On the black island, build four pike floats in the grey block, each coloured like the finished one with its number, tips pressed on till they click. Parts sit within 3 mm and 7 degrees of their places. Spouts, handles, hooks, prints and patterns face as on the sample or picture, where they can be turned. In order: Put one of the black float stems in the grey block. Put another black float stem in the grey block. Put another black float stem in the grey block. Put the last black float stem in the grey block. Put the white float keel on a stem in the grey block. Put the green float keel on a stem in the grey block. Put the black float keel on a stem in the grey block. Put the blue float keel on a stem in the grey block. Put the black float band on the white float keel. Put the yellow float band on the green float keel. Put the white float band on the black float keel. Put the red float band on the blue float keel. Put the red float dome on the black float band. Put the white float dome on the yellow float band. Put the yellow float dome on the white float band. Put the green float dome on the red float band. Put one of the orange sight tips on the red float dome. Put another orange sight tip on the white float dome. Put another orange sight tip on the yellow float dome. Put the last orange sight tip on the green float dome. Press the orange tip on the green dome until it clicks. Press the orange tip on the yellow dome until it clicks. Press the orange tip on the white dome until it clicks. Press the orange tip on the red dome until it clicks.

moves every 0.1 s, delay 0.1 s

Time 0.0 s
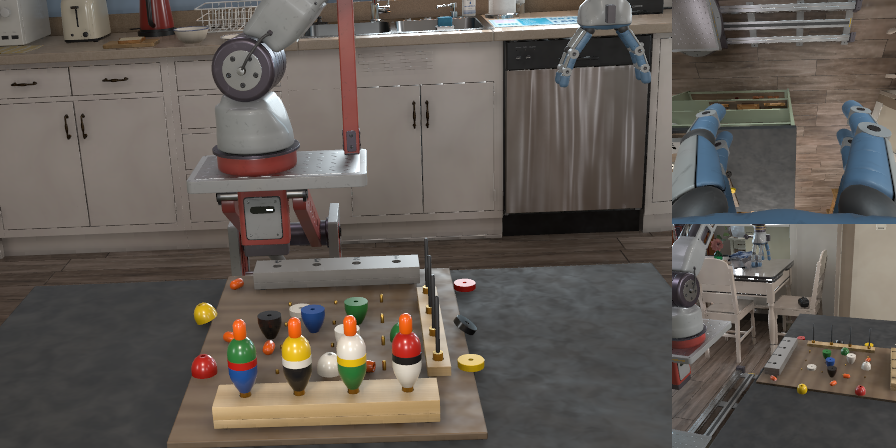C518 R620576697500600500600500498126t518426647i518574647m482574647r482426647e529491711

hold
R500499500t500504500i500496500m500496500r500504500
Rt500507500i500493500m500493500r500507500
Rt500510500i500490500m500490500r500510500
Rt500510500i500490500m500490500r500510500
Rt500509500i500490500m500490500r500510500
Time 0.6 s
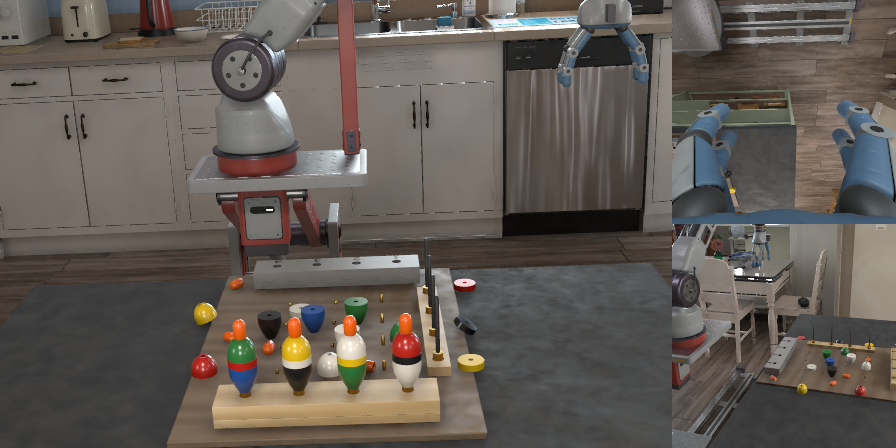C518 R620576697500600500600500498117t518433647i518567647m482567647r482433647e529491711

Rt500507500i500489500m500489500r500511500
Rt500505500i500489500m500489500r500511500
Rt500505500i500489500m500489500r500511500
Rt500506500i500489500m500489500r500511500
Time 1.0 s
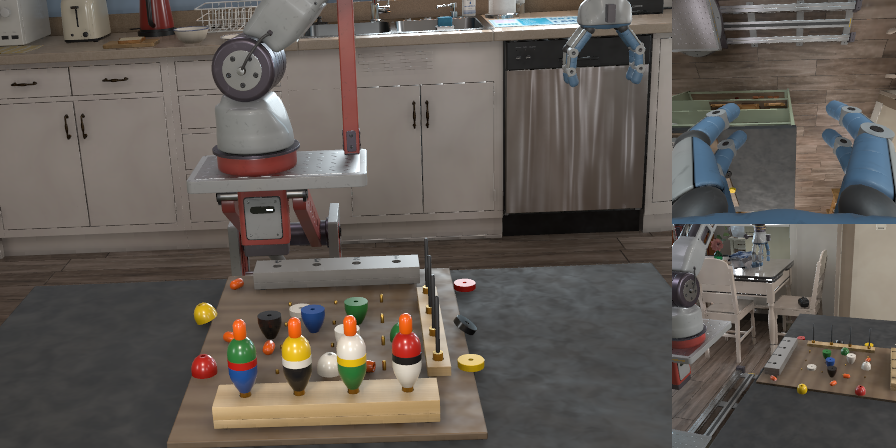C518 R620576697500600500600500498092t518444647i518552647m482552647r482448647e529491711

Rt500507500i500489500m500489500r500511500
Rt500508500i500489500m500489500r500511500
Rt500509500i500489500m500489500r500511500
Rt500509500i500488500m500488500r500512500
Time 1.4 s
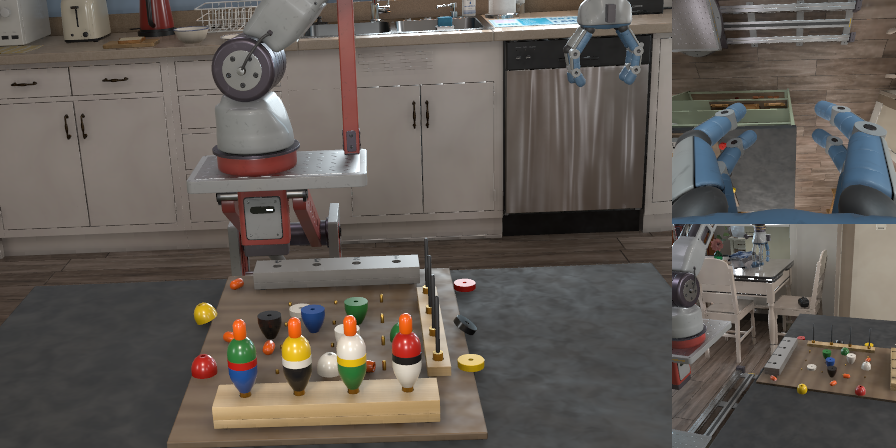C518 R620576697500600500600500498071t518453647i518540647m482540647r482460647e529491711

Rt500509500i500488500m500488500r500512500
Rt500509500i500488500m500488500r500512500
Rt500510500i500488500m500488500r500512500
Rt500510500i500494500m500494500r500506500
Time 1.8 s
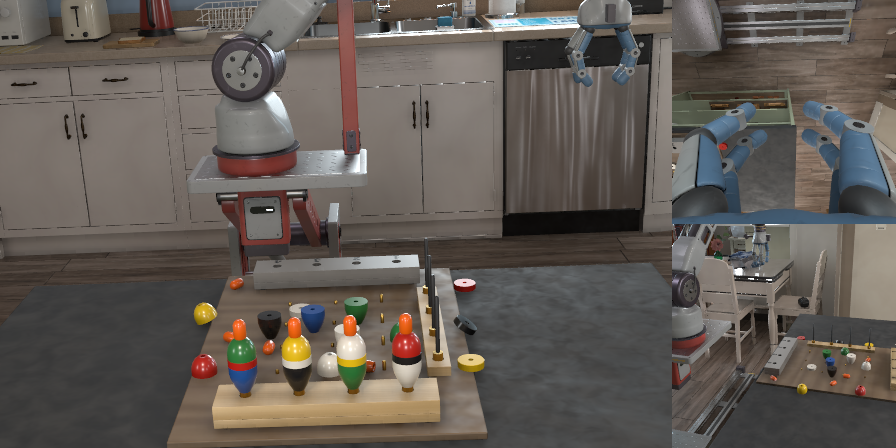C518 R620576697500600500600500498049t518462647i518528647m482528647r482472647e529491711

Rt500511499i500494499m500494499r500506499
Rt500511499
Rt500503499
Rt500511496i500481493m500481493r500519493
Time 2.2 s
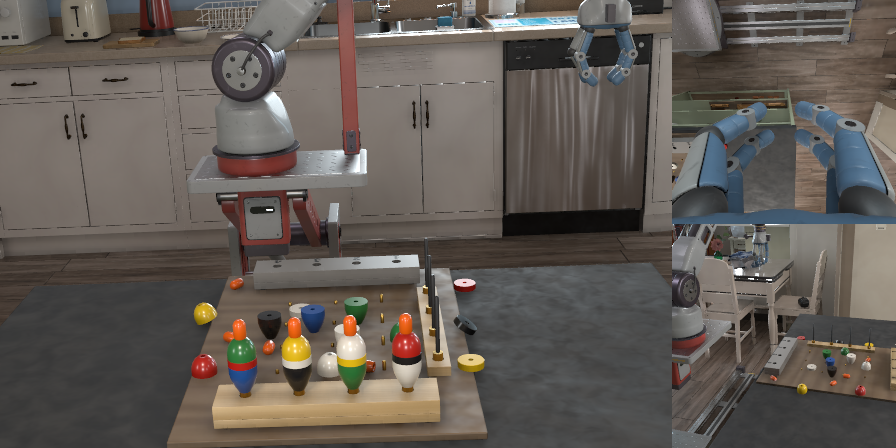C518 R620576697500600500600500498026t518477646i518519646m482519646r482481646e529491711

Rt500501500i500499500m500499500r500501500
Rt500502501
R499500497t500500502
R496501484500501500500t500507498i500490496m500490496r500510496
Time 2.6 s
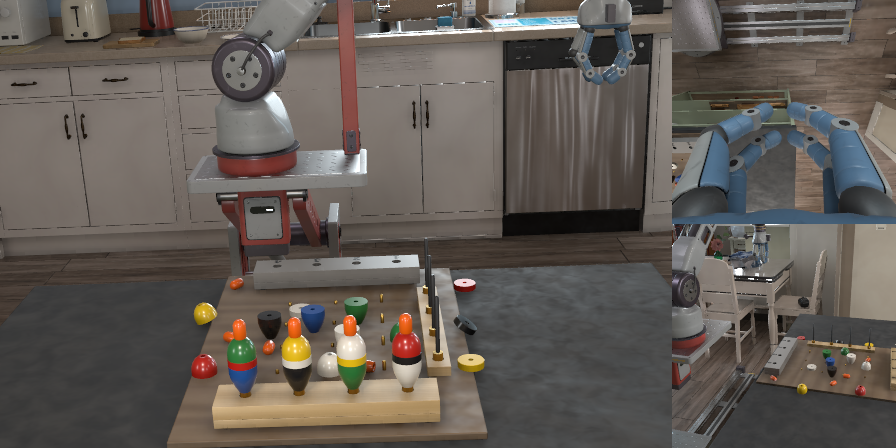C518 R620576697500600500600500498019t518480646i518515646m482515646r482485646e529491711

R492503470500503500500t500519491i500471485m500471485r500529485
R486505461500504500500t500499501i500501501m500501501r500499501
R481506458500505500500t500494503i500512505m500512505r500488505
R476506457500505500500
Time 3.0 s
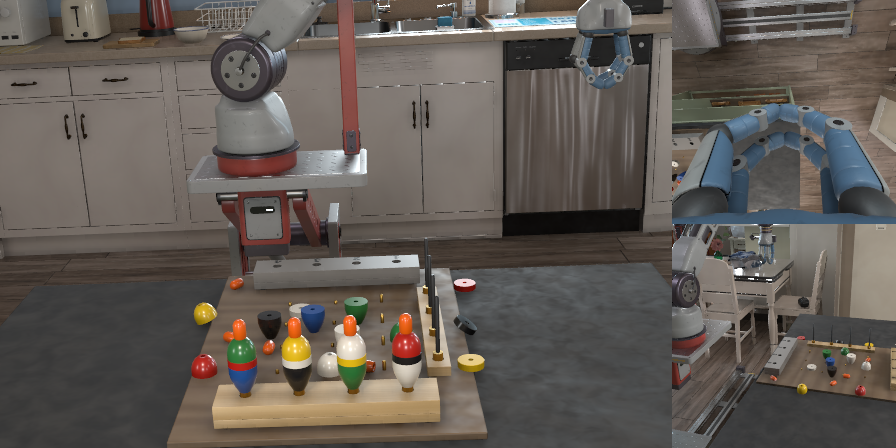C518 R615577683500600500600500493001t518487644i518505642m482508643r482492643e526489704

R472506458500505500500m500507502r500493502
R470506460500505500500
R468508462500505500500
R466508464499505500500i500501500
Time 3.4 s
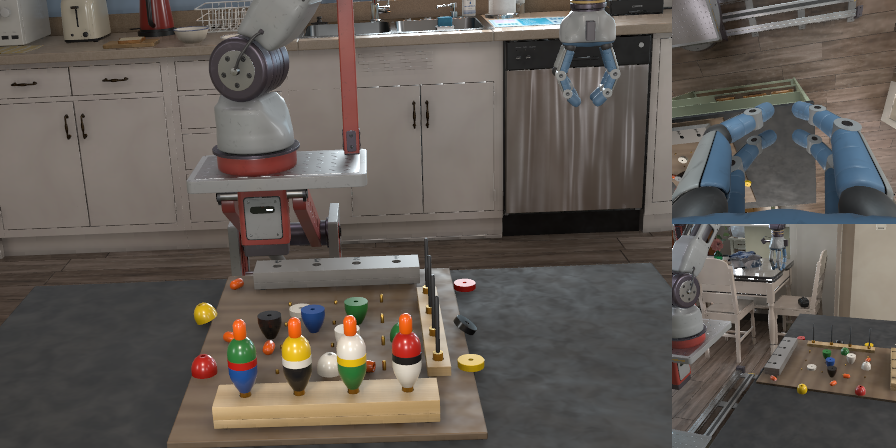C518 R602580666500600501599500486019t518482646i518517647m482518647r482482647e518485697

R465508465499505501500
R465508466500505501500
R464509467500506500500
R463509469500506500500
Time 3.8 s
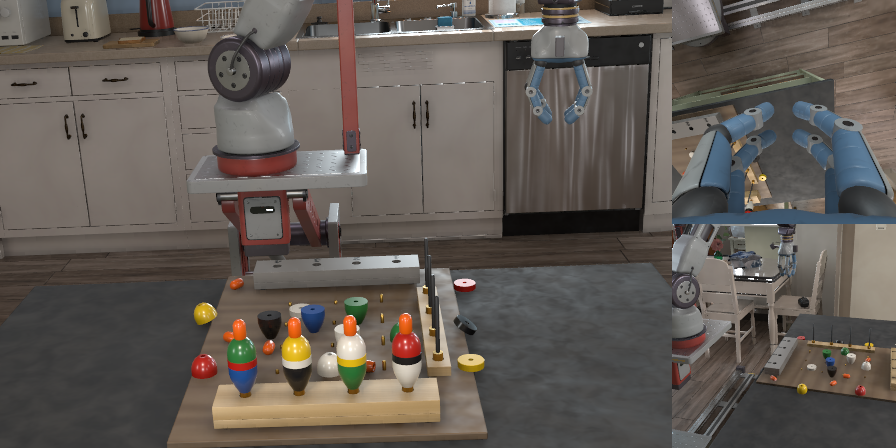C518 R586584651500600500597500478020t518482646i518518647m482518647r482482647e510481691

R462511469500505500500
R462512470500505500500
R461512471499506501500
R461514471499506501500
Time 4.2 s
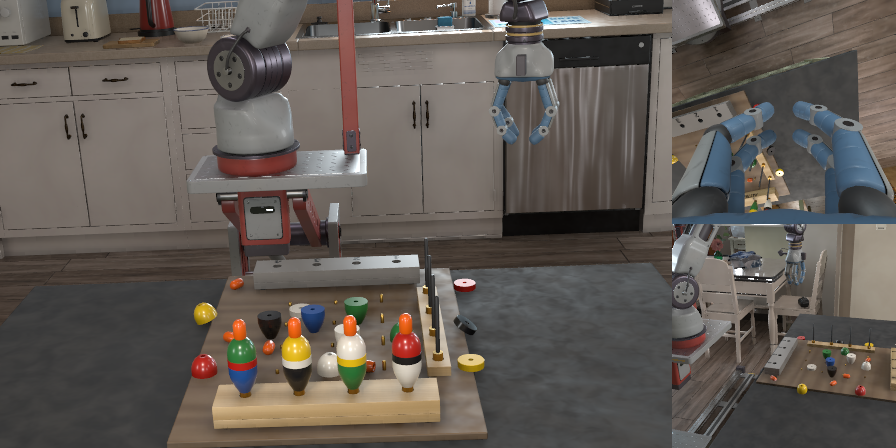C518 R571588639500600501596500471020t518482646i518518647m482518647r482482647e504479687

R461515472500506500500
R462517473500506500500
R463519474500506500500
R463522476500506501500
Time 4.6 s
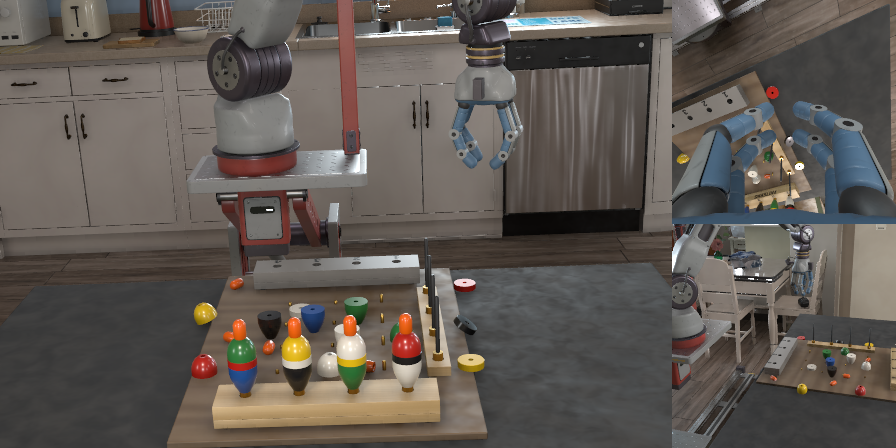C518 R552596626500600501592500461020t518482646i518518647m482518647r482482647e497479679

R463525477499506501500
R467530479499506500500
R472534483500506500500
R480534489500505501500
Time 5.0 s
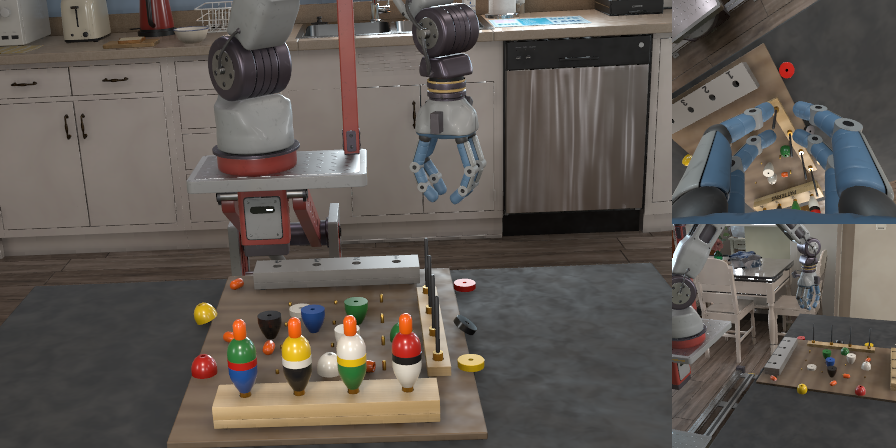C518 R537608617500600501588500453020t518482646i518518647m482518647r482482647e494482670

R488529494500504501500
R495516498
hold
hold
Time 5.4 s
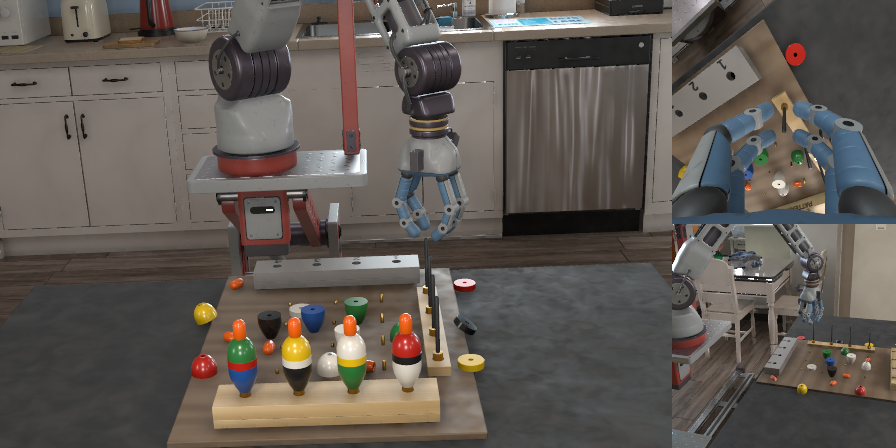C518 R532618614499600501586501449020t518482646i518518647m482518647r482482647e495485666

hold
R501510500
R501520500499500499500
R501524500
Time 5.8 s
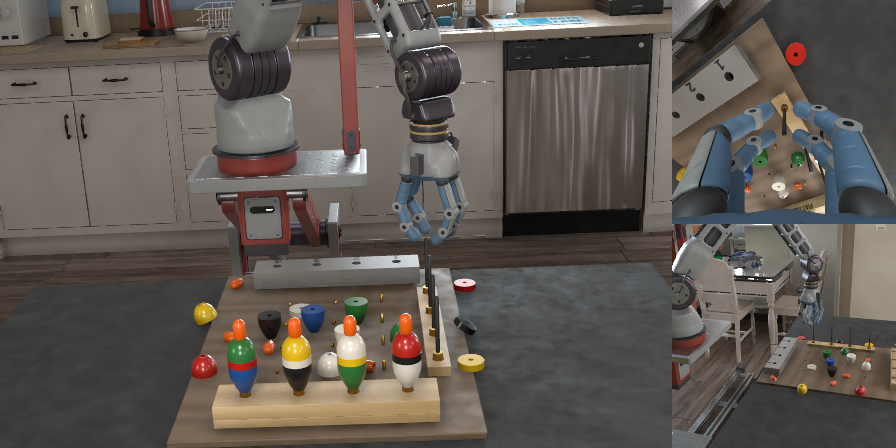C518 R532622614500600500586500449020t518482646i518518647m482518647r482482647e497487664

R500523501500500500500
R500524500
R500523500
R500517500
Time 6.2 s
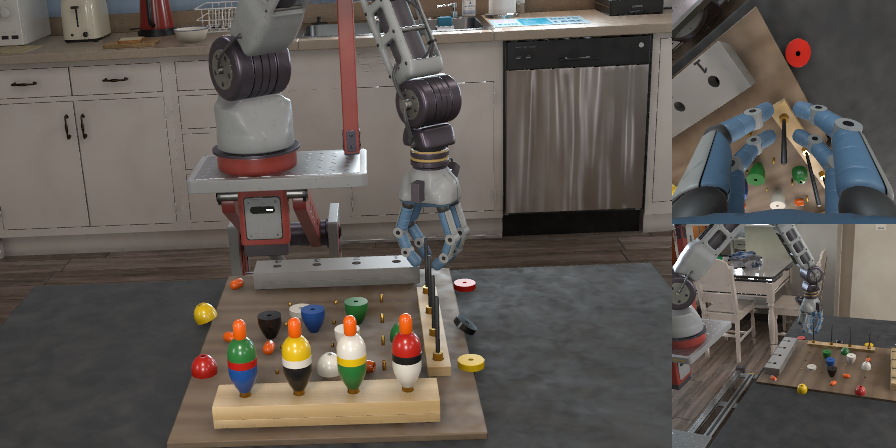C518 R532631615500600500586501449020t518482646i518518647m482518647r482482647e499492661

R500509500
R500503500
hold
hold
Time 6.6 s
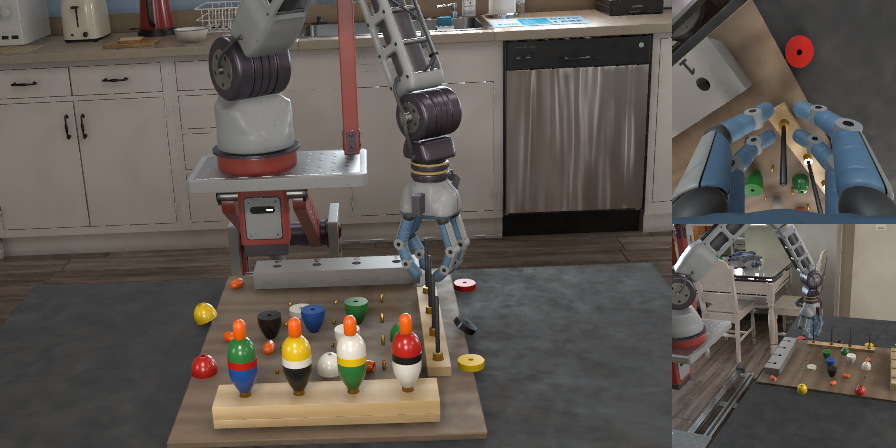C518 R532635615500600500586500449020t518482646i518518647m482518647r482482647e501495658

Rm500497500r500503500
Rm500494498r500506498
hold
Rm500494498r500506498
Rm500495498r500505498
Rm500495499r500505499
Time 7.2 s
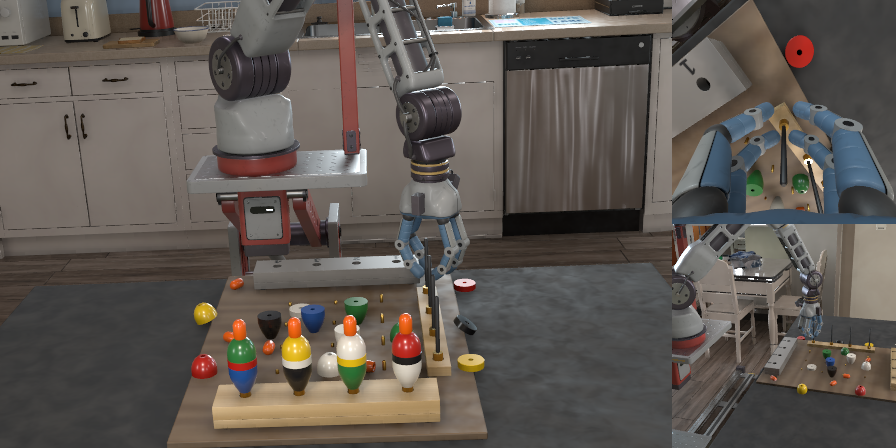C518 R532635615500600500586500449020t518482646i518518647m482511645r482489645e501495659

Rm500496499r500504499
Rm500496499r500504499
Rm500496498r500504498
hold
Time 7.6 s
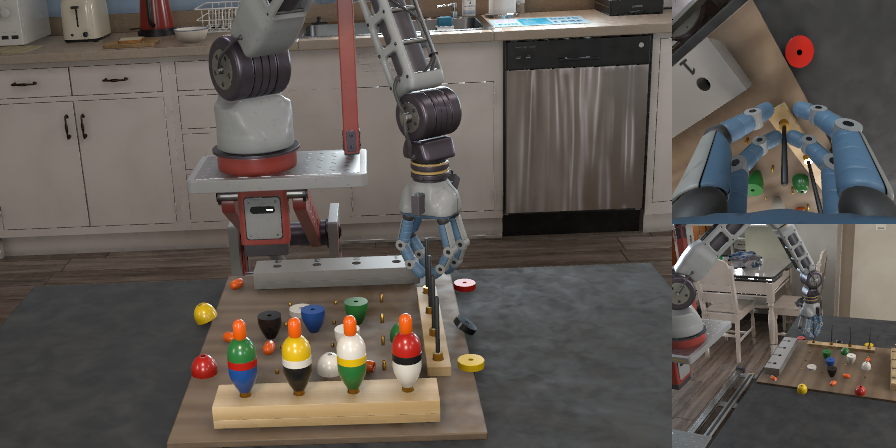C518 R532635615500600500586500449020t518482646i518518647m482509645r482490645e501495659

hold
R500494500
R500487500
R500479500
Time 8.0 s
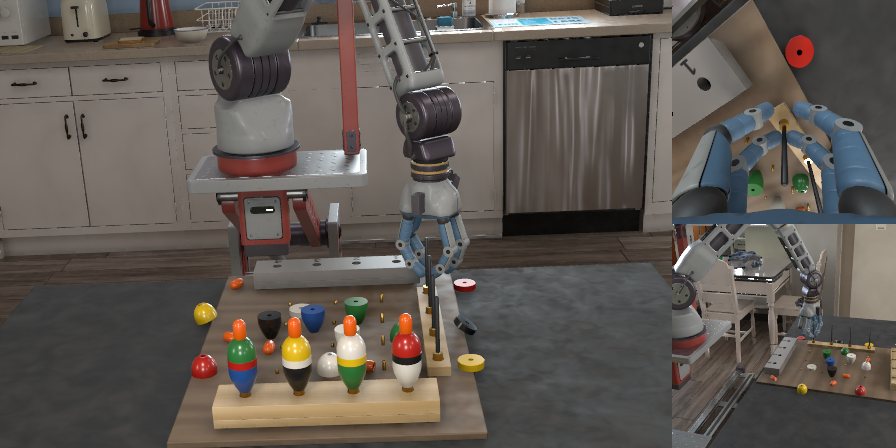C518 R532633615500600500586500449020t518482646i518518647m482509644r482491644e500493660

R497476501500501500500
R483478507500506500500
R467483513500511500500
R455488517500512500500
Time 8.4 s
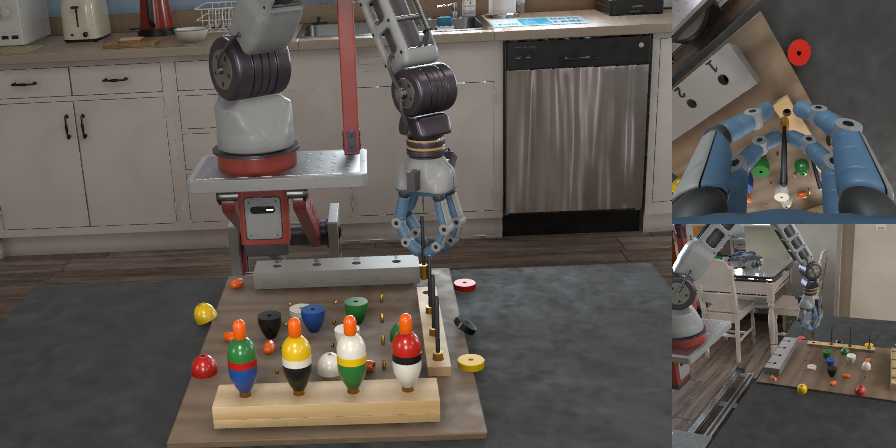C518 R527624617500600500582500443020t518482646i518518647m482509644r482491644e493485665

R449493519500512500500
R447496520500511500500
R447497521500511501500
R447498521501511501500
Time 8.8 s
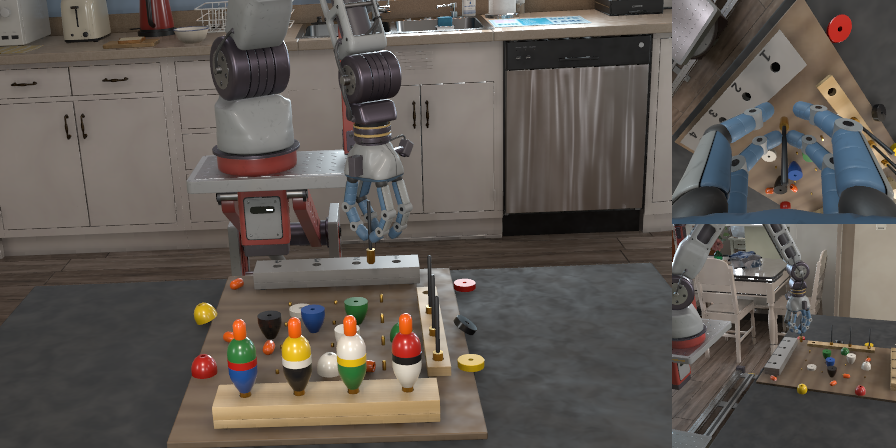C518 R505621626500600500571500430020t518482646i518518647m482509644r482491644e481477671

R447500521501511500500
R448502520500511500500
R451503519500511501500
R460506515500511501500
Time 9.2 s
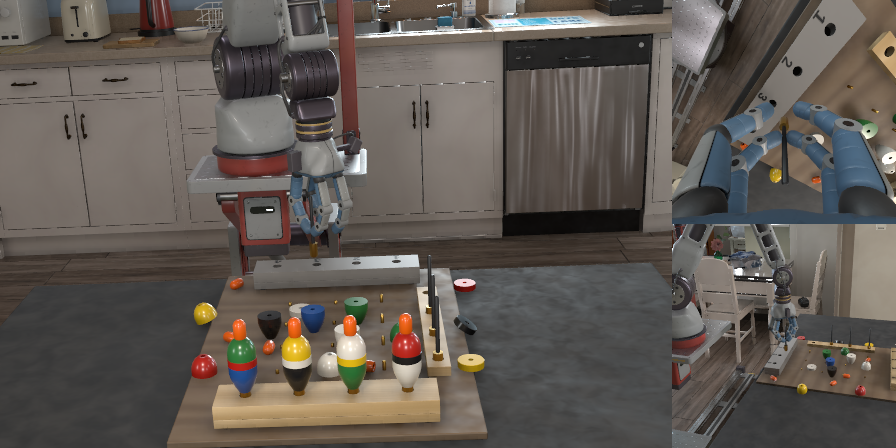C518 R485621634501600500560500420020t518482646i518518647m482509644r482491644e471473673

R471508511500510501500
R485506506
hold
R500500500500500500500
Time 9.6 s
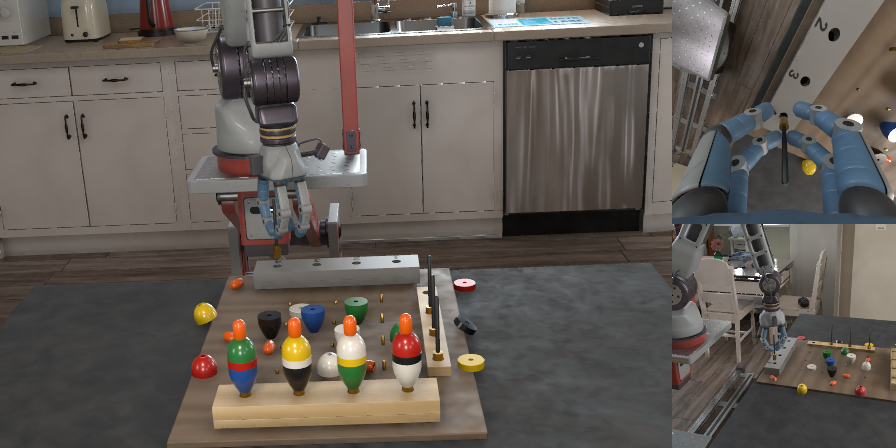C518 R472624640500600500549500413020t518482646i518518647m482509644r482491644e465473673

hold
hold
R500504499
R499509499
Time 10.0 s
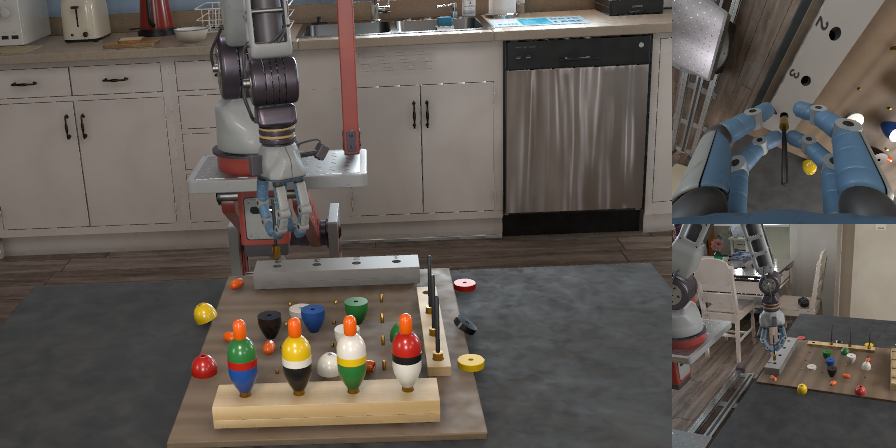C518 R472624640500600500549500413020t518482646i518518647m482509644r482491644e465473672

R499510500
R500508501
R500510500
R500511500
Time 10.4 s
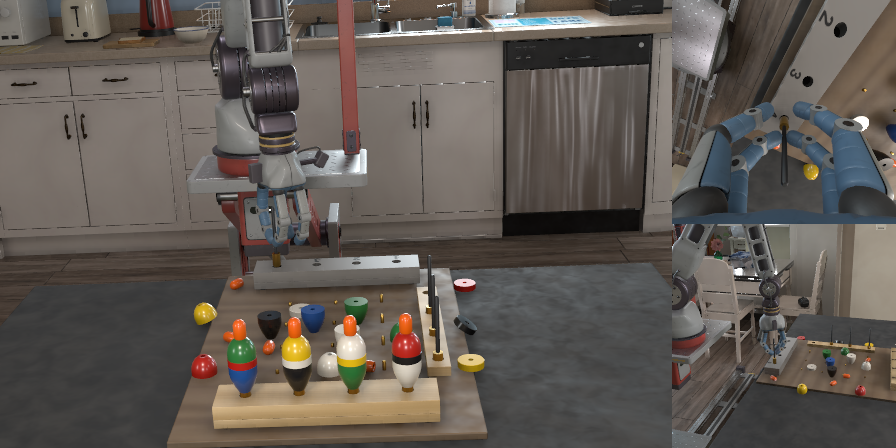C518 R472628640500600500549500413020t518482646i518518647m482509644r482491644e466476667

R500509500
R500505500
R500503500
hold
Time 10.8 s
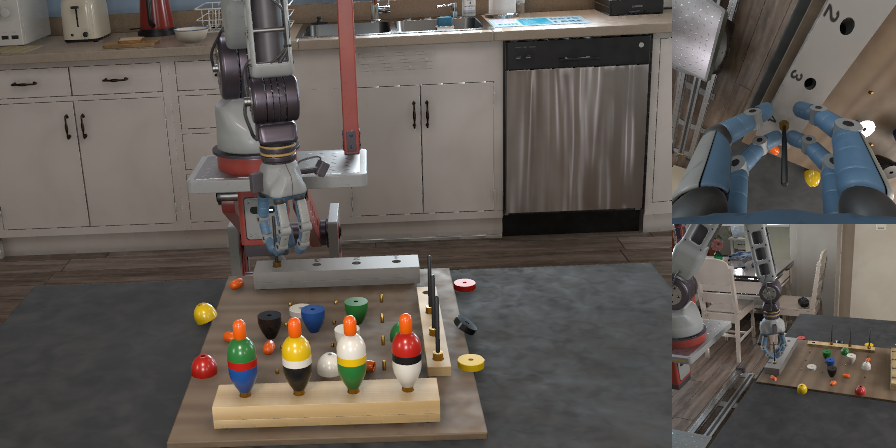C518 R472631640500600500549500413020t518482646i518518647m482509644r482491644e467478665

hold
Rm500497499r500503499
Rm500499500r500501500
Rm500501500r500499500
Rt500499500i500501500
Rt500498500i500502500m500501500r500499500
Rt500498500m500501500r500499500
Rt500499500
Rt500501500
Rt500501500m500505501r500495501
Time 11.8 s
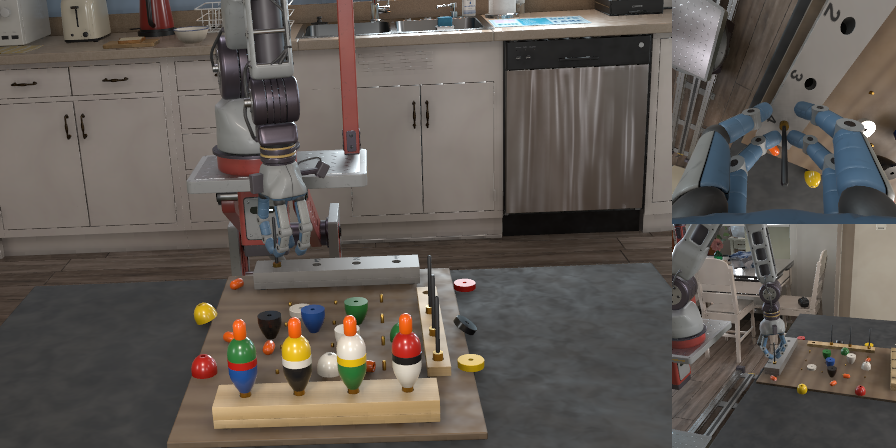C518 R472631640500600500549500413024t518480646i518520647m482511644r482489644e467478665

R500498500m500507502r500493502
R500494500m500507502r500493502
R500483500
R500471500
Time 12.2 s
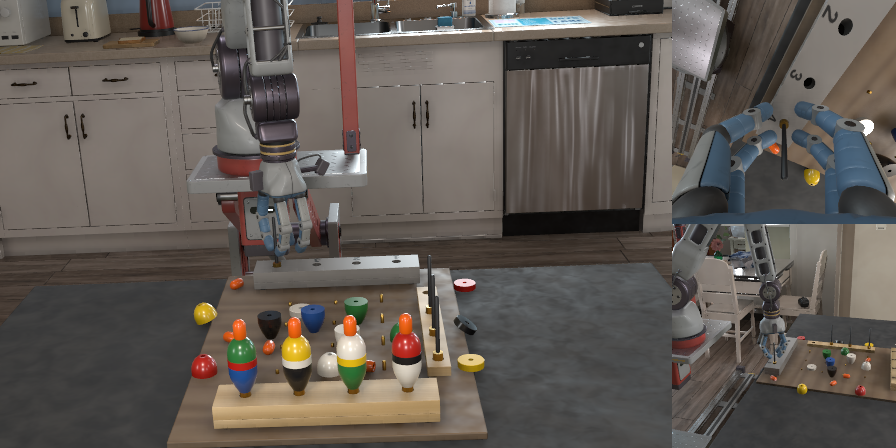C518 R472628640500600500549500413023t518481646i518520647m482518646r482482646e466475668

R500459500m500502500
R502453499500499500500r500499500
R513459491500495500500
R525470482501491500500
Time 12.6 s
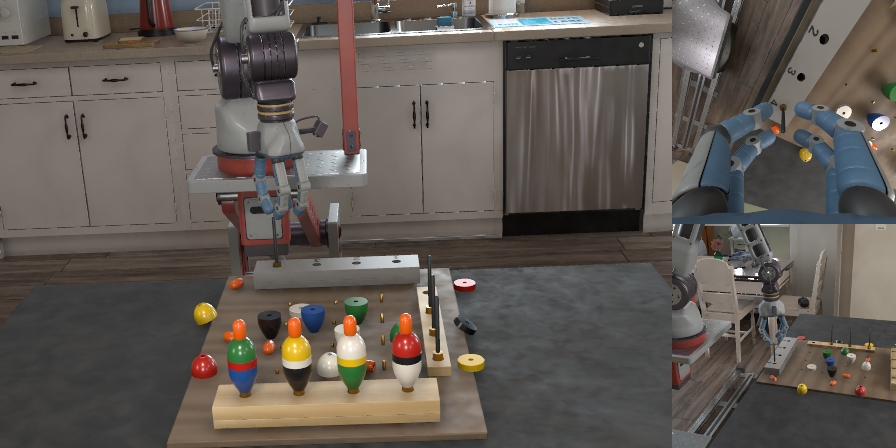C518 R474610638500600500552500414023t518481646i518520647m482520646r482481646e463466686

R535482475501490500500
R540489471500490500500
R543495469500491500500
R543497470500491499500
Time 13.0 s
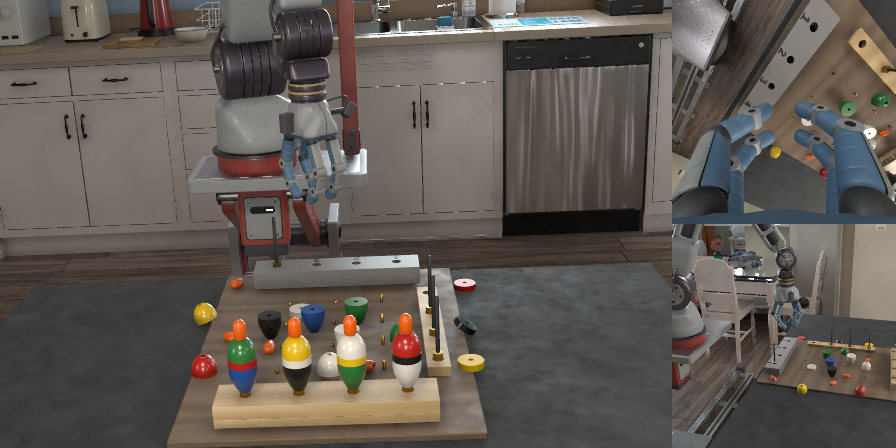C518 R491604625500600500564501423023t518481646i518520647m482520646r482481646e470469682

R543500470500491499500
R543502469500492500500
R543504469500492500500
R542506470499491499500
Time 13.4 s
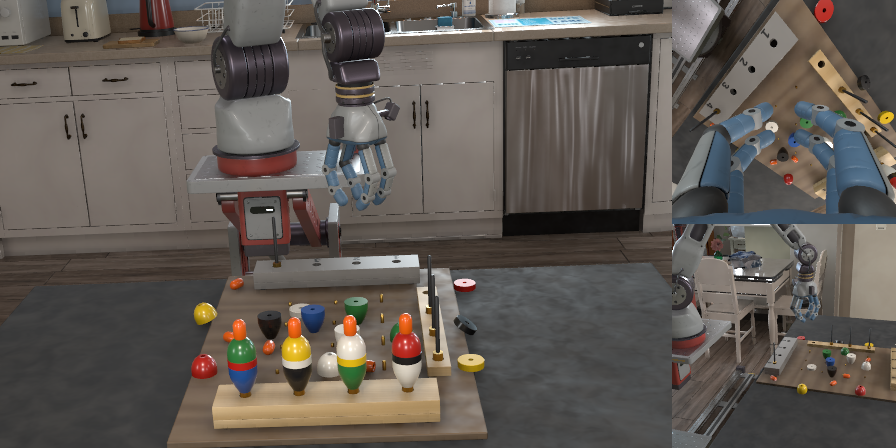C518 R509604612499600501573501432023t518481646i518520647m482520646r482481646e480476672

R541510470499491499500
R540515471500491500500
R536523474500491500500
R531529478499492499500
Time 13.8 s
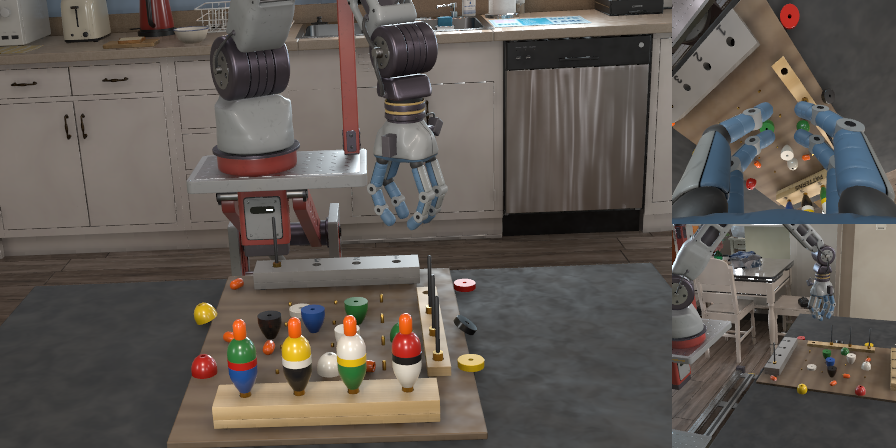C518 R526611599499600501582501443023t518481646i518520647m482520646r482481646e491487661

R520531486499494499500
R509527494499496500500
R503516498
R501506499500499500500
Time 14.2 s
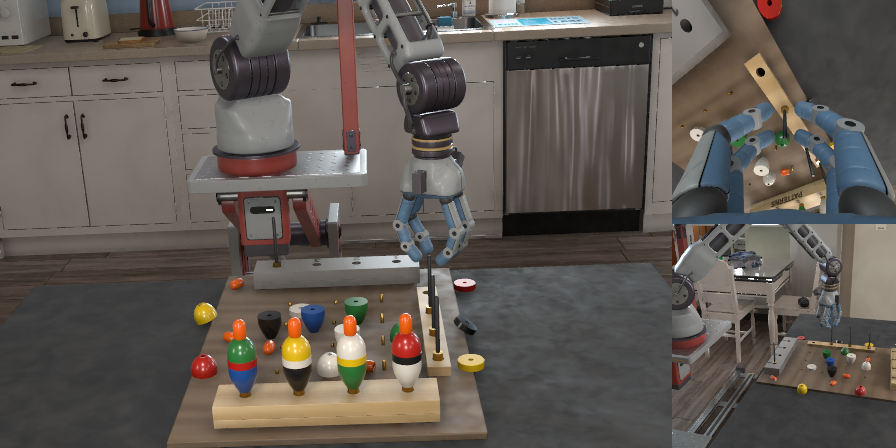C518 R532622595499600500586501448023t518481646i518520647m482520646r482481646e496495654

hold
hold
R499510500t500501500i500498500m500499500r500501500
R499522500t500502499i500496499m500497499r500503499
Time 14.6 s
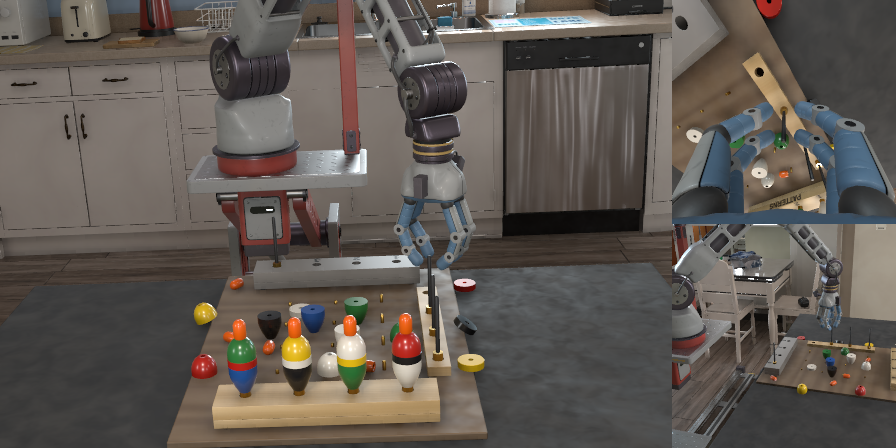C518 R532623595499600500586501449023t518481646i518520647m482520646r482481646e496496654

R500527501t500506498i500491497m500492497r500508497
R500524501t500500501i500499500m500500501r500501500
R500517500t500502500i500496499m500497499r500503499
R500510500t500497502i500504502m500503502r500496502
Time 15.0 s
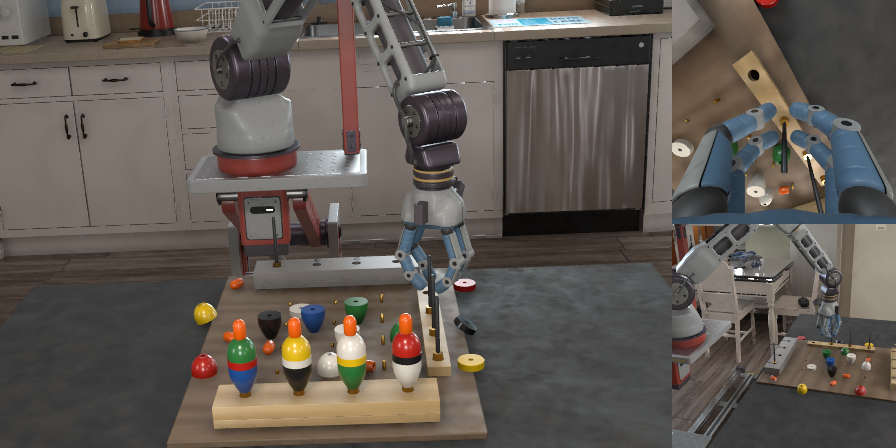C518 R532633595499600501586501449015t518484646i518515645m482516646r482485645e499501650

R500504500t500499500i500503501
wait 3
Rm500497500r500502500
Rm500494498r500506498
hold
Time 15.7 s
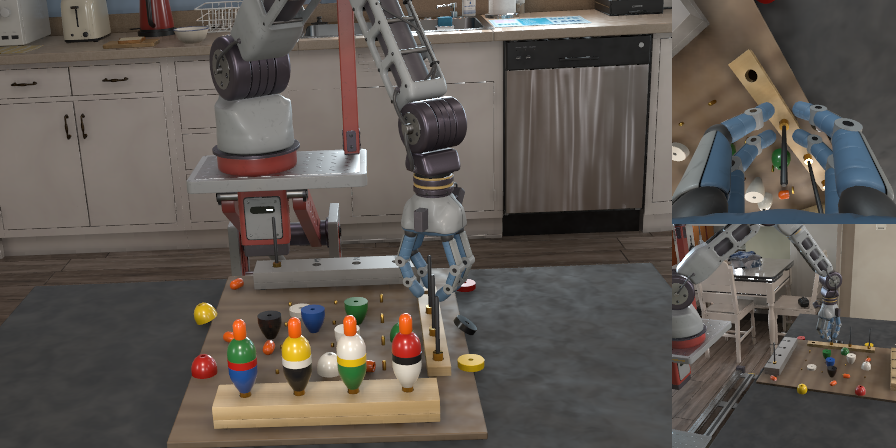C518 R532635595499600500586501449019t518482646i518518647m482517647r482483647e499503649

Rm500494498r500506498
Rm500495498r500505498
Rm500495499r500504499
Rm500496499r500504499
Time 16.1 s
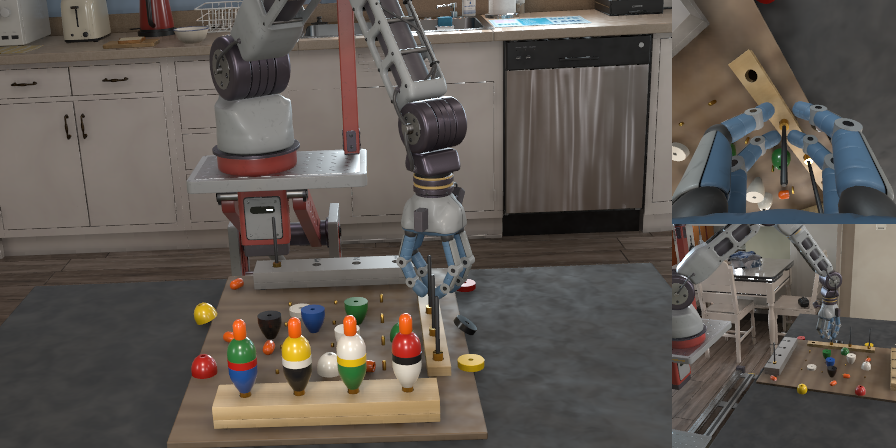C518 R532635595499600500586501449019t518482646i518518647m482510644r482490644e499503649

Rm500496499r500504499
Rm500495498
Rm500494498r500504499
hold
hold
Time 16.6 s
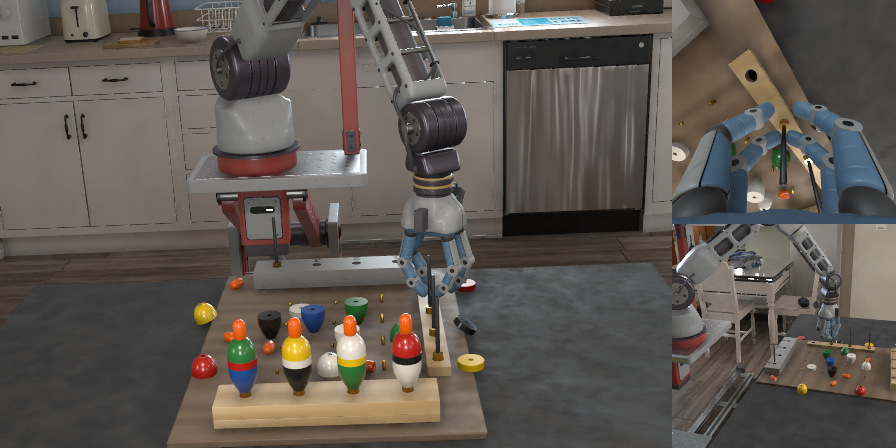C518 R532635595499600500586501449019t518482646i518518647m482508644r482490645e499503649

R500494500
R500487500
R500479500
R498476502500501499500
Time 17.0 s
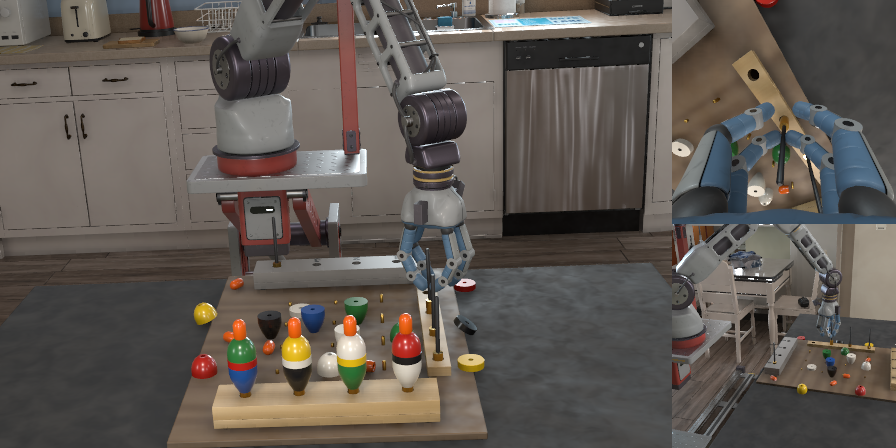C518 R532630595499600500586501449019t518482646i518518647m482508644r482489645e498500651

R488478512500508499500
R476483523500515500500
R468488531500516501500
R464493536500516500500
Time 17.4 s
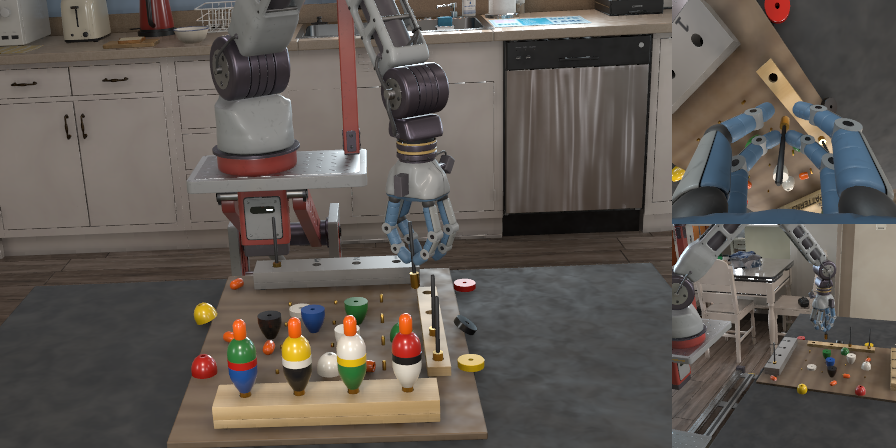C518 R523622604500600500576500434019t518482646i518518647m482508644r482489645e492489659

R462496538500515500500
R461497538501514500500
R461498537501514500500
R461499537501515501500
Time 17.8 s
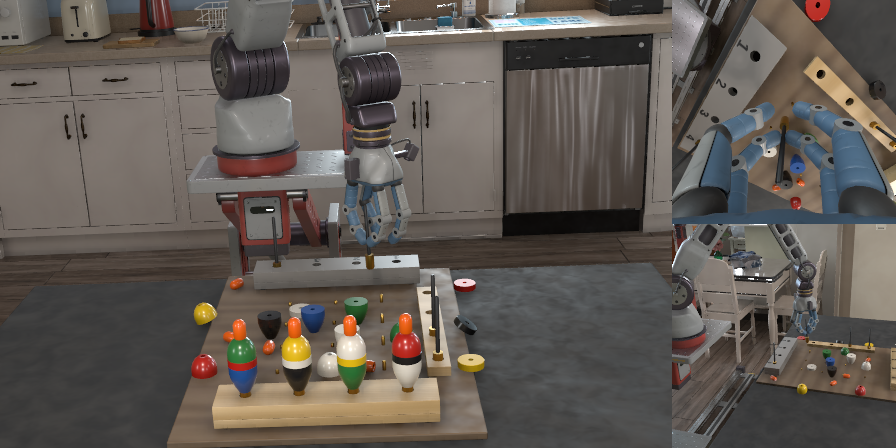C518 R506621621501600500559500419019t518482646i518518647m482508644r482489645e482479668

R463502537501515501500
R465504535500515500500
R472506528500514500500
R480508520501513501500
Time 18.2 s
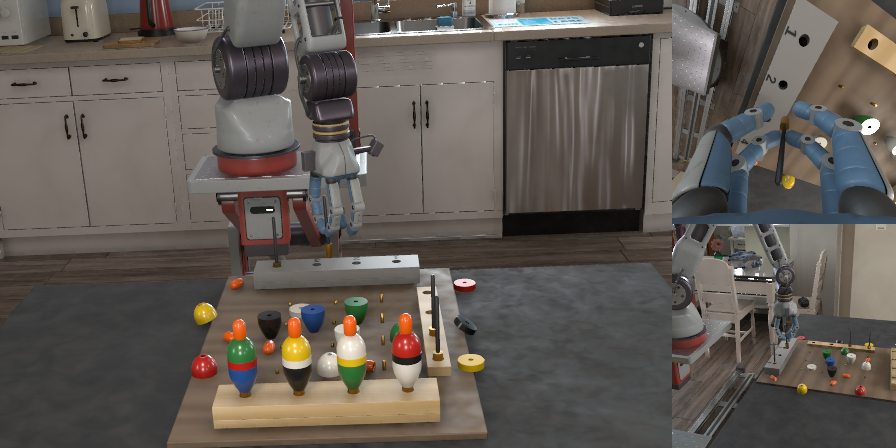C518 R492622636501600500539500408019t518482646i518518647m482508644r482489645e476474673

R489507510501508501500
hold
hold
hold
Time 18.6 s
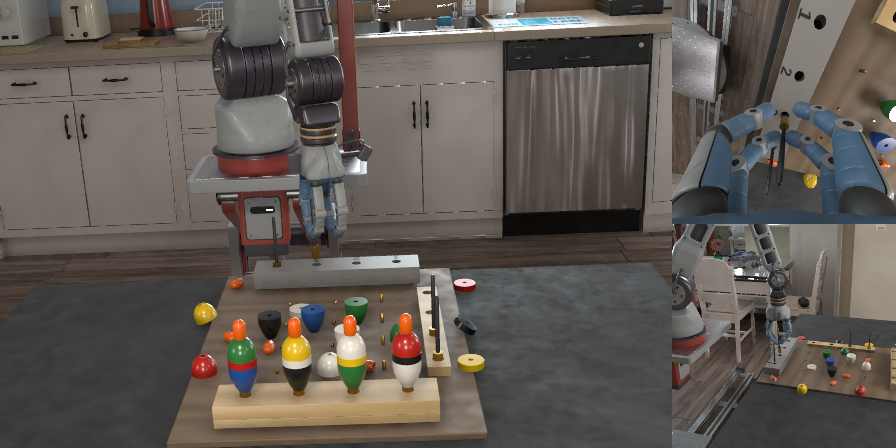C518 R489624638500600501533501405019t518482646i518518647m482508644r482489645e475474673

hold
R501504499502500501500
R501507499505500502500
R501509499
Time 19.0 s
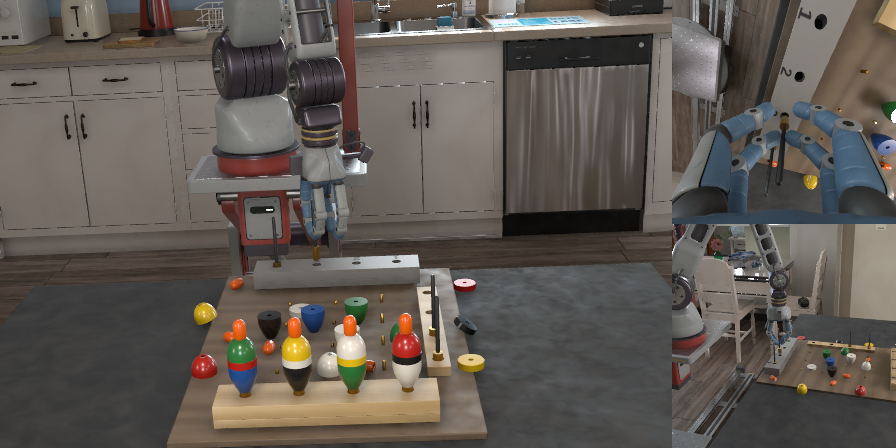C518 R489625638499600503533503406019t518482646i518518647m482508644r482489645e476475672

R500508499
R500510500
R500512500
R500510500
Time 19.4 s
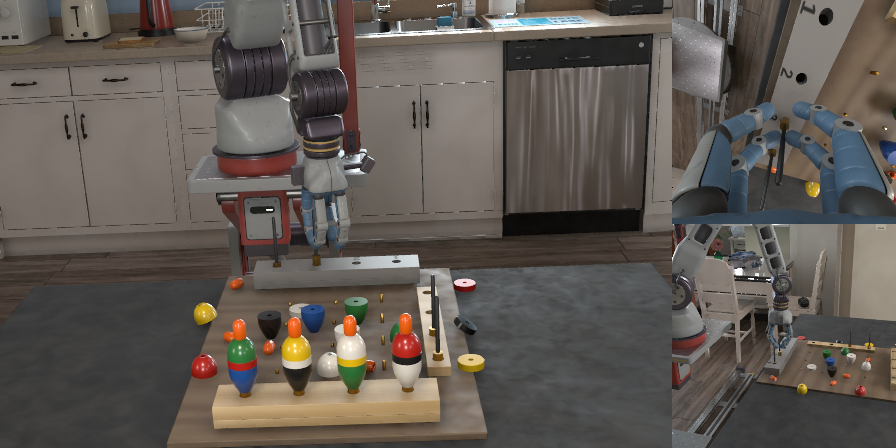C518 R489630638498600505533506406019t518482646i518518647m482508644r482489645e478479666

R500505500
R500502500
hold
hold
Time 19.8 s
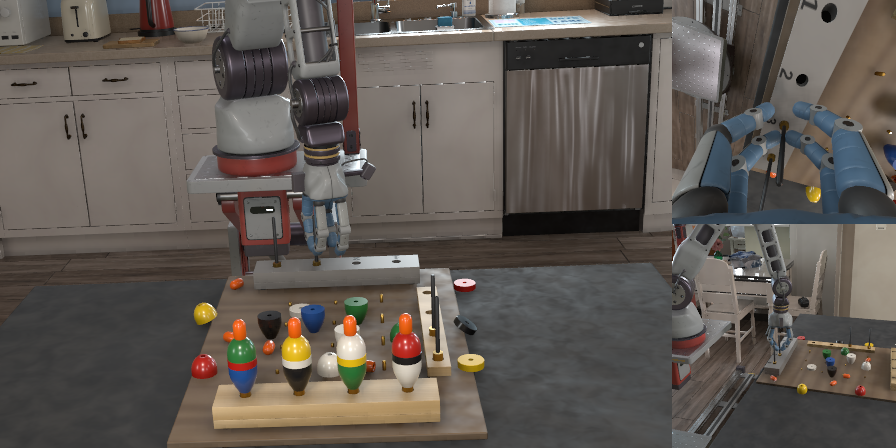C518 R489631638498600505533506406019t518482646i518518647m482509645r482488645e478480665

Rm500496499r500503499
Rm500499500r500501500
Rm500501500r500499500
Rt500499500i500501500
Rt500498500i500502500m500501500r500499500
Rt500498500m500501500r500499500
Ri500502500m500502500r500498500
Ri500501500
Rm500505501r500495501
Rm500507501r500495501
Rm500507501r500495501
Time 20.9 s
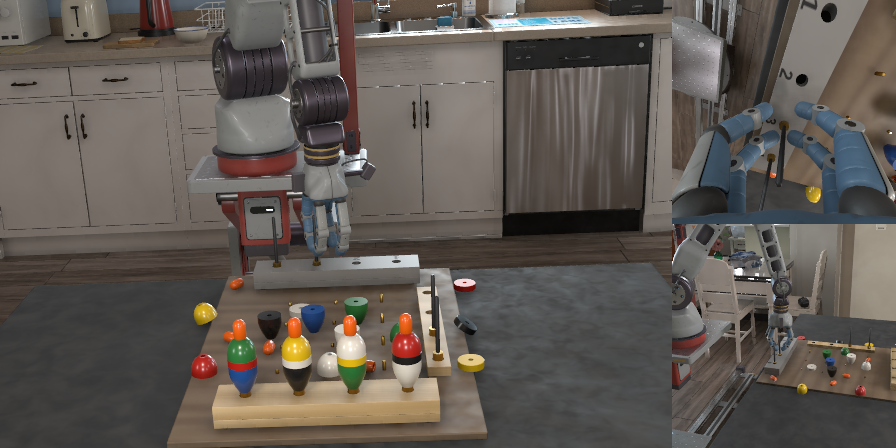C518 R489631638498600505533506406024t518480646i518520647m482512645r482485646e478480665

R500498500m500506501
R500494500
R500480500m500502501
R500465501
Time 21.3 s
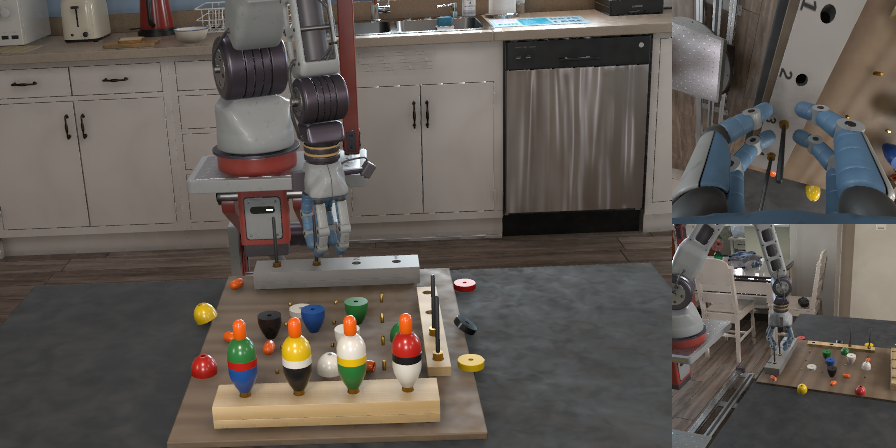C518 R489629638498600505533506406024t518480646i518520647m482519646r482481646e477477668

R500453501r500499500
R499448500
R499445498500499500500
R498448493500497500500
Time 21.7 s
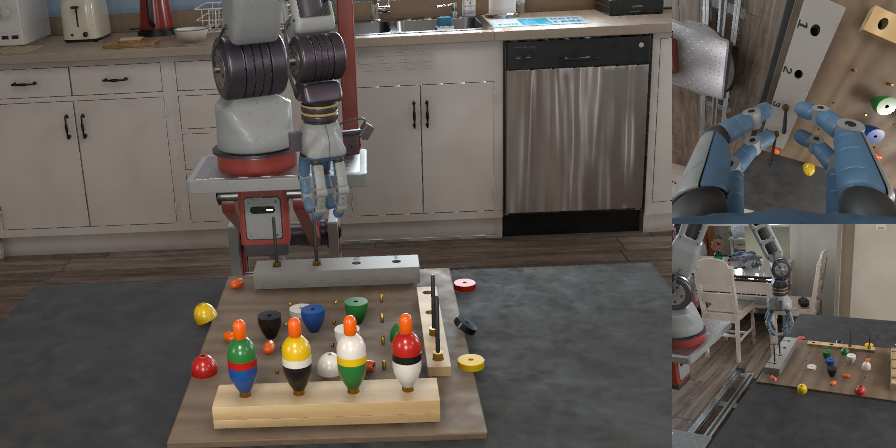C518 R489608638498600505533505406024t518480646i518520647m482520647r482481646e469467687

R494458477500493500500
R490471460500490500500
R490483449500490500500
R493491446500490499500
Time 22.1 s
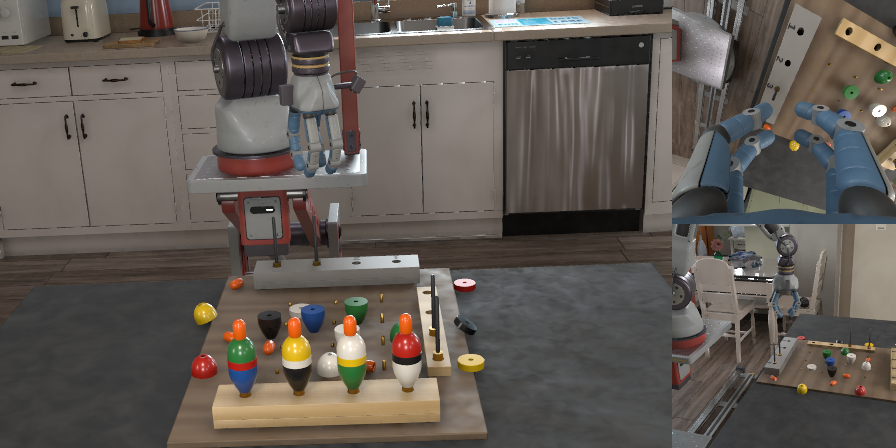C518 R486592626498600504543505410024t518480646i518520647m482520647r482480646e465466688

R499498444499489499500
R505502445499489500500
R514507447499489500500
R522511451499489499500
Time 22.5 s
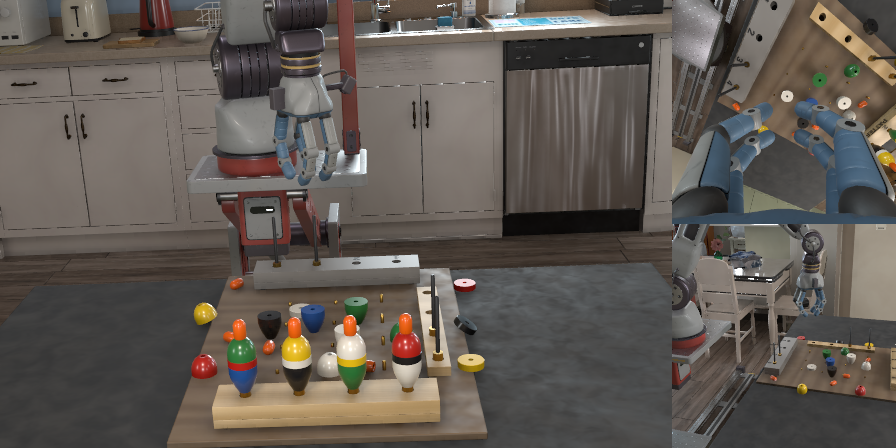C518 R486591601499600504557504418024t518480646i518520647m482520647r482480646e468474671

R531514457498489499500
R538517463498489500500
R543519471499489500500
R546521478499490499500
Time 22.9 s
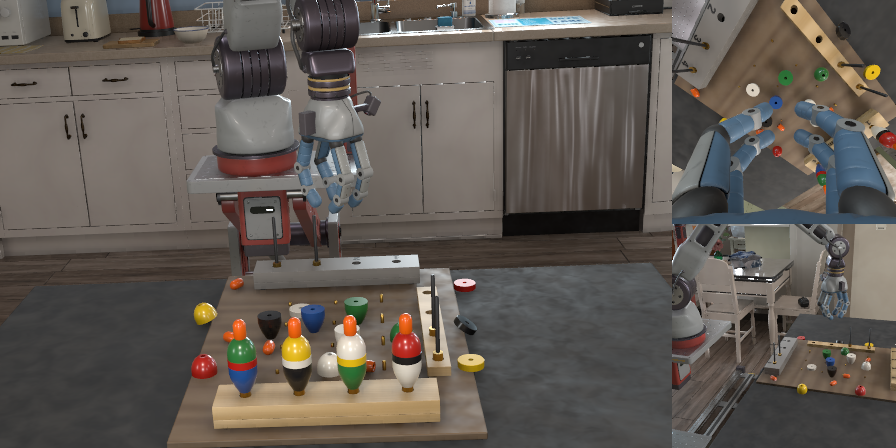C518 R500598583498600503570503429024t518480646i518520647m482520647r482480646e477486656

R548523484498490499500
R548526488498491499500
R546530492499491499500
R540533495499491499500
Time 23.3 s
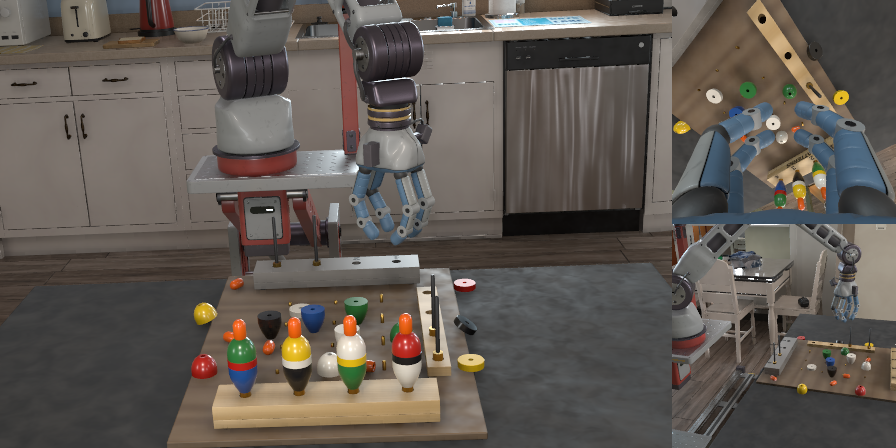C518 R521608576499600501580501440024t518480646i518520647m482520647r482480646e490498648

R528533498499493499500
R515529499499495499500
R506517499
R502505500500499500500
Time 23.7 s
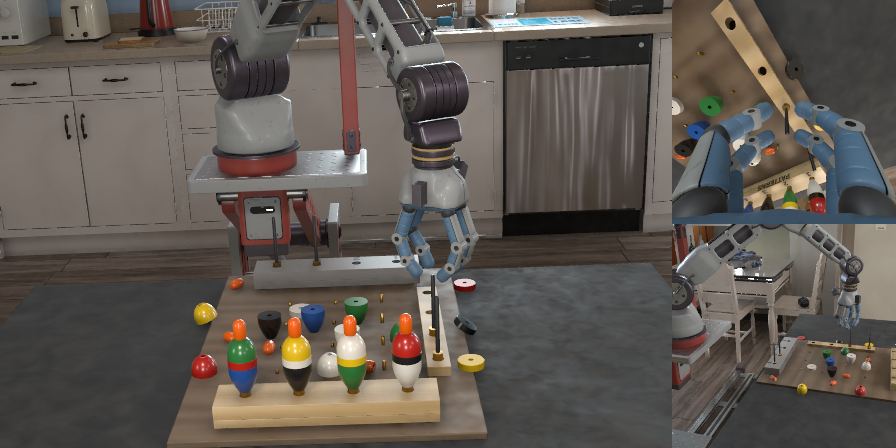C518 R531621575500600500585500448024t518480646i518520647m482520647r482480646e495505645

hold
hold
R500511500t500501500i500498500m500498500r500501500
R500522500t500502500i500496499m500496499r500503500
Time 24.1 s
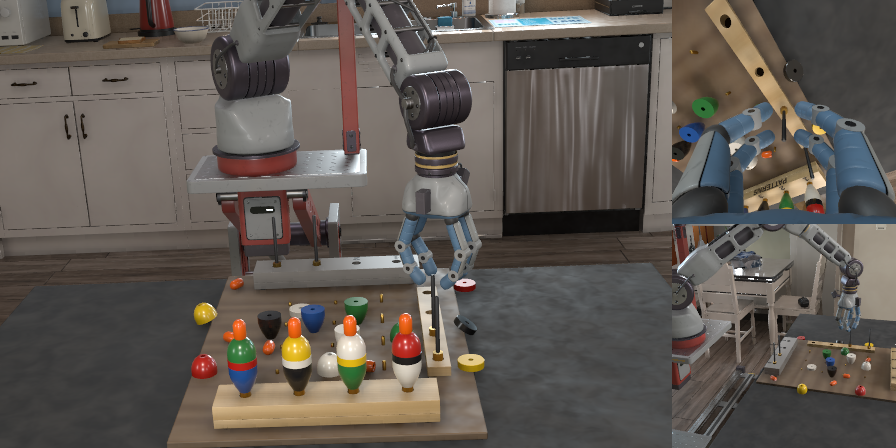C518 R531622575500600500586500448024t518480646i518520647m482520647r482480646e496507644

R500528500t500505498i500491497m500491497r500508497
R500525501t500500501i500499500m500499500r500501500
R500518500t500500501m500502501
R500510500
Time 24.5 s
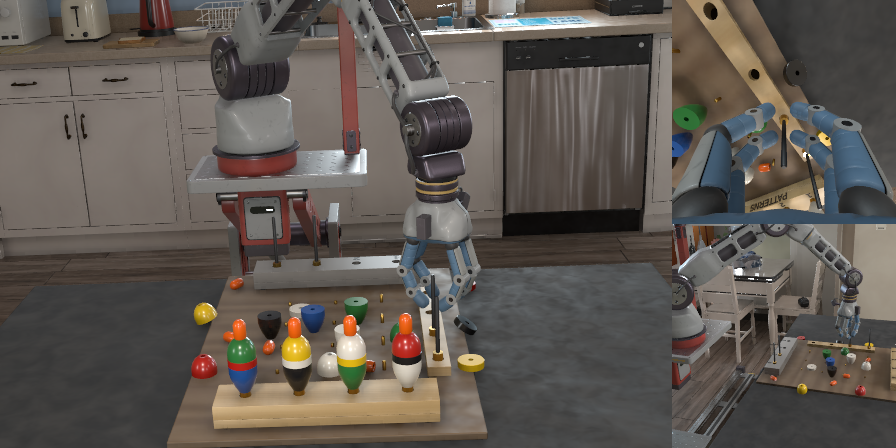C518 R531632575500600500586501448015t518484645i518514645m482514645r482485645e497512641

Rr500498501
hold
hold
Rm500494498r500506498
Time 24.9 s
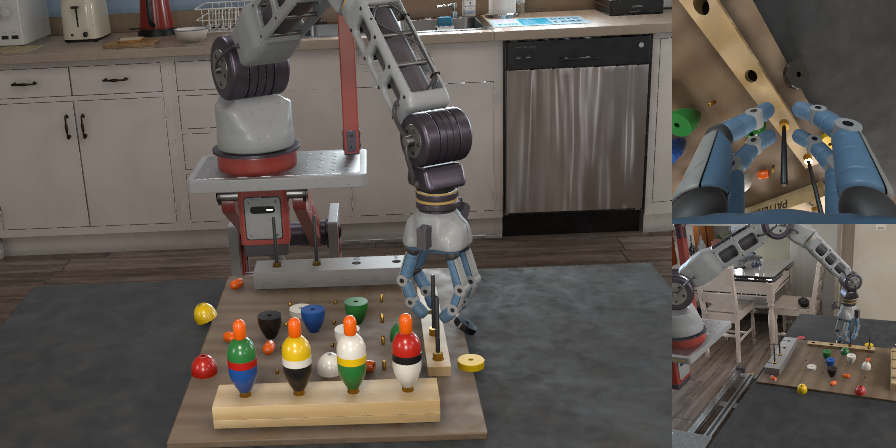C518 R531635575500600500586500448019t518482647i518517646m482518647r482482646e498513640

hold
hold
Rm500495499r500504499
Rm500495499r500504499
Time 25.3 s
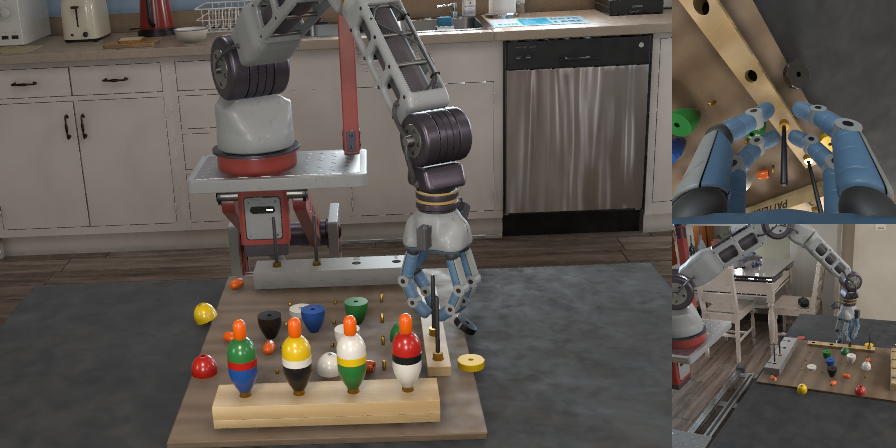C518 R531635575500600500586500448019t518482647i518517646m482512645r482488645e498513640

Rr500504499
Rm500495498r500504499
Rm500495498r500504499
Rm500494498
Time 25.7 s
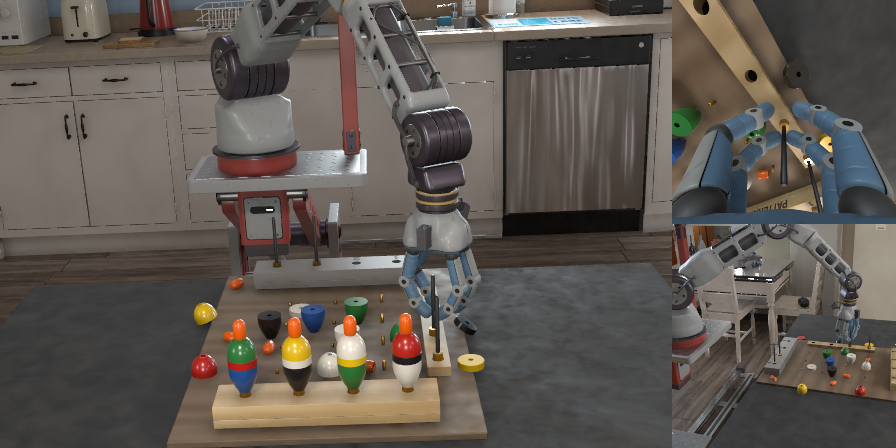C518 R531635575500600500586500448019t518482647i518517646m482509644r482490644e498513640

hold
Rm500494498
hold
R500499500
R500494500
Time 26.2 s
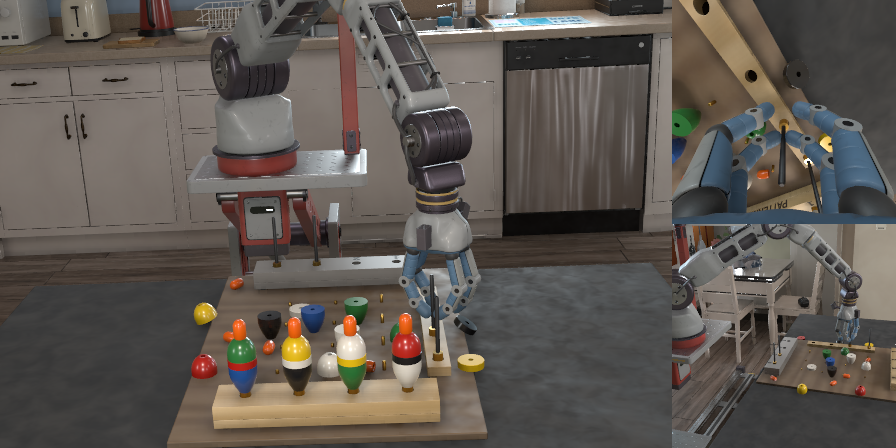C518 R531635575500600500586500448019t518482647i518517646m482508644r482489645e498513640

R500487500
R500480500
R498476503500501500500
R493478515500505500500
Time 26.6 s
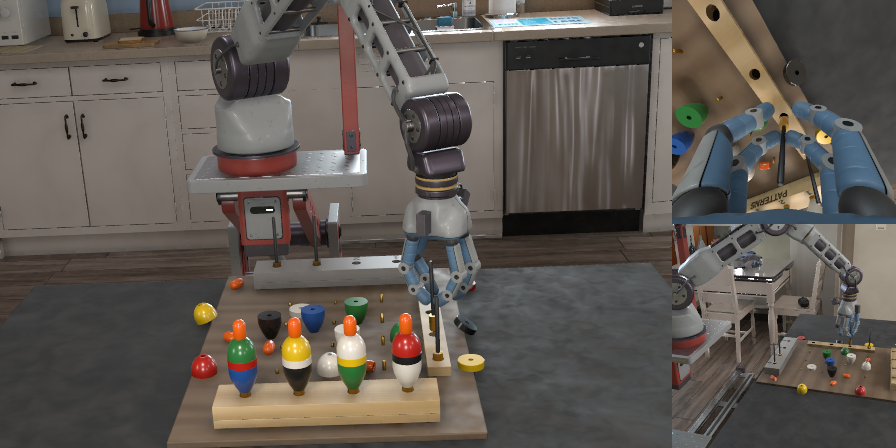C518 R531628575500600500586500448019t518482647i518517646m482508644r482489645e497510642

R488483528500509500500
R484489539500511500500
R481493545500511500500
R480495547500510500500
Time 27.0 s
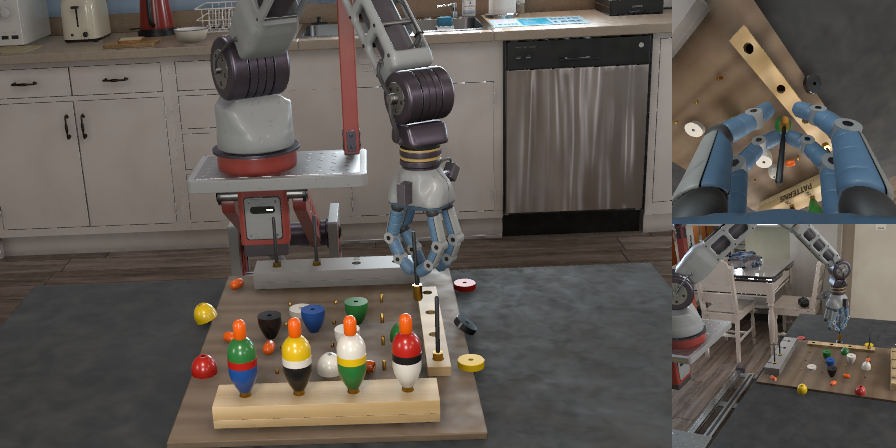C518 R525622591500600500577500436019t518482647i518517646m482508644r482489645e492495653

R480497547501509500500
R480498547501509500500
R480499547501509500500
R480499547501509500500
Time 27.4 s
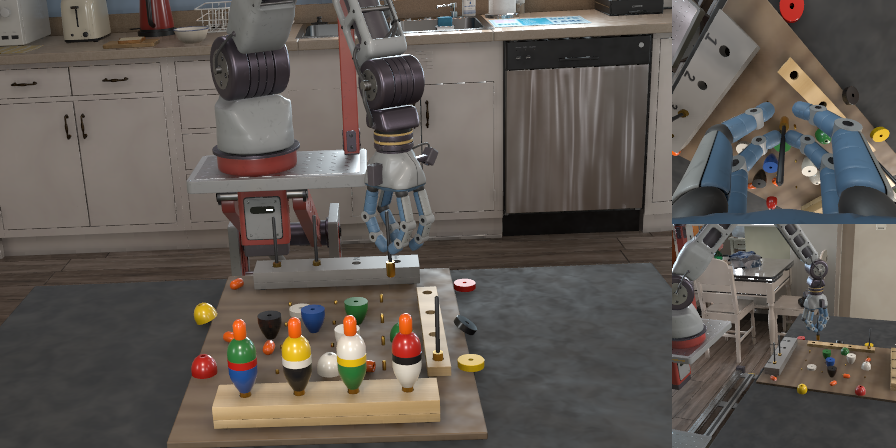C518 R516621612500600500567500426019t518482647i518517646m482508644r482489645e488484664

R481500546500509500500
R481502545500509501500
R482504543501510501500
R485506535501510500500
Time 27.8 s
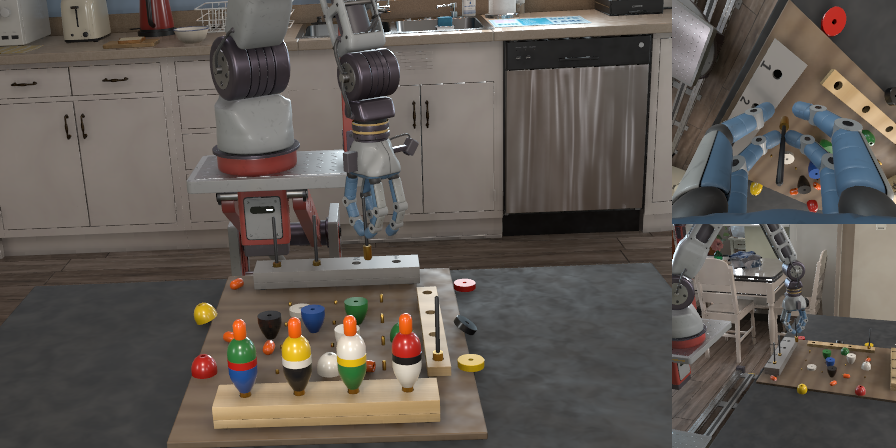C518 R509621632500600500555500417019t518482647i518517646m482508644r482489645e484477673

R490508524500508500500
R495506512500505500500
hold
R499500500501500500500
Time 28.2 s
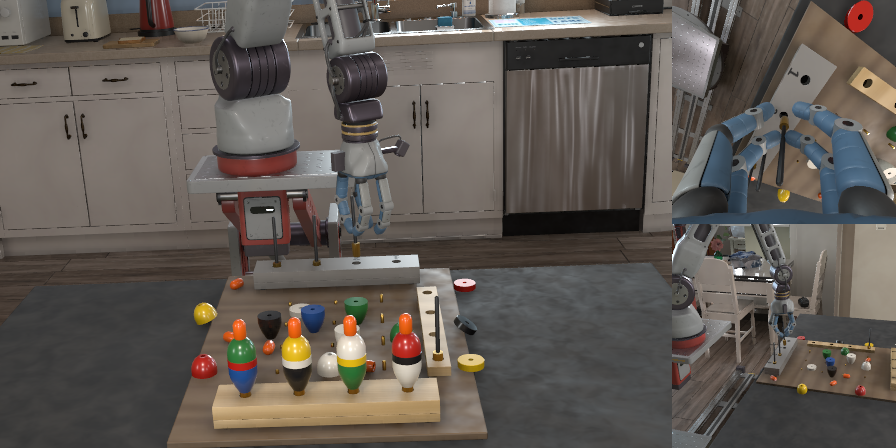C518 R506624639500600500548500413019t518482647i518517646m482508644r482489645e484476674

hold
hold
R501504499502500502500
R502508498505500503500
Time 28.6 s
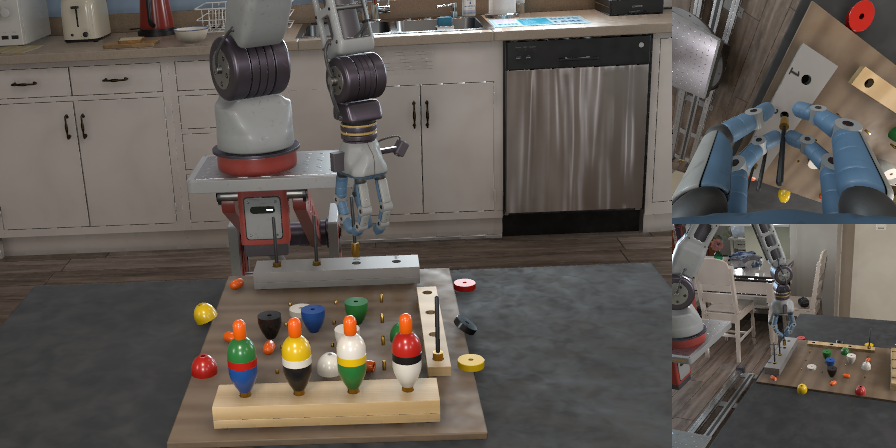C518 R506624639500600501549501413019t518482647i518517646m482508644r482489645e484476674

R502510498
R500509500501500501500
R500510500
R500511500
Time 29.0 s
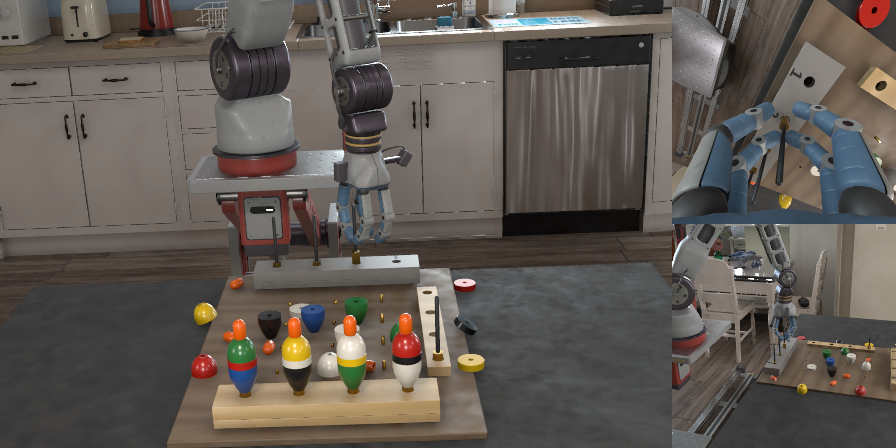C518 R506629638497600505549506413019t518482647i518517646m482508644r482489645e488480669

R500509500
R500506500
hold
hold
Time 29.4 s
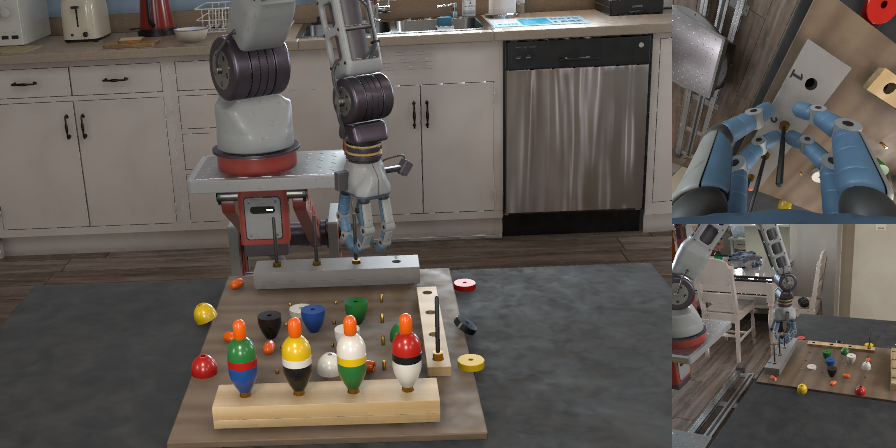C518 R506631638497600505549506413019t518482647i518517646m482508644r482489645e489482667

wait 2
Rm500497499r500502499
Rm500499500r500501500
Rt500499500m500501500r500499500
Ri500501500m500501500
Rt500498500i500502500m500502500r500499500
Rt500498500i500503500r500499500
Rt500498500m500502500r500498500
Rt500499500i500501500m500504500r500496500
Rm500508501r500495501
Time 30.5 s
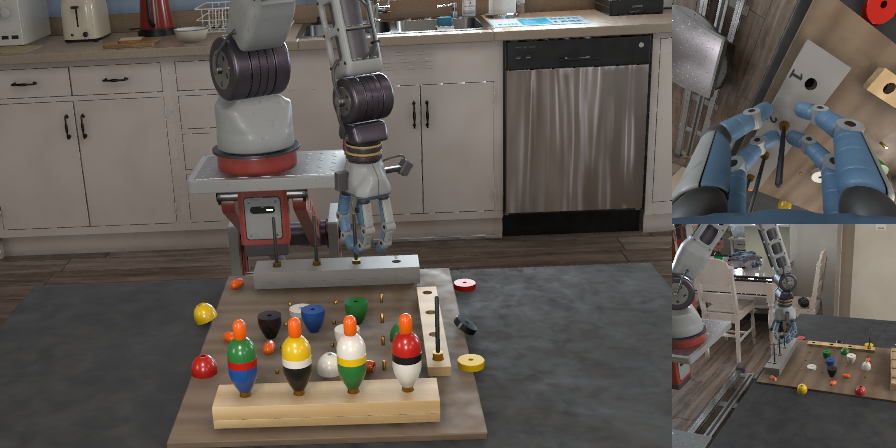C518 R506631638497600505549506413024t518480647i518520646m482510644r482487645e489482667

Rt500501500m500508502r500495501
hold
hold
R500499500
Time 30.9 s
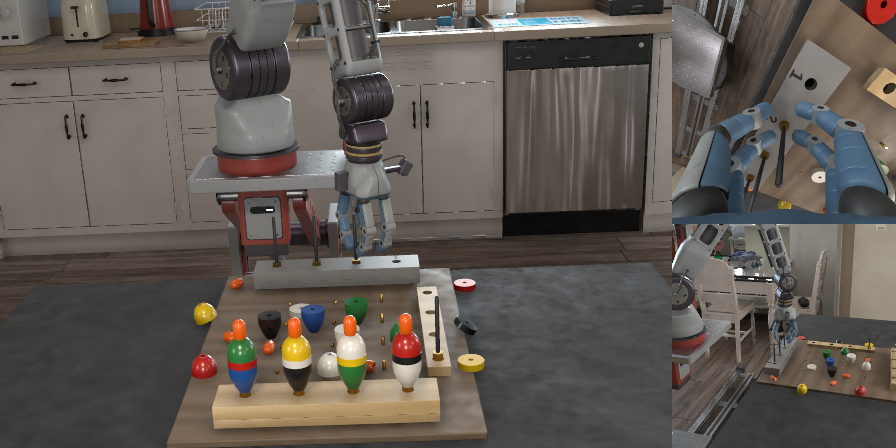C518 R506631638497600505549506413024t518480647i518520646m482518646r482482646e489482667

R500497500m500501500
R500487500
R500472500
R500459501r500499500
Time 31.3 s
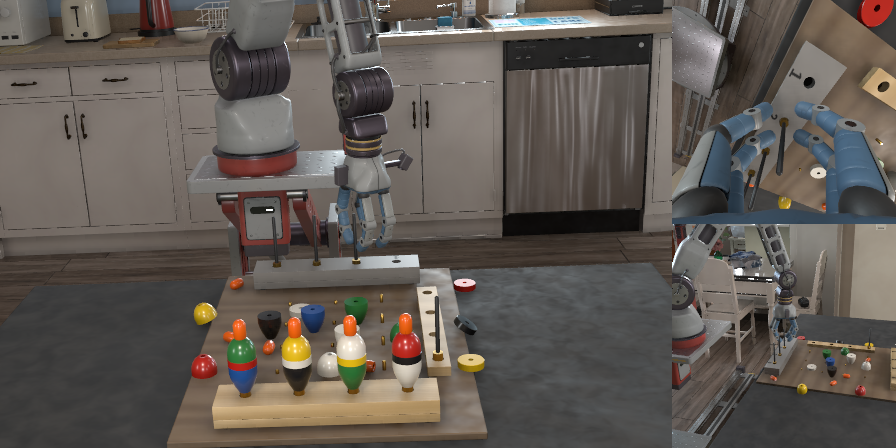C518 R506625638497600505549506413023t518480647i518520646m482519646r482481646e486478672

R500451500
R500446500
R499444499500499500500
R497445495500497500500
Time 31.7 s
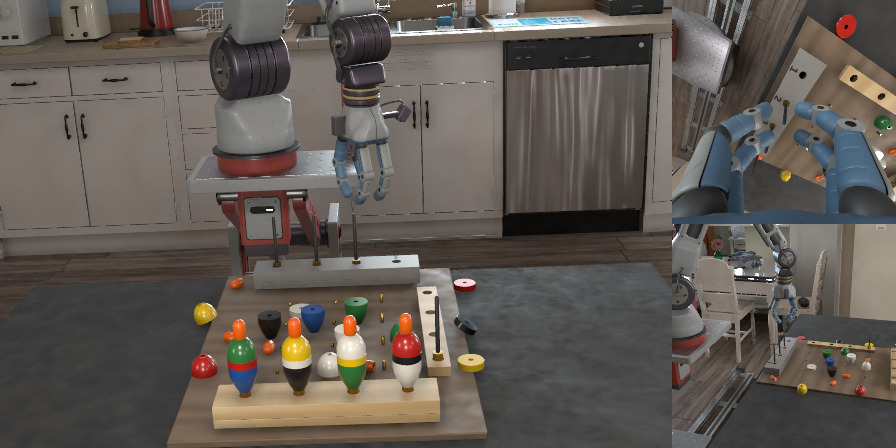C518 R506602638497600504549505413023t518480647i518520646m482519646r482481646e476468688

R493448489500494500500
R488453479501492500500
R483461469500491500500
R481472459500490499500
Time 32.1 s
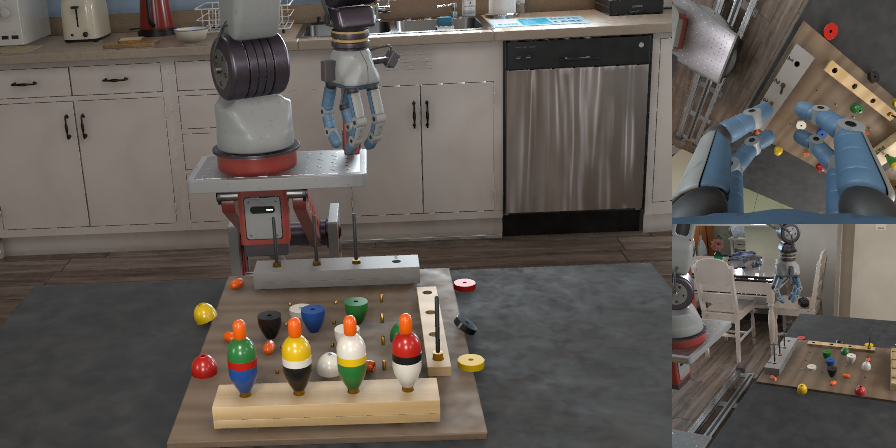C518 R502583631497600504557505418023t518480647i518520646m482519646r482481646e469464696

R480481453500489499500
R483492448500488500500
R488499446499488500500
R495507445499488499500
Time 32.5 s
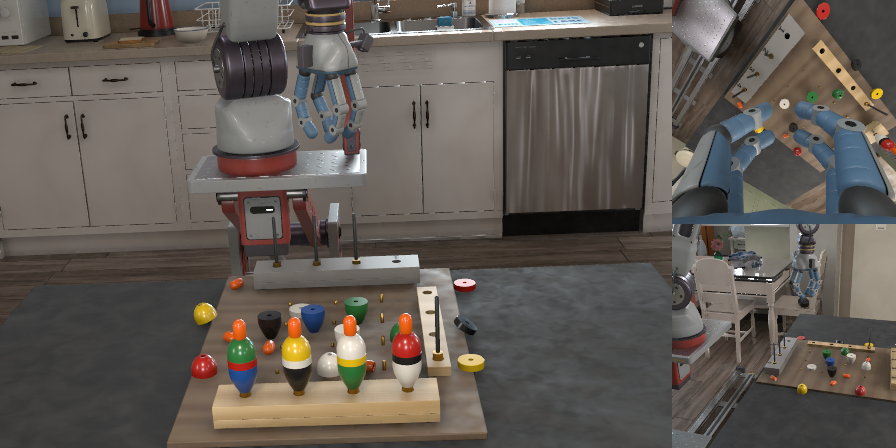C518 R493576608498600504572504430023t518480647i518520646m482519646r482481646e468468684

R501512447499488499500
R509518448499488500500
R515522451499488500500
R522525456499488499500
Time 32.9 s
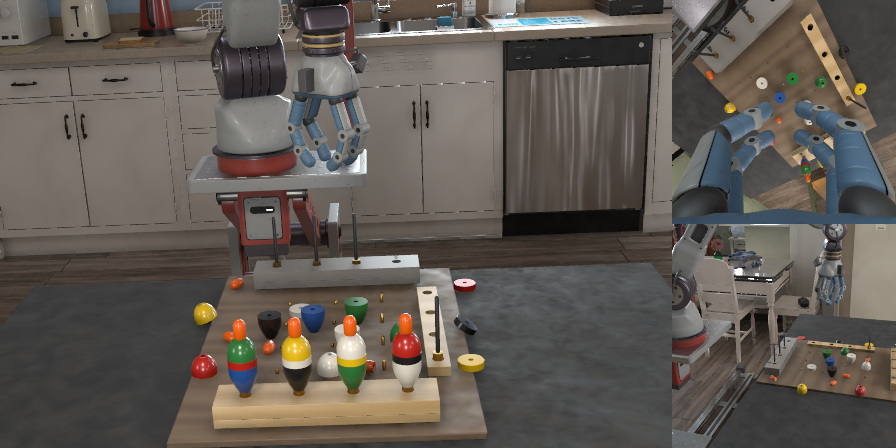C518 R496584585498600504583503445023t518480647i518520646m482519646r482481646e472479664

R528526460498489499500
R532529463498489499500
R534530467499490499500
R537531472499490500500
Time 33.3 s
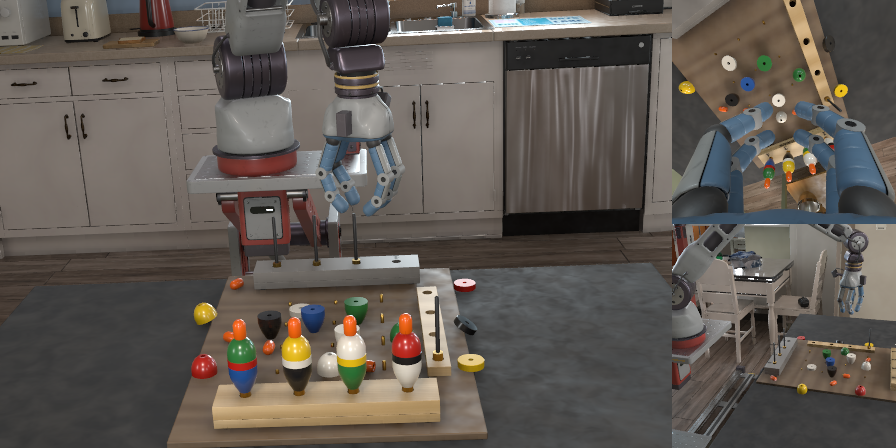C518 R507594570499600502591502458023t518480647i518520646m482519646r482481646e478490652

R538533475498490500500
R537536478498490499500
R534538481499491499500
R528538486499491499500
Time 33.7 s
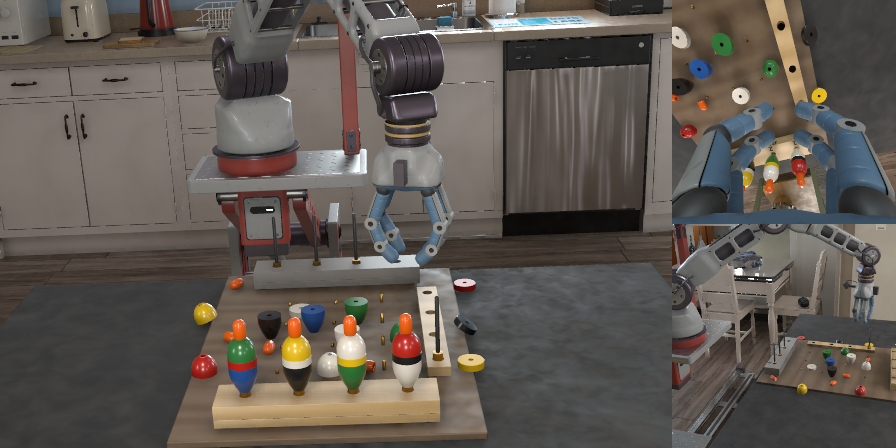C518 R524611558499600501596501473023t518480647i518520646m482519646r482481646e491513638

R518535491499493499500
R509524496499495499500
R503511499
hold
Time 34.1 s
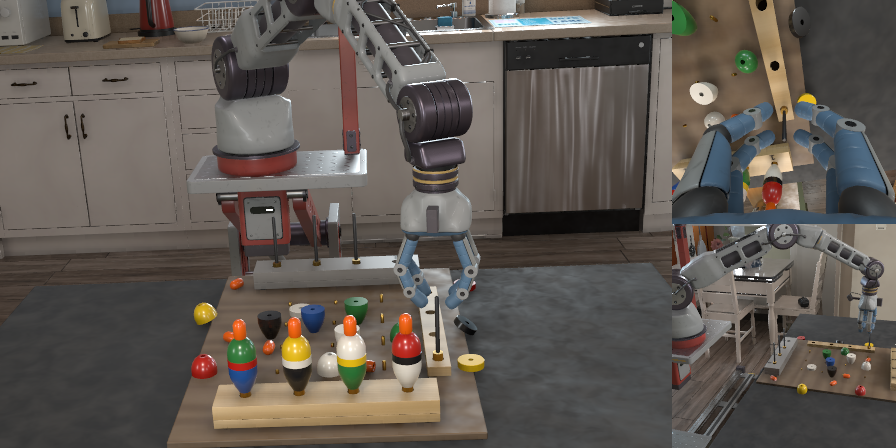C518 R529622555500600500598500481023t518480647i518520646m482519646r482481646e494521634

hold
R500511500t500501499r500499500
R500522500t500505498i500495498m500495498r500504499
R500527500t500501500i500499500m500499500r500500501
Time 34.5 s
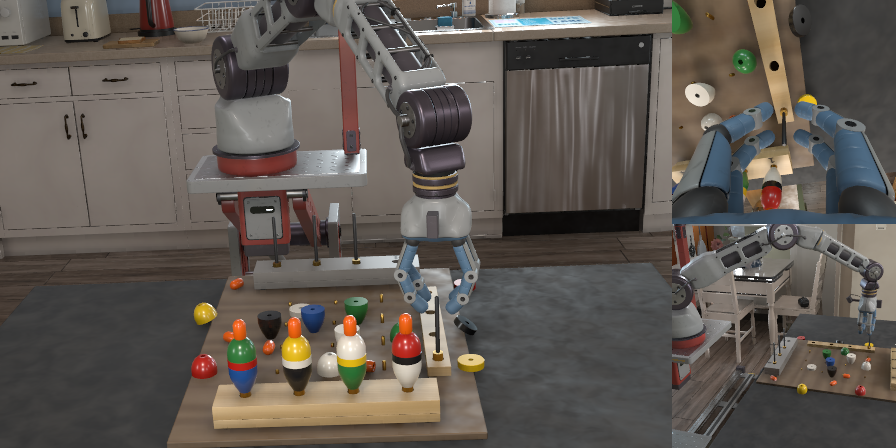C518 R529625555500600500598500481023t518481647i518520646m482519646r482480646e494522634

R500524500t500501500i500498500m500499500r500501500
R500518499t500503499i500495499m500495499r500505499
R500510500t500499500i500500501m500501500r500501500
R500504500m500501501
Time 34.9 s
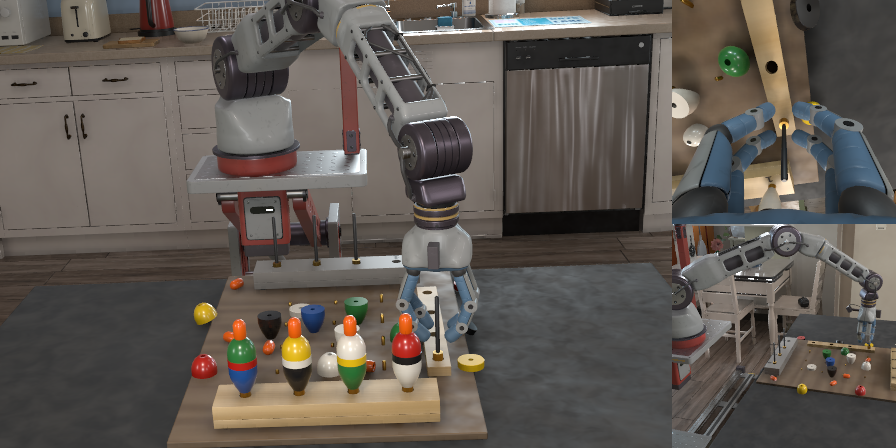C518 R529635555500600500598500481015t518484646i518515646m482515645r482484646e495528632

Rr500498501
Ri500501500
hold
Rm500497501r500503501
Rm500494498r500506498
hold
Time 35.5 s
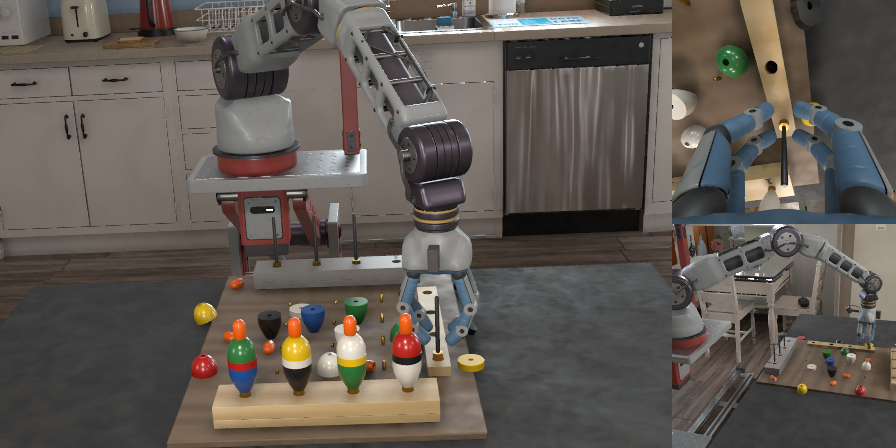C518 R529635555500600500598500481020t518482646i518518646m482516647r482485647e495528632

Rm500494498r500506498
Rm500495498r500505498
Rm500495498
Rm500495498r500505498
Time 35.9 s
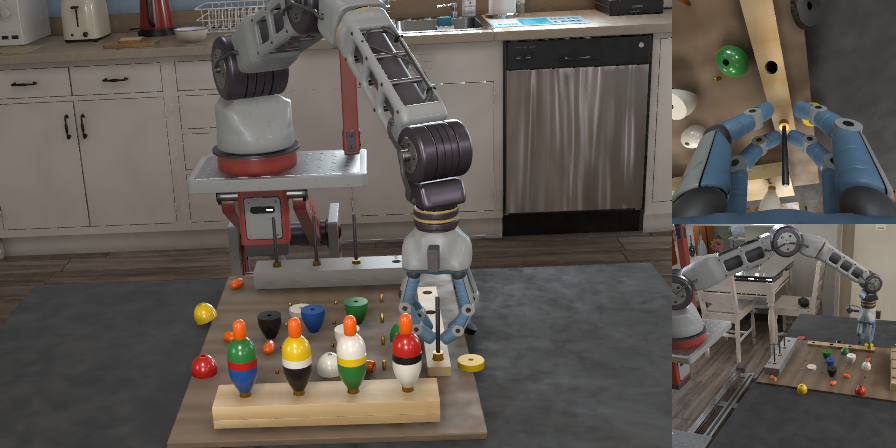C518 R529635555500600500598500481020t518482646i518518646m482510644r482490644e495528632

Rm500495498
hold
hold
R500493500
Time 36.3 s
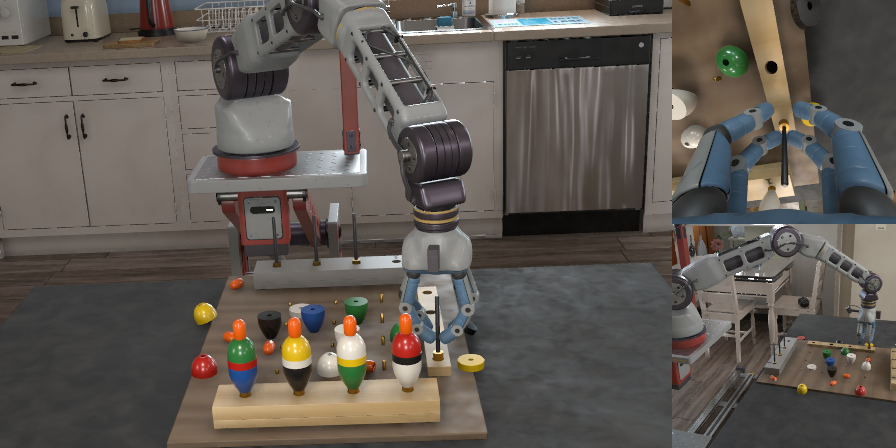C518 R529635555500600500598500481020t518482646i518518646m482509644r482491644e495528632

R500486500
R500479500
R499476503500502500500
R498478517500508500500
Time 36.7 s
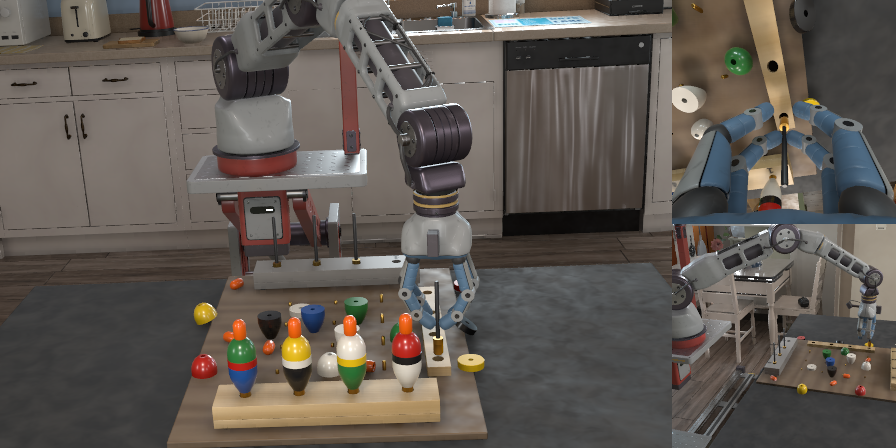C518 R529627556500600500598500480020t518482646i518518646m482509644r482491644e495523634

R497484532500514500500
R496489544500516501500
R495493550500516501500
R495495553500515500500
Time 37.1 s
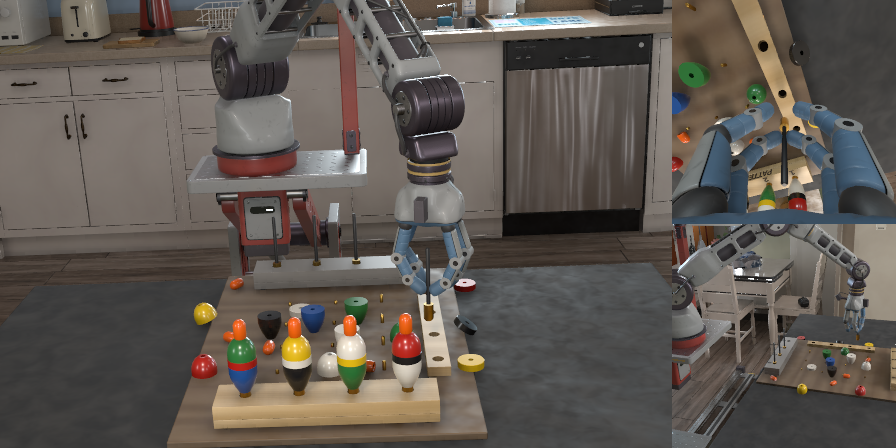C518 R528622570499600499592500461020t518482646i518518646m482509644r482491644e494510641

R494497553501513500500
R495498553501513500500
R495498552501513500500
R495499552500512500500
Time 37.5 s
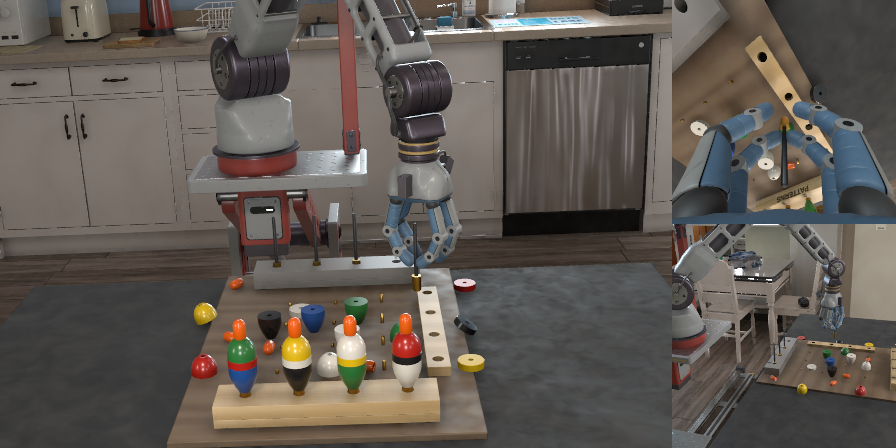C518 R526621597500600500581500441020t518482646i518518646m482509644r482491644e493492656

R495500552500512500500
R495500553501513500500
R494501552501514500500
R495502551501514500500
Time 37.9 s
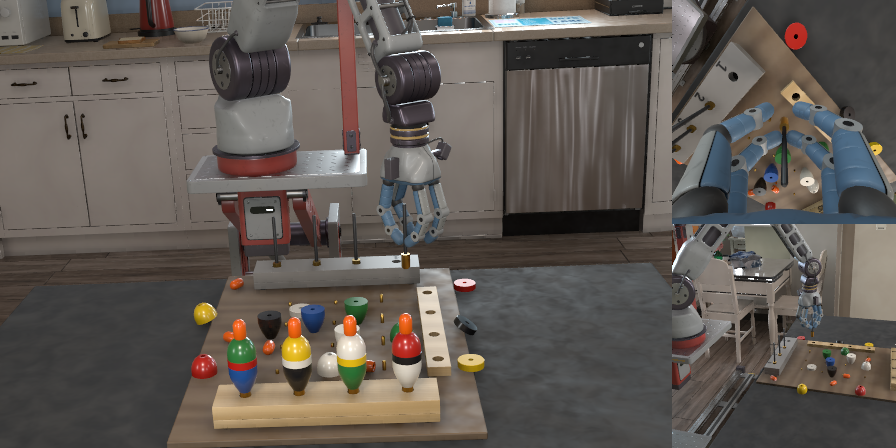C518 R524621620500600499568500426020t518482646i518518646m482509644r482491644e492483668

R495503548500514500500
R496506539500514500500
R497508528501513500500
R499506514501508500500
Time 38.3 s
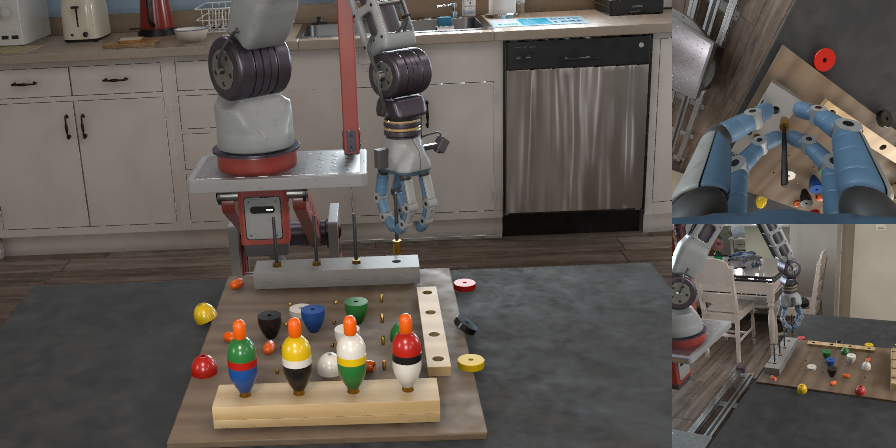C518 R523623637500600499551500414020t518482646i518518646m482509644r482491644e493479675

R500502504
hold
hold
R499504500501500499500
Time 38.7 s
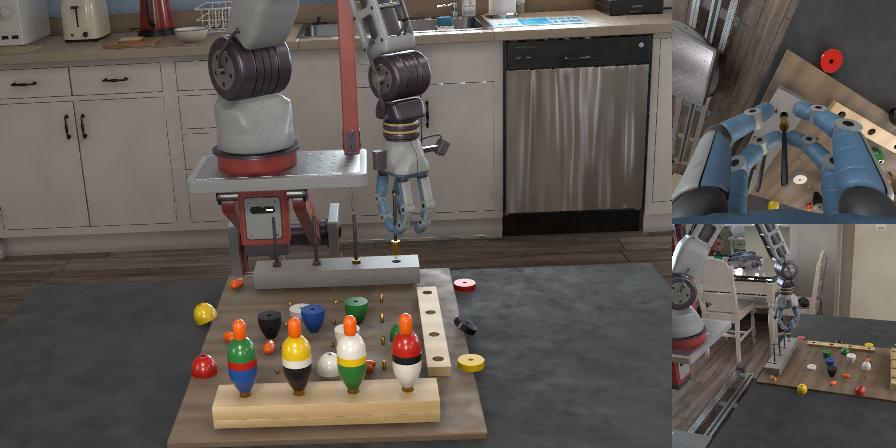C518 R523624638500600500549500413020t518482646i518518646m482509644r482491644e493479675

R499508500
R500510500501500499500
R500509500
R500510499
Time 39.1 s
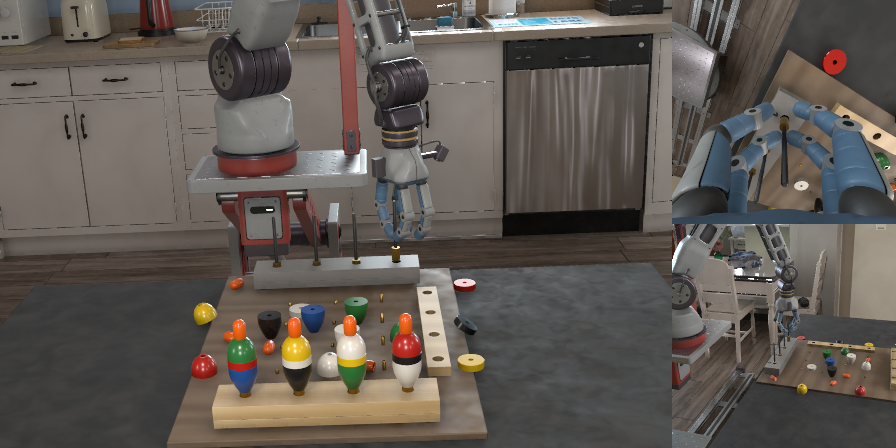C518 R523627638501600501549500413020t518482646i518518646m482509644r482491644e494481673

R500511500
R500509500
R500505500
R500503500
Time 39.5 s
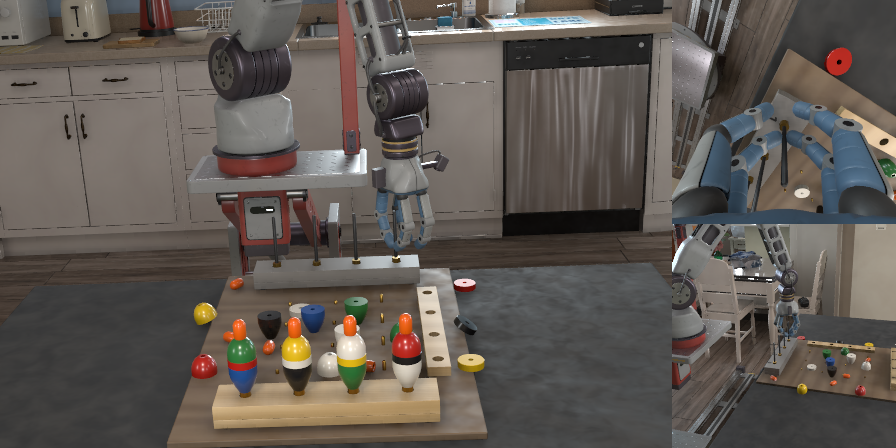C518 R523631638501600501549500413020t518482646i518518646m482509644r482491644e496483670

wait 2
Rm500497499r500503499
Rm500499500r500501500
Rm500501500r500499500
R500500500t500499500i500501500
Rt500498500i500502500m500501500r500499500
Rt500498500m500501500r500499500
Rt500496500i500504500m500503500r500497500
Rt500493500i500507500m500510501r500490501
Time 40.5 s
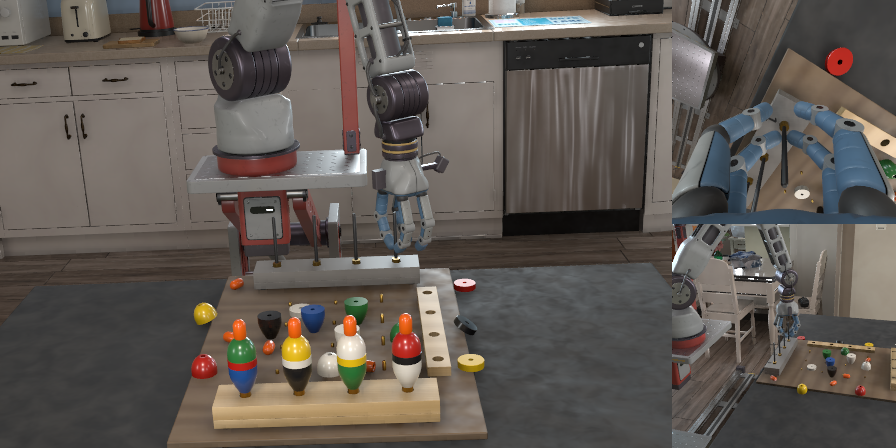C518 R523632638501600501549500413024t518479646i518520646m482511644r482489644e497484670

Rt500490500i500510500m500516502r500485502
Rm500515502r500485502
Rt500496500m500511501r500489501
hold
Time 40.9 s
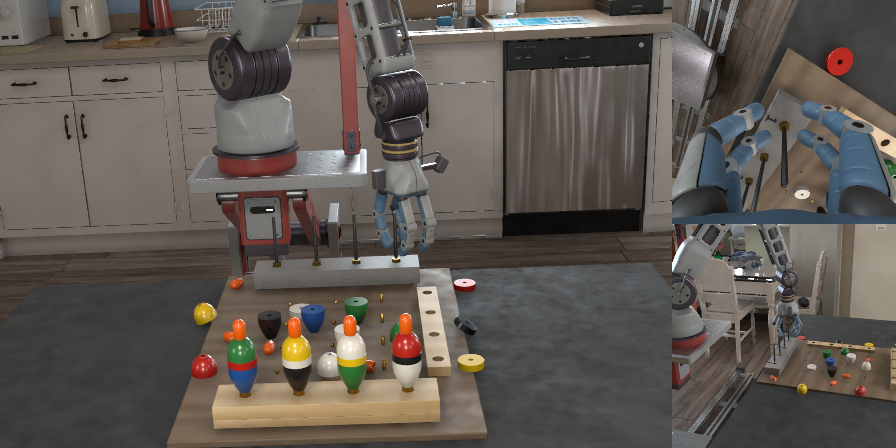C518 R523632638501600501549500413043t518470646i518529647m482527646r482473646e497484670

hold
hold
Rm500501500
R500498500
R500494500r500499500
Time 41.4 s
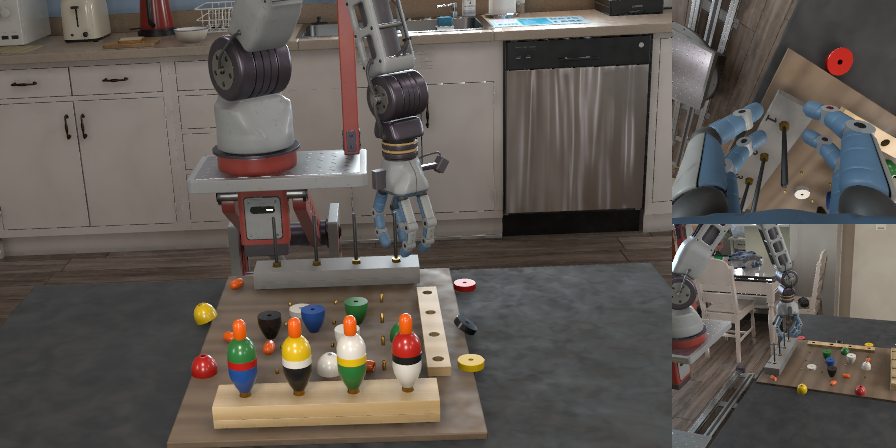C518 R523632638501600501549500413044t518470646i518530647m482529646r482471646e497484670

R500484500
R500472500
R499460498500499500500
R498455492500498500500
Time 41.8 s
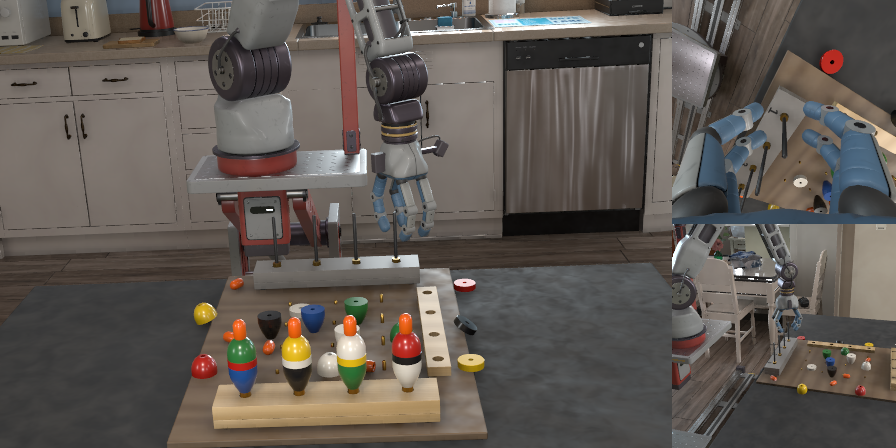C518 R523622638501600501549500413044t518470646i518530647m482530646r482470646e493479674

R493465476500495500500
R488481460500493500500
R485496451500493500500
R485505450500493501500
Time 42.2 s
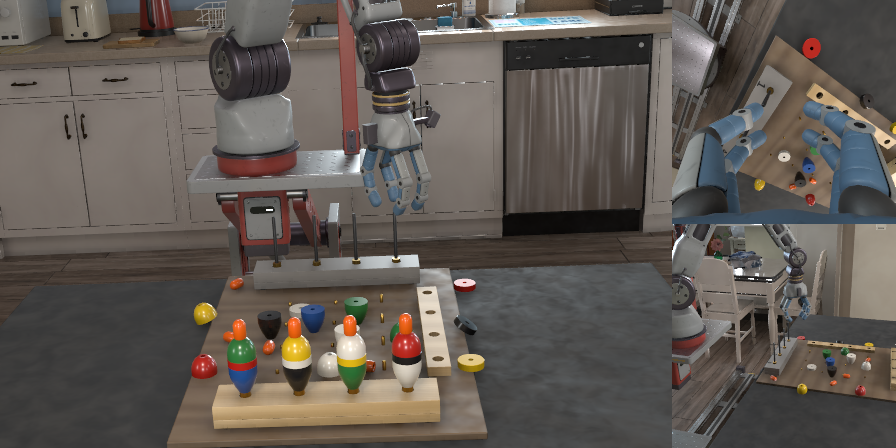C518 R518610623502600501557500418044t518470646i518530647m482530646r482470646e484476675

R485512450500494501500
R485514451499494500500
R485517451499494500500
R485519452499495500500
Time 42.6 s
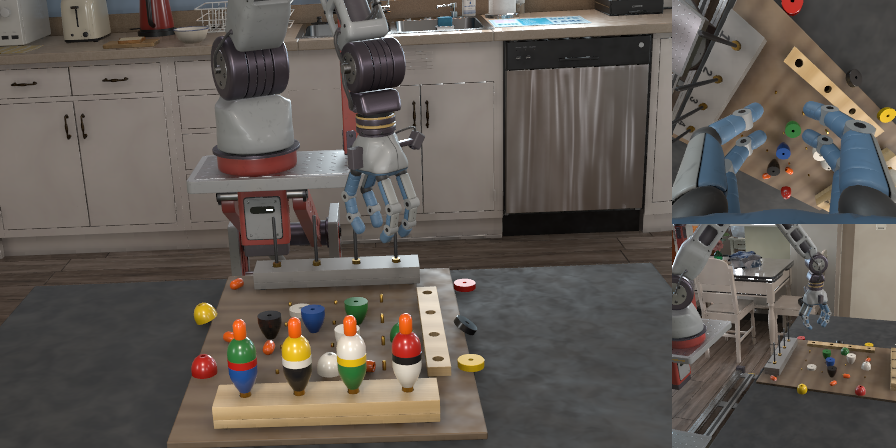C518 R511615604501600501563500423044t518470646i518530647m482530646r482470646e483482664

R485520453499495501500
R486521453499494501500
R487523455499494500500
R487523458499494500500
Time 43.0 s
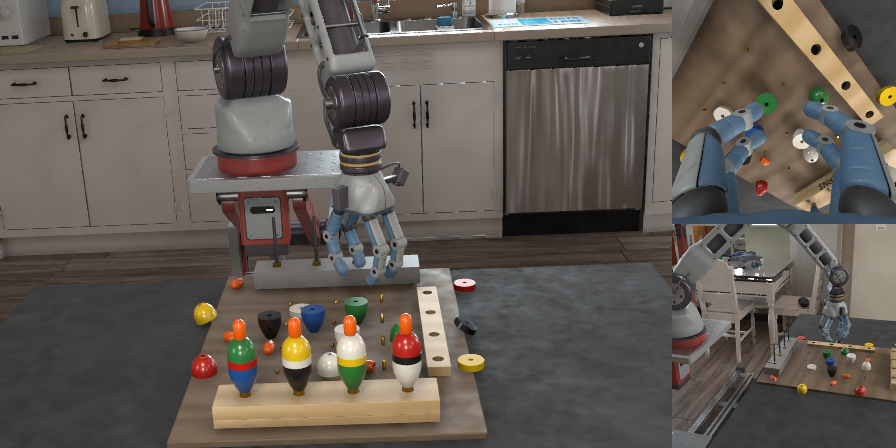C518 R505624583500600501570501428044t518470646i518530647m482530646r482470646e482494649

R490522467499494501500
R493520478499495501500
R497511489499497500500
R499504496
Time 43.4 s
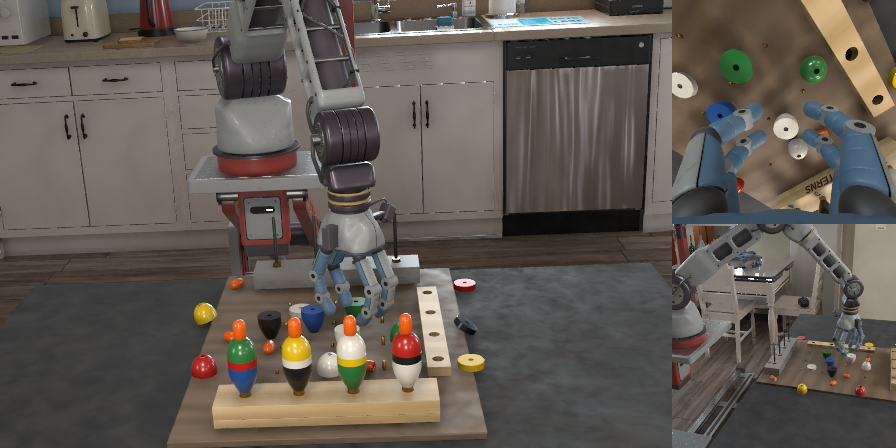C518 R500633570500600501575501434044t518470646i518530647m482530646r482470646e480507638

hold
hold
R501508501
R501516500
R500516500
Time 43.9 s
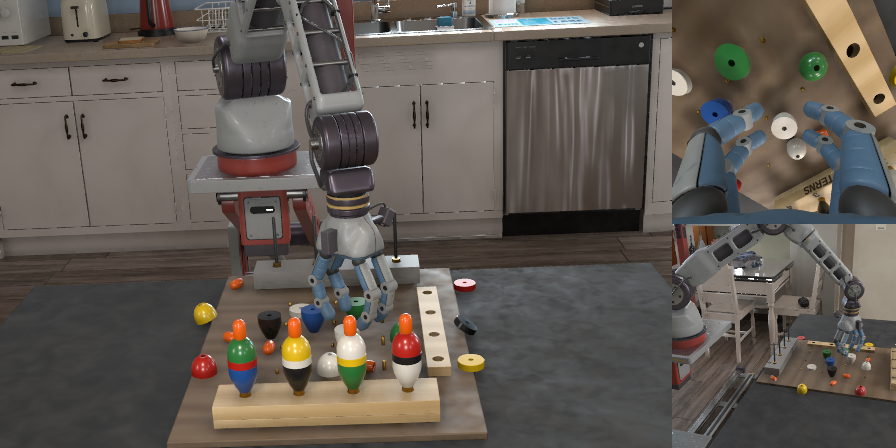C518 R500635570500600500576500435044t518470646i518530647m482530646r482470646e481508637

R500509500
hold
R500501500
hold
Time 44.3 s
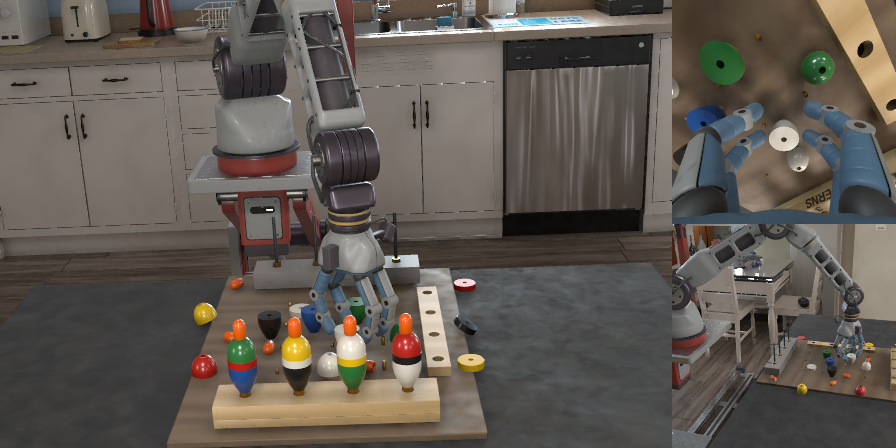C518 R501639570500600500576500435044t518470646i518530647m482530646r482470646e481511635

hold
Rm500498501r500502501
Rm500496500r500504500
hold
Rm500495499r500505499
Rm500495499r500504499
Rr500504500
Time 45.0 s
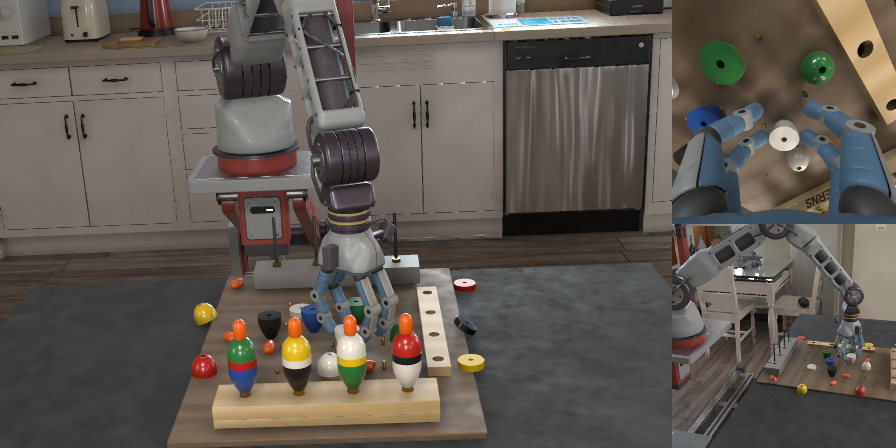C518 R501639570500600500576500435044t518470646i518530647m482525646r482475646e481511635

Rm500496500r500504500
hold
Rr500503500
hold
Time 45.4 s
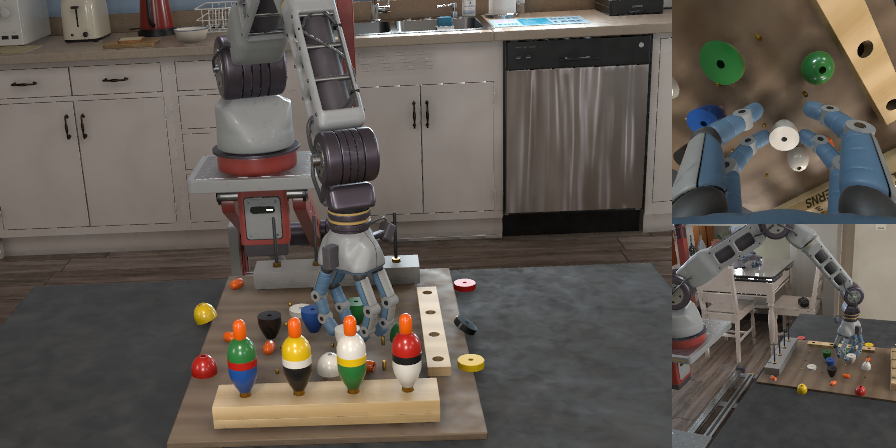C518 R501639570500600500576500435044t518470646i518530647m482524647r482475647e481511635

hold
R502490506500501500500
R504480514500502500500
R508473527500503500500
R511474538500503500500
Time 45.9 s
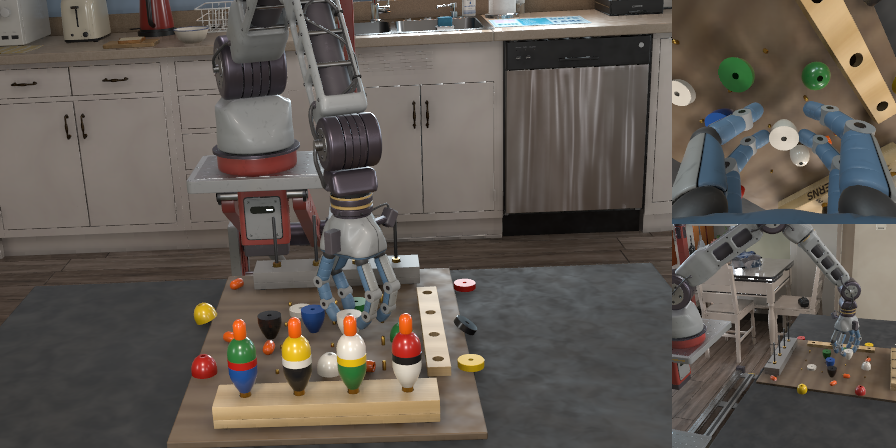C518 R502632577500600500574500432044t518470646i518530647m482524647r482475647e482503641

R513474544500503500500
R513477545501503500500
R514477546501503500500
R514478546500503500500
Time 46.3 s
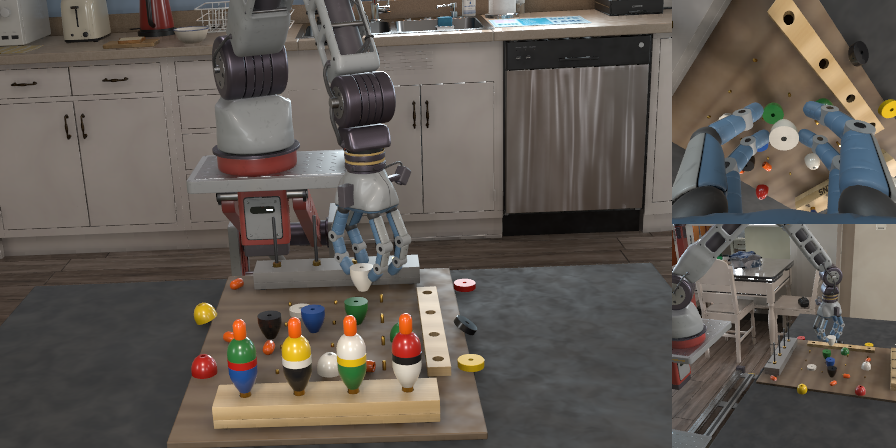C518 R509621596500600500571500429044t518470646i518530647m482524647r482475647e484489655

R513479546500503500500
R513479546501502500500
R514479547501502500500
R514481547501503500500
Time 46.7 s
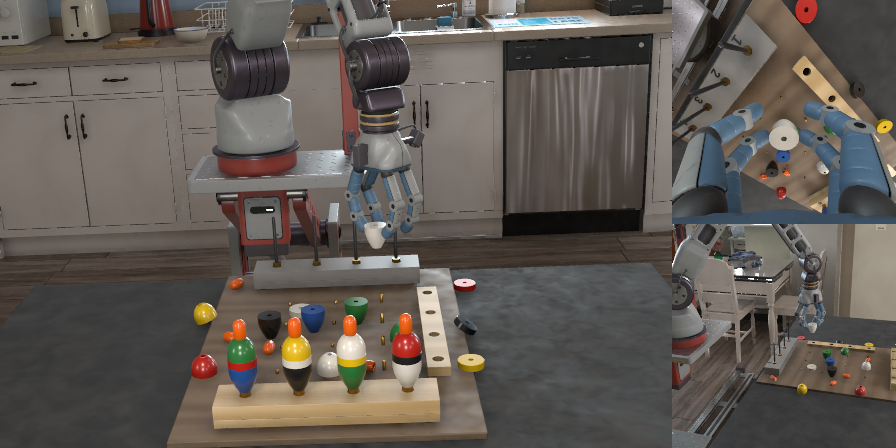C518 R514613614500600499568500427044t518470646i518530647m482524647r482475647e484480667

R514482546501503500500
R513484544501503500500
R511491537500503500500
R508498526500503500500
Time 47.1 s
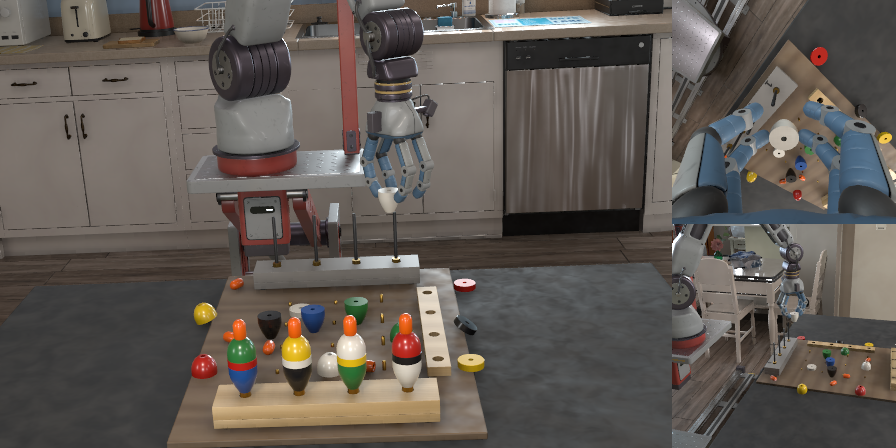C518 R521606635499600499564500424044t518470646i518530647m482524647r482475647e484471685

R504500513
R501500504
R500500500
hold
R500501500
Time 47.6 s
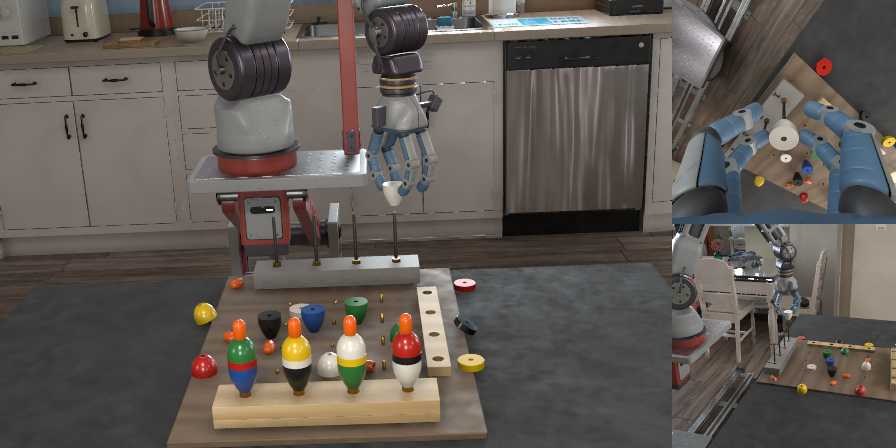C518 R522606639499600500563500423044t518470646i518530647m482524647r482475647e484470686

R500504500501500500500
R500508499
R500509499
R500509500
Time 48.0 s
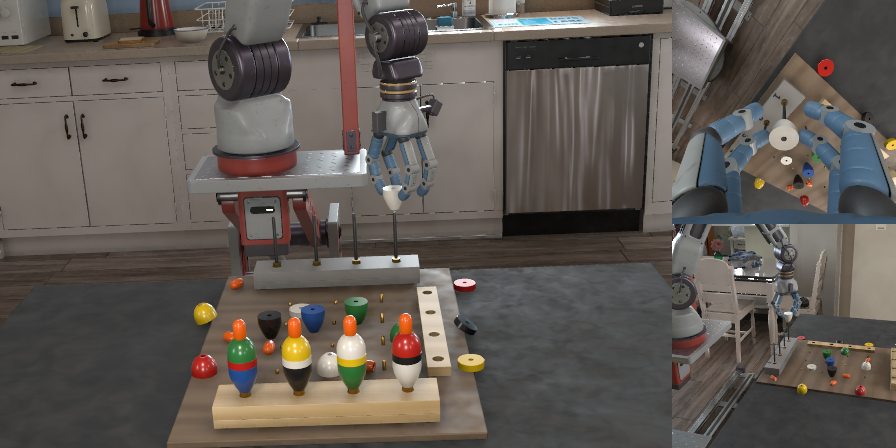C518 R522608639499600501563501423044t518470646i518530647m482524647r482475647e486472684

R500514500
R500520500
R500521500
R500521500
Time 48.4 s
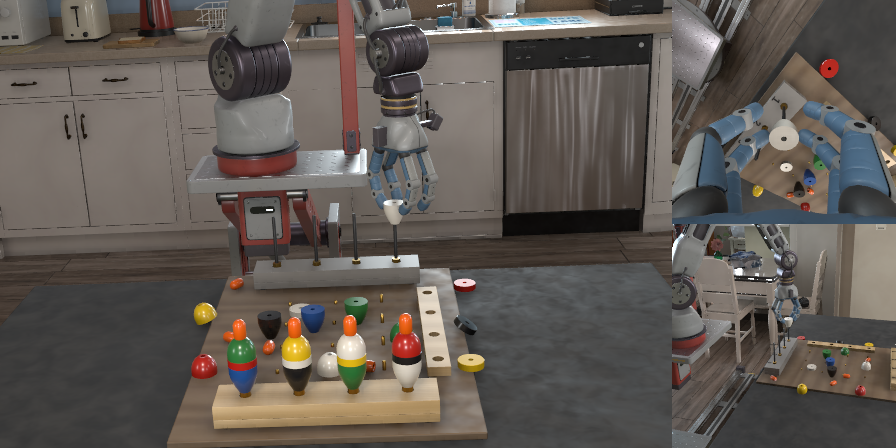C518 R522616639499600501563501423044t518470646i518530647m482524647r482475647e489475680

R500521500
R500522500
R500522501
R500520501
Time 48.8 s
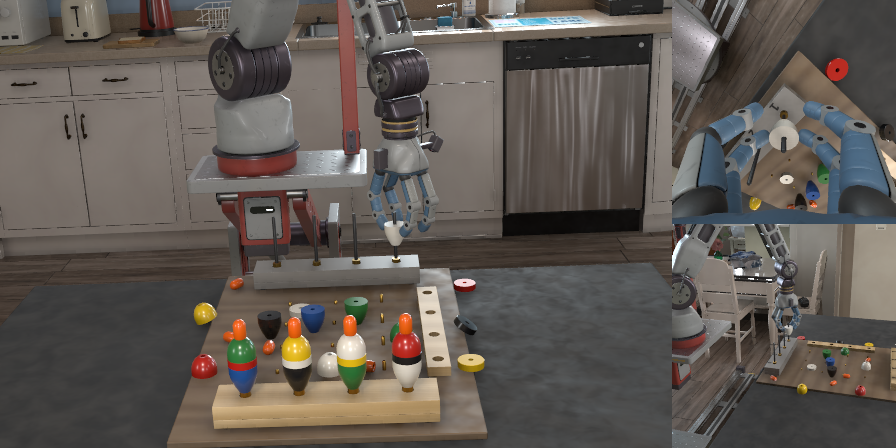C518 R522626639499600501563501423044t518470646i518530647m482524647r482475647e494480674

R500513500
R500507499
R500503500
hold
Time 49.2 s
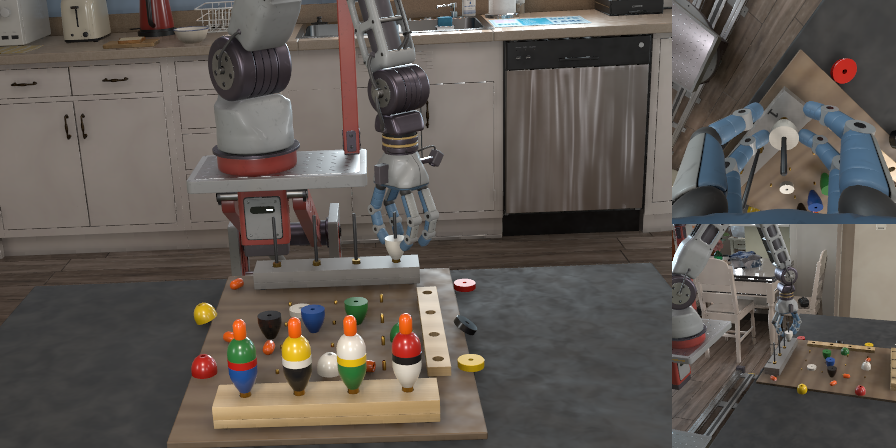C518 R522630639499600501563501423044t518470646i518530647m482524647r482475647e496482671

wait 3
Rr500502500
Rm500499500r500501500
Rm500501500r500499500
Rt500499500i500501500
Rt500498500i500502500m500501500r500499500
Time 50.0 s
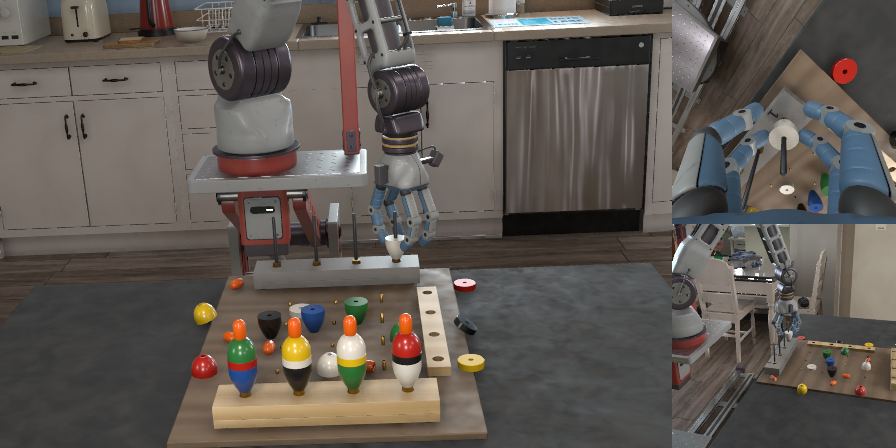C518 R522630639499600500563501423044t518470646i518530647m482525647r482474647e496482672

Rm500502500r500499500
Rt500498500i500503500m500502500r500498500
Rt500499500i500501500m500504500r500496500
Rt500501500m500506500r500495500
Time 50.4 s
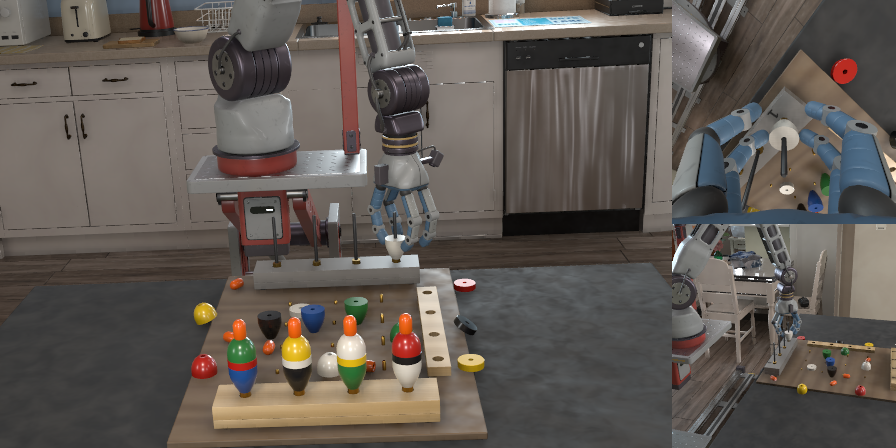C518 R522630639499600501563501423049t518467646i518532647m482527647r482472647e496482672

R500499500t500501500
R500497500
R500487500
R499475500
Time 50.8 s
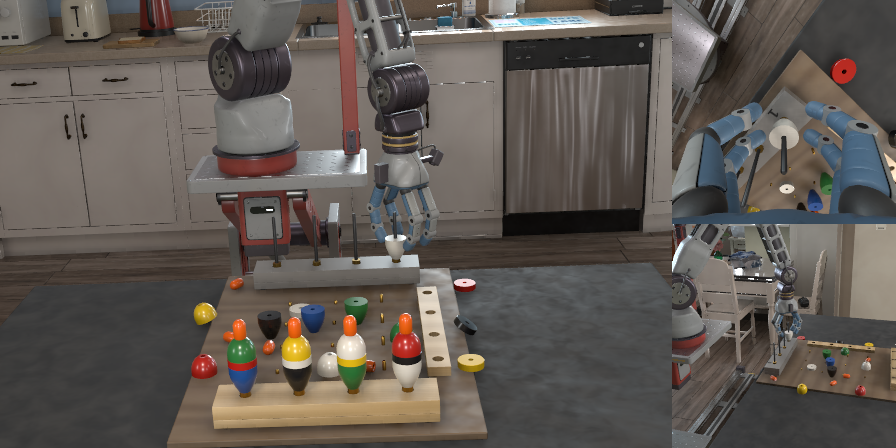C518 R522627639499600501563501423048t518468646i518532647m482532647r482469647e495481673

R494465498500501500500
R486463494500502500500
R473473487500503500500
R461487479500504500500
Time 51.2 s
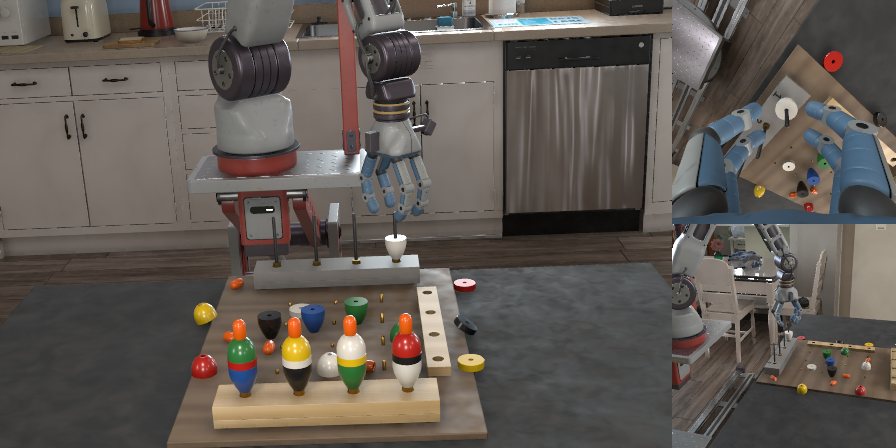C518 R518614637500600500562500421048t518468646i518532647m482532647r482469647e487474680

R459497470500504500500
R464501463500504501500
R475506456500504501500
R486510453500504500500
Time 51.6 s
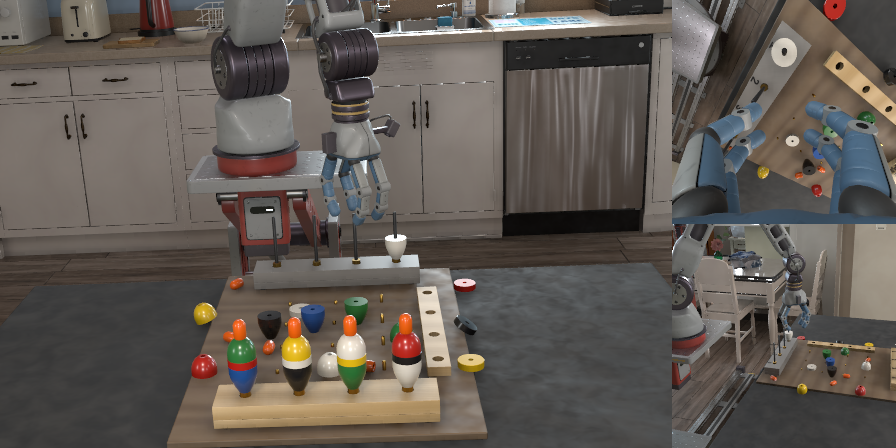C518 R501613623500600501557501418048t518468646i518532647m482532647r482469647e478473676

R498515452500504500500
R508519453499504501500
R514526458499504501500
R515531466499503500500
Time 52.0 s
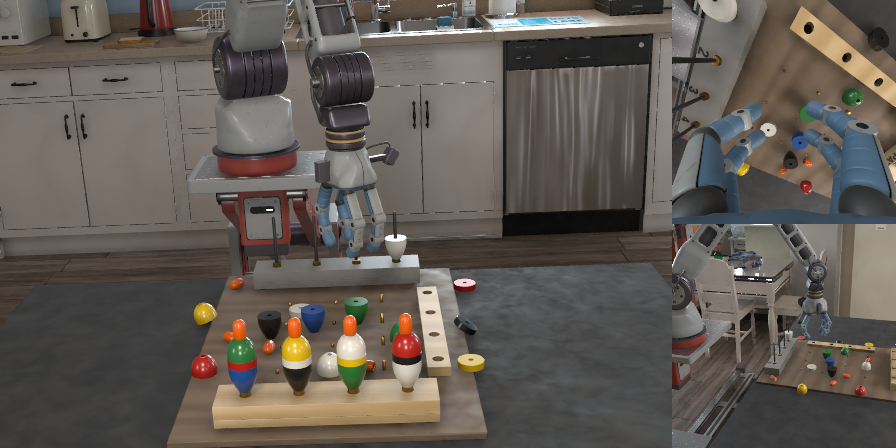C518 R502622601499600501551501414048t518468646i518532647m482532647r482469647e480486657

R512532477499502499500
R507529489499502499500
R502518496
hold
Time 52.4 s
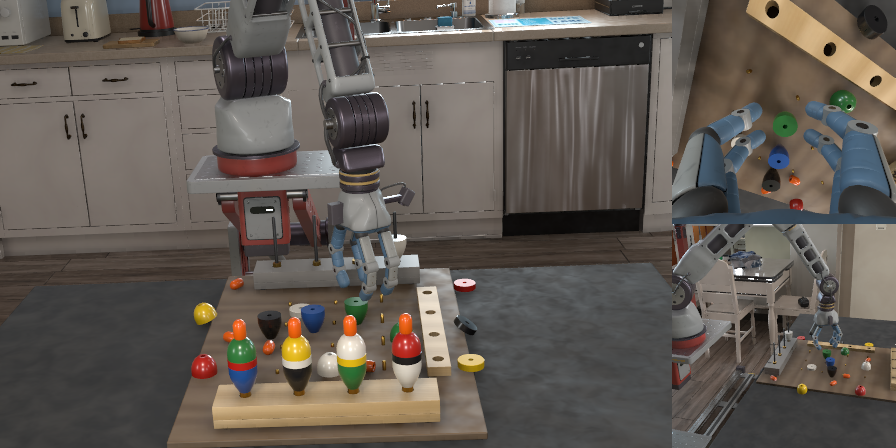C518 R505633594500600500548500412048t518468646i518532647m482532647r482469647e484496648

R500500501500500500500
hold
R500501500t500501500i500499500m500498500r500501499
R500507500t500502500i500496500m500496499r500505499
R500515500t500506499i500491499m500490498r500510498
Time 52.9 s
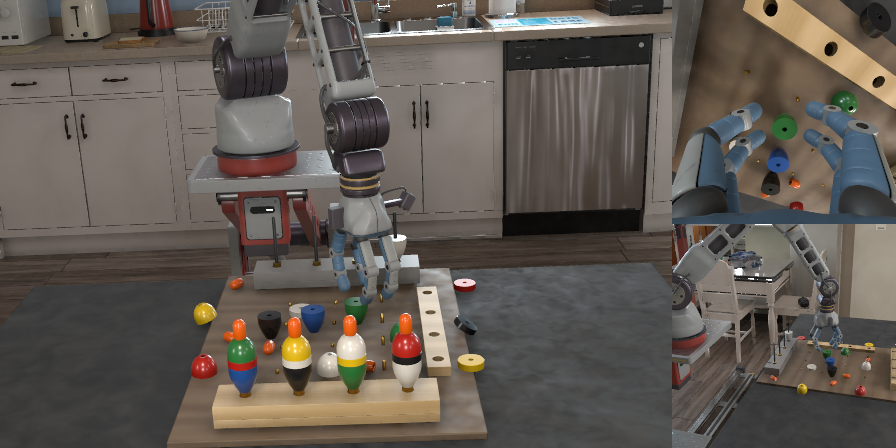C518 R505634594500600500548500412047t518469646i518532647m482531647r482469647e484497647

R500515500t500500501i500499500m500499500r500501500
R500509500t500499500r500497500
R500504500r500495501
hold
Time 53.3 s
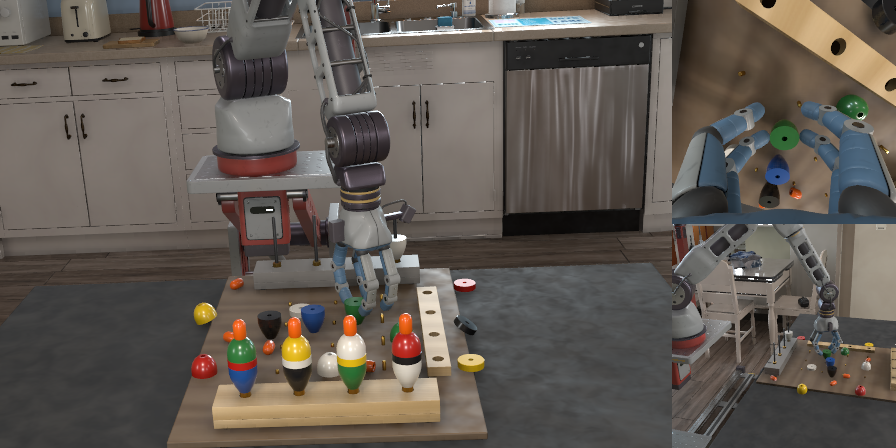C518 R505639594500600501548500412043t518470647i518529646m482528646r482472646e485499645

hold
Rm500501500
Rm500497500r500504500
Rm500495499
Rr500505499
Rm500495499r500505499
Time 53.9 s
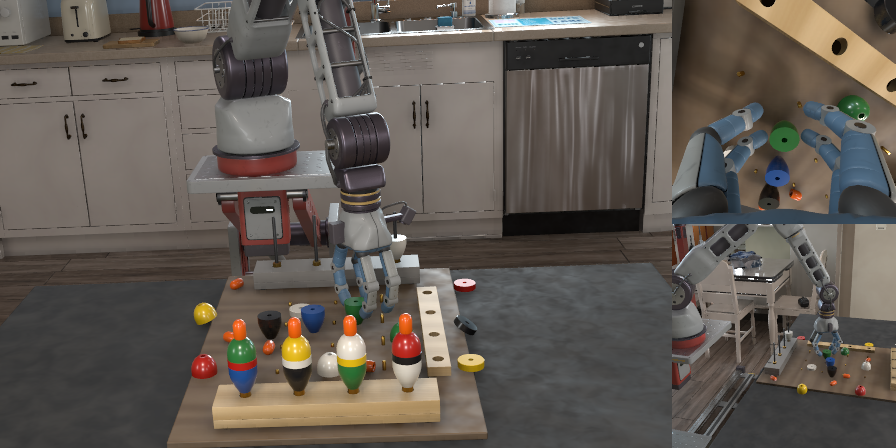C518 R505639594500600500548500412044t518469646i518530646m482526646r482473647e485499645

Rm500496500r500505499
Rr500504500
hold
Rm500496500
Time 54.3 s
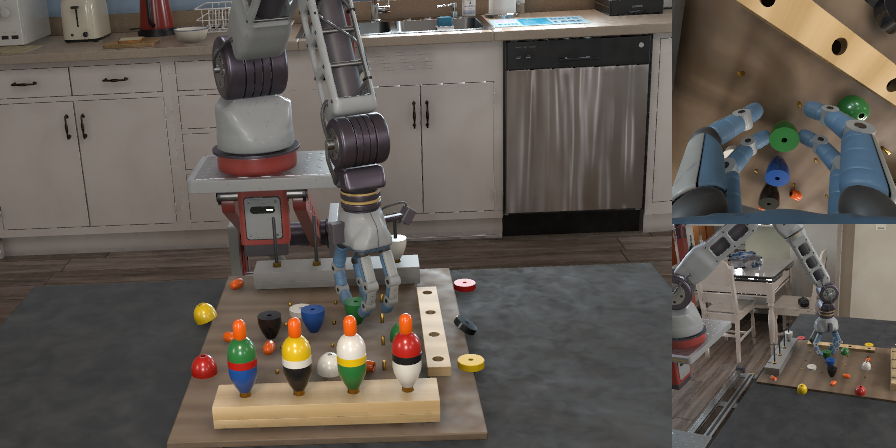C518 R505639594500600500548500412044t518469646i518530646m482524646r482476646e485499645

hold
hold
R500489505500502500500r500504499
R500477512500504500500
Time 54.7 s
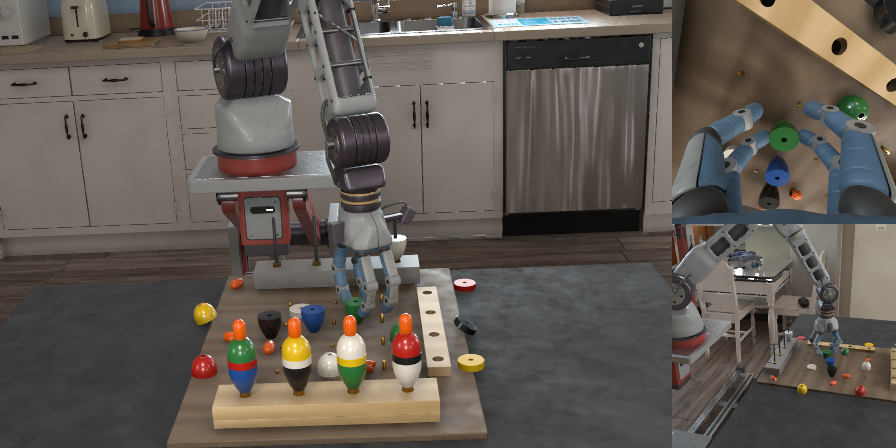C518 R505639594500600501548500412044t518469646i518530646m482524647r482476647e485499645

R500469523500506500500
R500469533500508500500
R501467539500509500500
R501468540501508500500
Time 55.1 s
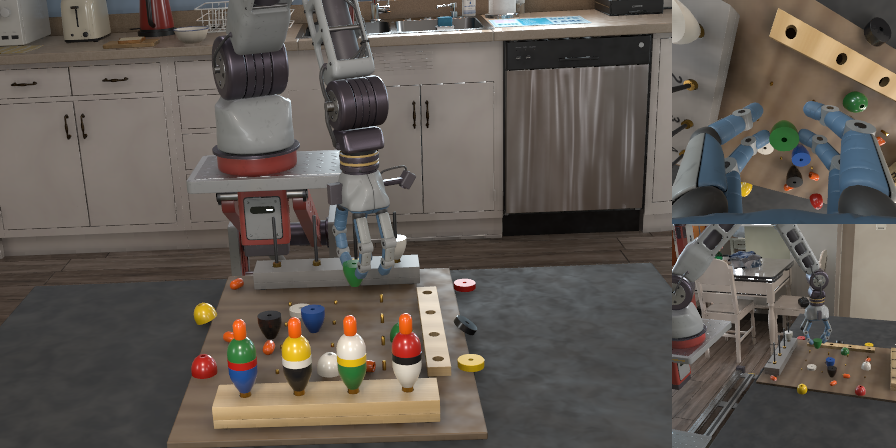C518 R505624608500600500537500407044t518469646i518530646m482524647r482476647e483485660

R500469542501508500500
R500471542500508500500
R501472542500508500500
R500475540501508500500
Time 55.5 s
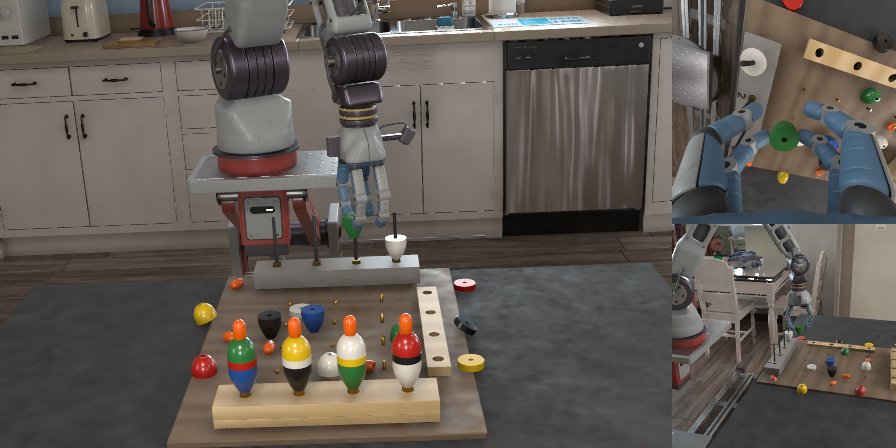C518 R506611626500600499526499403044t518469646i518530646m482524647r482476647e479473677

R500483533501508500500
R500492524501507500500
R500497513501505500500
hold
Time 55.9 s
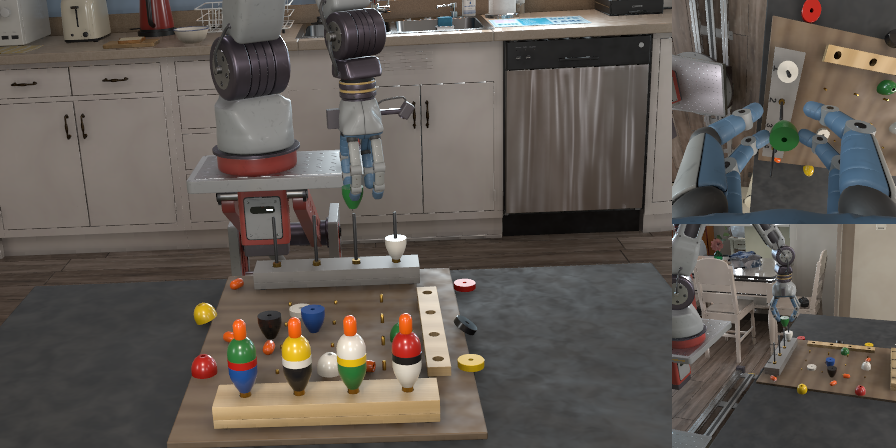C518 R506606637500600500516500401044t518469646i518530646m482524647r482476647e476468687

hold
hold
R500505500
R501508500500500499500
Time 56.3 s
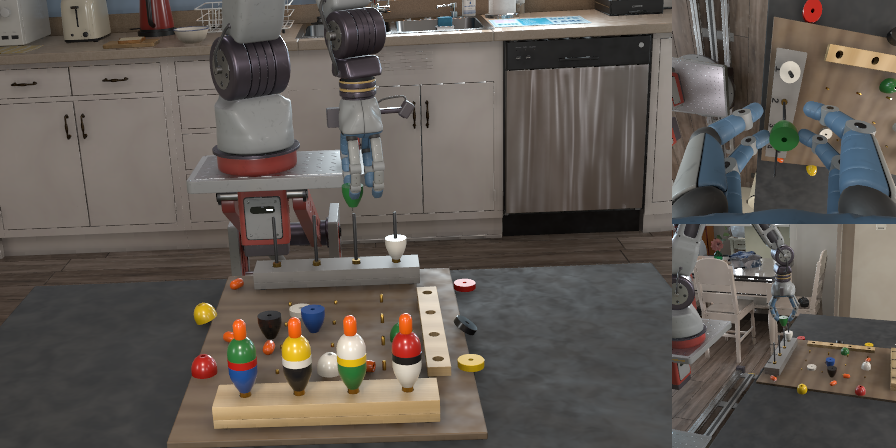C518 R506606637500600500515500401044t518469646i518530646m482524647r482476647e476468687

R501509499
R500509500
R500514500
R500519500
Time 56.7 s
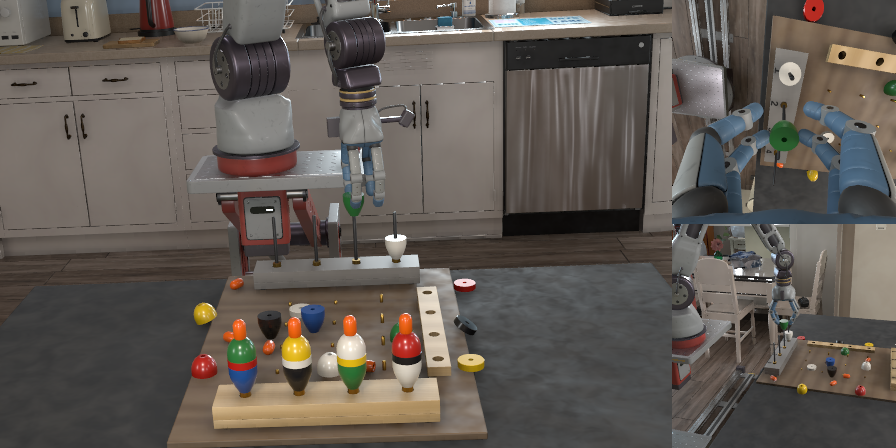C518 R506611637501600500515500401044t518469646i518530646m482524647r482476647e478470683

R500522500
R500521501
R500521500
R500521500
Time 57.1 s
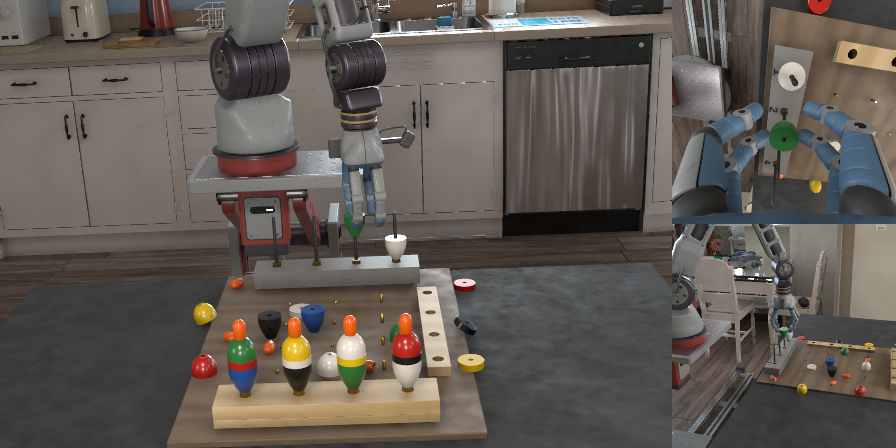C518 R507619637501600500515500401044t518469646i518530646m482524647r482476647e482473677

R500522500
R500520500
R500514500
R500507500
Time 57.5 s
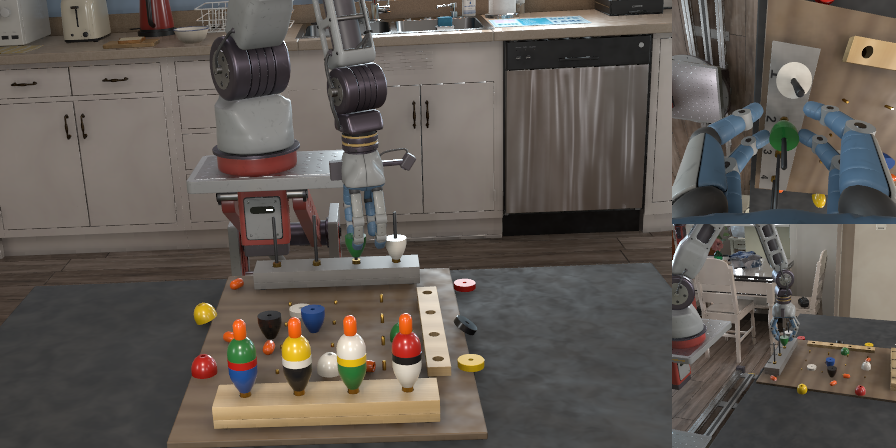C518 R506629637501600500515500401044t518469646i518530646m482524647r482476647e486479670

hold
hold
hold
hold
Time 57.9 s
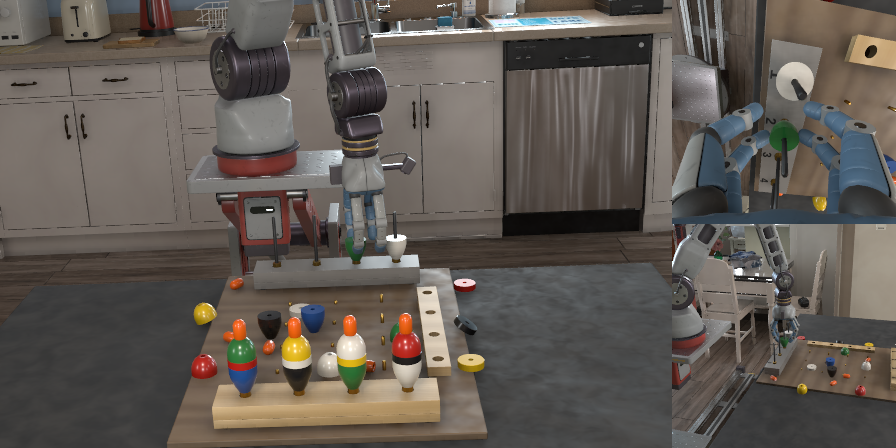C518 R506630637501600500515500401044t518469646i518530646m482524647r482476646e487480669

Rm500497499r500503499
Rm500499500r500501500
Rm500501500r500499500
Rt500499500i500501500
Rt500498500i500502500m500501500r500499500
Rm500501500r500499500
Rt500498500i500502500m500502500r500498500
Rt500499500i500501500m500503500r500497500
Rt500501500m500505500r500494500
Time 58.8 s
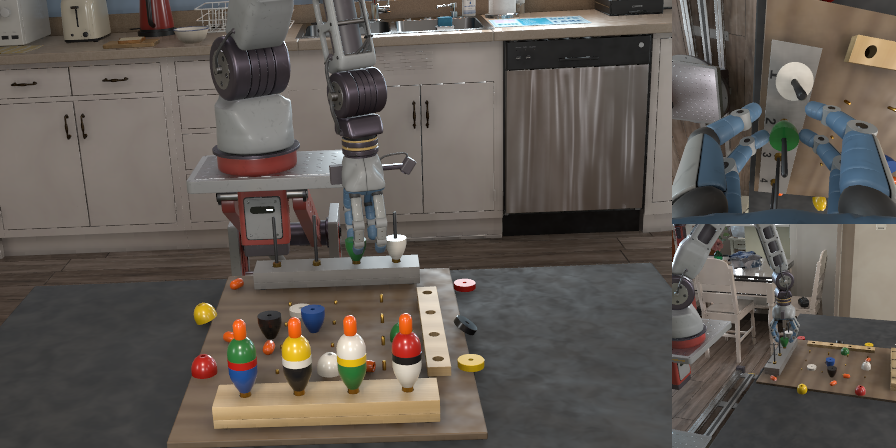C518 R506630637501600500515500401049t518467646i518532646m482527647r482473647e487480669

Rm500505499
R500497500
R500486500
R500474499m500501500
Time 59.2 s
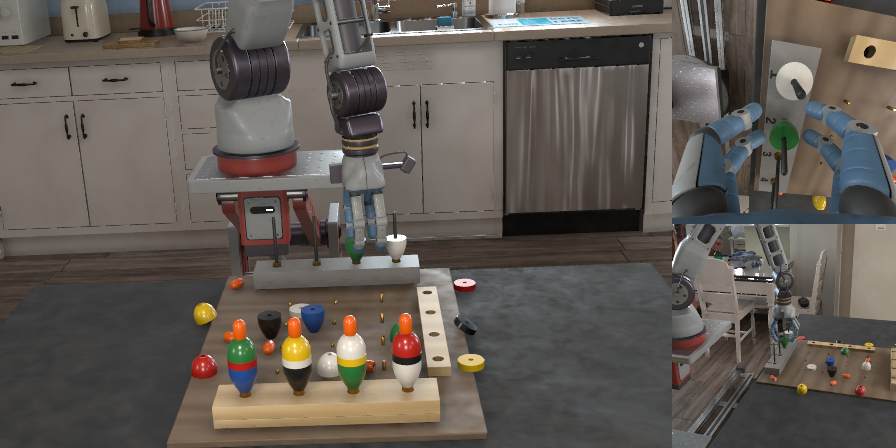C518 R507627637501600500515500401047t518468646i518532646m482531646r482469647e485478671

R501464495
R502462488500499500500
R504474473500497501500
R504491457500496501500
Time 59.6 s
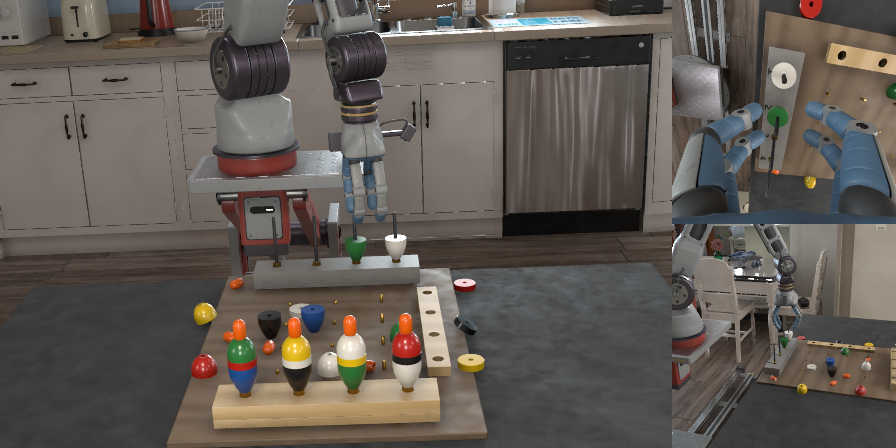C518 R507613631501600500517500402047t518468646i518532646m482532646r482468647e480473678

R501503450501497500500
R496508450500497500500
R490512451499497500500
R483514454499497500500
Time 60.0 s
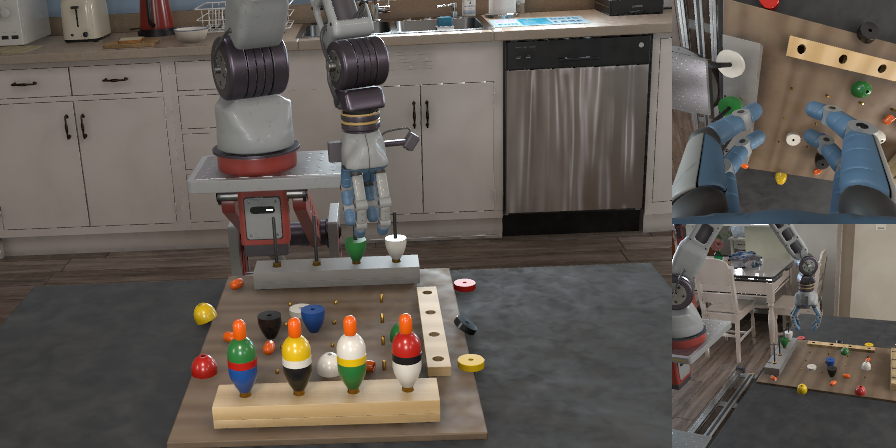C518 R505616609501600501522500402047t518468646i518532646m482532646r482468647e480480665

R476516458500497500500
R471517462500496501500
R465518467499497501500
R462518472499497500500
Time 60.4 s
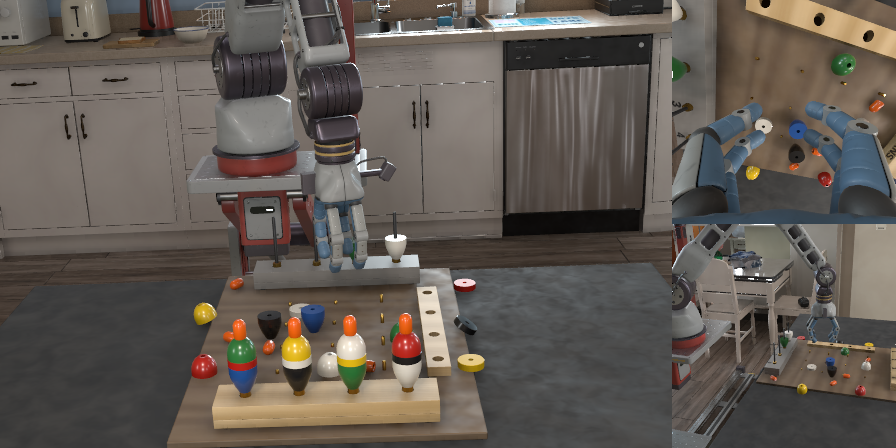C518 R495622594500600501527501404047t518468646i518532646m482532646r482468647e477487655

R460518477499497500500
R460518481500497501500
R468518487500497501500
R478516492499498500500
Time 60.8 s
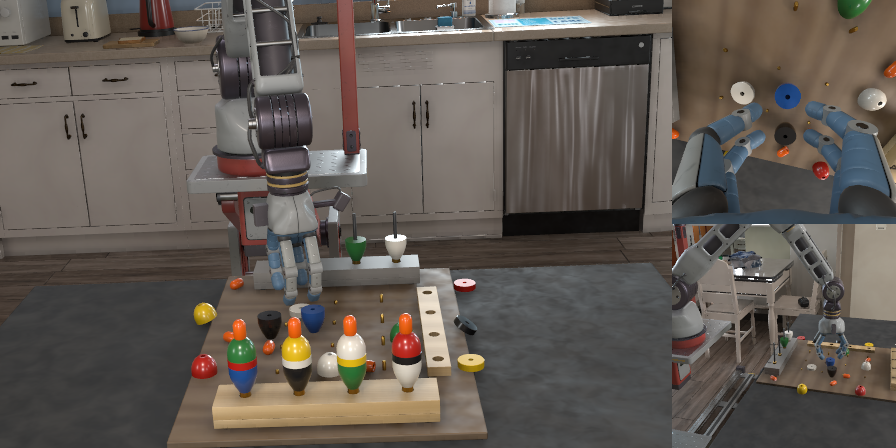C518 R476631585500600501531501405047t518468646i518532646m482532646r482468647e467495644

R489509497499499500500
R496503499
hold
hold
R500508501t500501500i500498500m500499500r500502500
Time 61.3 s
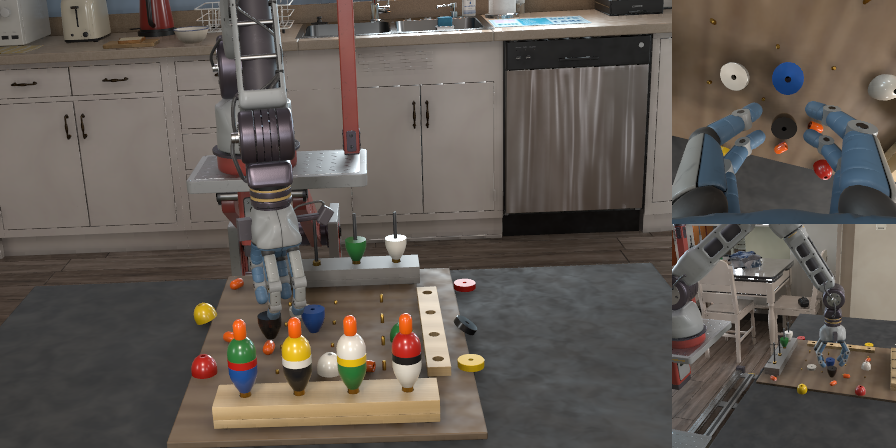C518 R473633584500600500532500405047t518468646i518532646m482532646r482468647e465497642

R500516501t500503499i500496499m500496499r500505499
R500515500t500506499i500491498m500491498r500510498
R500508500t500501500i500499500m500499500r500501500
R500504500t500499501m500502501r500497501
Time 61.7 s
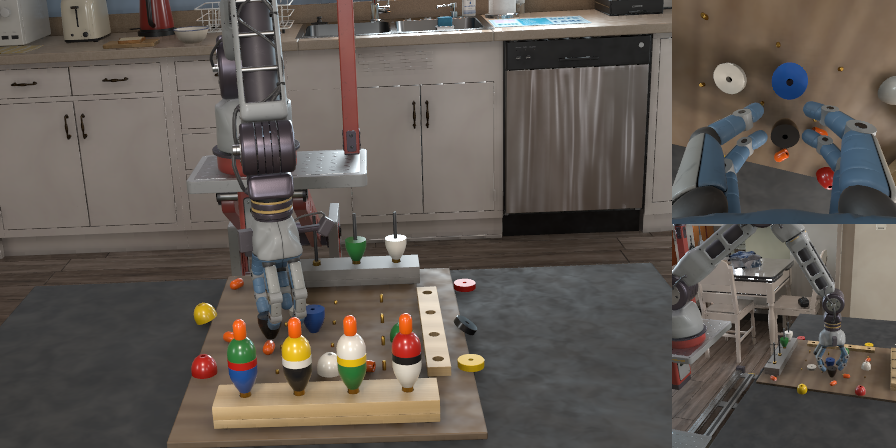C518 R473639584500600500532500405038t518472646i518527645m482526645r482474646e466500640

Rr500495501
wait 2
Rm500498501r500502501
Rm500495500r500505500
hold
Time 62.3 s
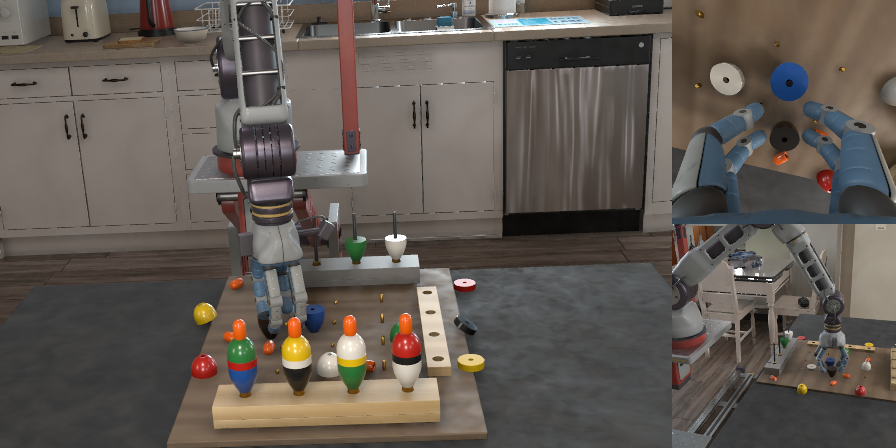C518 R473639584500600500532500405043t518470647i518529646m482530647r482470647e466500639

Rm500494499r500506499
Rm500495499r500505499
Rm500495499r500505499
Rm500495499r500505499
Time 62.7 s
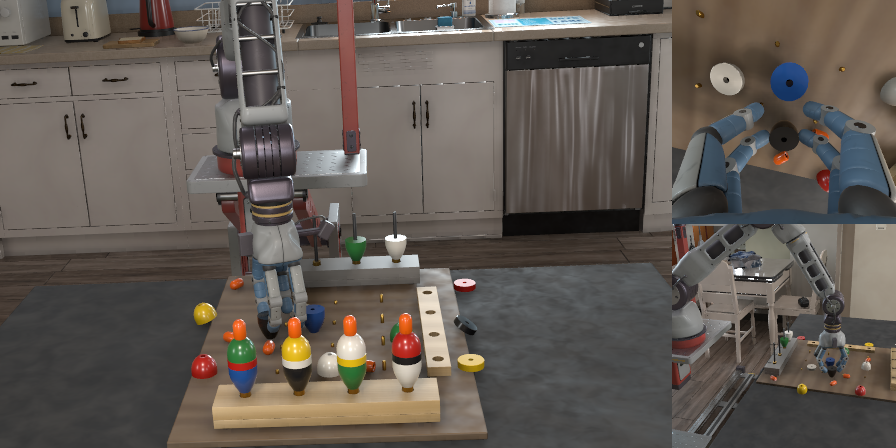C518 R473639584500600500532500405043t518470647i518529646m482524646r482476647e466500639

Rm500495499r500505499
hold
hold
R502490505500501500500
R504479512500502500500
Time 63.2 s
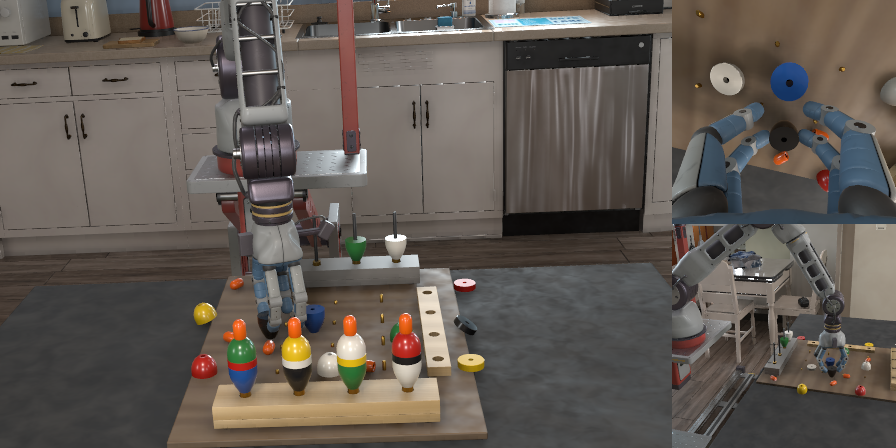C518 R473639584500600500532500405043t518470647i518529646m482524646r482476646e466499641

R507472524500502500500
R509471534500503500500
R511471540500504500500
R512473542501504500500
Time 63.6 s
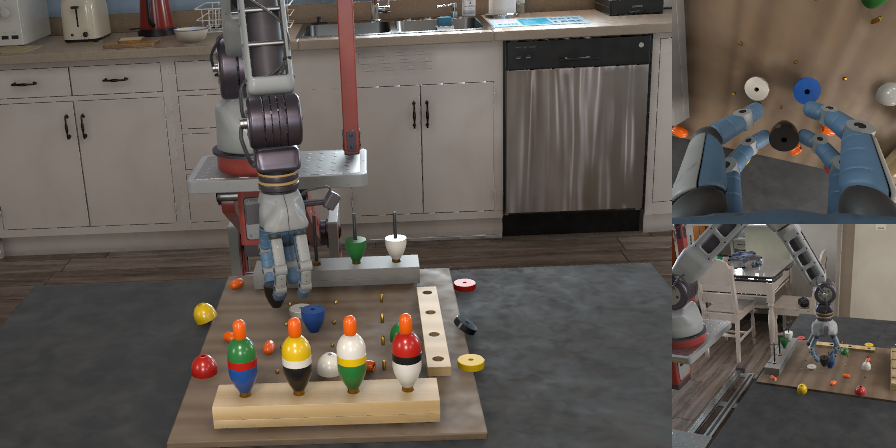C518 R476628594500600500529500404043t518470647i518529646m482524646r482476646e467490649

R512474543501503500500
R512475543500503500500
R512476543500503500500
R512476543501503500500
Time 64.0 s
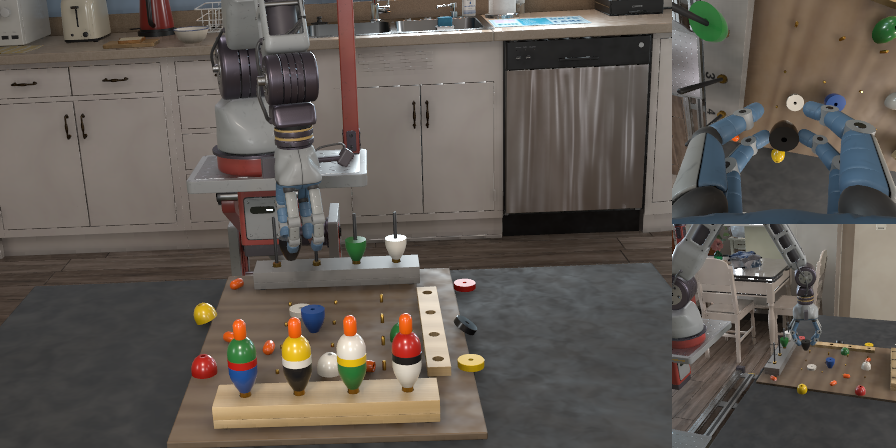C518 R482615614500600499523499403043t518470647i518529646m482524646r482476646e469474670

R512478543501504500500
R512481541501504500500
R510488534501503500500
R507496525501503500500
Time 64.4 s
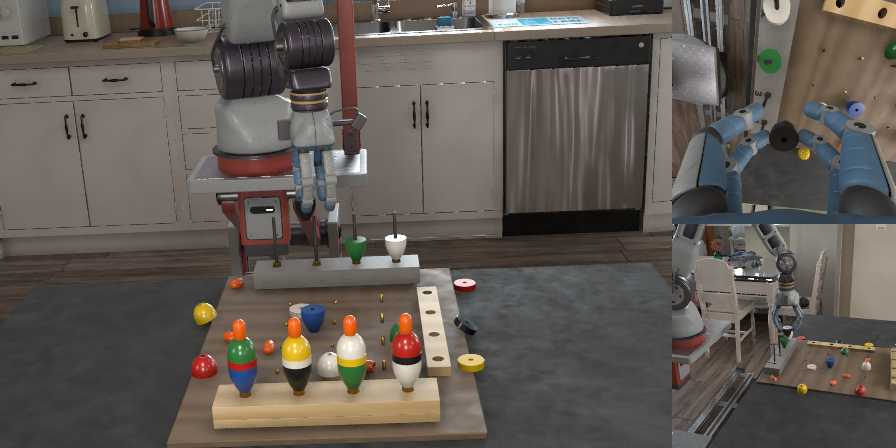C518 R488606633500600500518500402043t518470647i518529646m482524646r482476646e469467686

R504500514
R501500504
hold
hold
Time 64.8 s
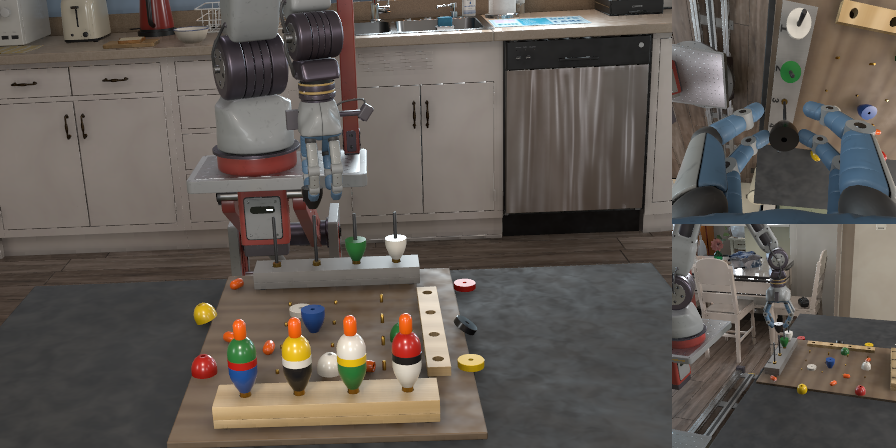C518 R489606638500600500516500401043t518470647i518529646m482524646r482476646e469466688

R500504500500500499500
R500508500
R500510500500500499500
R500510500
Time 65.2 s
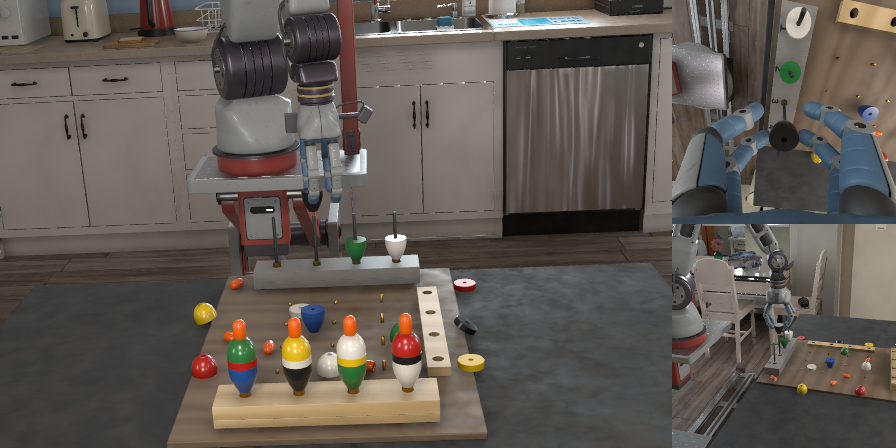C518 R489608638501600500516500401043t518470647i518529646m482524646r482476646e469467686

R500514499
R500519500
R500521500
R500521500
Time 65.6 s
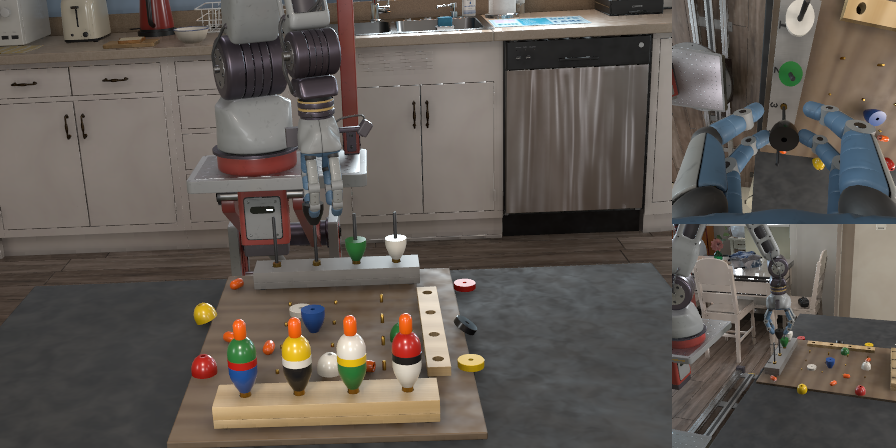C518 R489614637501600501516500401043t518470647i518529646m482524646r482476646e471469681

R500521500
R500521501
R500521501
R500520500
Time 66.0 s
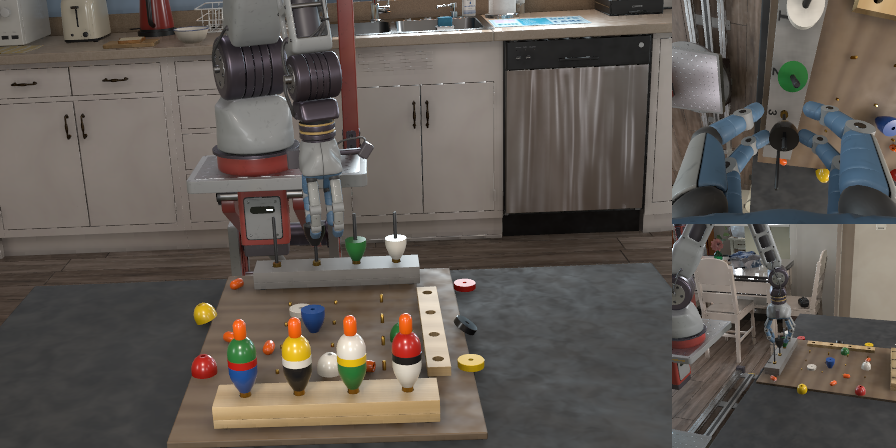C518 R489624638501600501516500401043t518470647i518529646m482524646r482476646e475475671

R500514500
R500508500
R500503500
hold
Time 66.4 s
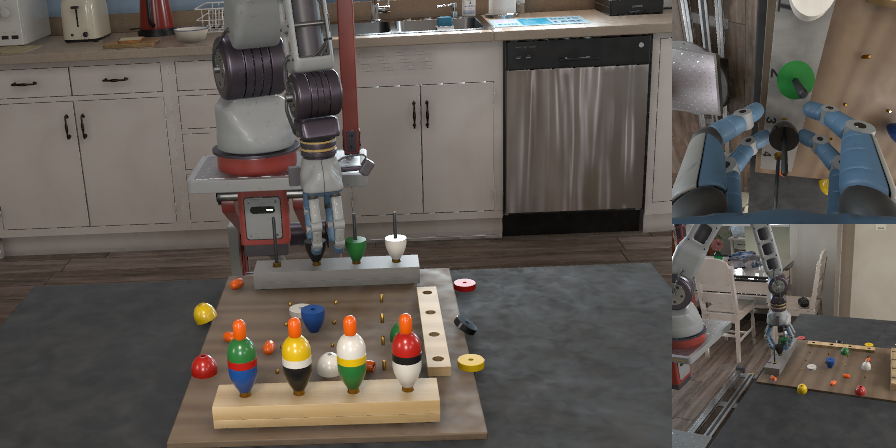C518 R489630638501600501516500401043t518470647i518529646m482524646r482476646e477478667

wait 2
Rm500498500r500502500
Rm500500501r500501500
Rt500499500m500501500r500499500
Ri500501500
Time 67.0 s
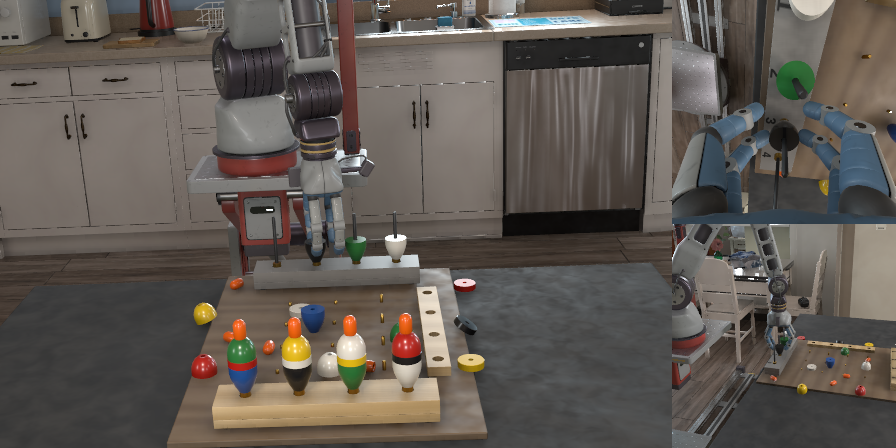C518 R489630638501600500516500401043t518470647i518529646m482525647r482476647e477478667

Rt500498500i500502500m500501499r500498500
Rt500498500i500503500m500502500
Rt500498500r500498500
Rt500499500i500501500m500505500r500495500
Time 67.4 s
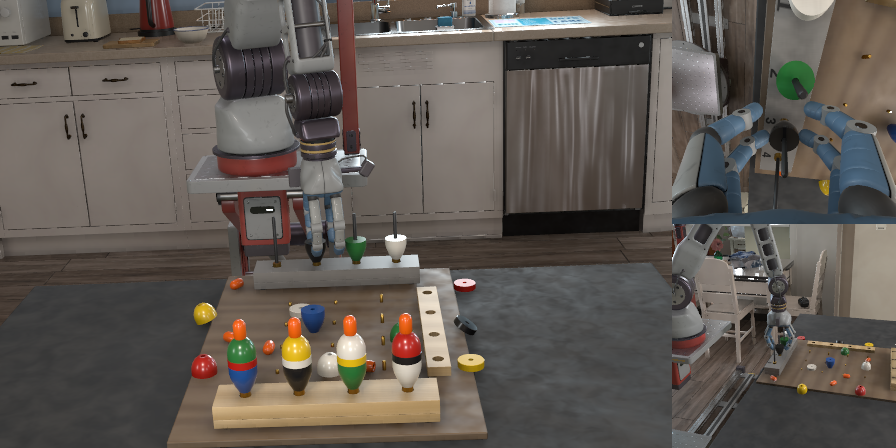C518 R489630638501600500516500401046t518469647i518531646m482526646r482474647e477478667

Rt500501500m500505500r500495500
Rt500501500
hold
R500499500r500499500
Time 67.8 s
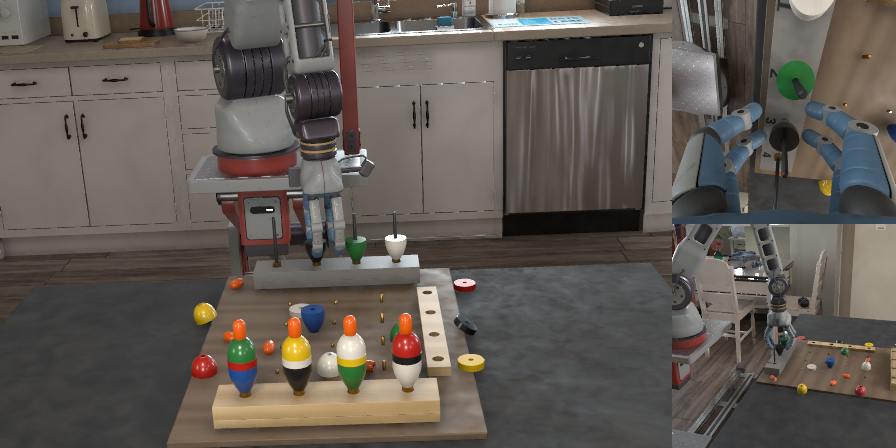C518 R489630638501600500516500401047t518469647i518532646m482531647r482469647e477478667

R500492500m500501500
R500482500
R497472497500499500500
R491465491500497500500
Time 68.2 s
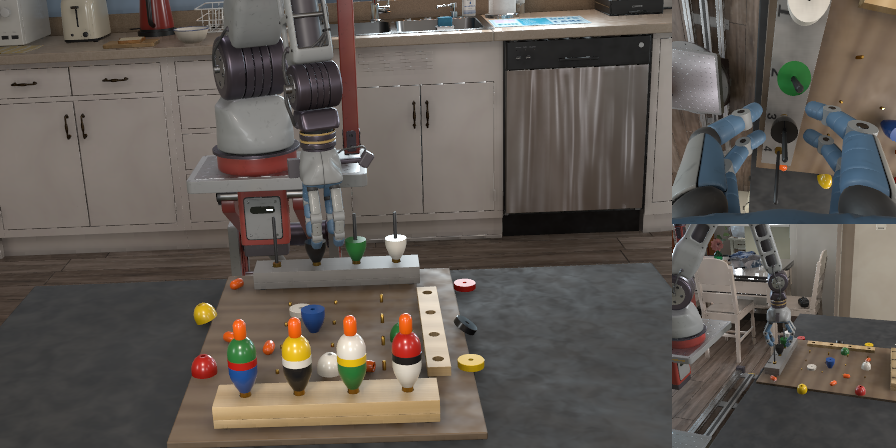C518 R489624637501600500516500401047t518469647i518532646m482531647r482469647e475476671

R482469482501495500500
R474482472501493500500
R472496463500493500500
R476505458499493501500
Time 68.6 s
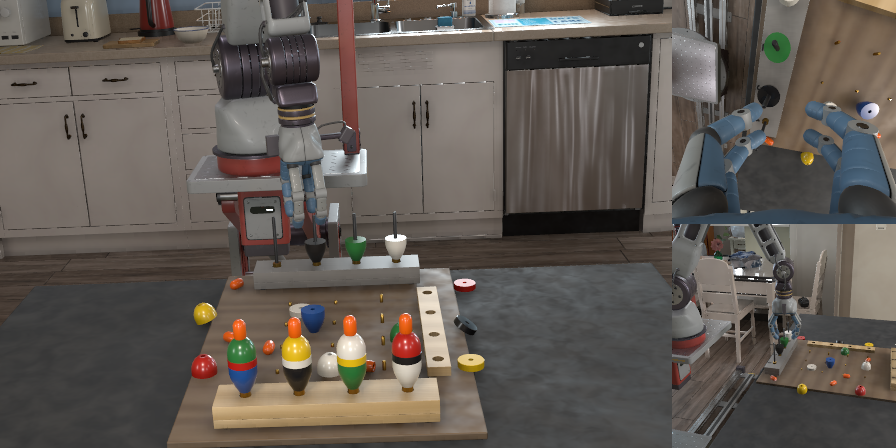C518 R479614626502600501525500403047t518469647i518532646m482531647r482469647e466471675

R485512455500492501500
R496516454500492501500
R506519456499493501500
R515521458499493500500
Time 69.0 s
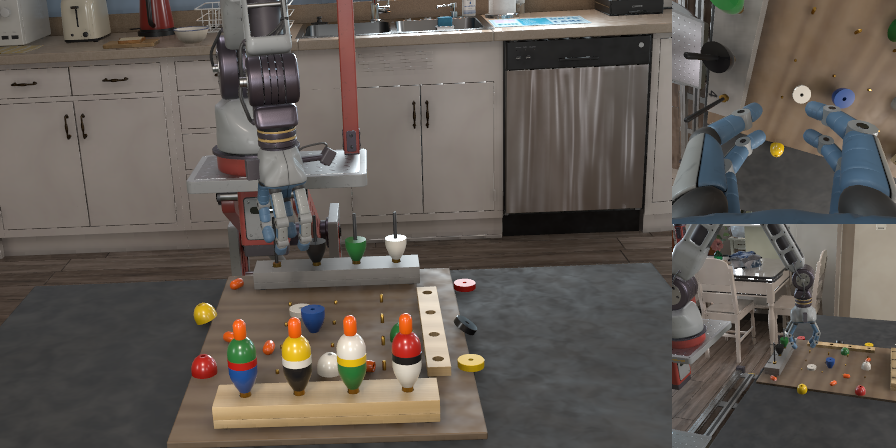C518 R476620606501600501536501407047t518469647i518532646m482532647r482469647e466481660

R522522462499493500500
R526522466499494501500
R526520473499494501500
R520519481499495500500
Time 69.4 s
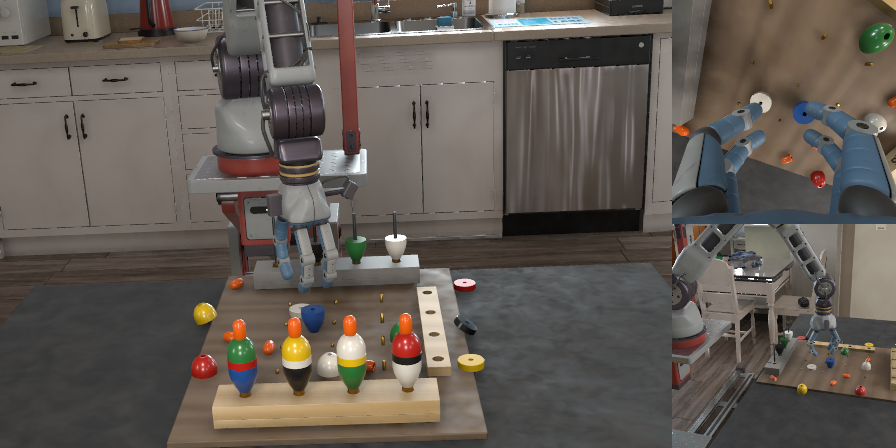C518 R486630591499600501546501411047t518469647i518532646m482532647r482469647e473493648

R512513490499496500500
R505506496
hold
hold
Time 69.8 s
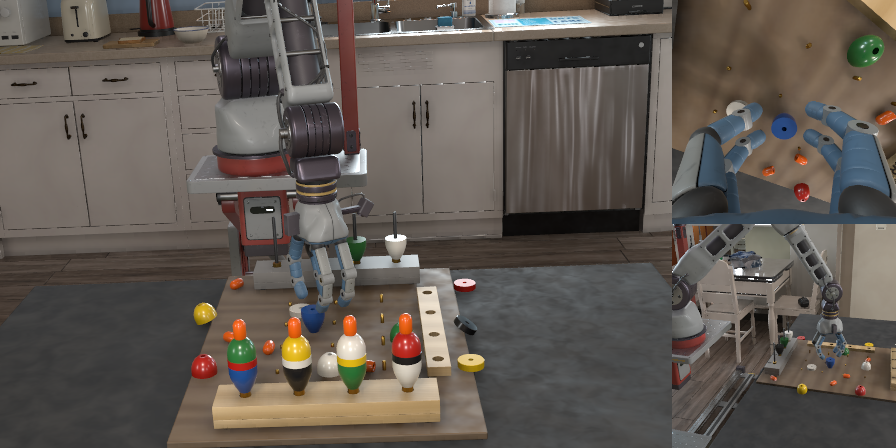C518 R489633588499600500549501413047t518469647i518532646m482532647r482469647e475496645

R500509500t500501500i500499500m500498500r500501500
R500516500t500503499i500497499m500496499r500504499
R500515500t500506499i500491499m500491498r500510498
R500508500t500501500i500500501m500499500r500501500
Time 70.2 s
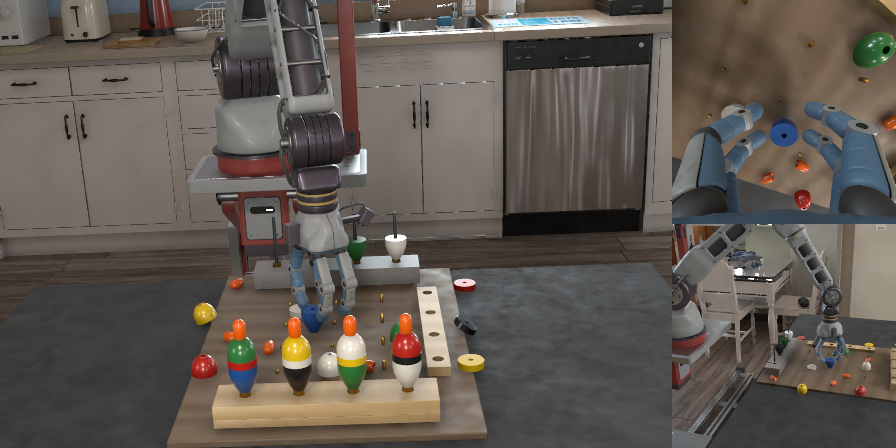C518 R489638588499600500549500413041t518471646i518529646m482528646r482472646e475499642

R500504500i500501501m500502501r500498501
Rt500497501r500495501
hold
hold
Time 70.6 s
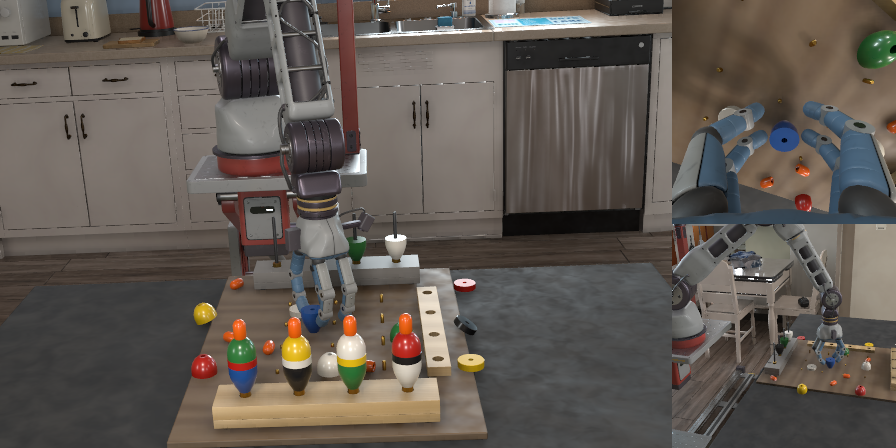C518 R489639588499600500549500413043t518470647i518530647m482529647r482470647e476500642

Rm500498501r500502501
Rm500495500r500505500
Rm500495499
Rm500494499r500506499
Rm500495499r500505499
Rm500495499r500505499
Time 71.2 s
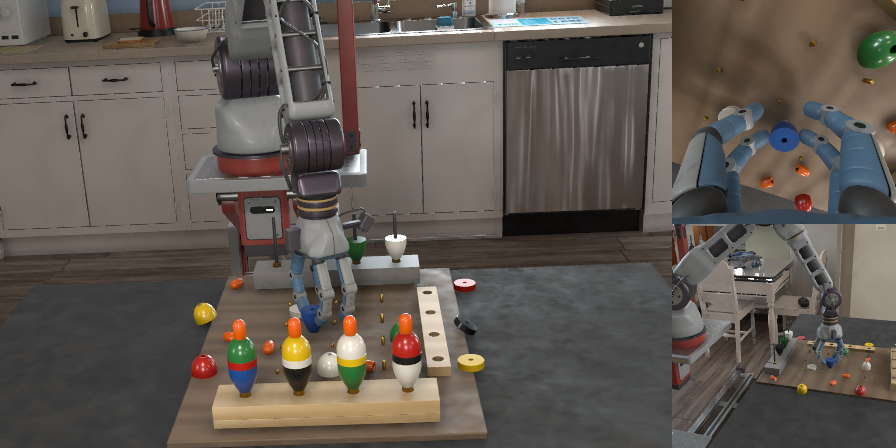C518 R489639588499600500549500413044t518470647i518530647m482525646r482475647e476500642

Rm500495499r500506499
hold
hold
R498490504500502499500m500495499
R496480511500504500500
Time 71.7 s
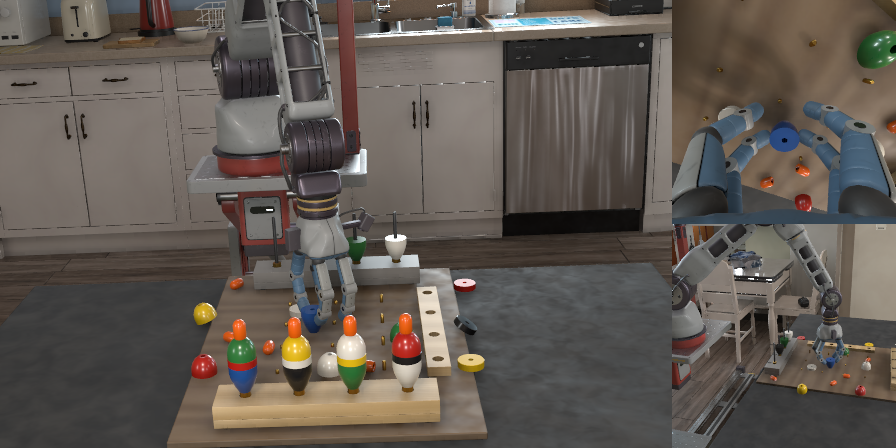C518 R489639589500600500548500412044t518470647i518530647m482524646r482476647e475498643

R493473522500506500500
R490471531500507500500
R487470536500507500500
R486473538501506500500
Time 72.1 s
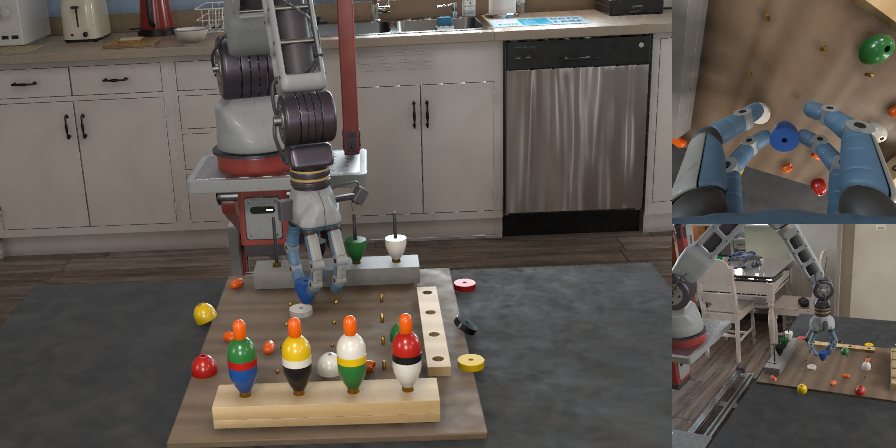C518 R485627599500600499540500408044t518470647i518530647m482524646r482477647e472485655

R486474539501506500500
R486474540500507500500
R486475540500507501500
R485476540501507501500
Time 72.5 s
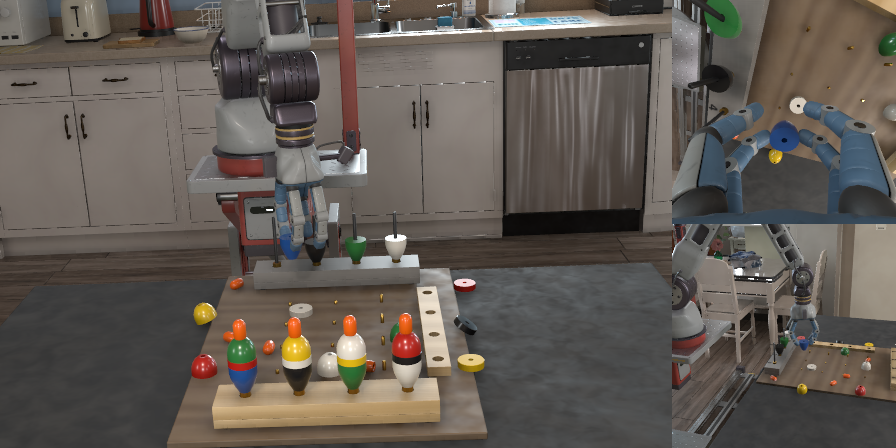C518 R480615617500600499531499405044t518470647i518530647m482524646r482477647e467473672

R486478540501507500500
R487481538501507500500
R489488531501507500500
R492495523501506500500
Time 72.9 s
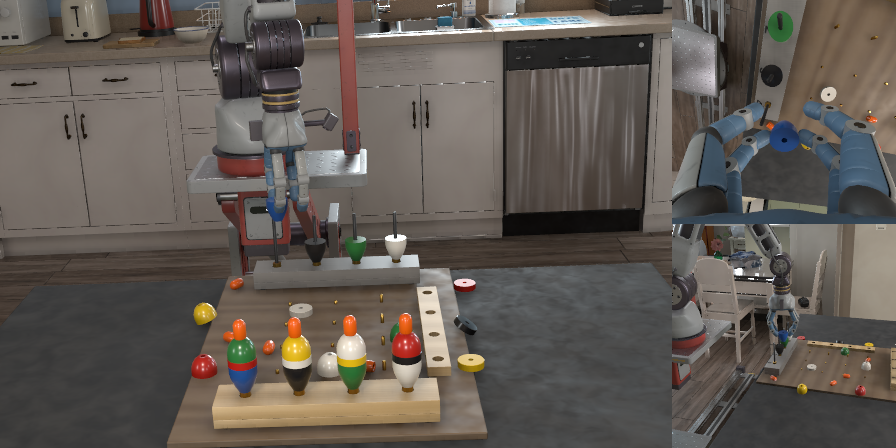C518 R474606634500600500520500402044t518470647i518530647m482524646r482477647e462466688

R496499512500504500500
hold
hold
hold
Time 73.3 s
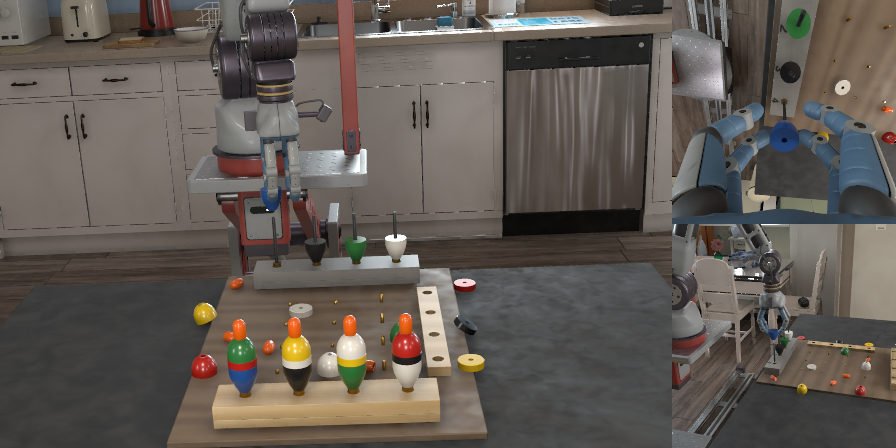C518 R473606638500600500516500401044t518470647i518530647m482524646r482477647e462465691

R500505500501500500500
R500509500
R500510500
R500509500
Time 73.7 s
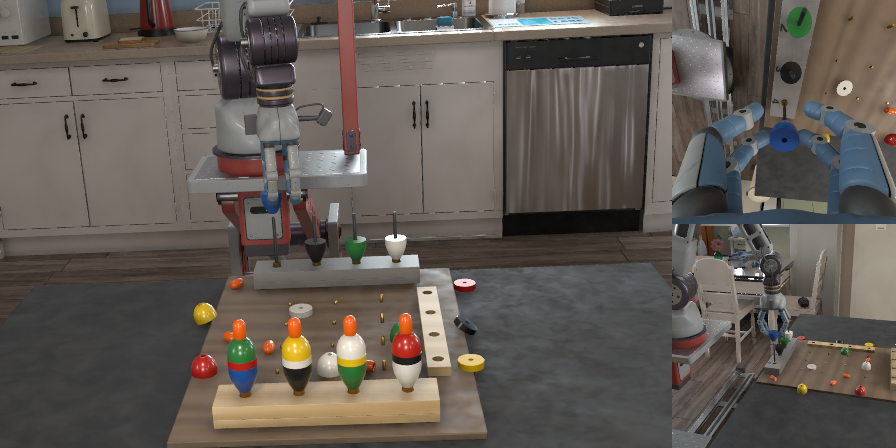C518 R473608638500600501516501401044t518470647i518530647m482524646r482477647e462466687

R500514500
R500519500
R500521500
R500521500
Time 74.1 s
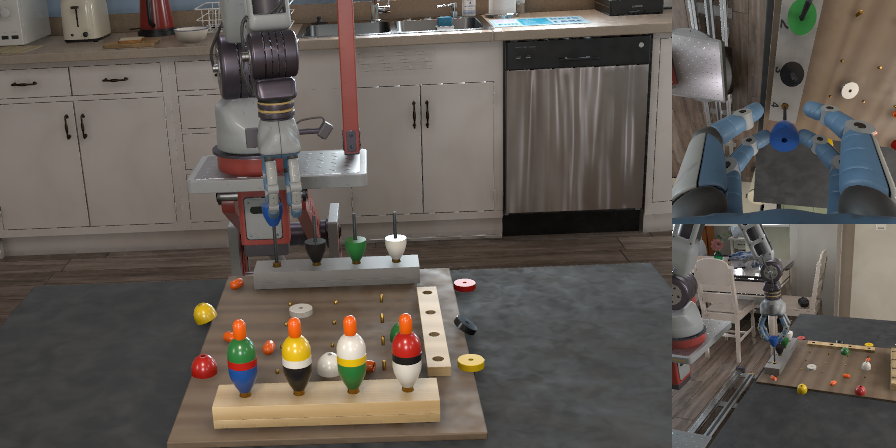C518 R473614638500600501516501401044t518470647i518530647m482524646r482477647e463468682

R500521500
R500521500
R500521500
R500521500
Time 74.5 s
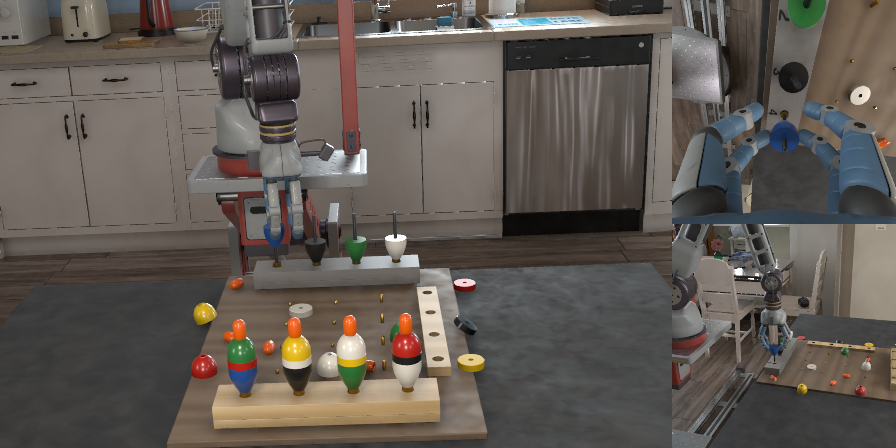C518 R473624638500600501516501401044t518470647i518530647m482524646r482477647e466474670

R500515500
R500507500
R500502500
hold
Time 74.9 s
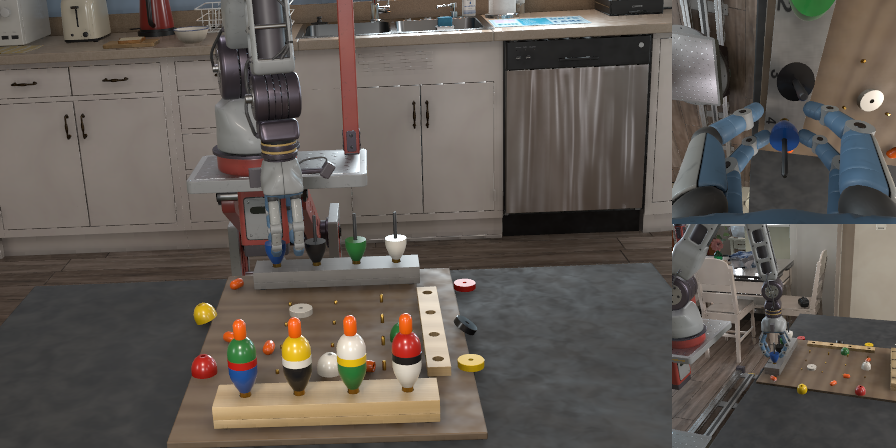C518 R473630638500600501516501401044t518470647i518530647m482524646r482477647e467477666

hold
Rm500496499r500504499
Rm500499500r500501500
Rm500501500r500499500
Rt500499500i500501500
Rt500498500i500502500m500501500r500499500
Rm500501500r500499500
Rt500497500i500503500m500503500r500497500
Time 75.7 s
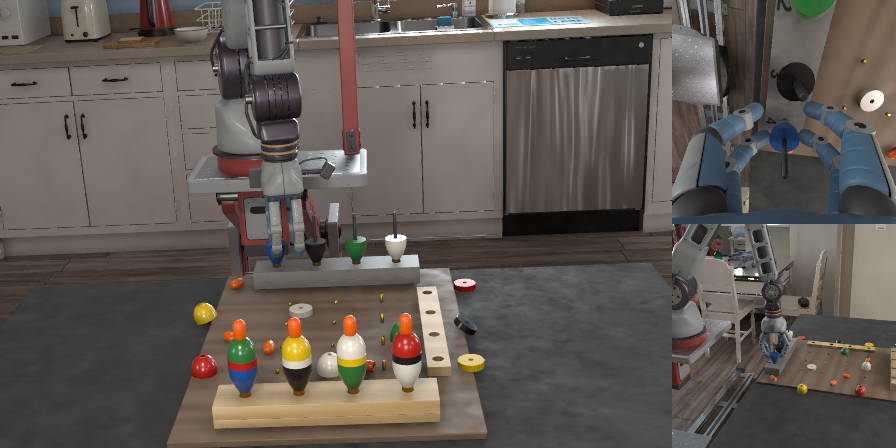C518 R473630638500600501516501401047t518468647i518531647m482525647r482475647e467477666

Rt500498500i500502500
Rt500500499i500501500m500506500r500495500
Rt500501500i500499500r500495500
Ri500499500
R500499500
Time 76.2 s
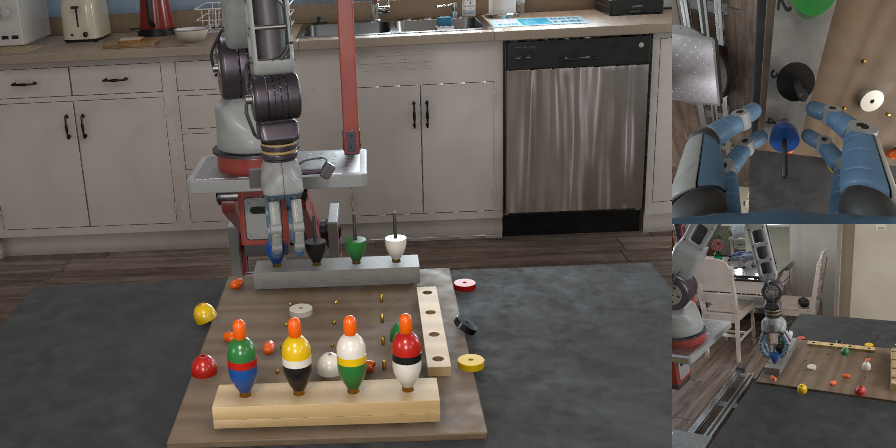C518 R473630638500600501516501401048t518468646i518532647m482531647r482470647e467477666

R500496500
R500486500
R503476500
R517472498503499502500
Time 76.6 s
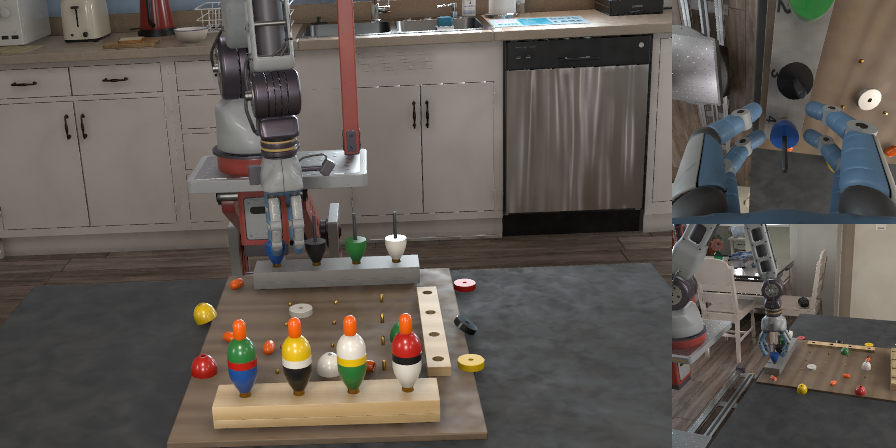C518 R473626638500600501516501401048t518468647i518532647m482532647r482469647e466473672

R532474495507499505500
R544482492507499507500
R551490490506499508500
R553496486505499508500
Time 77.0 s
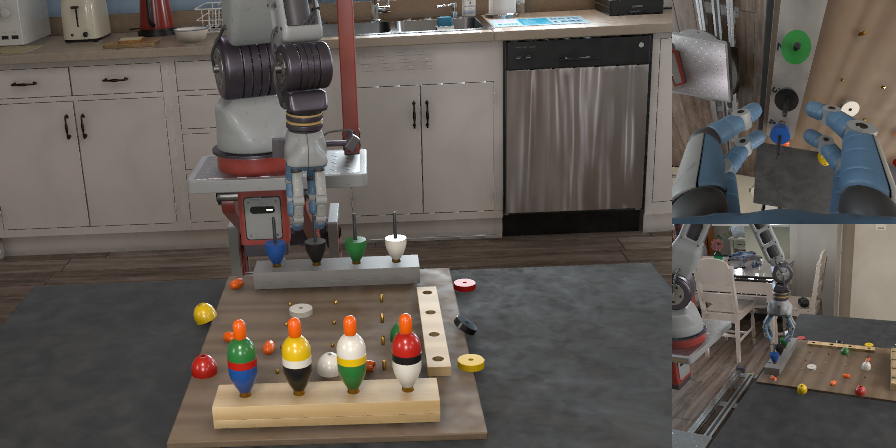C518 R487616635492599509516510402048t518468647i518532647m482532647r482468647e476473675

R552499482504500509500
R550502477502500510500
R549504474501501510500
R545505470500501510500
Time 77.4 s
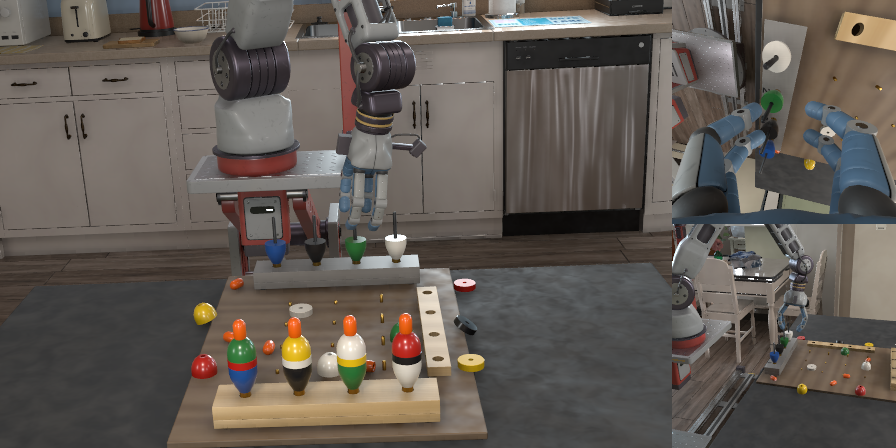C518 R509616626477596514515517403048t518468647i518532647m482532647r482468647e493484667

R542507466499502511500
R539508462497502512500
R536509460496502512500
R532511457495503512500
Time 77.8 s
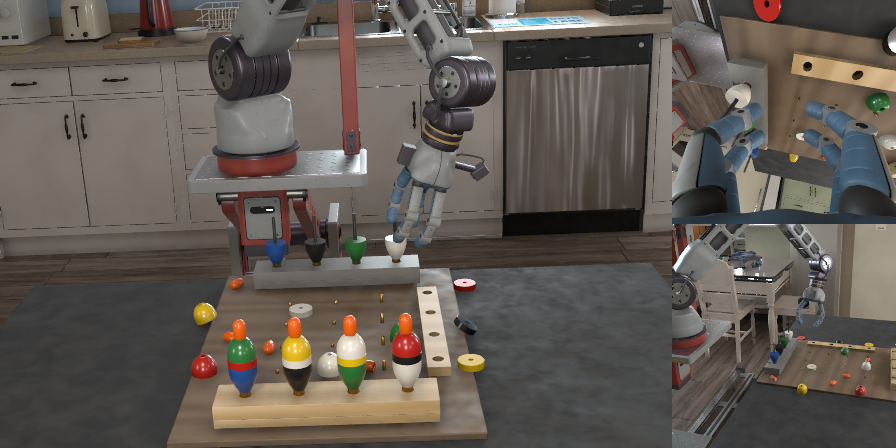C518 R527618611461591513509518402048t518468647i518532647m482532647r482468647e508502657

R528513455494504512500
R525515455492504513500
R521517457491504513500
R514521467491505511500
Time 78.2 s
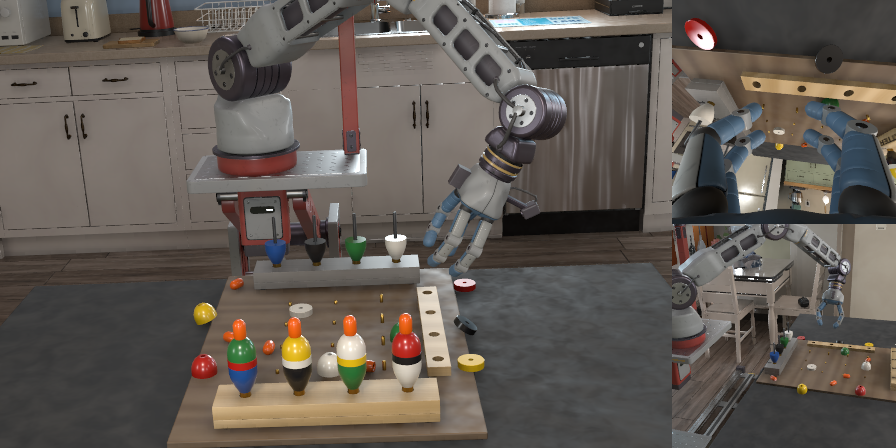C518 R538624591444582508500510400048t518468647i518532647m482532647r482468647e520529647

R508522479492504509500
R504514490495502505500
hold
R500499499499500500500
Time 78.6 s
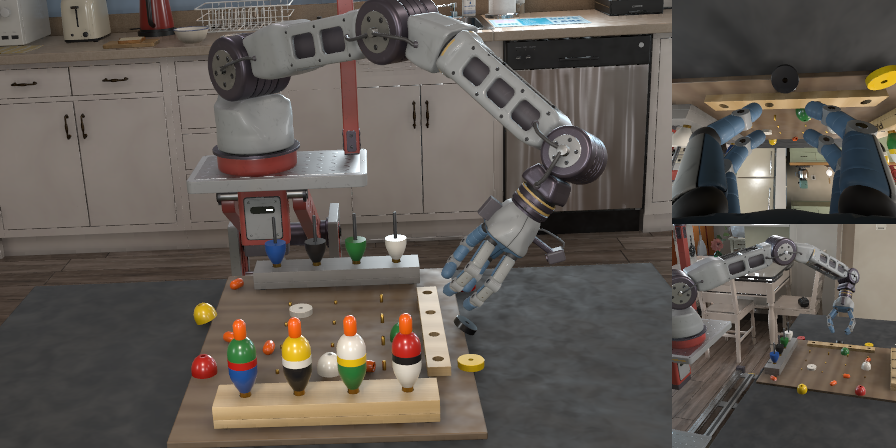C518 R540631583436576505494501400048t518468647i518532647m482532647r482468647e524543645

hold
hold
R501509500500496500500t500501500i500499500m500499500r500502500
R501518500500493500500r500501500
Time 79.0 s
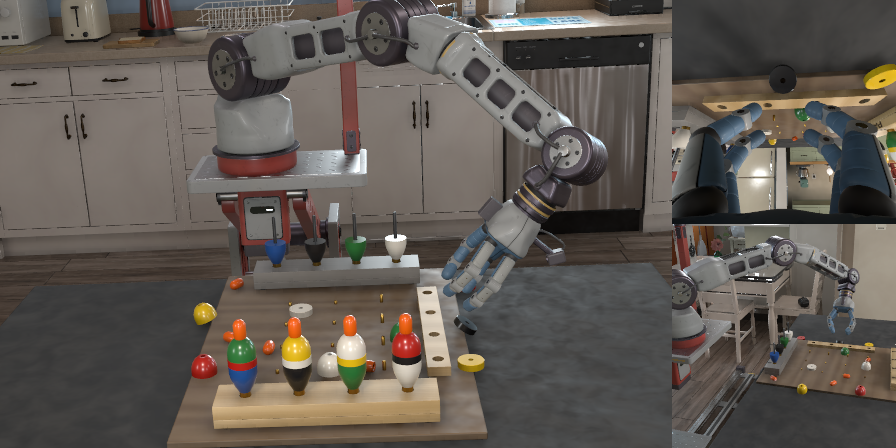C518 R540631583436576504494500400048t518468647i518532647m482532647r482468647e524544645

R500522501
R499520500
R500515499
R500508500
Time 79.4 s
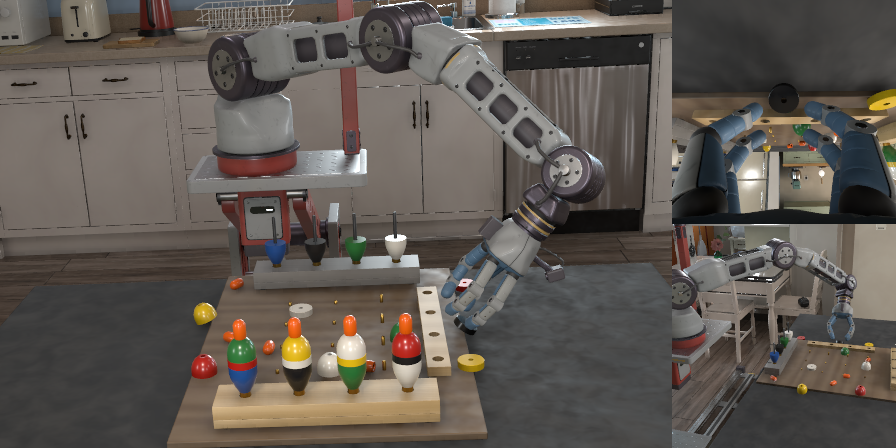C518 R540640583435576500500500400046t518469647i518531647m482531647r482469647e525548645

R500504500
R500502500
hold
hold
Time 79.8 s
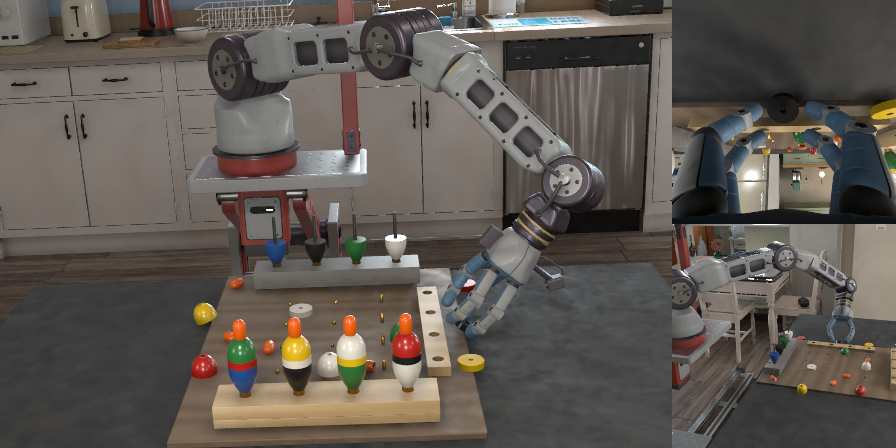C518 R540642583435576500500500400046t518469647i518531647m482531647r482469647e525549644

Rt500508500i500495501
hold
Ri500495500
Ri500494500
Ri500494499
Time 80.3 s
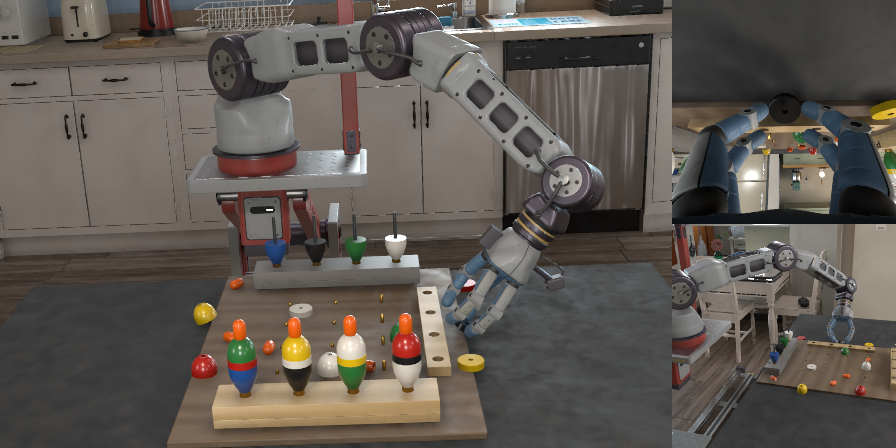C518 R540642583435576500500500400035t518476647i518527647m482531647r482469647e525549644

Rt500502500i500494499
Ri500493499
Rt500504499
Rt500506498
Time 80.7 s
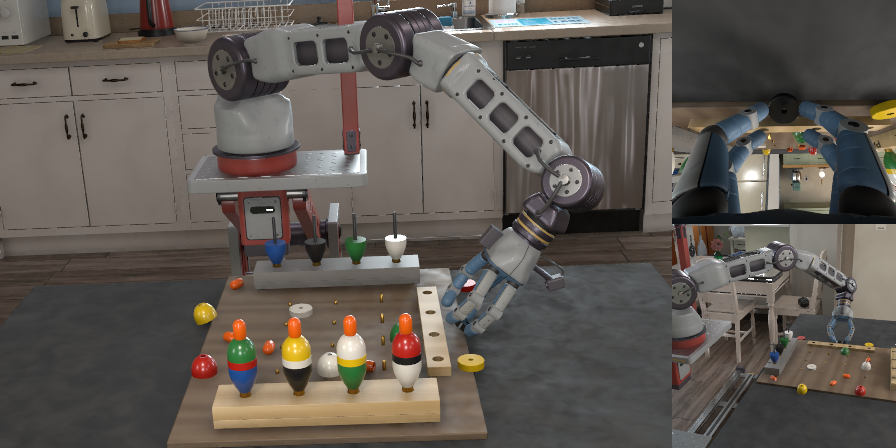C518 R540642583435576500500500400032t518476647i518524647m482531647r482469647e525549644

Rt500507498
Rt500508497
hold
R500498501500499500500
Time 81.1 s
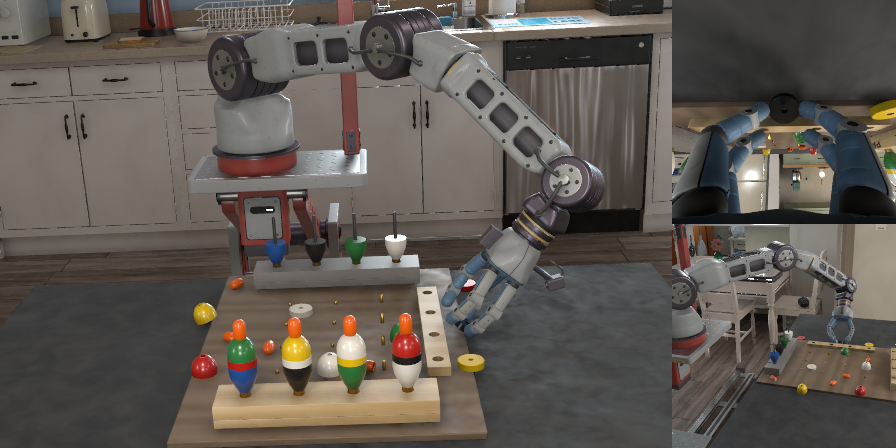C518 R540642583435576500500500400031t518477647i518525648m482531647r482469647e525549644

R498488503502497498500
R496476507504495495500
R490468518505493491500
R484467530507491488500
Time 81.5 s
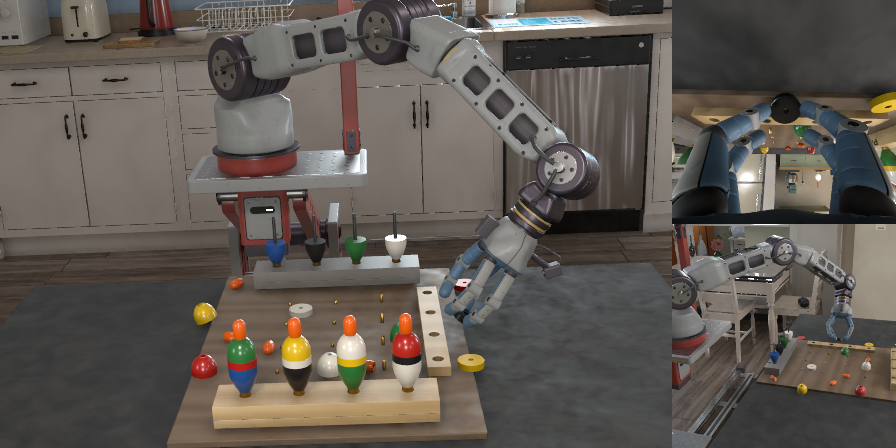C518 R539635585439580500506504400031t518478646i518526648m482531647r482469647e522532647

R479468537507490488500
R478472539507490488500
R478474541506490488500
R477476542505491489500
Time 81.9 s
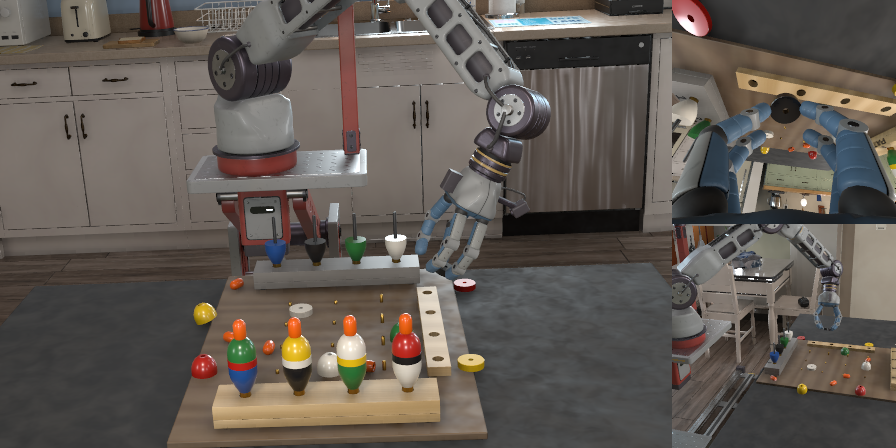C518 R531622602456590499522510403031t518479646i518526648m482531647r482469647e510502658

R476478543504492489500
R476480542504492489500
R476481542503492489500
R478484541502492488500
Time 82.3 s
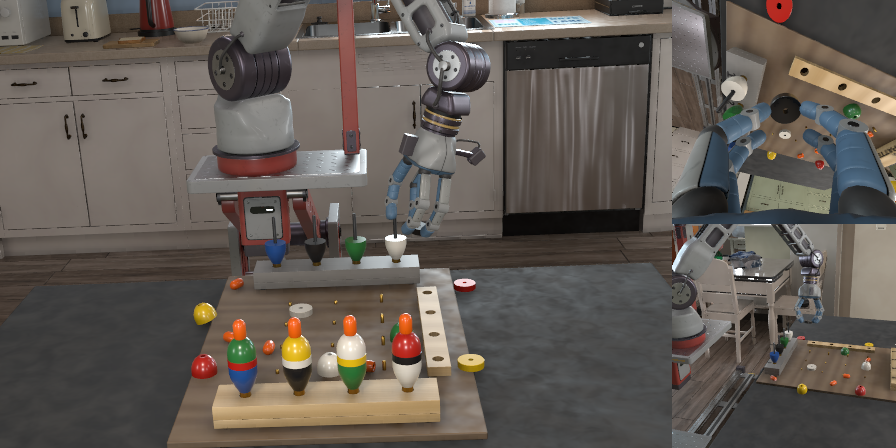C518 R522613620472596499537510408031t518479646i518526648m482531647r482469647e496481673

R482491534501492489500
R486499524500493490500
R492501513500496494500
hold
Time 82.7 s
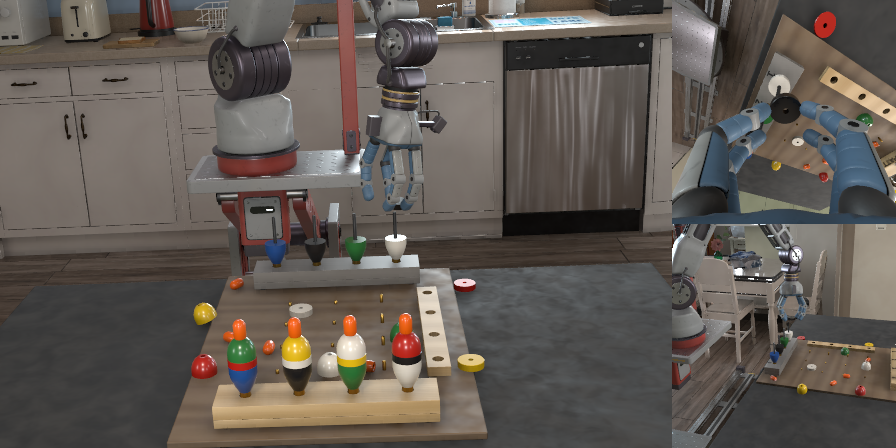C518 R515610634488599496548503412031t518479646i518526648m482531647r482469647e487473682

hold
hold
R500505501499500500500
R500509502497500499500
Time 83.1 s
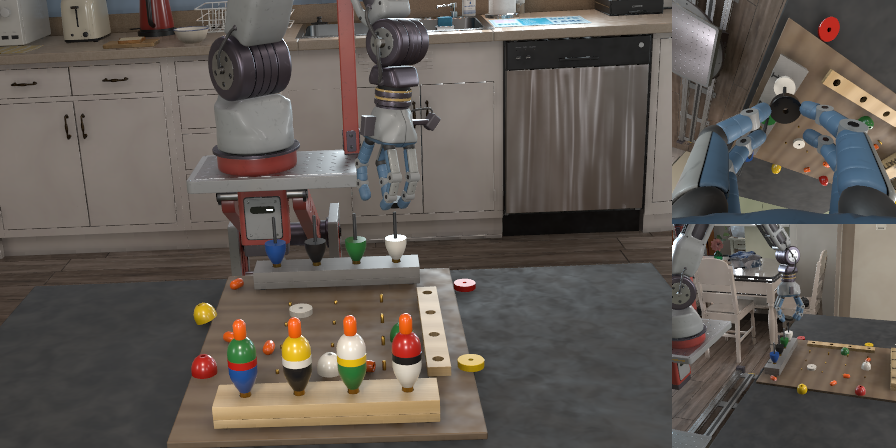C518 R515610634488599496548503412031t518479646i518526648m482531647r482469647e487473682

R500510502
R500509501
R500514500
R500520500
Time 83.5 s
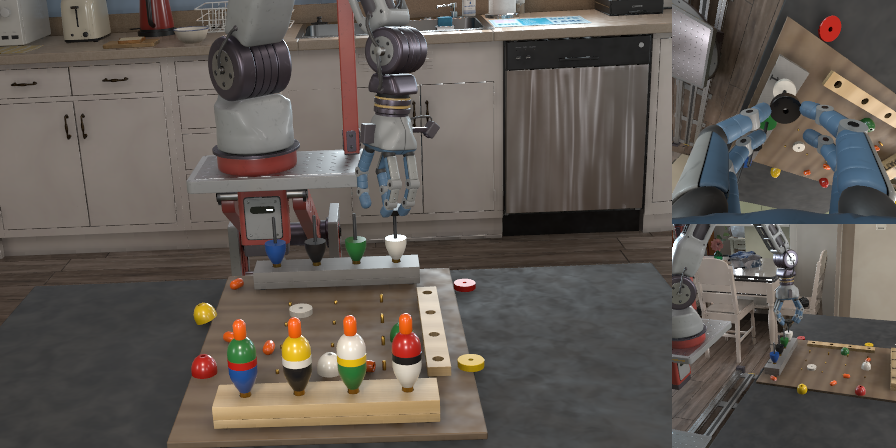C518 R515614635489599494548500412031t518479646i518526648m482531647r482469647e489475680

R500523500
R500521501
R500515500
R500507500
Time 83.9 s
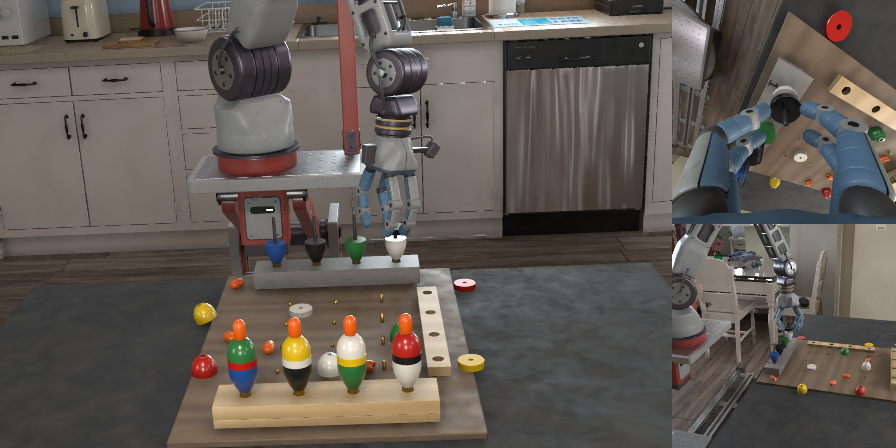C518 R515624635489599494548500413031t518479646i518526648m482531647r482469647e493479675

R500503500
R500501500
hold
hold
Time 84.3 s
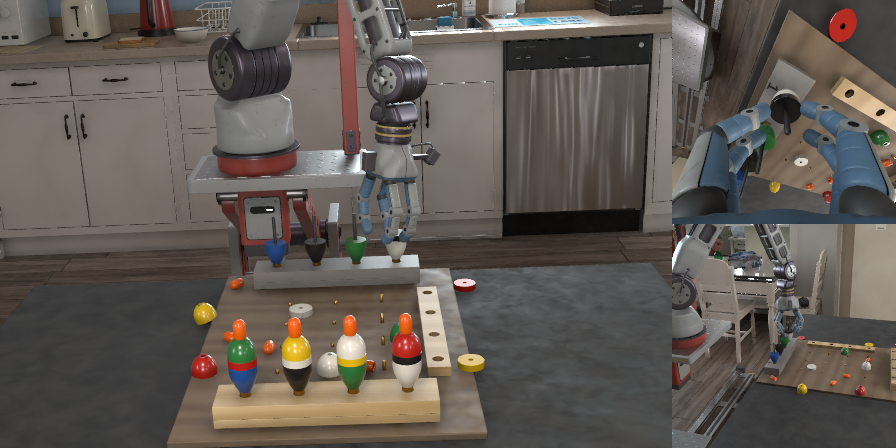C518 R515625635489599494548500412031t518479646i518526648m482531647r482469647e494480674

Rt500499500i500496499
Rt500501500i500499500
R500500500t500499500i500501500m500501500r500499500
hold
Rt500499500i500501500m500502500r500498500
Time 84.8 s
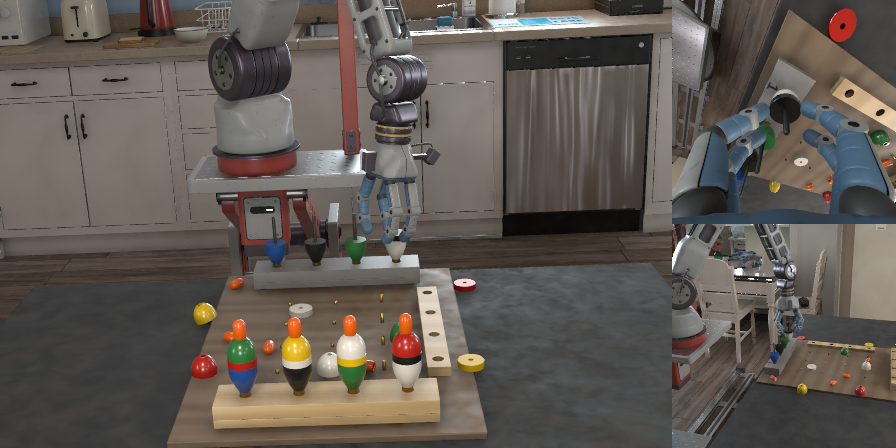C518 R515625635489599494548500412034t518477646i518527648m482531647r482469647e494480674

Rt500499500i500502500m500502500r500498500
Rt500495500i500505500m500506500r500494500
Rt500492500i500507499m500505500r500495500
Ri500505499m500503500r500497500
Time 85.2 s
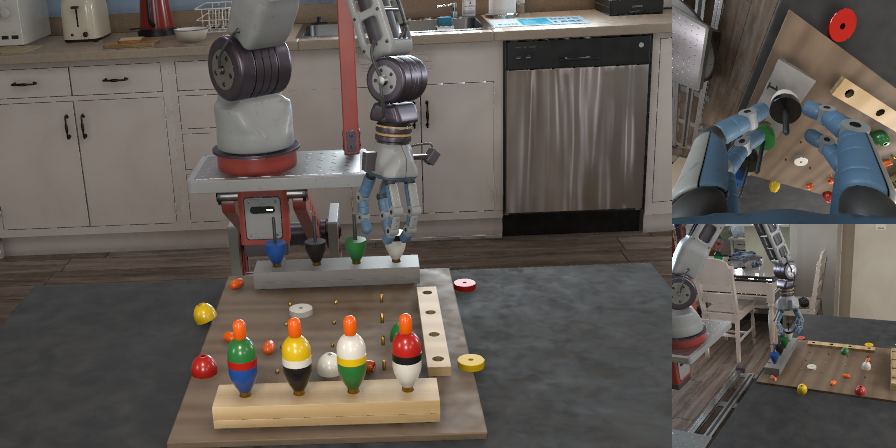C518 R515625635489599494548500412040t518474646i518530648m482534647r482466647e494480674

Ri500502499m500499500r500501500
Rt500498501i500500499r500502500
R500499500m500497500r500503500
R500492500m500497500
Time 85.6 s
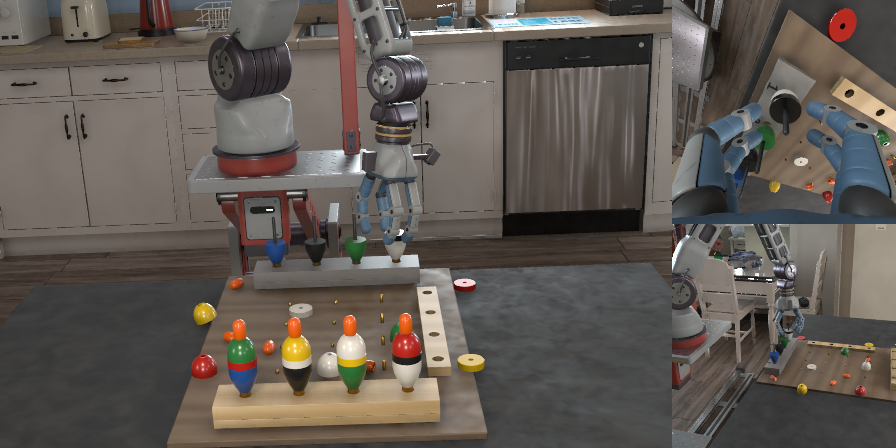C518 R515625635489599494548500412049t518468647i518533647m482535647r482465647e494479674

R500481500
R500471494500501500500
R501465482500503500500
R502471469500504500500
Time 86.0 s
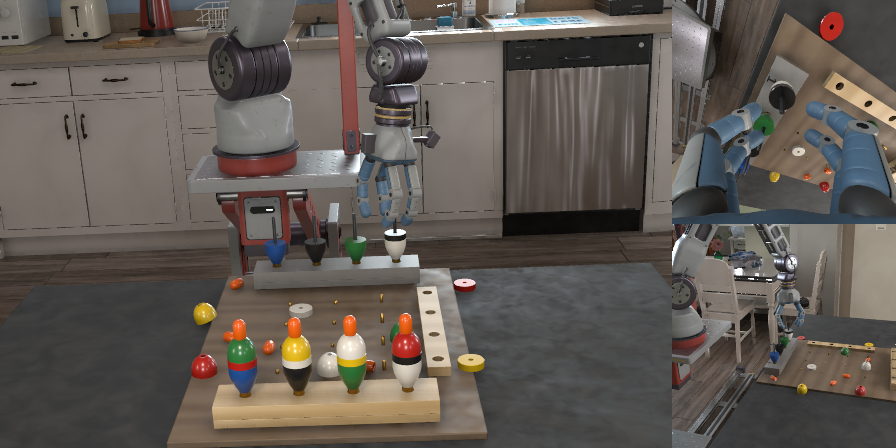C518 R515613631489599494547500411049t518468647i518533647m482533647r482467647e488475679

R504485457500504500500
R507498449500504500500
R509504447500503500500
R511508448500503499500
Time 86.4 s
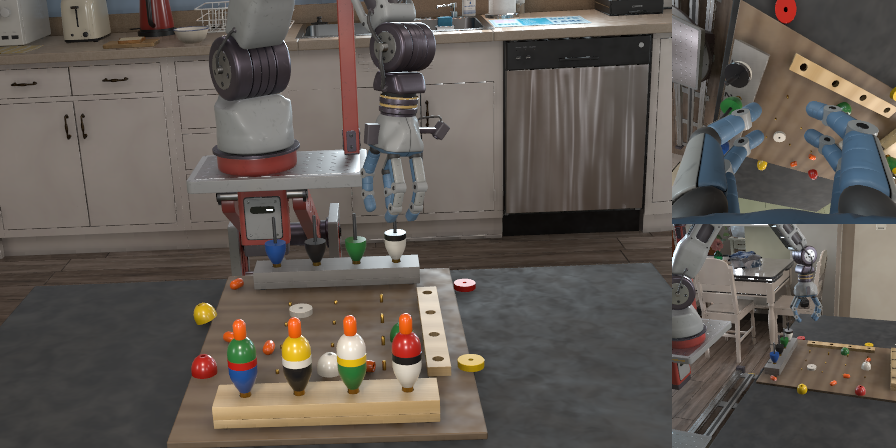C518 R517610613489599495542500409049t518468647i518533647m482533647r482467647e488478673

R512511450500503499500
R514513451500503499500
R517515452500502498500
R519516453500502498500
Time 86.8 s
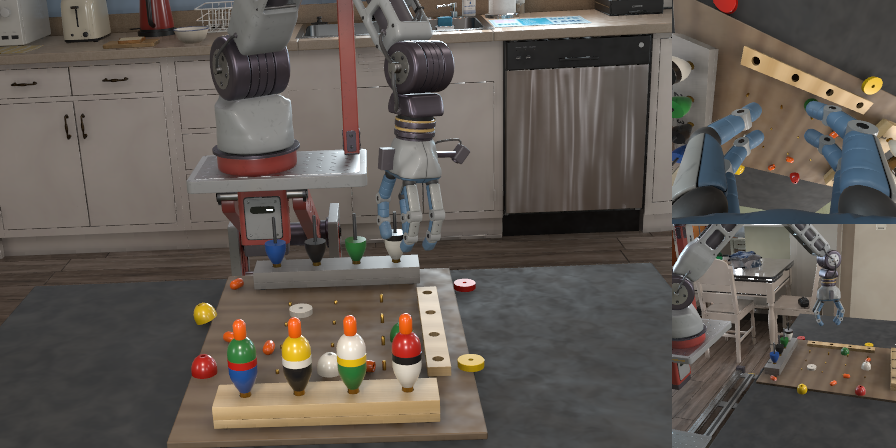C518 R524615589491600497538501407049t518468647i518533647m482533647r482467647e493494655

R521516454500502498500
R523517455500502497500
R524519456501502497500
R525520458501502497500
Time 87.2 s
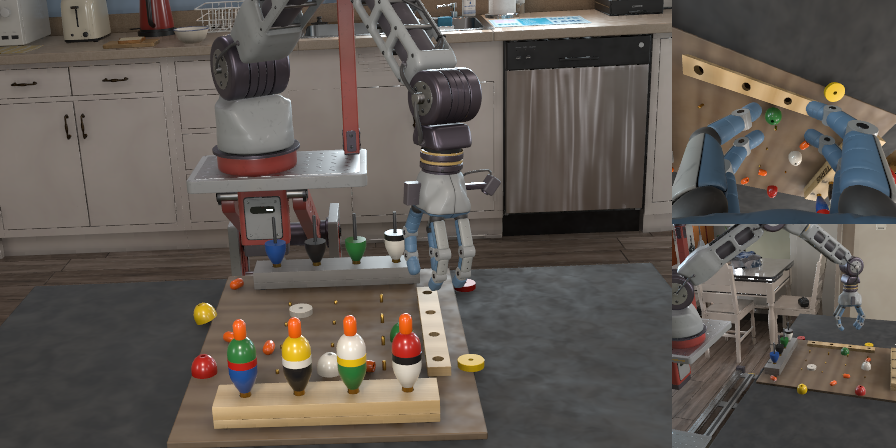C518 R533623569494600499534501406049t518468647i518533647m482533647r482467647e498513641

R526520460500501497500
R524519466500501496500
R519519475501501496500
R511514485
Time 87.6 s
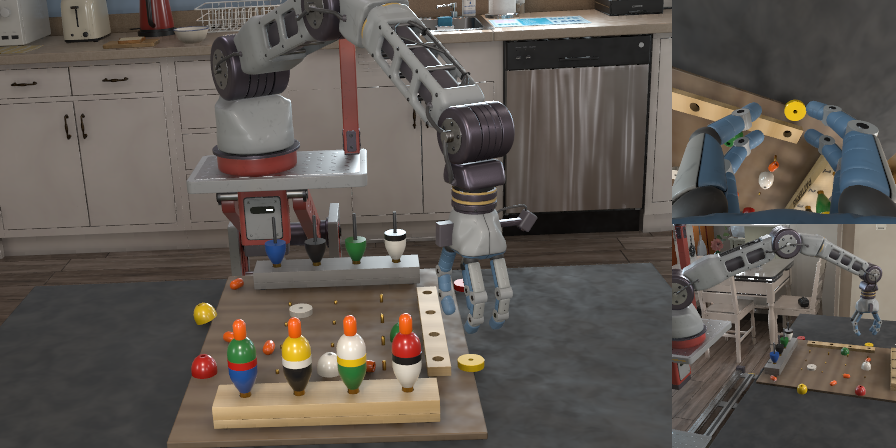C518 R542631555498600501533501406049t518468647i518533647m482533647r482467647e502531634

R505507494
hold
hold
hold
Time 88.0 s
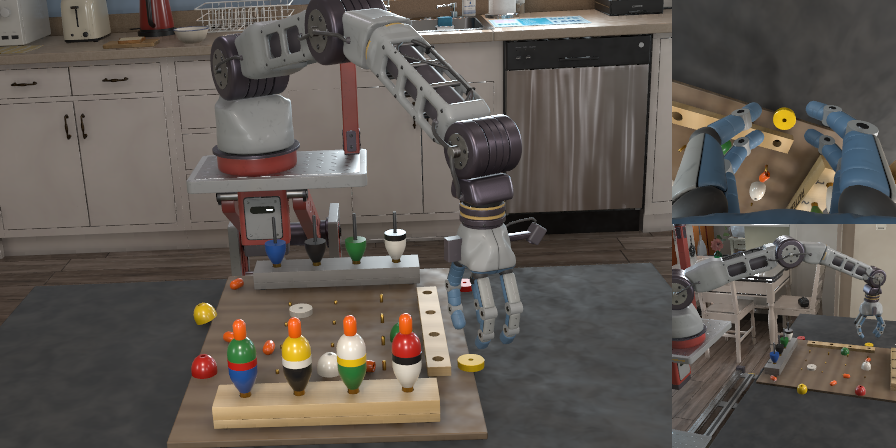C518 R544634552499600501533501406049t518468647i518533647m482533647r482467647e503540631

R500508500t500502499i500498499m500498499r500503499
R500517500t500506499i500492499m500492499r500508499
R500521500t500502500i500498500m500498500r500502500
R500519500t500499500
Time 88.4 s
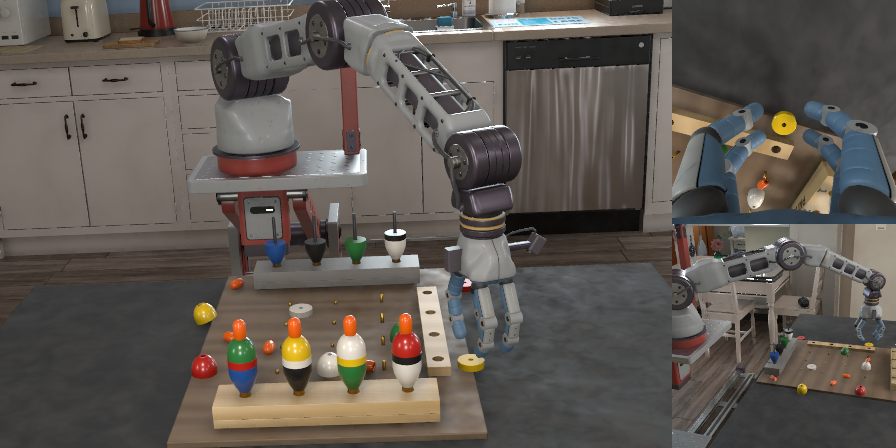C518 R544639553499600501533501406040t518472646i518528646m482528646r482472646e503543630

R500514499
R500509500i500502500m500502500
R500504500
R500501500
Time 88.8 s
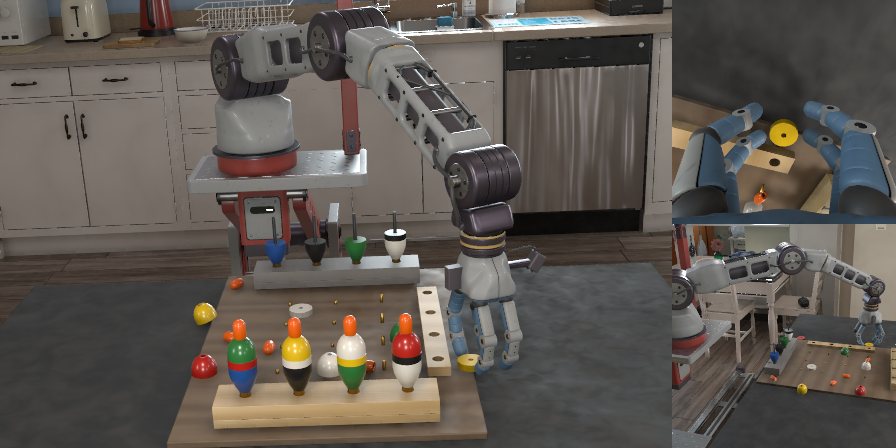C518 R544644552499600501533501406045t518469646i518530646m482530647r482470647e504546630

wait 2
Rm500498501r500502501
Rm500496499r500505499
Rm500495499r500505499
Rm500495499r500506499
hold
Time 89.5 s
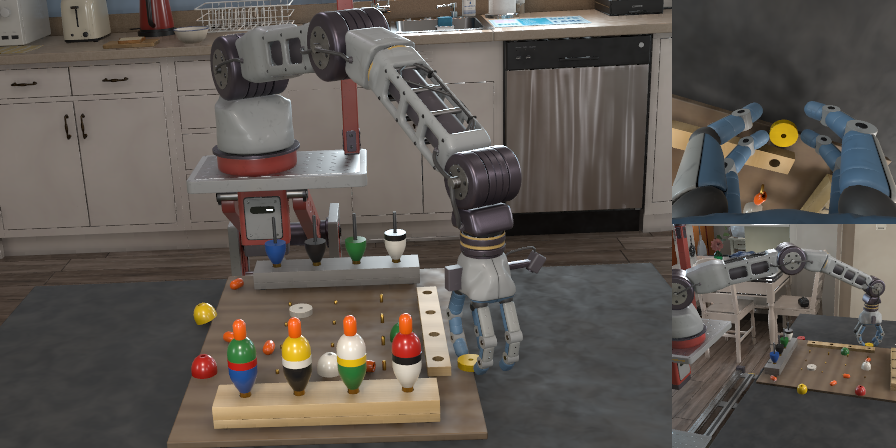C518 R544644552499600500533501406046t518469646i518531646m482527646r482474646e504546630

Rm500497500r500504500
Rm500497500r500504499
hold
Rm500497500r500504499
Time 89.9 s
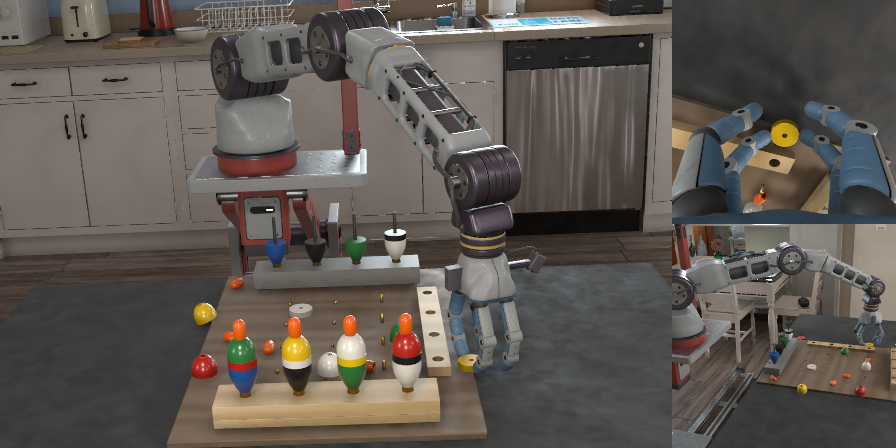C518 R544644552499600500533501406046t518469646i518531646m482525646r482476646e504546630

hold
Rm500497500r500503500
hold
R499499501
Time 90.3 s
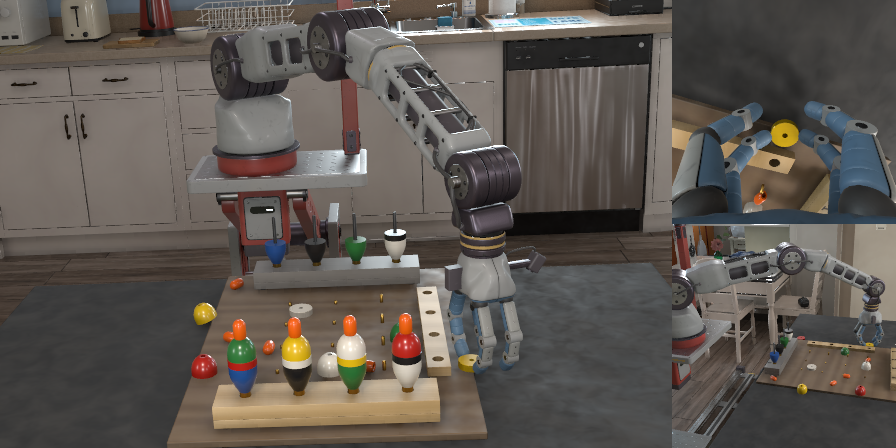C518 R544644552499600500533501406046t518469646i518531646m482525647r482476646e504546630

R497491506500501499500
R494482513500502499500
R488478525500502500500
R483479536500502501500
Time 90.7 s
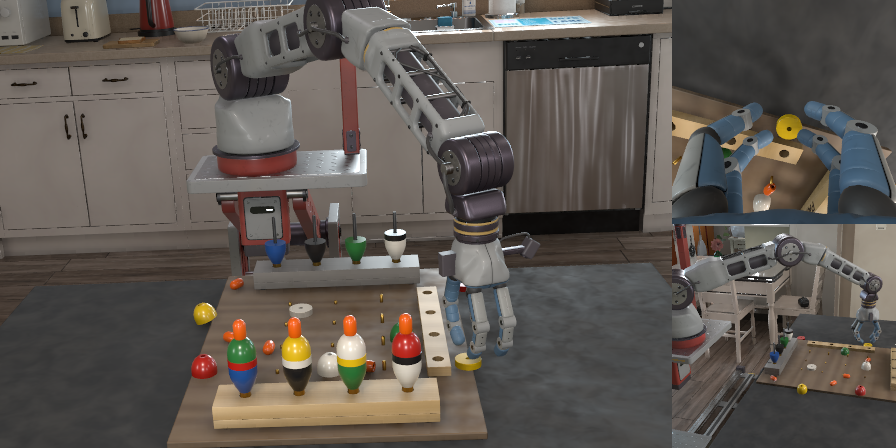C518 R542639556500600500531500405046t518469646i518531646m482523646r482479646e503538631

R481479542500503500500
R484484534
R491493517
R498500504
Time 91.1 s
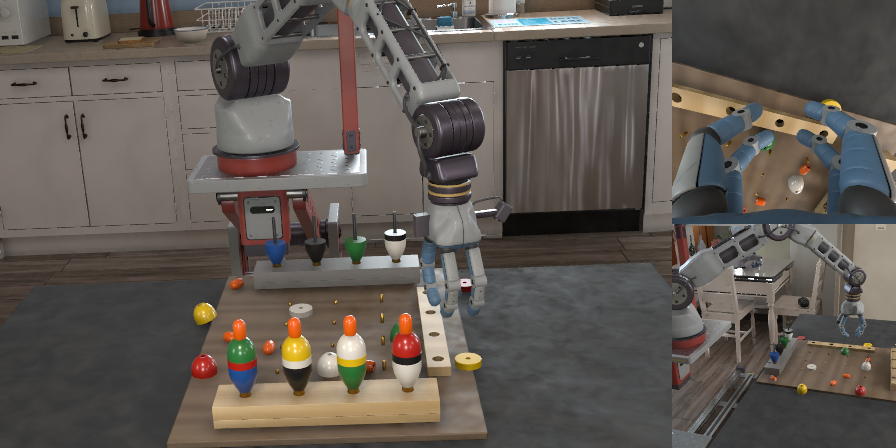C518 R535631572500600500528500404046t518469646i518531646m482523646r482479646e499514641

hold
hold
R504496491500502500500m500508500r500490500
R509492481500504500500
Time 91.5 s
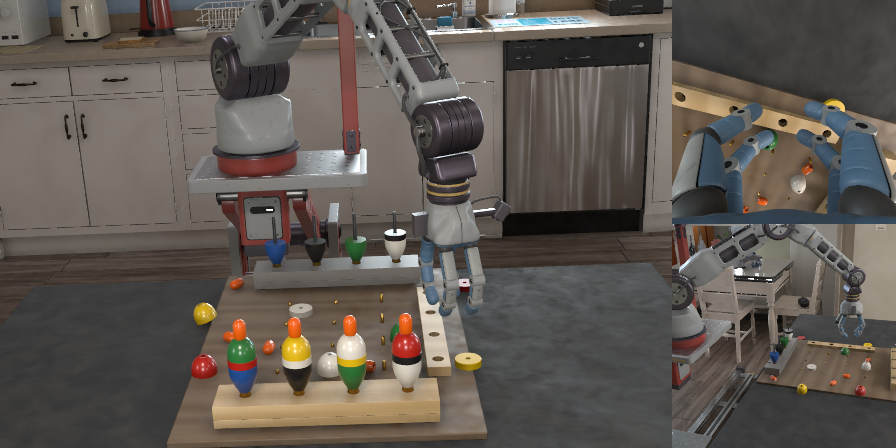C518 R535631572500600500528500404046t518469646i518531646m482523646r482479646e499514640

R514497469500506500500
R517505461500507500500
R515511465500506501500
R511512476500505500500
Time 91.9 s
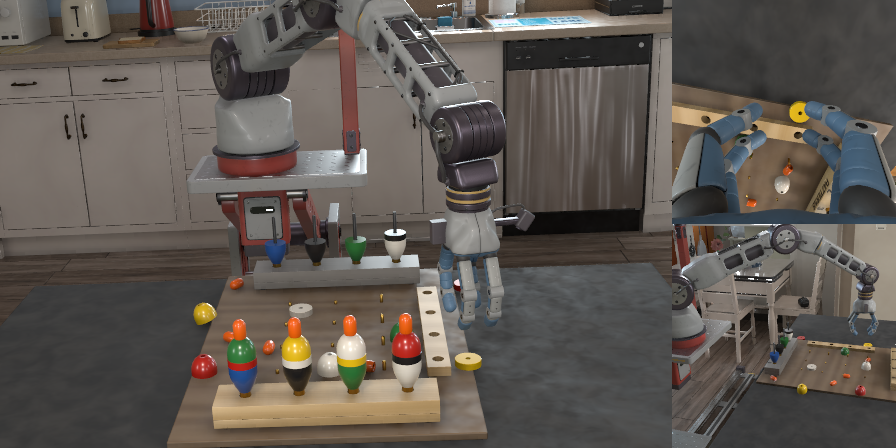C518 R541631557500600501519501402046t518469646i518531646m482530646r482470646e501527635

R506508488
R502503496
hold
hold
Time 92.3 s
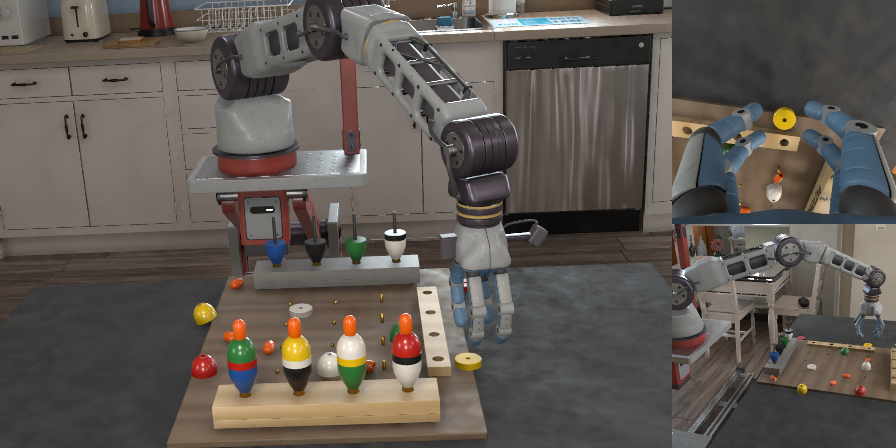C518 R543634553500600501516501401046t518469646i518531646m482531646r482469646e503538631

R500508500
R500517499
R500521499
R500519500
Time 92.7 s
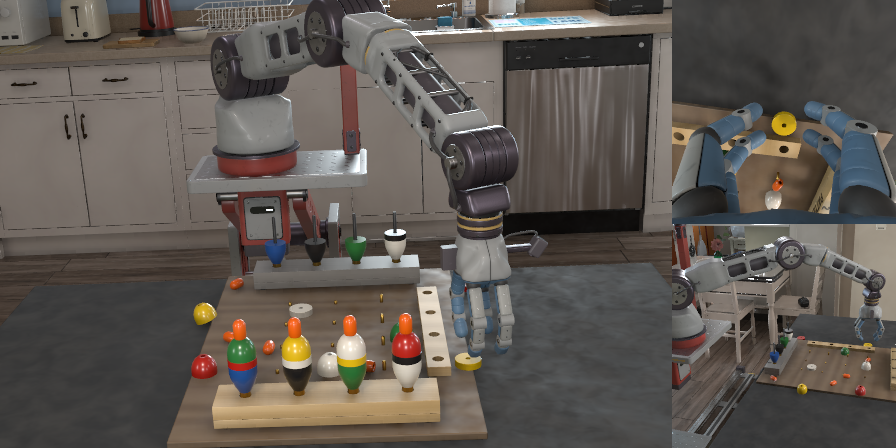C518 R543639553500600500516501401046t518469646i518531646m482531646r482469646e503542630

R500515500
R500509500
hold
hold
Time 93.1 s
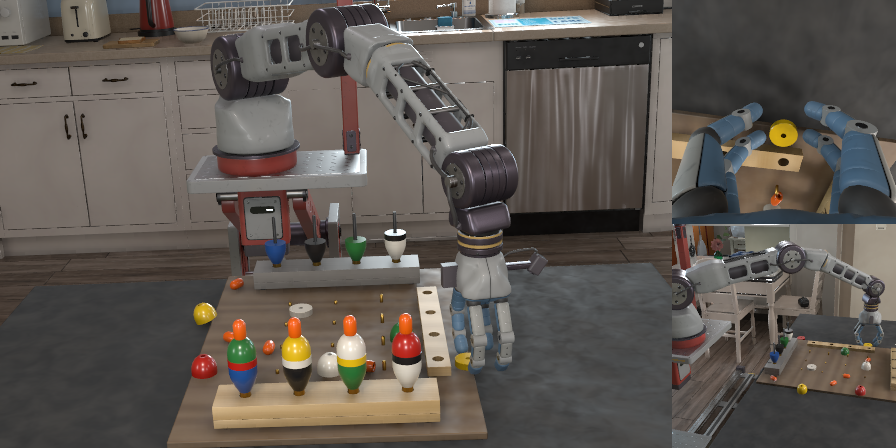C518 R543644553500600500516501401046t518469646i518531646m482531646r482469646e503545630

R500500500
hold
Rm500497501r500502501
Rm500496500r500504500
Rm500495500
Rm500495499r500505499
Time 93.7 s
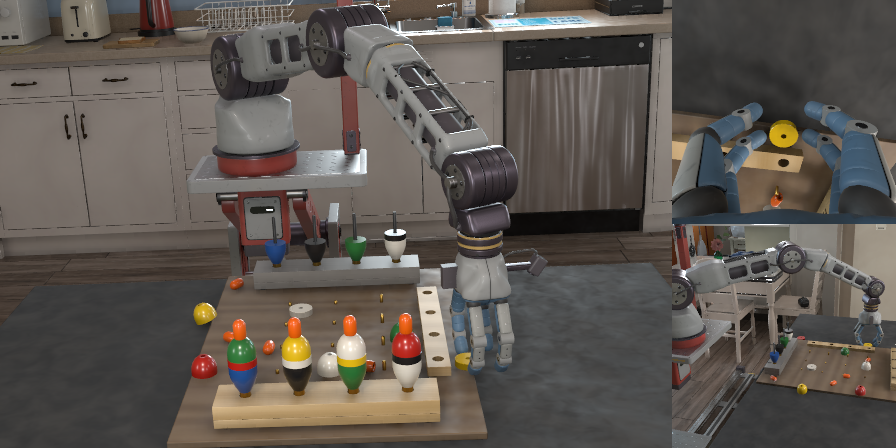C518 R543644553500600500516500401046t518469646i518531646m482529647r482471647e503545630

Rm500495499r500504499
Rm500495499r500504500
Rr500503500
hold
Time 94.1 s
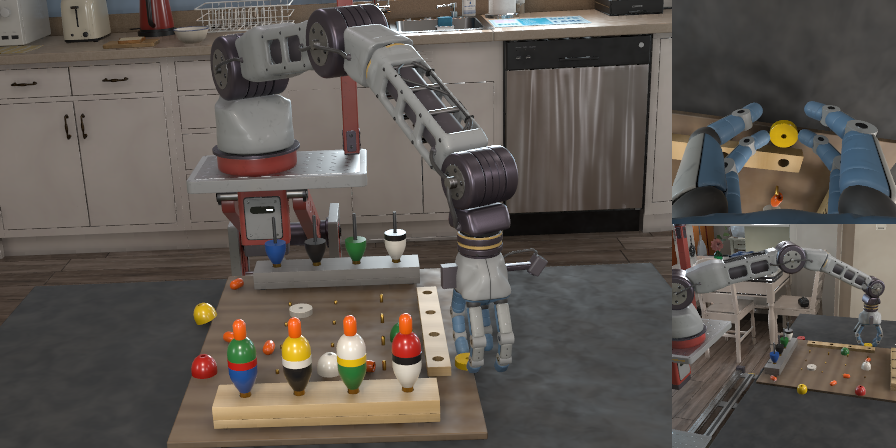C518 R543644553500600500516500401046t518469646i518531646m482524646r482475646e503545630

Rm500496500r500503500
hold
hold
R497490508r500504500
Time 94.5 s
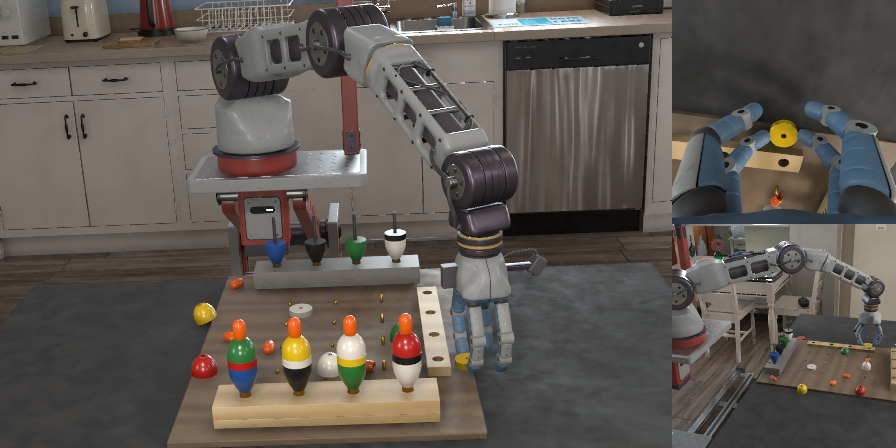C518 R543644553500600500516500401046t518469646i518531646m482524647r482475647e503545630

R492480517
R486474530
R481477541
R479476547
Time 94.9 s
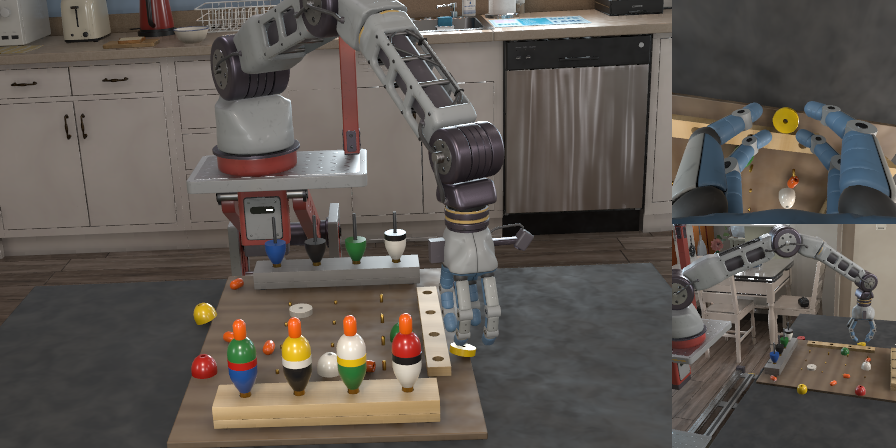C518 R538634565500600500516500401046t518469646i518531646m482521646r482478647e500522637

R477479548
R481484539
R491492519
hold
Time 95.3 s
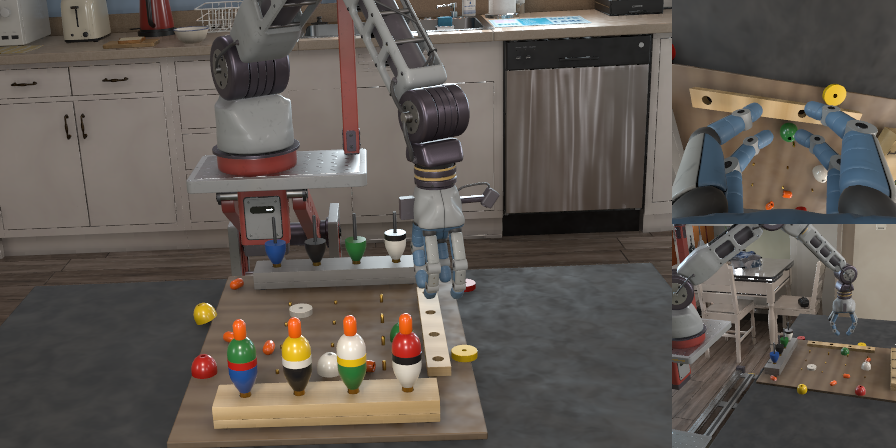C518 R531627580500600500516500401046t518469646i518531646m482520646r482478647e496505646

R500501500
R501499498500500500500m500510500r500491500
R504495493m500511500
R508494486
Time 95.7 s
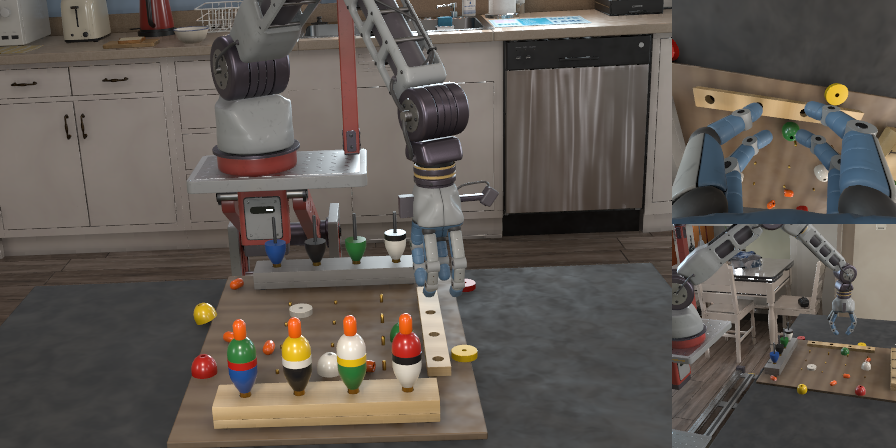C518 R532627580500600500516500401046t518469646i518531646m482524646r482475647e496505645

R514500475r500496500
R519507468
R520512466
R518513469
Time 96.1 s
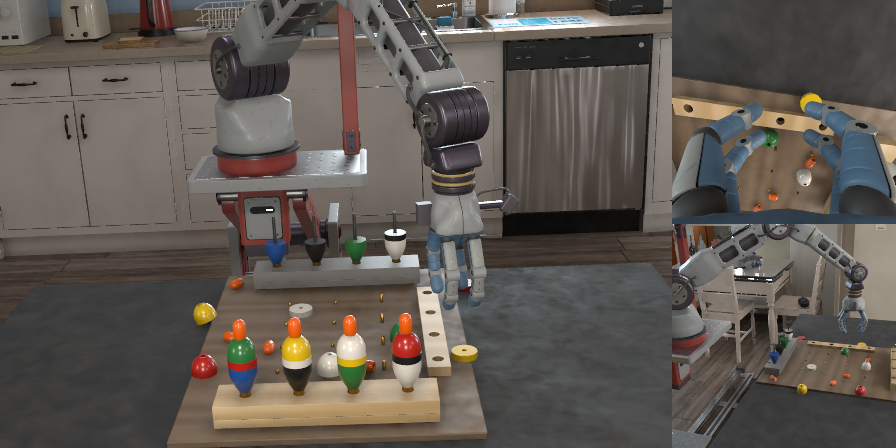C518 R539628567500600500516500401046t518469646i518531646m482531646r482469647e500519639

R513514477500500500500
R508512485
R504507493
hold
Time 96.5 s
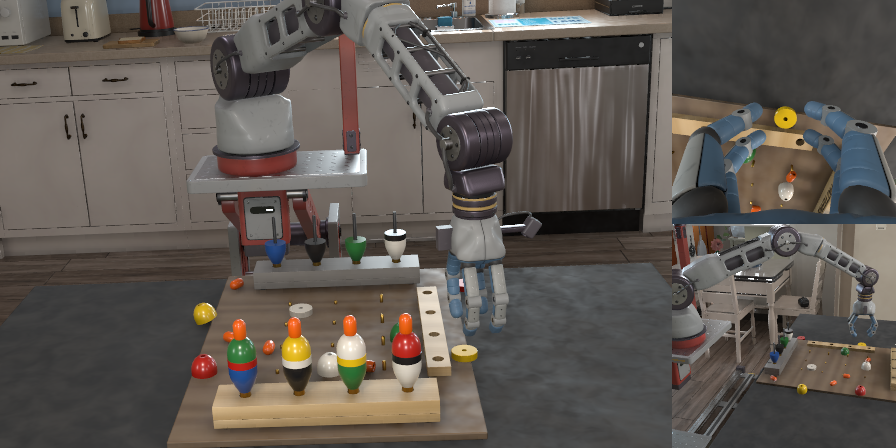C518 R543634559500600501516501401046t518469646i518531646m482531646r482469647e502530634

hold
hold
R500509500
R500518500
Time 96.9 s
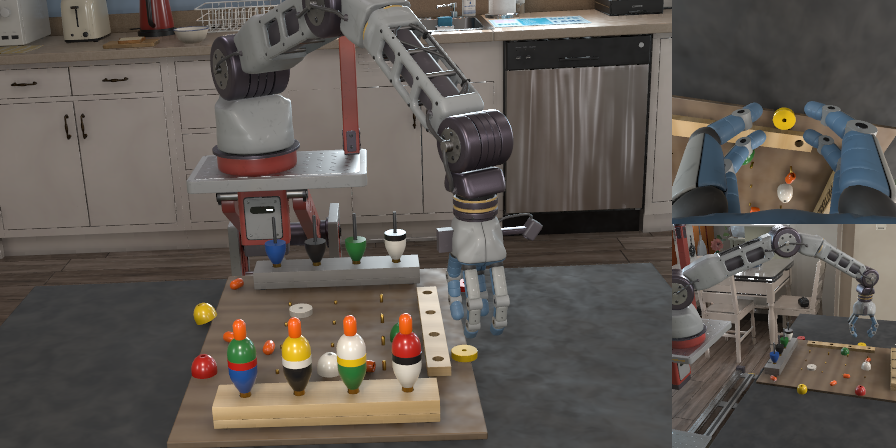C518 R543635559500600500516500401046t518469646i518531646m482531646r482469647e503531634

R500522500
R500520500
R500515500
R500509500
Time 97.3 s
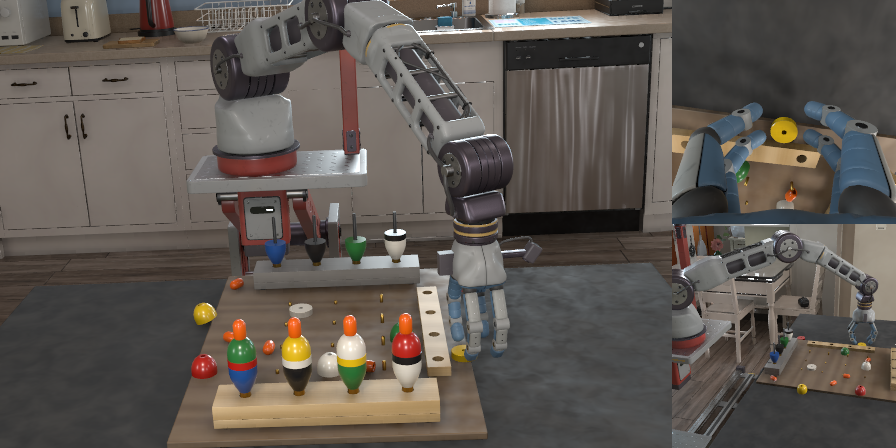C518 R543643559500600500516500401046t518469646i518531646m482531646r482469647e503535633

R500504500
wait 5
Rm500498501
Rm500496500r500503500
Rr500502501
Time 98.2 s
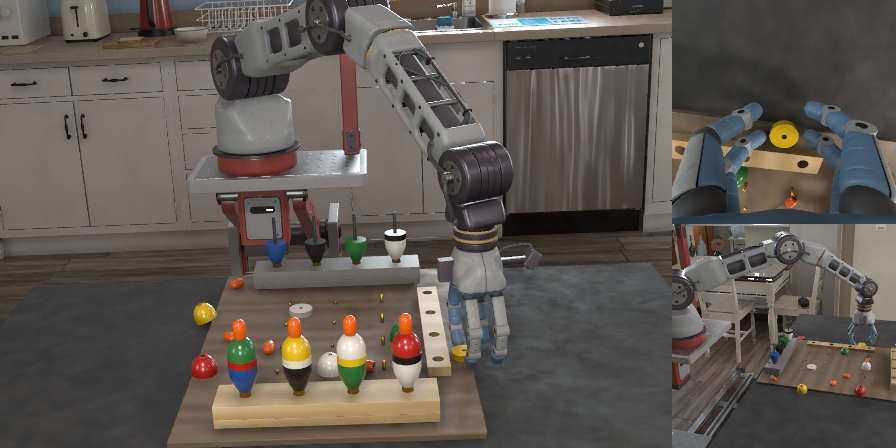C518 R543644559500600500516500401046t518469646i518531646m482531647r482469647e504536632

Rm500495499r500502501
Rm500495499
R500500500m500496500
Rm500496500
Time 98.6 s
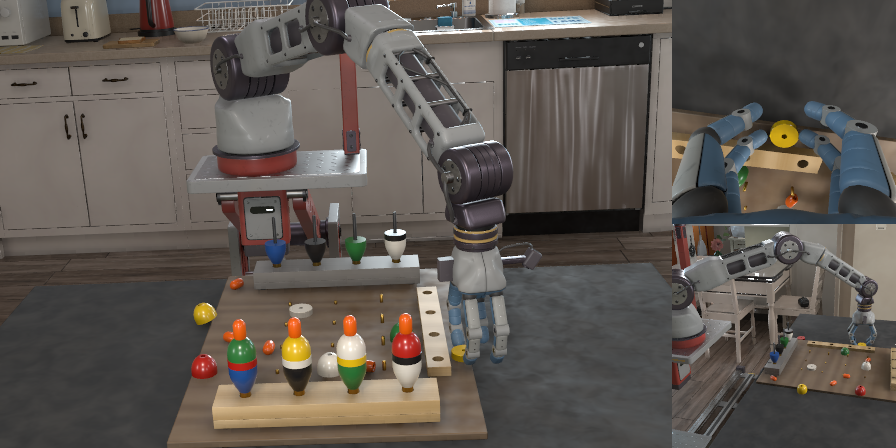C518 R543644559500600500516500401046t518469646i518531646m482525646r482471647e504536633

Rm500496500
Rm500496500
Rm500496500
Rm500496499
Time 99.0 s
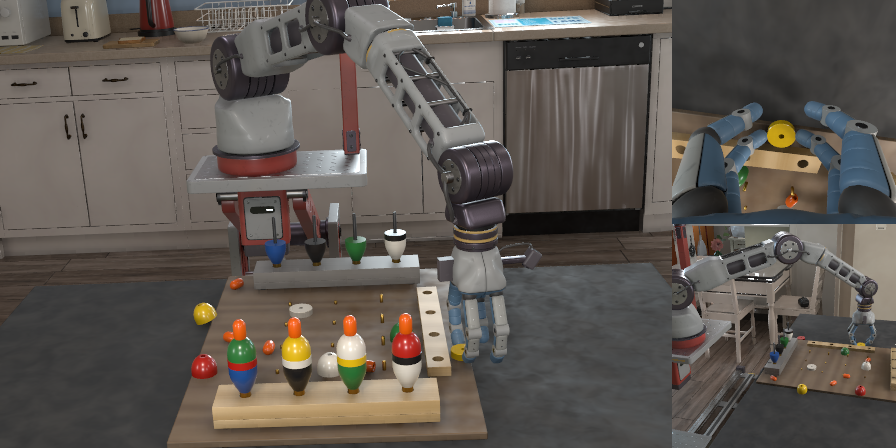C518 R543644559500600500516500401046t518469646i518531646m482520646r482471648e504536633

Rm500495499
Rm500493499
Rm500494499
R500500500m500495499
Rm500497499r500502500
hold
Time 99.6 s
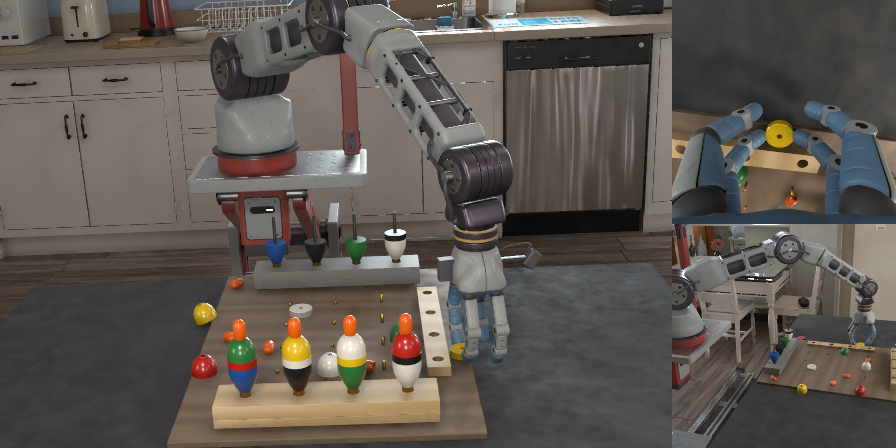C518 R543644559500600500516500401046t518469646i518531646m482518646r482470648e503536633

hold
Rm500493498r500505500
Rr500504501
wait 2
Rr500505500
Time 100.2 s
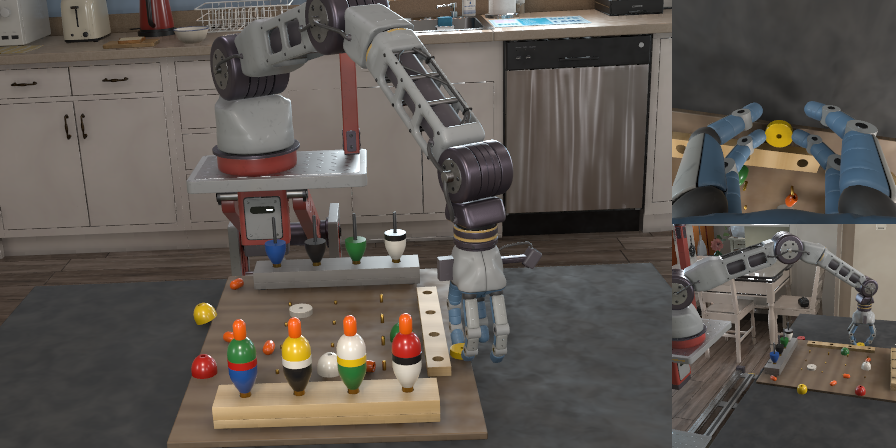C518 R543644559500600500516500401046t518469646i518531646m482517646r482470649e503536633

hold
hold
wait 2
R500499500
R500497500
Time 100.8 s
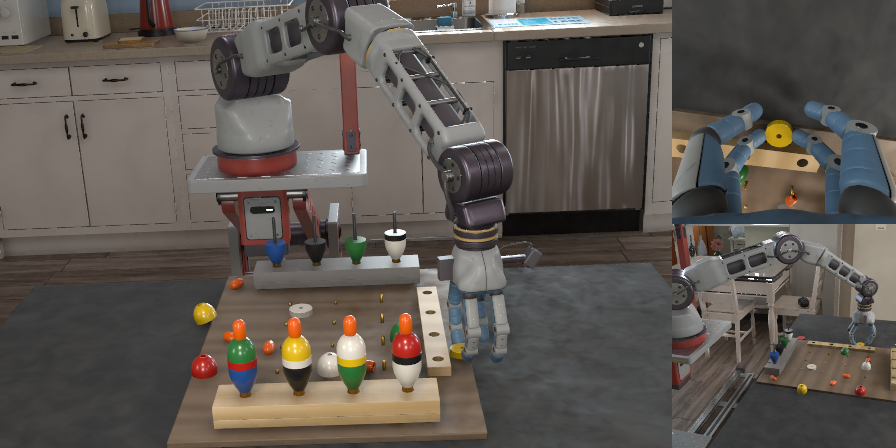C518 R543643559500600501516501401046t518469646i518531646m482517646r482469649e503536633

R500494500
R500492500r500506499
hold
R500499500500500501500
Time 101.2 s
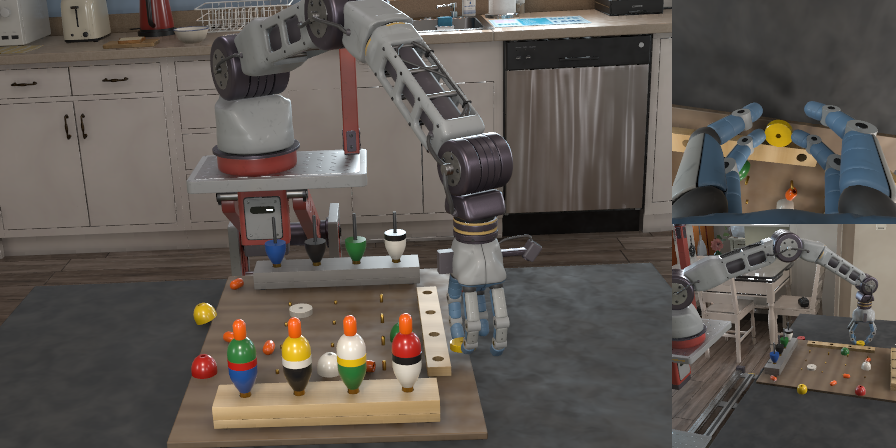C518 R543641559500600500516500401046t518469646i518531646m482516646r482469649e503534633

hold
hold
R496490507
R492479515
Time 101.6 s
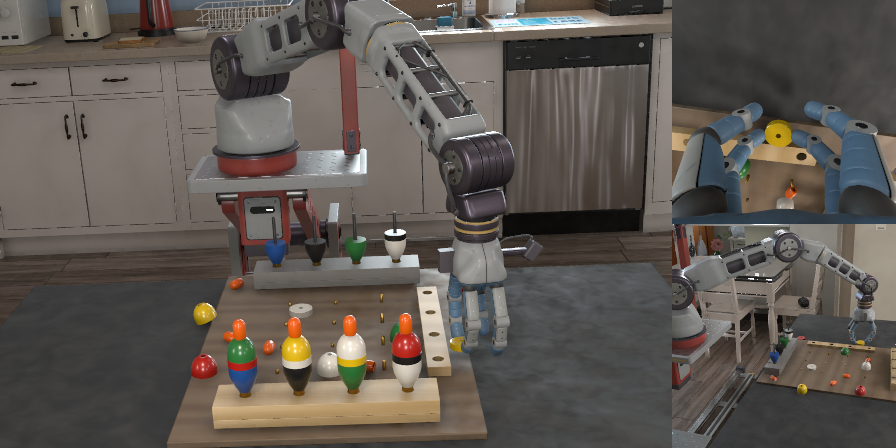C518 R542640561499600501516501401046t518469646i518531646m482515645r482471649e503532634

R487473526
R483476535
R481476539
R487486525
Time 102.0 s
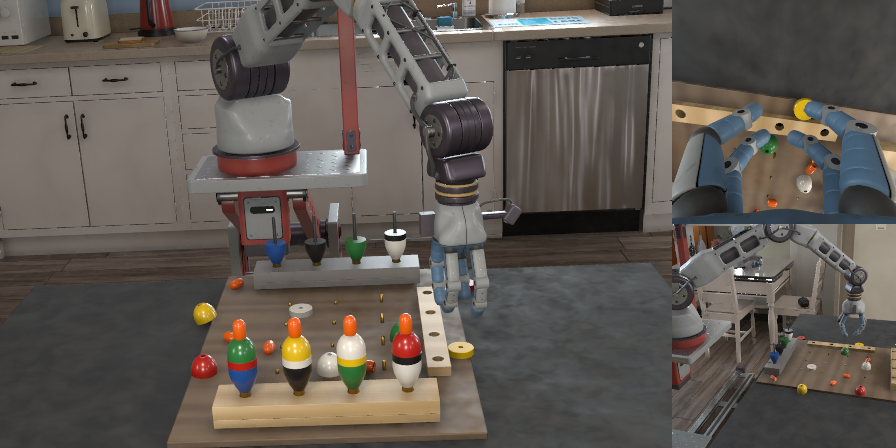C518 R536629574499600500516500401046t518469646i518531646m482511644r482474649e499511642

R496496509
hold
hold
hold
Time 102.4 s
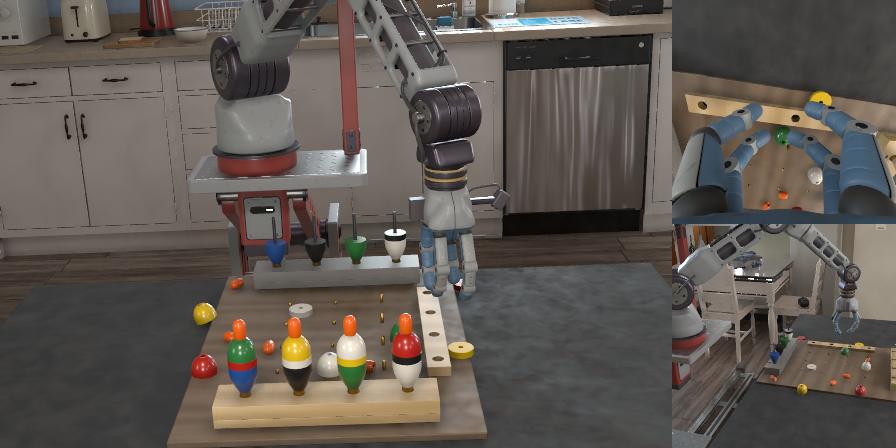C518 R535628577499600500516500401046t518469646i518531646m482511644r482475649e498509644

R504498493500503500500t500502500i500499500m500519502r500496498
R508497484500506500500t500501500i500500501m500520502r500495498
R512504474500508500500i500500501
R515512468500509500500t500499500i500501500m500508501
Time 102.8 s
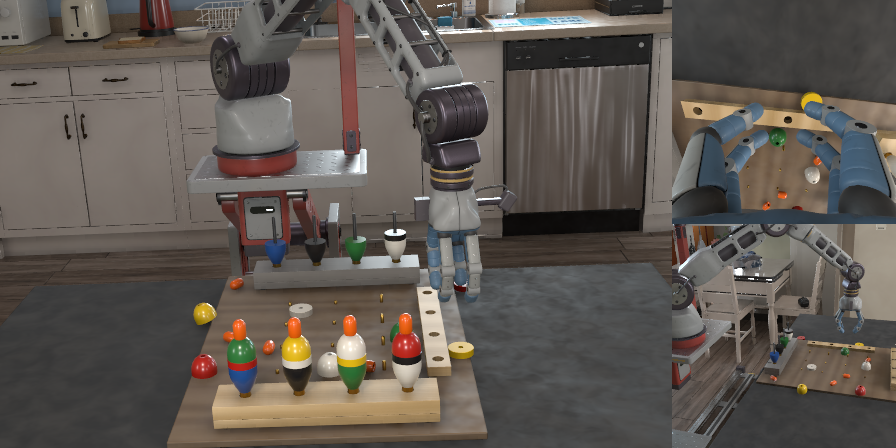C518 R538627570499600500508500400045t518470646i518531647m482528646r482471647e500515641

R514517472500508500500i500500499r500498500
R510516481500507499500
R505510491
R501503497
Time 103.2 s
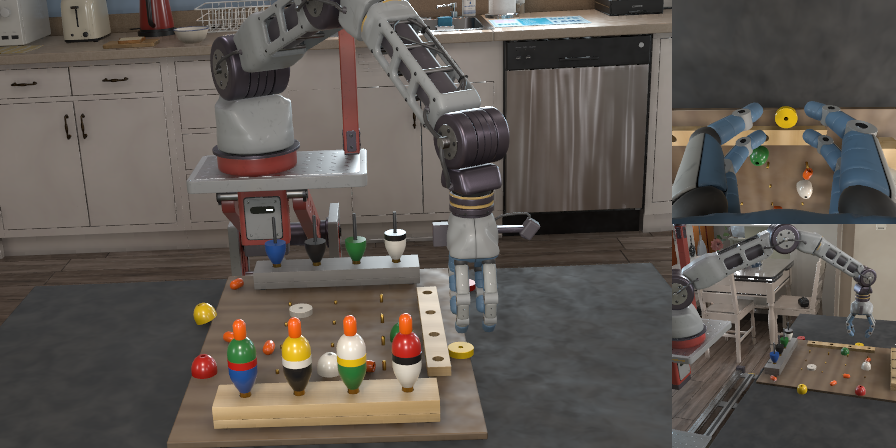C518 R542634561500600501498501400046t518469646i518531646m482531647r482469647e502528635

R500499500499500500500
hold
hold
R500509500
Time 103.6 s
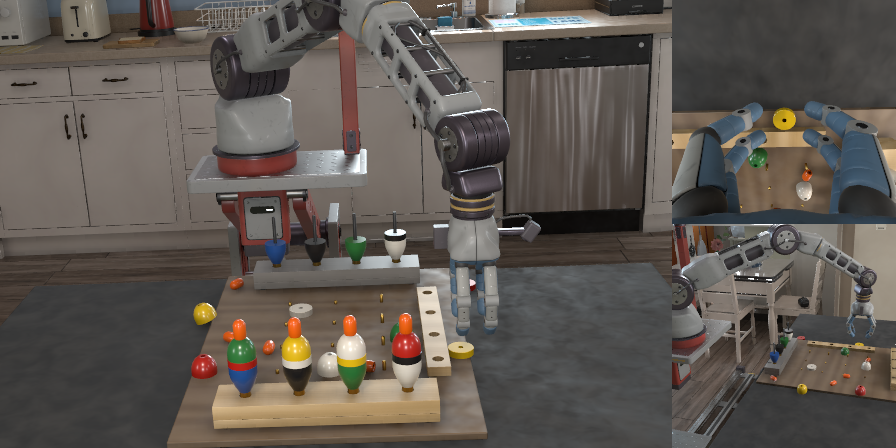C518 R542634561500600500498500400046t518469646i518531646m482531647r482469647e502528635

R500518500
R500522500
R500519500
R500514500
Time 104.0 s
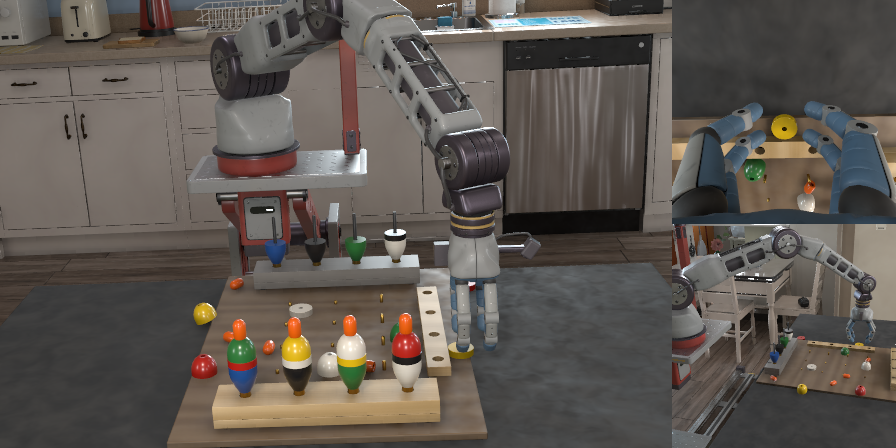C518 R542642561500600500498500400046t518469646i518531646m482531647r482469647e503532634

R500509500
hold
R500501500
hold
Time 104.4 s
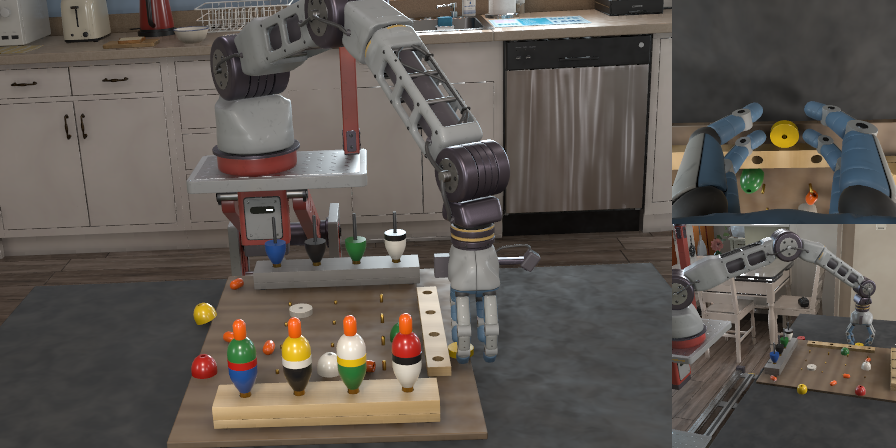C518 R542644561500600500498500400046t518469646i518531646m482531647r482469647e503534633

hold
Rm500498501r500502501
Rm500495499r500505499
Rm500495499
Rm500494499r500506499
Rr500504500
Rm500496500r500504500
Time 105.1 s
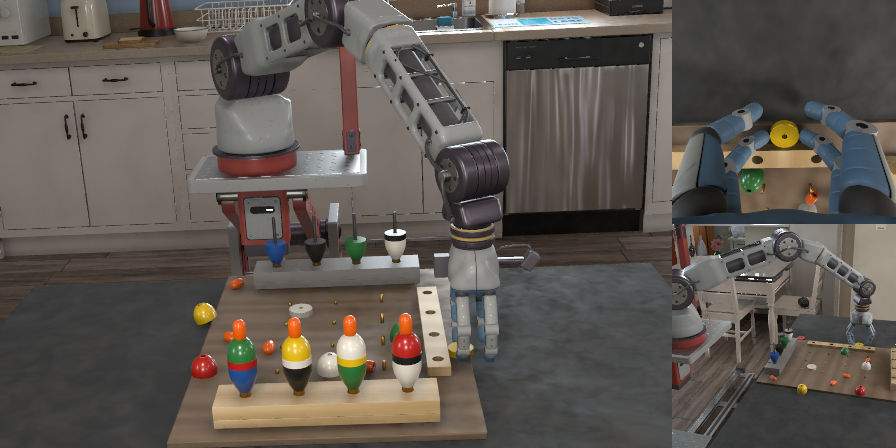C518 R542644561500600500498500400046t518469646i518531646m482525646r482475646e503534633

Rm500496500r500504500
hold
Rr500504499
Rm500496499
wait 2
R500487500
R500474500
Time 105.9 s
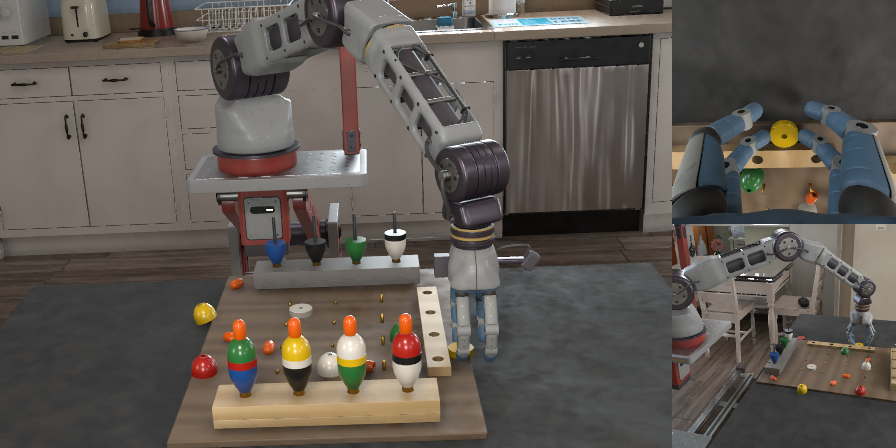C518 R542642561500600500498500400046t518469646i518531646m482524647r482476646e503532634

R498464504
R495465510500499500500
R490470521500498500500
R484480532501497501500
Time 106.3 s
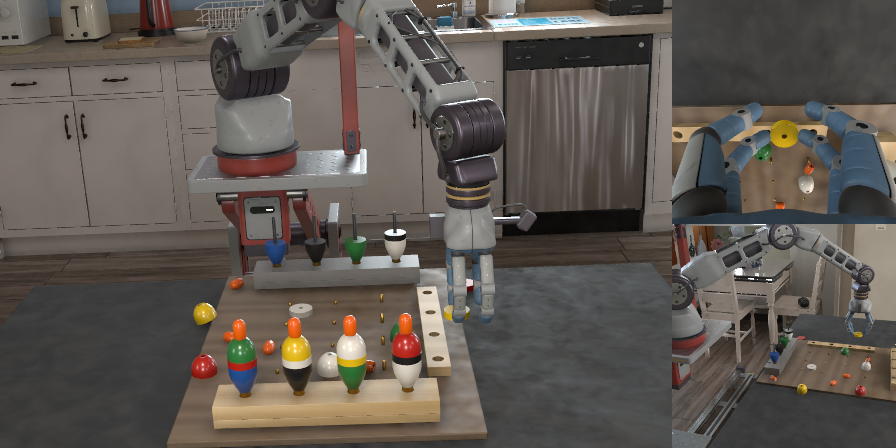C518 R540628566500600500500500400046t518469646i518531646m482524647r482476646e500519639

R482484537501497500500
R482486538500498500500
R481487538500498500500
R481488538500498500500
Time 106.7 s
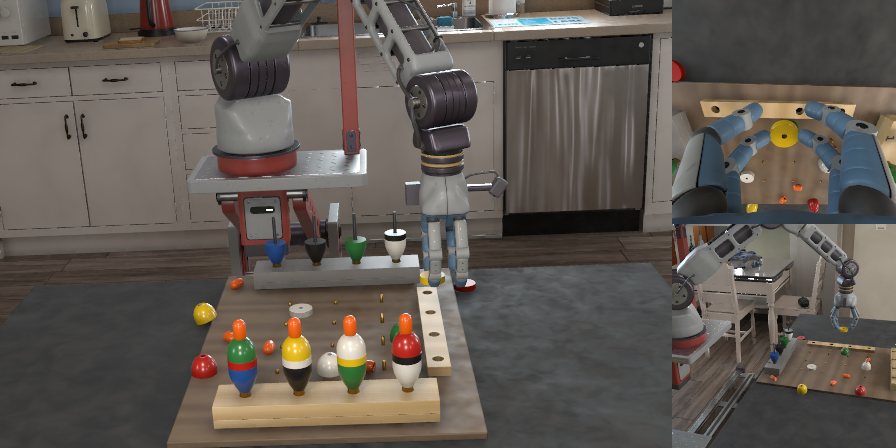C518 R532621583500600500504500400046t518469646i518531646m482524647r482476646e496501649

R481489538501498500500
R481489539501498501500
R481489539501498501500
R481489539500498500500
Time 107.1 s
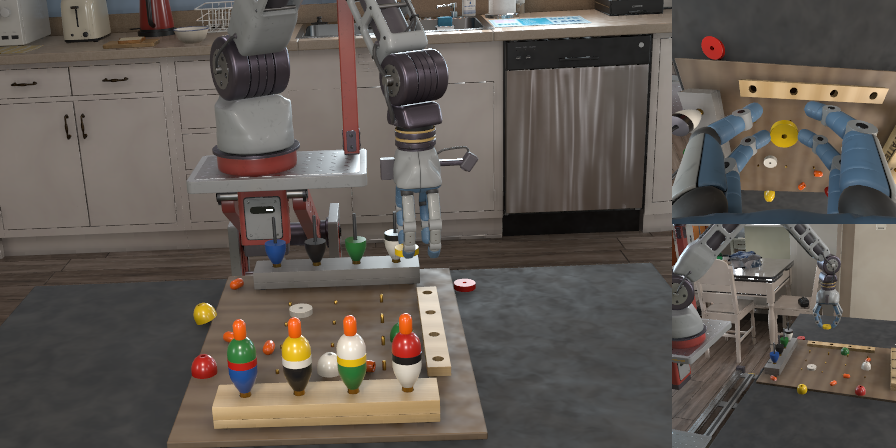C518 R525617598500600500506500400046t518469646i518531646m482524647r482476646e492491657

R481490538500498500500
R481491539501497500500
R481492539
R480491539500498500500
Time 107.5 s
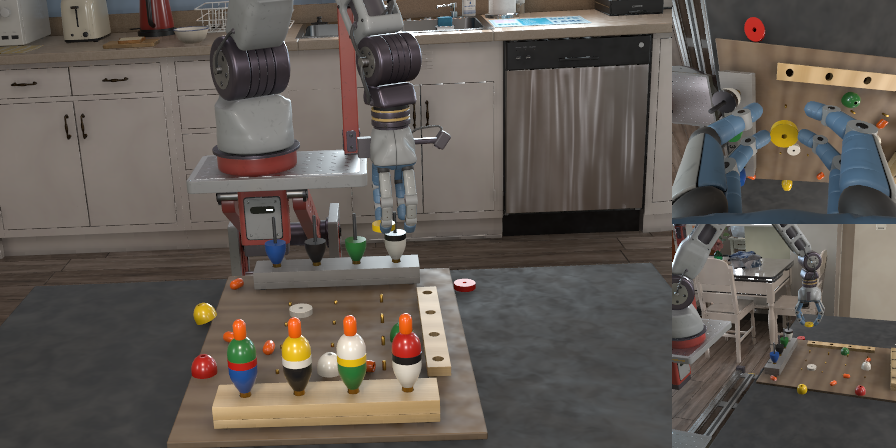C518 R517613615500600500510500401046t518469646i518531646m482524647r482476646e486480668

R481492538500497501500
R481494538501497501500
R484499533501498500500
R488502525500498500500
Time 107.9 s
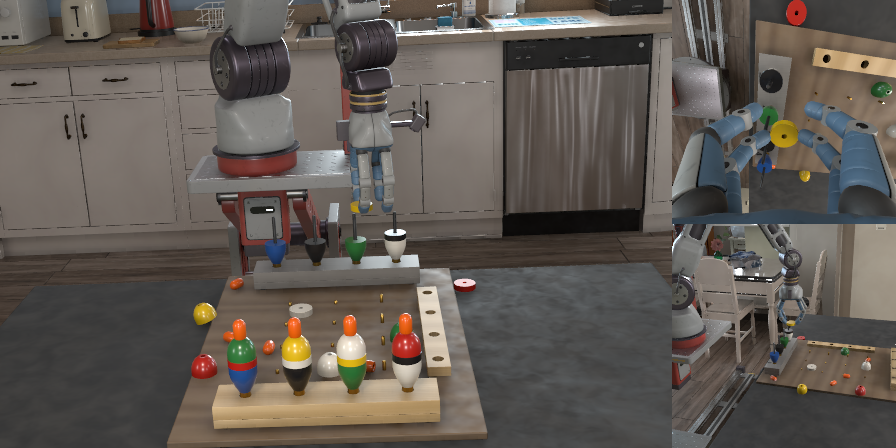C518 R508610634500600500514500401046t518469646i518531646m482524647r482476646e479471682

R493502514
hold
hold
hold
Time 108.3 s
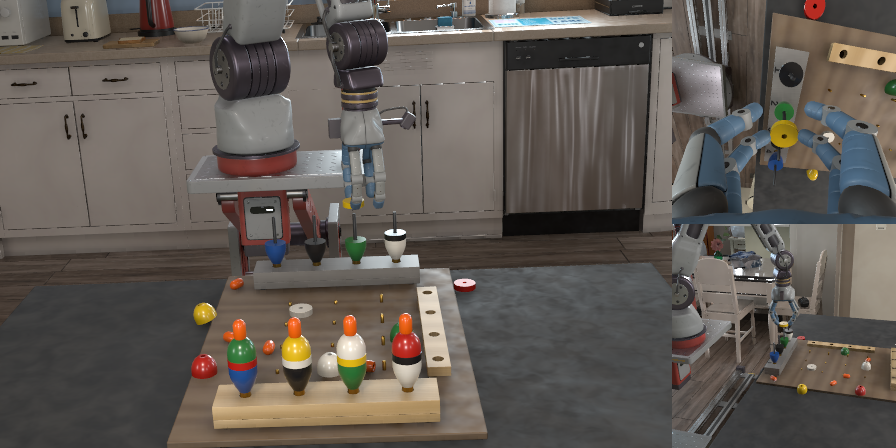C518 R506610637500600500515500401046t518469646i518531646m482524647r482476646e478470684

R500505499
R500509500
R500510500
R500509500
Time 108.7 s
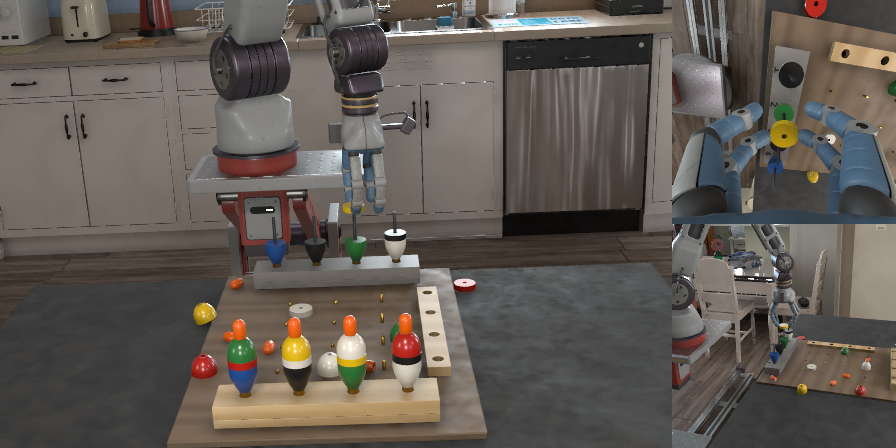C518 R506613637500600500515500401046t518469646i518531646m482524647r482476646e480471681

R500514500
R500520500
R500523500
R500521500
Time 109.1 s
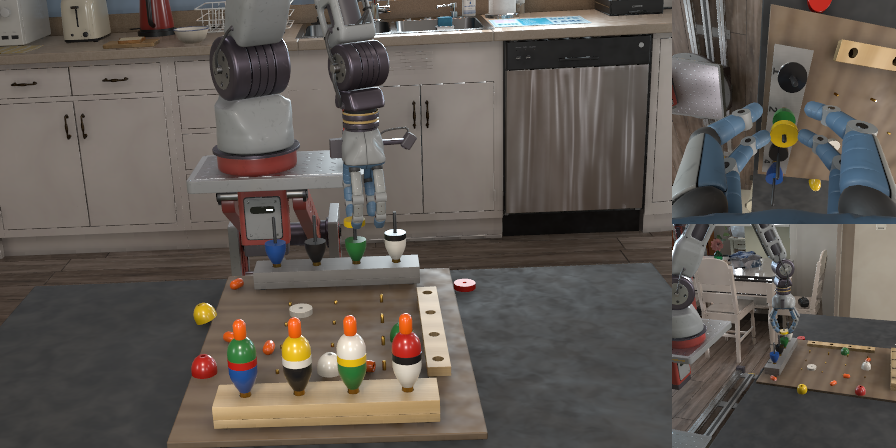C518 R507620637500600500515500401046t518469646i518531646m482524647r482476646e482474677

R500515500
R500508500
hold
hold
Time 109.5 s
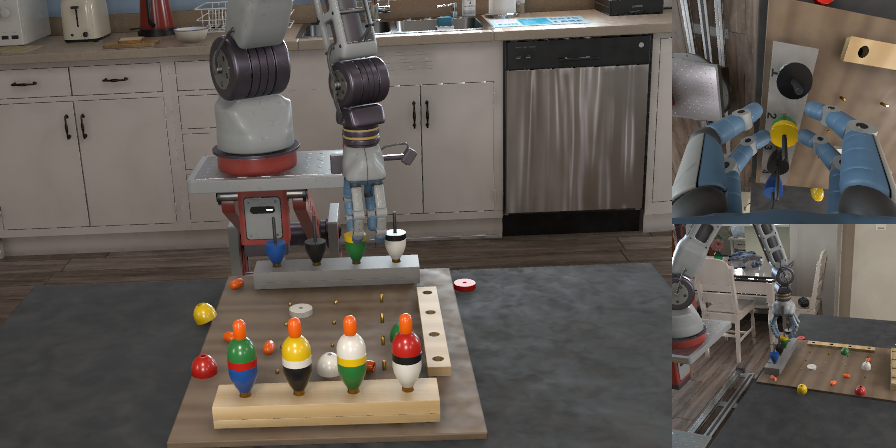C518 R506625637500600500515500401046t518469646i518531646m482524647r482476646e485477672

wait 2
Rm500498500r500502500
Rm500499500r500501500
Rt500499500i500501500m500501500r500499500
hold
Rt500498500i500502500m500501500r500499500
Rt500498500i500502500m500502500r500498500
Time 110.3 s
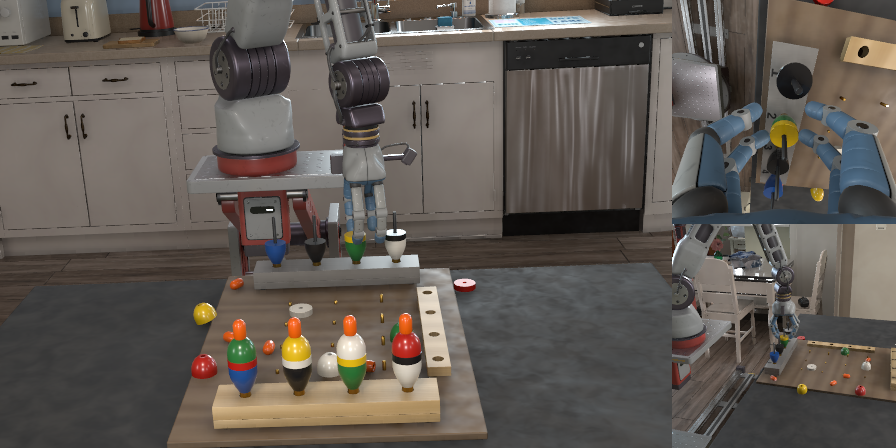C518 R506625637500600500515500401048t518468646i518532646m482525647r482474646e485477672

hold
Rt500499500m500503500r500497500
Rt500501500i500499500m500506500r500494500
R500499500
R500493500i500499500
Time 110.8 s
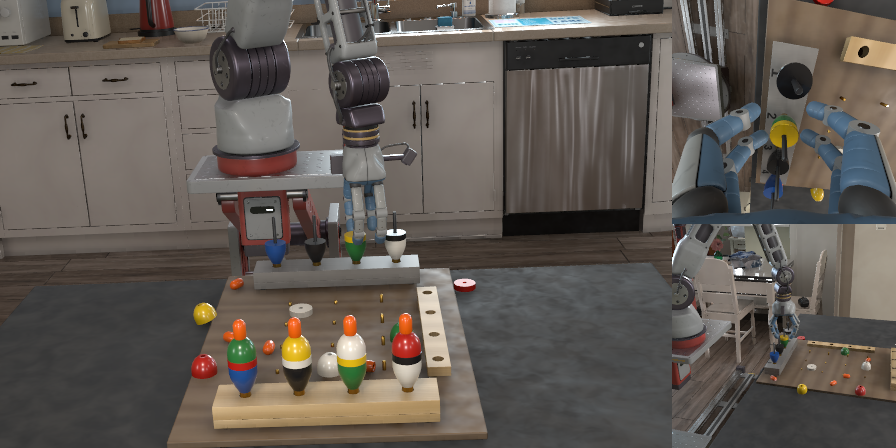C518 R506625637500600500515500401050t518467646i518533646m482530647r482470647e485477673

R499483499
R495473497500501500500
R487465494500502500500
R477469487500503500500
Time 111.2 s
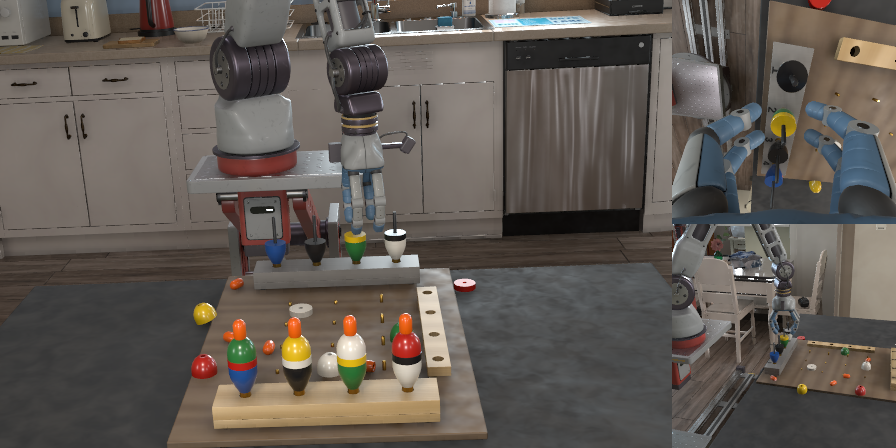C518 R505617636500600500514500401048t518468646i518532646m482532647r482467647e479472680

R467483479500504500500
R465500471501505500500
R469511466500505500500
R476521462500504501500
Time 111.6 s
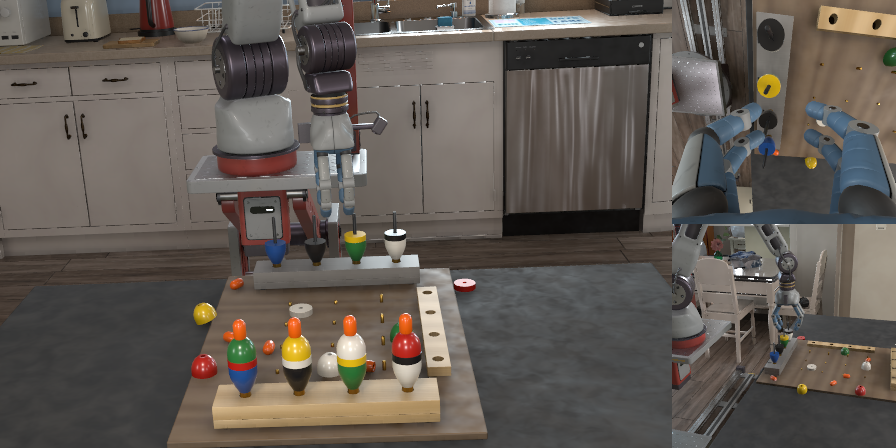C518 R491611626500600500508500400048t518468646i518532646m482532647r482467647e471472676

R483526462500504501500
R490530462500504501500
R495531465499504500500
R498531472499503500500
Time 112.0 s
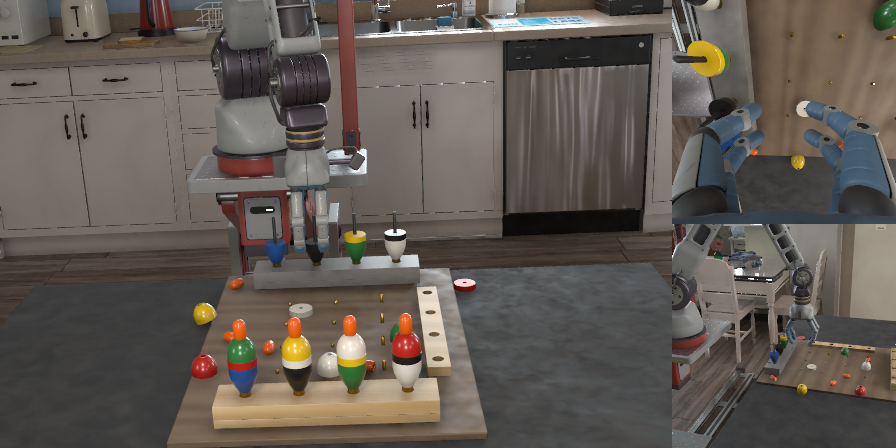C518 R484623610500600501502501400048t518468646i518532646m482532647r482467647e471483658

R500528482499503500500
R500520491
R500509497
R500501499500500500500
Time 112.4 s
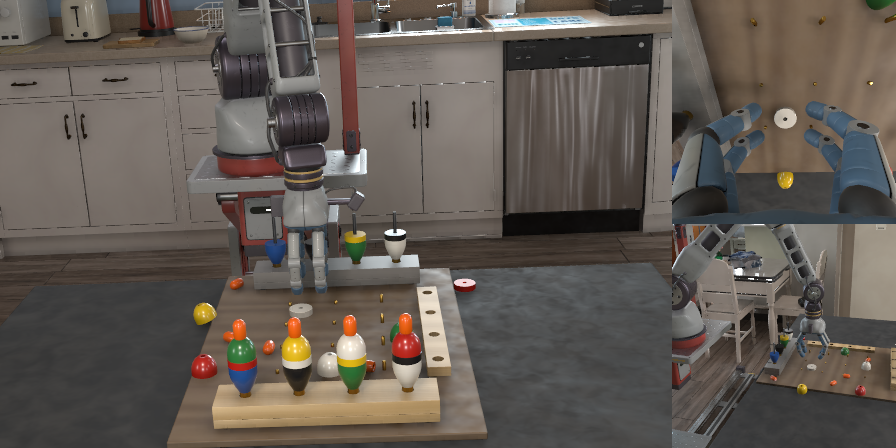C518 R484633603500600500498500400048t518468646i518532646m482532647r482467647e472490651

hold
hold
R500508500i500499500m500498500r500502500
R500517500t500504500i500494500m500493499r500507499
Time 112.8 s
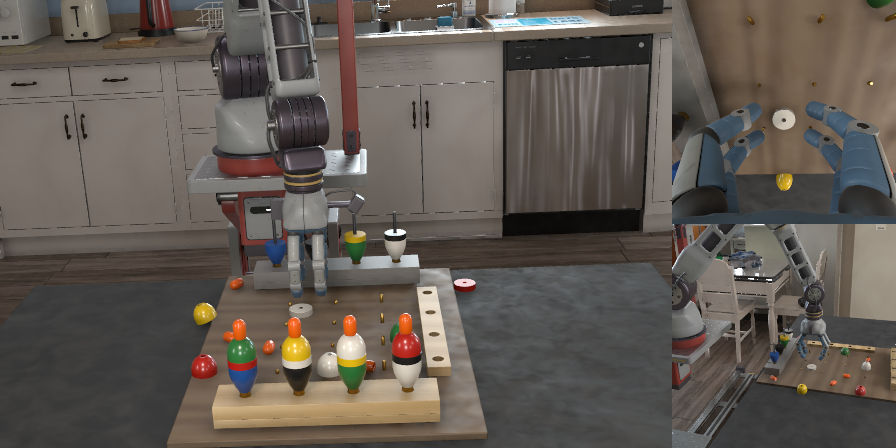C518 R484633603500600501498501400048t518468646i518532646m482532647r482467647e472490650

R500521500t500501500i500499500m500499500r500501500
R500519500t500502500i500497500m500497500r500503500
R500515500t500499500i500502500m500503500r500498500
R500509501m500502500
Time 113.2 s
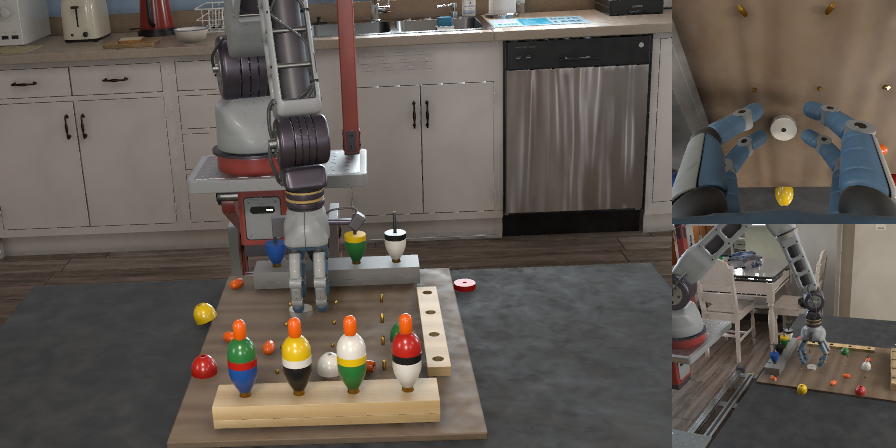C518 R484642603500600501498501400043t518470646i518529646m482529647r482471646e474496645

R500504501r500498500
R500501500
hold
hold
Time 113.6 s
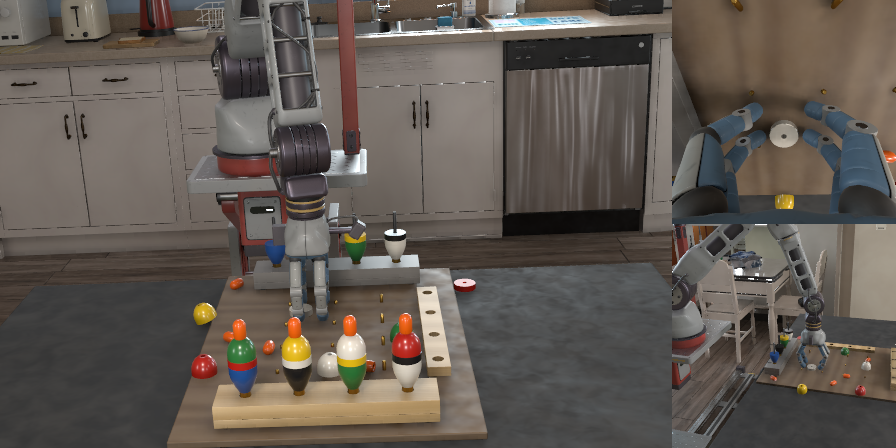C518 R484644603500600501498501400046t518469646i518531646m482531647r482469646e474496644

Rm500497500r500503500
Rm500495500r500504500
Rr500504500
Rm500495500r500504500
Rm500495500r500504500
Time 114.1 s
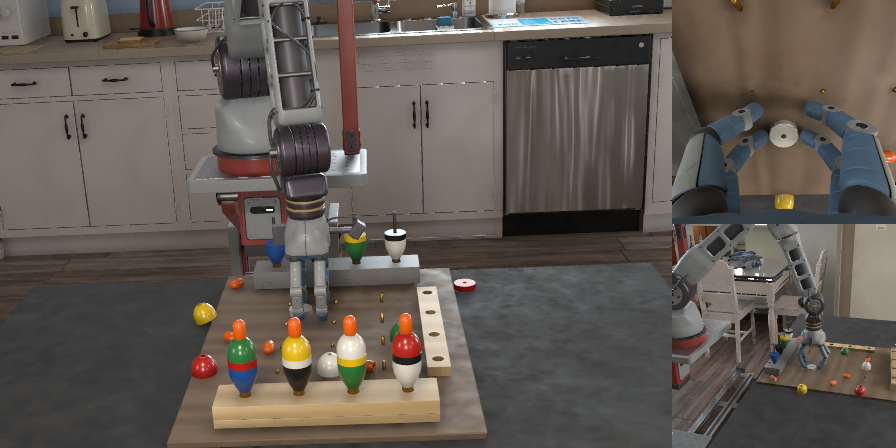C518 R484644603500600501498501400046t518469646i518531646m482526647r482473646e474496644

Rm500495499r500504499
Rm500495499r500504499
Rm500495499r500504500
Rm500495499r500504500
hold
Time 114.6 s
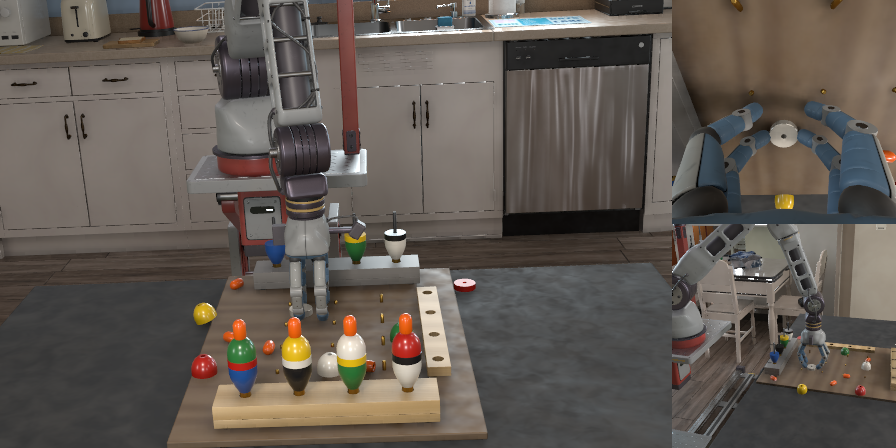C518 R484644603500600501498501400046t518469646i518531646m482523646r482475646e474496644

hold
R500491501
R500480502500499500500
R501467506500498500500
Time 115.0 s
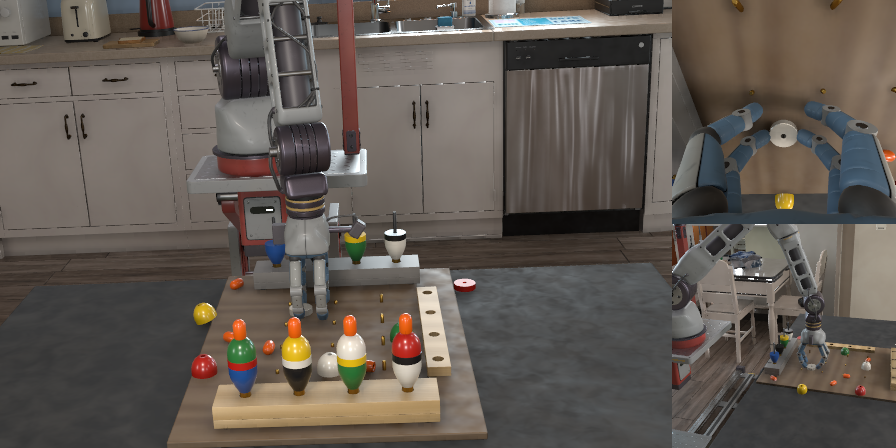C518 R484641603500600501499501400046t518469646i518531646m482523646r482475647e473493647

R502459512500498500500
R503457522500497500500
R505460529500496500500
R506465535500495500500
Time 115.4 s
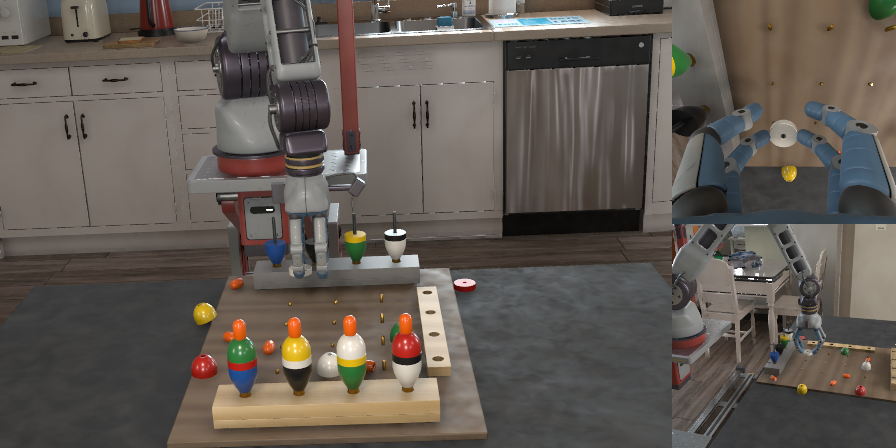C518 R485626609500600500502500400046t518469646i518531646m482523646r482475647e472483658

R506470540501495500500
R506476543501495500500
R506481543501495500500
R505491536501495500500
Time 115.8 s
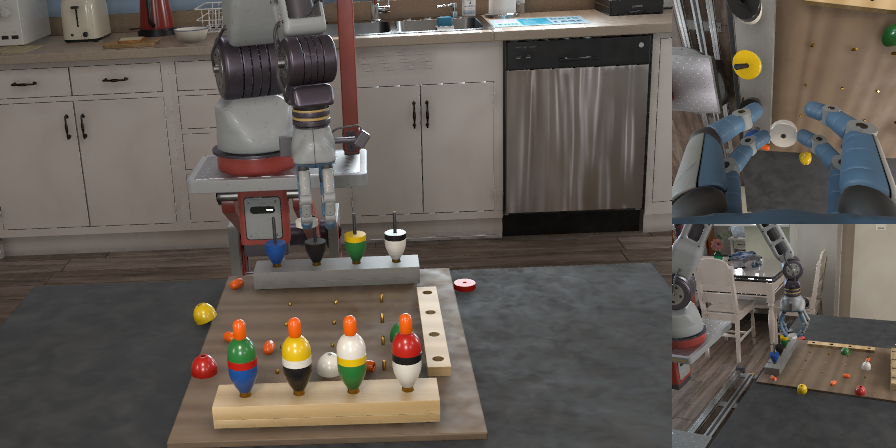C518 R488612626500600500510500400046t518469646i518531646m482523646r482475647e471471676

R504499526501496500500
R502502513500497500500
hold
R500501500501500500500
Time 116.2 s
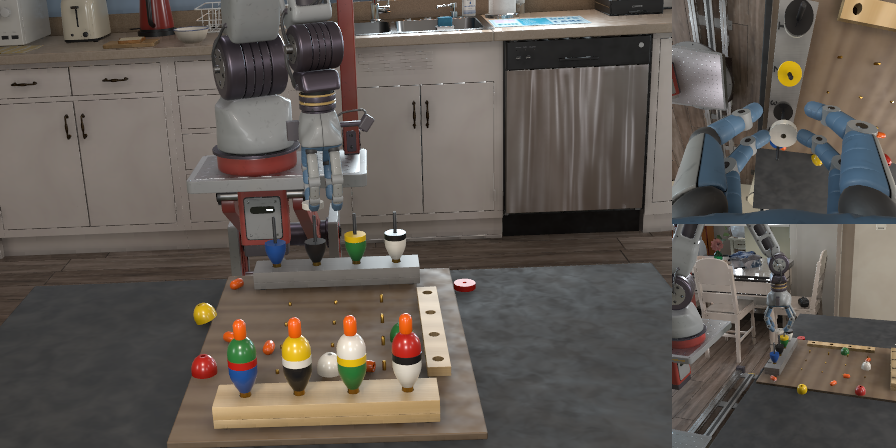C518 R489610638500600500516500401046t518469646i518531646m482523646r482475647e470468685

R500500500
hold
R500500500
R500505499
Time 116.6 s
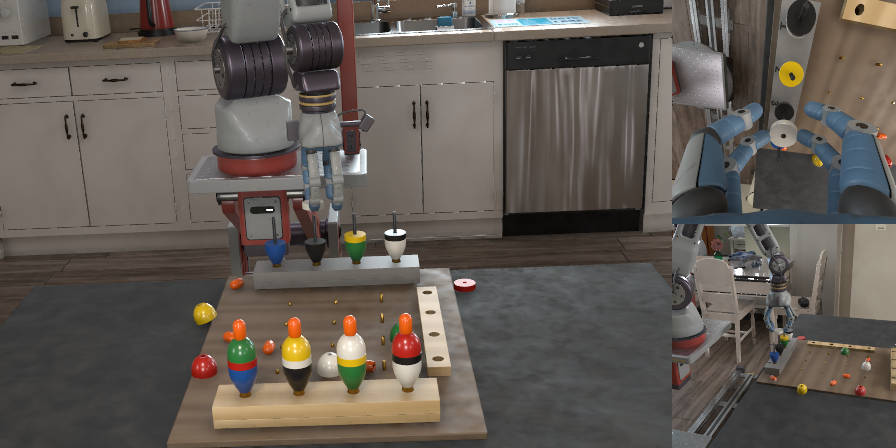C518 R489610638500600501516501401046t518469646i518531646m482523646r482475647e470468684

R500509499501500499500
R500509499
R500509500500500500500
R500514500
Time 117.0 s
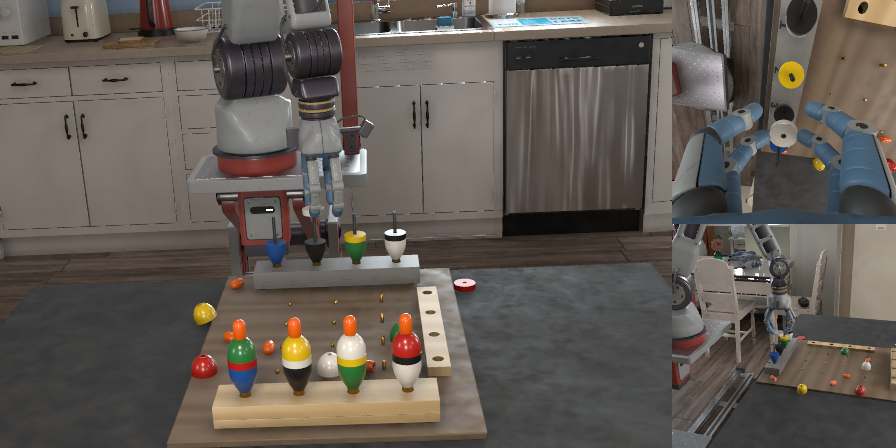C518 R489614637501600502516502401046t518469646i518531646m482523646r482475647e472470680

R500520500
R500522500
R500521500
R500515500
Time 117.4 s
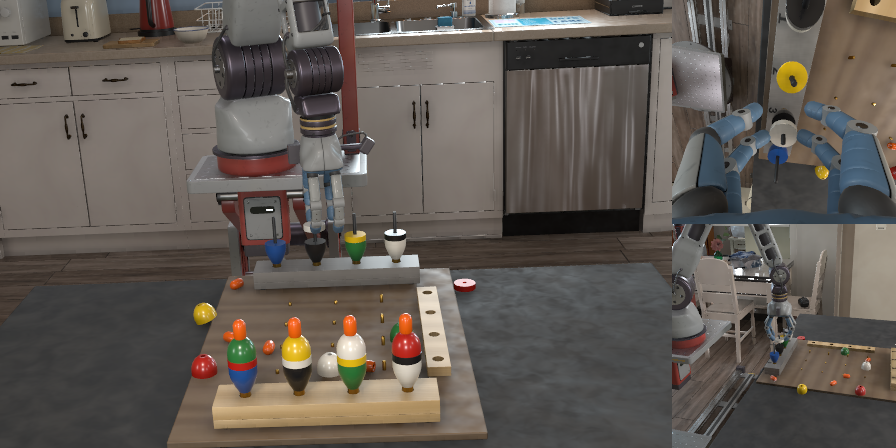C518 R489621637500600502516502401046t518469646i518531646m482523646r482475647e474473674

R500508500
hold
hold
hold
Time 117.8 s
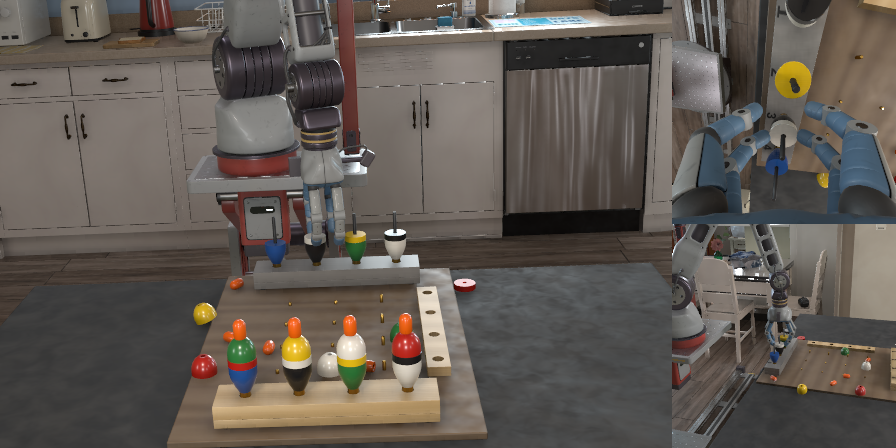C518 R489625637500600502516502401046t518469646i518531646m482523646r482475647e476475671

Rm500498500r500502500
Rm500499500r500501500
Rt500499500i500501500m500501500r500499500
hold
Rt500498500i500502500m500501500r500498500
Rt500498500i500502500m500502500
Rt500498500i500502500m500502500r500498500
Rt500499500i500501500m500505500r500496500
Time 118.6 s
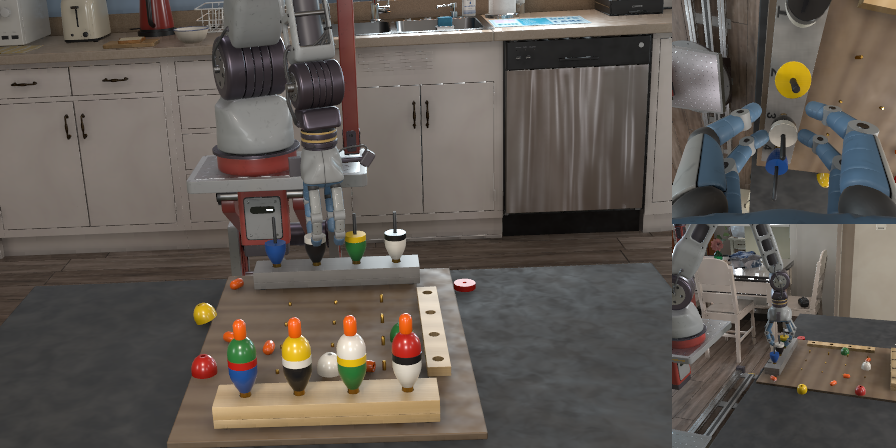C518 R489625637500600502516502401050t518467646i518533646m482525647r482473647e476475671

Rt500501500m500507500r500495500
Ri500499500
hold
R500499500m500502500
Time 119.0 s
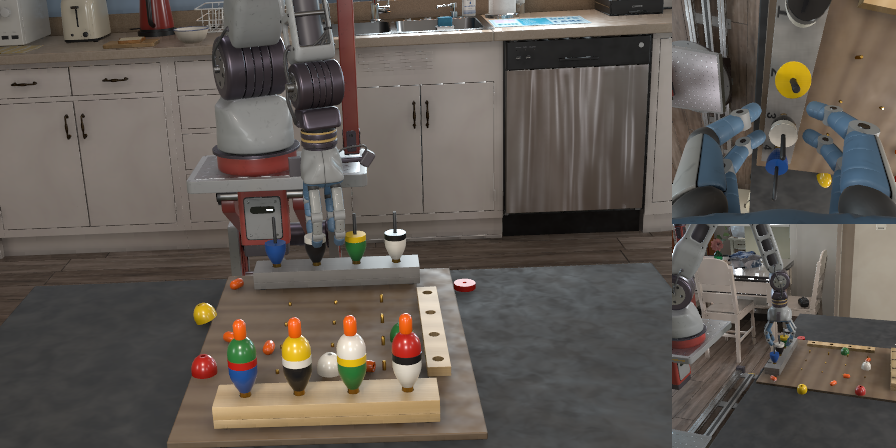C518 R489625637500600502516502401049t518467646i518533646m482531647r482468647e476475671

R501493500
R502482500
R511473499
R524468497
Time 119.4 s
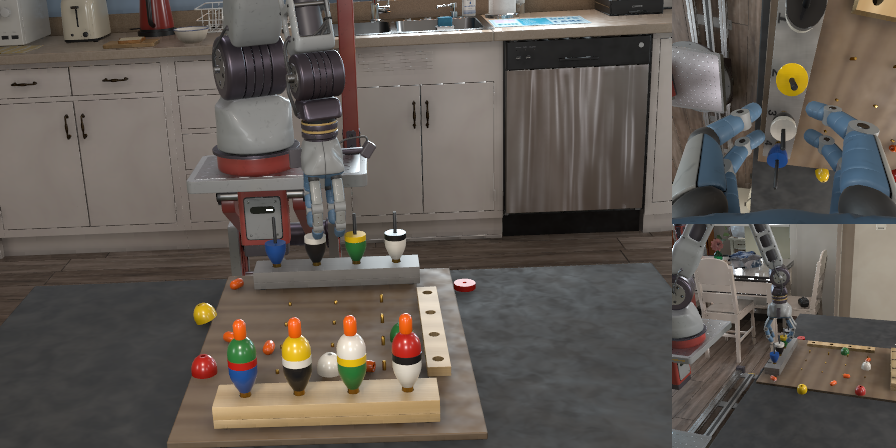C518 R490620637500600502516502401049t518468646i518532646m482532647r482468647e474473674

R537472495
R547481495
R552491494
R553498494500500500500
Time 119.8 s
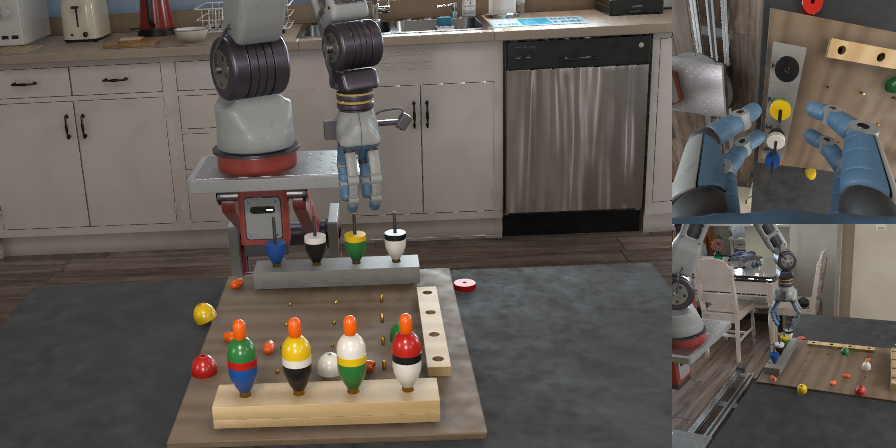C518 R511609634500600501516501401049t518468646i518532646m482532647r482468647e480471682

R553505494
R553510494
R551516494
R548521495499500500500
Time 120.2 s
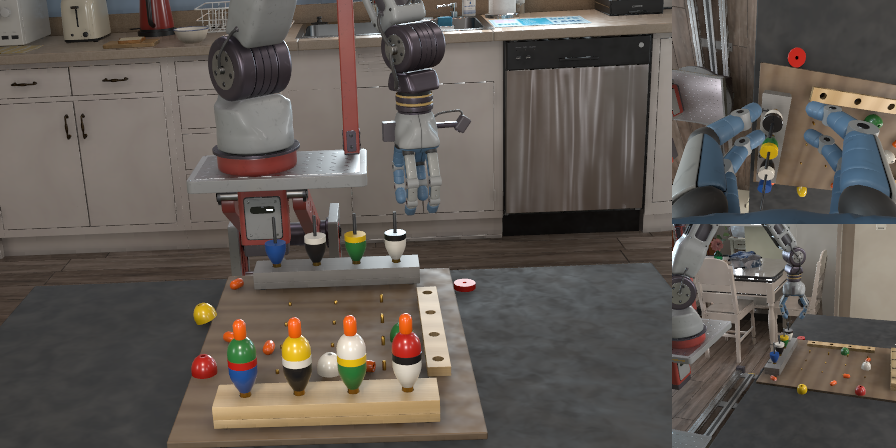C518 R531612632499600501516502401049t518468646i518532646m482532647r482468647e490476678

R544527495
R538533496
R527536497
R515534498
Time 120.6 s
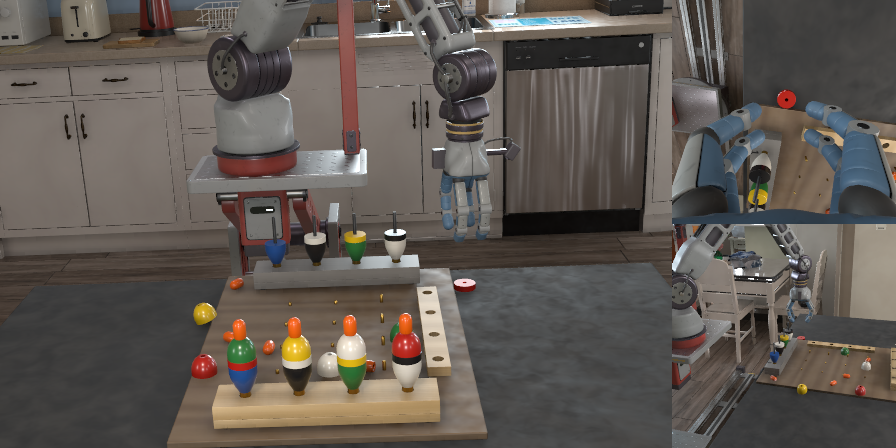C518 R550627629498600501516501401049t518468646i518532646m482532647r482468647e508490670

R506524499
R501511500
hold
hold
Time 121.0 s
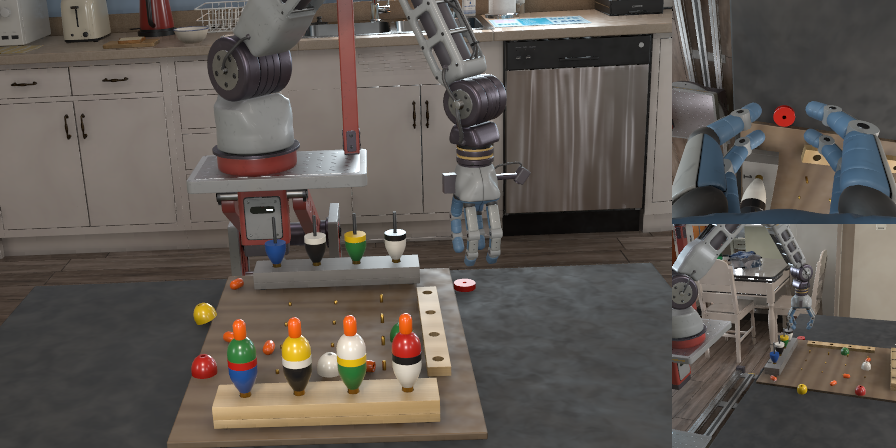C518 R551634629499600501516501401049t518468646i518532646m482532647r482468647e512495668

hold
R500511500i500499500m500498500r500502499
R500522500t500504499i500494499m500493498r500508498
R500527499t500501500i500499501m500499500r500501500
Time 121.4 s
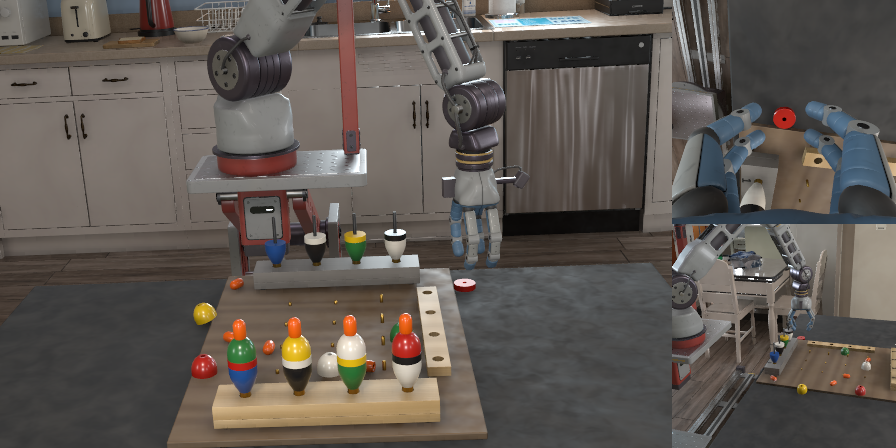C518 R551638629499600501516501401047t518468646i518531646m482530646r482470646e513498666

R500524500t500502500i500497500m500497500r500503500
R500518500t500499501i500502501m500503501r500497501
R500510500
hold
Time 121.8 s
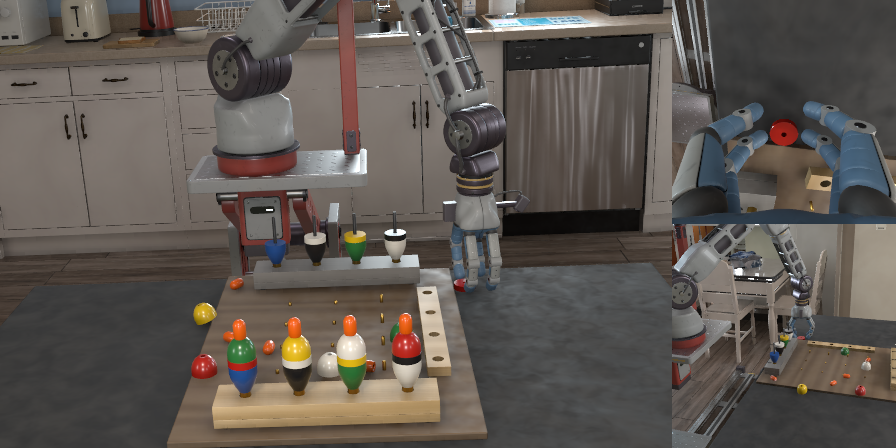C518 R551646629499600501516501401044t518469646i518530646m482529646r482471647e516502663

hold
Rr500499500
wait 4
R500499500
hold
hold
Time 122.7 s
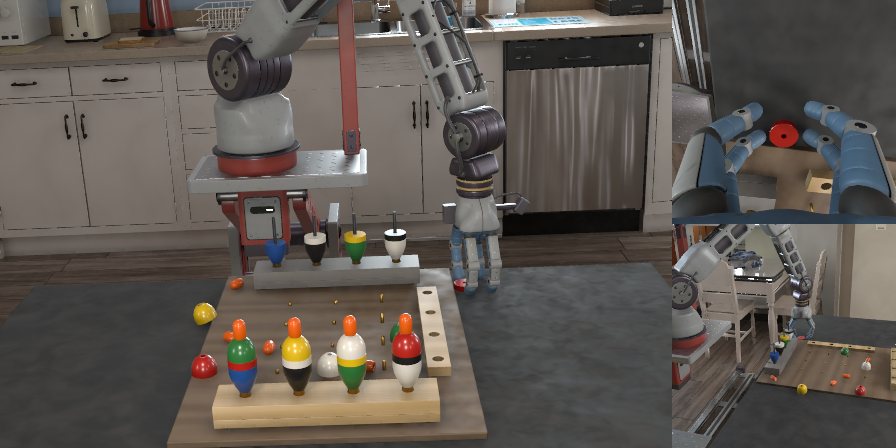C518 R551646629499600501516501401046t518469647i518531647m482531647r482469647e516503663

hold
Rm500498501r500502501
Rm500495500r500505500
hold
Rm500494499r500506499
Rm500495499r500506499
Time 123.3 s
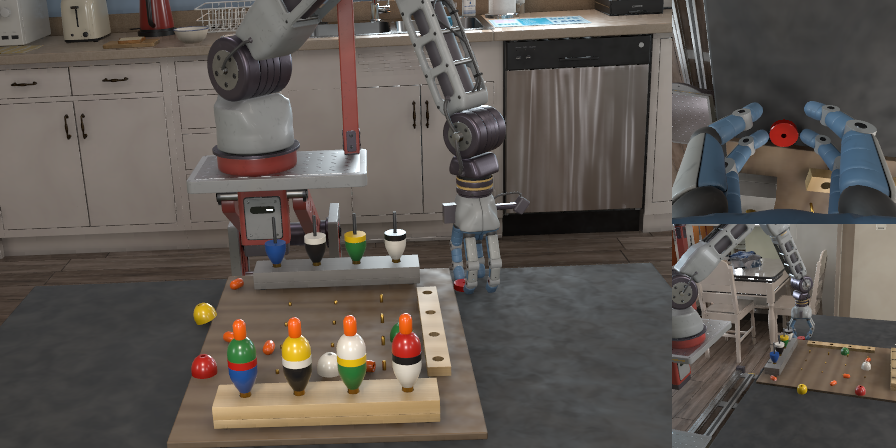C518 R551646629499600501516501401046t518469647i518531647m482527647r482473647e516503663

Rm500495499r500505499
Rm500495499r500505499
Rr500505499
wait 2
R500490500
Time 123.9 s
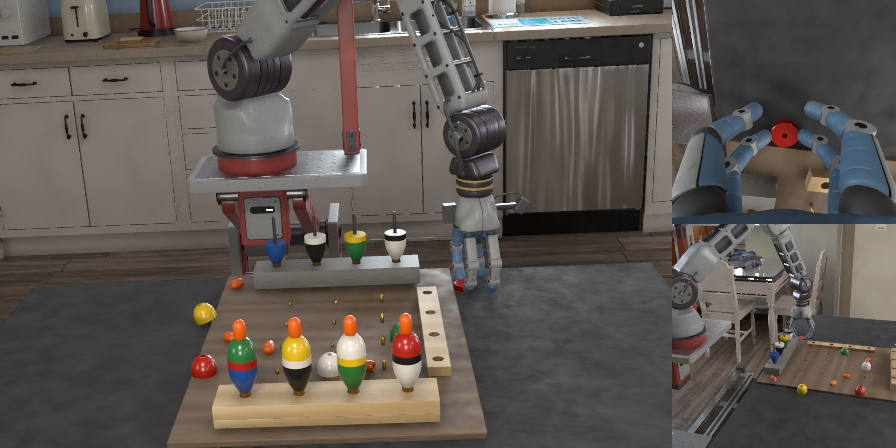C518 R551646629499600501516501401046t518469647i518531647m482524646r482477646e516503663

R498478499
R490469495500502500500
R480467488500504500500
R469470483500505500500
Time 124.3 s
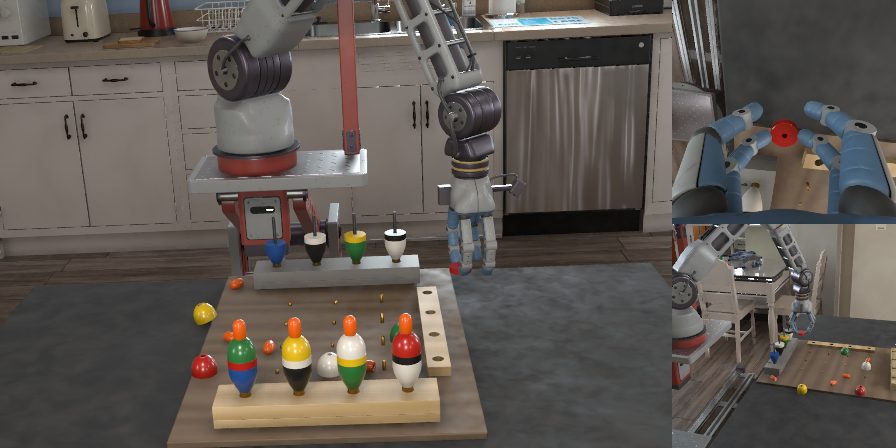C518 R547634626499600500513500401046t518469647i518531647m482524646r482477646e509494666

R461475481500506500500
R457478482500505500500
R455481485500505500500
R454482489500505501500
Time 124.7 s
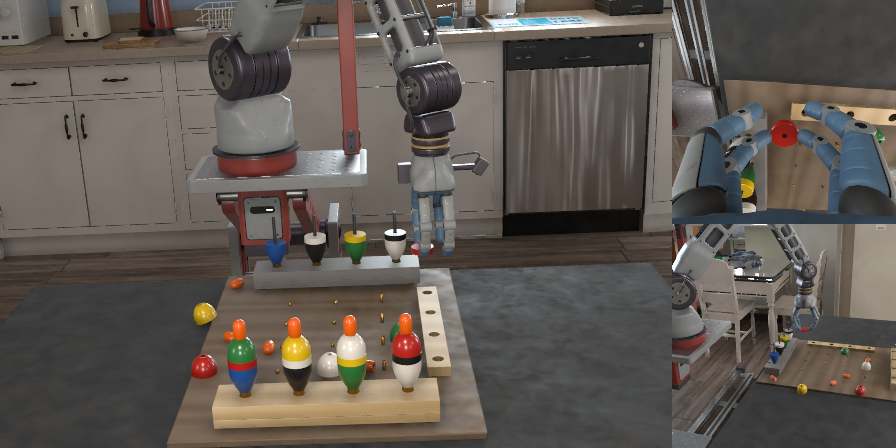C518 R528624619500600500505500400046t518469647i518531647m482524646r482477646e495486665

R453483493500505501500
R452484497500505501500
R451485502500505500500
R452485508500505500500
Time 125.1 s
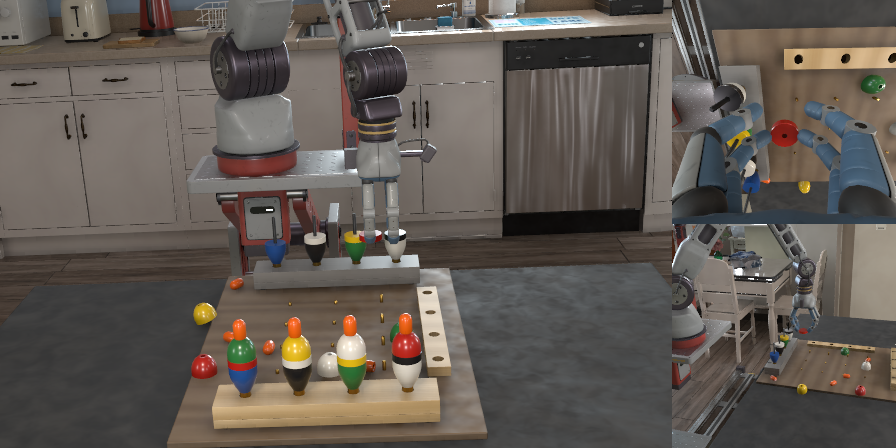C518 R507617618500600500497500400046t518469647i518531647m482524646r482477646e482478669

R452486512500505501500
R453487517500505501500
R455489521500505501500
R458491524501505501500
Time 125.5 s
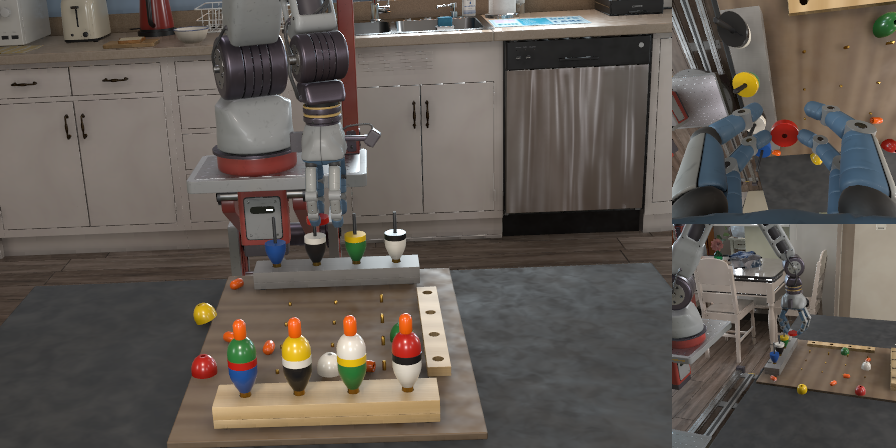C518 R487611626500600500489500401046t518469647i518531647m482524646r482477646e470471677

R461493525501505501500
R469497522500505500500
R478502517500505500500
R489503509
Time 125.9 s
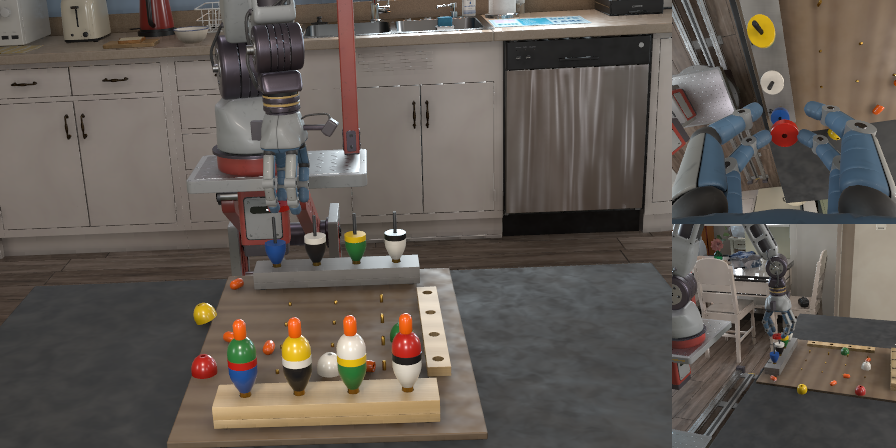C518 R473610636500600501482501402046t518469647i518531647m482524646r482477646e463467684

hold
R500500500
hold
R500501500
R500504500
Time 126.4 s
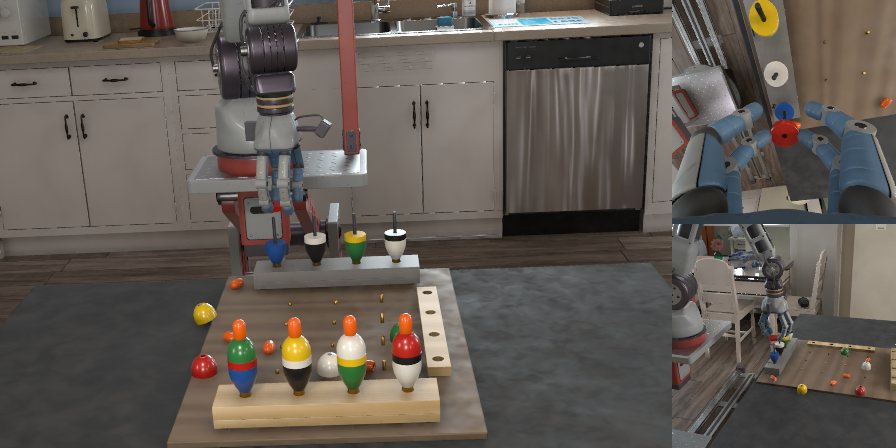C518 R472610637500600501481501402046t518469647i518531647m482524646r482477646e463467685

R500508500
R500509500
R500510500
R500514500
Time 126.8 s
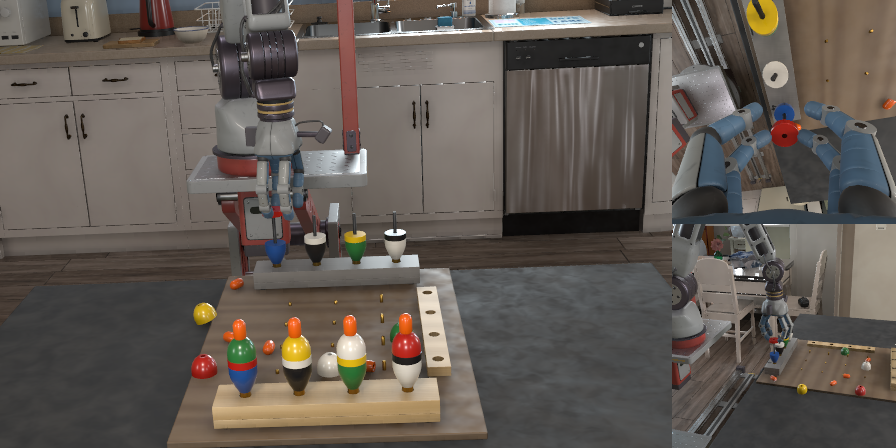C518 R472613637500600501481501402046t518469647i518531647m482524646r482477646e463469681

R500520500
R500522500
R500521500
R500515500500500500500
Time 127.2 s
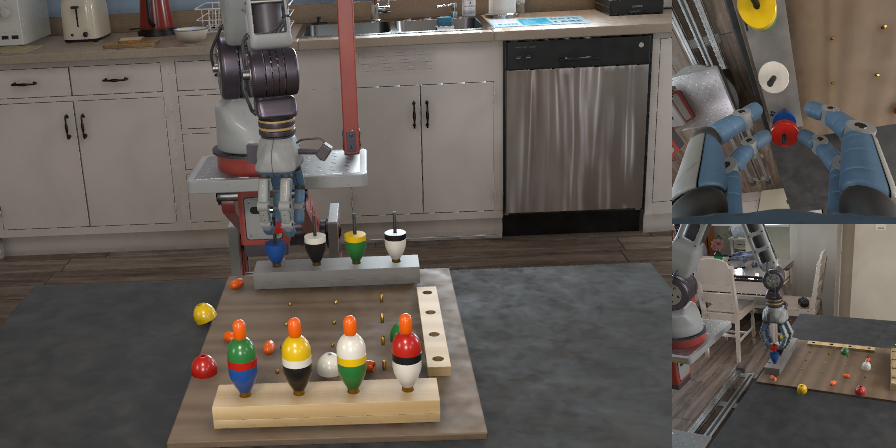C518 R472622637500600501481501402046t518469647i518531647m482524646r482477646e465473672

R500508500
hold
hold
hold
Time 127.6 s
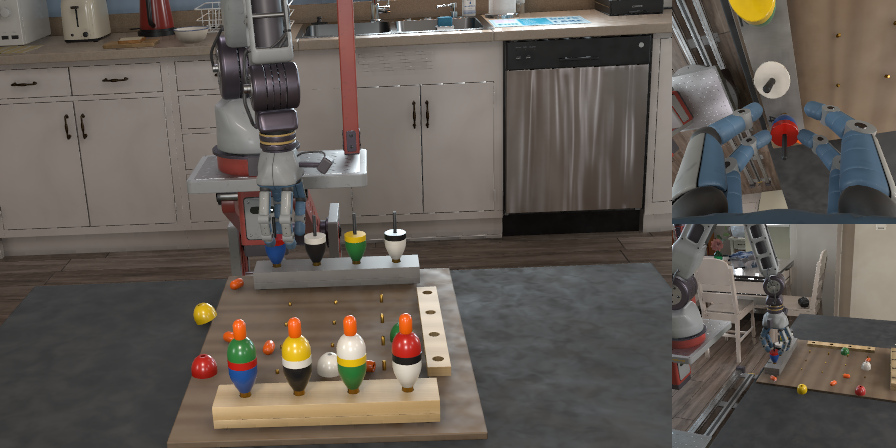C518 R472625637500600501481501402046t518469647i518531647m482525647r482476647e466474670

Rm500498500r500502500
Rm500499500r500501500
Rt500499500m500501500r500499500
Ri500501500
Rt500498500i500502500m500501500r500499500
Rt500498500i500503500m500502500r500498500
Rt500497500i500503500m500503500r500497500
Rt500499500i500501500m500504500r500497500
Rt500501500m500506500r500494500
Ri500499500
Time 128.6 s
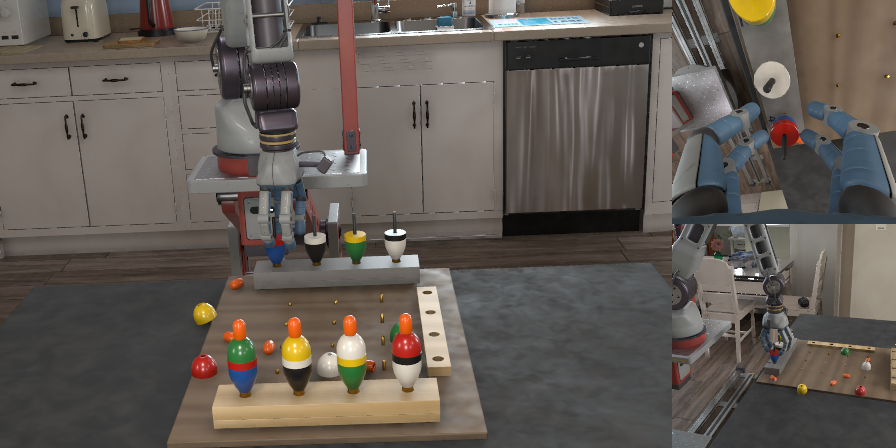C518 R472625637500600501481501402051t518466647i518534647m482529647r482472647e466474670

Rr500496500
R500499500
R500493500r500499500
R500482500
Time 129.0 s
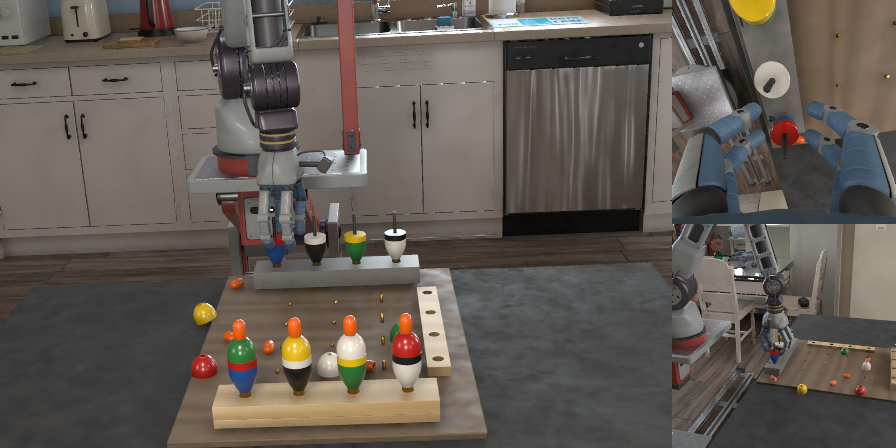C518 R472624637500600501481501402049t518467647i518533647m482532647r482468647e465473671

R497472495500498500500
R492465487500494500500
R486470476500490500500
R480483465500488500500
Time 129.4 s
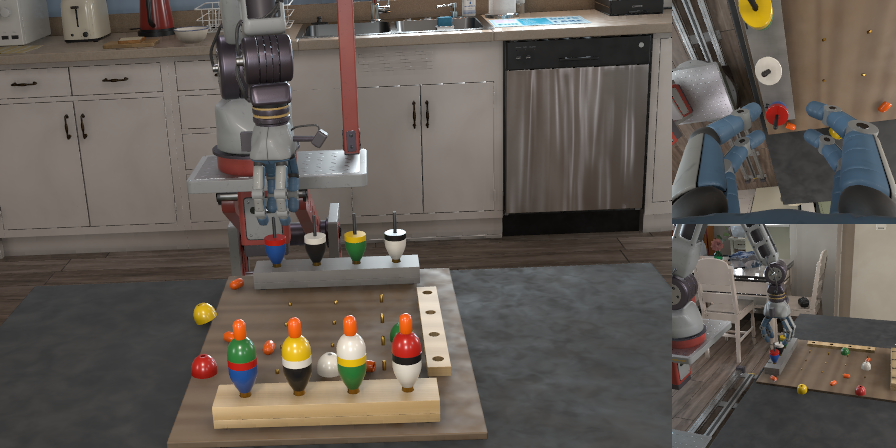C518 R469611631500600501490501401049t518467647i518533647m482532647r482468647e461468681

R477497457500489500500
R478504455500489500500
R481508454500489500500
R483510453500490501500
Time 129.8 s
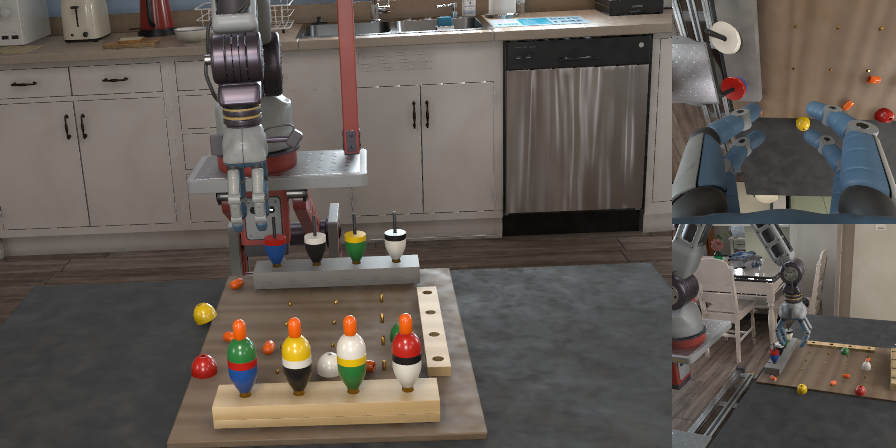C518 R460611614500600501505501400049t518467647i518533647m482532647r482468647e458472673

R485512453499491501500
R487514453499491500500
R490516452499490500500
R493517452499490500500
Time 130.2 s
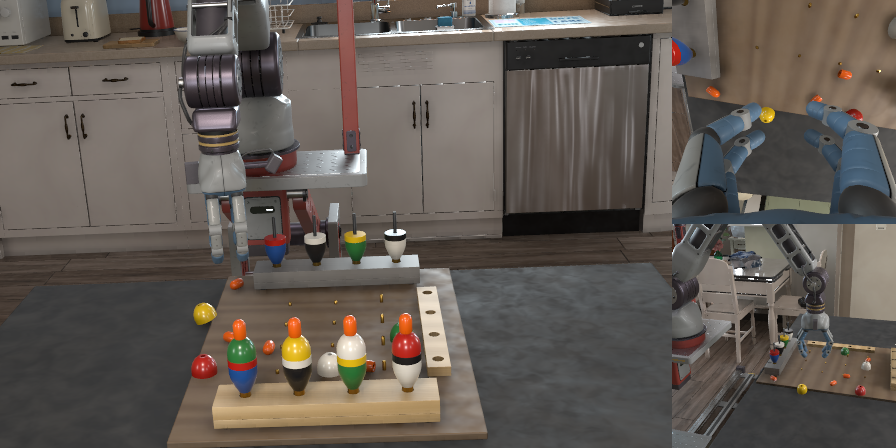C518 R453617591500600501521501402049t518467647i518533647m482532647r482468647e454484654

R494517453499491500500
R496518453500491500500
R499520454500490500500
R501520455499489500500
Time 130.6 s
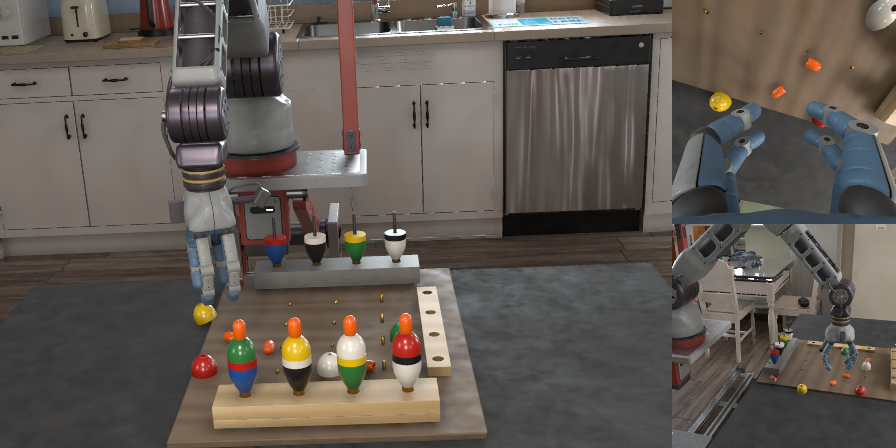C518 R451625570500600502535502406049t518467647i518533647m482532647r482468647e453499640

R502519462499490500500
R502519472499491500500
R501514483499493500500
R501507493
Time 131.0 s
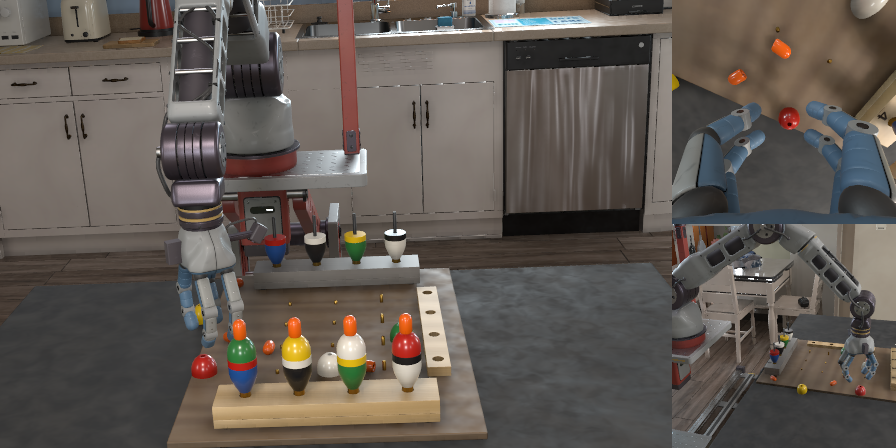C518 R451633558500600501548501412049t518467647i518533647m482532647r482468647e453511631

R501501499499499500500
hold
hold
R499509500t500501500r500501500
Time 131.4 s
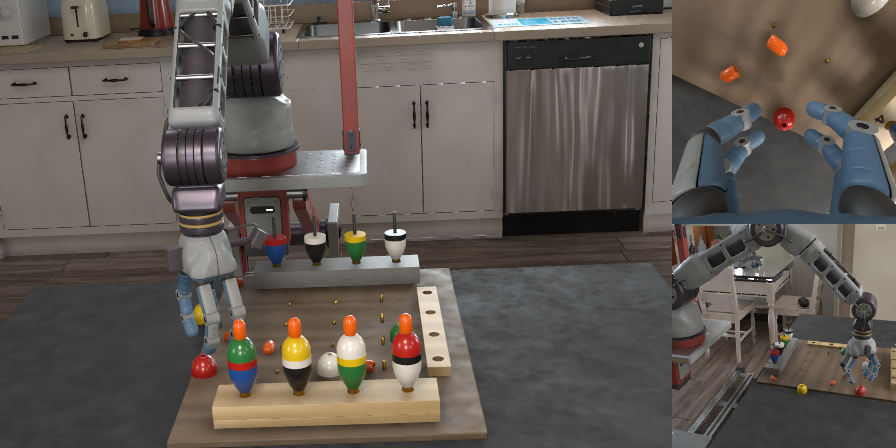C518 R451633557500600500549500413049t518467647i518533647m482532647r482468647e453512631

R499517500t500505499i500494499m500494499r500506499
R500521500t500502500i500498500m500499500r500502500
R501519500t500502500i500497500m500497500r500503500
R500514500i500500501m500500501r500499500
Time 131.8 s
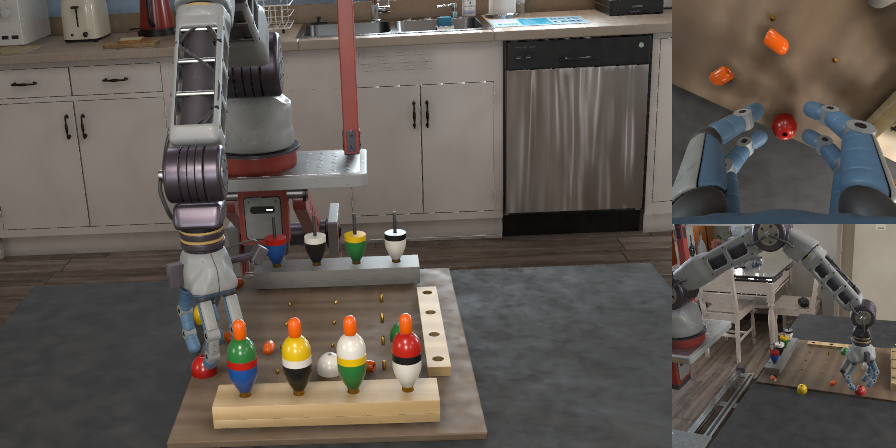C518 R451641557500600500549500413044t518470647i518530646m482530646r482471647e453516628

R500508500
R500504500
hold
Ri500500499
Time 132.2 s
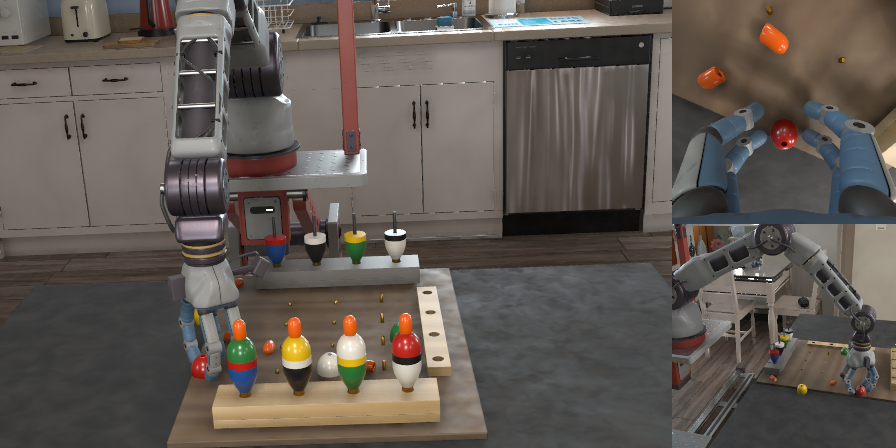C518 R451644557500600500549500413043t518471647i518530647m482530647r482470646e453518627

hold
Rm500496500r500503501
Rm500494499r500504500
Rr500505500
Rm500494499r500505499
Rm500495499r500505499
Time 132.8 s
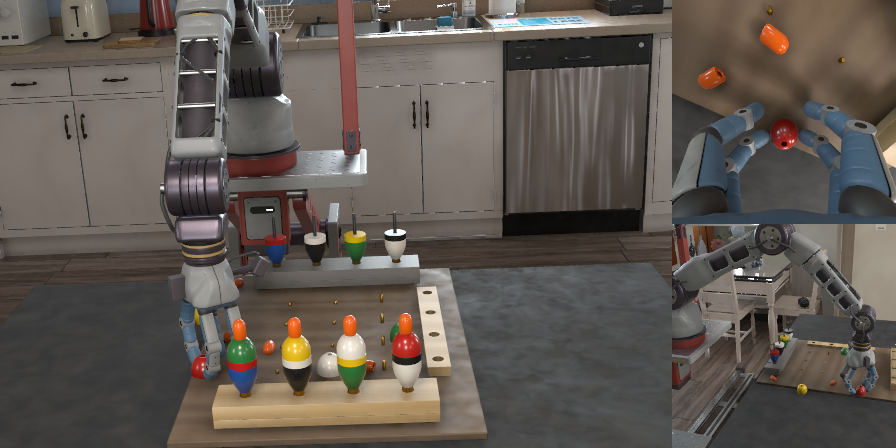C518 R451644557500600500549500413043t518471647i518530646m482525646r482474647e453518627

Rr500505499
Rm500495499r500505499
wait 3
R503492504
R507484509500499500500
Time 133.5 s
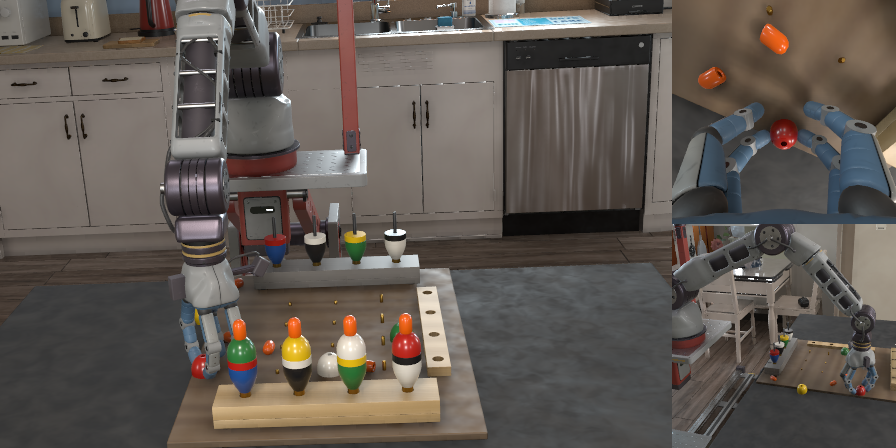C518 R451643557500600500549500413043t518471647i518530646m482523646r482475646e453517628

R516480520500498500500
R525481530500497500500
R531481536
R532482538501498500500
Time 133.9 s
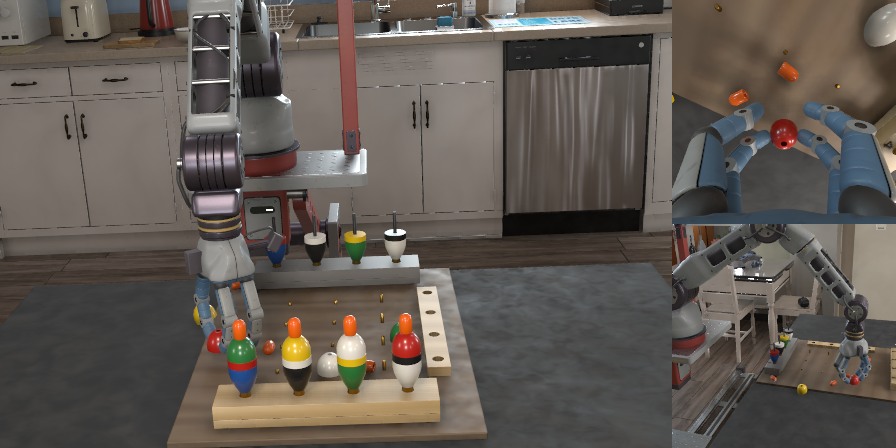C518 R460635567500600500551500414043t518471647i518530646m482523646r482475646e459504636

R533483539501498500500
R533483539501498500500
R532484539500498500500
R532484540500498500500
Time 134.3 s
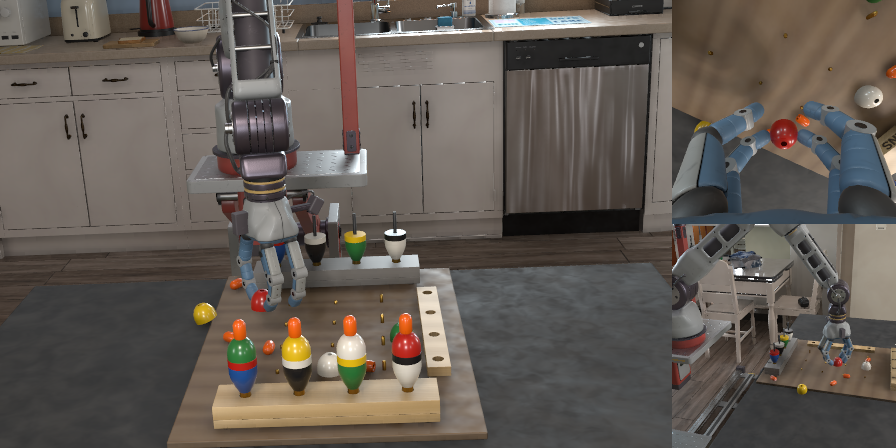C518 R475627584500600500554500416043t518471647i518530646m482523646r482475646e467492647

R533485539501498500500
R533485539501498500500
R533486539501498499500
R533486540500498499500
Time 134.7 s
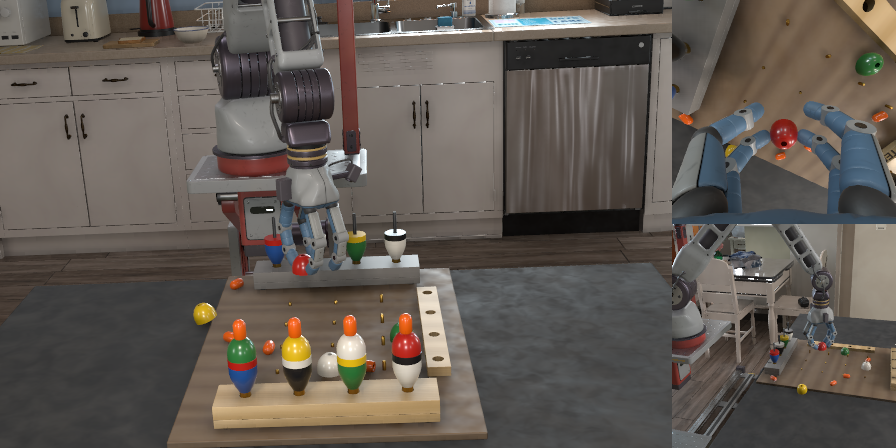C518 R489621601499600500556500417043t518471647i518530646m482523646r482475646e474483659

R533486539500498500500
R533486539501498500500
R533487539501498500500
R533487540501498500500
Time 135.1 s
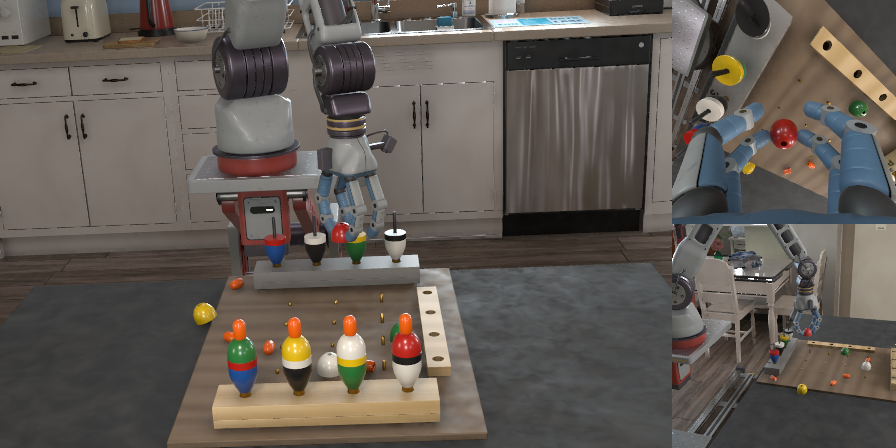C518 R504615618499600500559500419043t518471647i518530646m482523646r482475646e481476672

R533488539501498499500
R531490537500498499500
R525495531500497500500
R518500523501497500500
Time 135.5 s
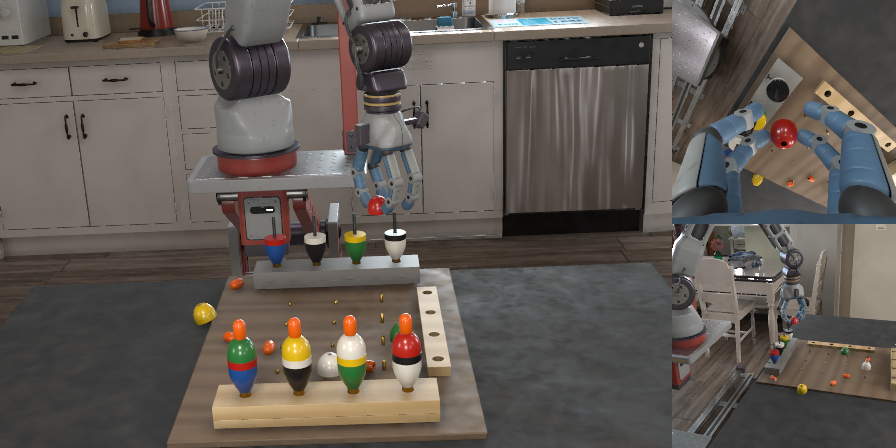C518 R517610633500600500561500421043t518471647i518530646m482523646r482475646e484473681

R510502511
hold
hold
R500500500
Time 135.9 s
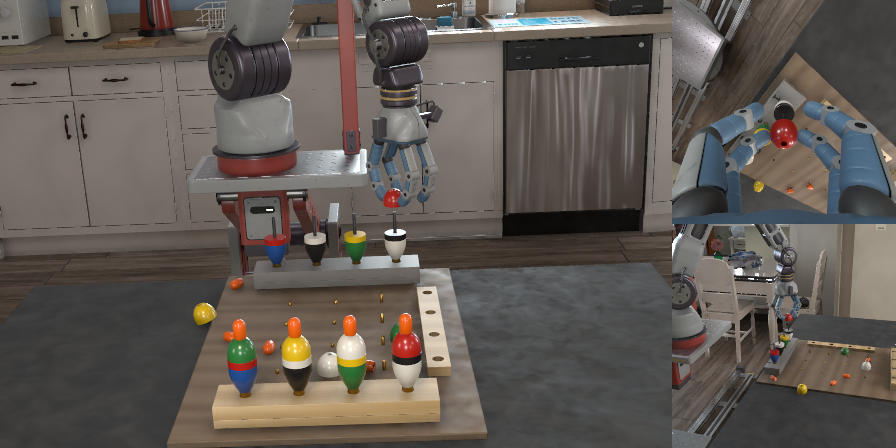C518 R522610639499600500563501422043t518471647i518530646m482523646r482475646e486472683

hold
R500504500
R500509499
R500510499
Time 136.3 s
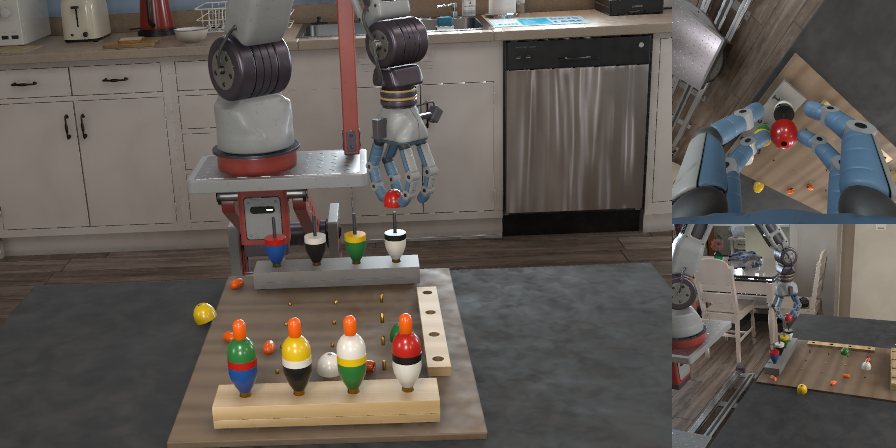C518 R522612639499600501563501422043t518471647i518530646m482523646r482475646e487473682

R499509500
R499511500
R500515500
R501517501
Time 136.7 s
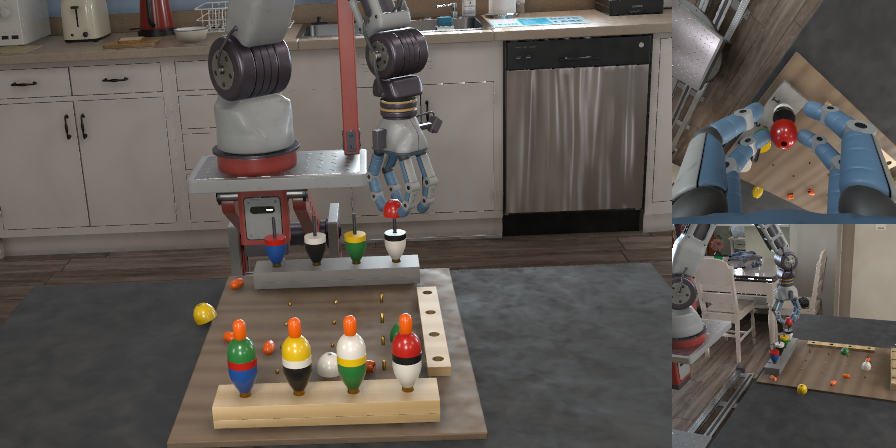C518 R522616638500600501563501422043t518471647i518530646m482523646r482475646e489475680

R500516501
R500511500
R500507500
hold
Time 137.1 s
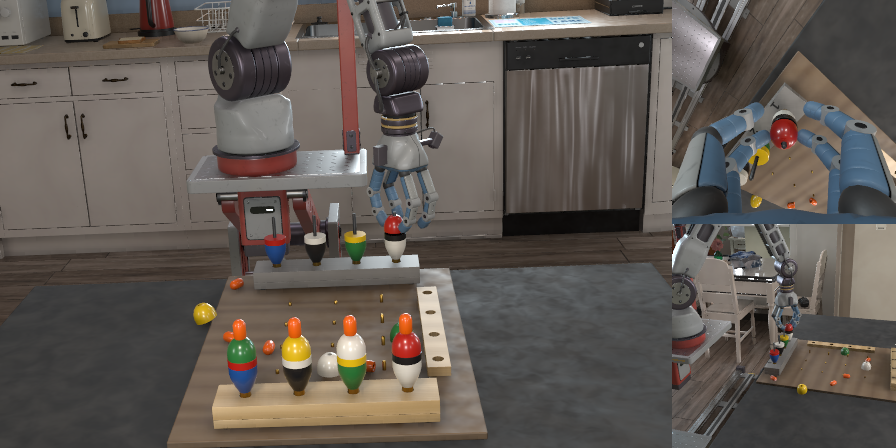C518 R522622639500600501563501422043t518471647i518530646m482523646r482475646e492478676

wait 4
Rm500498500r500502500
Rm500499500r500501500
Rt500499500i500501500m500501500r500499500
hold
Rt500498500i500502500m500501500r500499500
Rt500498500i500502500m500502500r500498500
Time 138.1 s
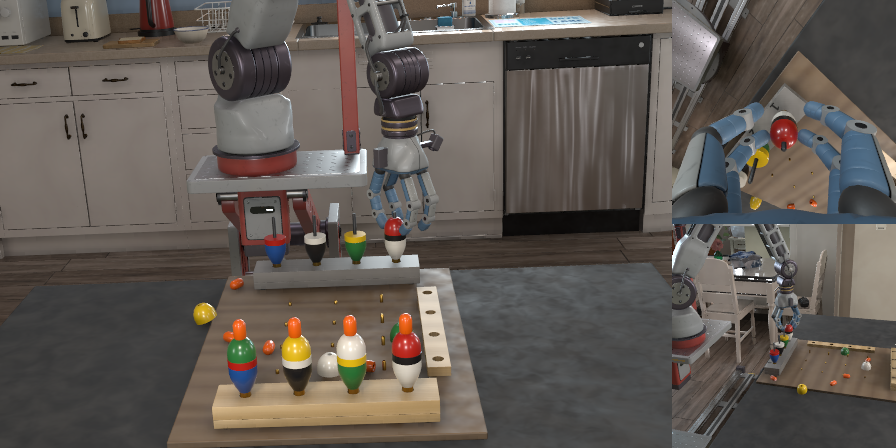C518 R522623639500600500563501422044t518470647i518530646m482524646r482474647e492478676

Rt500498500i500502500m500502500r500498500
Rt500499500i500501500m500502500r500498500
Ri500499500m500505500r500496500
Ri500499500m500505500r500496500
Rm500505500
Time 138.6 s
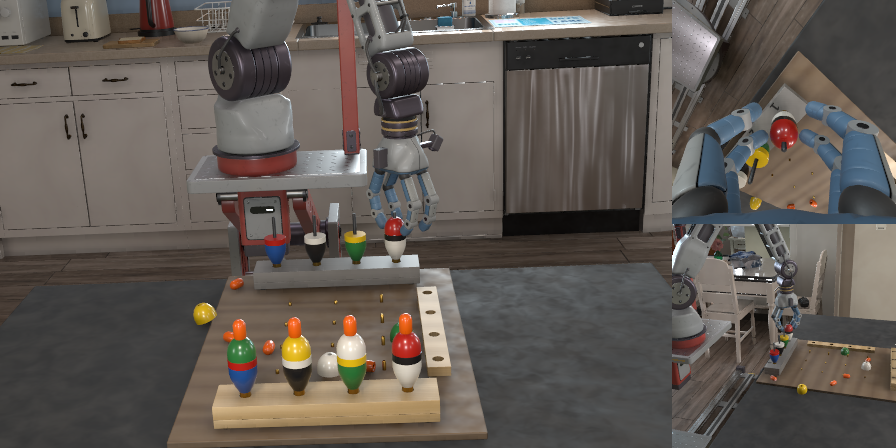C518 R522623639500600501563501422048t518468647i518532646m482528646r482471647e492478676

R500499500
R500494499500501500500
R499484498500502500500
R494477490500504500500
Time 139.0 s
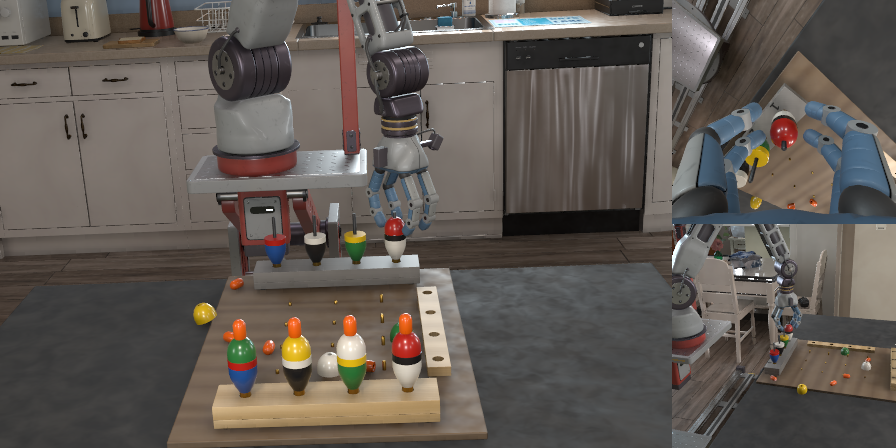C518 R522622639500600501563501422047t518468647i518531646m482531647r482469647e492478676

R485477477500508500500
R479483465500511500500
R476491457500511500500
R476499454500511501500
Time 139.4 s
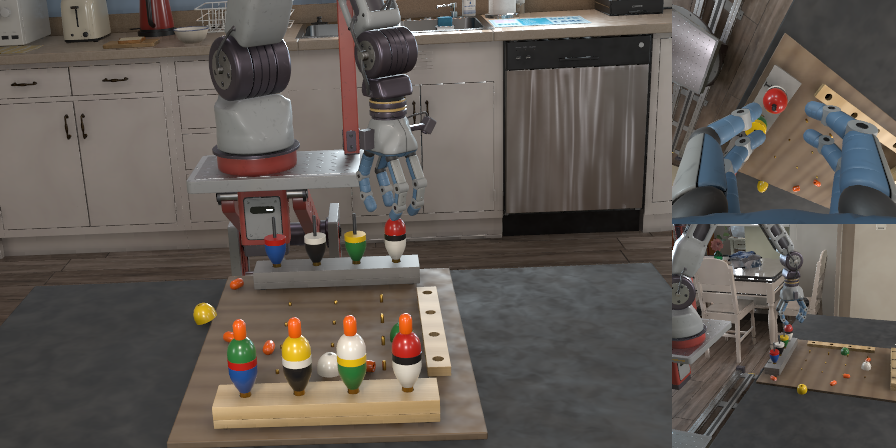C518 R515612627500600501552500414047t518468647i518531646m482532647r482469647e483475675

R478505453500510501500
R481507452499509500500
R482509452499509500500
R484511452500509500500
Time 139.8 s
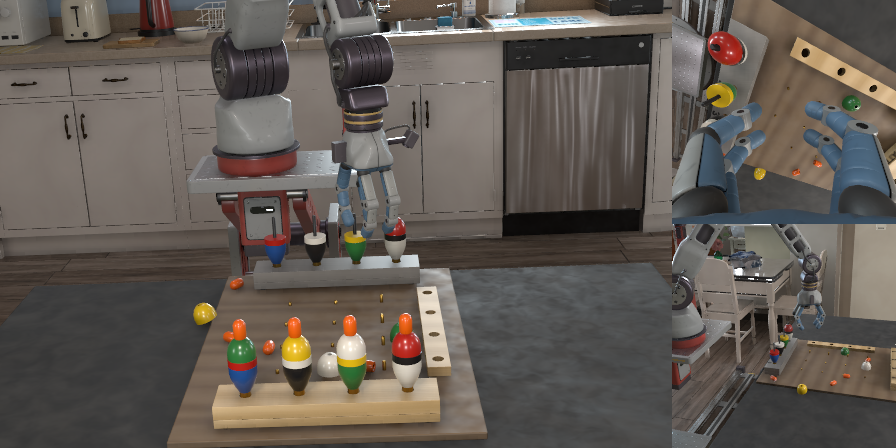C518 R505614606500600501538501408047t518468647i518531646m482532647r482469647e480482662

R486513451500509500500
R488513451499509501500
R490514451499509501500
R492515451499509500500
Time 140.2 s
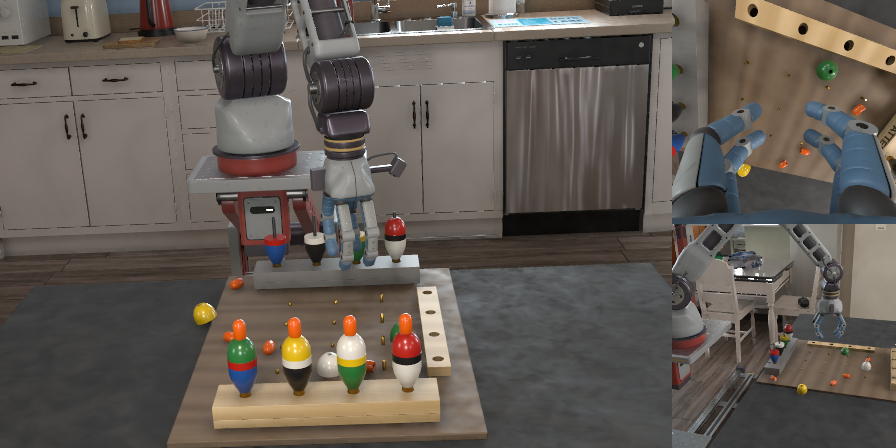C518 R499619588499600501527501404047t518468647i518531646m482532647r482469647e478490652

R494516451499509500500
R497516452499510500500
R498518453499510500500
R499518458499510500500
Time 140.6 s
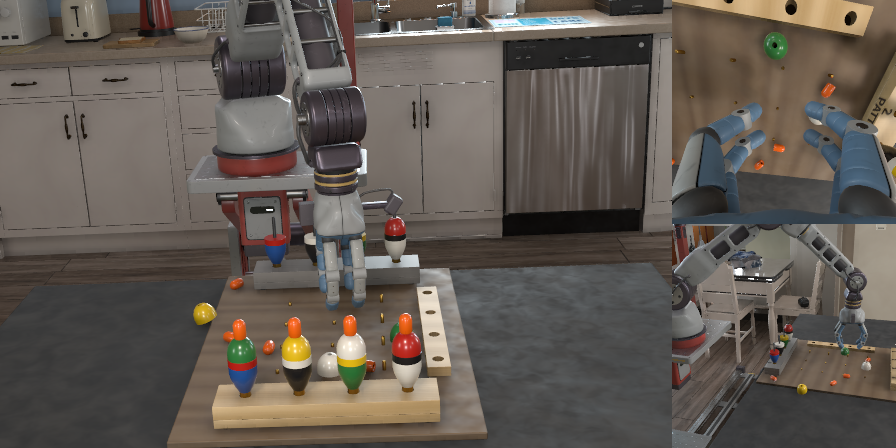C518 R496627564499600501511501401047t518468647i518531646m482532647r482469647e477509635

R500518469500510500500
R500514481499507500500
R500507492499503500500
hold
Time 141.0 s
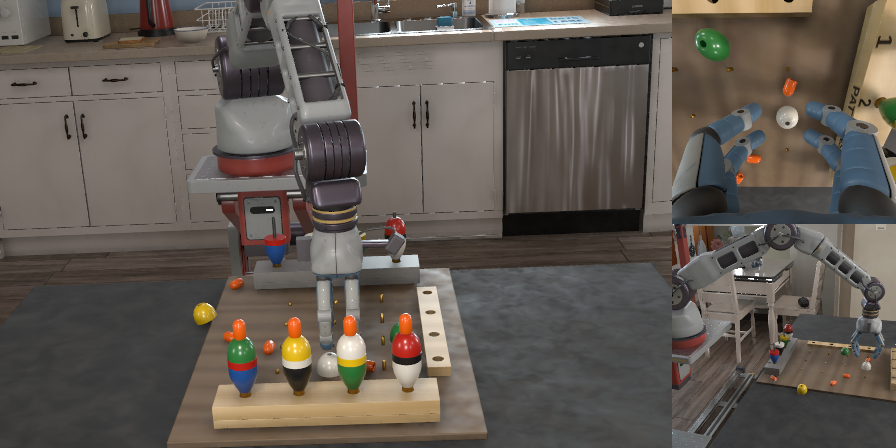C518 R496633552499600501499501400047t518468647i518531646m482532647r482469647e478520629

hold
R500508500t500501500m500499500r500501500
R500517499t500503500i500497500m500496500r500504500
R500521499t500506499i500491499m500491498r500509498
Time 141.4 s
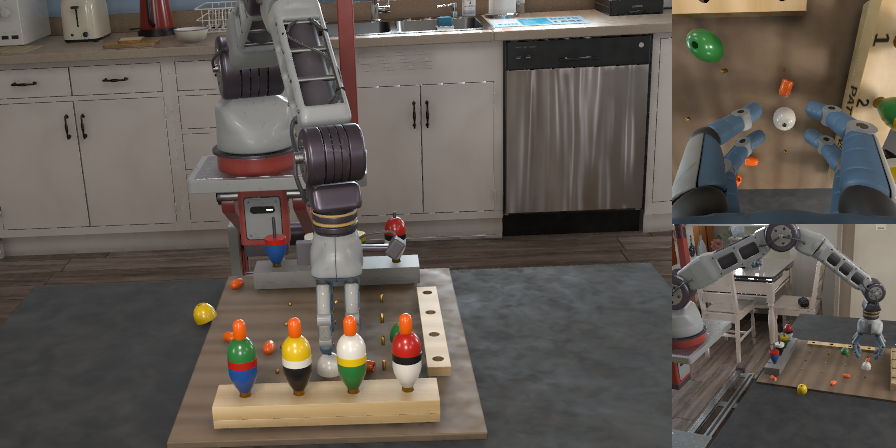C518 R496636552499600501498501400047t518468647i518531646m482531647r482469647e478522628

R500519500t500501500i500499500m500499500r500501500
R500515501r500498500
R500509500
R500504500
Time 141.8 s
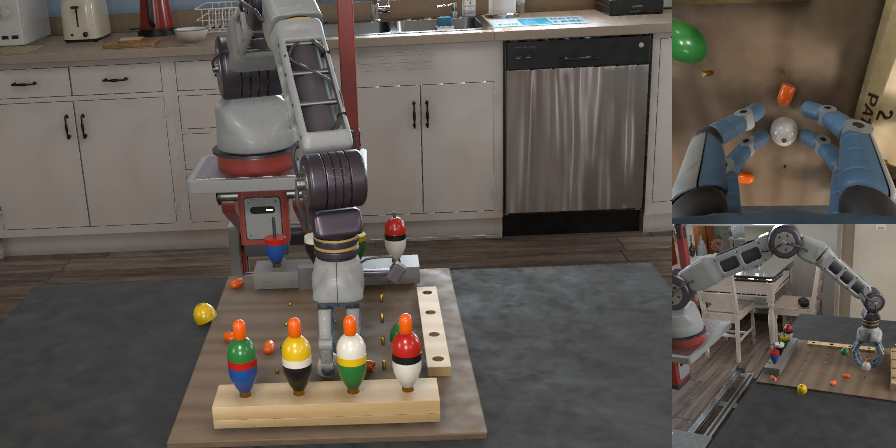C518 R496643552499600501499500400042t518471646i518529646m482529646r482472646e478526627

hold
hold
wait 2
R500501500
hold
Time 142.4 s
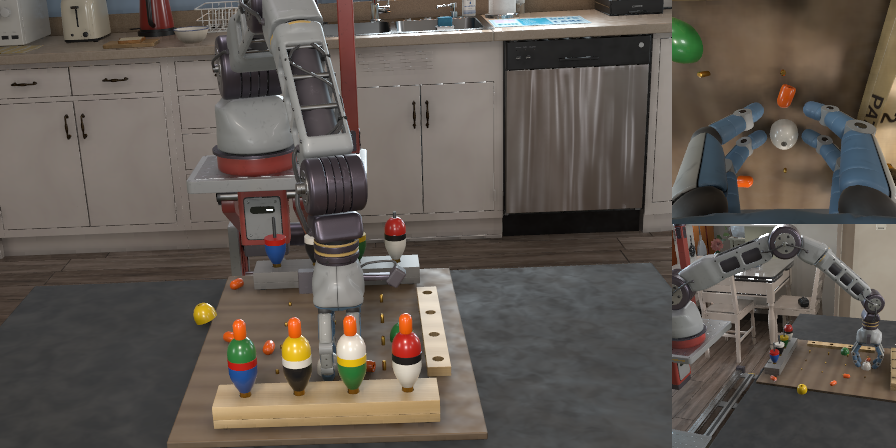C518 R496644552499600500499500400043t518470647i518530646m482529646r482470646e478526626

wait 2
Rm500497501r500503501
Rm500495500r500504500
Rr500505499
Rm500494499r500505499
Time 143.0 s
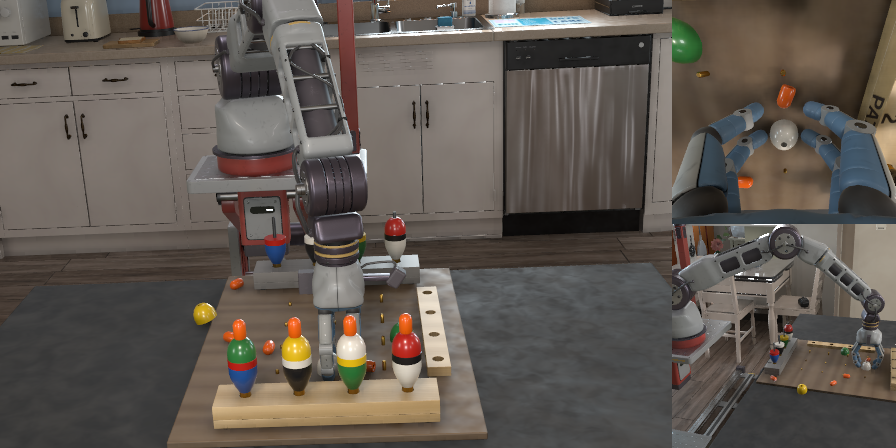C518 R496644552499600500499500400043t518470647i518530646m482527647r482473647e478526626

Rm500495499r500505499
Rm500495499r500504500
Rm500494499
hold
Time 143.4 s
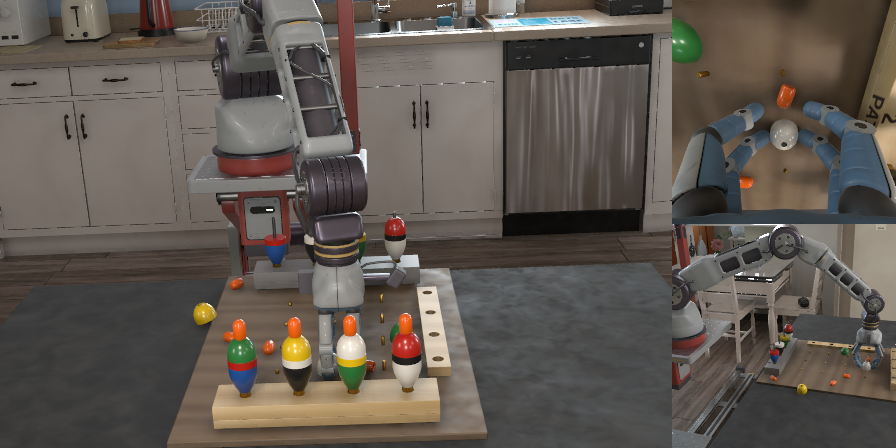C518 R496644552499600500499500400043t518470647i518530646m482524646r482475646e478526626

Rm500495499
Rr500504499
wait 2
R500495500
R500490500
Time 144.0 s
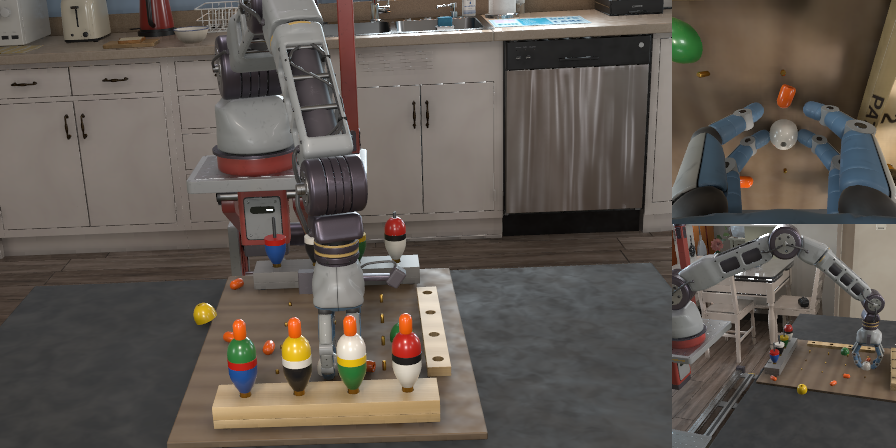C518 R496643552499600500499500400043t518470647i518530646m482523647r482475647e478526627

R500484500
R501480503
R502476516500499500500
R503476532500497500500
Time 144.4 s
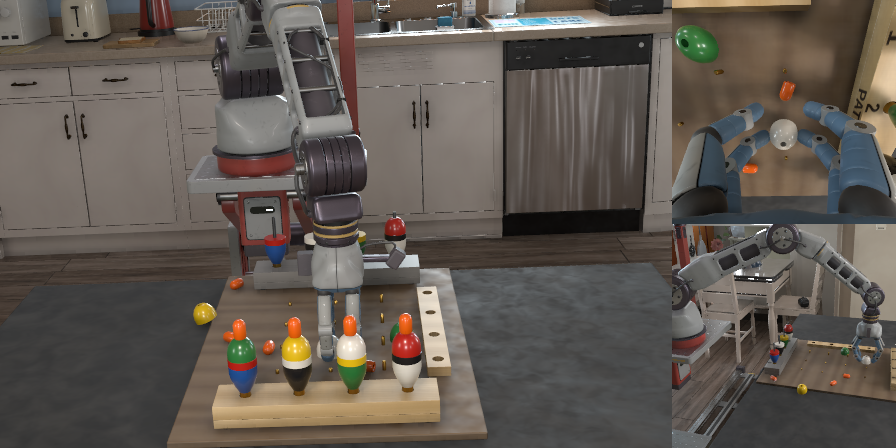C518 R496635555499600500499500400043t518470647i518530646m482523647r482475647e478518630

R505477544500497500500
R506479551501497500500
R505481553501497500500
R505482553500497500500
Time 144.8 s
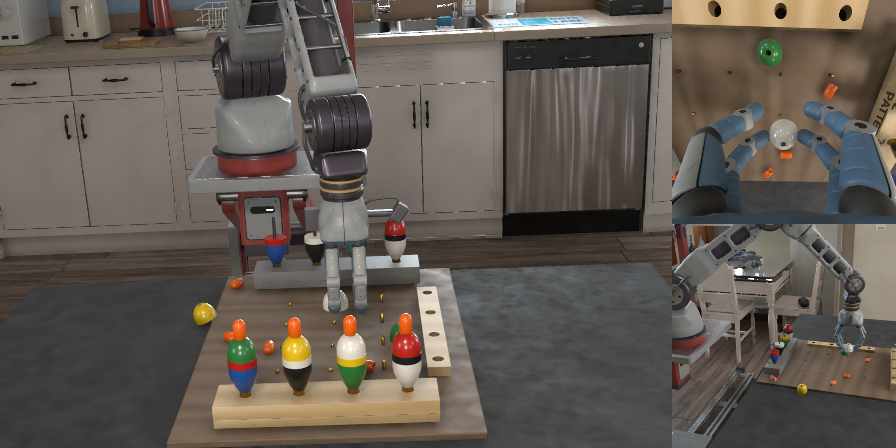C518 R499626576499600500504500400043t518470647i518530646m482523647r482475647e479499643

R506482554
R505483554501498500500
R505484553501497500500
R506484554501497500500
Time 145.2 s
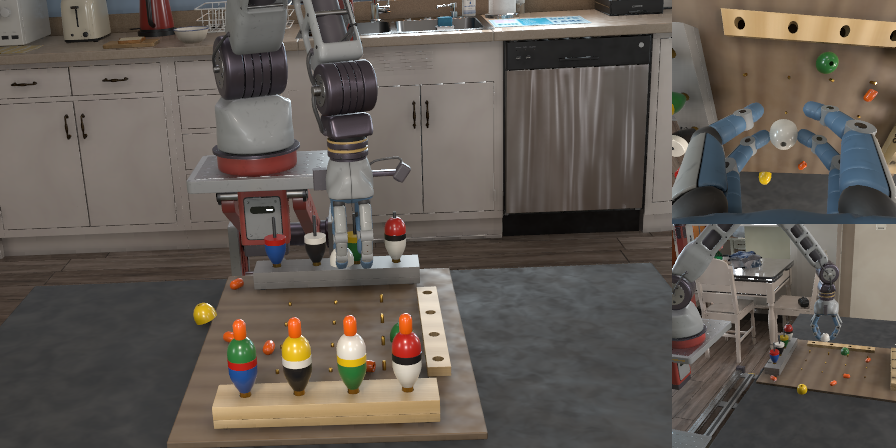C518 R502618599500600500508500400043t518470647i518530646m482523647r482475647e479485658

R506484554501497500500
R505486554
R505487554501497500500
R505489552501497500500
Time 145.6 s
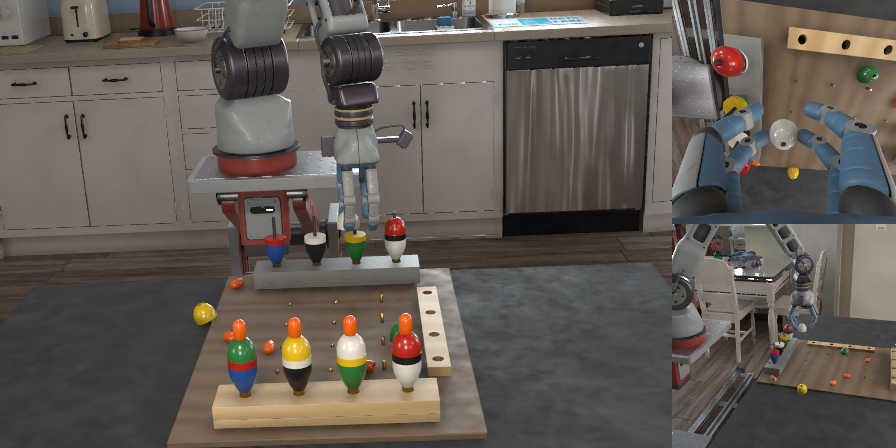C518 R505612623500600500512500401043t518470647i518530646m482523647r482475647e479474675

R504494542501497500500
R503499531500497500500
R502501517
R501501505
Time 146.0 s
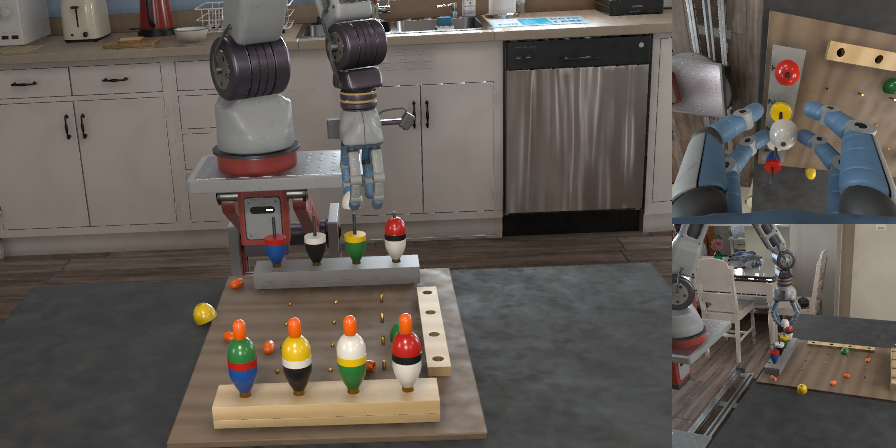C518 R506610637499600499516500401043t518470647i518530646m482523647r482475647e478470683

hold
hold
R500505499501500501500
R500509499
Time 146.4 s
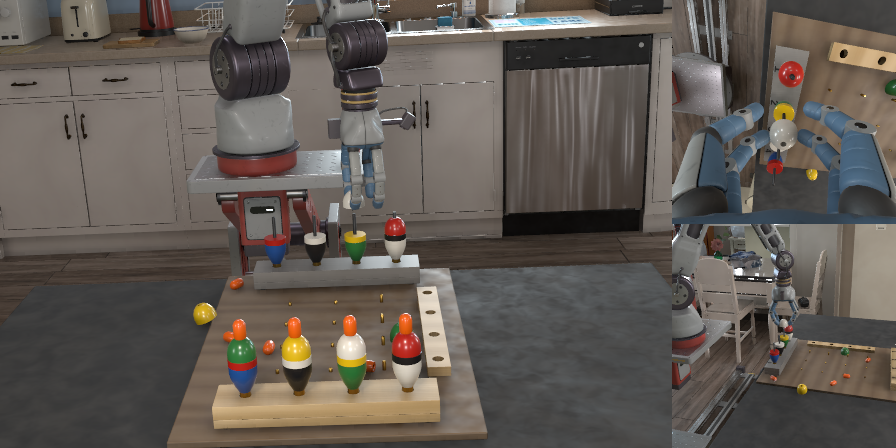C518 R506611637499600500516500401043t518470647i518530646m482523647r482475647e478470684

R500510499501500500500
R500509500
R500512500
R500515500
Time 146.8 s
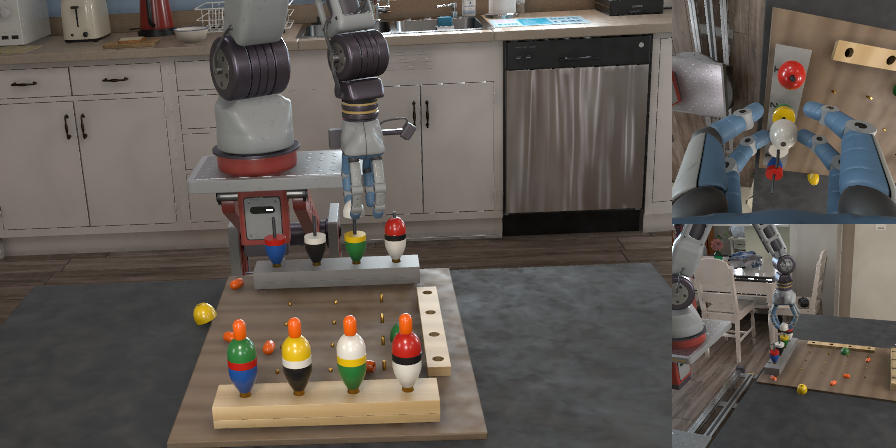C518 R506615637499600501516501401043t518470647i518530646m482523647r482475647e480472680

R500517500
R500516500
R500511500
R500506500
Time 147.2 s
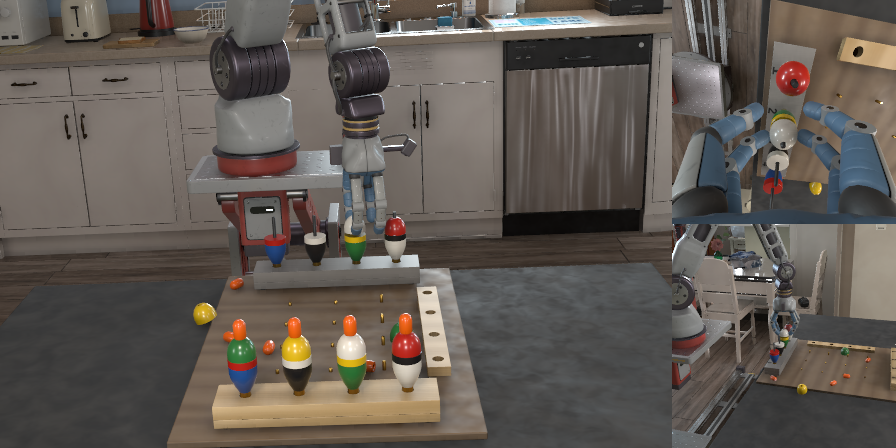C518 R506622637499600501516501401043t518470647i518530646m482523647r482475647e484475675

hold
R500501500
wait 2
Rm500497499r500503499
Rm500499500r500501500
Rm500501500r500499500
Rt500499500i500501500
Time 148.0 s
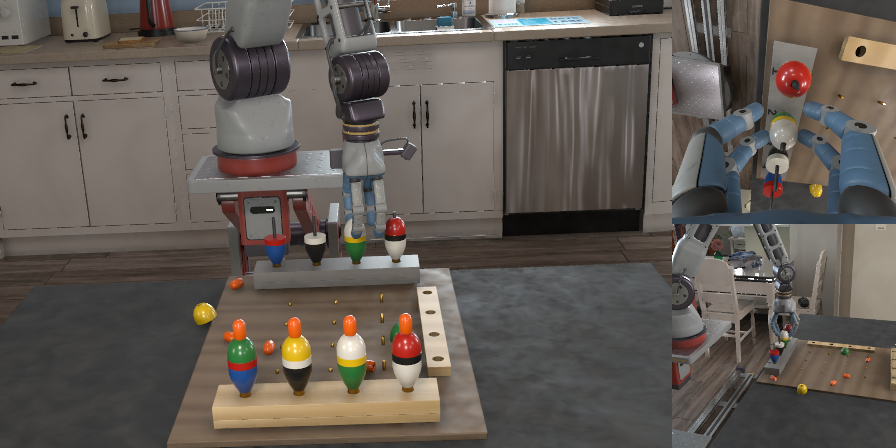C518 R506623637499600501516501401043t518470647i518530646m482523647r482475646e484476674

Rt500498500i500502500m500501500r500499500
Rm500501500r500499500
Rt500498500i500503500m500502500r500498500
Rt500499500i500501500m500502500r500498500
Rt500501500m500505500r500495500
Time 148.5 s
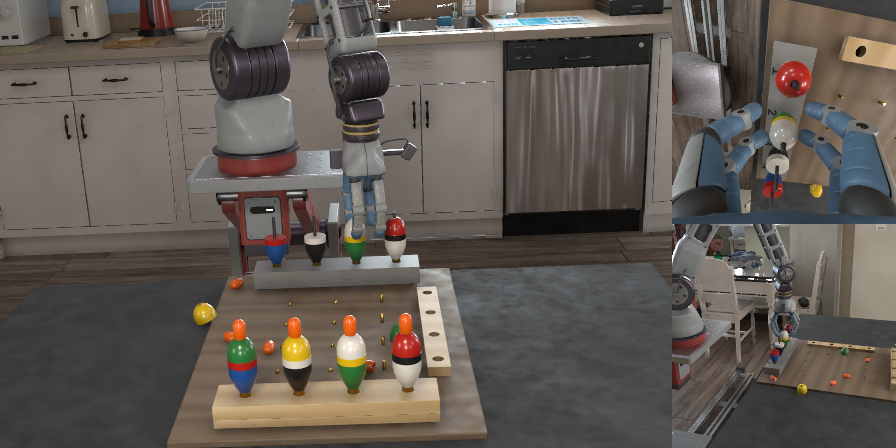C518 R506623637499600501516501401048t518468647i518532646m482526647r482472647e484476674

R500499500t500501500m500506500r500496500
R500497500
R499487499
R495477497501501499500
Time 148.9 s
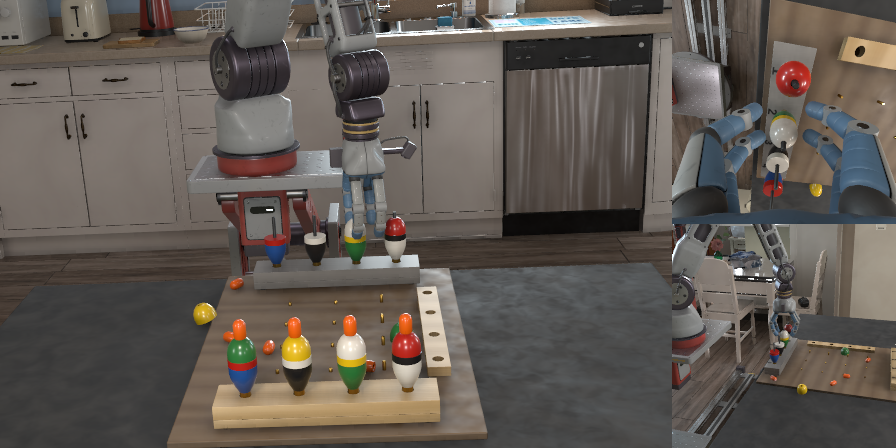C518 R506621637499600501516501401047t518469647i518532646m482531647r482469647e483475675

R481473490503503498500
R468475482505504497500
R458484476505503495500
R454495474504503495500
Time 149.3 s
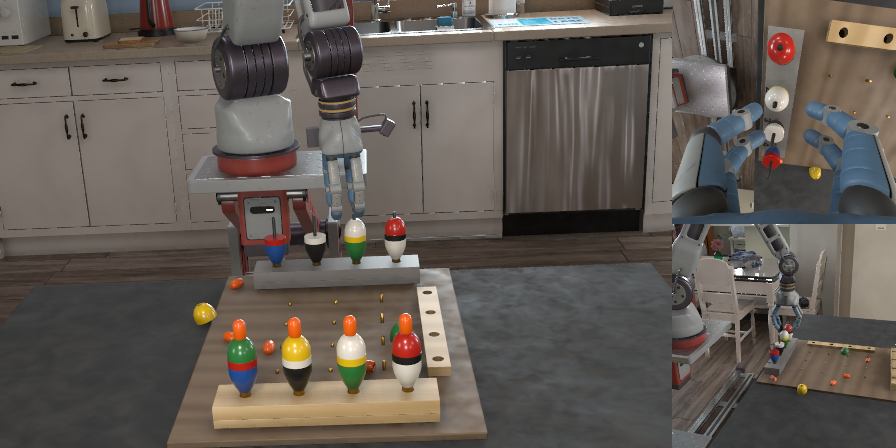C518 R494610630505600507512506401047t518469647i518532646m482532647r482469647e471471678

R452503474503504495500
R452507474502503494500
R452512474501503493500
R453515474500503493500
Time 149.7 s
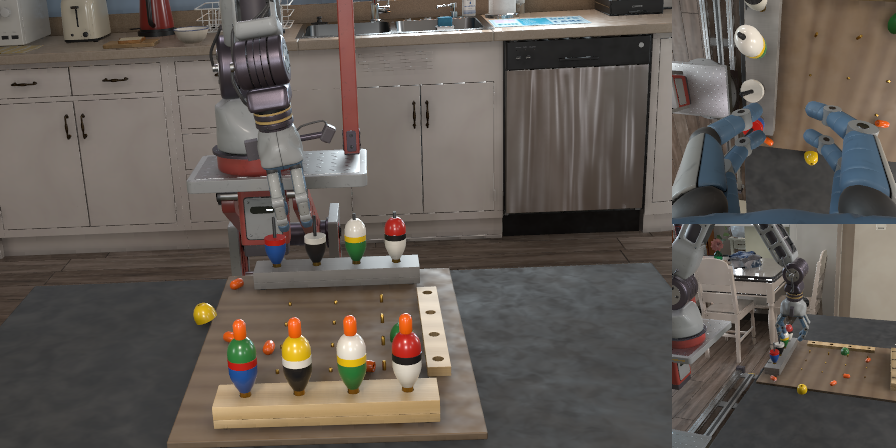C518 R473613619515598510507509401047t518469647i518532646m482532647r482469647e459475668

R454517475499503493500
R456520476499503493500
R458524478497503493500
R461527480496504493500
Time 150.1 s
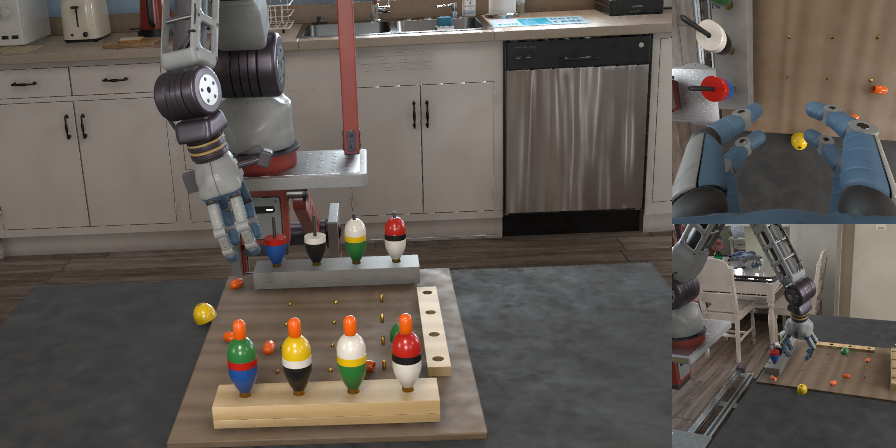C518 R454622609527596507503506400047t518469647i518532646m482532647r482469647e445483657

R471527485496504494500
R483525491496502495500
R493515497497501498500
hold
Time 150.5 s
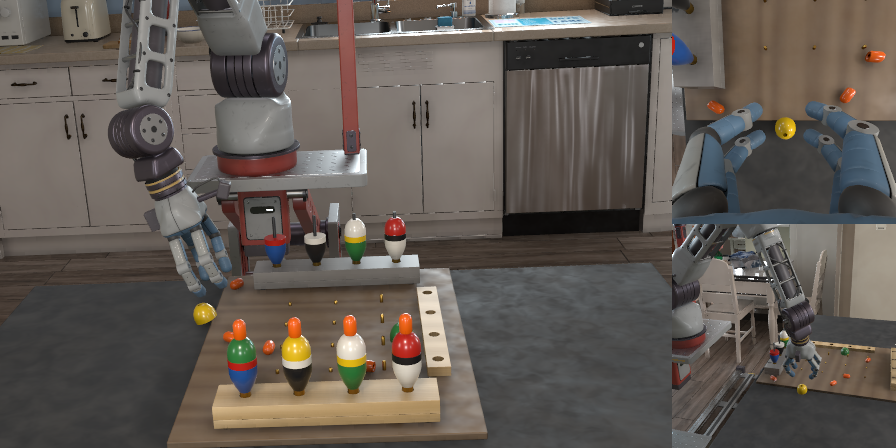C518 R445632605534594501500501400047t518469647i518532646m482532647r482469647e436491650

hold
hold
R500511500t500501500i500499501m500498500r500501500
R500522500500501500500t500502500i500497500m500496500r500503500
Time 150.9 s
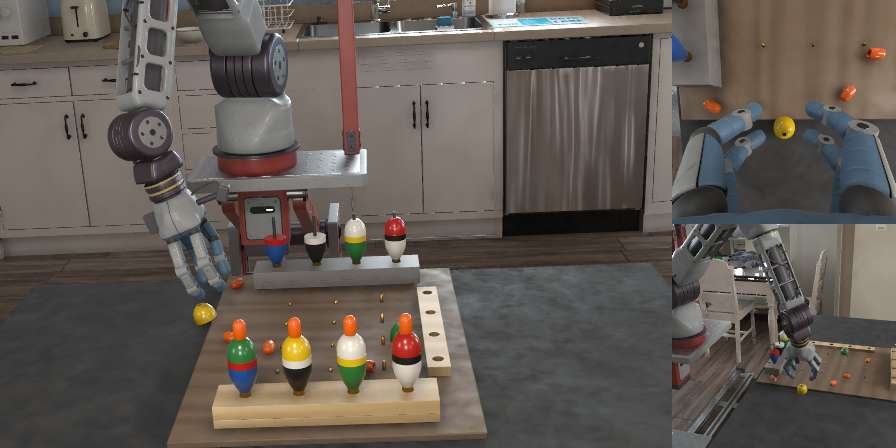C518 R445633605534594500500500400047t518469647i518532646m482532647r482469647e436492649

R500526500t500507499i500491499m500490498r500510498
R500523500t500501500i500498500m500498500r500502500
R500517500t500499500i500501500m500502500r500498500
R500510500
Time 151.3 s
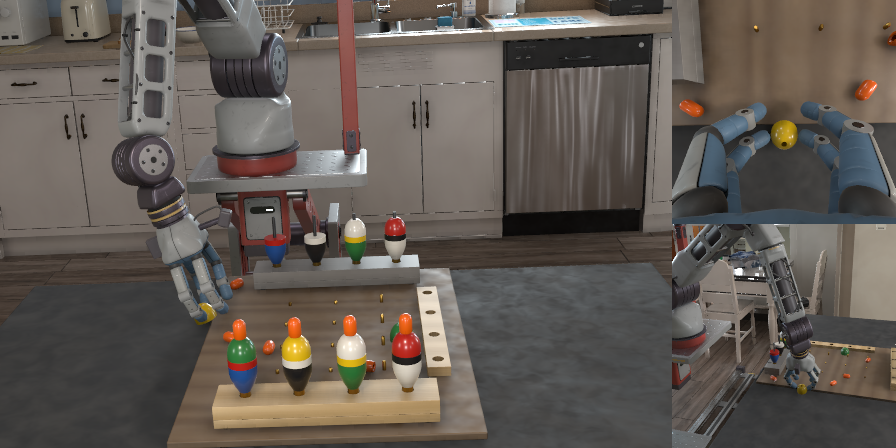C518 R445643605534594500499501400040t518472646i518528646m482527646r482473646e434498643

hold
Rr500499500
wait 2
Rm500497501r500503501
Rm500494500r500506500
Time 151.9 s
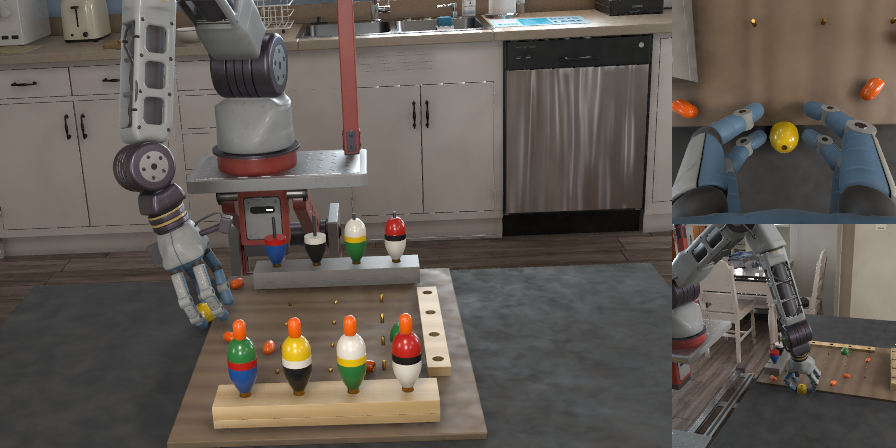C518 R445644605534594500499501400043t518470646i518530646m482529647r482470646e434499642

hold
Rm500493499r500507499
Rm500494499r500506499
Rm500493499r500506499
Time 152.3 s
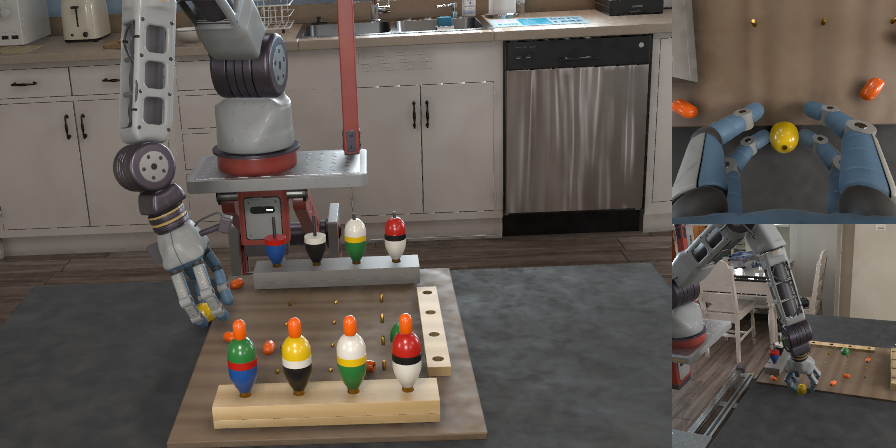C518 R445644605534594500499501400043t518470646i518530646m482524647r482476646e434499642

Rr500506499
hold
Rm500494498
hold
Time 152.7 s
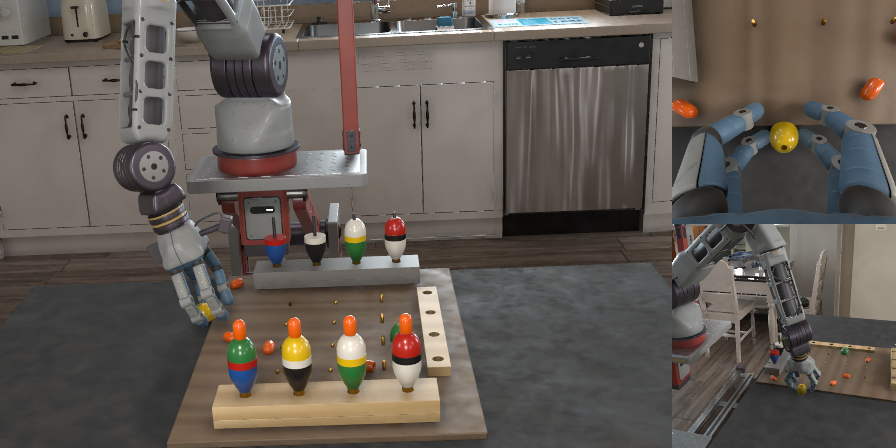C518 R445644605534594500499501400043t518470646i518530646m482523647r482476647e434499642

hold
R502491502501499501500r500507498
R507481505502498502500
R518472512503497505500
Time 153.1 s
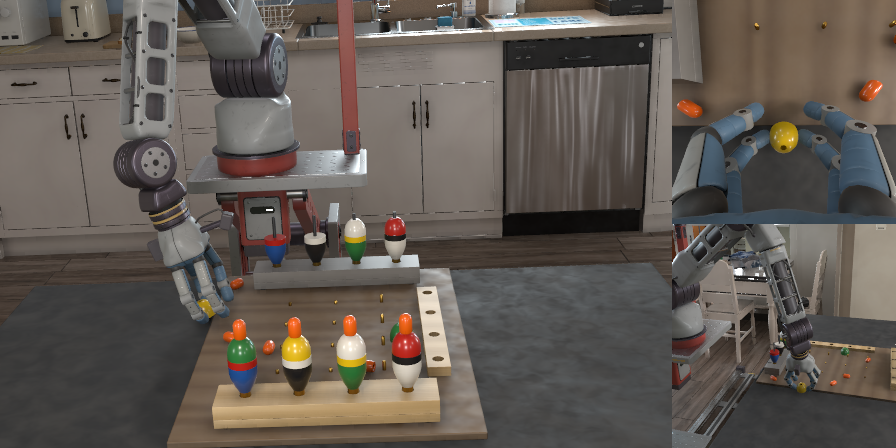C518 R446640606532595502500502400044t518470646i518530646m482523646r482476647e436496645

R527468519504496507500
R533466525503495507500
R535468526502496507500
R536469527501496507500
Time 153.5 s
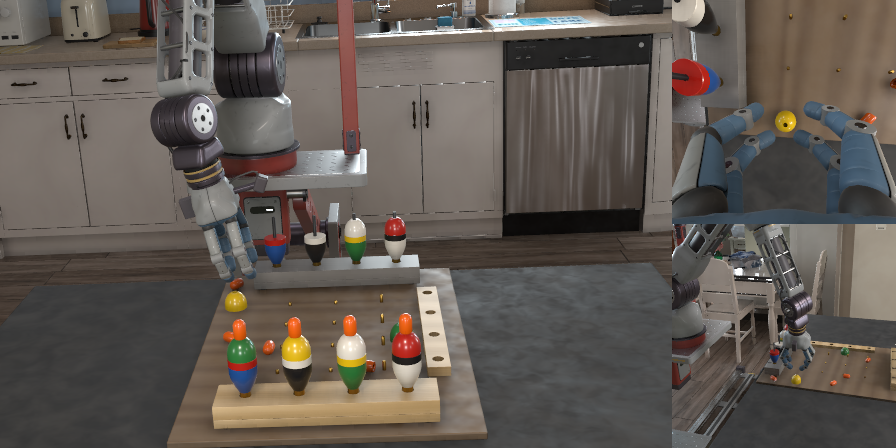C518 R459626616522597507506506400044t518470646i518530646m482518645r482482645e450482657

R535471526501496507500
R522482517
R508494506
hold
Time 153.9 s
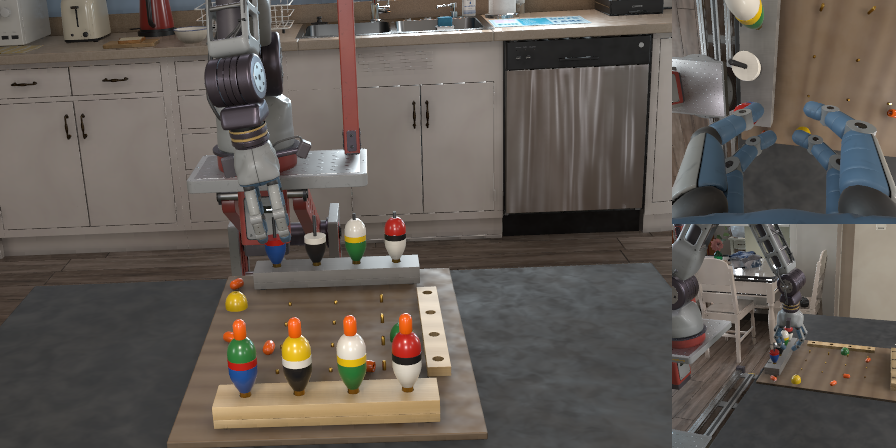C518 R469618623515598509509507401044t518470646i518530646m482517645r482483645e457476667

R500500500500500500500t500502500i500498500m500509501r500491501
R496503496499499502500t500499500i500500501m500513502r500487502
R490506492498498505500t500499500
R483516486496497507500t500499500i500501500
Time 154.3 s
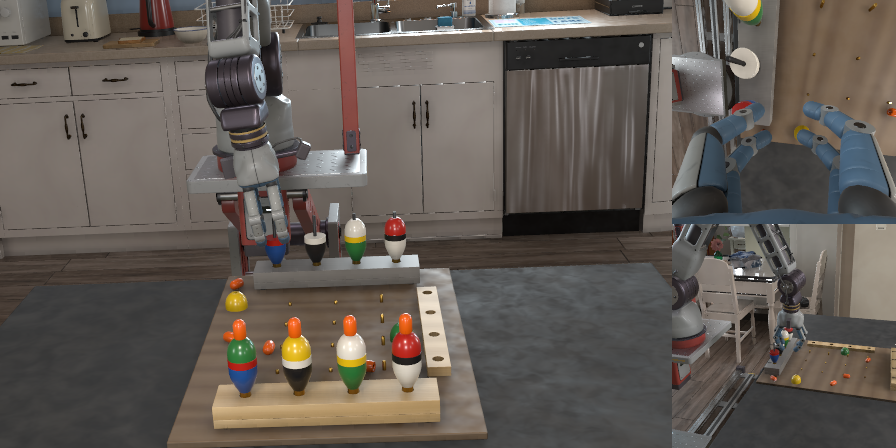C518 R467619621511599508510507401044t518470646i518530647m482528646r482473646e458476665

R478528482495497508500
R479532483496496507500
R485527487496496506500
R491517493
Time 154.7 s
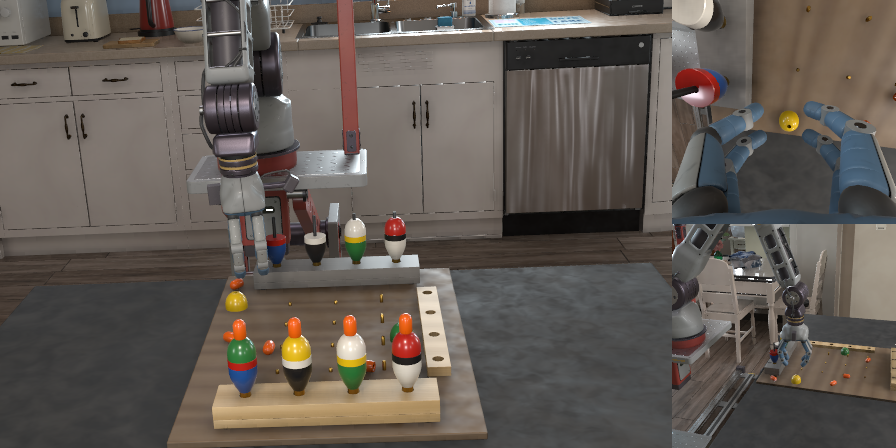C518 R458631614501600502515502401044t518470646i518530647m482530647r482470647e457484655

R497507498498499501500
hold
hold
R500509500
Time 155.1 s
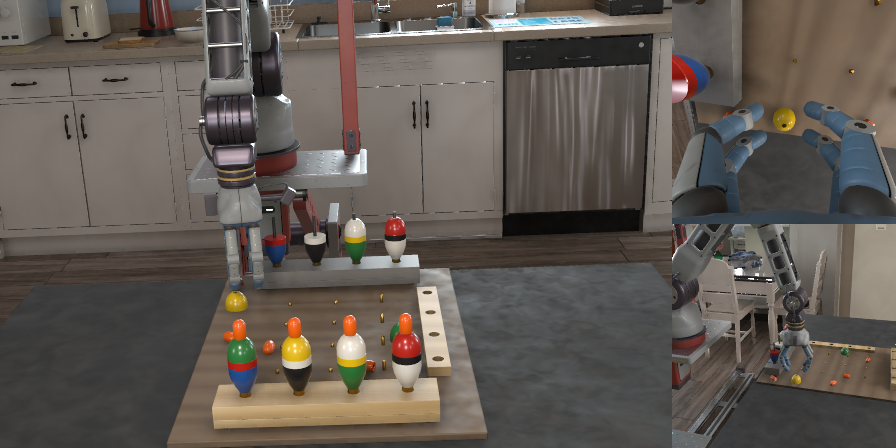C518 R457633614500600500516500401044t518470646i518530647m482530647r482470647e456485654

R500517500
R500521500
R500519500
R500515500
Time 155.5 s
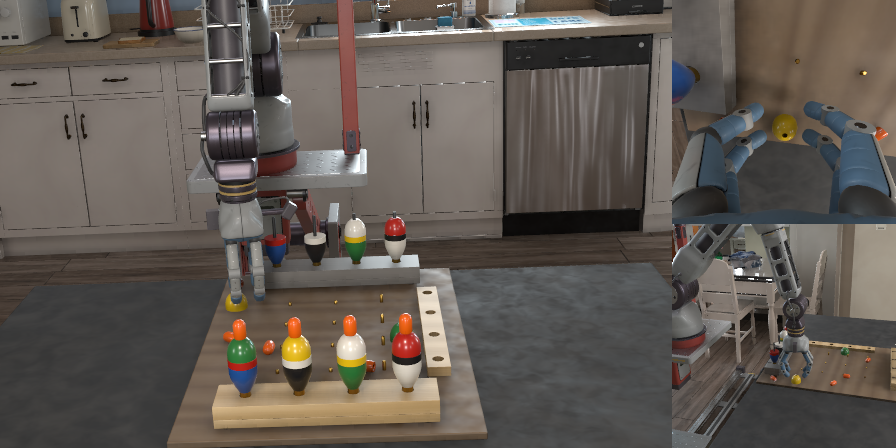C518 R457641614500600500516500401044t518470646i518530647m482530647r482470647e457490648

R500509500
hold
R500501500
hold
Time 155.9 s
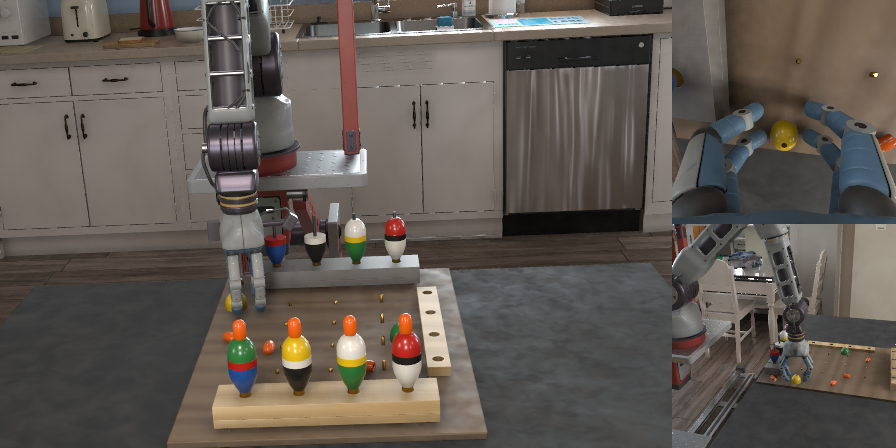C518 R457644614500600500516500401044t518470646i518530647m482530647r482470647e457492646

hold
Rm500497501r500503501
Rm500495499r500505499
Rm500494499r500506499
Rm500494499r500506499
hold
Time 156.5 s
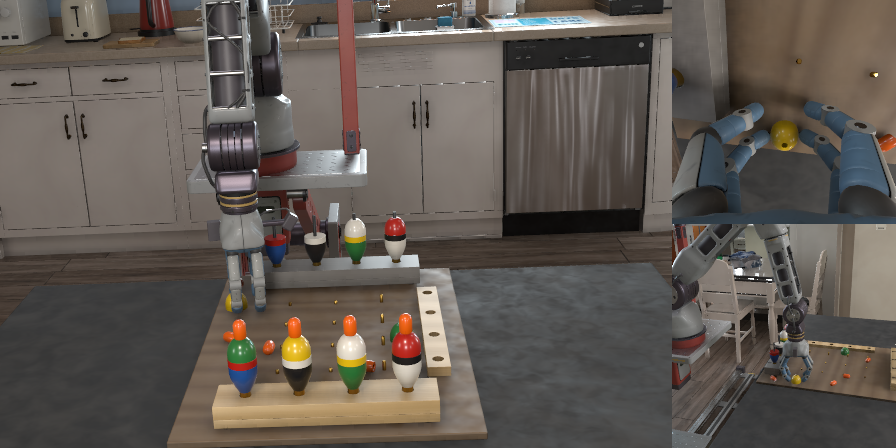C518 R457644614500600500516500401044t518470646i518530647m482525646r482475646e457492646

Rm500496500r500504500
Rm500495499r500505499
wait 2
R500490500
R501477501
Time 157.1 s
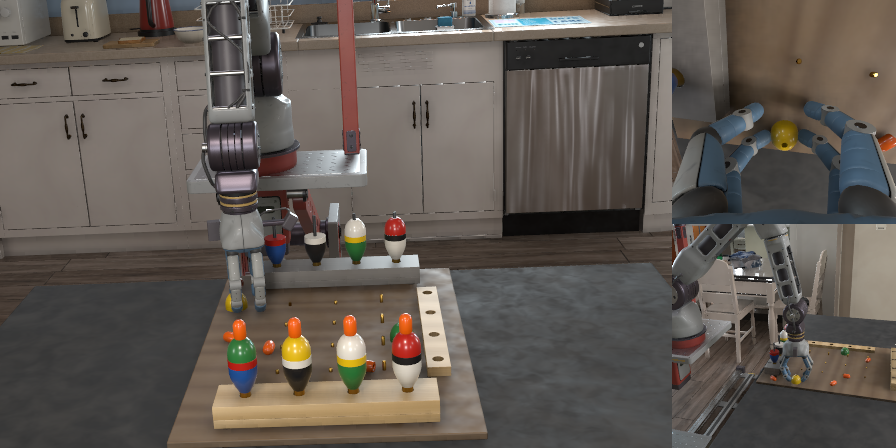C518 R457644614500600500516500401044t518470646i518530647m482524646r482477646e457492646

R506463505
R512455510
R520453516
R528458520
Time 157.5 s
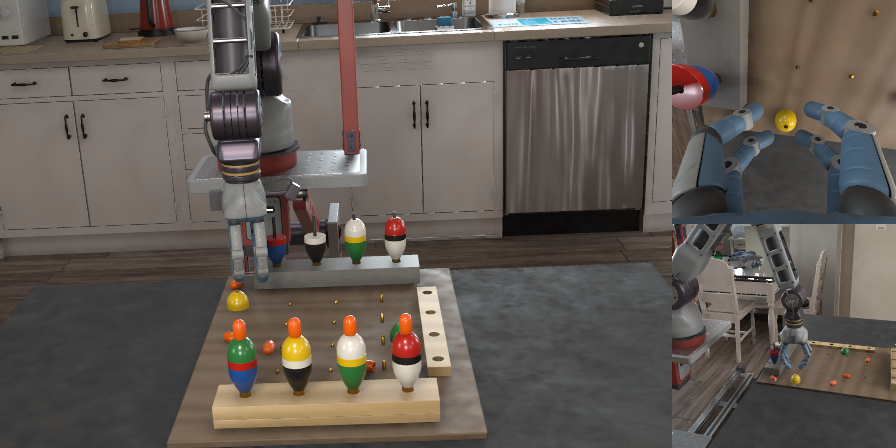C518 R461626617500600500516500401044t518470646i518530647m482520646r482480645e459478663

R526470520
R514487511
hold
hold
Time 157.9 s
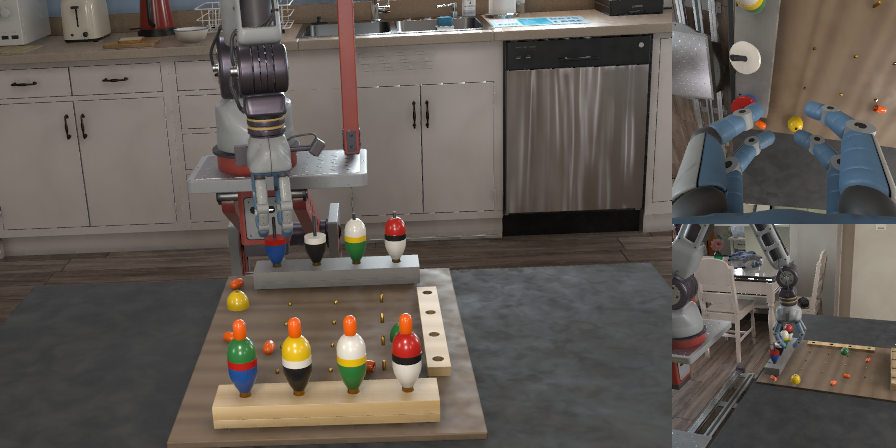C518 R470616623500600500516500401044t518470646i518530647m482520645r482481645e462473672

hold
R494504495500503500500m500510501r500489501
R487511489500506500500
R480524483500508500500m500509501
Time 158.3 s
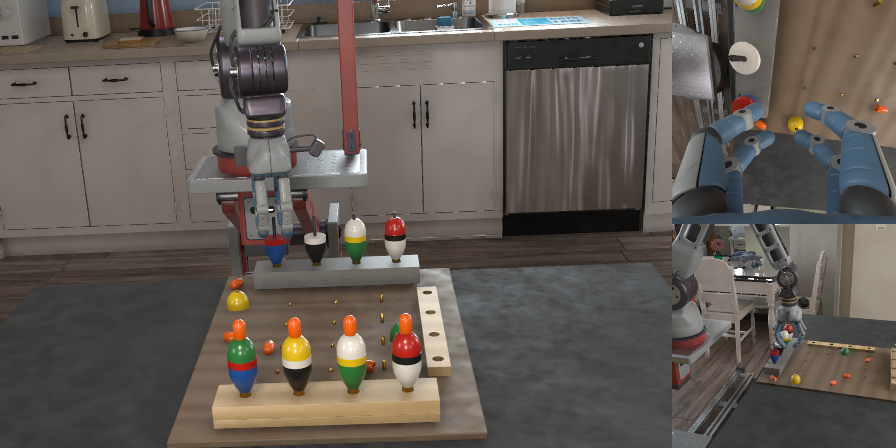C518 R469617622500600500515500401044t518470646i518530647m482521646r482479646e462473671

R477534481500509500500
R480535483500509500500
R485528489500507500500
R492515494
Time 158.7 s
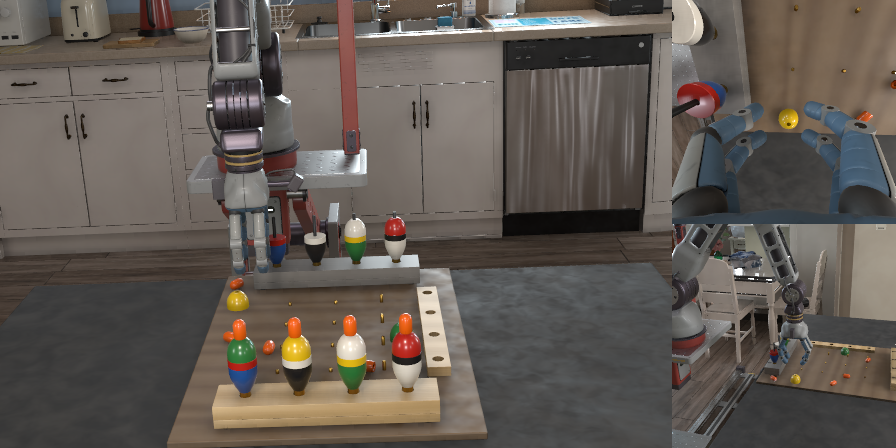C518 R459631614500600501500501400044t518470646i518530646m482529647r482470646e457484655

hold
hold
hold
R500509501
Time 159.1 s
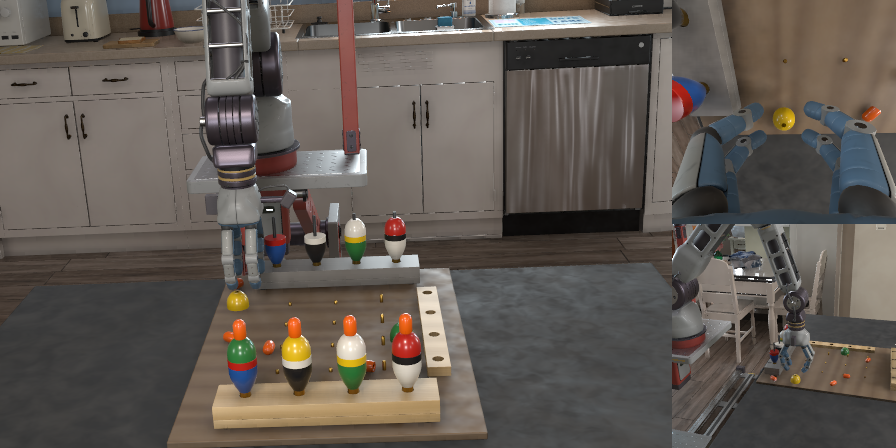C518 R458633613500600501499501400044t518470646i518530647m482529647r482470646e457485654

R500518501
R500521500
R500519500
R500515500
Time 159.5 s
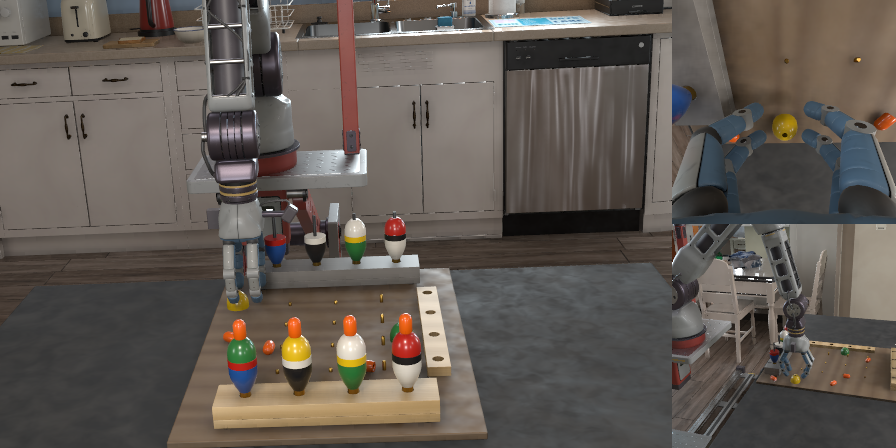C518 R458640614500600501499501400044t518470646i518530647m482529647r482470646e457489649

R500509500
hold
R500501500
hold
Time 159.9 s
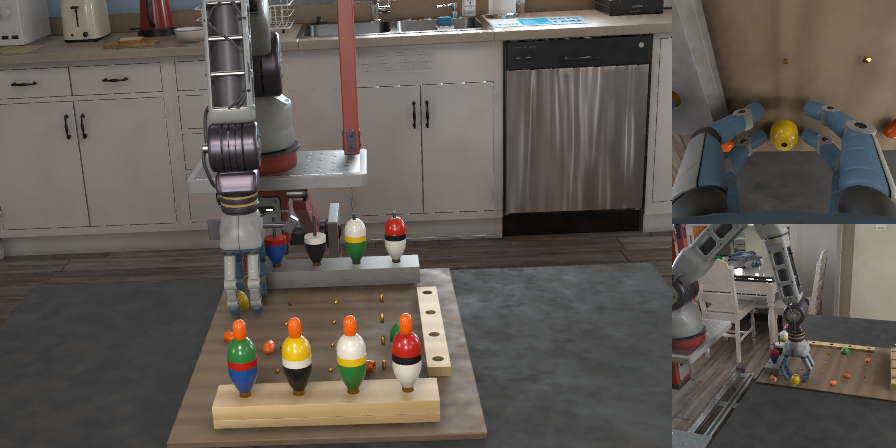C518 R458644614500600501499501400044t518470646i518530647m482529647r482470646e457492646

hold
Rm500497501r500503501
Rm500495500r500505500
Rm500494499
Rm500494499r500506499
Rm500494499r500506499
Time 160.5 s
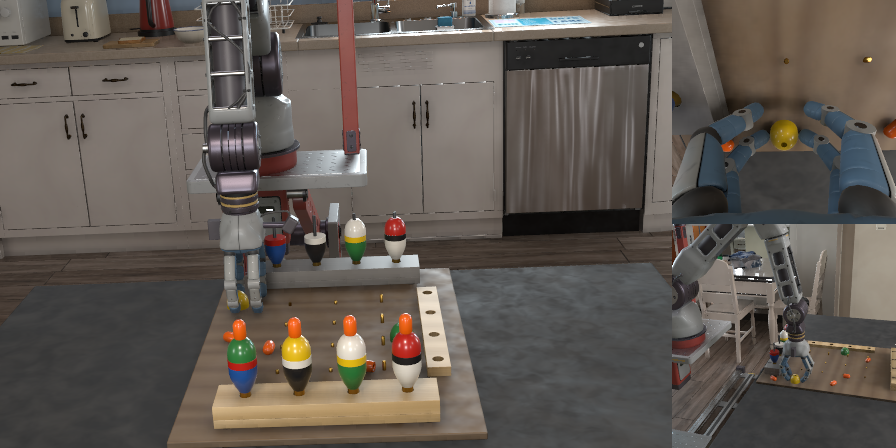C518 R458644614500600501499501400044t518470646i518530647m482524646r482474647e457492646

Rr500506499
Rm500495499r500506499
hold
Rm500494499
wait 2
R501490501
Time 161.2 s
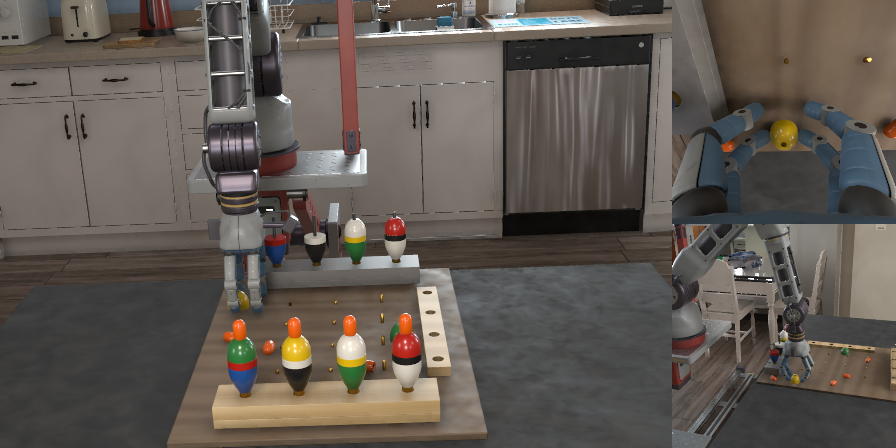C518 R458644614500600501499501400044t518470646i518530647m482524647r482475647e457492646

R502479502
R506471505500499500500
R511469508500497500500
R515469511500497500500
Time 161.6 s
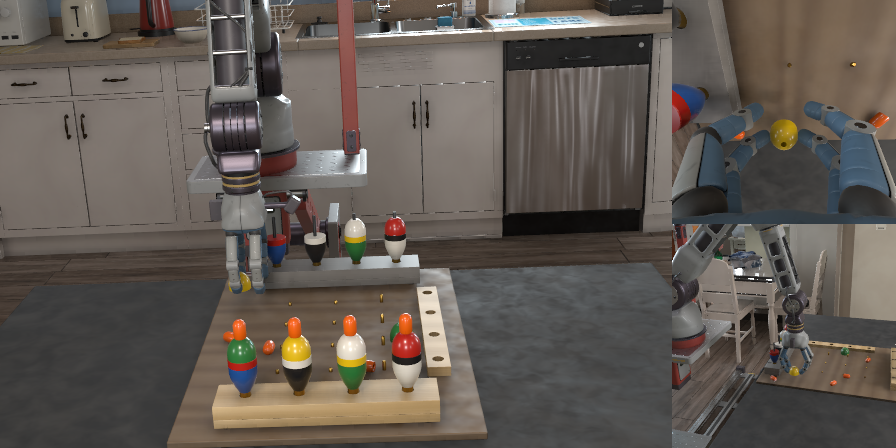C518 R460632616500600500501500400044t518470646i518530647m482524647r482475647e458484655

R517471513500498500500
R519473515500497500500
R520474516500497500500
R521477517501497500500
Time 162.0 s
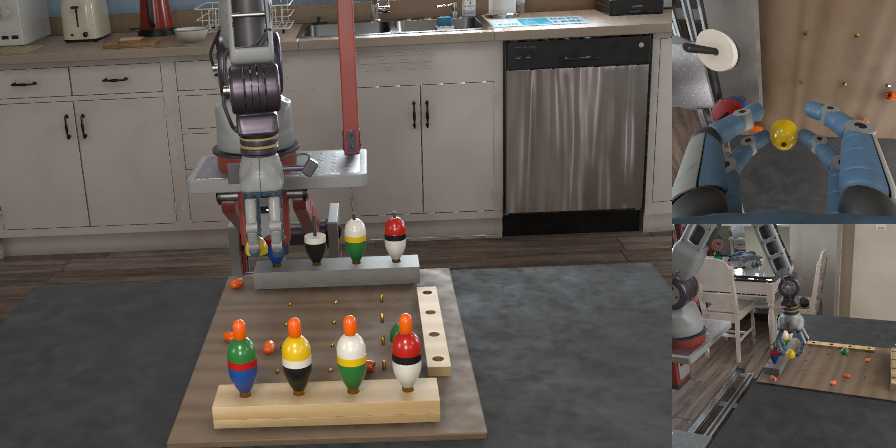C518 R469620622500600500505500400044t518470646i518530646m482524647r482475647e462475668

R523478518501497500500
R524480519500497500500
R524481520500497500500
R525484519501497500500
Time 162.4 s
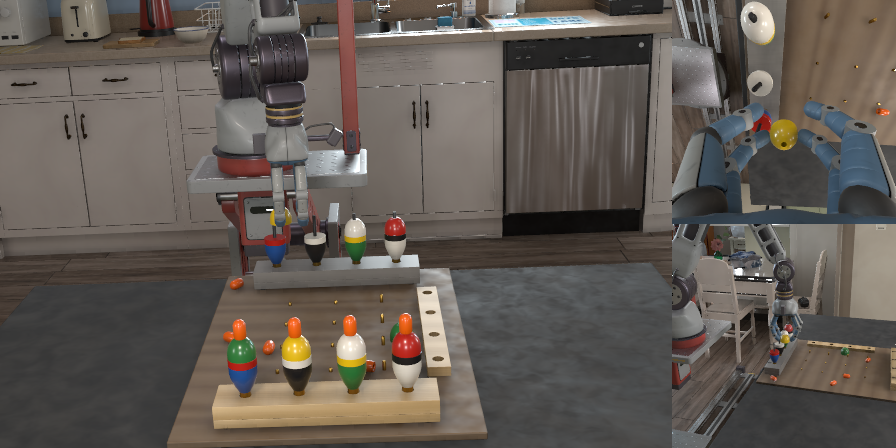C518 R479611630499600500510500400044t518470646i518530647m482524647r482475647e466469680

R525488520501496499500
R522498517500496499500
R517507514500497500500
R510508508
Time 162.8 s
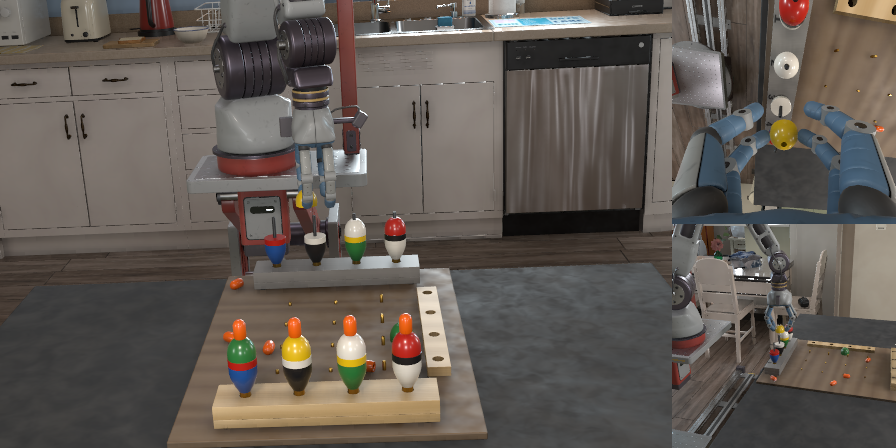C518 R489610637499600500515500401044t518470646i518530647m482524647r482475647e470468685

hold
hold
hold
R500504499500500499500
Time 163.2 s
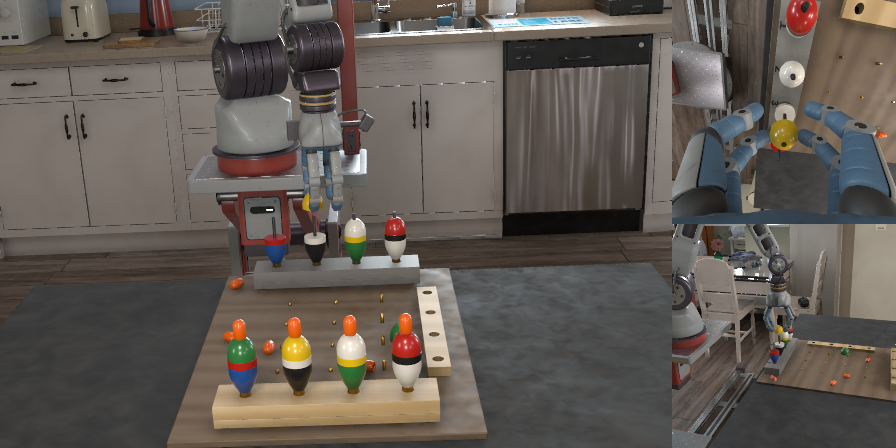C518 R489610638499600500515500401044t518470646i518530646m482524647r482475647e470468685

R500509499
R500510499
R500509500
R500512500
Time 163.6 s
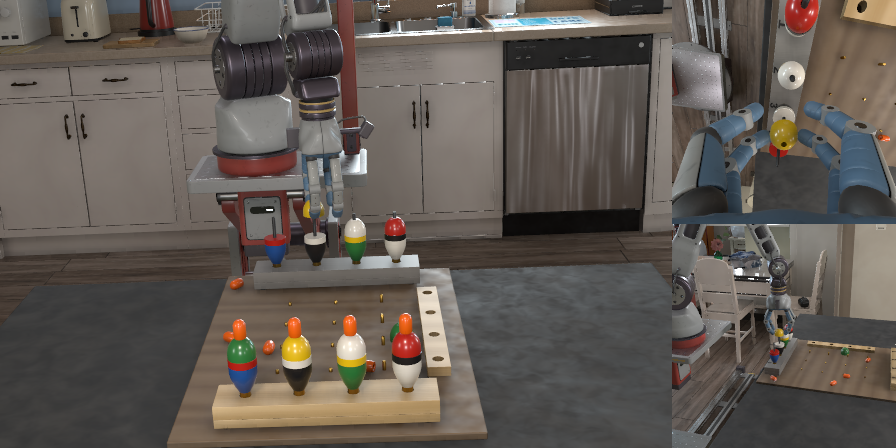C518 R489614637500600500515500401044t518470646i518530647m482524647r482475647e472469681

R500515500
R500516500
R500516500
R500512500
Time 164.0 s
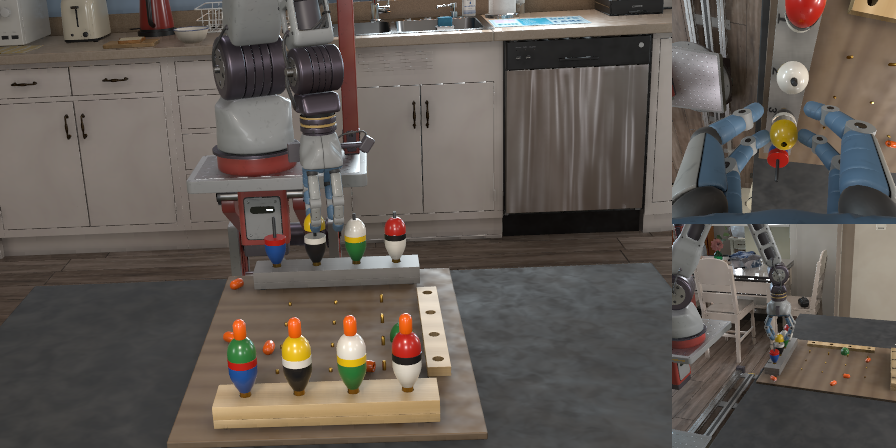C518 R489621637500600500515500401044t518470646i518530647m482524647r482475647e474473675

R500507500
hold
hold
hold
hold
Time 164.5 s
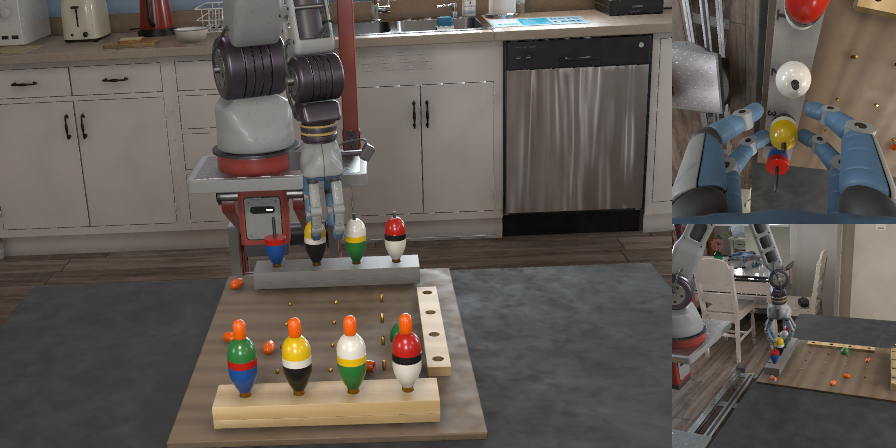C518 R489623637500600500515500401044t518470646i518530647m482524647r482475647e475474673

Rm500497499r500503499
Rm500499500r500501500
Rt500499500i500501500m500501500r500499500
Rm500501500r500499500
Rt500498500i500502500m500501500r500499500
Rt500498500i500502500m500502500r500499500
Rr500498500
Rm500503500r500497500
Rt500501500i500499500m500505500r500495500
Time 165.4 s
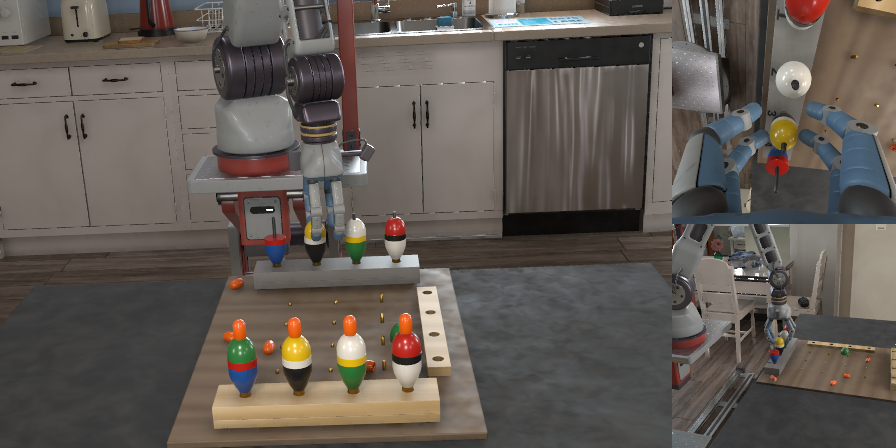C518 R489623637500600500515500401048t518468646i518532646m482526647r482473647e475474673

R500499500t500501500i500499500m500505500
R500491500
R500479500
R502469494
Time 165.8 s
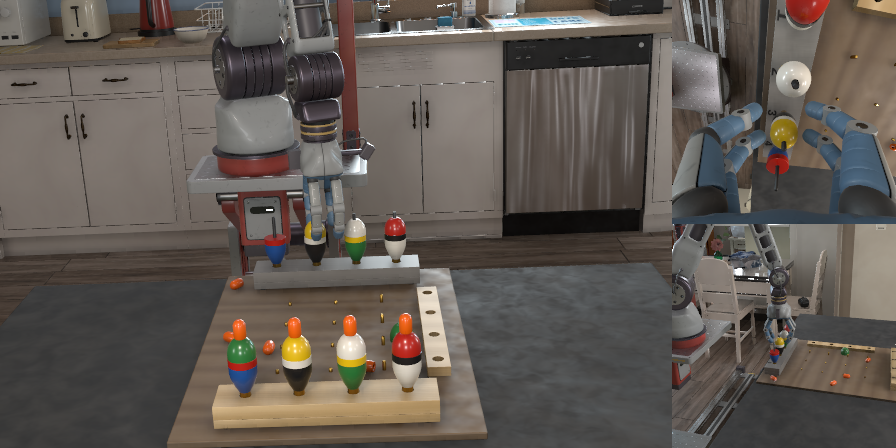C518 R489620637500600500515500401047t518469646i518532646m482531647r482469647e473471677

R507465482
R513473468
R518490457
R520506451
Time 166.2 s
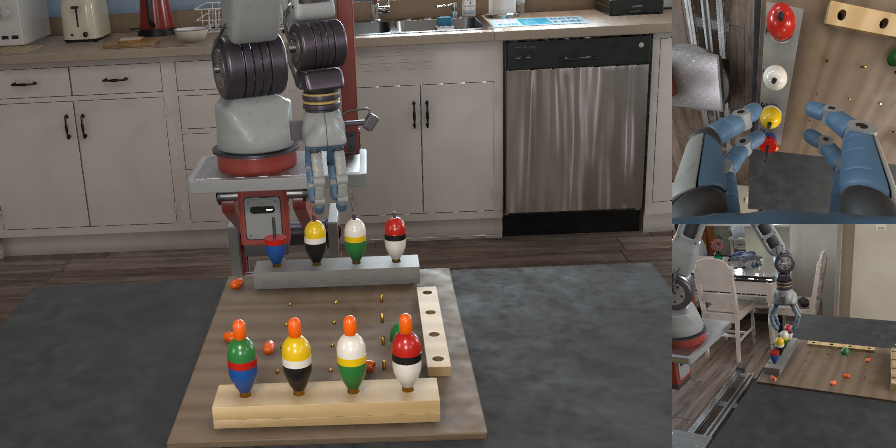C518 R492608630500600500515500401047t518469646i518532646m482531647r482468647e471469682

R520513450
R520517450
R519520451
R519523453
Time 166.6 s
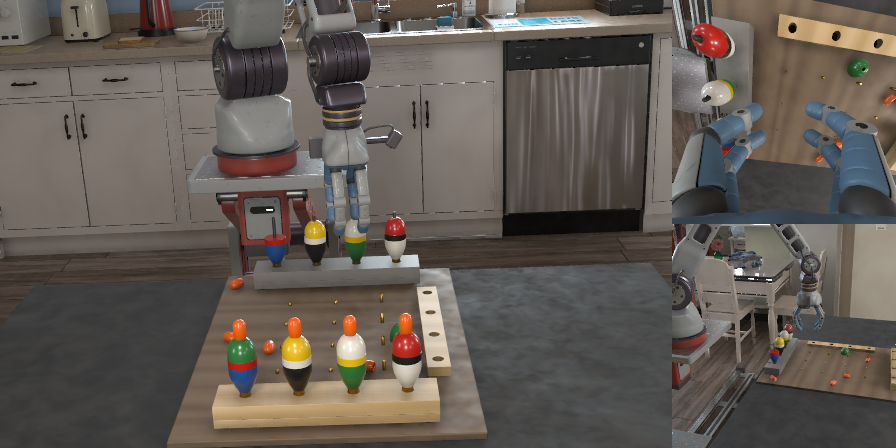C518 R502614605500600501515501401047t518469646i518532646m482531647r482468647e479482661

R519524454
R518525455
R518526456499499500500
R515526462
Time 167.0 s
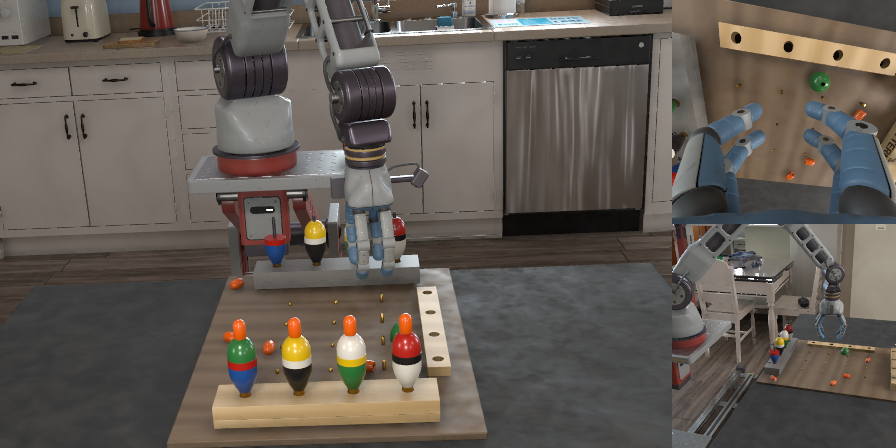C518 R509625585500600501515501401047t518469646i518532646m482531647r482468647e485498646

R511524472
R506517483
R503508494
hold
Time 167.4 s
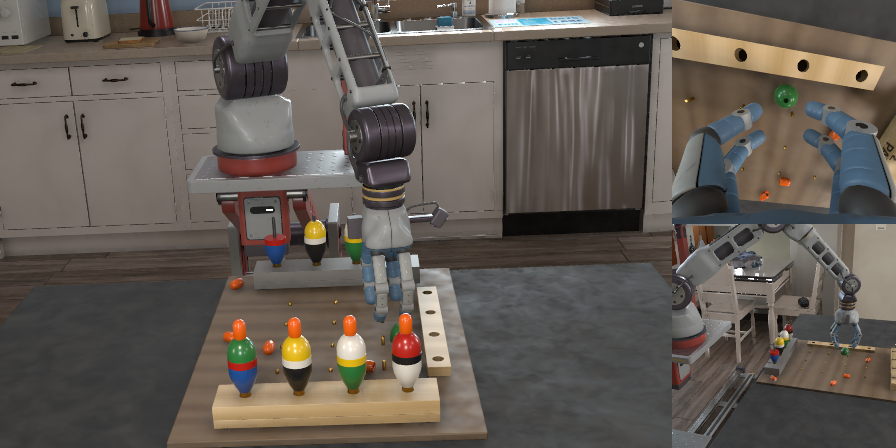C518 R513633574500600501516501401047t518469646i518532646m482532647r482468647e488508640

hold
R500500500
R500505500i500499500m500498499r500502499
R500513500t500504499i500493499m500492498r500508498
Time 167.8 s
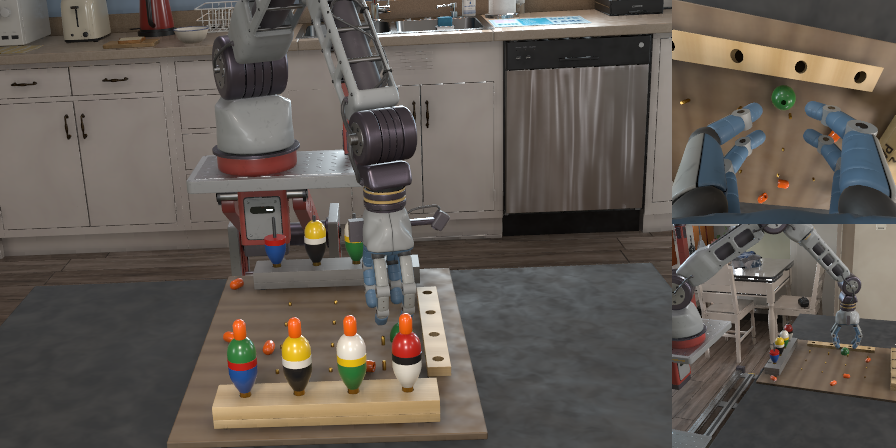C518 R513634574500600500516500401047t518469646i518532646m482531647r482469647e488508639

R499519500t500501500i500499500m500499500r500501500
R499520500t500503500i500496500m500496500r500503500
R500517500t500499501i500502501m500503501r500497501
R500512500
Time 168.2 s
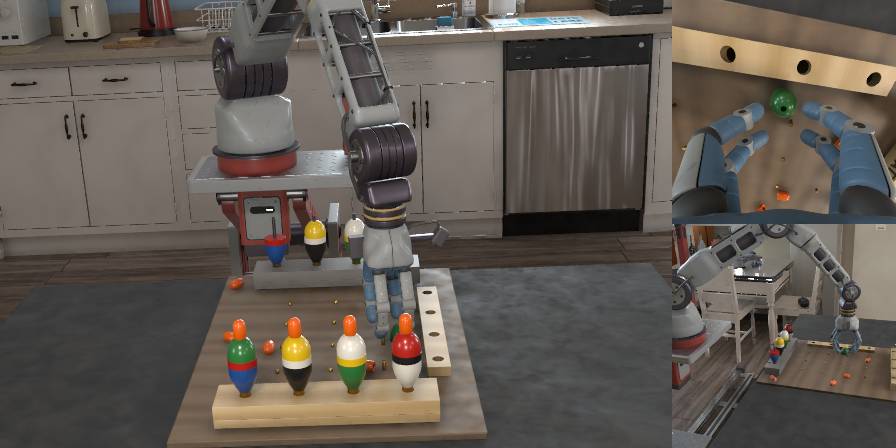C518 R513642574500600500516500401041t518471646i518528646m482527646r482472646e489513637

R500506500i500502500
hold
hold
hold
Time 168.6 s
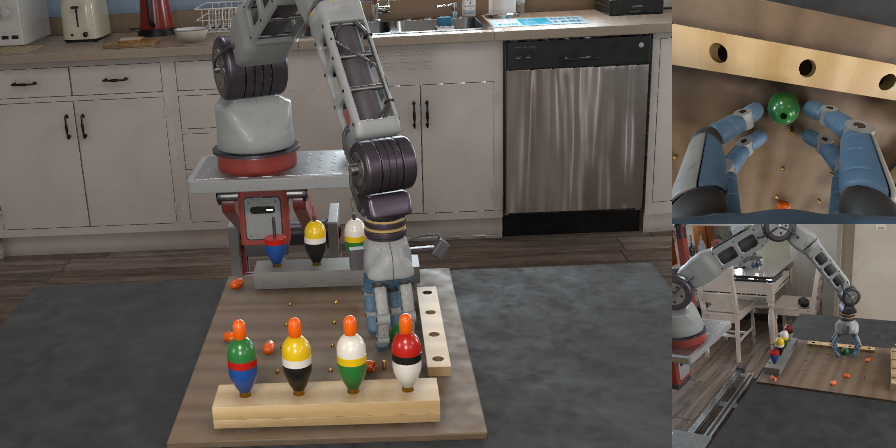C518 R513644574500600500516500401044t518470647i518530647m482530647r482470647e489514636

Rt500507500i500497501
Ri500496500
Ri500496500
Ri500495500
Ri500495500
Rt500502499
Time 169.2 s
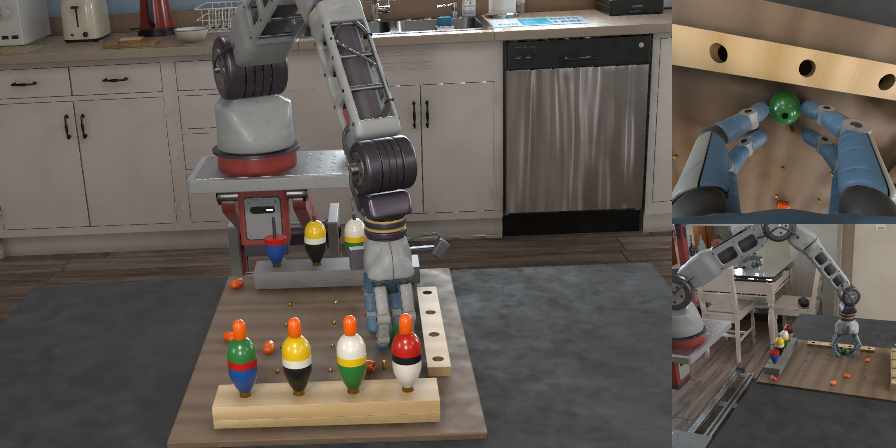C518 R513644574500600500516500401033t518476647i518526647m482530647r482470647e489514636

Rt500503499i500495499
Rt500504499
Rt500505499
Rt500506499
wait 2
R498492503500498500500
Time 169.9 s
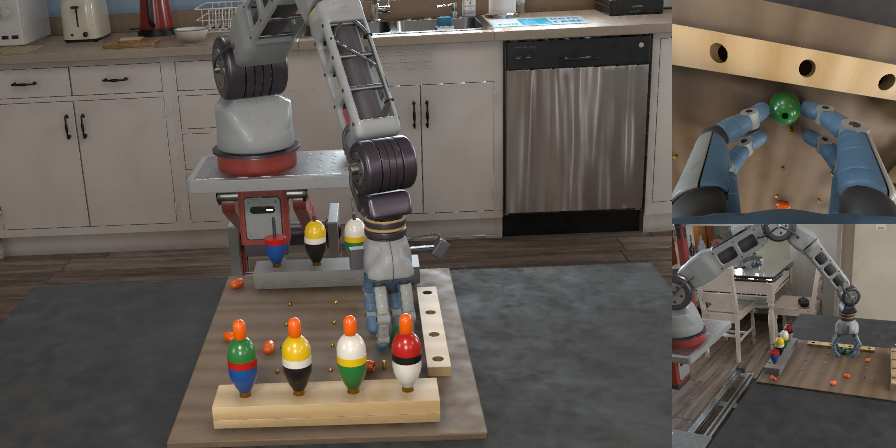C518 R513644574500600500516500401032t518478647i518526647m482530647r482470647e489514636

R494484507500495500500
R487479516500492500500
R480479524501490500500
R476479528501490500500
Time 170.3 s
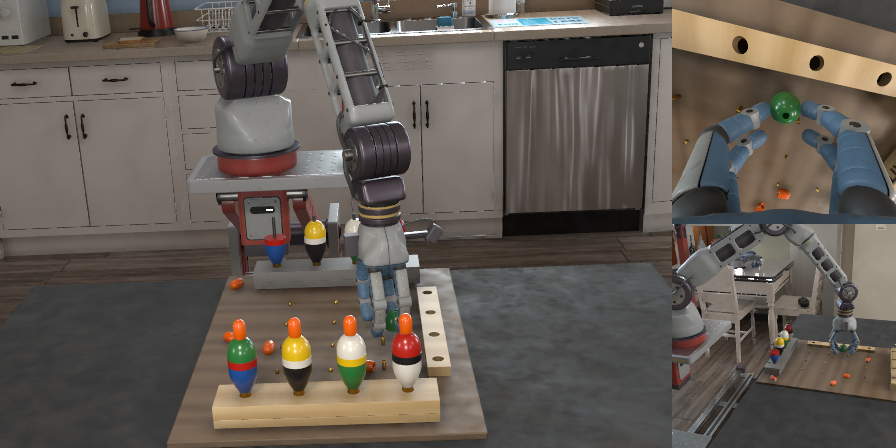C518 R510638578500600500523500403032t518478647i518526647m482530647r482470647e487507639

R475481529500491500500
R475481530500491501500
R475482530501491501500
R475483530501491500500
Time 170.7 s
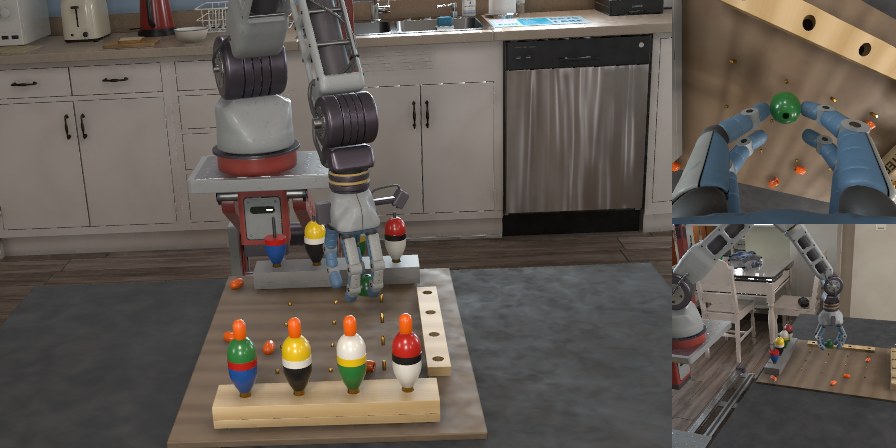C518 R498628592500600500539500408032t518478647i518526647m482530647r482470647e479491651

R474483530500492500500
R474484530500492500500
R475484530501492500500
R475484530501492500500
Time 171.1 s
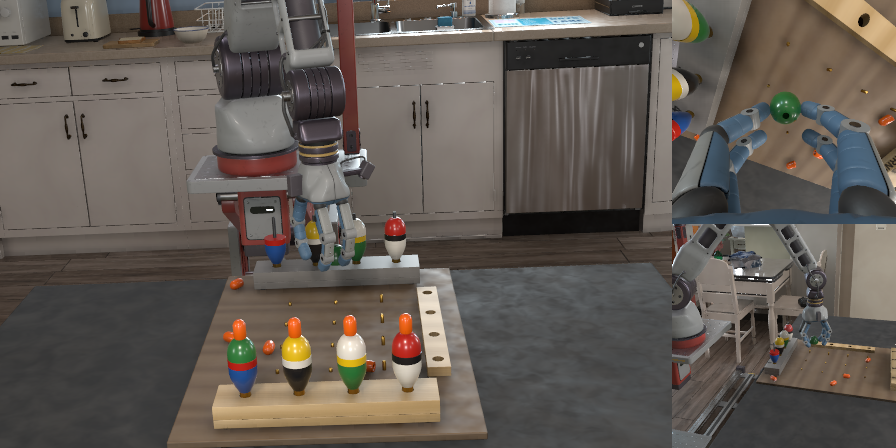C518 R488621606500600500550500413032t518478647i518526647m482530647r482470647e472481661

R474485530500491501500
R474486531500491501500
R474485531501491500500
R474486531501490500500
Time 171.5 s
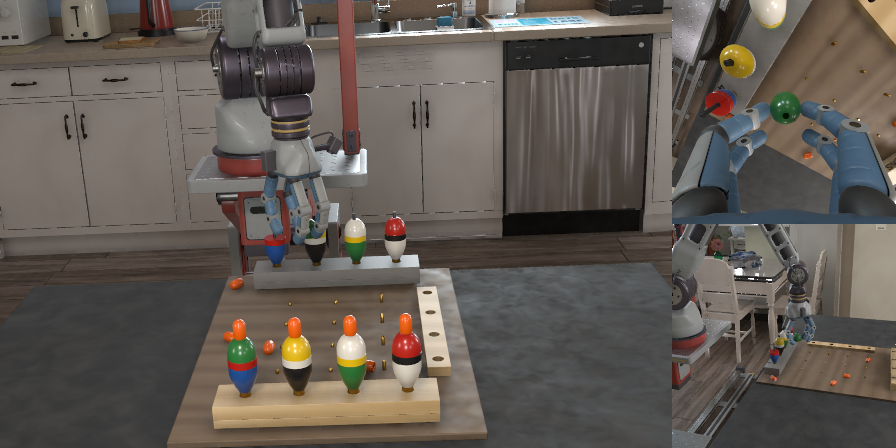C518 R477614620500600500561500421032t518478647i518526647m482530647r482470647e465472673

R474488530500490500500
R478493525500489500500
R483498520501490501500
R491501511501494501500
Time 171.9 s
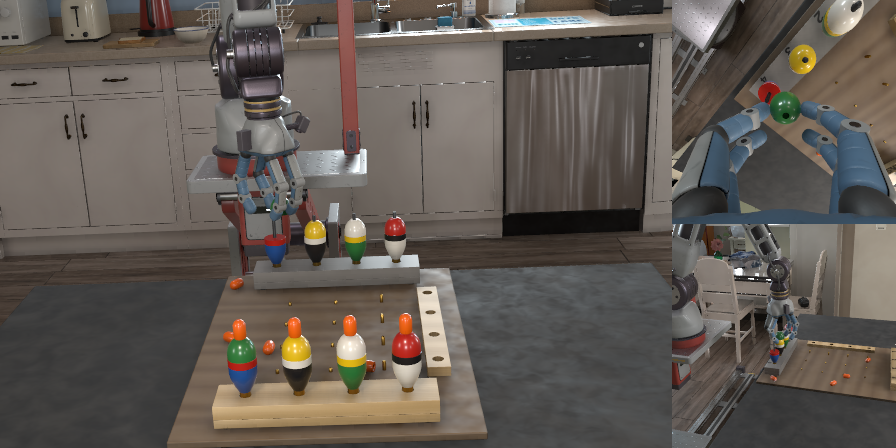C518 R467610632501600500573500432032t518478647i518526647m482530647r482470647e460467683

hold
hold
R500500500
hold
R499504501
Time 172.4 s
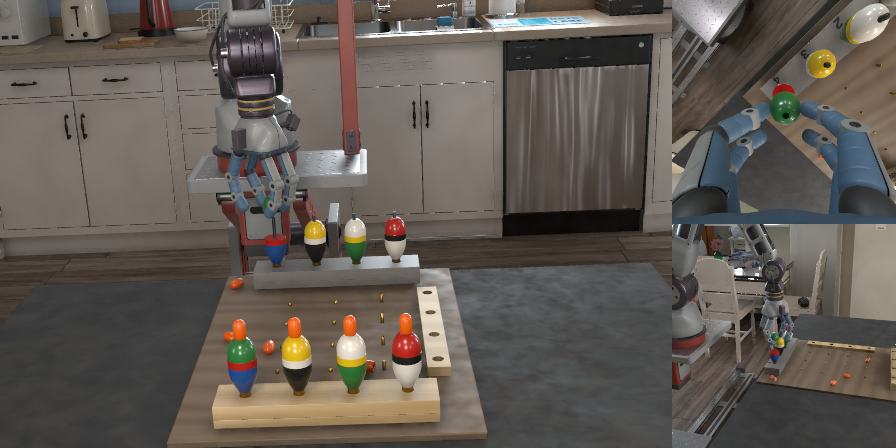C518 R465610634500600501575501434032t518478647i518526647m482530647r482470647e459467683

R499508501499500500500
R499509500
R500509500
R500512500
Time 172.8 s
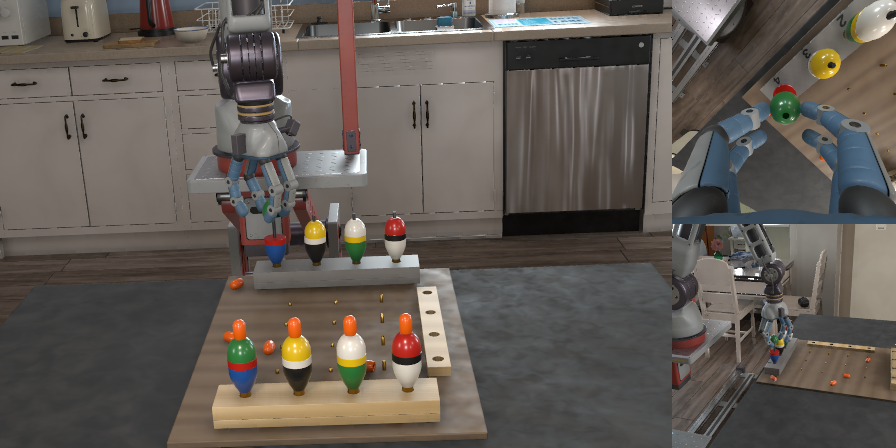C518 R465613634500600500575500434032t518478647i518526647m482530647r482470647e460468681

R500515501
R500517500
R500516500
R500511500
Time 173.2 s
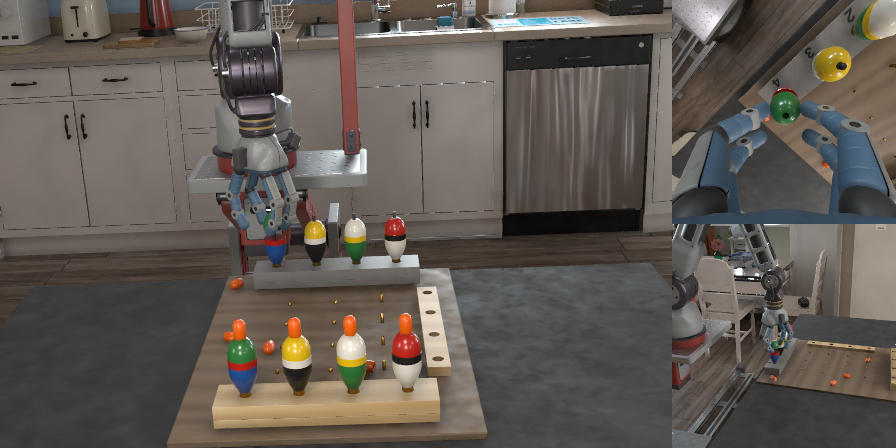C518 R465620634500600500575500434032t518478647i518526647m482530647r482470647e460472673

R500506500
R500503500
hold
hold
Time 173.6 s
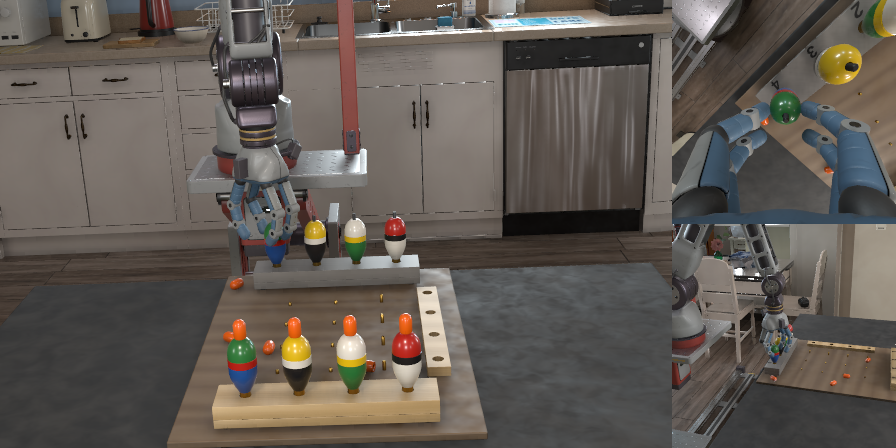C518 R465623634500600500575500434032t518478647i518526647m482530647r482470647e461473671

Rt500499500i500497500
Rt500501500i500499500
R500500500t500499500i500501500
Rm500501500r500499500
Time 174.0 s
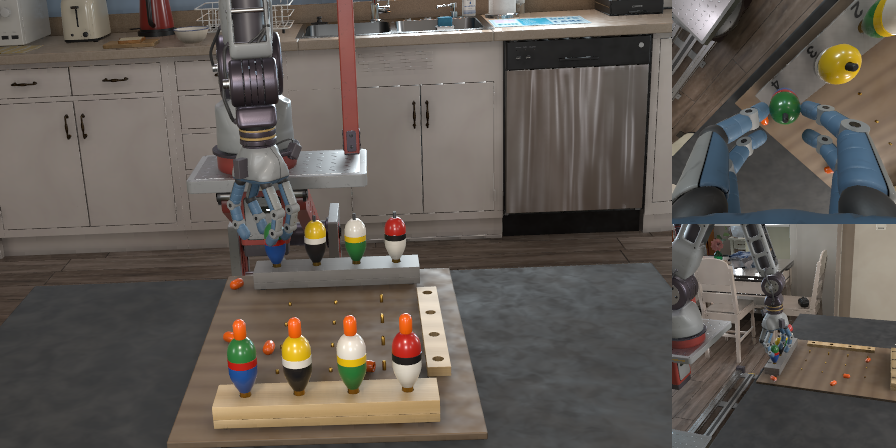C518 R465623634500600500575500434035t518476647i518528648m482530647r482470647e461473671

Rt500499500i500502500m500502500r500498500
Rt500499500m500503500r500497500
Rt500495500i500505500m500506500r500494500
Rt500492500m500505500r500495500
Ri500503499m500502500r500497500
Rr500501500
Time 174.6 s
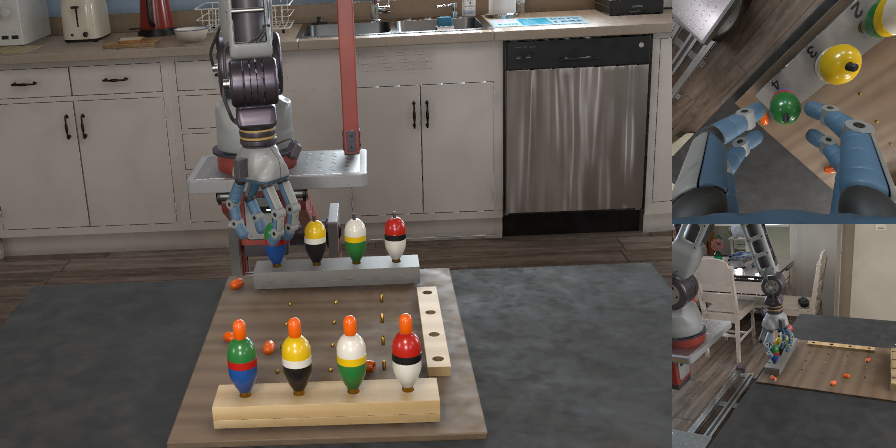C518 R465623634500600500575500434046t518469647i518532647m482535647r482465647e461473671

Rm500498500
R500499500m500497500r500503500
R500493500501504499500m500497500r500503500
R500484499502511499500
R499480496504521498500
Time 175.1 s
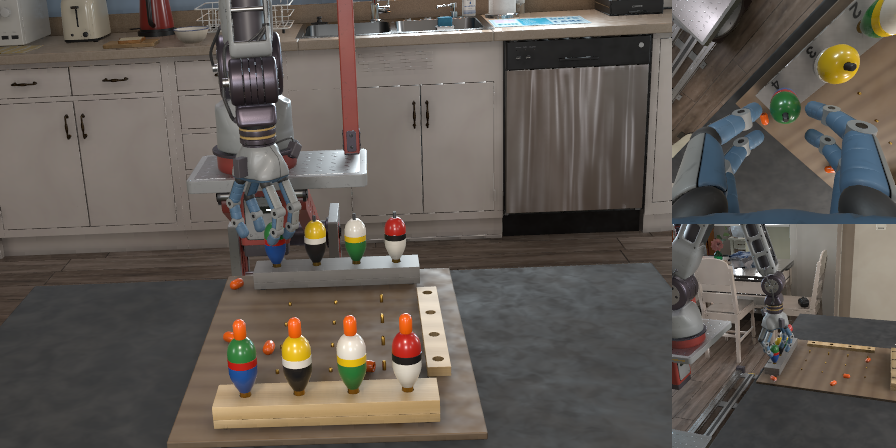C518 R465620634501600501572500431048t518468647i518532647m482533647r482467647e460471674

R498482493506531497500
R498486489508536497500
R498489487509538497500
R497493485509538497500
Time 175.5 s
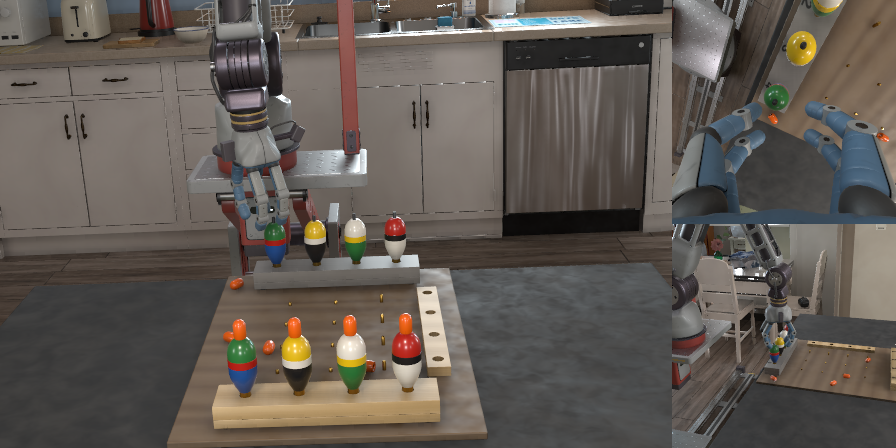C518 R464613631507599509533506406048t518468647i518532647m482532647r482468647e457471675

R496496484509537498500
R496498483510537498500
R497499482510538497500
R496501481510538497500
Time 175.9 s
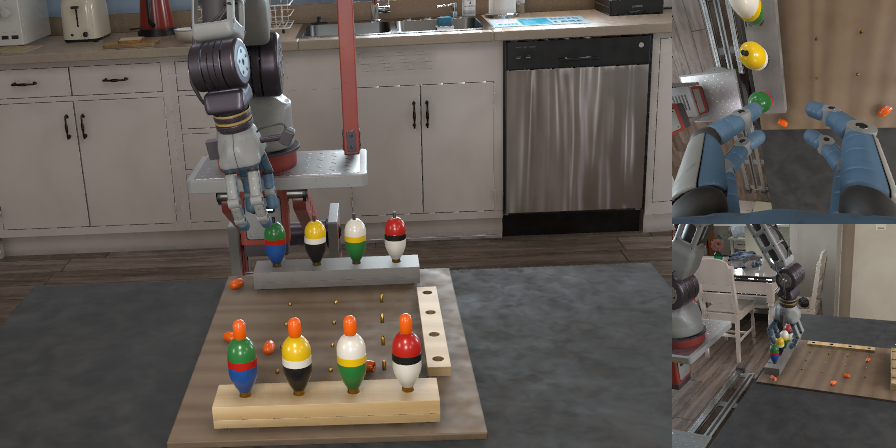C518 R463611624518597516477520405048t518468647i518532647m482532647r482468647e453474669

R496502481511537497500
R496503481511537497500
R496504481512537496500
R495505481512536496500
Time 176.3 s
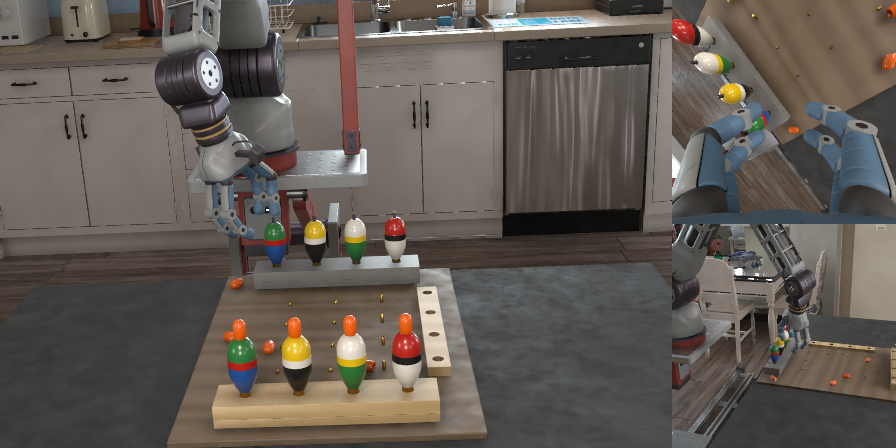C518 R462612617530594518436534431048t518468647i518532647m482532647r482468647e449478663

R495506480513536496500
R496506480513536495500
R496507480514536494500
R496507480514536494500
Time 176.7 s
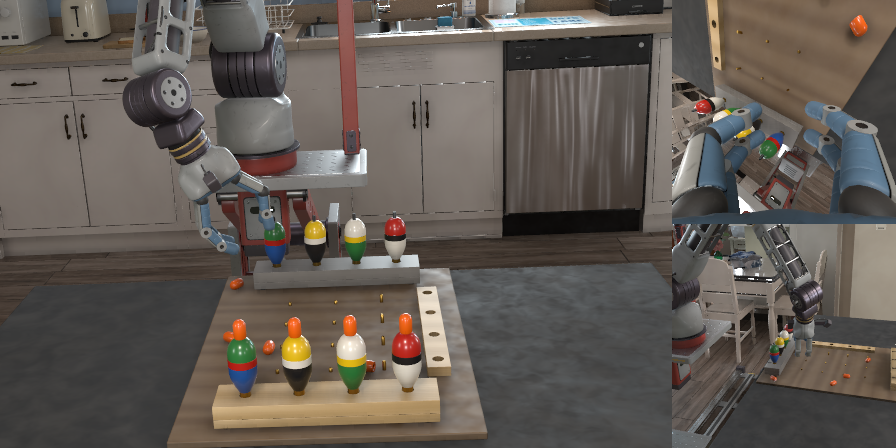C518 R460614607548587514414549490048t518468647i518532647m482532647r482468647e440486654

R495509480515535494500
R495509481515535493500
R496509481515535491500
R496509481516534490500
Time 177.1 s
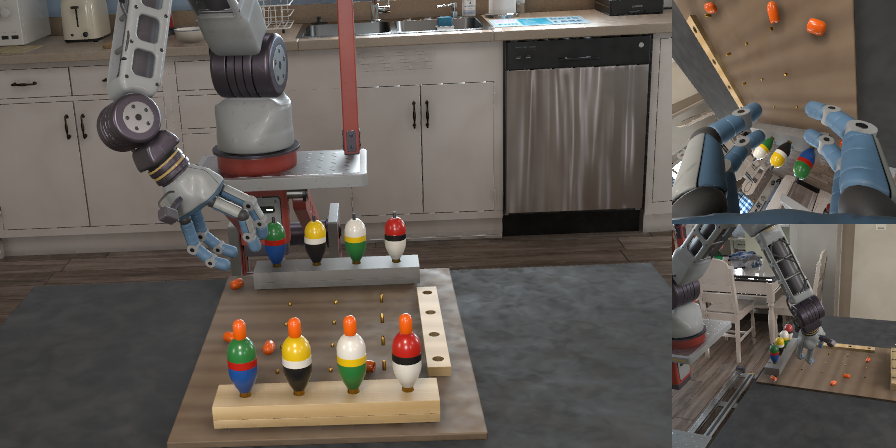C518 R458618598562579503429554546048t518468647i518532647m482532647r482468647e434492649

R496510481516534490500
R496510482516534489500
R497510483516533488500
R496511483516532487500
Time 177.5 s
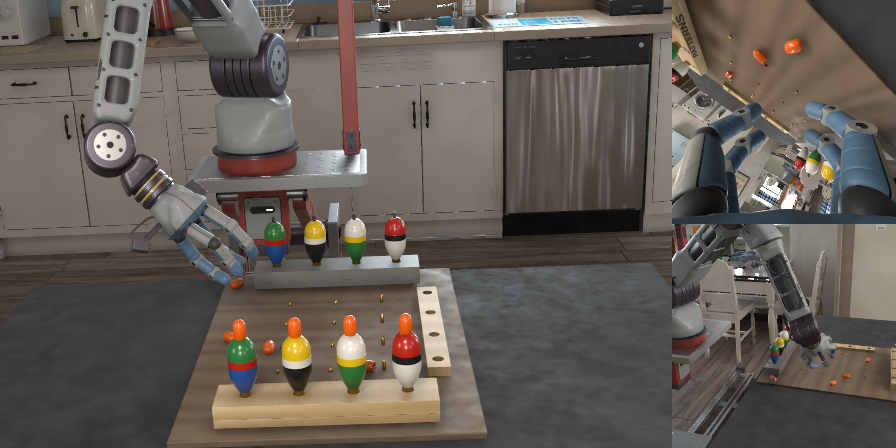C518 R457622589571569487472545585048t518468647i518532647m482532647r482468647e428499644

R497510484516532486500
R497511486516532484500
R498511488515532483500
R498511490514530483500
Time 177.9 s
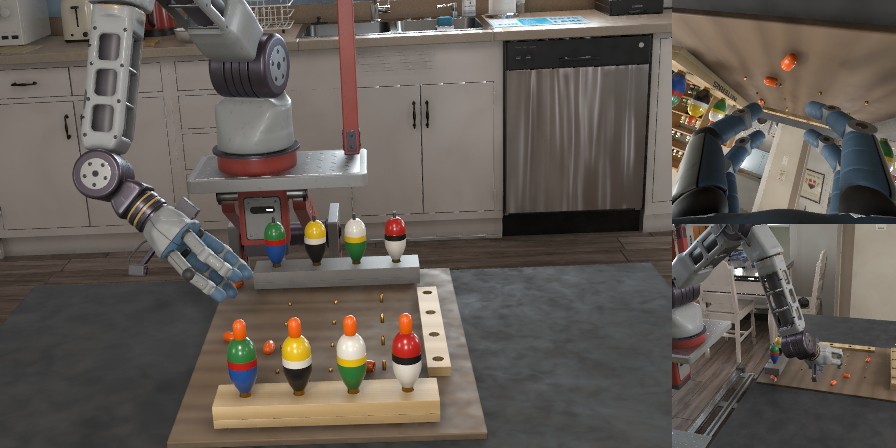C518 R455626582575557466525523594048t518468647i518532647m482532647r482468647e423506641

R499511494512526484500
R499509497508519488500
R500504499504509494500
hold
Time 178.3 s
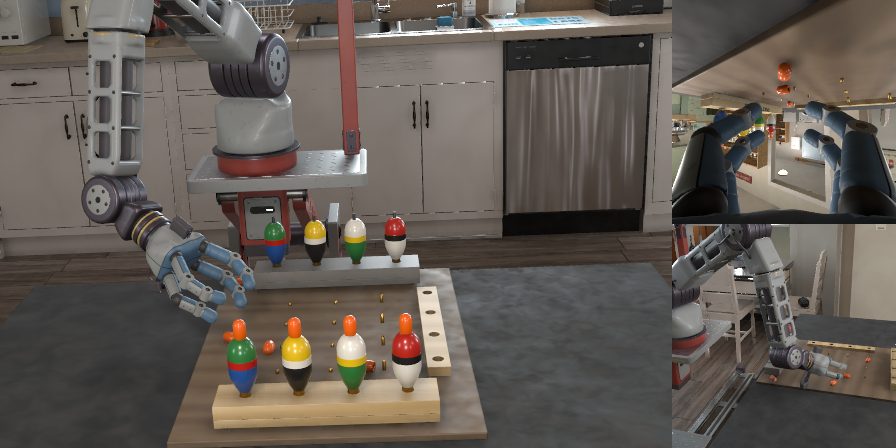C518 R455630579571549449558500581048t518468647i518532647m482532647r482468647e421510638

hold
hold
R500508500500498500500t500504500i500496500m500496500r500504500
R500517500500497500500t500506500i500495500m500495500r500505500
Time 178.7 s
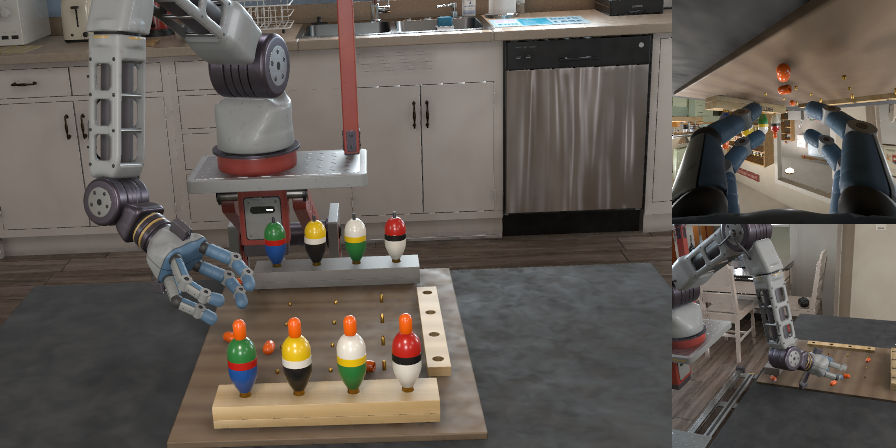C518 R455631579572548450558499582047t518469647i518531647m482531647r482469647e421511638

R500521500i500495500m500495500r500505500
R500519501t500506500i500495500m500495500r500505500
R500514500t500502500i500499500m500499500r500501500
R500509500t500505498i500493498m500493498r500507498
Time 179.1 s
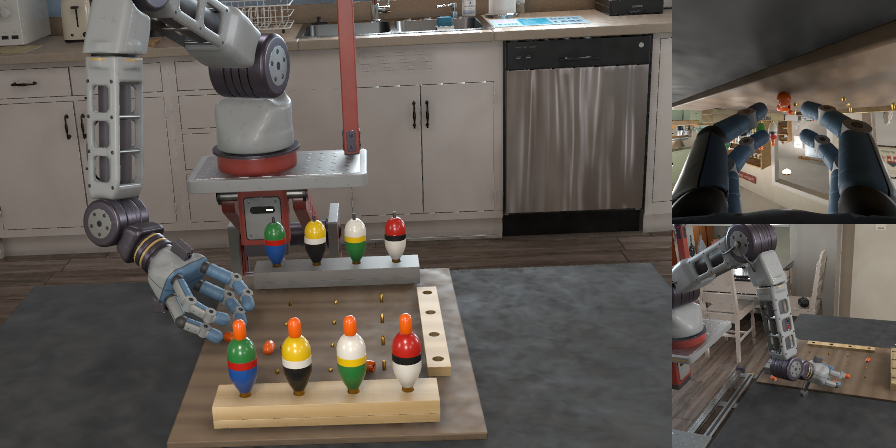C518 R455639579573548451556499583034t518476647i518526647m482526647r482474647e419518634

Rt500501500i500499500m500498500r500501500
Rt500502500i500498500m500498500r500502500
Rt500505499i500495499m500495499r500505499
Rt500499500i500499500m500500501r500501500
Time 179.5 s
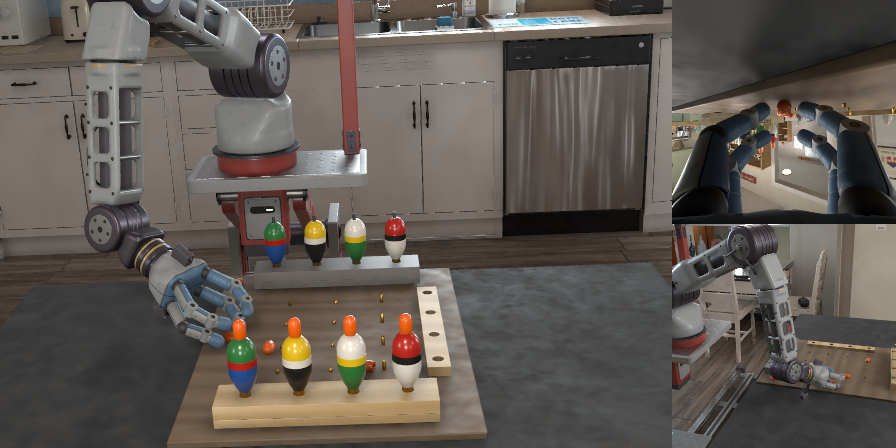C518 R455640579572548451556499583028t518479646i518523646m482523646r482477646e419519634

Rt500498500
R501500500t500497501i500502501m500502501r500498501
R502500499
hold
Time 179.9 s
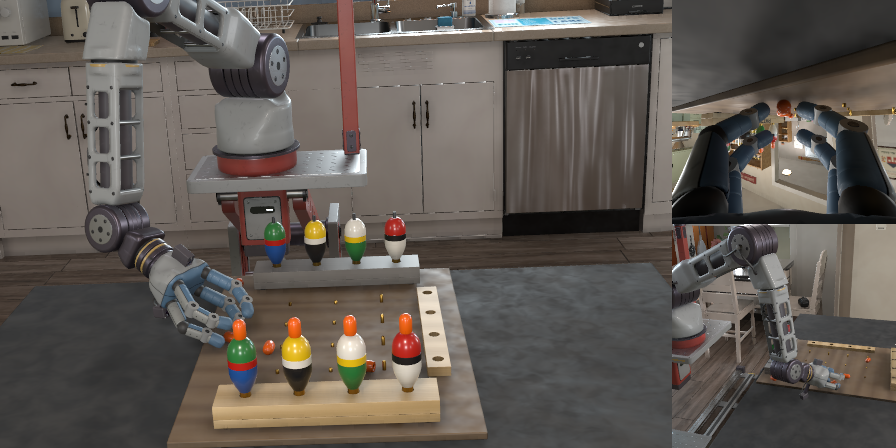C518 R455640579572548451556499583029t518477647i518523646m482523647r482478646e420519634

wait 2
Rt500505500i500496500
hold
Rt500505500
Rt500505500i500496500
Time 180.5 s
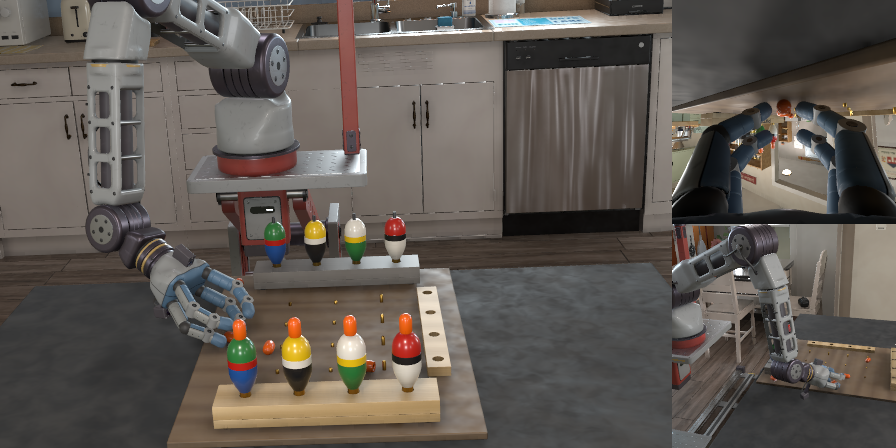C518 R455640579572548451556499583022t518481647i518520646m482523647r482477646e420519634

Ri500496499
Ri500496499
Ri500496499
Ri500496500
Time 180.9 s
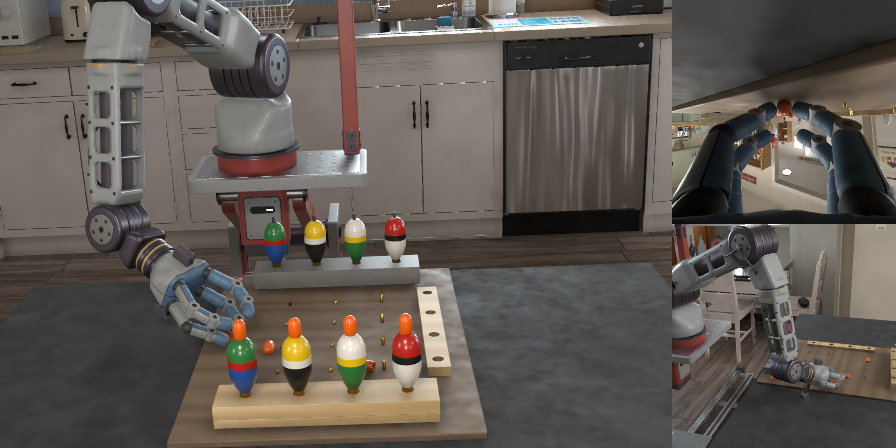C518 R455640579572548451556499583014t518485647i518516646m482523647r482477646e420519634

hold
Ri500496500
Rt500501499i500495499
hold
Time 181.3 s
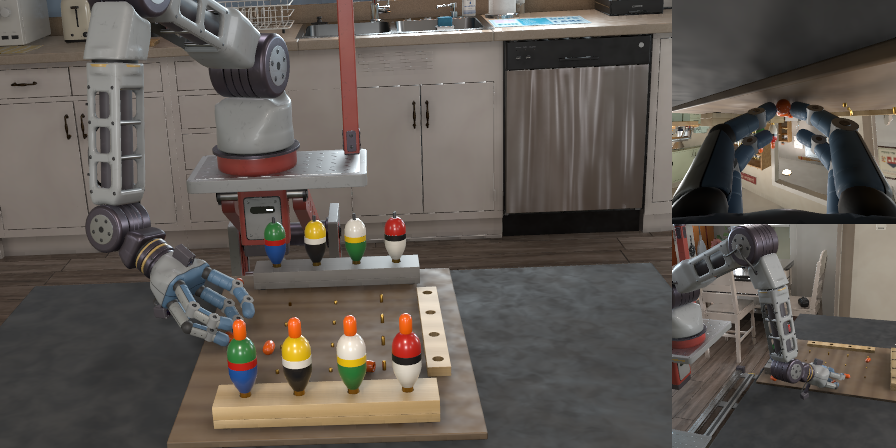C518 R455640579572548451556499583013t518485647i518514646m482523647r482477646e420519634

R500499500499499501500
R501495501496494503500t500503498
R502490502491488505500t500504498
R505488503485480508500
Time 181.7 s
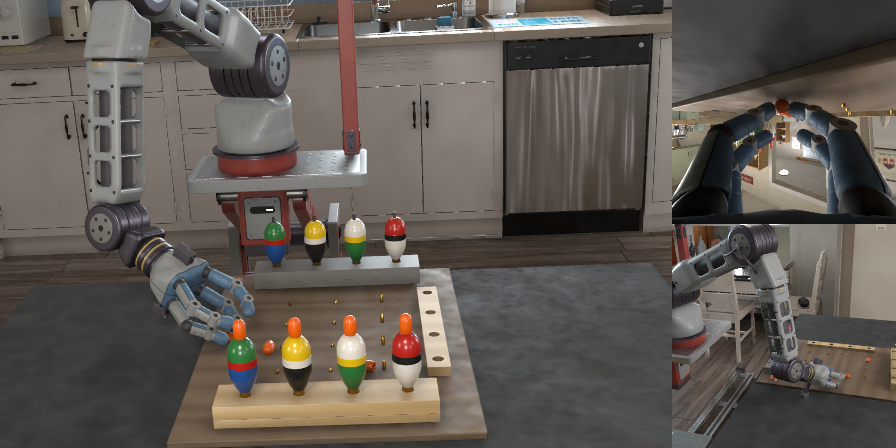C518 R456639579574549453551505586012t518485646i518513646m482523647r482477646e420517634

R508489505480473511500
R511491509478470511500
R514491511477470510500
R516490512477470509500
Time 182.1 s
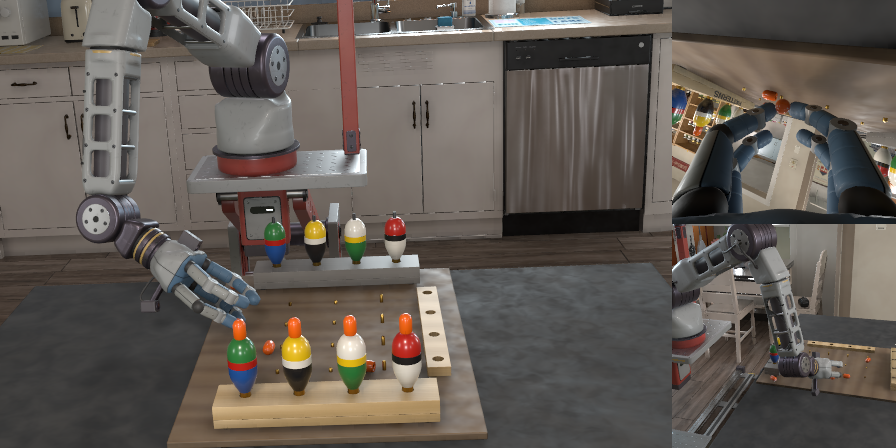C518 R460634583582549470511537592012t518485646i518513646m482523647r482477646e422515635

R517490513477469508500
R518490514477469506500
R519490515477469505500
R520490515476469504500
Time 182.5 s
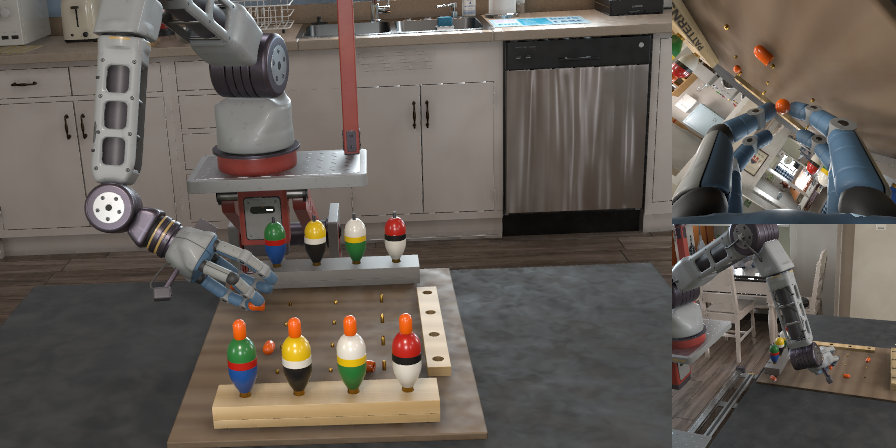C518 R468630589585552491466565568012t518485646i518513646m482523647r482477646e428512635

R521490515476469503500
R521490516477469502500
R521490517477469501500
R522490517478468499500
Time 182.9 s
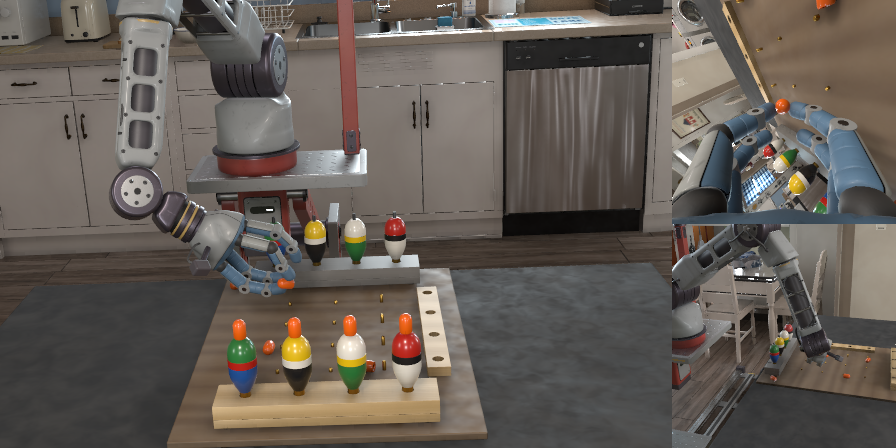C518 R477625596581557511442579518012t518485646i518513646m482523647r482477646e437507636

R522491517478468498500
R522491517478468498500
R523490517479467497500
R523490517480467496500
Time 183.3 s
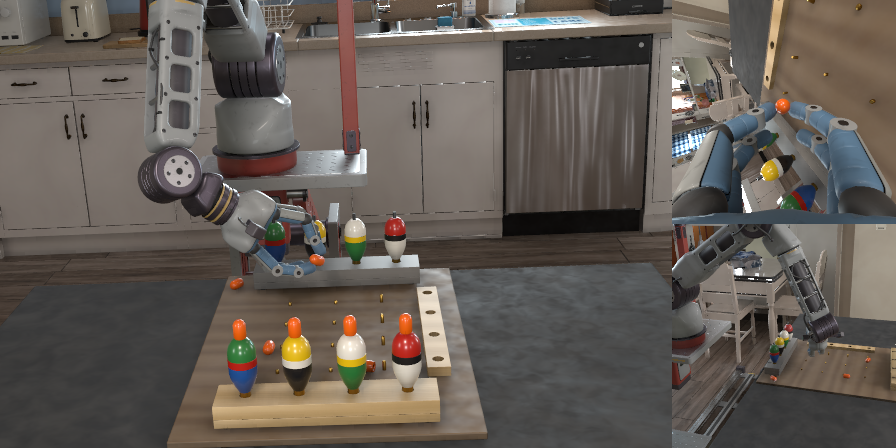C518 R486622604572563529448577463012t518485646i518513646m482523647r482477646e448502638

R523491517481467495500
R523491517481466494500
R522491517482466494500
R522492517483466493500
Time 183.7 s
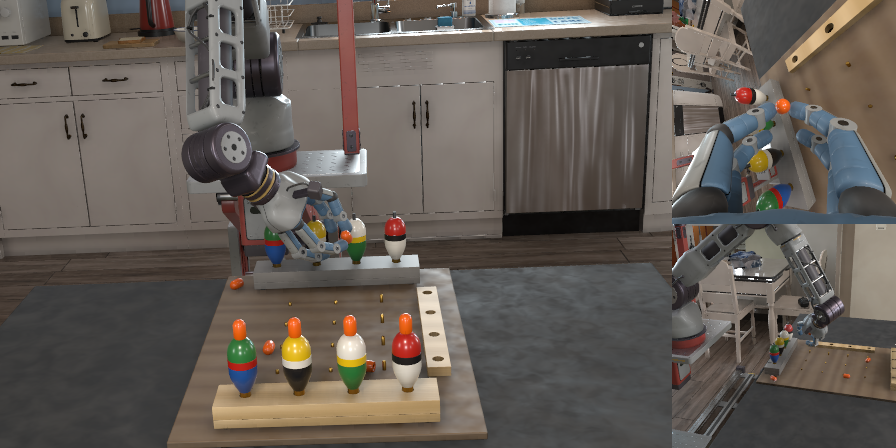C518 R495618611561568542478565427012t518485646i518513646m482523647r482477646e456499640

R522492517483466492500
R522492517484465492500
R521492517486465492500
R521494516487465492500
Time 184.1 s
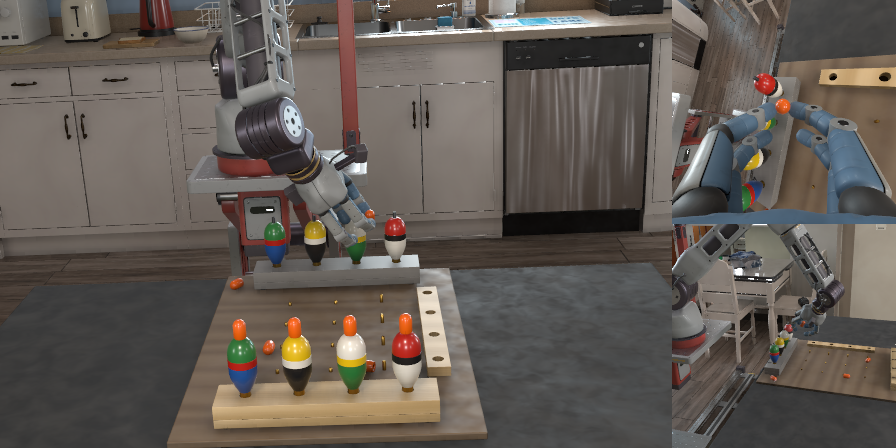C518 R505614620541575551533540415012t518485646i518513646m482523647r482477646e470493646

R520493515487464491500
R519494515488464491500
R518496514490464491500
R517496512491463492500
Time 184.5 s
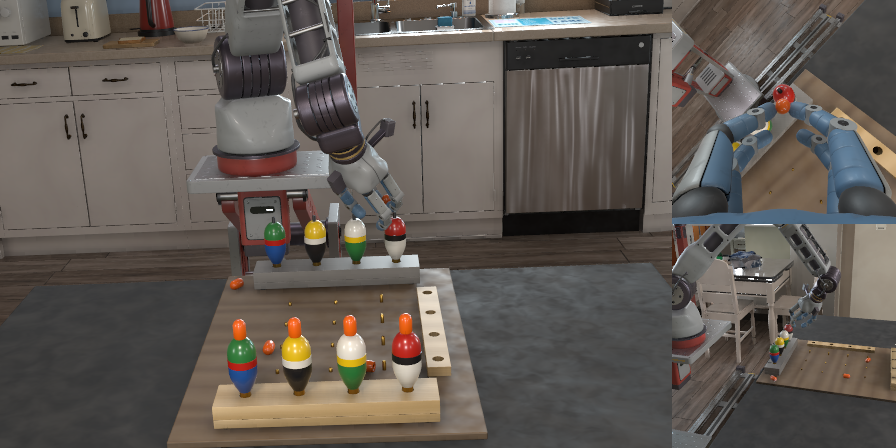C518 R513612626522581554578518440012t518485646i518513646m482523647r482477646e480490653

R514498510491463492500
R510501509492466492500
R507504506494470494500
R504503503497482497500
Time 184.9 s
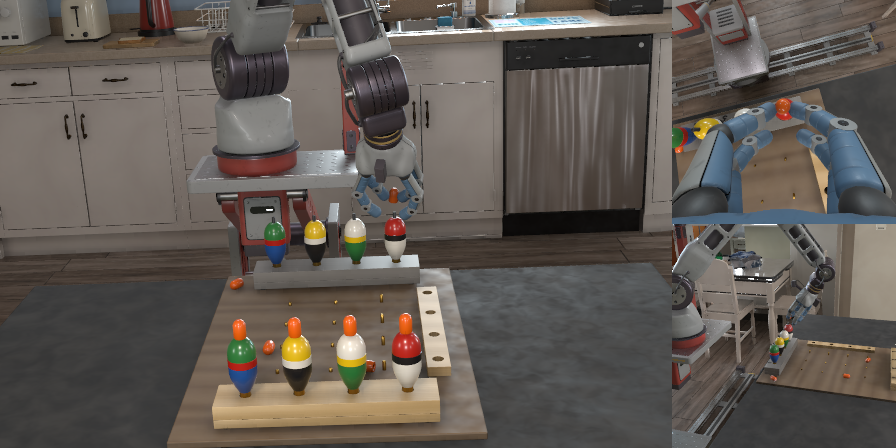C518 R518612630504587550599503488012t518485646i518513646m482523647r482477646e488489657

hold
hold
R500499500500500500500
R500500500
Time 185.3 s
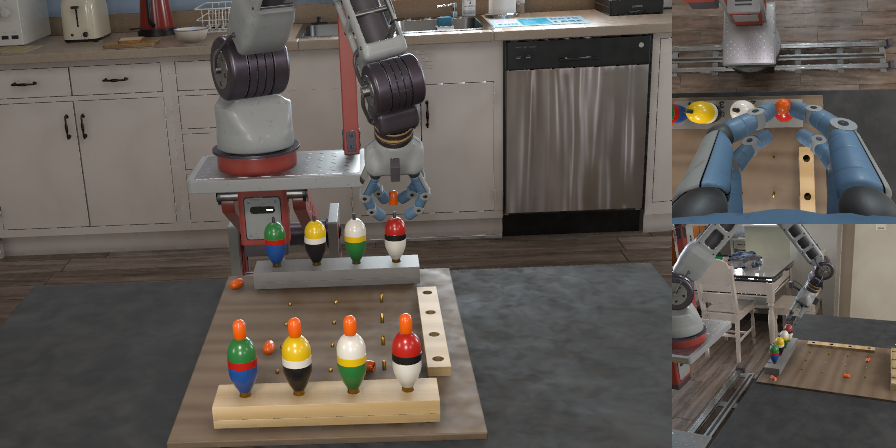C518 R519612630500587549600501498012t518485646i518513646m482523647r482477646e489489658

R500504500499500499500
R500509500
R500509500
R500508500
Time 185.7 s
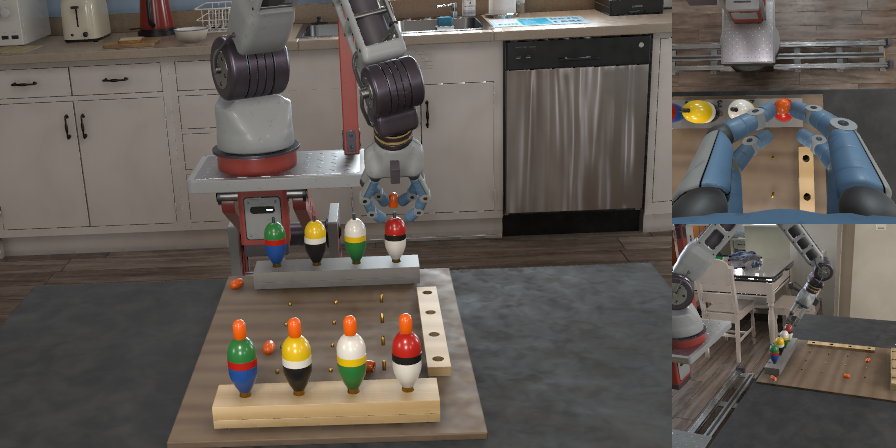C518 R519615630501588548600500499012t518485646i518513646m482523647r482477646e489490657

R500507500
R500507500
R500504500499500500500
hold
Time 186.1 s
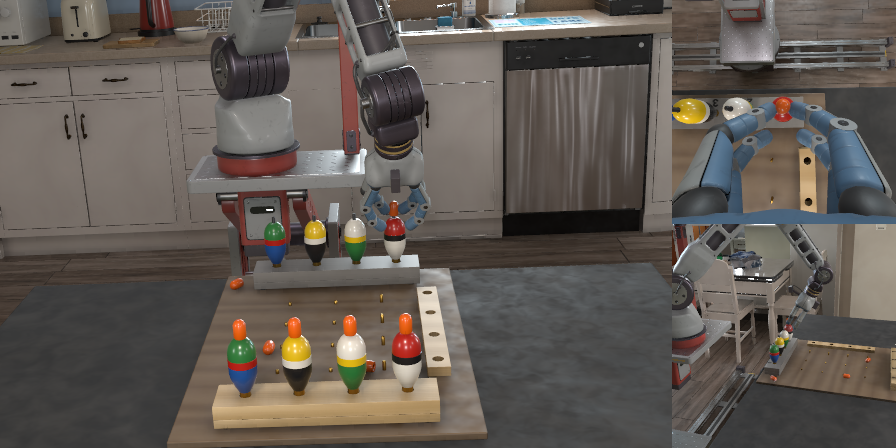C518 R519618630501588548600500499012t518485646i518513646m482523647r482477646e490491656

hold
hold
Rt500500501i500498499
Rt500499500i500499500
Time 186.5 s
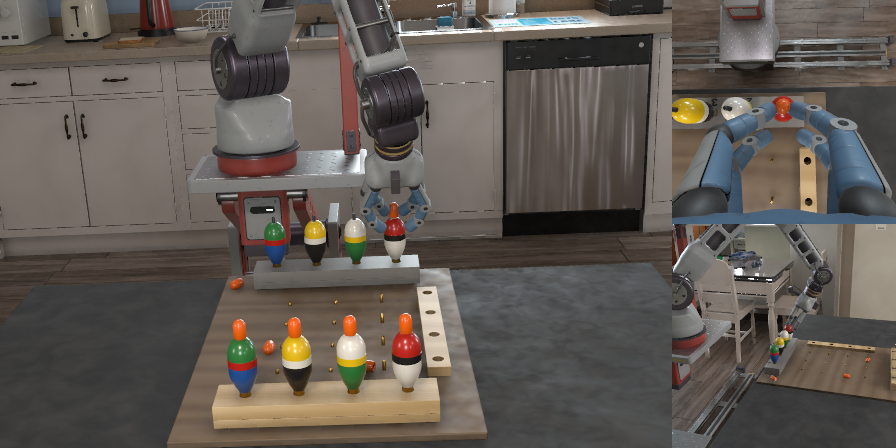C518 R519618630501588547600500499012t518485646i518513646m482523647r482477646e490491656

Ri500501500m500501500r500499500
hold
Rt500499500i500502500m500502500r500498500
Ri500502500m500502500r500498500
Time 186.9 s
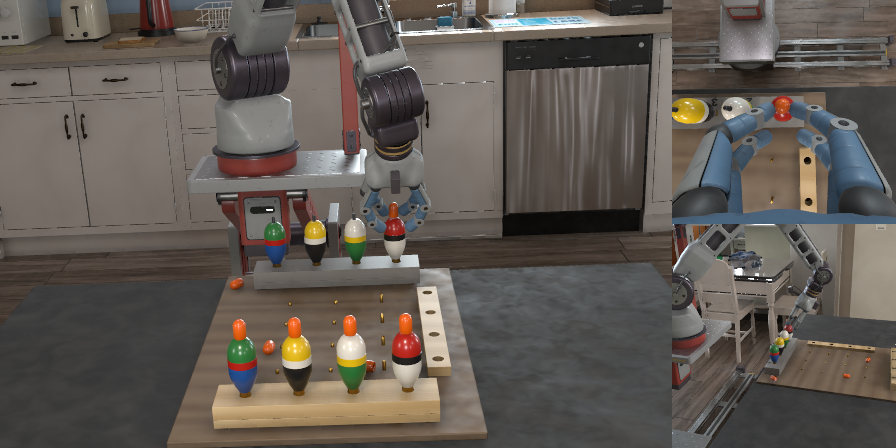C518 R519618630501588547600500499014t518484646i518514646m482523647r482477647e490491656

Rt500495500i500505500m500505500r500495500
Rt500493500i500509500m500504500
Ri500509500m500502500r500498500
Rm500499500
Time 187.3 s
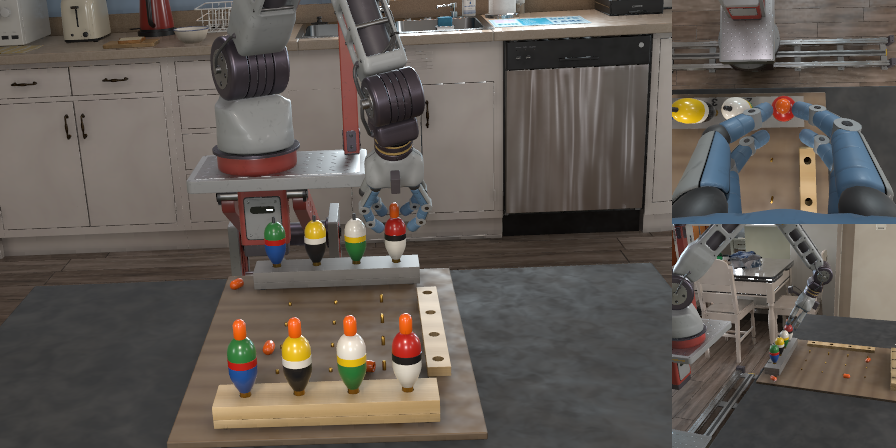C518 R519618630501588547600500499026t518478646i518520646m482528647r482473647e490491656

R500493500m500497500r500502500
R500479500t500499500r500503500
R500475498501508502500
R499483496502522505500
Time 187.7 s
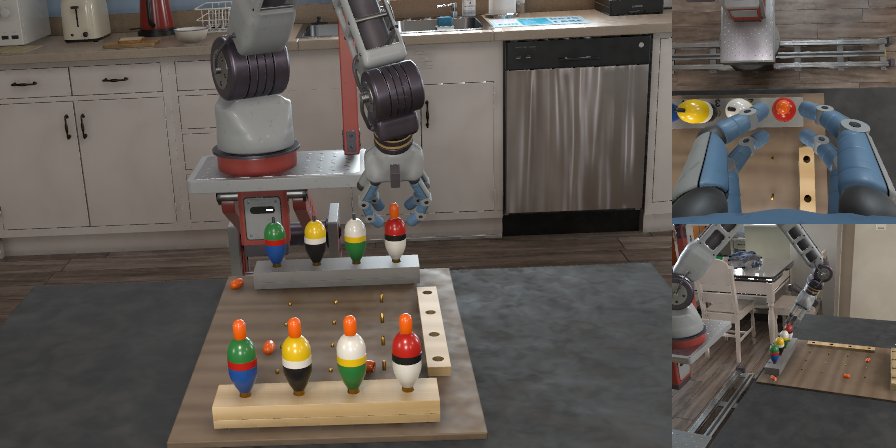C518 R519612630501588547600500497032t518476646i518524647m482525647r482474647e488487659

R498493491503531507500
R497497487504535508500
R496501483505536509500
R496502482505536509500
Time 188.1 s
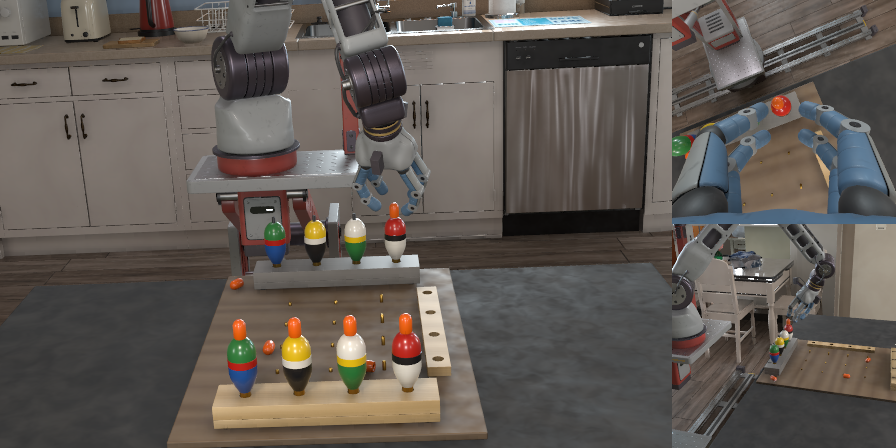C518 R518609626514586548587512453033t518475646i518525647m482525647r482475647e483487656

R496503480506536508500
R495503478507536508500
R495504476508536508500
R495505476509536507500
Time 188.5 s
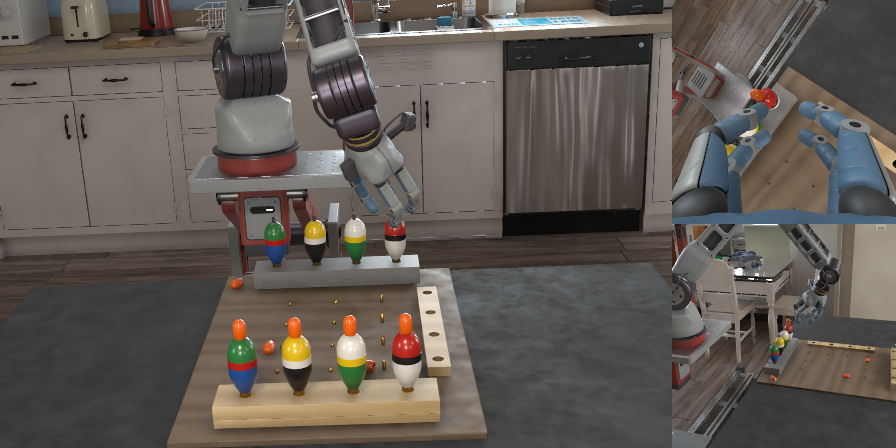C518 R516610617529584545548529417033t518475646i518525647m482525647r482475647e477490651

R495505475510535507500
R495505475511535507500
R495506475512535507500
R495506474513535506500
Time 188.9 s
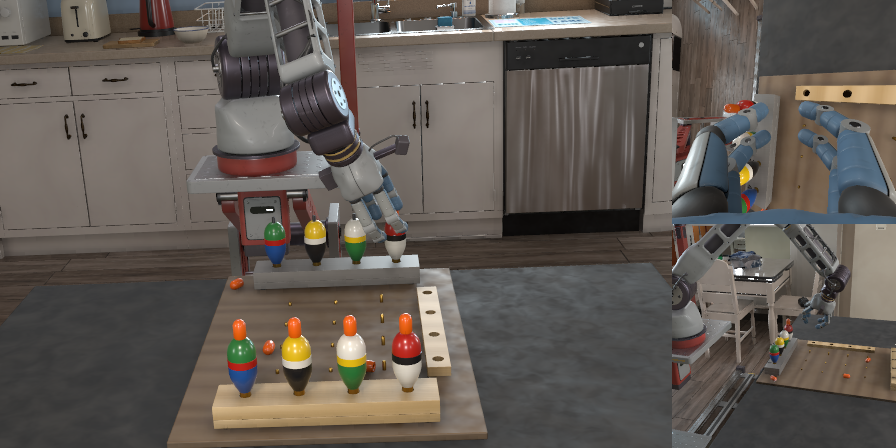C518 R515612607541582540502543410033t518475646i518525647m482525647r482475647e473494647

R495507474514534506500
R495507474514534505500
R496507474515534505500
R495507473516534504500
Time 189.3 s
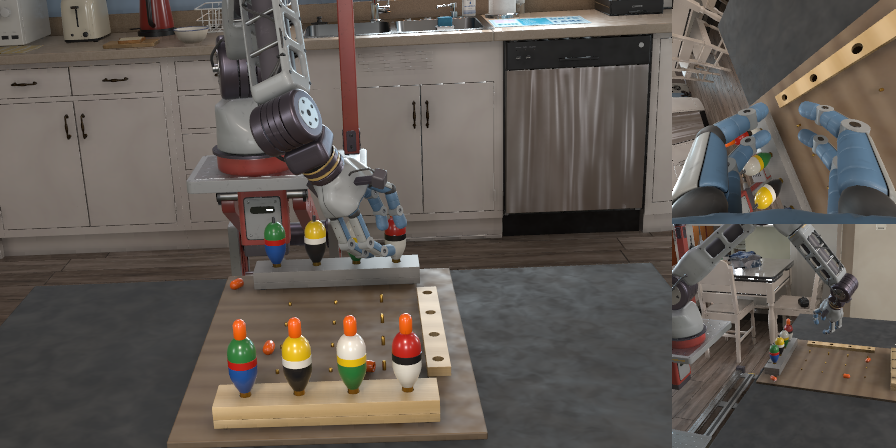C518 R513615595553578532455559433033t518475646i518525647m482525647r482475647e469499641

R495508473516533503500
R495507474517533503500
R495507474518533502500
R495508474518533501500
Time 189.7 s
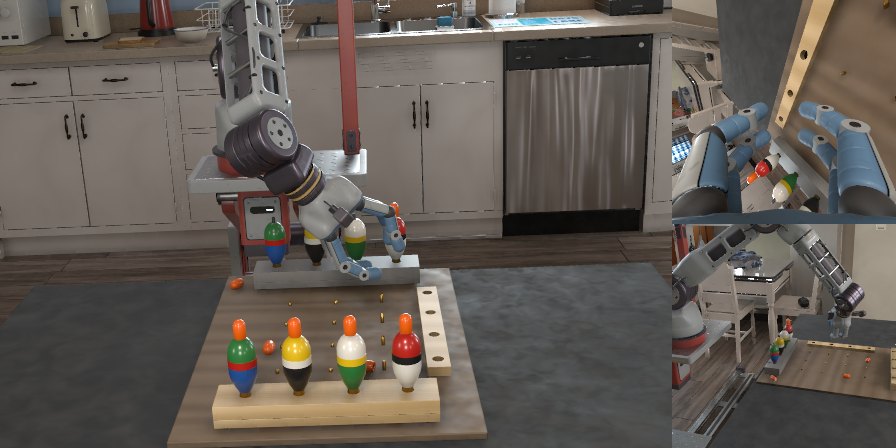C518 R511618583563574522429567479033t518475646i518525647m482525647r482475647e464504636

R496508475518533501500
R496508475519532500500
R495508476520532498500
R496508476520532498500
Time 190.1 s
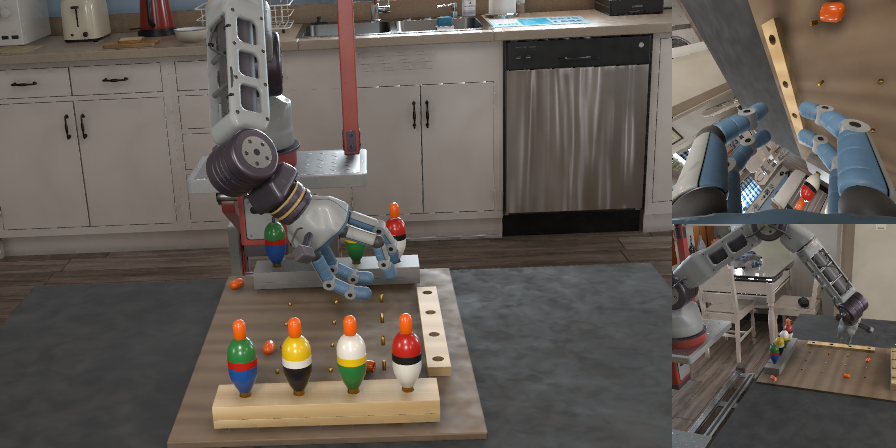C518 R509622570571570508434563541033t518475646i518525647m482525647r482475647e460511631

R496508477520531497500
R496508478521531496500
R496508479521531495500
R497507481521530494500
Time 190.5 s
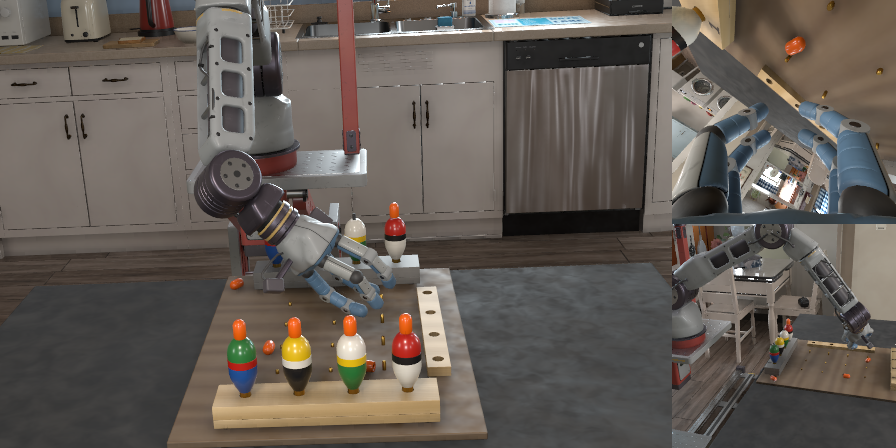C518 R507625560576565494467546583033t518475646i518525647m482525647r482475647e457516629

R497508482521530493500
R498508485521530492500
R498508488520528492500
R498508492519525492500
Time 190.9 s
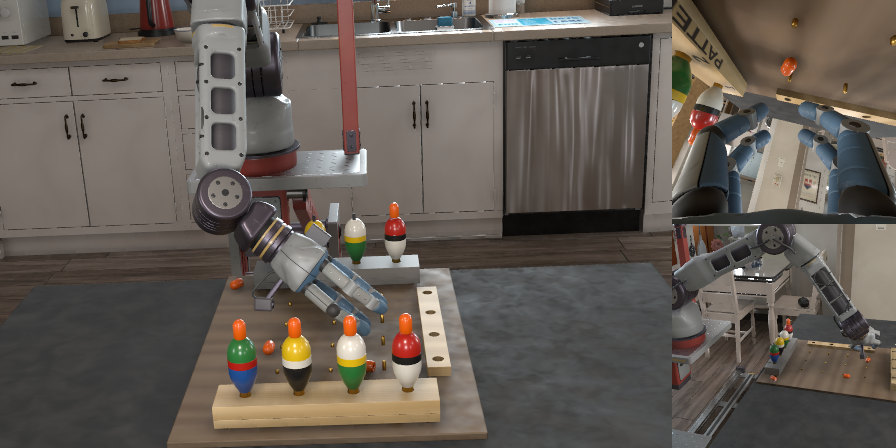C518 R506628552577561479513517598033t518475646i518525647m482525647r482475647e457519627

R499507496514518494500
R500504499506508497500
hold
R500500500
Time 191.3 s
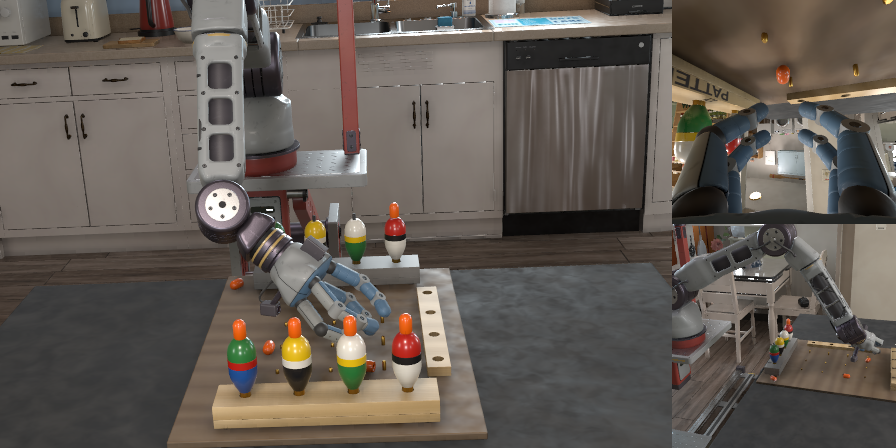C518 R505631551576559473534499594033t518475646i518525647m482525647r482475647e457520627

hold
R500504500500501500500i500499500m500498499r500501500
R500513500500502500500t500504499i500494498m500493498r500506498
R500519501499502500500t500501500i500499500m500498500r500501500
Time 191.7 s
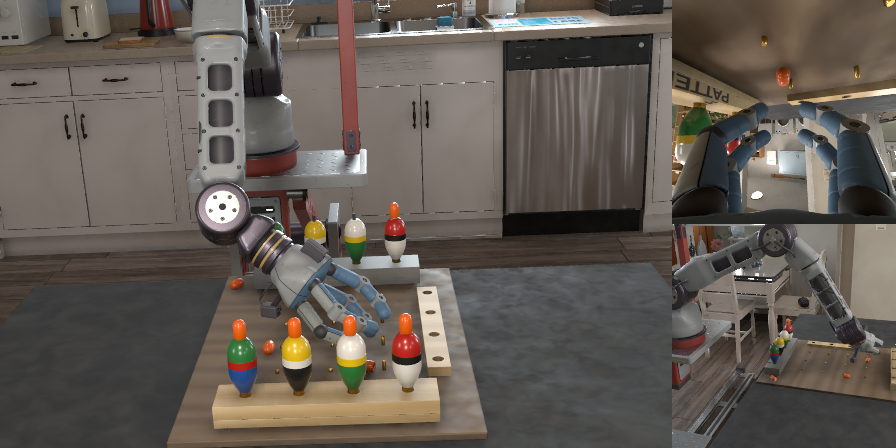C518 R505632550576559472535499594033t518475646i518524647m482524647r482476647e457520627

R500519500t500501500i500498500m500498500r500502500
R500516500t500504499i500494499m500494499r500506499
R500511500t500500501i500501501m500502501r500499501
R500506501m500503501
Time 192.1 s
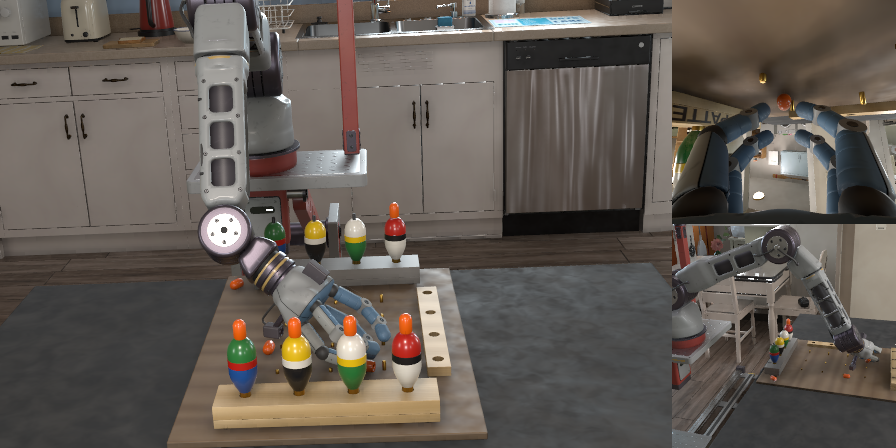C518 R505640551576558470536500593024t518479646i518519646m482519646r482481646e457526624

R500503500i500504501r500496501
Rt500499500m500502500
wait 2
Rt500505501i500496500
Rt500504501
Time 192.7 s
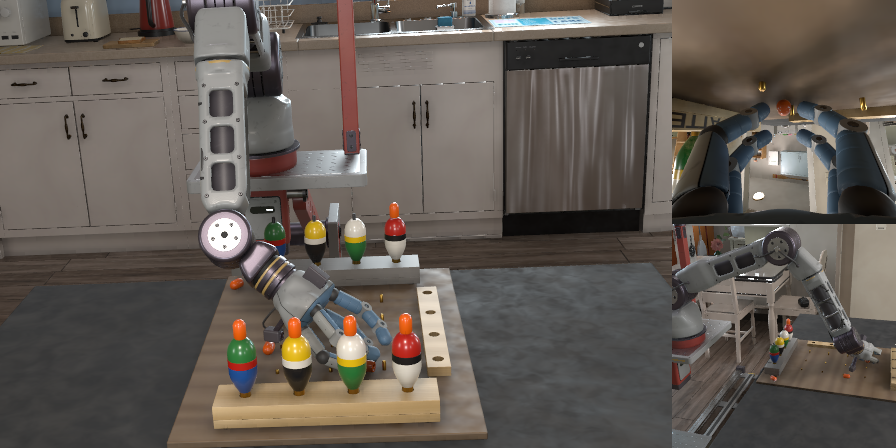C518 R505641551576558470536500593030t518477647i518523647m482523647r482477647e457526624

Rt500505500
Rt500505499i500496499
Ri500495499
hold
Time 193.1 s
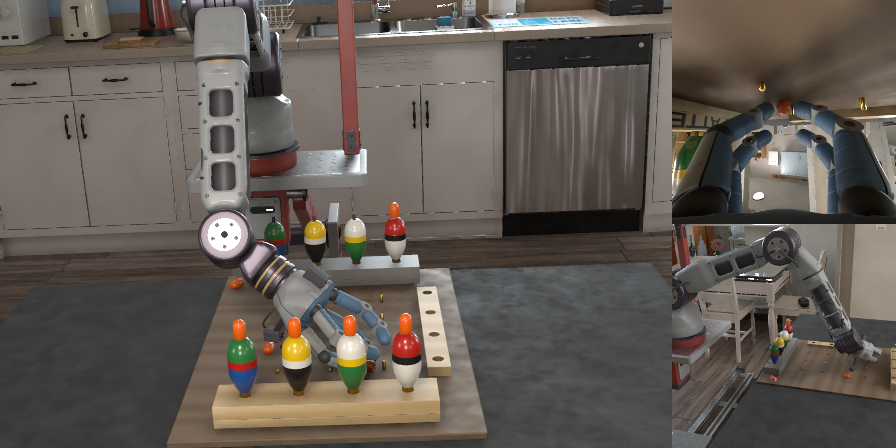C518 R505641551576558470536500593020t518483647i518519647m482523647r482477647e457526624

Ri500496500
Ri500496499
Ri500496499
Ri500495499
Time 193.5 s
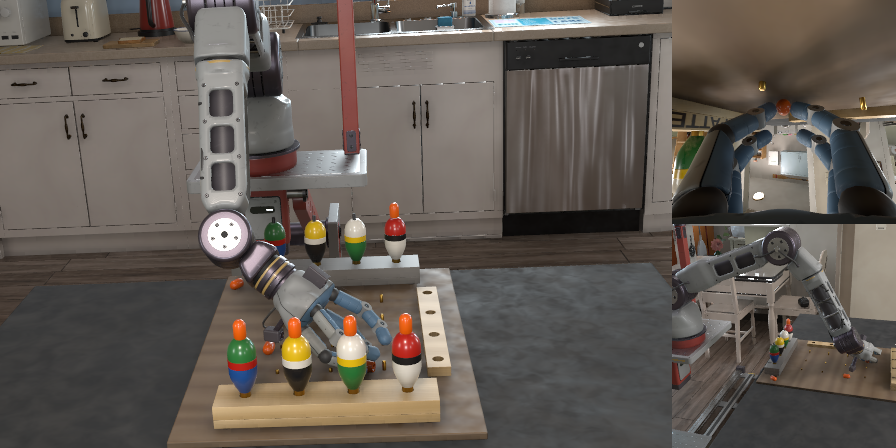C518 R505641551576558470536500593013t518485647i518514646m482523647r482477647e457526624

Rt500502500
Ri500496499
R500499500500499501500t500504500
R500495501496495502500t500504499
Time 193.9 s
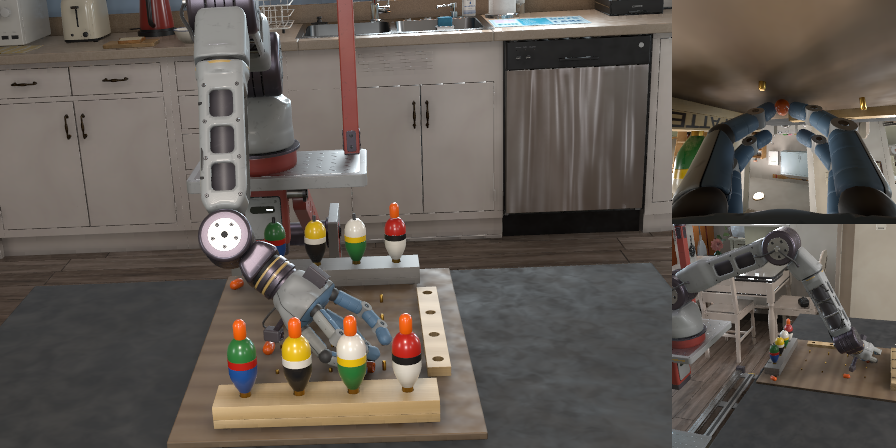C518 R505640551575559470536500593012t518485647i518513646m482523647r482477647e457526624

R500490502492489504500t500505498
R499489505486481506500
R499490508480474507500
R499491512478471507500
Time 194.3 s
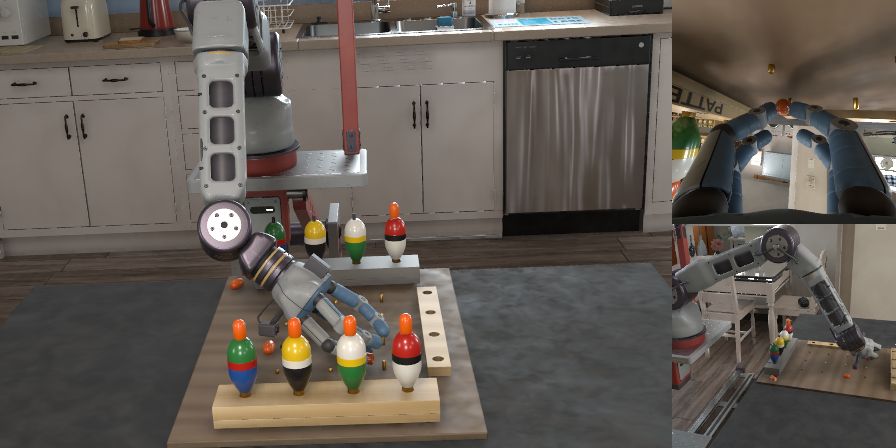C518 R505637552577560477515518597011t518486647i518513646m482523647r482477647e456524625

R499491515478470507500
R499491517479470506500
R500491519479470505500
R500491520479470504500
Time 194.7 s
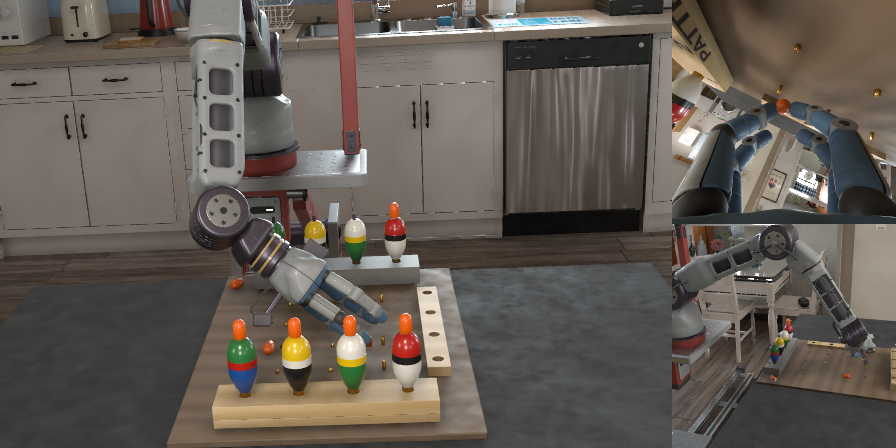C518 R505633560577563492470548583011t518486647i518514646m482523647r482477647e456521626

R499490522479469503500
R499491522479469502500
R499491523479469501500
R499491523480468500500
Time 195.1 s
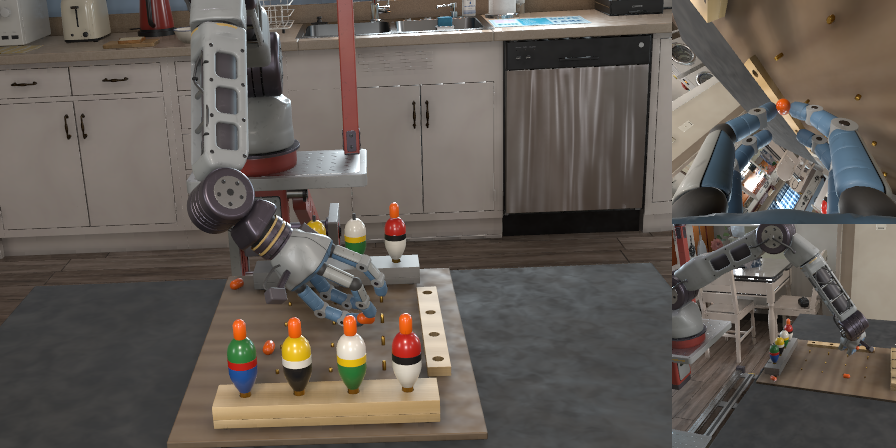C518 R505629570574566507437566541011t518486647i518514646m482523647r482477647e457516629

R499491524480468499500
R500491525481468498500
R500491525481468497500
R500491524482468497500
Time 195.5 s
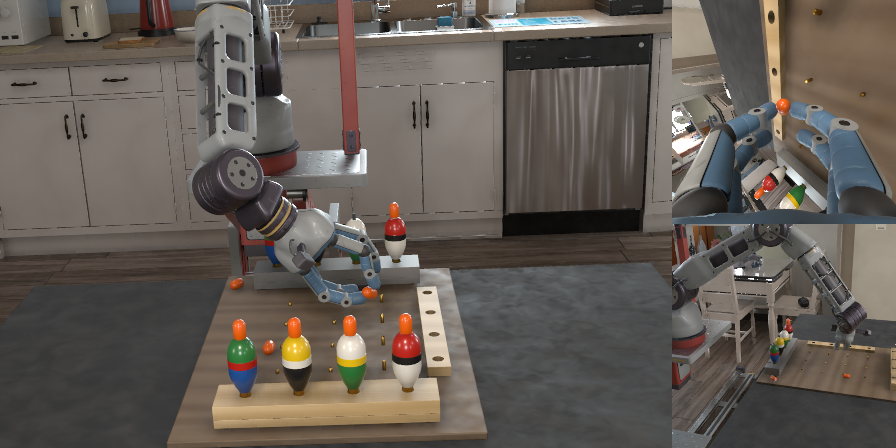C518 R504625581569570521431572487011t518486647i518514646m482523647r482477647e459510632

R499491525483467496500
R499491525483467495500
R500491526484467494500
R500491526485466494500
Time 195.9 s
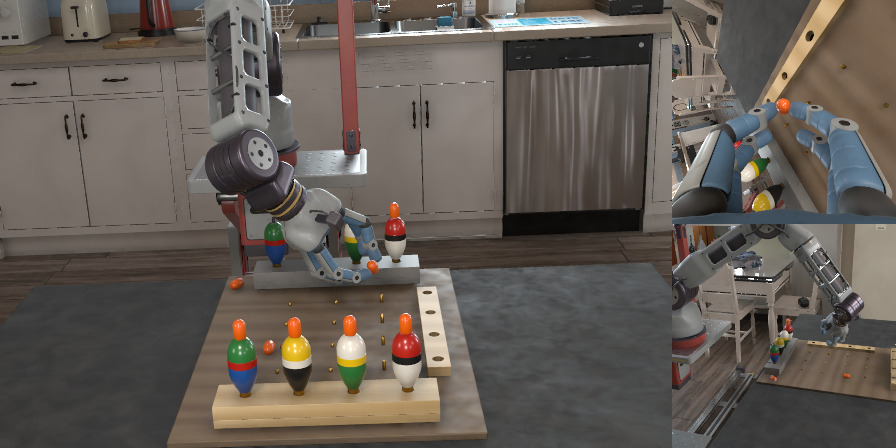C518 R504621592559573534455565439011t518486647i518514646m482523647r482477647e462505636

R500493526485466493500
R500492525486466492500
R500492525487466492500
R500492525488466491500
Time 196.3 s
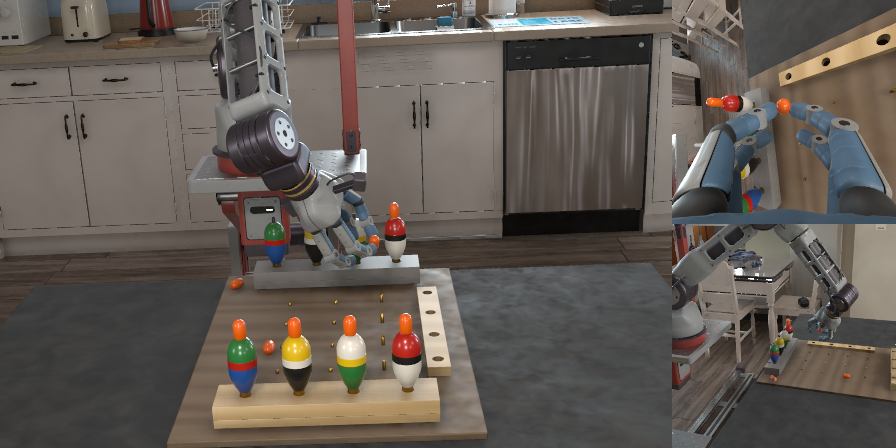C518 R504618603549576543494552415011t518486647i518514646m482523647r482477647e465501639

R500493525489466491500
R500493524490465491500
R500493524492465490500
R500494523493465490500
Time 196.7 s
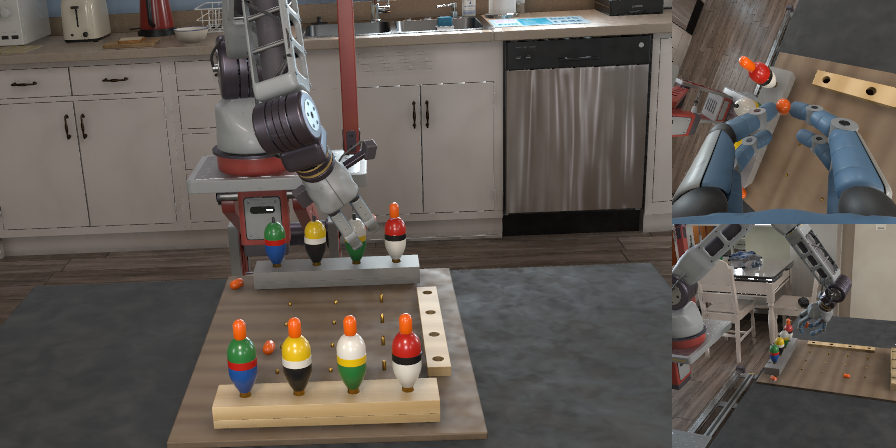C518 R503614615532579552551532420011t518486647i518514646m482523647r482477647e471494645

R500495523493465490500
R501495521494464489500
R500496519496464489500
R501498517497465489500
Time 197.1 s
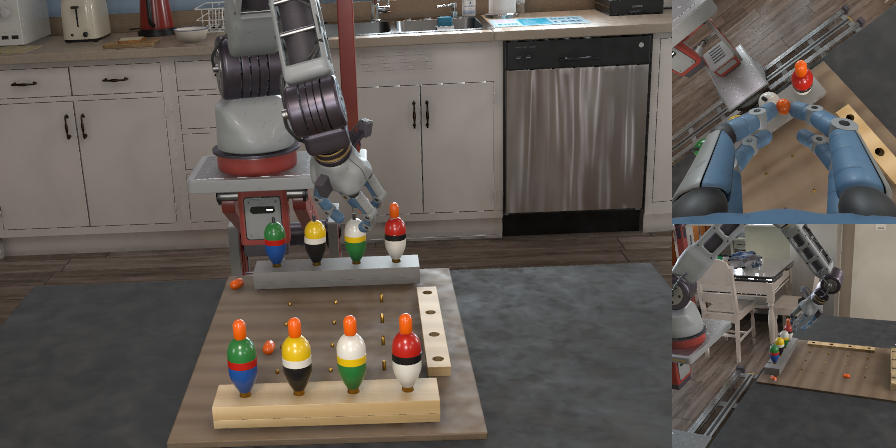C518 R503612624518580557586516451011t518486647i518514646m482523647r482477647e475491649

R501498516498465489500
R500501512500467490500
R500504507500471492500
R501503503500483495500
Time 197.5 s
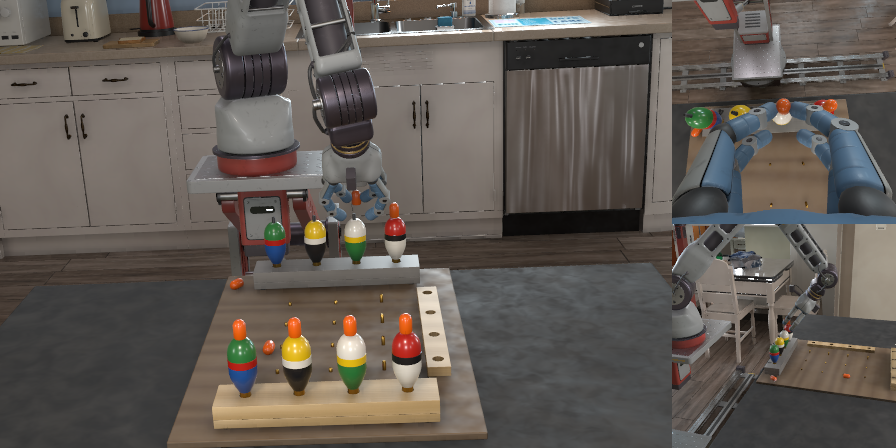C518 R503612631500581559600499501011t518486647i518514646m482523647r482477647e481490652

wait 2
R500500500500500500500
hold
R500501500
R500504499497500501500
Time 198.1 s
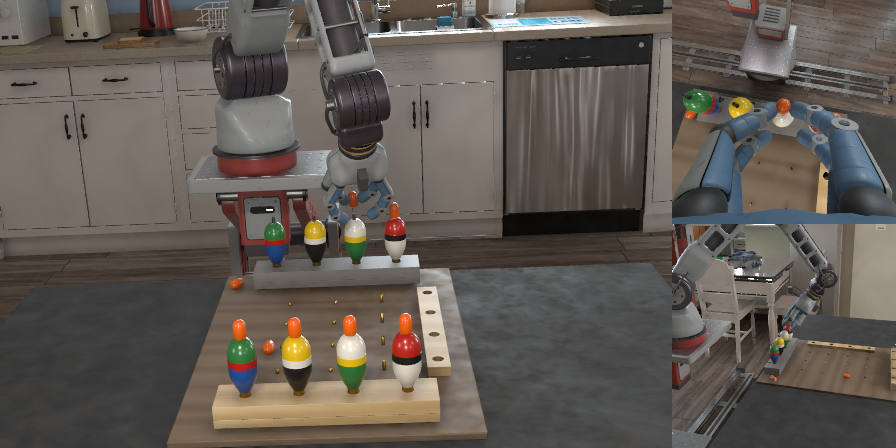C518 R503612631495581559599495516011t518486647i518514646m482523647r482477647e483491653

R501508499495500501500
R501509500
R499508500499500500500
R499507500
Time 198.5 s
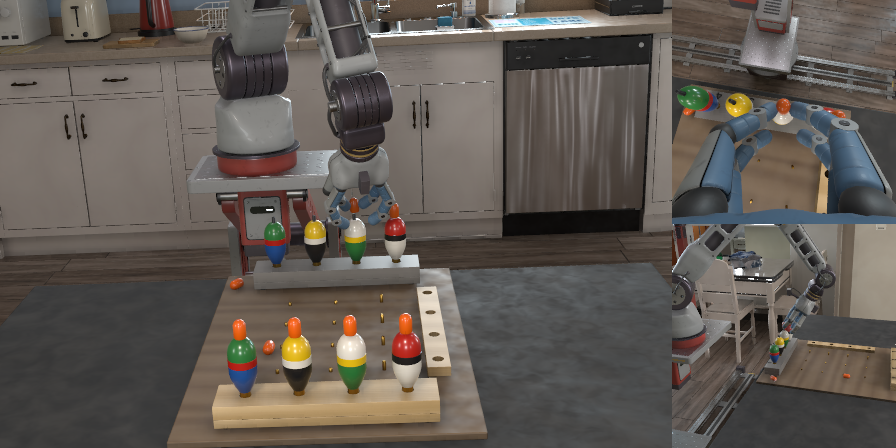C518 R503615631494583555599496516011t518486647i518514646m482523647r482477647e484491653

R500506500
R500504500
hold
hold
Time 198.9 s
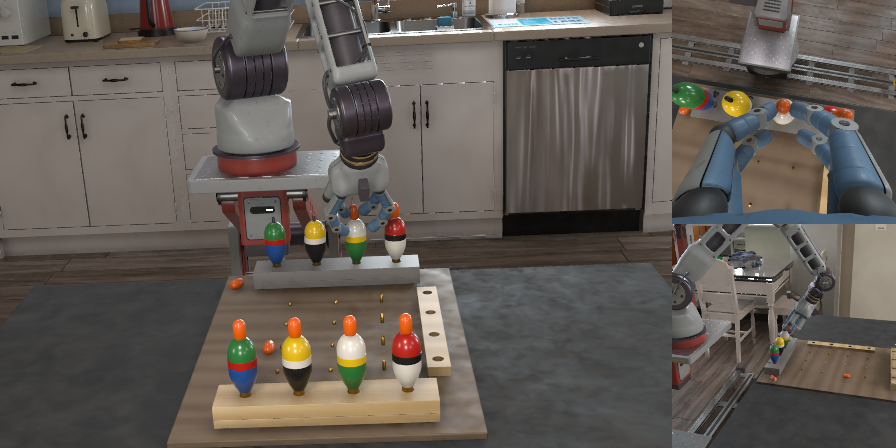C518 R503618631494583555599496516011t518486647i518514646m482523647r482477647e484492652

Rt500499500i500498499
Rt500499500i500499500
Ri500501500m500501500r500499500
hold
Rt500499500i500502500m500502500r500498500
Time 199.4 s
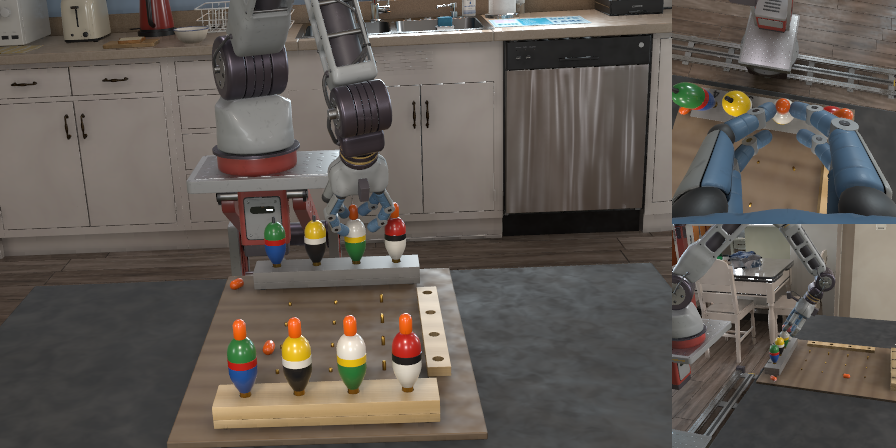C518 R503618631494583555599496516013t518485647i518514646m482523647r482477647e484492652

Ri500502500m500502500r500498500
Rt500495500i500505500m500505500r500495500
Rt500491500i500509500m500505500r500495500
hold
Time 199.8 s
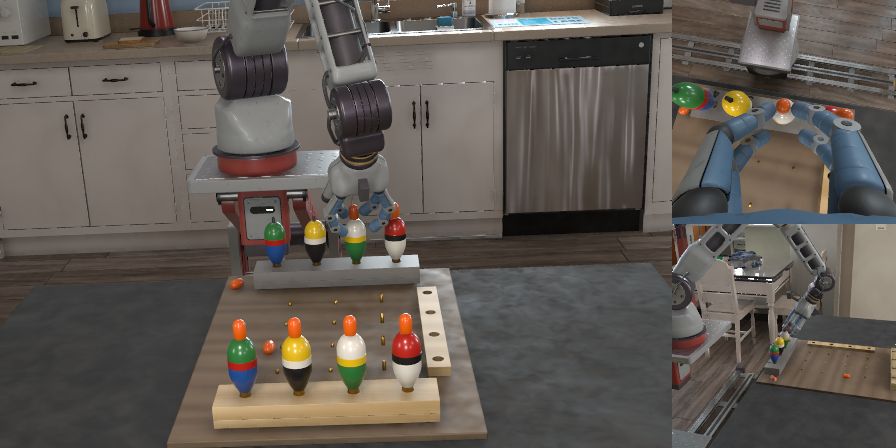C518 R503618631494583555599496516017t518483647i518517646m482525647r482474647e484492652

Rm500501500r500499500
Rm500499500r500502500
Rm500497500
R500493500m500497500r500503500
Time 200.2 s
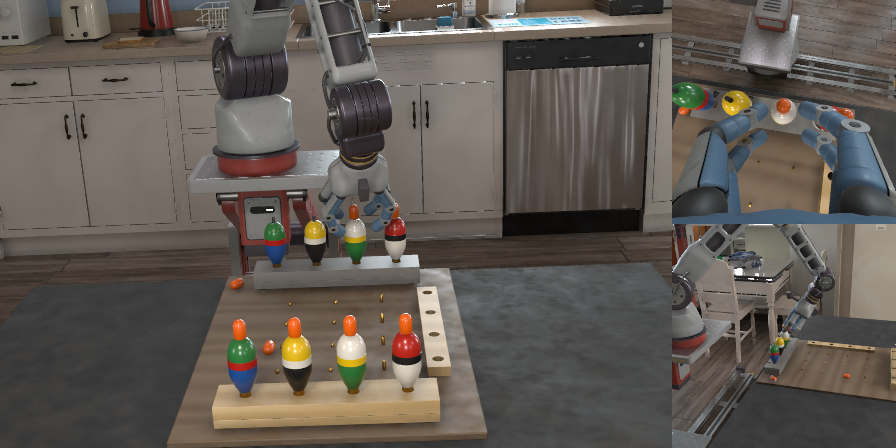C518 R503618631494583555599496516033t518475647i518524646m482528647r482472647e484492652

R500479500m500497500r500503500
R490473500503505500500
R471477500510515501500
R455487500514520502500m500499500
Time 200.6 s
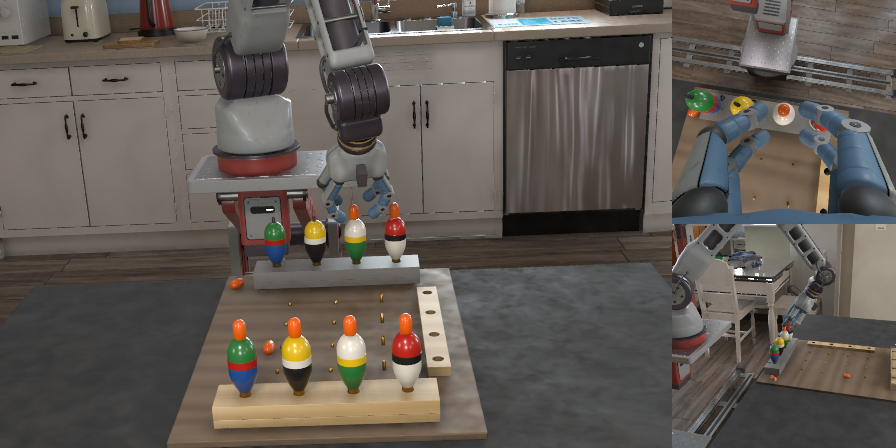C518 R501611631496583556599496513033t518475647i518524646m482526647r482475647e481488655

R448496501514520501500
R446504501513519500500
R445509501512518499500
R446514502511517498500
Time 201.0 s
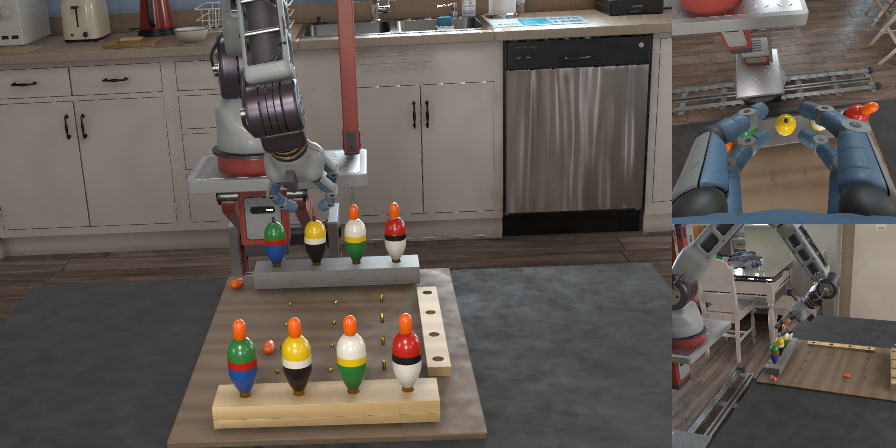C518 R478608632517568571598497479033t518475647i518524646m482525647r482475647e459492646

R448519502511516498500
R454527501511516498500
R461535501510515497500
R471538501508512497500
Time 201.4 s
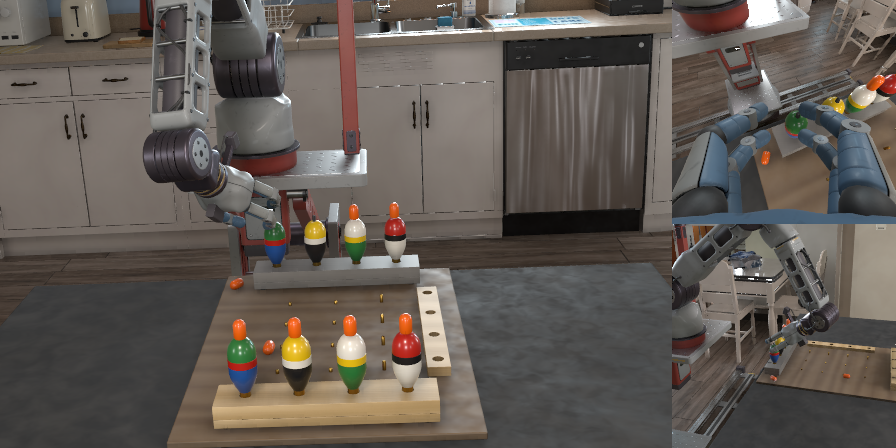C518 R459615634536556574590499457033t518475647i518524646m482525647r482475647e444501639

R484535501505508498500
R495524500503505499500
R499511500
hold
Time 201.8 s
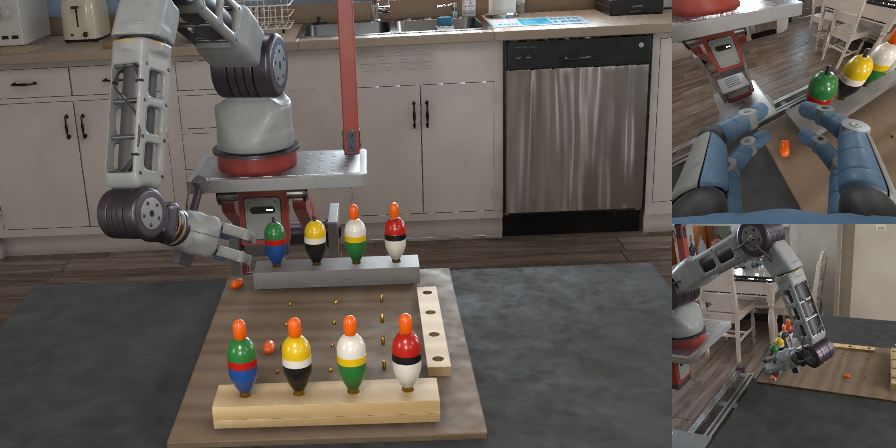C518 R451630634549547573583500445033t518475647i518524646m482525647r482475647e432517631

hold
hold
R500508500t500502500i500499500m500498500r500502500
R500517500t500505498i500494498m500493498r500507498
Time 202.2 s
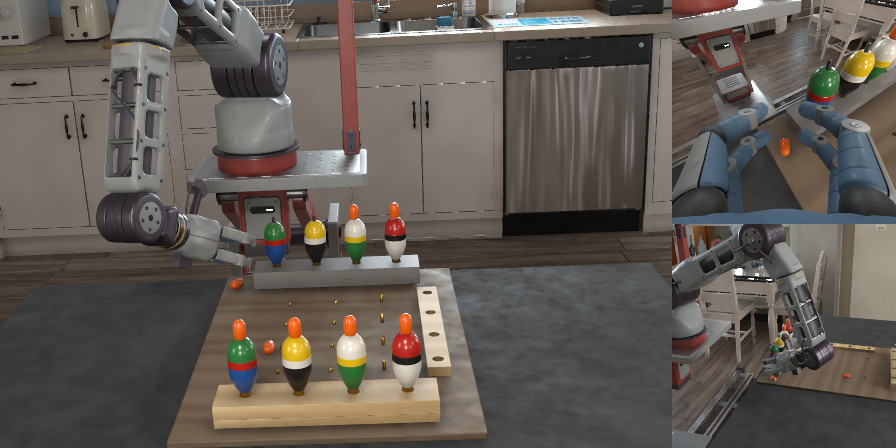C518 R451630634548548573583500445033t518475647i518524646m482525647r482475647e432516631

R500521500t500502500i500499500m500499500r500502500
R500519500
R500514499m500502501r500498501
R500508500t500499500
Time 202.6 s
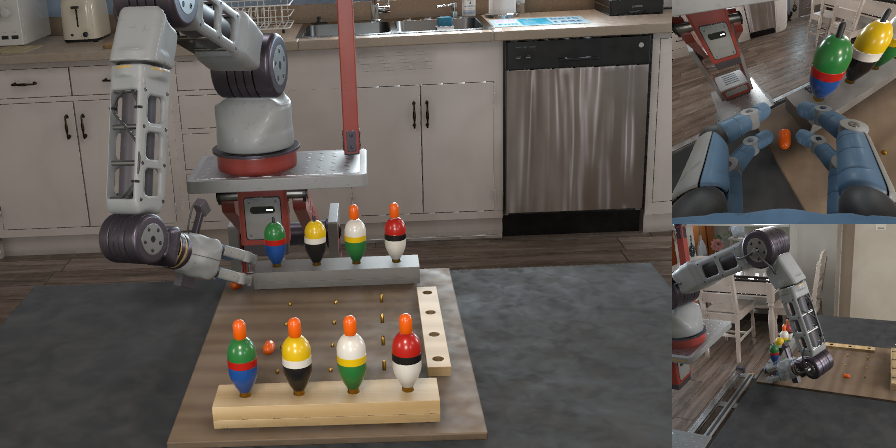C518 R451639634548548573583500445029t518477647i518523646m482523647r482478647e431524628

R500504500
hold
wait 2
Rm500497500r500504499
Rm500495499r500505499
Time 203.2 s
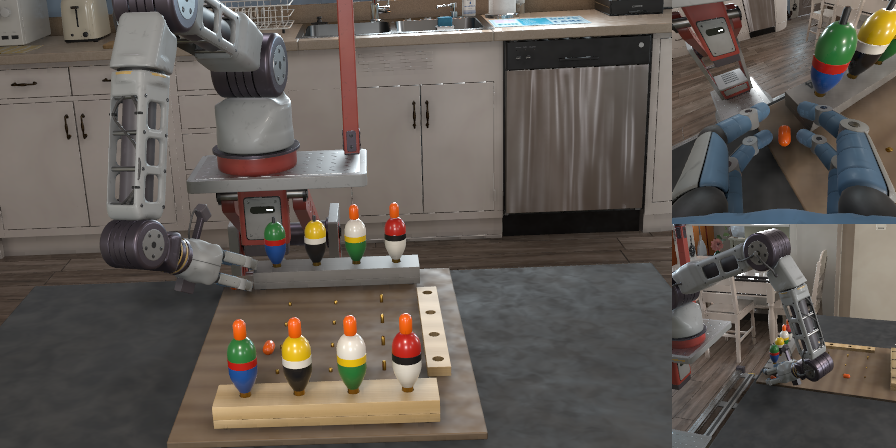C518 R451640634548548573583500445030t518477647i518523646m482522647r482478647e431525627

Rm500495499r500505499
Rm500495498r500505499
Rm500495499r500505499
Rm500496499
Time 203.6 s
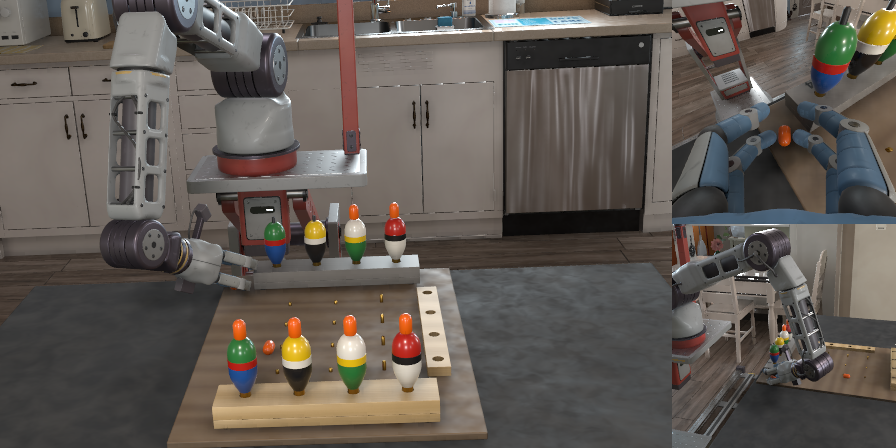C518 R451640634548548573583500445030t518477646i518523646m482517645r482484645e431525627

Rm500496499r500504499
Rm500496499r500504499
Rr500505499
hold
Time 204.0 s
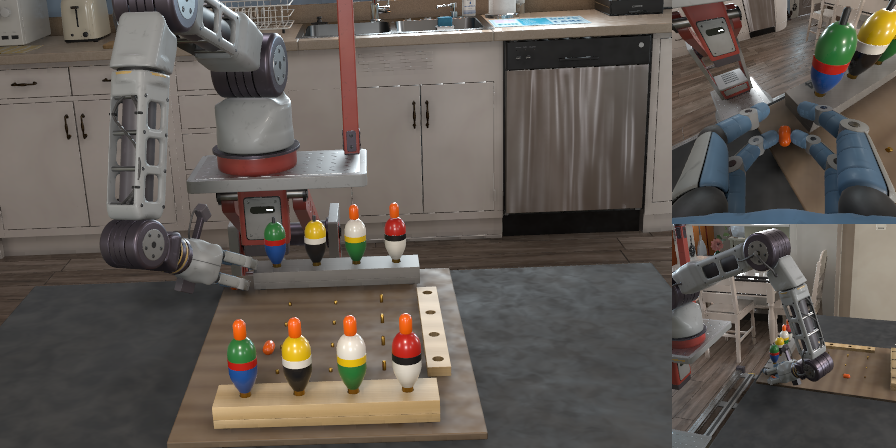C518 R451640634548548573583500445030t518477646i518523646m482515645r482486645e431525627

Rr500504499
hold
R500498500
R500488500
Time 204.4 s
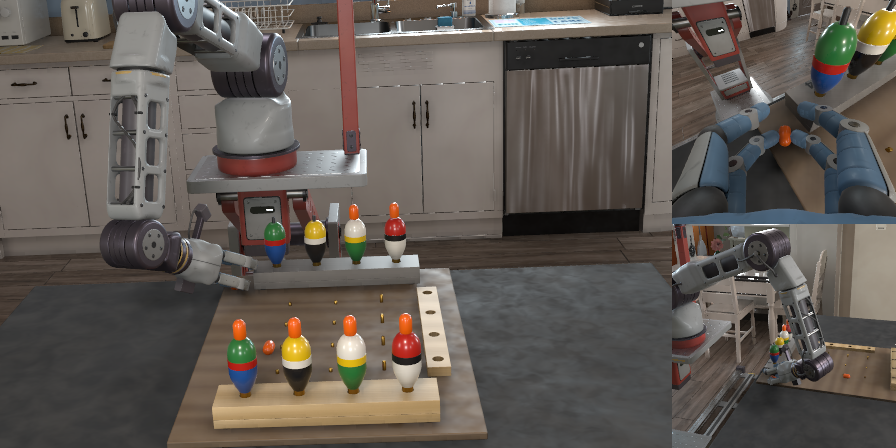C518 R451640634548548573583500445030t518477646i518523646m482515645r482486645e431524627

R500476500500500501500
R501467500501500504500
R503462499502498508500
R508465496503496519500
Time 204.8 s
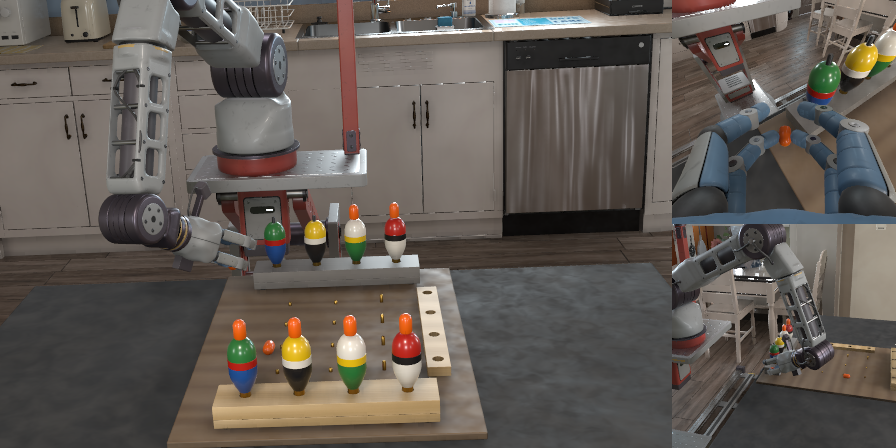C518 R451627634544550574584506446030t518477646i518523646m482515645r482486645e434513633

R514471493503495529500
R520477492501496534500
R524481492498497535500
R527484493494497535500
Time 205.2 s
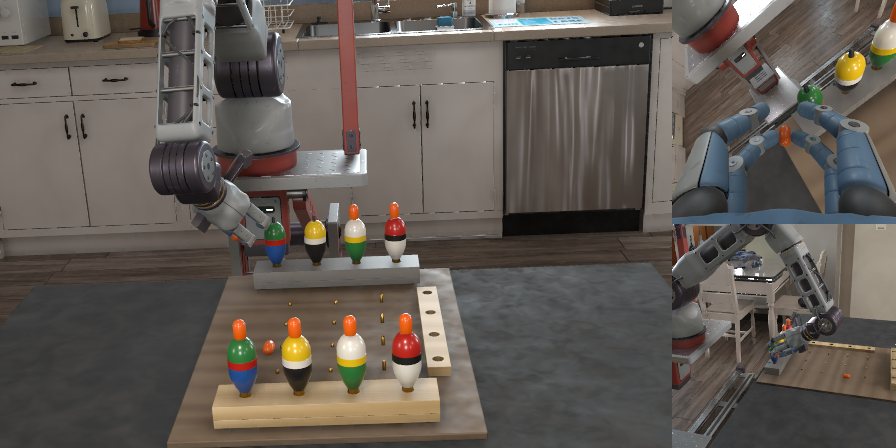C518 R457617631517561577577541451030t518477646i518523646m482515645r482486645e447503637

R528487494490498534500
R529489497485500532500
R530491500481501530500
R531493505477501527500
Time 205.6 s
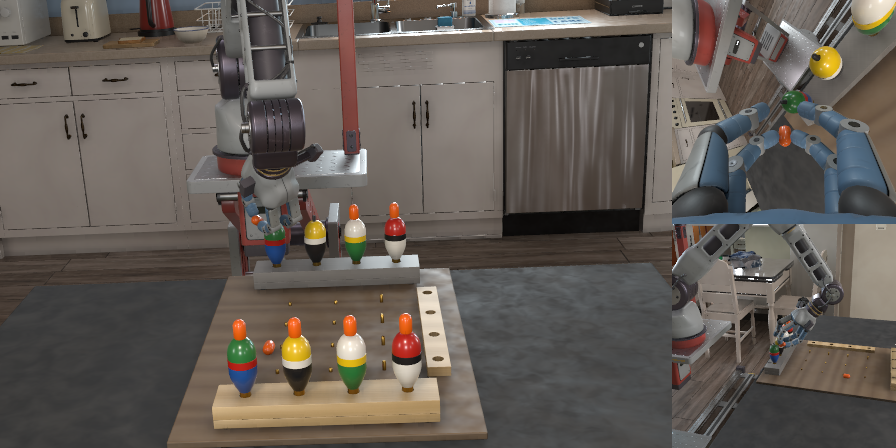C518 R470612628477574563546565440030t518477646i518523646m482515645r482486645e471492648

R530495508474502524500
R529495512471504520500
R529497514469505515500
R527499517467505510500
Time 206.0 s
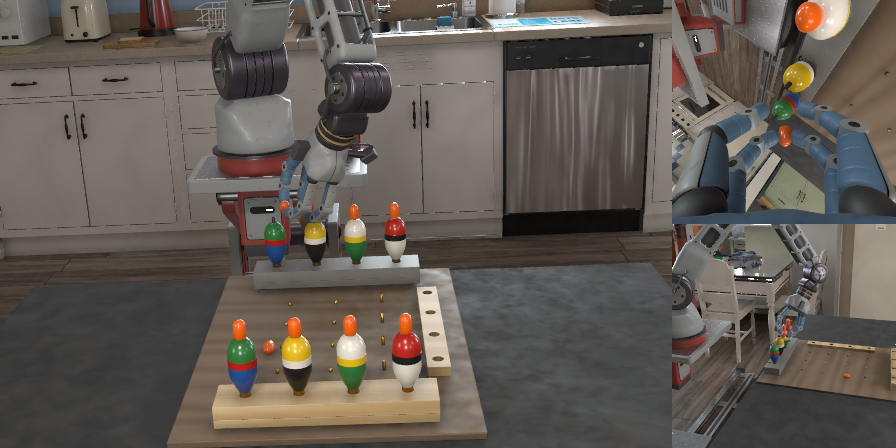C518 R481610631455582535526550417030t518477646i518523646m482515645r482486645e483485659

R523501518467505505500
R516503516470505500500
R510506512476504497500
R505505506486503497500
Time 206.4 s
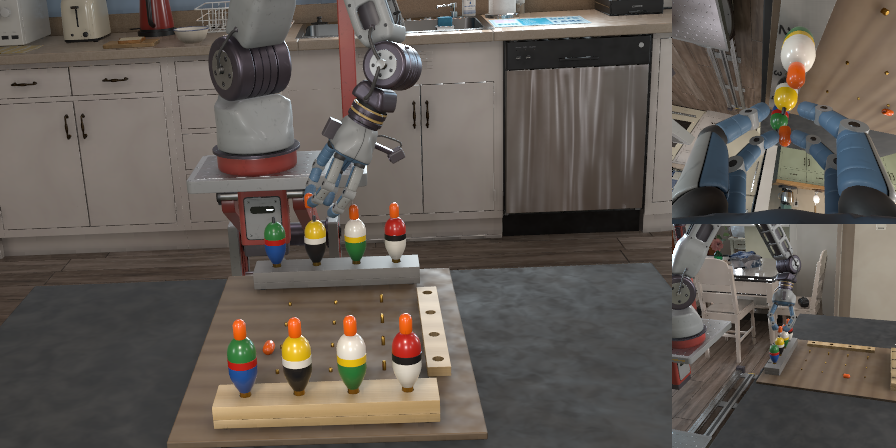C518 R490612637451587496517505402030t518477646i518523646m482515645r482486645e490476678

hold
R500500500
hold
R500501500
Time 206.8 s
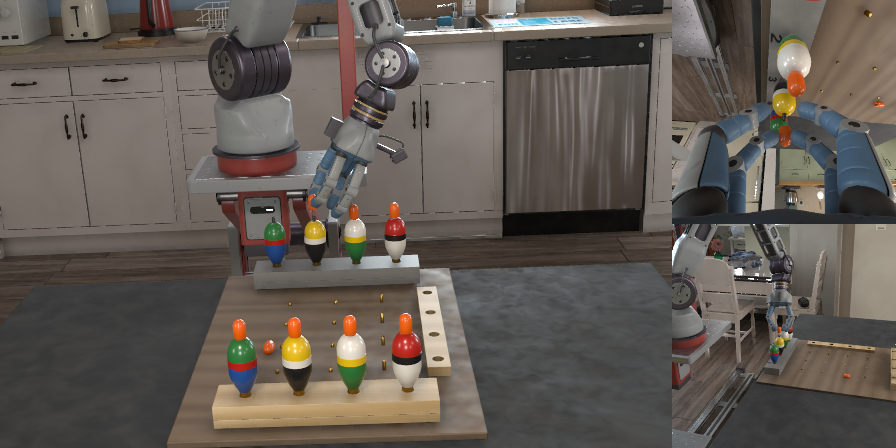C518 R490612638452587493516500401030t518477646i518523646m482515645r482486645e490476679

R500504500500500499500
R500508501501500498500
R499509501501500498500
R499508500
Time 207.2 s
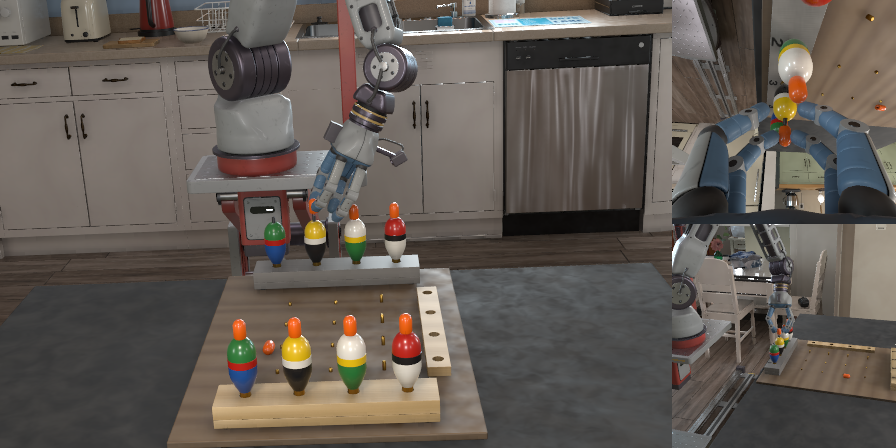C518 R490615638454588493516501401030t518477646i518523646m482515645r482486645e491477678

R500507500
R500507501
hold
hold
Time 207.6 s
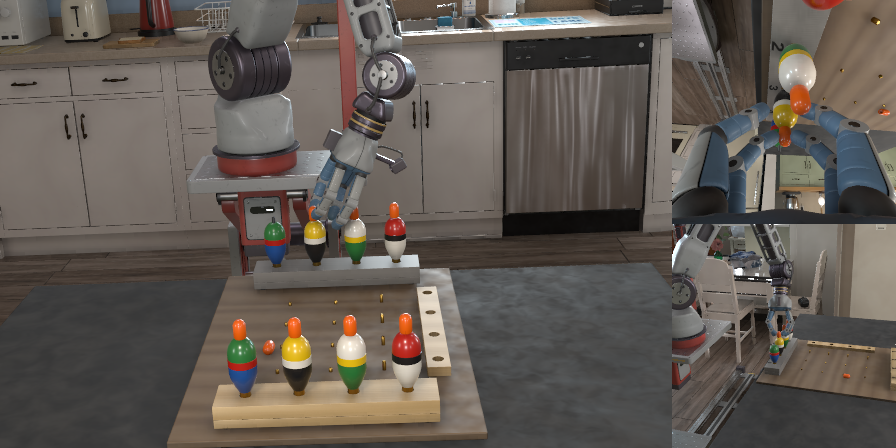C518 R490617638454588493516501401030t518477646i518523646m482515645r482487645e492478676

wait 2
Rm500498500r500502500
Rm500499500r500501500
Rt500499500m500501500r500499500
Ri500501500
Rt500498500i500502500m500501500r500498500
Rt500498500i500503500m500502500
Ri500502500r500498500
Rt500501500i500501500m500506500r500495500
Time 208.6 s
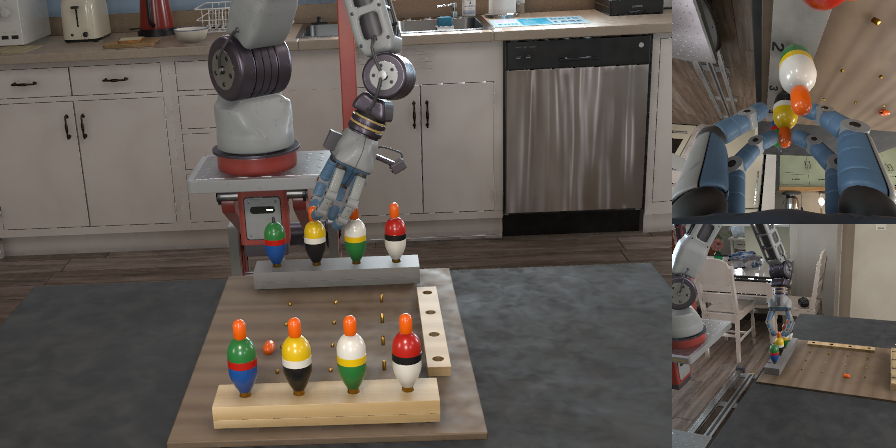C518 R490617638454588493516501401034t518475647i518525646m482517645r482485646e492478676

R500492500t500501500i500499500m500506501r500492501
R500476500m500506501
R502465496499505501500r500495501
R507463490498513502500
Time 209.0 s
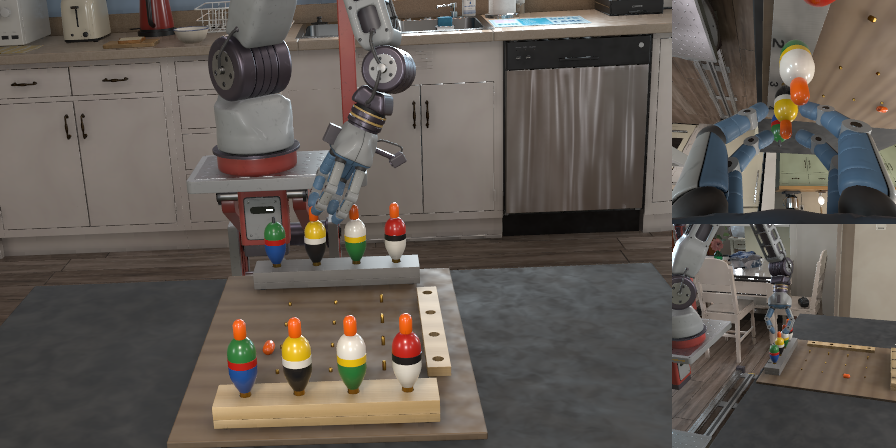C518 R490611638454588493515500401033t518475647i518525646m482523646r482478646e488474681

R515472478497522503500
R524485464496529503500m500501500r500499500
R527499453497533504500
R525506449497533504500
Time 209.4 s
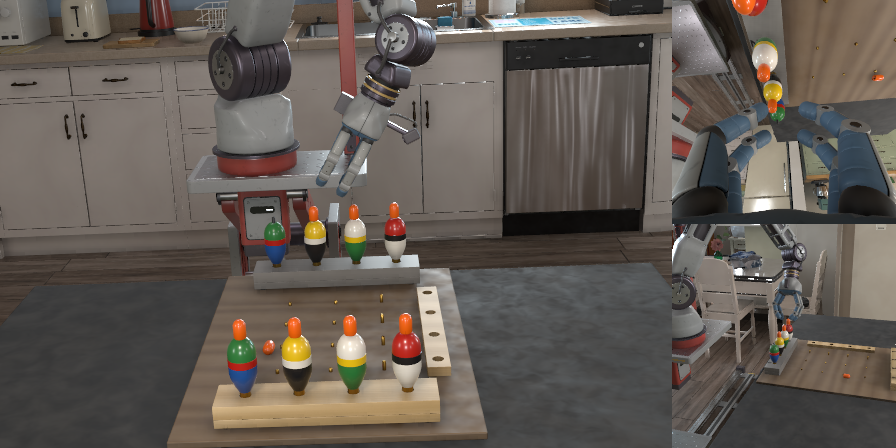C518 R498600626450586507479496402033t518475647i518525646m482524646r482476647e491480672

R519511446498532503500
R511513445499532502500
R500516445500532502500
R489518447501532502500
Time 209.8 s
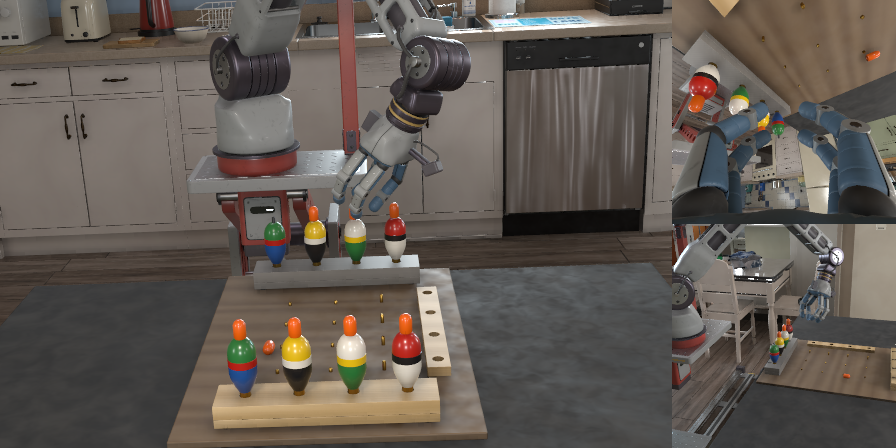C518 R504605603455584530435492424033t518475647i518525646m482524646r482476647e494500649

R478521451502531501500
R470522456503529500500
R463521462503527499500
R458522467503525499500
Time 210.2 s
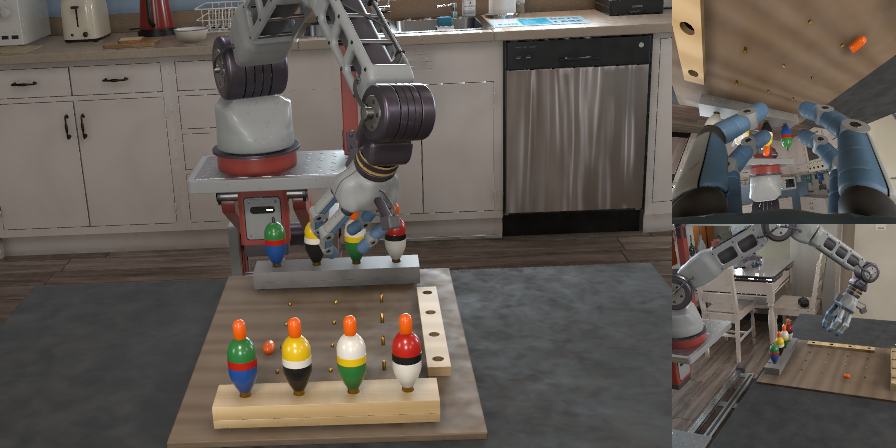C518 R494614584473582550408493461033t518475647i518525646m482524646r482476647e483521630

R455523472504523498500
R454525476505522498500
R460525482505520498500
R472525489504517498500
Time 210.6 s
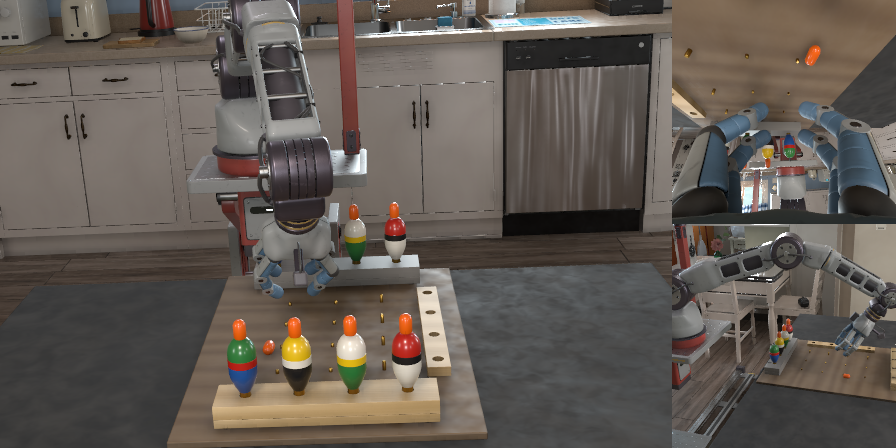C518 R475624573495579562400497495033t518475647i518525646m482524646r482476647e466540620

R484520494503512498500
R493509498
hold
hold
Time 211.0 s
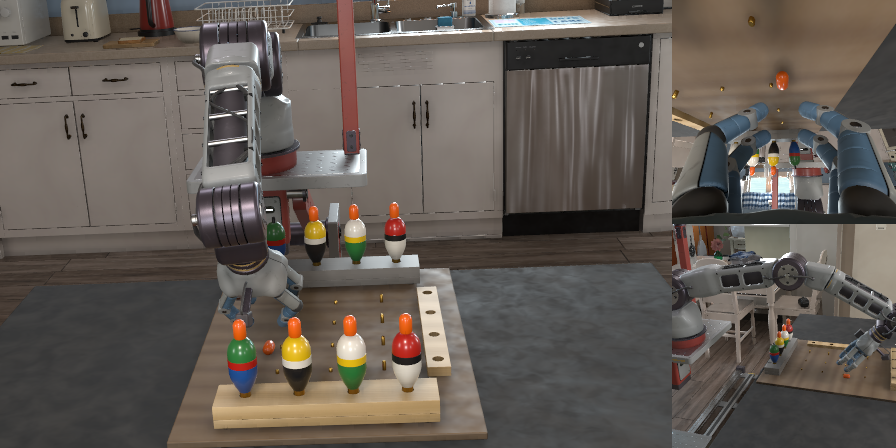C518 R469631571506576565400500509033t518475647i518525646m482524646r482476647e461547618

hold
R501508500500502500500r500501500
R501517499500503500500t500504499i500495499m500494499r500506499
R500521500t500501500i500499500m500499500r500501500
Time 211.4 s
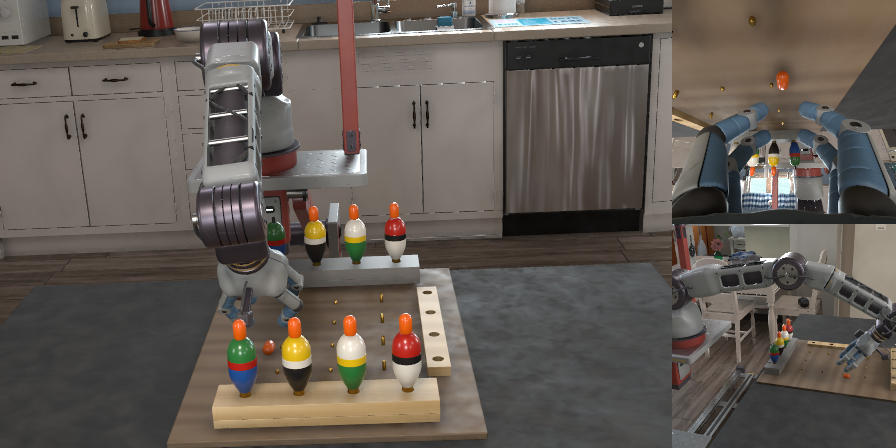C518 R469632571506576564401500510033t518475647i518525646m482524646r482476647e461548618

R499519500t500502500i500498500m500498500r500503500
R499514500t500499501i500501501m500501501r500498501
R500509500r500499500
R500504500
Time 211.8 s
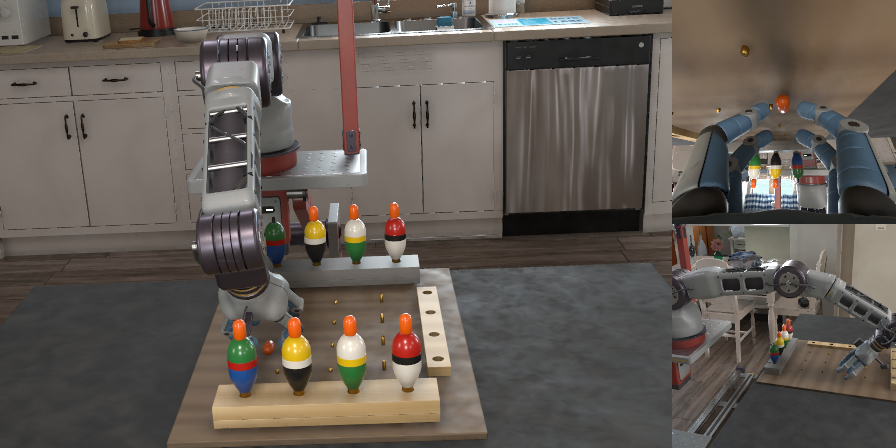C518 R469640571507576564401500512030t518477647i518523646m482522647r482478647e460554617

R500502500
hold
hold
Rt500505500i500497501
Ri500496500
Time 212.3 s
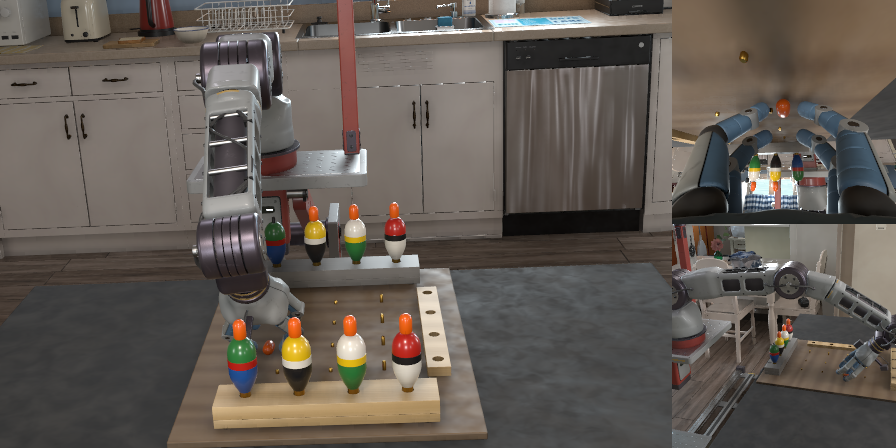C518 R469641571507576564401500512030t518477647i518523647m482523647r482477646e460554617

Rt500505500i500496499
Rt500505500i500495499
Ri500495499
hold
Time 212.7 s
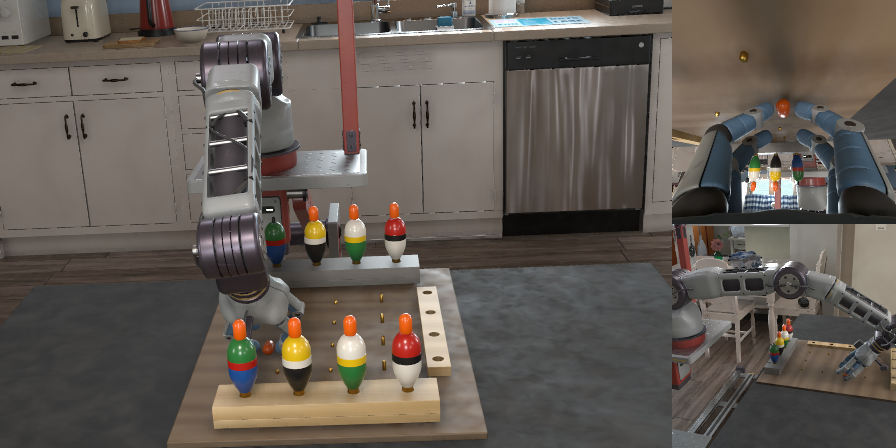C518 R469641571507576564401500512019t518483647i518518646m482523647r482477646e460554617

Ri500496499
Ri500496499
Ri500496499
Ri500496499
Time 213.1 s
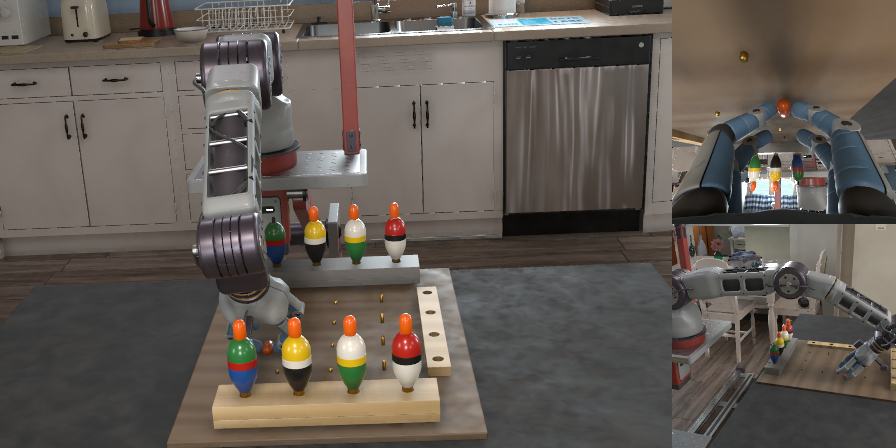C518 R469641571507576564401500512013t518485647i518514646m482523647r482477646e460554617

Rt500502499
Rt500503498
R500499500500500499500t500504498
R500494501500497494500t500504498
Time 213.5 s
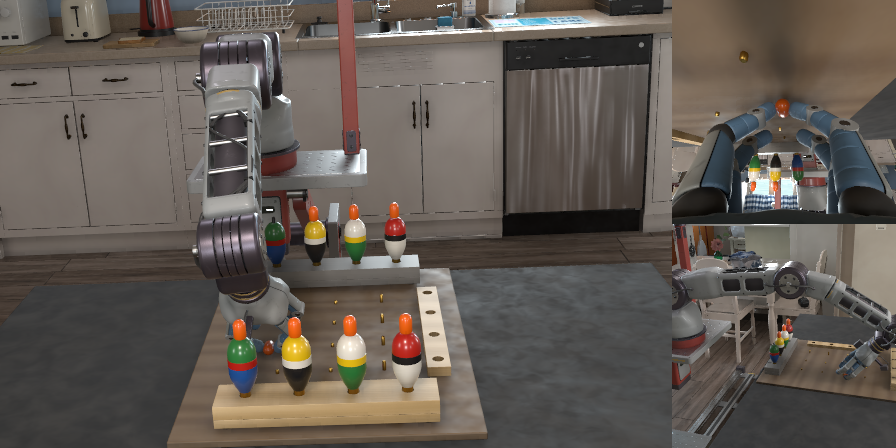C518 R469641571507576564401500512012t518485646i518513645m482523647r482477646e460554617

R499488504499493488500
R498485511497488480500
R497484518496483473500
R496484524495482470500
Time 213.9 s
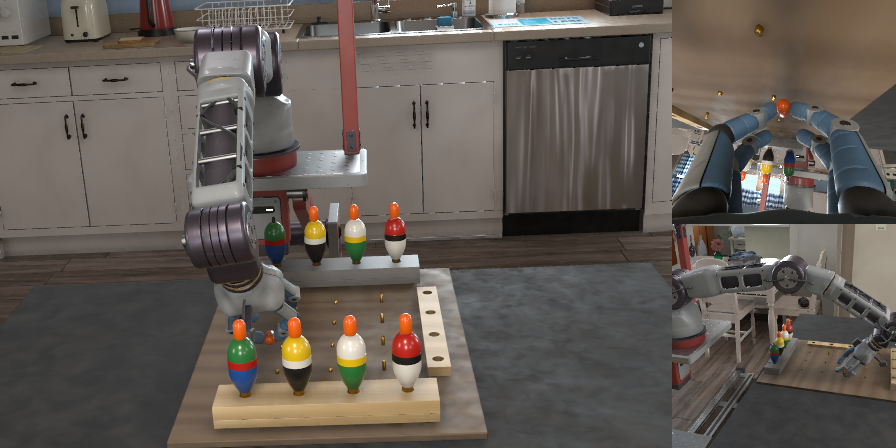C518 R469636574516575564403523498012t518486646i518514646m482523647r482477646e457542619

R495484529493482470500
R495484533490483470500
R495484535489483470500
R495484537487483471500
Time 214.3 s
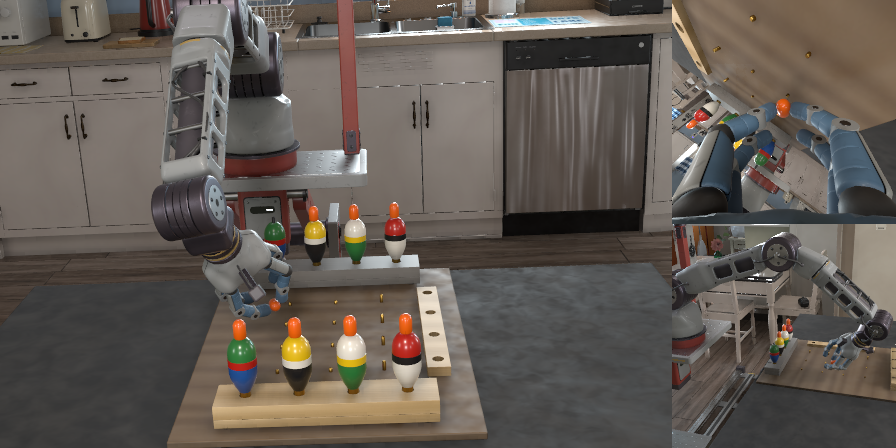C518 R468630586531573561422557472012t518486646i518514646m482523647r482477646e451527623

R495484538485484472500
R494484539484485473500
R494485539483485474500
R494486540480485475500
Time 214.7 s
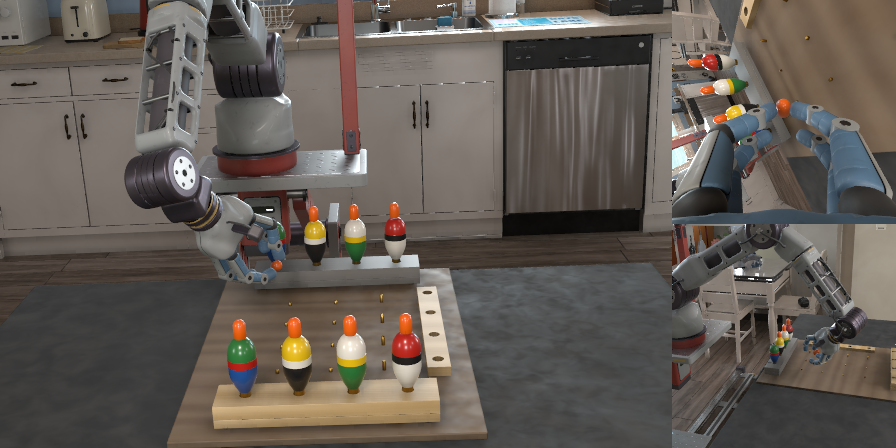C518 R467623602548570554461572442012t518486646i518514646m482523647r482477646e444510632

R494486540478485476500
R494487540477486478500
R495488539476486479500
R495489538474486481500
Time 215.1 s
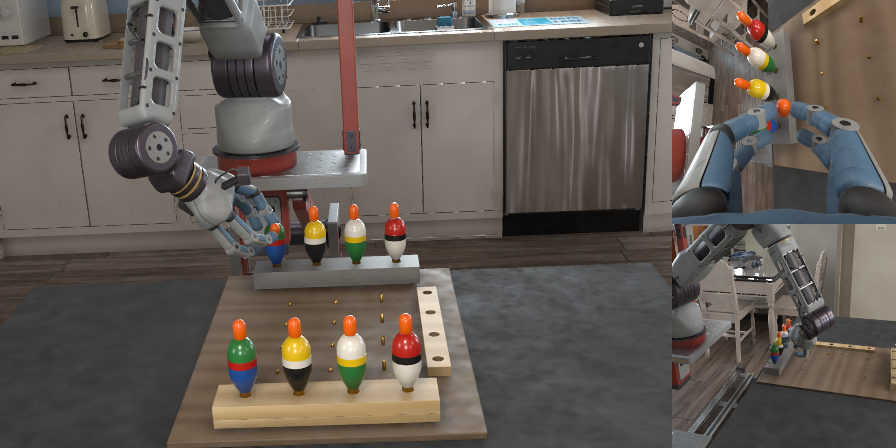C518 R465616622563566541503551414012t518486646i518514646m482523647r482477646e436493647

R495492535473486483500
R497497527473487486500
R498501518476489489500
R499502509486493494500
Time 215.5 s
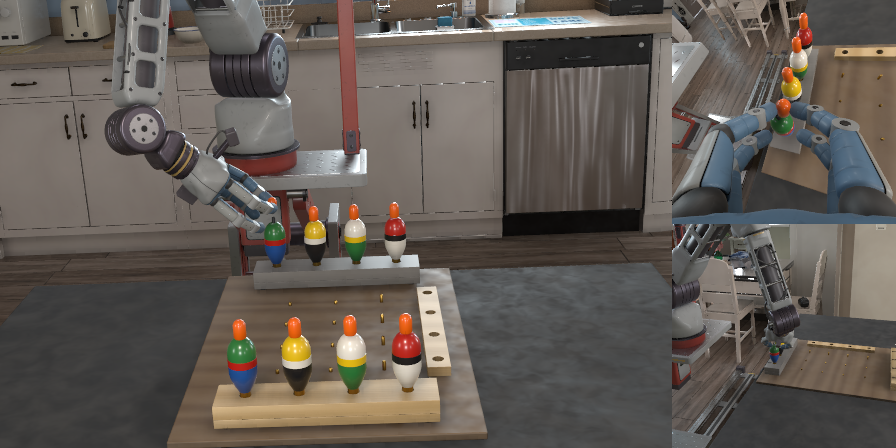C518 R464613635571564527529509405012t518486646i518514646m482523647r482477646e432487655

R499501502
R500500500
hold
R500501500
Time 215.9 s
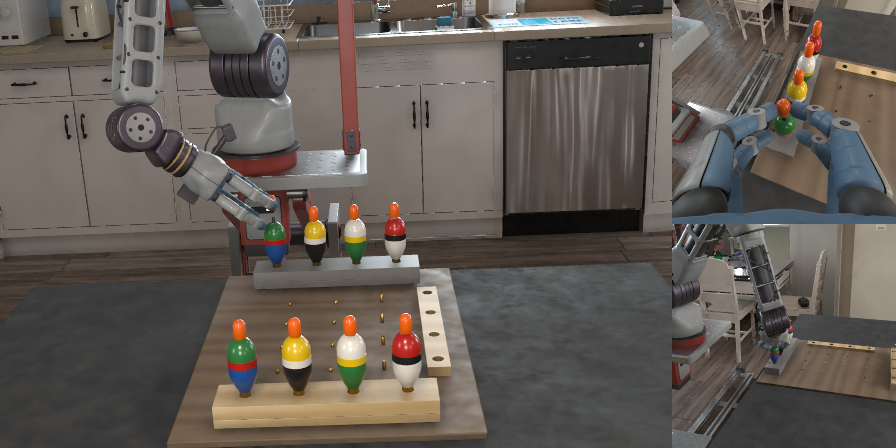C518 R464614636572564525533500405012t518486646i518514646m482523647r482477646e431487656

R500505500499500501500
R500508500499500502500
R500509500
R500508500
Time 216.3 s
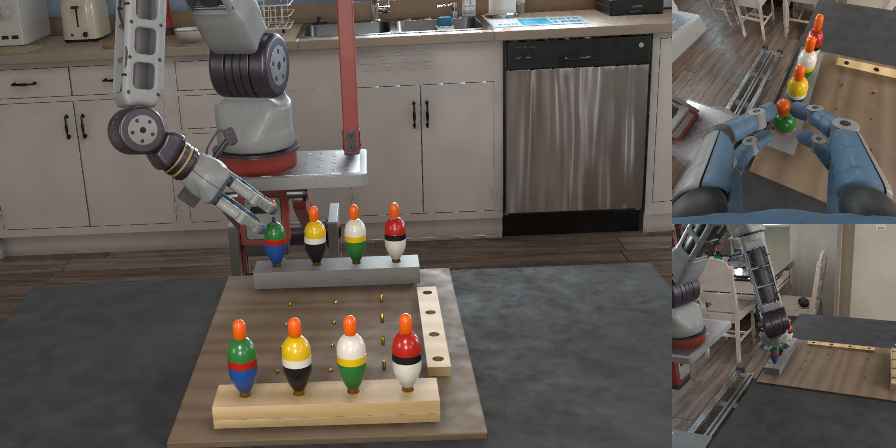C518 R464616636571566525533500405012t518486646i518514646m482523647r482477646e431487655

R500507500
R501506499
R501504499
hold
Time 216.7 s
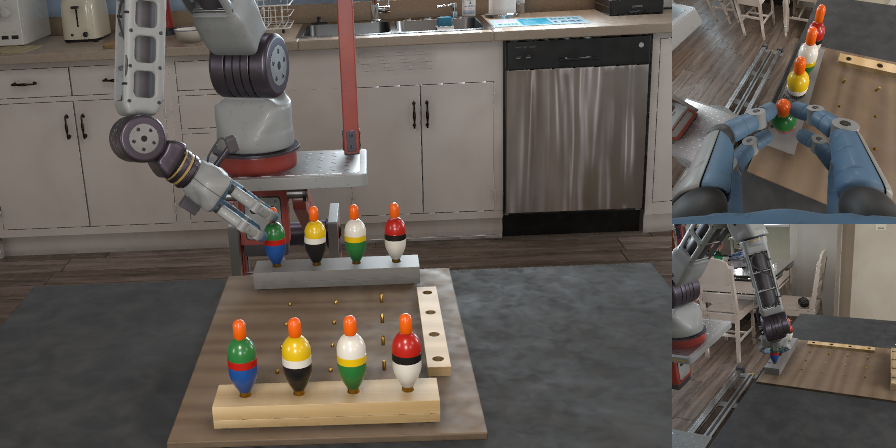C518 R464619636571566525533500405012t518486646i518514646m482523647r482477646e430489653

hold
Rt500500501i500498499
Rt500500501i500499500
Rt500500499i500501500
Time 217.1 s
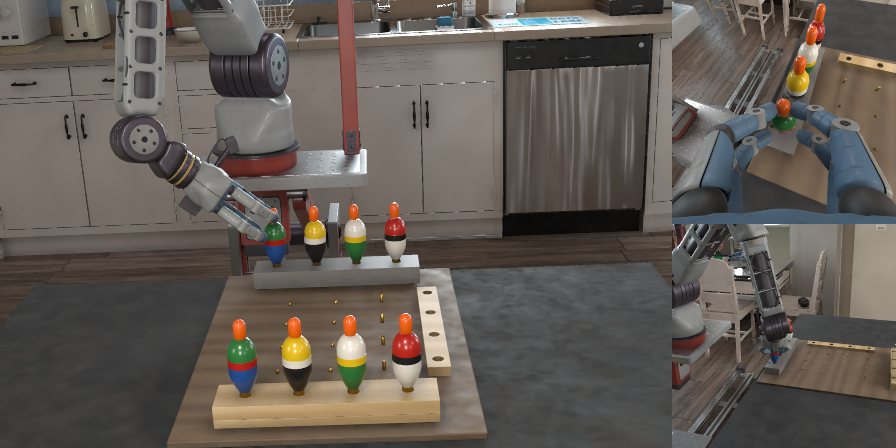C518 R464619636571566525533500405013t518485647i518514646m482523647r482477646e430490653

Rt500500499m500501500r500499500
Rt500499499i500501500m500502500r500498500
Ri500501500
Rt500497500i500503500m500504500r500496500
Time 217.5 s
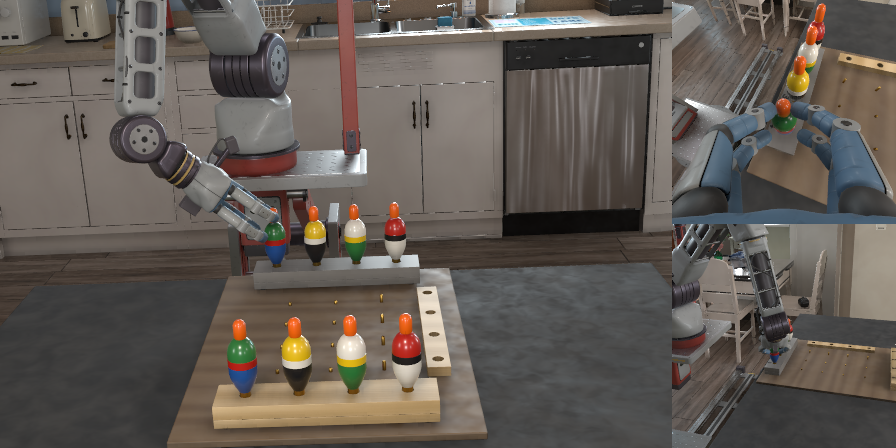C518 R464619636571566525533500405015t518484646i518515646m482524647r482476646e430490653

Rt500493500i500508500m500505500r500495500
Rt500492501m500503500r500497500
Ri500506501m500500499r500499500
R500498500i500504501m500498500r500501500
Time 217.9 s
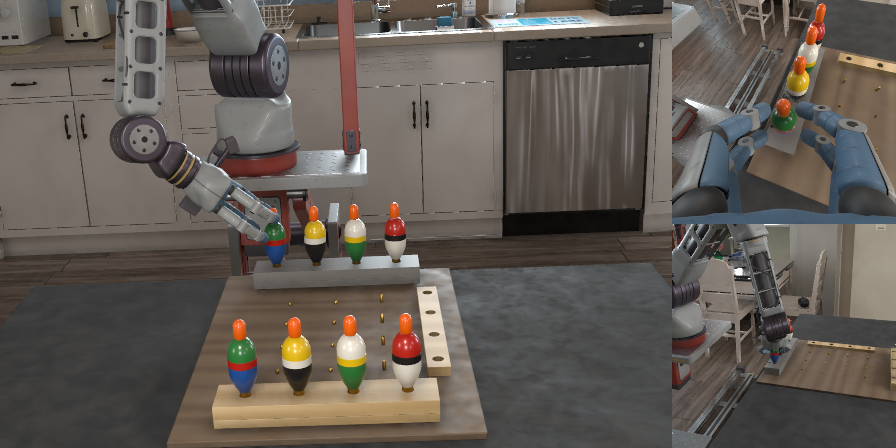C518 R464619636571566525533500405028t518477646i518522646m482528647r482472647e431490652

R500487500m500497500r500502500
R500476500500499502500r500503500
R501475500500494510500
R503480499500489519500
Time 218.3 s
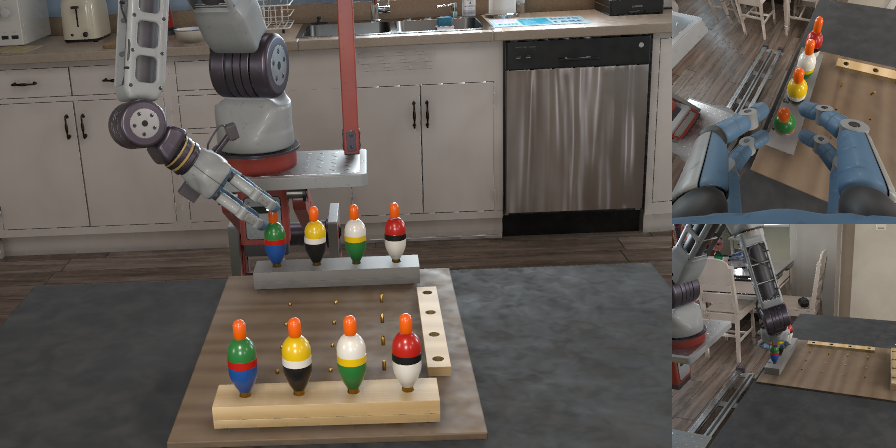C518 R464611636566570527536503407032t518476647i518524647m482525647r482475647e435483659

R504486498496486526500
R504490498492485529500
R505492499486486528500
R505494500481487526500
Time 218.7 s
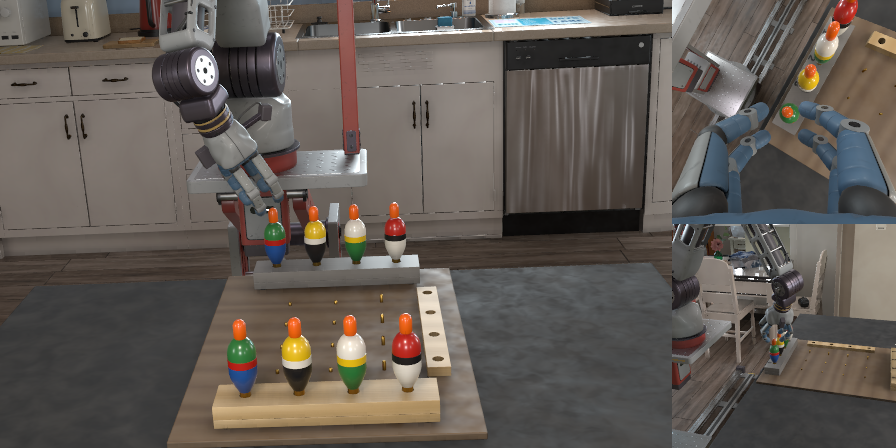C518 R464607635531590530550511414032t518476647i518524647m482525647r482475646e448475669

R503497501477488521500
R502500501477489515500
R502500501485493508500
hold
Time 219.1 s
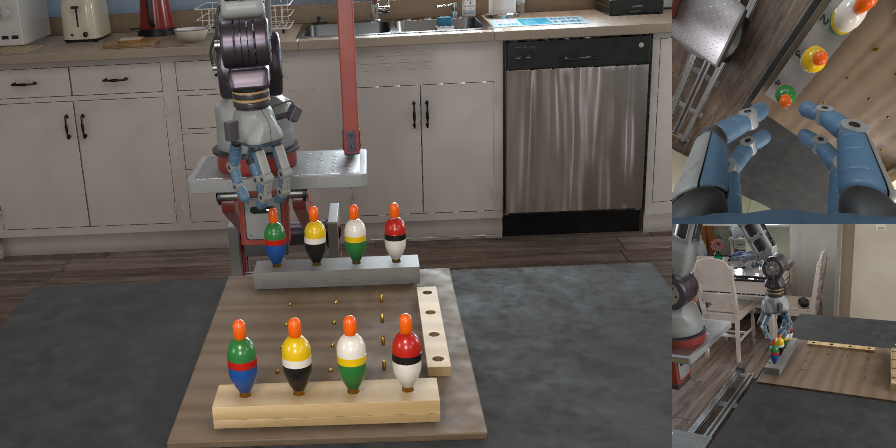C518 R465607635500600501563501422032t518476647i518524647m482525647r482475646e459466687

hold
hold
R500501499t500504500i500496500m500496500r500503500
R500502500t500505500i500494500m500495500r500505500
R500502500t500505500m500495500
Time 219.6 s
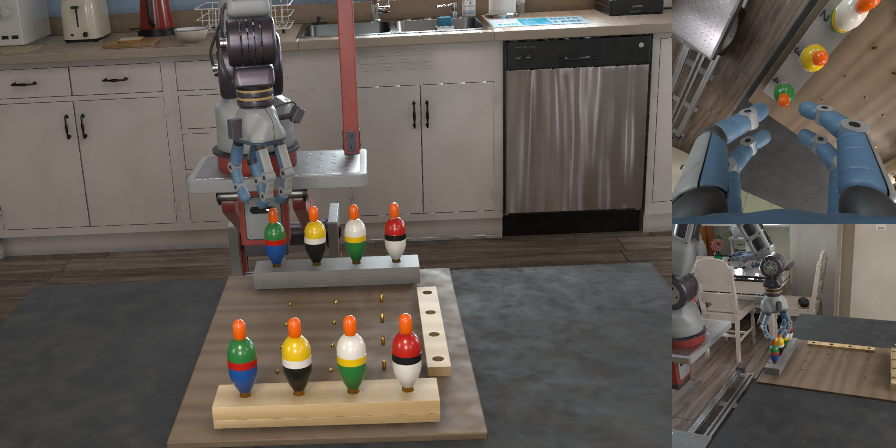C518 R465607635500600500563501422031t518476647i518524647m482524647r482476646e459466687

R500502500t500505500i500494500m500495500r500505500
R500502500t500505500i500494500m500495500r500505500
R500502500t500505500i500494500m500495500r500505500
R500502500t500505500i500494500m500495500r500505500
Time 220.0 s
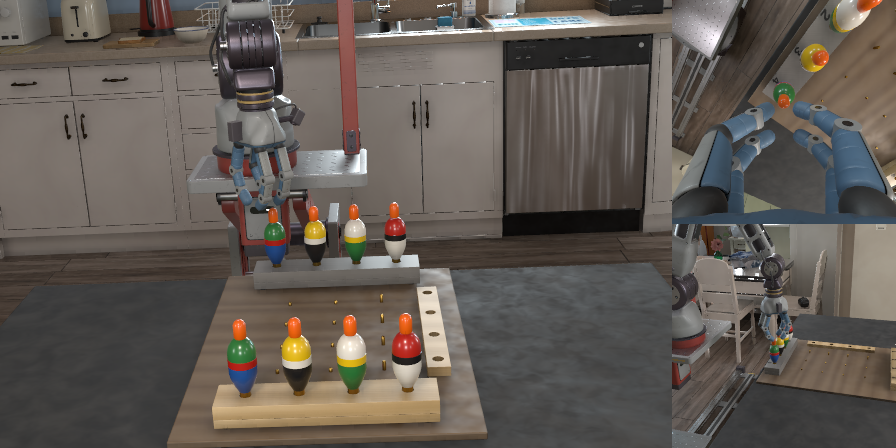C518 R465608635500600501563501422016t518484647i518516647m482517647r482482647e459466686

R500502500t500505500i500494500m500495500r500505500
R500502500t500505500i500494500m500495500r500505500
R500502500t500505500i500494500m500494500r500505500
R500502500t500505500i500494500m500494500r500505500
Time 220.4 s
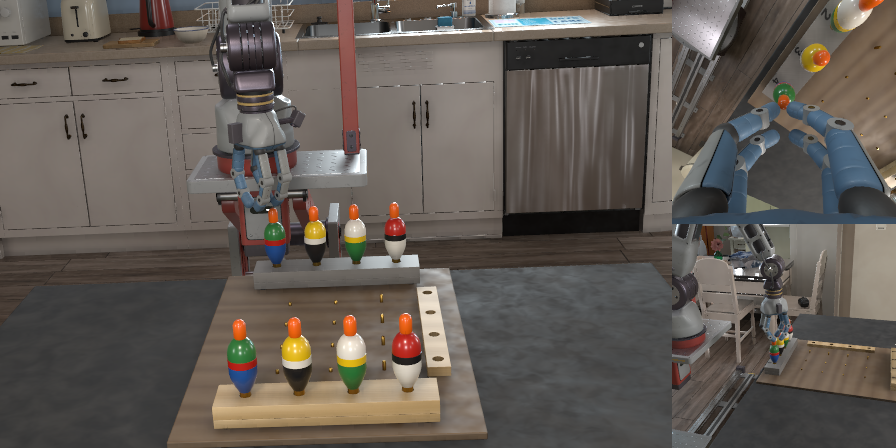C518 R465609635500600501563501422003t518490647i518509647m482512647r482488647e459466685

R500502500t500505500m500494500r500505500
R500502500m500495500r500505500
R500502500t500502499i500496498m500498499r500502499
R500504500t500505497i500492496m500494497r500506497
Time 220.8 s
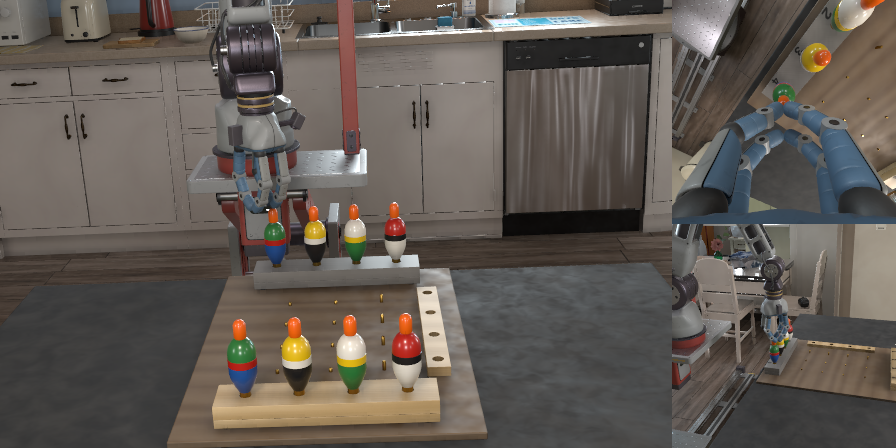C518 R465609635500600501563501422000t518494647i518507648m482507647r482492647e459467685

R499505500t500505498r500505498
R499506500t500506498i500491497m500494498r500505498
R500507500t500508497i500488495m500491496r500509496
R500509500
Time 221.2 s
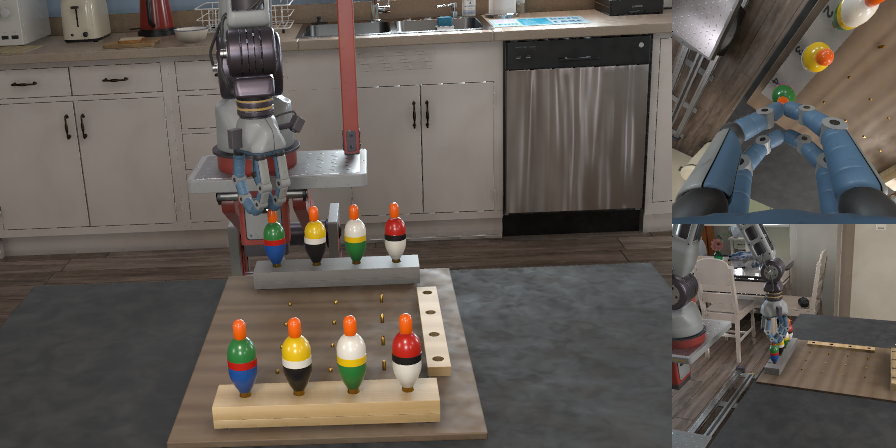C518 R465611635500600501563501422000t518494647i518507648m482505647r482493646e459467683

R500511501
Rr500508497
hold
hold
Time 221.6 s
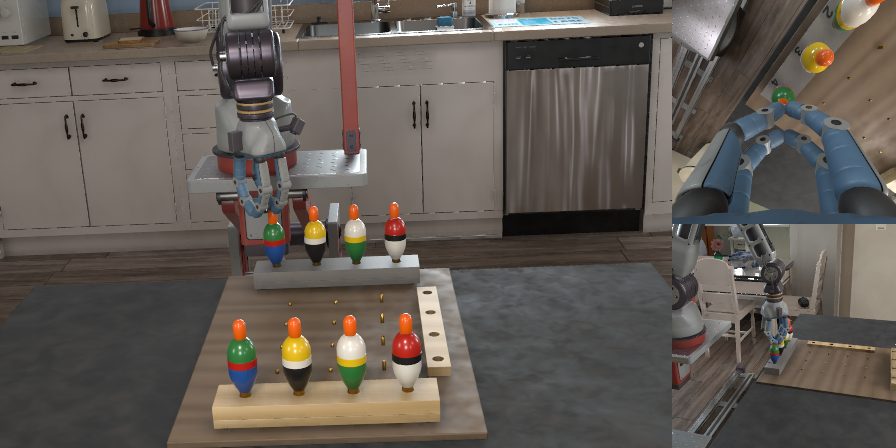C518 R465612634501600501563500422000t518494647i518509648m482505646r482493646e459468682

hold
R499502501
R499495501
R499490501
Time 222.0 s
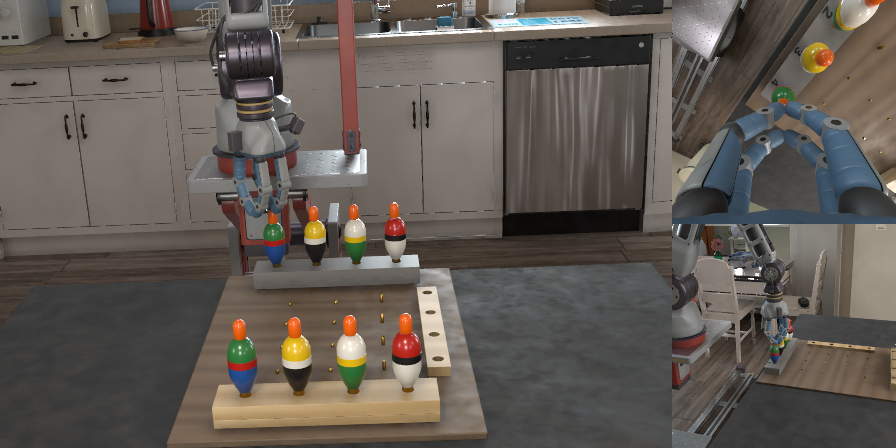C518 R465611635500600501563500422000t518495647i518508648m482505646r482493646e459467683

R503487501i500488495m500491496
R517490500t500508496i500487494m500490495r500510495
R531495499t500509496i500486493m500488495r500511495
R538500499i500485492m500487494r500513494
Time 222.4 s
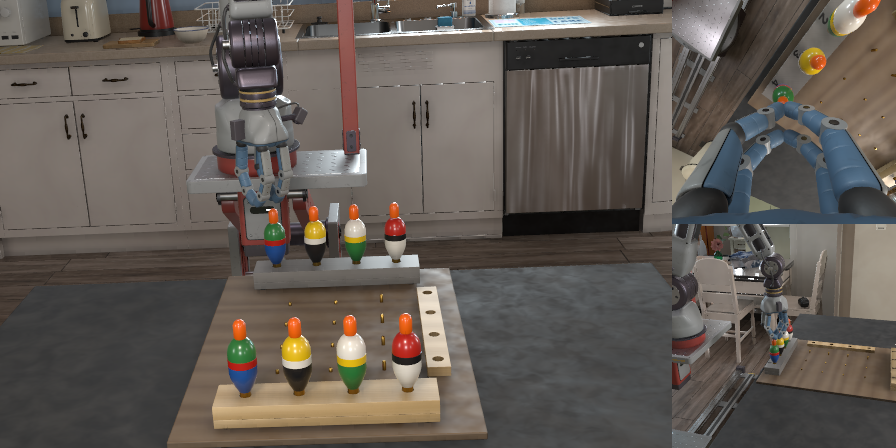C518 R469607635500600500563501422000t518495647i518506647m482505646r482493646e462466687

R537503500t500510495i500483492m500486493r500514494
R523507500t500511495i500482491m500485492r500515493
R507509500t500509496i500485493m500488494r500512495
R500509500t500503498i500494497m500496498r500504498
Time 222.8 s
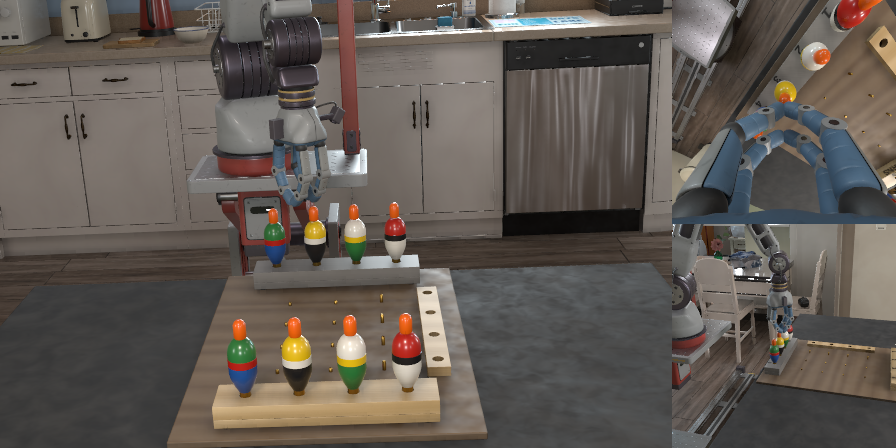C518 R482609634499600501563501422000t518495646i518506647m482505646r482494646e467468684

R500507500r500503498
R500507500t500503498m500496498
R499507500t500506497i500488495m500492496r500507496
R499509500
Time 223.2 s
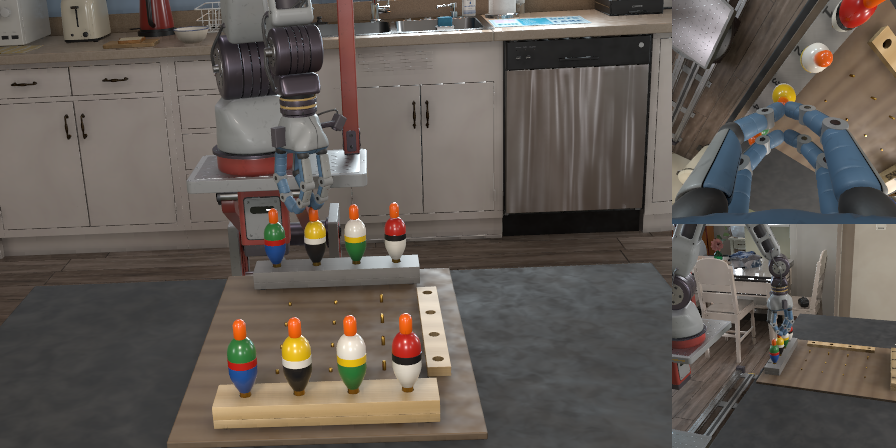C518 R482611634500600501563501422000t518494646i518508647m482505646r482493646e467468682

R499510501r500508497
Rt500507498
Rm500492497
R499509501
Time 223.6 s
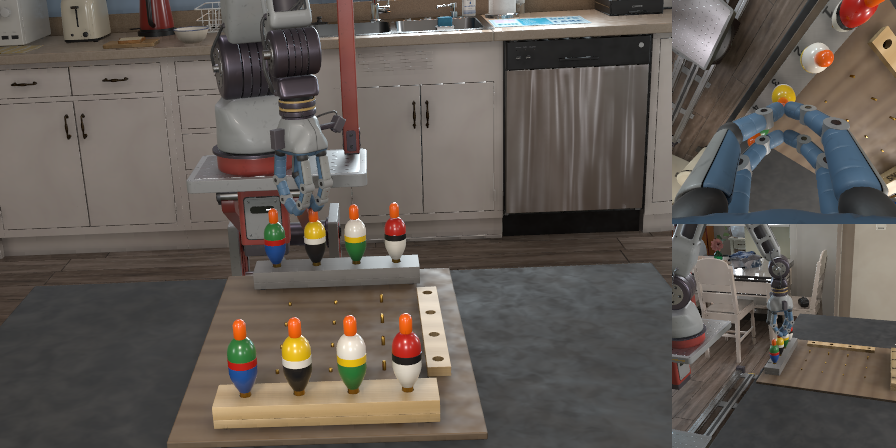C518 R482612634501600501563500422000t518494646i518508647m482505646r482493646e467469682

hold
R499508501
R499502501
R499496501
R500490501
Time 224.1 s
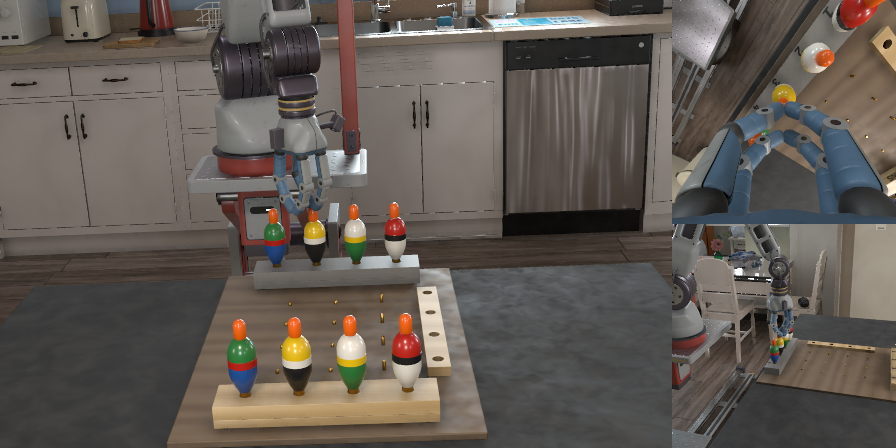C518 R481611634500600501563501422000t518494647i518507647m482505646r482493646e467468682

R503487500t500507497m500491496r500509496
R517490500t500508497i500487495m500490496r500510496
R531495500t500509496i500486494m500489495r500512495
R538500500t500510496i500485493m500487494r500513495
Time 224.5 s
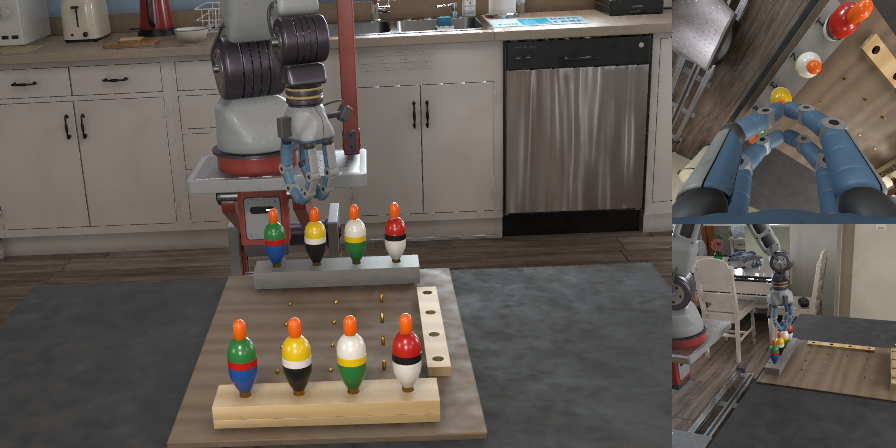C518 R488607634499600501563501422000t518495647i518506648m482505646r482493646e469467686

R537503499t500511495i500483492m500486493r500514494
R523507500t500512494i500482491m500485492r500515493
R507509500t500509496i500485493m500488494r500512495
R500509500t500503498i500494497m500496498r500504498
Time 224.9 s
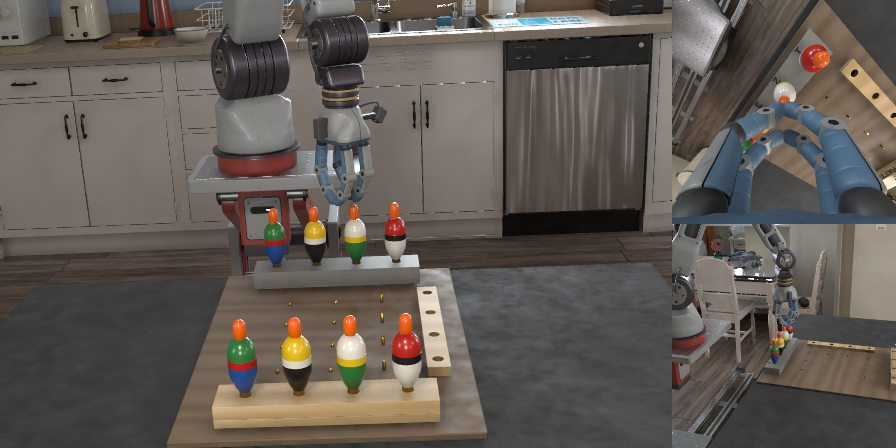C518 R499609634499600501563501422000t518495647i518506648m482505646r482494646e475469683

R500508500r500503498
R500506500t500503498i500494497m500497498
R499507500t500506497i500489495m500492496r500507496
R499509500i500488495
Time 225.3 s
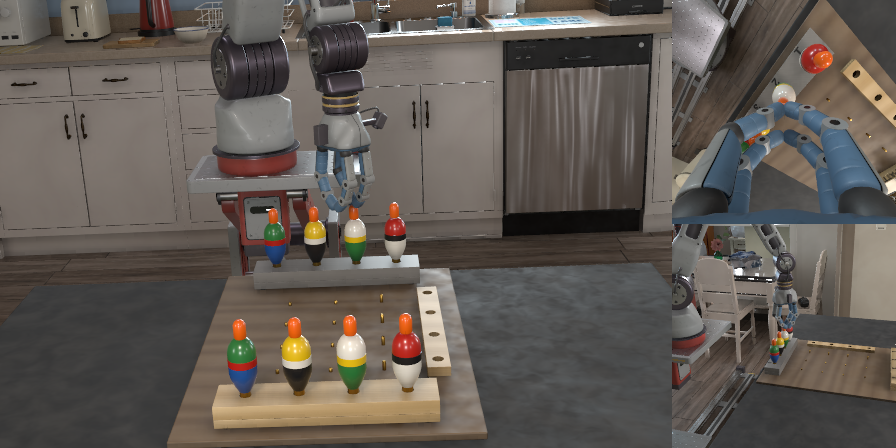C518 R499611634500600501563501422000t518495646i518507647m482505646r482493646e475470681

R499511501r500508497
Rt500506498
R498510501i500487495
hold
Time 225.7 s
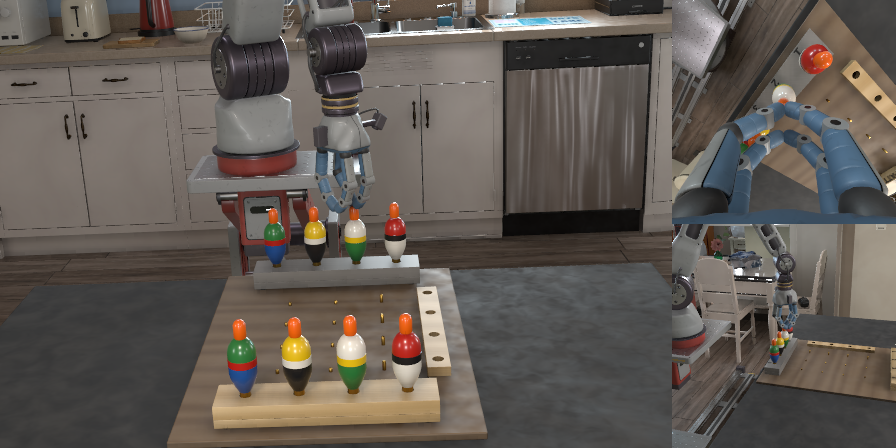C518 R499611634501600501563500422000t518495645i518507647m482505646r482493646e475470681

hold
R499504501
R499497501
R499491501t500507498i500487495m500491497r500508497
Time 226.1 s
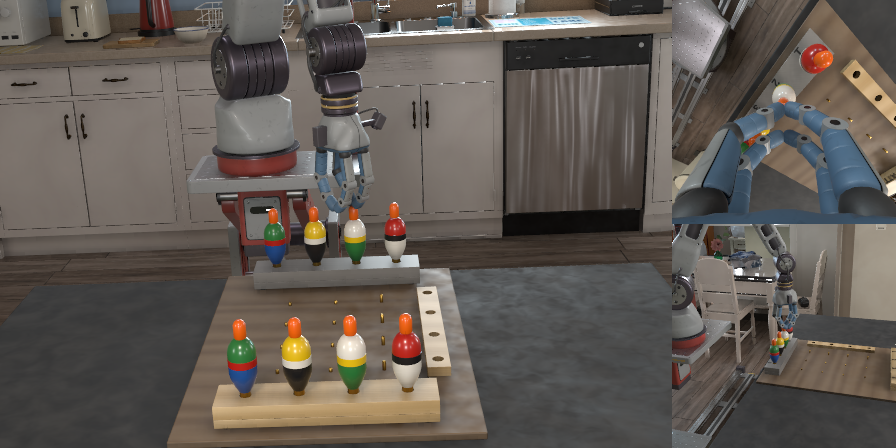C518 R499611634500600501563501422000t518494646i518506647m482505646r482493646e475470682

R502488501i500489495r500509497
R516490500t500508497i500488494m500490496r500510496
R531495499t500509496i500486493m500488494r500512495
R539499499t500510495i500485492m500487493r500513494
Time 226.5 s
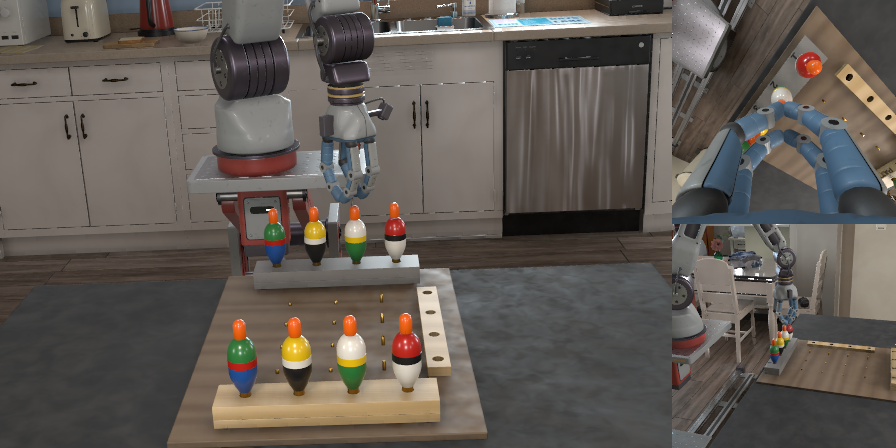C518 R505607634499600500563501422000t518495647i518506647m482505647r482493646e477469684

R536503500t500511495i500484492m500486493r500514493
R522506500t500512494i500482491m500485492r500515492
R507509499t500509496i500485493m500488494r500512494
R501509499t500503498i500494497m500496498r500504498
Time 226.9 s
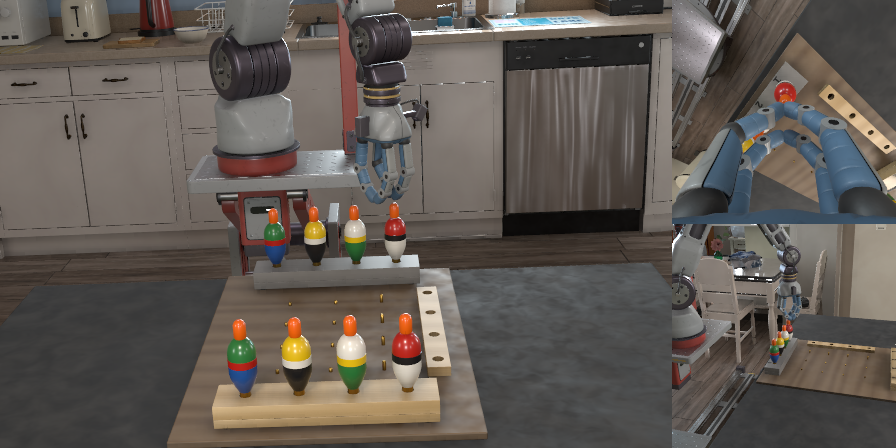C518 R515609633499600500563501422000t518495646i518506647m482505646r482494646e483472682

R500508500m500497498r500503498
R500506500t500503498i500493497
R499507500t500506497i500489495m500492496r500507496
R499509500i500488495r500508497
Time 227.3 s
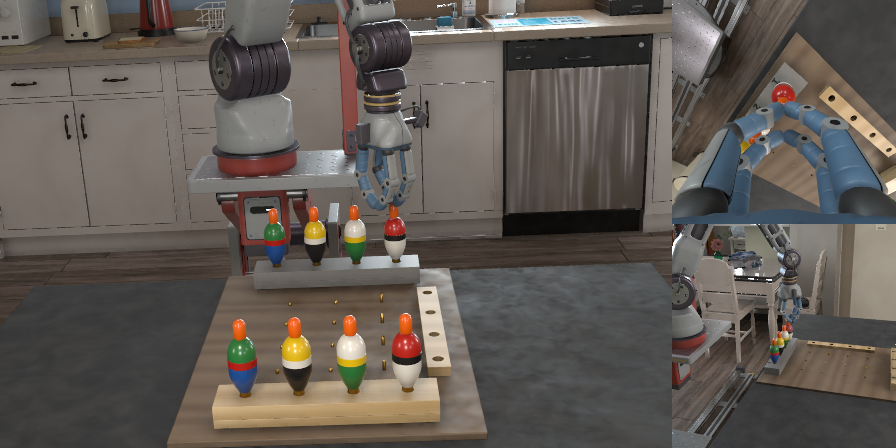C518 R515611633500600501563501422000t518493646i518507647m482505646r482493646e484473680

R499510501
R499510501i500487495
Rt500508498
hold
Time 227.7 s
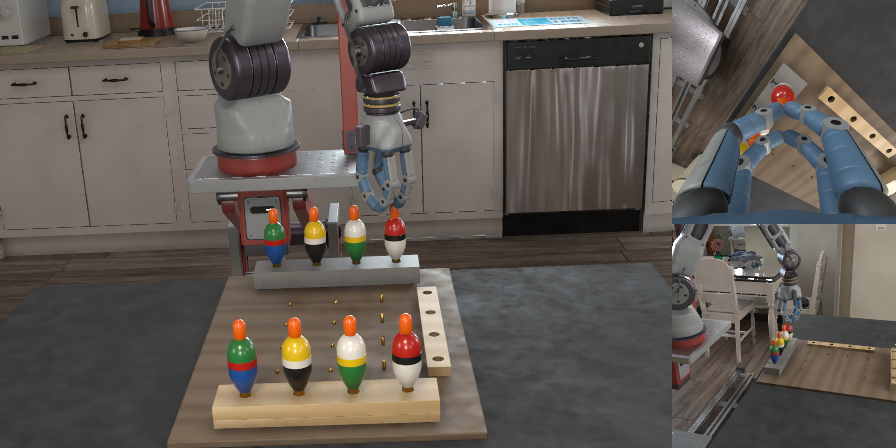C518 R516612633501600501563500422000t518494646i518508647m482505646r482493646e484473680

hold
R498502501t500506498i500488495m500494497r500506497
R499496501t500497499i500498497m500503499r500498499
R499489501t500488500i500510499m500512501r500489501
R500482500t500485500i500515500m500515501r500486501
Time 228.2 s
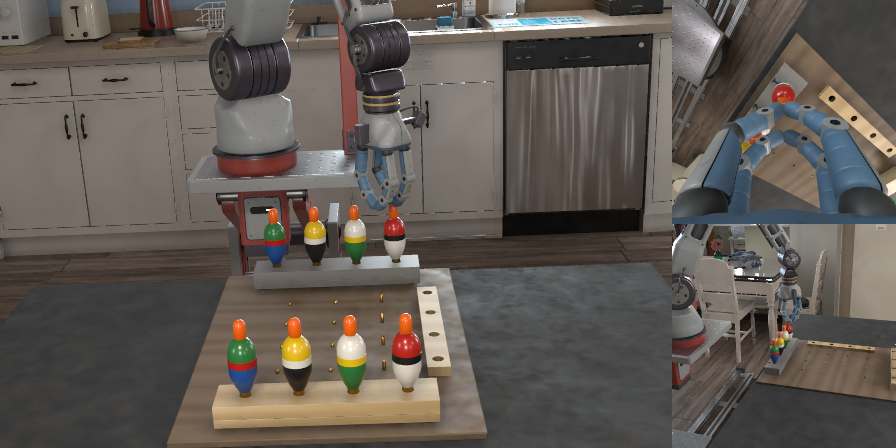C518 R515610634500600501563501422000t518493646i518507646m482507646r482492645e483472682

R500477500m500513501
R500473500
R500471500
R500473500
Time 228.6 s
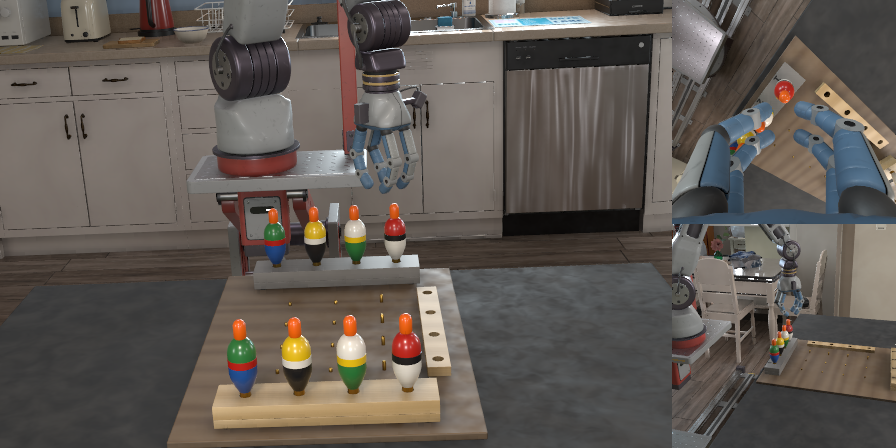C518 R515600634500600500563500422025t518479646i518521647m482520647r482480647e478468688

R500479500
R500485500
R500492500
hold
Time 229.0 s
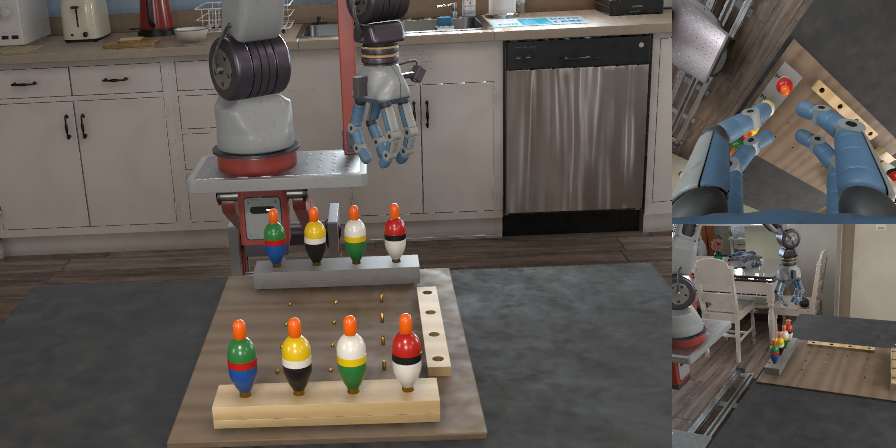C518 R515591634499600500563501422026t518479646i518521647m482521647r482479647e475466692

hold
hold
hold
hold
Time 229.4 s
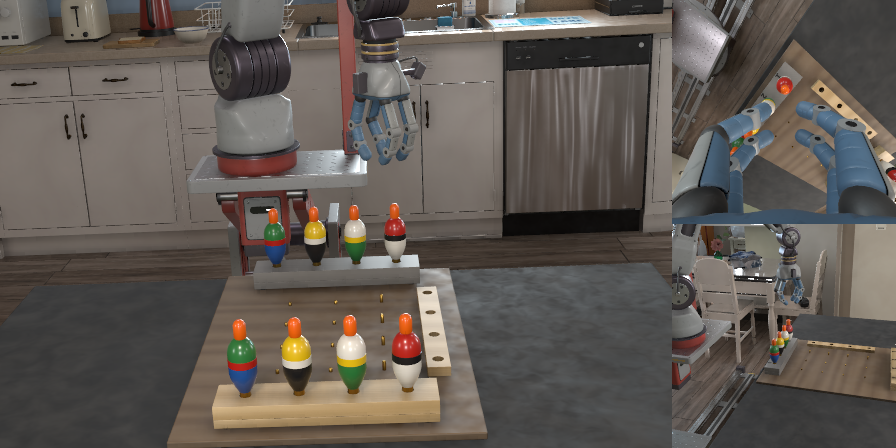C518 R515591634499600500563501422026t518479646i518521647m482521647r482479647e475466692

hold
hold
hold
hold
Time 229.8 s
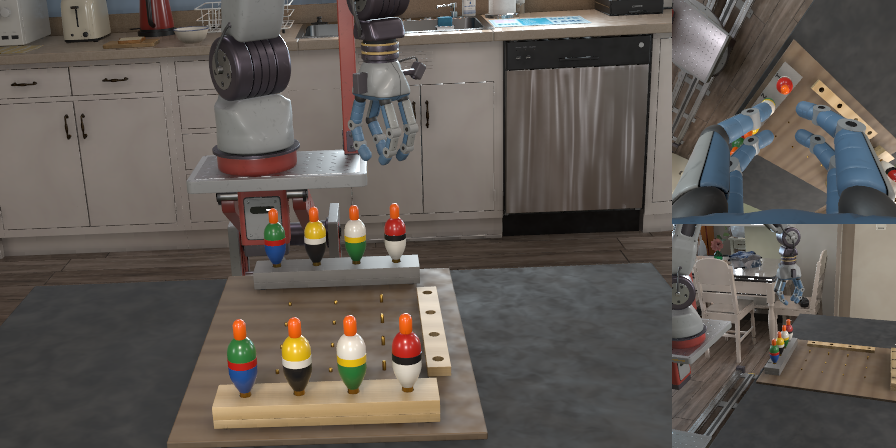C518 R515591634499600500563501422026t518479646i518521647m482521647r482479647e475466692

done
